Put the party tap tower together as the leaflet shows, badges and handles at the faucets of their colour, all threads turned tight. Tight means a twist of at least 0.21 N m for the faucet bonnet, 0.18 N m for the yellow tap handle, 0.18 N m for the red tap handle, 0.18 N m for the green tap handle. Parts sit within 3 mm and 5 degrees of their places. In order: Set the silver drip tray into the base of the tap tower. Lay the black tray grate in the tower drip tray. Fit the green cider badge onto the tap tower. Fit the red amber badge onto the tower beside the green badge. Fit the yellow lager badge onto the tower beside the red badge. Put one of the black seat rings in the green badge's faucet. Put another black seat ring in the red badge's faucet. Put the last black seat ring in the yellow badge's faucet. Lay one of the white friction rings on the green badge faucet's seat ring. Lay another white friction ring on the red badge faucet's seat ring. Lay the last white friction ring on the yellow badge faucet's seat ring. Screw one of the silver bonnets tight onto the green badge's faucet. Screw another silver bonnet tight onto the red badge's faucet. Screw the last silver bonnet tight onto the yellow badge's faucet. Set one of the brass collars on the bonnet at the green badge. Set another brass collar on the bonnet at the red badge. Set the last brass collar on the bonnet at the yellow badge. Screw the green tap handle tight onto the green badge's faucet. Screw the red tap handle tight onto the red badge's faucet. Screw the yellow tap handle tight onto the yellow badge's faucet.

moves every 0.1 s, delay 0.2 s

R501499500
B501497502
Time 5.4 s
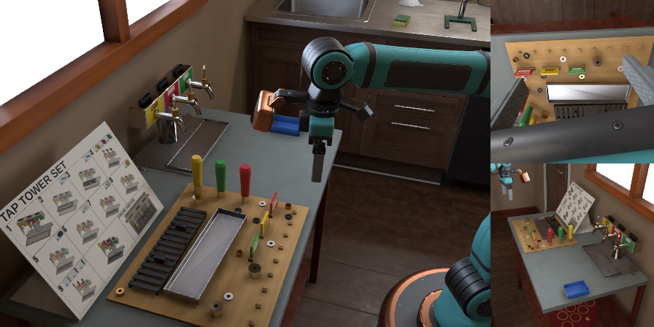C534 R539647470500600500487500401110

B503490507
B506479514
B510468522
B514457528
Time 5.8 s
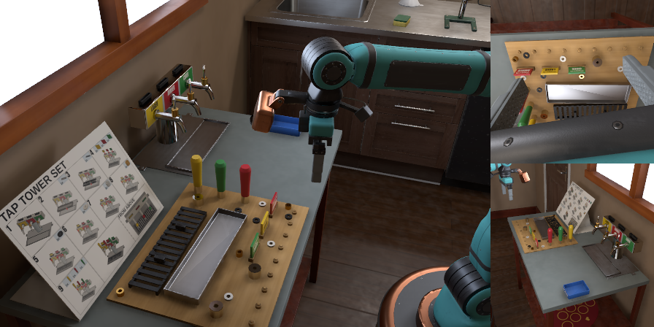C534 R539647471500600500489500401110

B517449534
B519442539
B520438543
B522434545
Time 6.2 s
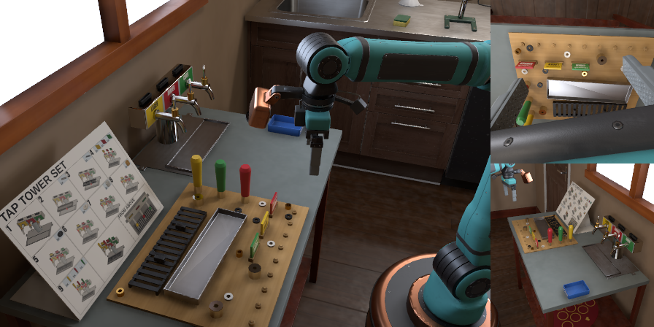C534 R537647478500600500498500400110

B523432546
B523432547
B522434545
B521438543
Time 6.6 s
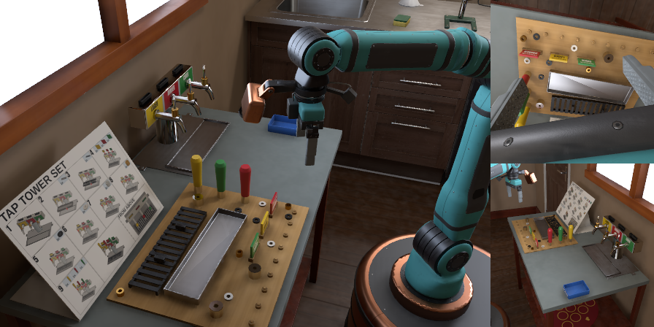C534 R533647488500600500511500401110

B519443539
B516450534
B513458528
B510468521
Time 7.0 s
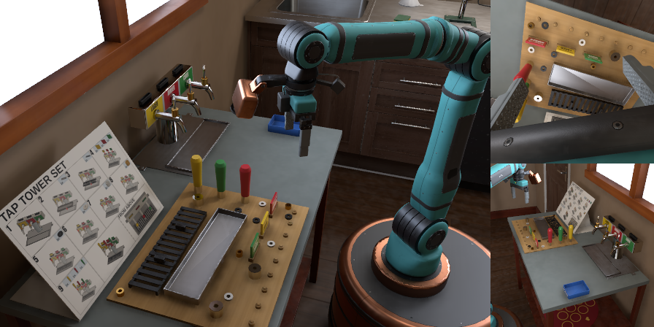C534 R529647496500600500523500403110

B507479514
B503490507
hold
hold
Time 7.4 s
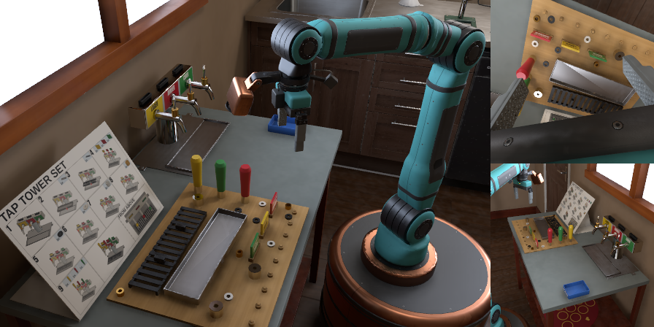C534 R527647499500600500527500404110

hold
hold
hold
hold
R493510494500495500460
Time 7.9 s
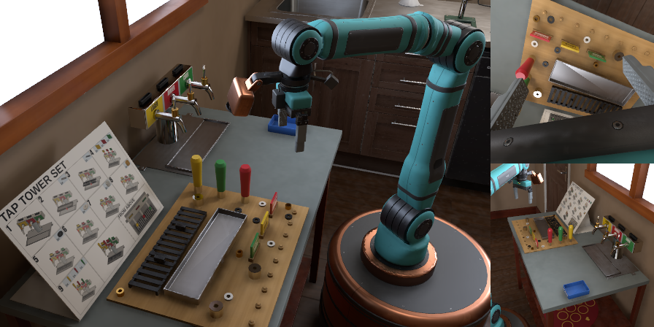C534 R527647498500600500527500404110

R484521486500489500460
R472535478500483500460
R466542473500480500460
R464546471500478500460
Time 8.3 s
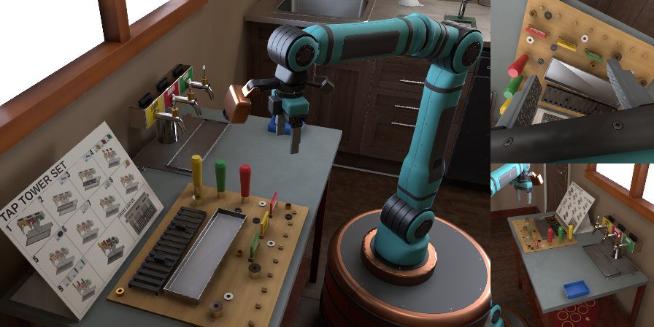C534 R522653494500600500537500407067

R464547470500477500475
R464547470499476500500
R464547470499476501500
R463547470499477501500
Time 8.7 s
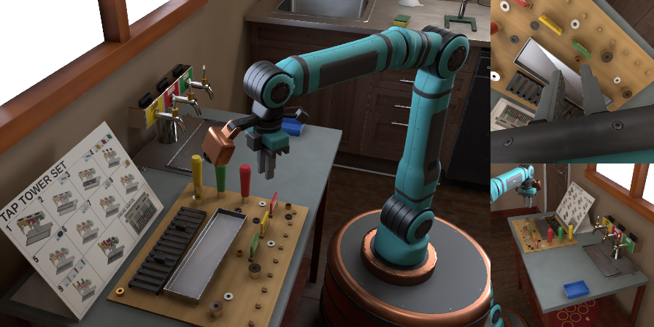C534 R509670483501600501561500421020

R463547470500477501500
R463547470500477500500
R463547470499477500500
R465545472499477500500
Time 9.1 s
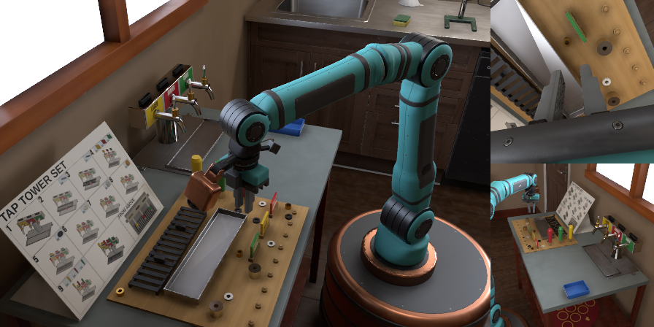C534 R496687472500600501581500441020

R469541476499479500500
R478535483500485501500
R486529490
R494518496
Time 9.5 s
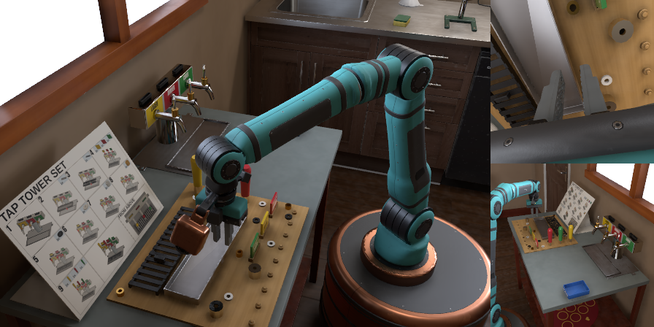C534 R485702463500600501593500464020

R498507499499500500500
hold
hold
hold
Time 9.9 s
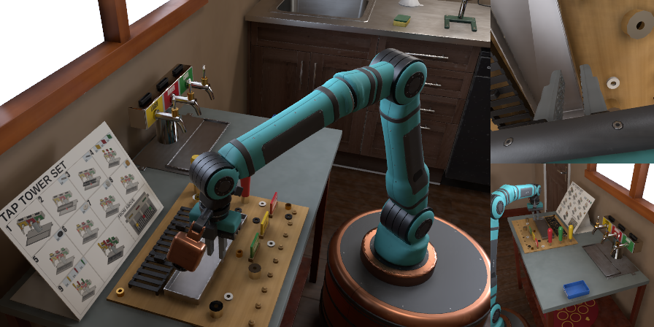C534 R484707461500600500594500466020

hold
hold
R501498501
R502497502
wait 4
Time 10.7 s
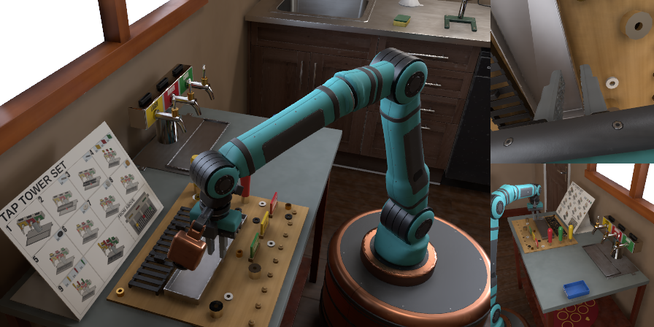C534 R484707461500600500594500466020

R500508501
R500517501
R500526501
R500527501
R500525501
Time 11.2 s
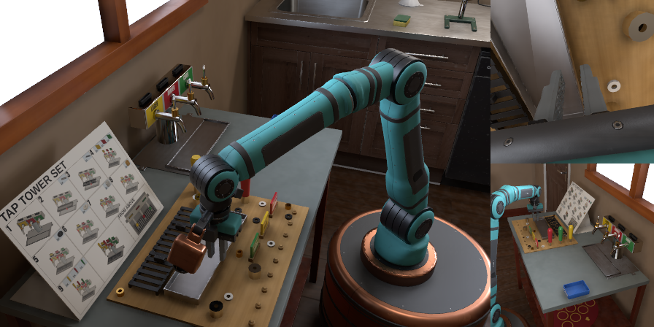C534 R484712461500600500594500466020

R500522501
R500514501
hold
hold
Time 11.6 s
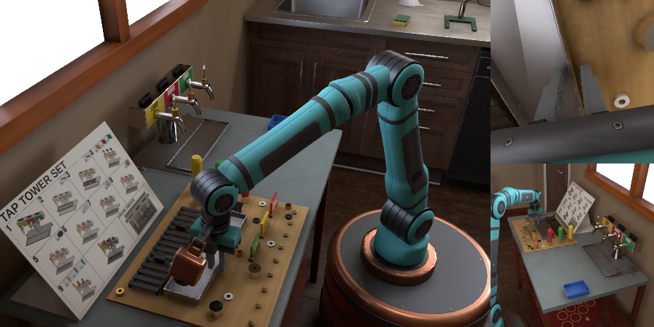C534 R484720461500600500594500466020

hold
R501498501500500500480
hold
hold
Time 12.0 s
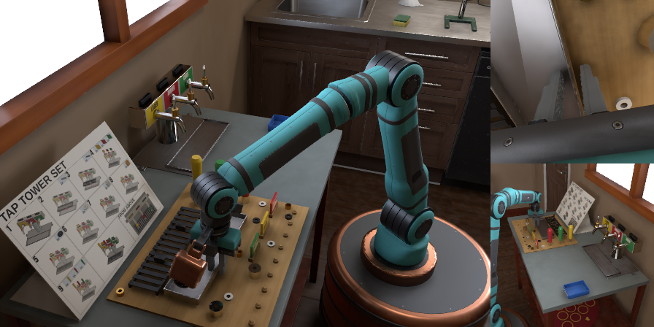C534 R484721461500600500594500466005

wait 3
R501484501
R501469502
R502452506
R503445511
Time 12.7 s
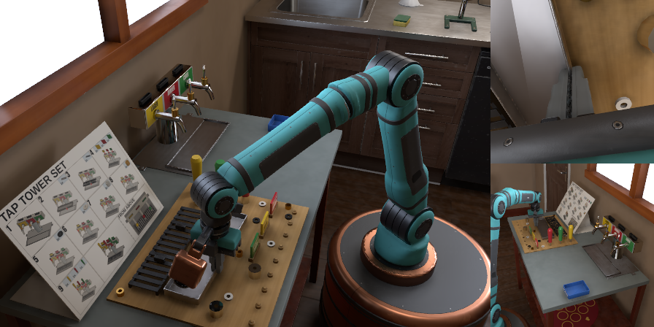C534 R484719461501600500594499466003

R505440517
R506437522
R507435526
R508437529
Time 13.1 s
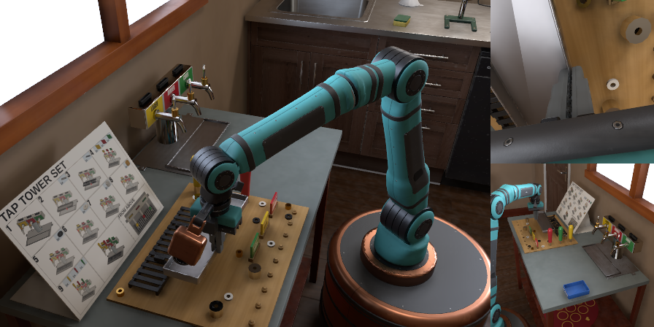C534 R485700465500600500594500465003

R508442537501499501500
R509451545
R509464555
R509478562
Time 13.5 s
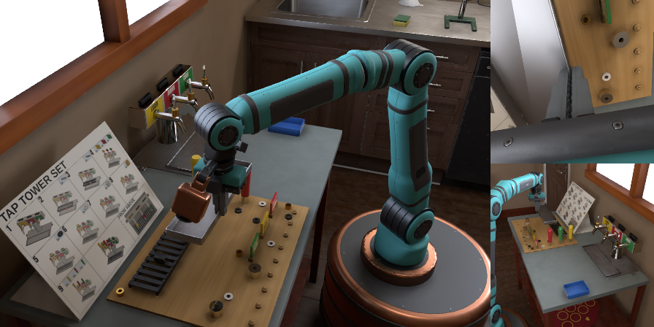C534 R487679476500600500594500466003

R508490567
R508497569500499500500
R508501569
R508502569
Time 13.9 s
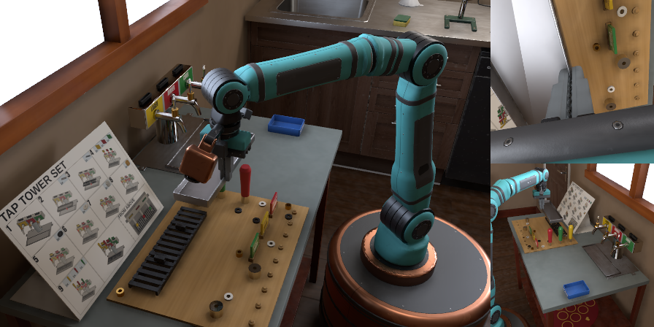C534 R489672497500600500594500466003

R509501568
R509502568502500500500
R509501568
R508502569
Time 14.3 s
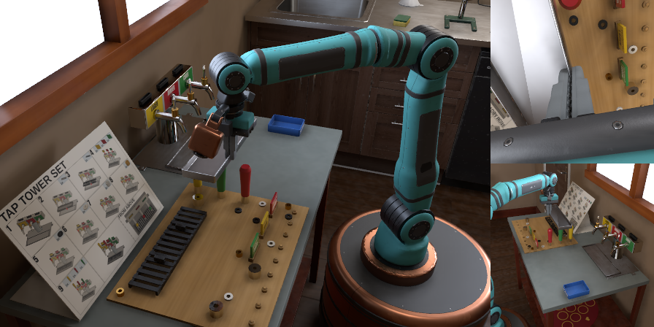C534 R491673521500600499594500467003

R508502569501499500500
R508502569
R506505568
R504510567
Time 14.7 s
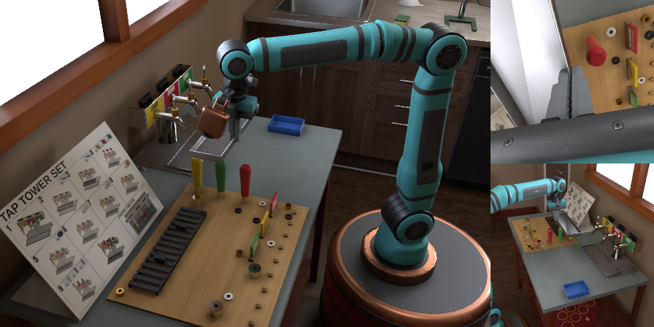C534 R493674545500600499595499468003

R500521563
R496531558
R491542549
R486549542502499501500
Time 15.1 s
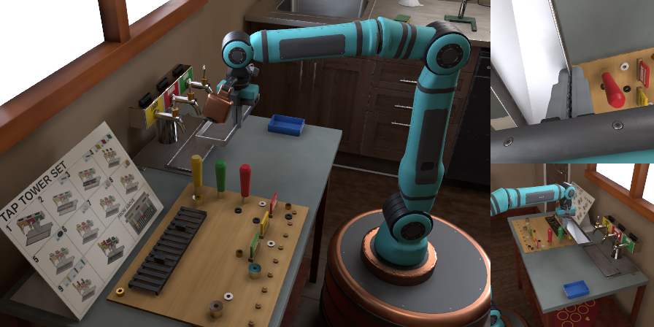C534 R494679568500600499595499468003

R483554535
R482556532
R478555530
R473551530501499500500
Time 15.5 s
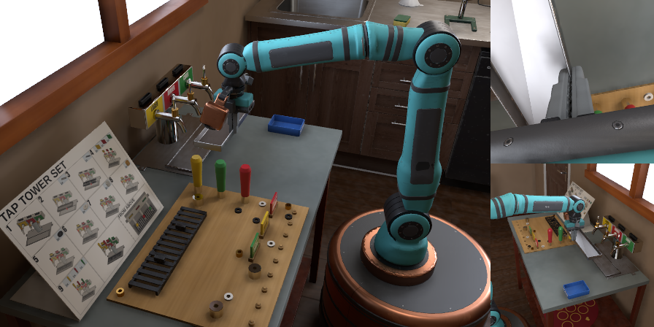C534 R489696582500600500595500469003

R462539527
R454526524
R454513519
R463506514
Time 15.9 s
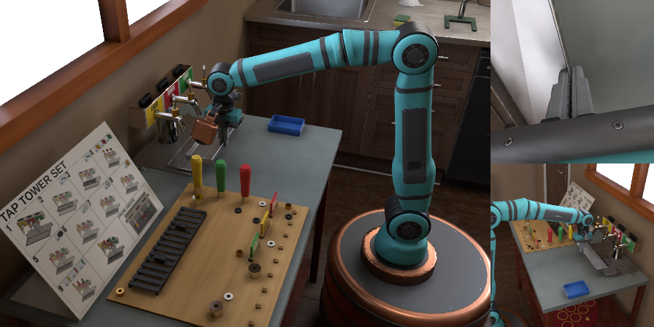C534 R478714592501600500595499470003

R478501507
hold
hold
hold
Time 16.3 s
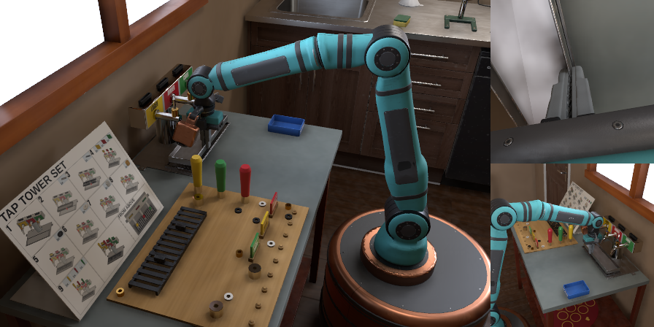C534 R465717597501600500595499470003

hold
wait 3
R501498498
hold
hold
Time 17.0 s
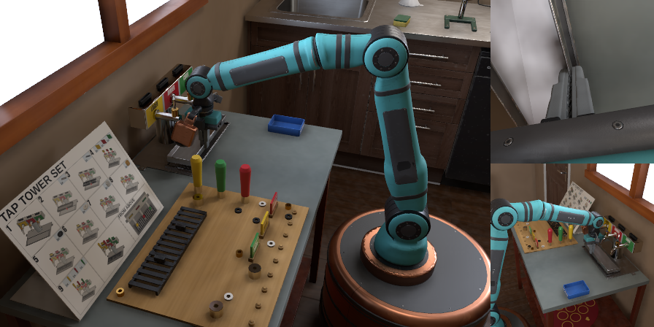C534 R465716597500600500595500470003

hold
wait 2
R502500499
R503503499
R503504499
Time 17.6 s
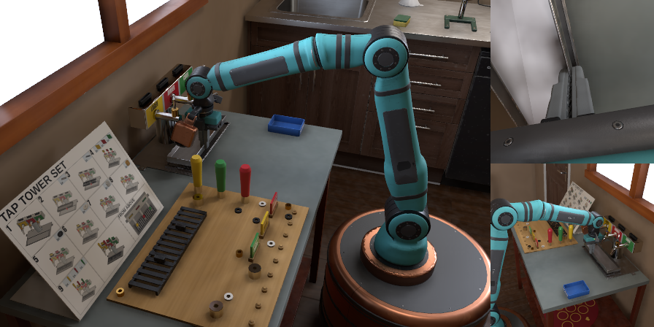C534 R465717596500600500595500470003

R502504500
R501504500
R501505500
R501505499
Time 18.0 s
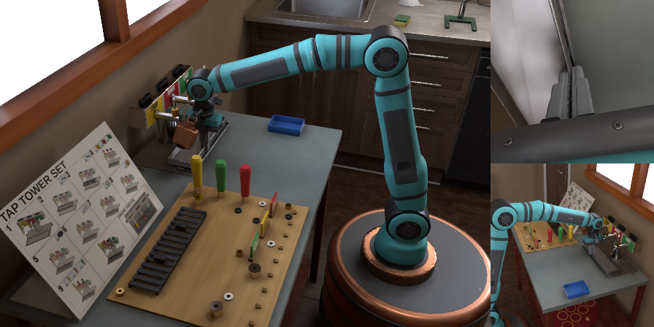C534 R466719596500600500595500470003

R501505499
R501504499
R501503500
hold
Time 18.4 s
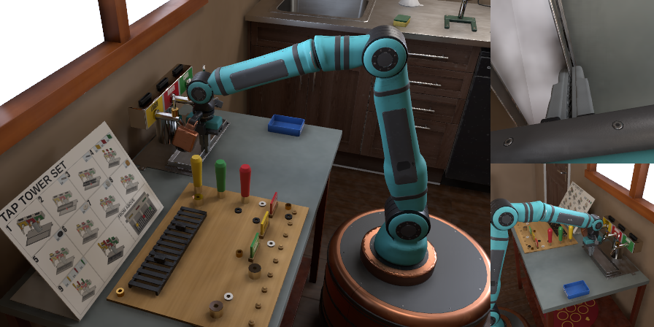C534 R466721596500600500595500470003

hold
R501498499
hold
hold
R501498500
hold
hold
R501499499500500500518
R501498499
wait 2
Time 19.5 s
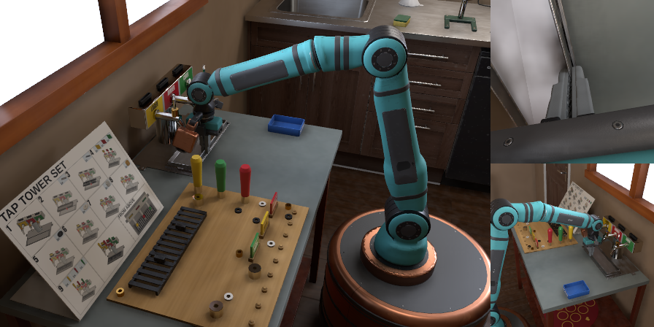C534 R466722596500600500595500470015

R501496500
R501485500
R505475498
R517472494
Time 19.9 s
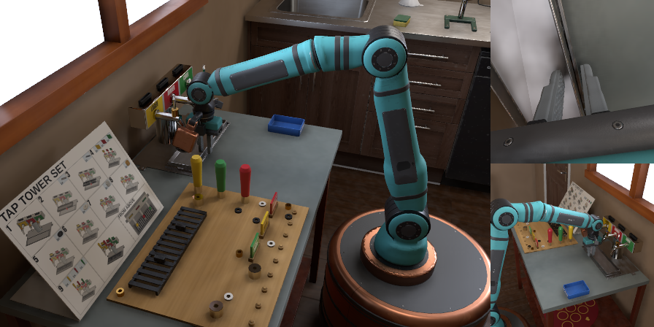C534 R466720596500600500595500470021

R530477488500500500503
R542482482
R544484475501498500500
R532478465503492500500
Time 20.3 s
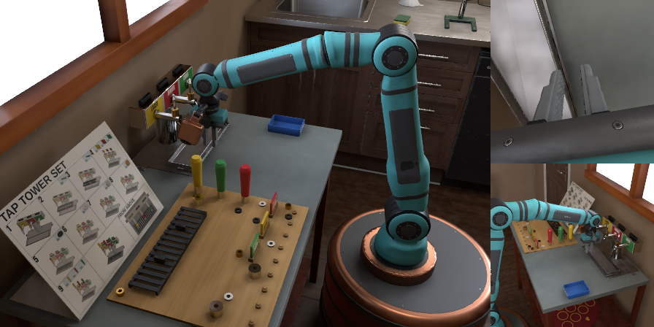C534 R474712593500600500595500470024

R515471456506485500500
R501466449507480499500
R496464446508479499500
R495464444508479499500
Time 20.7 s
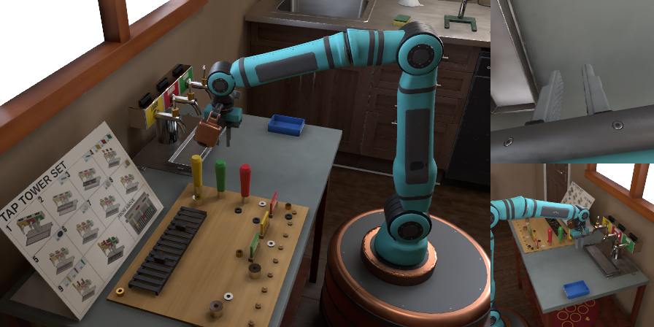C534 R482704580500600506599501484024

R494466444508480499500
R492470443507480499500
R488475443507480500500
R484482442507479502500
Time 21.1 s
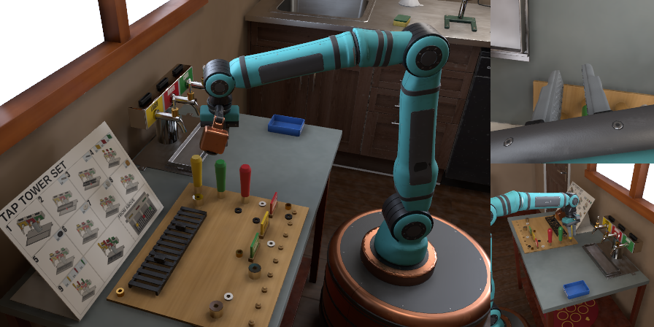C534 R480692560498599516600501509024

R482486442507479503500
R479490440507479504500
R478493439507479504500
R476494438507478504500
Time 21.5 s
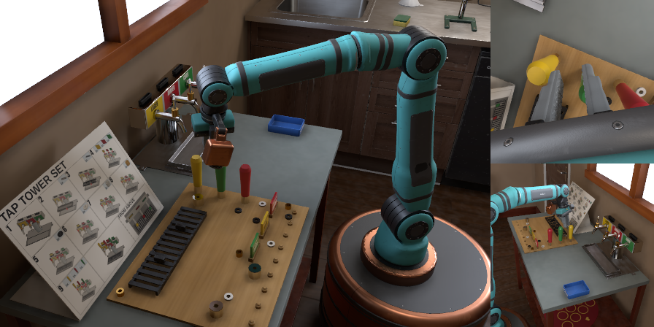C534 R474686540490597523594501534024

R476495438507478504500
R476497439507478504500
R477500440507479504500
R478505441506479504500
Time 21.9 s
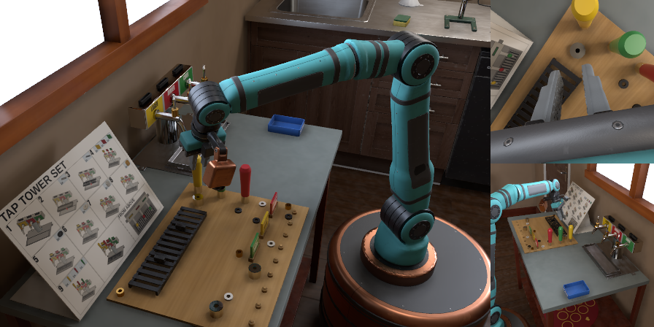C534 R466685518479594528581501558024

R479510441505479505500
R480518441505479506500
R481523441504479507500
R482527442504478507500
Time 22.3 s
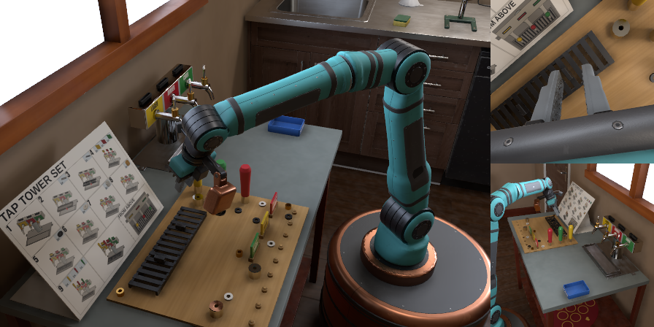C534 R458688496467590527564500577024

R483528443504478507500
R484528446504478507500
R485527451503480507500
R489525465502486505500
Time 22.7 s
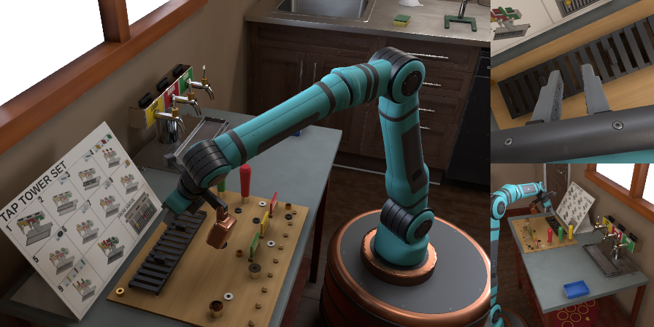C534 R453698476453585522542500591024

R494522480501492503500
R498514492
hold
hold
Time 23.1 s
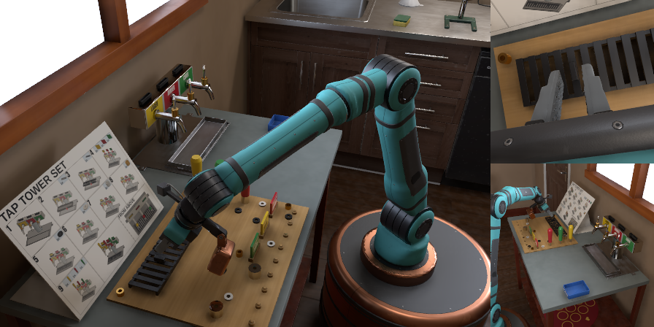C534 R450707466447583517530499595024

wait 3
R500499503
hold
hold
R501498502
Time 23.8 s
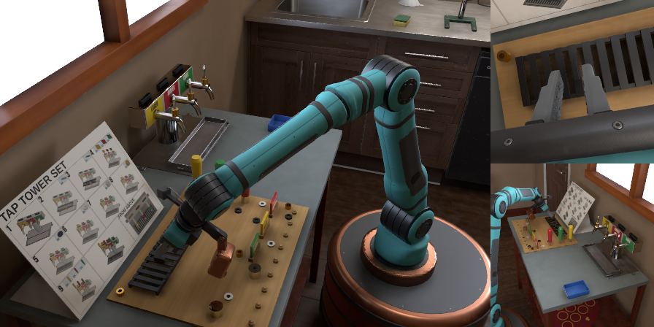C534 R450707466446583517530500596024

hold
hold
R499509502
R497519502500501500500
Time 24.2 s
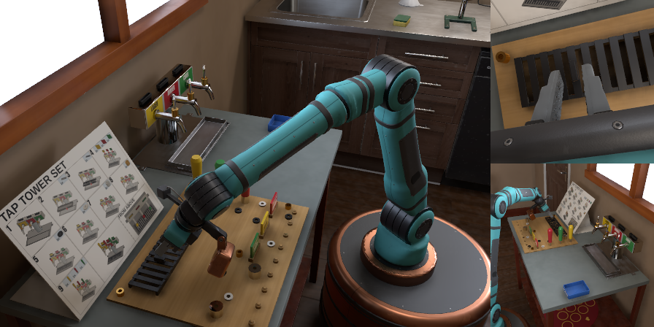C534 R450707466446583517530500596024

R497527502
R498524501
R501515501
hold
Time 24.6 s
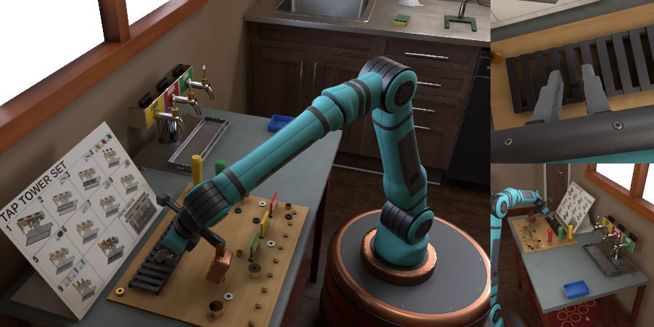C534 R448715466447583518531499595024

R501501501
hold
R500499501499500500476
hold
hold
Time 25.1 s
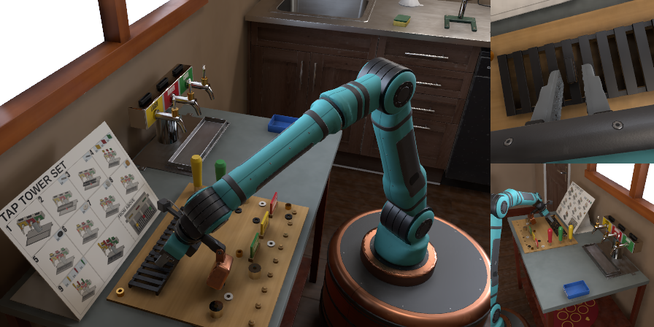C534 R449717466447583517530500595024

R501498501500500500500
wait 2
R501484501
R501469502
R504455507
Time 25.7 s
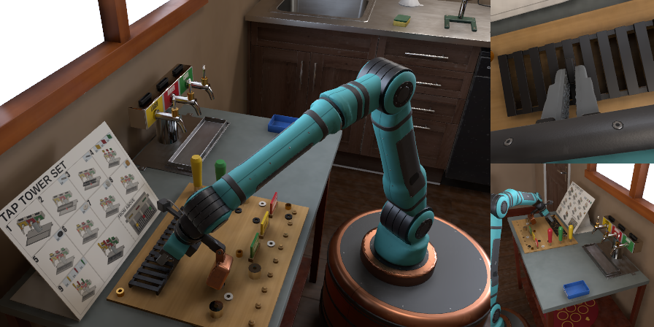C534 R449717466447583517531500595009

R508450515
R513446524
R517445531
R519444535
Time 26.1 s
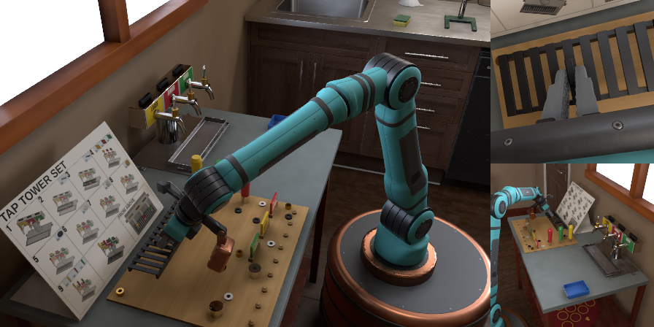C534 R451701470447583517530500595009

R519445536
R519448539
R519452544
R518460551
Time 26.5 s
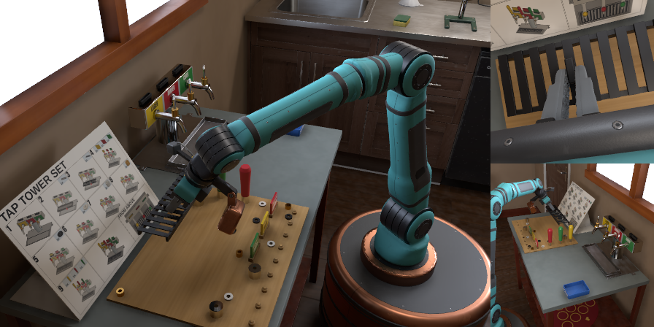C534 R457682482447583517530500595009

R518470557
R516482562
R515491565
R514496566
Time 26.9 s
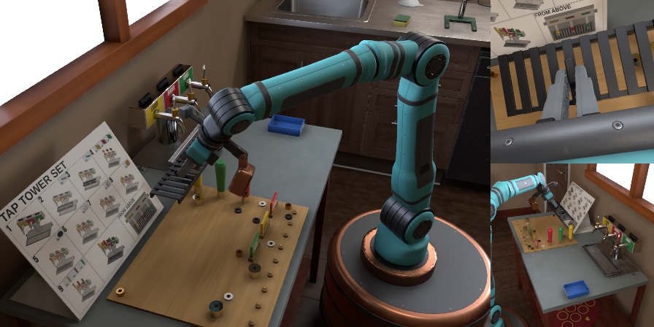C534 R462671501447583517530500595009

R513499566
R514500566
R514501566
R514500566
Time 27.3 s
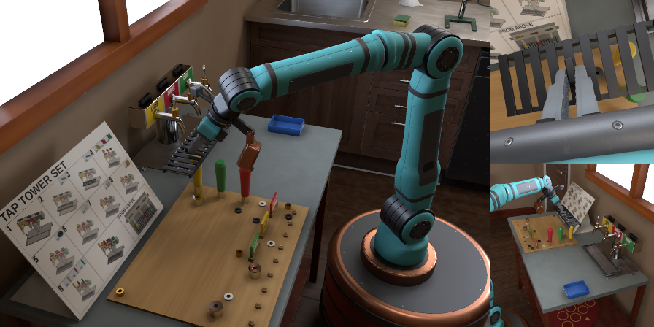C534 R466670524447583516530501595009

R513502566
R512507565
R511513564
R509523560
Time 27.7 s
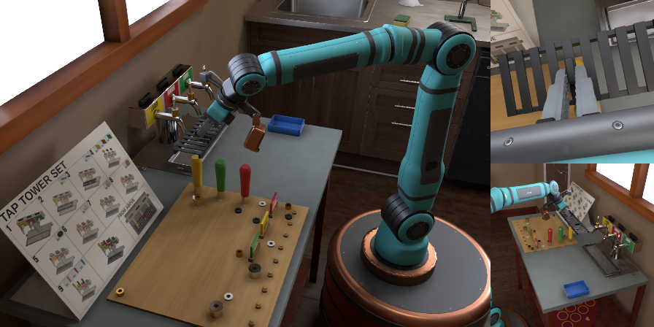C534 R470672548447583516530501595009

R508532556
R505540551
R504545547
R503548545
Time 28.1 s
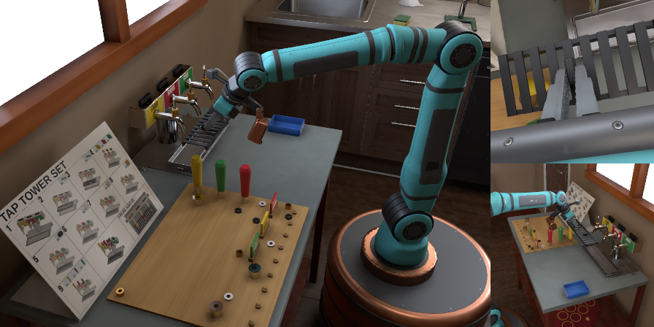C534 R472682568447583516530501595009

R502549543
R499549543
R493546542
R478537537
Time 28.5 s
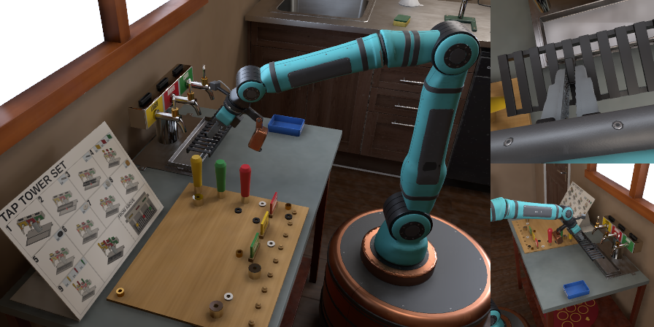C534 R472699583447583517530501595009

R464525530
R459514521
R465507515
R479501508
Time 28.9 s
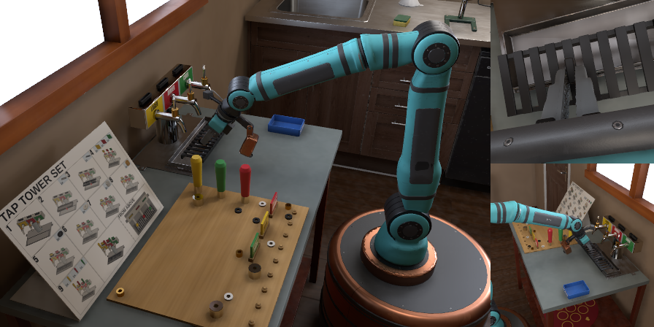C534 R461711595447583517530500595009

hold
hold
hold
hold
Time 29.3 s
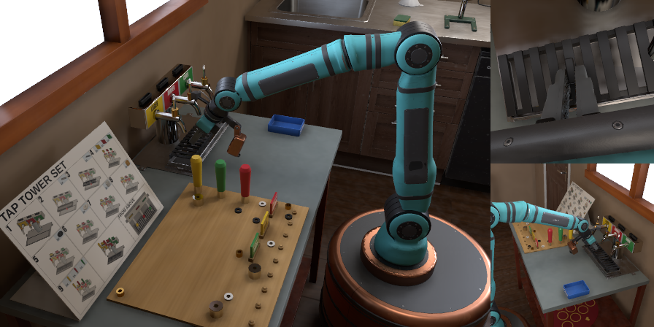C534 R455711597447583517531500595009

hold
hold
R501498498
R502498497
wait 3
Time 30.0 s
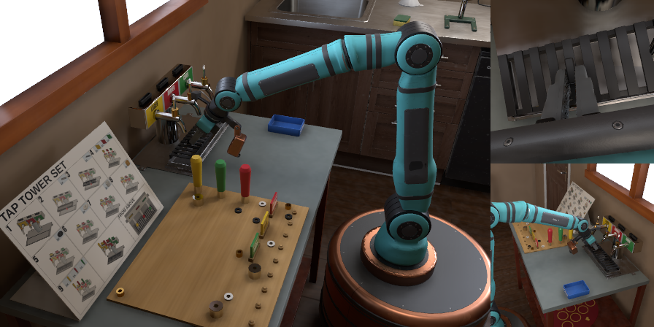C534 R455711596447583517531500595009

hold
R500500500
R500502500
R500504499
R501504499
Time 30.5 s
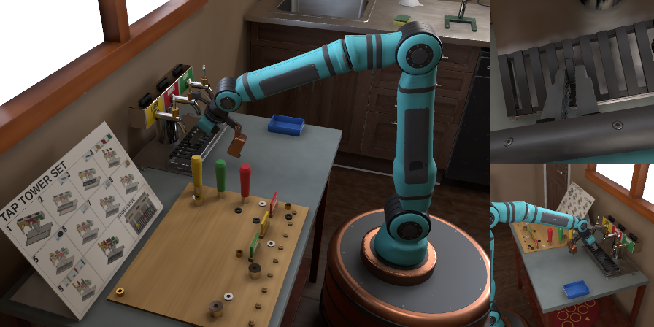C534 R455712596447583517531500595009

R501504499
R501504500
R501505500
R501505499
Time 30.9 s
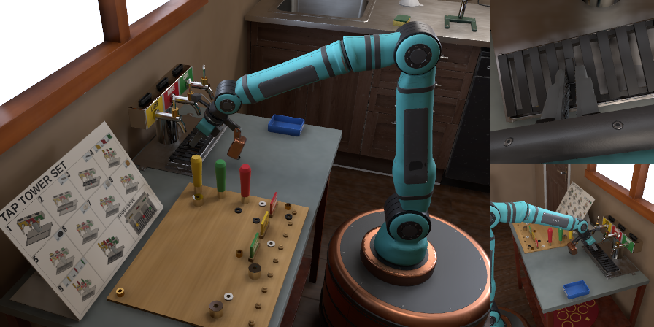C534 R455714596447583517530500595009

R501504499
R501504499
R501504500
R501504500
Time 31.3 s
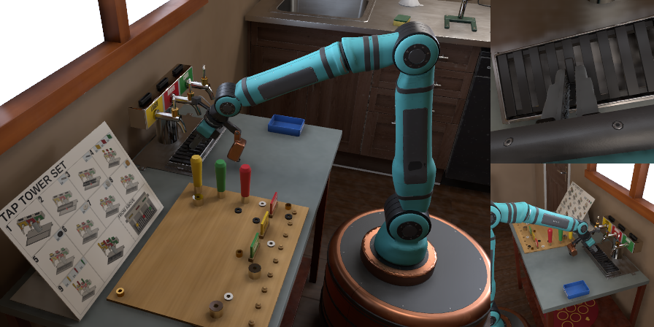C534 R455716596447583517531500595009

R501503500
hold
hold
R501500499500500500513
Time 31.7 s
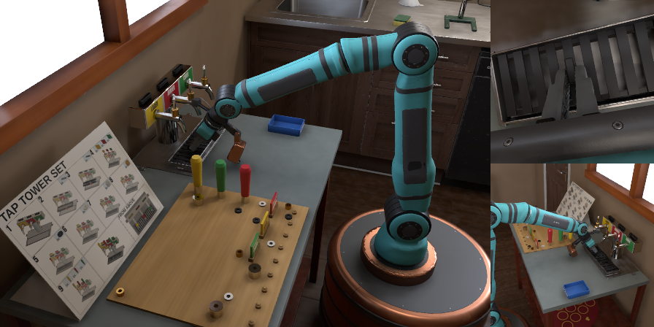C534 R455717596447583517530500595009

hold
R501499499
hold
R504494498
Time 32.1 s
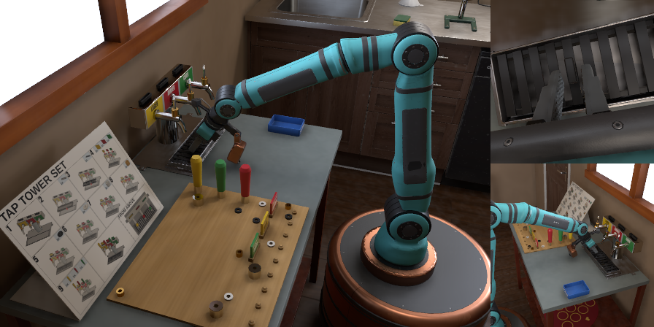C534 R455718596447583517531500595022

R510485496
R519477493
R529473490
R538472487
R545473484
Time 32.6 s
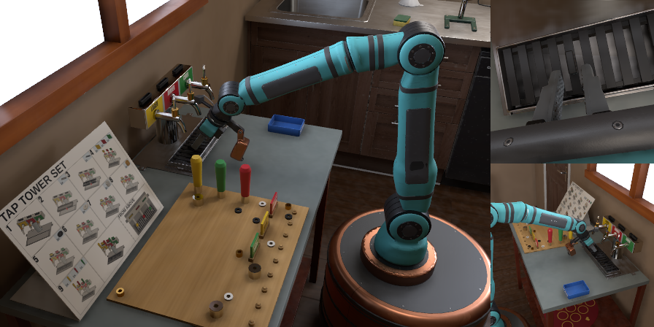C534 R460712594447583517530500595022

R546473480499502499500
R541474473498507498500
R533475465497513496500
R527476458496518494500
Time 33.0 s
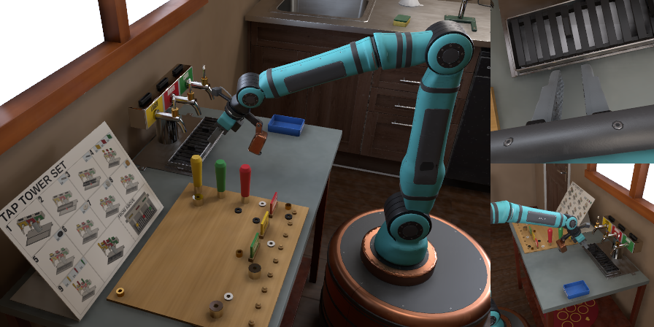C534 R476703588448583518533501594022

R524477455496521493500
R523477453495522493500
R522476453495522493500
R522477451495522493500
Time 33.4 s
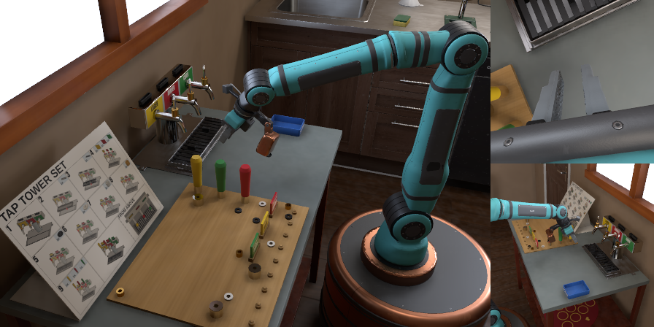C534 R485695573459588525554501584022

R520479449494522493500
R519483446494522494500
R517486443493522494500
R516490440493521495500
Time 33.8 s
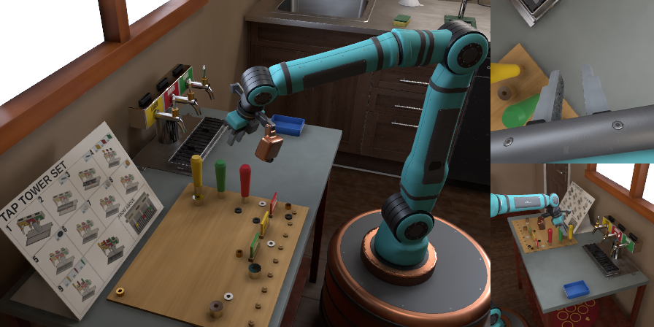C534 R492688556473592528575501567022

R513493437492521496500
R512496434492522497500
R510497432491522497500
R510499431491522496500
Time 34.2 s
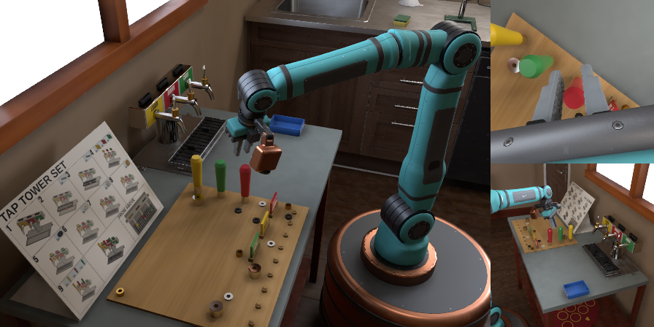C534 R498685535485595526589502545022

R509500433491522497500
R509503437491522497500
R509508441491522498500
R508514442491521498500
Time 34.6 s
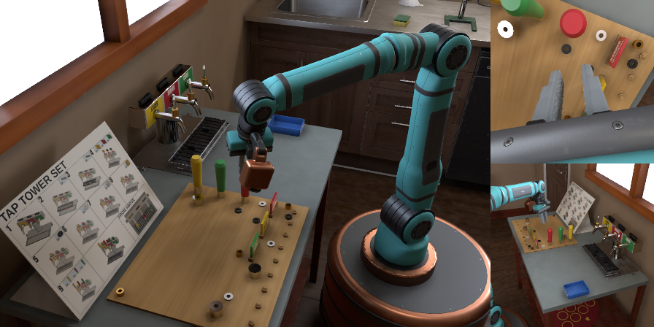C534 R502685512495598519598502519022

R507521443491522500500
R506526446491522500500
R506529451491522501500
R505529457491521501500
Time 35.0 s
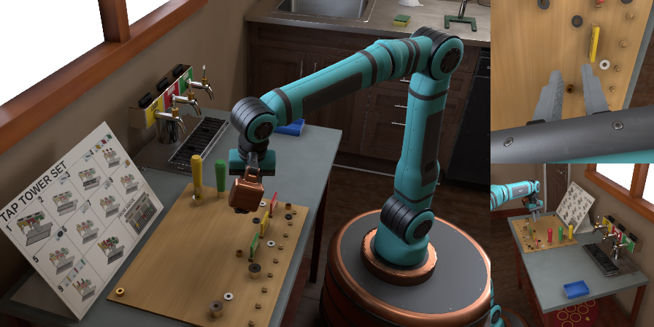C534 R505691492500599510600501493022

R505528464492518501500
R503526475494512501500
R502522485
hold
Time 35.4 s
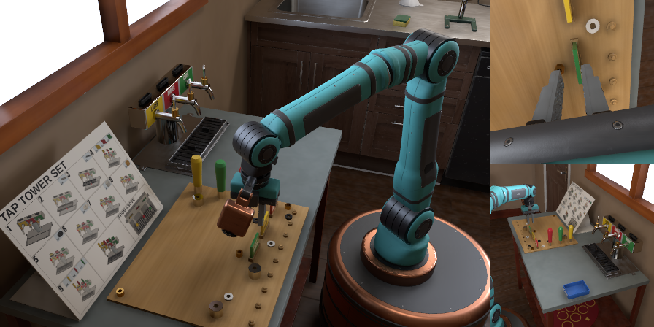C534 R507701479500600501596500471022

hold
hold
R501499501
hold
hold
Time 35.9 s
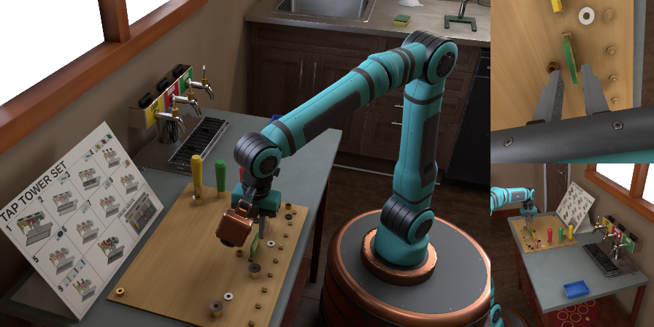C534 R507705477500600500595500470022

hold
R500499502
R500499503
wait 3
R501510501500501500500
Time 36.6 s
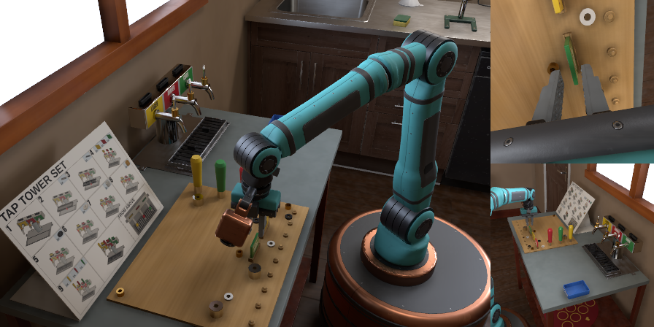C534 R507705478500600500595500470022

R500520501
R500528500
R500526500
R501517500
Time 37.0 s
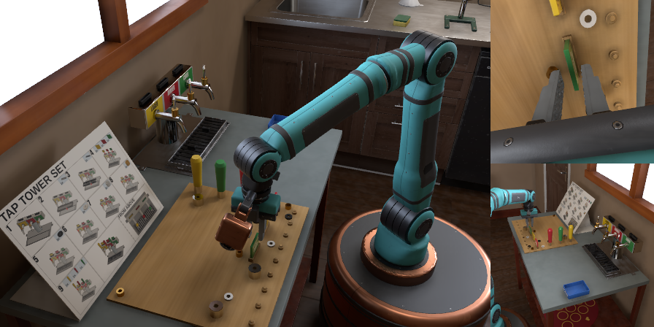C534 R507711478500600500595500469022

R501508501
hold
hold
R500498501500500500478
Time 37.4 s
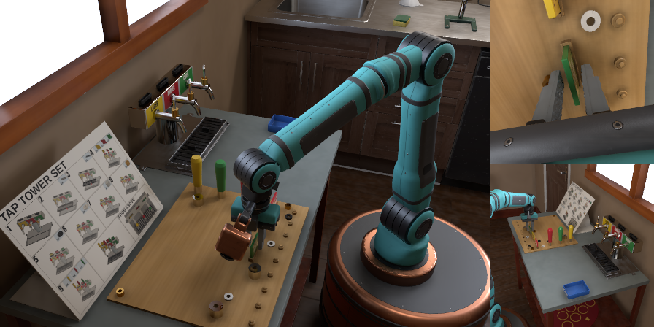C534 R507715478500600500595500469022

hold
hold
R501499501
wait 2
R501484501
R500470502
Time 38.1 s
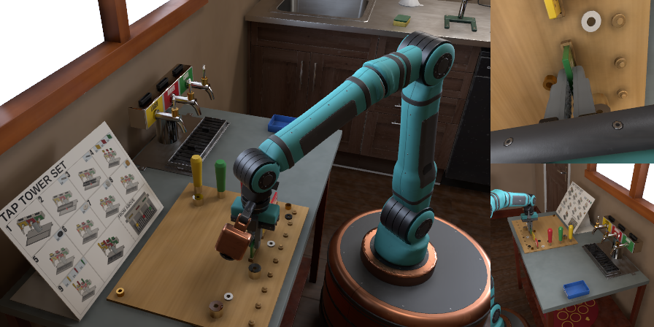C534 R507715478500600500595500469005

R497459510
R494459521
R488463537
R485467549
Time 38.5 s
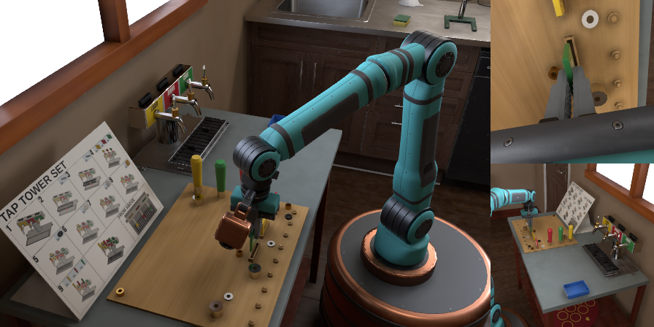C534 R505704481500600500595500469005

R482470557
R481472559
R481473559
R481472559
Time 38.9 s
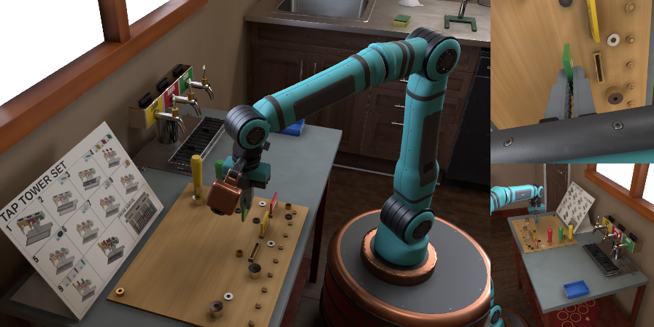C534 R499694498500600500595500469005

R481472559
R481472559
R480472559
R480472559
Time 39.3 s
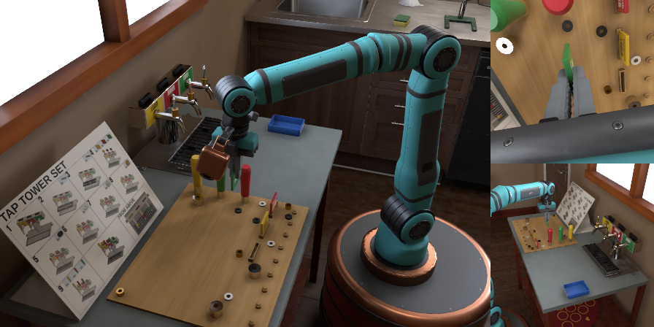C534 R492684518500600500595500469005

R481472559
R481472558
R481472558
R481472558
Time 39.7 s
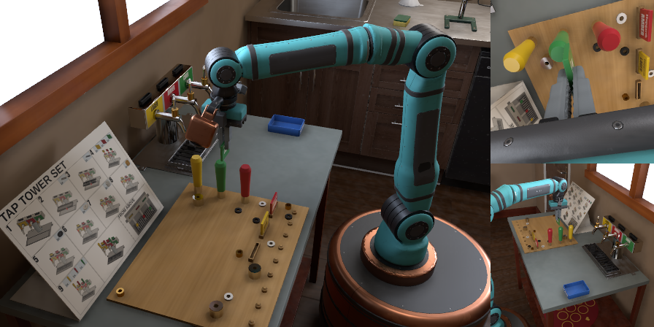C534 R484675539500600500595500469005

R481473558
R481473558
R480474559
R480476559
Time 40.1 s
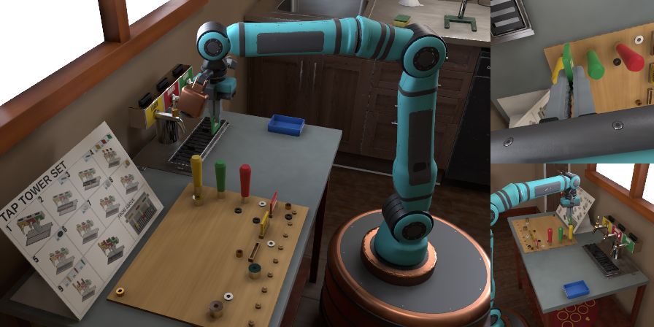C534 R477665559500600500595500469005

R480479560
R480481560
R479484561
R479485561
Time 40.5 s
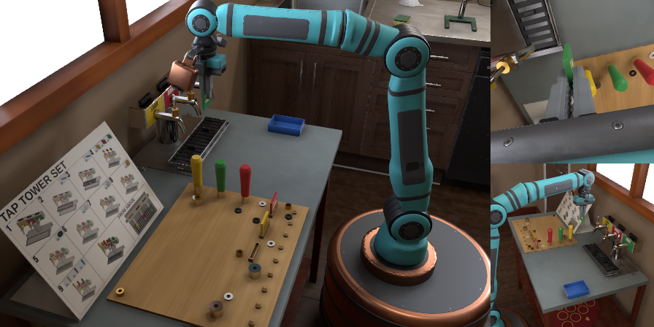C534 R469658580500600500595500469005

R479487562
R479487561
R479488561
R479488561
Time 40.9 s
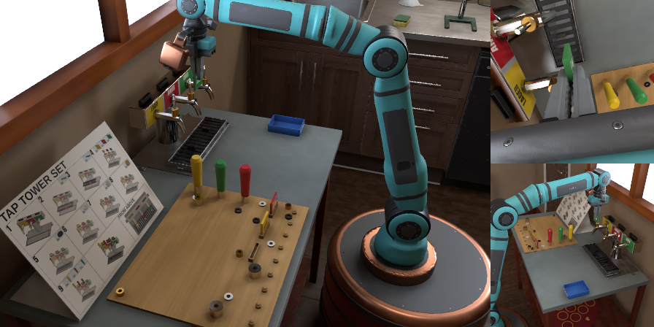C534 R460653602500600500595500469005

R479489562
R479491562
R478497561
R477503560
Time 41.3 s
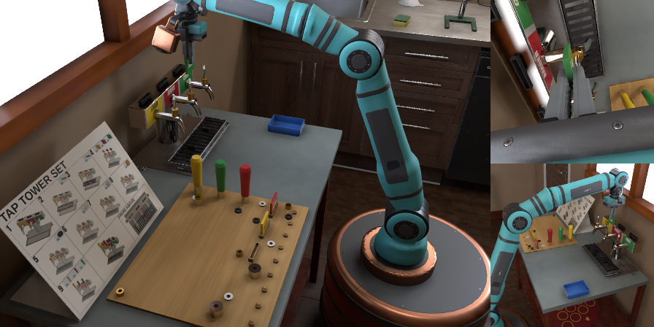C534 R452650623500600500595500469005

R477511557
R478517552
R482522538
R488523523
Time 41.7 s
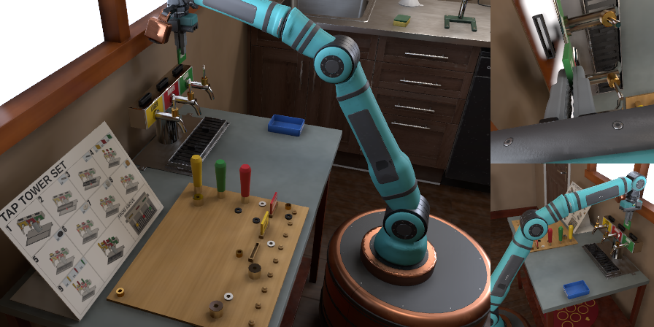C534 R443653644500600500595500469005

R494516509
hold
hold
hold
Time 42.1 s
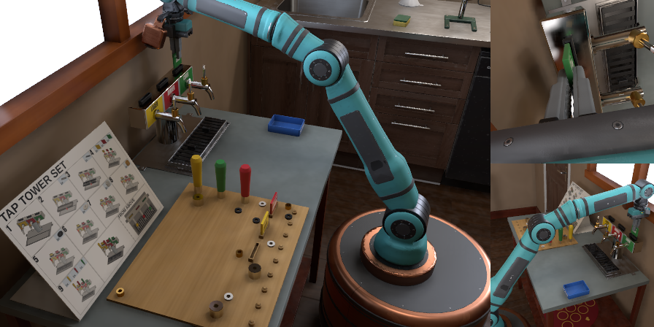C534 R439660650500600500595500469005

hold
hold
R502498498
hold
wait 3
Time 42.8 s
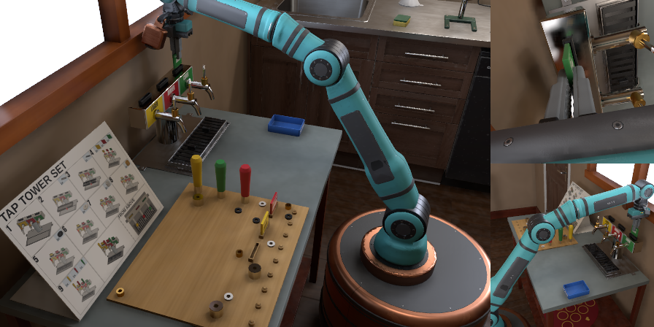C534 R439660649500600500595500469005

R501499498
R501501497
R501503497
R501504498
R501504499
R501504499
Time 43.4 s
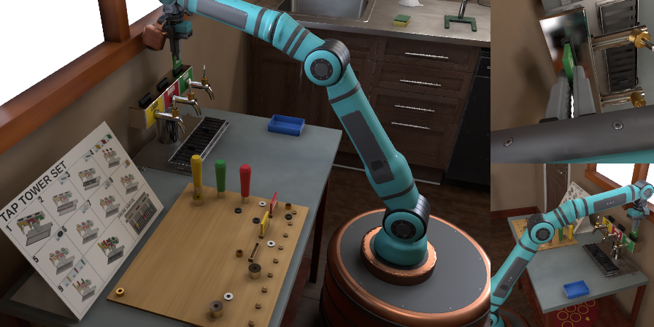C534 R439661649500600500595500469005

R502504499
R502504499
R502505499
R501505499
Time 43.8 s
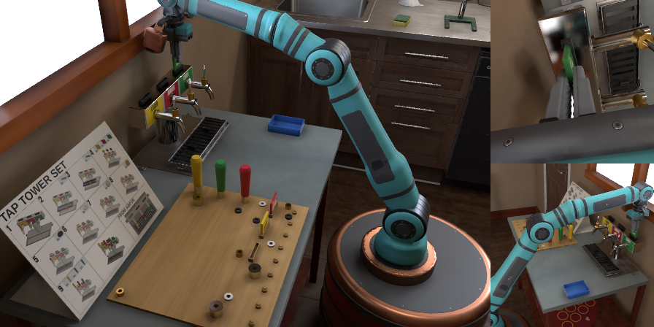C534 R439663649500600500595500469005

R501504499
hold
R501498499
hold
hold
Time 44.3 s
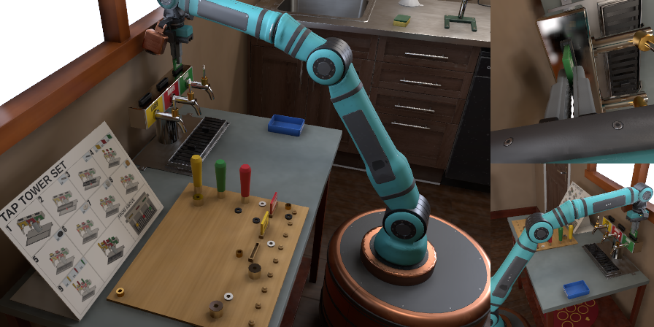C534 R439664649500600500595501469005

hold
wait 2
R501498499500499500515
hold
hold
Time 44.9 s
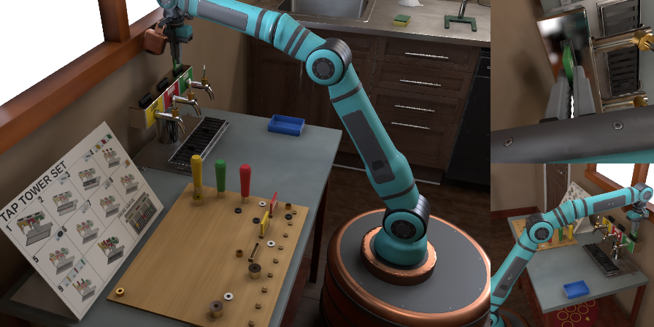C534 R439664649500600500595500469005

hold
R502494500
R503482499
R503470496
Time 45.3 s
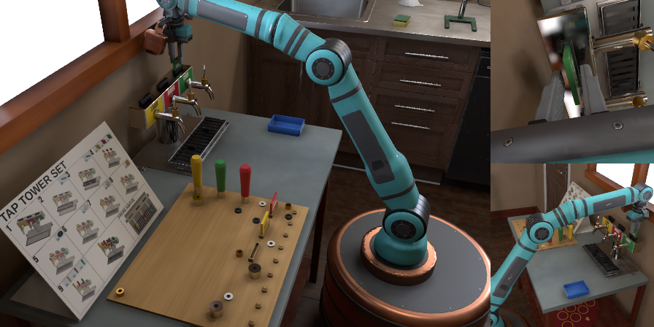C534 R439663649500600500595500470020

R501464489500500500503
R503467477
R512478462
R524489451
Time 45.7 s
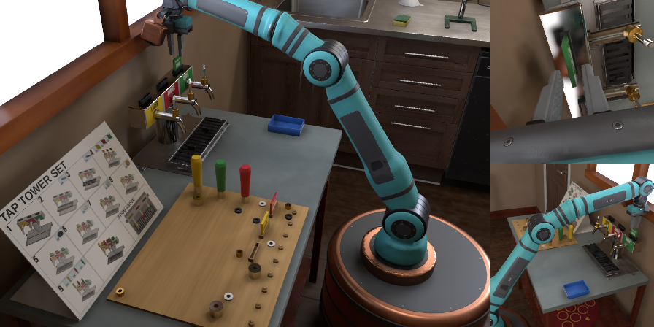C534 R439653646500600500595500470023

R534496445
R537500444
R538502445
R538502444
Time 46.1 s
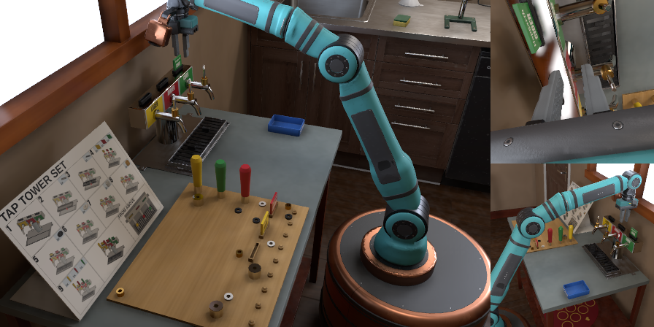C534 R449651628500600501595500470023

R538502445
R538502444
R538502445
R538502444
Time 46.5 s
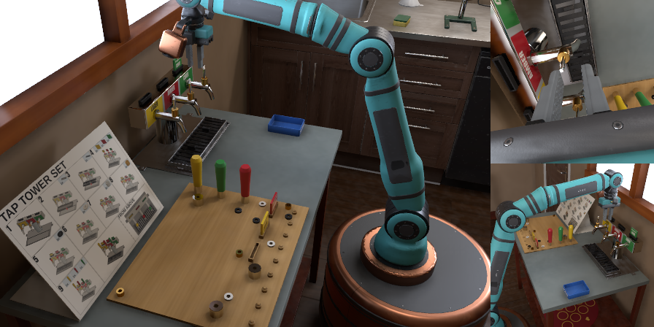C534 R462652609500600501595500470023

R538501444
R537502444
R537503445
R537506445
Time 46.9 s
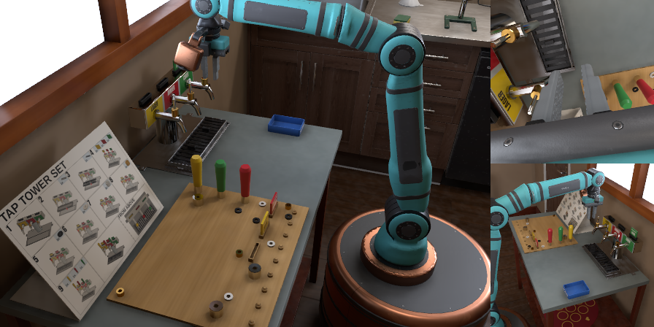C534 R476654590500600501595500470023

R536511446
R535517446
R533524448
R531529450
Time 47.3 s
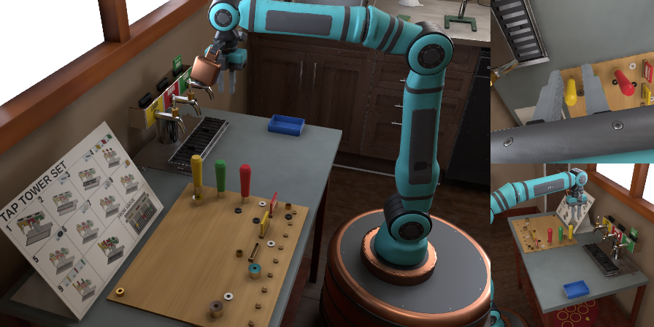C534 R489658572500600501595500470023

R530534453
R528537454
R528539455
R527540455
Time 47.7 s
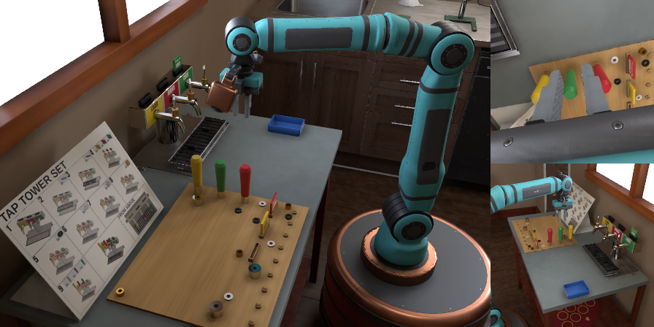C534 R499669555500600501595500470023

R527540455
R527540455
R527539456
R527539456
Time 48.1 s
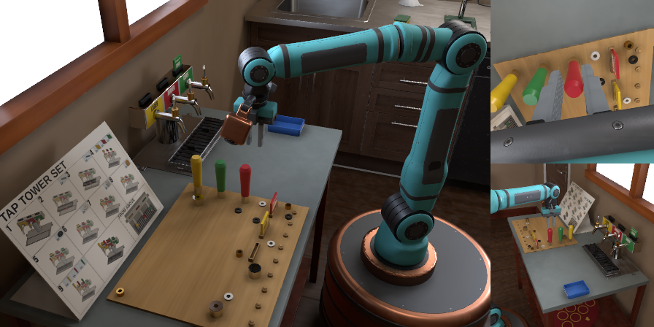C534 R509684539500600501595500470023

R527538457
R523537462
R517533473
R510526484
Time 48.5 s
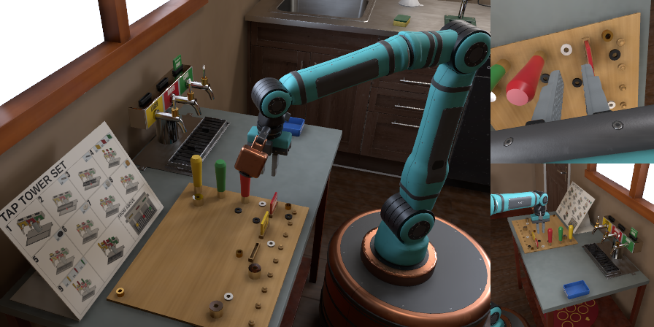C534 R518698525500600501595500470023

R505515493
hold
hold
hold
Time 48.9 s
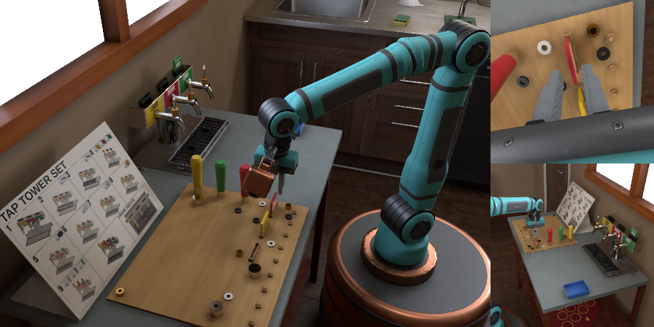C534 R521705520500600501595500470023

hold
hold
R500499502
hold
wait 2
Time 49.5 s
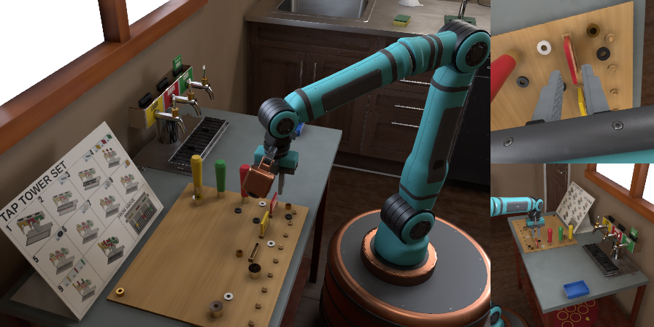C534 R520705521500600500595500470023

R501510500
R501521500500501500500
R500529500
R500527500
R501518501
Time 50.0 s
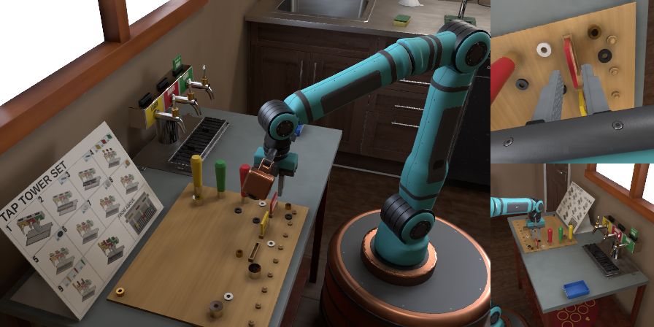C534 R520709521500600500595500469023

hold
hold
hold
R500499500500500500477
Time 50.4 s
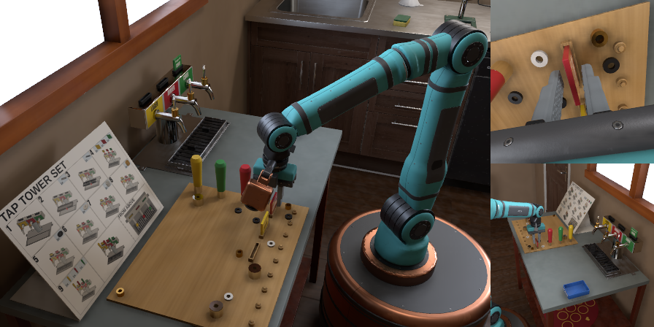C534 R520715521500600500595500469023

hold
hold
hold
hold
hold
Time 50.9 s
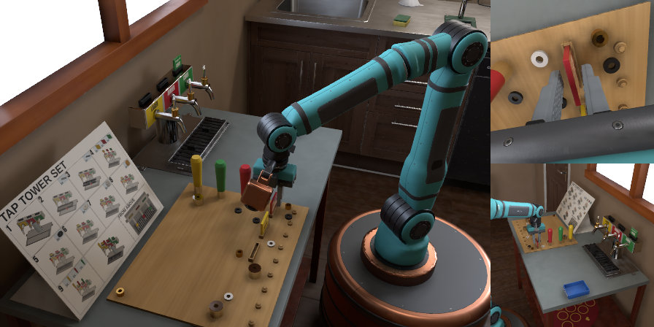C534 R520715521500600500595500469023

hold
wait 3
R501485500
R501471502
R497458508
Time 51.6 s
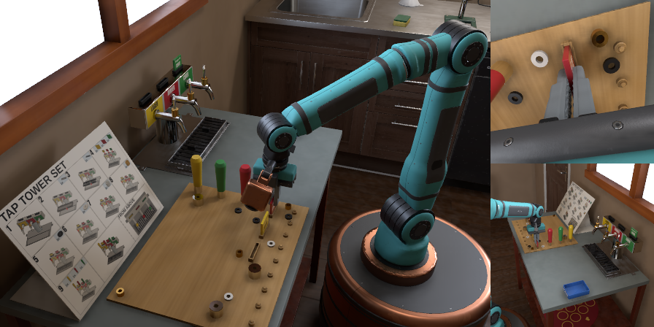C534 R520715521500600500595500469005

R493456518
R486459531
R481462543500500500500
R477464549
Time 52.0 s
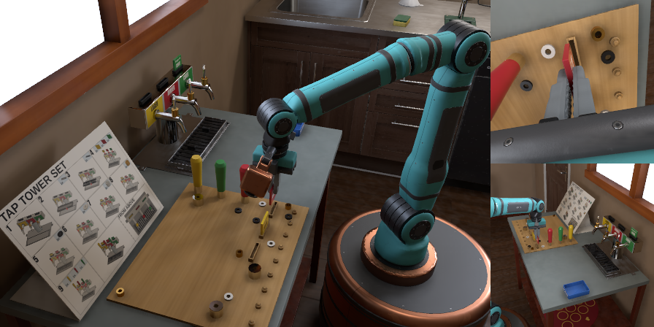C534 R519702524500600500595500469005

R475465551
R473466551
R471467550
R467468548
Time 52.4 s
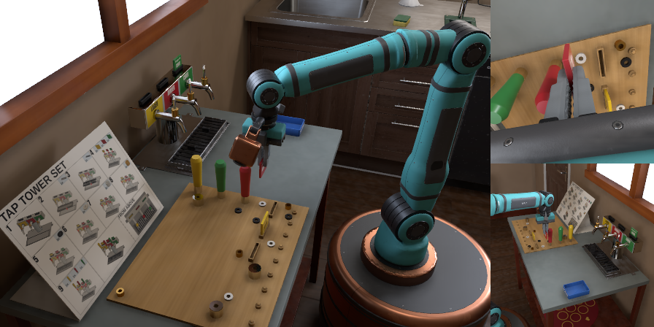C534 R510690541500600499595499469005

R464470546
R459471544
R457472543
R456472542
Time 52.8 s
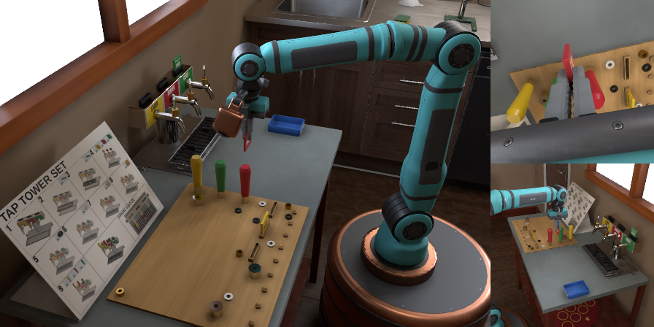C534 R498679557500600499595499469005

R456473541
R456473540
R456474540
R456474540
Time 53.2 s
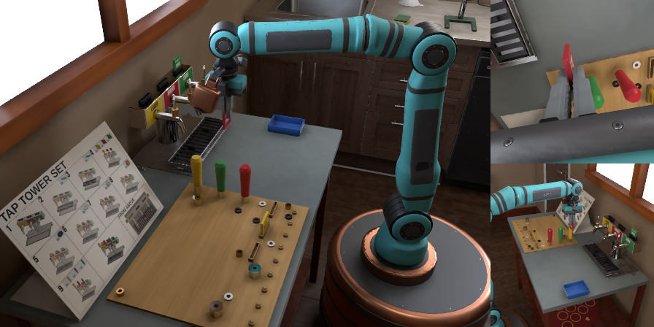C534 R482669571500600500595499469005

R456474541
R455476541
R455478543
R456483545
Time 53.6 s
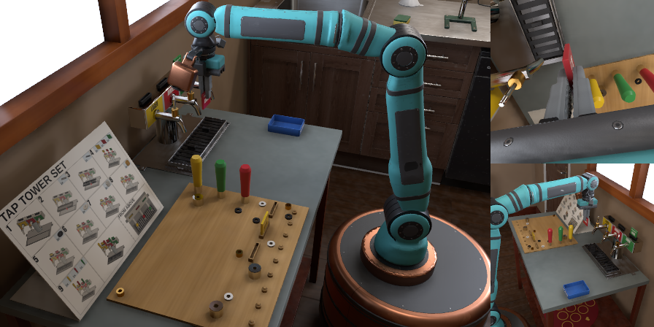C534 R465660585500600500595499469005

R457487546
R457491547
R457495547
R458499548
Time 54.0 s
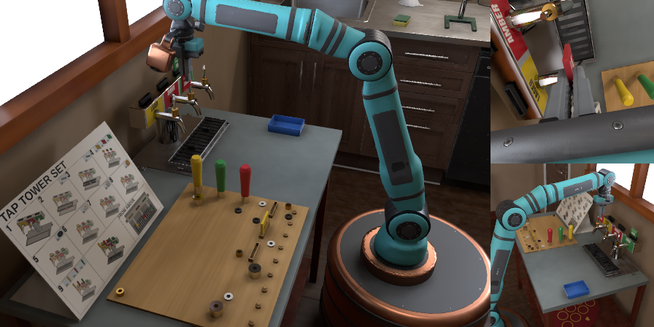C534 R449655601500600500595499469005

R461503545
R470510534
R481516520
R491513508
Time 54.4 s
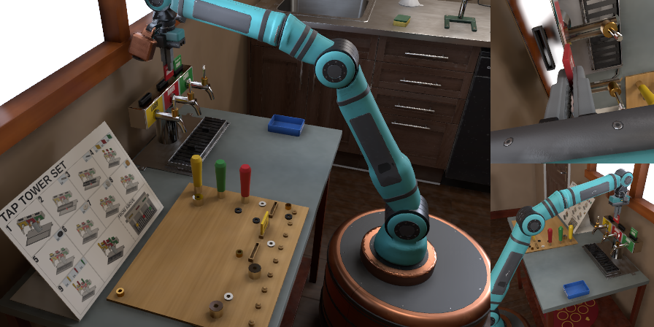C534 R434655617500600500595499469005

R497506502500499501500
hold
R502499499
hold
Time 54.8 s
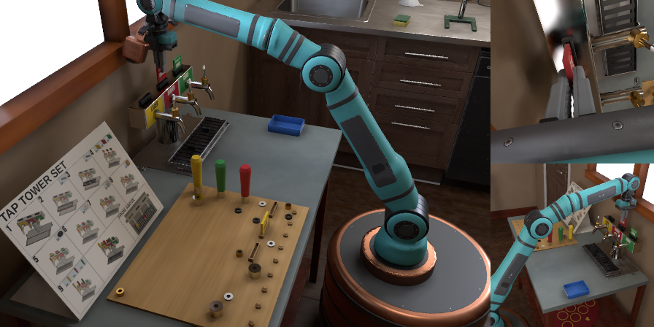C534 R430660621500600500595500470005

hold
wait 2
R501498498
hold
hold
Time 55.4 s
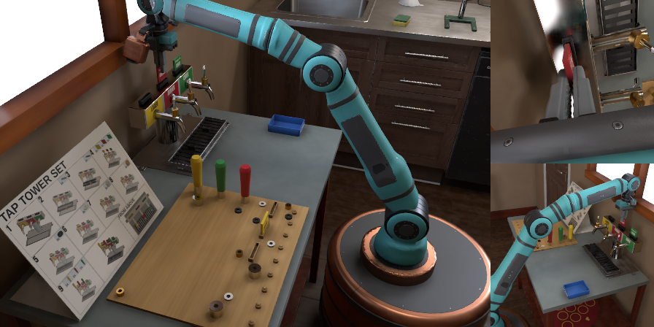C534 R430660621500600500595500470005

R502498498
hold
hold
hold
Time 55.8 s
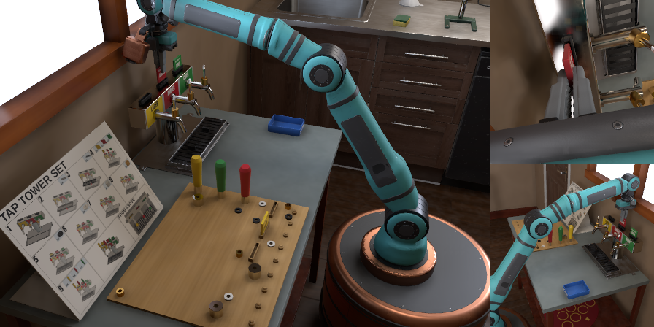C534 R430660620500600500595500470005

R501499500
R501501500
R501503500
R502504499
R502504499
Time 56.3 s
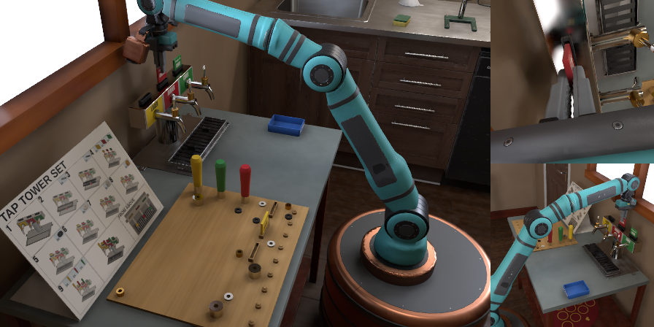C534 R430660620500600500595500470005

R502504499
R501505499
R501506499
R501505499
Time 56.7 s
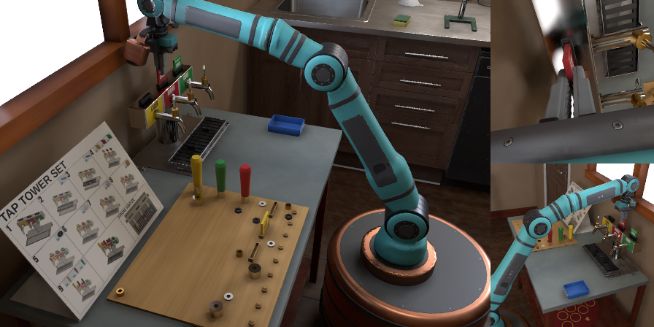C534 R430662620499600500595500470005

R501504499
R502503499
hold
R501498499
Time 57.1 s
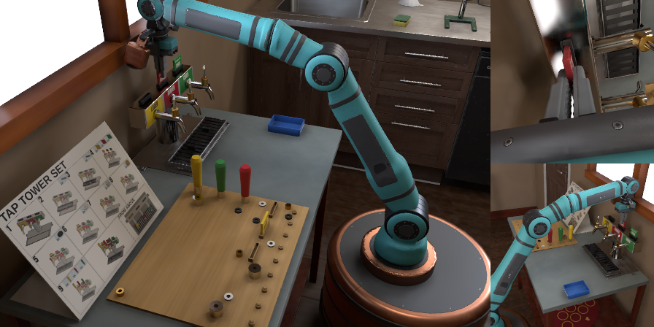C534 R430664620500600500595500470005

hold
hold
hold
hold
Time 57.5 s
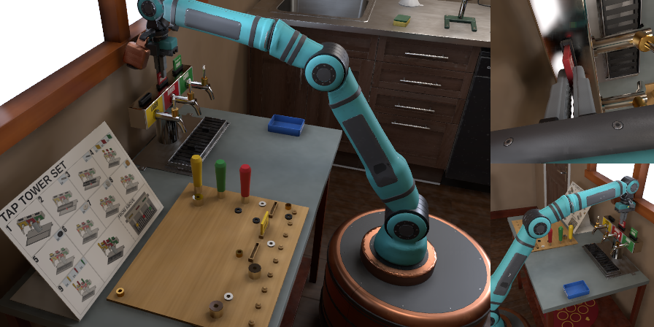C534 R430664620500600500595500470005

hold
R502499499500500500515
hold
R502498499
hold
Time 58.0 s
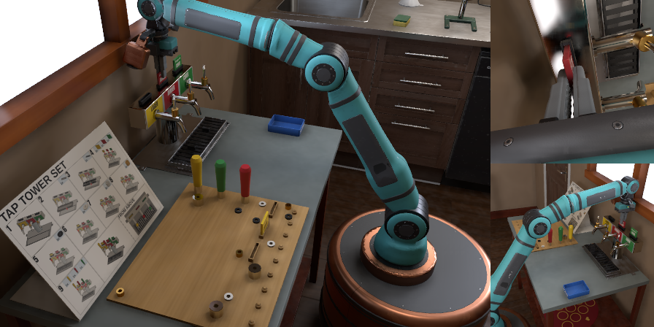C534 R430664620500600500595500470019

R501495500
R502485499
R502474496
R501469487500500500503
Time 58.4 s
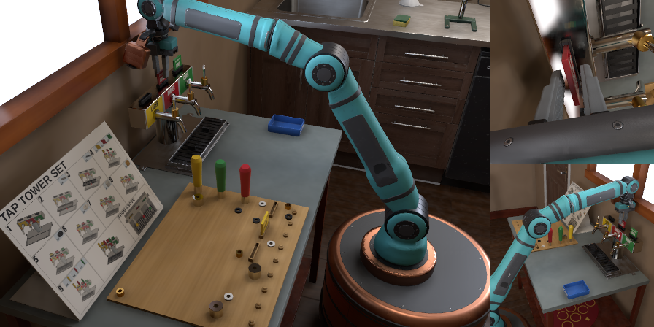C534 R430663620500600500595500470020

R500474474
R504485458
R512494446
R522500440
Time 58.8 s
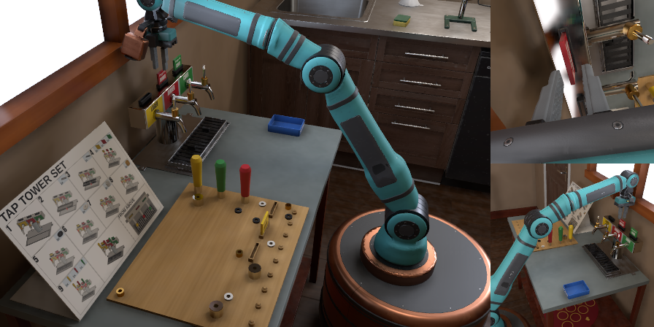C534 R430654615500600500595500470023

R530503441
R534505442
R535505443
R535506443
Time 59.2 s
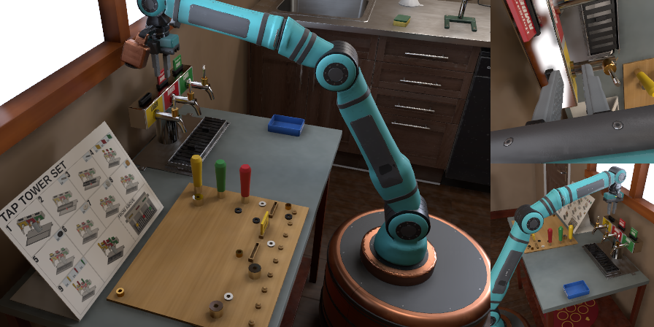C534 R438655595500600500595500470023

R536508444
R537511445
R538514446
R538518448
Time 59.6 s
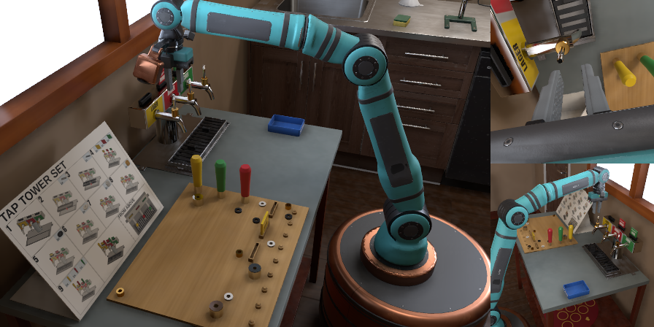C534 R450658576500600500595500470023

R538521449
R539524451
R539525452
R539527453
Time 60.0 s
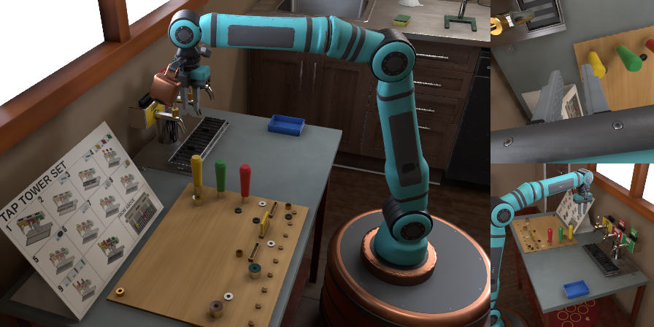C534 R464665558500600500595500470023

R539527453
R538527453
R538527453
R538527453
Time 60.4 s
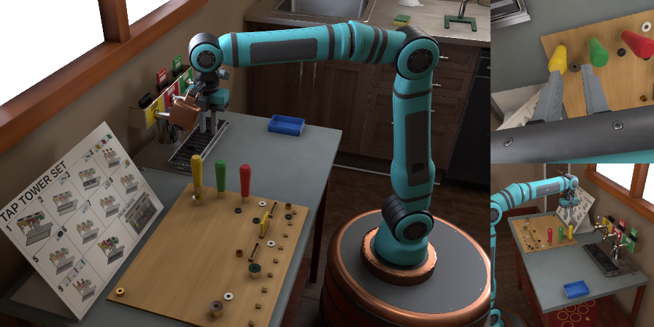C534 R477675542500600500595500470023

R539527454
R539527454
R539527454
R539527453
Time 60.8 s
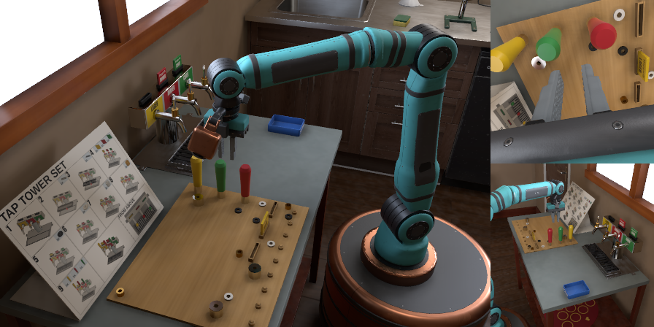C534 R491685526500600500595500470023

R538526453
R538526455
R535526458
R527526469
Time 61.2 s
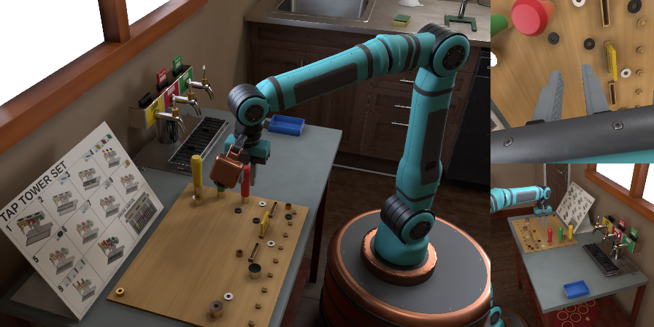C534 R505695510500600500595500470023

R517523481
R507515492
hold
hold
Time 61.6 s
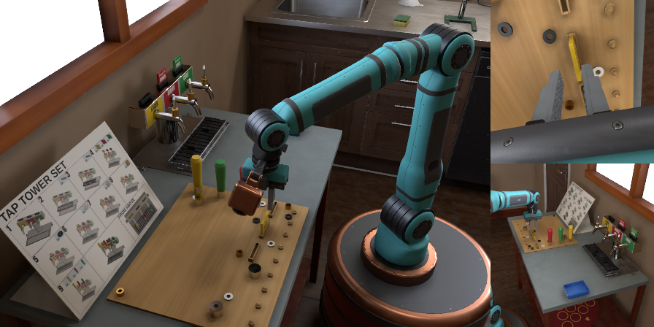C534 R514704499500600500595500470023

hold
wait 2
R500500501
R500500502
hold
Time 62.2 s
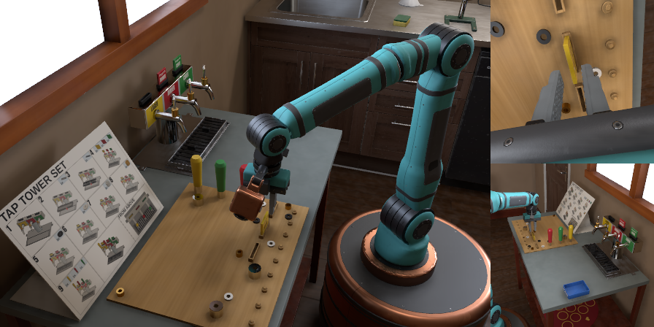C534 R514705499500600500595500470023

hold
hold
R501500501
R501509501
R501520500500501500500
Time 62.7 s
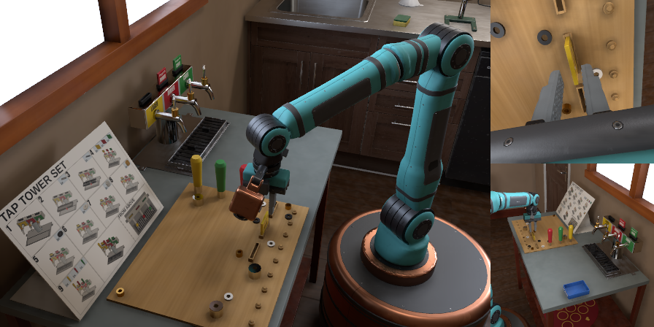C534 R514705499500600500595500470023

R500527500
R500526500
R501517501
hold
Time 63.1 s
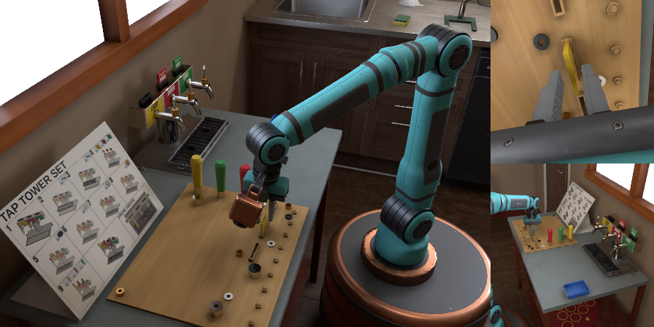C534 R513713499500600500595500469023

hold
hold
R500499500500500500477
hold
hold
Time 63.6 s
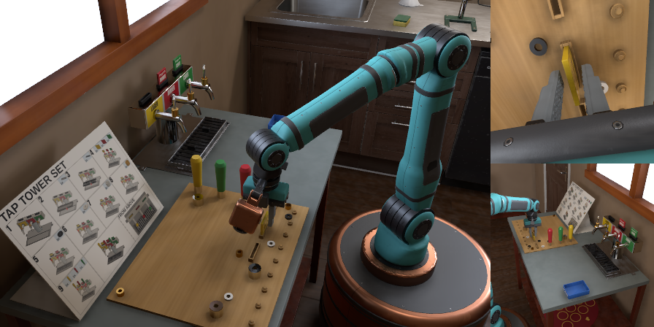C534 R514715499500600500595500469023

hold
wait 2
R501484501
R500469502
R494457508
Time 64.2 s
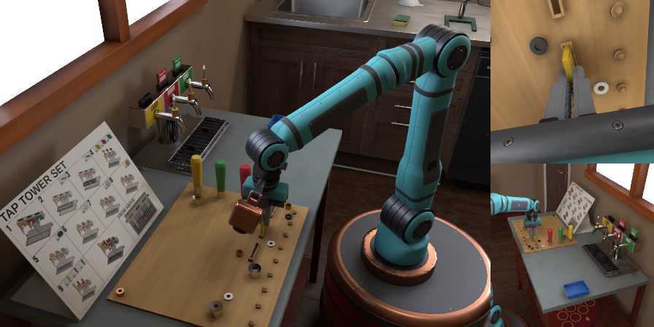C534 R513715499500600500595500469005

R485456516
R473460527
R464463536
R460465542
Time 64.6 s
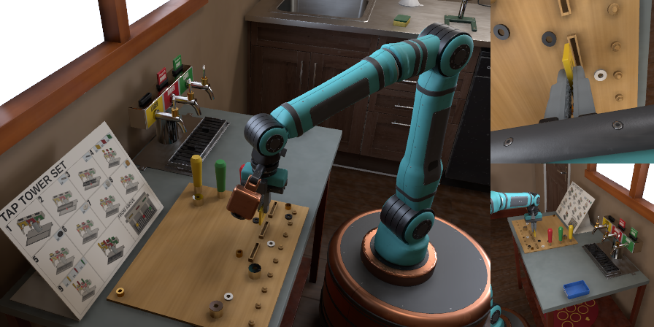C534 R510702502500600500595500469005

R458465543
R458466543
R458466543
R458466543
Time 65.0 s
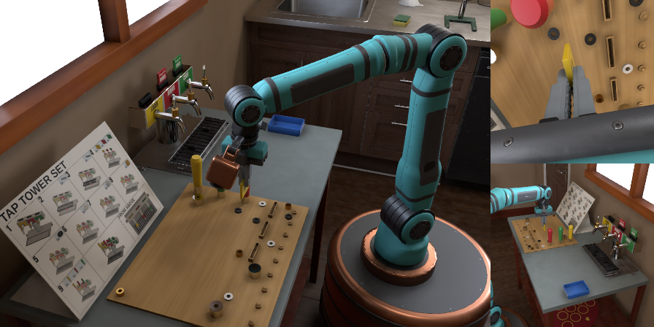C534 R496690516501600499595499469005

R458466543
R458466543
R458466543
R458467543
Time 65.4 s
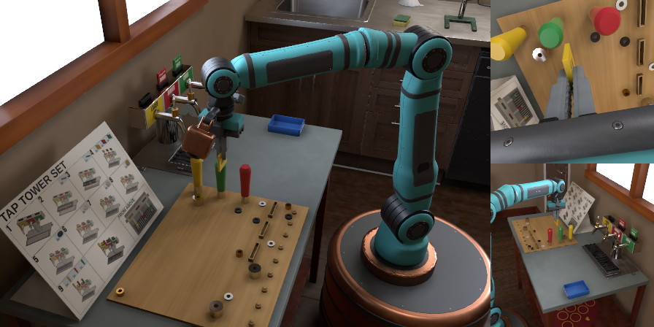C534 R480678530500600499595499469005

R458468544
R458472545
R457475547
R457480548
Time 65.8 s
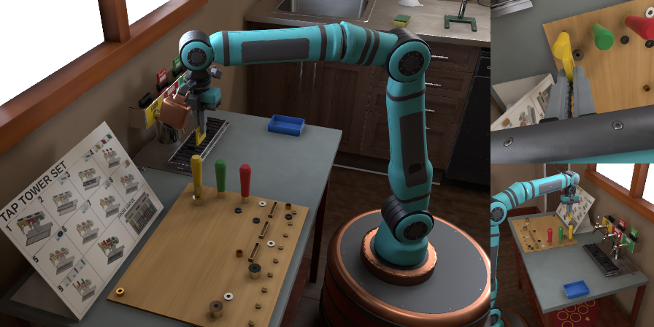C534 R465667545500600499595499469005

R456483550
R457486550
R457488551
R457489551501499501500
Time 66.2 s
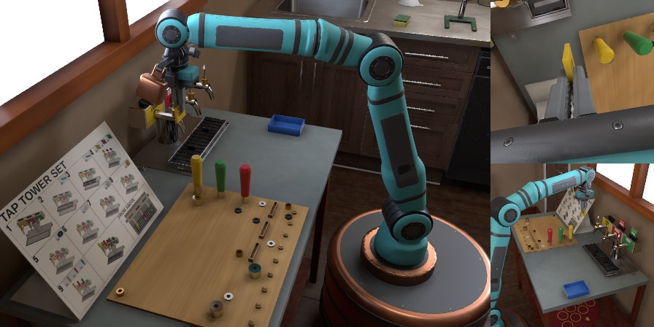C534 R449660562500600499595499469005

R457490551
R458491550
R460494547
R468504535
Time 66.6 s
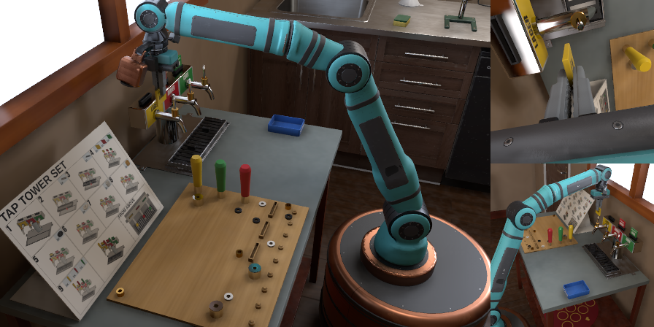C534 R433656580500600500595500470005

R478512522
R490512509
R497506503
hold
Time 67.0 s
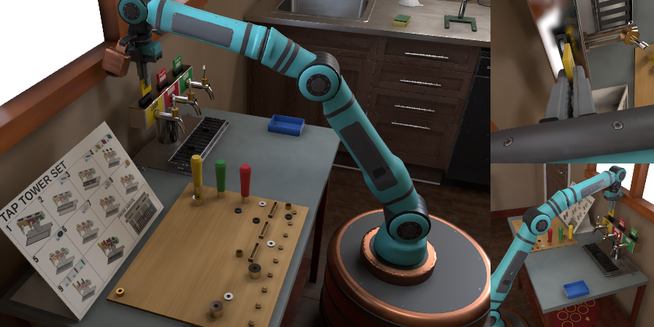C534 R421658592500600500595500470005

hold
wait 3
R502498497
hold
hold
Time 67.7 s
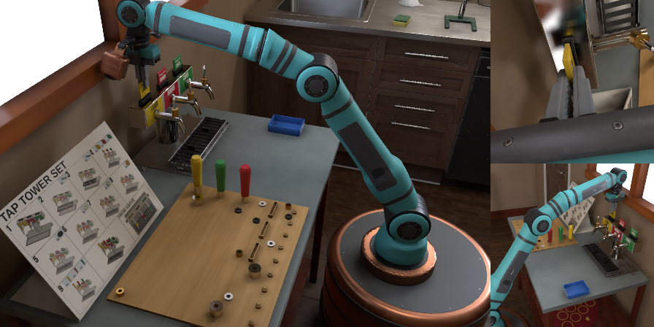C534 R421659592500600500595500470005

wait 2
R501499499
R501501499
R501503499
R501504500
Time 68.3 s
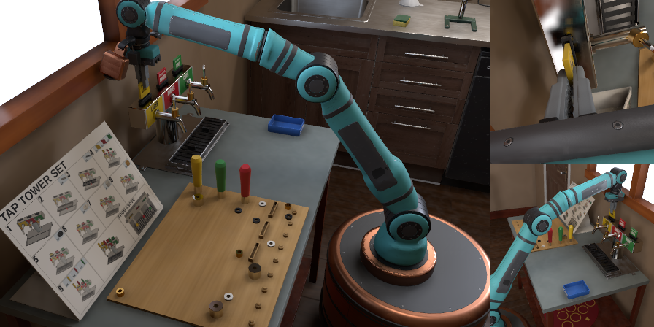C534 R421659592500600500595500470005

R502504500
R502505500
R502505499
R501505499
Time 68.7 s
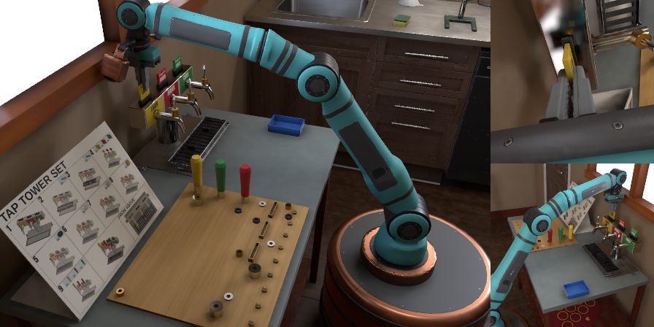C534 R421661592500600500595500470005

R501504499
R501505499
hold
R501503499
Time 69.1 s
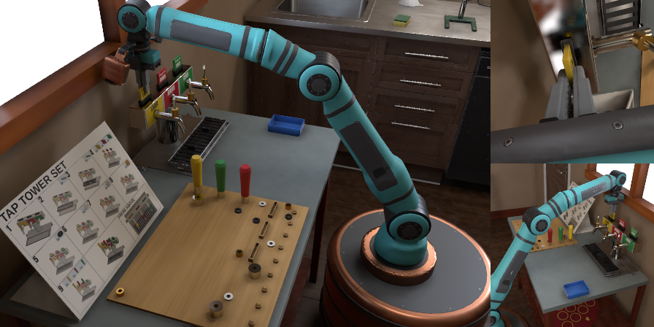C534 R421664592500600500595500470005

R501498499
hold
hold
hold
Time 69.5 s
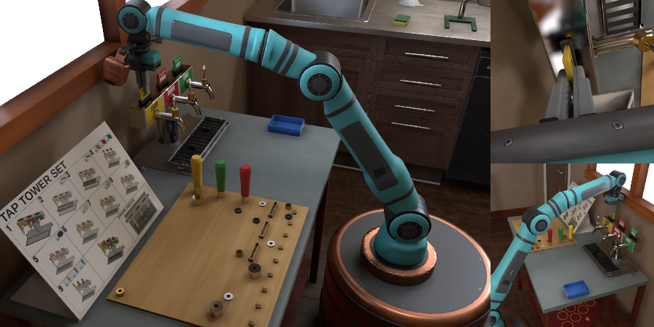C534 R421664592500600500595500470005

hold
hold
R502499499500500500515
R502498499
hold
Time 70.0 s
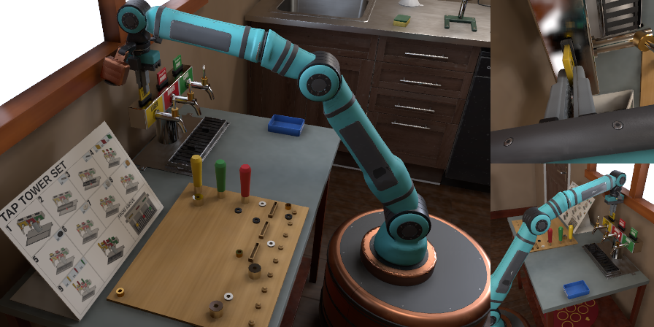C534 R421664592500600500595500470015

hold
R501494500
R502482499
R504471500500502500512
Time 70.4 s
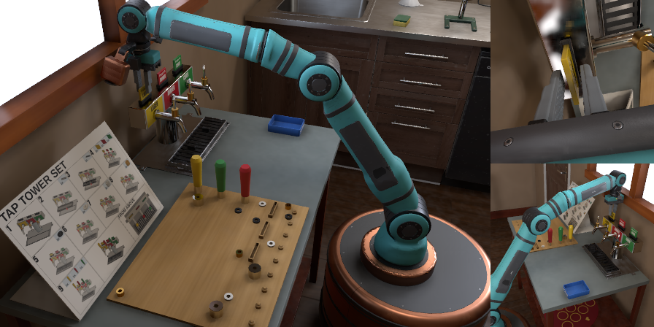C534 R421663592500600500595500470020

R509465501501505500500
R516468500502509499500
R526476493503512499500
R535485480503513498500
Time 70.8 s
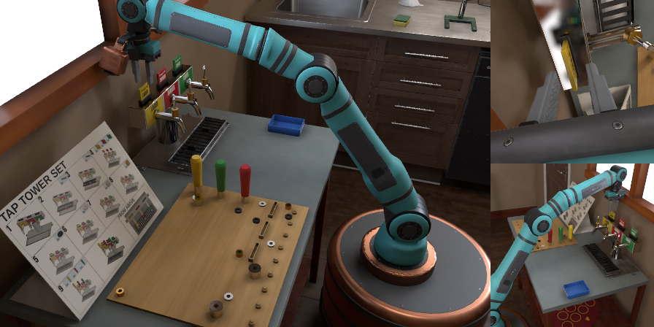C534 R423653592500600501594500465032

R541493465503510499500
R543499453502507499500
R544502448501505499500
R544503446501505499500
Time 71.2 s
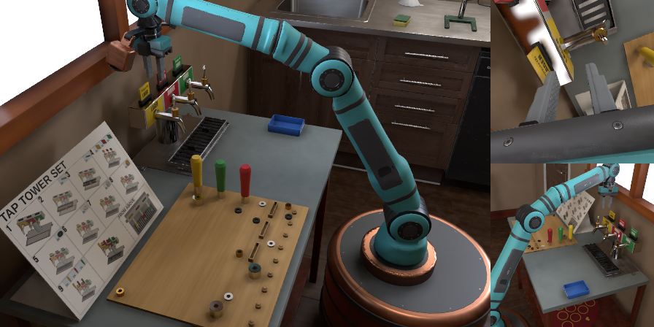C534 R436650583502600504588500453032

R544503447501504500500
R544503446501504500500
R544503446500504500500
R544503446500505499500
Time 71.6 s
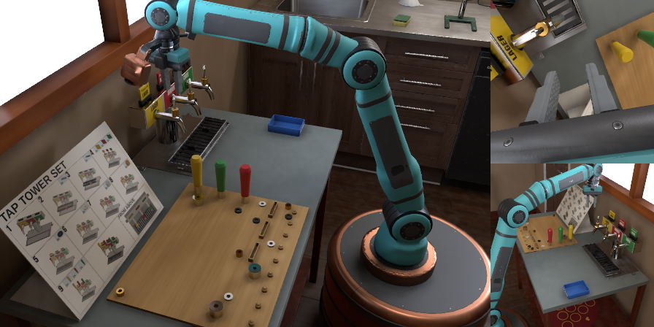C534 R451652565503600506586500448032

R544503446500505499500
R544504447501505499500
R544507448501505499500
R543514450501505499500
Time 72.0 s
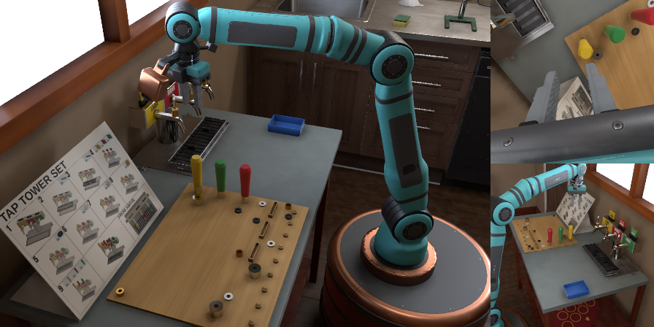C534 R467654546504600507582500443032

R540526455500505499500
R535538462500506499500
R529550472500506499500
R523558480501507499500
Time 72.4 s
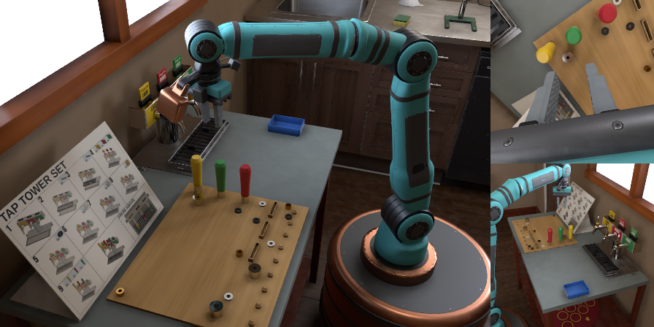C534 R481662530506600508579500438032

R520562487501506499500
R517563489501506499500
R517564490500506499500
R516563490500506499500
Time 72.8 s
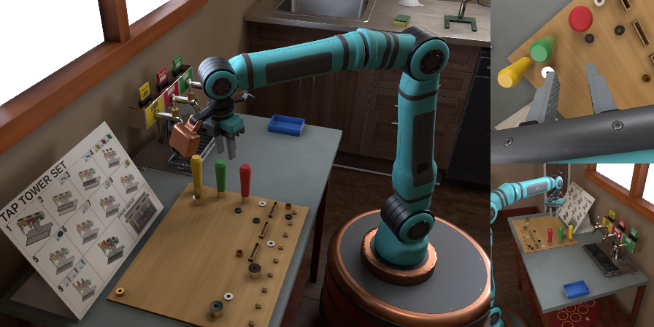C534 R489683524508599509574500432032

R517563491501506499500
R515557492501505499500
R511548494501504500500
R506534497500502500500
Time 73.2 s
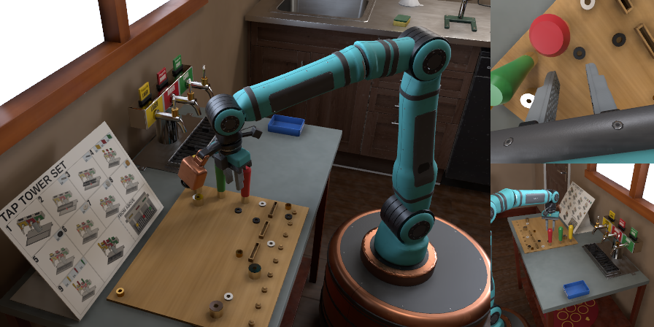C534 R494706521510599510569500427032

R503518499
hold
R501500500
hold
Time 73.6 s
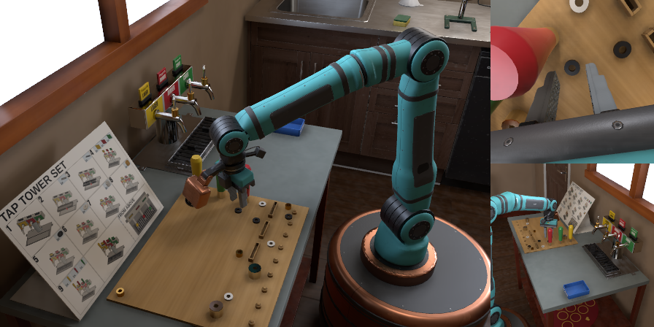C534 R496715520510599510567500426032

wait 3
R500499501
hold
hold
R501499501
hold
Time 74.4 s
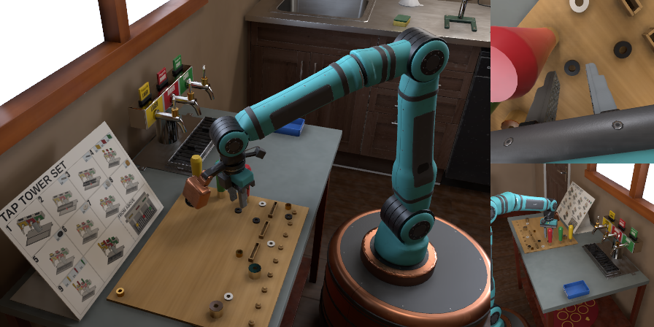C534 R495715520510599509567500426032

hold
R500507500
R500515500
R500520500
R501518501
R501511501
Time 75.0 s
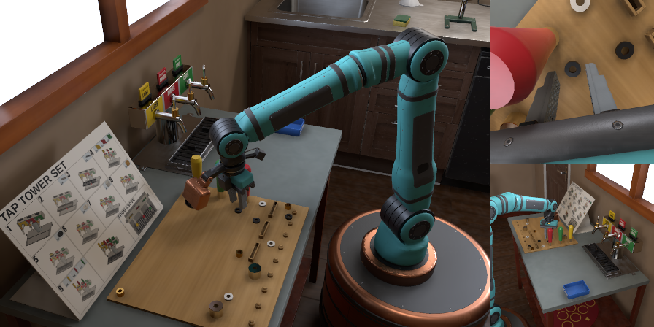C534 R495718520510599509567500426032

R501505501
hold
R500499500500500500483
hold
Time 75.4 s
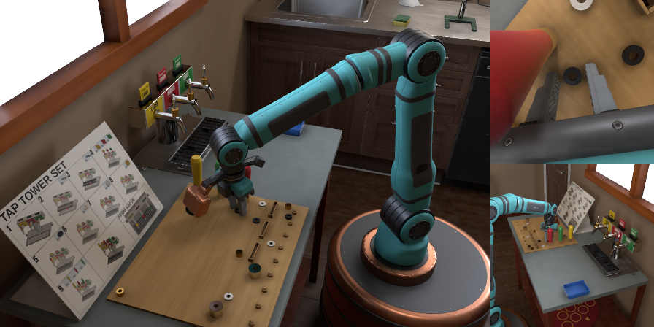C534 R495722521510599509567500426032

hold
hold
R501499500500500500495
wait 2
R501485501
R501470501500501500500
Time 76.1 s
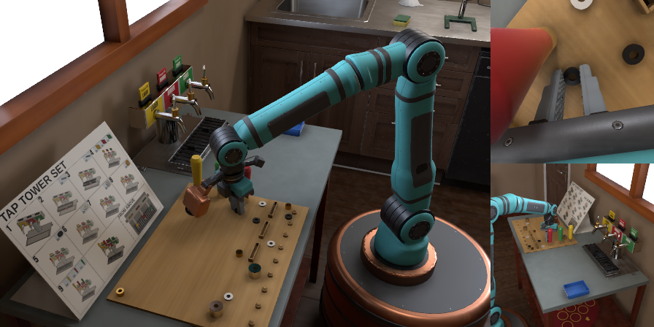C534 R495722520511599510567500426019

R499455505500503501500
R496450509500507501500
R491446515500512500500
R488442520500516500500
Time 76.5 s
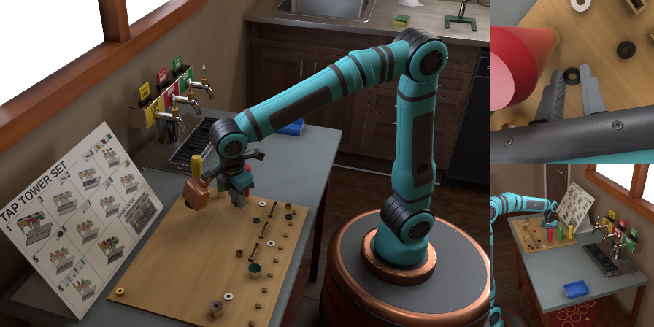C534 R495712521510599509566500425019

R486439523500518500500
R486439524500519500500
R486439524500519500500
R486441525500519499500
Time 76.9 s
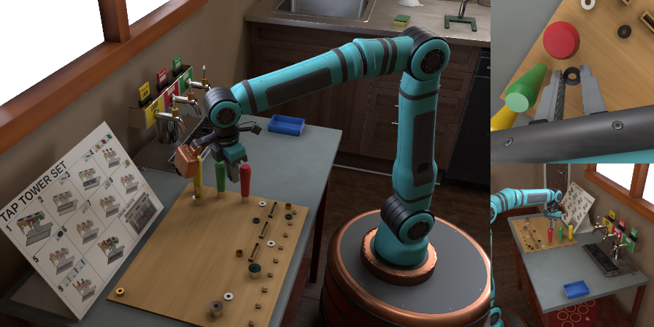C534 R490692528512599507550500414019

R486443530500519500500
R485448536501520500500
R485455544501521500500
R485463551501521500500
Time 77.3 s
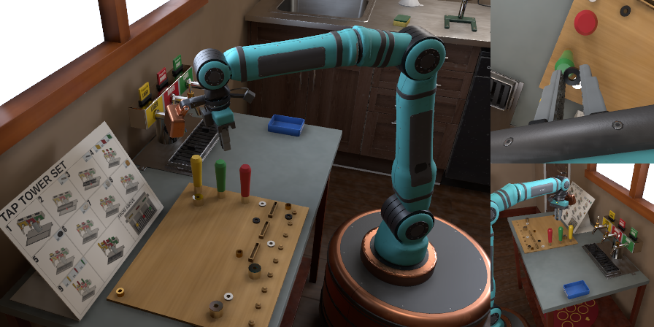C534 R485672537513599503529499404019

R486471557500520500500
R487477560500520500500
R487481562500519500500
R487482562501519499500
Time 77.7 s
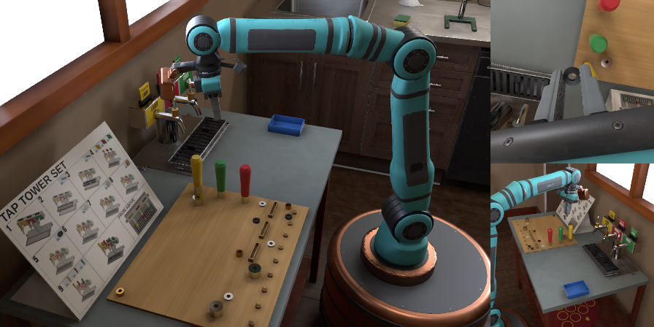C534 R479659554513599500504499400019

R488484562501519500500
R488487562501519500500
R490491563501519500500
R490494564500519500500
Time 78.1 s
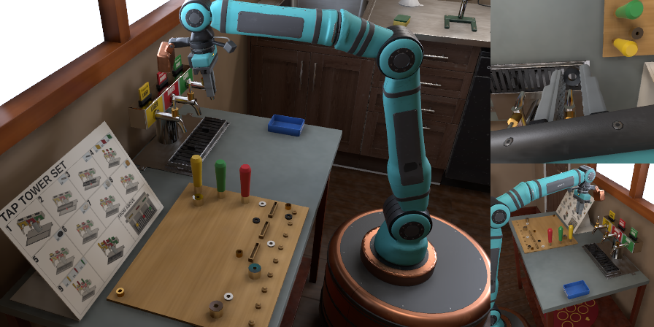C534 R474654576514599497480499402019

R491499564500518500500
R492502564500518500500
R493504564501517500500
R494505564501517500500
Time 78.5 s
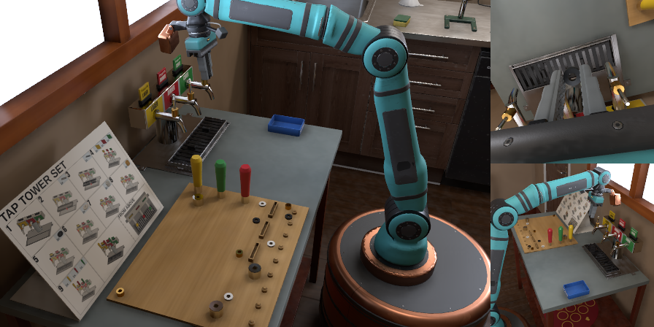C534 R469652599512599493458499409019

R494506564501517500500
R494506564501518500500
R494506561501518500500
R495506556501517500500
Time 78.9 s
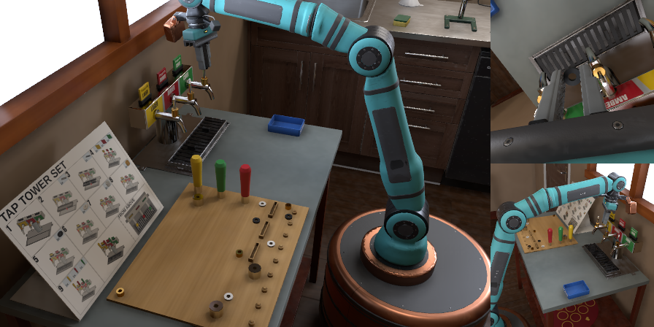C534 R466654621511599491440499420019

R496511541500511500500
R498515525500506500500
R500513511
hold
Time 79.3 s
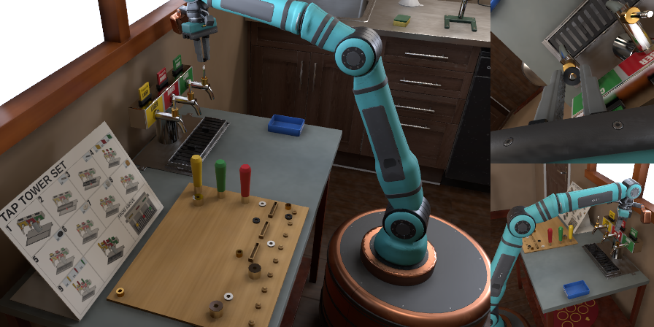C534 R463658640509599489426499432019

R502500500
hold
hold
hold
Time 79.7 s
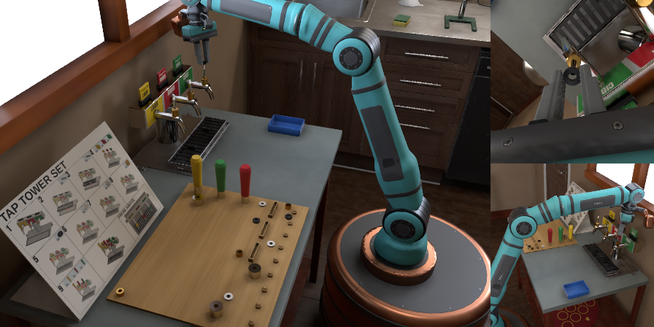C534 R463661642509599489426500433019

hold
R502498498
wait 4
R501500499
R502502499
R502504498
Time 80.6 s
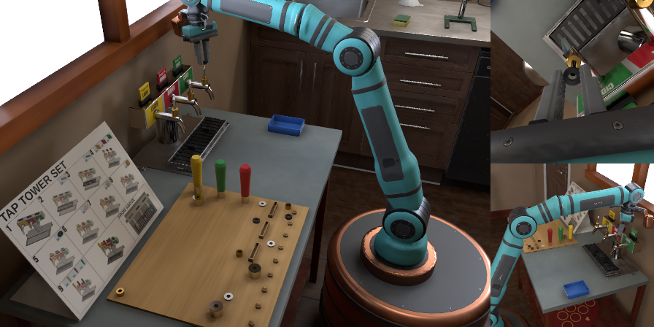C534 R463661641509599489426500433019

R502505499
R501505499
R501498499
R501497499
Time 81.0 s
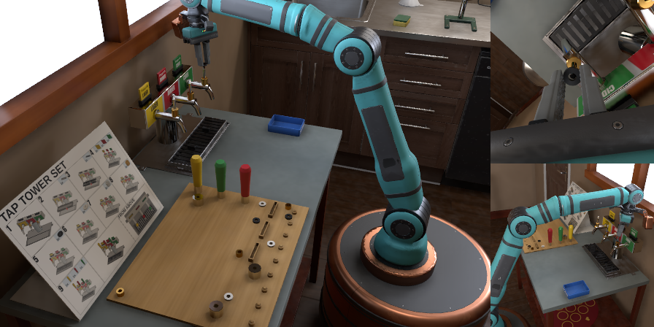C534 R463662641509599489426500433019

hold
hold
hold
hold
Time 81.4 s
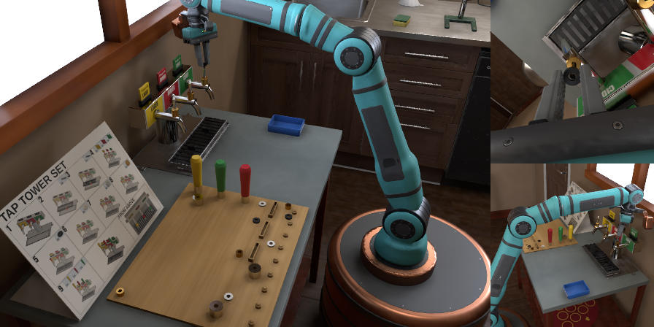C534 R463662641509599489426500433019

R502496499
R502494499
hold
hold
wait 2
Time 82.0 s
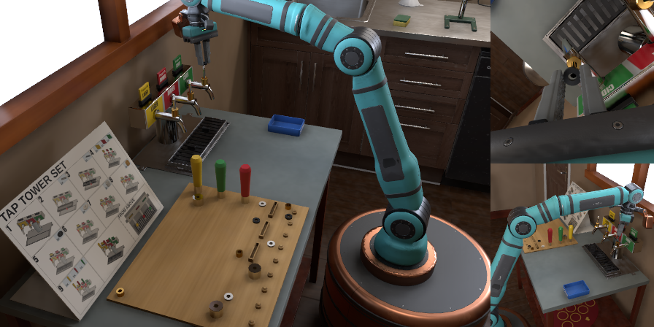C534 R464661641509599489426500433019

R501500499
R500502500
R500504500
R501505500
R502505499
R502505499
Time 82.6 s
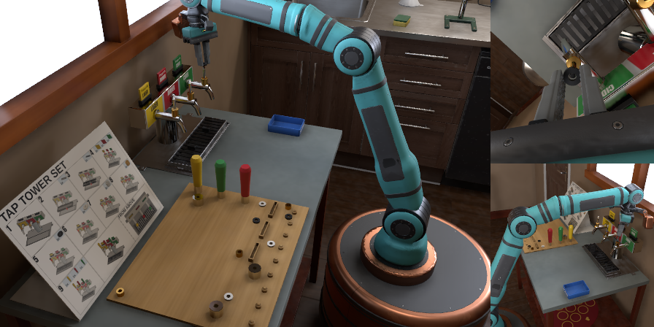C534 R463662641509599489426500433019

R501505499
R501506499
R501505499
R501505499
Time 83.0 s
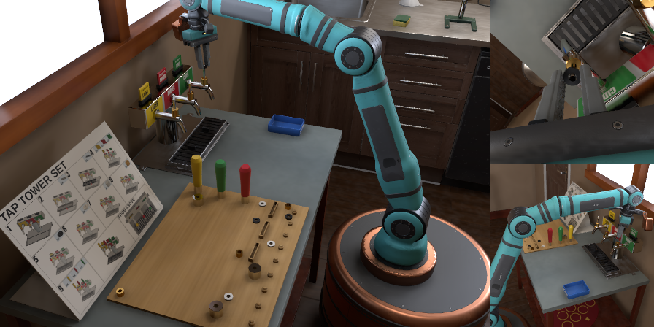C534 R463665641509599489426500433019

R501505499
R501506500
R502506500
R502505500
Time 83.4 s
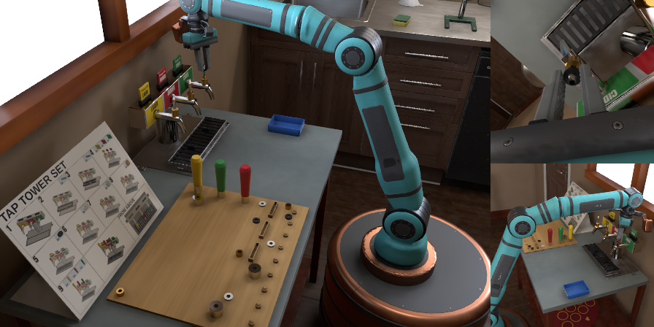C534 R463667641509599489426500433019

R502505499
R501505499
R501505499
R501505499
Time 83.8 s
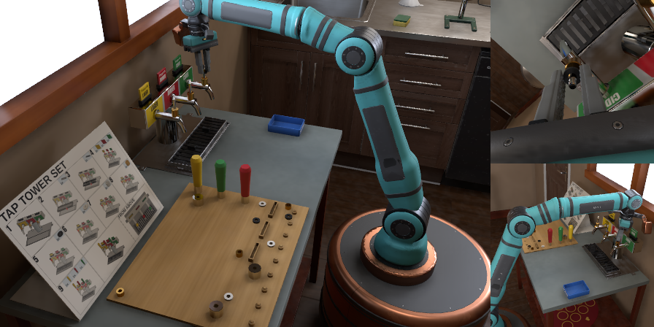C534 R463669641509599489426500433019

R501505499
R501505499
R501505499
R501505499
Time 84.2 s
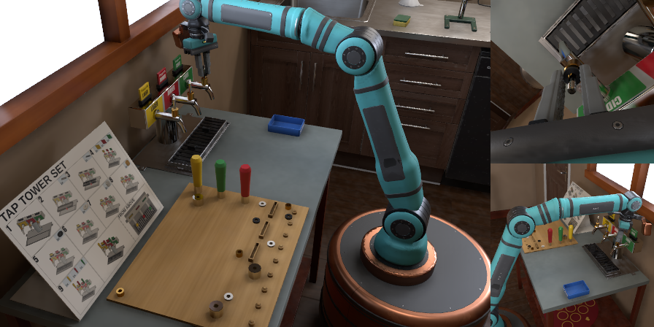C534 R463672641509599489426500433019

hold
hold
hold
hold
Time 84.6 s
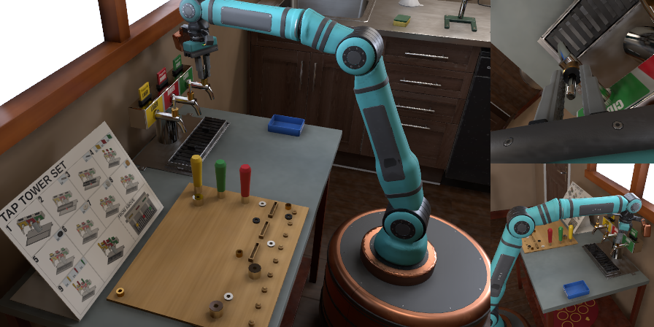C534 R463674641509599489426500433019

R502498500500500500513
hold
hold
hold
R503494496
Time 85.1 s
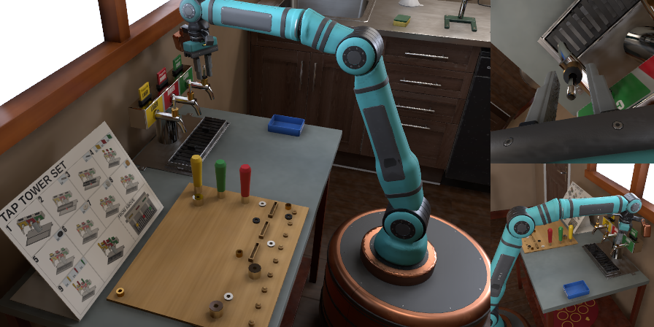C534 R463674641509599489426500433032

R507485492
R514479482501499500500
R521480471501498501500
R526488459501496501500
R529499450501494501500
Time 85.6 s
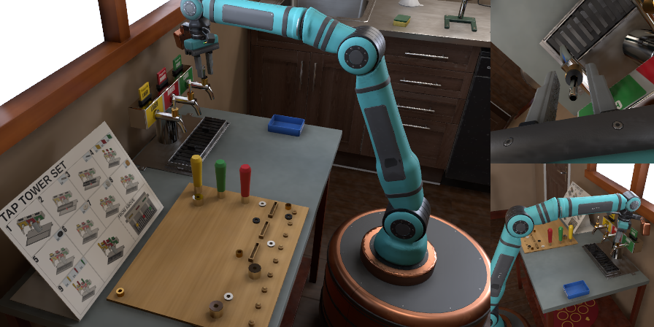C534 R466669638510599490426500433032

R529507444501492501500
R529510441501492501500
R530510441501491502500
R530510441500491502500
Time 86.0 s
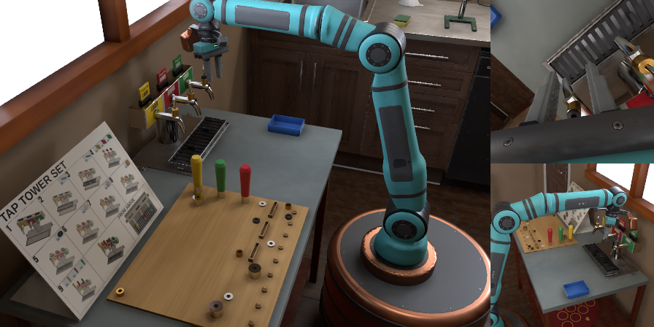C534 R476670621509599492432500427032

R530510441500491502500
R529511441500492501500
R529511441501492501500
R529511441501491502500
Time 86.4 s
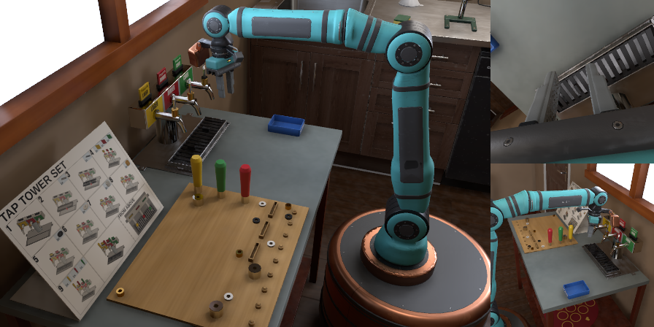C534 R486674600508599493440499420032

R530510441501491502500
R530510441501491502500
R529510440500492501500
R529511440500492501500
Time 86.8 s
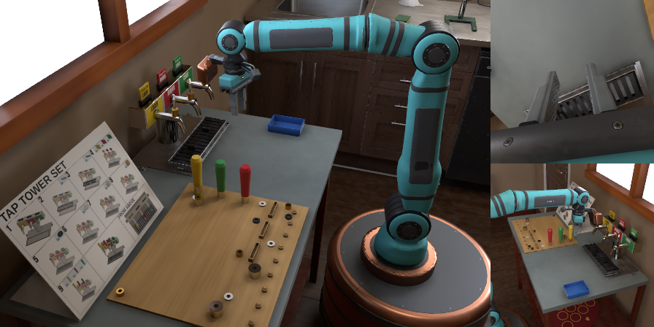C534 R497678580507600496449500414032

R528512440500491502500
R526514441501490502500
R521517440501490502500
R515522440500490501500
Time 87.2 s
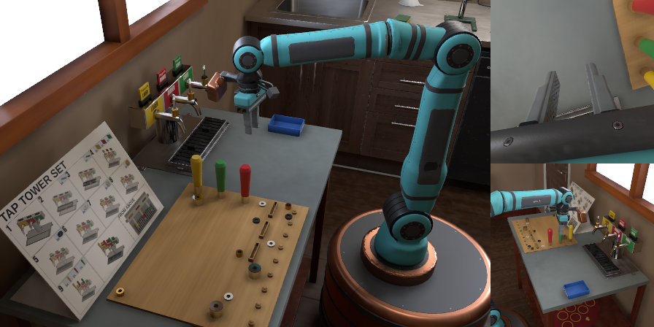C534 R507683560505600498458500409032

R508527441500491502500
R501531443499491502500
R495535444500491502500
R491536445499491502500
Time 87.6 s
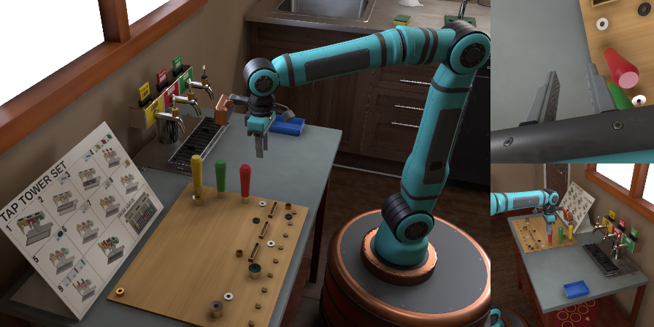C534 R512691539503600500469501405032

R490537446500491502500
R490537448500491502500
R492534456500492501500
R494532469499495501500
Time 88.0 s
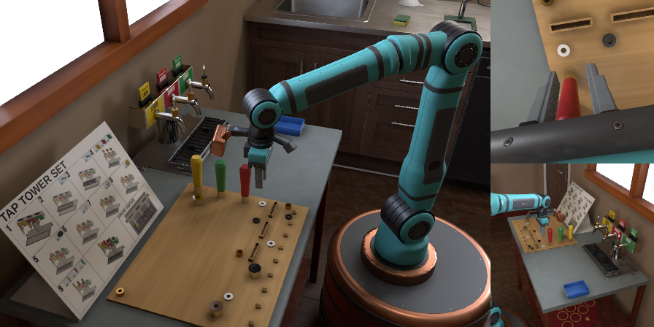C534 R510704520501600500480501402032

R497523484
R499513494
hold
hold
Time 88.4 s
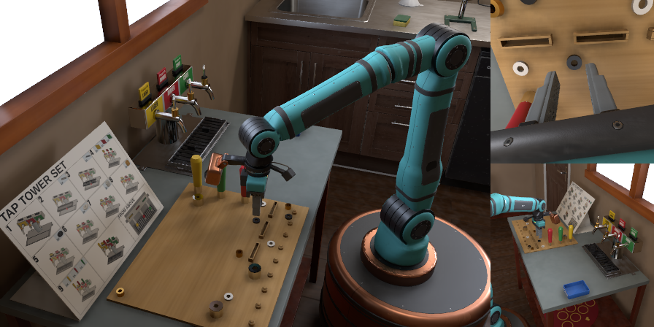C534 R508714510500600500486500401032

R500499500
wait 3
R500499502
hold
hold
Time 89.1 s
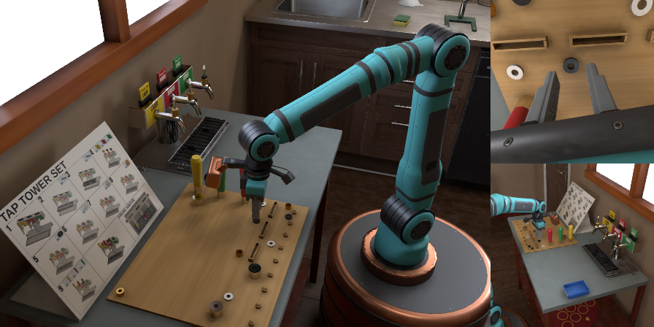C534 R508715509500600500486500401032

hold
R500507501
R500515501
R500521501
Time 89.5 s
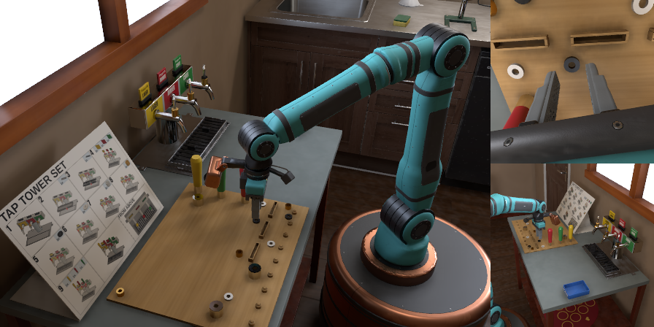C534 R508715510500600500486500401032

R501519500
R501512500
R501505500
hold
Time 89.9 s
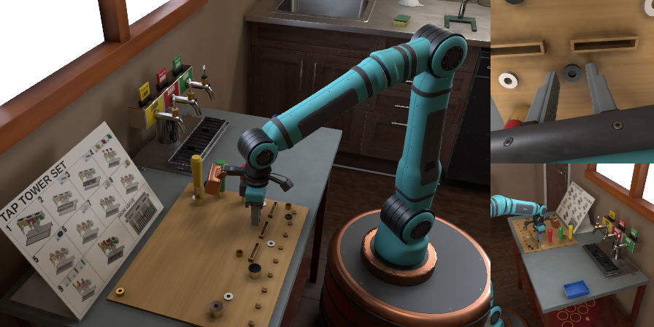C534 R508722510500600500486500401032

hold
R501499501500499500483
hold
hold
hold
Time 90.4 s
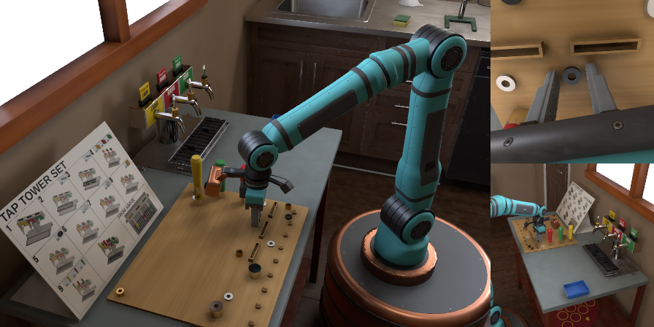C534 R508723510500600500487500401032

hold
hold
hold
R501499500500500500493
R501499500500500500504
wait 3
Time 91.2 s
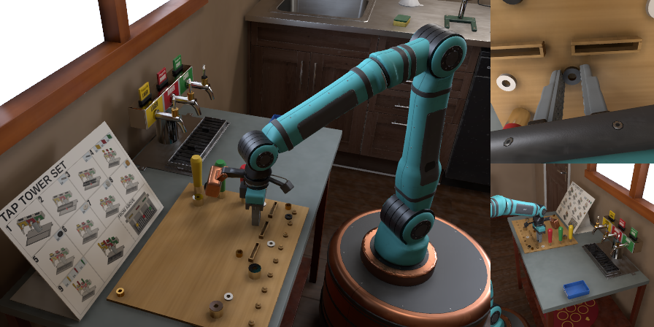C534 R508723510500600500487500401020

hold
R500485501
R499470501
R495454506500501500500
R490449511500502500500
R482446519500503500500
R477445523500504500500
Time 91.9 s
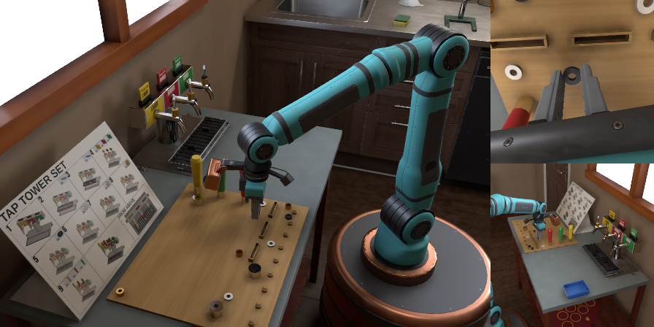C534 R507712511500600500486500401020

R474444526500504500500
R473445527500504500500
R473447531501504500500
R473450535501504500500
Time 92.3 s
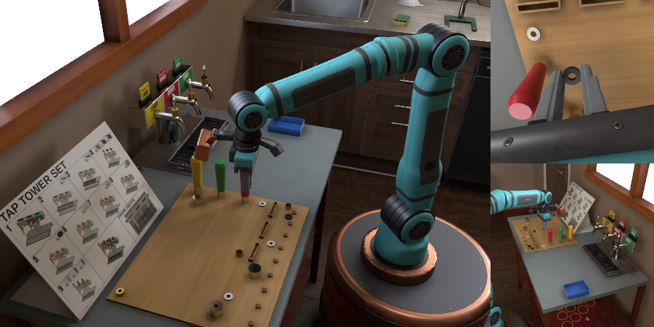C534 R499693518500600499482499402020

R473454541501504500500
R474459546
R475466552
R477472555500501500500
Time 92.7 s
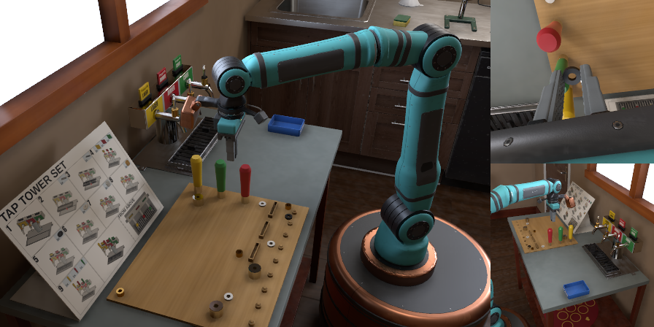C534 R489676530500600500477500403020

R478476558
R478479559
R478482561501501501500
R478484561
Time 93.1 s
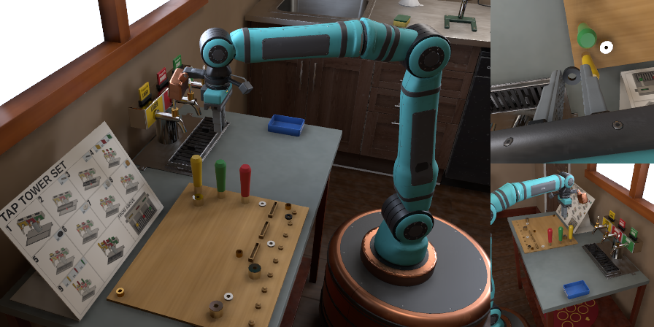C534 R480667549501600499476499403020

R478486562501502501500
R478488562501502500500
R478491562500502500500
R478492562500502500500
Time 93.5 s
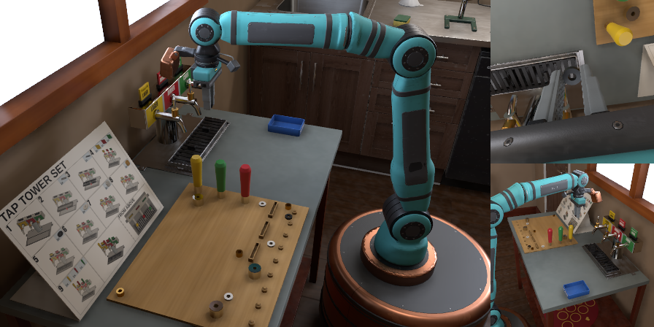C534 R471661571500600500474500403020

R478493562501502500500
R478493561501502500500
R478493560501502500500
R480494557501502500500
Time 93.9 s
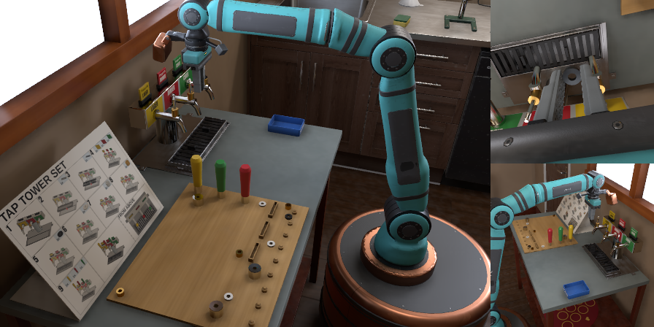C534 R462659592500600499472500404020

R485502544501502500500
R491510528
R496510512
hold
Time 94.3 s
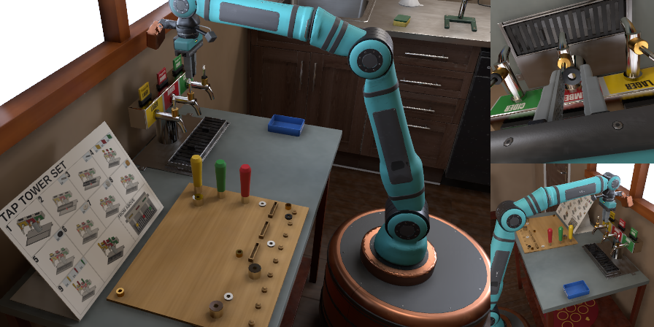C534 R455658611500600500470500405020

R501500501
hold
hold
hold
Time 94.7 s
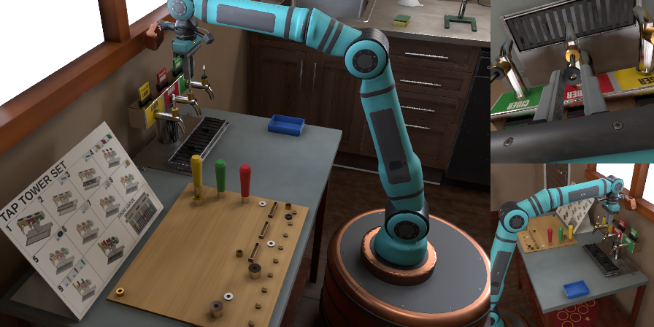C534 R454661613500600500470500405020

hold
R502498498
hold
hold
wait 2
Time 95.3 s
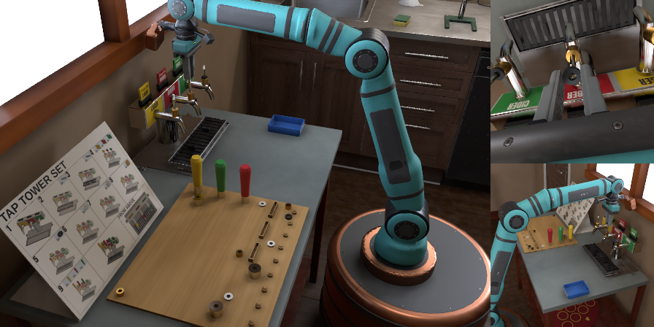C534 R454661613500600500469500405020

R502500499
R502502499
R501504499
R501505499
R501505499
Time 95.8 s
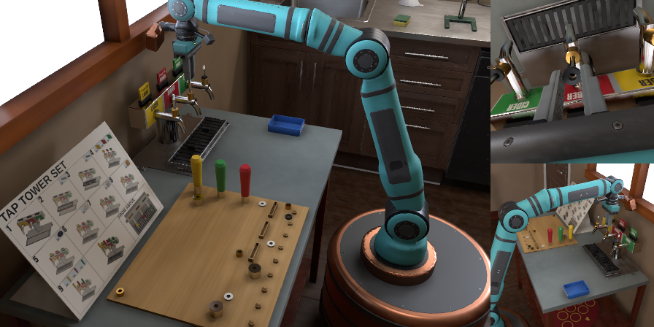C534 R454662613500600500469500405020

R501505499
R501505499
R501506499
R501506499
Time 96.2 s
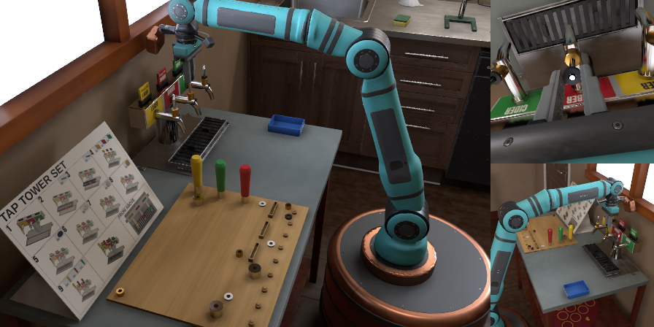C534 R454664613500600500469500405020

R502506500
R502505500
R501505500
R501505499
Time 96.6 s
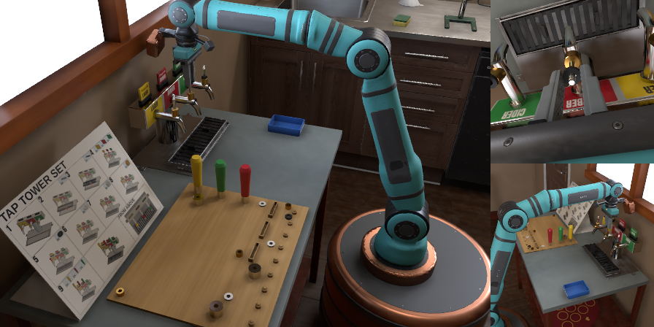C534 R454667613500600500469500405020

R501506499
R501506499
R502506499
R502506499
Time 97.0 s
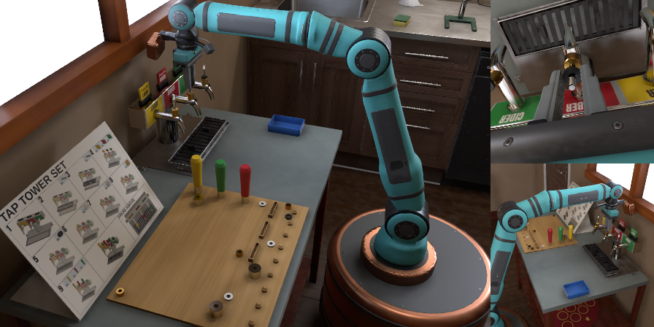C534 R454669613500600500469500405020

R502505499
R501498499
hold
hold
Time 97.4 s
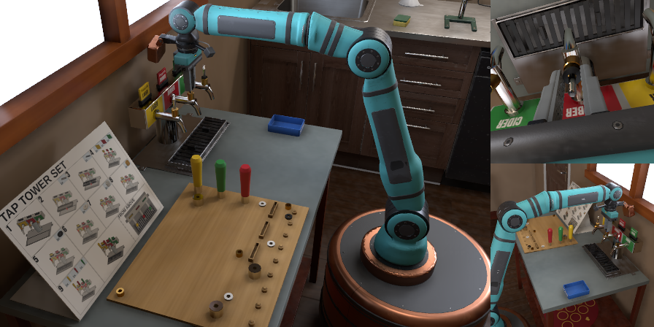C534 R454671613500600500469500405020

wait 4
R501500500
R501502500
R501503500
R501504499
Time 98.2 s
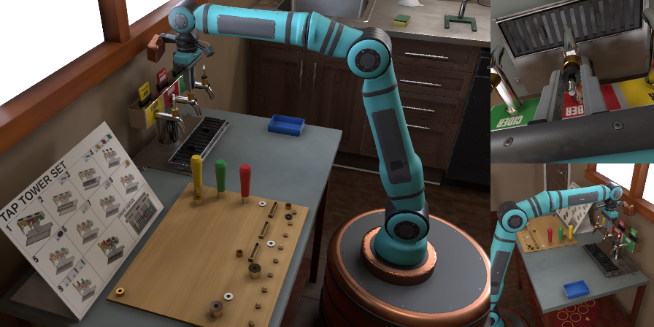C534 R454671613500600500469500405020

R502504499
R502504499
R502504499
R501504499
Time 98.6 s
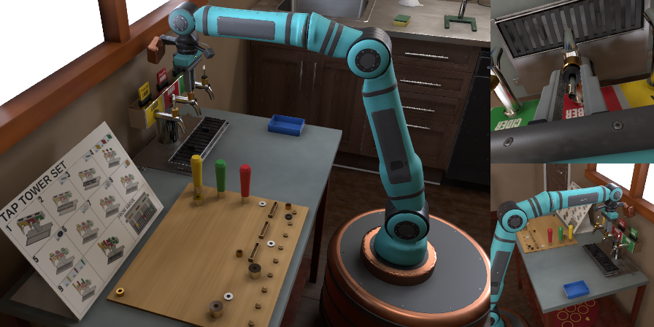C534 R454673613500600500469500405020

hold
hold
hold
R501499500500500500512
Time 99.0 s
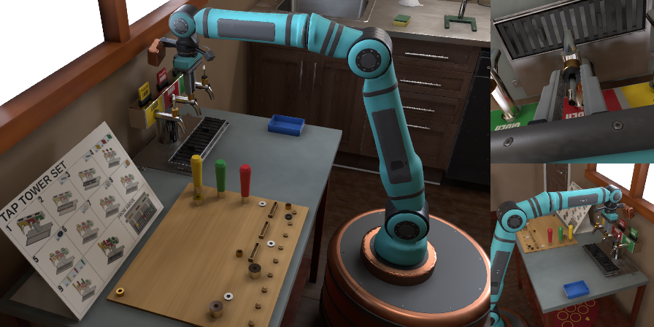C534 R454674613500600500469500405020

hold
R501498500
hold
R502497499
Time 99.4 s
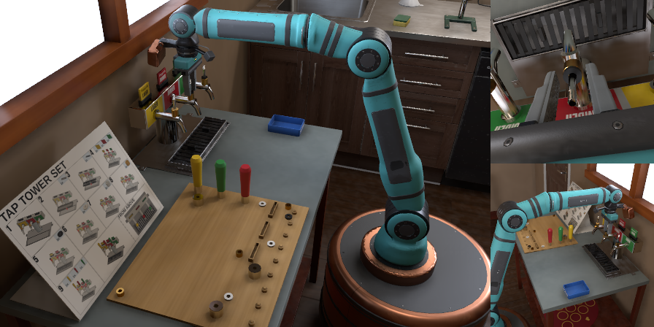C534 R454674613500600500469500405032

R508490497
R515482494
R525479485500498501500
R532483476500495501500
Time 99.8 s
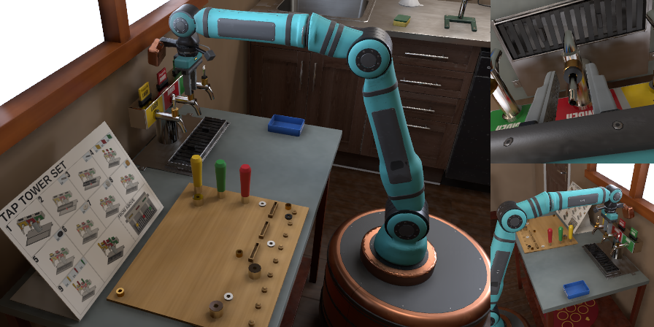C534 R456672612500600500469500405032

R537494463500490500500
R539503453500485500500
R540511446500482500500
R541512444500481500500
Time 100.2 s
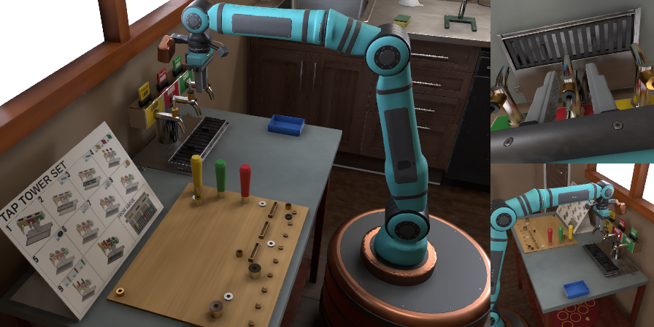C534 R467669602500600500479500402032

R541512443500482500500
R540512443499482500500
R540514443499482500500
R540515444499481500500
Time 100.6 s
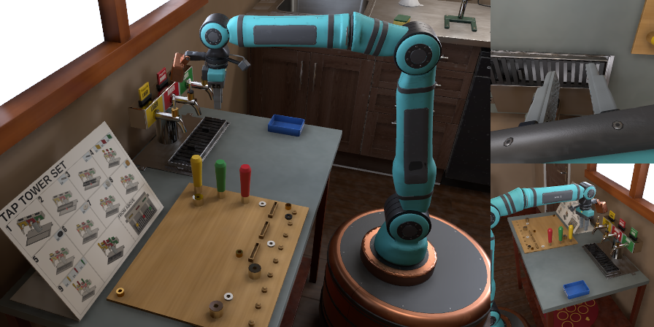C534 R482674582500600501502501400032

R539517444500481500500
R539520445500481500500
R538524446499481500500
R537527448499481499500
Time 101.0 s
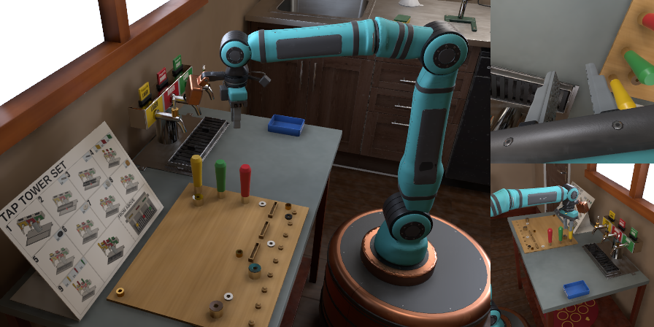C534 R496680563500600501525501403032

R536529448499481500500
R535531449499481500500
R535532449499481500500
R535532449499481500500
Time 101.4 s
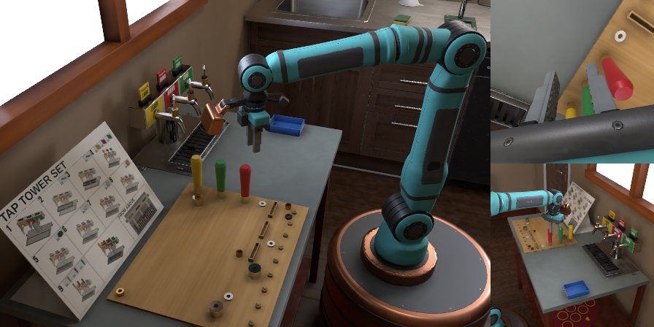C534 R509690545500600501547501412032

R535532449500481500500
R535532449499481500500
R534531451499481499500
R531531454499481499500
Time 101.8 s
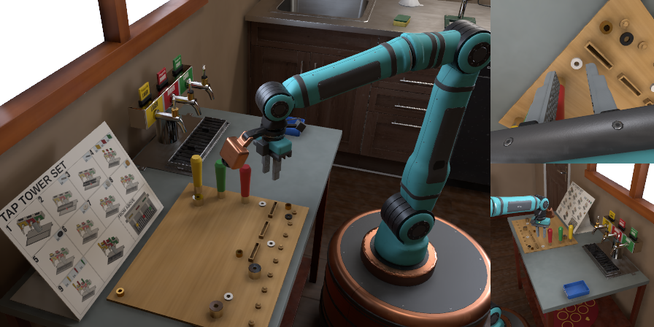C534 R521702528499600501566501425032

R524529465499486500500
R516526477499492500500
R507517489499497500500
hold
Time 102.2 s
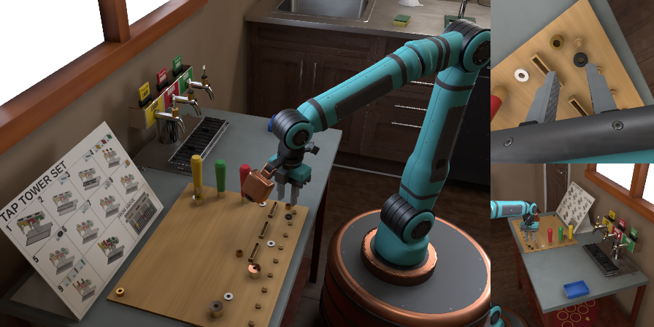C534 R531713515500600500579501438032

hold
R501499500
hold
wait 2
R500499501
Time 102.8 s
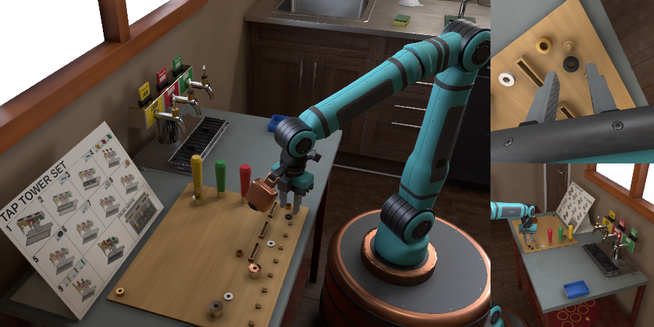C534 R531715514500600500579500439032

R500499502
hold
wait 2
R500507500
R500515500
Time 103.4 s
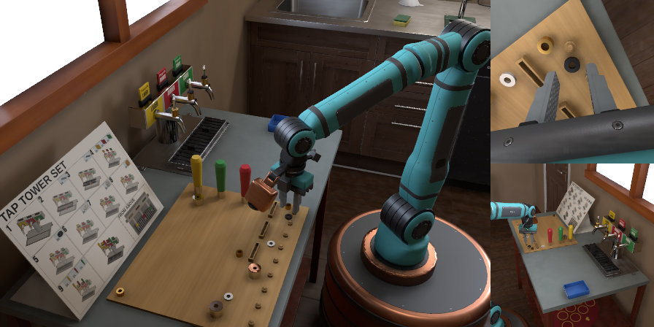C534 R531715514500600500579500439032

R500521500
R500519500
R501512500
hold
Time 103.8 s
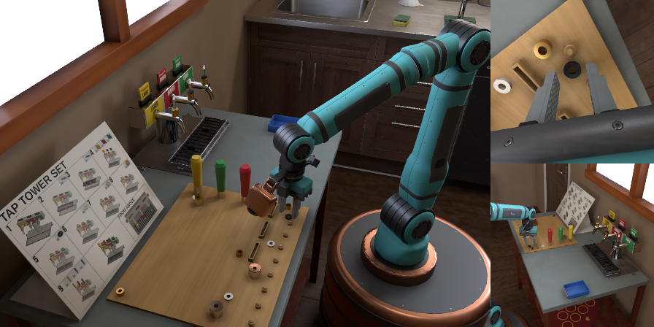C534 R531721514500600500579500439032

hold
R501499501
R501499501500500500483
hold
hold
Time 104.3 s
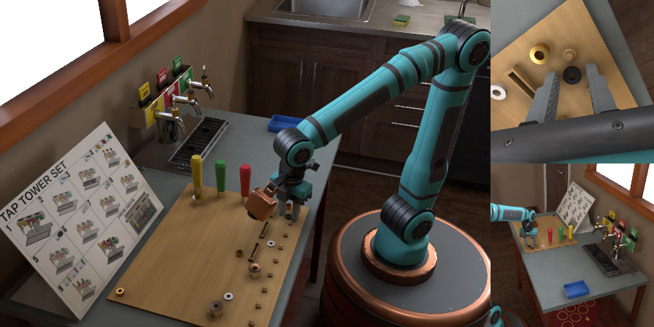C534 R531723514500600500579500439032

hold
hold
R501499500500500500495
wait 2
R500485500
R499470502500501500500
R494459507500504501500
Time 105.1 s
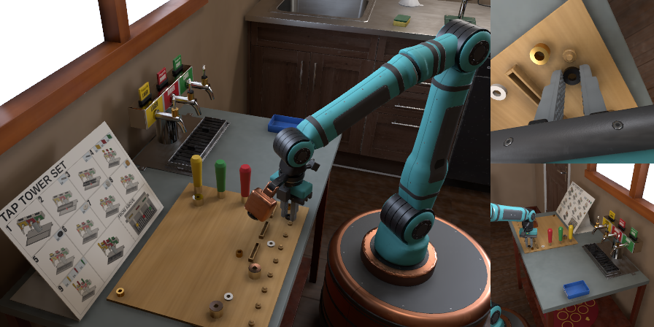C534 R531723514500600500579500439019

R487458515500508500500
R476459525500514500500
R468460533500519500500
R464460538500522500500
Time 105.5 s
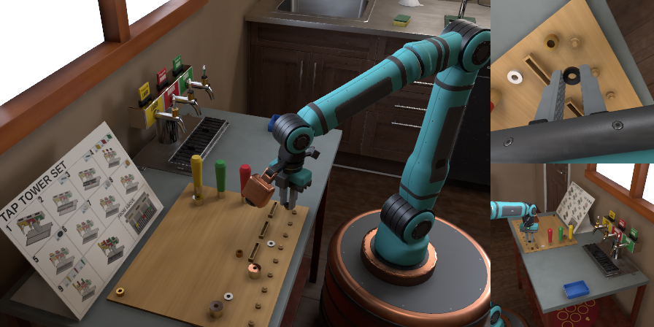C534 R528709517500600500575500434019

R463460539501522500500
R462460539501522500500
R462461539501522500500
R461462540501522500500
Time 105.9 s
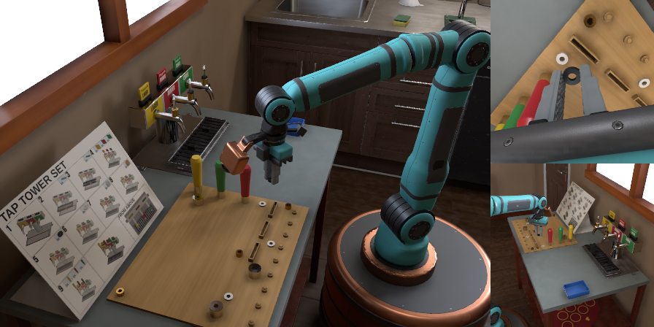C534 R515696529500600499556499417019

R460463540501522501500
R458465540501521501500
R457468540501520501500
R455471539500518500500
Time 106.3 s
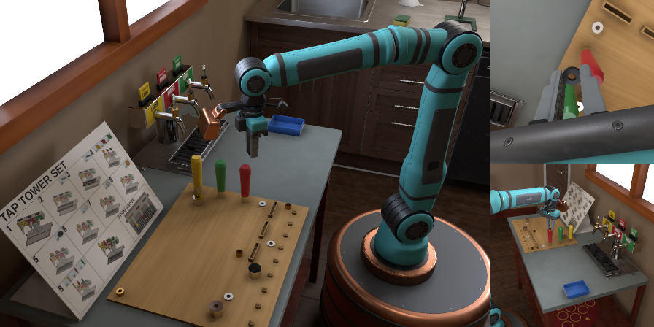C534 R501683543500600500532500405019

R453474539500517500500
R451476539500516500500
R450478539501515500500
R450479539501515500500
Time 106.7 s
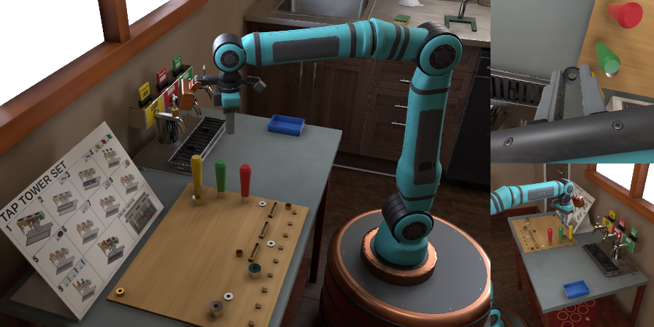C534 R484673556500600499510499401019

R451479538501515500500
R451478538501515500500
R451478538501515500500
R452479537500515500500
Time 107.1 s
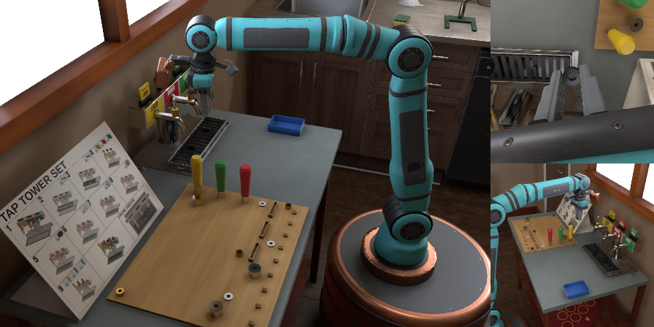C534 R466665569500600500491500400019

R455482534500515501500
R466492526500511501500
R479503516501507501500
R491507507
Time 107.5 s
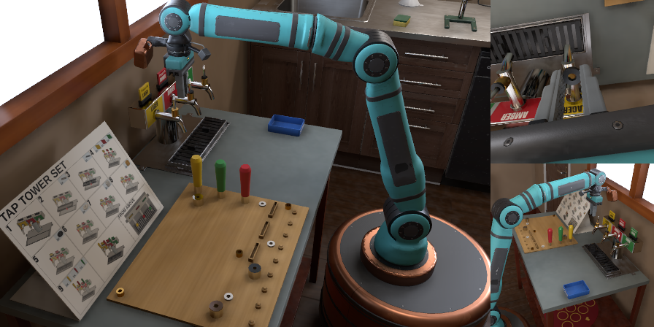C534 R449659582500600499473499404019

hold
hold
hold
hold
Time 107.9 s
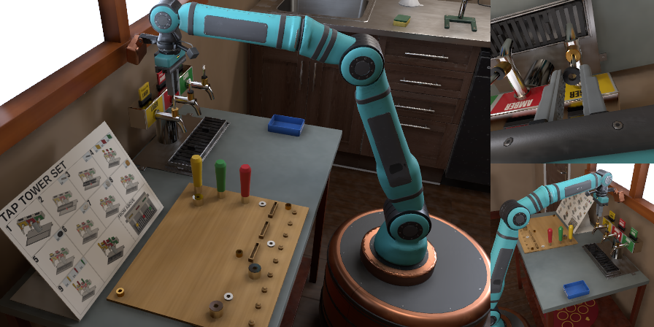C534 R445661585500600500469500405019

hold
hold
R502498498
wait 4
R501500499
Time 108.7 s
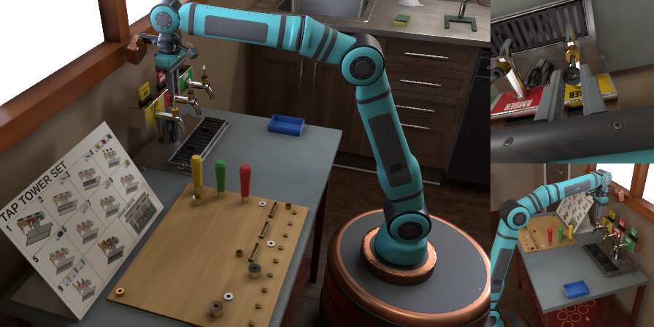C534 R445661584500600500469500405019

R501502499
R501504499
R501505499
R502505499
R502505499
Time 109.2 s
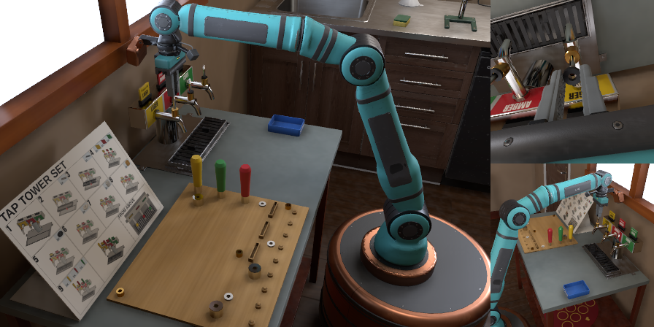C534 R445662584500600500469500405019

R502505499
R501505499
R501505499
R501505500
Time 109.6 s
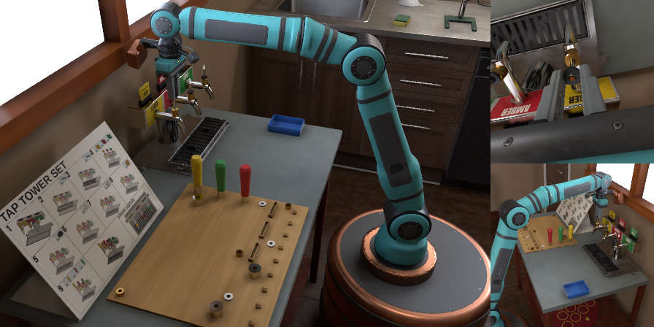C534 R445665584500600500469500405019

R501505500
R501505500
R501505499
R501505499
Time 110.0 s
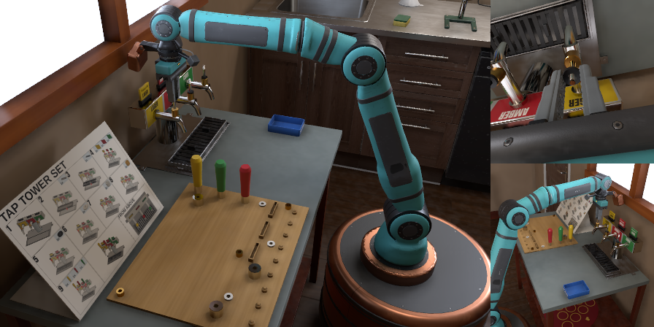C534 R445667584500600500469500405019

R501505499
R501505499
R502505499
R502505499
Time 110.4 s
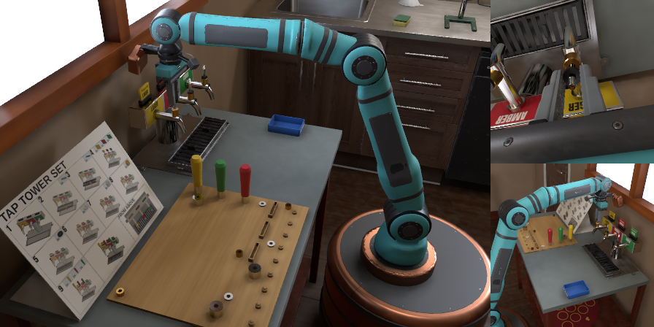C534 R445669584500600500469500405019

R502505499
R501505499
R501505500
R501505500
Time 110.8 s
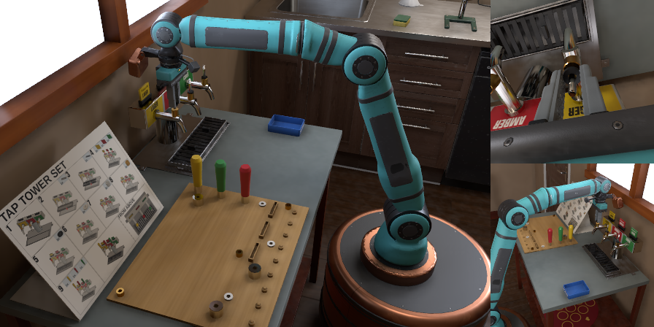C534 R445671584500600500469500405019

R501505500
R501505499
R501504499
hold
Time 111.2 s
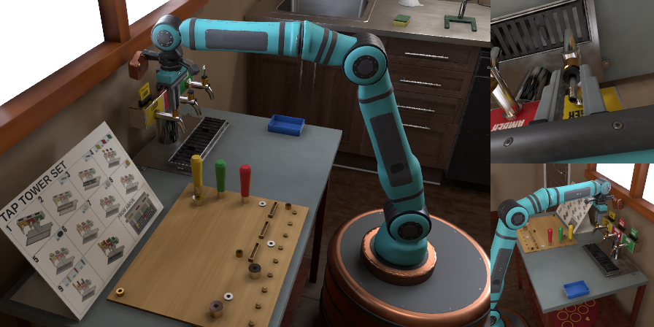C534 R445674584500600500469500405019

hold
R501500499500500500513
hold
R501499499
hold
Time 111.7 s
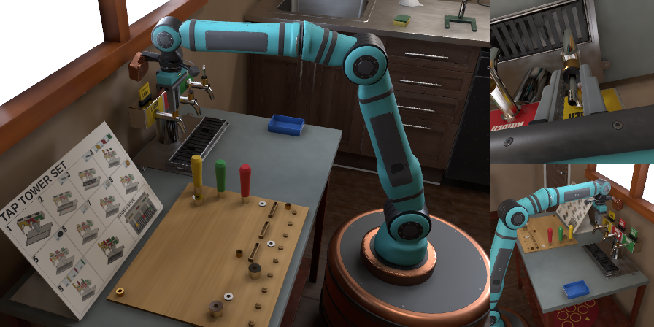C534 R445674584500600500469500405032

R503496499
R508489497
R515482493
R523479482500500500500
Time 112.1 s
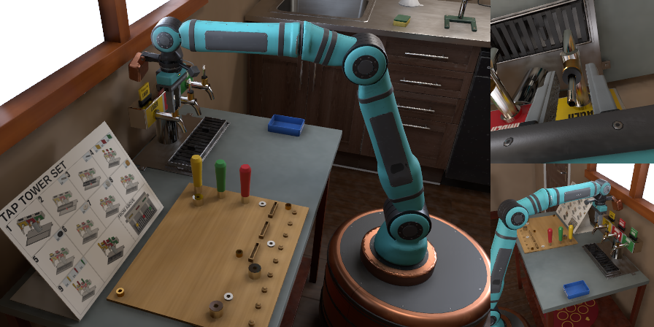C534 R445674584500600500469500405032

R527485470
R526496454
R522507443
R519512436
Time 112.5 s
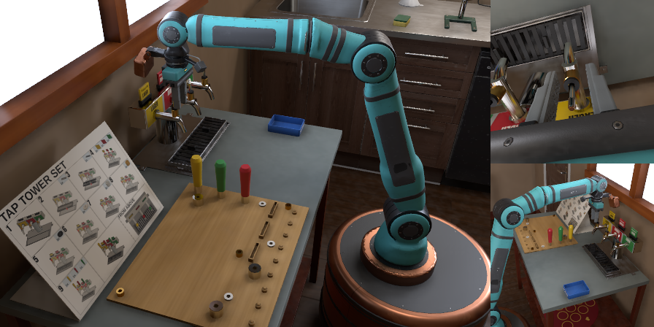C534 R452669578500600500469500405032

R518513435
R518513435
R518514435
R518514435
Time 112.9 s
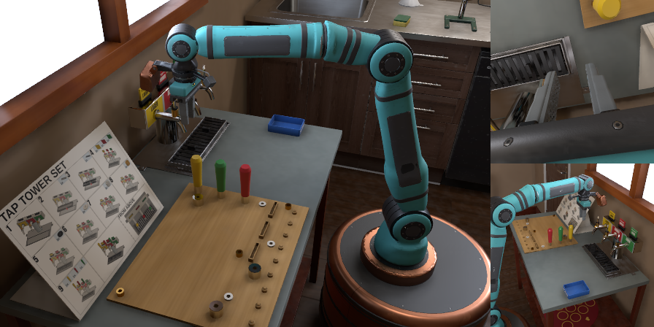C534 R459673556500600501469500405032

R518514435
R517515435
R517515435
R517517436
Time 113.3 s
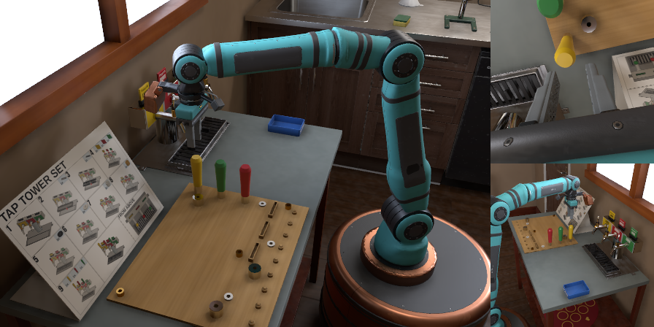C534 R466678534500600501469501405032

R518518437
R518520438
R517521438
R516522438
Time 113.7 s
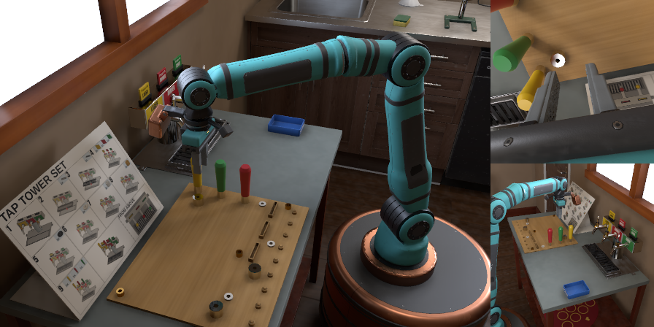C534 R472685511500600501469501405032

R516523438
R516523438
R516522438
R516522438
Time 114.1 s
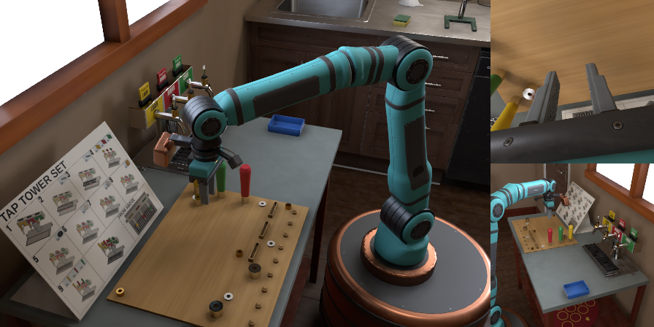C534 R478693489500600501469501405032

R517522438
R517523438
R517522439
R516522440
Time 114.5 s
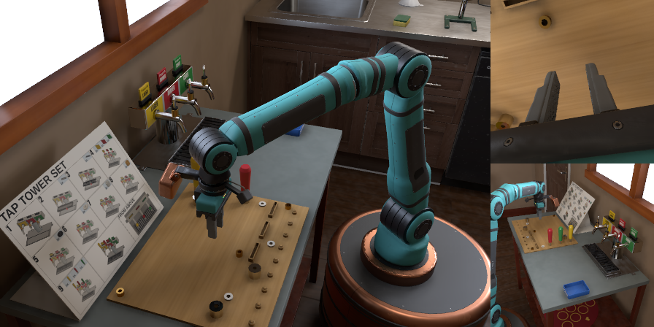C534 R484701468500600501469501405032

R515522443
R512523456
R508522472
R504515488
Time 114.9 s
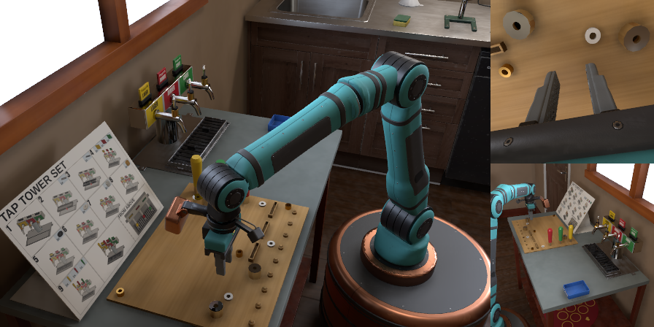C534 R490710447500600501469501405032

hold
hold
hold
hold
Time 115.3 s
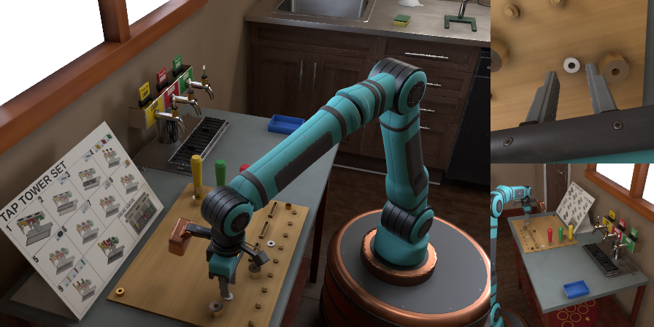C534 R491715441500600500469500405032

hold
R500498502
R500498503
hold
R500499502
hold
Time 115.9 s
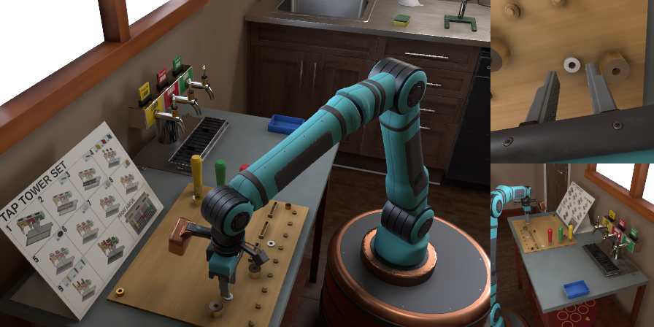C534 R491715442500600500469500405032

hold
R501506501
R501514501
R501520501
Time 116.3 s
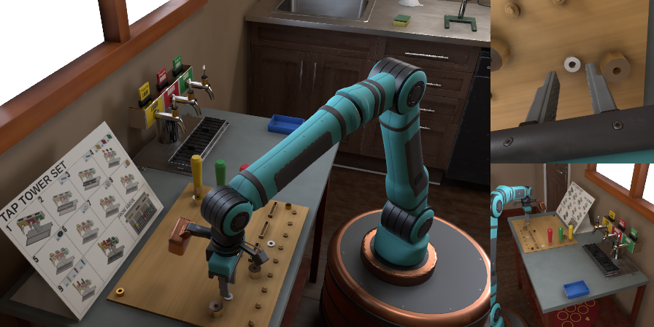C534 R491715442500600500469500405032

R500519500
R501512501
hold
hold
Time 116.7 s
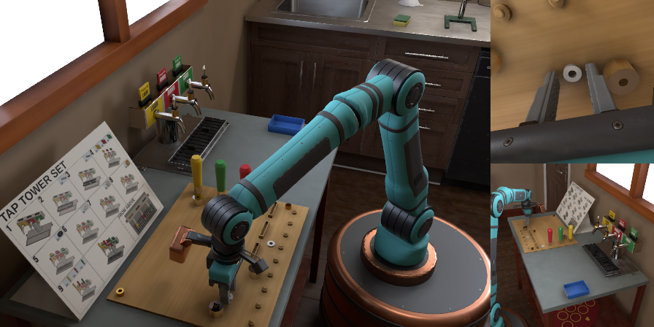C534 R491722442500600500469500405032

hold
R500498501500500500483
hold
hold
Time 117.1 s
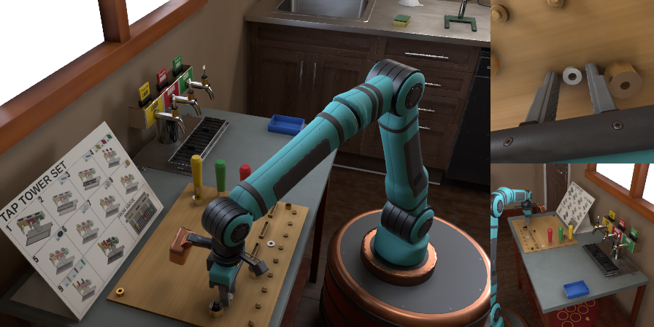C534 R491723442500600500469500405022

hold
hold
R501499501500500500494
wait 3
R501484501
R500470503
R499461515
R498463530
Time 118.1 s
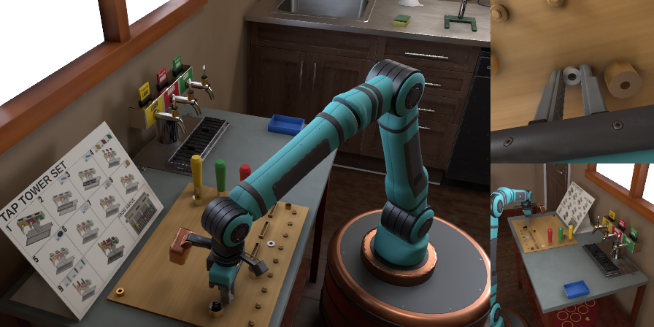C534 R491721442500600501469501405020

R495470547
R494476557
R493480563
R493482565500500500500
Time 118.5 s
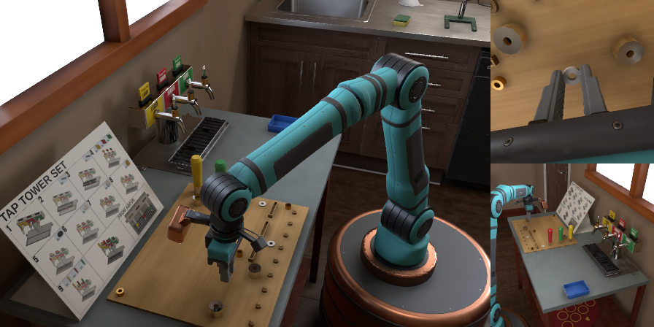C534 R490709452500600500469500405020

R493481565
R493481565
R493481565
R493481565
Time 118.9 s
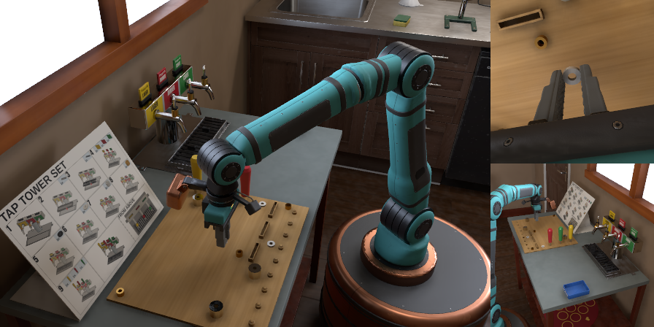C534 R487703475500600499469500405020

R493482565
R494481565
R494481565
R493481565
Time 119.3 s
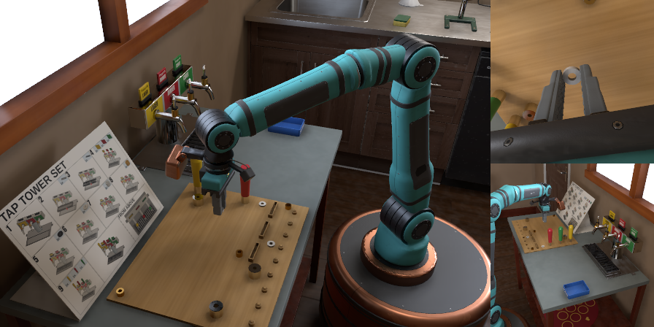C534 R483696497500600499469499405020

R493481564
R493482564
R493481564
R493481564
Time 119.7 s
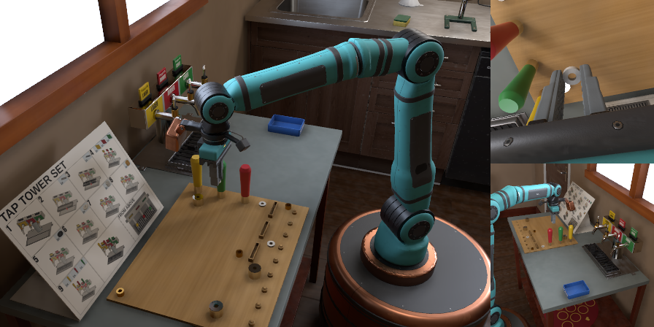C534 R480690519500600499469499405020

R493482564
R494482564
R494482564
R494481564
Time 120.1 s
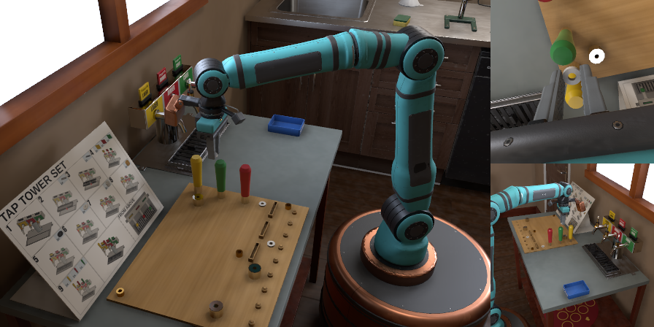C534 R477684542500600499469499405020

R493482564
R493482564
R493482564
R494481564
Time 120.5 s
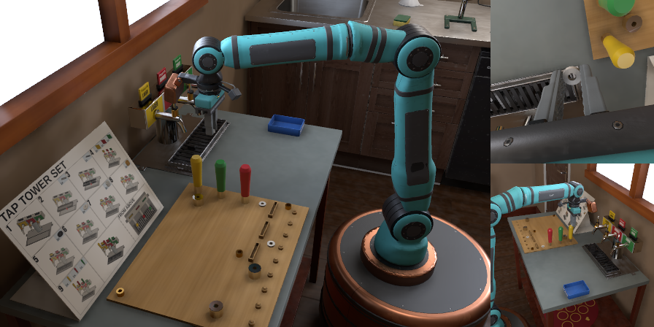C534 R474678564500600499469499405020

R494481563
R494481563
R493482563
R494482563
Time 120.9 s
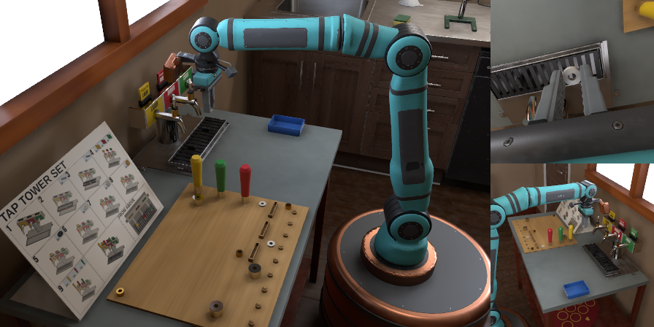C534 R471672587500600499469499405020

R494481563
R494481563
R493481563
R493482563
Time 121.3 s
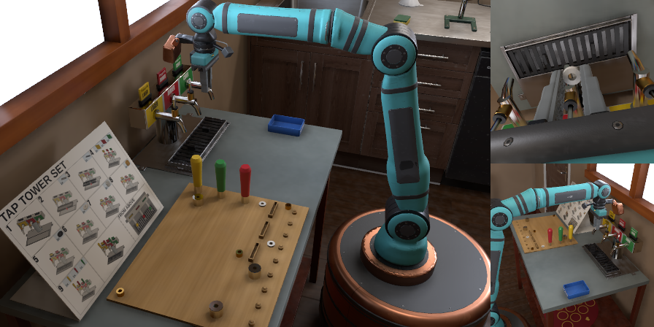C534 R467666609500600499469499405020

R494482562
R495484559
R496494546
R498504530
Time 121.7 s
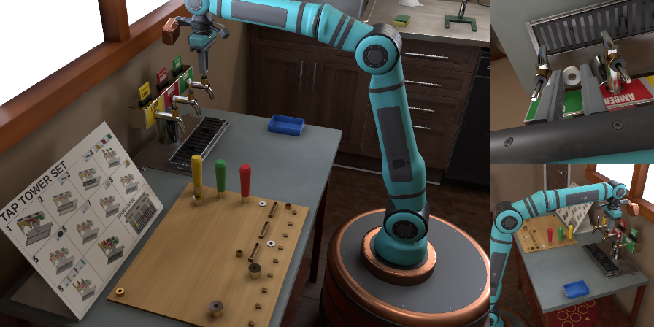C534 R464660631500600499469499405020

R499507514
R501503505
hold
hold
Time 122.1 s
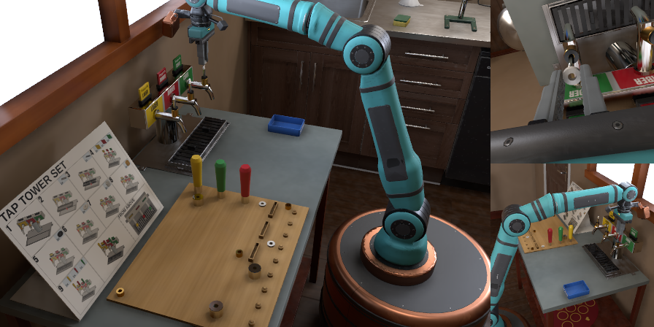C534 R463661642500600500470500405020

hold
hold
hold
R502499497
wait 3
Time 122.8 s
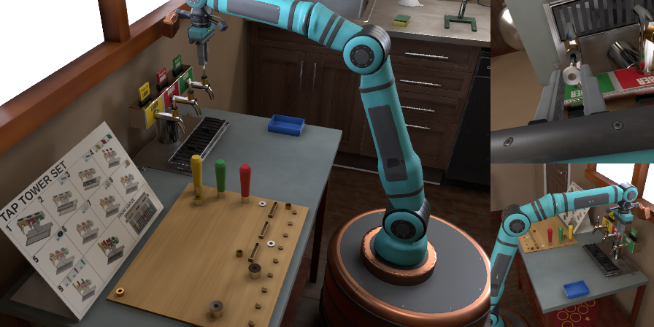C534 R463661642500600500469500405020

hold
R502500499
R502503499
R502505499
R501505499
R501505499
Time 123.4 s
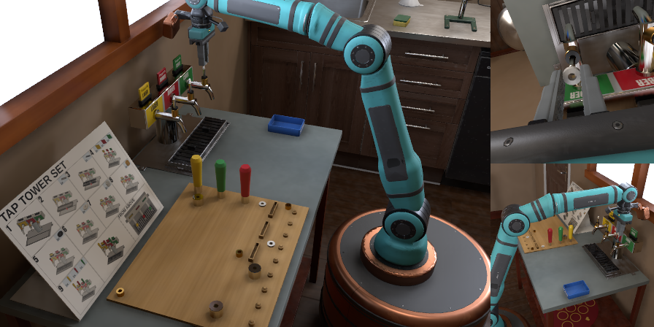C534 R463662641500600500469500405020

R501505499
R502506499
R502505499
R502505499
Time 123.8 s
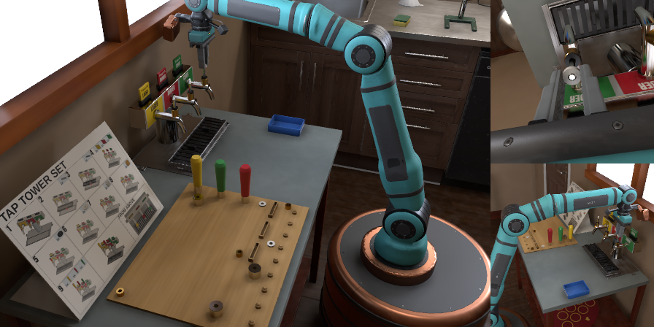C534 R463664641500600500469500405020

R501505499
R501506500
R501506500
R501506500
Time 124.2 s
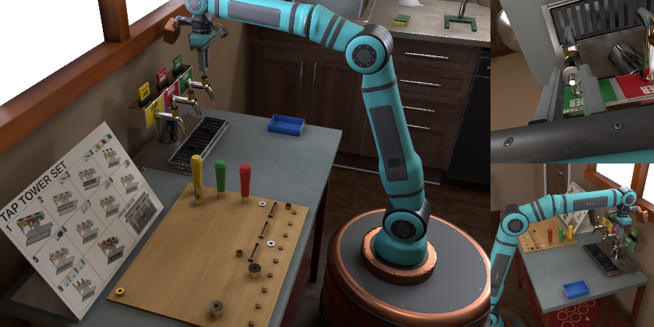C534 R463667641500600500469500405020

R501505499
R501505499
R502505499
R502505499
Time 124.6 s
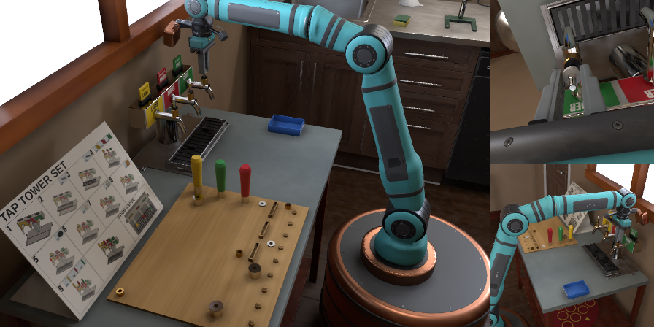C534 R463669641500600500469500405020

R502505499
R501505499
R501506499
hold
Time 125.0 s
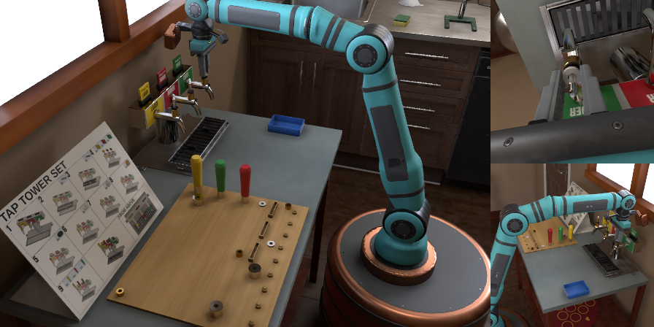C534 R463672641500600500469500405019

hold
R501500500
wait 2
R501500499500500500513
hold
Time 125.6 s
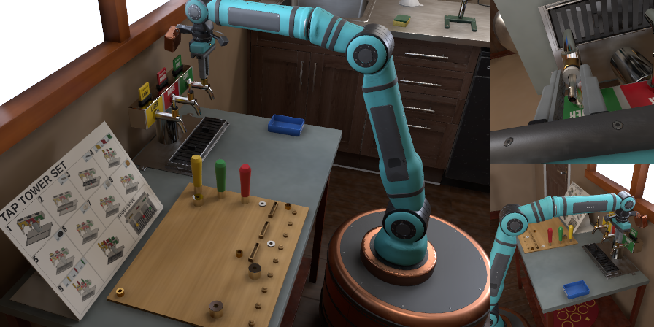C534 R463673641500600500469500405019

R501499499
hold
R504494499
R509487497
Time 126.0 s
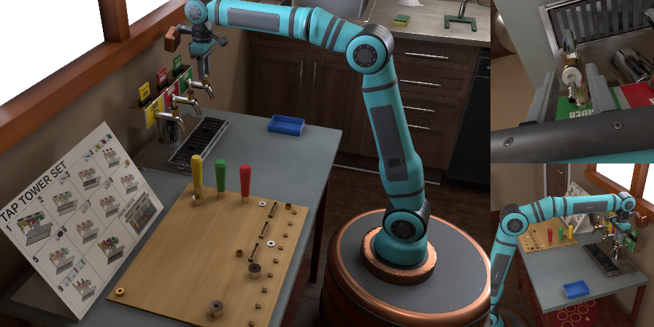C534 R463673641500600500469500405032

R517480491
R525479481
R530485469
R530494455
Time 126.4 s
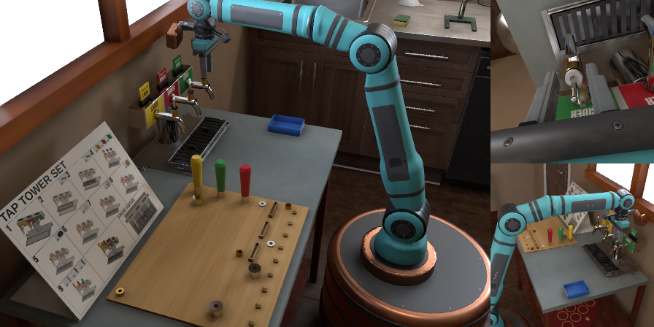C534 R467668639500600500469500405032

R528501445
R526505439
R527506439
R527506439
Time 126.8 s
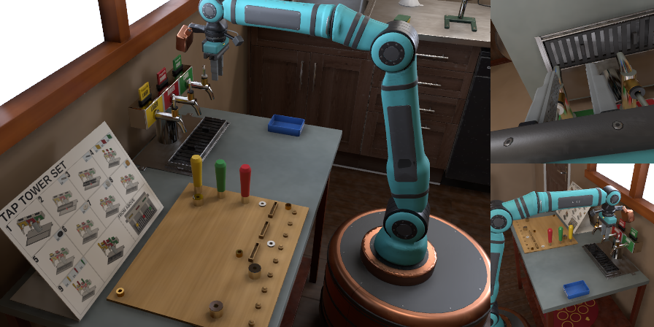C534 R478668622500600500470500405032

R527506439
R526506438
R526506438
R526505438
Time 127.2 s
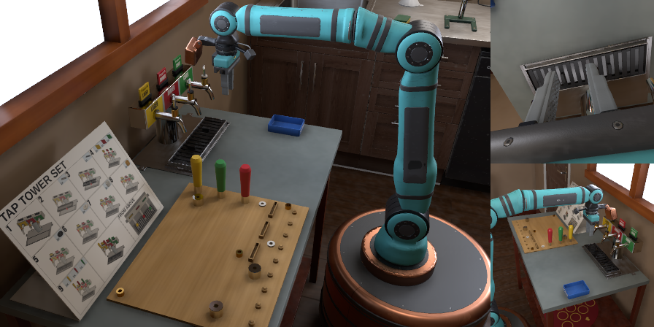C534 R487671601500600500469500405032

R526506439
R527506439
R526507439
R524509438
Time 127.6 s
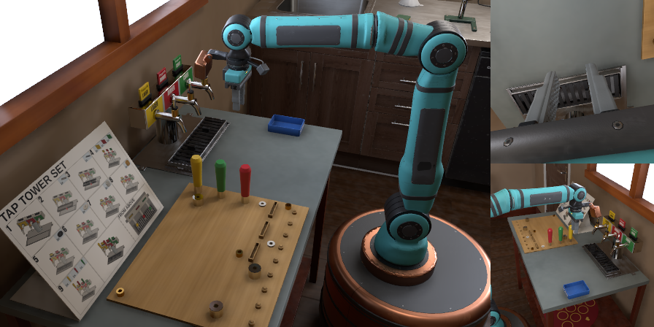C534 R496673580500600500469500405032

R522511438
R519515438
R517519439
R513523440
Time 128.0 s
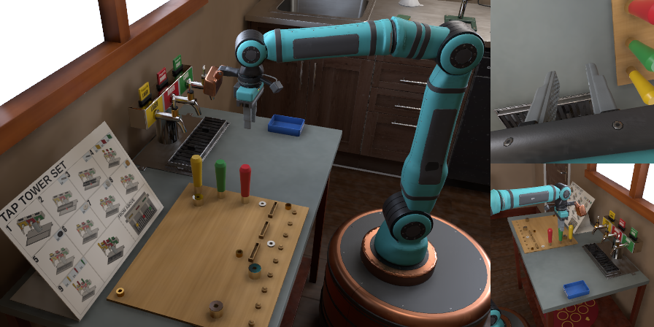C534 R505677559500600501469501405032

R511526440
R510527440
R509527440
R509528441
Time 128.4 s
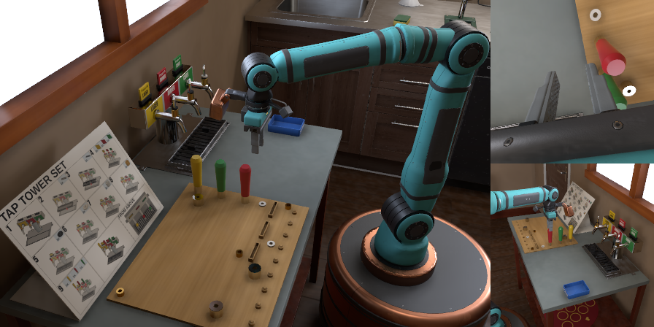C534 R509686538500600501470501405032

R508528441
R508528441
R508528441
R508528441
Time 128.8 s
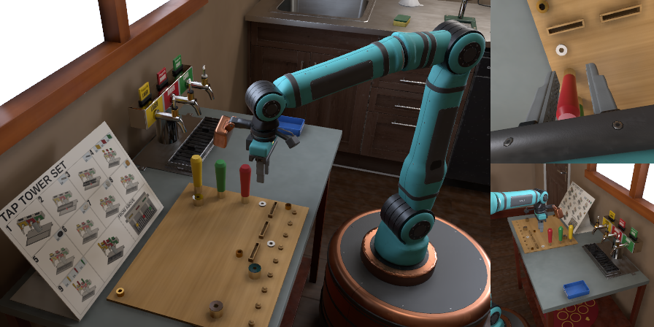C534 R513696517500600501470501405032

R508528441
R508528442
R507527448
R505526462
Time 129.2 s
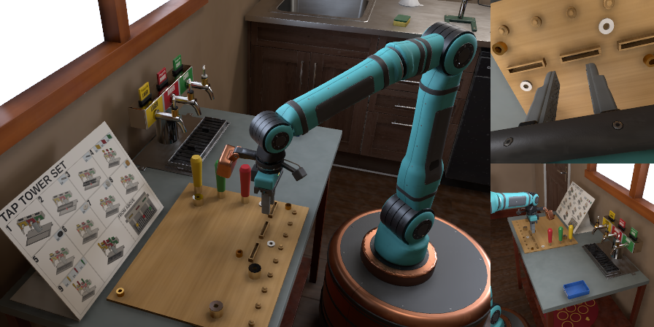C534 R516706497500600501469501405032

R502522478
R501513491
hold
hold
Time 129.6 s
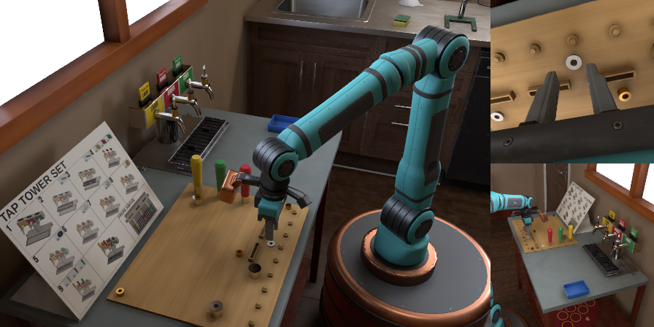C534 R518715486500600500470501405032

R500499501
hold
hold
R501499501
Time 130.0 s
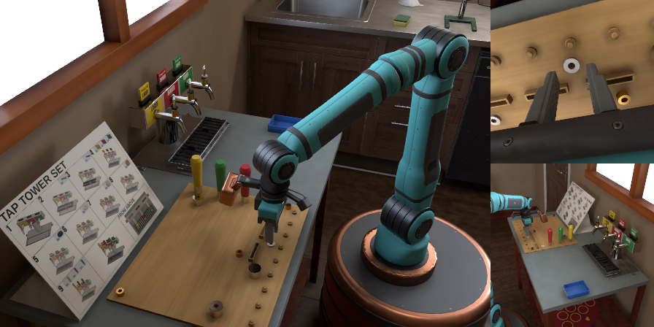C534 R518715486500600500469500405032

R500499502
hold
R500499502
hold
hold
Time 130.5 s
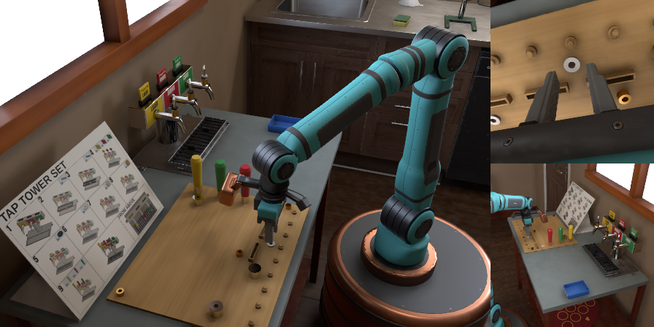C534 R517715486500600500469500405032

R501507501
R501515501
R501520501
R501518500
R501511500
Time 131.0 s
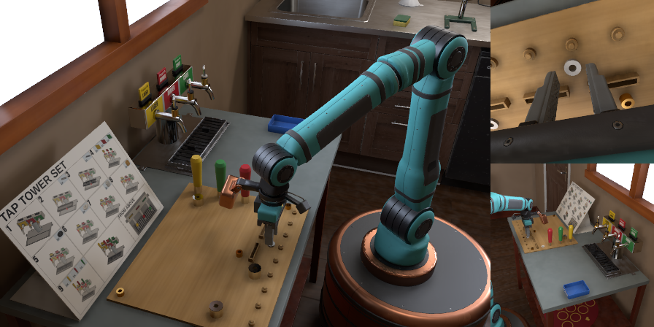C534 R518719487500600500469500405032

hold
R501501501
hold
R501499501500500500483
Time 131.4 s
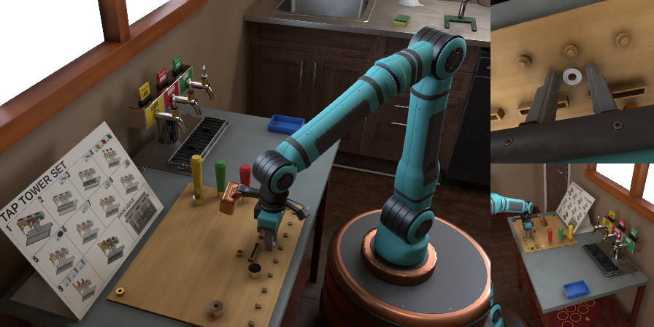C534 R518723486500600500469500405032

hold
hold
hold
R500499501500500500495
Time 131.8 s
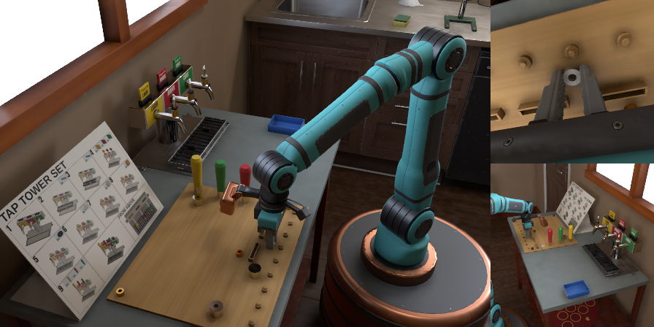C534 R518723487500600500469500405019

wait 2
R501484501
R500469502
R495457512
R489456524
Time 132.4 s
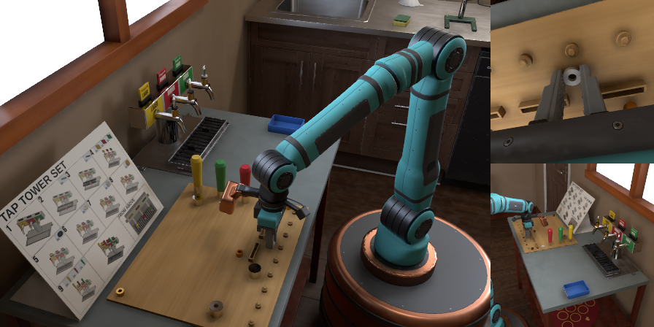C534 R518719487500600500469500405019

R481459538
R476462547
R474464552
R474464553
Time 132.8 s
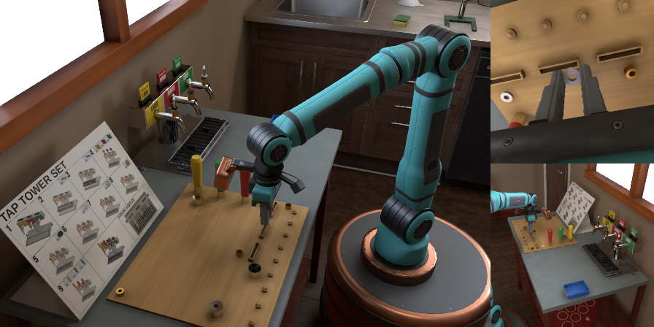C534 R512704497501600500469500405019

R474464553
R474464553
R473464553
R473464553
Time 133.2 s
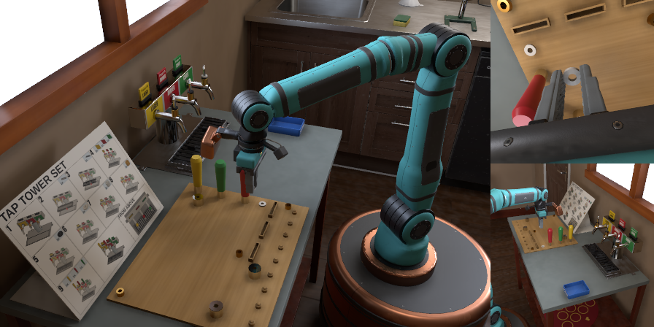C534 R502692515501600500469500405019

R474465553
R474465553
R474466553
R473468554
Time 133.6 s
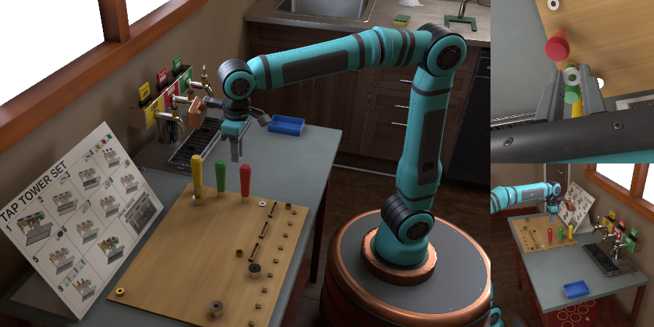C534 R492680533500600500469500405019

R474471556
R474475557
R474479559
R474482560
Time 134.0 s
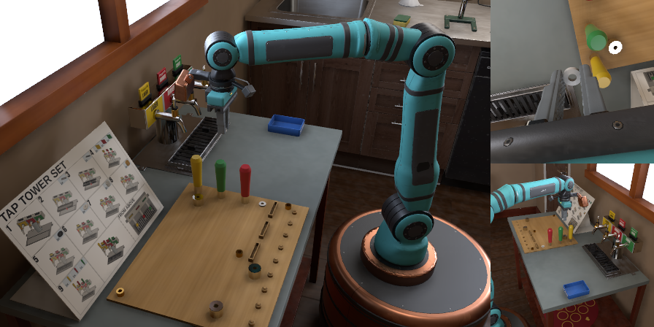C534 R482670552500600500470500405019

R474485561
R475487562
R475488562
R475488562
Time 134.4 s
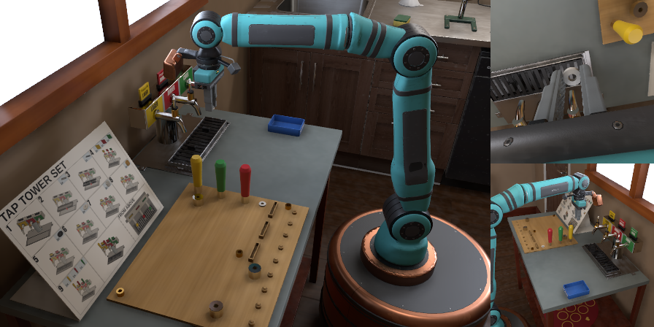C534 R472664574500600499469500405019

R475488561
R475488561
R476488560
R477489557
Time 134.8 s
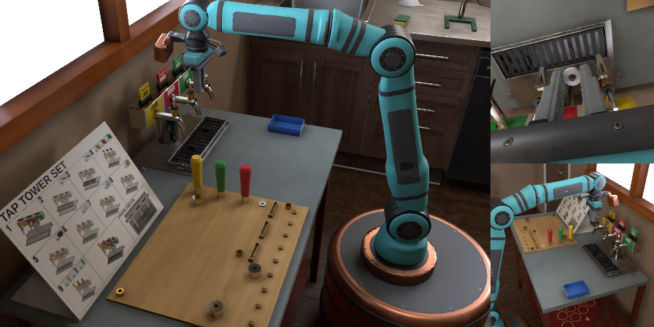C534 R462660595500600499470500405019

R482498544
R489507529
R495509513
hold
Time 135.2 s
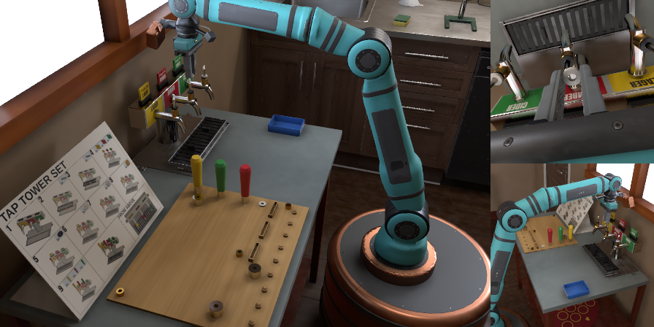C534 R454659612501600500469500405019

R501500500
hold
hold
hold
hold
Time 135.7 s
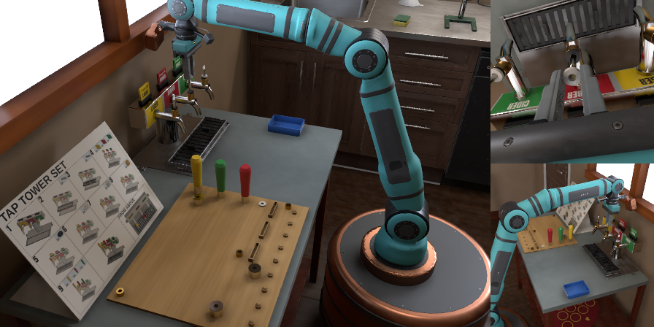C534 R454661613500600500469500405019

R502498498
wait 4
R502500499
R502502499
R502504499
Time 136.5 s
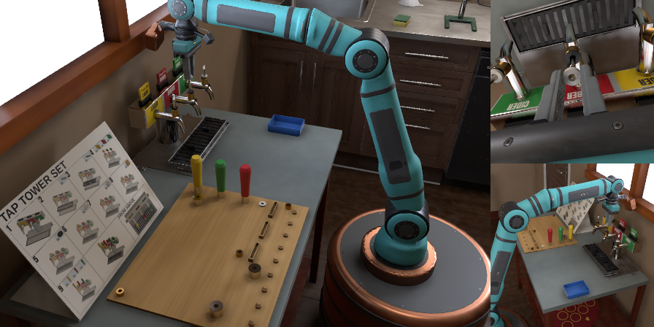C534 R454661613500600500469500405019

R501505499
R501506499
R501506499
R501505499
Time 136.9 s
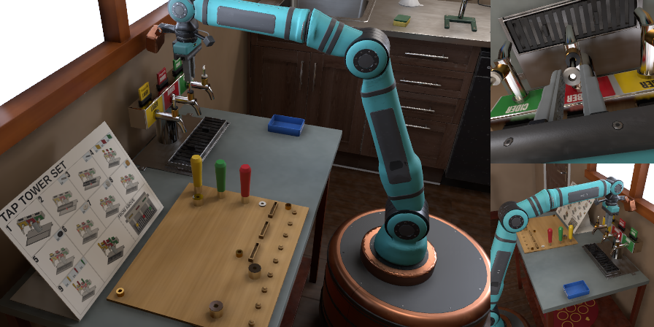C534 R454663613501600500469500405019

R501505499
R501505499
R502506499
R502506500
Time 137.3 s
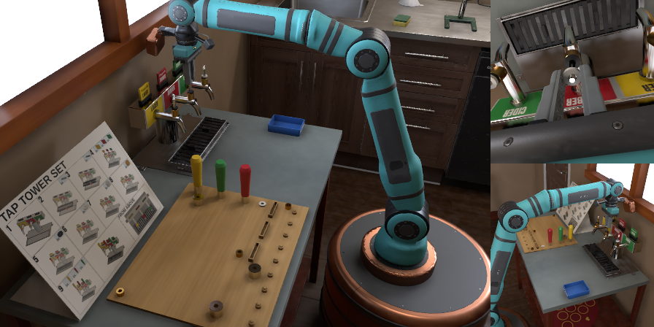C534 R454666613500600500469500405019

R501505500
R501505500
R501506499
R501506499
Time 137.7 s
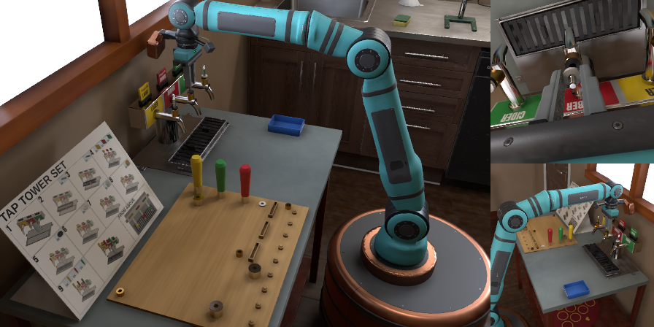C534 R454668613500600500469500405019

R501506499
R501505499
R501505499
R502505499
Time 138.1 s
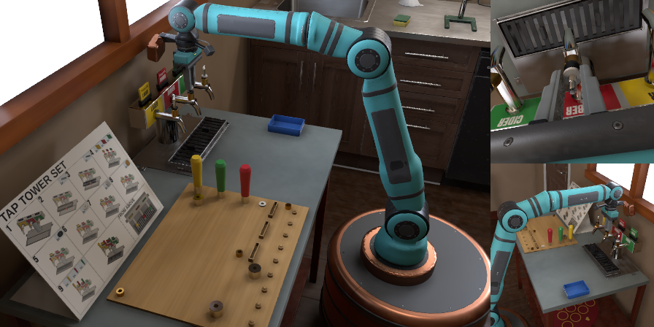C534 R454671613500600500469500405019

R501506499
R501505500
R501502500
hold
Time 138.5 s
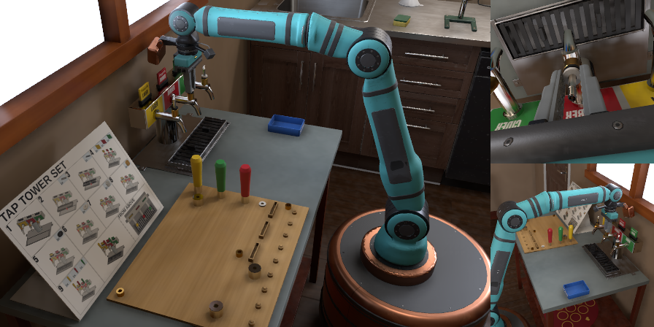C534 R454673613500600500469500405019

R501499499
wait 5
R502499500500500500513
R502498500
hold
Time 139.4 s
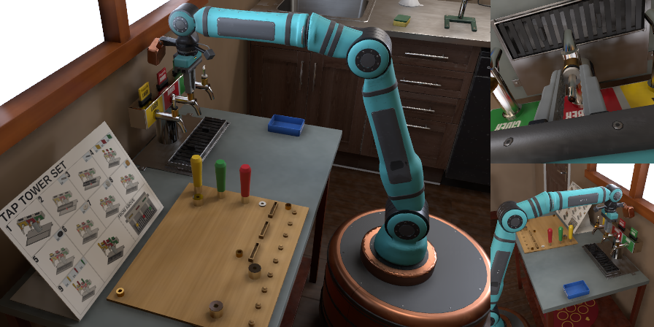C534 R454673613500600500469500405032

R501497499
R502496499
R507490497
R515482494
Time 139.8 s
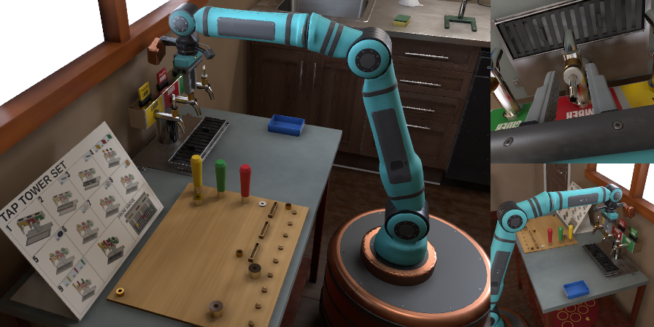C534 R454673613501600500469500405032

R526480488500500501500
R536486481
R545498473500501501500
R549509466
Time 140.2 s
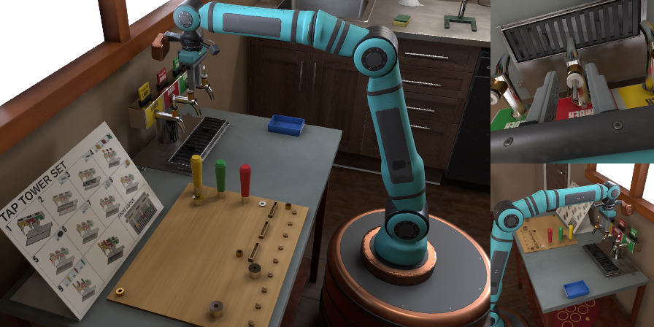C534 R461668610500600500469500405032

R550516462
R549518460500501501500
R547518460501503501500
R544518459502505502500
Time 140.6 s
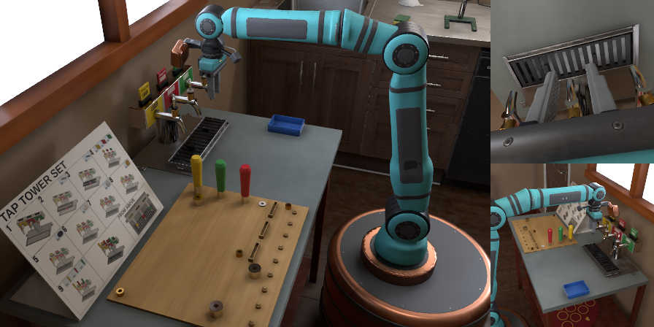C534 R478672598499600500468500405032

R541518458503510504500
R538518458505515507500
R536518456506518509500
R535519454506519509500
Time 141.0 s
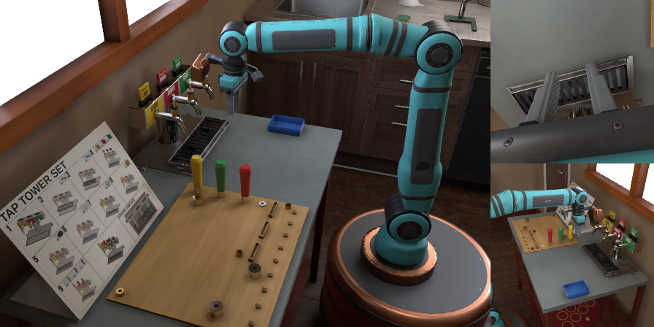C534 R493679584495600504459502409032

R535520452506519509500
R535520452506519508500
R534520453506519508500
R531520454506519508500
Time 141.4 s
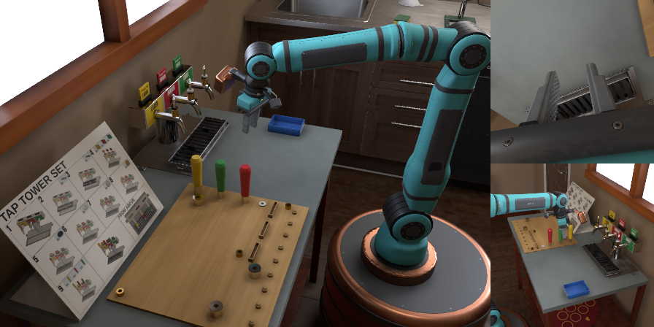C534 R506686568486598514438503421032

R524522454505517508500
R517524454504515507500
R507529452504511505500
R499532450503509503500
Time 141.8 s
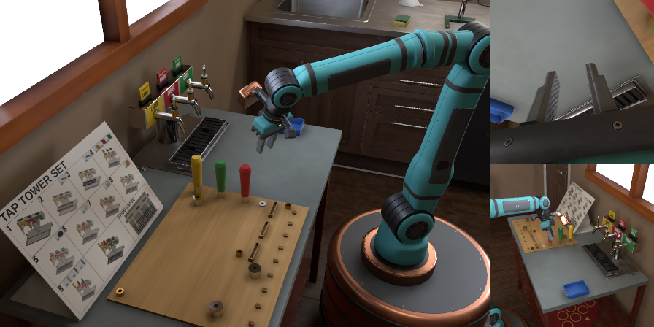C534 R515694552480595524423500436032

R492535450503507502500
R489534453502506501500
R490532465501505501500
R494528478
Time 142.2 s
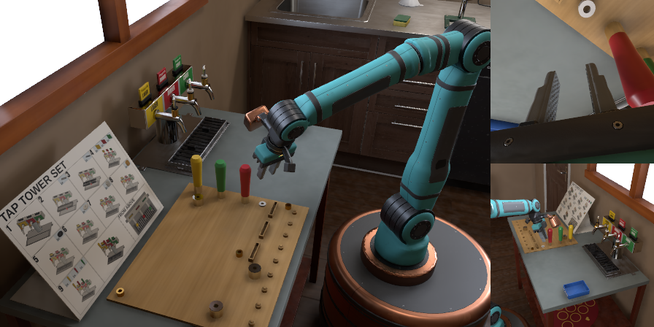C534 R514706535480593531417500444032

R498518491
hold
R501501500500500500500
hold
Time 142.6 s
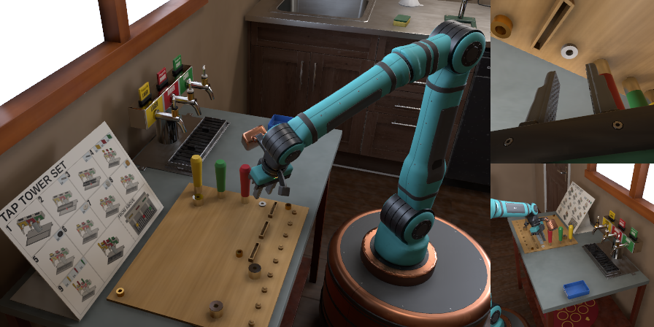C534 R512714529480593531415500447032

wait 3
R500499501
R500499502
hold
hold
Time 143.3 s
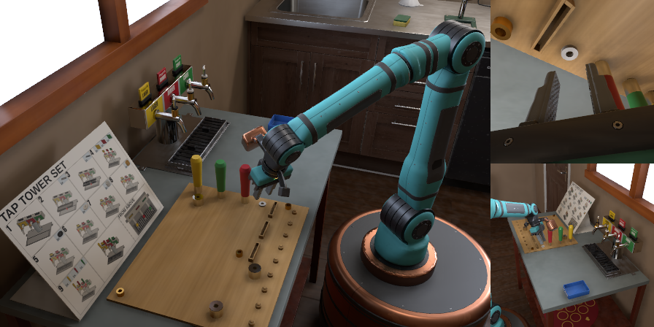C534 R512714529480593532415500447032

hold
R500507500
R500515500
R500520500
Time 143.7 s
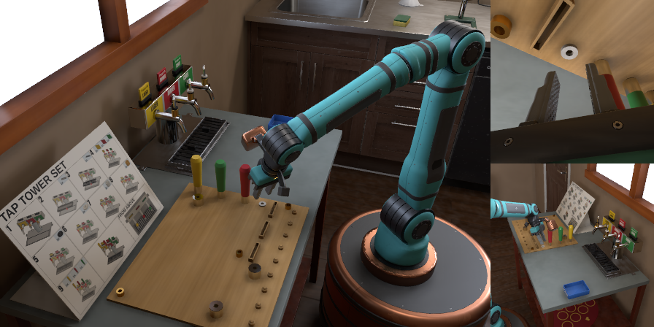C534 R512714529480593532415500447032

R501518501
R501511501
R501505501
hold
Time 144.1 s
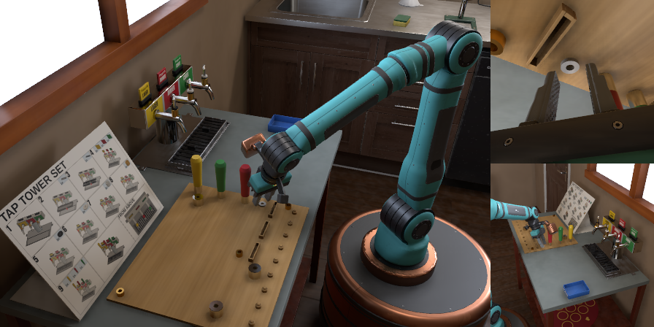C534 R512721529480593532415500447032

hold
R501499500500500500483
hold
hold
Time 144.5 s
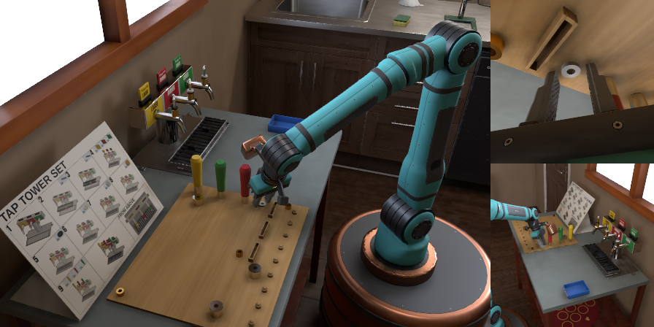C534 R512722529480593532415500447022

hold
hold
R501499501500500500493
R501499501500500500504
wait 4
R500485500
R501471501
R501459509500497501500
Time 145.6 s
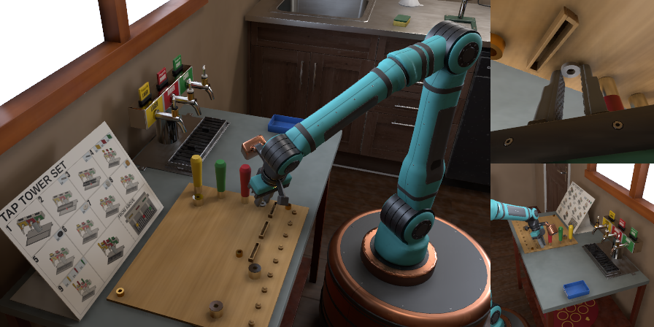C534 R512722529480593532415500447020

R502457521500493500500
R500457534500488500500
R498459544500485500500
R490461546500484501500
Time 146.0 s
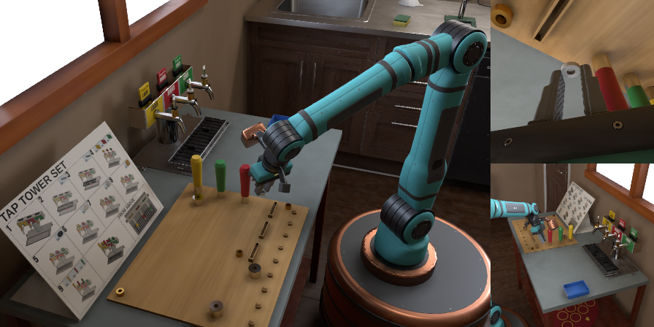C534 R512708533479593531418500442020

R480462545500484501500
R467464539501486501500
R458466534501488500500
R453468530501490500500
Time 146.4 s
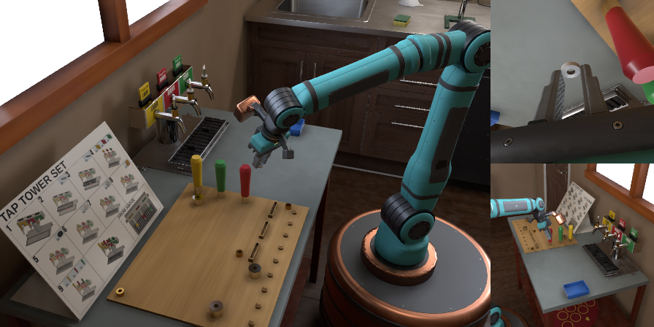C534 R507695549473593525431500428020

R452469529500490501500
R452469529500490501500
R452469529500490501500
R452469529500491501500
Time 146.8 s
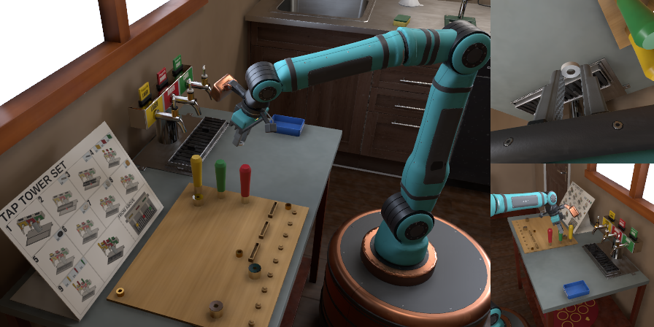C534 R490684559470593522441500419020

R451469529501491501500
R452469529501491501500
R452469528501490501500
R452469528500490501500
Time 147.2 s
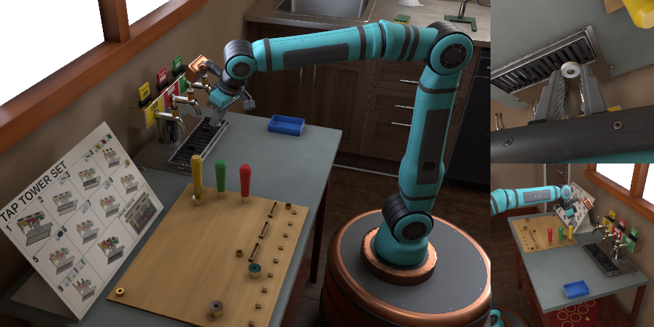C534 R473673569468593518451500413020

R452469528500490501500
R453470528500491500500
R457473526500491500500
R466485520500493500500
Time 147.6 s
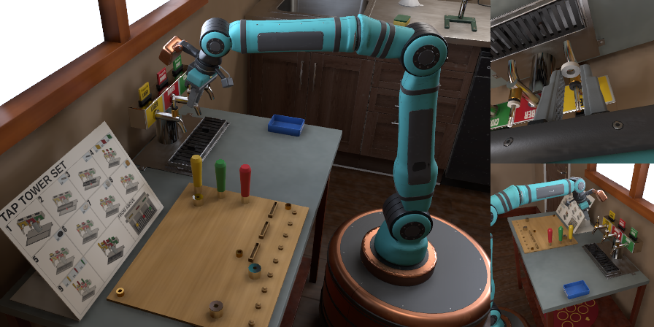C534 R455663578466593514462500408020

R478498513500495501500
R490505506
hold
hold
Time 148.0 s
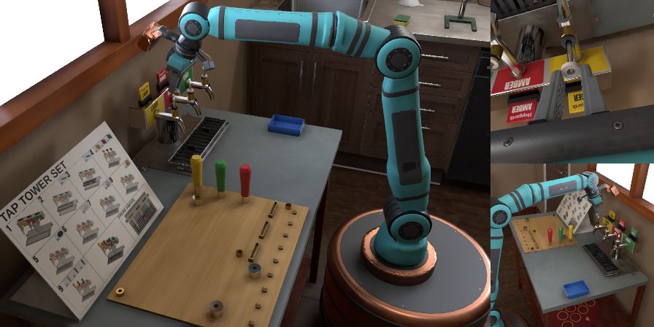C534 R443659585465593511469500405020

hold
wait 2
R502498498
R502498497
hold
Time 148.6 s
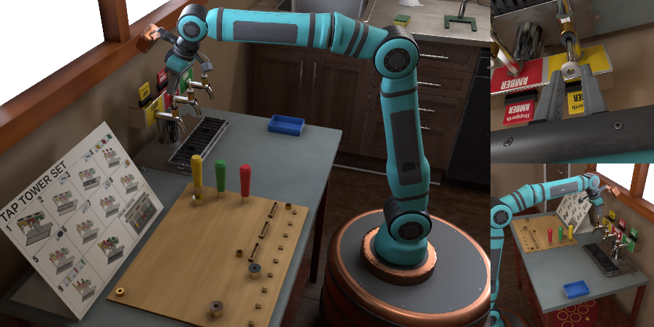C534 R443660585464593511470500405020

hold
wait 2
R501501500
R501503500
R501505500
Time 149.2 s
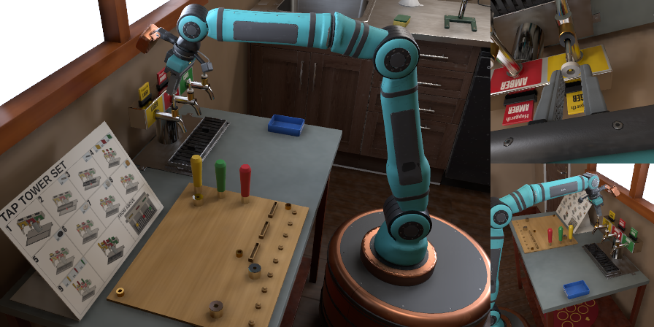C534 R443660585464593511470500405020

R501505499
R501505499
R501505499
R502505499
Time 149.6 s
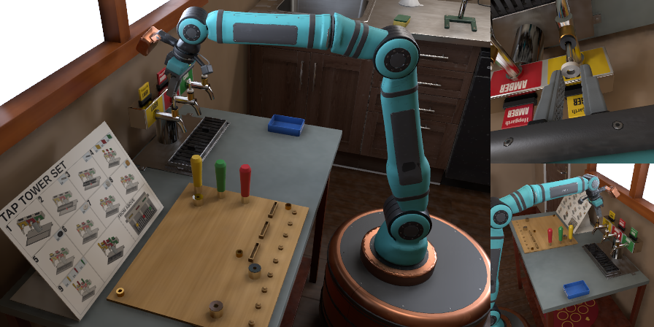C534 R443662585464593511470500405020

R502505499
R502504499
R501505499
R501505500
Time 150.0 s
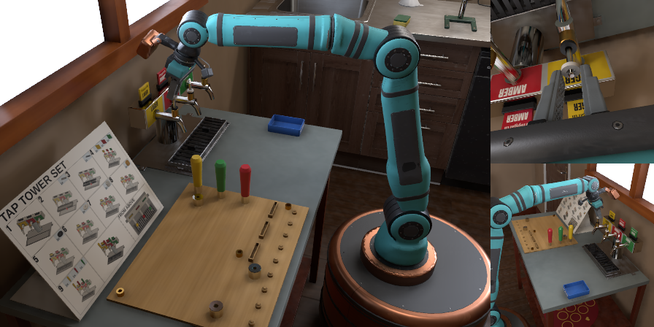C534 R443664585464593511470500405020

R501505500
R501505500
R501505499
R501505499
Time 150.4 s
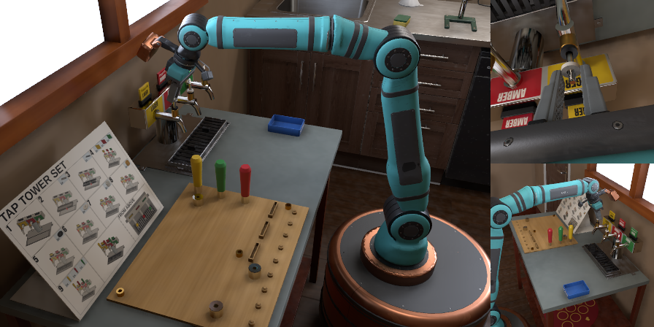C534 R443667585464593511470500405020

R501504499
R502504499
R502505499
R502505499
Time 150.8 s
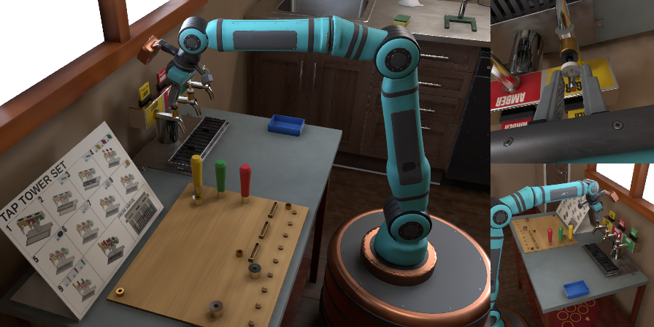C534 R443669585464593511470500405020

R501505499
R501505499
R501505499
hold
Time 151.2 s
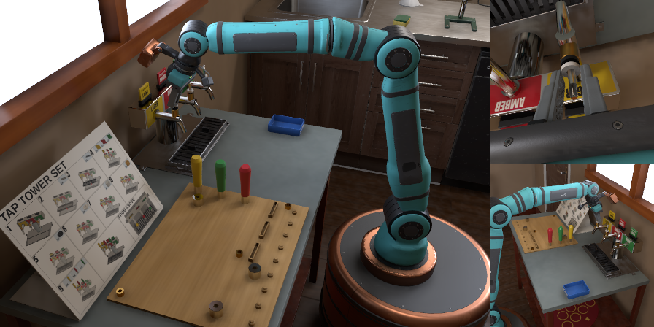C534 R443671585464593511470500405020

hold
hold
R501500500500500500512
hold
R501499500
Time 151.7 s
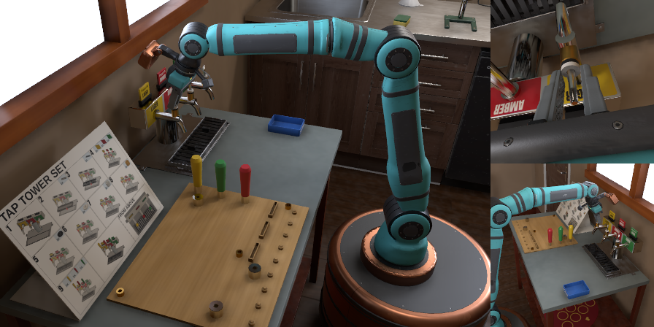C534 R443672585464593511470500405020

hold
R505493498
R511484496
R520479488500500500511
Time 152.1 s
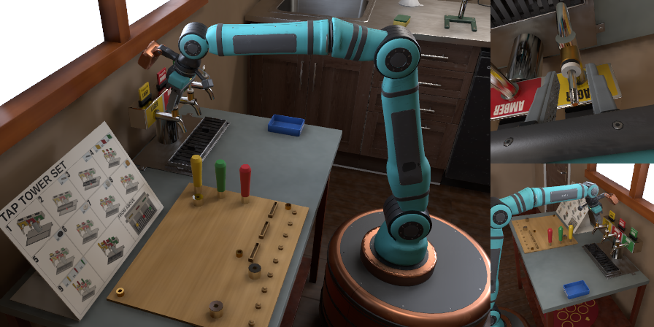C534 R443672585464593511470500405032

R528481477500500499500
R532491463499500497500
R532501450499500495500
R530508442498500495500
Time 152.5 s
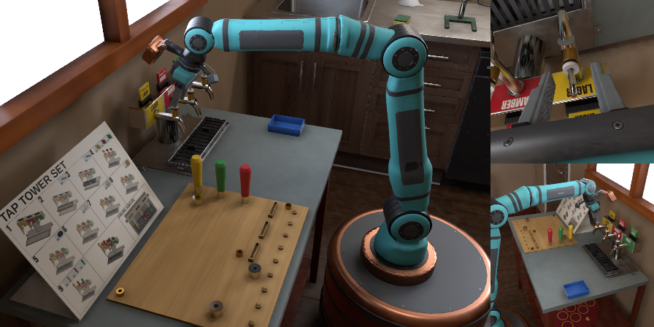C534 R450667580465593511470500405043

R530512438498500494500
R530512437498500494500
R530513437498500494500
R530512437497500494500
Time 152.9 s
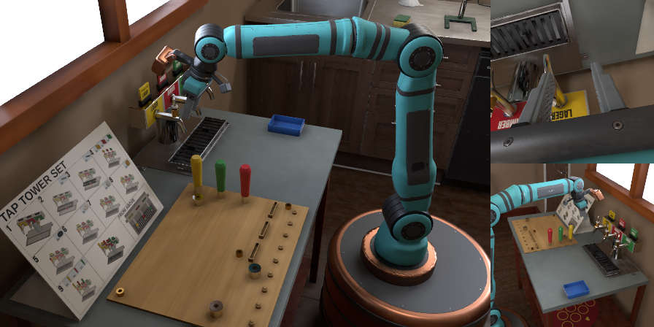C534 R461670561471595510470500405043

R530513438497500494500
R529513438497500494500
R528514437498500494500
R528515437497500494500
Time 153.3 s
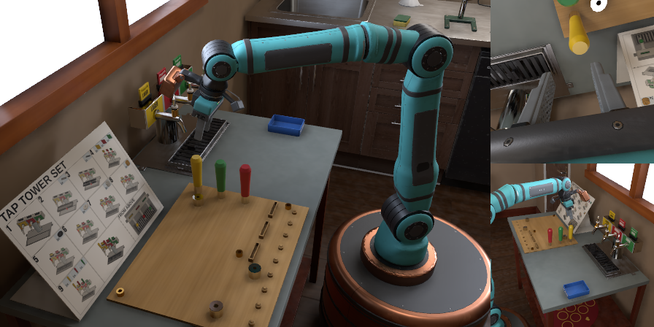C534 R471674539477597507469500405043

R528518438497500494500
R527521439497500495500
R526523440498500495500
R525524440498500495500
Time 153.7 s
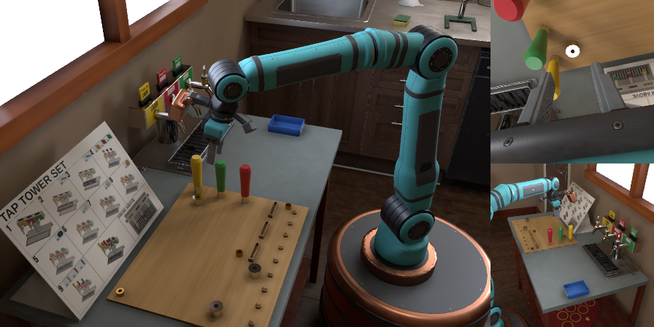C534 R481680518484599505469500405043

R525526441498500495500
R524526441498500495500
R524526441498500495500
R524526441498500495500
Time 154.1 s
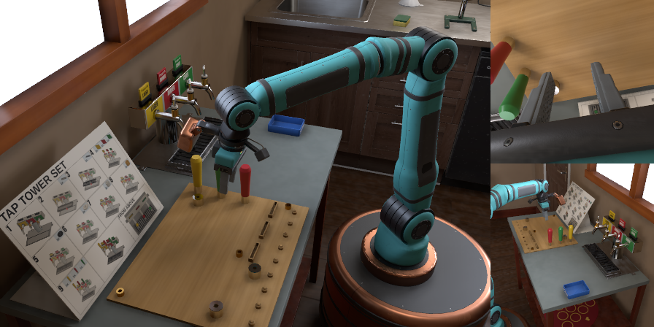C534 R491689497490599504469501405043

R525526441497500495500
R525526442497500495500
R524526443497500496500
R520525451498500497500
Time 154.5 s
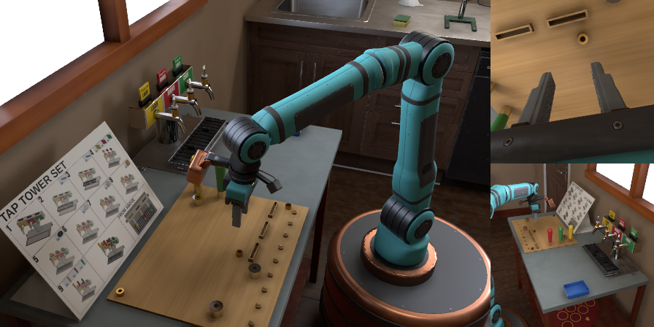C534 R500699476496600502469501405043

R514525465498500497500
R508520481
hold
R502504498
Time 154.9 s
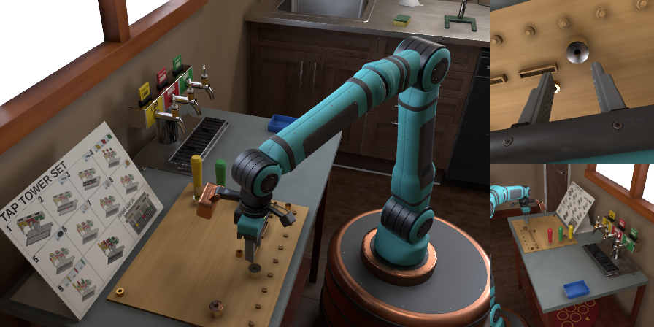C534 R506708460500600501469500405043

R501499501
hold
hold
hold
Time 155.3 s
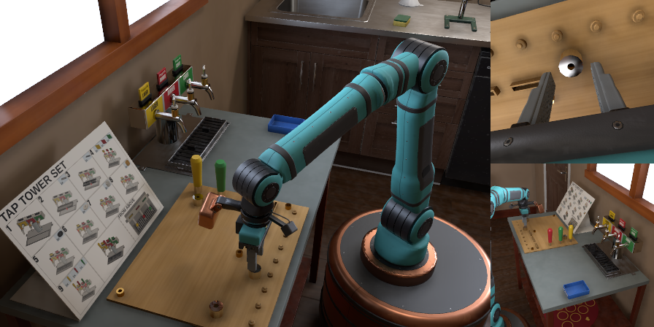C534 R507710459500600500469500405043

hold
R500499503
hold
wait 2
R500509501
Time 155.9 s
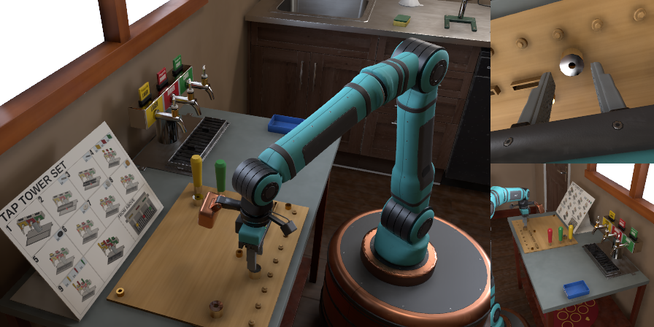C534 R507710460500600500469500405043

R500519501
R500527501
R500525501
R501516502
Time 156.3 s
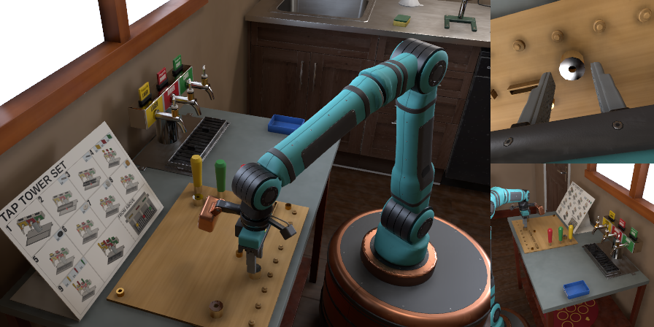C534 R506716460500600500469500405043

R501507501
hold
R501499501
R501499501500500500481
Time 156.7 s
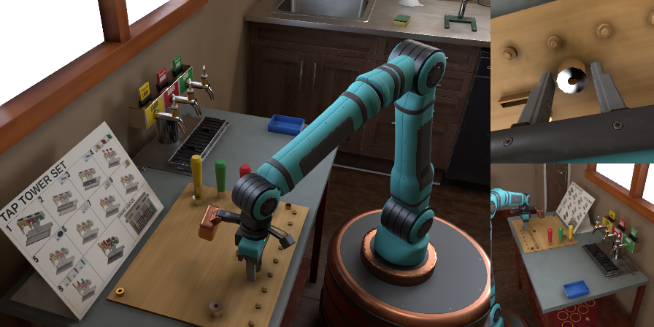C534 R507720460500600500469500405043

hold
hold
hold
hold
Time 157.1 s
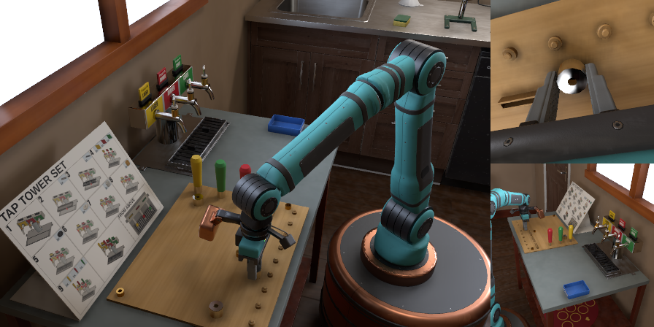C534 R507720460500600500469500405031

hold
R500484501500500500490
R500469502
R499456509500498500500
R497455519500496500500
R493461536500492500500
R490469551500489500500
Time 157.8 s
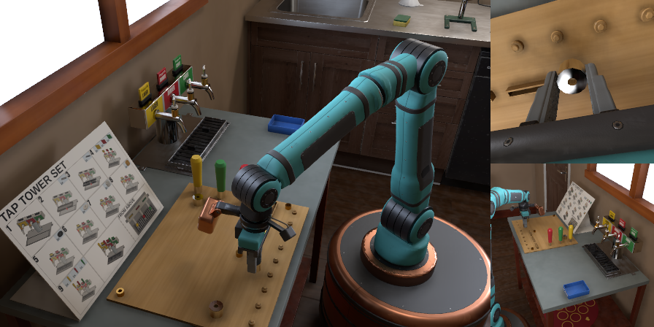C534 R506711461500600500470500404031

R488474562500486500500
R487476565500485501500
R487476565500485501500
R487476564501486501500
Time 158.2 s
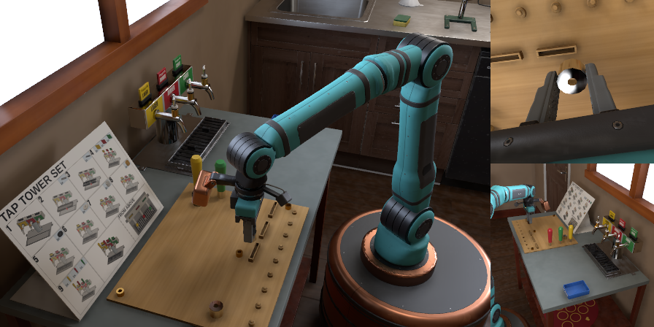C534 R502700478501600500484500401031

R487476564501486500500
R487476564501486500500
R487477564500485500500
R488476564500485500500
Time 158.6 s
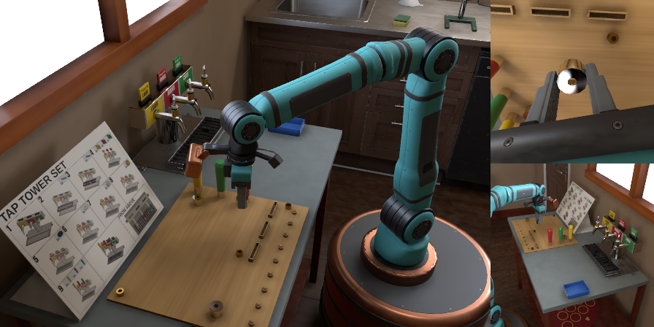C534 R497692500500600500501500400031

R488476564500486500500
R487476564501486500500
R487476564501486501500
R487476564501485501500
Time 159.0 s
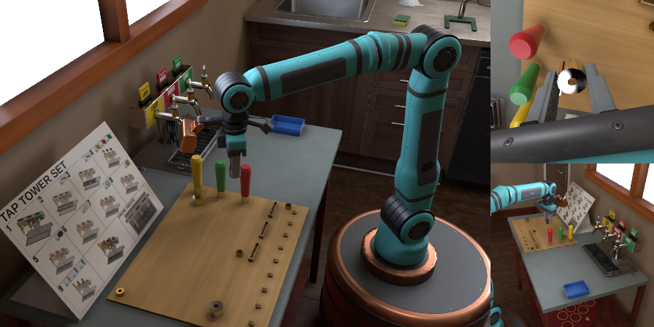C534 R492684522500600499519499402031

R488476564501485500500
R487478564501485500500
R487479564501485500500
R487480565500485500500
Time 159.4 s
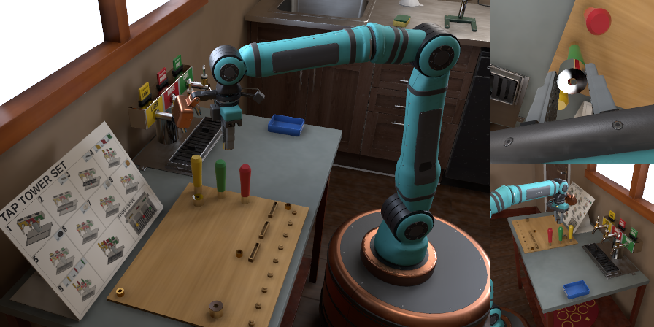C534 R487676545500600499537499407031

R487481565500484500500
R487483565501483500500
R487485565501483500500
R487486565501483500500
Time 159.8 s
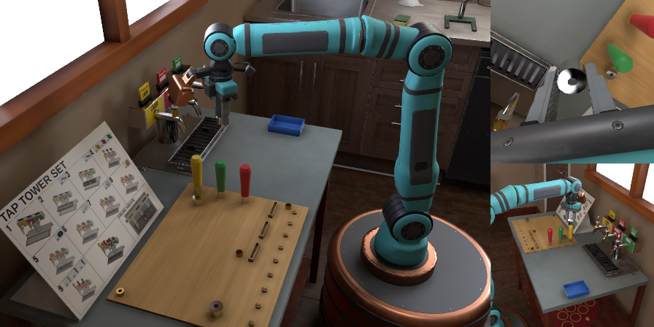C534 R481669567500600499554499416031

R486486566500483500500
R487486565501483500500
R487486565501483500500
R487485565501483501500
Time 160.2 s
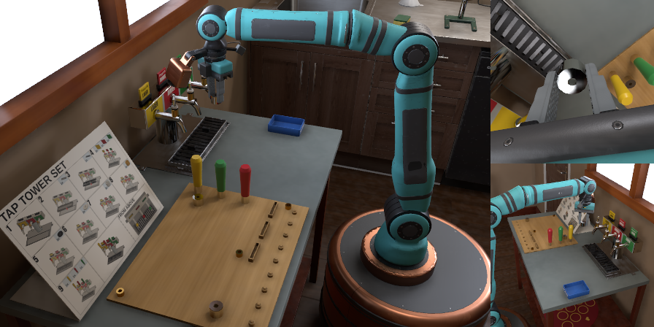C534 R475665590500600499570499429031

R487485565501482500500
R487485565501482500500
R487486565501482500500
R487487564500483500500
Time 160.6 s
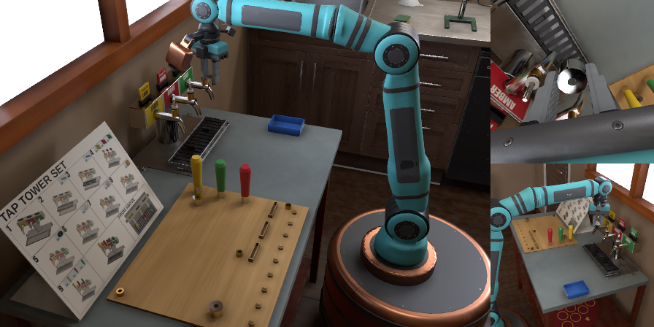C534 R470660613500600500584500445031

R488492559500484500500
R490500550501486500500
R494512533501491500500
R498520518
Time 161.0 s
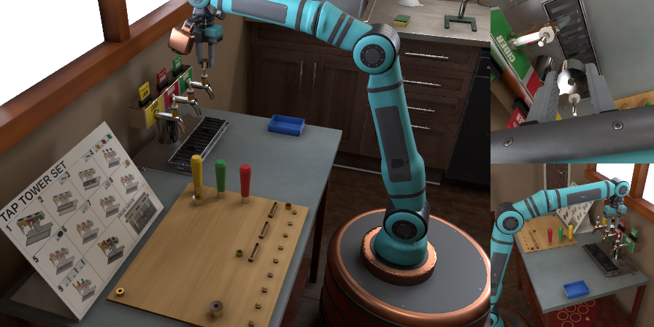C534 R464657635500600499593500464031

R500517506
hold
hold
hold
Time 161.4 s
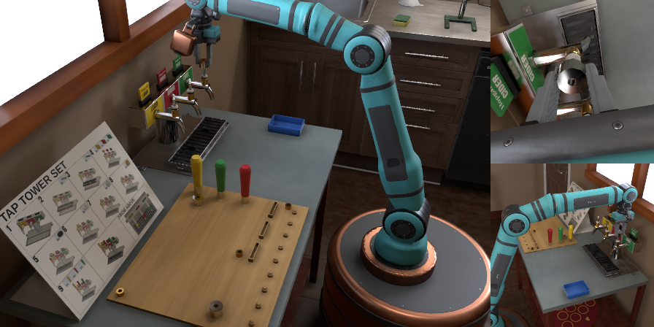C534 R463663642500600500595500469031

hold
hold
R502498498
hold
R502498497
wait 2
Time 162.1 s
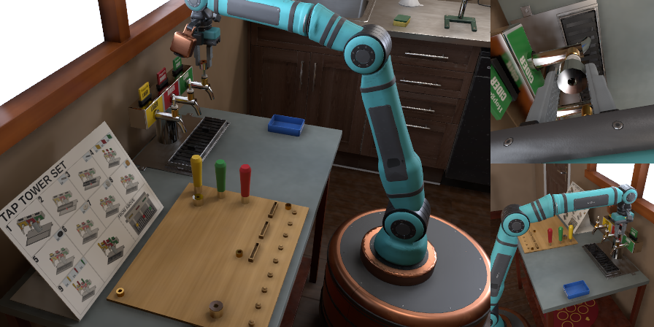C534 R463663642500600500595500469031

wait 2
R502500500
R502502499
R502504499
R501505499
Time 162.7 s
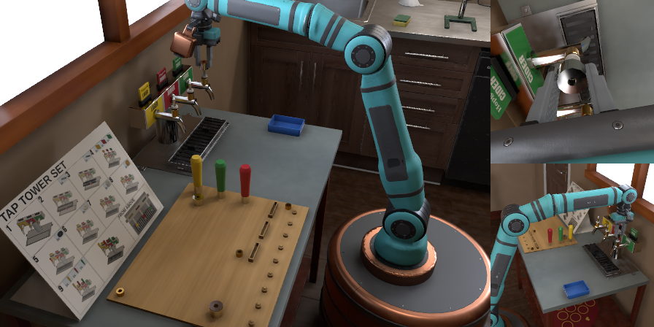C534 R463664642500600500595500469031

R501505499
R501505500
R501504499
R501504499
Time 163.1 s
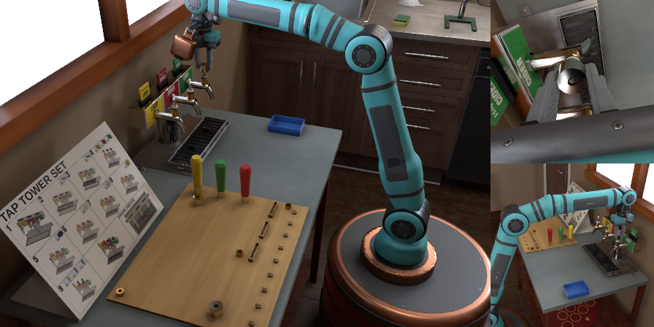C534 R463666641500600500595500469031

R501505499
R502505499
R502505500
R502504499
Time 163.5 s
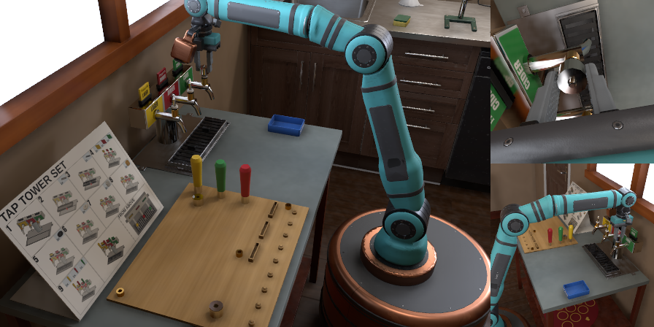C534 R463668641500600500595500469031

R501504499
R501505499
R501505499
R501505500
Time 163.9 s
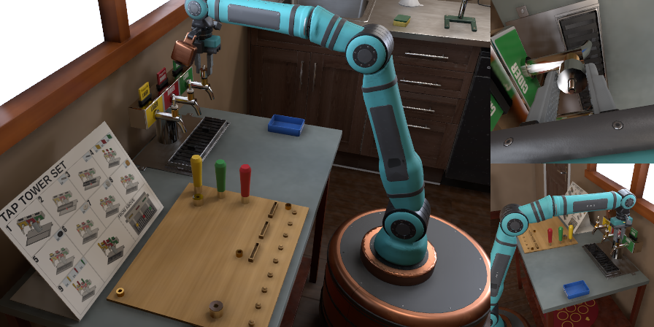C534 R463670641500600500595500469031

R501504500
R501504500
R501505499
R502505499
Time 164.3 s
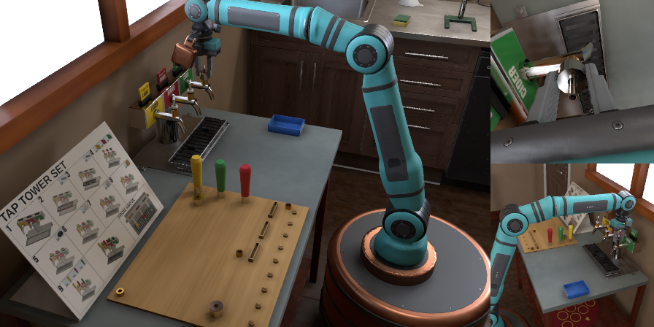C534 R463673642500600500595500469031

hold
R501498499
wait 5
R502498500500512500500
R502498500500527500500
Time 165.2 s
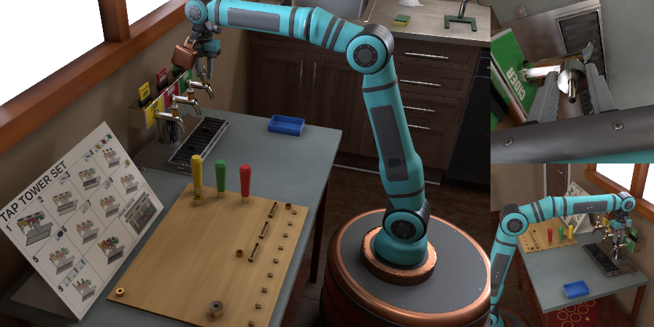C534 R463673641500600500595500469031

R502498500500544500500
R502498499500555500500
R501498499500561500500
R501498499500563500500
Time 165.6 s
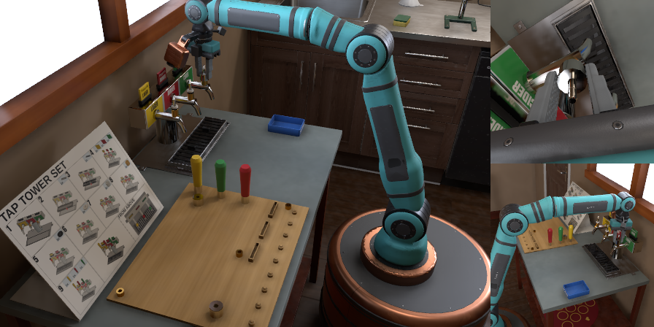C534 R463673641500600500573500432031

R501498499500564500500
R502498500500564500500
R502498500500564500500
R502498500500563500500
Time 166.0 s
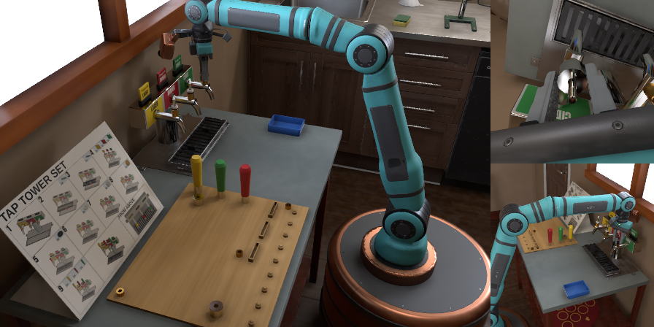C534 R463673641500600500504500400031

R502498500500563500500
R501498499500563500500
R501498499500564500500
R501498499500564500500
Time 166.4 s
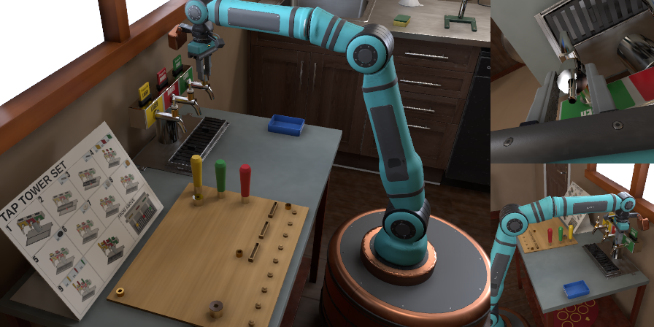C534 R463673641500600500433500425031

R502498500500564500500
R502498500500563500500
R502498500500563500500
R502498500500564500500
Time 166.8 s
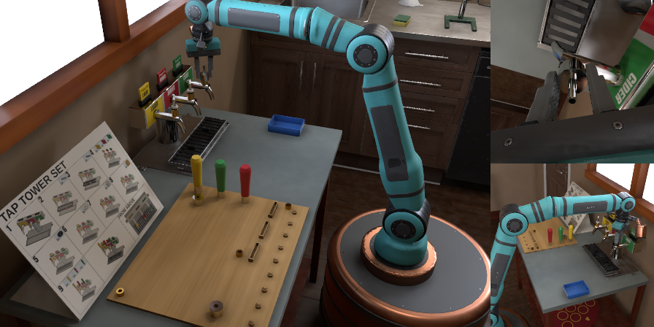C534 R463673641500600500400500494031

R502498500500564500500
R502498500500564500500
R502498500500564500500
R502498500500563500500
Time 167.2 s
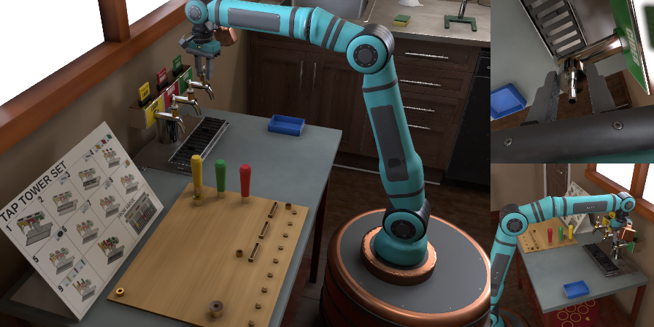C534 R463674641500600500424500565031

R502498499500560500500
R502498499500555500500
R502498500500545500500
R502498500500532500500
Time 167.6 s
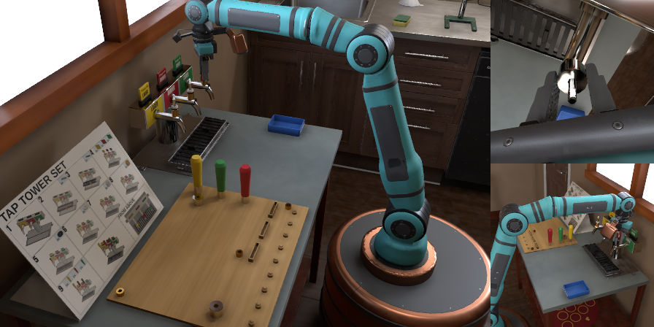C534 R463674641500600500488500599031

R502498500500507500500
R502499500500482500510
R502499500500458500509
R502499500500444500500
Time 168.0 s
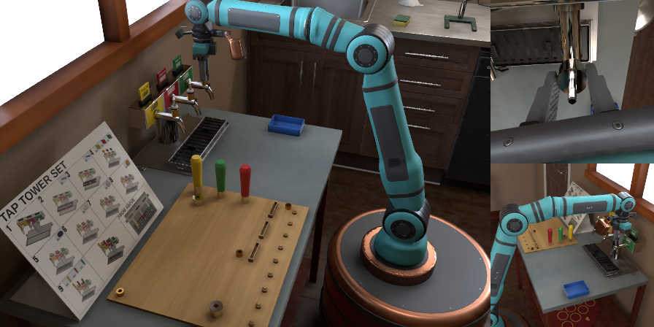C534 R463674641500600500507500600032

R501498499500437500500
R500498499500435500500
R501498499501435500500
R501499499501435500500
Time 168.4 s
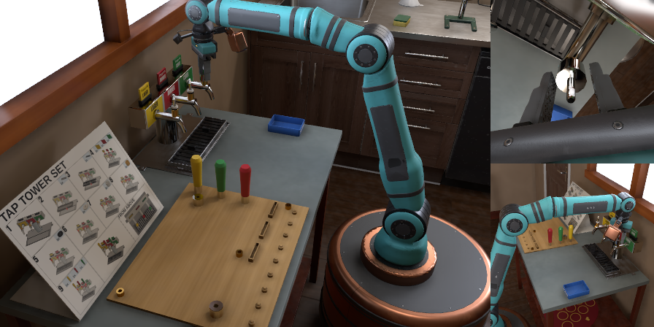C534 R463674642500600499440501580040

R502499499500435501500
R501498499500435500500
R501498499500435500500
R501498499501436501500
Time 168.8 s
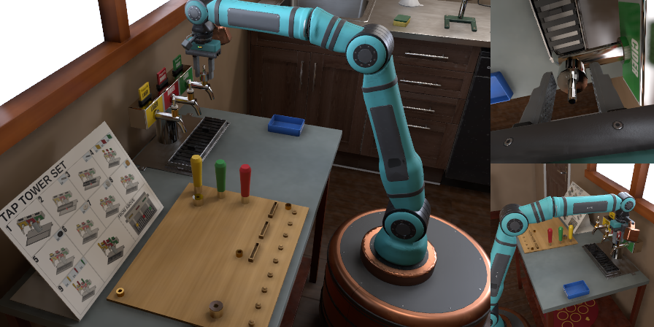C534 R463674642500600499401500513040

R502499499500436501500
R502498500500436501500
R501498499500435500500
R501498499500435500500
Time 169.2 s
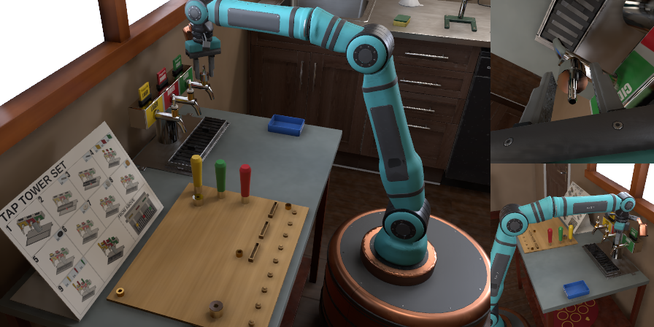C534 R463674641500600500421500439040

R501499499500435500500
R502499500500435501500
R501499500500435501500
R501498499500435500500
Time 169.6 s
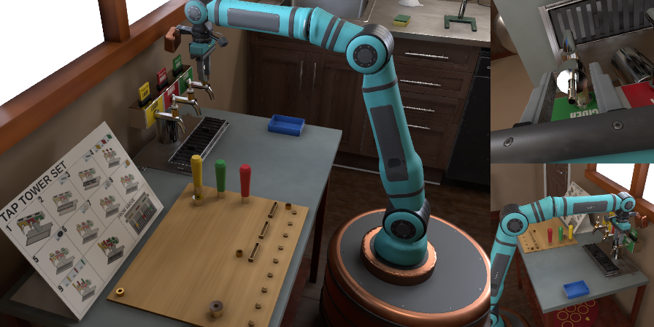C534 R463674641500600500488500401040

R501498499500435500500
R501498499500436500500
R502498500499436500500
R502498500500435500500
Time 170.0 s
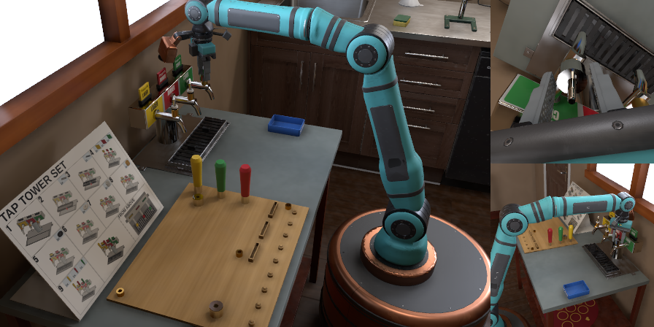C534 R463674641500600500562500422040

R501499500500435500500
R501499499500436500500
R501498499500439500500
R501498499500443500500
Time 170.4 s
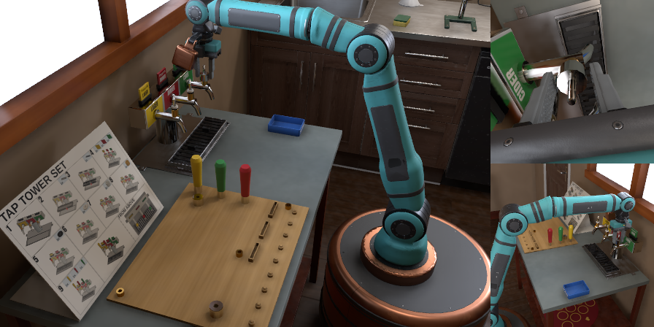C534 R463674642500600500599500489040

R501498499500454500500
R501499499500466499500
R501499499500480499500
hold
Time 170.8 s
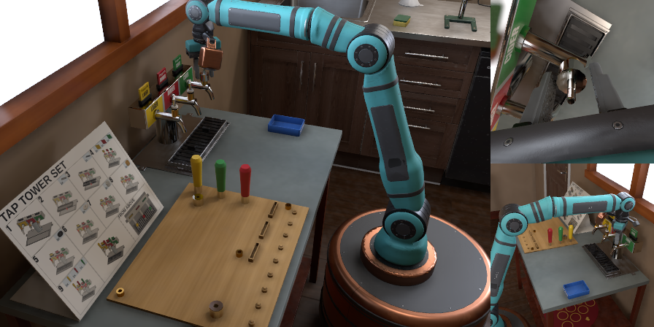C534 R463674641500600500588500547040

hold
hold
R501498500500514500480
R501498500500528500500
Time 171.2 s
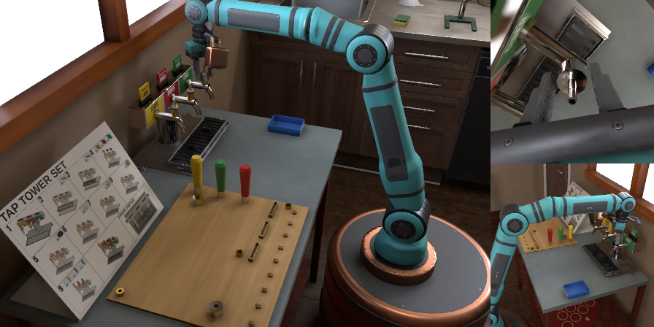C534 R463674641500600500584500554040

R501498500500546500500
R502498499500556501500
R502498499500563501500
R502498499500565500500
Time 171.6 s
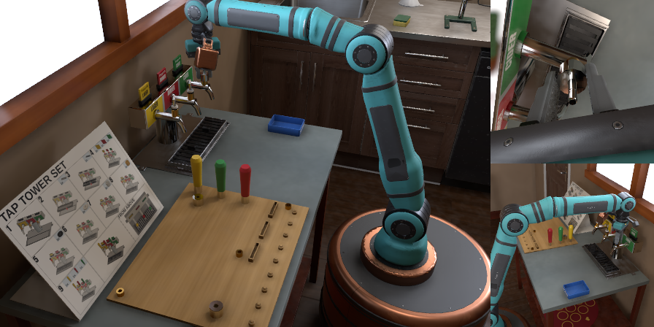C534 R463674641500600500599500511031

R502498499500565500500
R502498499500565500500
R501498499500565500500
R501498499500565500500
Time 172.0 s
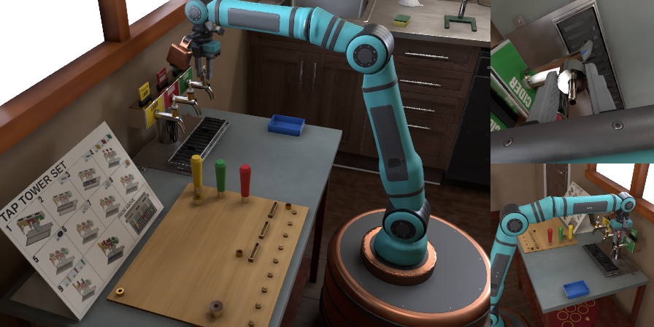C534 R463674641500600499578500437031

R501498499500565500500
R501498500500565500500
R501498500500565500500
R501498500500565500500
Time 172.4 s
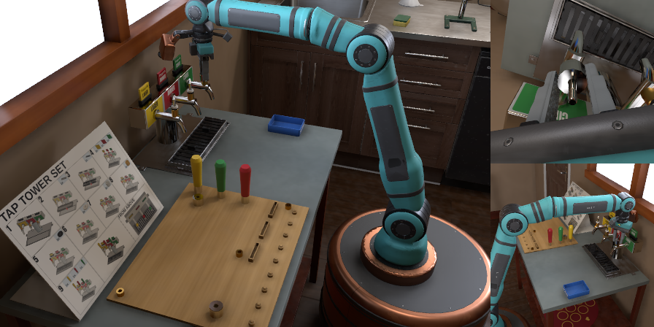C534 R463674641500600500510500400031

R501498500500565500500
R501498500500565500500
R501498500500565500500
R501498500500565500500
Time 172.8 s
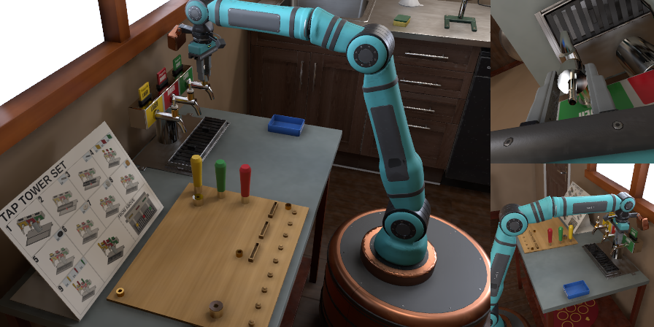C534 R463674641500600500436500423031

R501498500500565500500
R501498500500565500500
R502498500500565500500
R502498500500565500500
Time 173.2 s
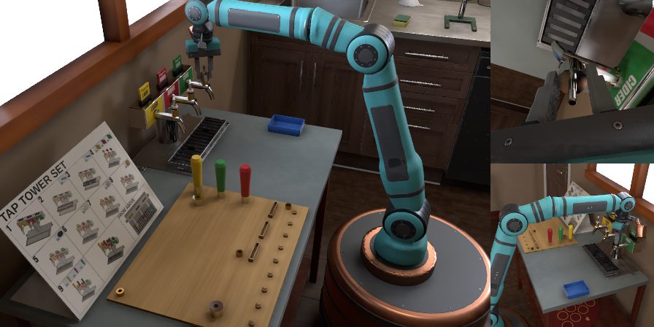C534 R463674641500600500400500491031

R502498500500565500500
R502498500499565500500
R502498500500565500500
R502498500500564500500
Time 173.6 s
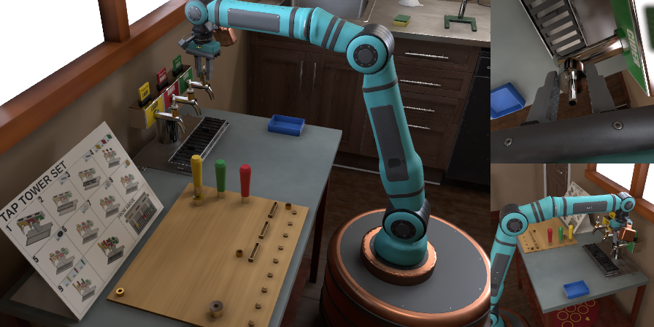C534 R463674641500600500424500565031

R502498500500561500500
R502498500500557500500
R502498500500546500500
R502498500500533500500
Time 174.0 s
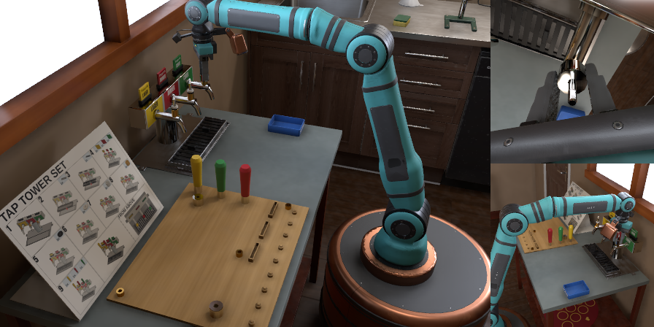C534 R463674641500600500489500599031

R502498500500507500500
R502498500500482500510
R502498500500458500500
R502498499500444500500
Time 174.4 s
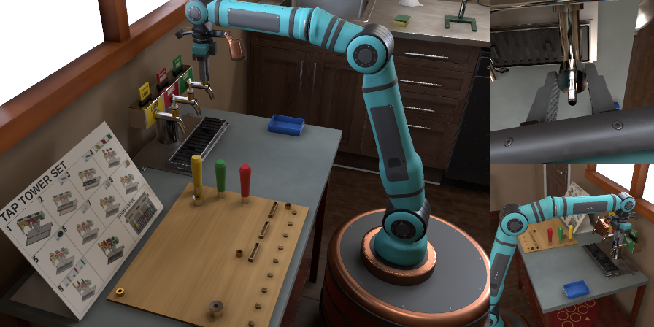C534 R463674642500600500508500600041

R501499499500437500500
R501499499500435500500
R501499499500435500500
R501498499500435500500
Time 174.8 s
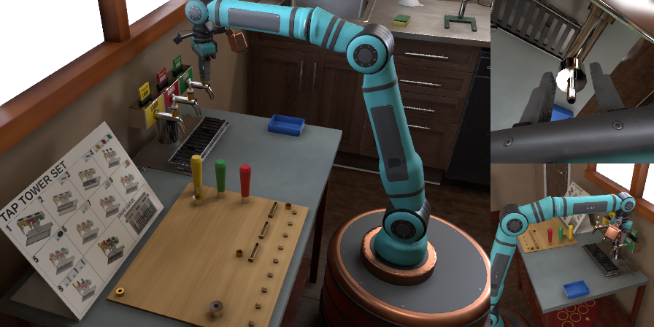C534 R463674642500600500441501580041

R501498499500435501500
R501498499500435501500
R502499499500436501500
R502498499501436501500
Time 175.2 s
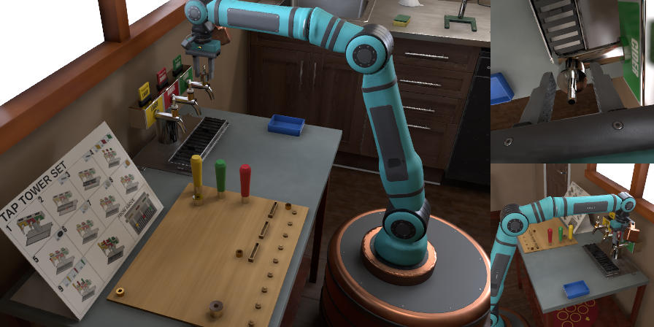C534 R463674641500600499401500514041

R501498499501436501500
R501498500500435501500
R501499500500435500500
R501499500500435500500
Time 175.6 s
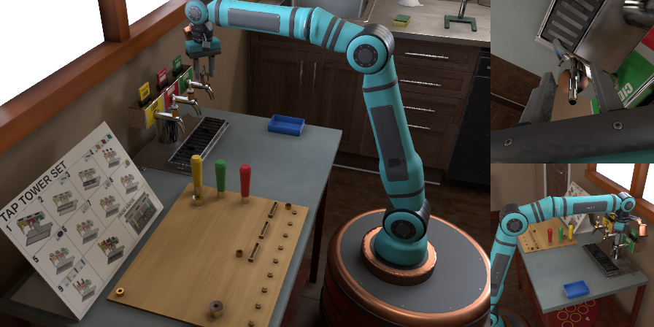C534 R463674641500600500420500440041

R502498499500435500500
R502498499500435501500
R502498499500436501500
R501499499500436501500
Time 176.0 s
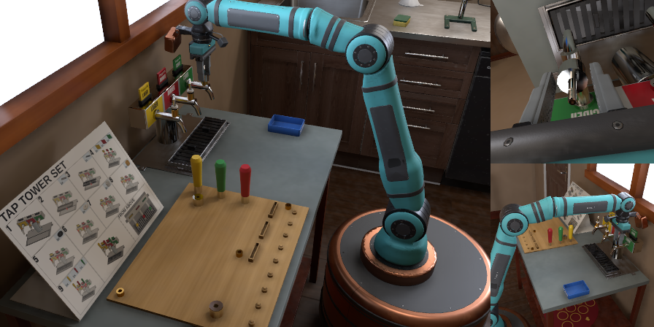C534 R463674641500600500487500401041

R501498499500436500500
R501499500500435500500
R501498500500435500500
R501499500500435500500
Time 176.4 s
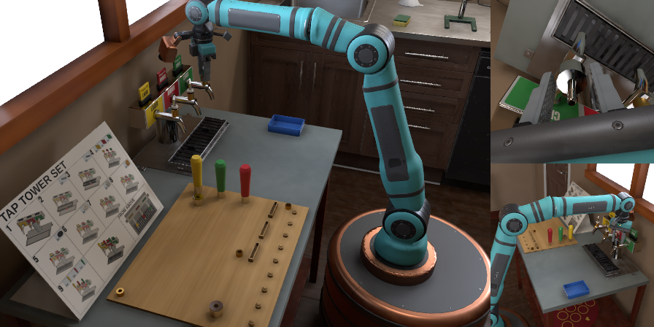C534 R463674641500600500561500420041

R501498499500435500500
R501498499500436500500
R501498499500439500500
R501498499500444500500
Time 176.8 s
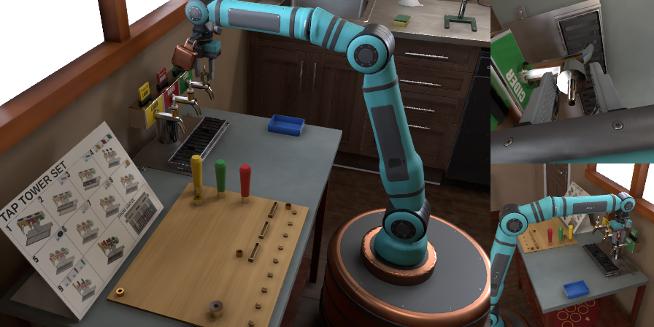C534 R463674641500600500599500487041

R501499499500454499500
R501499500500466499500
R501499500500480500500
R502498499500491500500
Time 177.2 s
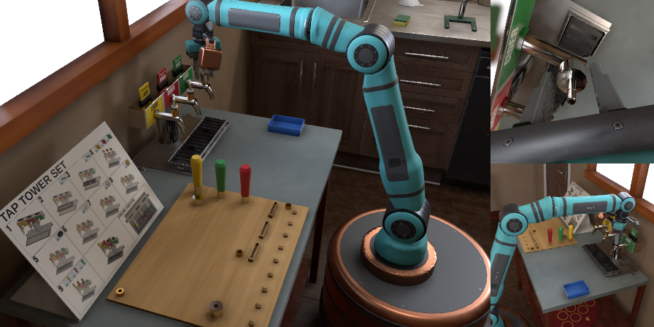C534 R463674641500600500589500545041

R502498499
hold
hold
R501499499500514500480
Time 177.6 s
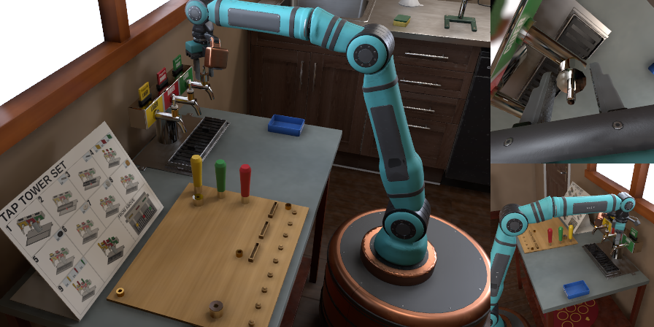C534 R463674641500600500585500552041

R501498499500528500500
R501498499500545500500
R502498499500556500500
R502499499500563500500
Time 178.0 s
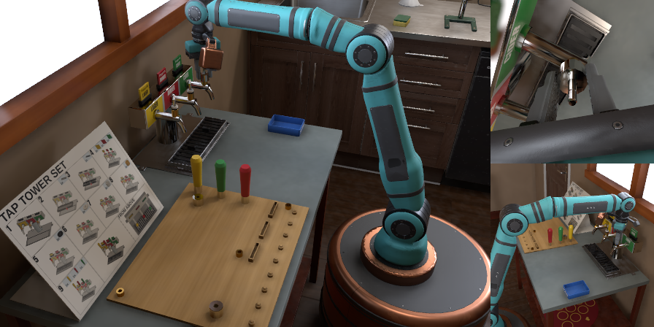C534 R463674641500600500596500528031

R502499499500565500500
R502499499500565500500
R501499500500564500500
R501499500500564500500
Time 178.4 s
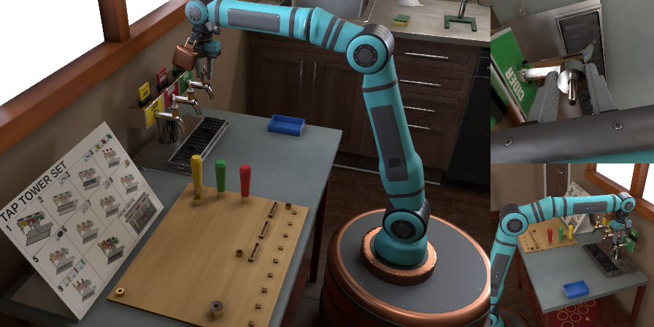C534 R463674641500600500588500452031

R501499500500565500500
R501499499500565500500
R501499499500565500500
R501499499500565500500
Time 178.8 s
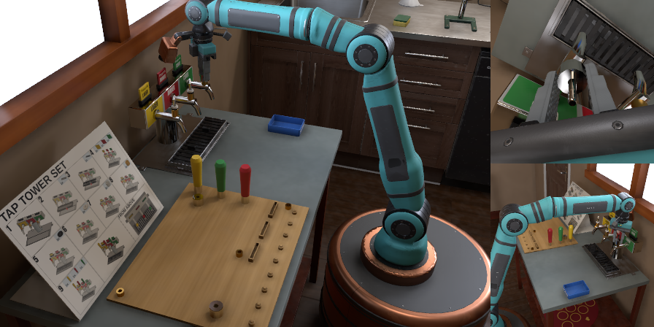C534 R463674641500600500528500404031

R501499500500565500500
R501499500500565500500
R501499500500564500500
R501499500500564500500
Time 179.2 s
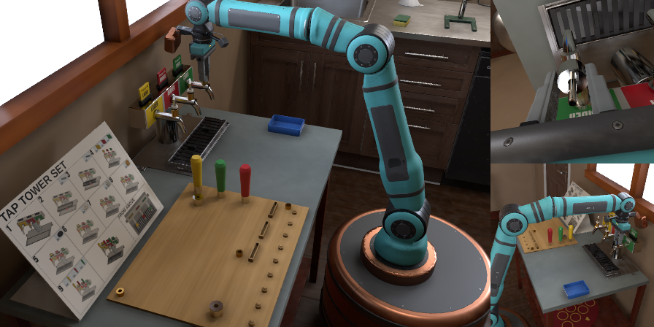C534 R463674641500600500452500412031

R501499500500565500500
R501498500500565500500
R501498500500565500500
R501498500500565500500
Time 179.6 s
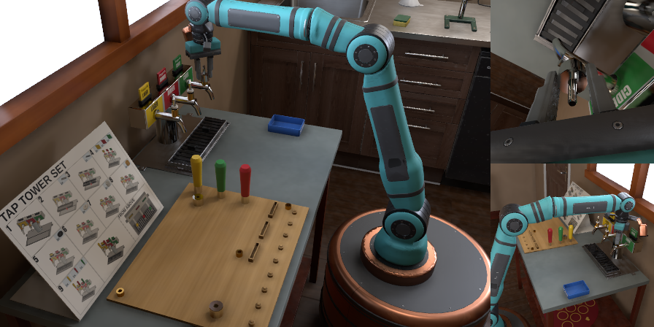C534 R463674641500600500404500472031

R502498500500565500500
R502498500500565500500
R502498500500564500500
R502498500500565500500
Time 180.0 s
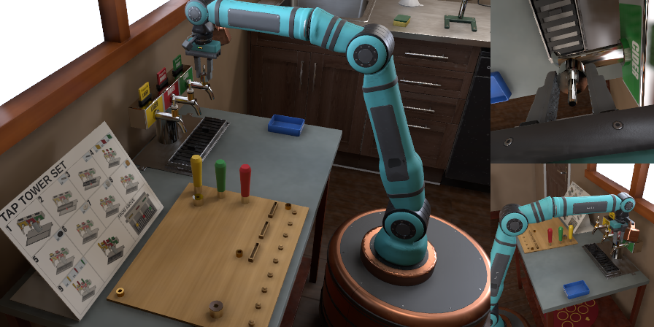C534 R463674641500600500413500549031

R502498500500564500500
R502498500500562500500
R502498500500557500500
R502498500500546500500
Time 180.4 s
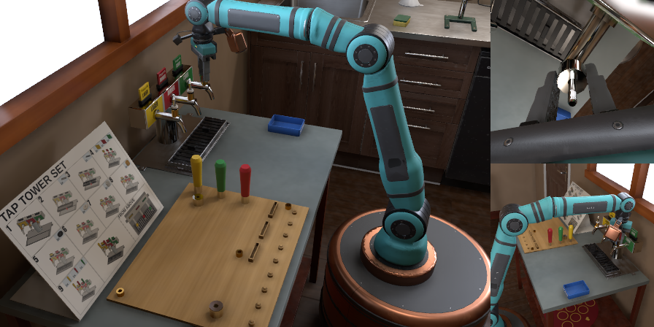C534 R463674641500600500472500596031

R502498500500532500500
R502498500500506500500
R502498500500482500510
R502498500500458500500
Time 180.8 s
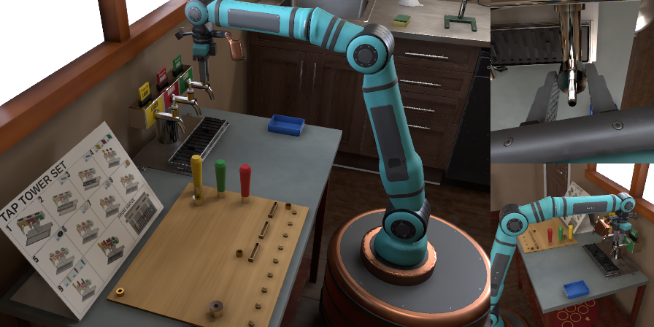C534 R463674641500600500515500599031

R501498499500444500500
R501499499500437500500
R501499499500435500500
R501499499500435500500
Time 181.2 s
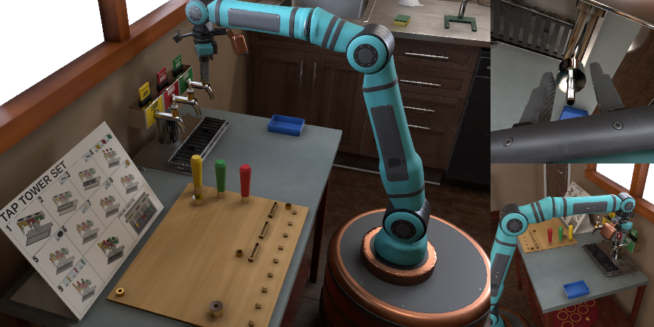C534 R463674642500600500457500590041

R501498499500435500500
R501498499501436500500
R502498499501436501500
R502498499500435501500
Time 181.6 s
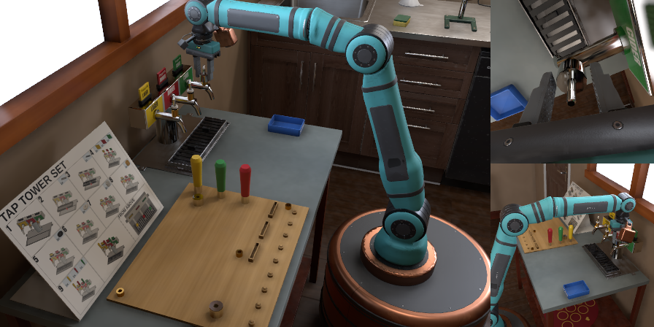C534 R463674642501600500406501533041

R502498499500435501500
R501499500500435500500
R501499499500436500500
R501498499500435500500
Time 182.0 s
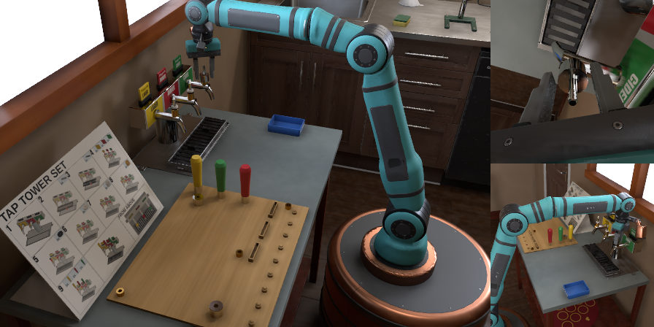C534 R463674642500600500410500457041

R501498499500435501500
R502498500500435501500
R502498500500436501500
R501498500500436500500
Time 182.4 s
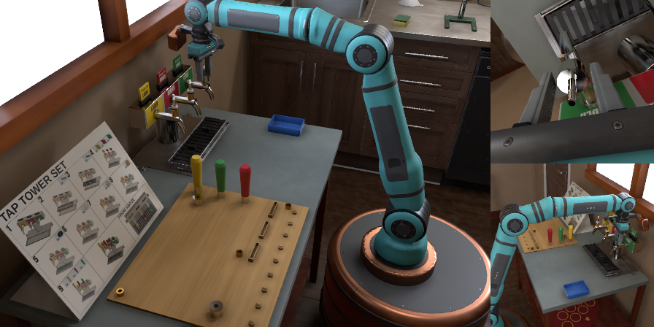C534 R463674641500600500468500405041

R501499499500435500500
R501499499500435500500
R501499499500435500500
R501498499500436500500
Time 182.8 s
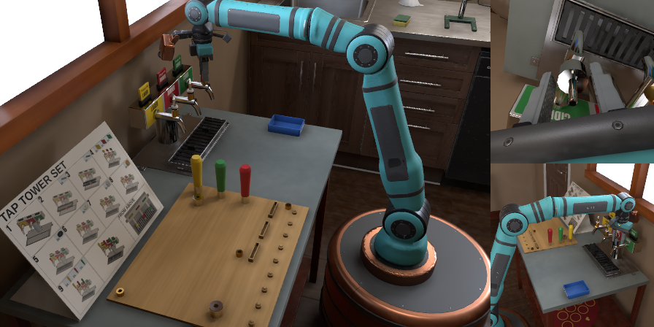C534 R463674641500600500544500410041

R501498499500435500500
R501498500499435500500
R501498500499436500500
R501499500500439500500
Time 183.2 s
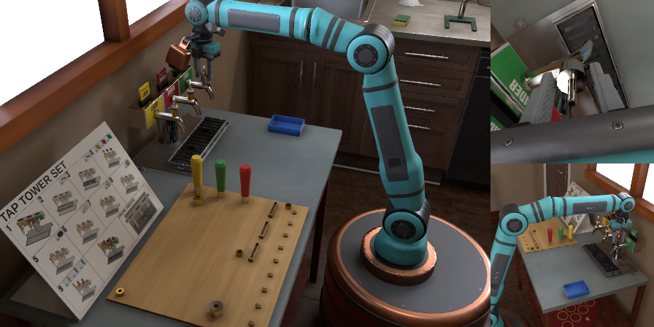C534 R463674641500600500595500469041

R501499499500444500500
R502498499500454500500
R501498499500466500500
R501498499500480500500
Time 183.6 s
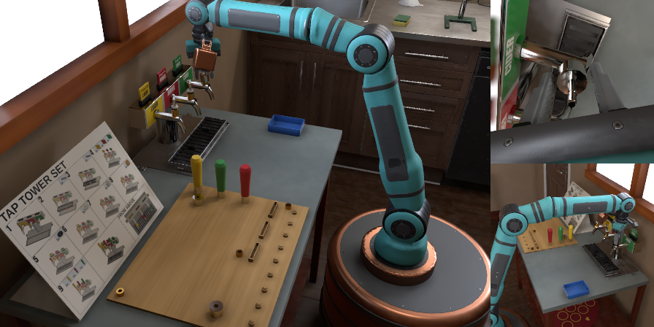C534 R463674641500600500593500537041

hold
hold
hold
R502499500500514500480
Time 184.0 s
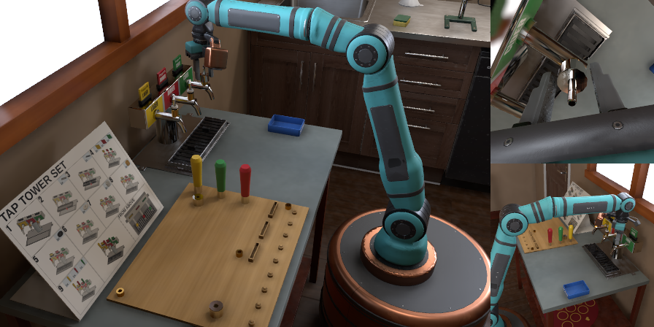C534 R463674641500600499585500553041

R502499500500528500500
R502499500500546500500
R502499500500557500500
R502499499500564500500
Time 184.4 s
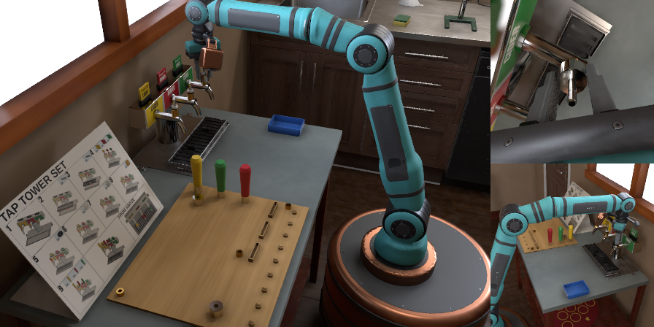C534 R463674641500600500596500528031

R501499499500566499500
R501499499500566499500
R501499499500566500500
R501499500500565500500
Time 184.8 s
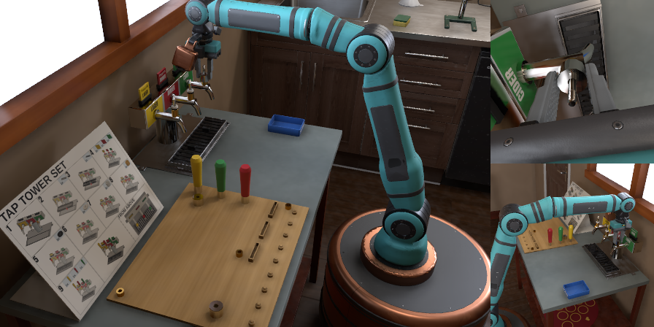C534 R463674641500600500588500452031

R502499500500565500500
R502499500500565500500
R501499500500566500500
R501499500500566500500
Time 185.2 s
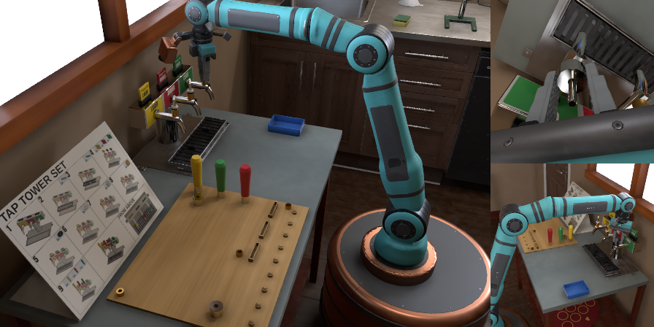C534 R463674641500600500527500404031

R501499500500566500500
R501499500500565500500
R501499500500565500500
R501499500500566500500
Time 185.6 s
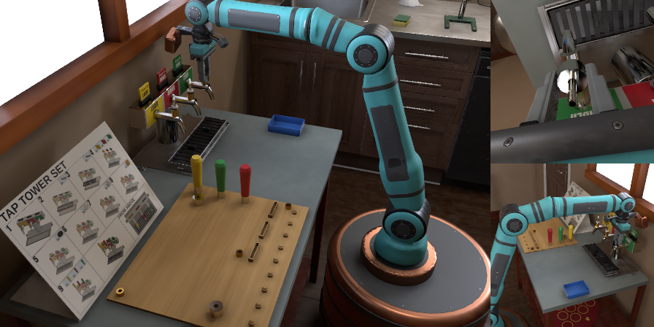C534 R463674641500600500450500414031

R501499500500565500500
R501499500500562500500
R501499500500557500500
R502499500500547500500
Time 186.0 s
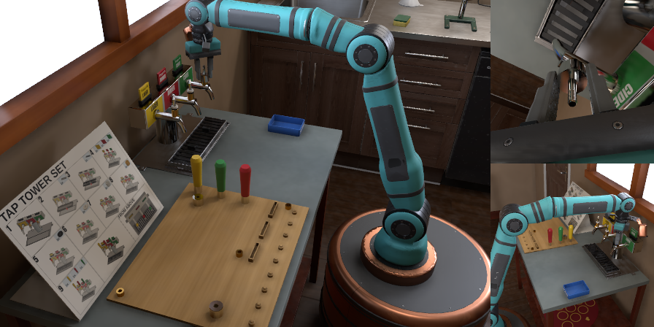C534 R463674641500600500403500475031

R502499499500536500500
R502499499500521500500
R501499499500510500500
hold
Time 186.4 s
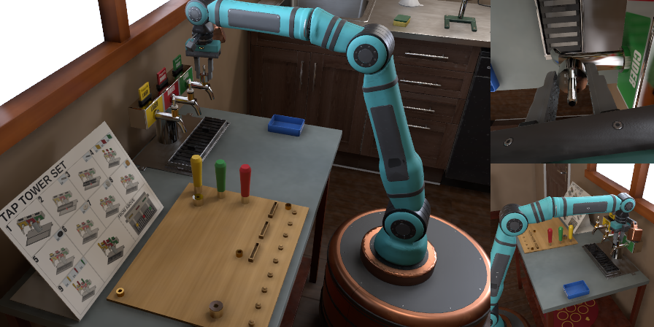C534 R463674641500600500402500521032

hold
hold
R501499499500506500500
R502499499500511500500
R502499499500517500500
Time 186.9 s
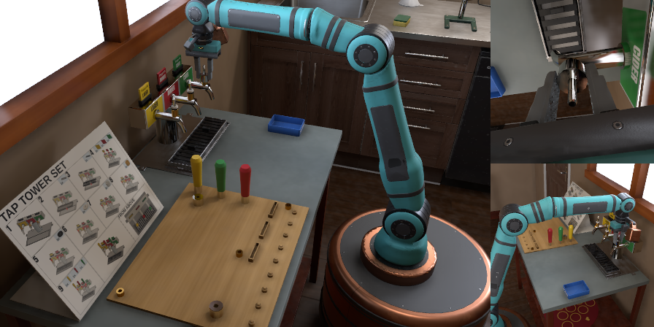C534 R463674641500600500403500523031

R502499500500520500500
R502499500500519500500
R502498500500515500500
R501498499
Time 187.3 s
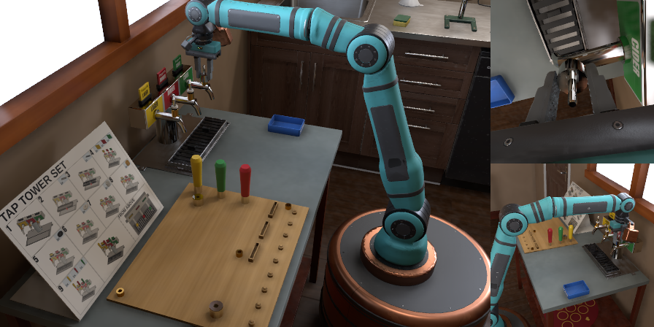C534 R463675641500600500409500541032

R501498499500504500500
hold
hold
hold
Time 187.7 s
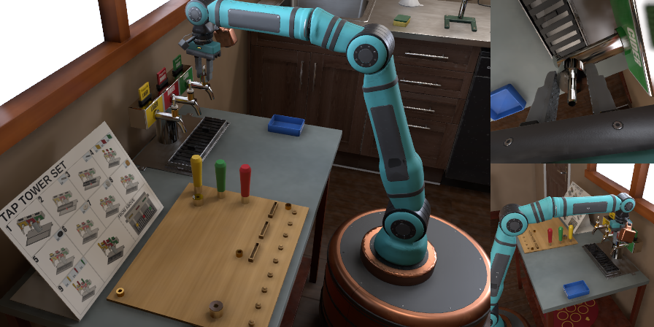C534 R463675642500600500413500550031

R501498499500506500500
R501498499500513500500
R501498499500521500500
R501498499500525500500
R501498499500523500500
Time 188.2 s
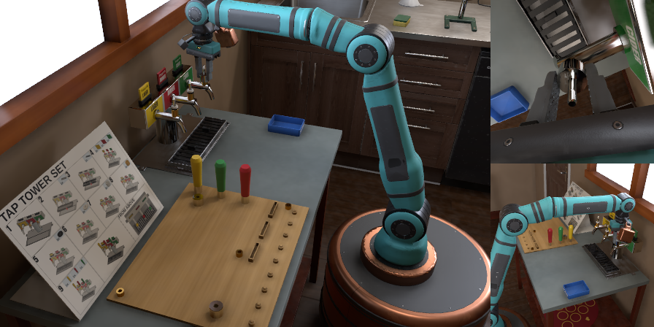C534 R463675641500600500418500558031

R501499500500519500500
R502499500
R502499500500506500500
hold
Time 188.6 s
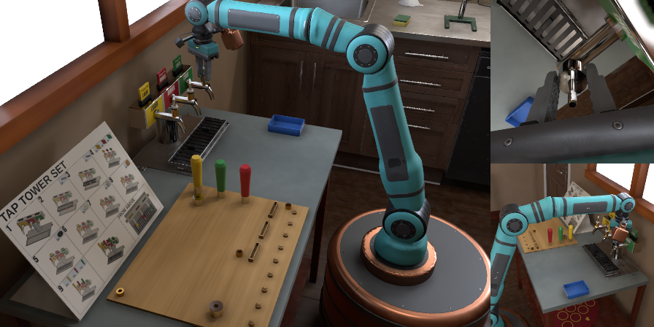C534 R463675641500600500435500576031

hold
hold
R501498499500501500512
hold
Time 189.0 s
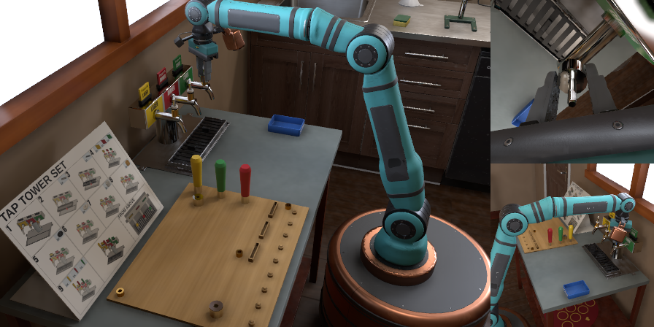C534 R463675641500600500437500577031

hold
hold
R504493501
R509484505
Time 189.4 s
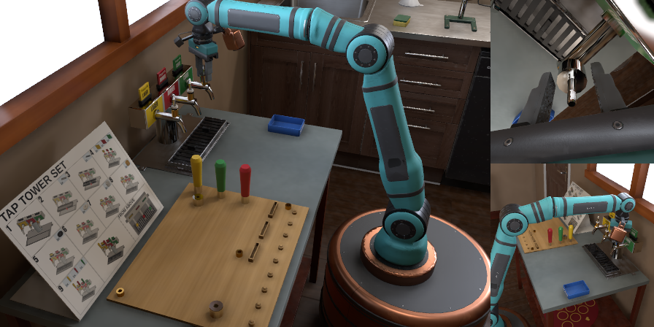C534 R463674641500600500437500578043

R515473508
R521464508
R524461497500499500500
R525462480500498500500
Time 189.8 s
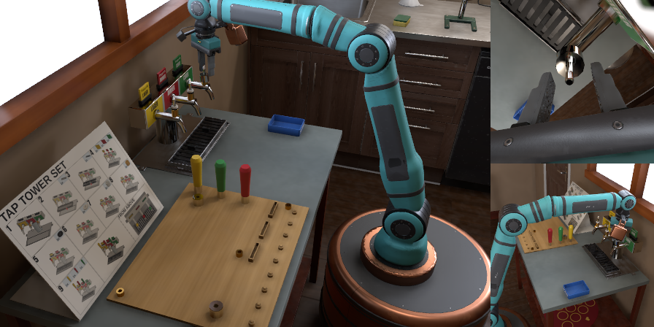C534 R467667644500600500437500578043

R521472461500493500500
R513487448500487500500
R506501440500481500500
R503508436500479500500
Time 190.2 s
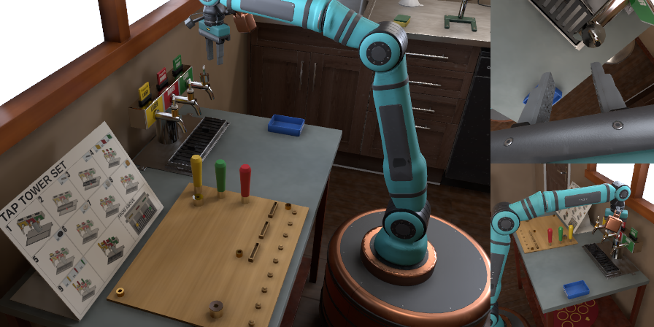C534 R474657634500600500432500573043

R504509434500478500500
R504509433500478500500
R504509433500477500500
R503509433500478500500
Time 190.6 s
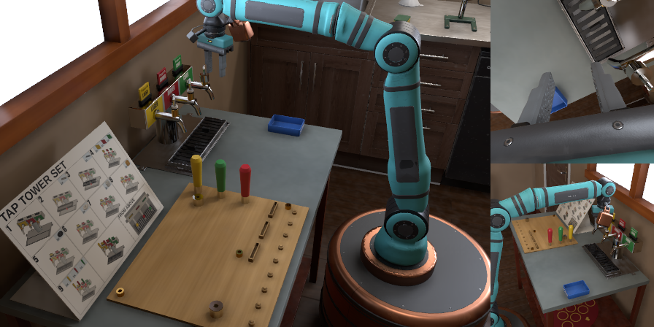C534 R476661611500600500415500553043

R504509432499478500500
R504509432499478500500
R504509432499478500500
R503508433500478501500
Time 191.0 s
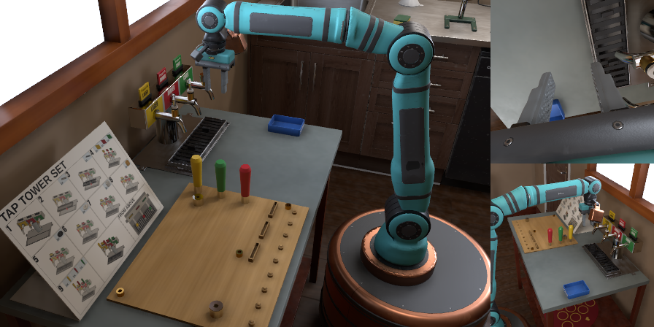C534 R477664588501600500404501528043

R503509433499478501500
R503509433499478500500
R504509432499478500500
R503509432500478500500
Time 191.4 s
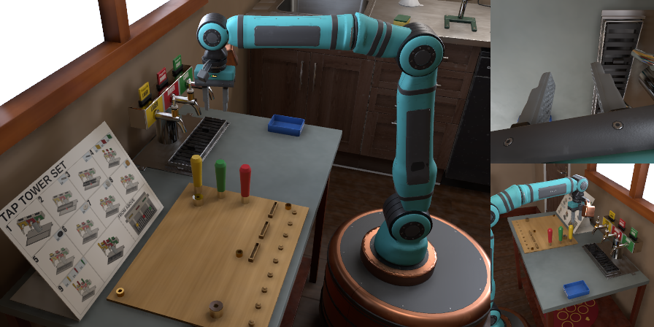C534 R478668565500600500400500501043

R504509432500478501500
R503509433499478500500
R503509433499478500500
R503509433499478500500
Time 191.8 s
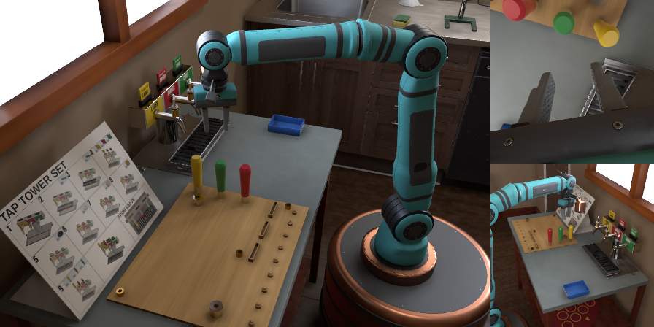C534 R480672541500600501403500474043

R503510433499478500500
R503510433499478500500
R503510434499478500500
R503509433499478500500
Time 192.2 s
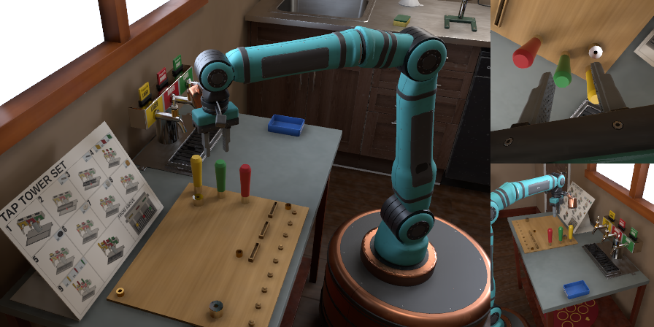C534 R481675517500600501414501449043

R503510434499477500500
R502512435499477500500
R502515437499481500500
R502518437
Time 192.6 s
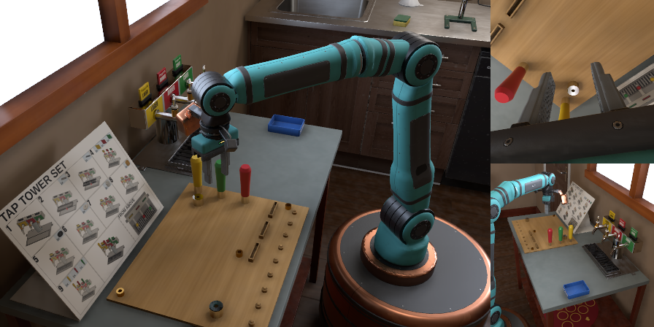C534 R482679494500600501431501428043

R502522437
R501524438499499500500
R501526439
R501527440
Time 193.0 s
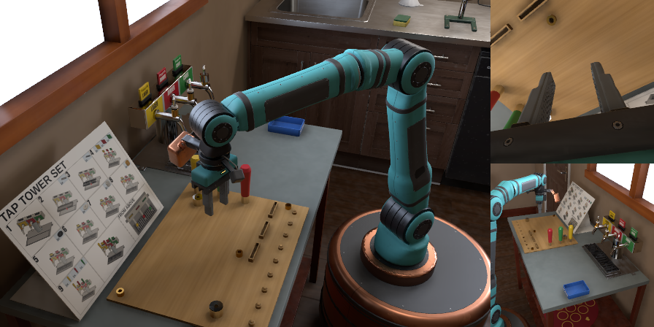C534 R483687472500600500439501421043

R502528440
R501528440
R501527440
R501527442
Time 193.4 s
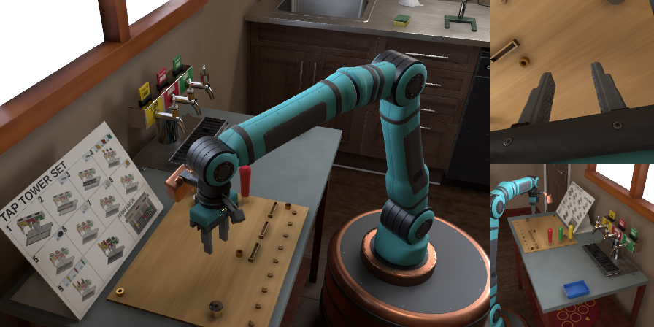C534 R484697450500600500439500421043

R501526451
R502526465
R501520481
R501511493
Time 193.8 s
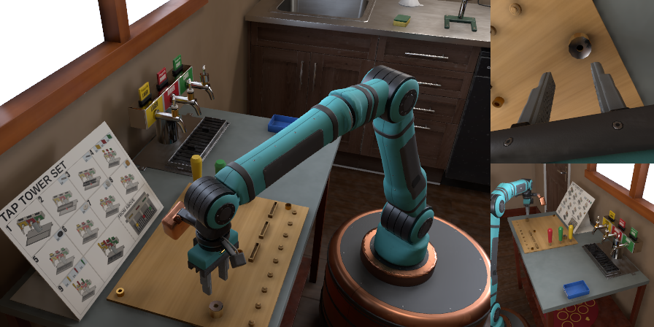C534 R485707432500600500439501421043

hold
hold
hold
hold
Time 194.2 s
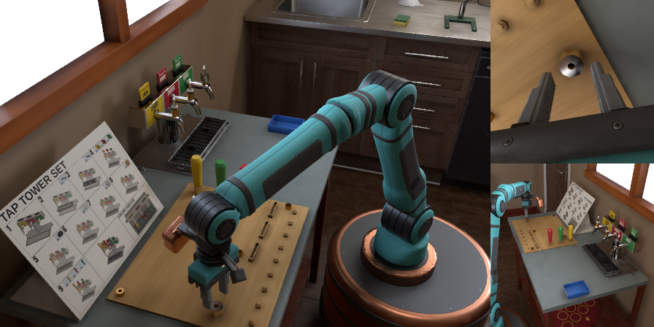C534 R485710430500600500439500421043

hold
hold
R500498503
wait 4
R501510501
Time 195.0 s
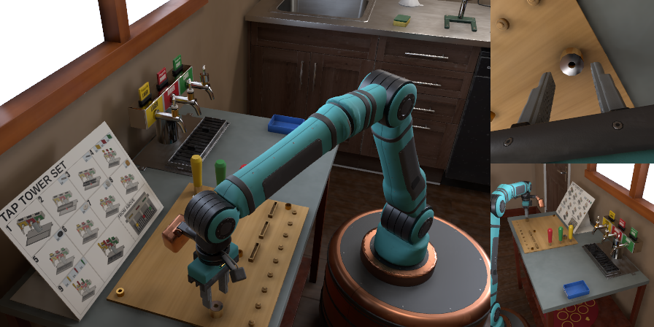C534 R485710431500600500439500421043

R501520501
R501528501
R501526501
R501517502
hold
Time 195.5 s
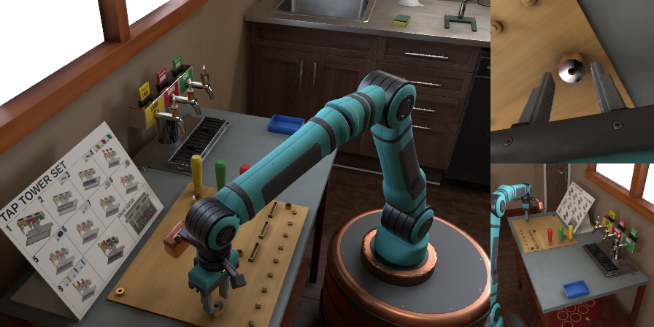C534 R485717431501600500439500421043

hold
hold
R500498501500500501481
hold
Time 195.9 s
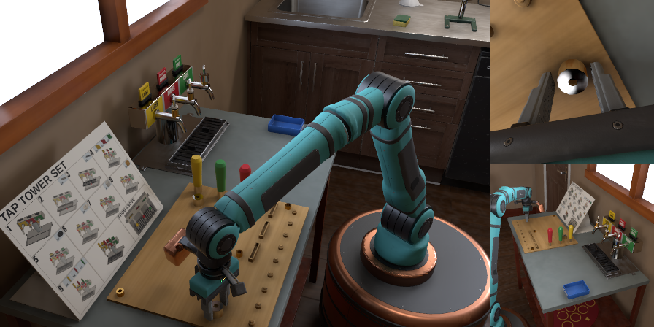C534 R485721431500600500439500421043

hold
R501498500500500500500
hold
R501498501500500500490
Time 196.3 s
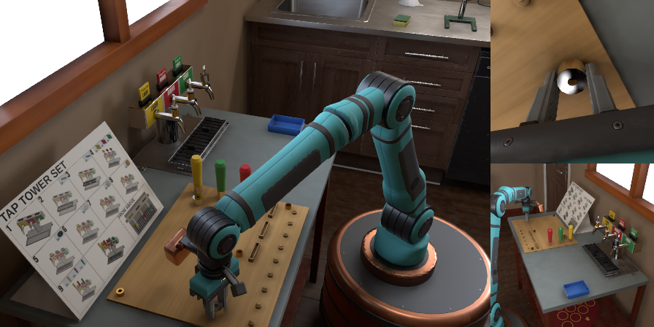C534 R485721431500600500439500421031

hold
hold
R501484501
R500469502
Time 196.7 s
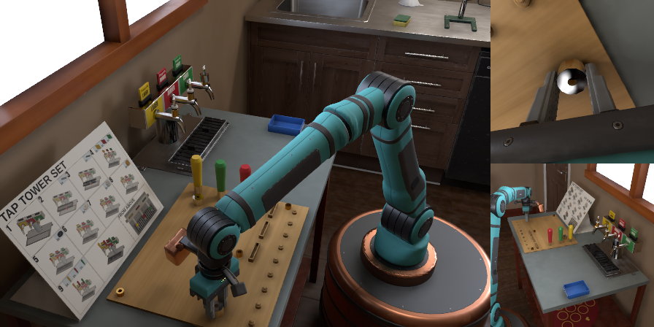C534 R485721431500600500439500421031

R500457507500498500500
R498457517500496500500
R496464534500492500500
R493472551500488500500
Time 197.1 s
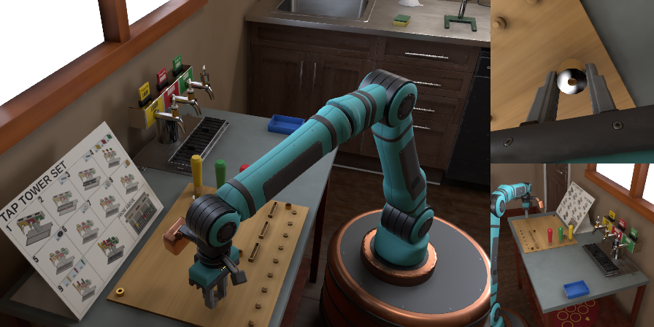C534 R485709433500600500440500420031

R492478562500485500500
R491480566500484500500
R492480566500484500500
R492480566500484500500
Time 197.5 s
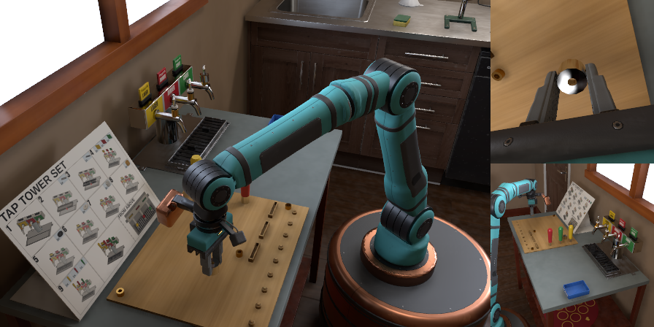C534 R481701452500600500454500411031

R492480566501484500500
R491480566501485500500
R491480566501485501500
R491480566500485501500
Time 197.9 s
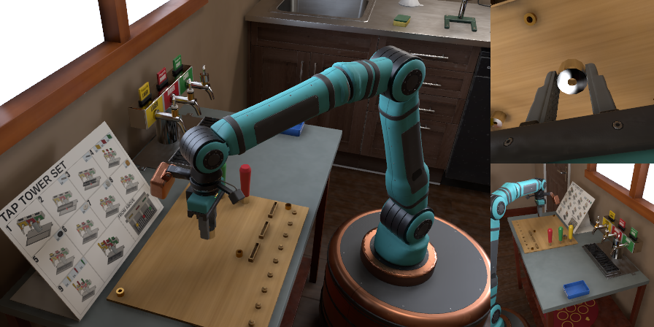C534 R478694474500600500472500404031

R492480566500484500500
R492480566500484500500
R491480565501484500500
R491480565501484500500
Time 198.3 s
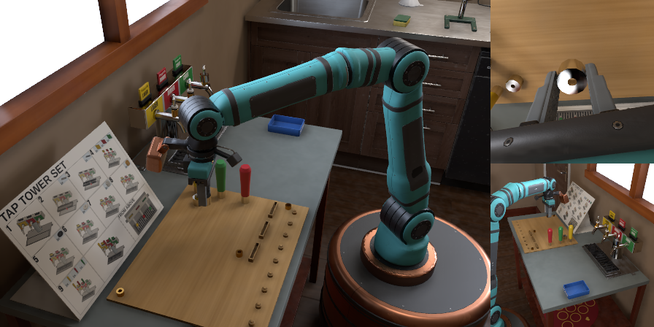C534 R474688497500600499491499400031

R491480565501484500500
R491480565500484500500
R492480565500484501500
R492480565500484501500
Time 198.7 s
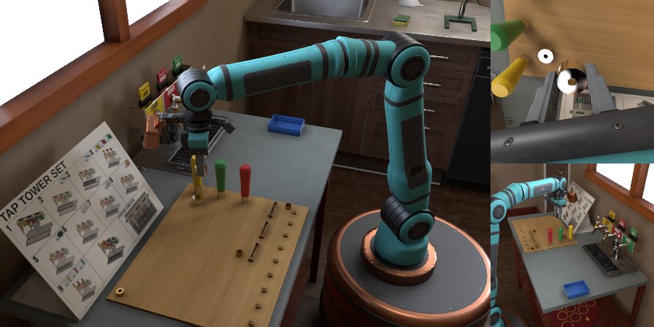C534 R470681520500600500511500401031

R492480565501485500500
R491480565501485500500
R491481565501484500500
R491480565500484500500
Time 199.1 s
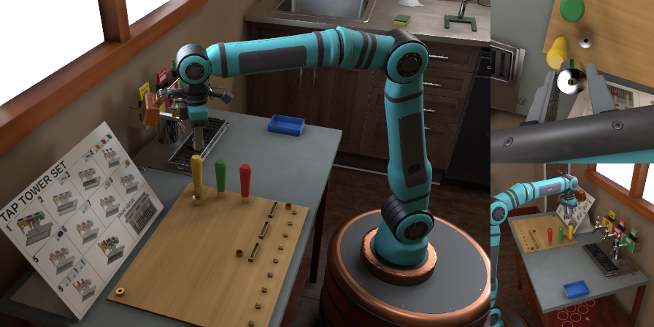C534 R466675542500600500529500404031

R492480565500484500500
R492480565500484500500
R492480564501484500500
R492480564501484500500
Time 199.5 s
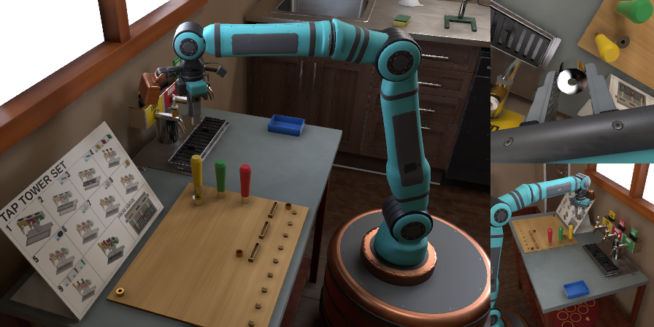C534 R462668565500600499548499412031

R492481564501485500500
R492481564501485500500
R492480564501484500500
R492481563501484500500
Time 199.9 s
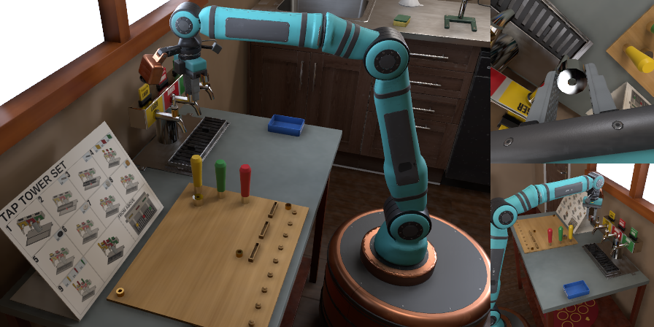C534 R458662588500600499564499423031

R493487557500485500500
R494496549500487500500
R496509532
R499518518501496500500
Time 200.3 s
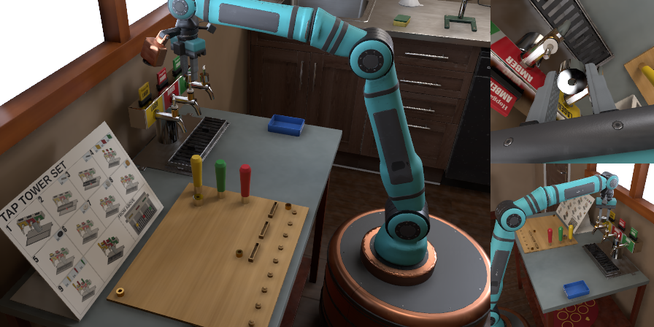C534 R455657609500600499577499436031

R501516506
hold
R501501500
R501499499
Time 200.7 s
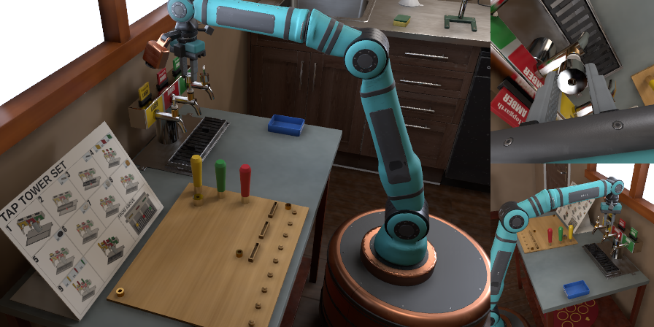C534 R454663613501600500579500439031

hold
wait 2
R502498498
R502498497
hold
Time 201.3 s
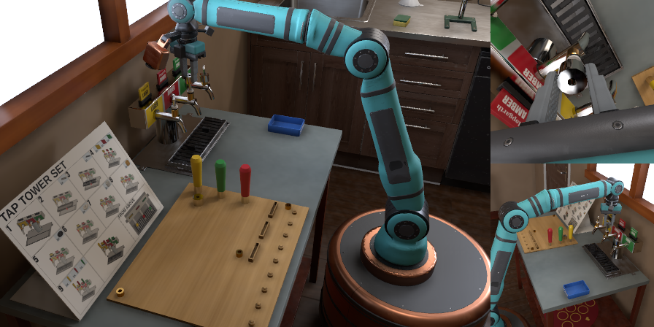C534 R454663613500600500579500439031

hold
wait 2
R501500499
R501502499
R501504499
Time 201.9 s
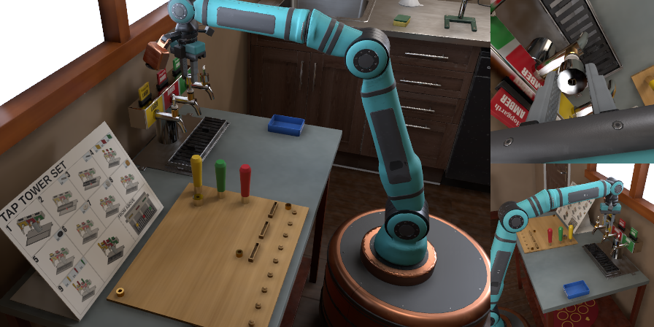C534 R454663613500600500579500439031

R501504500
R501504500
R502505500
R502505499
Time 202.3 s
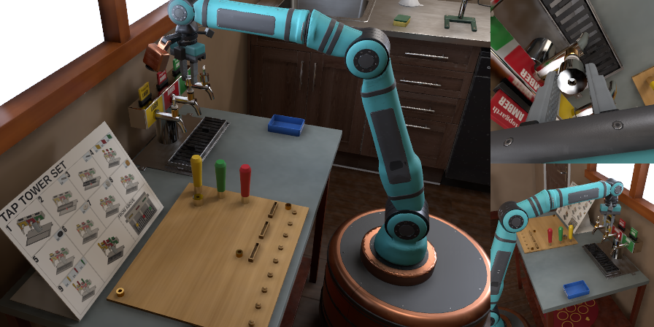C534 R454665613500600500579500439031

R502505499
R501504499
R501505499
R501505499
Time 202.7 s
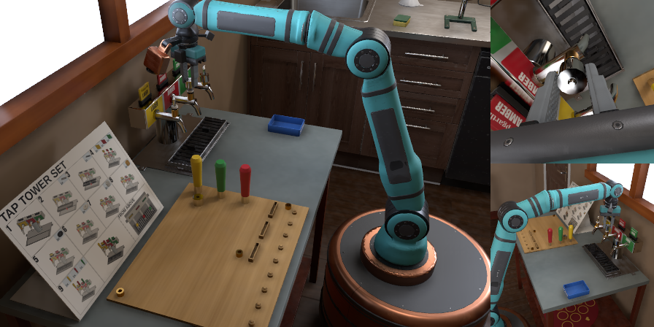C534 R454667613500600500579500439031

R501505499
R501505499
R501504499
R501504499
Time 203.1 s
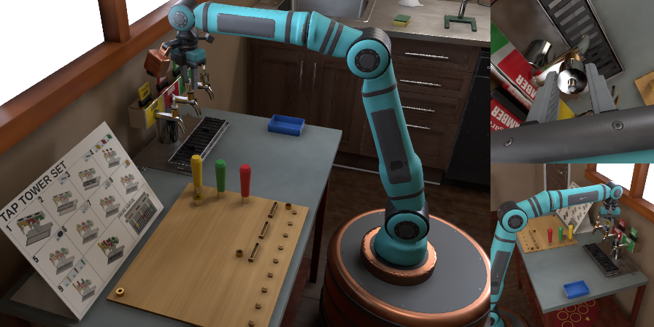C534 R454670613500600500579500439031

R501504500
R501505500
R502505500
R502505499
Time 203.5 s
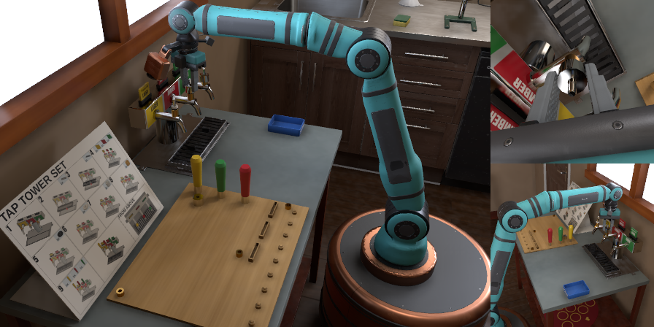C534 R454672613500600500579500439031

R502504499
R501503499
R501498499
hold
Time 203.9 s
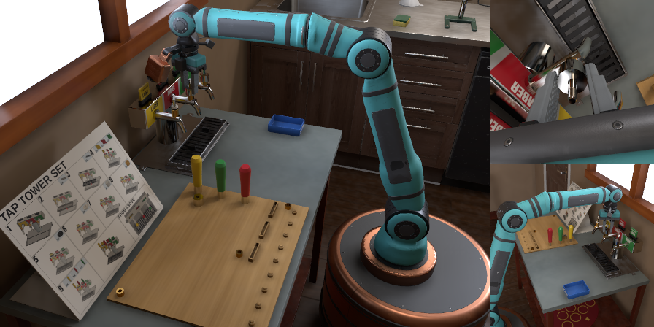C534 R454673613500600500579500439031

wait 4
R501498499500514500500
R502498499500529500500
R502498499500548501500
R502498499500559501500
R502498499500566500500
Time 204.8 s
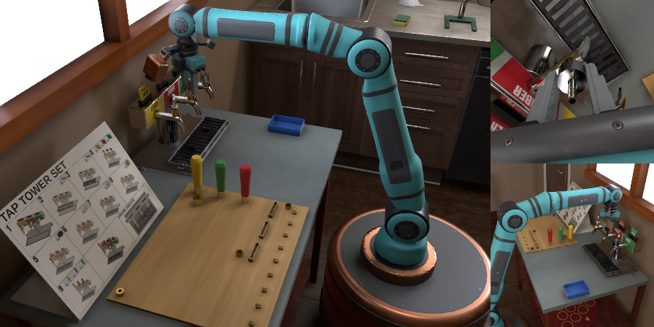C534 R454673613500600500565500424031

R502498499500568500500
R502498499500568500500
R502498499500568500500
R502498499500568500500
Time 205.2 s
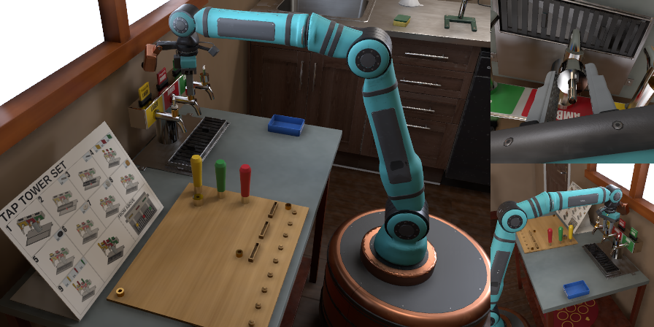C534 R454674613500600500492500400031

R502498499500568500500
R502498499500568500500
R502498499500568500500
R502498499500568500500
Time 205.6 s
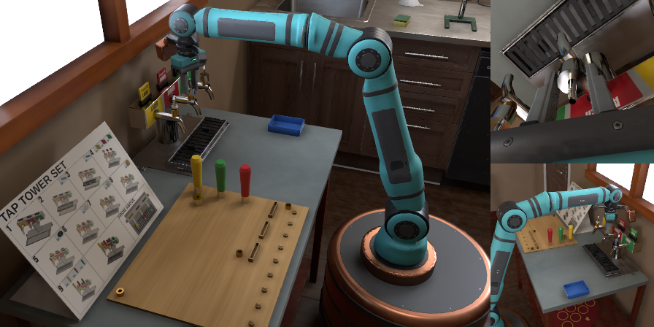C534 R454674613500600500421500439031

R502498499500568500500
R502498499500568500500
R502498499500569500500
R502498499500569500500
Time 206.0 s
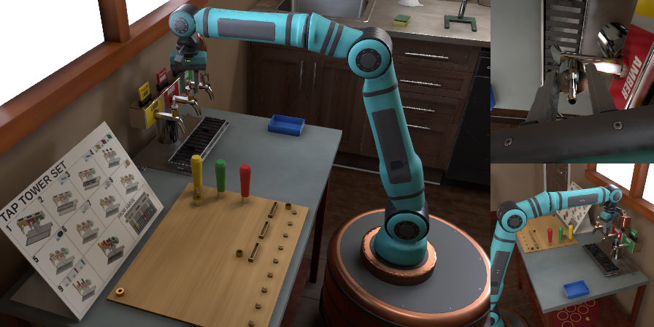C534 R454674613500600500401500517031

R502498499500568500500
R502498499500564500500
R502498499500559500500
R502498499500548500500
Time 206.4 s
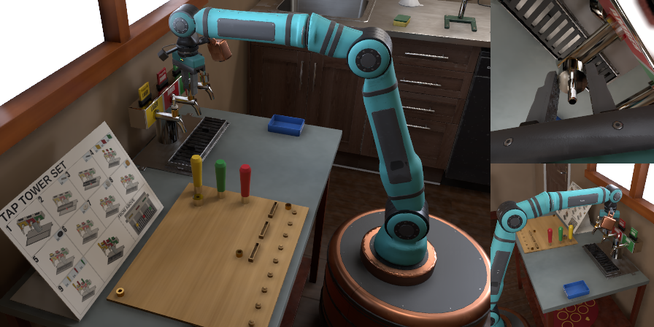C534 R454674613500600500446500584031

R502498499500534500500
R502498499500508500500
R502498499500482500510
R502498499500457500509
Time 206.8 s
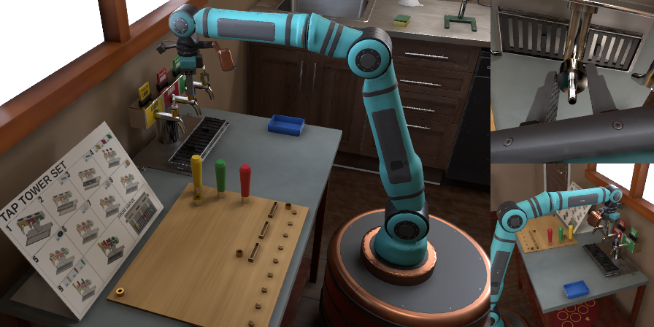C534 R454674613500600500498500600031

R501498500500442500500
R501499500500435500500
R501499500500433500500
R501499499500433500500
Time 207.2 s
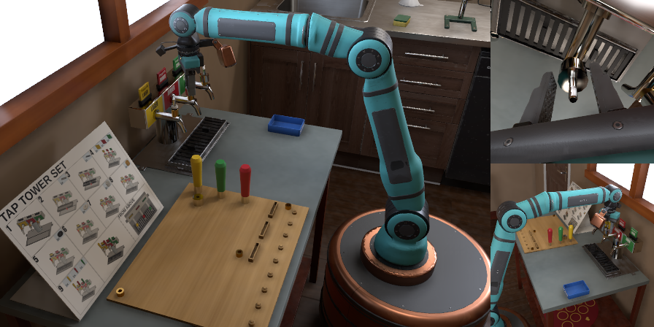C534 R454673613500600500450500587040

R501498499500433500500
R501498499500433501500
R501498499500433501500
R502498499500434501500
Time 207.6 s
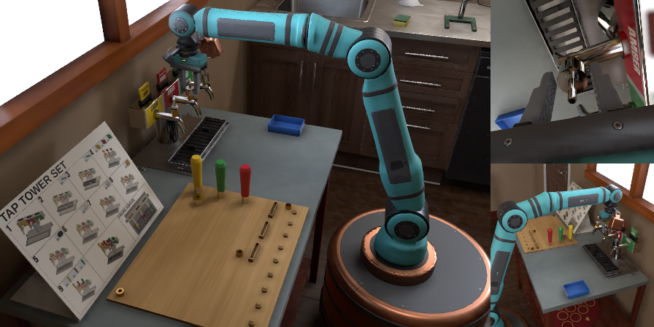C534 R454674613501600500403501523040

R501499499501434500500
R501499499500433500500
R501499500500433501500
R502498500500433501500
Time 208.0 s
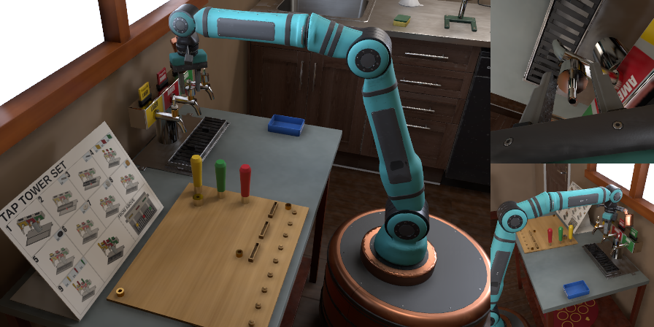C534 R454674613501600500416501445040

R502498500500433501500
R502498499500433500500
R501499499500433500500
R501499499500434500500
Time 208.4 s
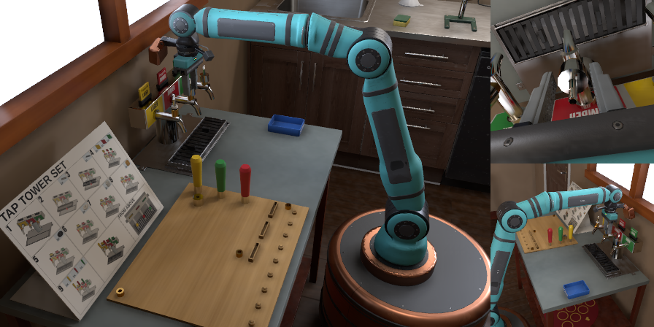C534 R454673613500600500483500401040

R501498499500434500500
R501498500500434500500
R501498500499433500500
R501498500499433500500
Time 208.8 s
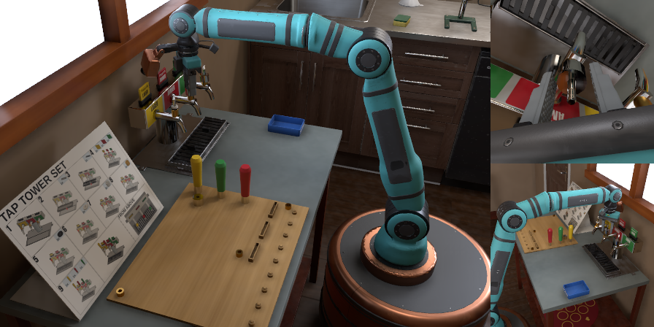C534 R454674613500600501560500420040

R501498499500433500500
R501499499500433500500
R501499499500434500500
R501499499500437500500
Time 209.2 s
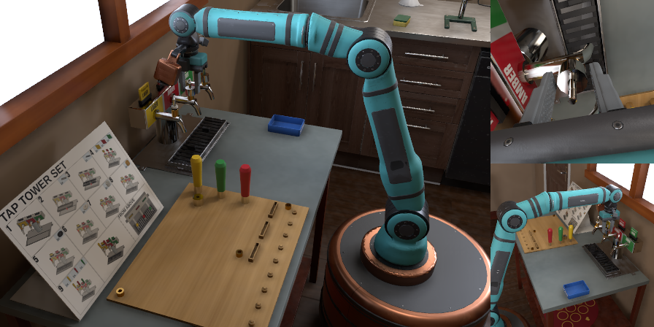C534 R454674613500600500599500489040

R501498499500442500500
R502498499500452500500
R502498500500464500500
R501499500500480500500
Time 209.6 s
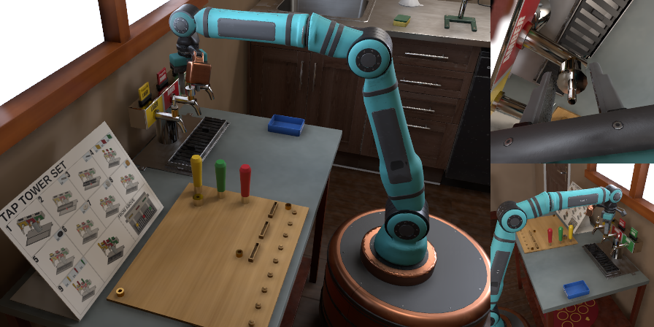C534 R454674613500600500580500560040

R501499499501491500500
hold
hold
hold
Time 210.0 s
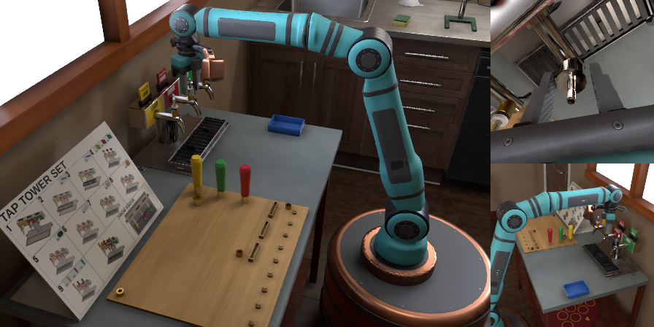C534 R454674613500600500563500578040

R501498500500514500480
R501498500500529500500
R501498500500547500500
R501498500500558500500
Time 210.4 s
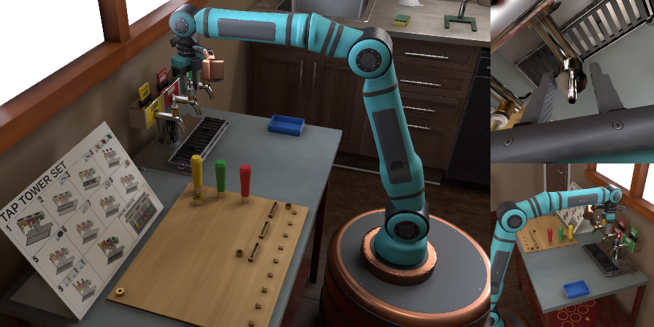C534 R454674613500600500569500573031

R501498500500565500500
R502498500500567500500
R502498500500567500500
R502498500500567500500
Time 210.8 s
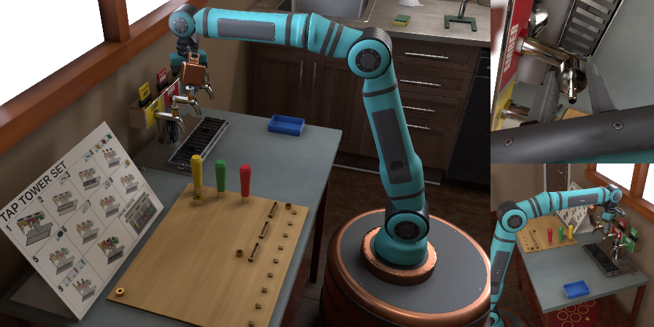C534 R454674613500600500599500512031

R502498500500567500500
R502498500500567500500
R502498500500567500500
R502498500500567500500
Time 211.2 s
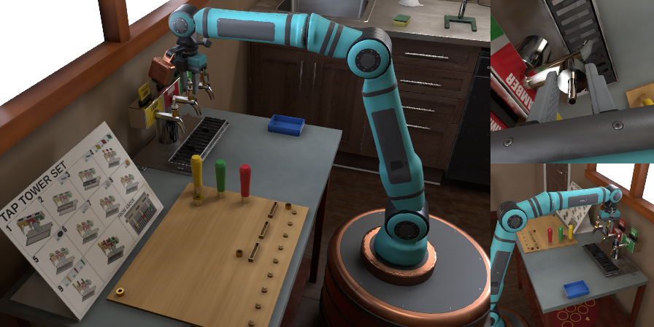C534 R454674613500600500577500436031

R502498500500567500500
R502498500500567500500
R502498499500567500500
R502498499500567500500
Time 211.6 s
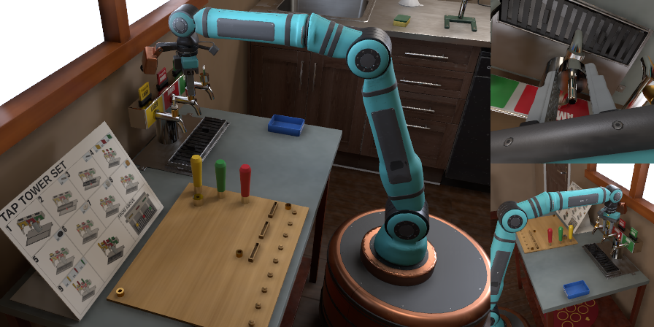C534 R454674613500600500506500400031

R502498499500567500500
R502498500500567500500
R502498500500567500500
R502498500500567500500
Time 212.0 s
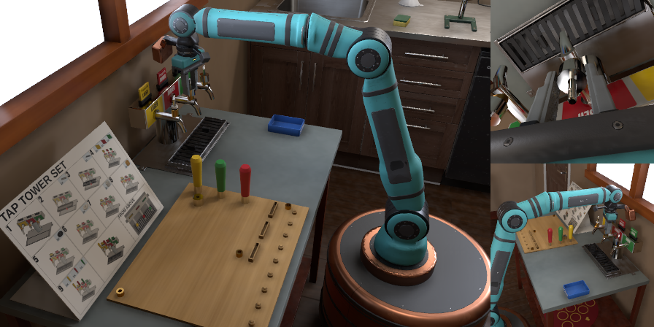C534 R454674613500600500431500427031

R502498499500567500500
R502498499500567500500
R502498499500567500500
R502498499500567500500
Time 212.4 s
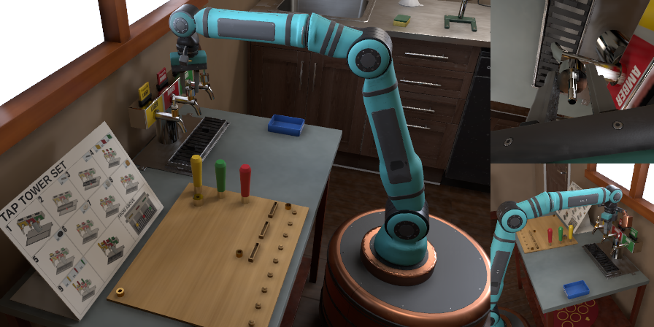C534 R454674613500600500400500500031

R502498499500567499500
R502498499500566499500
R501498499500563500500
R501498500500558500500
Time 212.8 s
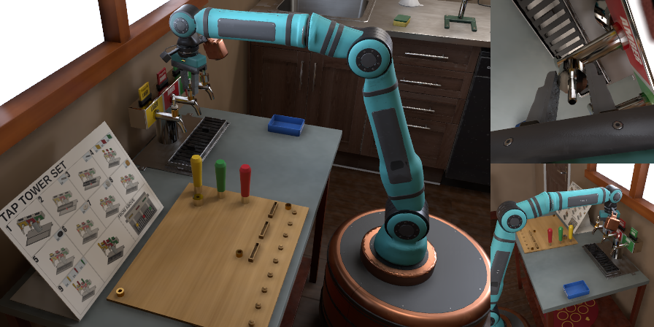C534 R454674613500600500432500573031

R501498500500548500500
R501498500500533500500
R501498499500507500500
R501498499500481500510
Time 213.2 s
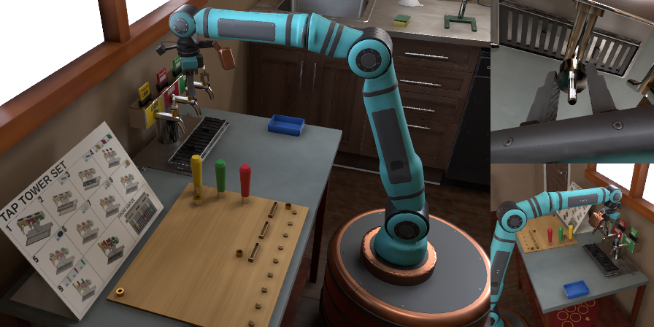C534 R454674613500600500492500600031

R501498499500457500500
R501498499500443500500
R502499500500436500500
R502499500500434500500
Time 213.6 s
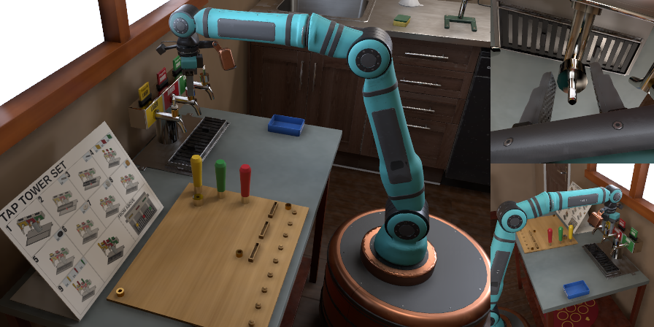C534 R454674613500600500468500595041

R502498499500433500500
R501498499500433500500
R501498499500433500500
R501499499500433501500
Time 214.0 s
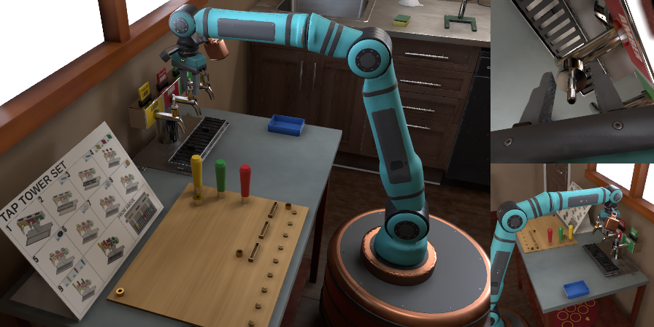C534 R454674613500600499410501543041

R501498499500433501500
R502498499500433501500
R502498500501433501500
R502499500500433501500
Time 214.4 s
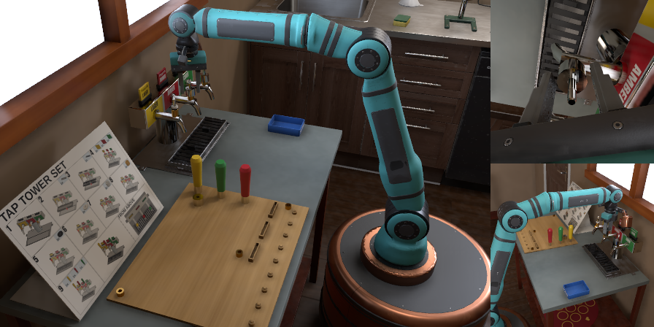C534 R454674613500600499407500464041

R501498499500434501500
R501499499500434500500
R501499499500434500500
R501499499500433500500
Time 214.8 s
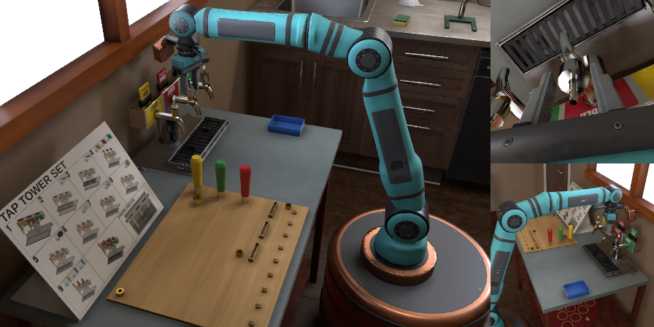C534 R454674613500600500462500407041

R501498500500433500500
R501498500500433500500
R501498500500433500500
R501498499499433500500
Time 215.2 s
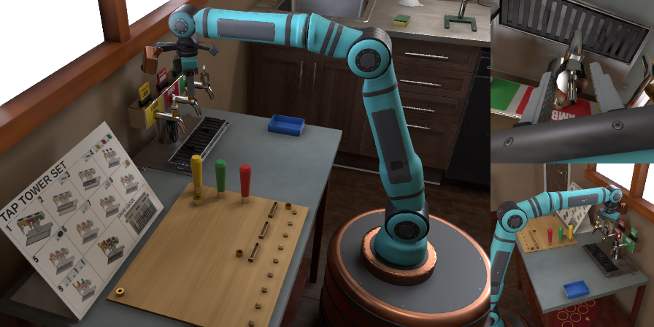C534 R454674613500600500542500409041

R502498499499433500500
R502499499499434500500
R502499499500434500500
R501499499500434500500
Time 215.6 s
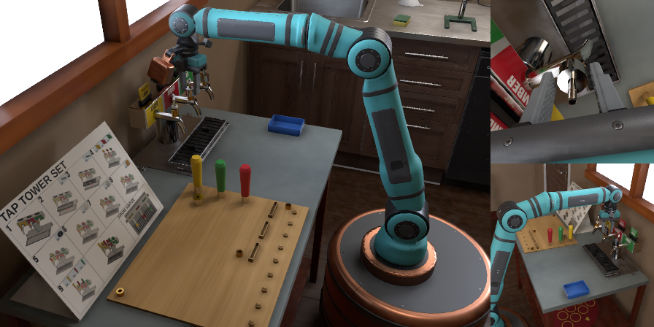C534 R454674613500600500595500468041

R501498499500436500500
R501498500500441500500
R501498500500453500500
R501498500500465500500
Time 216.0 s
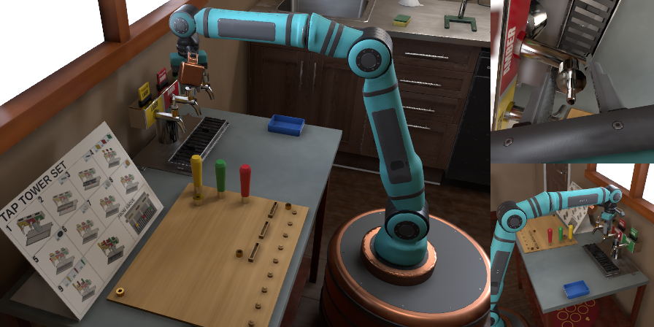C534 R454674613500600500589500545041

R501499499500480500500
hold
hold
hold
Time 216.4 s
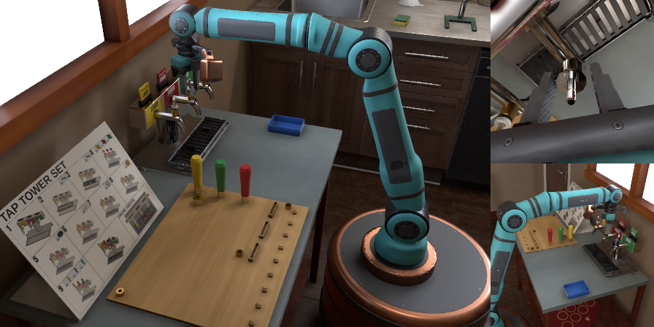C534 R454674613500600500564500577041

R501498499500514500480
R501498499500529500500
R501498499500547500500
R501498500500557500500
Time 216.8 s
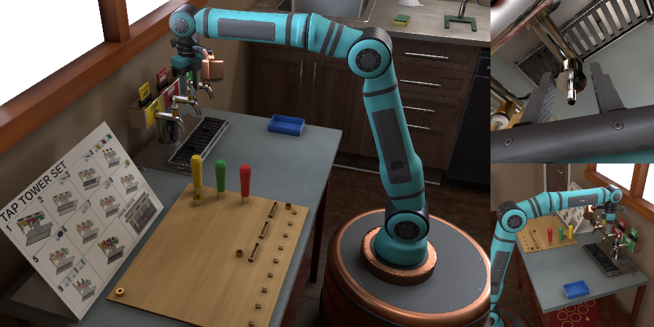C534 R454674613500600500570500572031

R501498500500564500500
R501498500500566500500
R501498500500567500500
R502498500501567500500
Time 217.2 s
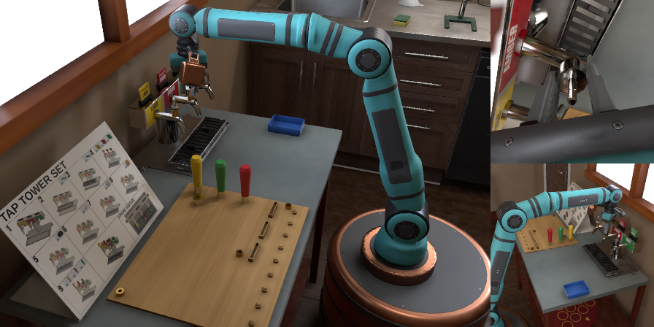C534 R454674613500600499599500511031

R502498500501567500500
R502498500500567500500
R502498500500567500500
R502498500500567500500
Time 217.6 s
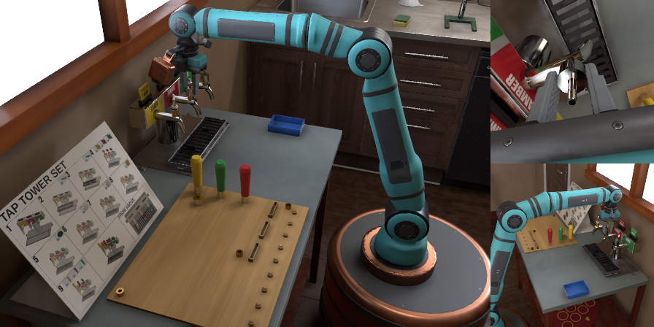C534 R454674613500600500576500435031

R502498500500567500500
R502498499500567500500
R502498499500567499500
R502498499500566499500
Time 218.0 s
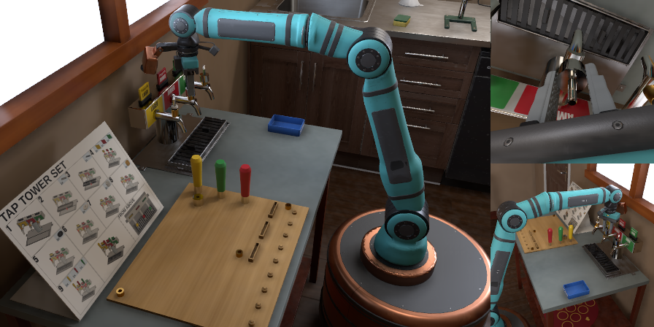C534 R454674613500600500505500400031

R502498499500566499500
R502498500500567500500
R502498500500567500500
R502498500500567500500
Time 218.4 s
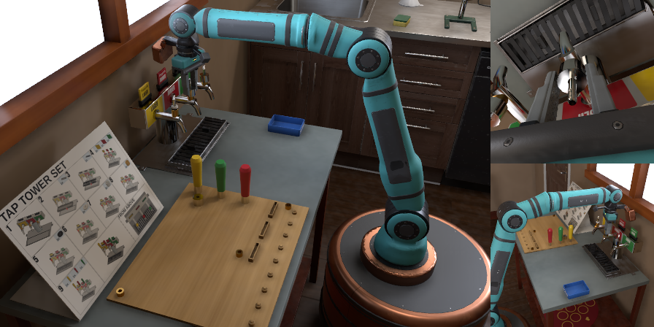C534 R454674613500600500431500427031

R502498499500567500500
R502498499500567500500
R502498499500567500500
R502498499500566500500
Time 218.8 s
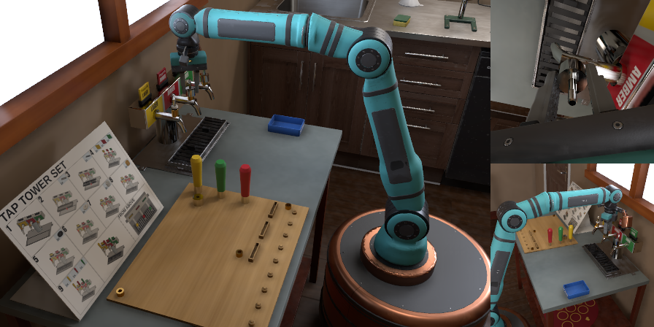C534 R454674613500600500400500501031

R502498499500566500500
R501498499500566500500
R501498499500564500500
R501498499500559500500
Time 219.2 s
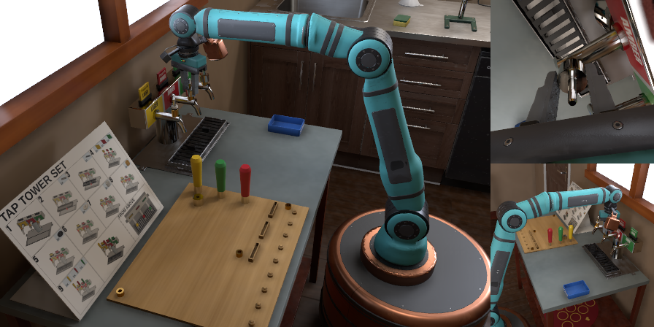C534 R454674613500600500431500573031

R501498499500548500500
R501498500500533500500
R501498500500507500500
R501498500500481500510
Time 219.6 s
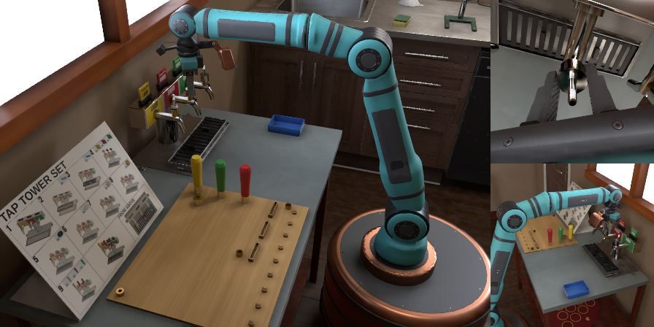C534 R454674613500600500492500600031

R501498499500457500500
R501498499500443500500
R502499499500435500500
R502499499500433500500
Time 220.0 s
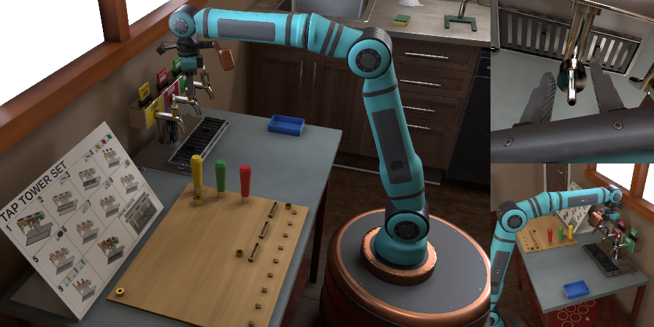C534 R454674613500600500469500595041

R502499499500433500500
R501498499500433500500
R501498499500433500500
R501498500500433501500
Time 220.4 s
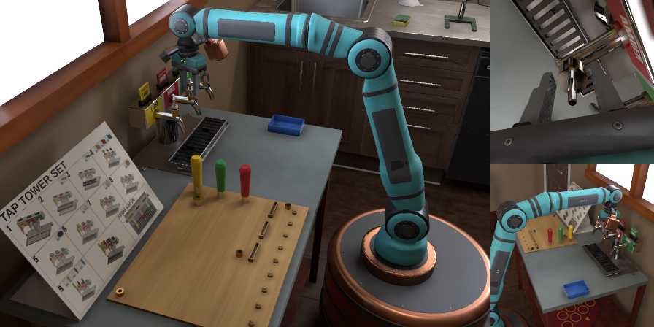C534 R454674613500600500410500543041

R501498499500434501500
R502498499500434501500
R502499499500433500500
R502499500500433500500
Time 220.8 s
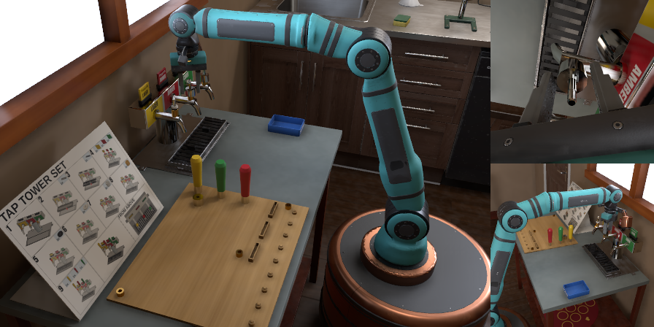C534 R454674613500600500407500464041

R501499500500433501500
R501498499500433501500
R501498499500433501500
R501498499500433500500
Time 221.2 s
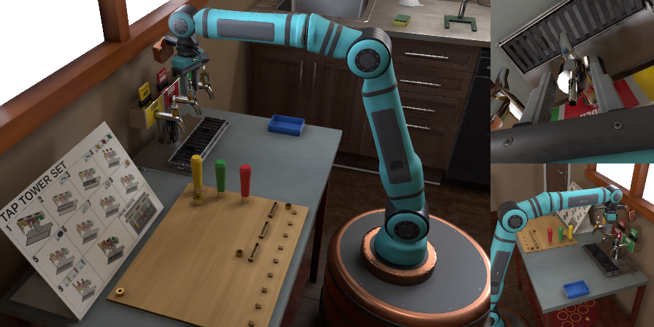C534 R454674613500600500463500407041

R501499500500434500500
R501499500500434500500
R502498499500434500500
R502498499500433500500
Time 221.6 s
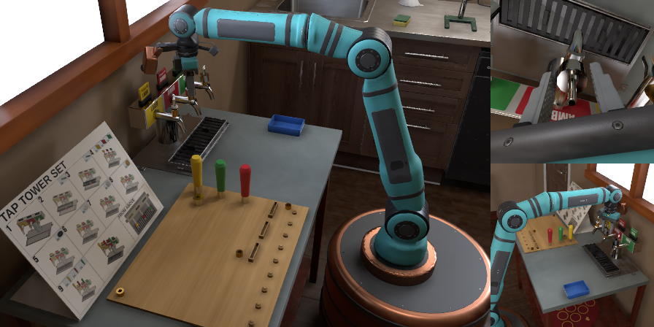C534 R454674613500600500542500409041

R501498499499433500500
R501499500499433500500
R501499500500433500500
R501499499500434500500
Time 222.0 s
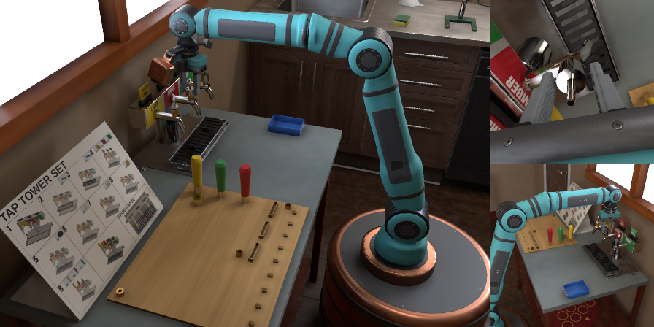C534 R454674613500600500595500468041

R501498499500437500500
R501498499500442500500
R501498500500452500500
R501498499500464500500
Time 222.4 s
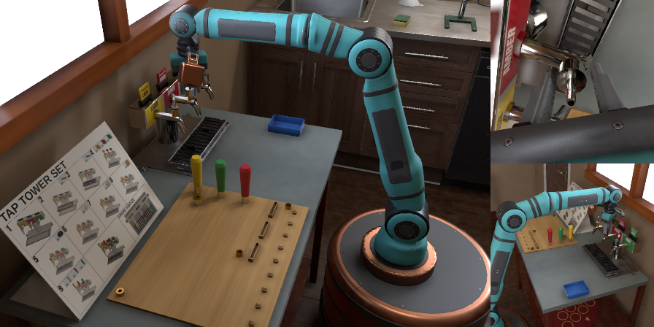C534 R454674613500600500589500545041

R501499499500480500500
R501499499
R502498499501498500500
hold
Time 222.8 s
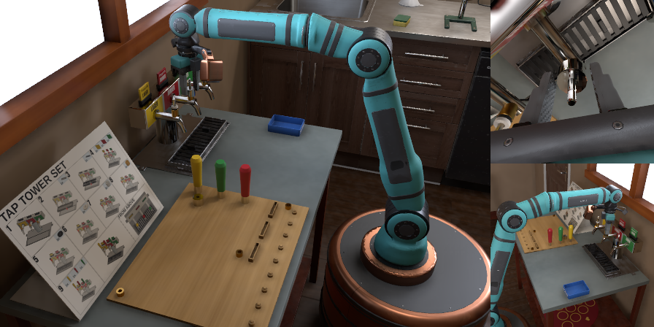C534 R454674613500600499564501577041

hold
R501499500500514500480
R501499500500530500500
R501499500500548500500
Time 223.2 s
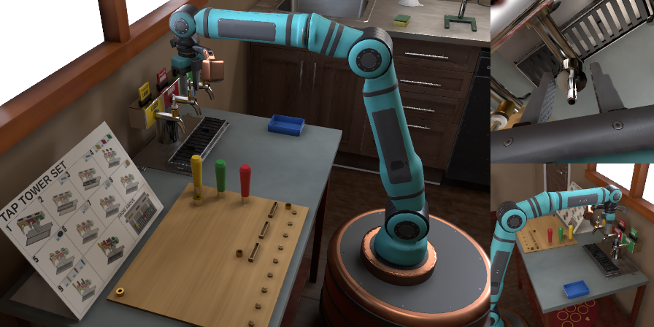C534 R454674613500600500564500577041

R501499500500559500500
R501499500500566500500
R501499500500569500500
R501499500500569500500
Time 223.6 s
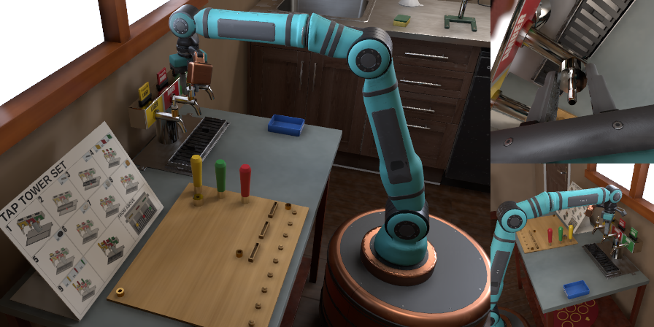C534 R454674613500600500595500531031

R501499500500569500500
R502499500500568500500
R502499500500569500500
R502499500500569500500
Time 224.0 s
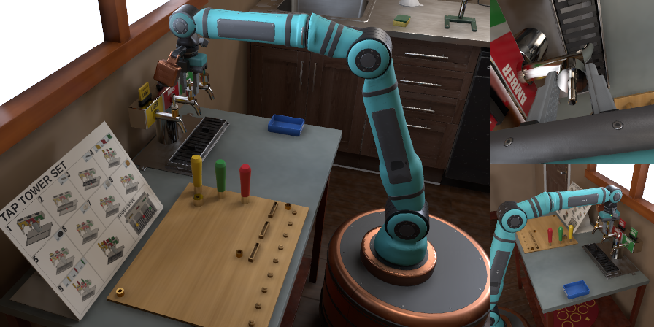C534 R454674613500600500586500450031

R502499500500569500500
R502499500500568500500
R502499500500568500500
R502499500500569500500
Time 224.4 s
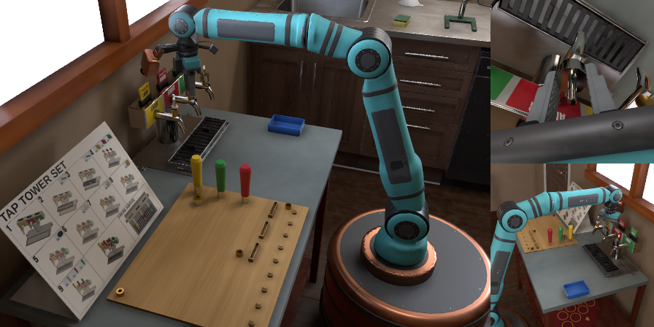C534 R454674613500600500521500402031

R502499499500569500500
R502499499500569500500
R502499499500568500500
R502499499500565500500
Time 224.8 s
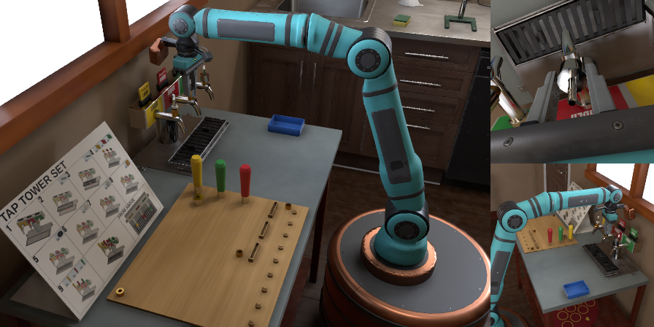C534 R454674613500600500442500419031

R502499499500560500500
R502499499500549500500
R502499499500537500500
R501499500500522500500
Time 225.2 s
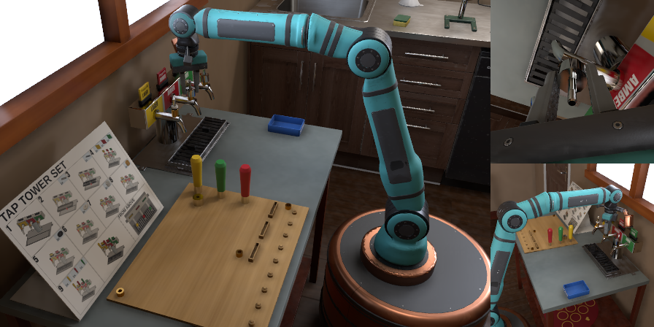C534 R454674613500600500402500482031

hold
hold
hold
R502499500500508500500
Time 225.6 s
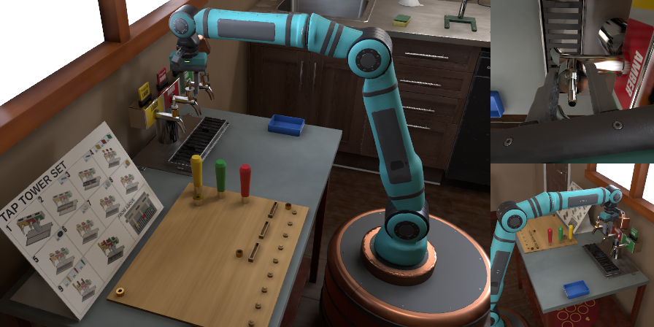C534 R454674613500600500400500507031

R502499500500516500500
R502499499500525500500
R502499499500530500500
R501499499500532500500
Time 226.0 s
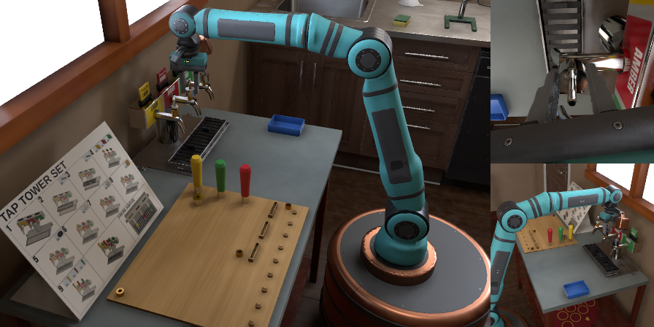C534 R454674613500600499402500518032

R501499499500531500500
R501499499500526499500
R501499499500519499500
R501498499500511500500
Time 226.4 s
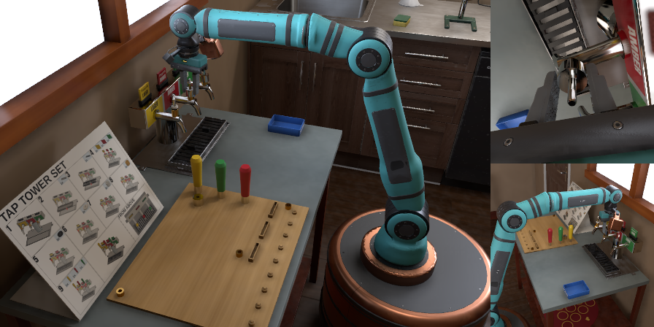C534 R454674613500600500415500552032

hold
hold
hold
R501498499500509500500
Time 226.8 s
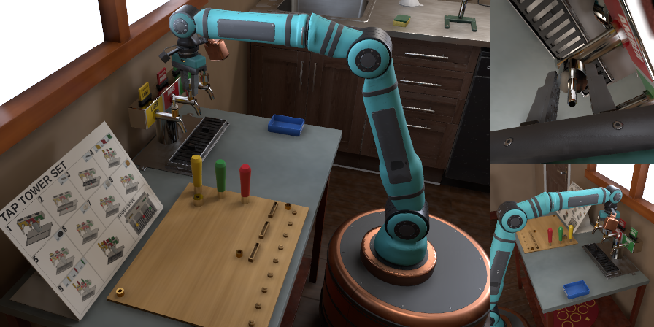C534 R454674613500600500422500563031

R501498499500516500500
R501498500500521500500
R502498500500519500500
R502498500500513500500
R502498499500507500500
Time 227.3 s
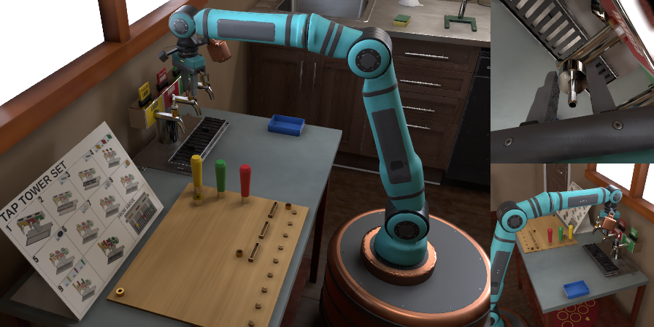C534 R454674613500600500433500574032

hold
R501498499
hold
R501498499500501500512
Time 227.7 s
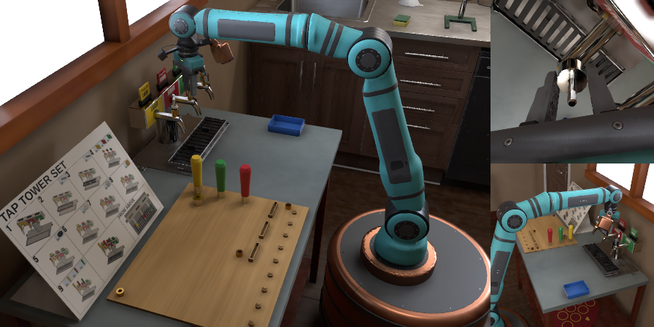C534 R454674613500600500439500579031

hold
hold
hold
R502497500
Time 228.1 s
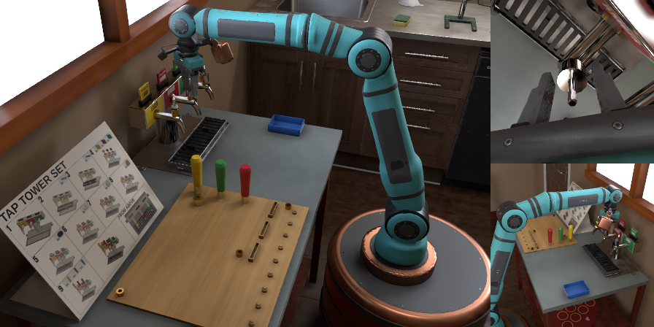C534 R454674613500600500440500580043

R506489503
R511479506
R517469509500499500500
R520465508500496500500
R517467502500489500500
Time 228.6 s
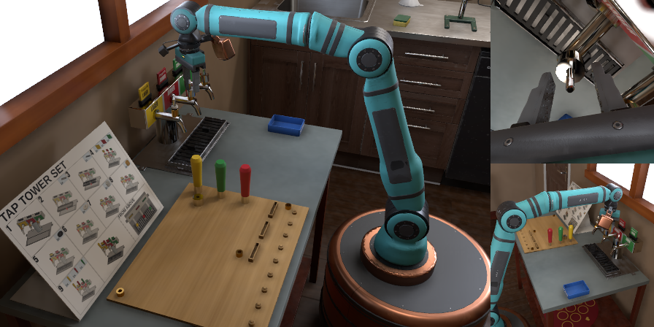C534 R457669615500600500440500580043

R512471494500483500500
R507475487500478500500
R505477484500477500500
R504480481500477500500
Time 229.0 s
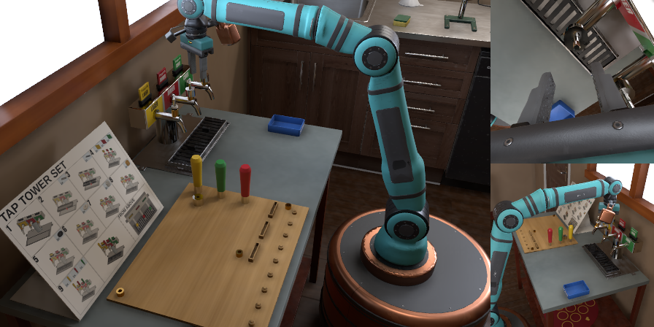C534 R461659614500600500427500568043

R503485480500477500500
R502491481500477500500
R501495483500476501500
R500498484500477501500
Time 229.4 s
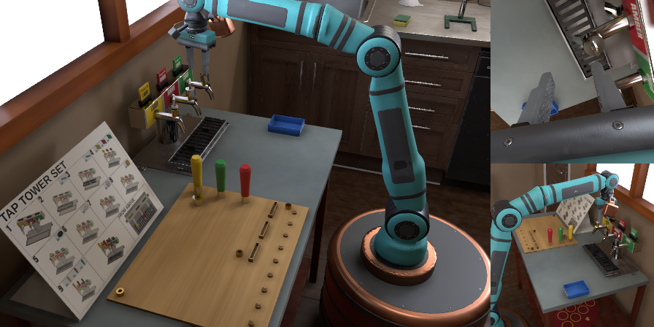C534 R462653608501600500411501545043

R499500482500477501500
R498502481500477500500
R498503480500477500500
R498503480500477500500
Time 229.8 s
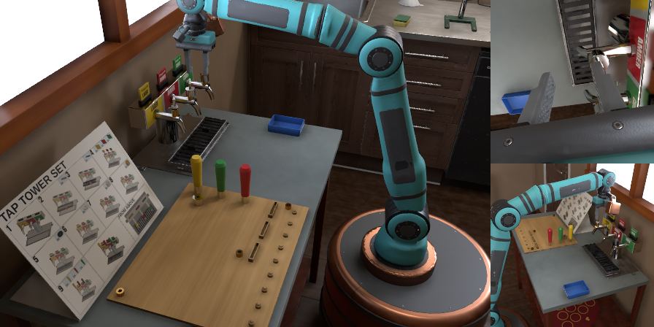C534 R461654602500600500402500518043

R498503480500477500500
R498502480500477500500
R498502479500476500500
R498502479500476501500
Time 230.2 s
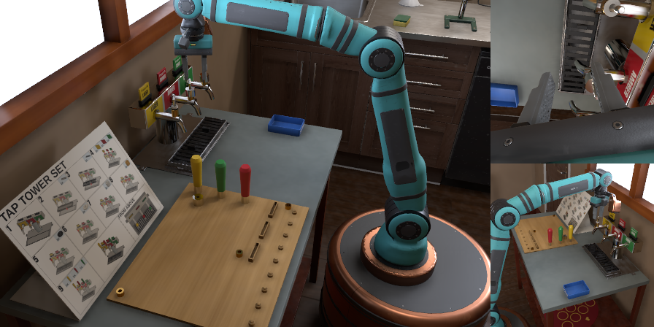C534 R460655595501600500401501489043

R498503480500477501500
R498503480500477501500
R497503480500477500500
R497503480500477500500
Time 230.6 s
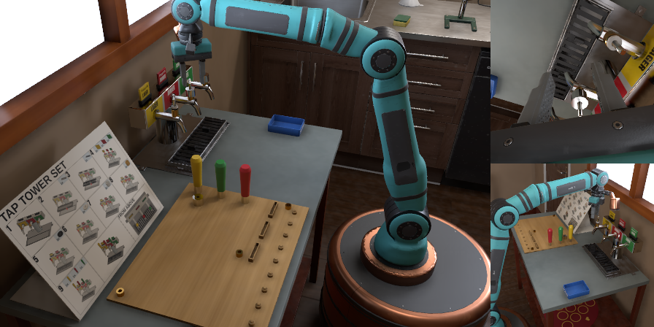C534 R459657588500600500408500461043

R498503480500477500500
R498503479500477500500
R499502479500477500500
R498502480500477500500
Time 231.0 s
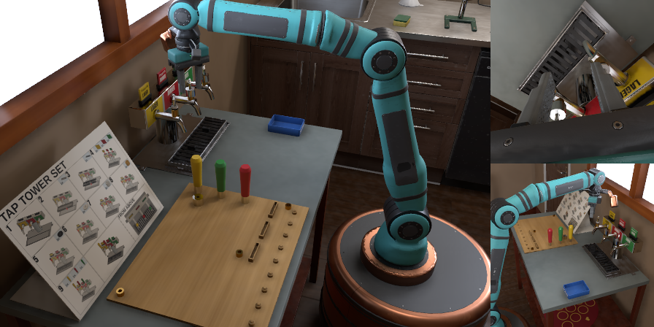C534 R458658581500600500423500437043

R498503480500477500500
R498503480499477500500
R498503480499477500500
R498502479499477501500
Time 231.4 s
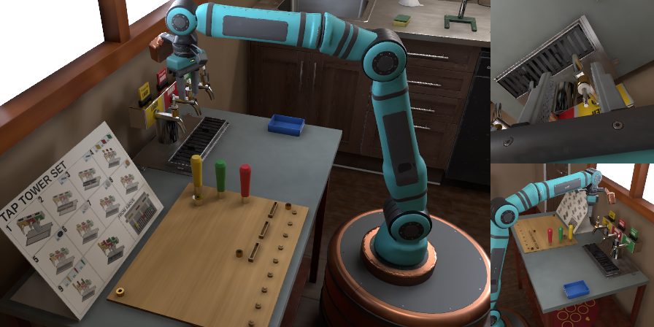C534 R457660575501600500444501417043

R497502479500477501500
R498502480500477501500
R497503480500477500500
R498503480500477500500
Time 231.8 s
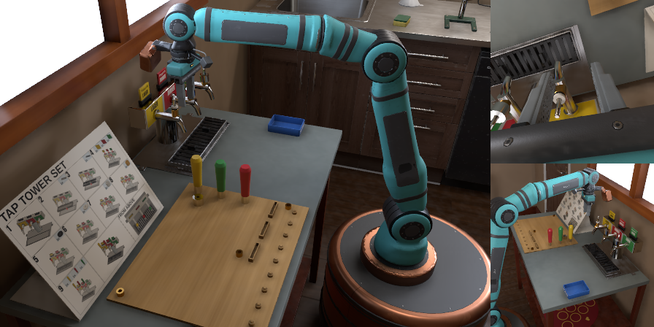C534 R456661568500600500469500405043

R498503480500477500500
R498503480500477500500
R498503480500477500500
R498504480500477500500
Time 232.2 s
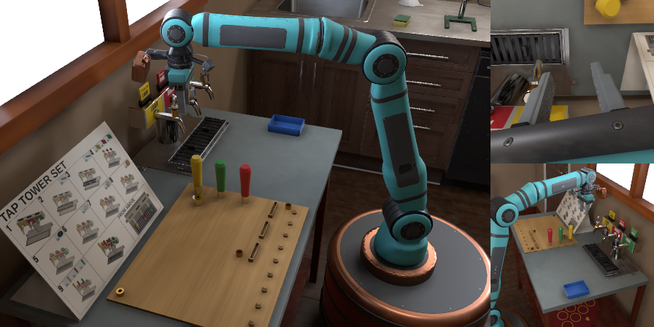C534 R455662561500600500497500400043

R499504481499476500500
R499505481499476500500
R500506482499477500500
R500508483500477500500
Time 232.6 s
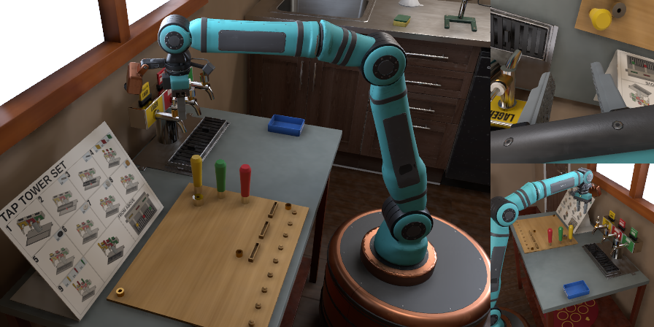C534 R454664554500600500526500403043

R501509483500477500500
R501510483500477501500
R502512483500477501500
R505519479500477500500
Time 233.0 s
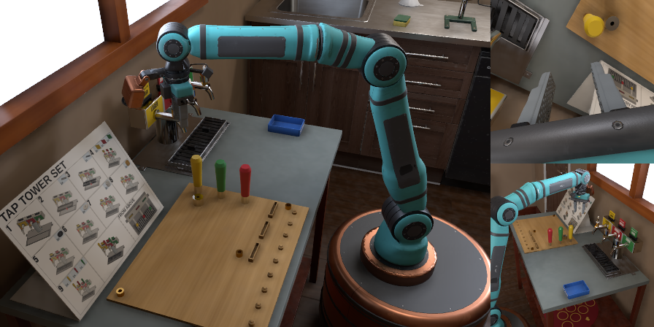C534 R454668548500600500552500415043

R507529475500477500500
R511541473500477500500
R515548475499477500500
R518552477499477500500
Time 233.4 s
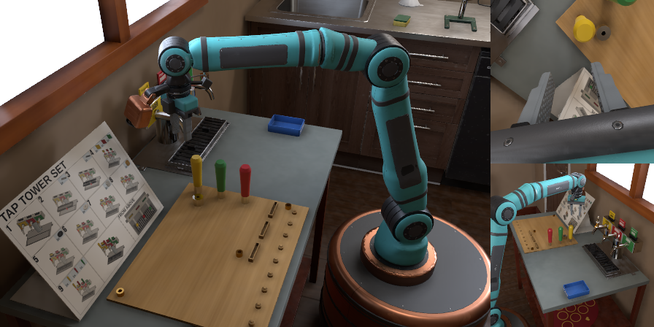C534 R456677540500600501574500433043

R519554478499477500500
R518553480500477500500
R517550481500479500500
R513542487500485500500
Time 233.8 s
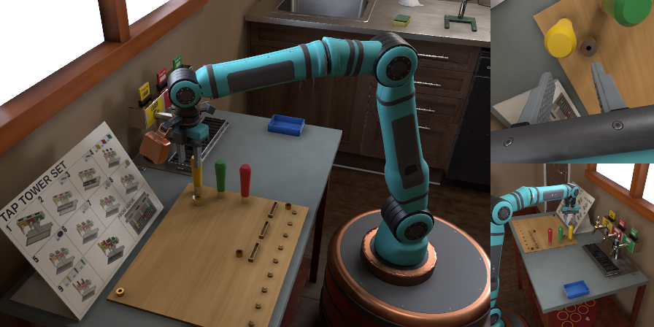C534 R462696532500600500590500456043

R509533492500492500500
R505520496
hold
R501501500499500500500
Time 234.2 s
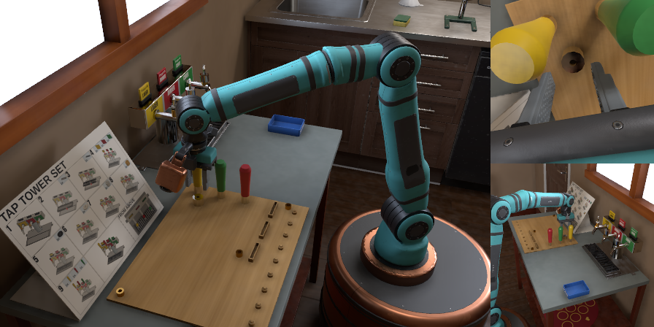C534 R466710529500600501595500469043

hold
hold
R500509500
R500520500
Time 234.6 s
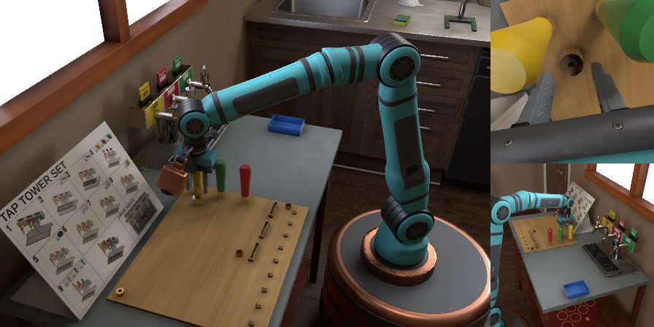C534 R466710529500600500595500469043

R500527500
R500526500
R501517500
hold
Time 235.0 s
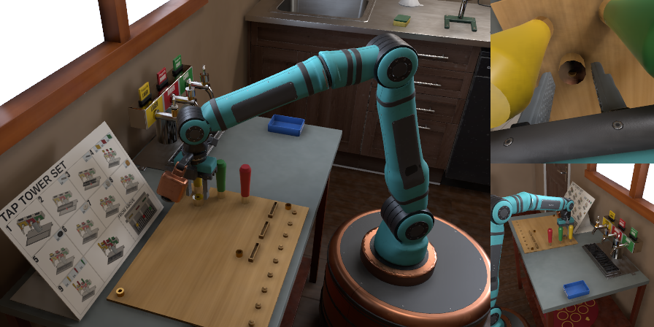C534 R466718529500600500595499469043

hold
hold
R501499500500500500481
hold
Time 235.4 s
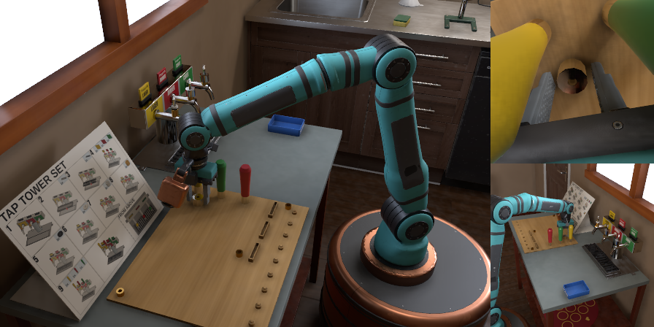C534 R466720529500600500595500469043

hold
hold
hold
R501499500500500500492
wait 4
R500499501
hold
hold
R501485501
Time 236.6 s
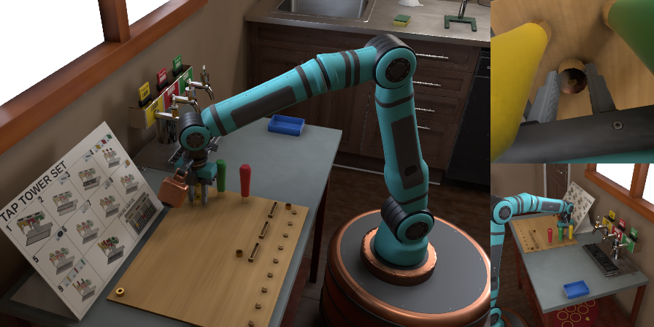C534 R466720529501600500595499469031

R501470501
R501453501
R502446502
R503440504
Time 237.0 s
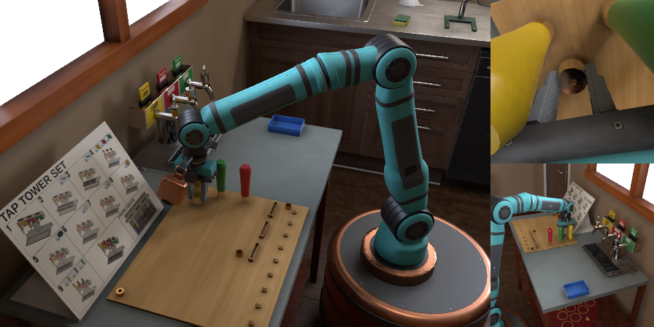C534 R465715529500600500595499469031

R504436507
R504433509
R503433511
R500435517
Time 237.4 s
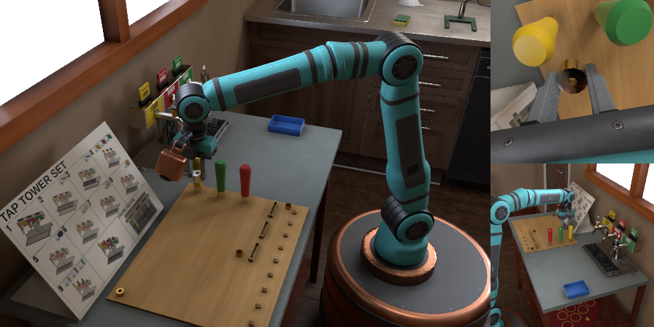C534 R466694531500600500595500469031

R497438525
R492446536
R488453543
R484462551
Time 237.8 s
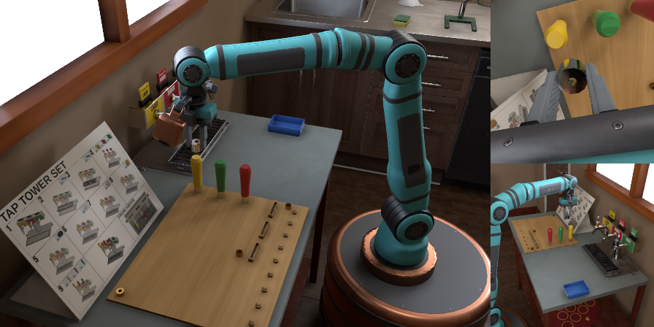C534 R465672537500600499595500469031

R481468555
R480471557
R479473558
R478477558
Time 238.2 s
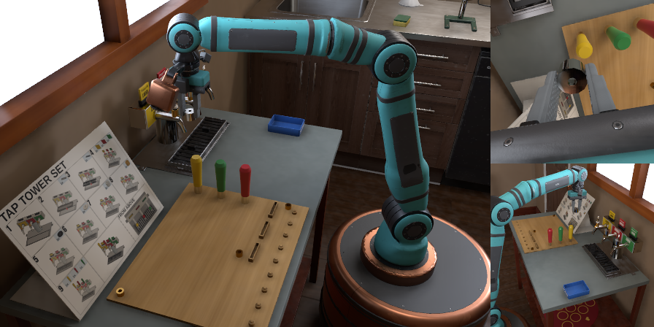C534 R459659555501600499595499469031

R477485557
R476503552
R478520544
R484530528
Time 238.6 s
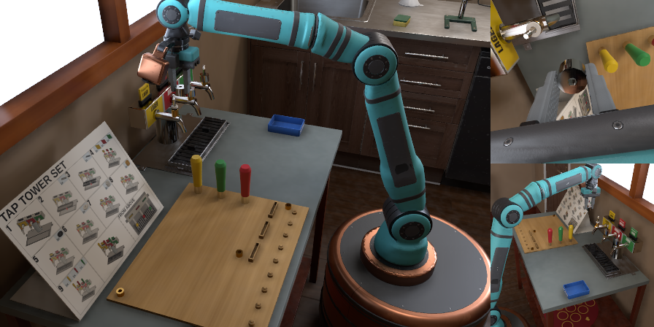C534 R450652575501600499595499469031

R493530514501500501500
R499519503
hold
hold
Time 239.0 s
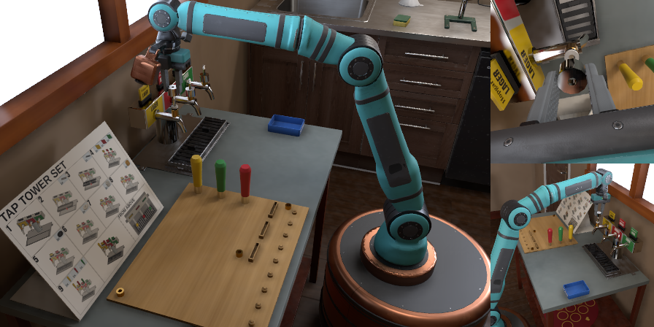C534 R445662584501600500595499469031

hold
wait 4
R502497499
hold
hold
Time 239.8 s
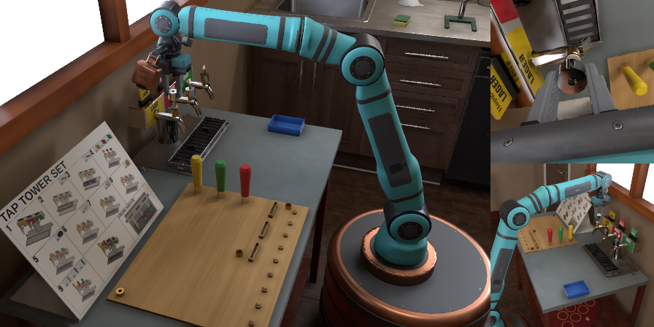C534 R445663584500600500595500469031

R501498499
hold
R501499499
R501501499
R501503499
R501504499
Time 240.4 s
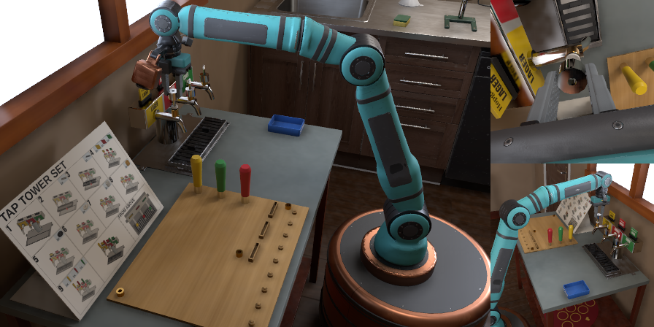C534 R445663584500600500595500469031

R502505499
R502504499
R502505499
R501505499
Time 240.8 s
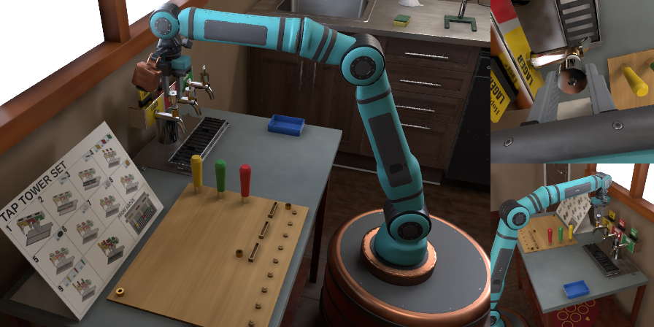C534 R445665584500600500595500469031

R501505499
R501505499
R501504500
R501504500
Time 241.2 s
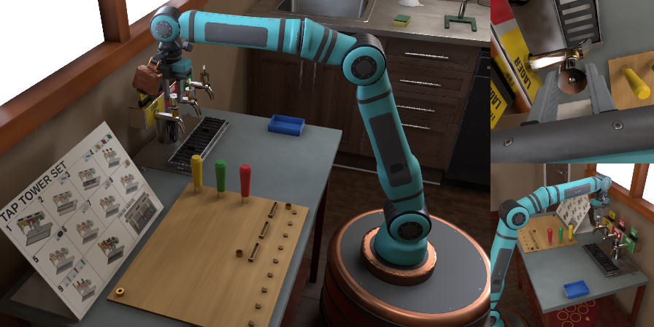C534 R445667584500600500595500469031

R501504500
R501505499
R502505499
R502505499
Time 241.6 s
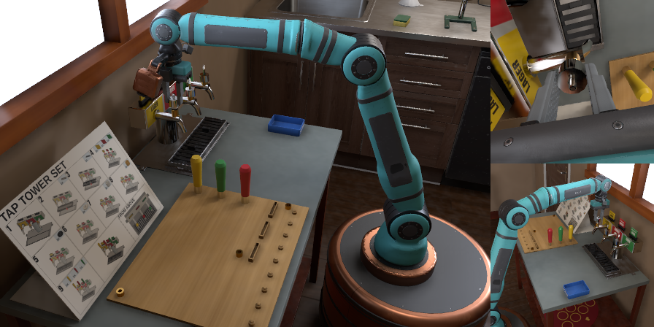C534 R445669584500600500595500469031

R502505499
R501505499
R501505499
R501505499
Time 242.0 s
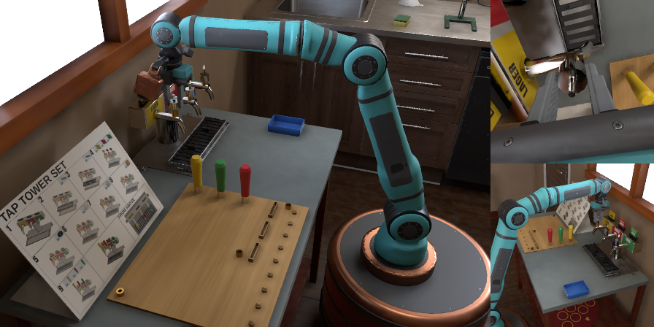C534 R445672584500600500595500469031

R501504500
R501498499
hold
hold
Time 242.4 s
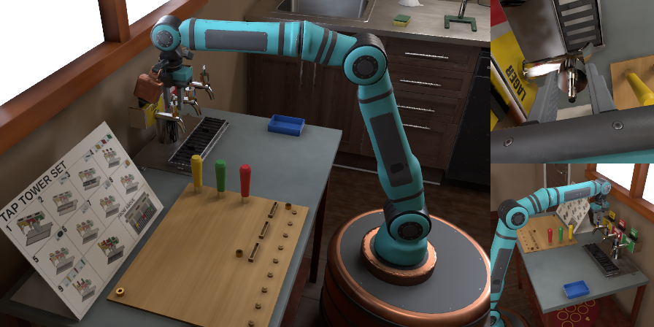C534 R445673584500600500595500469031

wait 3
R501498500500502500490
R501498500500513500500
R501498500500527500500
R501498500500544500500
R501498500500556500500
R501498500500562500500
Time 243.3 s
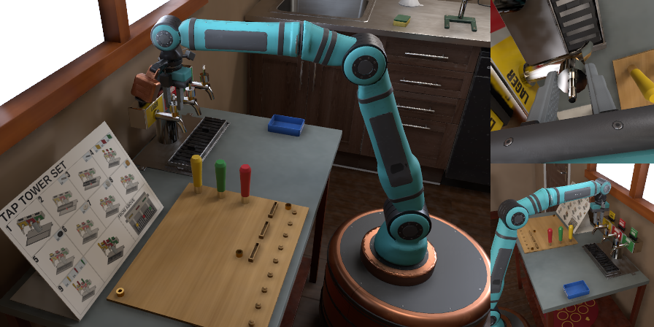C534 R445673584500600500587500451031

R501498500500564500500
R501498500500565500500
R501498500500565500500
R501498500500565500500
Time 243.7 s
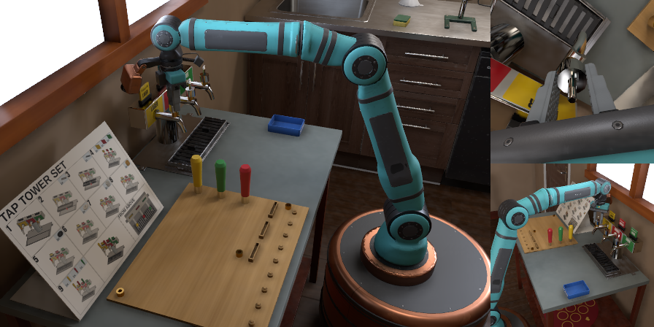C534 R445673584500600500531500405031

R501498500500565500500
R501498499500565500500
R501498499500565500500
R501498499500564500500
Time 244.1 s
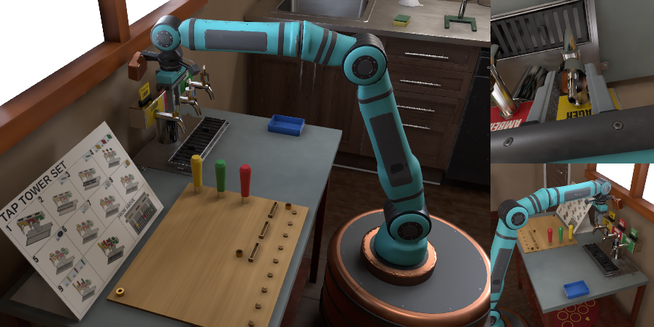C534 R445673584500600500454500411031

R501498499500564500500
R501498500500565500500
R501498500500565500500
R501498499500565500500
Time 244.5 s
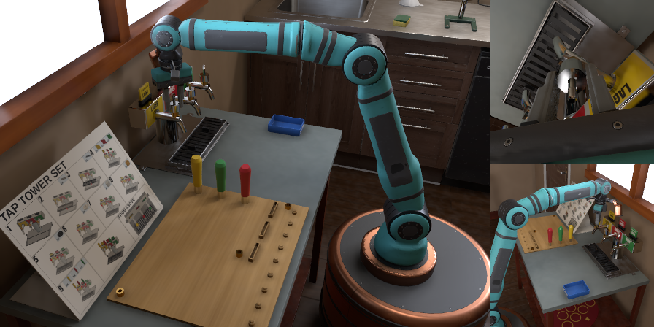C534 R445673584500600500405500469031

R501498499500565500500
R501498499500565500500
R501498499500564500500
R501498499500561500500
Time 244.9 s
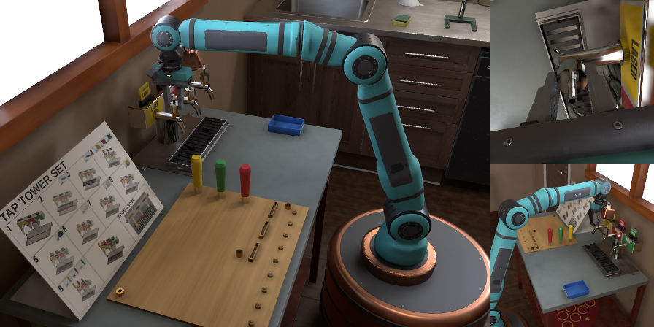C534 R445673584500600500412500547031

R501498499500557500500
R501498500500546500500
R501498500500532500500
R501498500500506500500
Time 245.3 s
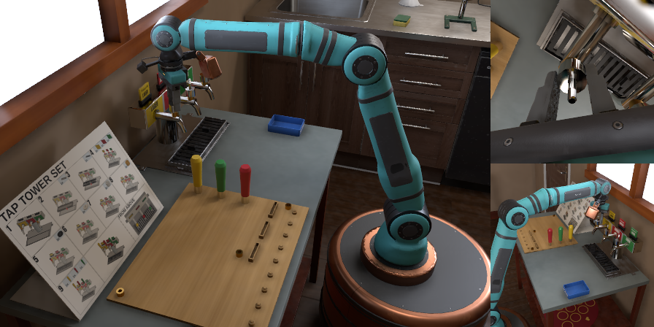C534 R445674584500600500465500594031

R501499500500481500510
R501499499500457500500
R501499499500443500500
R501498499500436500500
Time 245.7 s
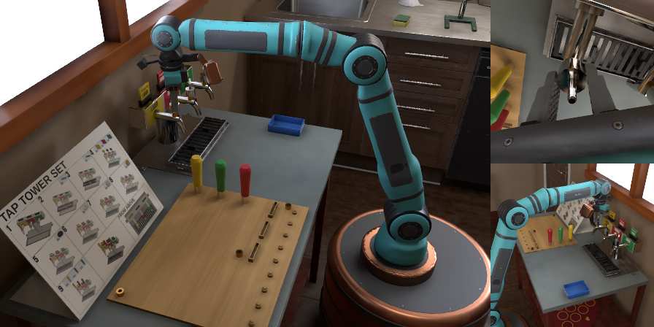C534 R445674584500600500469500595041

R501498499500434501500
R501498499500434501500
R501499499500434501500
R501499499501434500500
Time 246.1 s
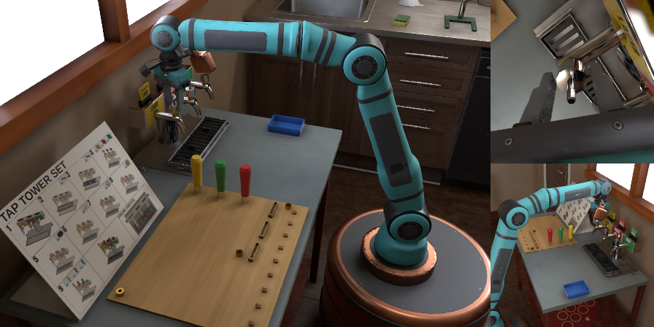C534 R445674584500600500412501547041

R501499500501434500500
R502498499500434500500
R502498500500434501500
R502498499500434501500
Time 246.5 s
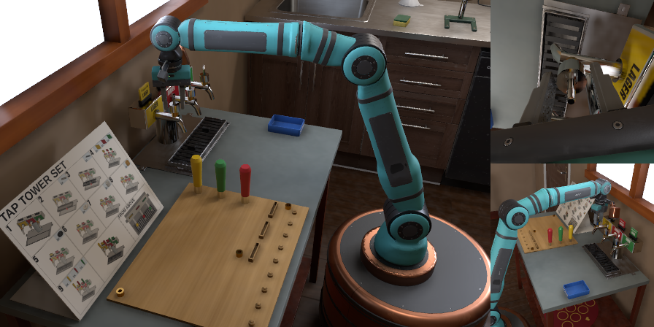C534 R445674584501600500405501469041

R501498499500434501500
R501499499500434500500
R501499500500434500500
R501499500500434500500
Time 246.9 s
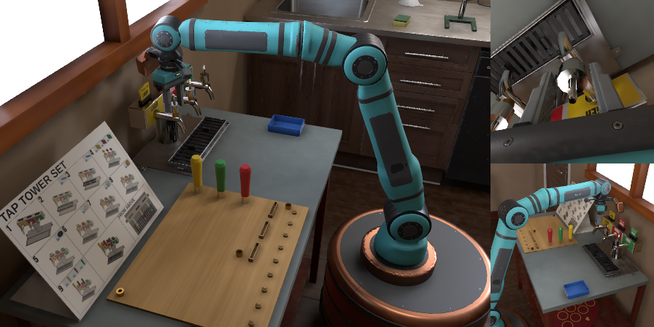C534 R445673584500600500456500410041

R501498499500434500500
R501498499500434500500
R501498499499434500500
R502499500499434500500
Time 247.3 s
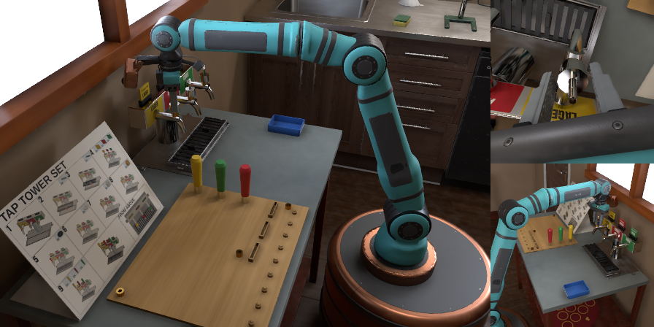C534 R445674584500600501535500406041

R502499500499434500500
R501499499500434500500
R501498499500434500500
R501498499500434500500
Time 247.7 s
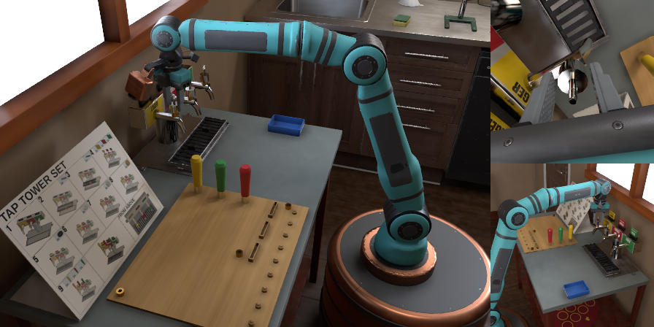C534 R445674584500600500592500460041

R501498500500435500500
R501498500500438500500
R501499499500442500500
R501499499500453500500
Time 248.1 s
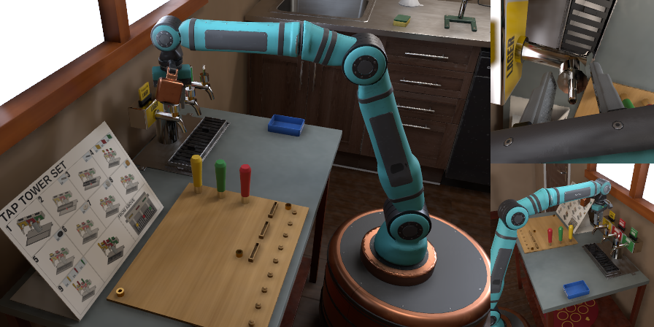C534 R445674584500600500593500538041

R502499499500465500500
R502498499501480500500
hold
hold
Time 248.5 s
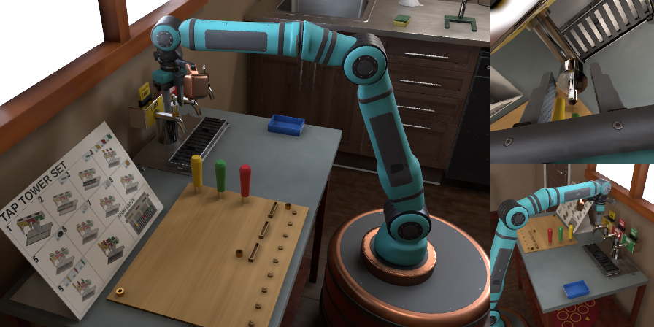C534 R445674584500600500559501581041

hold
hold
R501499500500514500480
R501499500500528500500
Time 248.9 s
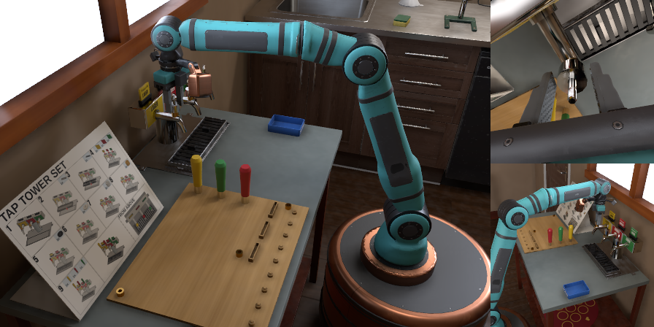C534 R445674584500600500556500583041

R501499500500546500500
R501499500500557500500
R501499500500564500500
R501499500500566500500
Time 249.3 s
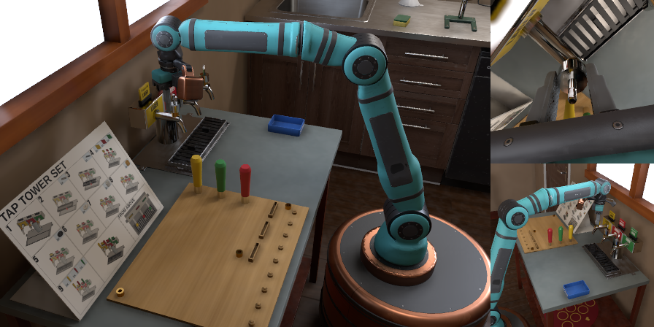C534 R445674584500600500587500550031

R501499500500566500500
R501499500500566500500
R501499500500566501500
R501499500500567501500
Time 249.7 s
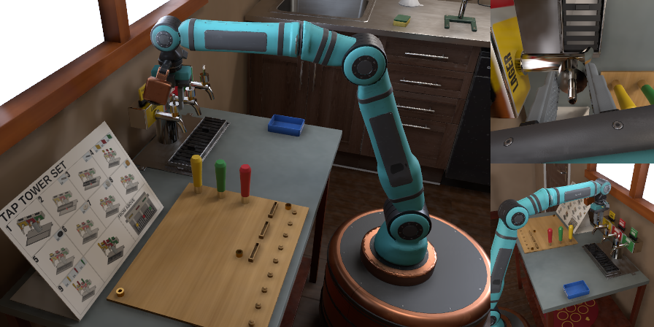C534 R445674584500600500596500472031

R501499500500567500500
R501499500500566500500
R501499500500566500500
R501499500500566500500
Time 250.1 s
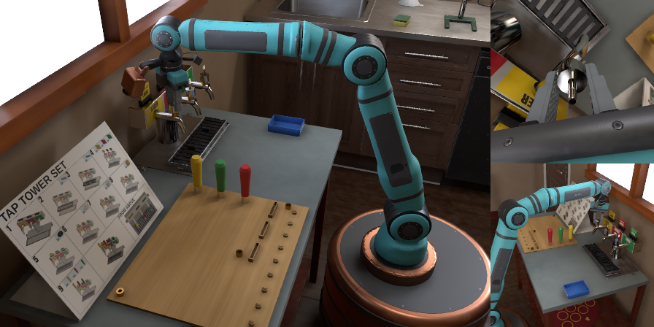C534 R445674584500600500546500411031

R501499500500566500500
R501499500500566500500
R501499500500566500500
R501499500501567500500
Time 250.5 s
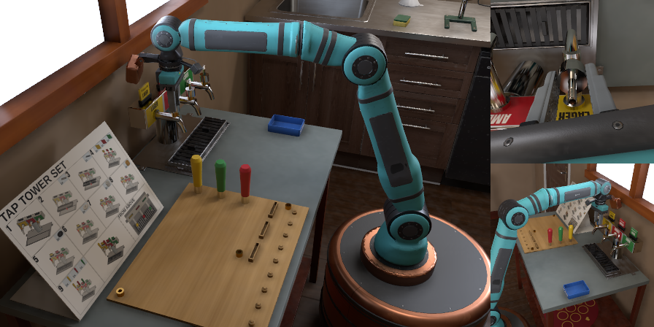C534 R445674584500600500468500405031

R501499500501566500500
R501499500500566500500
R501499500500566500500
R501499500500566500500
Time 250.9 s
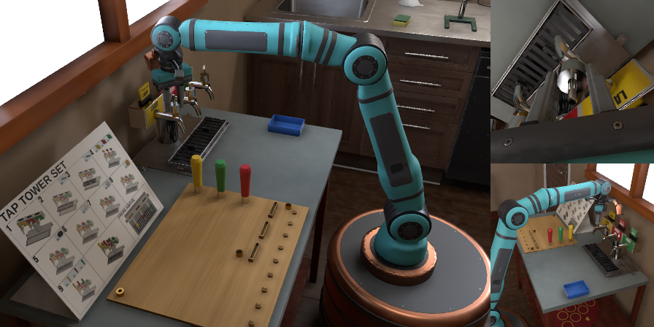C534 R445674584500600500410500457031

R501499500500566500500
R501499500500566500500
R501499500500567500500
R501499500500566500500
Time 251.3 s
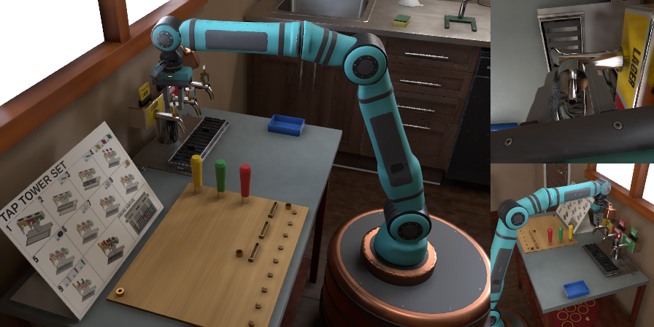C534 R445674584500600500406500535031

R501499500500563500500
R501499500500558500500
R501499500500547500500
R501499500500533500500
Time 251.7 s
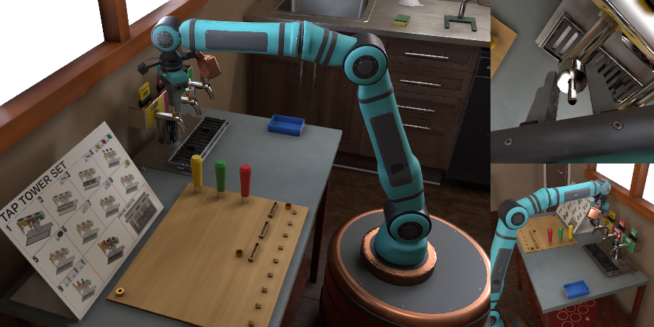C534 R445674584500600500458500591031

R501499500500507500500
R501499500500482500510
R501499500500457500509
R501499500500443500500
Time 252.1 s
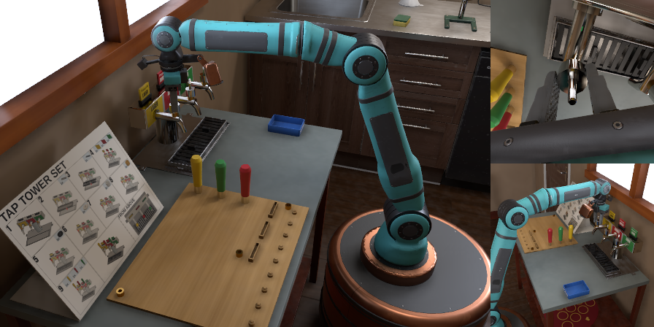C534 R445674584500600500476500597031

R501498499500435500500
R502498499500434500500
R501498499500434500500
R501499499501434500500
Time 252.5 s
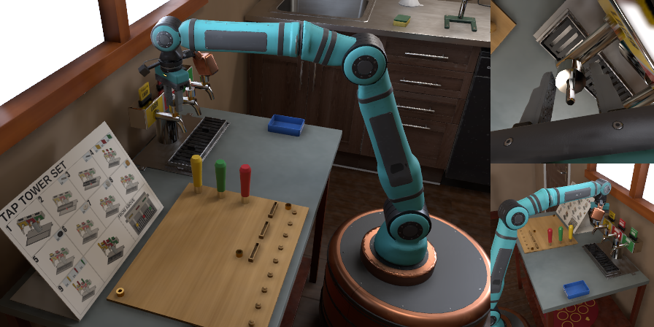C534 R445674584500600500417500556040

R501499499501434501500
R502499499500434501500
R502498499500434500500
R501498499500434500500
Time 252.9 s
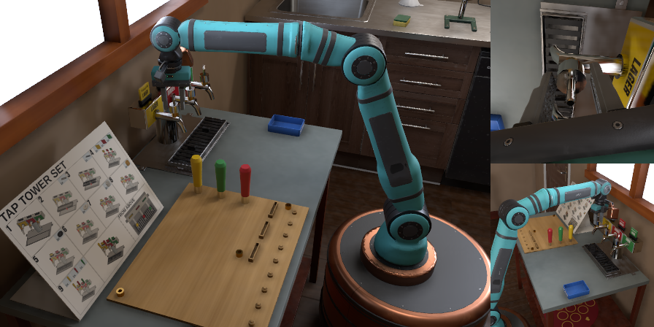C534 R445674584500600500402500480040

R501498499500434500500
R501498499500434501500
R502498500500434501500
R501499500500434501500
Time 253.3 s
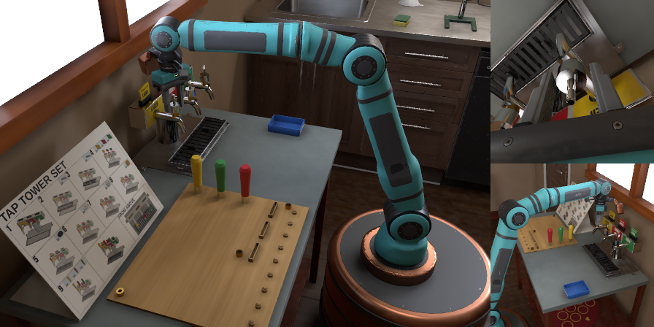C534 R445674584501600500447500415040

R501499500500434500500
R501499499500434500500
R502498499500434500500
R502498499500434500500
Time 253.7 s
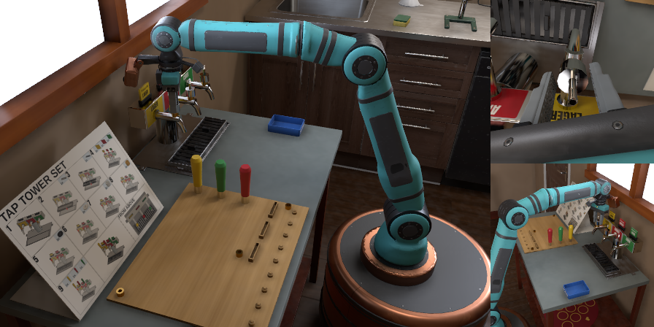C534 R445674584500600500524500403040

R501498500500434500500
R501499500500434500500
R501499499499434500500
R502498499500434500500
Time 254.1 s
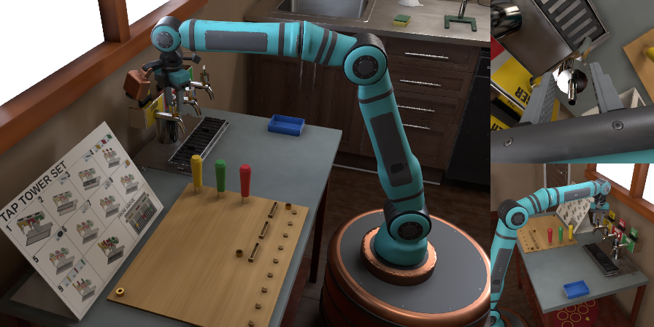C534 R445674584500600501587500451040

R501498499500434499500
R501498499500435500500
R501499499500438499500
R501499500500443500500
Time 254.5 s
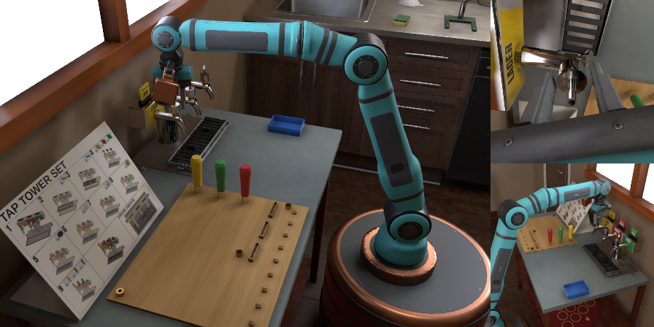C534 R445674584500600500596500528040

R501499500500453500500
R501499499500465500500
R501498499500480500500
hold
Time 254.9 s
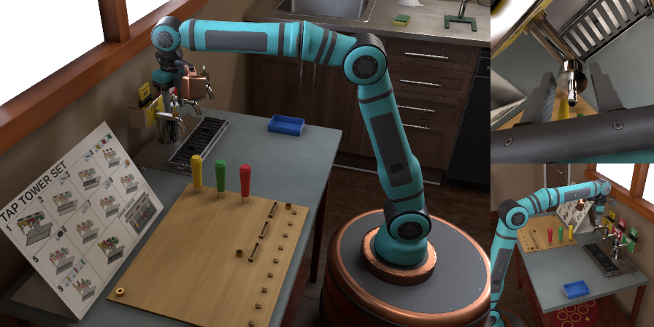C534 R445674584500600500562500578040

hold
hold
R502499499500513500480
R502499499500528500500
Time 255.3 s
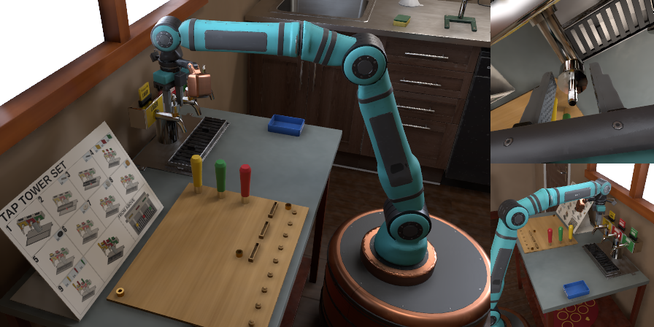C534 R445674584500600500556500583040

R502499499500546500500
R502499499500557500500
R502499499500564500500
R501499499500566500500
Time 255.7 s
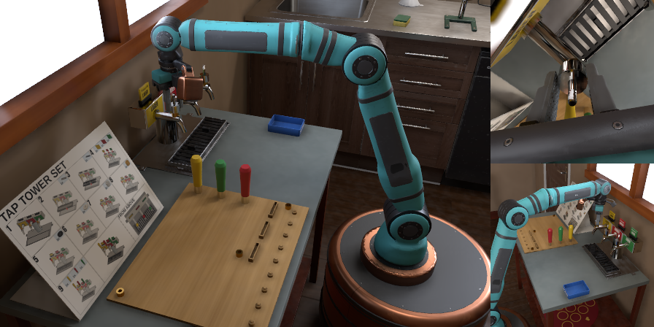C534 R445674584500600500587500549031

R501499499500566500500
R501499499500566500500
R501499499500566500500
R501499499500566500500
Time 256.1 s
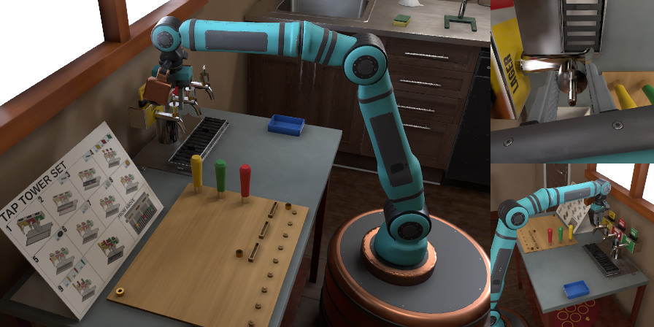C534 R445674584500600500596500472031

R501499499500566500500
R501499499500566500500
R500499499500566500500
R500499499500566500500
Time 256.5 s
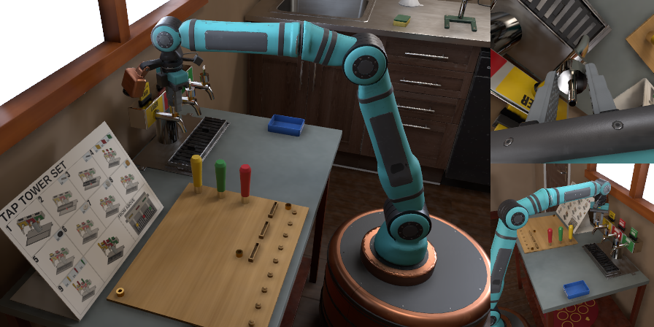C534 R445674584500600500546500411031

R500499499500566500500
R500499500500566501500
R500499500500566501500
R500499500501566501500
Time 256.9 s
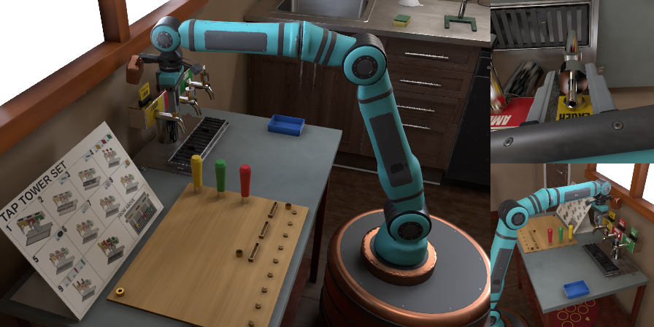C534 R445674584501600500468500405031

R500499500501566500500
R500499500501566500500
R501499500500566500500
R501499500500566500500
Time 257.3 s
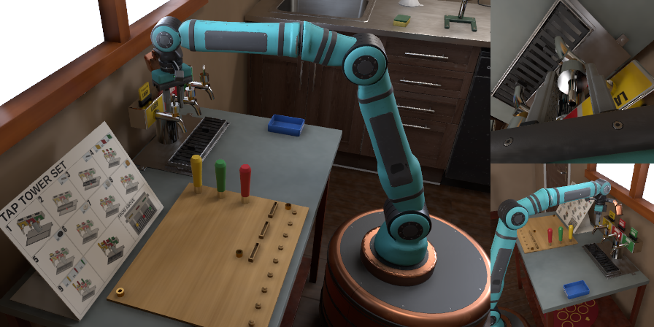C534 R445674584500600500410500457031

R501499500500566500500
R501499500500566500500
R501499500500566500500
R501499500500566500500
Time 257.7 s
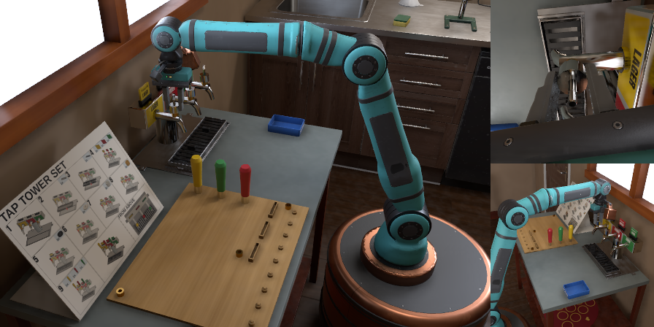C534 R445674584500600500407500535031

R501499500500563500500
R501499500500558500500
R502499500500547500500
R502499500500533500500
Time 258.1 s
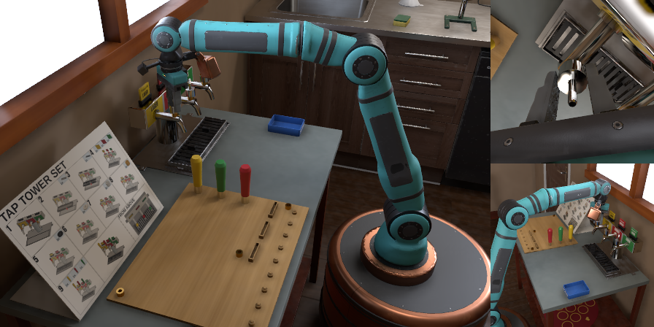C534 R445674584500600500458500591031

R502499500500507500500
R502499500500481500510
R502499500500457500509
R502499500500443500500
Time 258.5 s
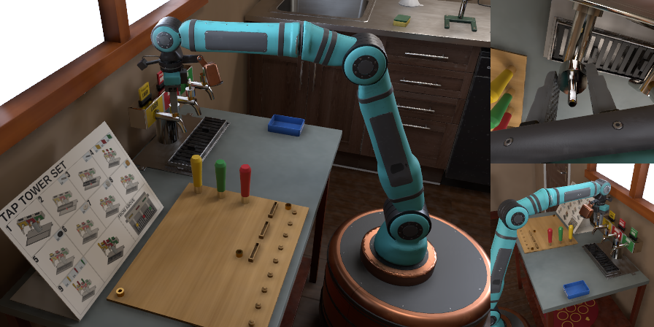C534 R445674584500600500476500597037

R501498499500436500500
R501498499501434500500
R501498499501434500500
R501498499501434500500
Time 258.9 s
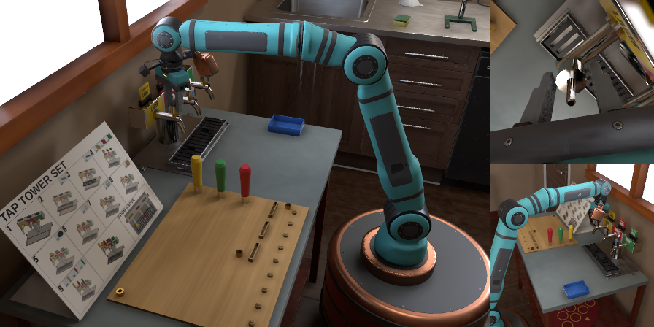C534 R445674584500600499417500556040

R501498499500434500500
R501499499500434500500
R501499499500434501500
R502499499500434501500
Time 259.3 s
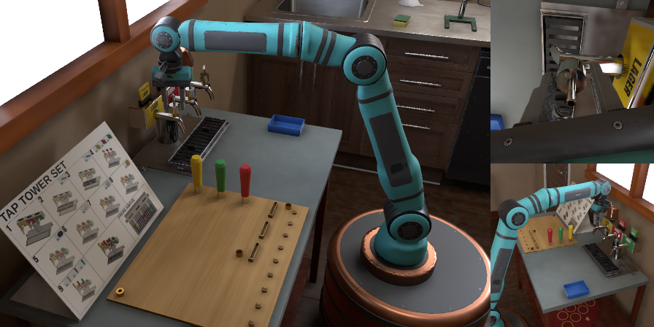C534 R445674584501600500402501479040

R502498499500434501500
R502498500500434500500
R501498500500434500500
R501499500500434500500
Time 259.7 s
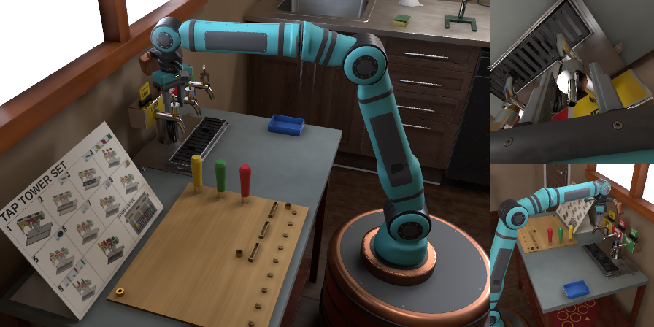C534 R445674584500600500447500415040

R501499499500434500500
R501498499500434500500
R501498499499434500500
R501498500499434500500
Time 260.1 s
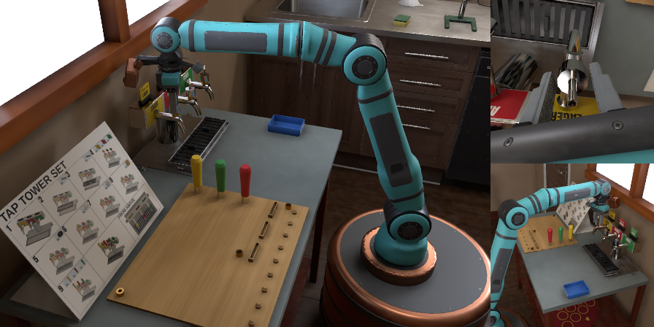C534 R445674584500600501525500403040

R501499500499434500500
R501499499500434500500
R502499499500434500500
R502498499500434500500
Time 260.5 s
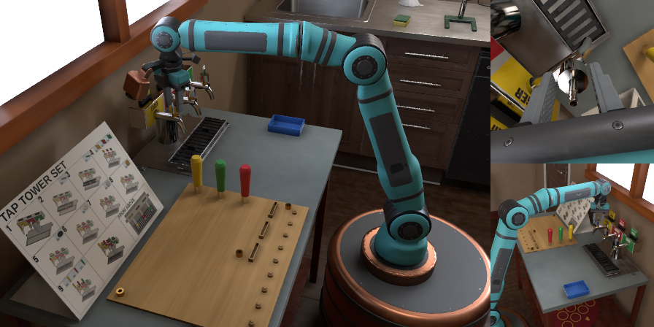C534 R445674584500600500587500451040

R502498500500434500500
R501498500500435500500
R501499499500438500500
R501499499500442500500
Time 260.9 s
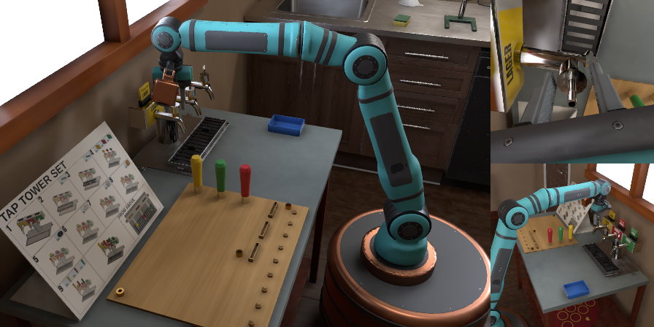C534 R445674584500600500596500528040

R501499499500453500500
R501498499500465500500
R501498499500480500500
hold
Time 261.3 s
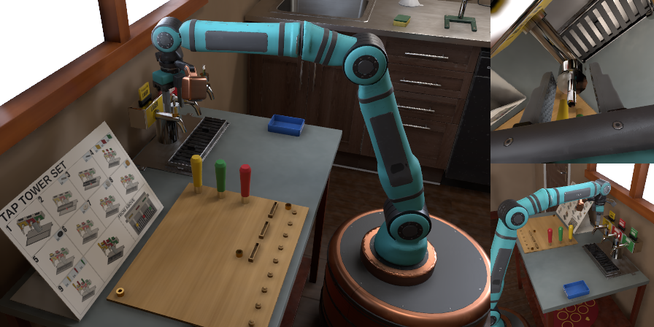C534 R445674584500600500562500578040

hold
hold
R501498500500514500480
R501498500500529500500
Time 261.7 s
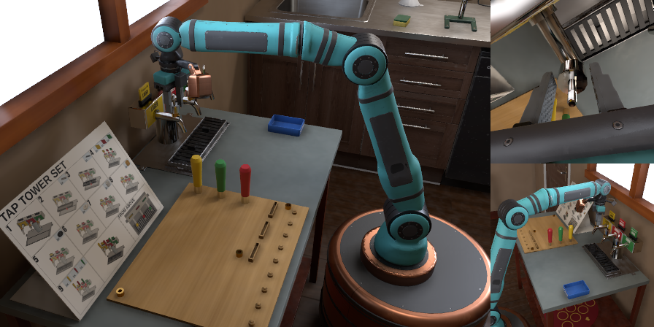C534 R445674584500600500556500583040

R501499500500547500500
R501499499500558500500
R501499499500565500500
R501499499500567500500
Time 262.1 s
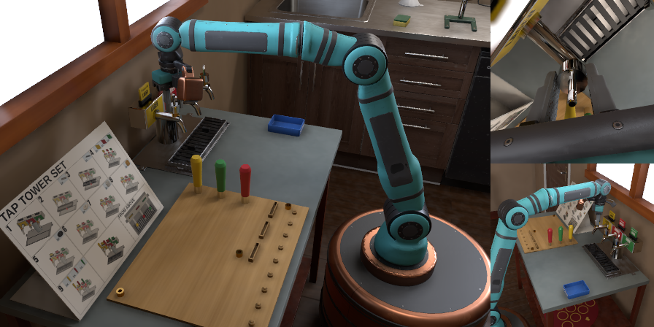C534 R445674584500600500587500549031

R501499499500568500500
R501499499500567500500
R501499499500567500500
R501499500500567500500
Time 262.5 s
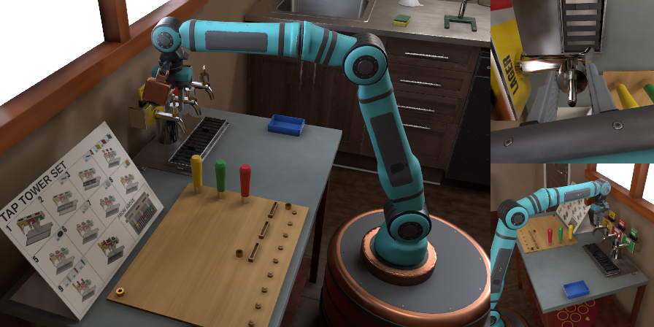C534 R445674584500600500595500469031

R501499500500568500500
R501499500500568500500
R501499499500567500500
R501499499500567500500
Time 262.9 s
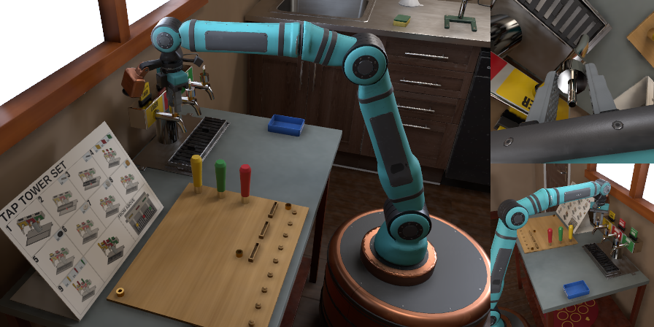C534 R445674584500600500543500409031

R501499499500567500500
R501499500500568500500
R501499500500567500500
R501499500500567500500
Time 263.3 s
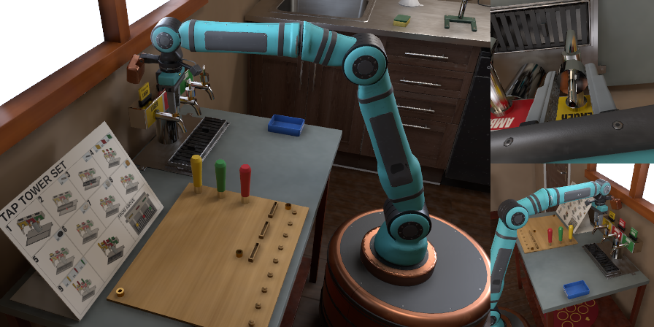C534 R445674584500600500463500407031

R501499500500564500500
R501499500500559500500
R501499500500548500500
R501499500500536500500
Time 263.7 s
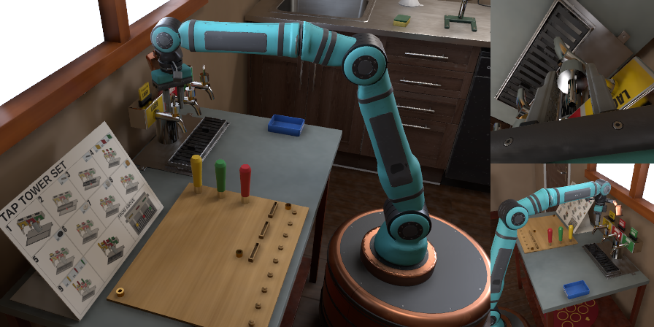C534 R445675584500600500408500460031

R501498499500522500500
hold
hold
hold
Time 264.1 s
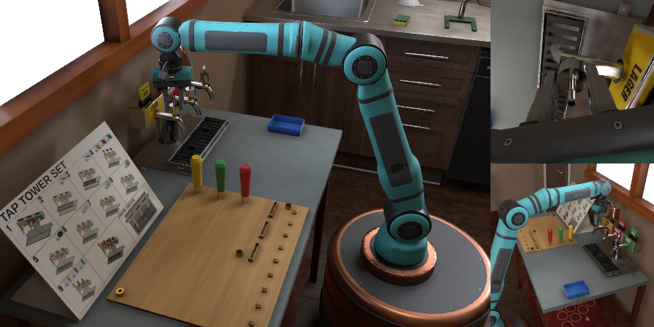C534 R445675584500600500400500491031

R501498499501508500500
R501498499501516500500
R501498499500526500500
R501498499500531501500
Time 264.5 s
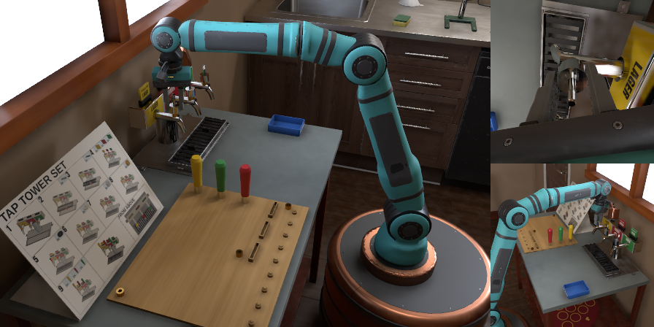C534 R445675584500600500400500499031

R501498499500529501500
R501498499500522500500
R501498499500514500500
R501498499500508500512
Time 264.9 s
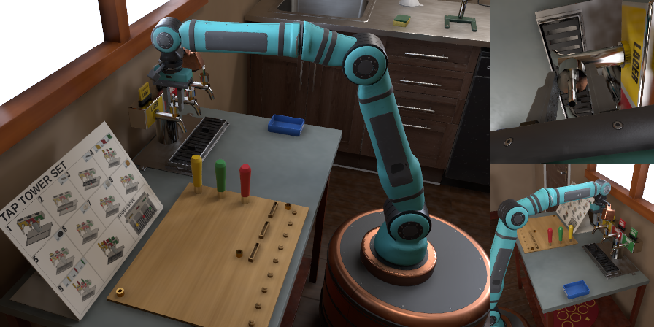C534 R445675584500600500405500531031

hold
hold
hold
R502497501
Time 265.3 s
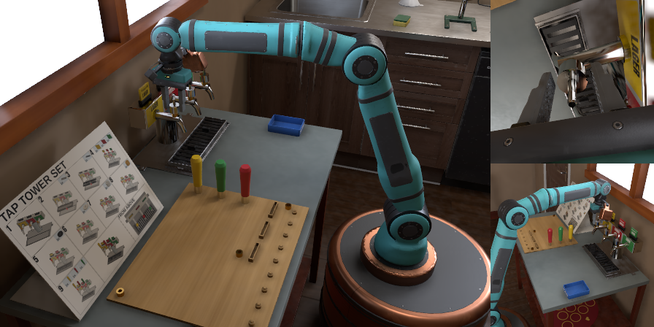C534 R445674584500600500407500537043

R503489505
R506479510500500500485
R507468515500499500500
R506462514500497500500
R500463495500493501500
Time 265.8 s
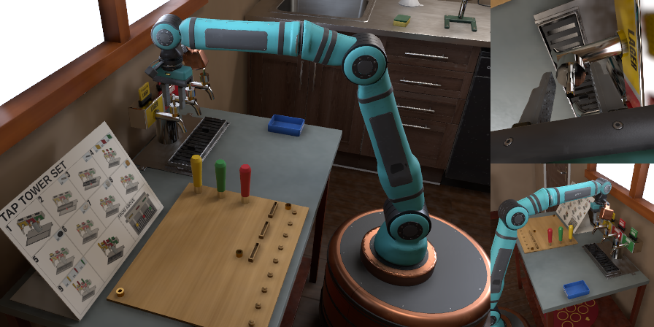C534 R446671586500600500407500537031

R491475470500489500500
R485488448500486500500
R484496439500486500500
R485500436500486500500
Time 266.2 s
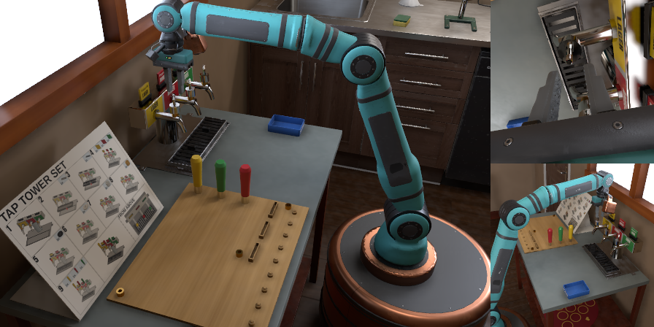C534 R445660583500600500404500529028

R486501436500487500500
R485502435500487500500
R485502436500487501500
R485502436499486501500
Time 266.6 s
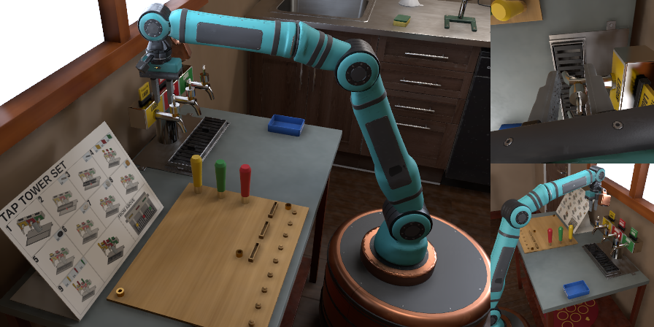C534 R439660561501600500401501512028

R485503436499486500500
R486504435499487500500
R486508435500487500500
R489512436500489500500
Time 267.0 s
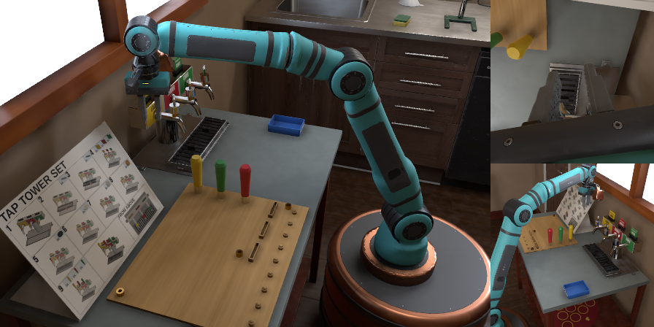C534 R434661539500600500400500496028

R490516438500491500500
R493522440
R495526441
R497530442499499501500
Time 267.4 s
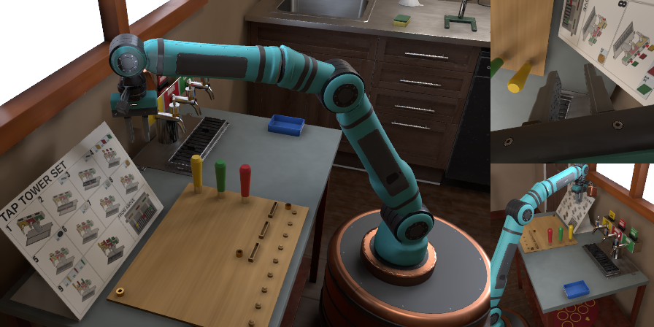C534 R430666516501600501401501483028

R497532443
R498533444499499500500
R498533444
R498533444
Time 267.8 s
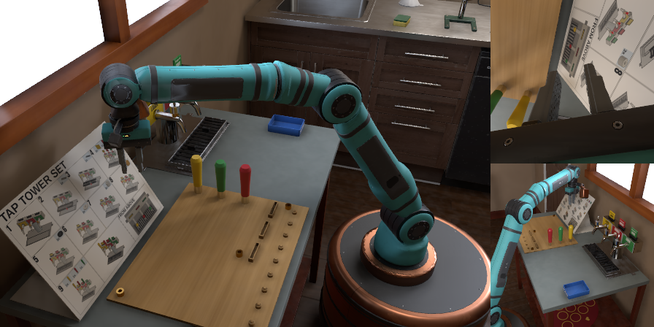C534 R429677496500600500402500481028

R497534445500499500500
R498533445
R498533445
R498533445
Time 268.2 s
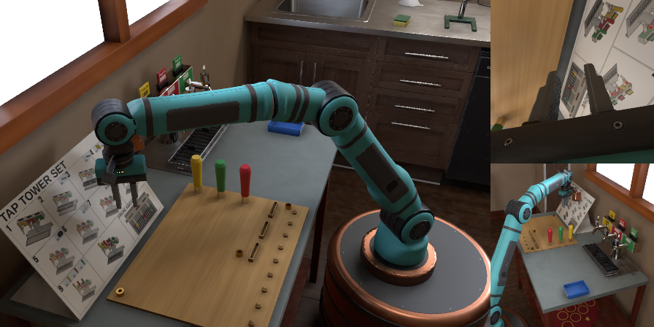C534 R428689476500600501402501481028

R498533445499499500500
R498533446
R498531449
R499529462
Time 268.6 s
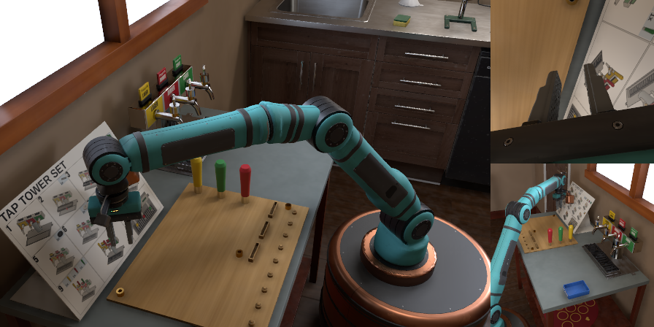C534 R428702456501600501402501480028

R500526477
R500517490
hold
hold
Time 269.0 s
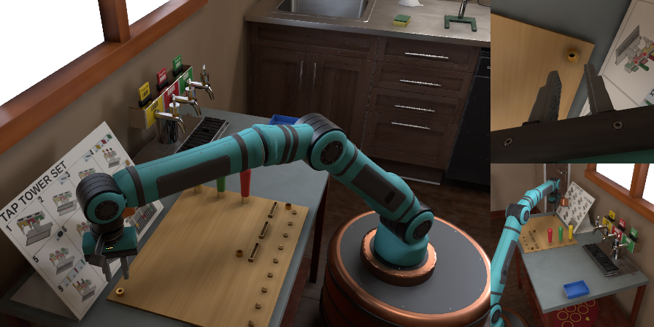C534 R427712444501600500402501479028

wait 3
R500498503
hold
R500498503
R501499502
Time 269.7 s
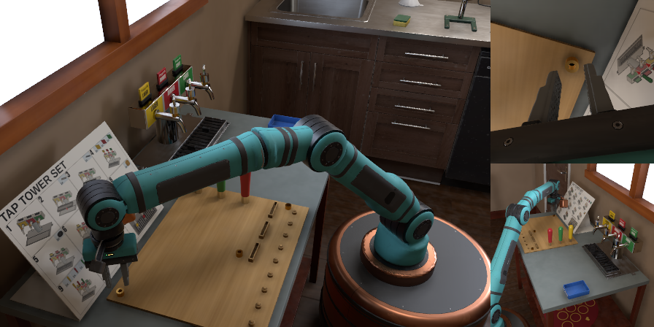C534 R427713443501600500402501479028

hold
hold
hold
R501507501
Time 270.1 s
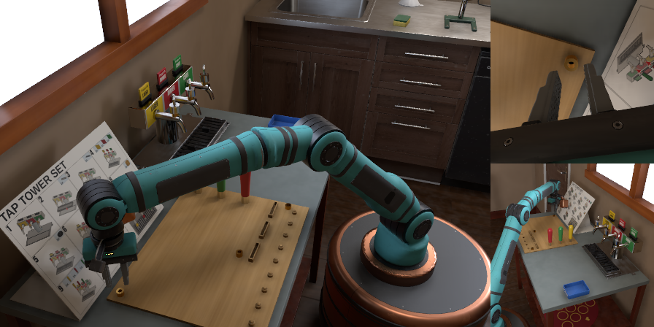C534 R427714444501600500402501479028

R501516501
R501522501
R501520500
R502513501500499501500
hold
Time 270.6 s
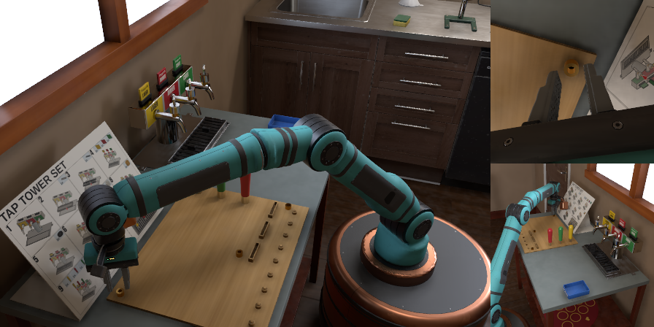C534 R427719444501600500402501479028

hold
hold
R500498501500500500482
hold
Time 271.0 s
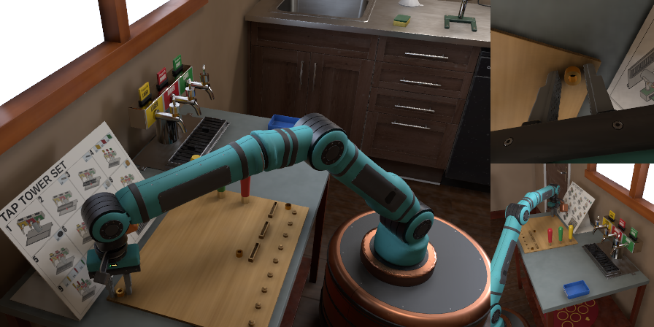C534 R428722444500600500402500478028

hold
hold
hold
R501498501500500500494
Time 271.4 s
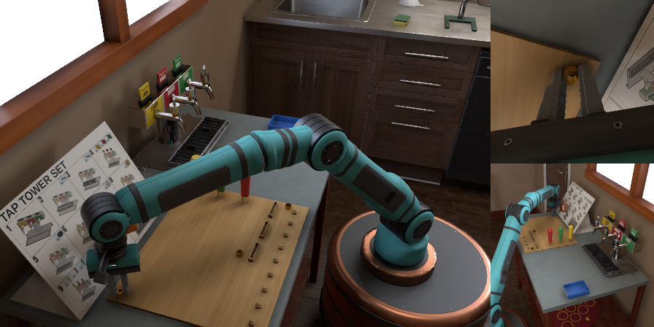C534 R428722444500600500402500478016

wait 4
R500484501
R501469502
R504458512499499500500
R508458524499496500500
R513463541500493500500
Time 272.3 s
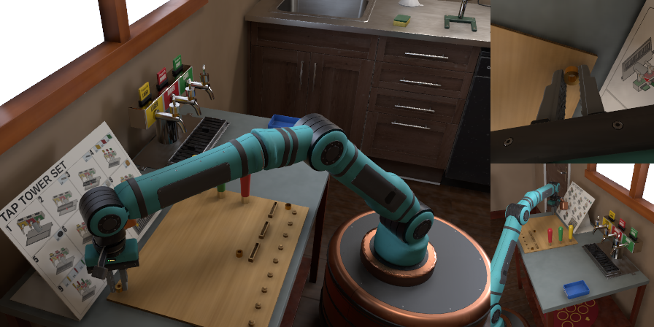C534 R428714444500600500402500478016

R516469552500491500500
R518472559500490500500
R518474561500490500500
R519474561500489500500
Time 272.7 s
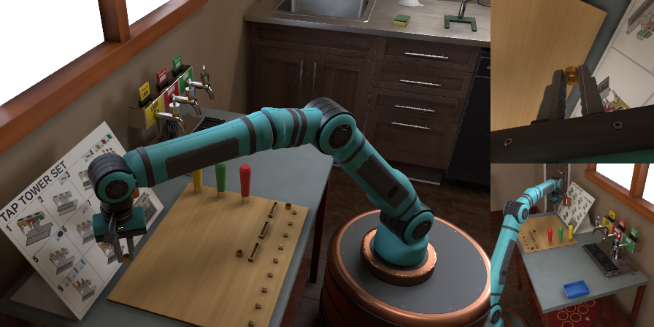C534 R432703460500600500405500469016

R519475561501489500500
R519474562501489500500
R519474561501490500500
R519474562500490500500
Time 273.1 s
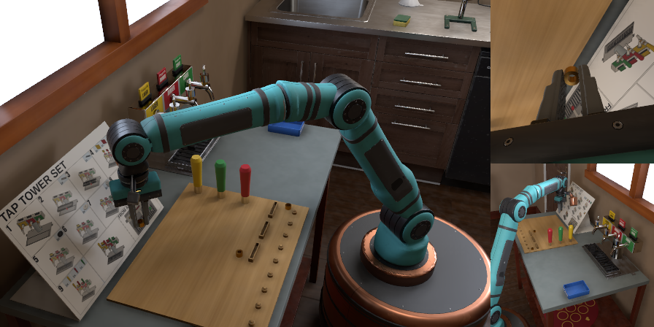C534 R438695481500600500410500456016

R519474561500490500500
R519474561500489500500
R519474561501489500500
R519474561501489500500
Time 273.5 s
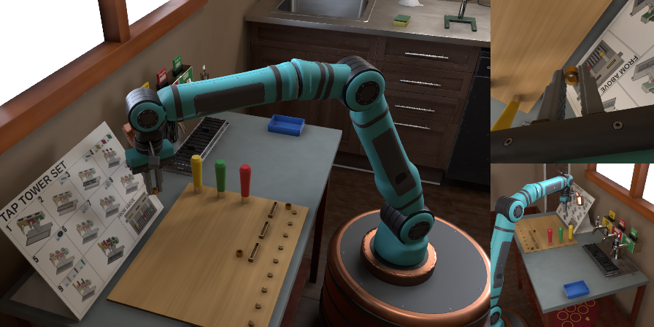C534 R444686503500600499416500446016

R519475561501490500500
R519475561500490500500
R518476561500490500500
R516478562500490500500
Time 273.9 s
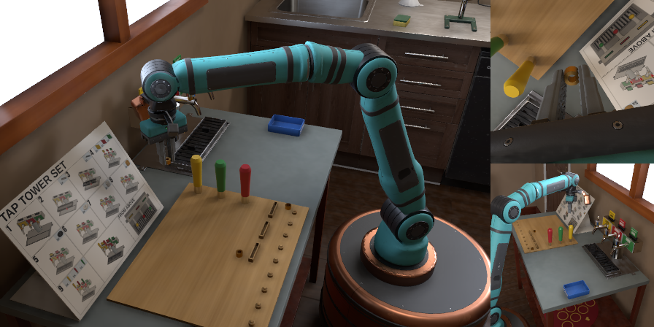C534 R450677525500600500424500435016

R515480563501490500500
R513483565501490500500
R512485565501491500500
R510487566500491500500
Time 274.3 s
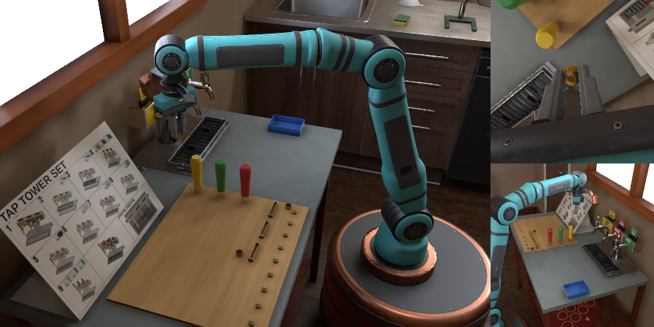C534 R454671547500600500433500426016

R509488566500492500500
R508488566500492500500
R509488566501492500500
R509489565501491500500
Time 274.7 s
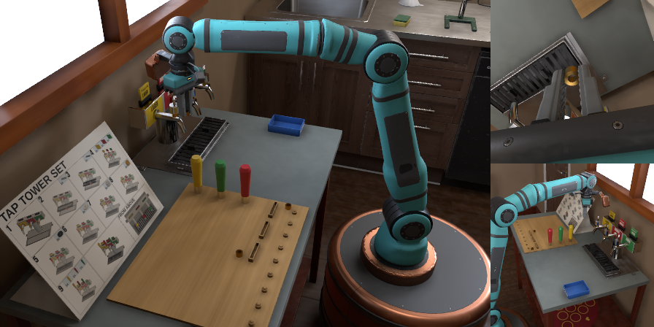C534 R456667570500600499441499420016

R509489565501491500500
R508489565501491501500
R508489566501492501500
R509488566501492500500
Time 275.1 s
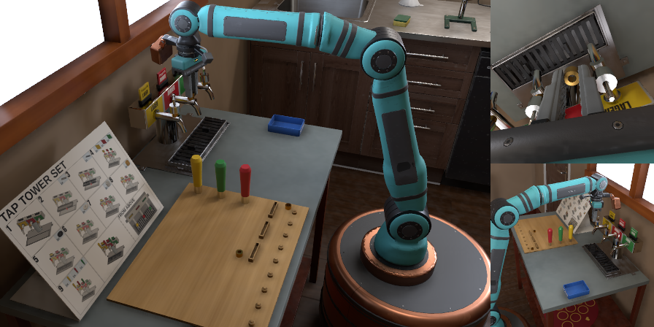C534 R458663593500600499450500414016

R509488566500492500500
R508488565500491500500
R508489565500491500500
R509489564501491500500
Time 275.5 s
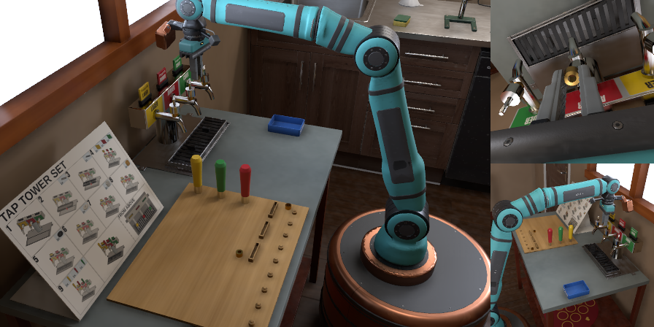C534 R460660617500600499459499409016

R509491561501492500500
R507500547501494500500
R504508530
R503509513
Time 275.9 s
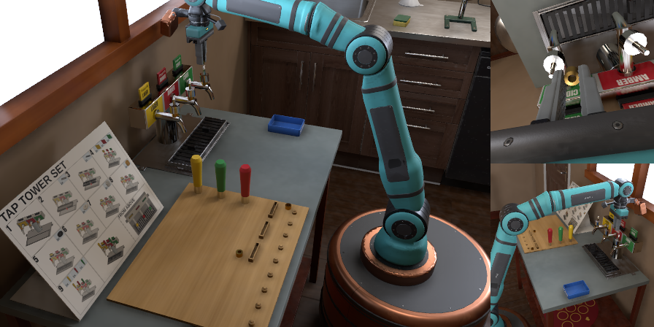C534 R462657638500600499468499405016

hold
hold
R501499499
hold
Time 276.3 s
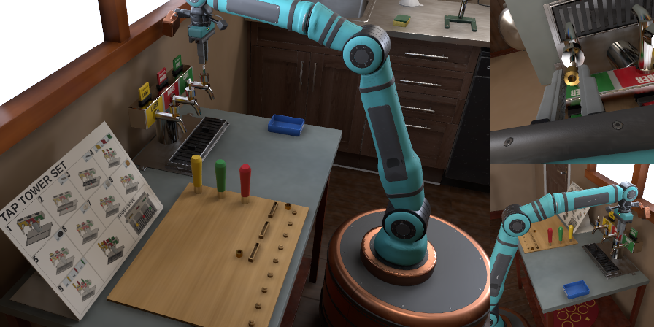C534 R463660642500600500469500405016

R501499499500499500500
hold
R502499499
R502501499
R502504499
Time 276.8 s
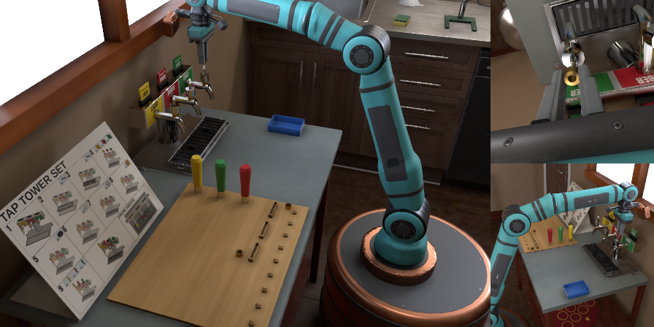C534 R463660642500600500470500405016

R501505499
R501505499
R501504499
R502506500
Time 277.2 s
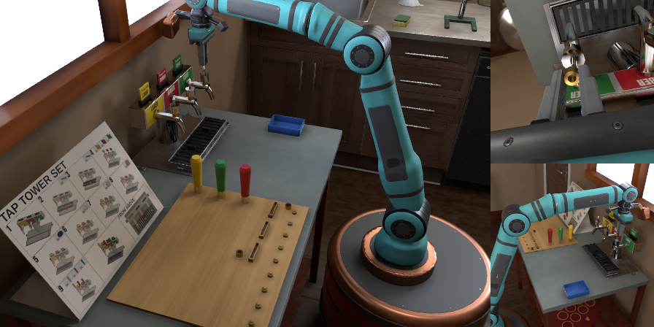C534 R463662642500600500470500405016

R502505500
R502505500
R501505500
R501505500
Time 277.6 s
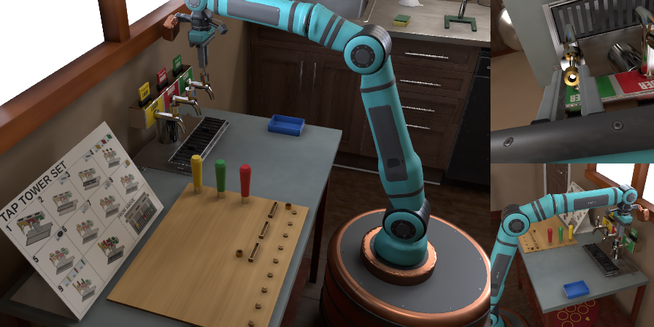C534 R463664642500600500470500405016

R501505499
R501498499
hold
hold
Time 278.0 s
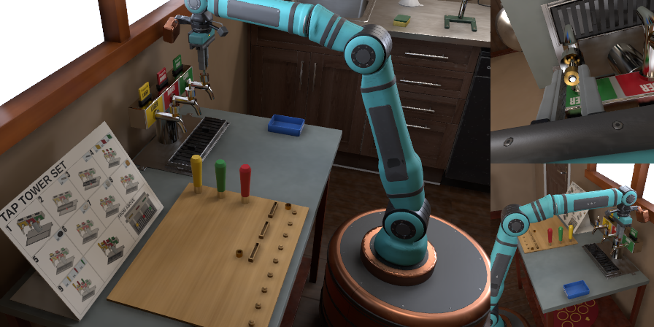C534 R463666642500600500470500405016

R502497500
hold
hold
hold
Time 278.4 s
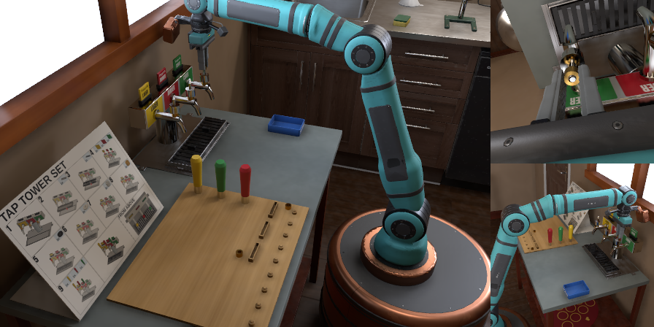C534 R463665642500600500470500405016

R502500500
R502502499
R502503499
R502504499
R501504499
R501504499
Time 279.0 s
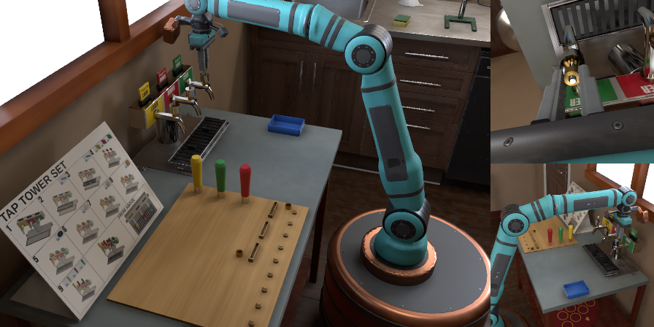C534 R463666642500600500470500405016

R501504499
R501504499
R501504499
R502504500
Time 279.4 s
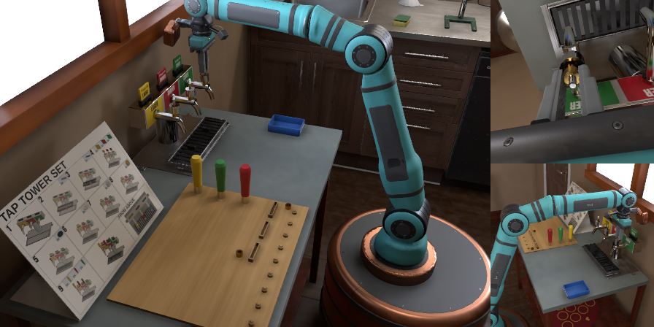C534 R463668642500600500470500405016

hold
hold
R501499499
hold
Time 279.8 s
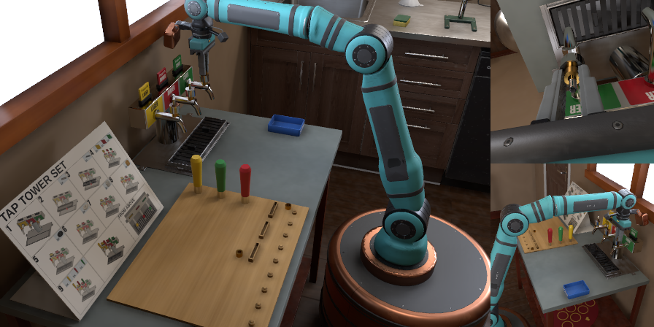C534 R463670642500600500470500405016

hold
hold
R501499499500500500512
hold
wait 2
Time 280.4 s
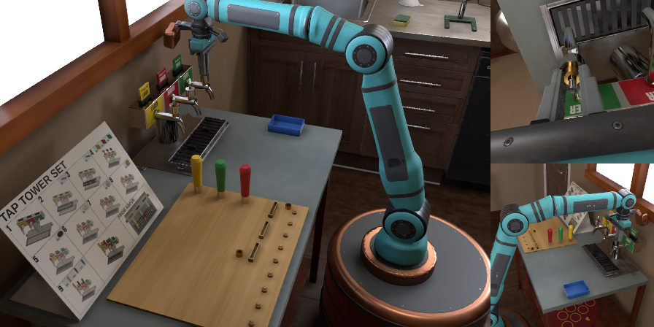C534 R463670642500600500470500405028

R503497499
R507490498
R514482494
R524479485500501500500
R531484474500502500500
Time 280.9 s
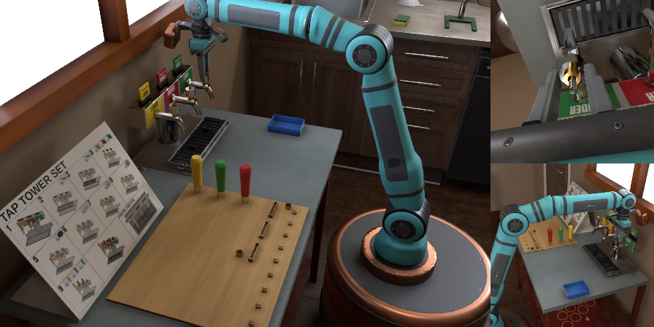C534 R464669641500600500470500405028

R534495460500503500500
R534505450500504501500
R533512443500505500500
R533514441500506500500
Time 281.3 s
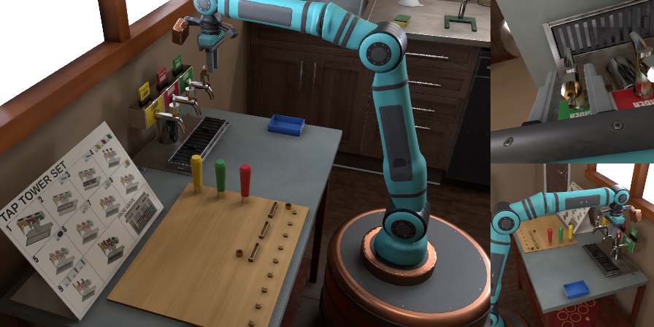C534 R474665632500600500467500406028

R532514441500506500500
R532513441500506500500
R533513441500505500500
R533514441499505500500
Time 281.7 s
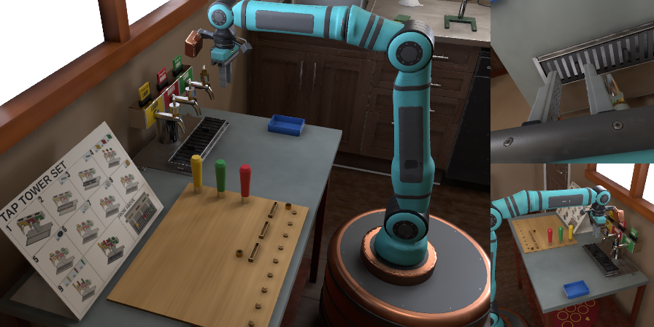C534 R486670612500600500461500408028

R532515441499505500500
R531517442499505500500
R530519442500505500500
R530522442500505500500
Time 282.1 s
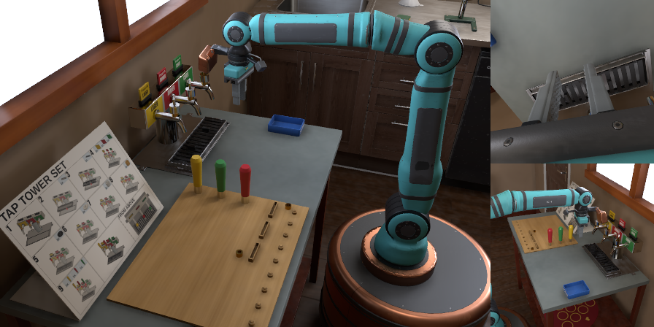C534 R497676592500600500455500411028

R529524443500505500500
R528526444499505500500
R527528445499504500500
R527528445499504500500
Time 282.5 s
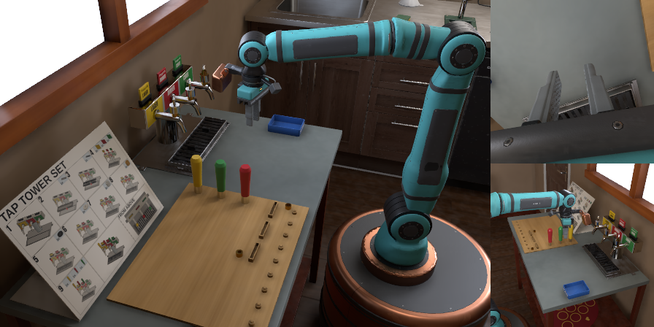C534 R508684572500600501450501414028

R527529444499504500500
R527529444499505500500
R527529444499505500500
R527529445500504500500
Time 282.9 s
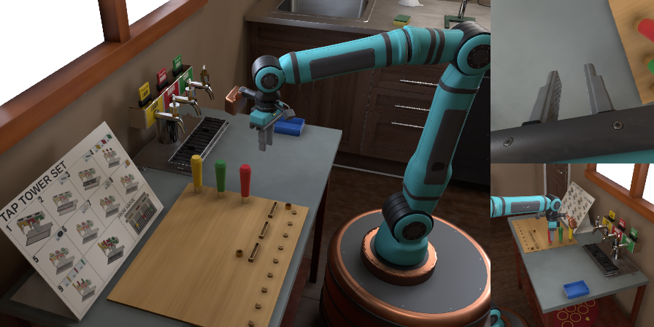C534 R517694553500600500445501416028

R526528446500504500500
R525528448499504500500
R519527459
R513525473499502500500
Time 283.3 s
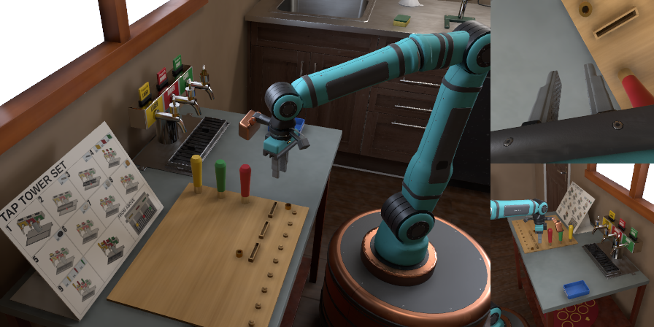C534 R527705534500600501441501419028

R506518487
hold
hold
hold
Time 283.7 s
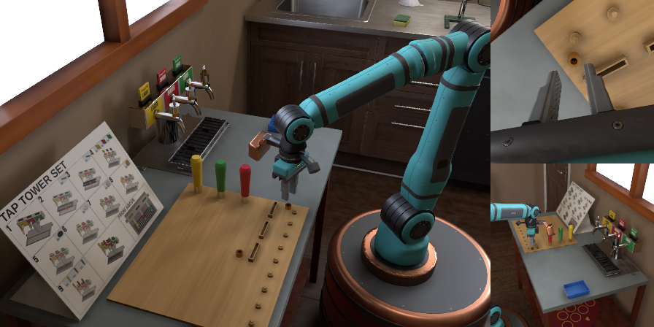C534 R531713525500600501439501421028

hold
hold
R501499500
R501499499
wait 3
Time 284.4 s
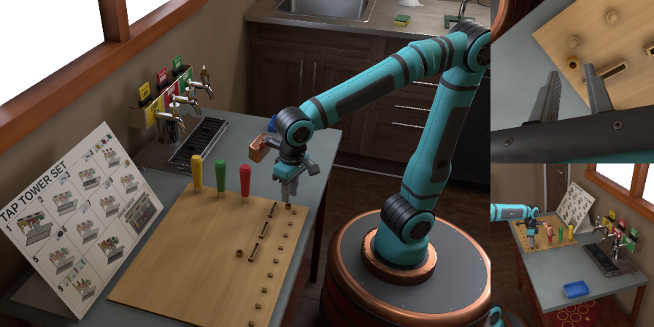C534 R531713524500600500439500421028

R500509500
R500518501
R500524501
R501521501
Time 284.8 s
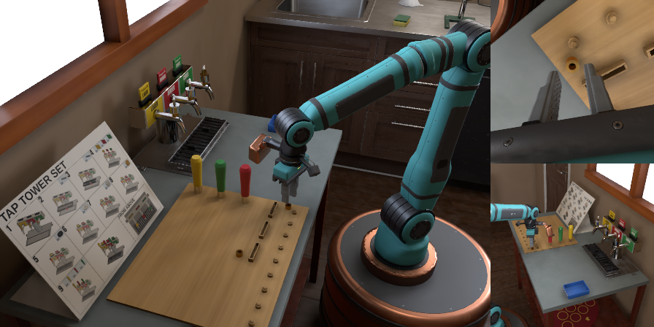C534 R531716524500600500439500421028

R501513500
R501506500
hold
hold
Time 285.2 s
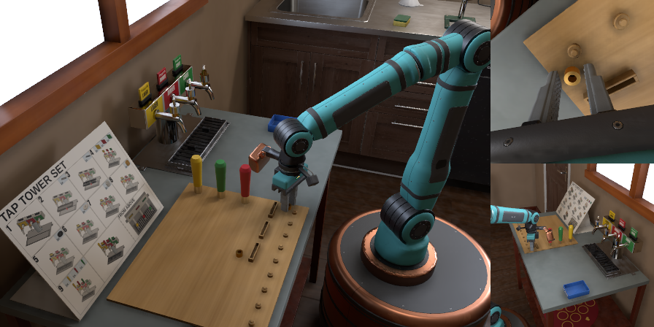C534 R531722524500600500439500421028

R501499500500500500482
hold
hold
hold
hold
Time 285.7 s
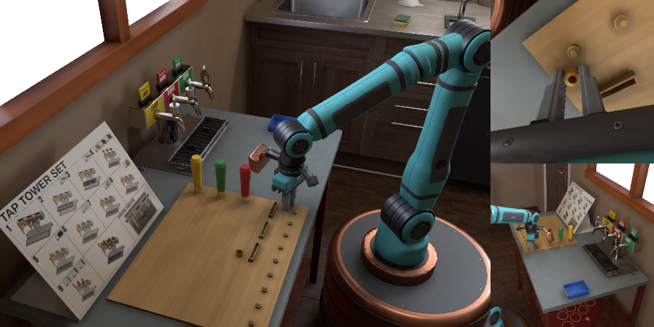C534 R531722524500600500439500421017

R501499501500500501493
hold
hold
R500499500
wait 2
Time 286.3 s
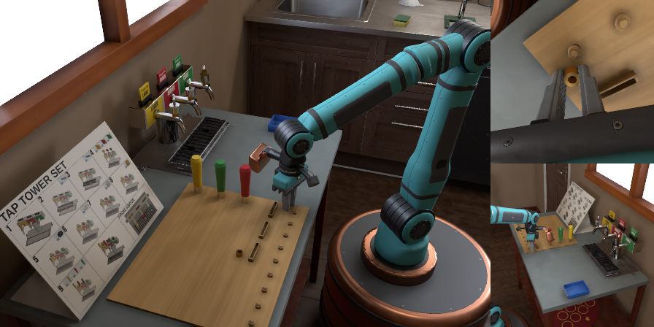C534 R531722524500600500439500421017

R501484500
R500469502
R494457509500499500500
R486458519500498499500
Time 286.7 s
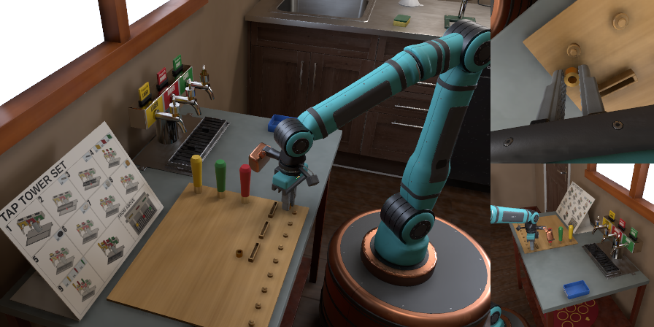C534 R531718524499600500439500421017

R474462531500497499500
R467467540500496500500
R463470546500495500500
R462471548500494500500
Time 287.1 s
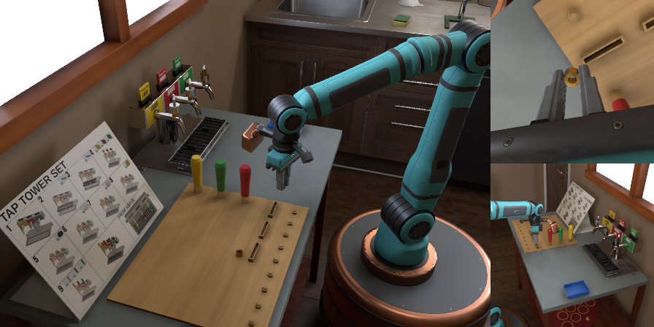C534 R523704533500600500441500419017

R461471549501494500500
R461471549501495501500
R461471549501495501500
R461471548501495501500
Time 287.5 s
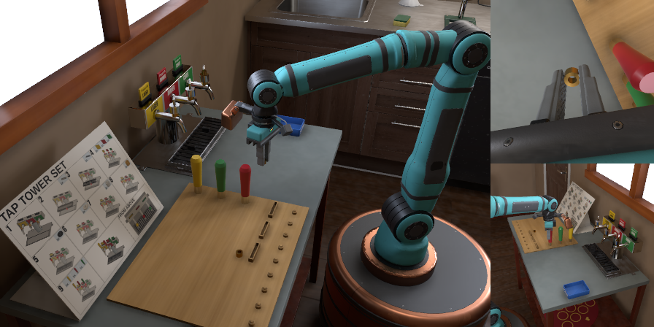C534 R509694549501600499447500415017

R460471548501495500500
R461471548501495500500
R461471548500495500500
R462470548500494501500
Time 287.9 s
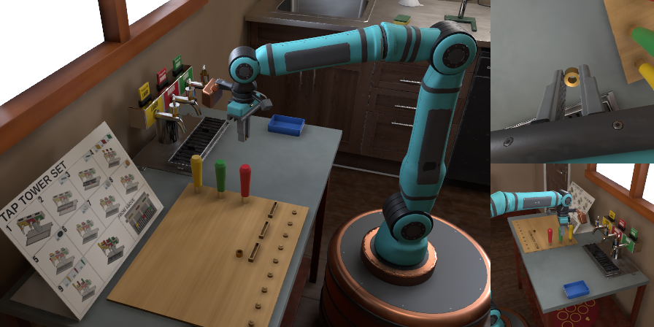C534 R495685566500600500452500412017

R462471547500494501500
R461471547501495500500
R461471547501495500500
R461471548501495500500
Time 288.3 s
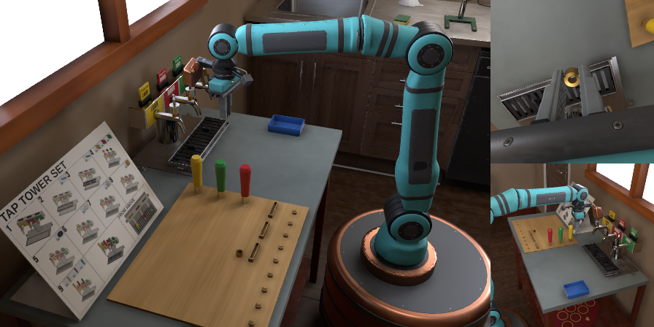C534 R481675582500600499458499409017

R462471548500495500500
R462471547500495500500
R463471546500495500500
R465474543501495501500
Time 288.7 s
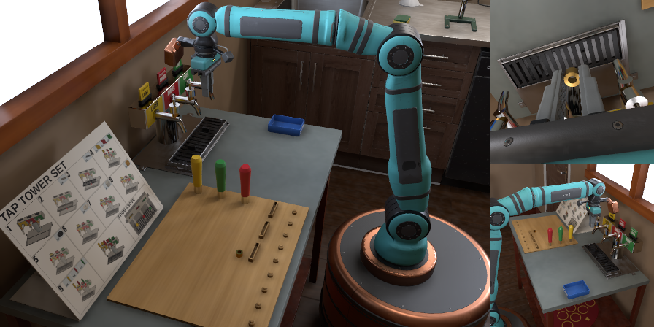C534 R466665599500600499464500407017

R472486534501496501500
R481498523
R491504511500499500500
hold
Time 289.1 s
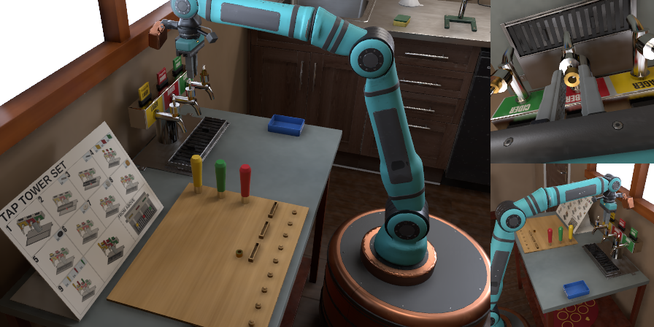C534 R455659612500600500469500405017

R501500500
hold
hold
hold
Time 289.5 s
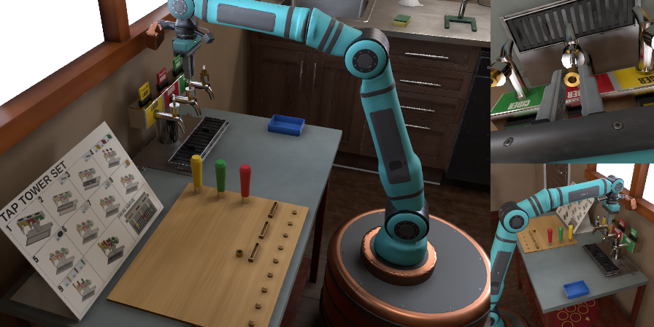C534 R454660613500600500469500405017

hold
R502498498
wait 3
R501498499
hold
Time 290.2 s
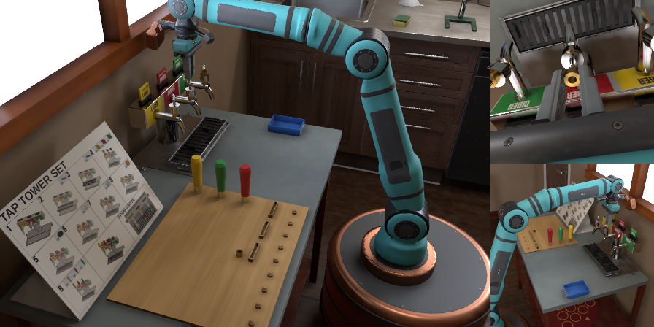C534 R454660613500600500469500405017

hold
R501500499
R501502499
R501504499
R502504499
R502505499
R502505499
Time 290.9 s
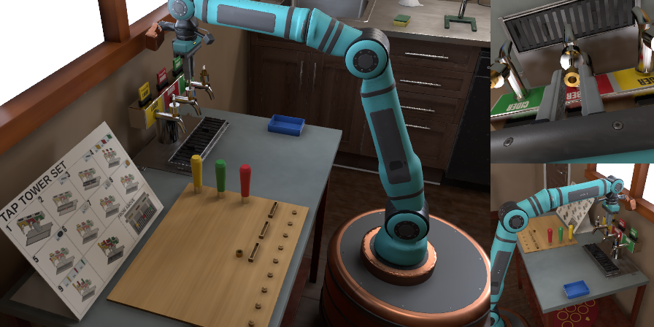C534 R454661613500600500469500405017

R501505500
R501504500
R501505500
R501505499
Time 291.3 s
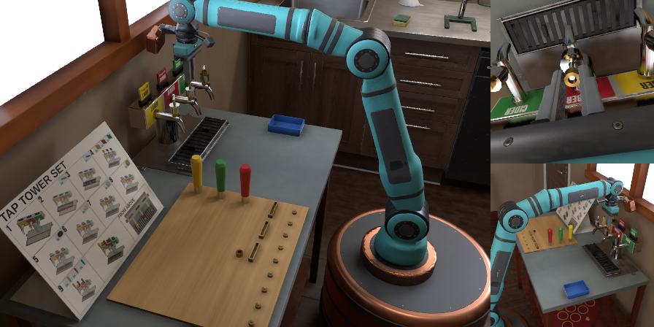C534 R454664613500600500469500405017

R501505499
R501505499
R501505499
R501505499
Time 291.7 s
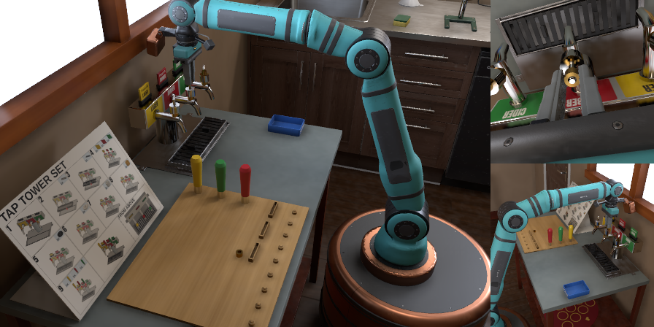C534 R454666613500600500469500405017

R501504499
R502505499
R502505499
R502505499
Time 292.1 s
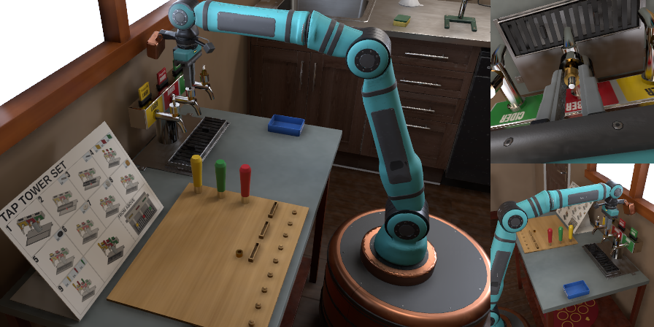C534 R454668613500600500469500405017

R501503500
hold
hold
R501499499500500500512
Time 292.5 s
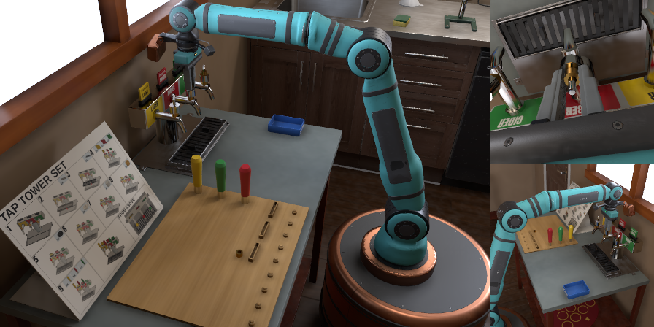C534 R454670613500600500469500405016

hold
hold
hold
R502497499
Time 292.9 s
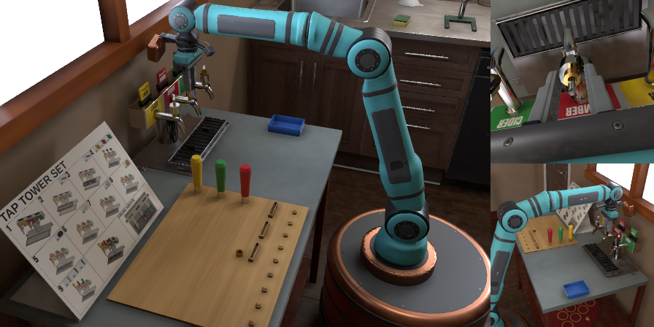C534 R454670613500600500469500405028

R507489497
R514482494
R523479484
R527484472
R526495456
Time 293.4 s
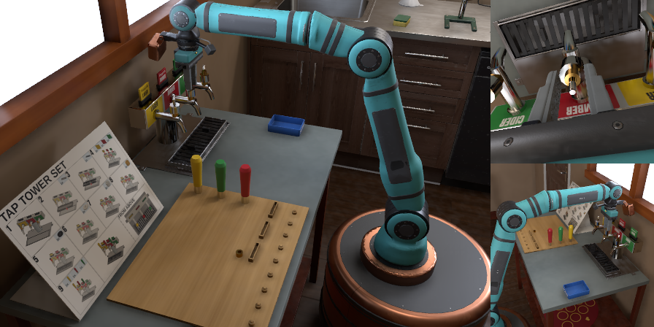C534 R457667612500600500469500405028

R522505445
R519511438
R518513437
R518513436
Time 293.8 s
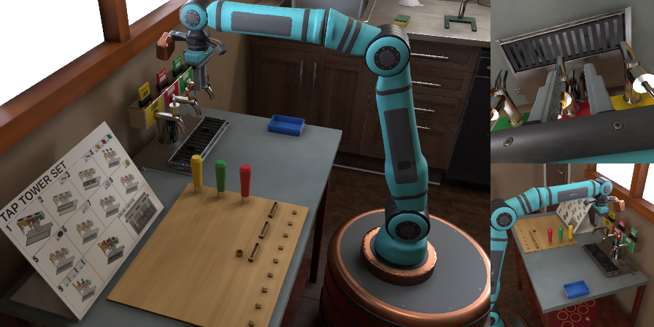C534 R465666597500600500469500405028

R518513437
R518512436
R518512437
R518513436
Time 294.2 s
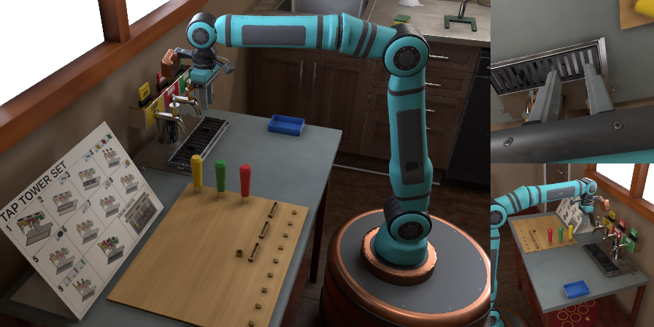C534 R472671575500600500469500405028

R518514437
R517516437
R516518438
R515520439
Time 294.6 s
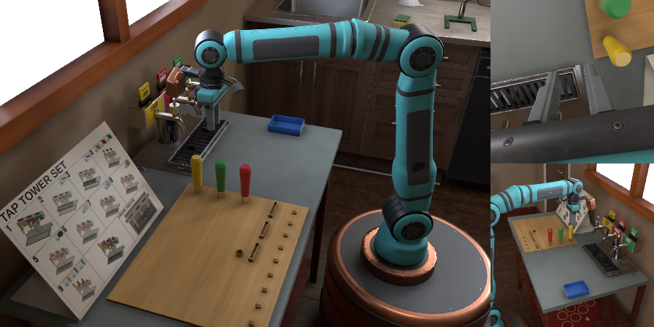C534 R478676553500600500469500405028

R515523439
R515524440
R514526440
R514526441
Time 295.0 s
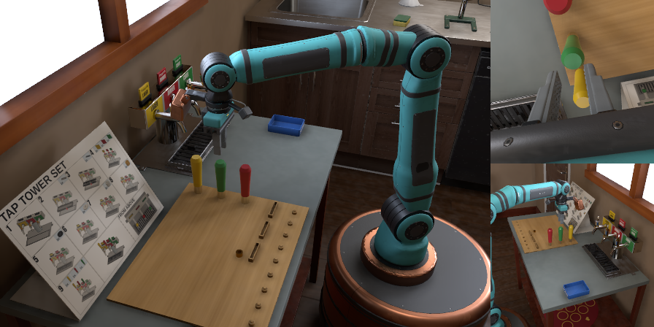C534 R484684532500600500469500405028

R513527441
R513526441
R514526441
R514526441
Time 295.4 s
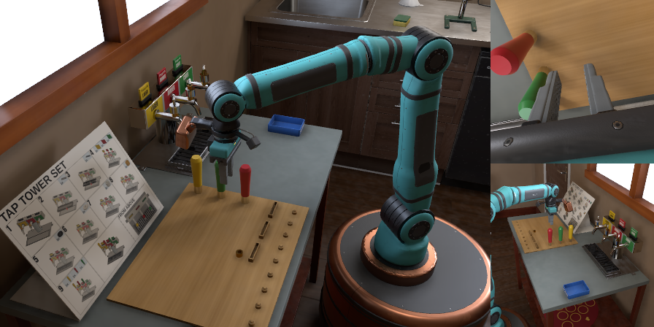C534 R489693511500600500469500405028

R514526442
R513526443
R512525446
R509525458
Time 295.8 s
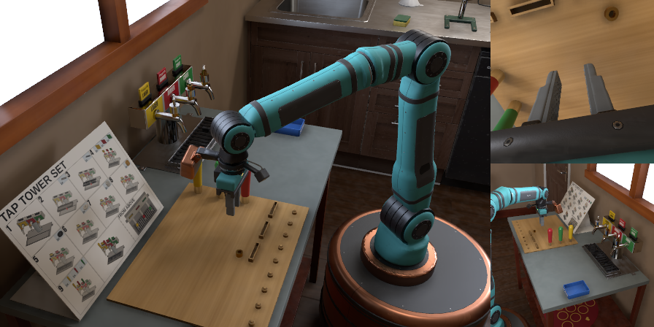C534 R494703490500600500469500405028

R506524473
R503516488
hold
hold
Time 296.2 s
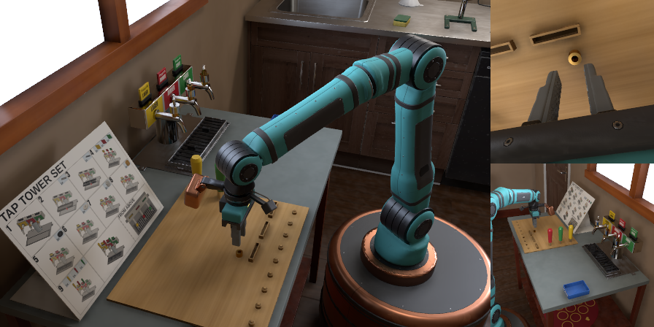C534 R497712476500600500469500405028

hold
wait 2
R500499502
R500499503
hold
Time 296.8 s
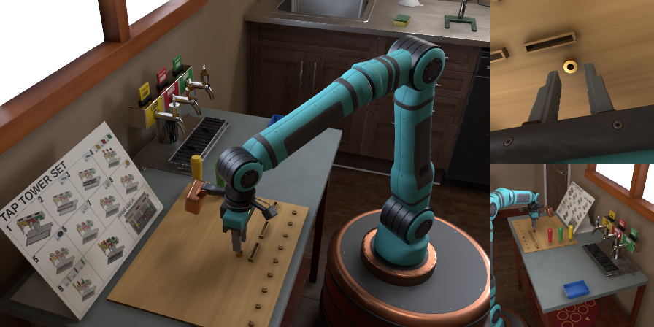C534 R497713476500600500469500405028

hold
hold
R501508502
R501517502
R501523502
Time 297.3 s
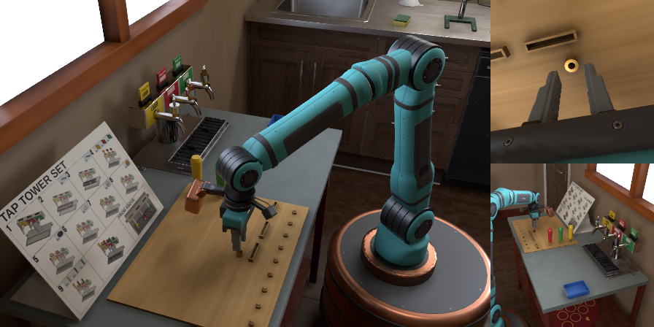C534 R497713476500600500469500405028

R500521501
R500513501
hold
hold
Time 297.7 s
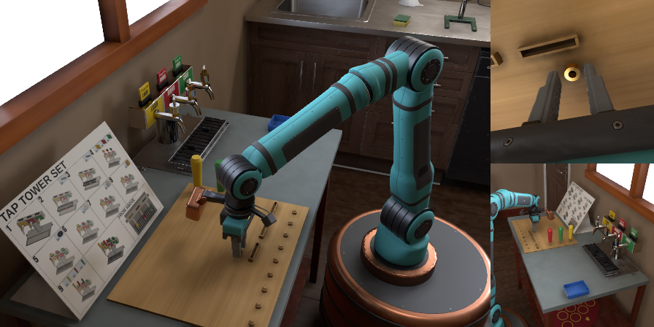C534 R497721477500600500469500405028

R501498501
R501499501500500500482
hold
hold
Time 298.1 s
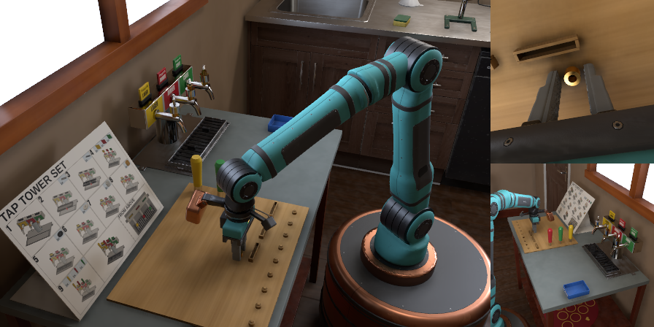C534 R497722477500600500469500405020

hold
hold
R501499501500500500492
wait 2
R501484500
R500469502
R495457511
R490456524
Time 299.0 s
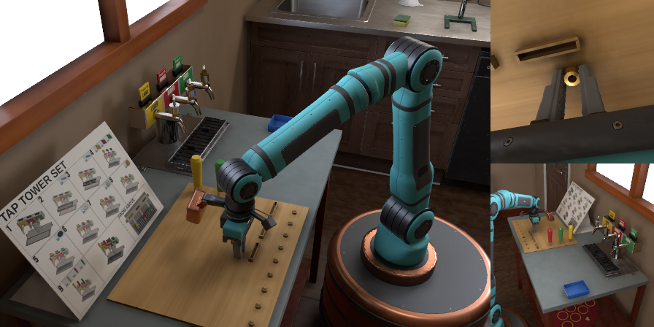C534 R497720476500600500469500405017

R483461539
R479466550
R476470557
R475471559
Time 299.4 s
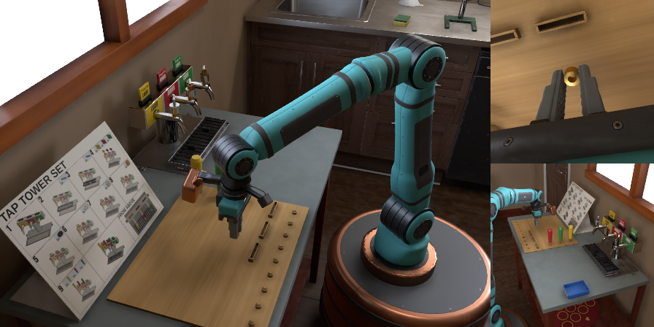C534 R493705485500600500469500405017

R474471559
R474471558
R474471558
R475471558
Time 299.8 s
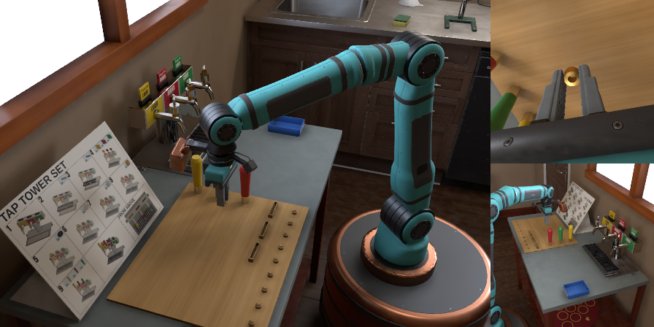C534 R483695505501600499469500405017

R475471558
R475470558
R475470557
R475471557
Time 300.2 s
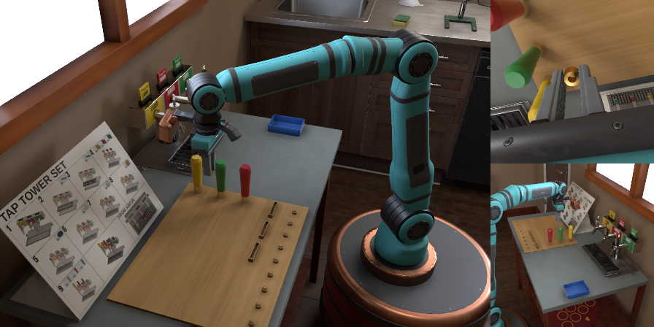C534 R473686525501600499469500405017

R475471557
R475471558
R475470558
R475471557
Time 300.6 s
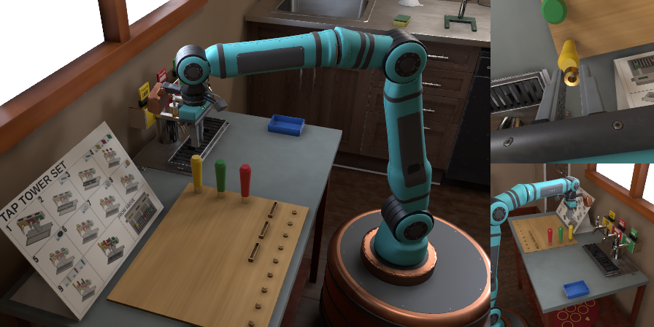C534 R464676545501600499469500405017

R475471557
R475471557
R476471556
R477475553
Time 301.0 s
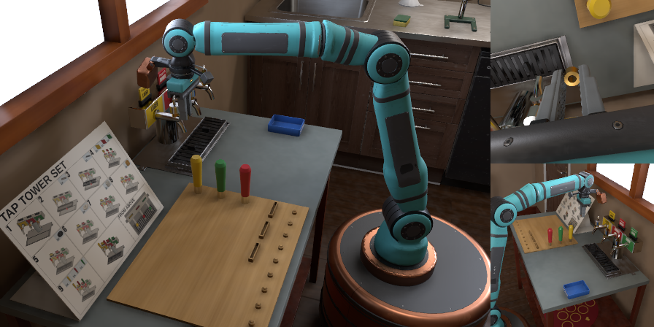C534 R454666565501600500469500405017

R482486542
R488499529
R495504514
hold
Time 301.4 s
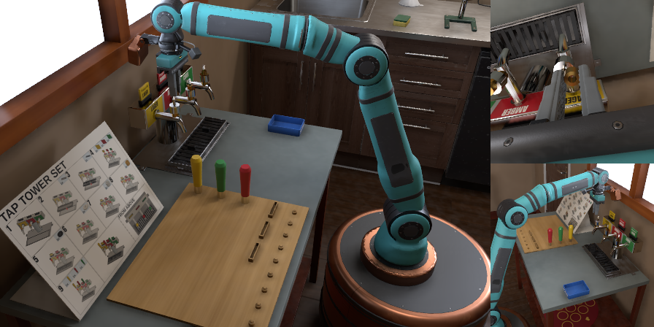C534 R446659582500600499469500405017

R501499500
hold
R501499499
hold
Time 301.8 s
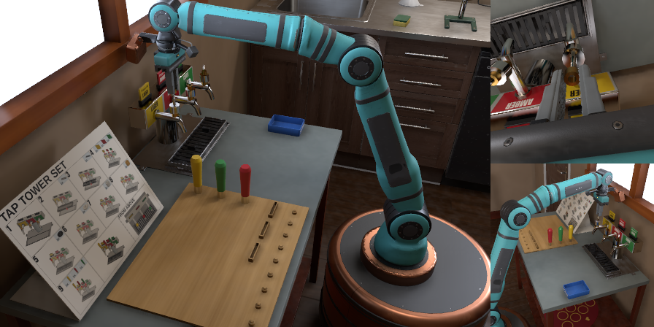C534 R445660585500600500469500405017

hold
R502498498
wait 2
R502499498
hold
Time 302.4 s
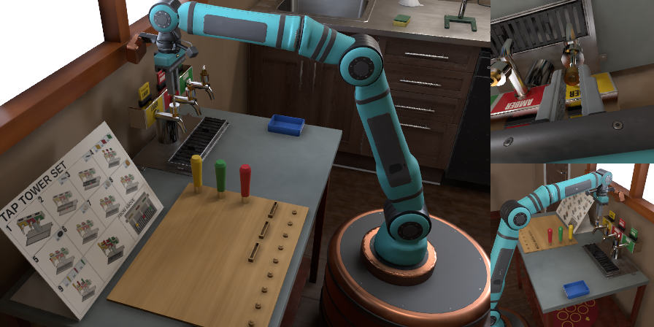C534 R445660584500600500469500405017

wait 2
R501499500
R501501500
R501503500
R501505499
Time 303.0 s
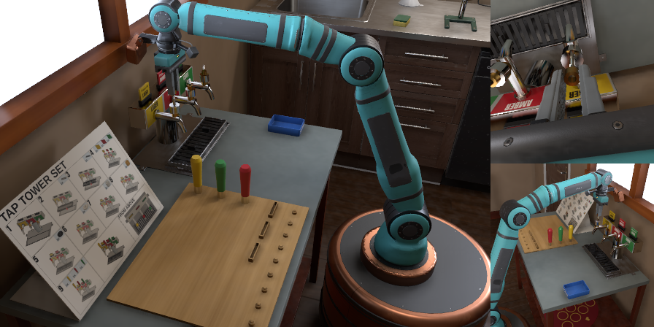C534 R445660584500600500469500405017

R501505499
R501505499
R502504499
R502505499
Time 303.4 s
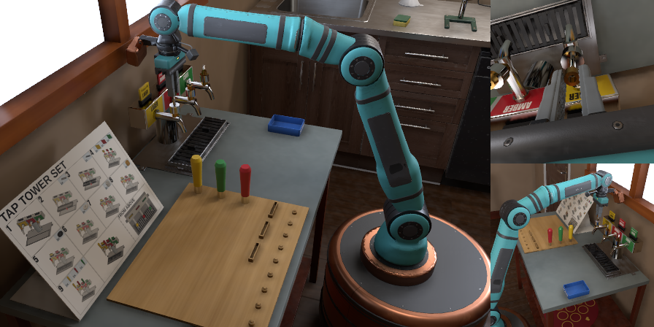C534 R445662584500600500469500405017

R502505499
R501505500
R501504500
R501504500
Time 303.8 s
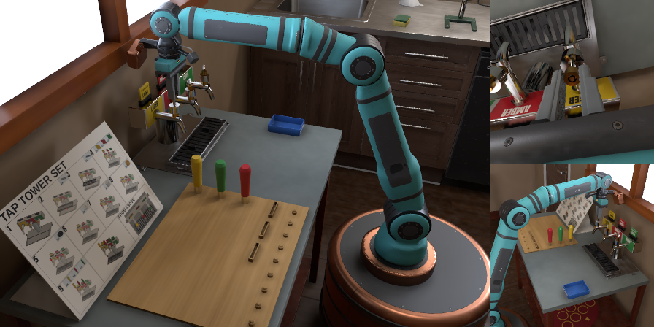C534 R445665584500600500469500405017

R501505499
R501505499
R501505499
R502505499
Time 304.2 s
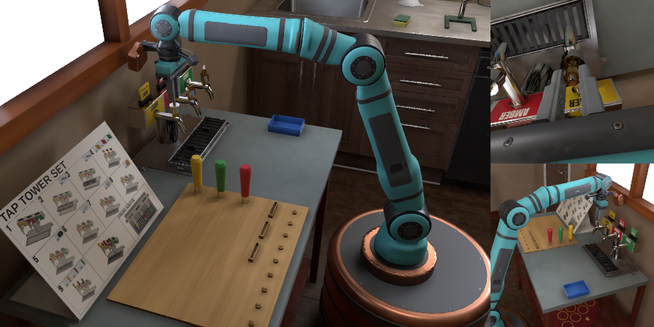C534 R445667584500600500469500405017

R502505499
R501505499
R501504499
hold
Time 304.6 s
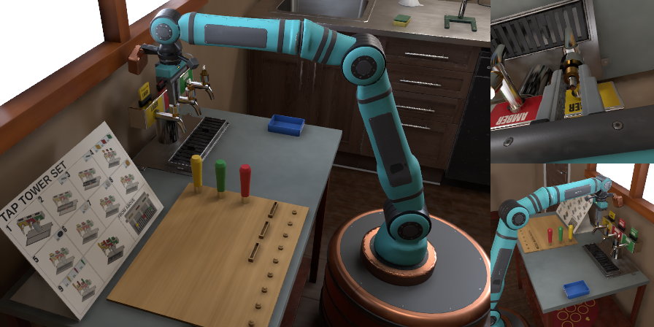C534 R445669584500600500469500405017

hold
R501499500500500500511
hold
hold
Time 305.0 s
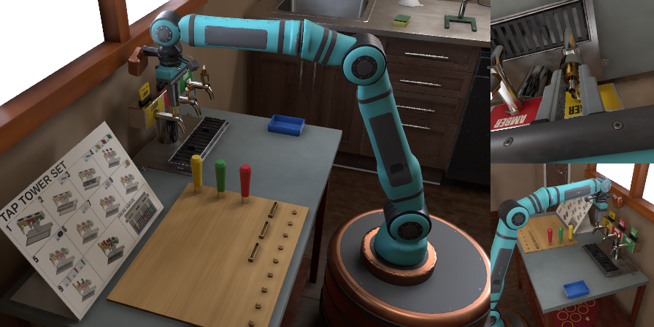C534 R445670584500600500469500405019

hold
R502497499
R507491497
R513483495500499501518
R522479488
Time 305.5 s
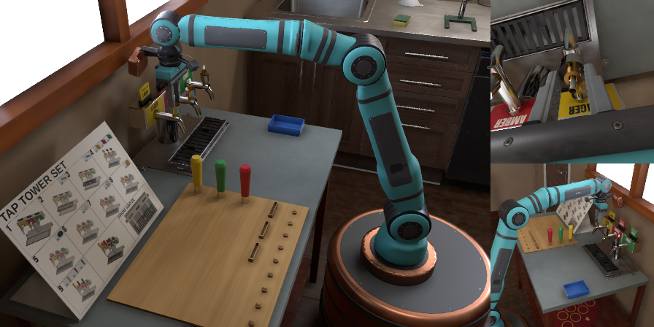C534 R445670584501600500469500405028

R529482481
R533493469500499500500
R534503459500498500500
R534511452500497500500
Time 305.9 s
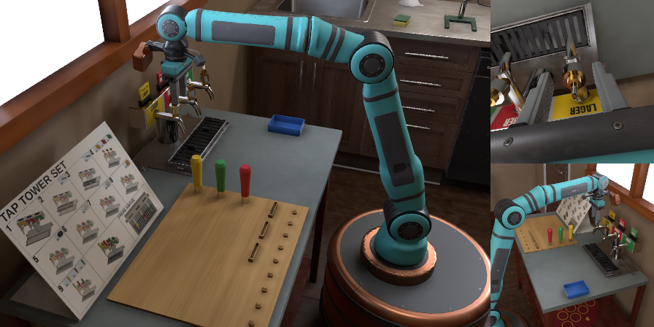C534 R452664580500600500470500405046

R535513450500497500500
R535513450
R535513450500497500500
R534514450500497500500
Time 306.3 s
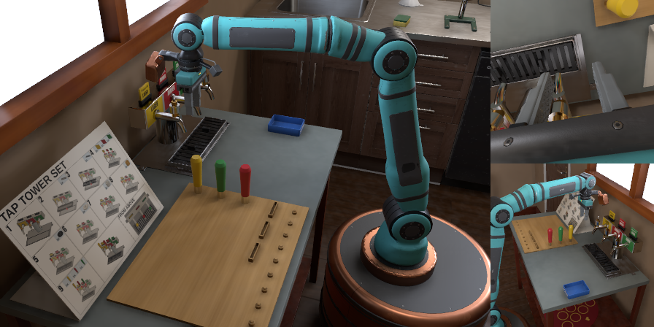C534 R464668564500600500473500404046

R533517451500495500500
R529521453499493500500
R525525457499490500500
R518526468499492500500
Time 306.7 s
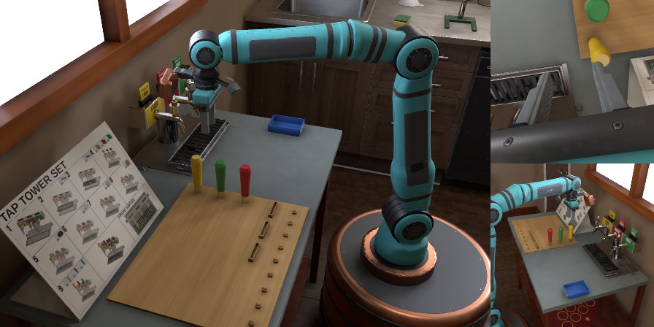C534 R476674547500600501477501403046

R511524480500495500500
R505516492500498500500
hold
R501501500
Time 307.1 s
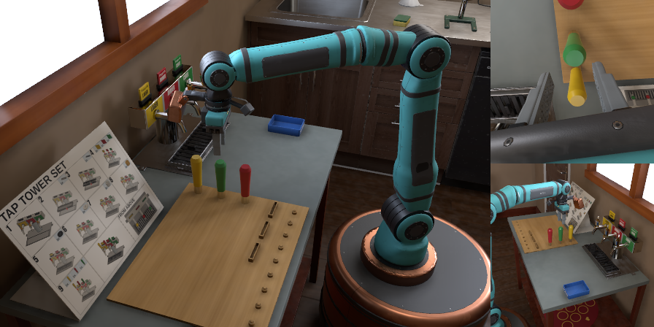C534 R482683537500600500486500401046

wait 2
R501499500
hold
R500499501
R500499501
hold
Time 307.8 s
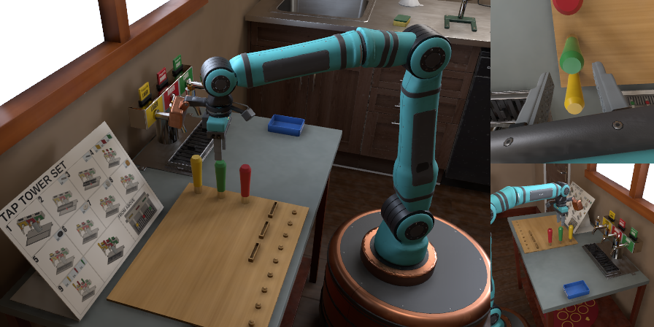C534 R482684537500600500486500401046

hold
R501508500
R501518500
R501526500
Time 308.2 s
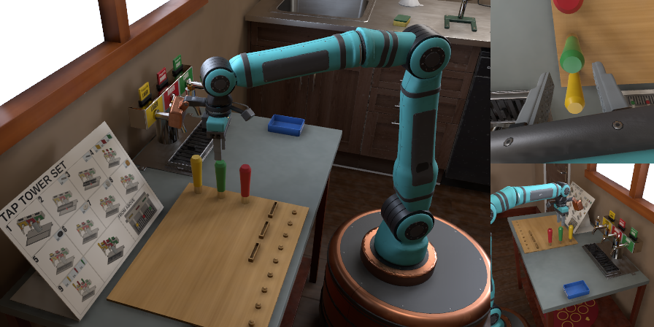C534 R482685537500600500486500401046

R501528500
R501525500
R501522500
R501514500
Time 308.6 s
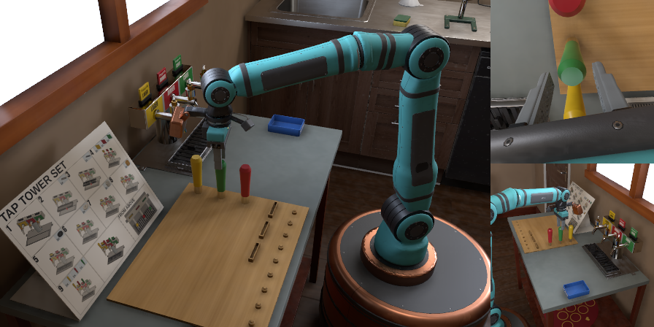C534 R482695537500600500486500401046

hold
hold
hold
R501499500500500500480
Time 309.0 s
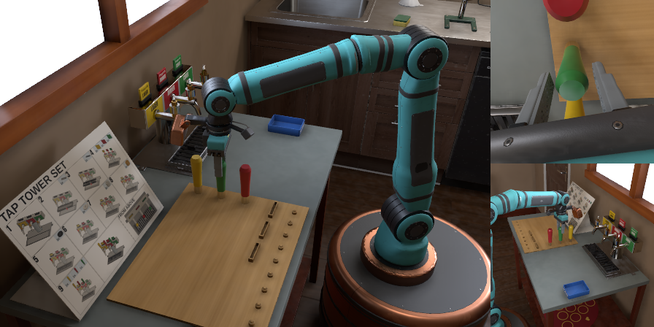C534 R482699537500600500486500401046

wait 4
R501498500500500500492
hold
hold
hold
R501484501
R501469501
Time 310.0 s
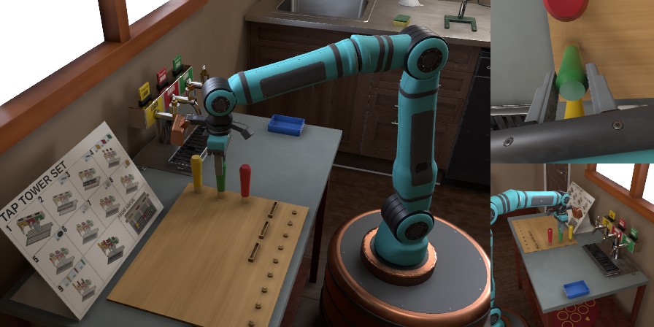C534 R482699537500600500486500401032

R501455504500499500500
R501451508500497500500
R498452520500490500500
R497455532500484500500
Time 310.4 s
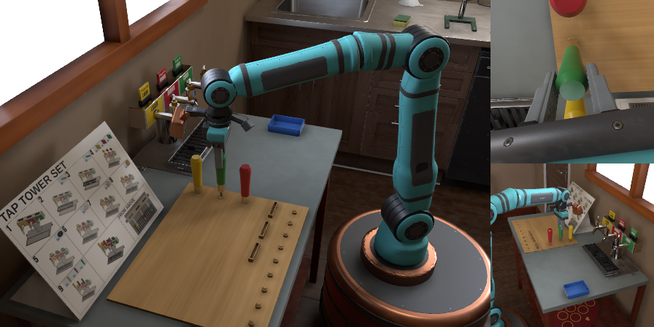C534 R482688538500600500487500401032

R495457541500479500500
R495457546500477500500
R495456547500477500500
R495455547500477500500
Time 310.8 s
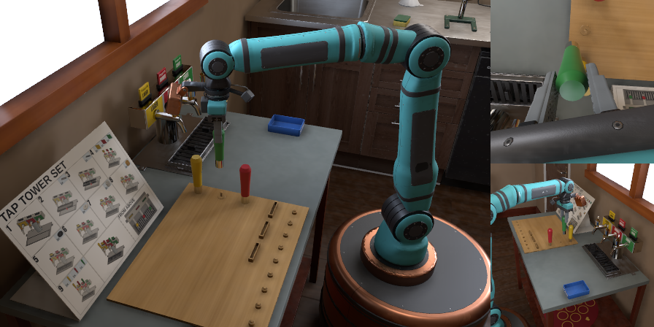C534 R480673548500600500506500400032

R495455546500477500500
R495456546501477500500
R495458547501477500500
R495461548501477500500
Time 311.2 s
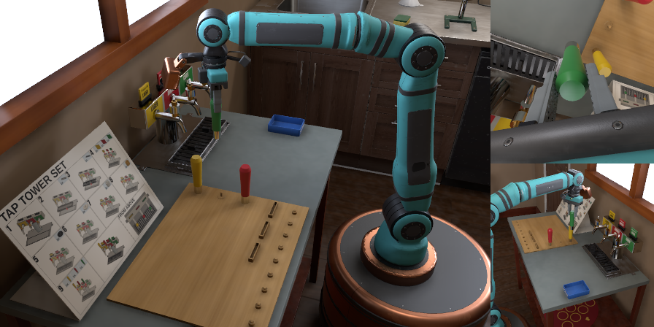C534 R478657565500600499534499406032

R494464550500477500500
R494467552500477500500
R492470556500477500500
R491473559501477500500
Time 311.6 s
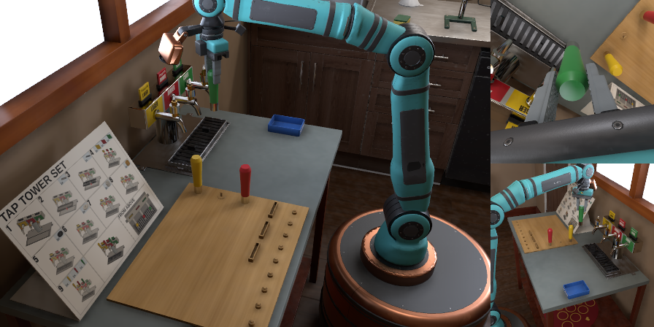C534 R475644582500600500559500419032

R490476560501477500500
R490478561501477500500
R490479561500477500500
R490480561500477500500
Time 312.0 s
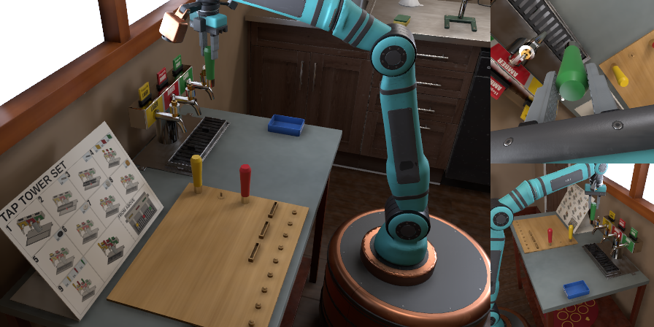C534 R471635603500600500579500439032

R491484558501477500500
R491490555501478500500
R492501553501479500500
R493512550500480500500
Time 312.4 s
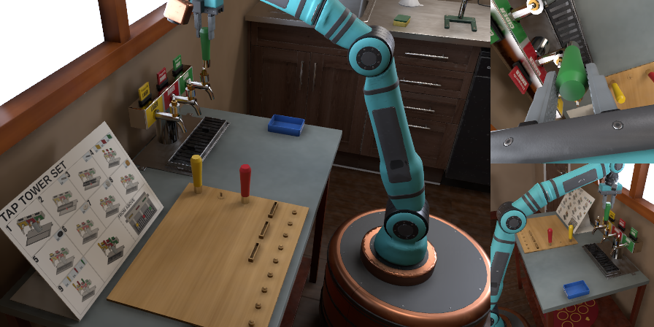C534 R466629624500600499593500464032

R495521539501486500500
R498522524501492500500
R500515509501497500500
hold
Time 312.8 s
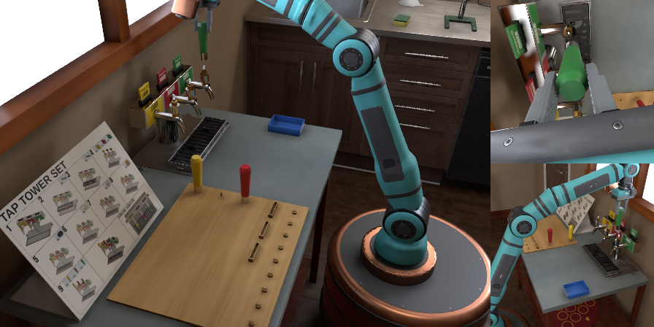C534 R463634640500600499599500485032

hold
hold
hold
hold
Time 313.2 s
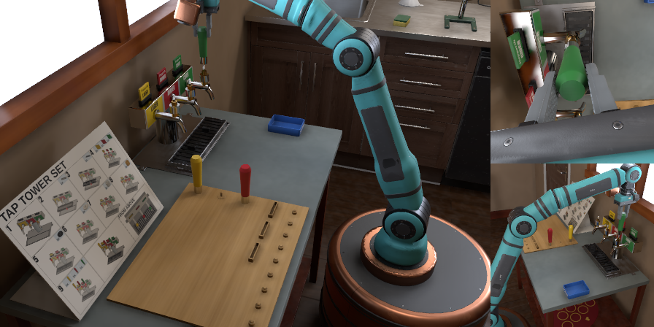C534 R463637642500600500599500486032

hold
R502497498
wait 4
R502499499
R502501499
R502503499
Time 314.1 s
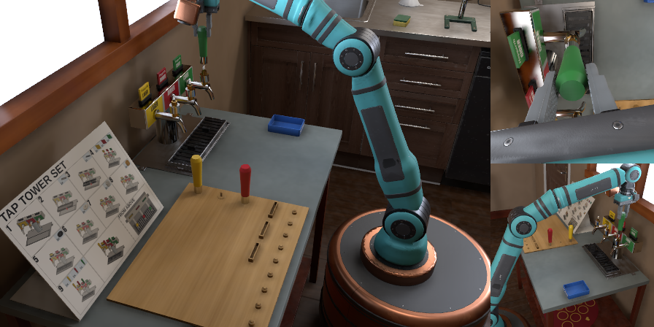C534 R463637641500600500599500486032

R501505499
R501505499
R501505499
R502505500
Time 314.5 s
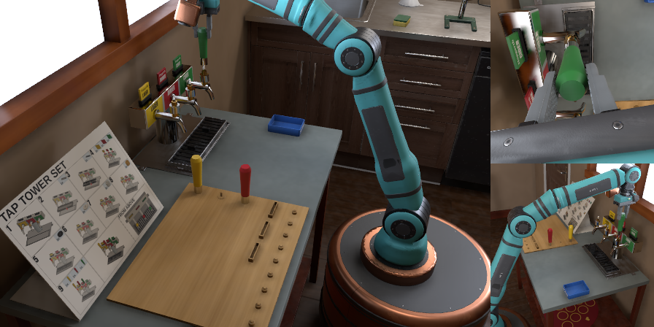C534 R463638641500600500599500486032

R502505500
R502505500
R501505499
R501505499
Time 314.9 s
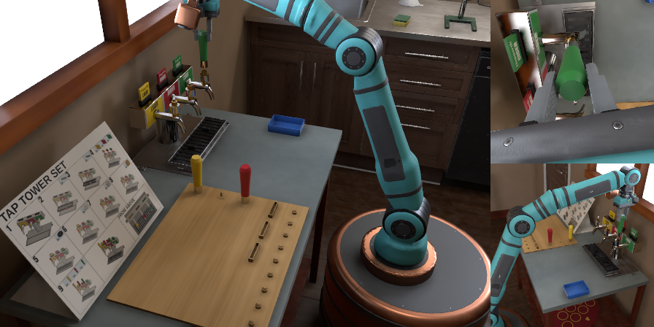C534 R463641642500600500599500486032

R501504499
R502503499
R502498499
hold
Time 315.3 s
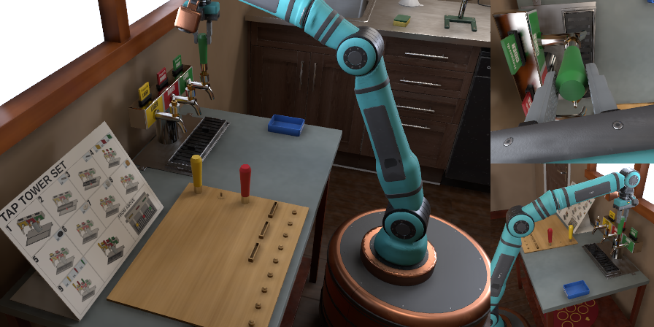C534 R463643641500600500599500486033

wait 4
R502498499500513500490
R502498499500527500500
R501498499500544500500
R502498499500554500500
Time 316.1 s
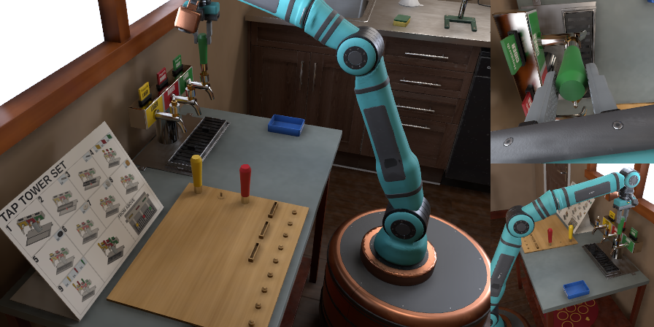C534 R463643641500600500598500479032

R502498499500561500500
R502498499500562500500
R502498499500562500500
R502498499500562500500
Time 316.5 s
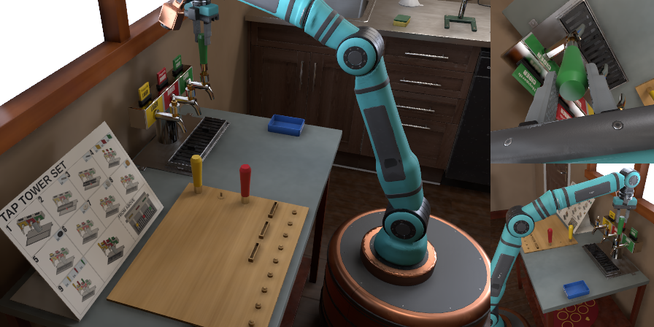C534 R463643641500600500565500424032

R502498499500563500500
R502498499500563500500
R502498499500563500500
R501498499500563500500
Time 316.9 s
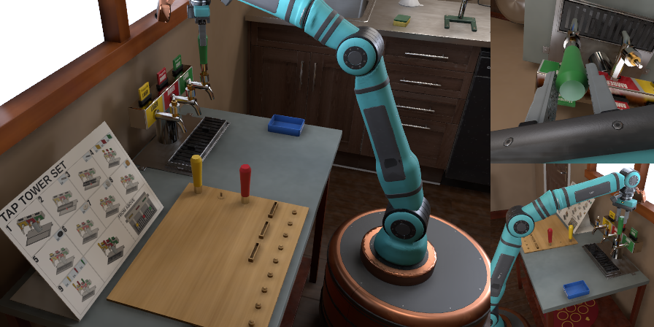C534 R463643641500600500495500400032

R501498499500563500500
R501498499500563500500
R502498499500563500500
R502498499500563500500
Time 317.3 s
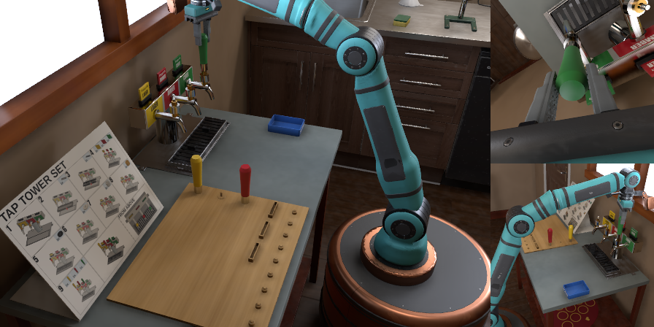C534 R463643641500600500427500432032

R502498499500563500500
R501498499500562500500
R501498499500562500500
R501498499500563500500
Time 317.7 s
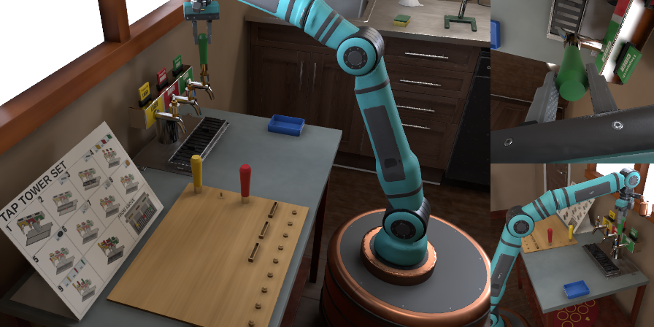C534 R463643641500600500400500502032

R502498499500563500500
R502498499500562500500
R502498499500559500500
R502498499500555500500
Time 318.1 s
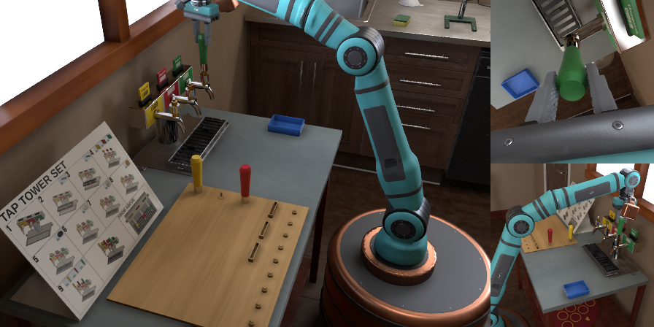C534 R463643641500600500429500570032

R502498499500545500500
R502498499500531500500
R502498499500506500500
R502498499500482500510
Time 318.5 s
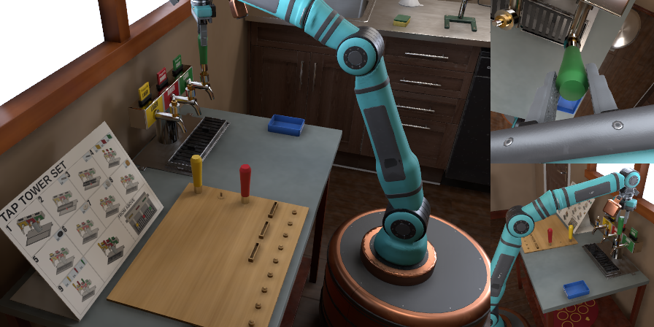C534 R463643641500600500484500599032

R502498499500459500500
R501498499500445500500
R501499500500438500500
R501499500500437500500
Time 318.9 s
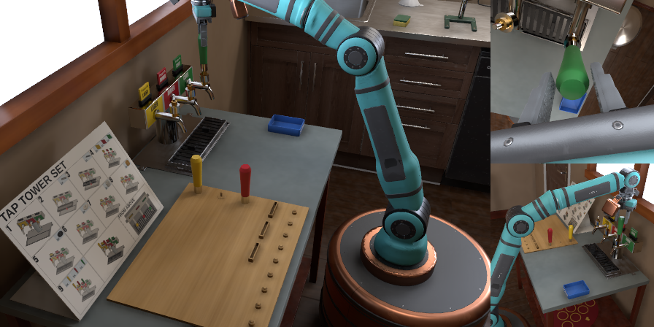C534 R463643641500600500462500592042

R501498499500437500500
R501498499501436501500
R501498499501436501500
R502498499500436501500
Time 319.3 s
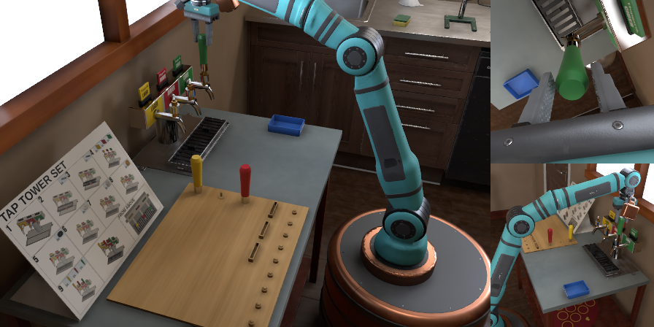C534 R463643641501600499408501540042

R502498499500437500500
R501499499500436500500
R501499499500436500500
R502499499500436501500
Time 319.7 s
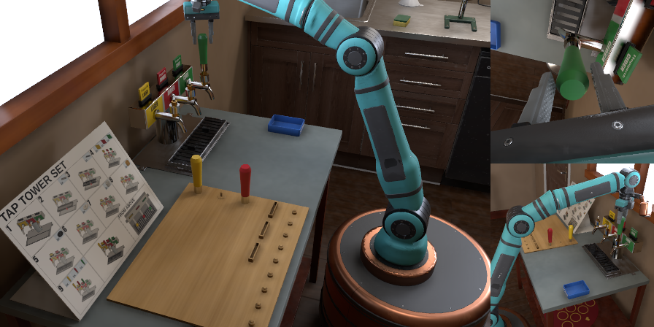C534 R463643641500600500407500464042

R502498500500437501500
R502498500500437501500
R501498499500436500500
R501499499500436500500
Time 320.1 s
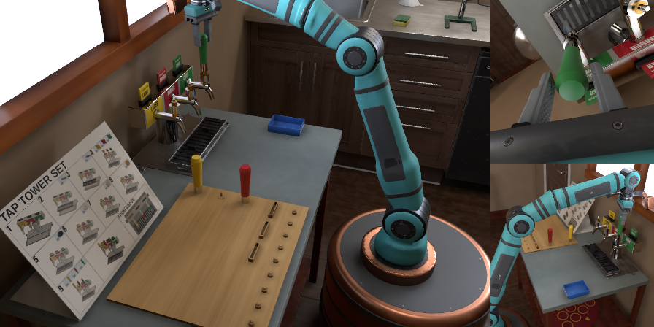C534 R463643641500600500459500409042

R501499499500436500500
R502498499500437500500
R502498499500436500500
R502498499500436500500
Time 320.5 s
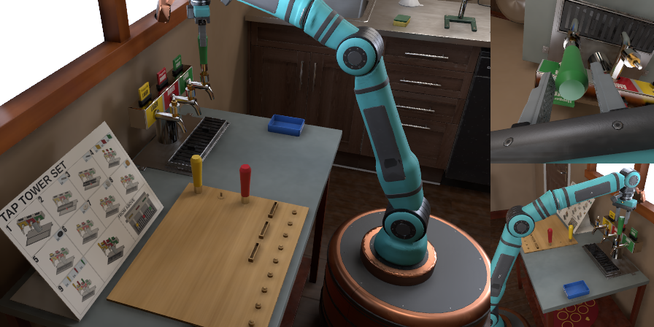C534 R463643641500600500535500406042

R501499500499436500500
R501499500499437500500
R501499500500437500500
R501498499500437500500
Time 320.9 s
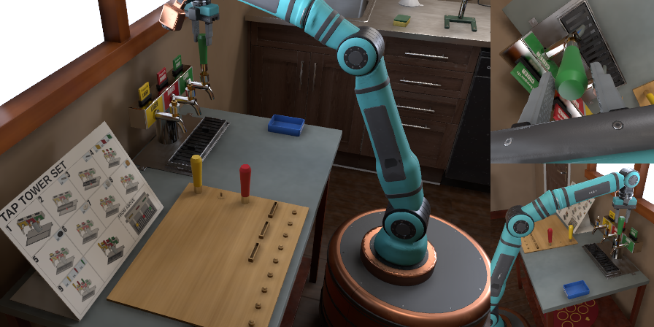C534 R463643641500600500591500458042

R502498499500439500500
R501498499500444500500
R501499499500455500500
R501498499500466500500
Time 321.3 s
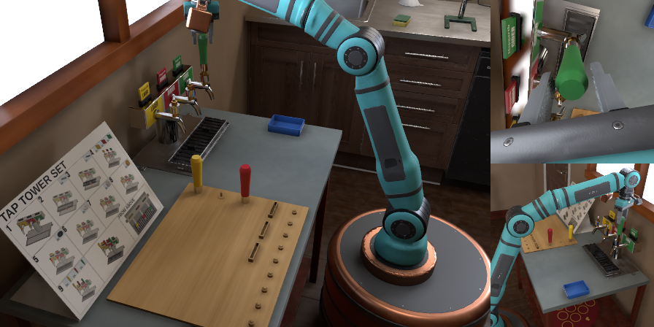C534 R463643641500600500595500531042

R502498499500481500500
hold
hold
R501499499500500500500
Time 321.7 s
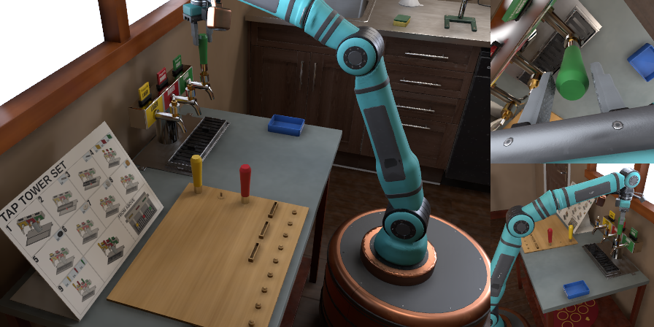C534 R463643641500600500576500565042

R501499499
R501499499500502500480
R501498499500513500500
R501498499500527500500
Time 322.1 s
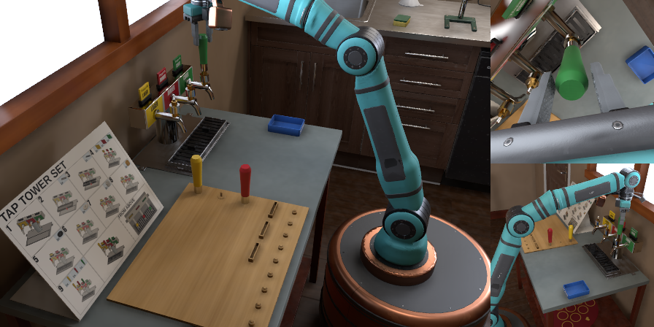C534 R463643641500600500576500565042

R501499499500543500500
R502499499500555500500
R502499499500561500500
R502499499500564500500
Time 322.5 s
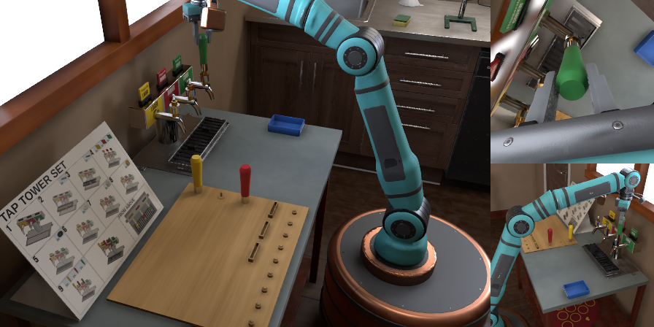C534 R463643641500600500594500535032

R502499499500564500500
R502499499500564500500
R502499499500563500500
R502499499500563500500
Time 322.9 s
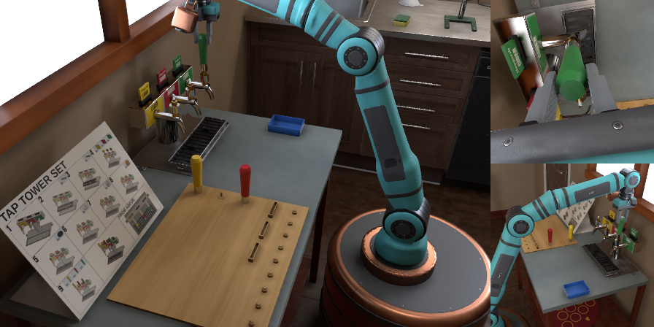C534 R463643641500600500592500460032

R502499499500564500500
R501499499500564500500
R501499499500564500500
R502499499500564500500
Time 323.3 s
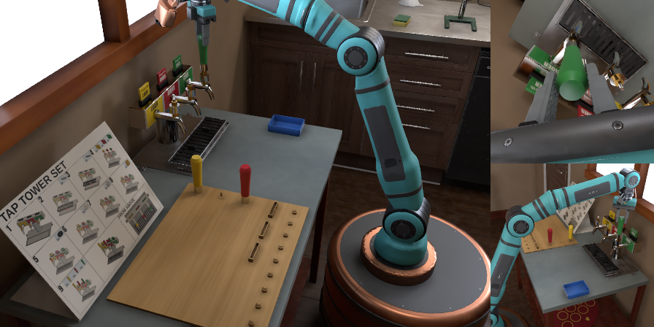C534 R463643641500600500537500407032

R502499499500564500500
R502499499500564500500
R501499499499563500500
R501499499500564500500
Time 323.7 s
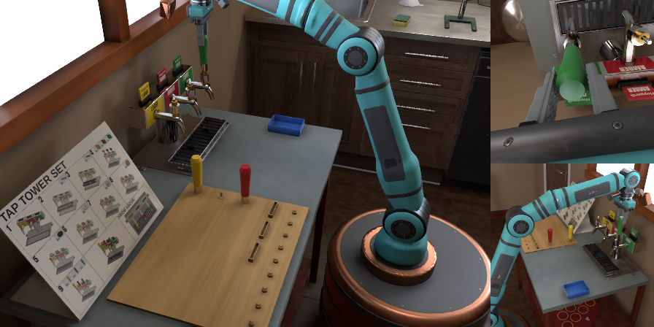C534 R463643641500600500461500408032

R501499499500564500500
R501499499500564500500
R501499499500563500500
R501499499500563500500
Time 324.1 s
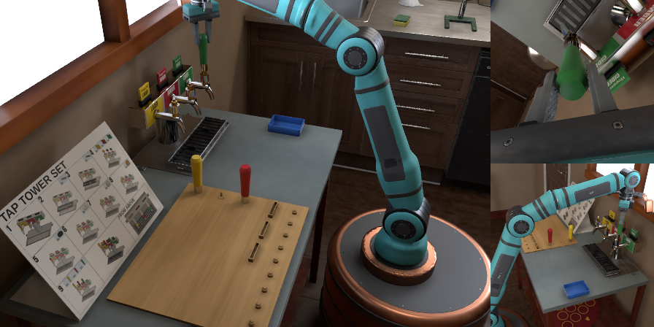C534 R463643641500600500408500462032

R501499499500564501500
R501499499500564501500
R501499499500564500500
R501499499500563500500
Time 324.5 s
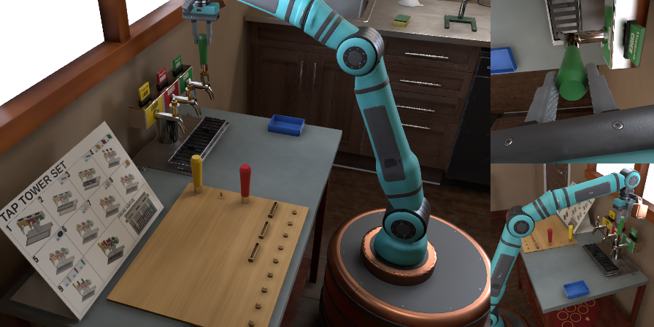C534 R463643641500600500407500537032

R501499499500561500500
R501499499500556500500
R501499499500545500500
R501499499500531500500
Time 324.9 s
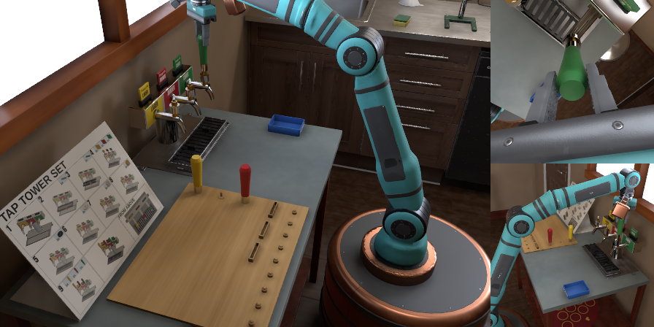C534 R463643641500600500458500591032

R501499499500507500500
R501499499500482500510
R501499499500459500500
R501499499500445500500
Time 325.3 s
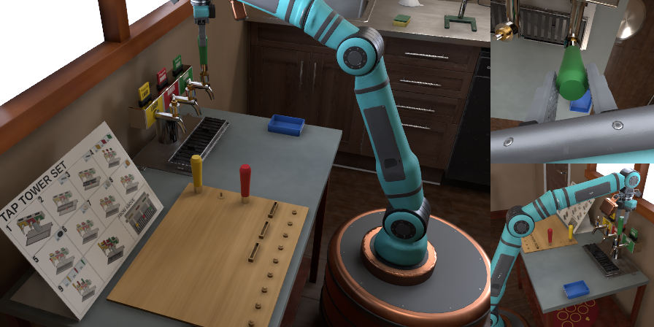C534 R463643641500600500488500599032

R502498500500438501500
R502498500500436501500
R502498499501436501500
R502498499501436500500
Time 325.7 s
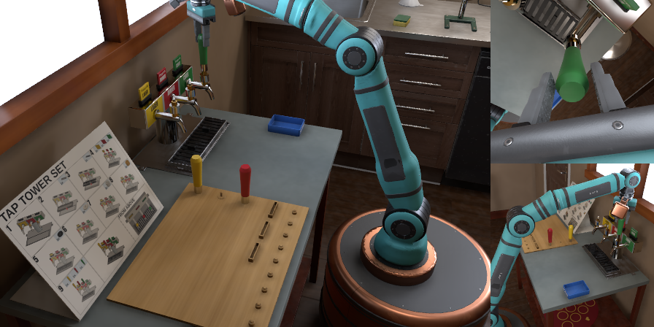C534 R463643641500600499430501572042

R502498499501436500500
R502498499500437500500
R501498499500437501500
R501498499500437501500
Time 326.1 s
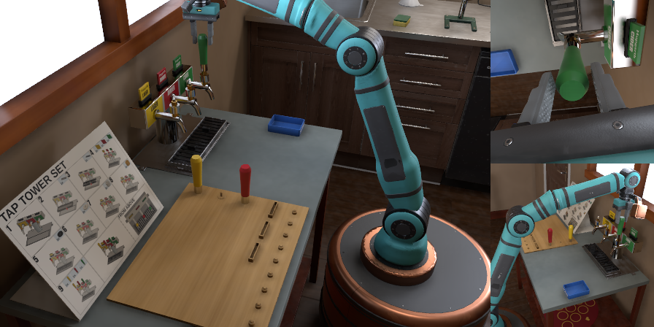C534 R463643641501600500400501502042

R501498499500436501500
R502499499500436500500
R502499499500436500500
R502499500500436500500
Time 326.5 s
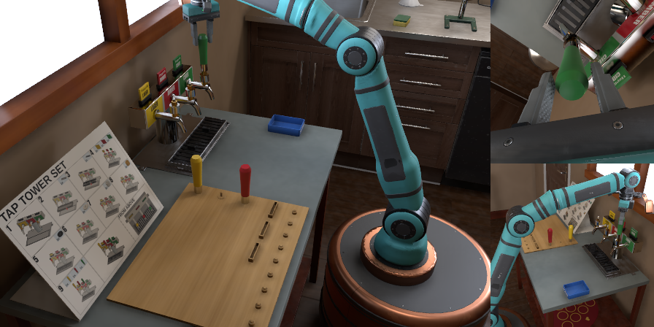C534 R463643641500600500427500431042

R501498500500436501500
R501498500500436501500
R501498499500437500500
R502498499500437500500
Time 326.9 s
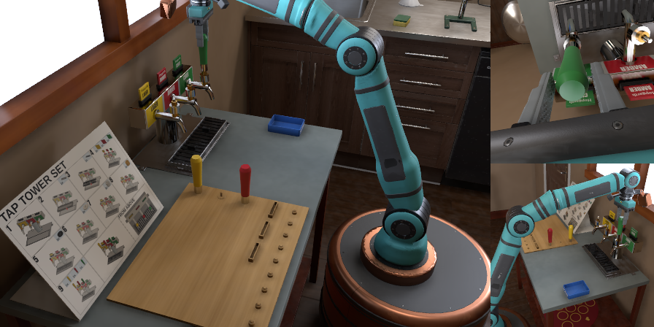C534 R463643641500600500497500400042

R501499499500437500500
R502499499500436500500
R502498499500436500500
R501498499500436500500
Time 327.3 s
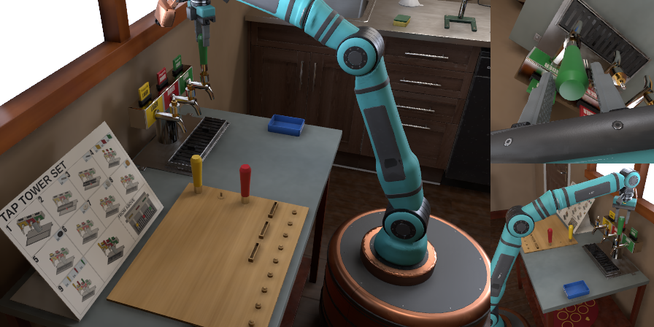C534 R463643641500600500567500426042

R501498499500436500500
R501499500500437500500
R502499499500440499500
R502498499500445499500
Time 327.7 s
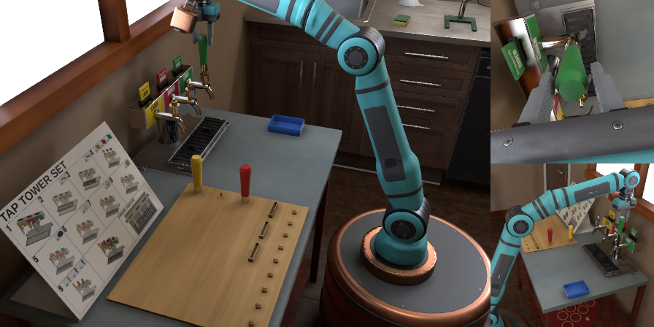C534 R463643641500600500600500495042

R501498499500455499500
R501498499500466500500
R501499500500480500500
hold
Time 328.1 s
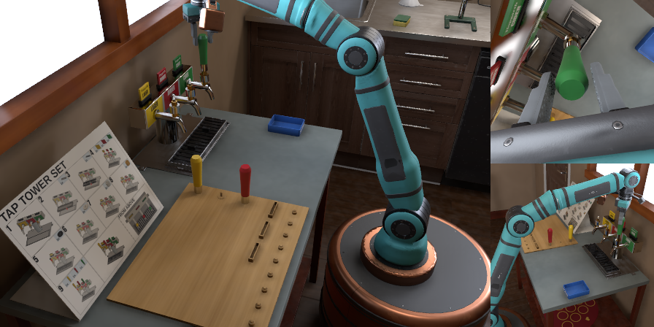C534 R463643641500600500583500556042

hold
hold
hold
R502498499500513500480
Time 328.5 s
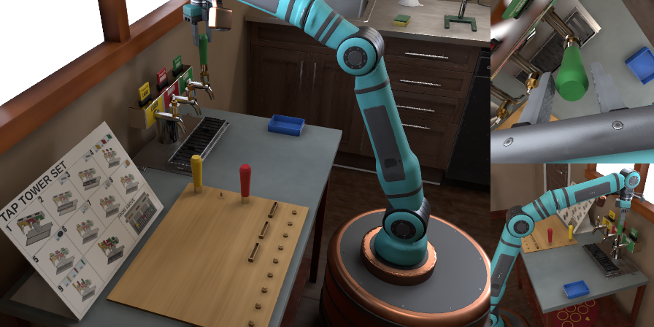C534 R463643642500600500576500566042

R502498499500528500500
R502498499500545500500
R502498499500555500500
R502498499500561500500
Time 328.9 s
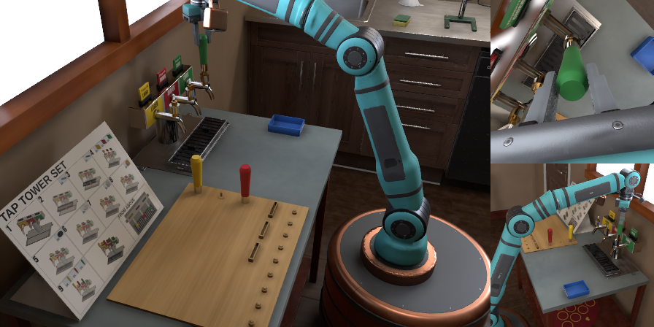C534 R463643641500600500590500543033

R502498499500563500500
R501498499500564500500
R501498499500564500500
R501498499500564500500
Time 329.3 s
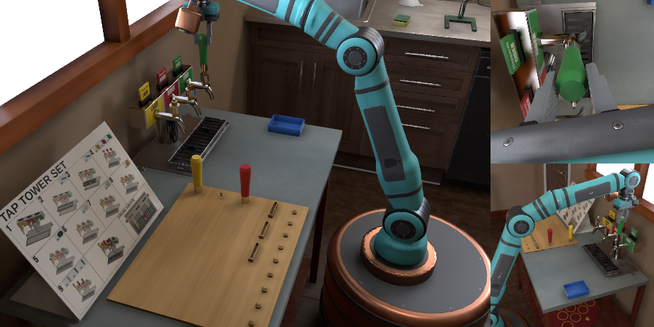C534 R463643641500600500595500469032

R501498499500564500500
R501498499500564500500
R501498499500564500500
R501498499500564500500
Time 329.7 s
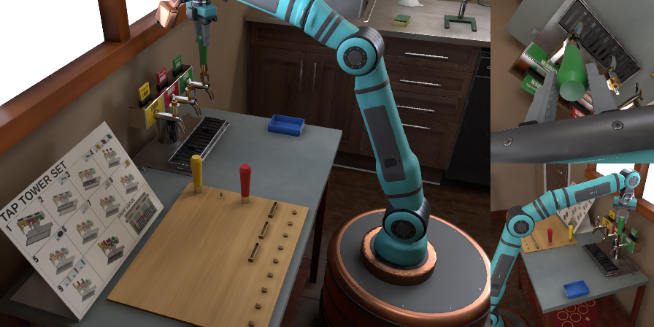C534 R463643641500600500546500411032

R501498499500564500500
R501498499500564500500
R501498499500564500500
R501498499500564500500
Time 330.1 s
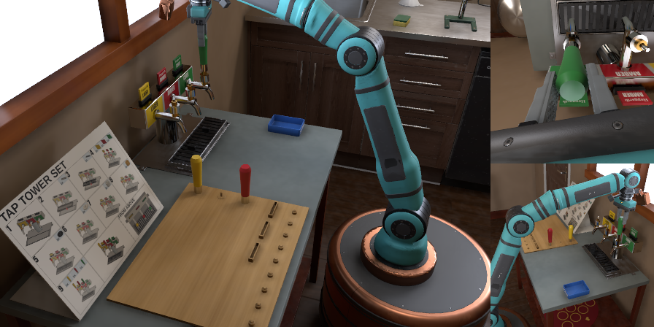C534 R463643641500600500470500405032

R501498499500564500500
R501498499500563500500
R501498499500563500500
R501498499500564500500
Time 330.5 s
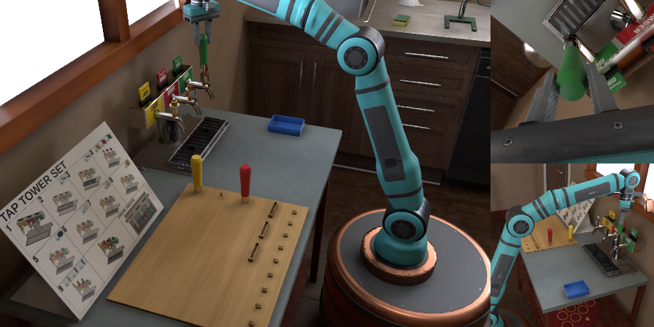C534 R463643641500600500412500453032

R501498499500564500500
R502498499500564500500
R502498499500564500500
R502498499500564500500
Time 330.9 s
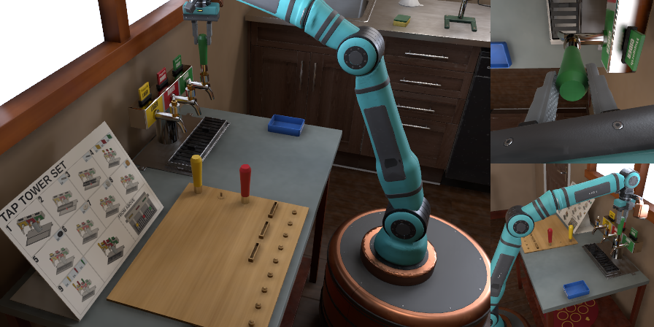C534 R463644641500600500404500528032

R502498499500563500500
R502498499500560500500
R502498499500556500500
R502498499500546500500
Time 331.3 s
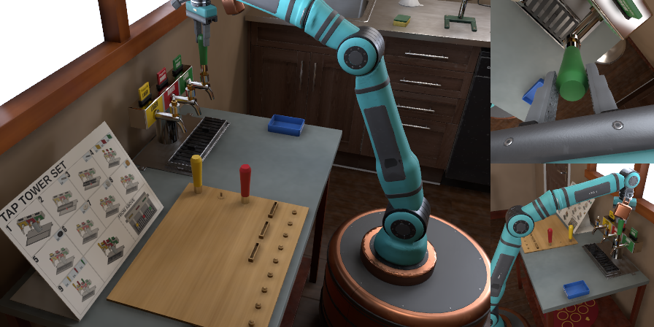C534 R463644641500600500451500587032

R502498499500532500500
R502498499500506500500
R502498499500482500510
R502498499500459500500
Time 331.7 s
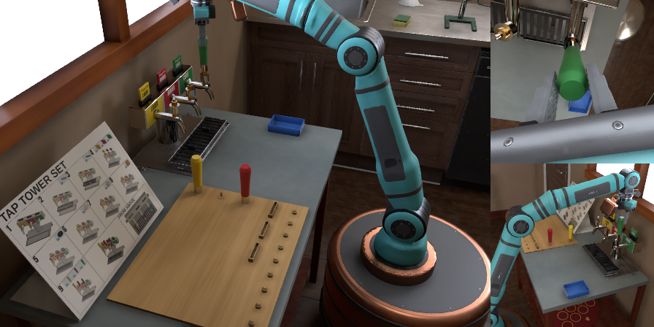C534 R463644641500600500491500600032

R502498499500445500500
R501499500500438500500
R501499500500436500500
R501499499500436500500
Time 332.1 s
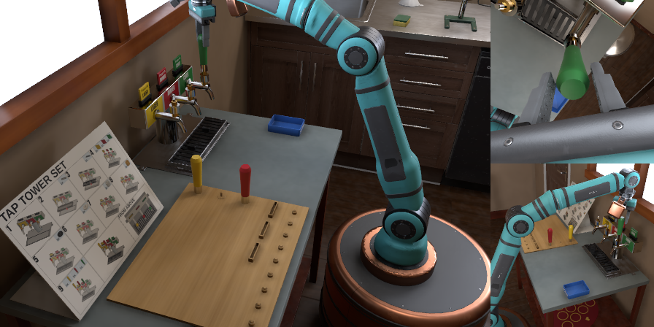C534 R463643641500600500438500579042

R501498499500436500500
R501498499500436500500
R501498499500437501500
R502499499500437501500
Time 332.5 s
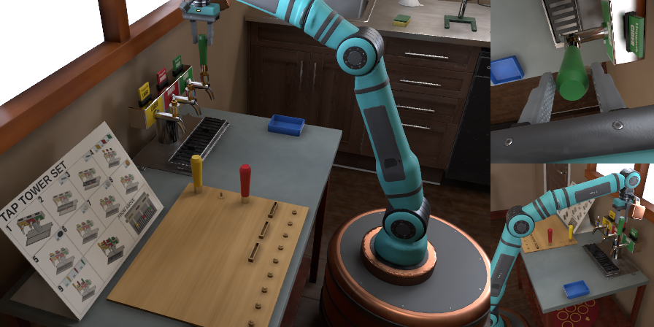C534 R463643641501600500401501512042

R502499499500437501500
R502499499501436501500
R501498499500436500500
R501498499500436500500
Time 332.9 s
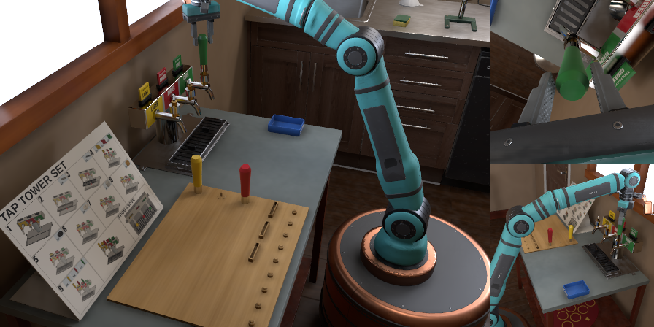C534 R463644641500600500420500439042

R501498500500436500500
R502499500500436501500
R502498499500436501500
R502498499500437500500
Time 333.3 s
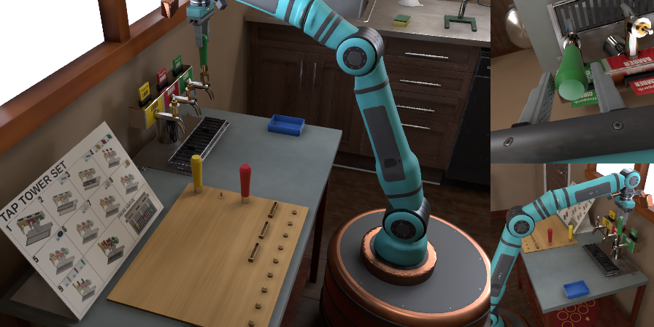C534 R463644641500600500486500401042

R501498499500437500500
R501499499500437500500
R502499499499436500500
R502498499500436500500
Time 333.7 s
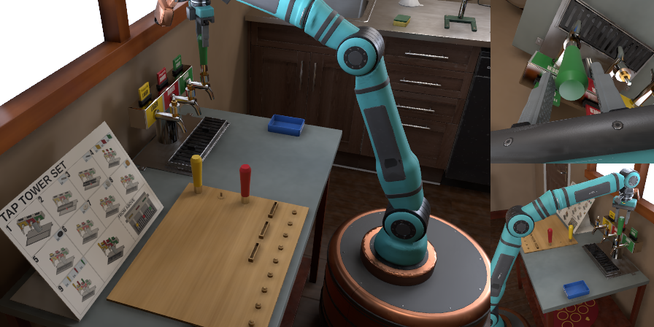C534 R463644641500600500559500419042

R501498500500436500500
R501498500500436500500
R501499499500437500500
R501499499500440500500
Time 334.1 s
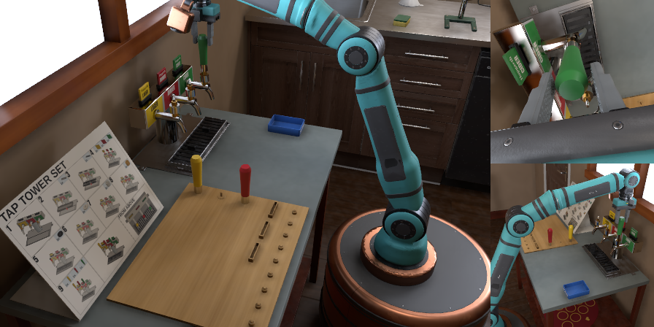C534 R463643641500600500599500485042

R501498499500445500500
R502498499500455499500
R502498499500466499500
R502499499500480500500
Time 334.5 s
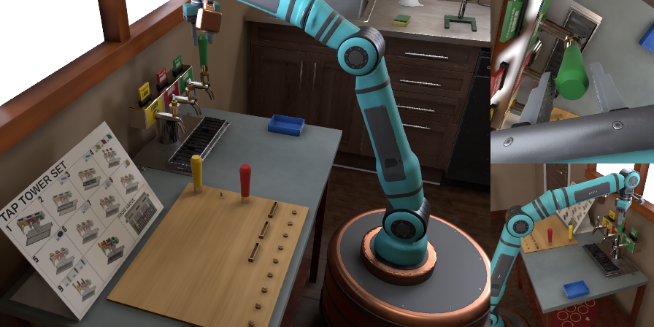C534 R463643641500600500586500550042

hold
hold
hold
R501498499500514500480
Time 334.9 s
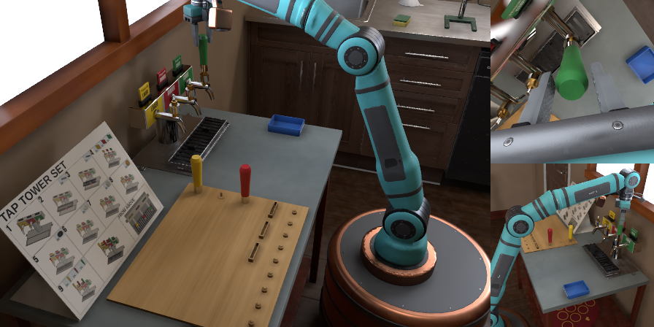C534 R463644641500600500576500565042

R501498499500528500500
R501498499500545500500
R501498500500555500500
R501498500500561500500
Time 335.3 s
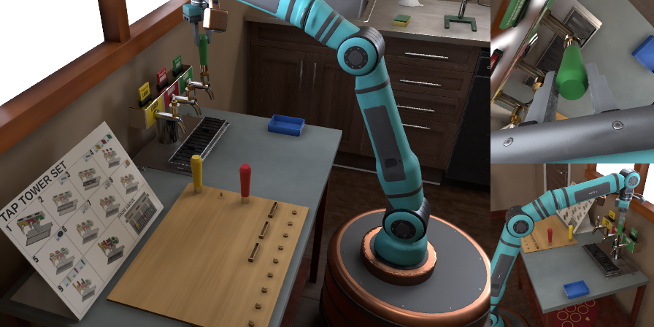C534 R463644641500600500591500542032

R501498500500563500500
R501498500500564500500
R502498500500564500500
R502498499500564500500
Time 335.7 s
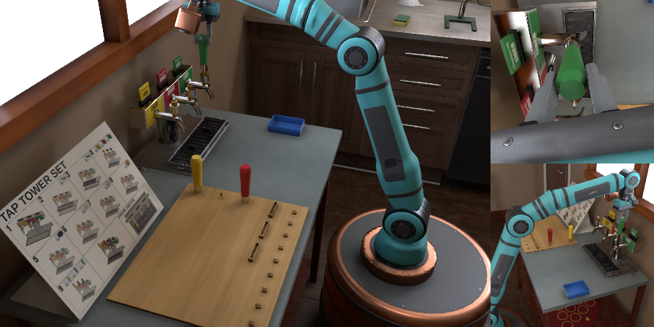C534 R463644641500600500595500469032

R502498499500564500500
R502498499500564500500
R502498499500564500500
R502498499500564500500
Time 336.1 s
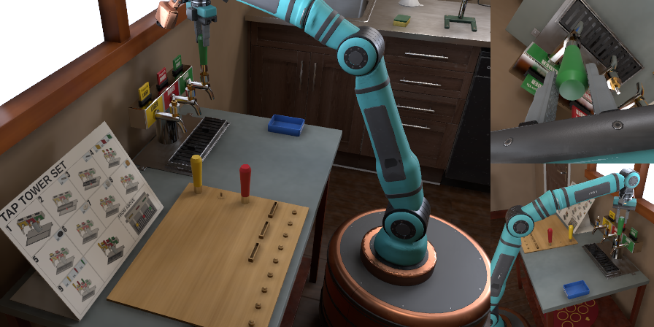C534 R463644641500600500545500411032

R502498499500563500500
R502498499500563500500
R502498499500563500500
R502498499500564500500
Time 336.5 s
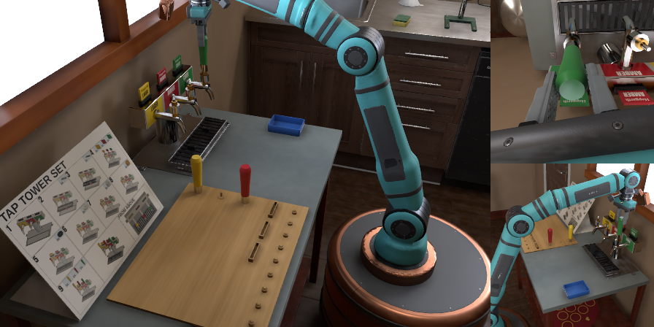C534 R463644641500600500470500405032

R502498499500564500500
R502498499500564500500
R502498499500564500500
R502498499500564500500
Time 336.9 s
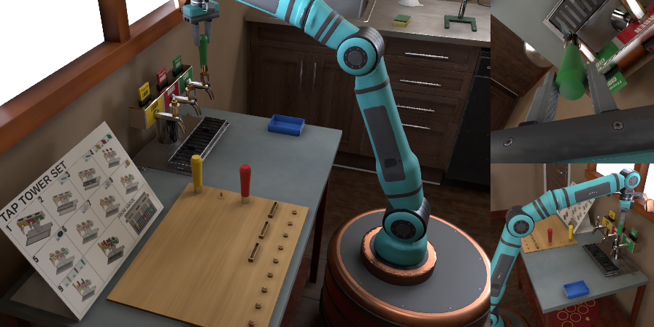C534 R463644642500600500412500453032

R501498499500564500500
R501498499500564501500
R501498499500564501500
R501498499500563501500
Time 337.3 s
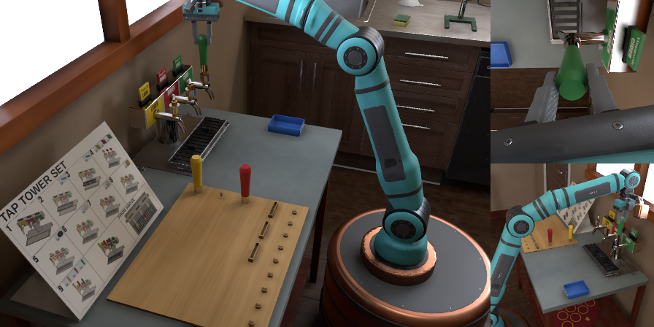C534 R463644642500600500404500529032

R501498499500563500500
R501498499500560500500
R501498499500556500500
R501498499500545500500
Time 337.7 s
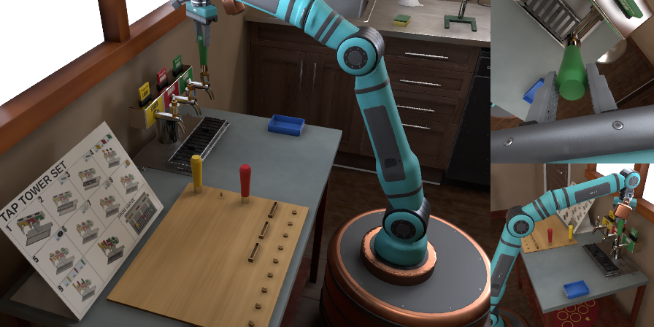C534 R463644641500600500451500587032

R501498499500532500500
R501498499500507500500
R501498499500482500510
R501498499500459500500
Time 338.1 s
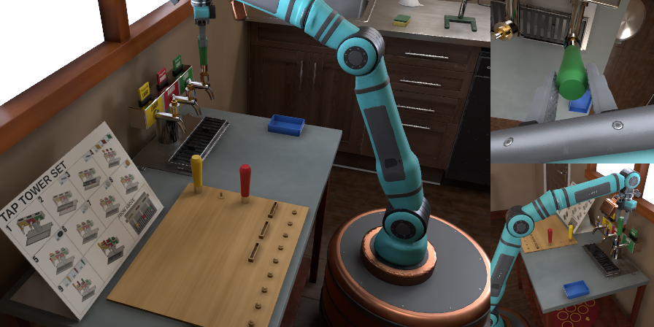C534 R463644641500600500491500600032

R501498499500445500500
R501499499500438500500
R502499499500436501500
R502499499500436501500
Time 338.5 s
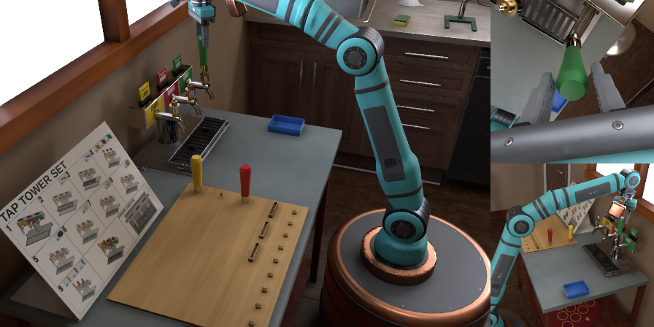C534 R463644641501600499438501579042

R502498499501436501500
R501498500501436500500
R501498499501436500500
R501499499500437500500
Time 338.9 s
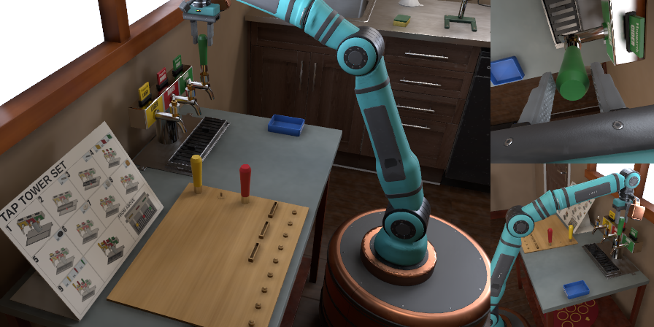C534 R463644641500600500401500512042

R502499499500437501500
R502498499500437501500
R502498500500436501500
R501498499500436500500
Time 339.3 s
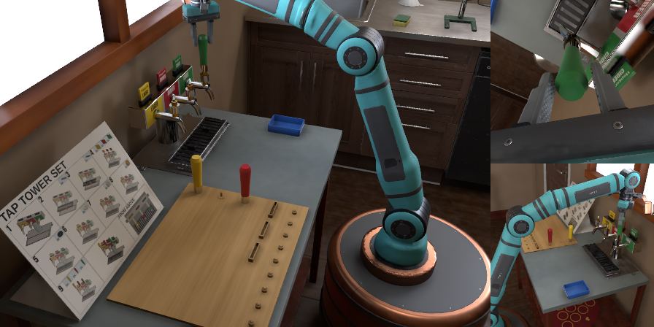C534 R463644641500600500420500440042

R501499500500436500500
R501499499500436500500
R502498499500437500500
R502498499500437500500
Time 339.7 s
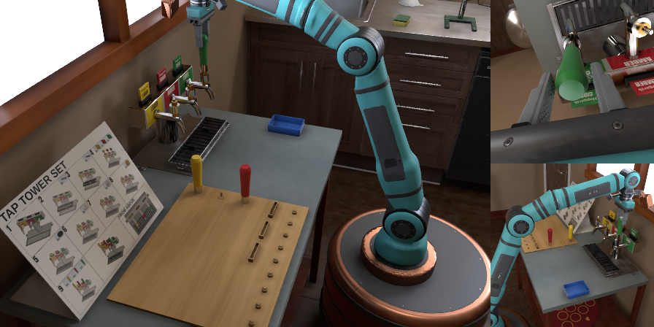C534 R463644641500600500486500401042

R501498499500437500500
R501499500499436500500
R501498500499436500500
R502498500499436500500
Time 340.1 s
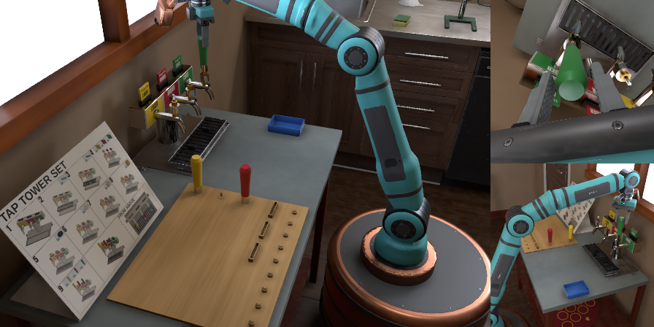C534 R463644641500600500559500419042

R502498499500436500500
R502499499500436500500
R501499499500437500500
R501499499500440500500
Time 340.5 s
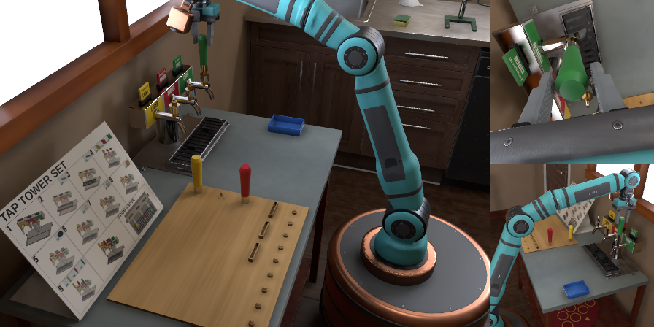C534 R463644641500600500599500484042

R501498499500445500500
R501498499500455500500
R501498499500466500500
R501499499500481500500
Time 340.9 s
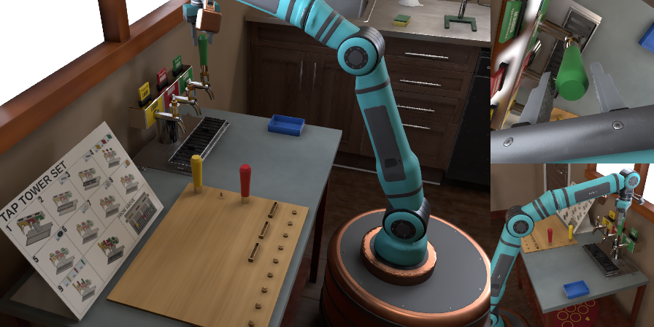C534 R463644641500600500586500550042

hold
R502498499500498500500
hold
hold
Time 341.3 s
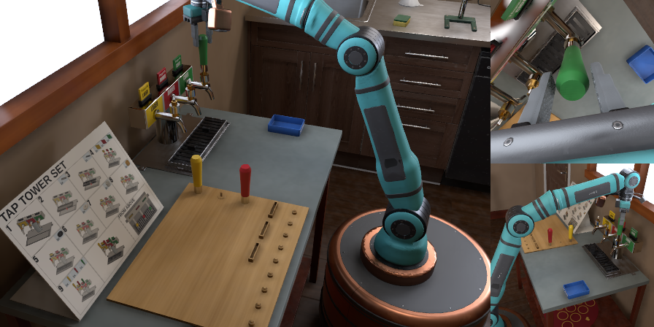C534 R463644641500600500577500564042

R501499499500513500480
R501499499500527500500
R501499499500544500500
R501499500500555500500
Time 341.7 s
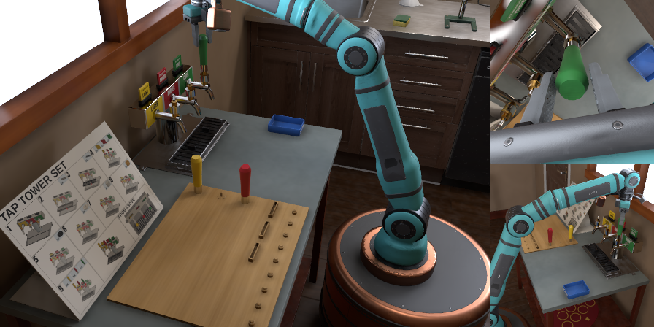C534 R463644641500600500584500554033

R501499500500561500500
R501499500500563500500
R502499499500563500500
R502499499500564500500
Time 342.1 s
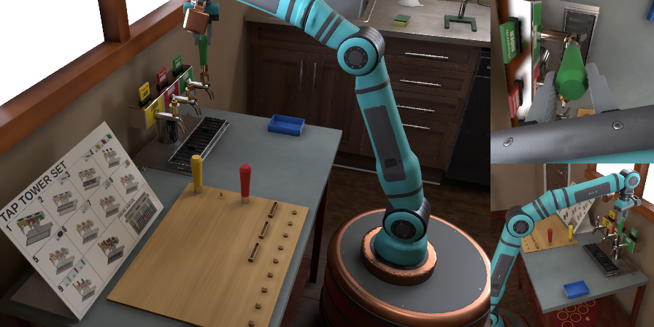C534 R463644641500600500599500488032

R502499499500564500500
R502499499500563500500
R502499499500563500500
R502499499500563500500
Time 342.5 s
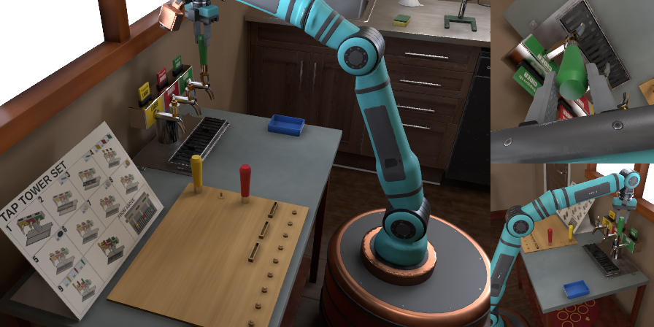C534 R463644641500600500562500422032

R502499499500563500500
R502499499500563500500
R502499499500563500500
R502499499500564500500
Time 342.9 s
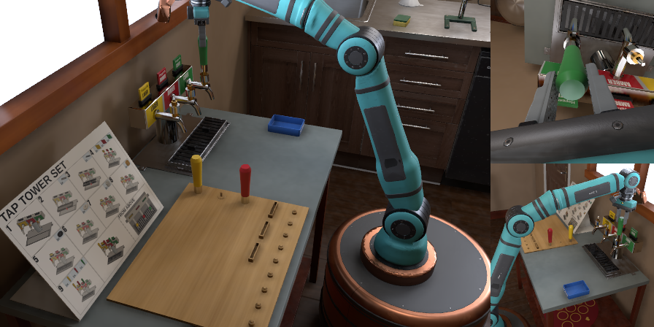C534 R463644641500600500491500400032

R502499499500563500500
R502499499500563500500
R502499499500563500500
R502499499500564500500
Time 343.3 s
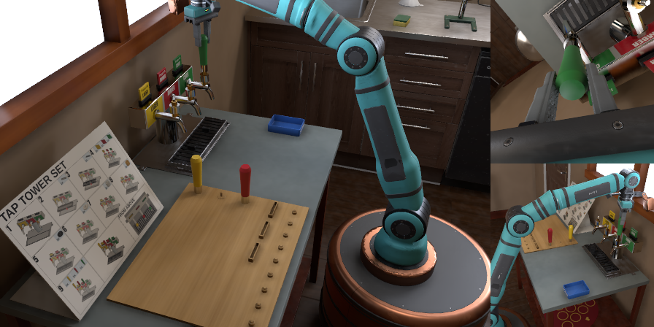C534 R463644641500600500424500435032

R501499499500564500500
R501499499500563500500
R501499499500563500500
R501499499500562501500
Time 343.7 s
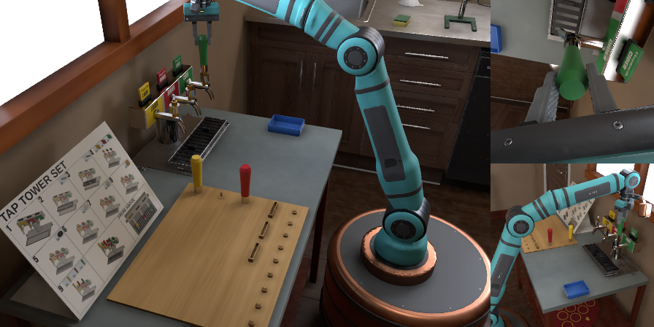C534 R463644641500600500400500507032

R501499499500560501500
R501499499500555500500
R501499499500545500500
R501499499500534500500
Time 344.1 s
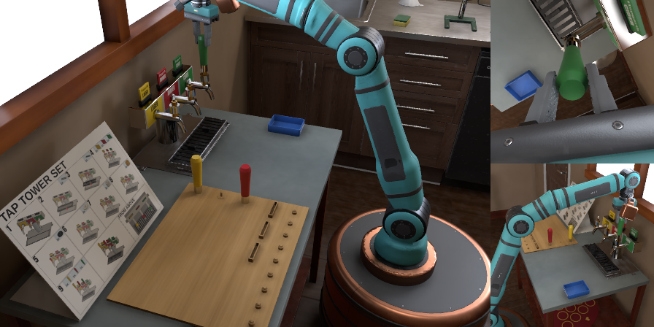C534 R463644641500600500431500572032

R501499499500520500500
hold
hold
hold
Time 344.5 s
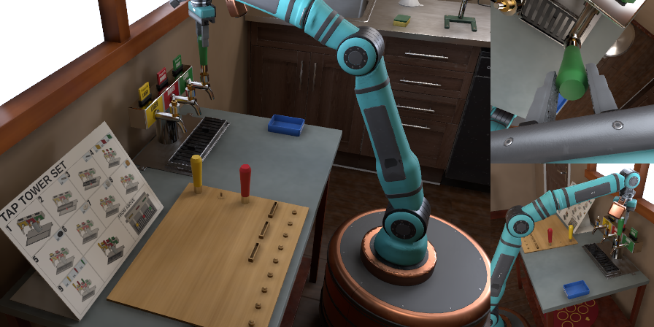C534 R463644641500600500455500589032

R501499499500501500514
R501498499
hold
hold
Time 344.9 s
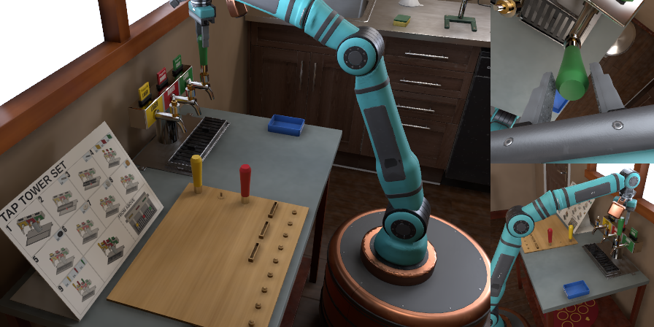C534 R463644641500600500456500590046

R502496499
R502484499
R503471500
R507464501500497501500
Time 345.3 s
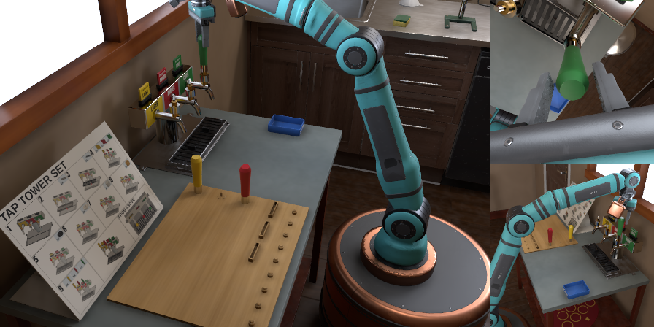C534 R463643641501600500456500590046

R514467503500494501500
R528477507500487500500
R540488510500482500500
R548498508500478500500
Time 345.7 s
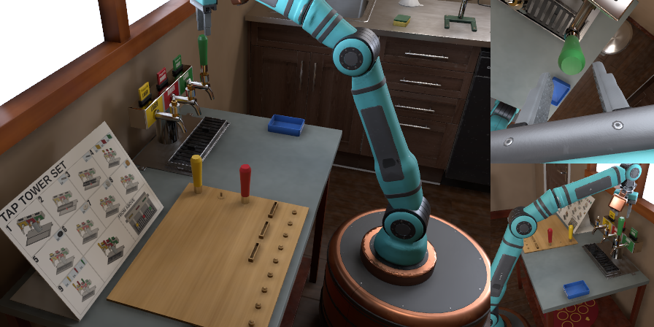C534 R467632643500600500450500587046

R549504501500477500500
R540506490501476500500
R528508480501476500500
R516510469501476500500
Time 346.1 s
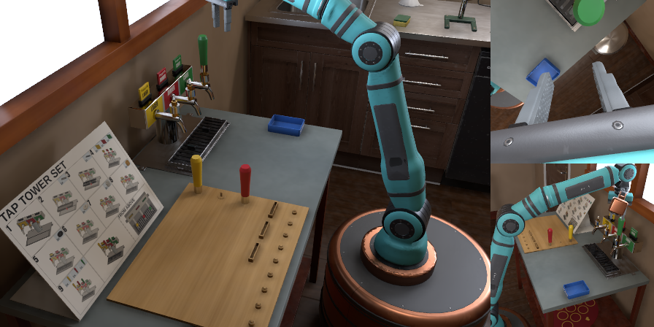C534 R483633644500600499428500570046

R510512460500477500500
R508512452500477500500
R507513448500477500500
R507514447500476500500
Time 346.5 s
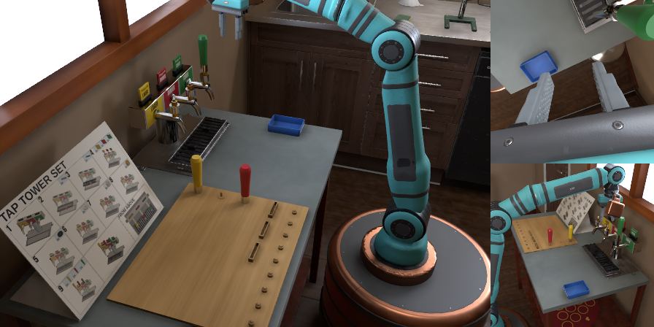C534 R487637632500600500411500546046

R506515447500476500500
R506515447500476500500
R507514447500476501500
R507514446499476501500
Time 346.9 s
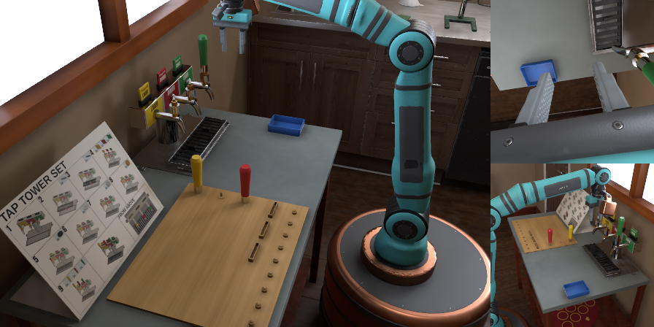C534 R489643614501600500402501519046

R507514447499477500500
R506515447499477500500
R506515447500477500500
R507515446500476501500
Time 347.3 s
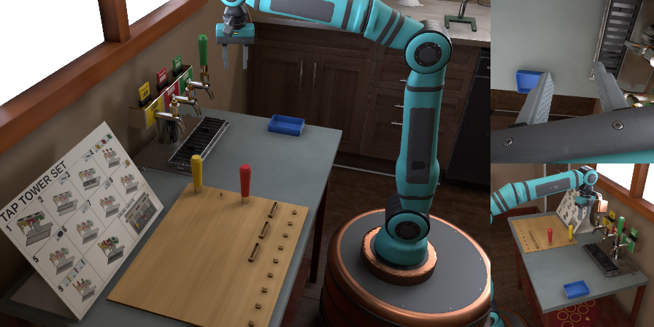C534 R492648595500600500401500490046

R507514446500476501500
R506515447499476500500
R506515447499477500500
R506514447499477500500
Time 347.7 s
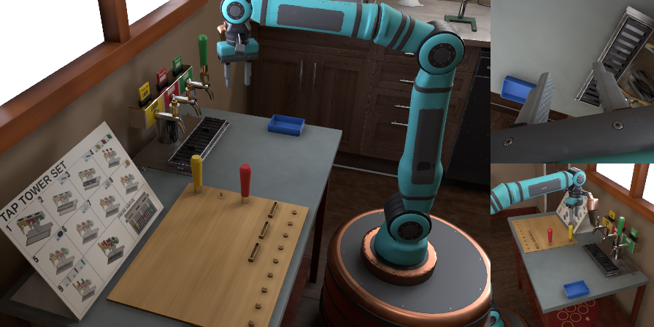C534 R494654577500600500408500461046

R507514447500476500500
R506514448500476500500
R506515449500476500500
R505515455499477500500
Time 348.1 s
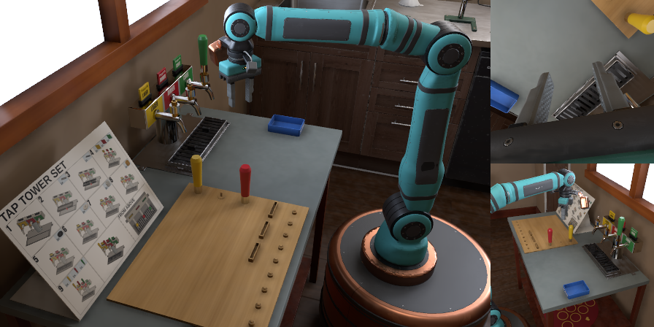C534 R496660558500600501423501436046

R506516461499477500500
R505524463499478500500
R506532461499478501500
R505538463499478500500
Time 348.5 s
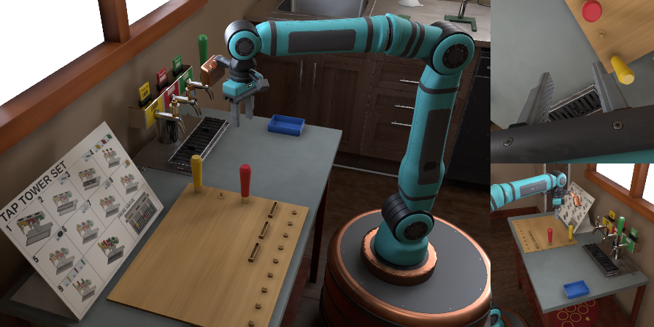C534 R498666544500600501444501417046

R505538469499478500500
R503534480499484500500
R502529488500491501500
R502518495
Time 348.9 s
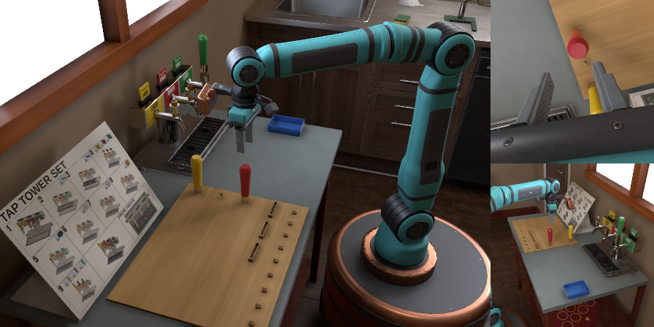C534 R500679532501600500467500406046

R502508498500499500500
hold
hold
hold
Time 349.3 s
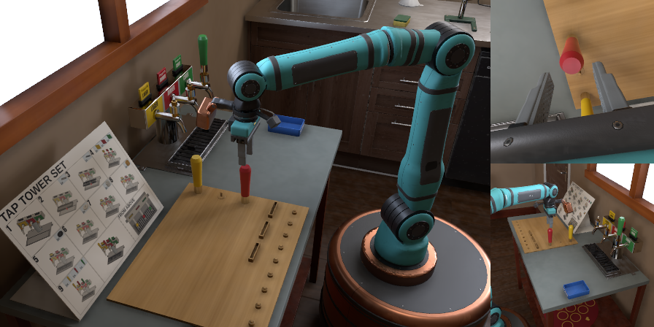C534 R500684531500600500470500405046

hold
hold
R500499502
hold
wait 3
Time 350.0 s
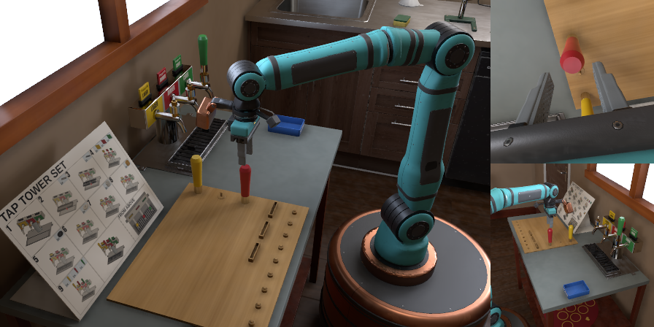C534 R500684531500600500470500405046

R501509500
R501518500
R501526500
R501527500
R501526500
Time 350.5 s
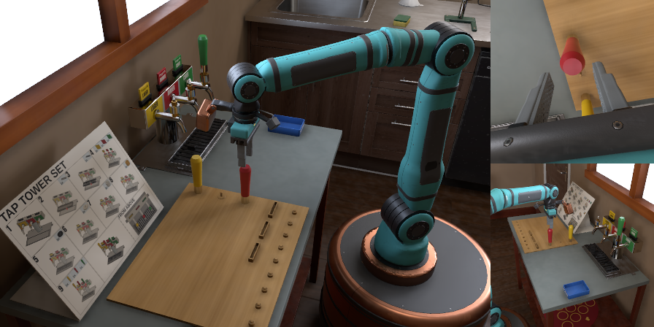C534 R500688531500600500469500405046

R501523500
R501515500
hold
hold
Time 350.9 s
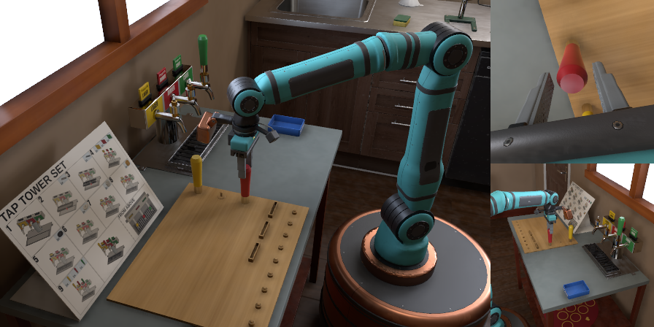C534 R500697531501600500469500405046

hold
R501499501500500500480
hold
hold
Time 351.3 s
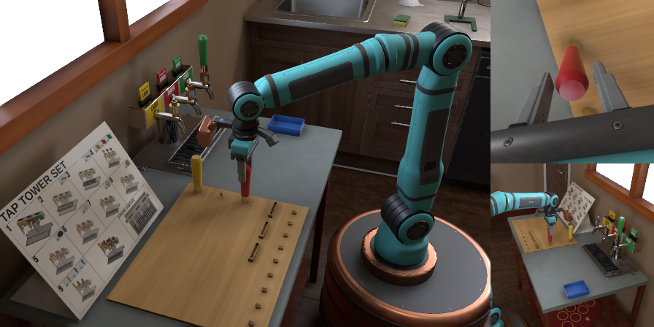C534 R500699531500600500469500405045

R501499500
hold
R501499500500500501492
hold
hold
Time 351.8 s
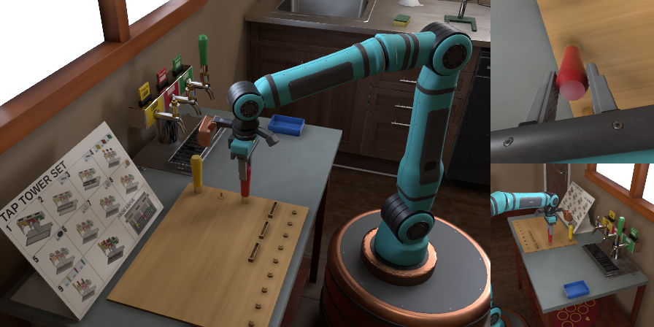C534 R500699531500600500469500405033

R501499500500500500500
hold
R501491500
R501476500
R500461502
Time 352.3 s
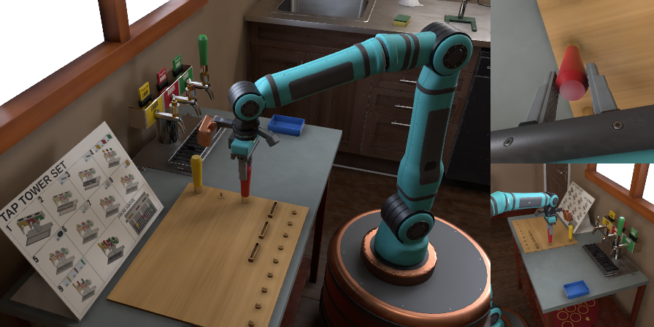C534 R500698531500600500470500405033

R499452505500498500500
R495452513500493500500
R490457522500486500500
R486461531500480500500
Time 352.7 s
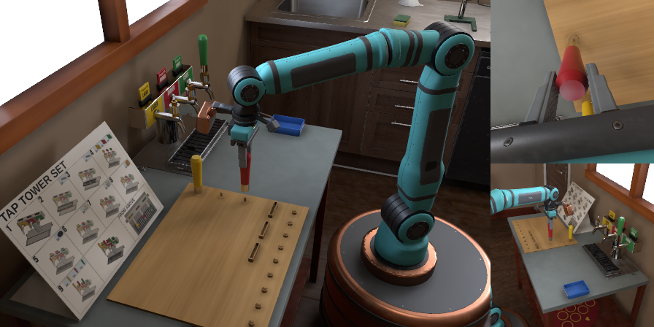C534 R499684533500600500472500404033

R483462536500477500500
R483461537500477500500
R483461538500477500500
R483461538500477500500
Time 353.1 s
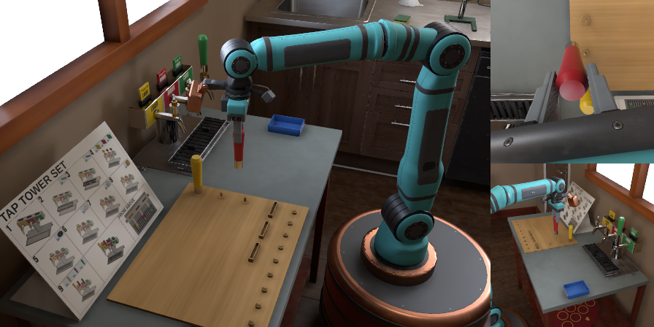C534 R493670544500600500497500400033

R483461538500476500500
R483461538500476500500
R483461538501476500500
R483461538501477501500
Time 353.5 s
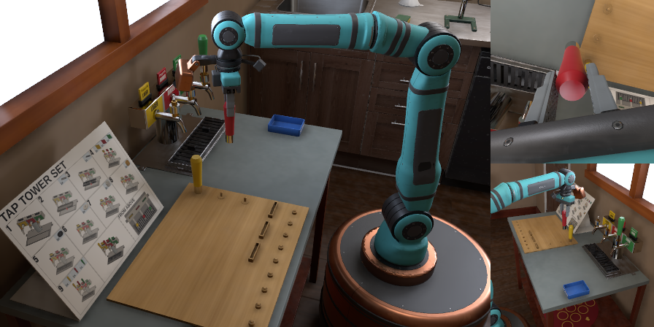C534 R487657557500600499526499403033

R482462538501477500500
R483463537500477500500
R484466535500476500500
R484469534500476500500
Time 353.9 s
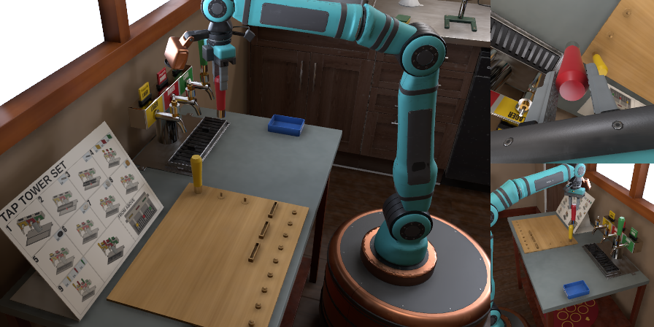C534 R480644570500600500552500415033

R483472535500476500500
R480475538500477500500
R478479540500477500500
R477482541501477500500
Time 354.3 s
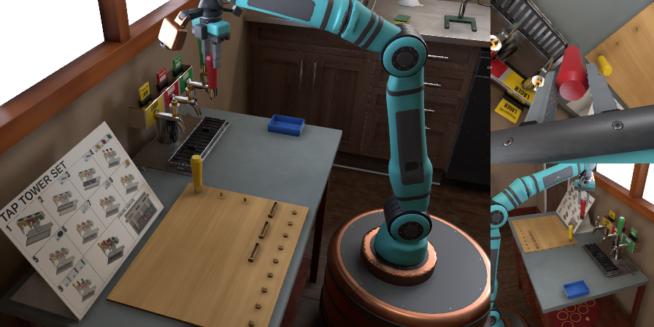C534 R473634583500600499575500434033

R477485540501477500500
R478488537501476500500
R479491535500476500500
R481496532500476500500
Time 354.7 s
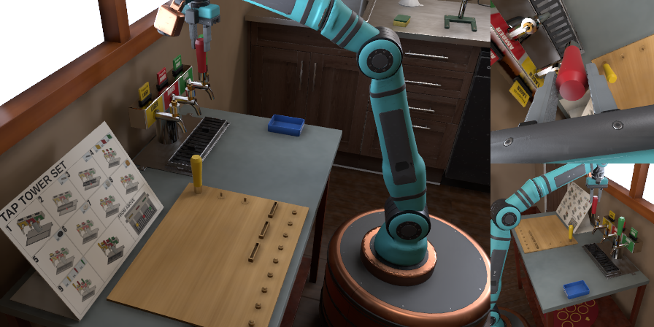C534 R464629597500600500590500457033

R483502530500477500500
R485508526501477500500
R488511522501478500500
R491515517500481500500
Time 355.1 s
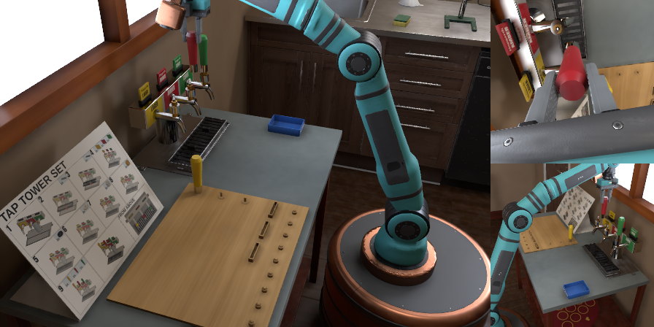C534 R457629608500600500599500485033

R494519511500487500500
R498517507
R500510503
hold
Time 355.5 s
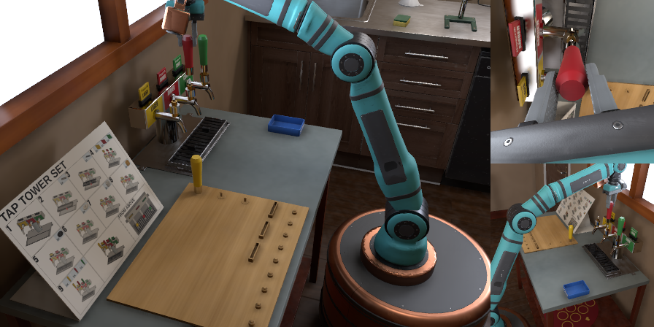C534 R454636613500600500600500503033

hold
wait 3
R502498498
hold
hold
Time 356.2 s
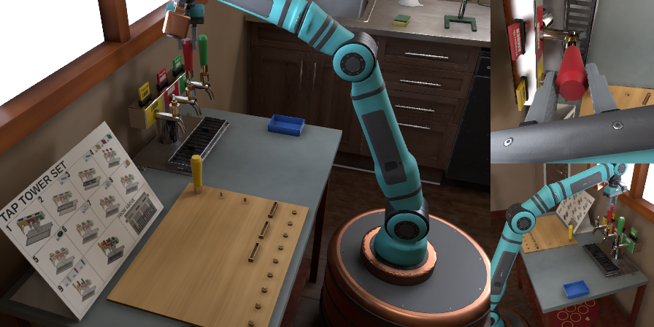C534 R454637613500600500600500503033

hold
R501498499
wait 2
R502500499
R502502499
R502504499
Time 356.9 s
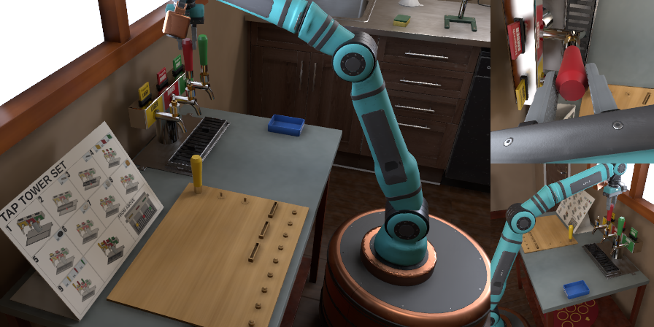C534 R454637613500600500600500503033

R501505499
R501505499500499500500
R501505499
R501504499
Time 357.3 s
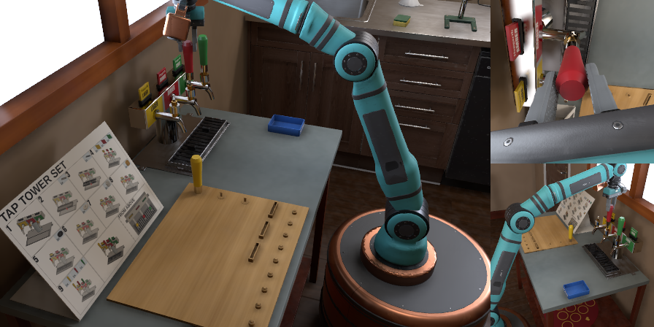C534 R454639613500600500600500504033

R502504499
R502505499
R502505500
R501505500
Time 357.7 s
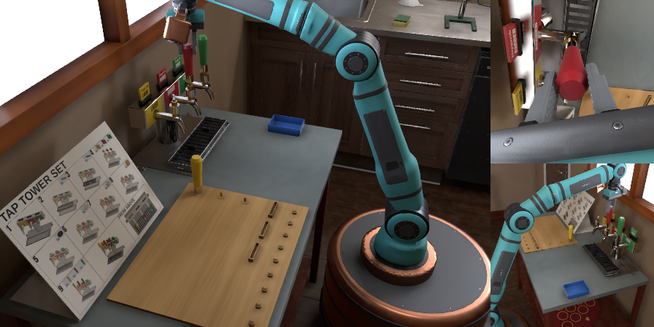C534 R454641613500600500600500504033

R501504499
hold
R501498499
hold
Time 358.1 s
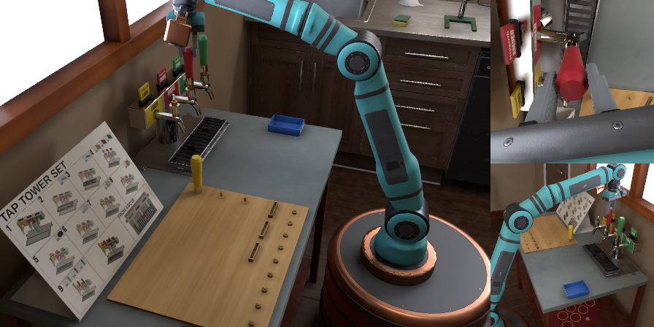C534 R454643613500600500600500504033

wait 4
R502498499500513500490
R502498499500527500500
R502498499500544500500
R502498499500554500500
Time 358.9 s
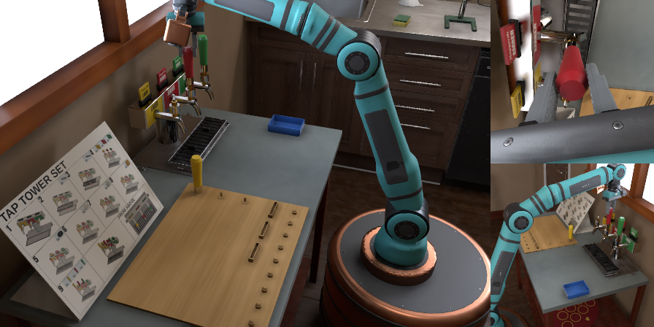C534 R454643613500600500600500497032

R502498499500561500500
R502498499500563500500
R501498499500563500500
R501498499500563500500
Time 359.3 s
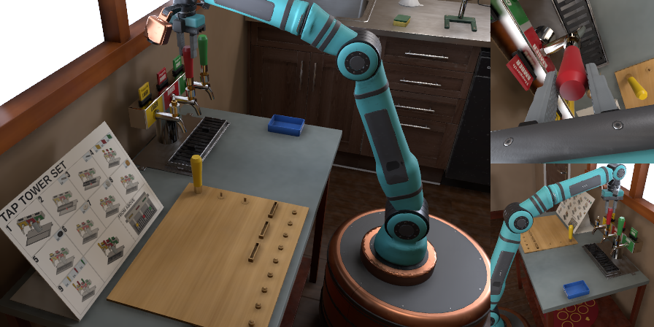C534 R454643613500600500577500437032

R501498499500563500500
R501498499500563500500
R502498499500563500500
R502498499500563500500
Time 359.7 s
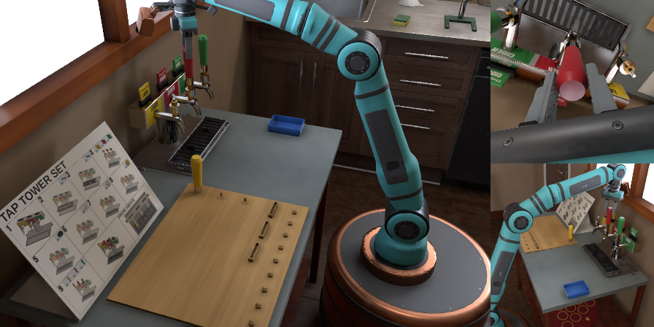C534 R454643613500600500511500401032

R501498499500563500500
R501498499500563500500
R501498499500563500500
R502498499500563500500
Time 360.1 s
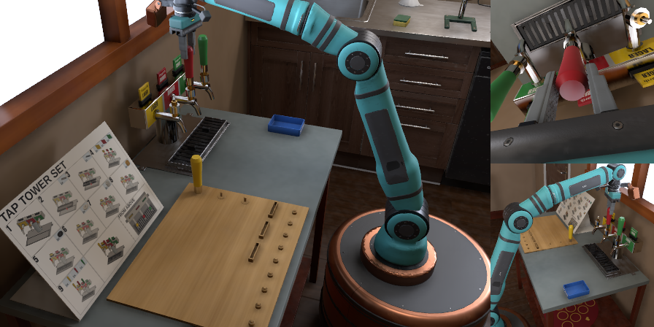C534 R454643613500600500439500421032

R502498499500563500500
R502498499500563500500
R501498499500563500500
R502498499500563500500
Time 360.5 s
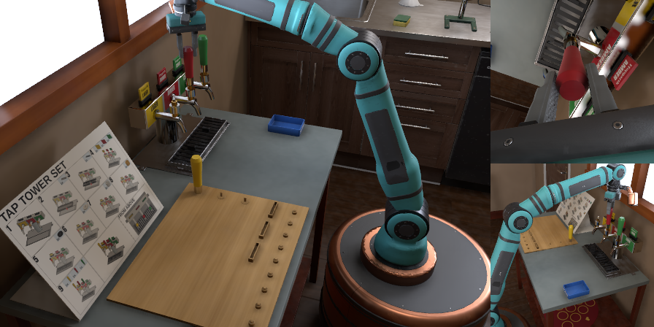C534 R454643613500600500401500485032

R502498499500564500500
R502498499500563500500
R502498499500560500500
R502498499500555500500
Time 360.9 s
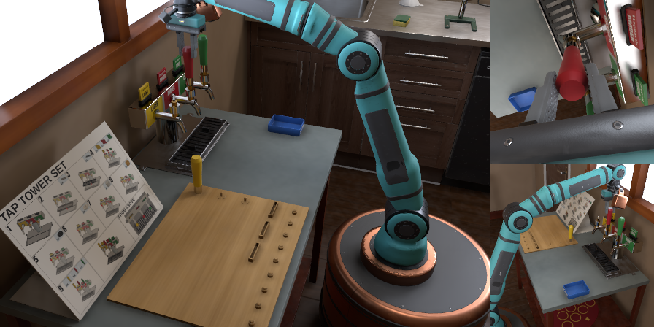C534 R454643613500600500419500558032

R502498499500545500500
R502498499500531500500
R502498499500506500500
R502498499500482500510
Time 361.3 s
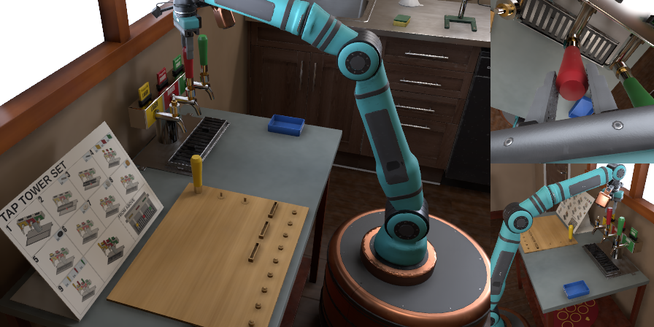C534 R454643613500600500469500595032

R502498499500459500500
R502498499500446500500
R501499500500438500500
R501499500500437500500
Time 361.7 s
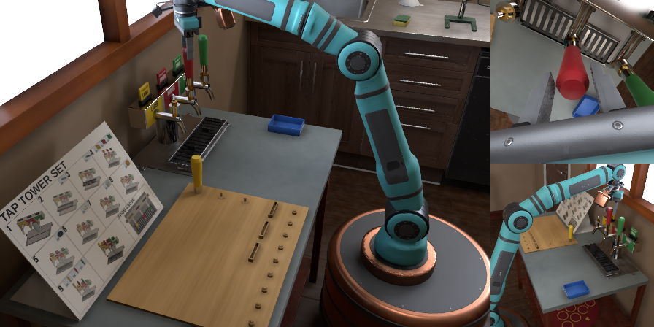C534 R454643613500600500449500586042

R501499499500436500500
R501499499500436500500
R501499499500436500500
R501498499500436501500
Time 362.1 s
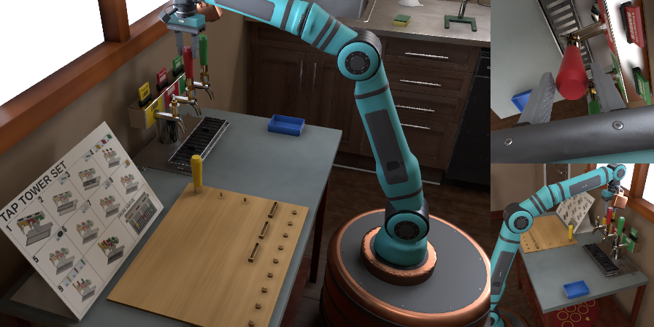C534 R454643613500600500403500526042

R502498499500437501500
R502498499500437501500
R502499499500437501500
R501499499500436500500
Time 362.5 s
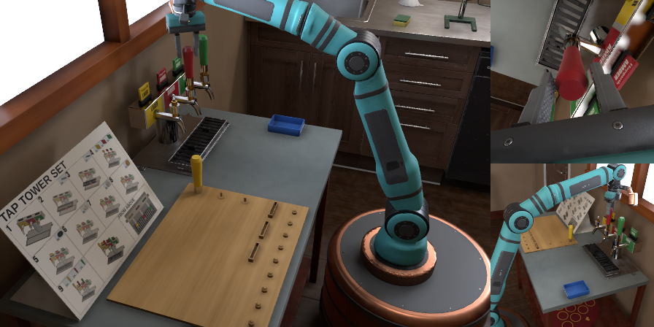C534 R454643613500600500413500451042

R501498499500436500500
R501498500500436500500
R502498500500436501500
R502499500500437501500
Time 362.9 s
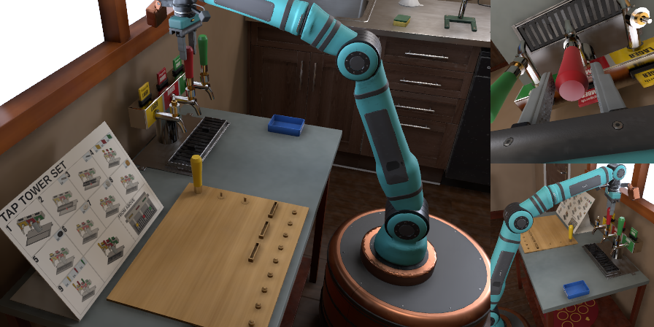C534 R454643613501600500473500404042

R502498499500437501500
R501498499500437500500
R501498499500436500500
R501499499500436500500
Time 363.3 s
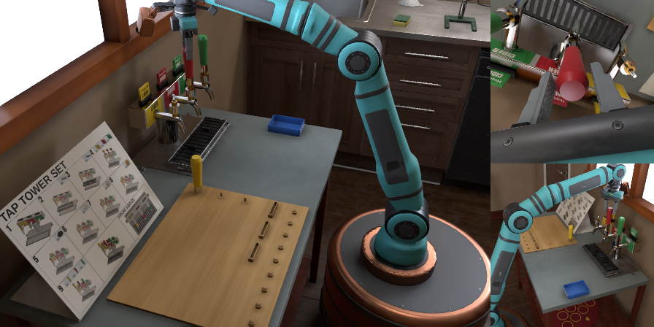C534 R454643613500600500548500412042

R502499499500436500500
R502498499500436500500
R501498499500437500500
R501498500500437500500
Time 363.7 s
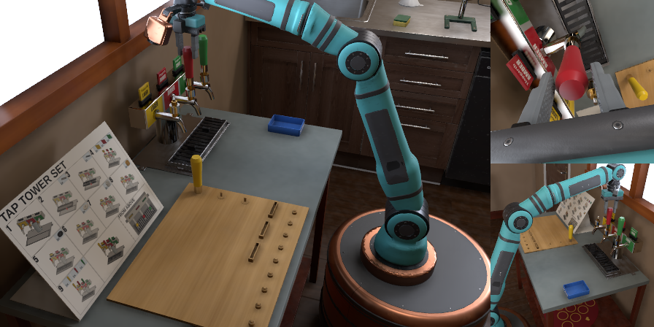C534 R454643613500600500596500471042

R501499500500440499500
R502499499500444499500
R501499499500455499500
R501498499500466500500
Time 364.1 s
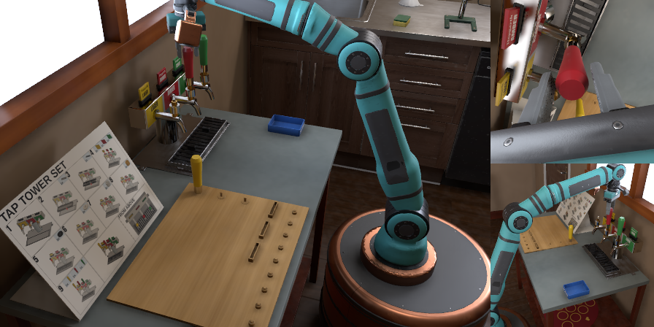C534 R454643613500600500590500544042

R501498499500481500500
hold
hold
R502499499500500500500
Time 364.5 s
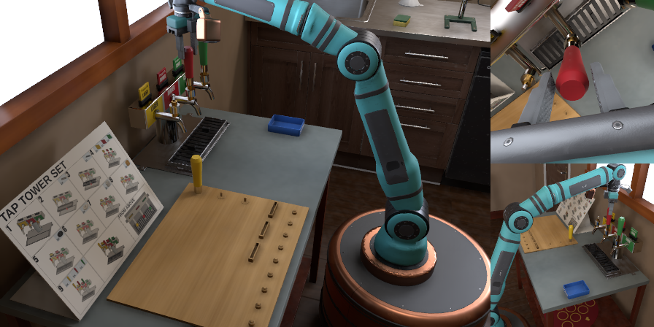C534 R454643613500600500566500575042

hold
hold
R501498500500513500480
R501498500500527500500
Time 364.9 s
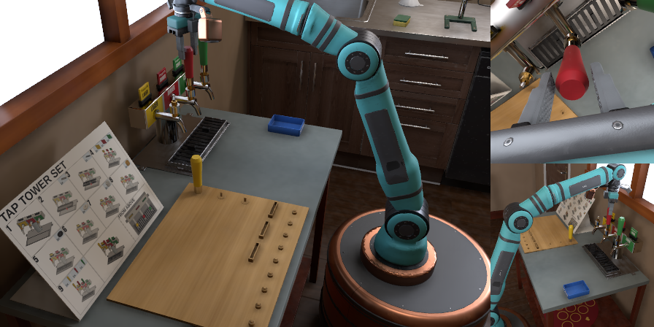C534 R454643613500600500566500576042

R501498500500545500500
R501499499500555500500
R501499499500562500500
R502499499500563500500
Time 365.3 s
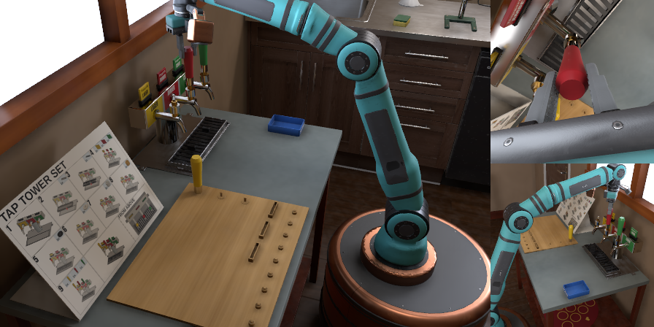C534 R454643613500600500592500540032

R502499499500564500500
R502499499500564500500
R502499499500564500500
R502499499500563500500
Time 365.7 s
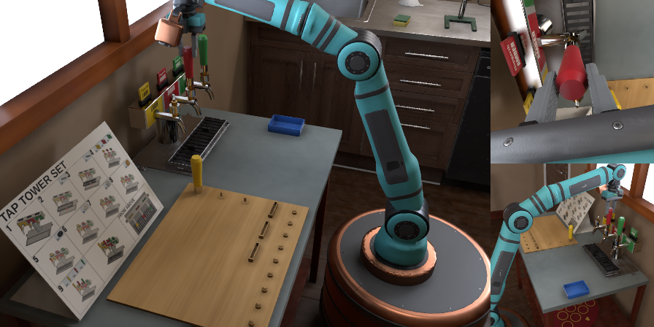C534 R454643613500600500593500464032

R502499499500563500500
R502499499500563500500
R502499499500564500500
R502499499500564500500
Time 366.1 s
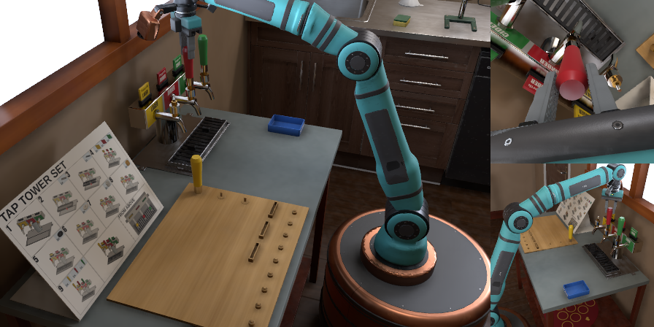C534 R454643613500600500542500409032

R502499499500564500500
R502499499500564500500
R502499499500564500500
R502499499500563500500
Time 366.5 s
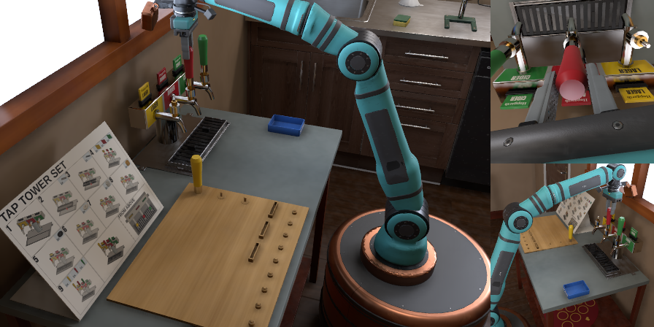C534 R454643613500600500466500406032

R502499499500563500500
R502499499500563500500
R502499499500564500500
R502499499500564500500
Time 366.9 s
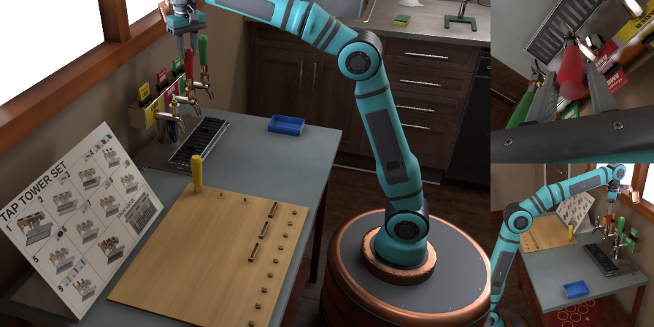C534 R454643613500600500410500456032

R502499499500564500500
R501499499500564500500
R501499499500564500500
R501499499500563500500
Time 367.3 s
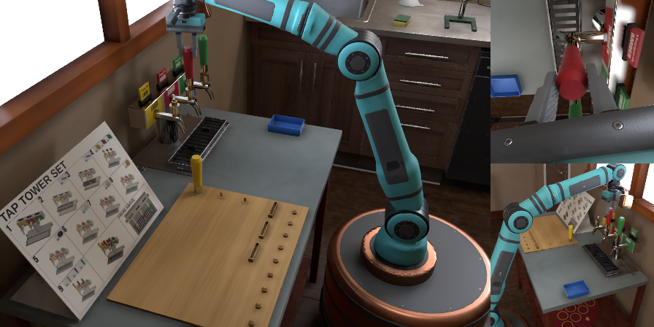C534 R454643613500600500405500532032

R501499499500560500500
R501499499500555500500
R501499499500545500500
R501499499500532501500
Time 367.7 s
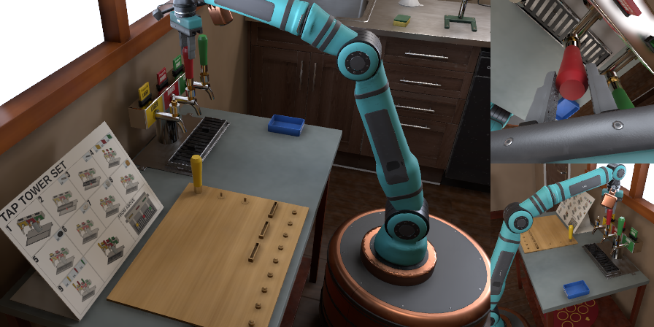C534 R454643613500600500452500588032

R501499499500507501500
R501498499500482500510
R501498499500459500500
R502498499500445500500
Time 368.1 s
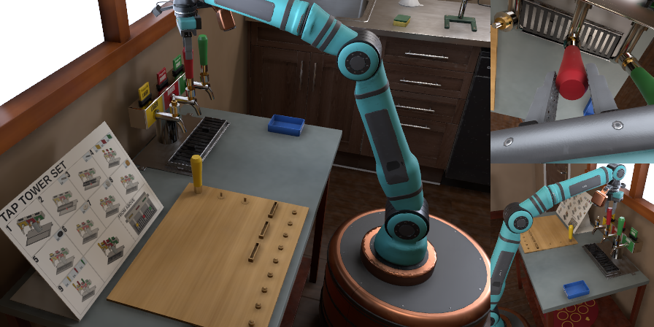C534 R454643613500600500468500595041

R502498499500438501500
R502498499500437501500
R501499499500437501500
R501499500500436500500
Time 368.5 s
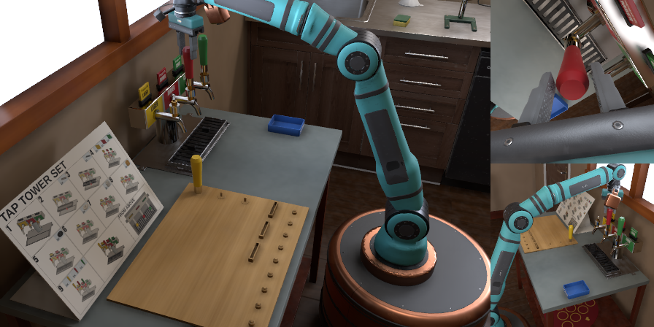C534 R454643613500600500415500552042

R502499500500436500500
R502498500501436500500
R502498499500437501500
R502498499500436501500
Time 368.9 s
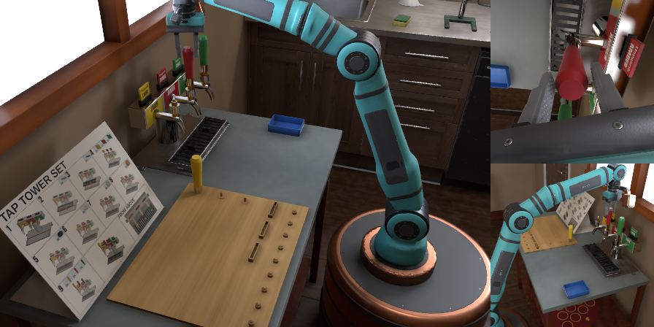C534 R454643613501600500403501477042

R501499499500436501500
R501499499500436500500
R501498499500437500500
R501498499500437500500
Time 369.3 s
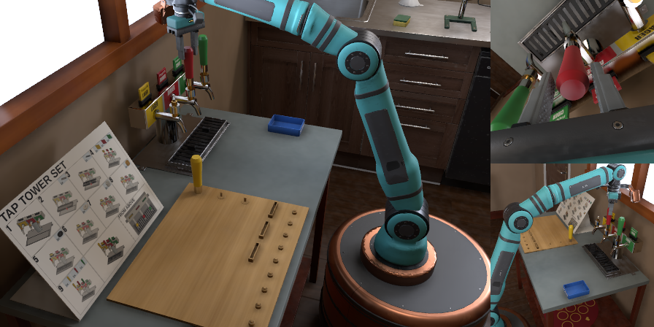C534 R454643613500600500447500415042

R502498499500437501500
R502498499500436501500
R502499499500436500500
R501499500500436500500
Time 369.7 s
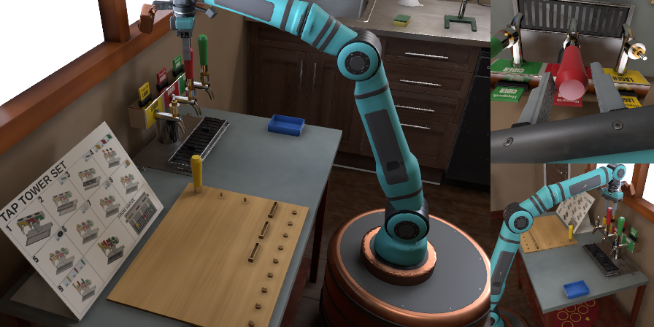C534 R454643613500600500521500402042

R501499500500436500500
R501498500499437500500
R502498499500437500500
R501498499500437500500
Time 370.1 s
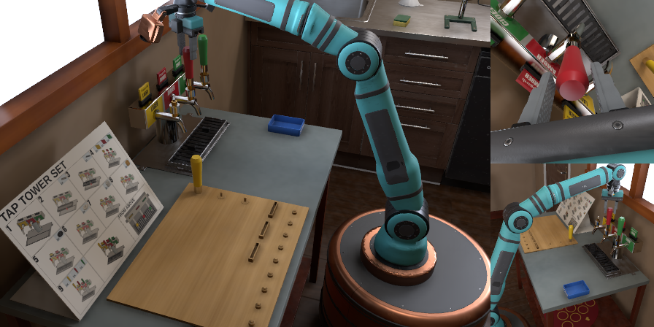C534 R454643613500600500584500445042

R501499499500436500500
R501498499500437500500
R501499499500439499500
R502498499500444500500
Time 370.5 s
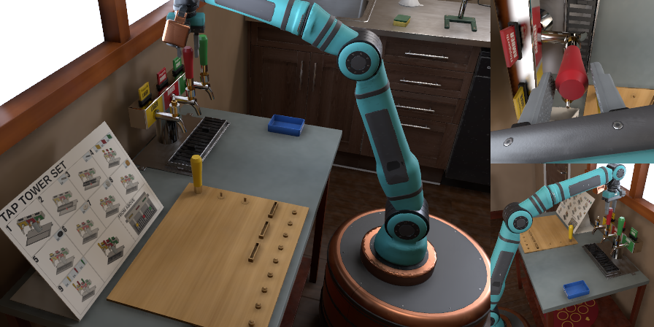C534 R454643613500600500598500519042

R502498499500455500500
R502498500500467500500
R501498499500481500500
R501499499
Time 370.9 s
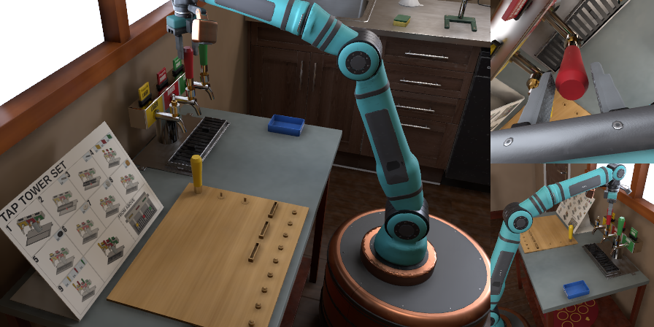C534 R454643613500600500571501570042

hold
R502499499501500500500
hold
hold
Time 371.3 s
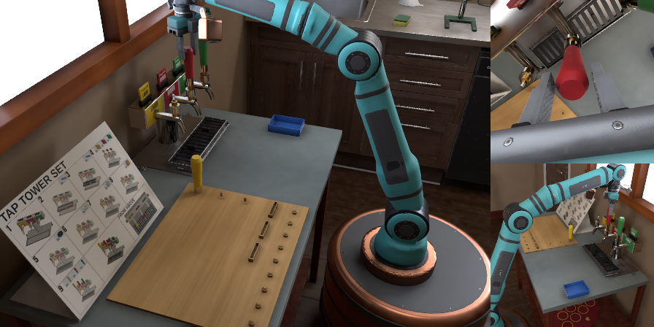C534 R454643613500600500565500576042

R501498499500513500480
R501498500500527500500
R501498500500545500500
R501499500500555500500
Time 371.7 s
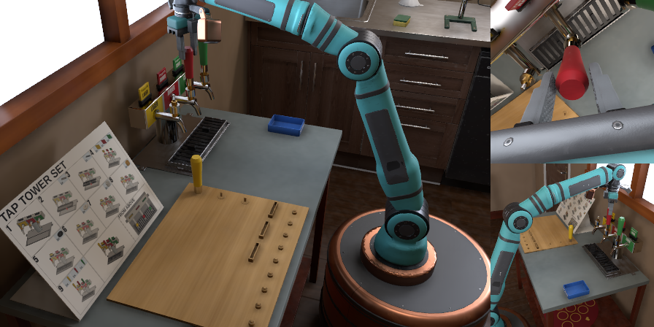C534 R454643613500600500574500567033

R501499500500562500500
R501499499500563500500
R502499499500564500500
R502498499500564500500
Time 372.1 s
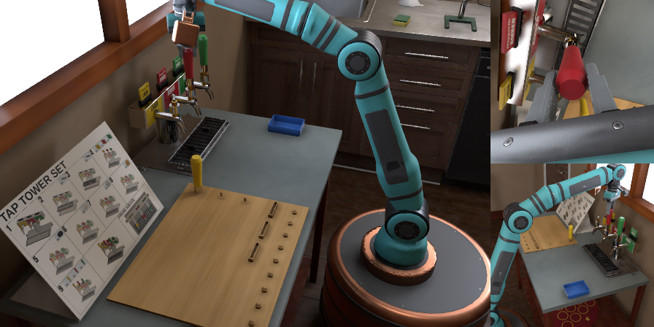C534 R454643613500600500600500503032

R502498500500564500500
R502498500500564500500
R502499500500563500500
R502499499500563500500
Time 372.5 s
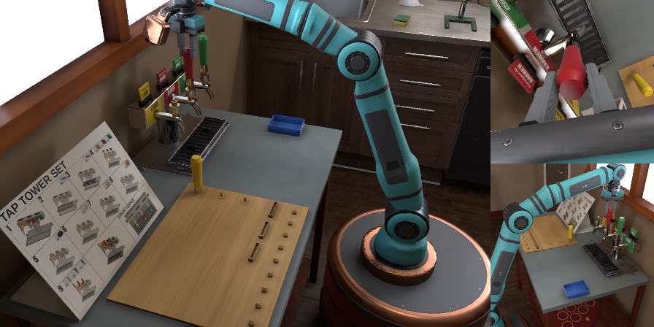C534 R454643613500600500573500432032

R502499499500564500500
R502499499500564500500
R502498499500564500500
R502498499500563500500
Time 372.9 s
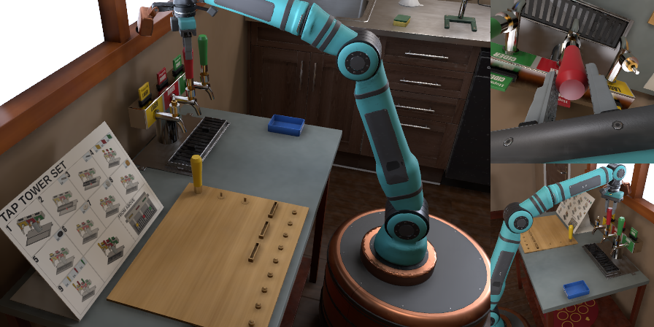C534 R454643613500600500504500400032

R502498499500564500500
R502498499500564500500
R502498499500564500500
R502499499500563500500
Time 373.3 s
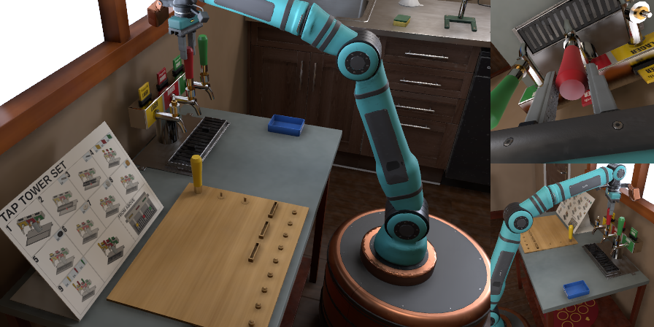C534 R454643613500600500433500426032

R502499499500563500500
R502499499500564500500
R502499499500564500500
R502499499500564500500
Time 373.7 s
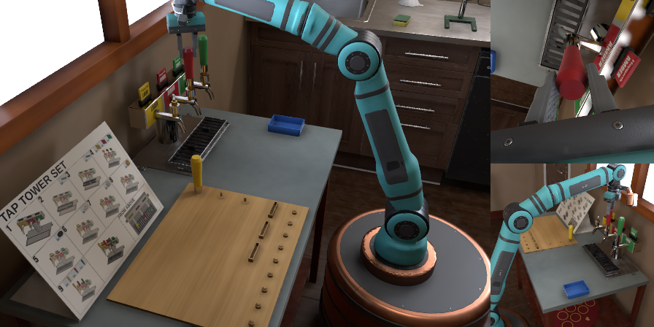C534 R454643613500600500400500494032

R501499499500564500500
R501498499500563500500
R501498499500560500500
R501498499500555500500
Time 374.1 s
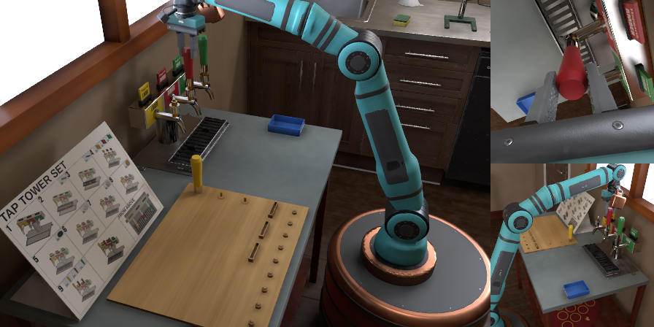C534 R454643613500600500425500566032

R501498499500545500500
R501498499500532500500
R501498499500507500500
R501498499500482500510
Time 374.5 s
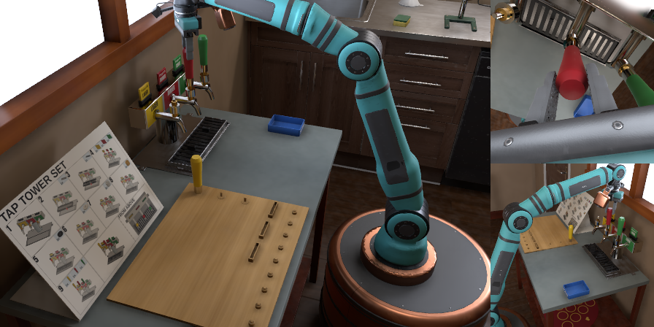C534 R454643613500600500473500596032

R501498499500459500500
R501498499500445500500
R502499500500438500500
R502499499500436500500
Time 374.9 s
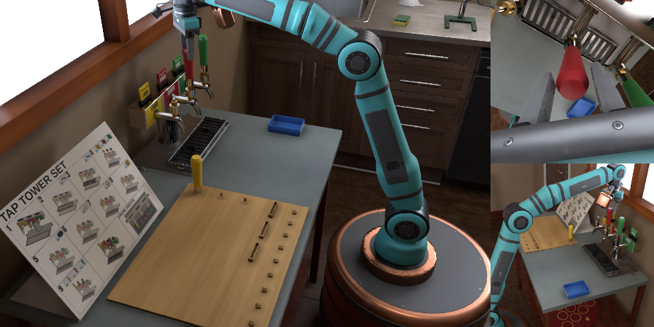C534 R454643613500600500441500581042

R502499499500436500500
R501498499500436500500
R501498499500437501500
R501499499500437501500
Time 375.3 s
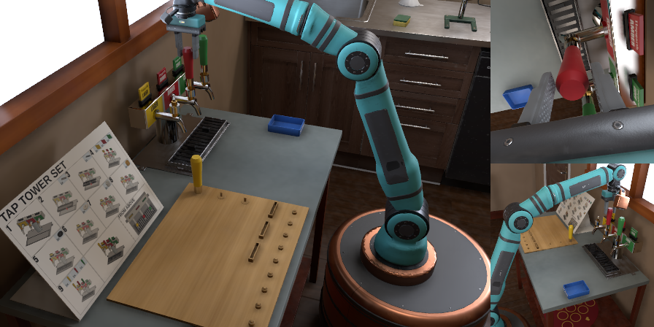C534 R454643613501600500401501516042

R502499499500437501500
R502499499501436501500
R502498500500436501500
R502498499500436500500
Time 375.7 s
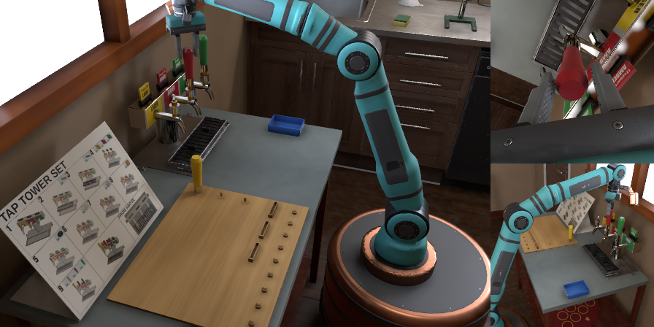C534 R454644613500600500418500442042

R501498500500436500500
R501499499500436500500
R501498499500437501500
R502498499500437501500
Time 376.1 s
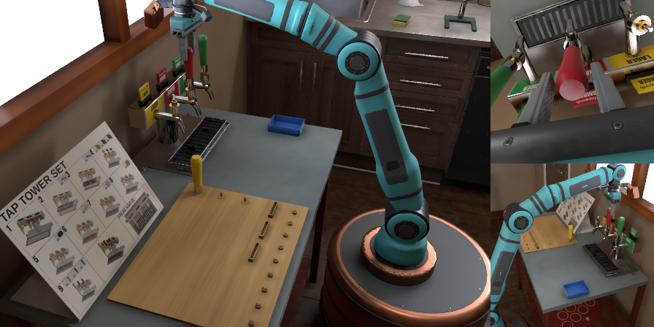C534 R454643613501600500483500402042

R502498499500437500500
R502499500500436500500
R501499500500436500500
R501498500499436500500
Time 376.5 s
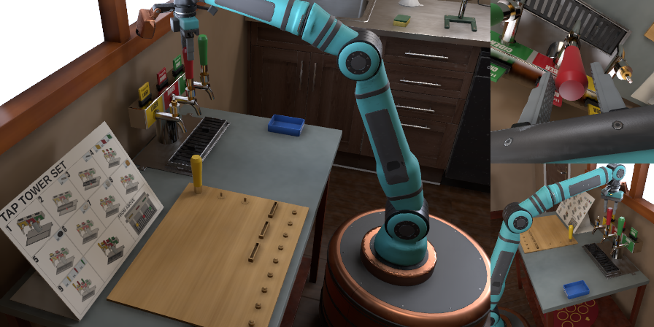C534 R454643613500600500556500417042

R501498499500437500500
R501498499500437500500
R501499499500436500500
R502498499500437500500
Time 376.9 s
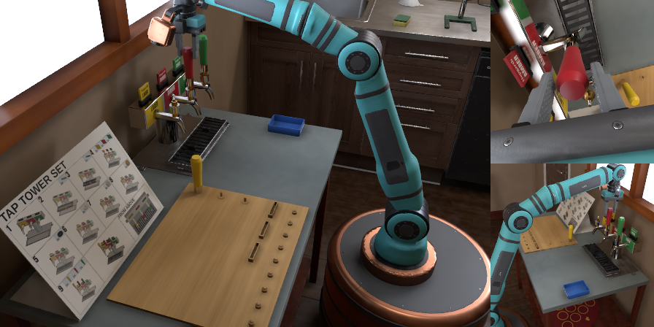C534 R454643613500600500598500480042

R501499499500439500500
R502498499500444500500
R501498499500455500500
R501498500500467499500
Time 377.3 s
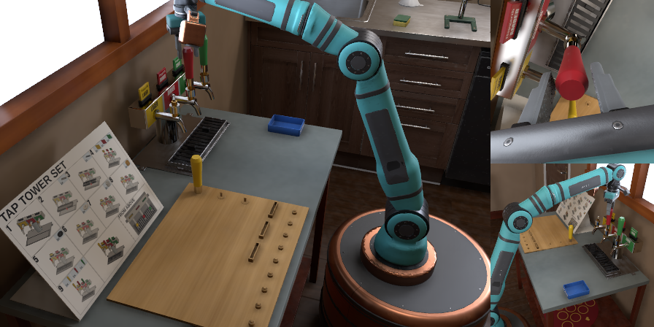C534 R454643613500600500585501552042

R501499499500481499500
hold
R502499499
hold
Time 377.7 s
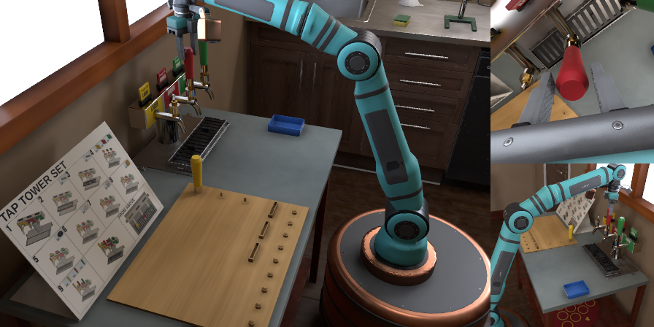C534 R454643613500600500565500576042

hold
R501498499501513501480
R501498499501527501500
R502498499500544500500
R502498499500555500500
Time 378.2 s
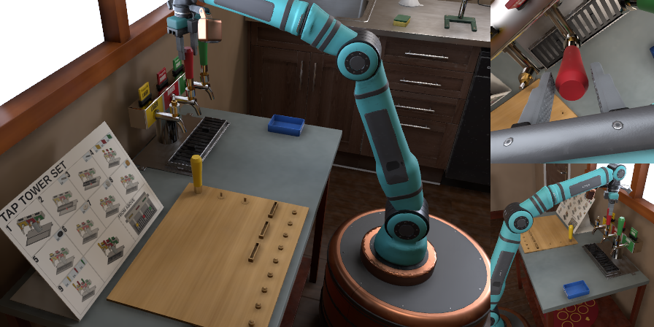C534 R454643613500600500571500571033

R502498499500562500500
R502498499500564500500
R502498499500564500500
R502498499500563500500
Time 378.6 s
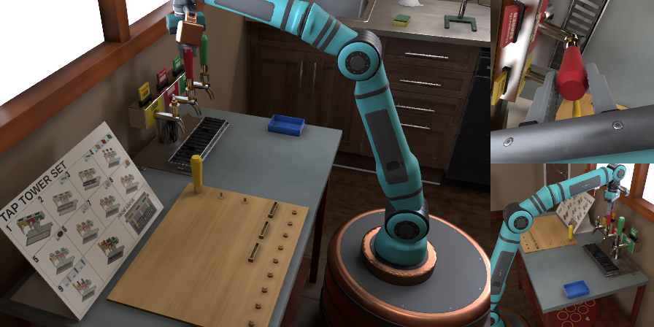C534 R454644613500600500599500513032

R501498499500563500500
R501498499500564500500
R501498499500564500500
R501498499500564500500
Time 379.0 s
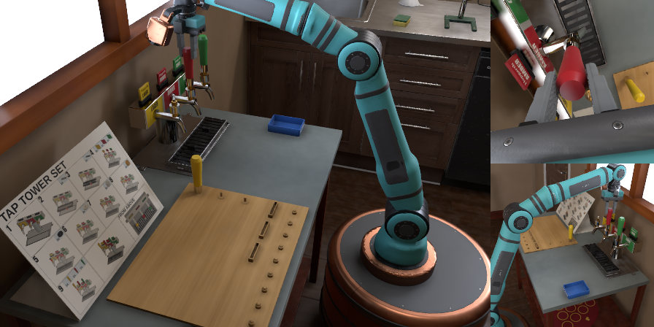C534 R454644613500600500580500440032

R501498499500564500500
R501498499500564500500
R501498499500563500500
R501498499500563500500
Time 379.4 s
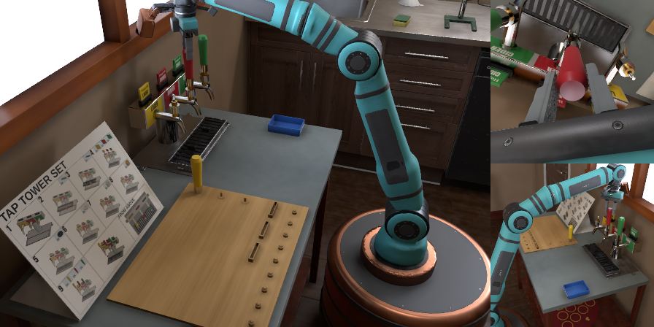C534 R454644613500600500514500401032

R501498499500564500500
R501498499500564500500
R501498500500564500500
R501498500500563500500
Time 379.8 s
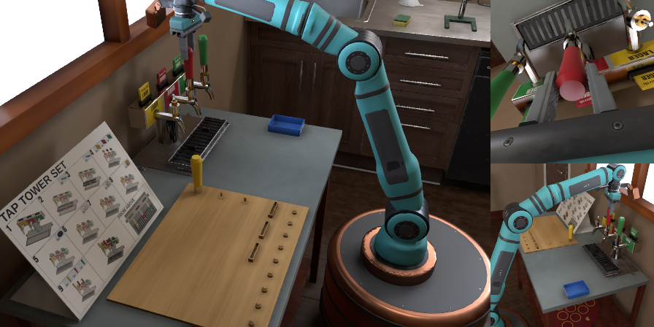C534 R454644613500600500441500419032

R501498500500564500500
R501498500500564500500
R501498500500564500500
R502498500500563500500
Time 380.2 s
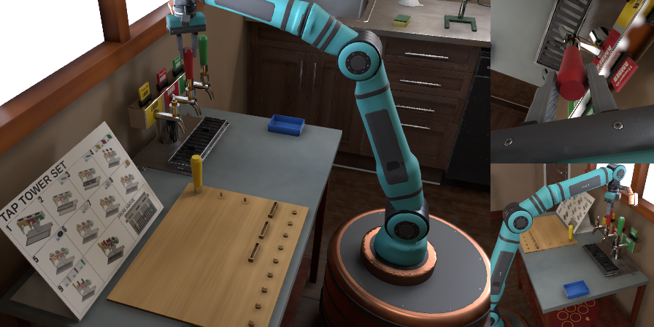C534 R454644613500600500401500484032

R502498500500563500500
R502498500500563500500
R502498500500561500500
R502498500500556500500
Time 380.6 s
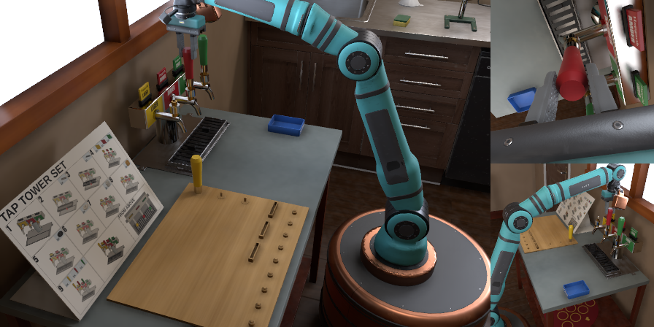C534 R454644613500600500418500557032

R502498500500546500500
R502498499500532500500
R502498499500507500500
R502498499500482500510
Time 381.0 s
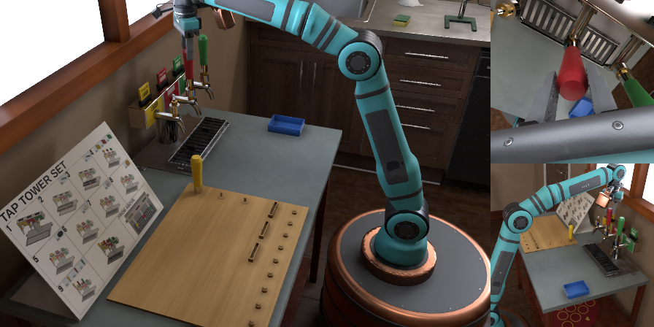C534 R454644613500600500469500595032

R502498500500458500500
R502498500500445500500
R501499499500438500500
R501499499500436500500
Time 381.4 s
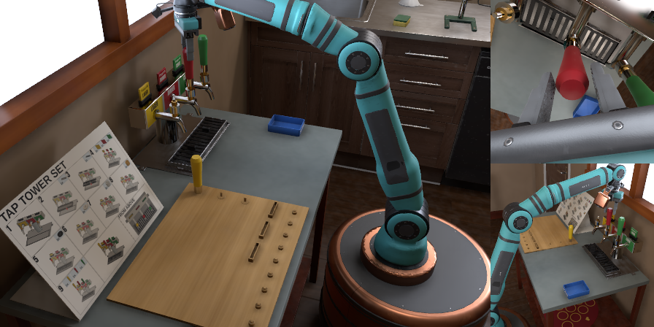C534 R454644613500600500449500586042

R501499499500436500500
R502499499501436500500
R502499499501437501500
R502498499500436501500
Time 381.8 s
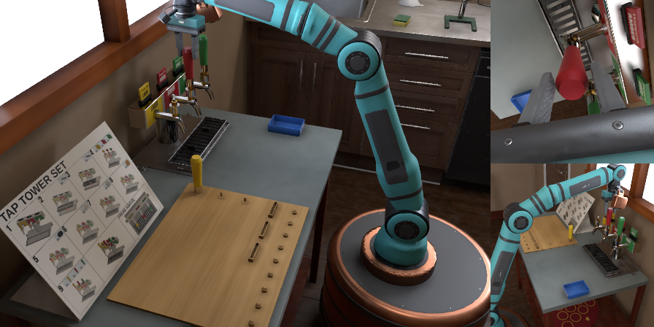C534 R454644613500600499403501525042

R501498499500436500500
R501498500500436500500
R501499499500437500500
R502498499500437501500
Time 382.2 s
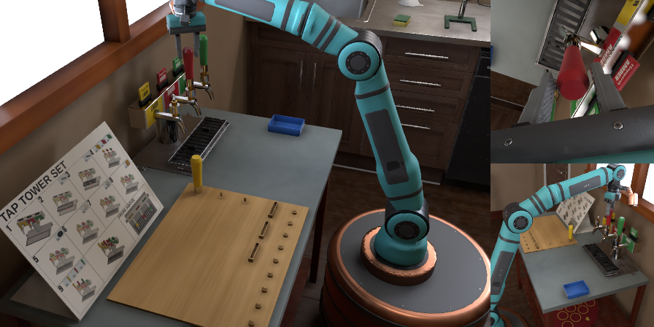C534 R454644613501600500413500450042

R502498499500437501500
R502498499500436501500
R501499500500436500500
R501499500500436500500
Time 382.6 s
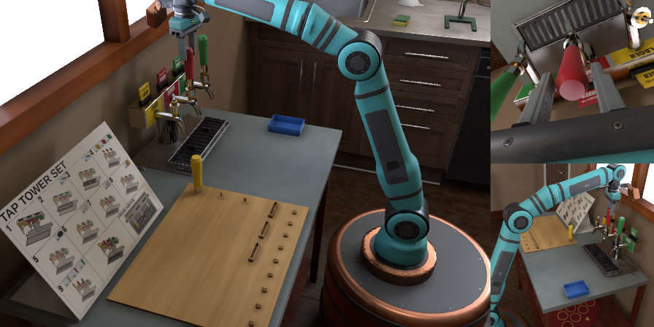C534 R454644613500600500473500404042

R501499499500437500500
R502498499500437500500
R502498499500436500500
R501498500500436500500
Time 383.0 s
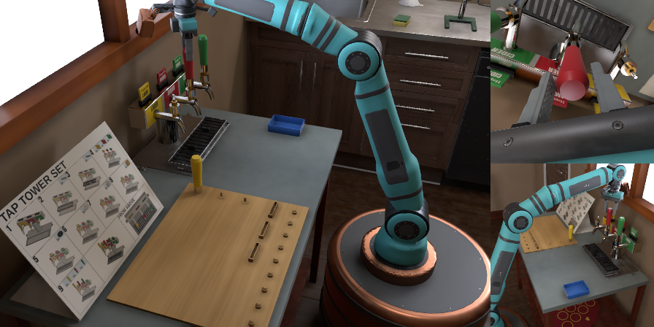C534 R454644613500600500548500412042

R501498499499436500500
R501498499499437500500
R502499499500437500500
R501499499500437500500
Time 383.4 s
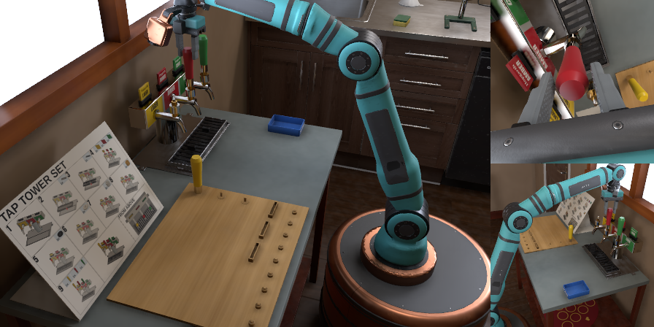C534 R454644613500600500596500471042

R502498499500439500500
R501498499500444500500
R501498500501455500500
R501499499501466500500
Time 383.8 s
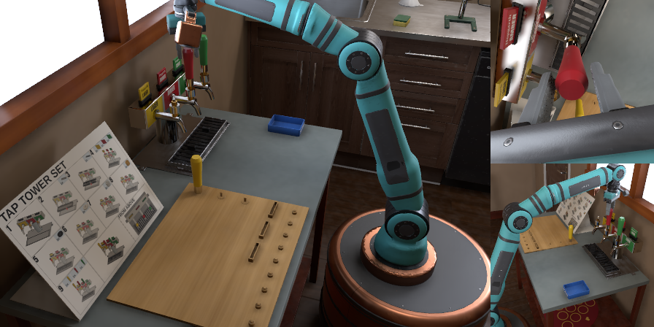C534 R454644613500600500589500545042

R501499499500481499500
hold
R502498500500498500500
hold
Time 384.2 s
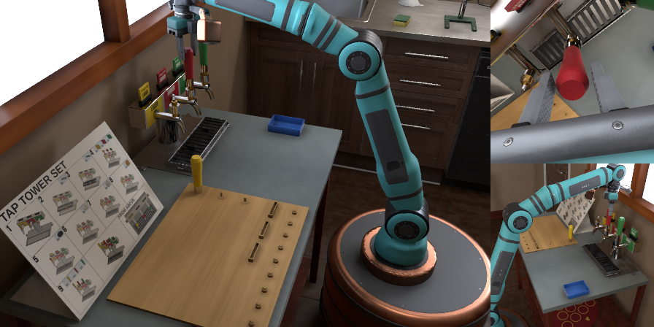C534 R454644613500600500566500575042

R502498499
R501498499500503500480
R501499499500513500500
R501499499500527500500
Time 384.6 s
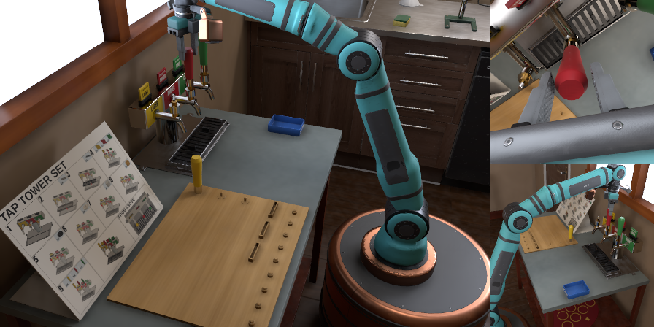C534 R454644613500600500565500576042

R502499499500543500500
R502499499500555500500
R502499499500561500500
R502499499500563500500
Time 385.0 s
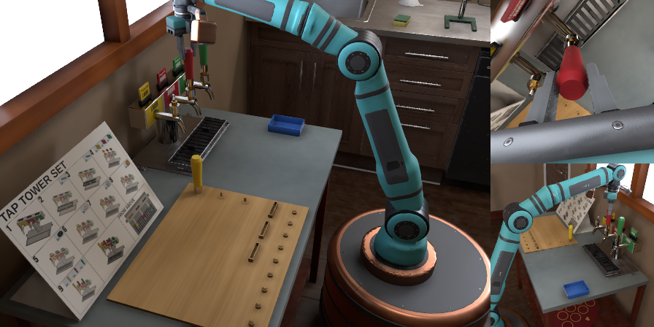C534 R454644613500600500587500549032

R502499499500563500500
R502499499500563500500
R502499499500563500500
R502499499500563500500
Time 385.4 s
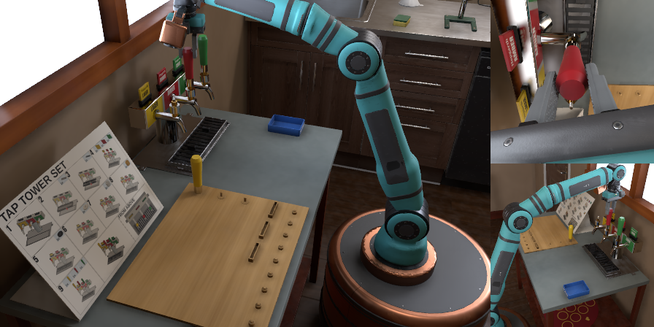C534 R454644613500600500597500475032

R502499499500563500500
R502499499500563500500
R502499499500563500500
R502499499500564500500
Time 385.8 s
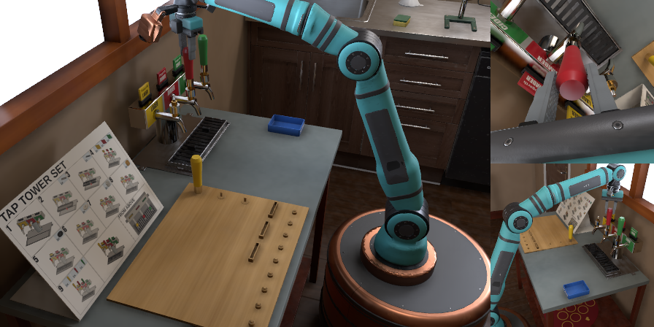C534 R454644613500600500552500415032

R502499499500564500500
R502499499500563500500
R502499499500563500500
R502499499500563500500
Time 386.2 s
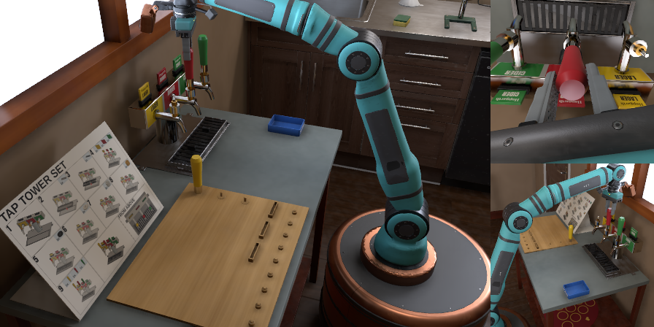C534 R454644613500600500477500403032

R502499499500563500500
R502499499500563500500
R502499499500563500500
R502499499500564500500
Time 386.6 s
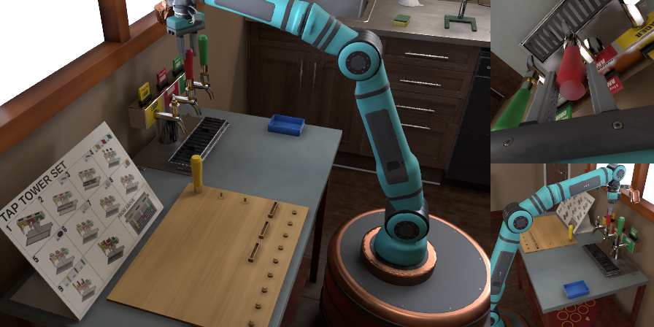C534 R454644613500600500416500445032

R502499499500564500500
R502499499500563500500
R502499499500560500500
R502499499500555500500
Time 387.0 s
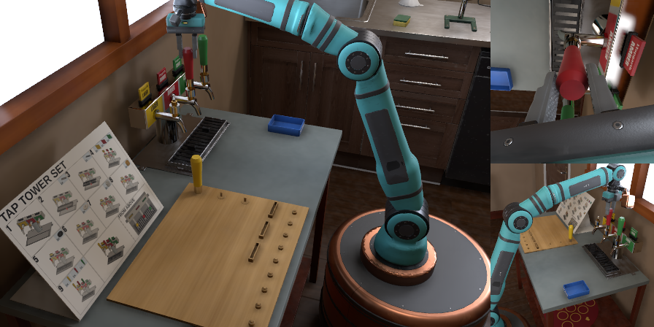C534 R454644613500600500402500520032

R502499499500545500500
R502499499500533500500
R502499499500519500500
R502499499500509500500
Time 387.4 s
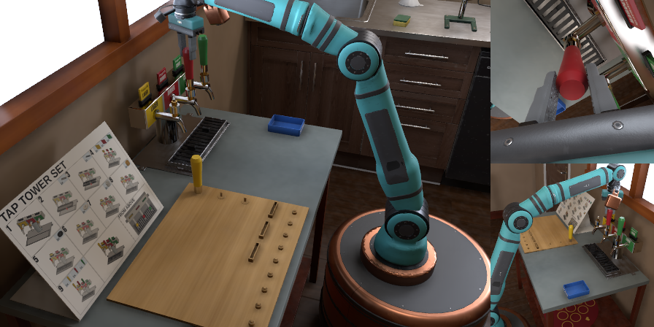C534 R454644613500600500433500574032

hold
hold
hold
R502498499500501500514
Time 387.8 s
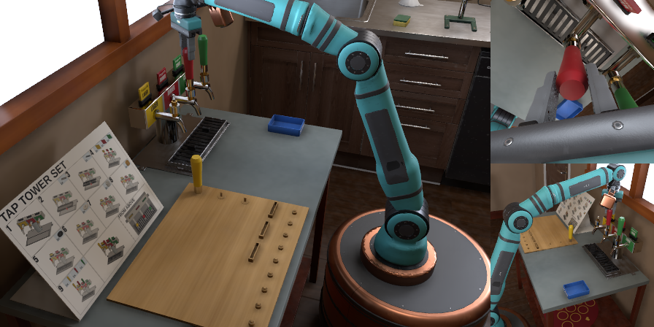C534 R454644613500600500441500581032

hold
hold
hold
R501491500
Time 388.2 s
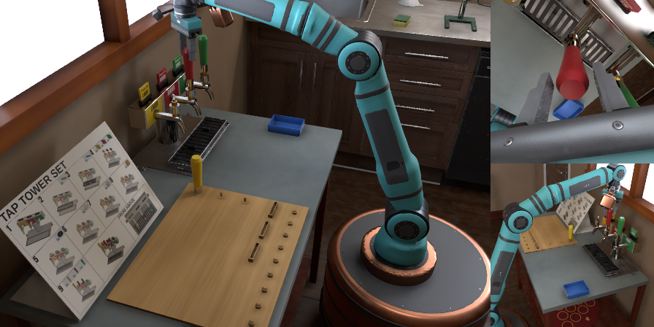C534 R454644613500600500442500582046

R501478500
R499468497500498500500
R495467494500495500500
R487479487500490500500
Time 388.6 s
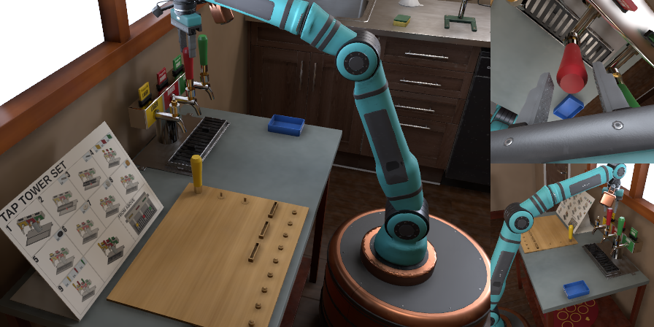C534 R454638613500600500442500582046

R480496479500484500500
R478508476500479500500
R484510478500477500500
R492507484500476501500
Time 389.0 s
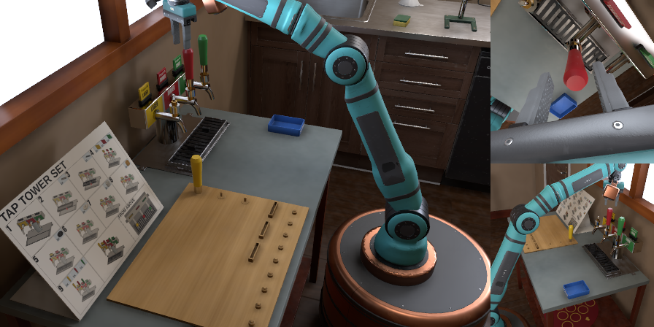C534 R448635607501600500429500571046

R496505488500476501500
R498505488500476501500
R498505489500477500500
R499506488500477500500
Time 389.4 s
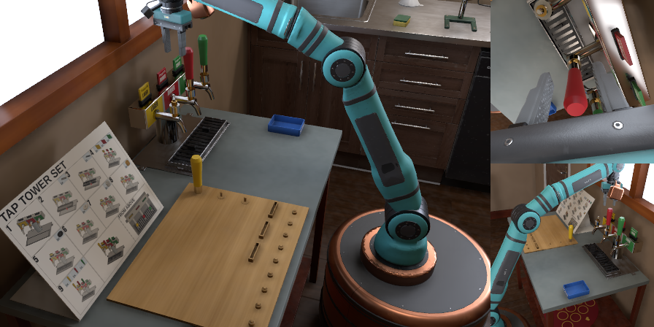C534 R445637602500600500412500547046

R500505488500477500500
R500506486500477500500
R501507485500477500500
R502509483500477500500
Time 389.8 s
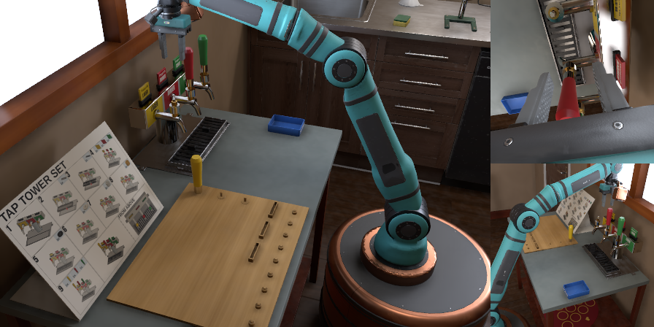C534 R444640598500600500402500521046

R504510482500477501500
R507513478500477501500
R510517472500477501500
R512522467500476500500
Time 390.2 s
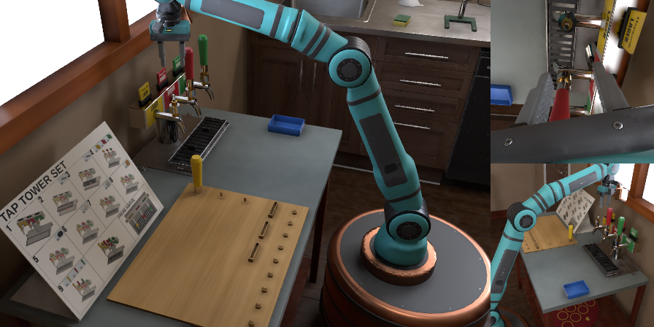C534 R445644592500600500400500492046

R514523465500477500500
R514524465500477500500
R514524464500477500500
R514524464500476500500
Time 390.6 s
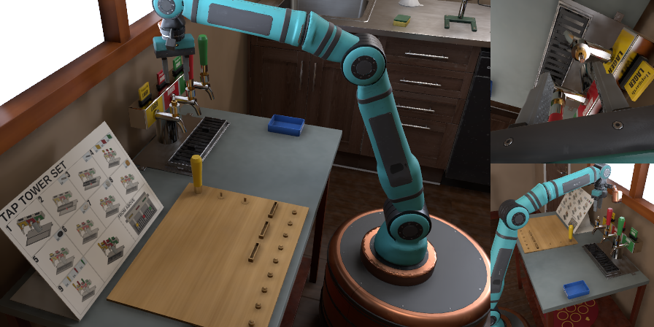C534 R450653581500600500407500464046

R514524464500477501500
R514524464500477501500
R514524464500477501500
R514525464500476500500
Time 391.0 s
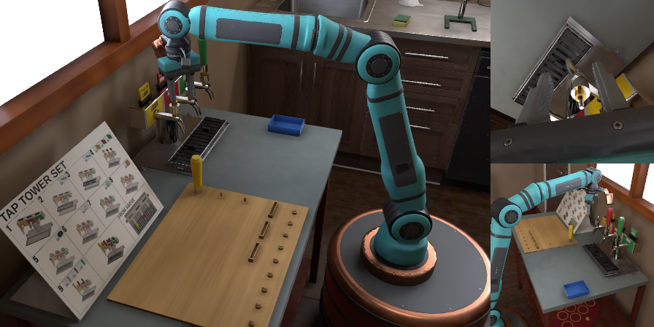C534 R454662568500600500420500439046

R514525465500477500500
R514524465499477500500
R514524465499477500500
R513523466499477500500
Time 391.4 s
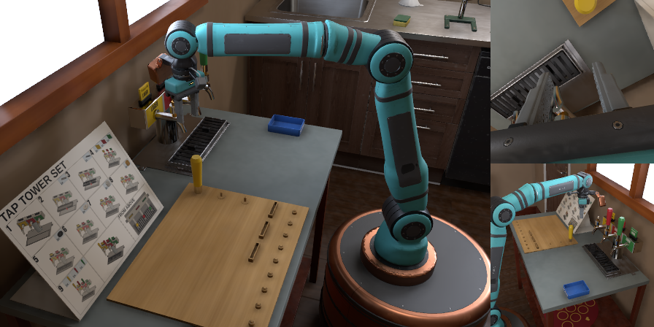C534 R459671556500600500441500419046

R512521469500477500500
R510520474500482500500
R508522481500488500500
R505519489
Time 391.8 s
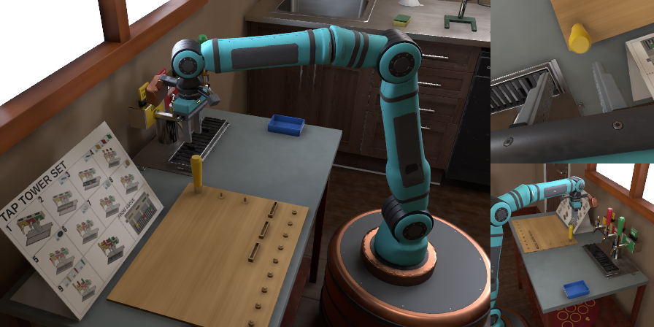C534 R463679545500600500465500406046

R503512495
hold
hold
hold
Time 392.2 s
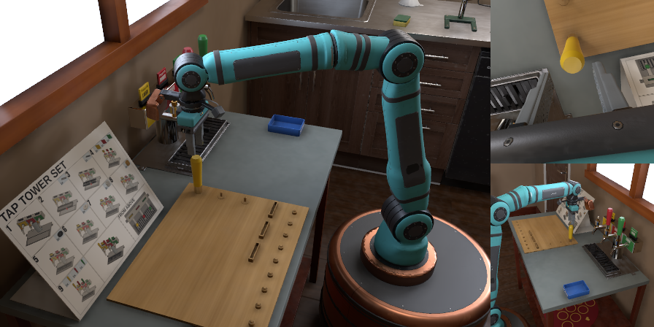C534 R464685542500600500470500405046

hold
hold
hold
R500499501
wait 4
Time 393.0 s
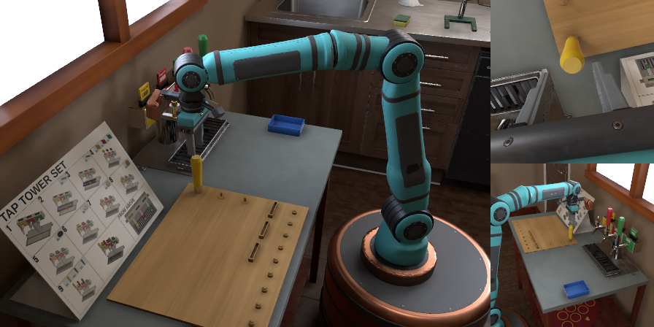C534 R464684543500600500469500405046

R501508500
R501517500
R501526500
R501527500
R502526500
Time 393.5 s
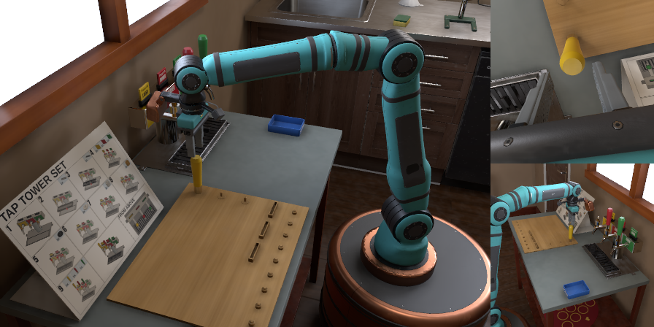C534 R464688543500600500469500405046

R502522500
R501514500
R501506500
hold
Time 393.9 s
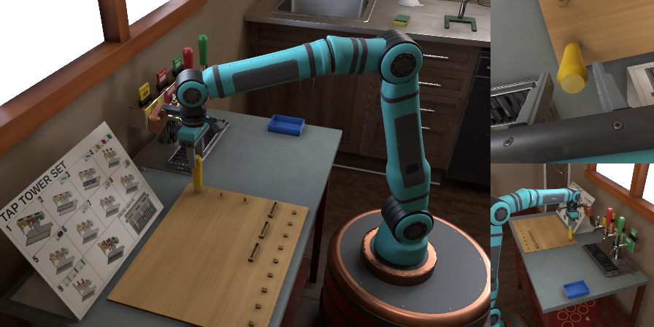C534 R464697543500600500469500405046

hold
R501499500500500500480
hold
hold
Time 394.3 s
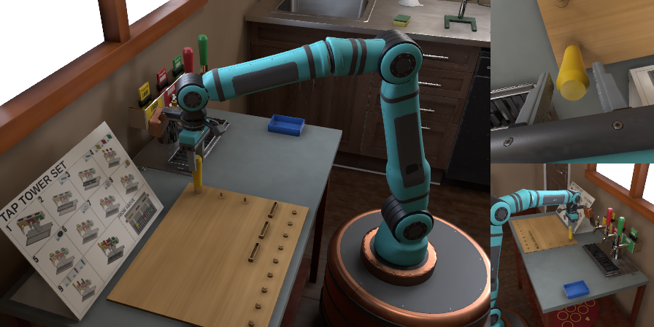C534 R464698543500600500469500405046

hold
hold
R501499500500500501492
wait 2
R501499499500500500500
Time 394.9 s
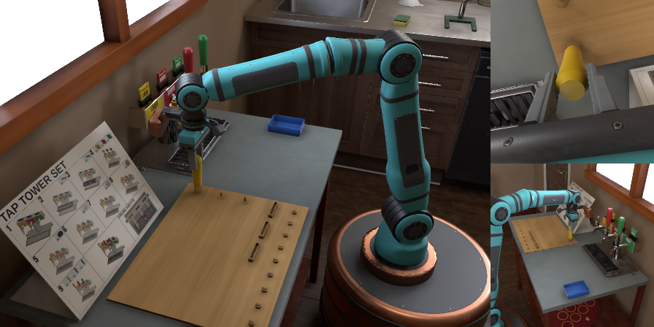C534 R464698543500600500469500405033

hold
hold
R501484500
R501469500
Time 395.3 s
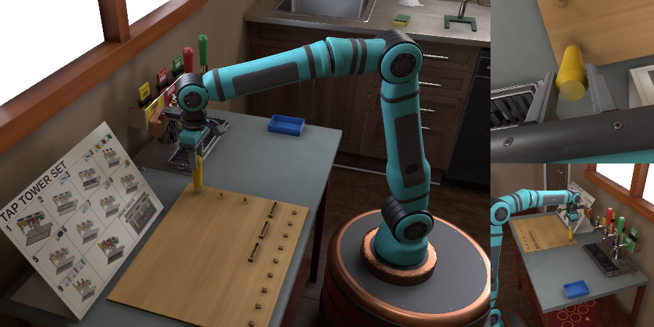C534 R464698543500600500469500405033

R500455502
R500451503500498500500
R499458505500491500500
R498466506500484500500
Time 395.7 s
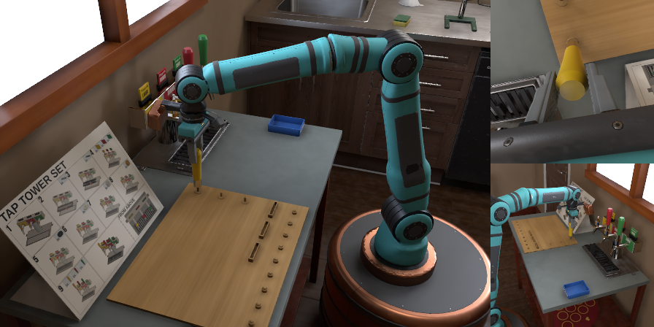C534 R464688543500600500469500405033

R497472508500479500500
R496472509500477500500
R497471510500477500500
R497470511500477500500
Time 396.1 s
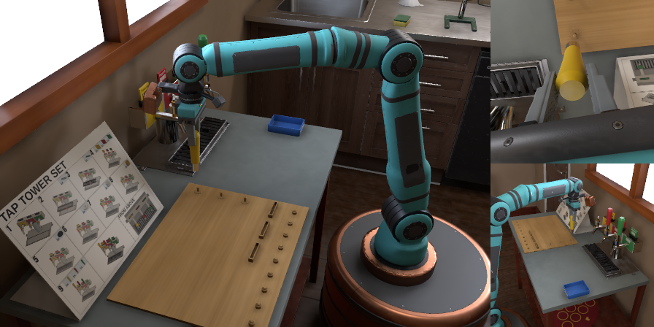C534 R463677545500600500488500401033

R497470511500477500500
R496470511500477500500
R496470510500477500500
R497470510500478500500
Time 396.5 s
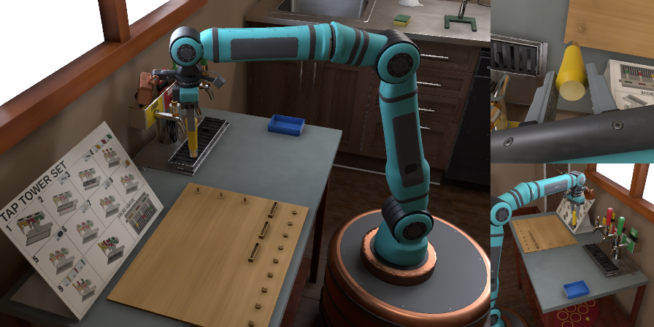C534 R461667549500600500517500401033

R497470510500478500500
R497470510500477500500
R496470510500477500500
R496471510500477500500
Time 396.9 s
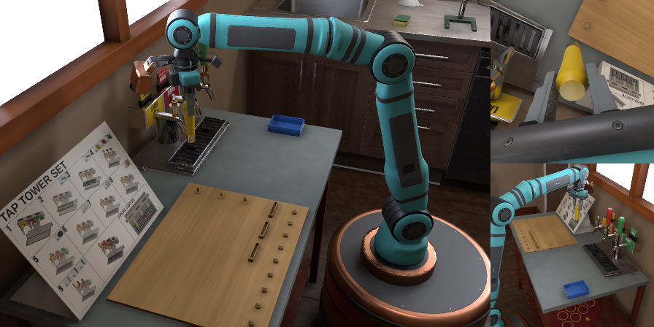C534 R460656553500600500543500410033

R497471511500478500500
R497470511500477500500
R497470510500477500500
R496470510500477500500
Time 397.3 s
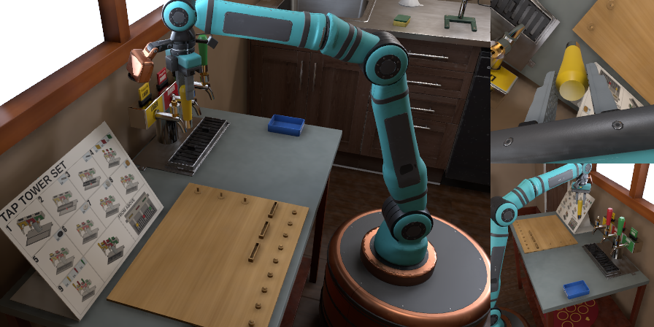C534 R458647556500600500566500425033

R496471510500478500500
R497471510500478500500
R497476510500477500500
R497480510500477500500
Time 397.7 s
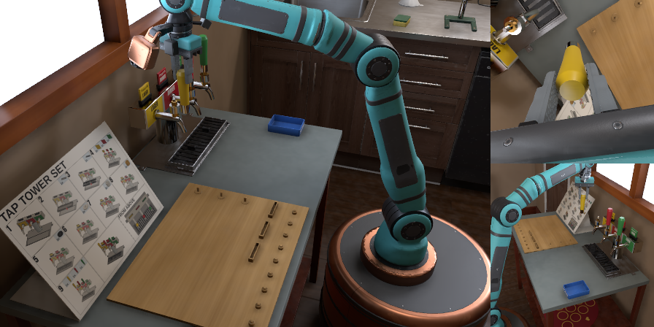C534 R456636560500600500585500447033

R495482514500477500500
R493482518500478500500
R490486524500478500500
R489490527500477500500
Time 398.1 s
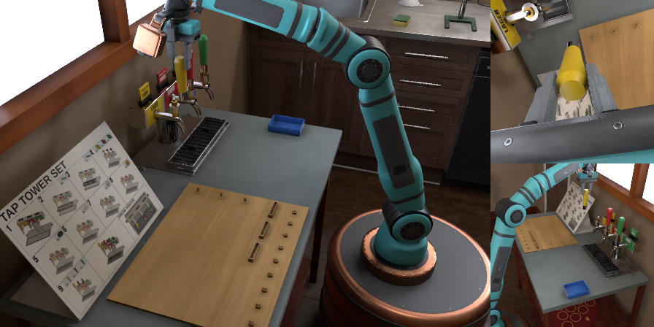C534 R454630564500600500596500472033

R489495528501477500500
R490498527501477500500
R490502525501478500500
R491506523500478500500
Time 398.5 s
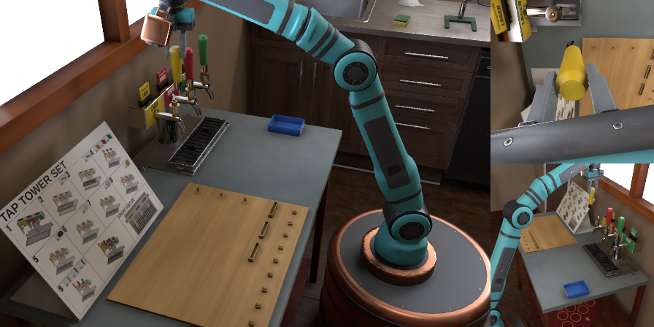C534 R450627574500600500600500500033

R492511520500478500500
R494516517500479500500
R496520512500485500500
R498521507501491500500
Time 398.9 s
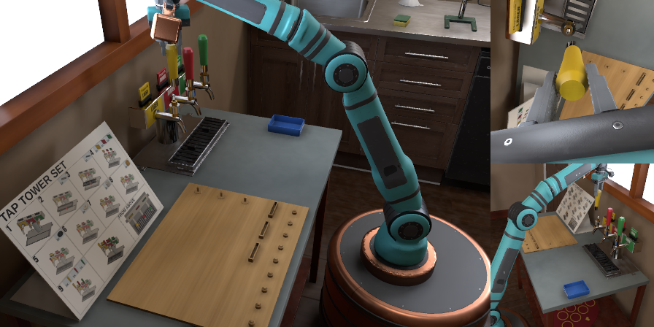C534 R446630582500600500596500527033

R500514503
hold
hold
hold
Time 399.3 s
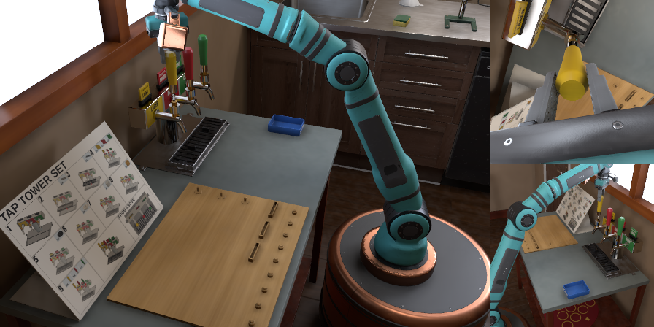C534 R445637584500600500593500538033

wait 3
R502498499
hold
hold
R501499499
R501502498
R501504498
R501505498
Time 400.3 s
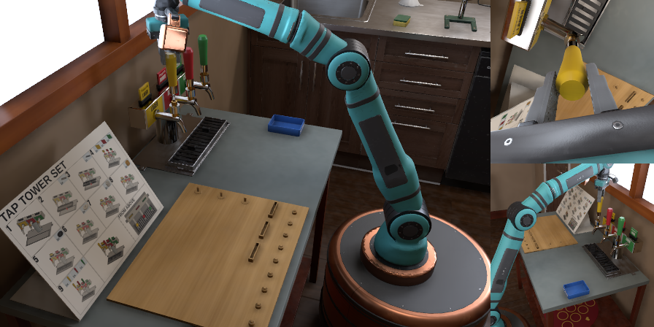C534 R445637584500600500593500538033

R501504499
R501504500
R501504500
R502505499
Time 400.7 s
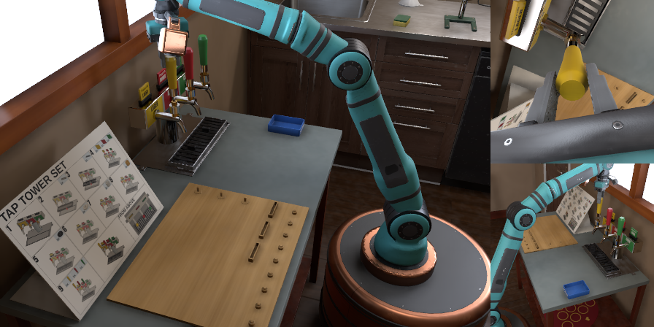C534 R444639584500600500593500538033

R502505499
R502505499
R501505499
R501505499
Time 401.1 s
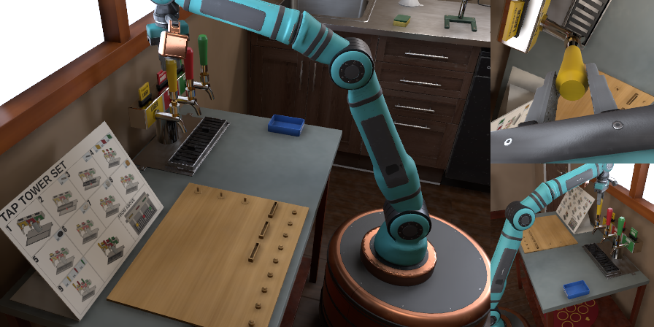C534 R445641584500600500593500538033

R501504499
R501498499
hold
hold
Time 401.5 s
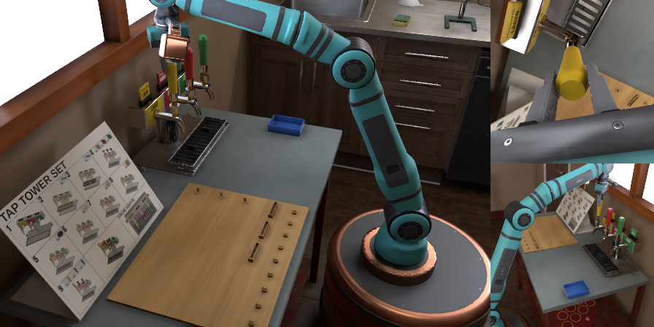C534 R445643584500600500593500538033

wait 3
R501498499500502500490
R501498499500513500500
R501498499500527500500
R502498499500544500500
R502498499500556500500
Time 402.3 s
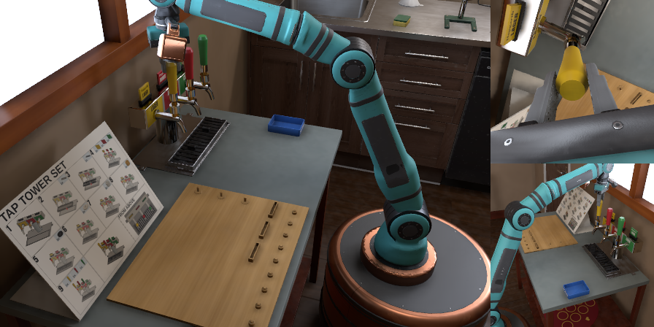C534 R445643584500600500597500525033

R502498499500563500500
R502498499500565501500
R502498499500565501500
R501498499500565500500
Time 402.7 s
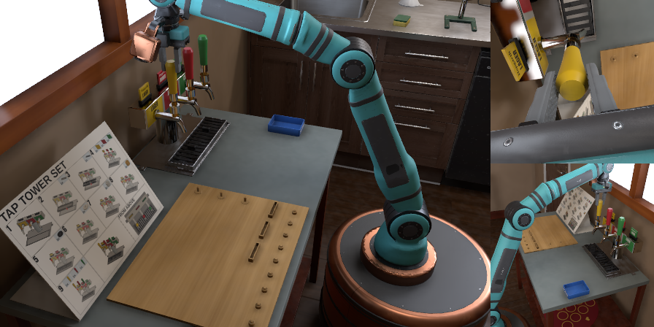C534 R445643584500600500590500456032

R501498499500565500500
R501498499500566501500
R501498499500566501500
R501498499500565500500
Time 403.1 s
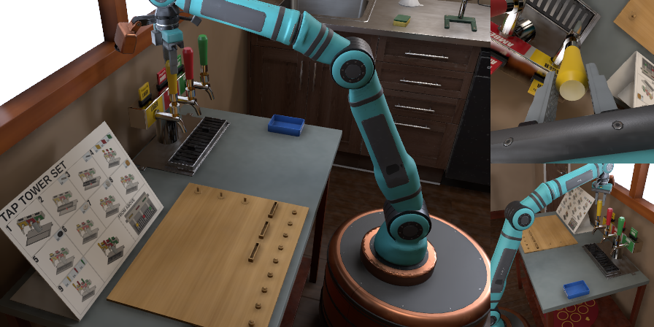C534 R445643584500600500531500405032

R501498499500565500500
R501498499500565500500
R501498499500566500500
R501498499500565500500
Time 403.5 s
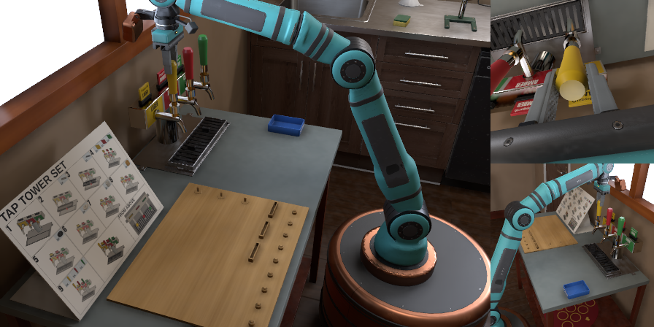C534 R445643584500600500454500411032

R502498499500565500500
R502498499500565500500
R502498499500566500500
R501498499500565500500
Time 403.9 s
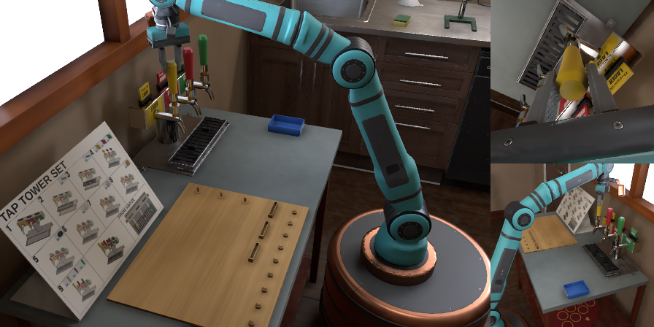C534 R445643584500600500404500471032

R502498499500565500500
R502498499500564500500
R502498499500562500500
R502498499500557500500
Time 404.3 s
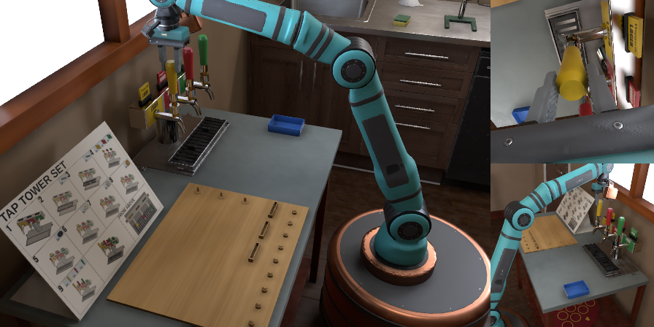C534 R445643584500600500412500548032

R502498499500546500500
R502498499500532500500
R502498499500506500500
R502499499500481500510
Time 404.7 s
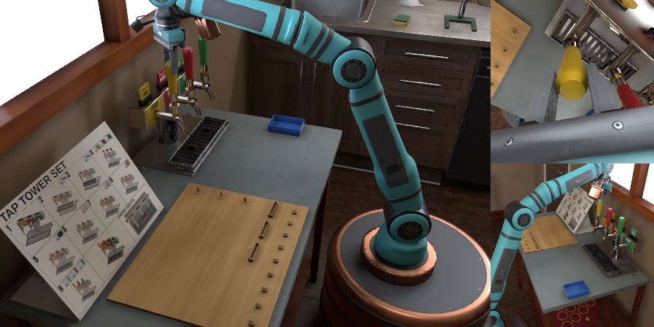C534 R445643584500600500454500589032

R502499499500457500500
R502499499500442500500
R501498500500434500500
R501498500500432500500
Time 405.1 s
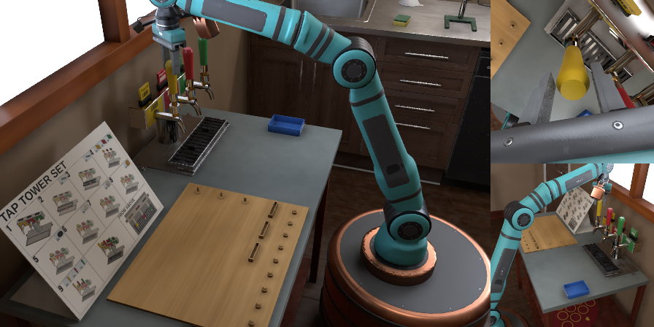C534 R445643584500600500425500566042

R501498500500432500500
R501499499501432500500
R501499499501432501500
R501499499500432501500
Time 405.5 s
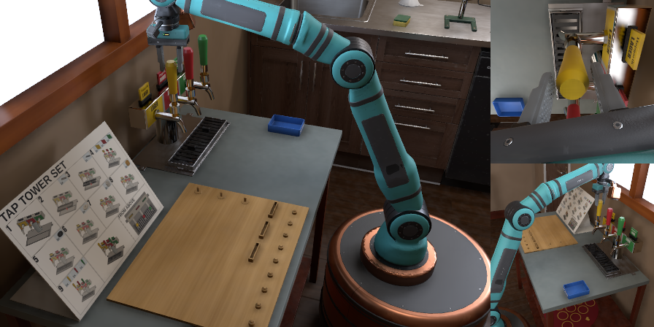C534 R445643584501600500401501489042

R502499499500433501500
R502499499500433500500
R502499499500432500500
R501498499500432500500
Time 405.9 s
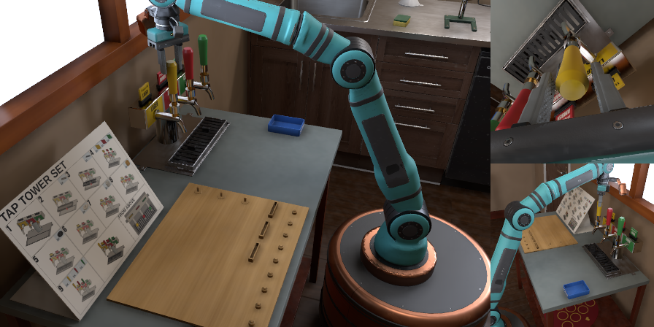C534 R445643584500600500441500420042

R501498500500432501500
R501498500500432501500
R502498499500432500500
R502498499500432500500
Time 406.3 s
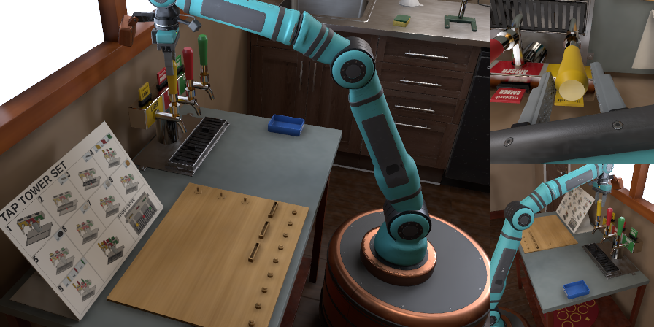C534 R445643584500600500519500402042

R501499499500433500500
R501499500500433500500
R502498500500432500500
R502498499500432499500
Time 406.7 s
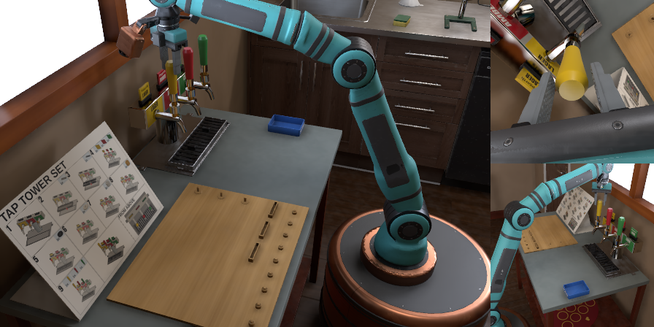C534 R445643584500600500585501447042

R502498499500432499500
R501499499500433499500
R501499499500436500500
R501498499500441500500
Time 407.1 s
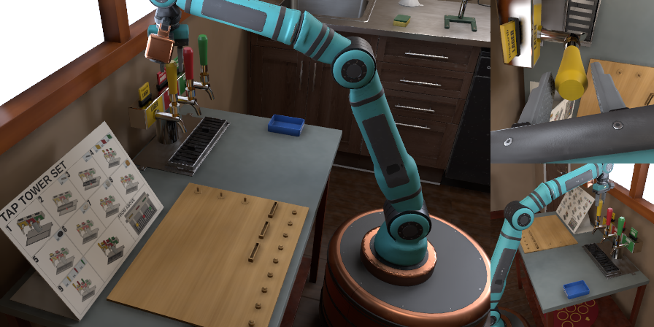C534 R445643584500600500596500527042

R501498499500452500500
R501498499500464500500
R501499499500479500500
hold
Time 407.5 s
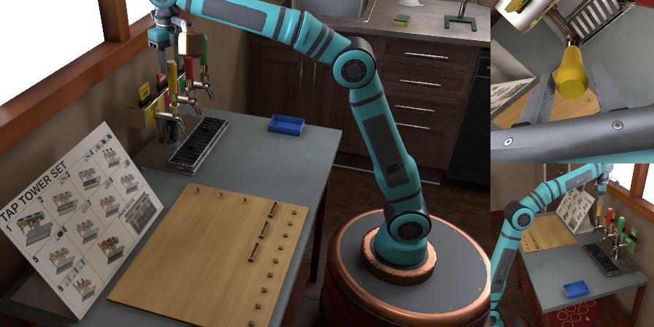C534 R445643584500600500562500579042

hold
hold
R502499500500514500480
R502499500500529500500
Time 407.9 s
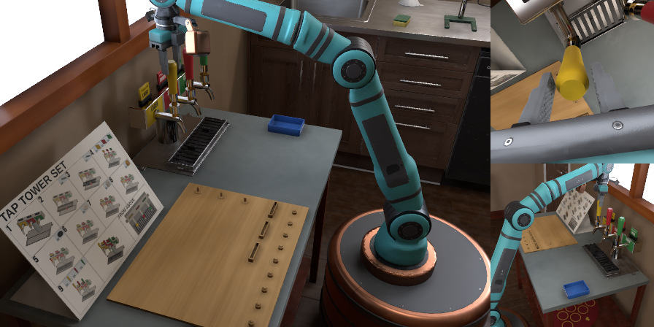C534 R445643584500600500555500583042

R502499500500548500500
R502499499500559500500
R502499499500566500500
R502499499500568500500
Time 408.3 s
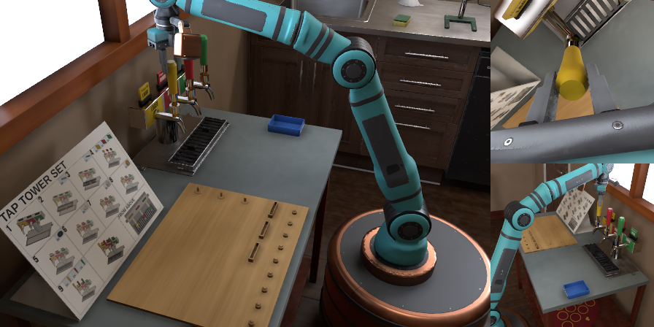C534 R445643584500600500587500549032

R502499499500568500500
R502499499500568500500
R502499499500568500500
R502499499500568500500
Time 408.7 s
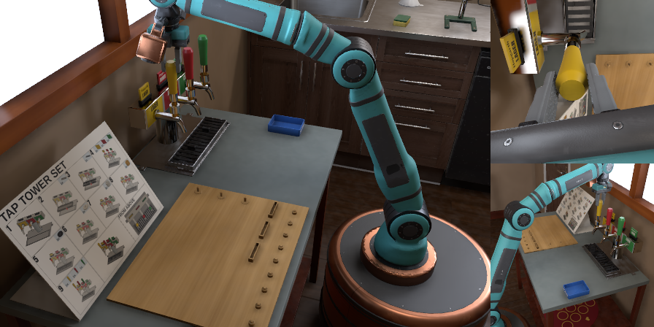C534 R445643584500600500595500469032

R502499499500568500500
R502499499500568500500
R502499499500568500500
R502499499500568500500
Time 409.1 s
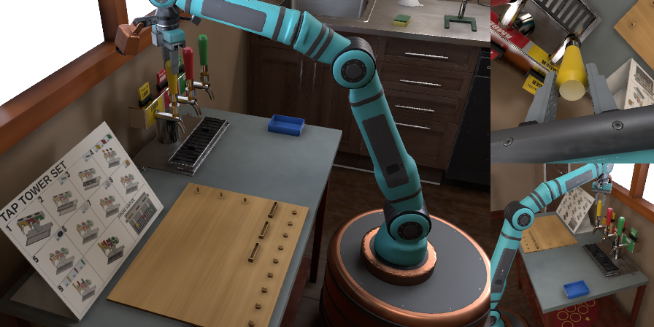C534 R445643584500600500542500409032

R502499499500568500500
R502499499500568500500
R502499499500568500500
R502499499500568500500
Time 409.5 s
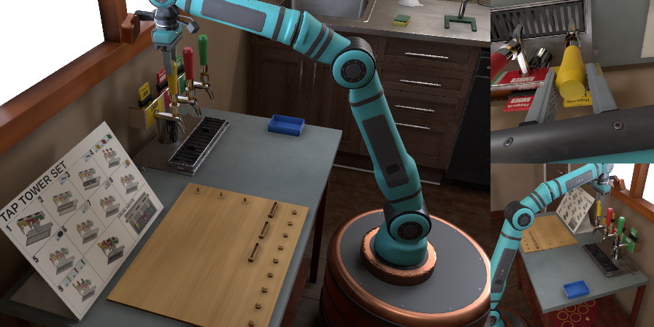C534 R445643584500600500462500408032

R502499499500568500500
R502499499500568500500
R501499499500568500500
R501499499500569500500
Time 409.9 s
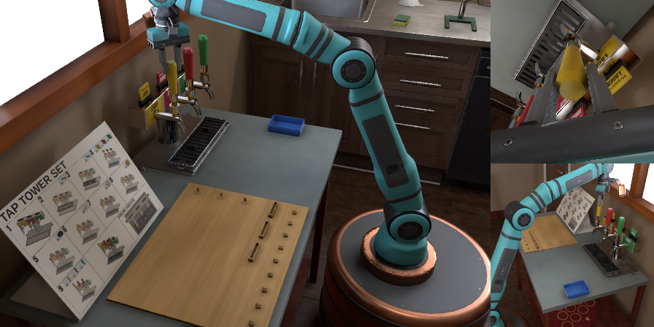C534 R445643584500600500406500466032

R501499499500568500500
R502499499500568500500
R502499499500564500500
R502499499500560500500
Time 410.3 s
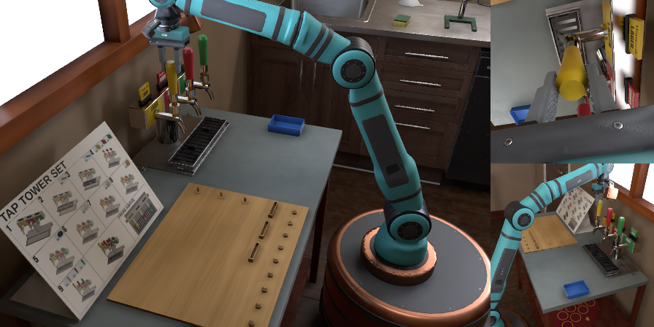C534 R445643584500600500411500546032

R502499499500548500500
R502499499500534500500
R502499499500507500500
R502499499500481500510
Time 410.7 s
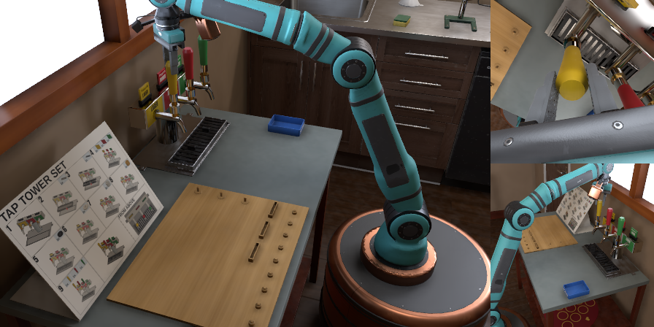C534 R445643584500600500455500589032

R501499499500456500500
R501499499500441500500
R501498500500434500500
R502498500501432501500
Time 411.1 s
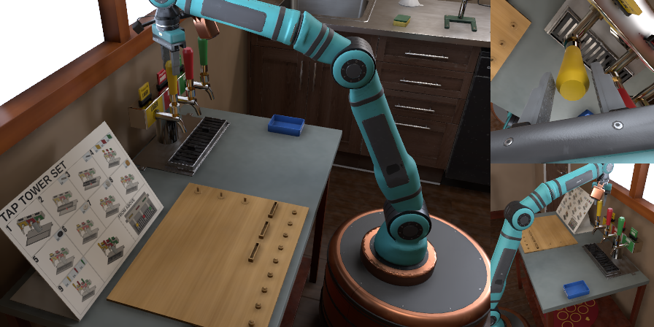C534 R445643584500600499425501566042

R502498500501432501500
R502498499500432501500
R501498499500432500500
R501499499500432500500
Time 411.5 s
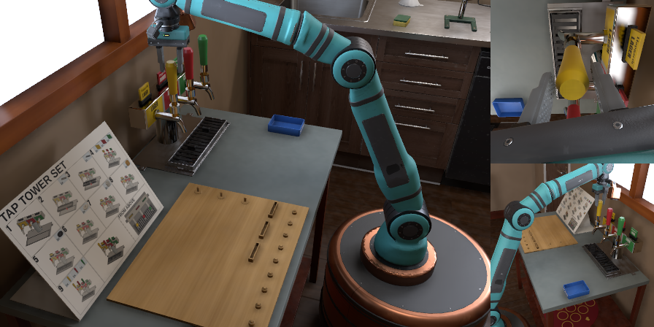C534 R445643584500600500401500490042

R501499499500433501500
R502499499500433501500
R502498499500433501500
R502498499500432500500
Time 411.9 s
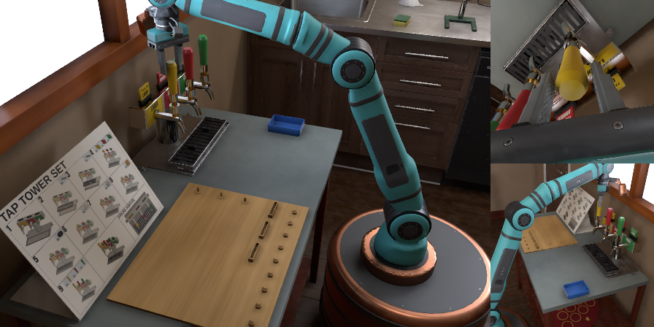C534 R445643584500600500440500420042

R501498499500432500500
R501499500500432500500
R501499500500432501500
R502498499500432500500
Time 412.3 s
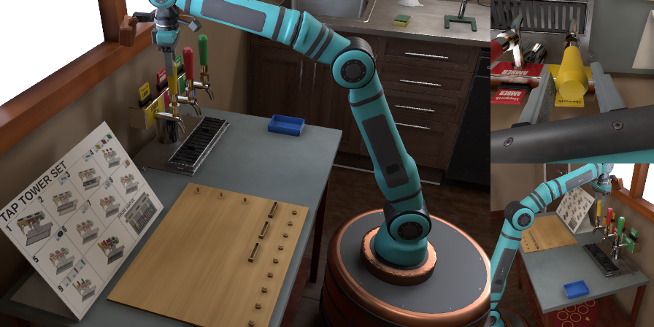C534 R445643584500600500518500402042

R502498499500432500500
R501498499500432500500
R501499500500433500500
R502498500500433500500
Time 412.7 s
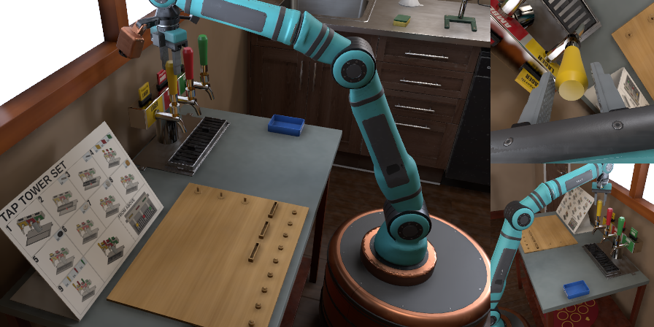C534 R445643584500600500585500447042

R502498499500433500500
R501498499500433500500
R501499499500435499500
R501499499500440499500
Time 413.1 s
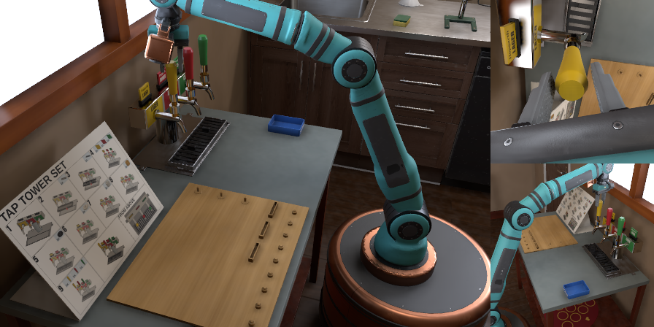C534 R445643584499600500597501526042

R502499499500452499500
R502498499500464500500
R502498499500480500500
R501498499500491500500
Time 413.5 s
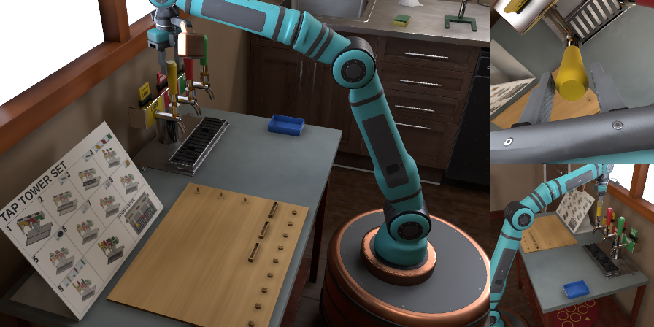C534 R445643584500600500563500578042

hold
hold
hold
R502499499500514500480
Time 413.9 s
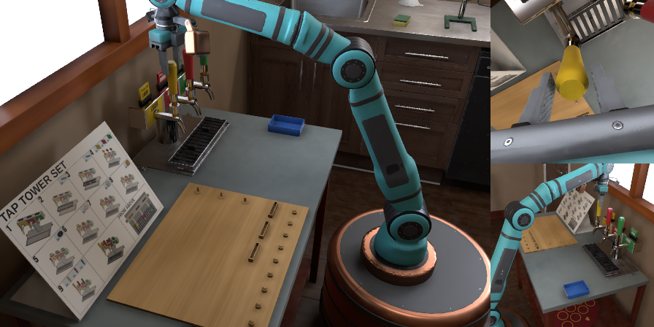C534 R445643584500600500556500583042

R501499499500529500500
R501499499500547500500
R501499500500558500500
R501499500500565500500
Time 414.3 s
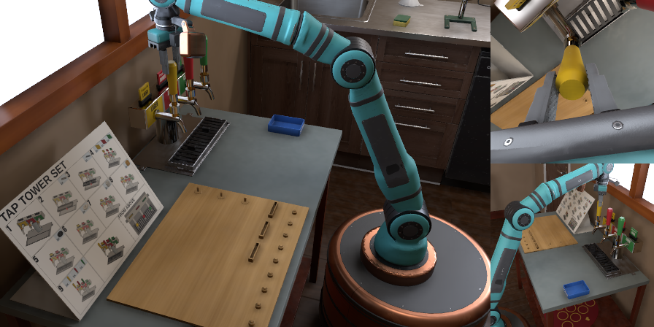C534 R445643584500600500577500564032

R502499500500568500500
R502499500501568500500
R502499500501568500500
R502499499500568500500
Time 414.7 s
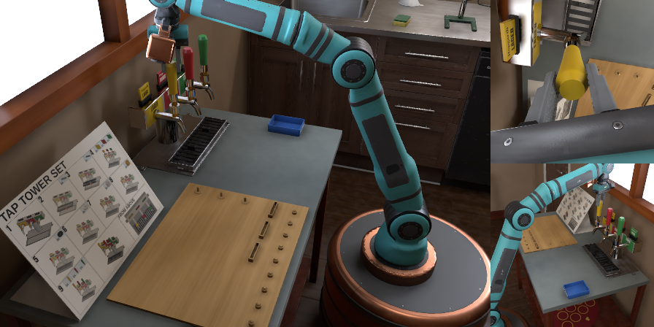C534 R445643584500600499599500489032

R502499499500568500500
R502499499500568500500
R502499499500568500500
R502499499500568500500
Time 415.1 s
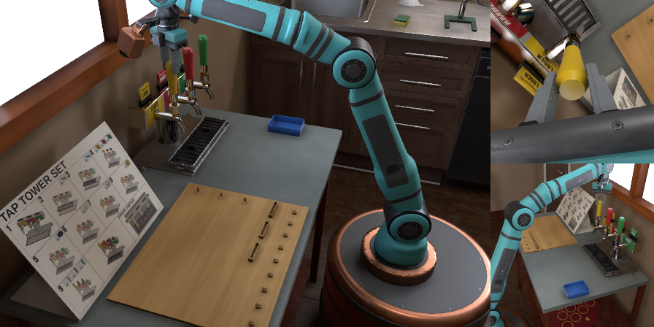C534 R445643584500600500559500419032

R502499499500568500500
R502499499500567500500
R502499499500567500500
R502499499500568500500
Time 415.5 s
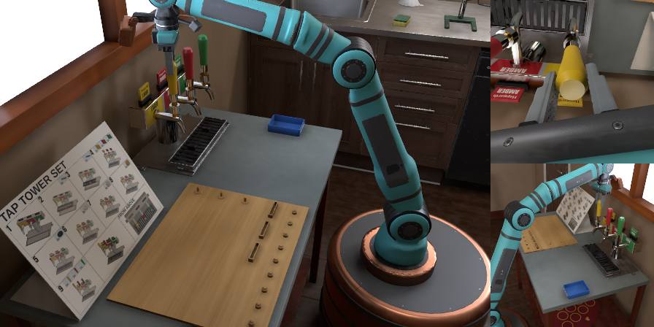C534 R445643584500600500480500402032

R502499499500568500500
R502499499500568500500
R502499499500568500500
R502499499500568500500
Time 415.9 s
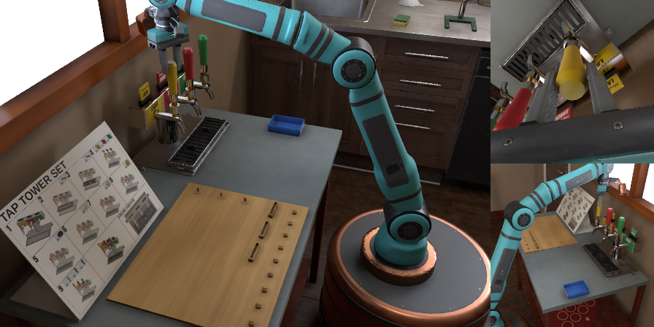C534 R445643584500600500415500448032

R502499499500568500500
R502499499500567500500
R502499499500567500500
R501499499500564500500
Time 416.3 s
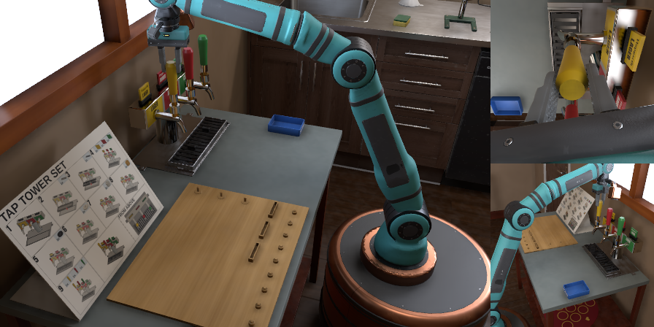C534 R445643584500600500404500527032

R501499499500560500500
R501499499500548500500
R501499499500534500500
R501499499500507500500
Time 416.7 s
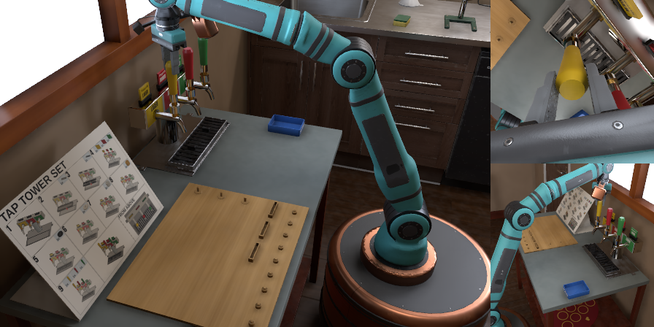C534 R445643584500600500447500585032

R501499499500481500510
R501499499500456500500
R502499499500442500500
R502498500500434501500
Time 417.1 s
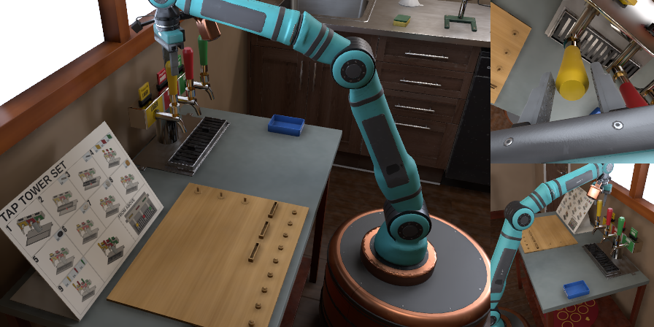C534 R445644584500600500439500579042

R502498499500432501500
R502498499500432501500
R502499499500432500500
R501499499500433500500
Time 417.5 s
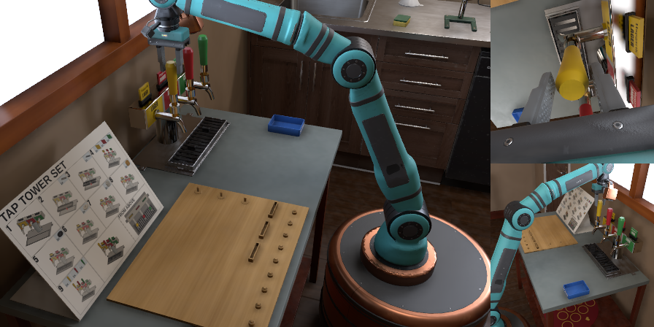C534 R445644584500600500400500510042

R501498500500432500500
R501498499500432501500
R502498499500432501500
R502499499500433501500
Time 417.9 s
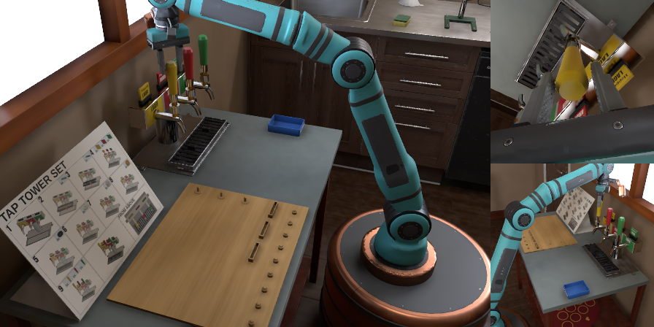C534 R445644584501600500425500433042

R502499499500433501500
R501499500500432500500
R501498500500432500500
R501498500500432500500
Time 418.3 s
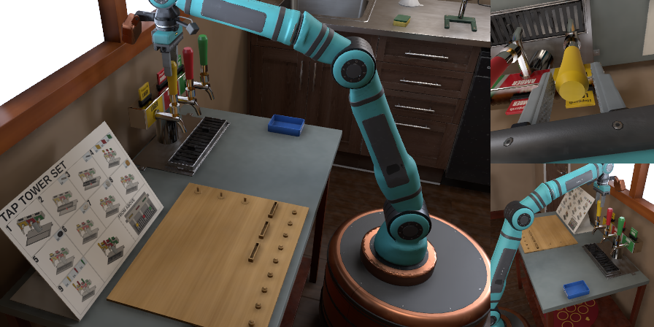C534 R445644584500600500498500400042

R501498499500432500500
R502498499500432500500
R502498499500432500500
R502499499499433500500
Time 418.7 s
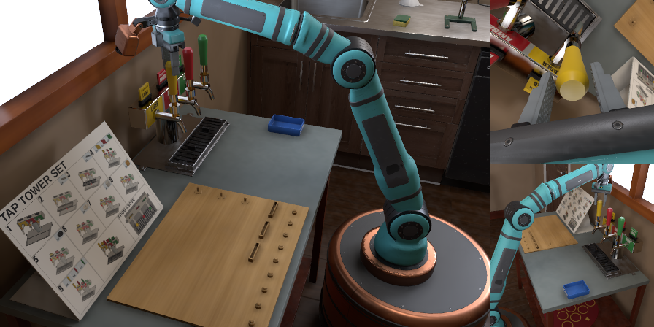C534 R445644584500600500573500431042

R501499499499433500500
R501499499500432500500
R501498499500433500500
R502498499500436500500
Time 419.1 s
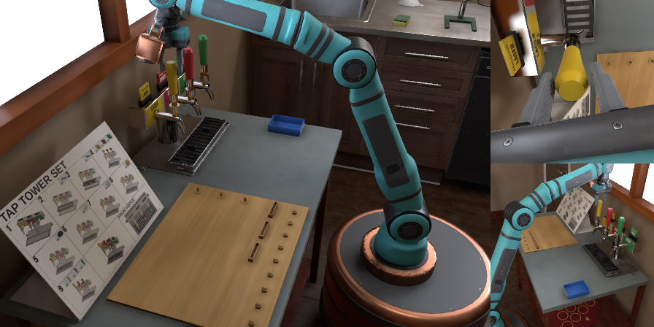C534 R445644584500600500600500506042

R502498500500441500500
R501499500500452500500
R501499499500464500500
R501499499500479500500
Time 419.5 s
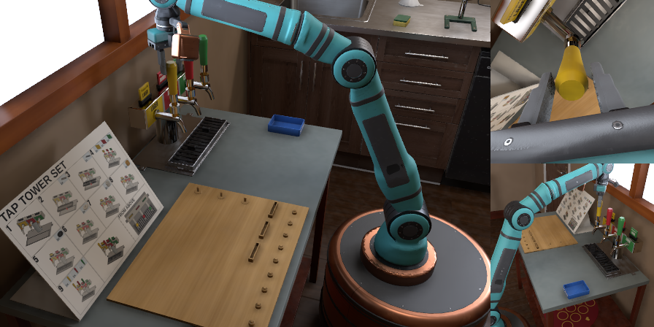C534 R445644584500600500570501571042

hold
hold
hold
R502498499501514500480
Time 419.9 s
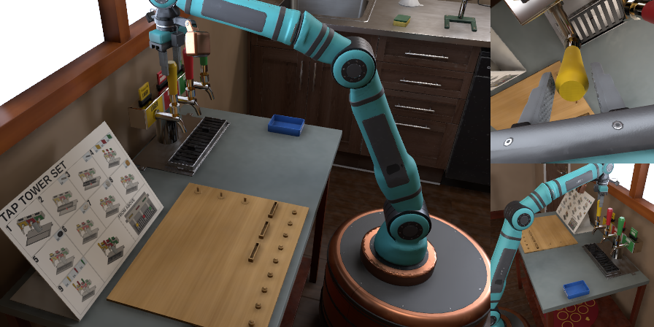C534 R445644584500600499555501583042

R502498499501529500500
R501498499500548500500
R502498499500559500500
R502498499500566500500
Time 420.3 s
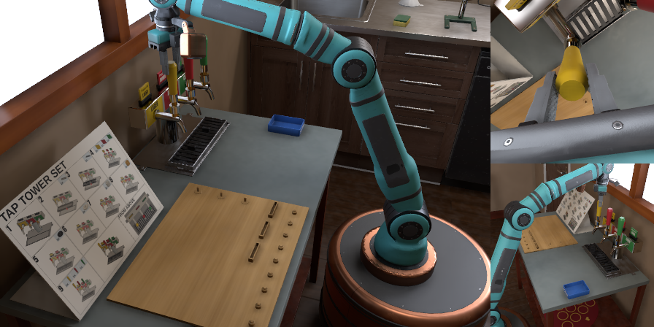C534 R445644584500600500577500564032

R502498499500567500500
R502498499500568500500
R502498499500568500500
R502498499500568500500
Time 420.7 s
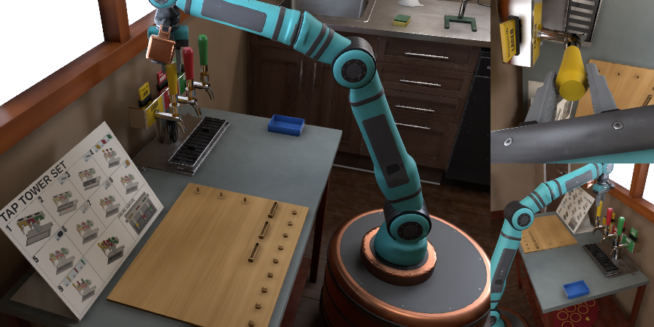C534 R445644584500600500599500489032

R502498499500568500500
R502498499500568500500
R502498499500568500500
R502498499500568500500
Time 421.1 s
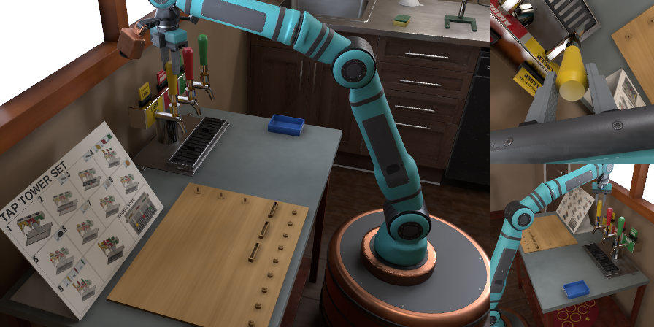C534 R445644584500600500559500419032

R502498499500568500500
R502498499500568500500
R502498499500567500500
R502498499500567500500
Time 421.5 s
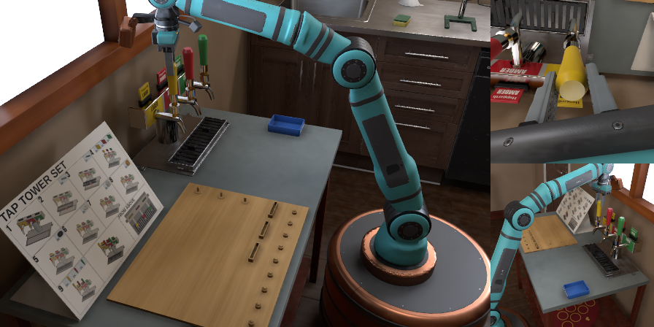C534 R445644584500600500480500402032

R502498499500568500500
R502498499500568500500
R502498499500568500500
R502498499500568500500
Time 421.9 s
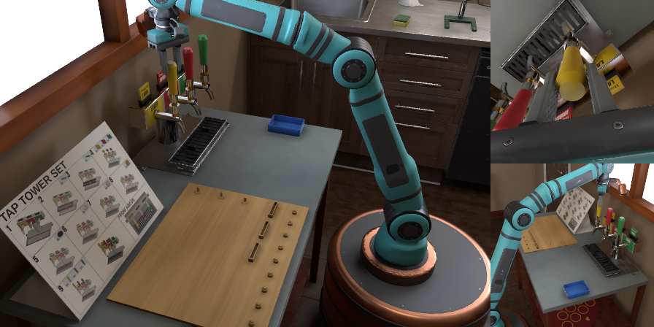C534 R445644584500600500415500448032

R502498499500568500500
R502498499500568500500
R502498499500567500500
R502498499500564500500
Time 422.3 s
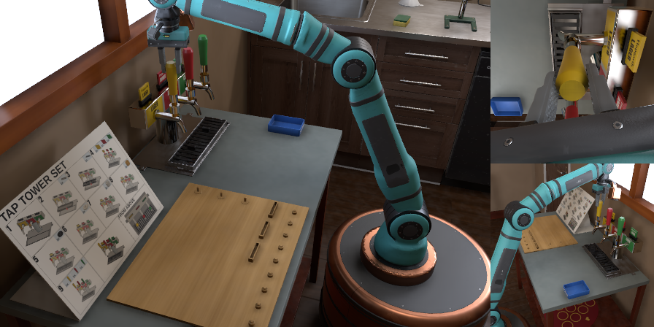C534 R445644584500600500404500528032

R502498499500559500500
R502498499500548500500
R502498499500534500500
R502498499500507500500
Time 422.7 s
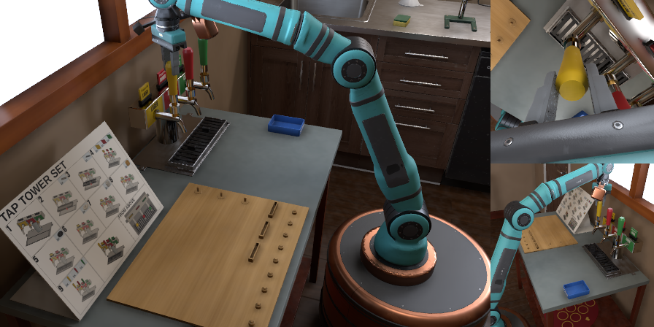C534 R445644584500600500447500585032

R502498499500481500510
R502498499500456500500
R501498499500442500500
R501499500500434500500
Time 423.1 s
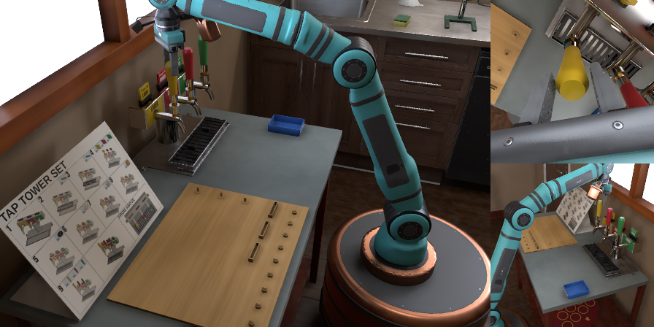C534 R445644584500600500439500579042

R501499500500433500500
R501499499501432501500
R501498499501432501500
R501498499500432501500
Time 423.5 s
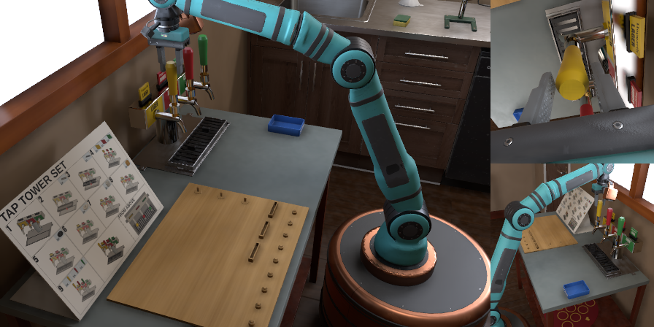C534 R445644584501600500401501511042

R502498499500432500500
R502499499500433500500
R502499499500432501500
R501499499500432501500
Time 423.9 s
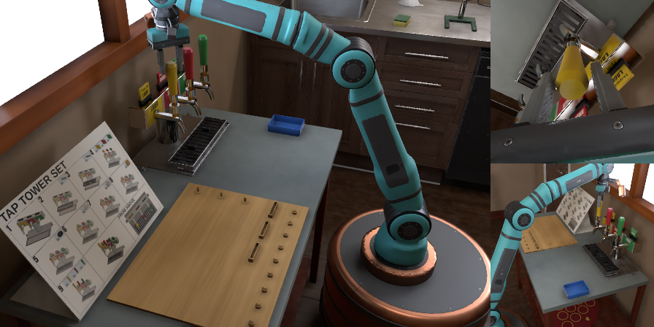C534 R445644584501600500425500434042

R501498500500432501500
R501498499500433500500
R502498499500433500500
R502499499500432500500
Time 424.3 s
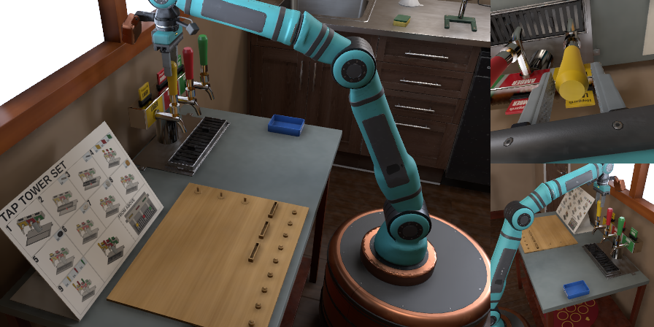C534 R445644584500600500498500400042

R502499500500432500500
R501498500500432500500
R501498500500433500500
R501498499500432500500
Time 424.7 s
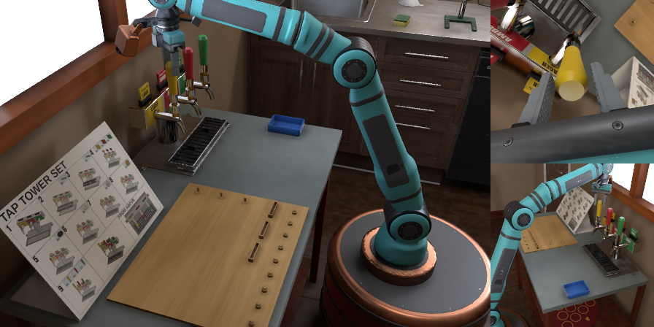C534 R445644584500600500572500431042

R502499499500432500500
R502499499500432500500
R501499499500433500500
R501498499500436499500
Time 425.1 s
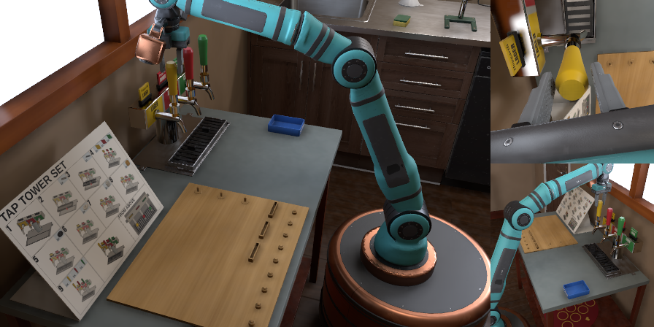C534 R445644584500600500600500506042

R501498499500441499500
R501499499500452499500
R502499499500464500500
R502499499500479500500
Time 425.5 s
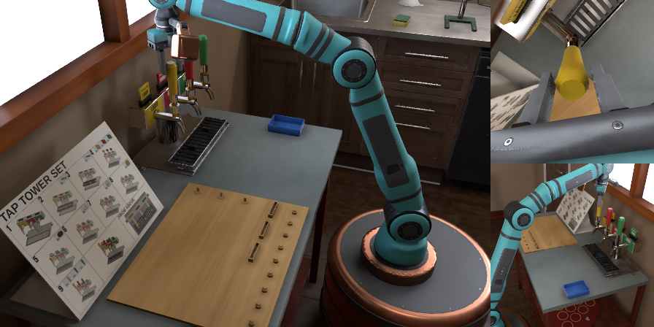C534 R445644584500600500570500571042

hold
R501498500
hold
hold
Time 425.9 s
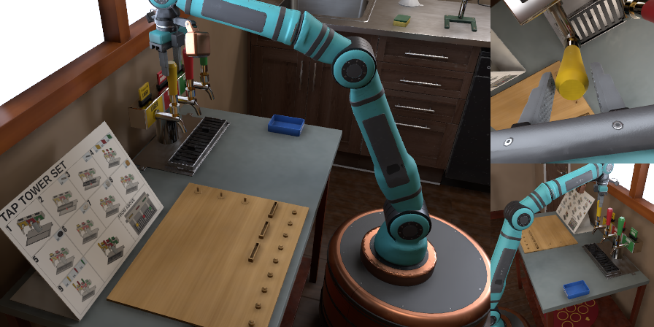C534 R445644584500600500556500583042

R502498499500513500480
R502498499500528500500
R502499499500545500500
R502499499500555500500
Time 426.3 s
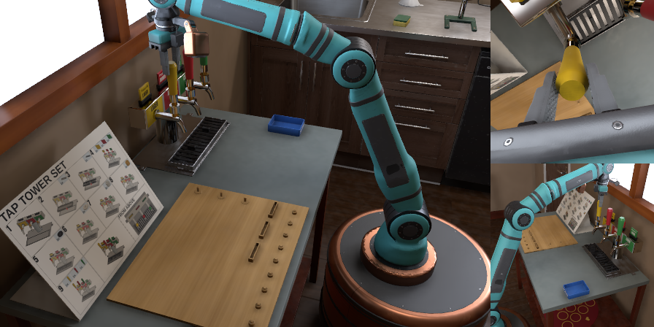C534 R445644584500600500566500575033

R502499499500561500500
R502499499500564500500
R502499499500564500500
R502499499500564500500
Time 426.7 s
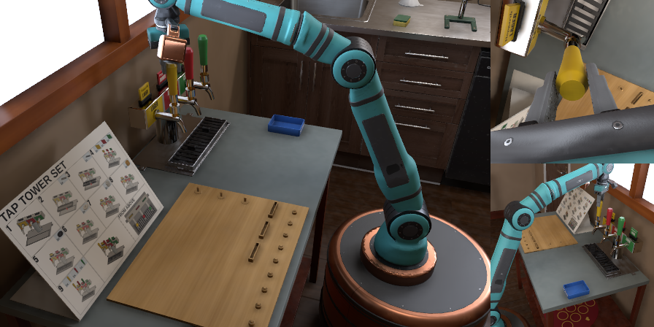C534 R445644584500600500599500515032

R502499499500564500500
R502499499500564500500
R501499499500564500500
R501499499500564500500
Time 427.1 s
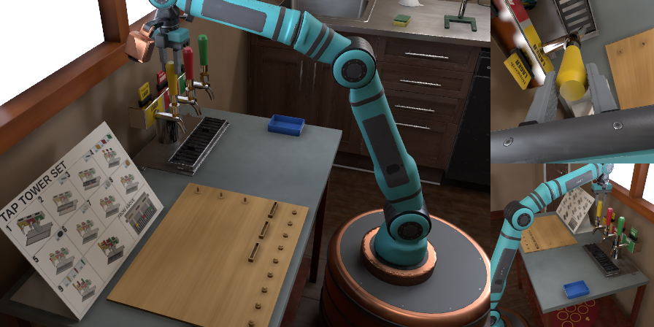C534 R445644584500600500580500441032

R501499499500564500500
R501499499500564500500
R501499499500563500500
R501499499500563500500
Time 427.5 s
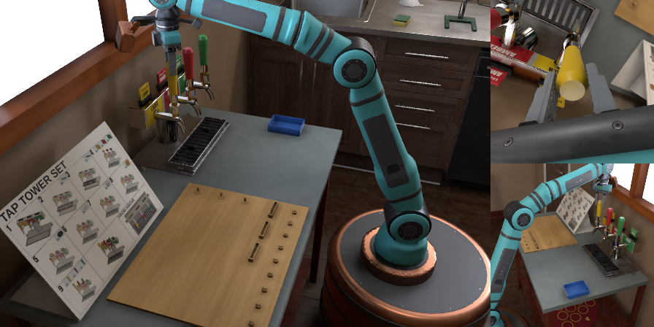C534 R445644584500600500515500401032

R501499499500563500500
R501499499500564500500
R501499499500564500500
R502499499500564500500
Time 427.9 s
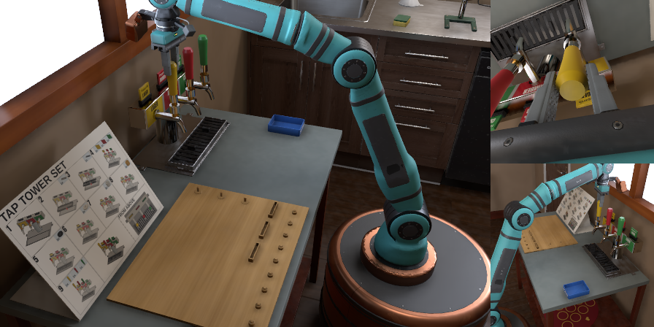C534 R445644584500600500442500418032

R502499499500564500500
R502499499500564500500
R502499499500564500500
R502499499500563500500
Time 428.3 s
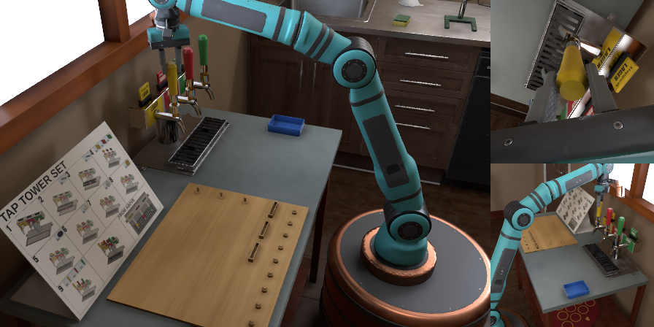C534 R445644584500600500401500483032

R502499499500560500500
R502499499500556500500
R502499499500545500500
R502499499500534500500
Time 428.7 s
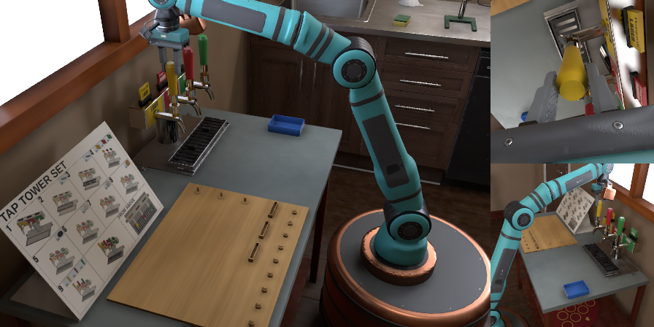C534 R445644584500600500416500554032

R502499499500520500500
hold
hold
hold
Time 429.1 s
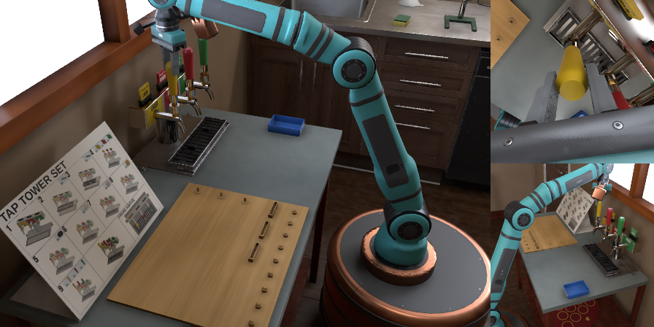C534 R445644584500600500436500576032

R501498499500500500500
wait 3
R502498499500499500514
R502498499500500500500
hold
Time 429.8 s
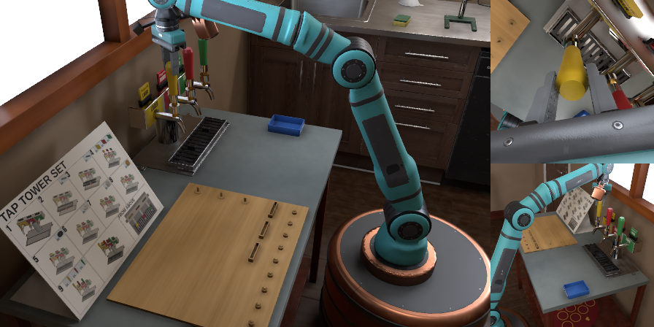C534 R445644584500600500436500577032

hold
R501498500
R501489500
R502477500500500501514
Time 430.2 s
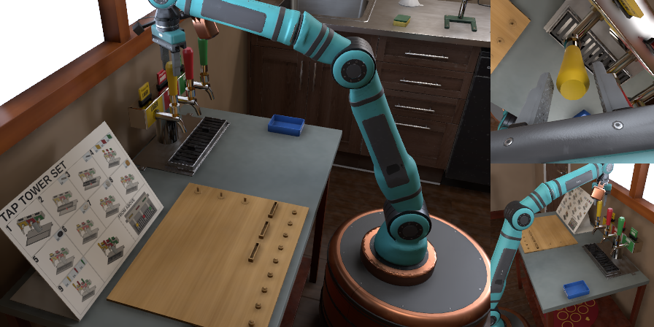C534 R445644584500600500436500577046

R503466500
R506462500
R518467496
R534475490
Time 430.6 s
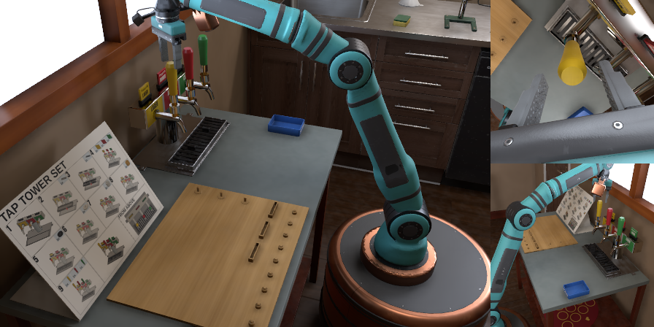C534 R445635585500600500436500577060

R548481483
R551483480500500500500
R543487482
R533490486
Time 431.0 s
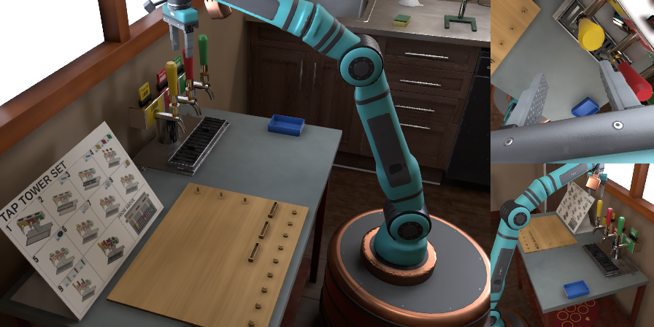C534 R459627580499600500436500577060

R520494491
R511496495
hold
hold
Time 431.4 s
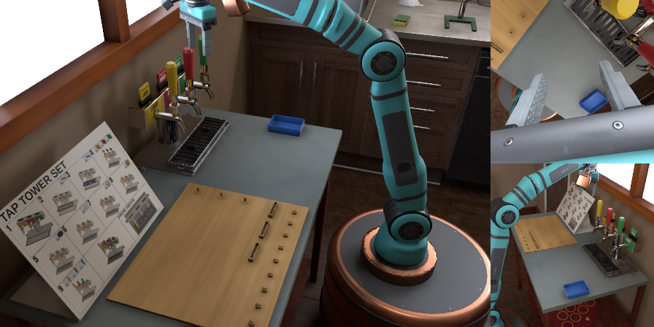C534 R467625577500600500436500577060

hold
hold
hold
hold
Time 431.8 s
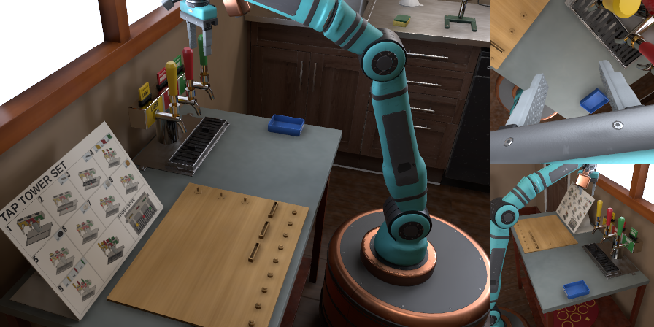C534 R467625577500600500436500577060

hold
hold
hold
hold
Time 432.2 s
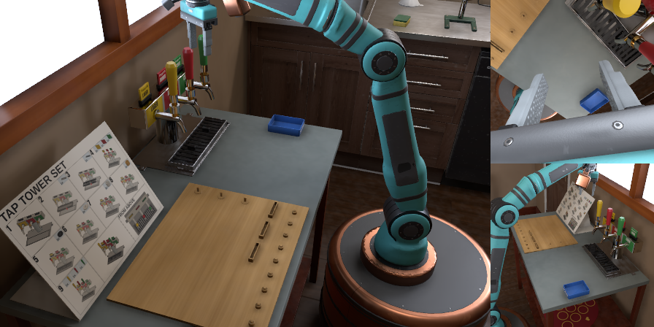C534 R467625577500600500436500577060

done
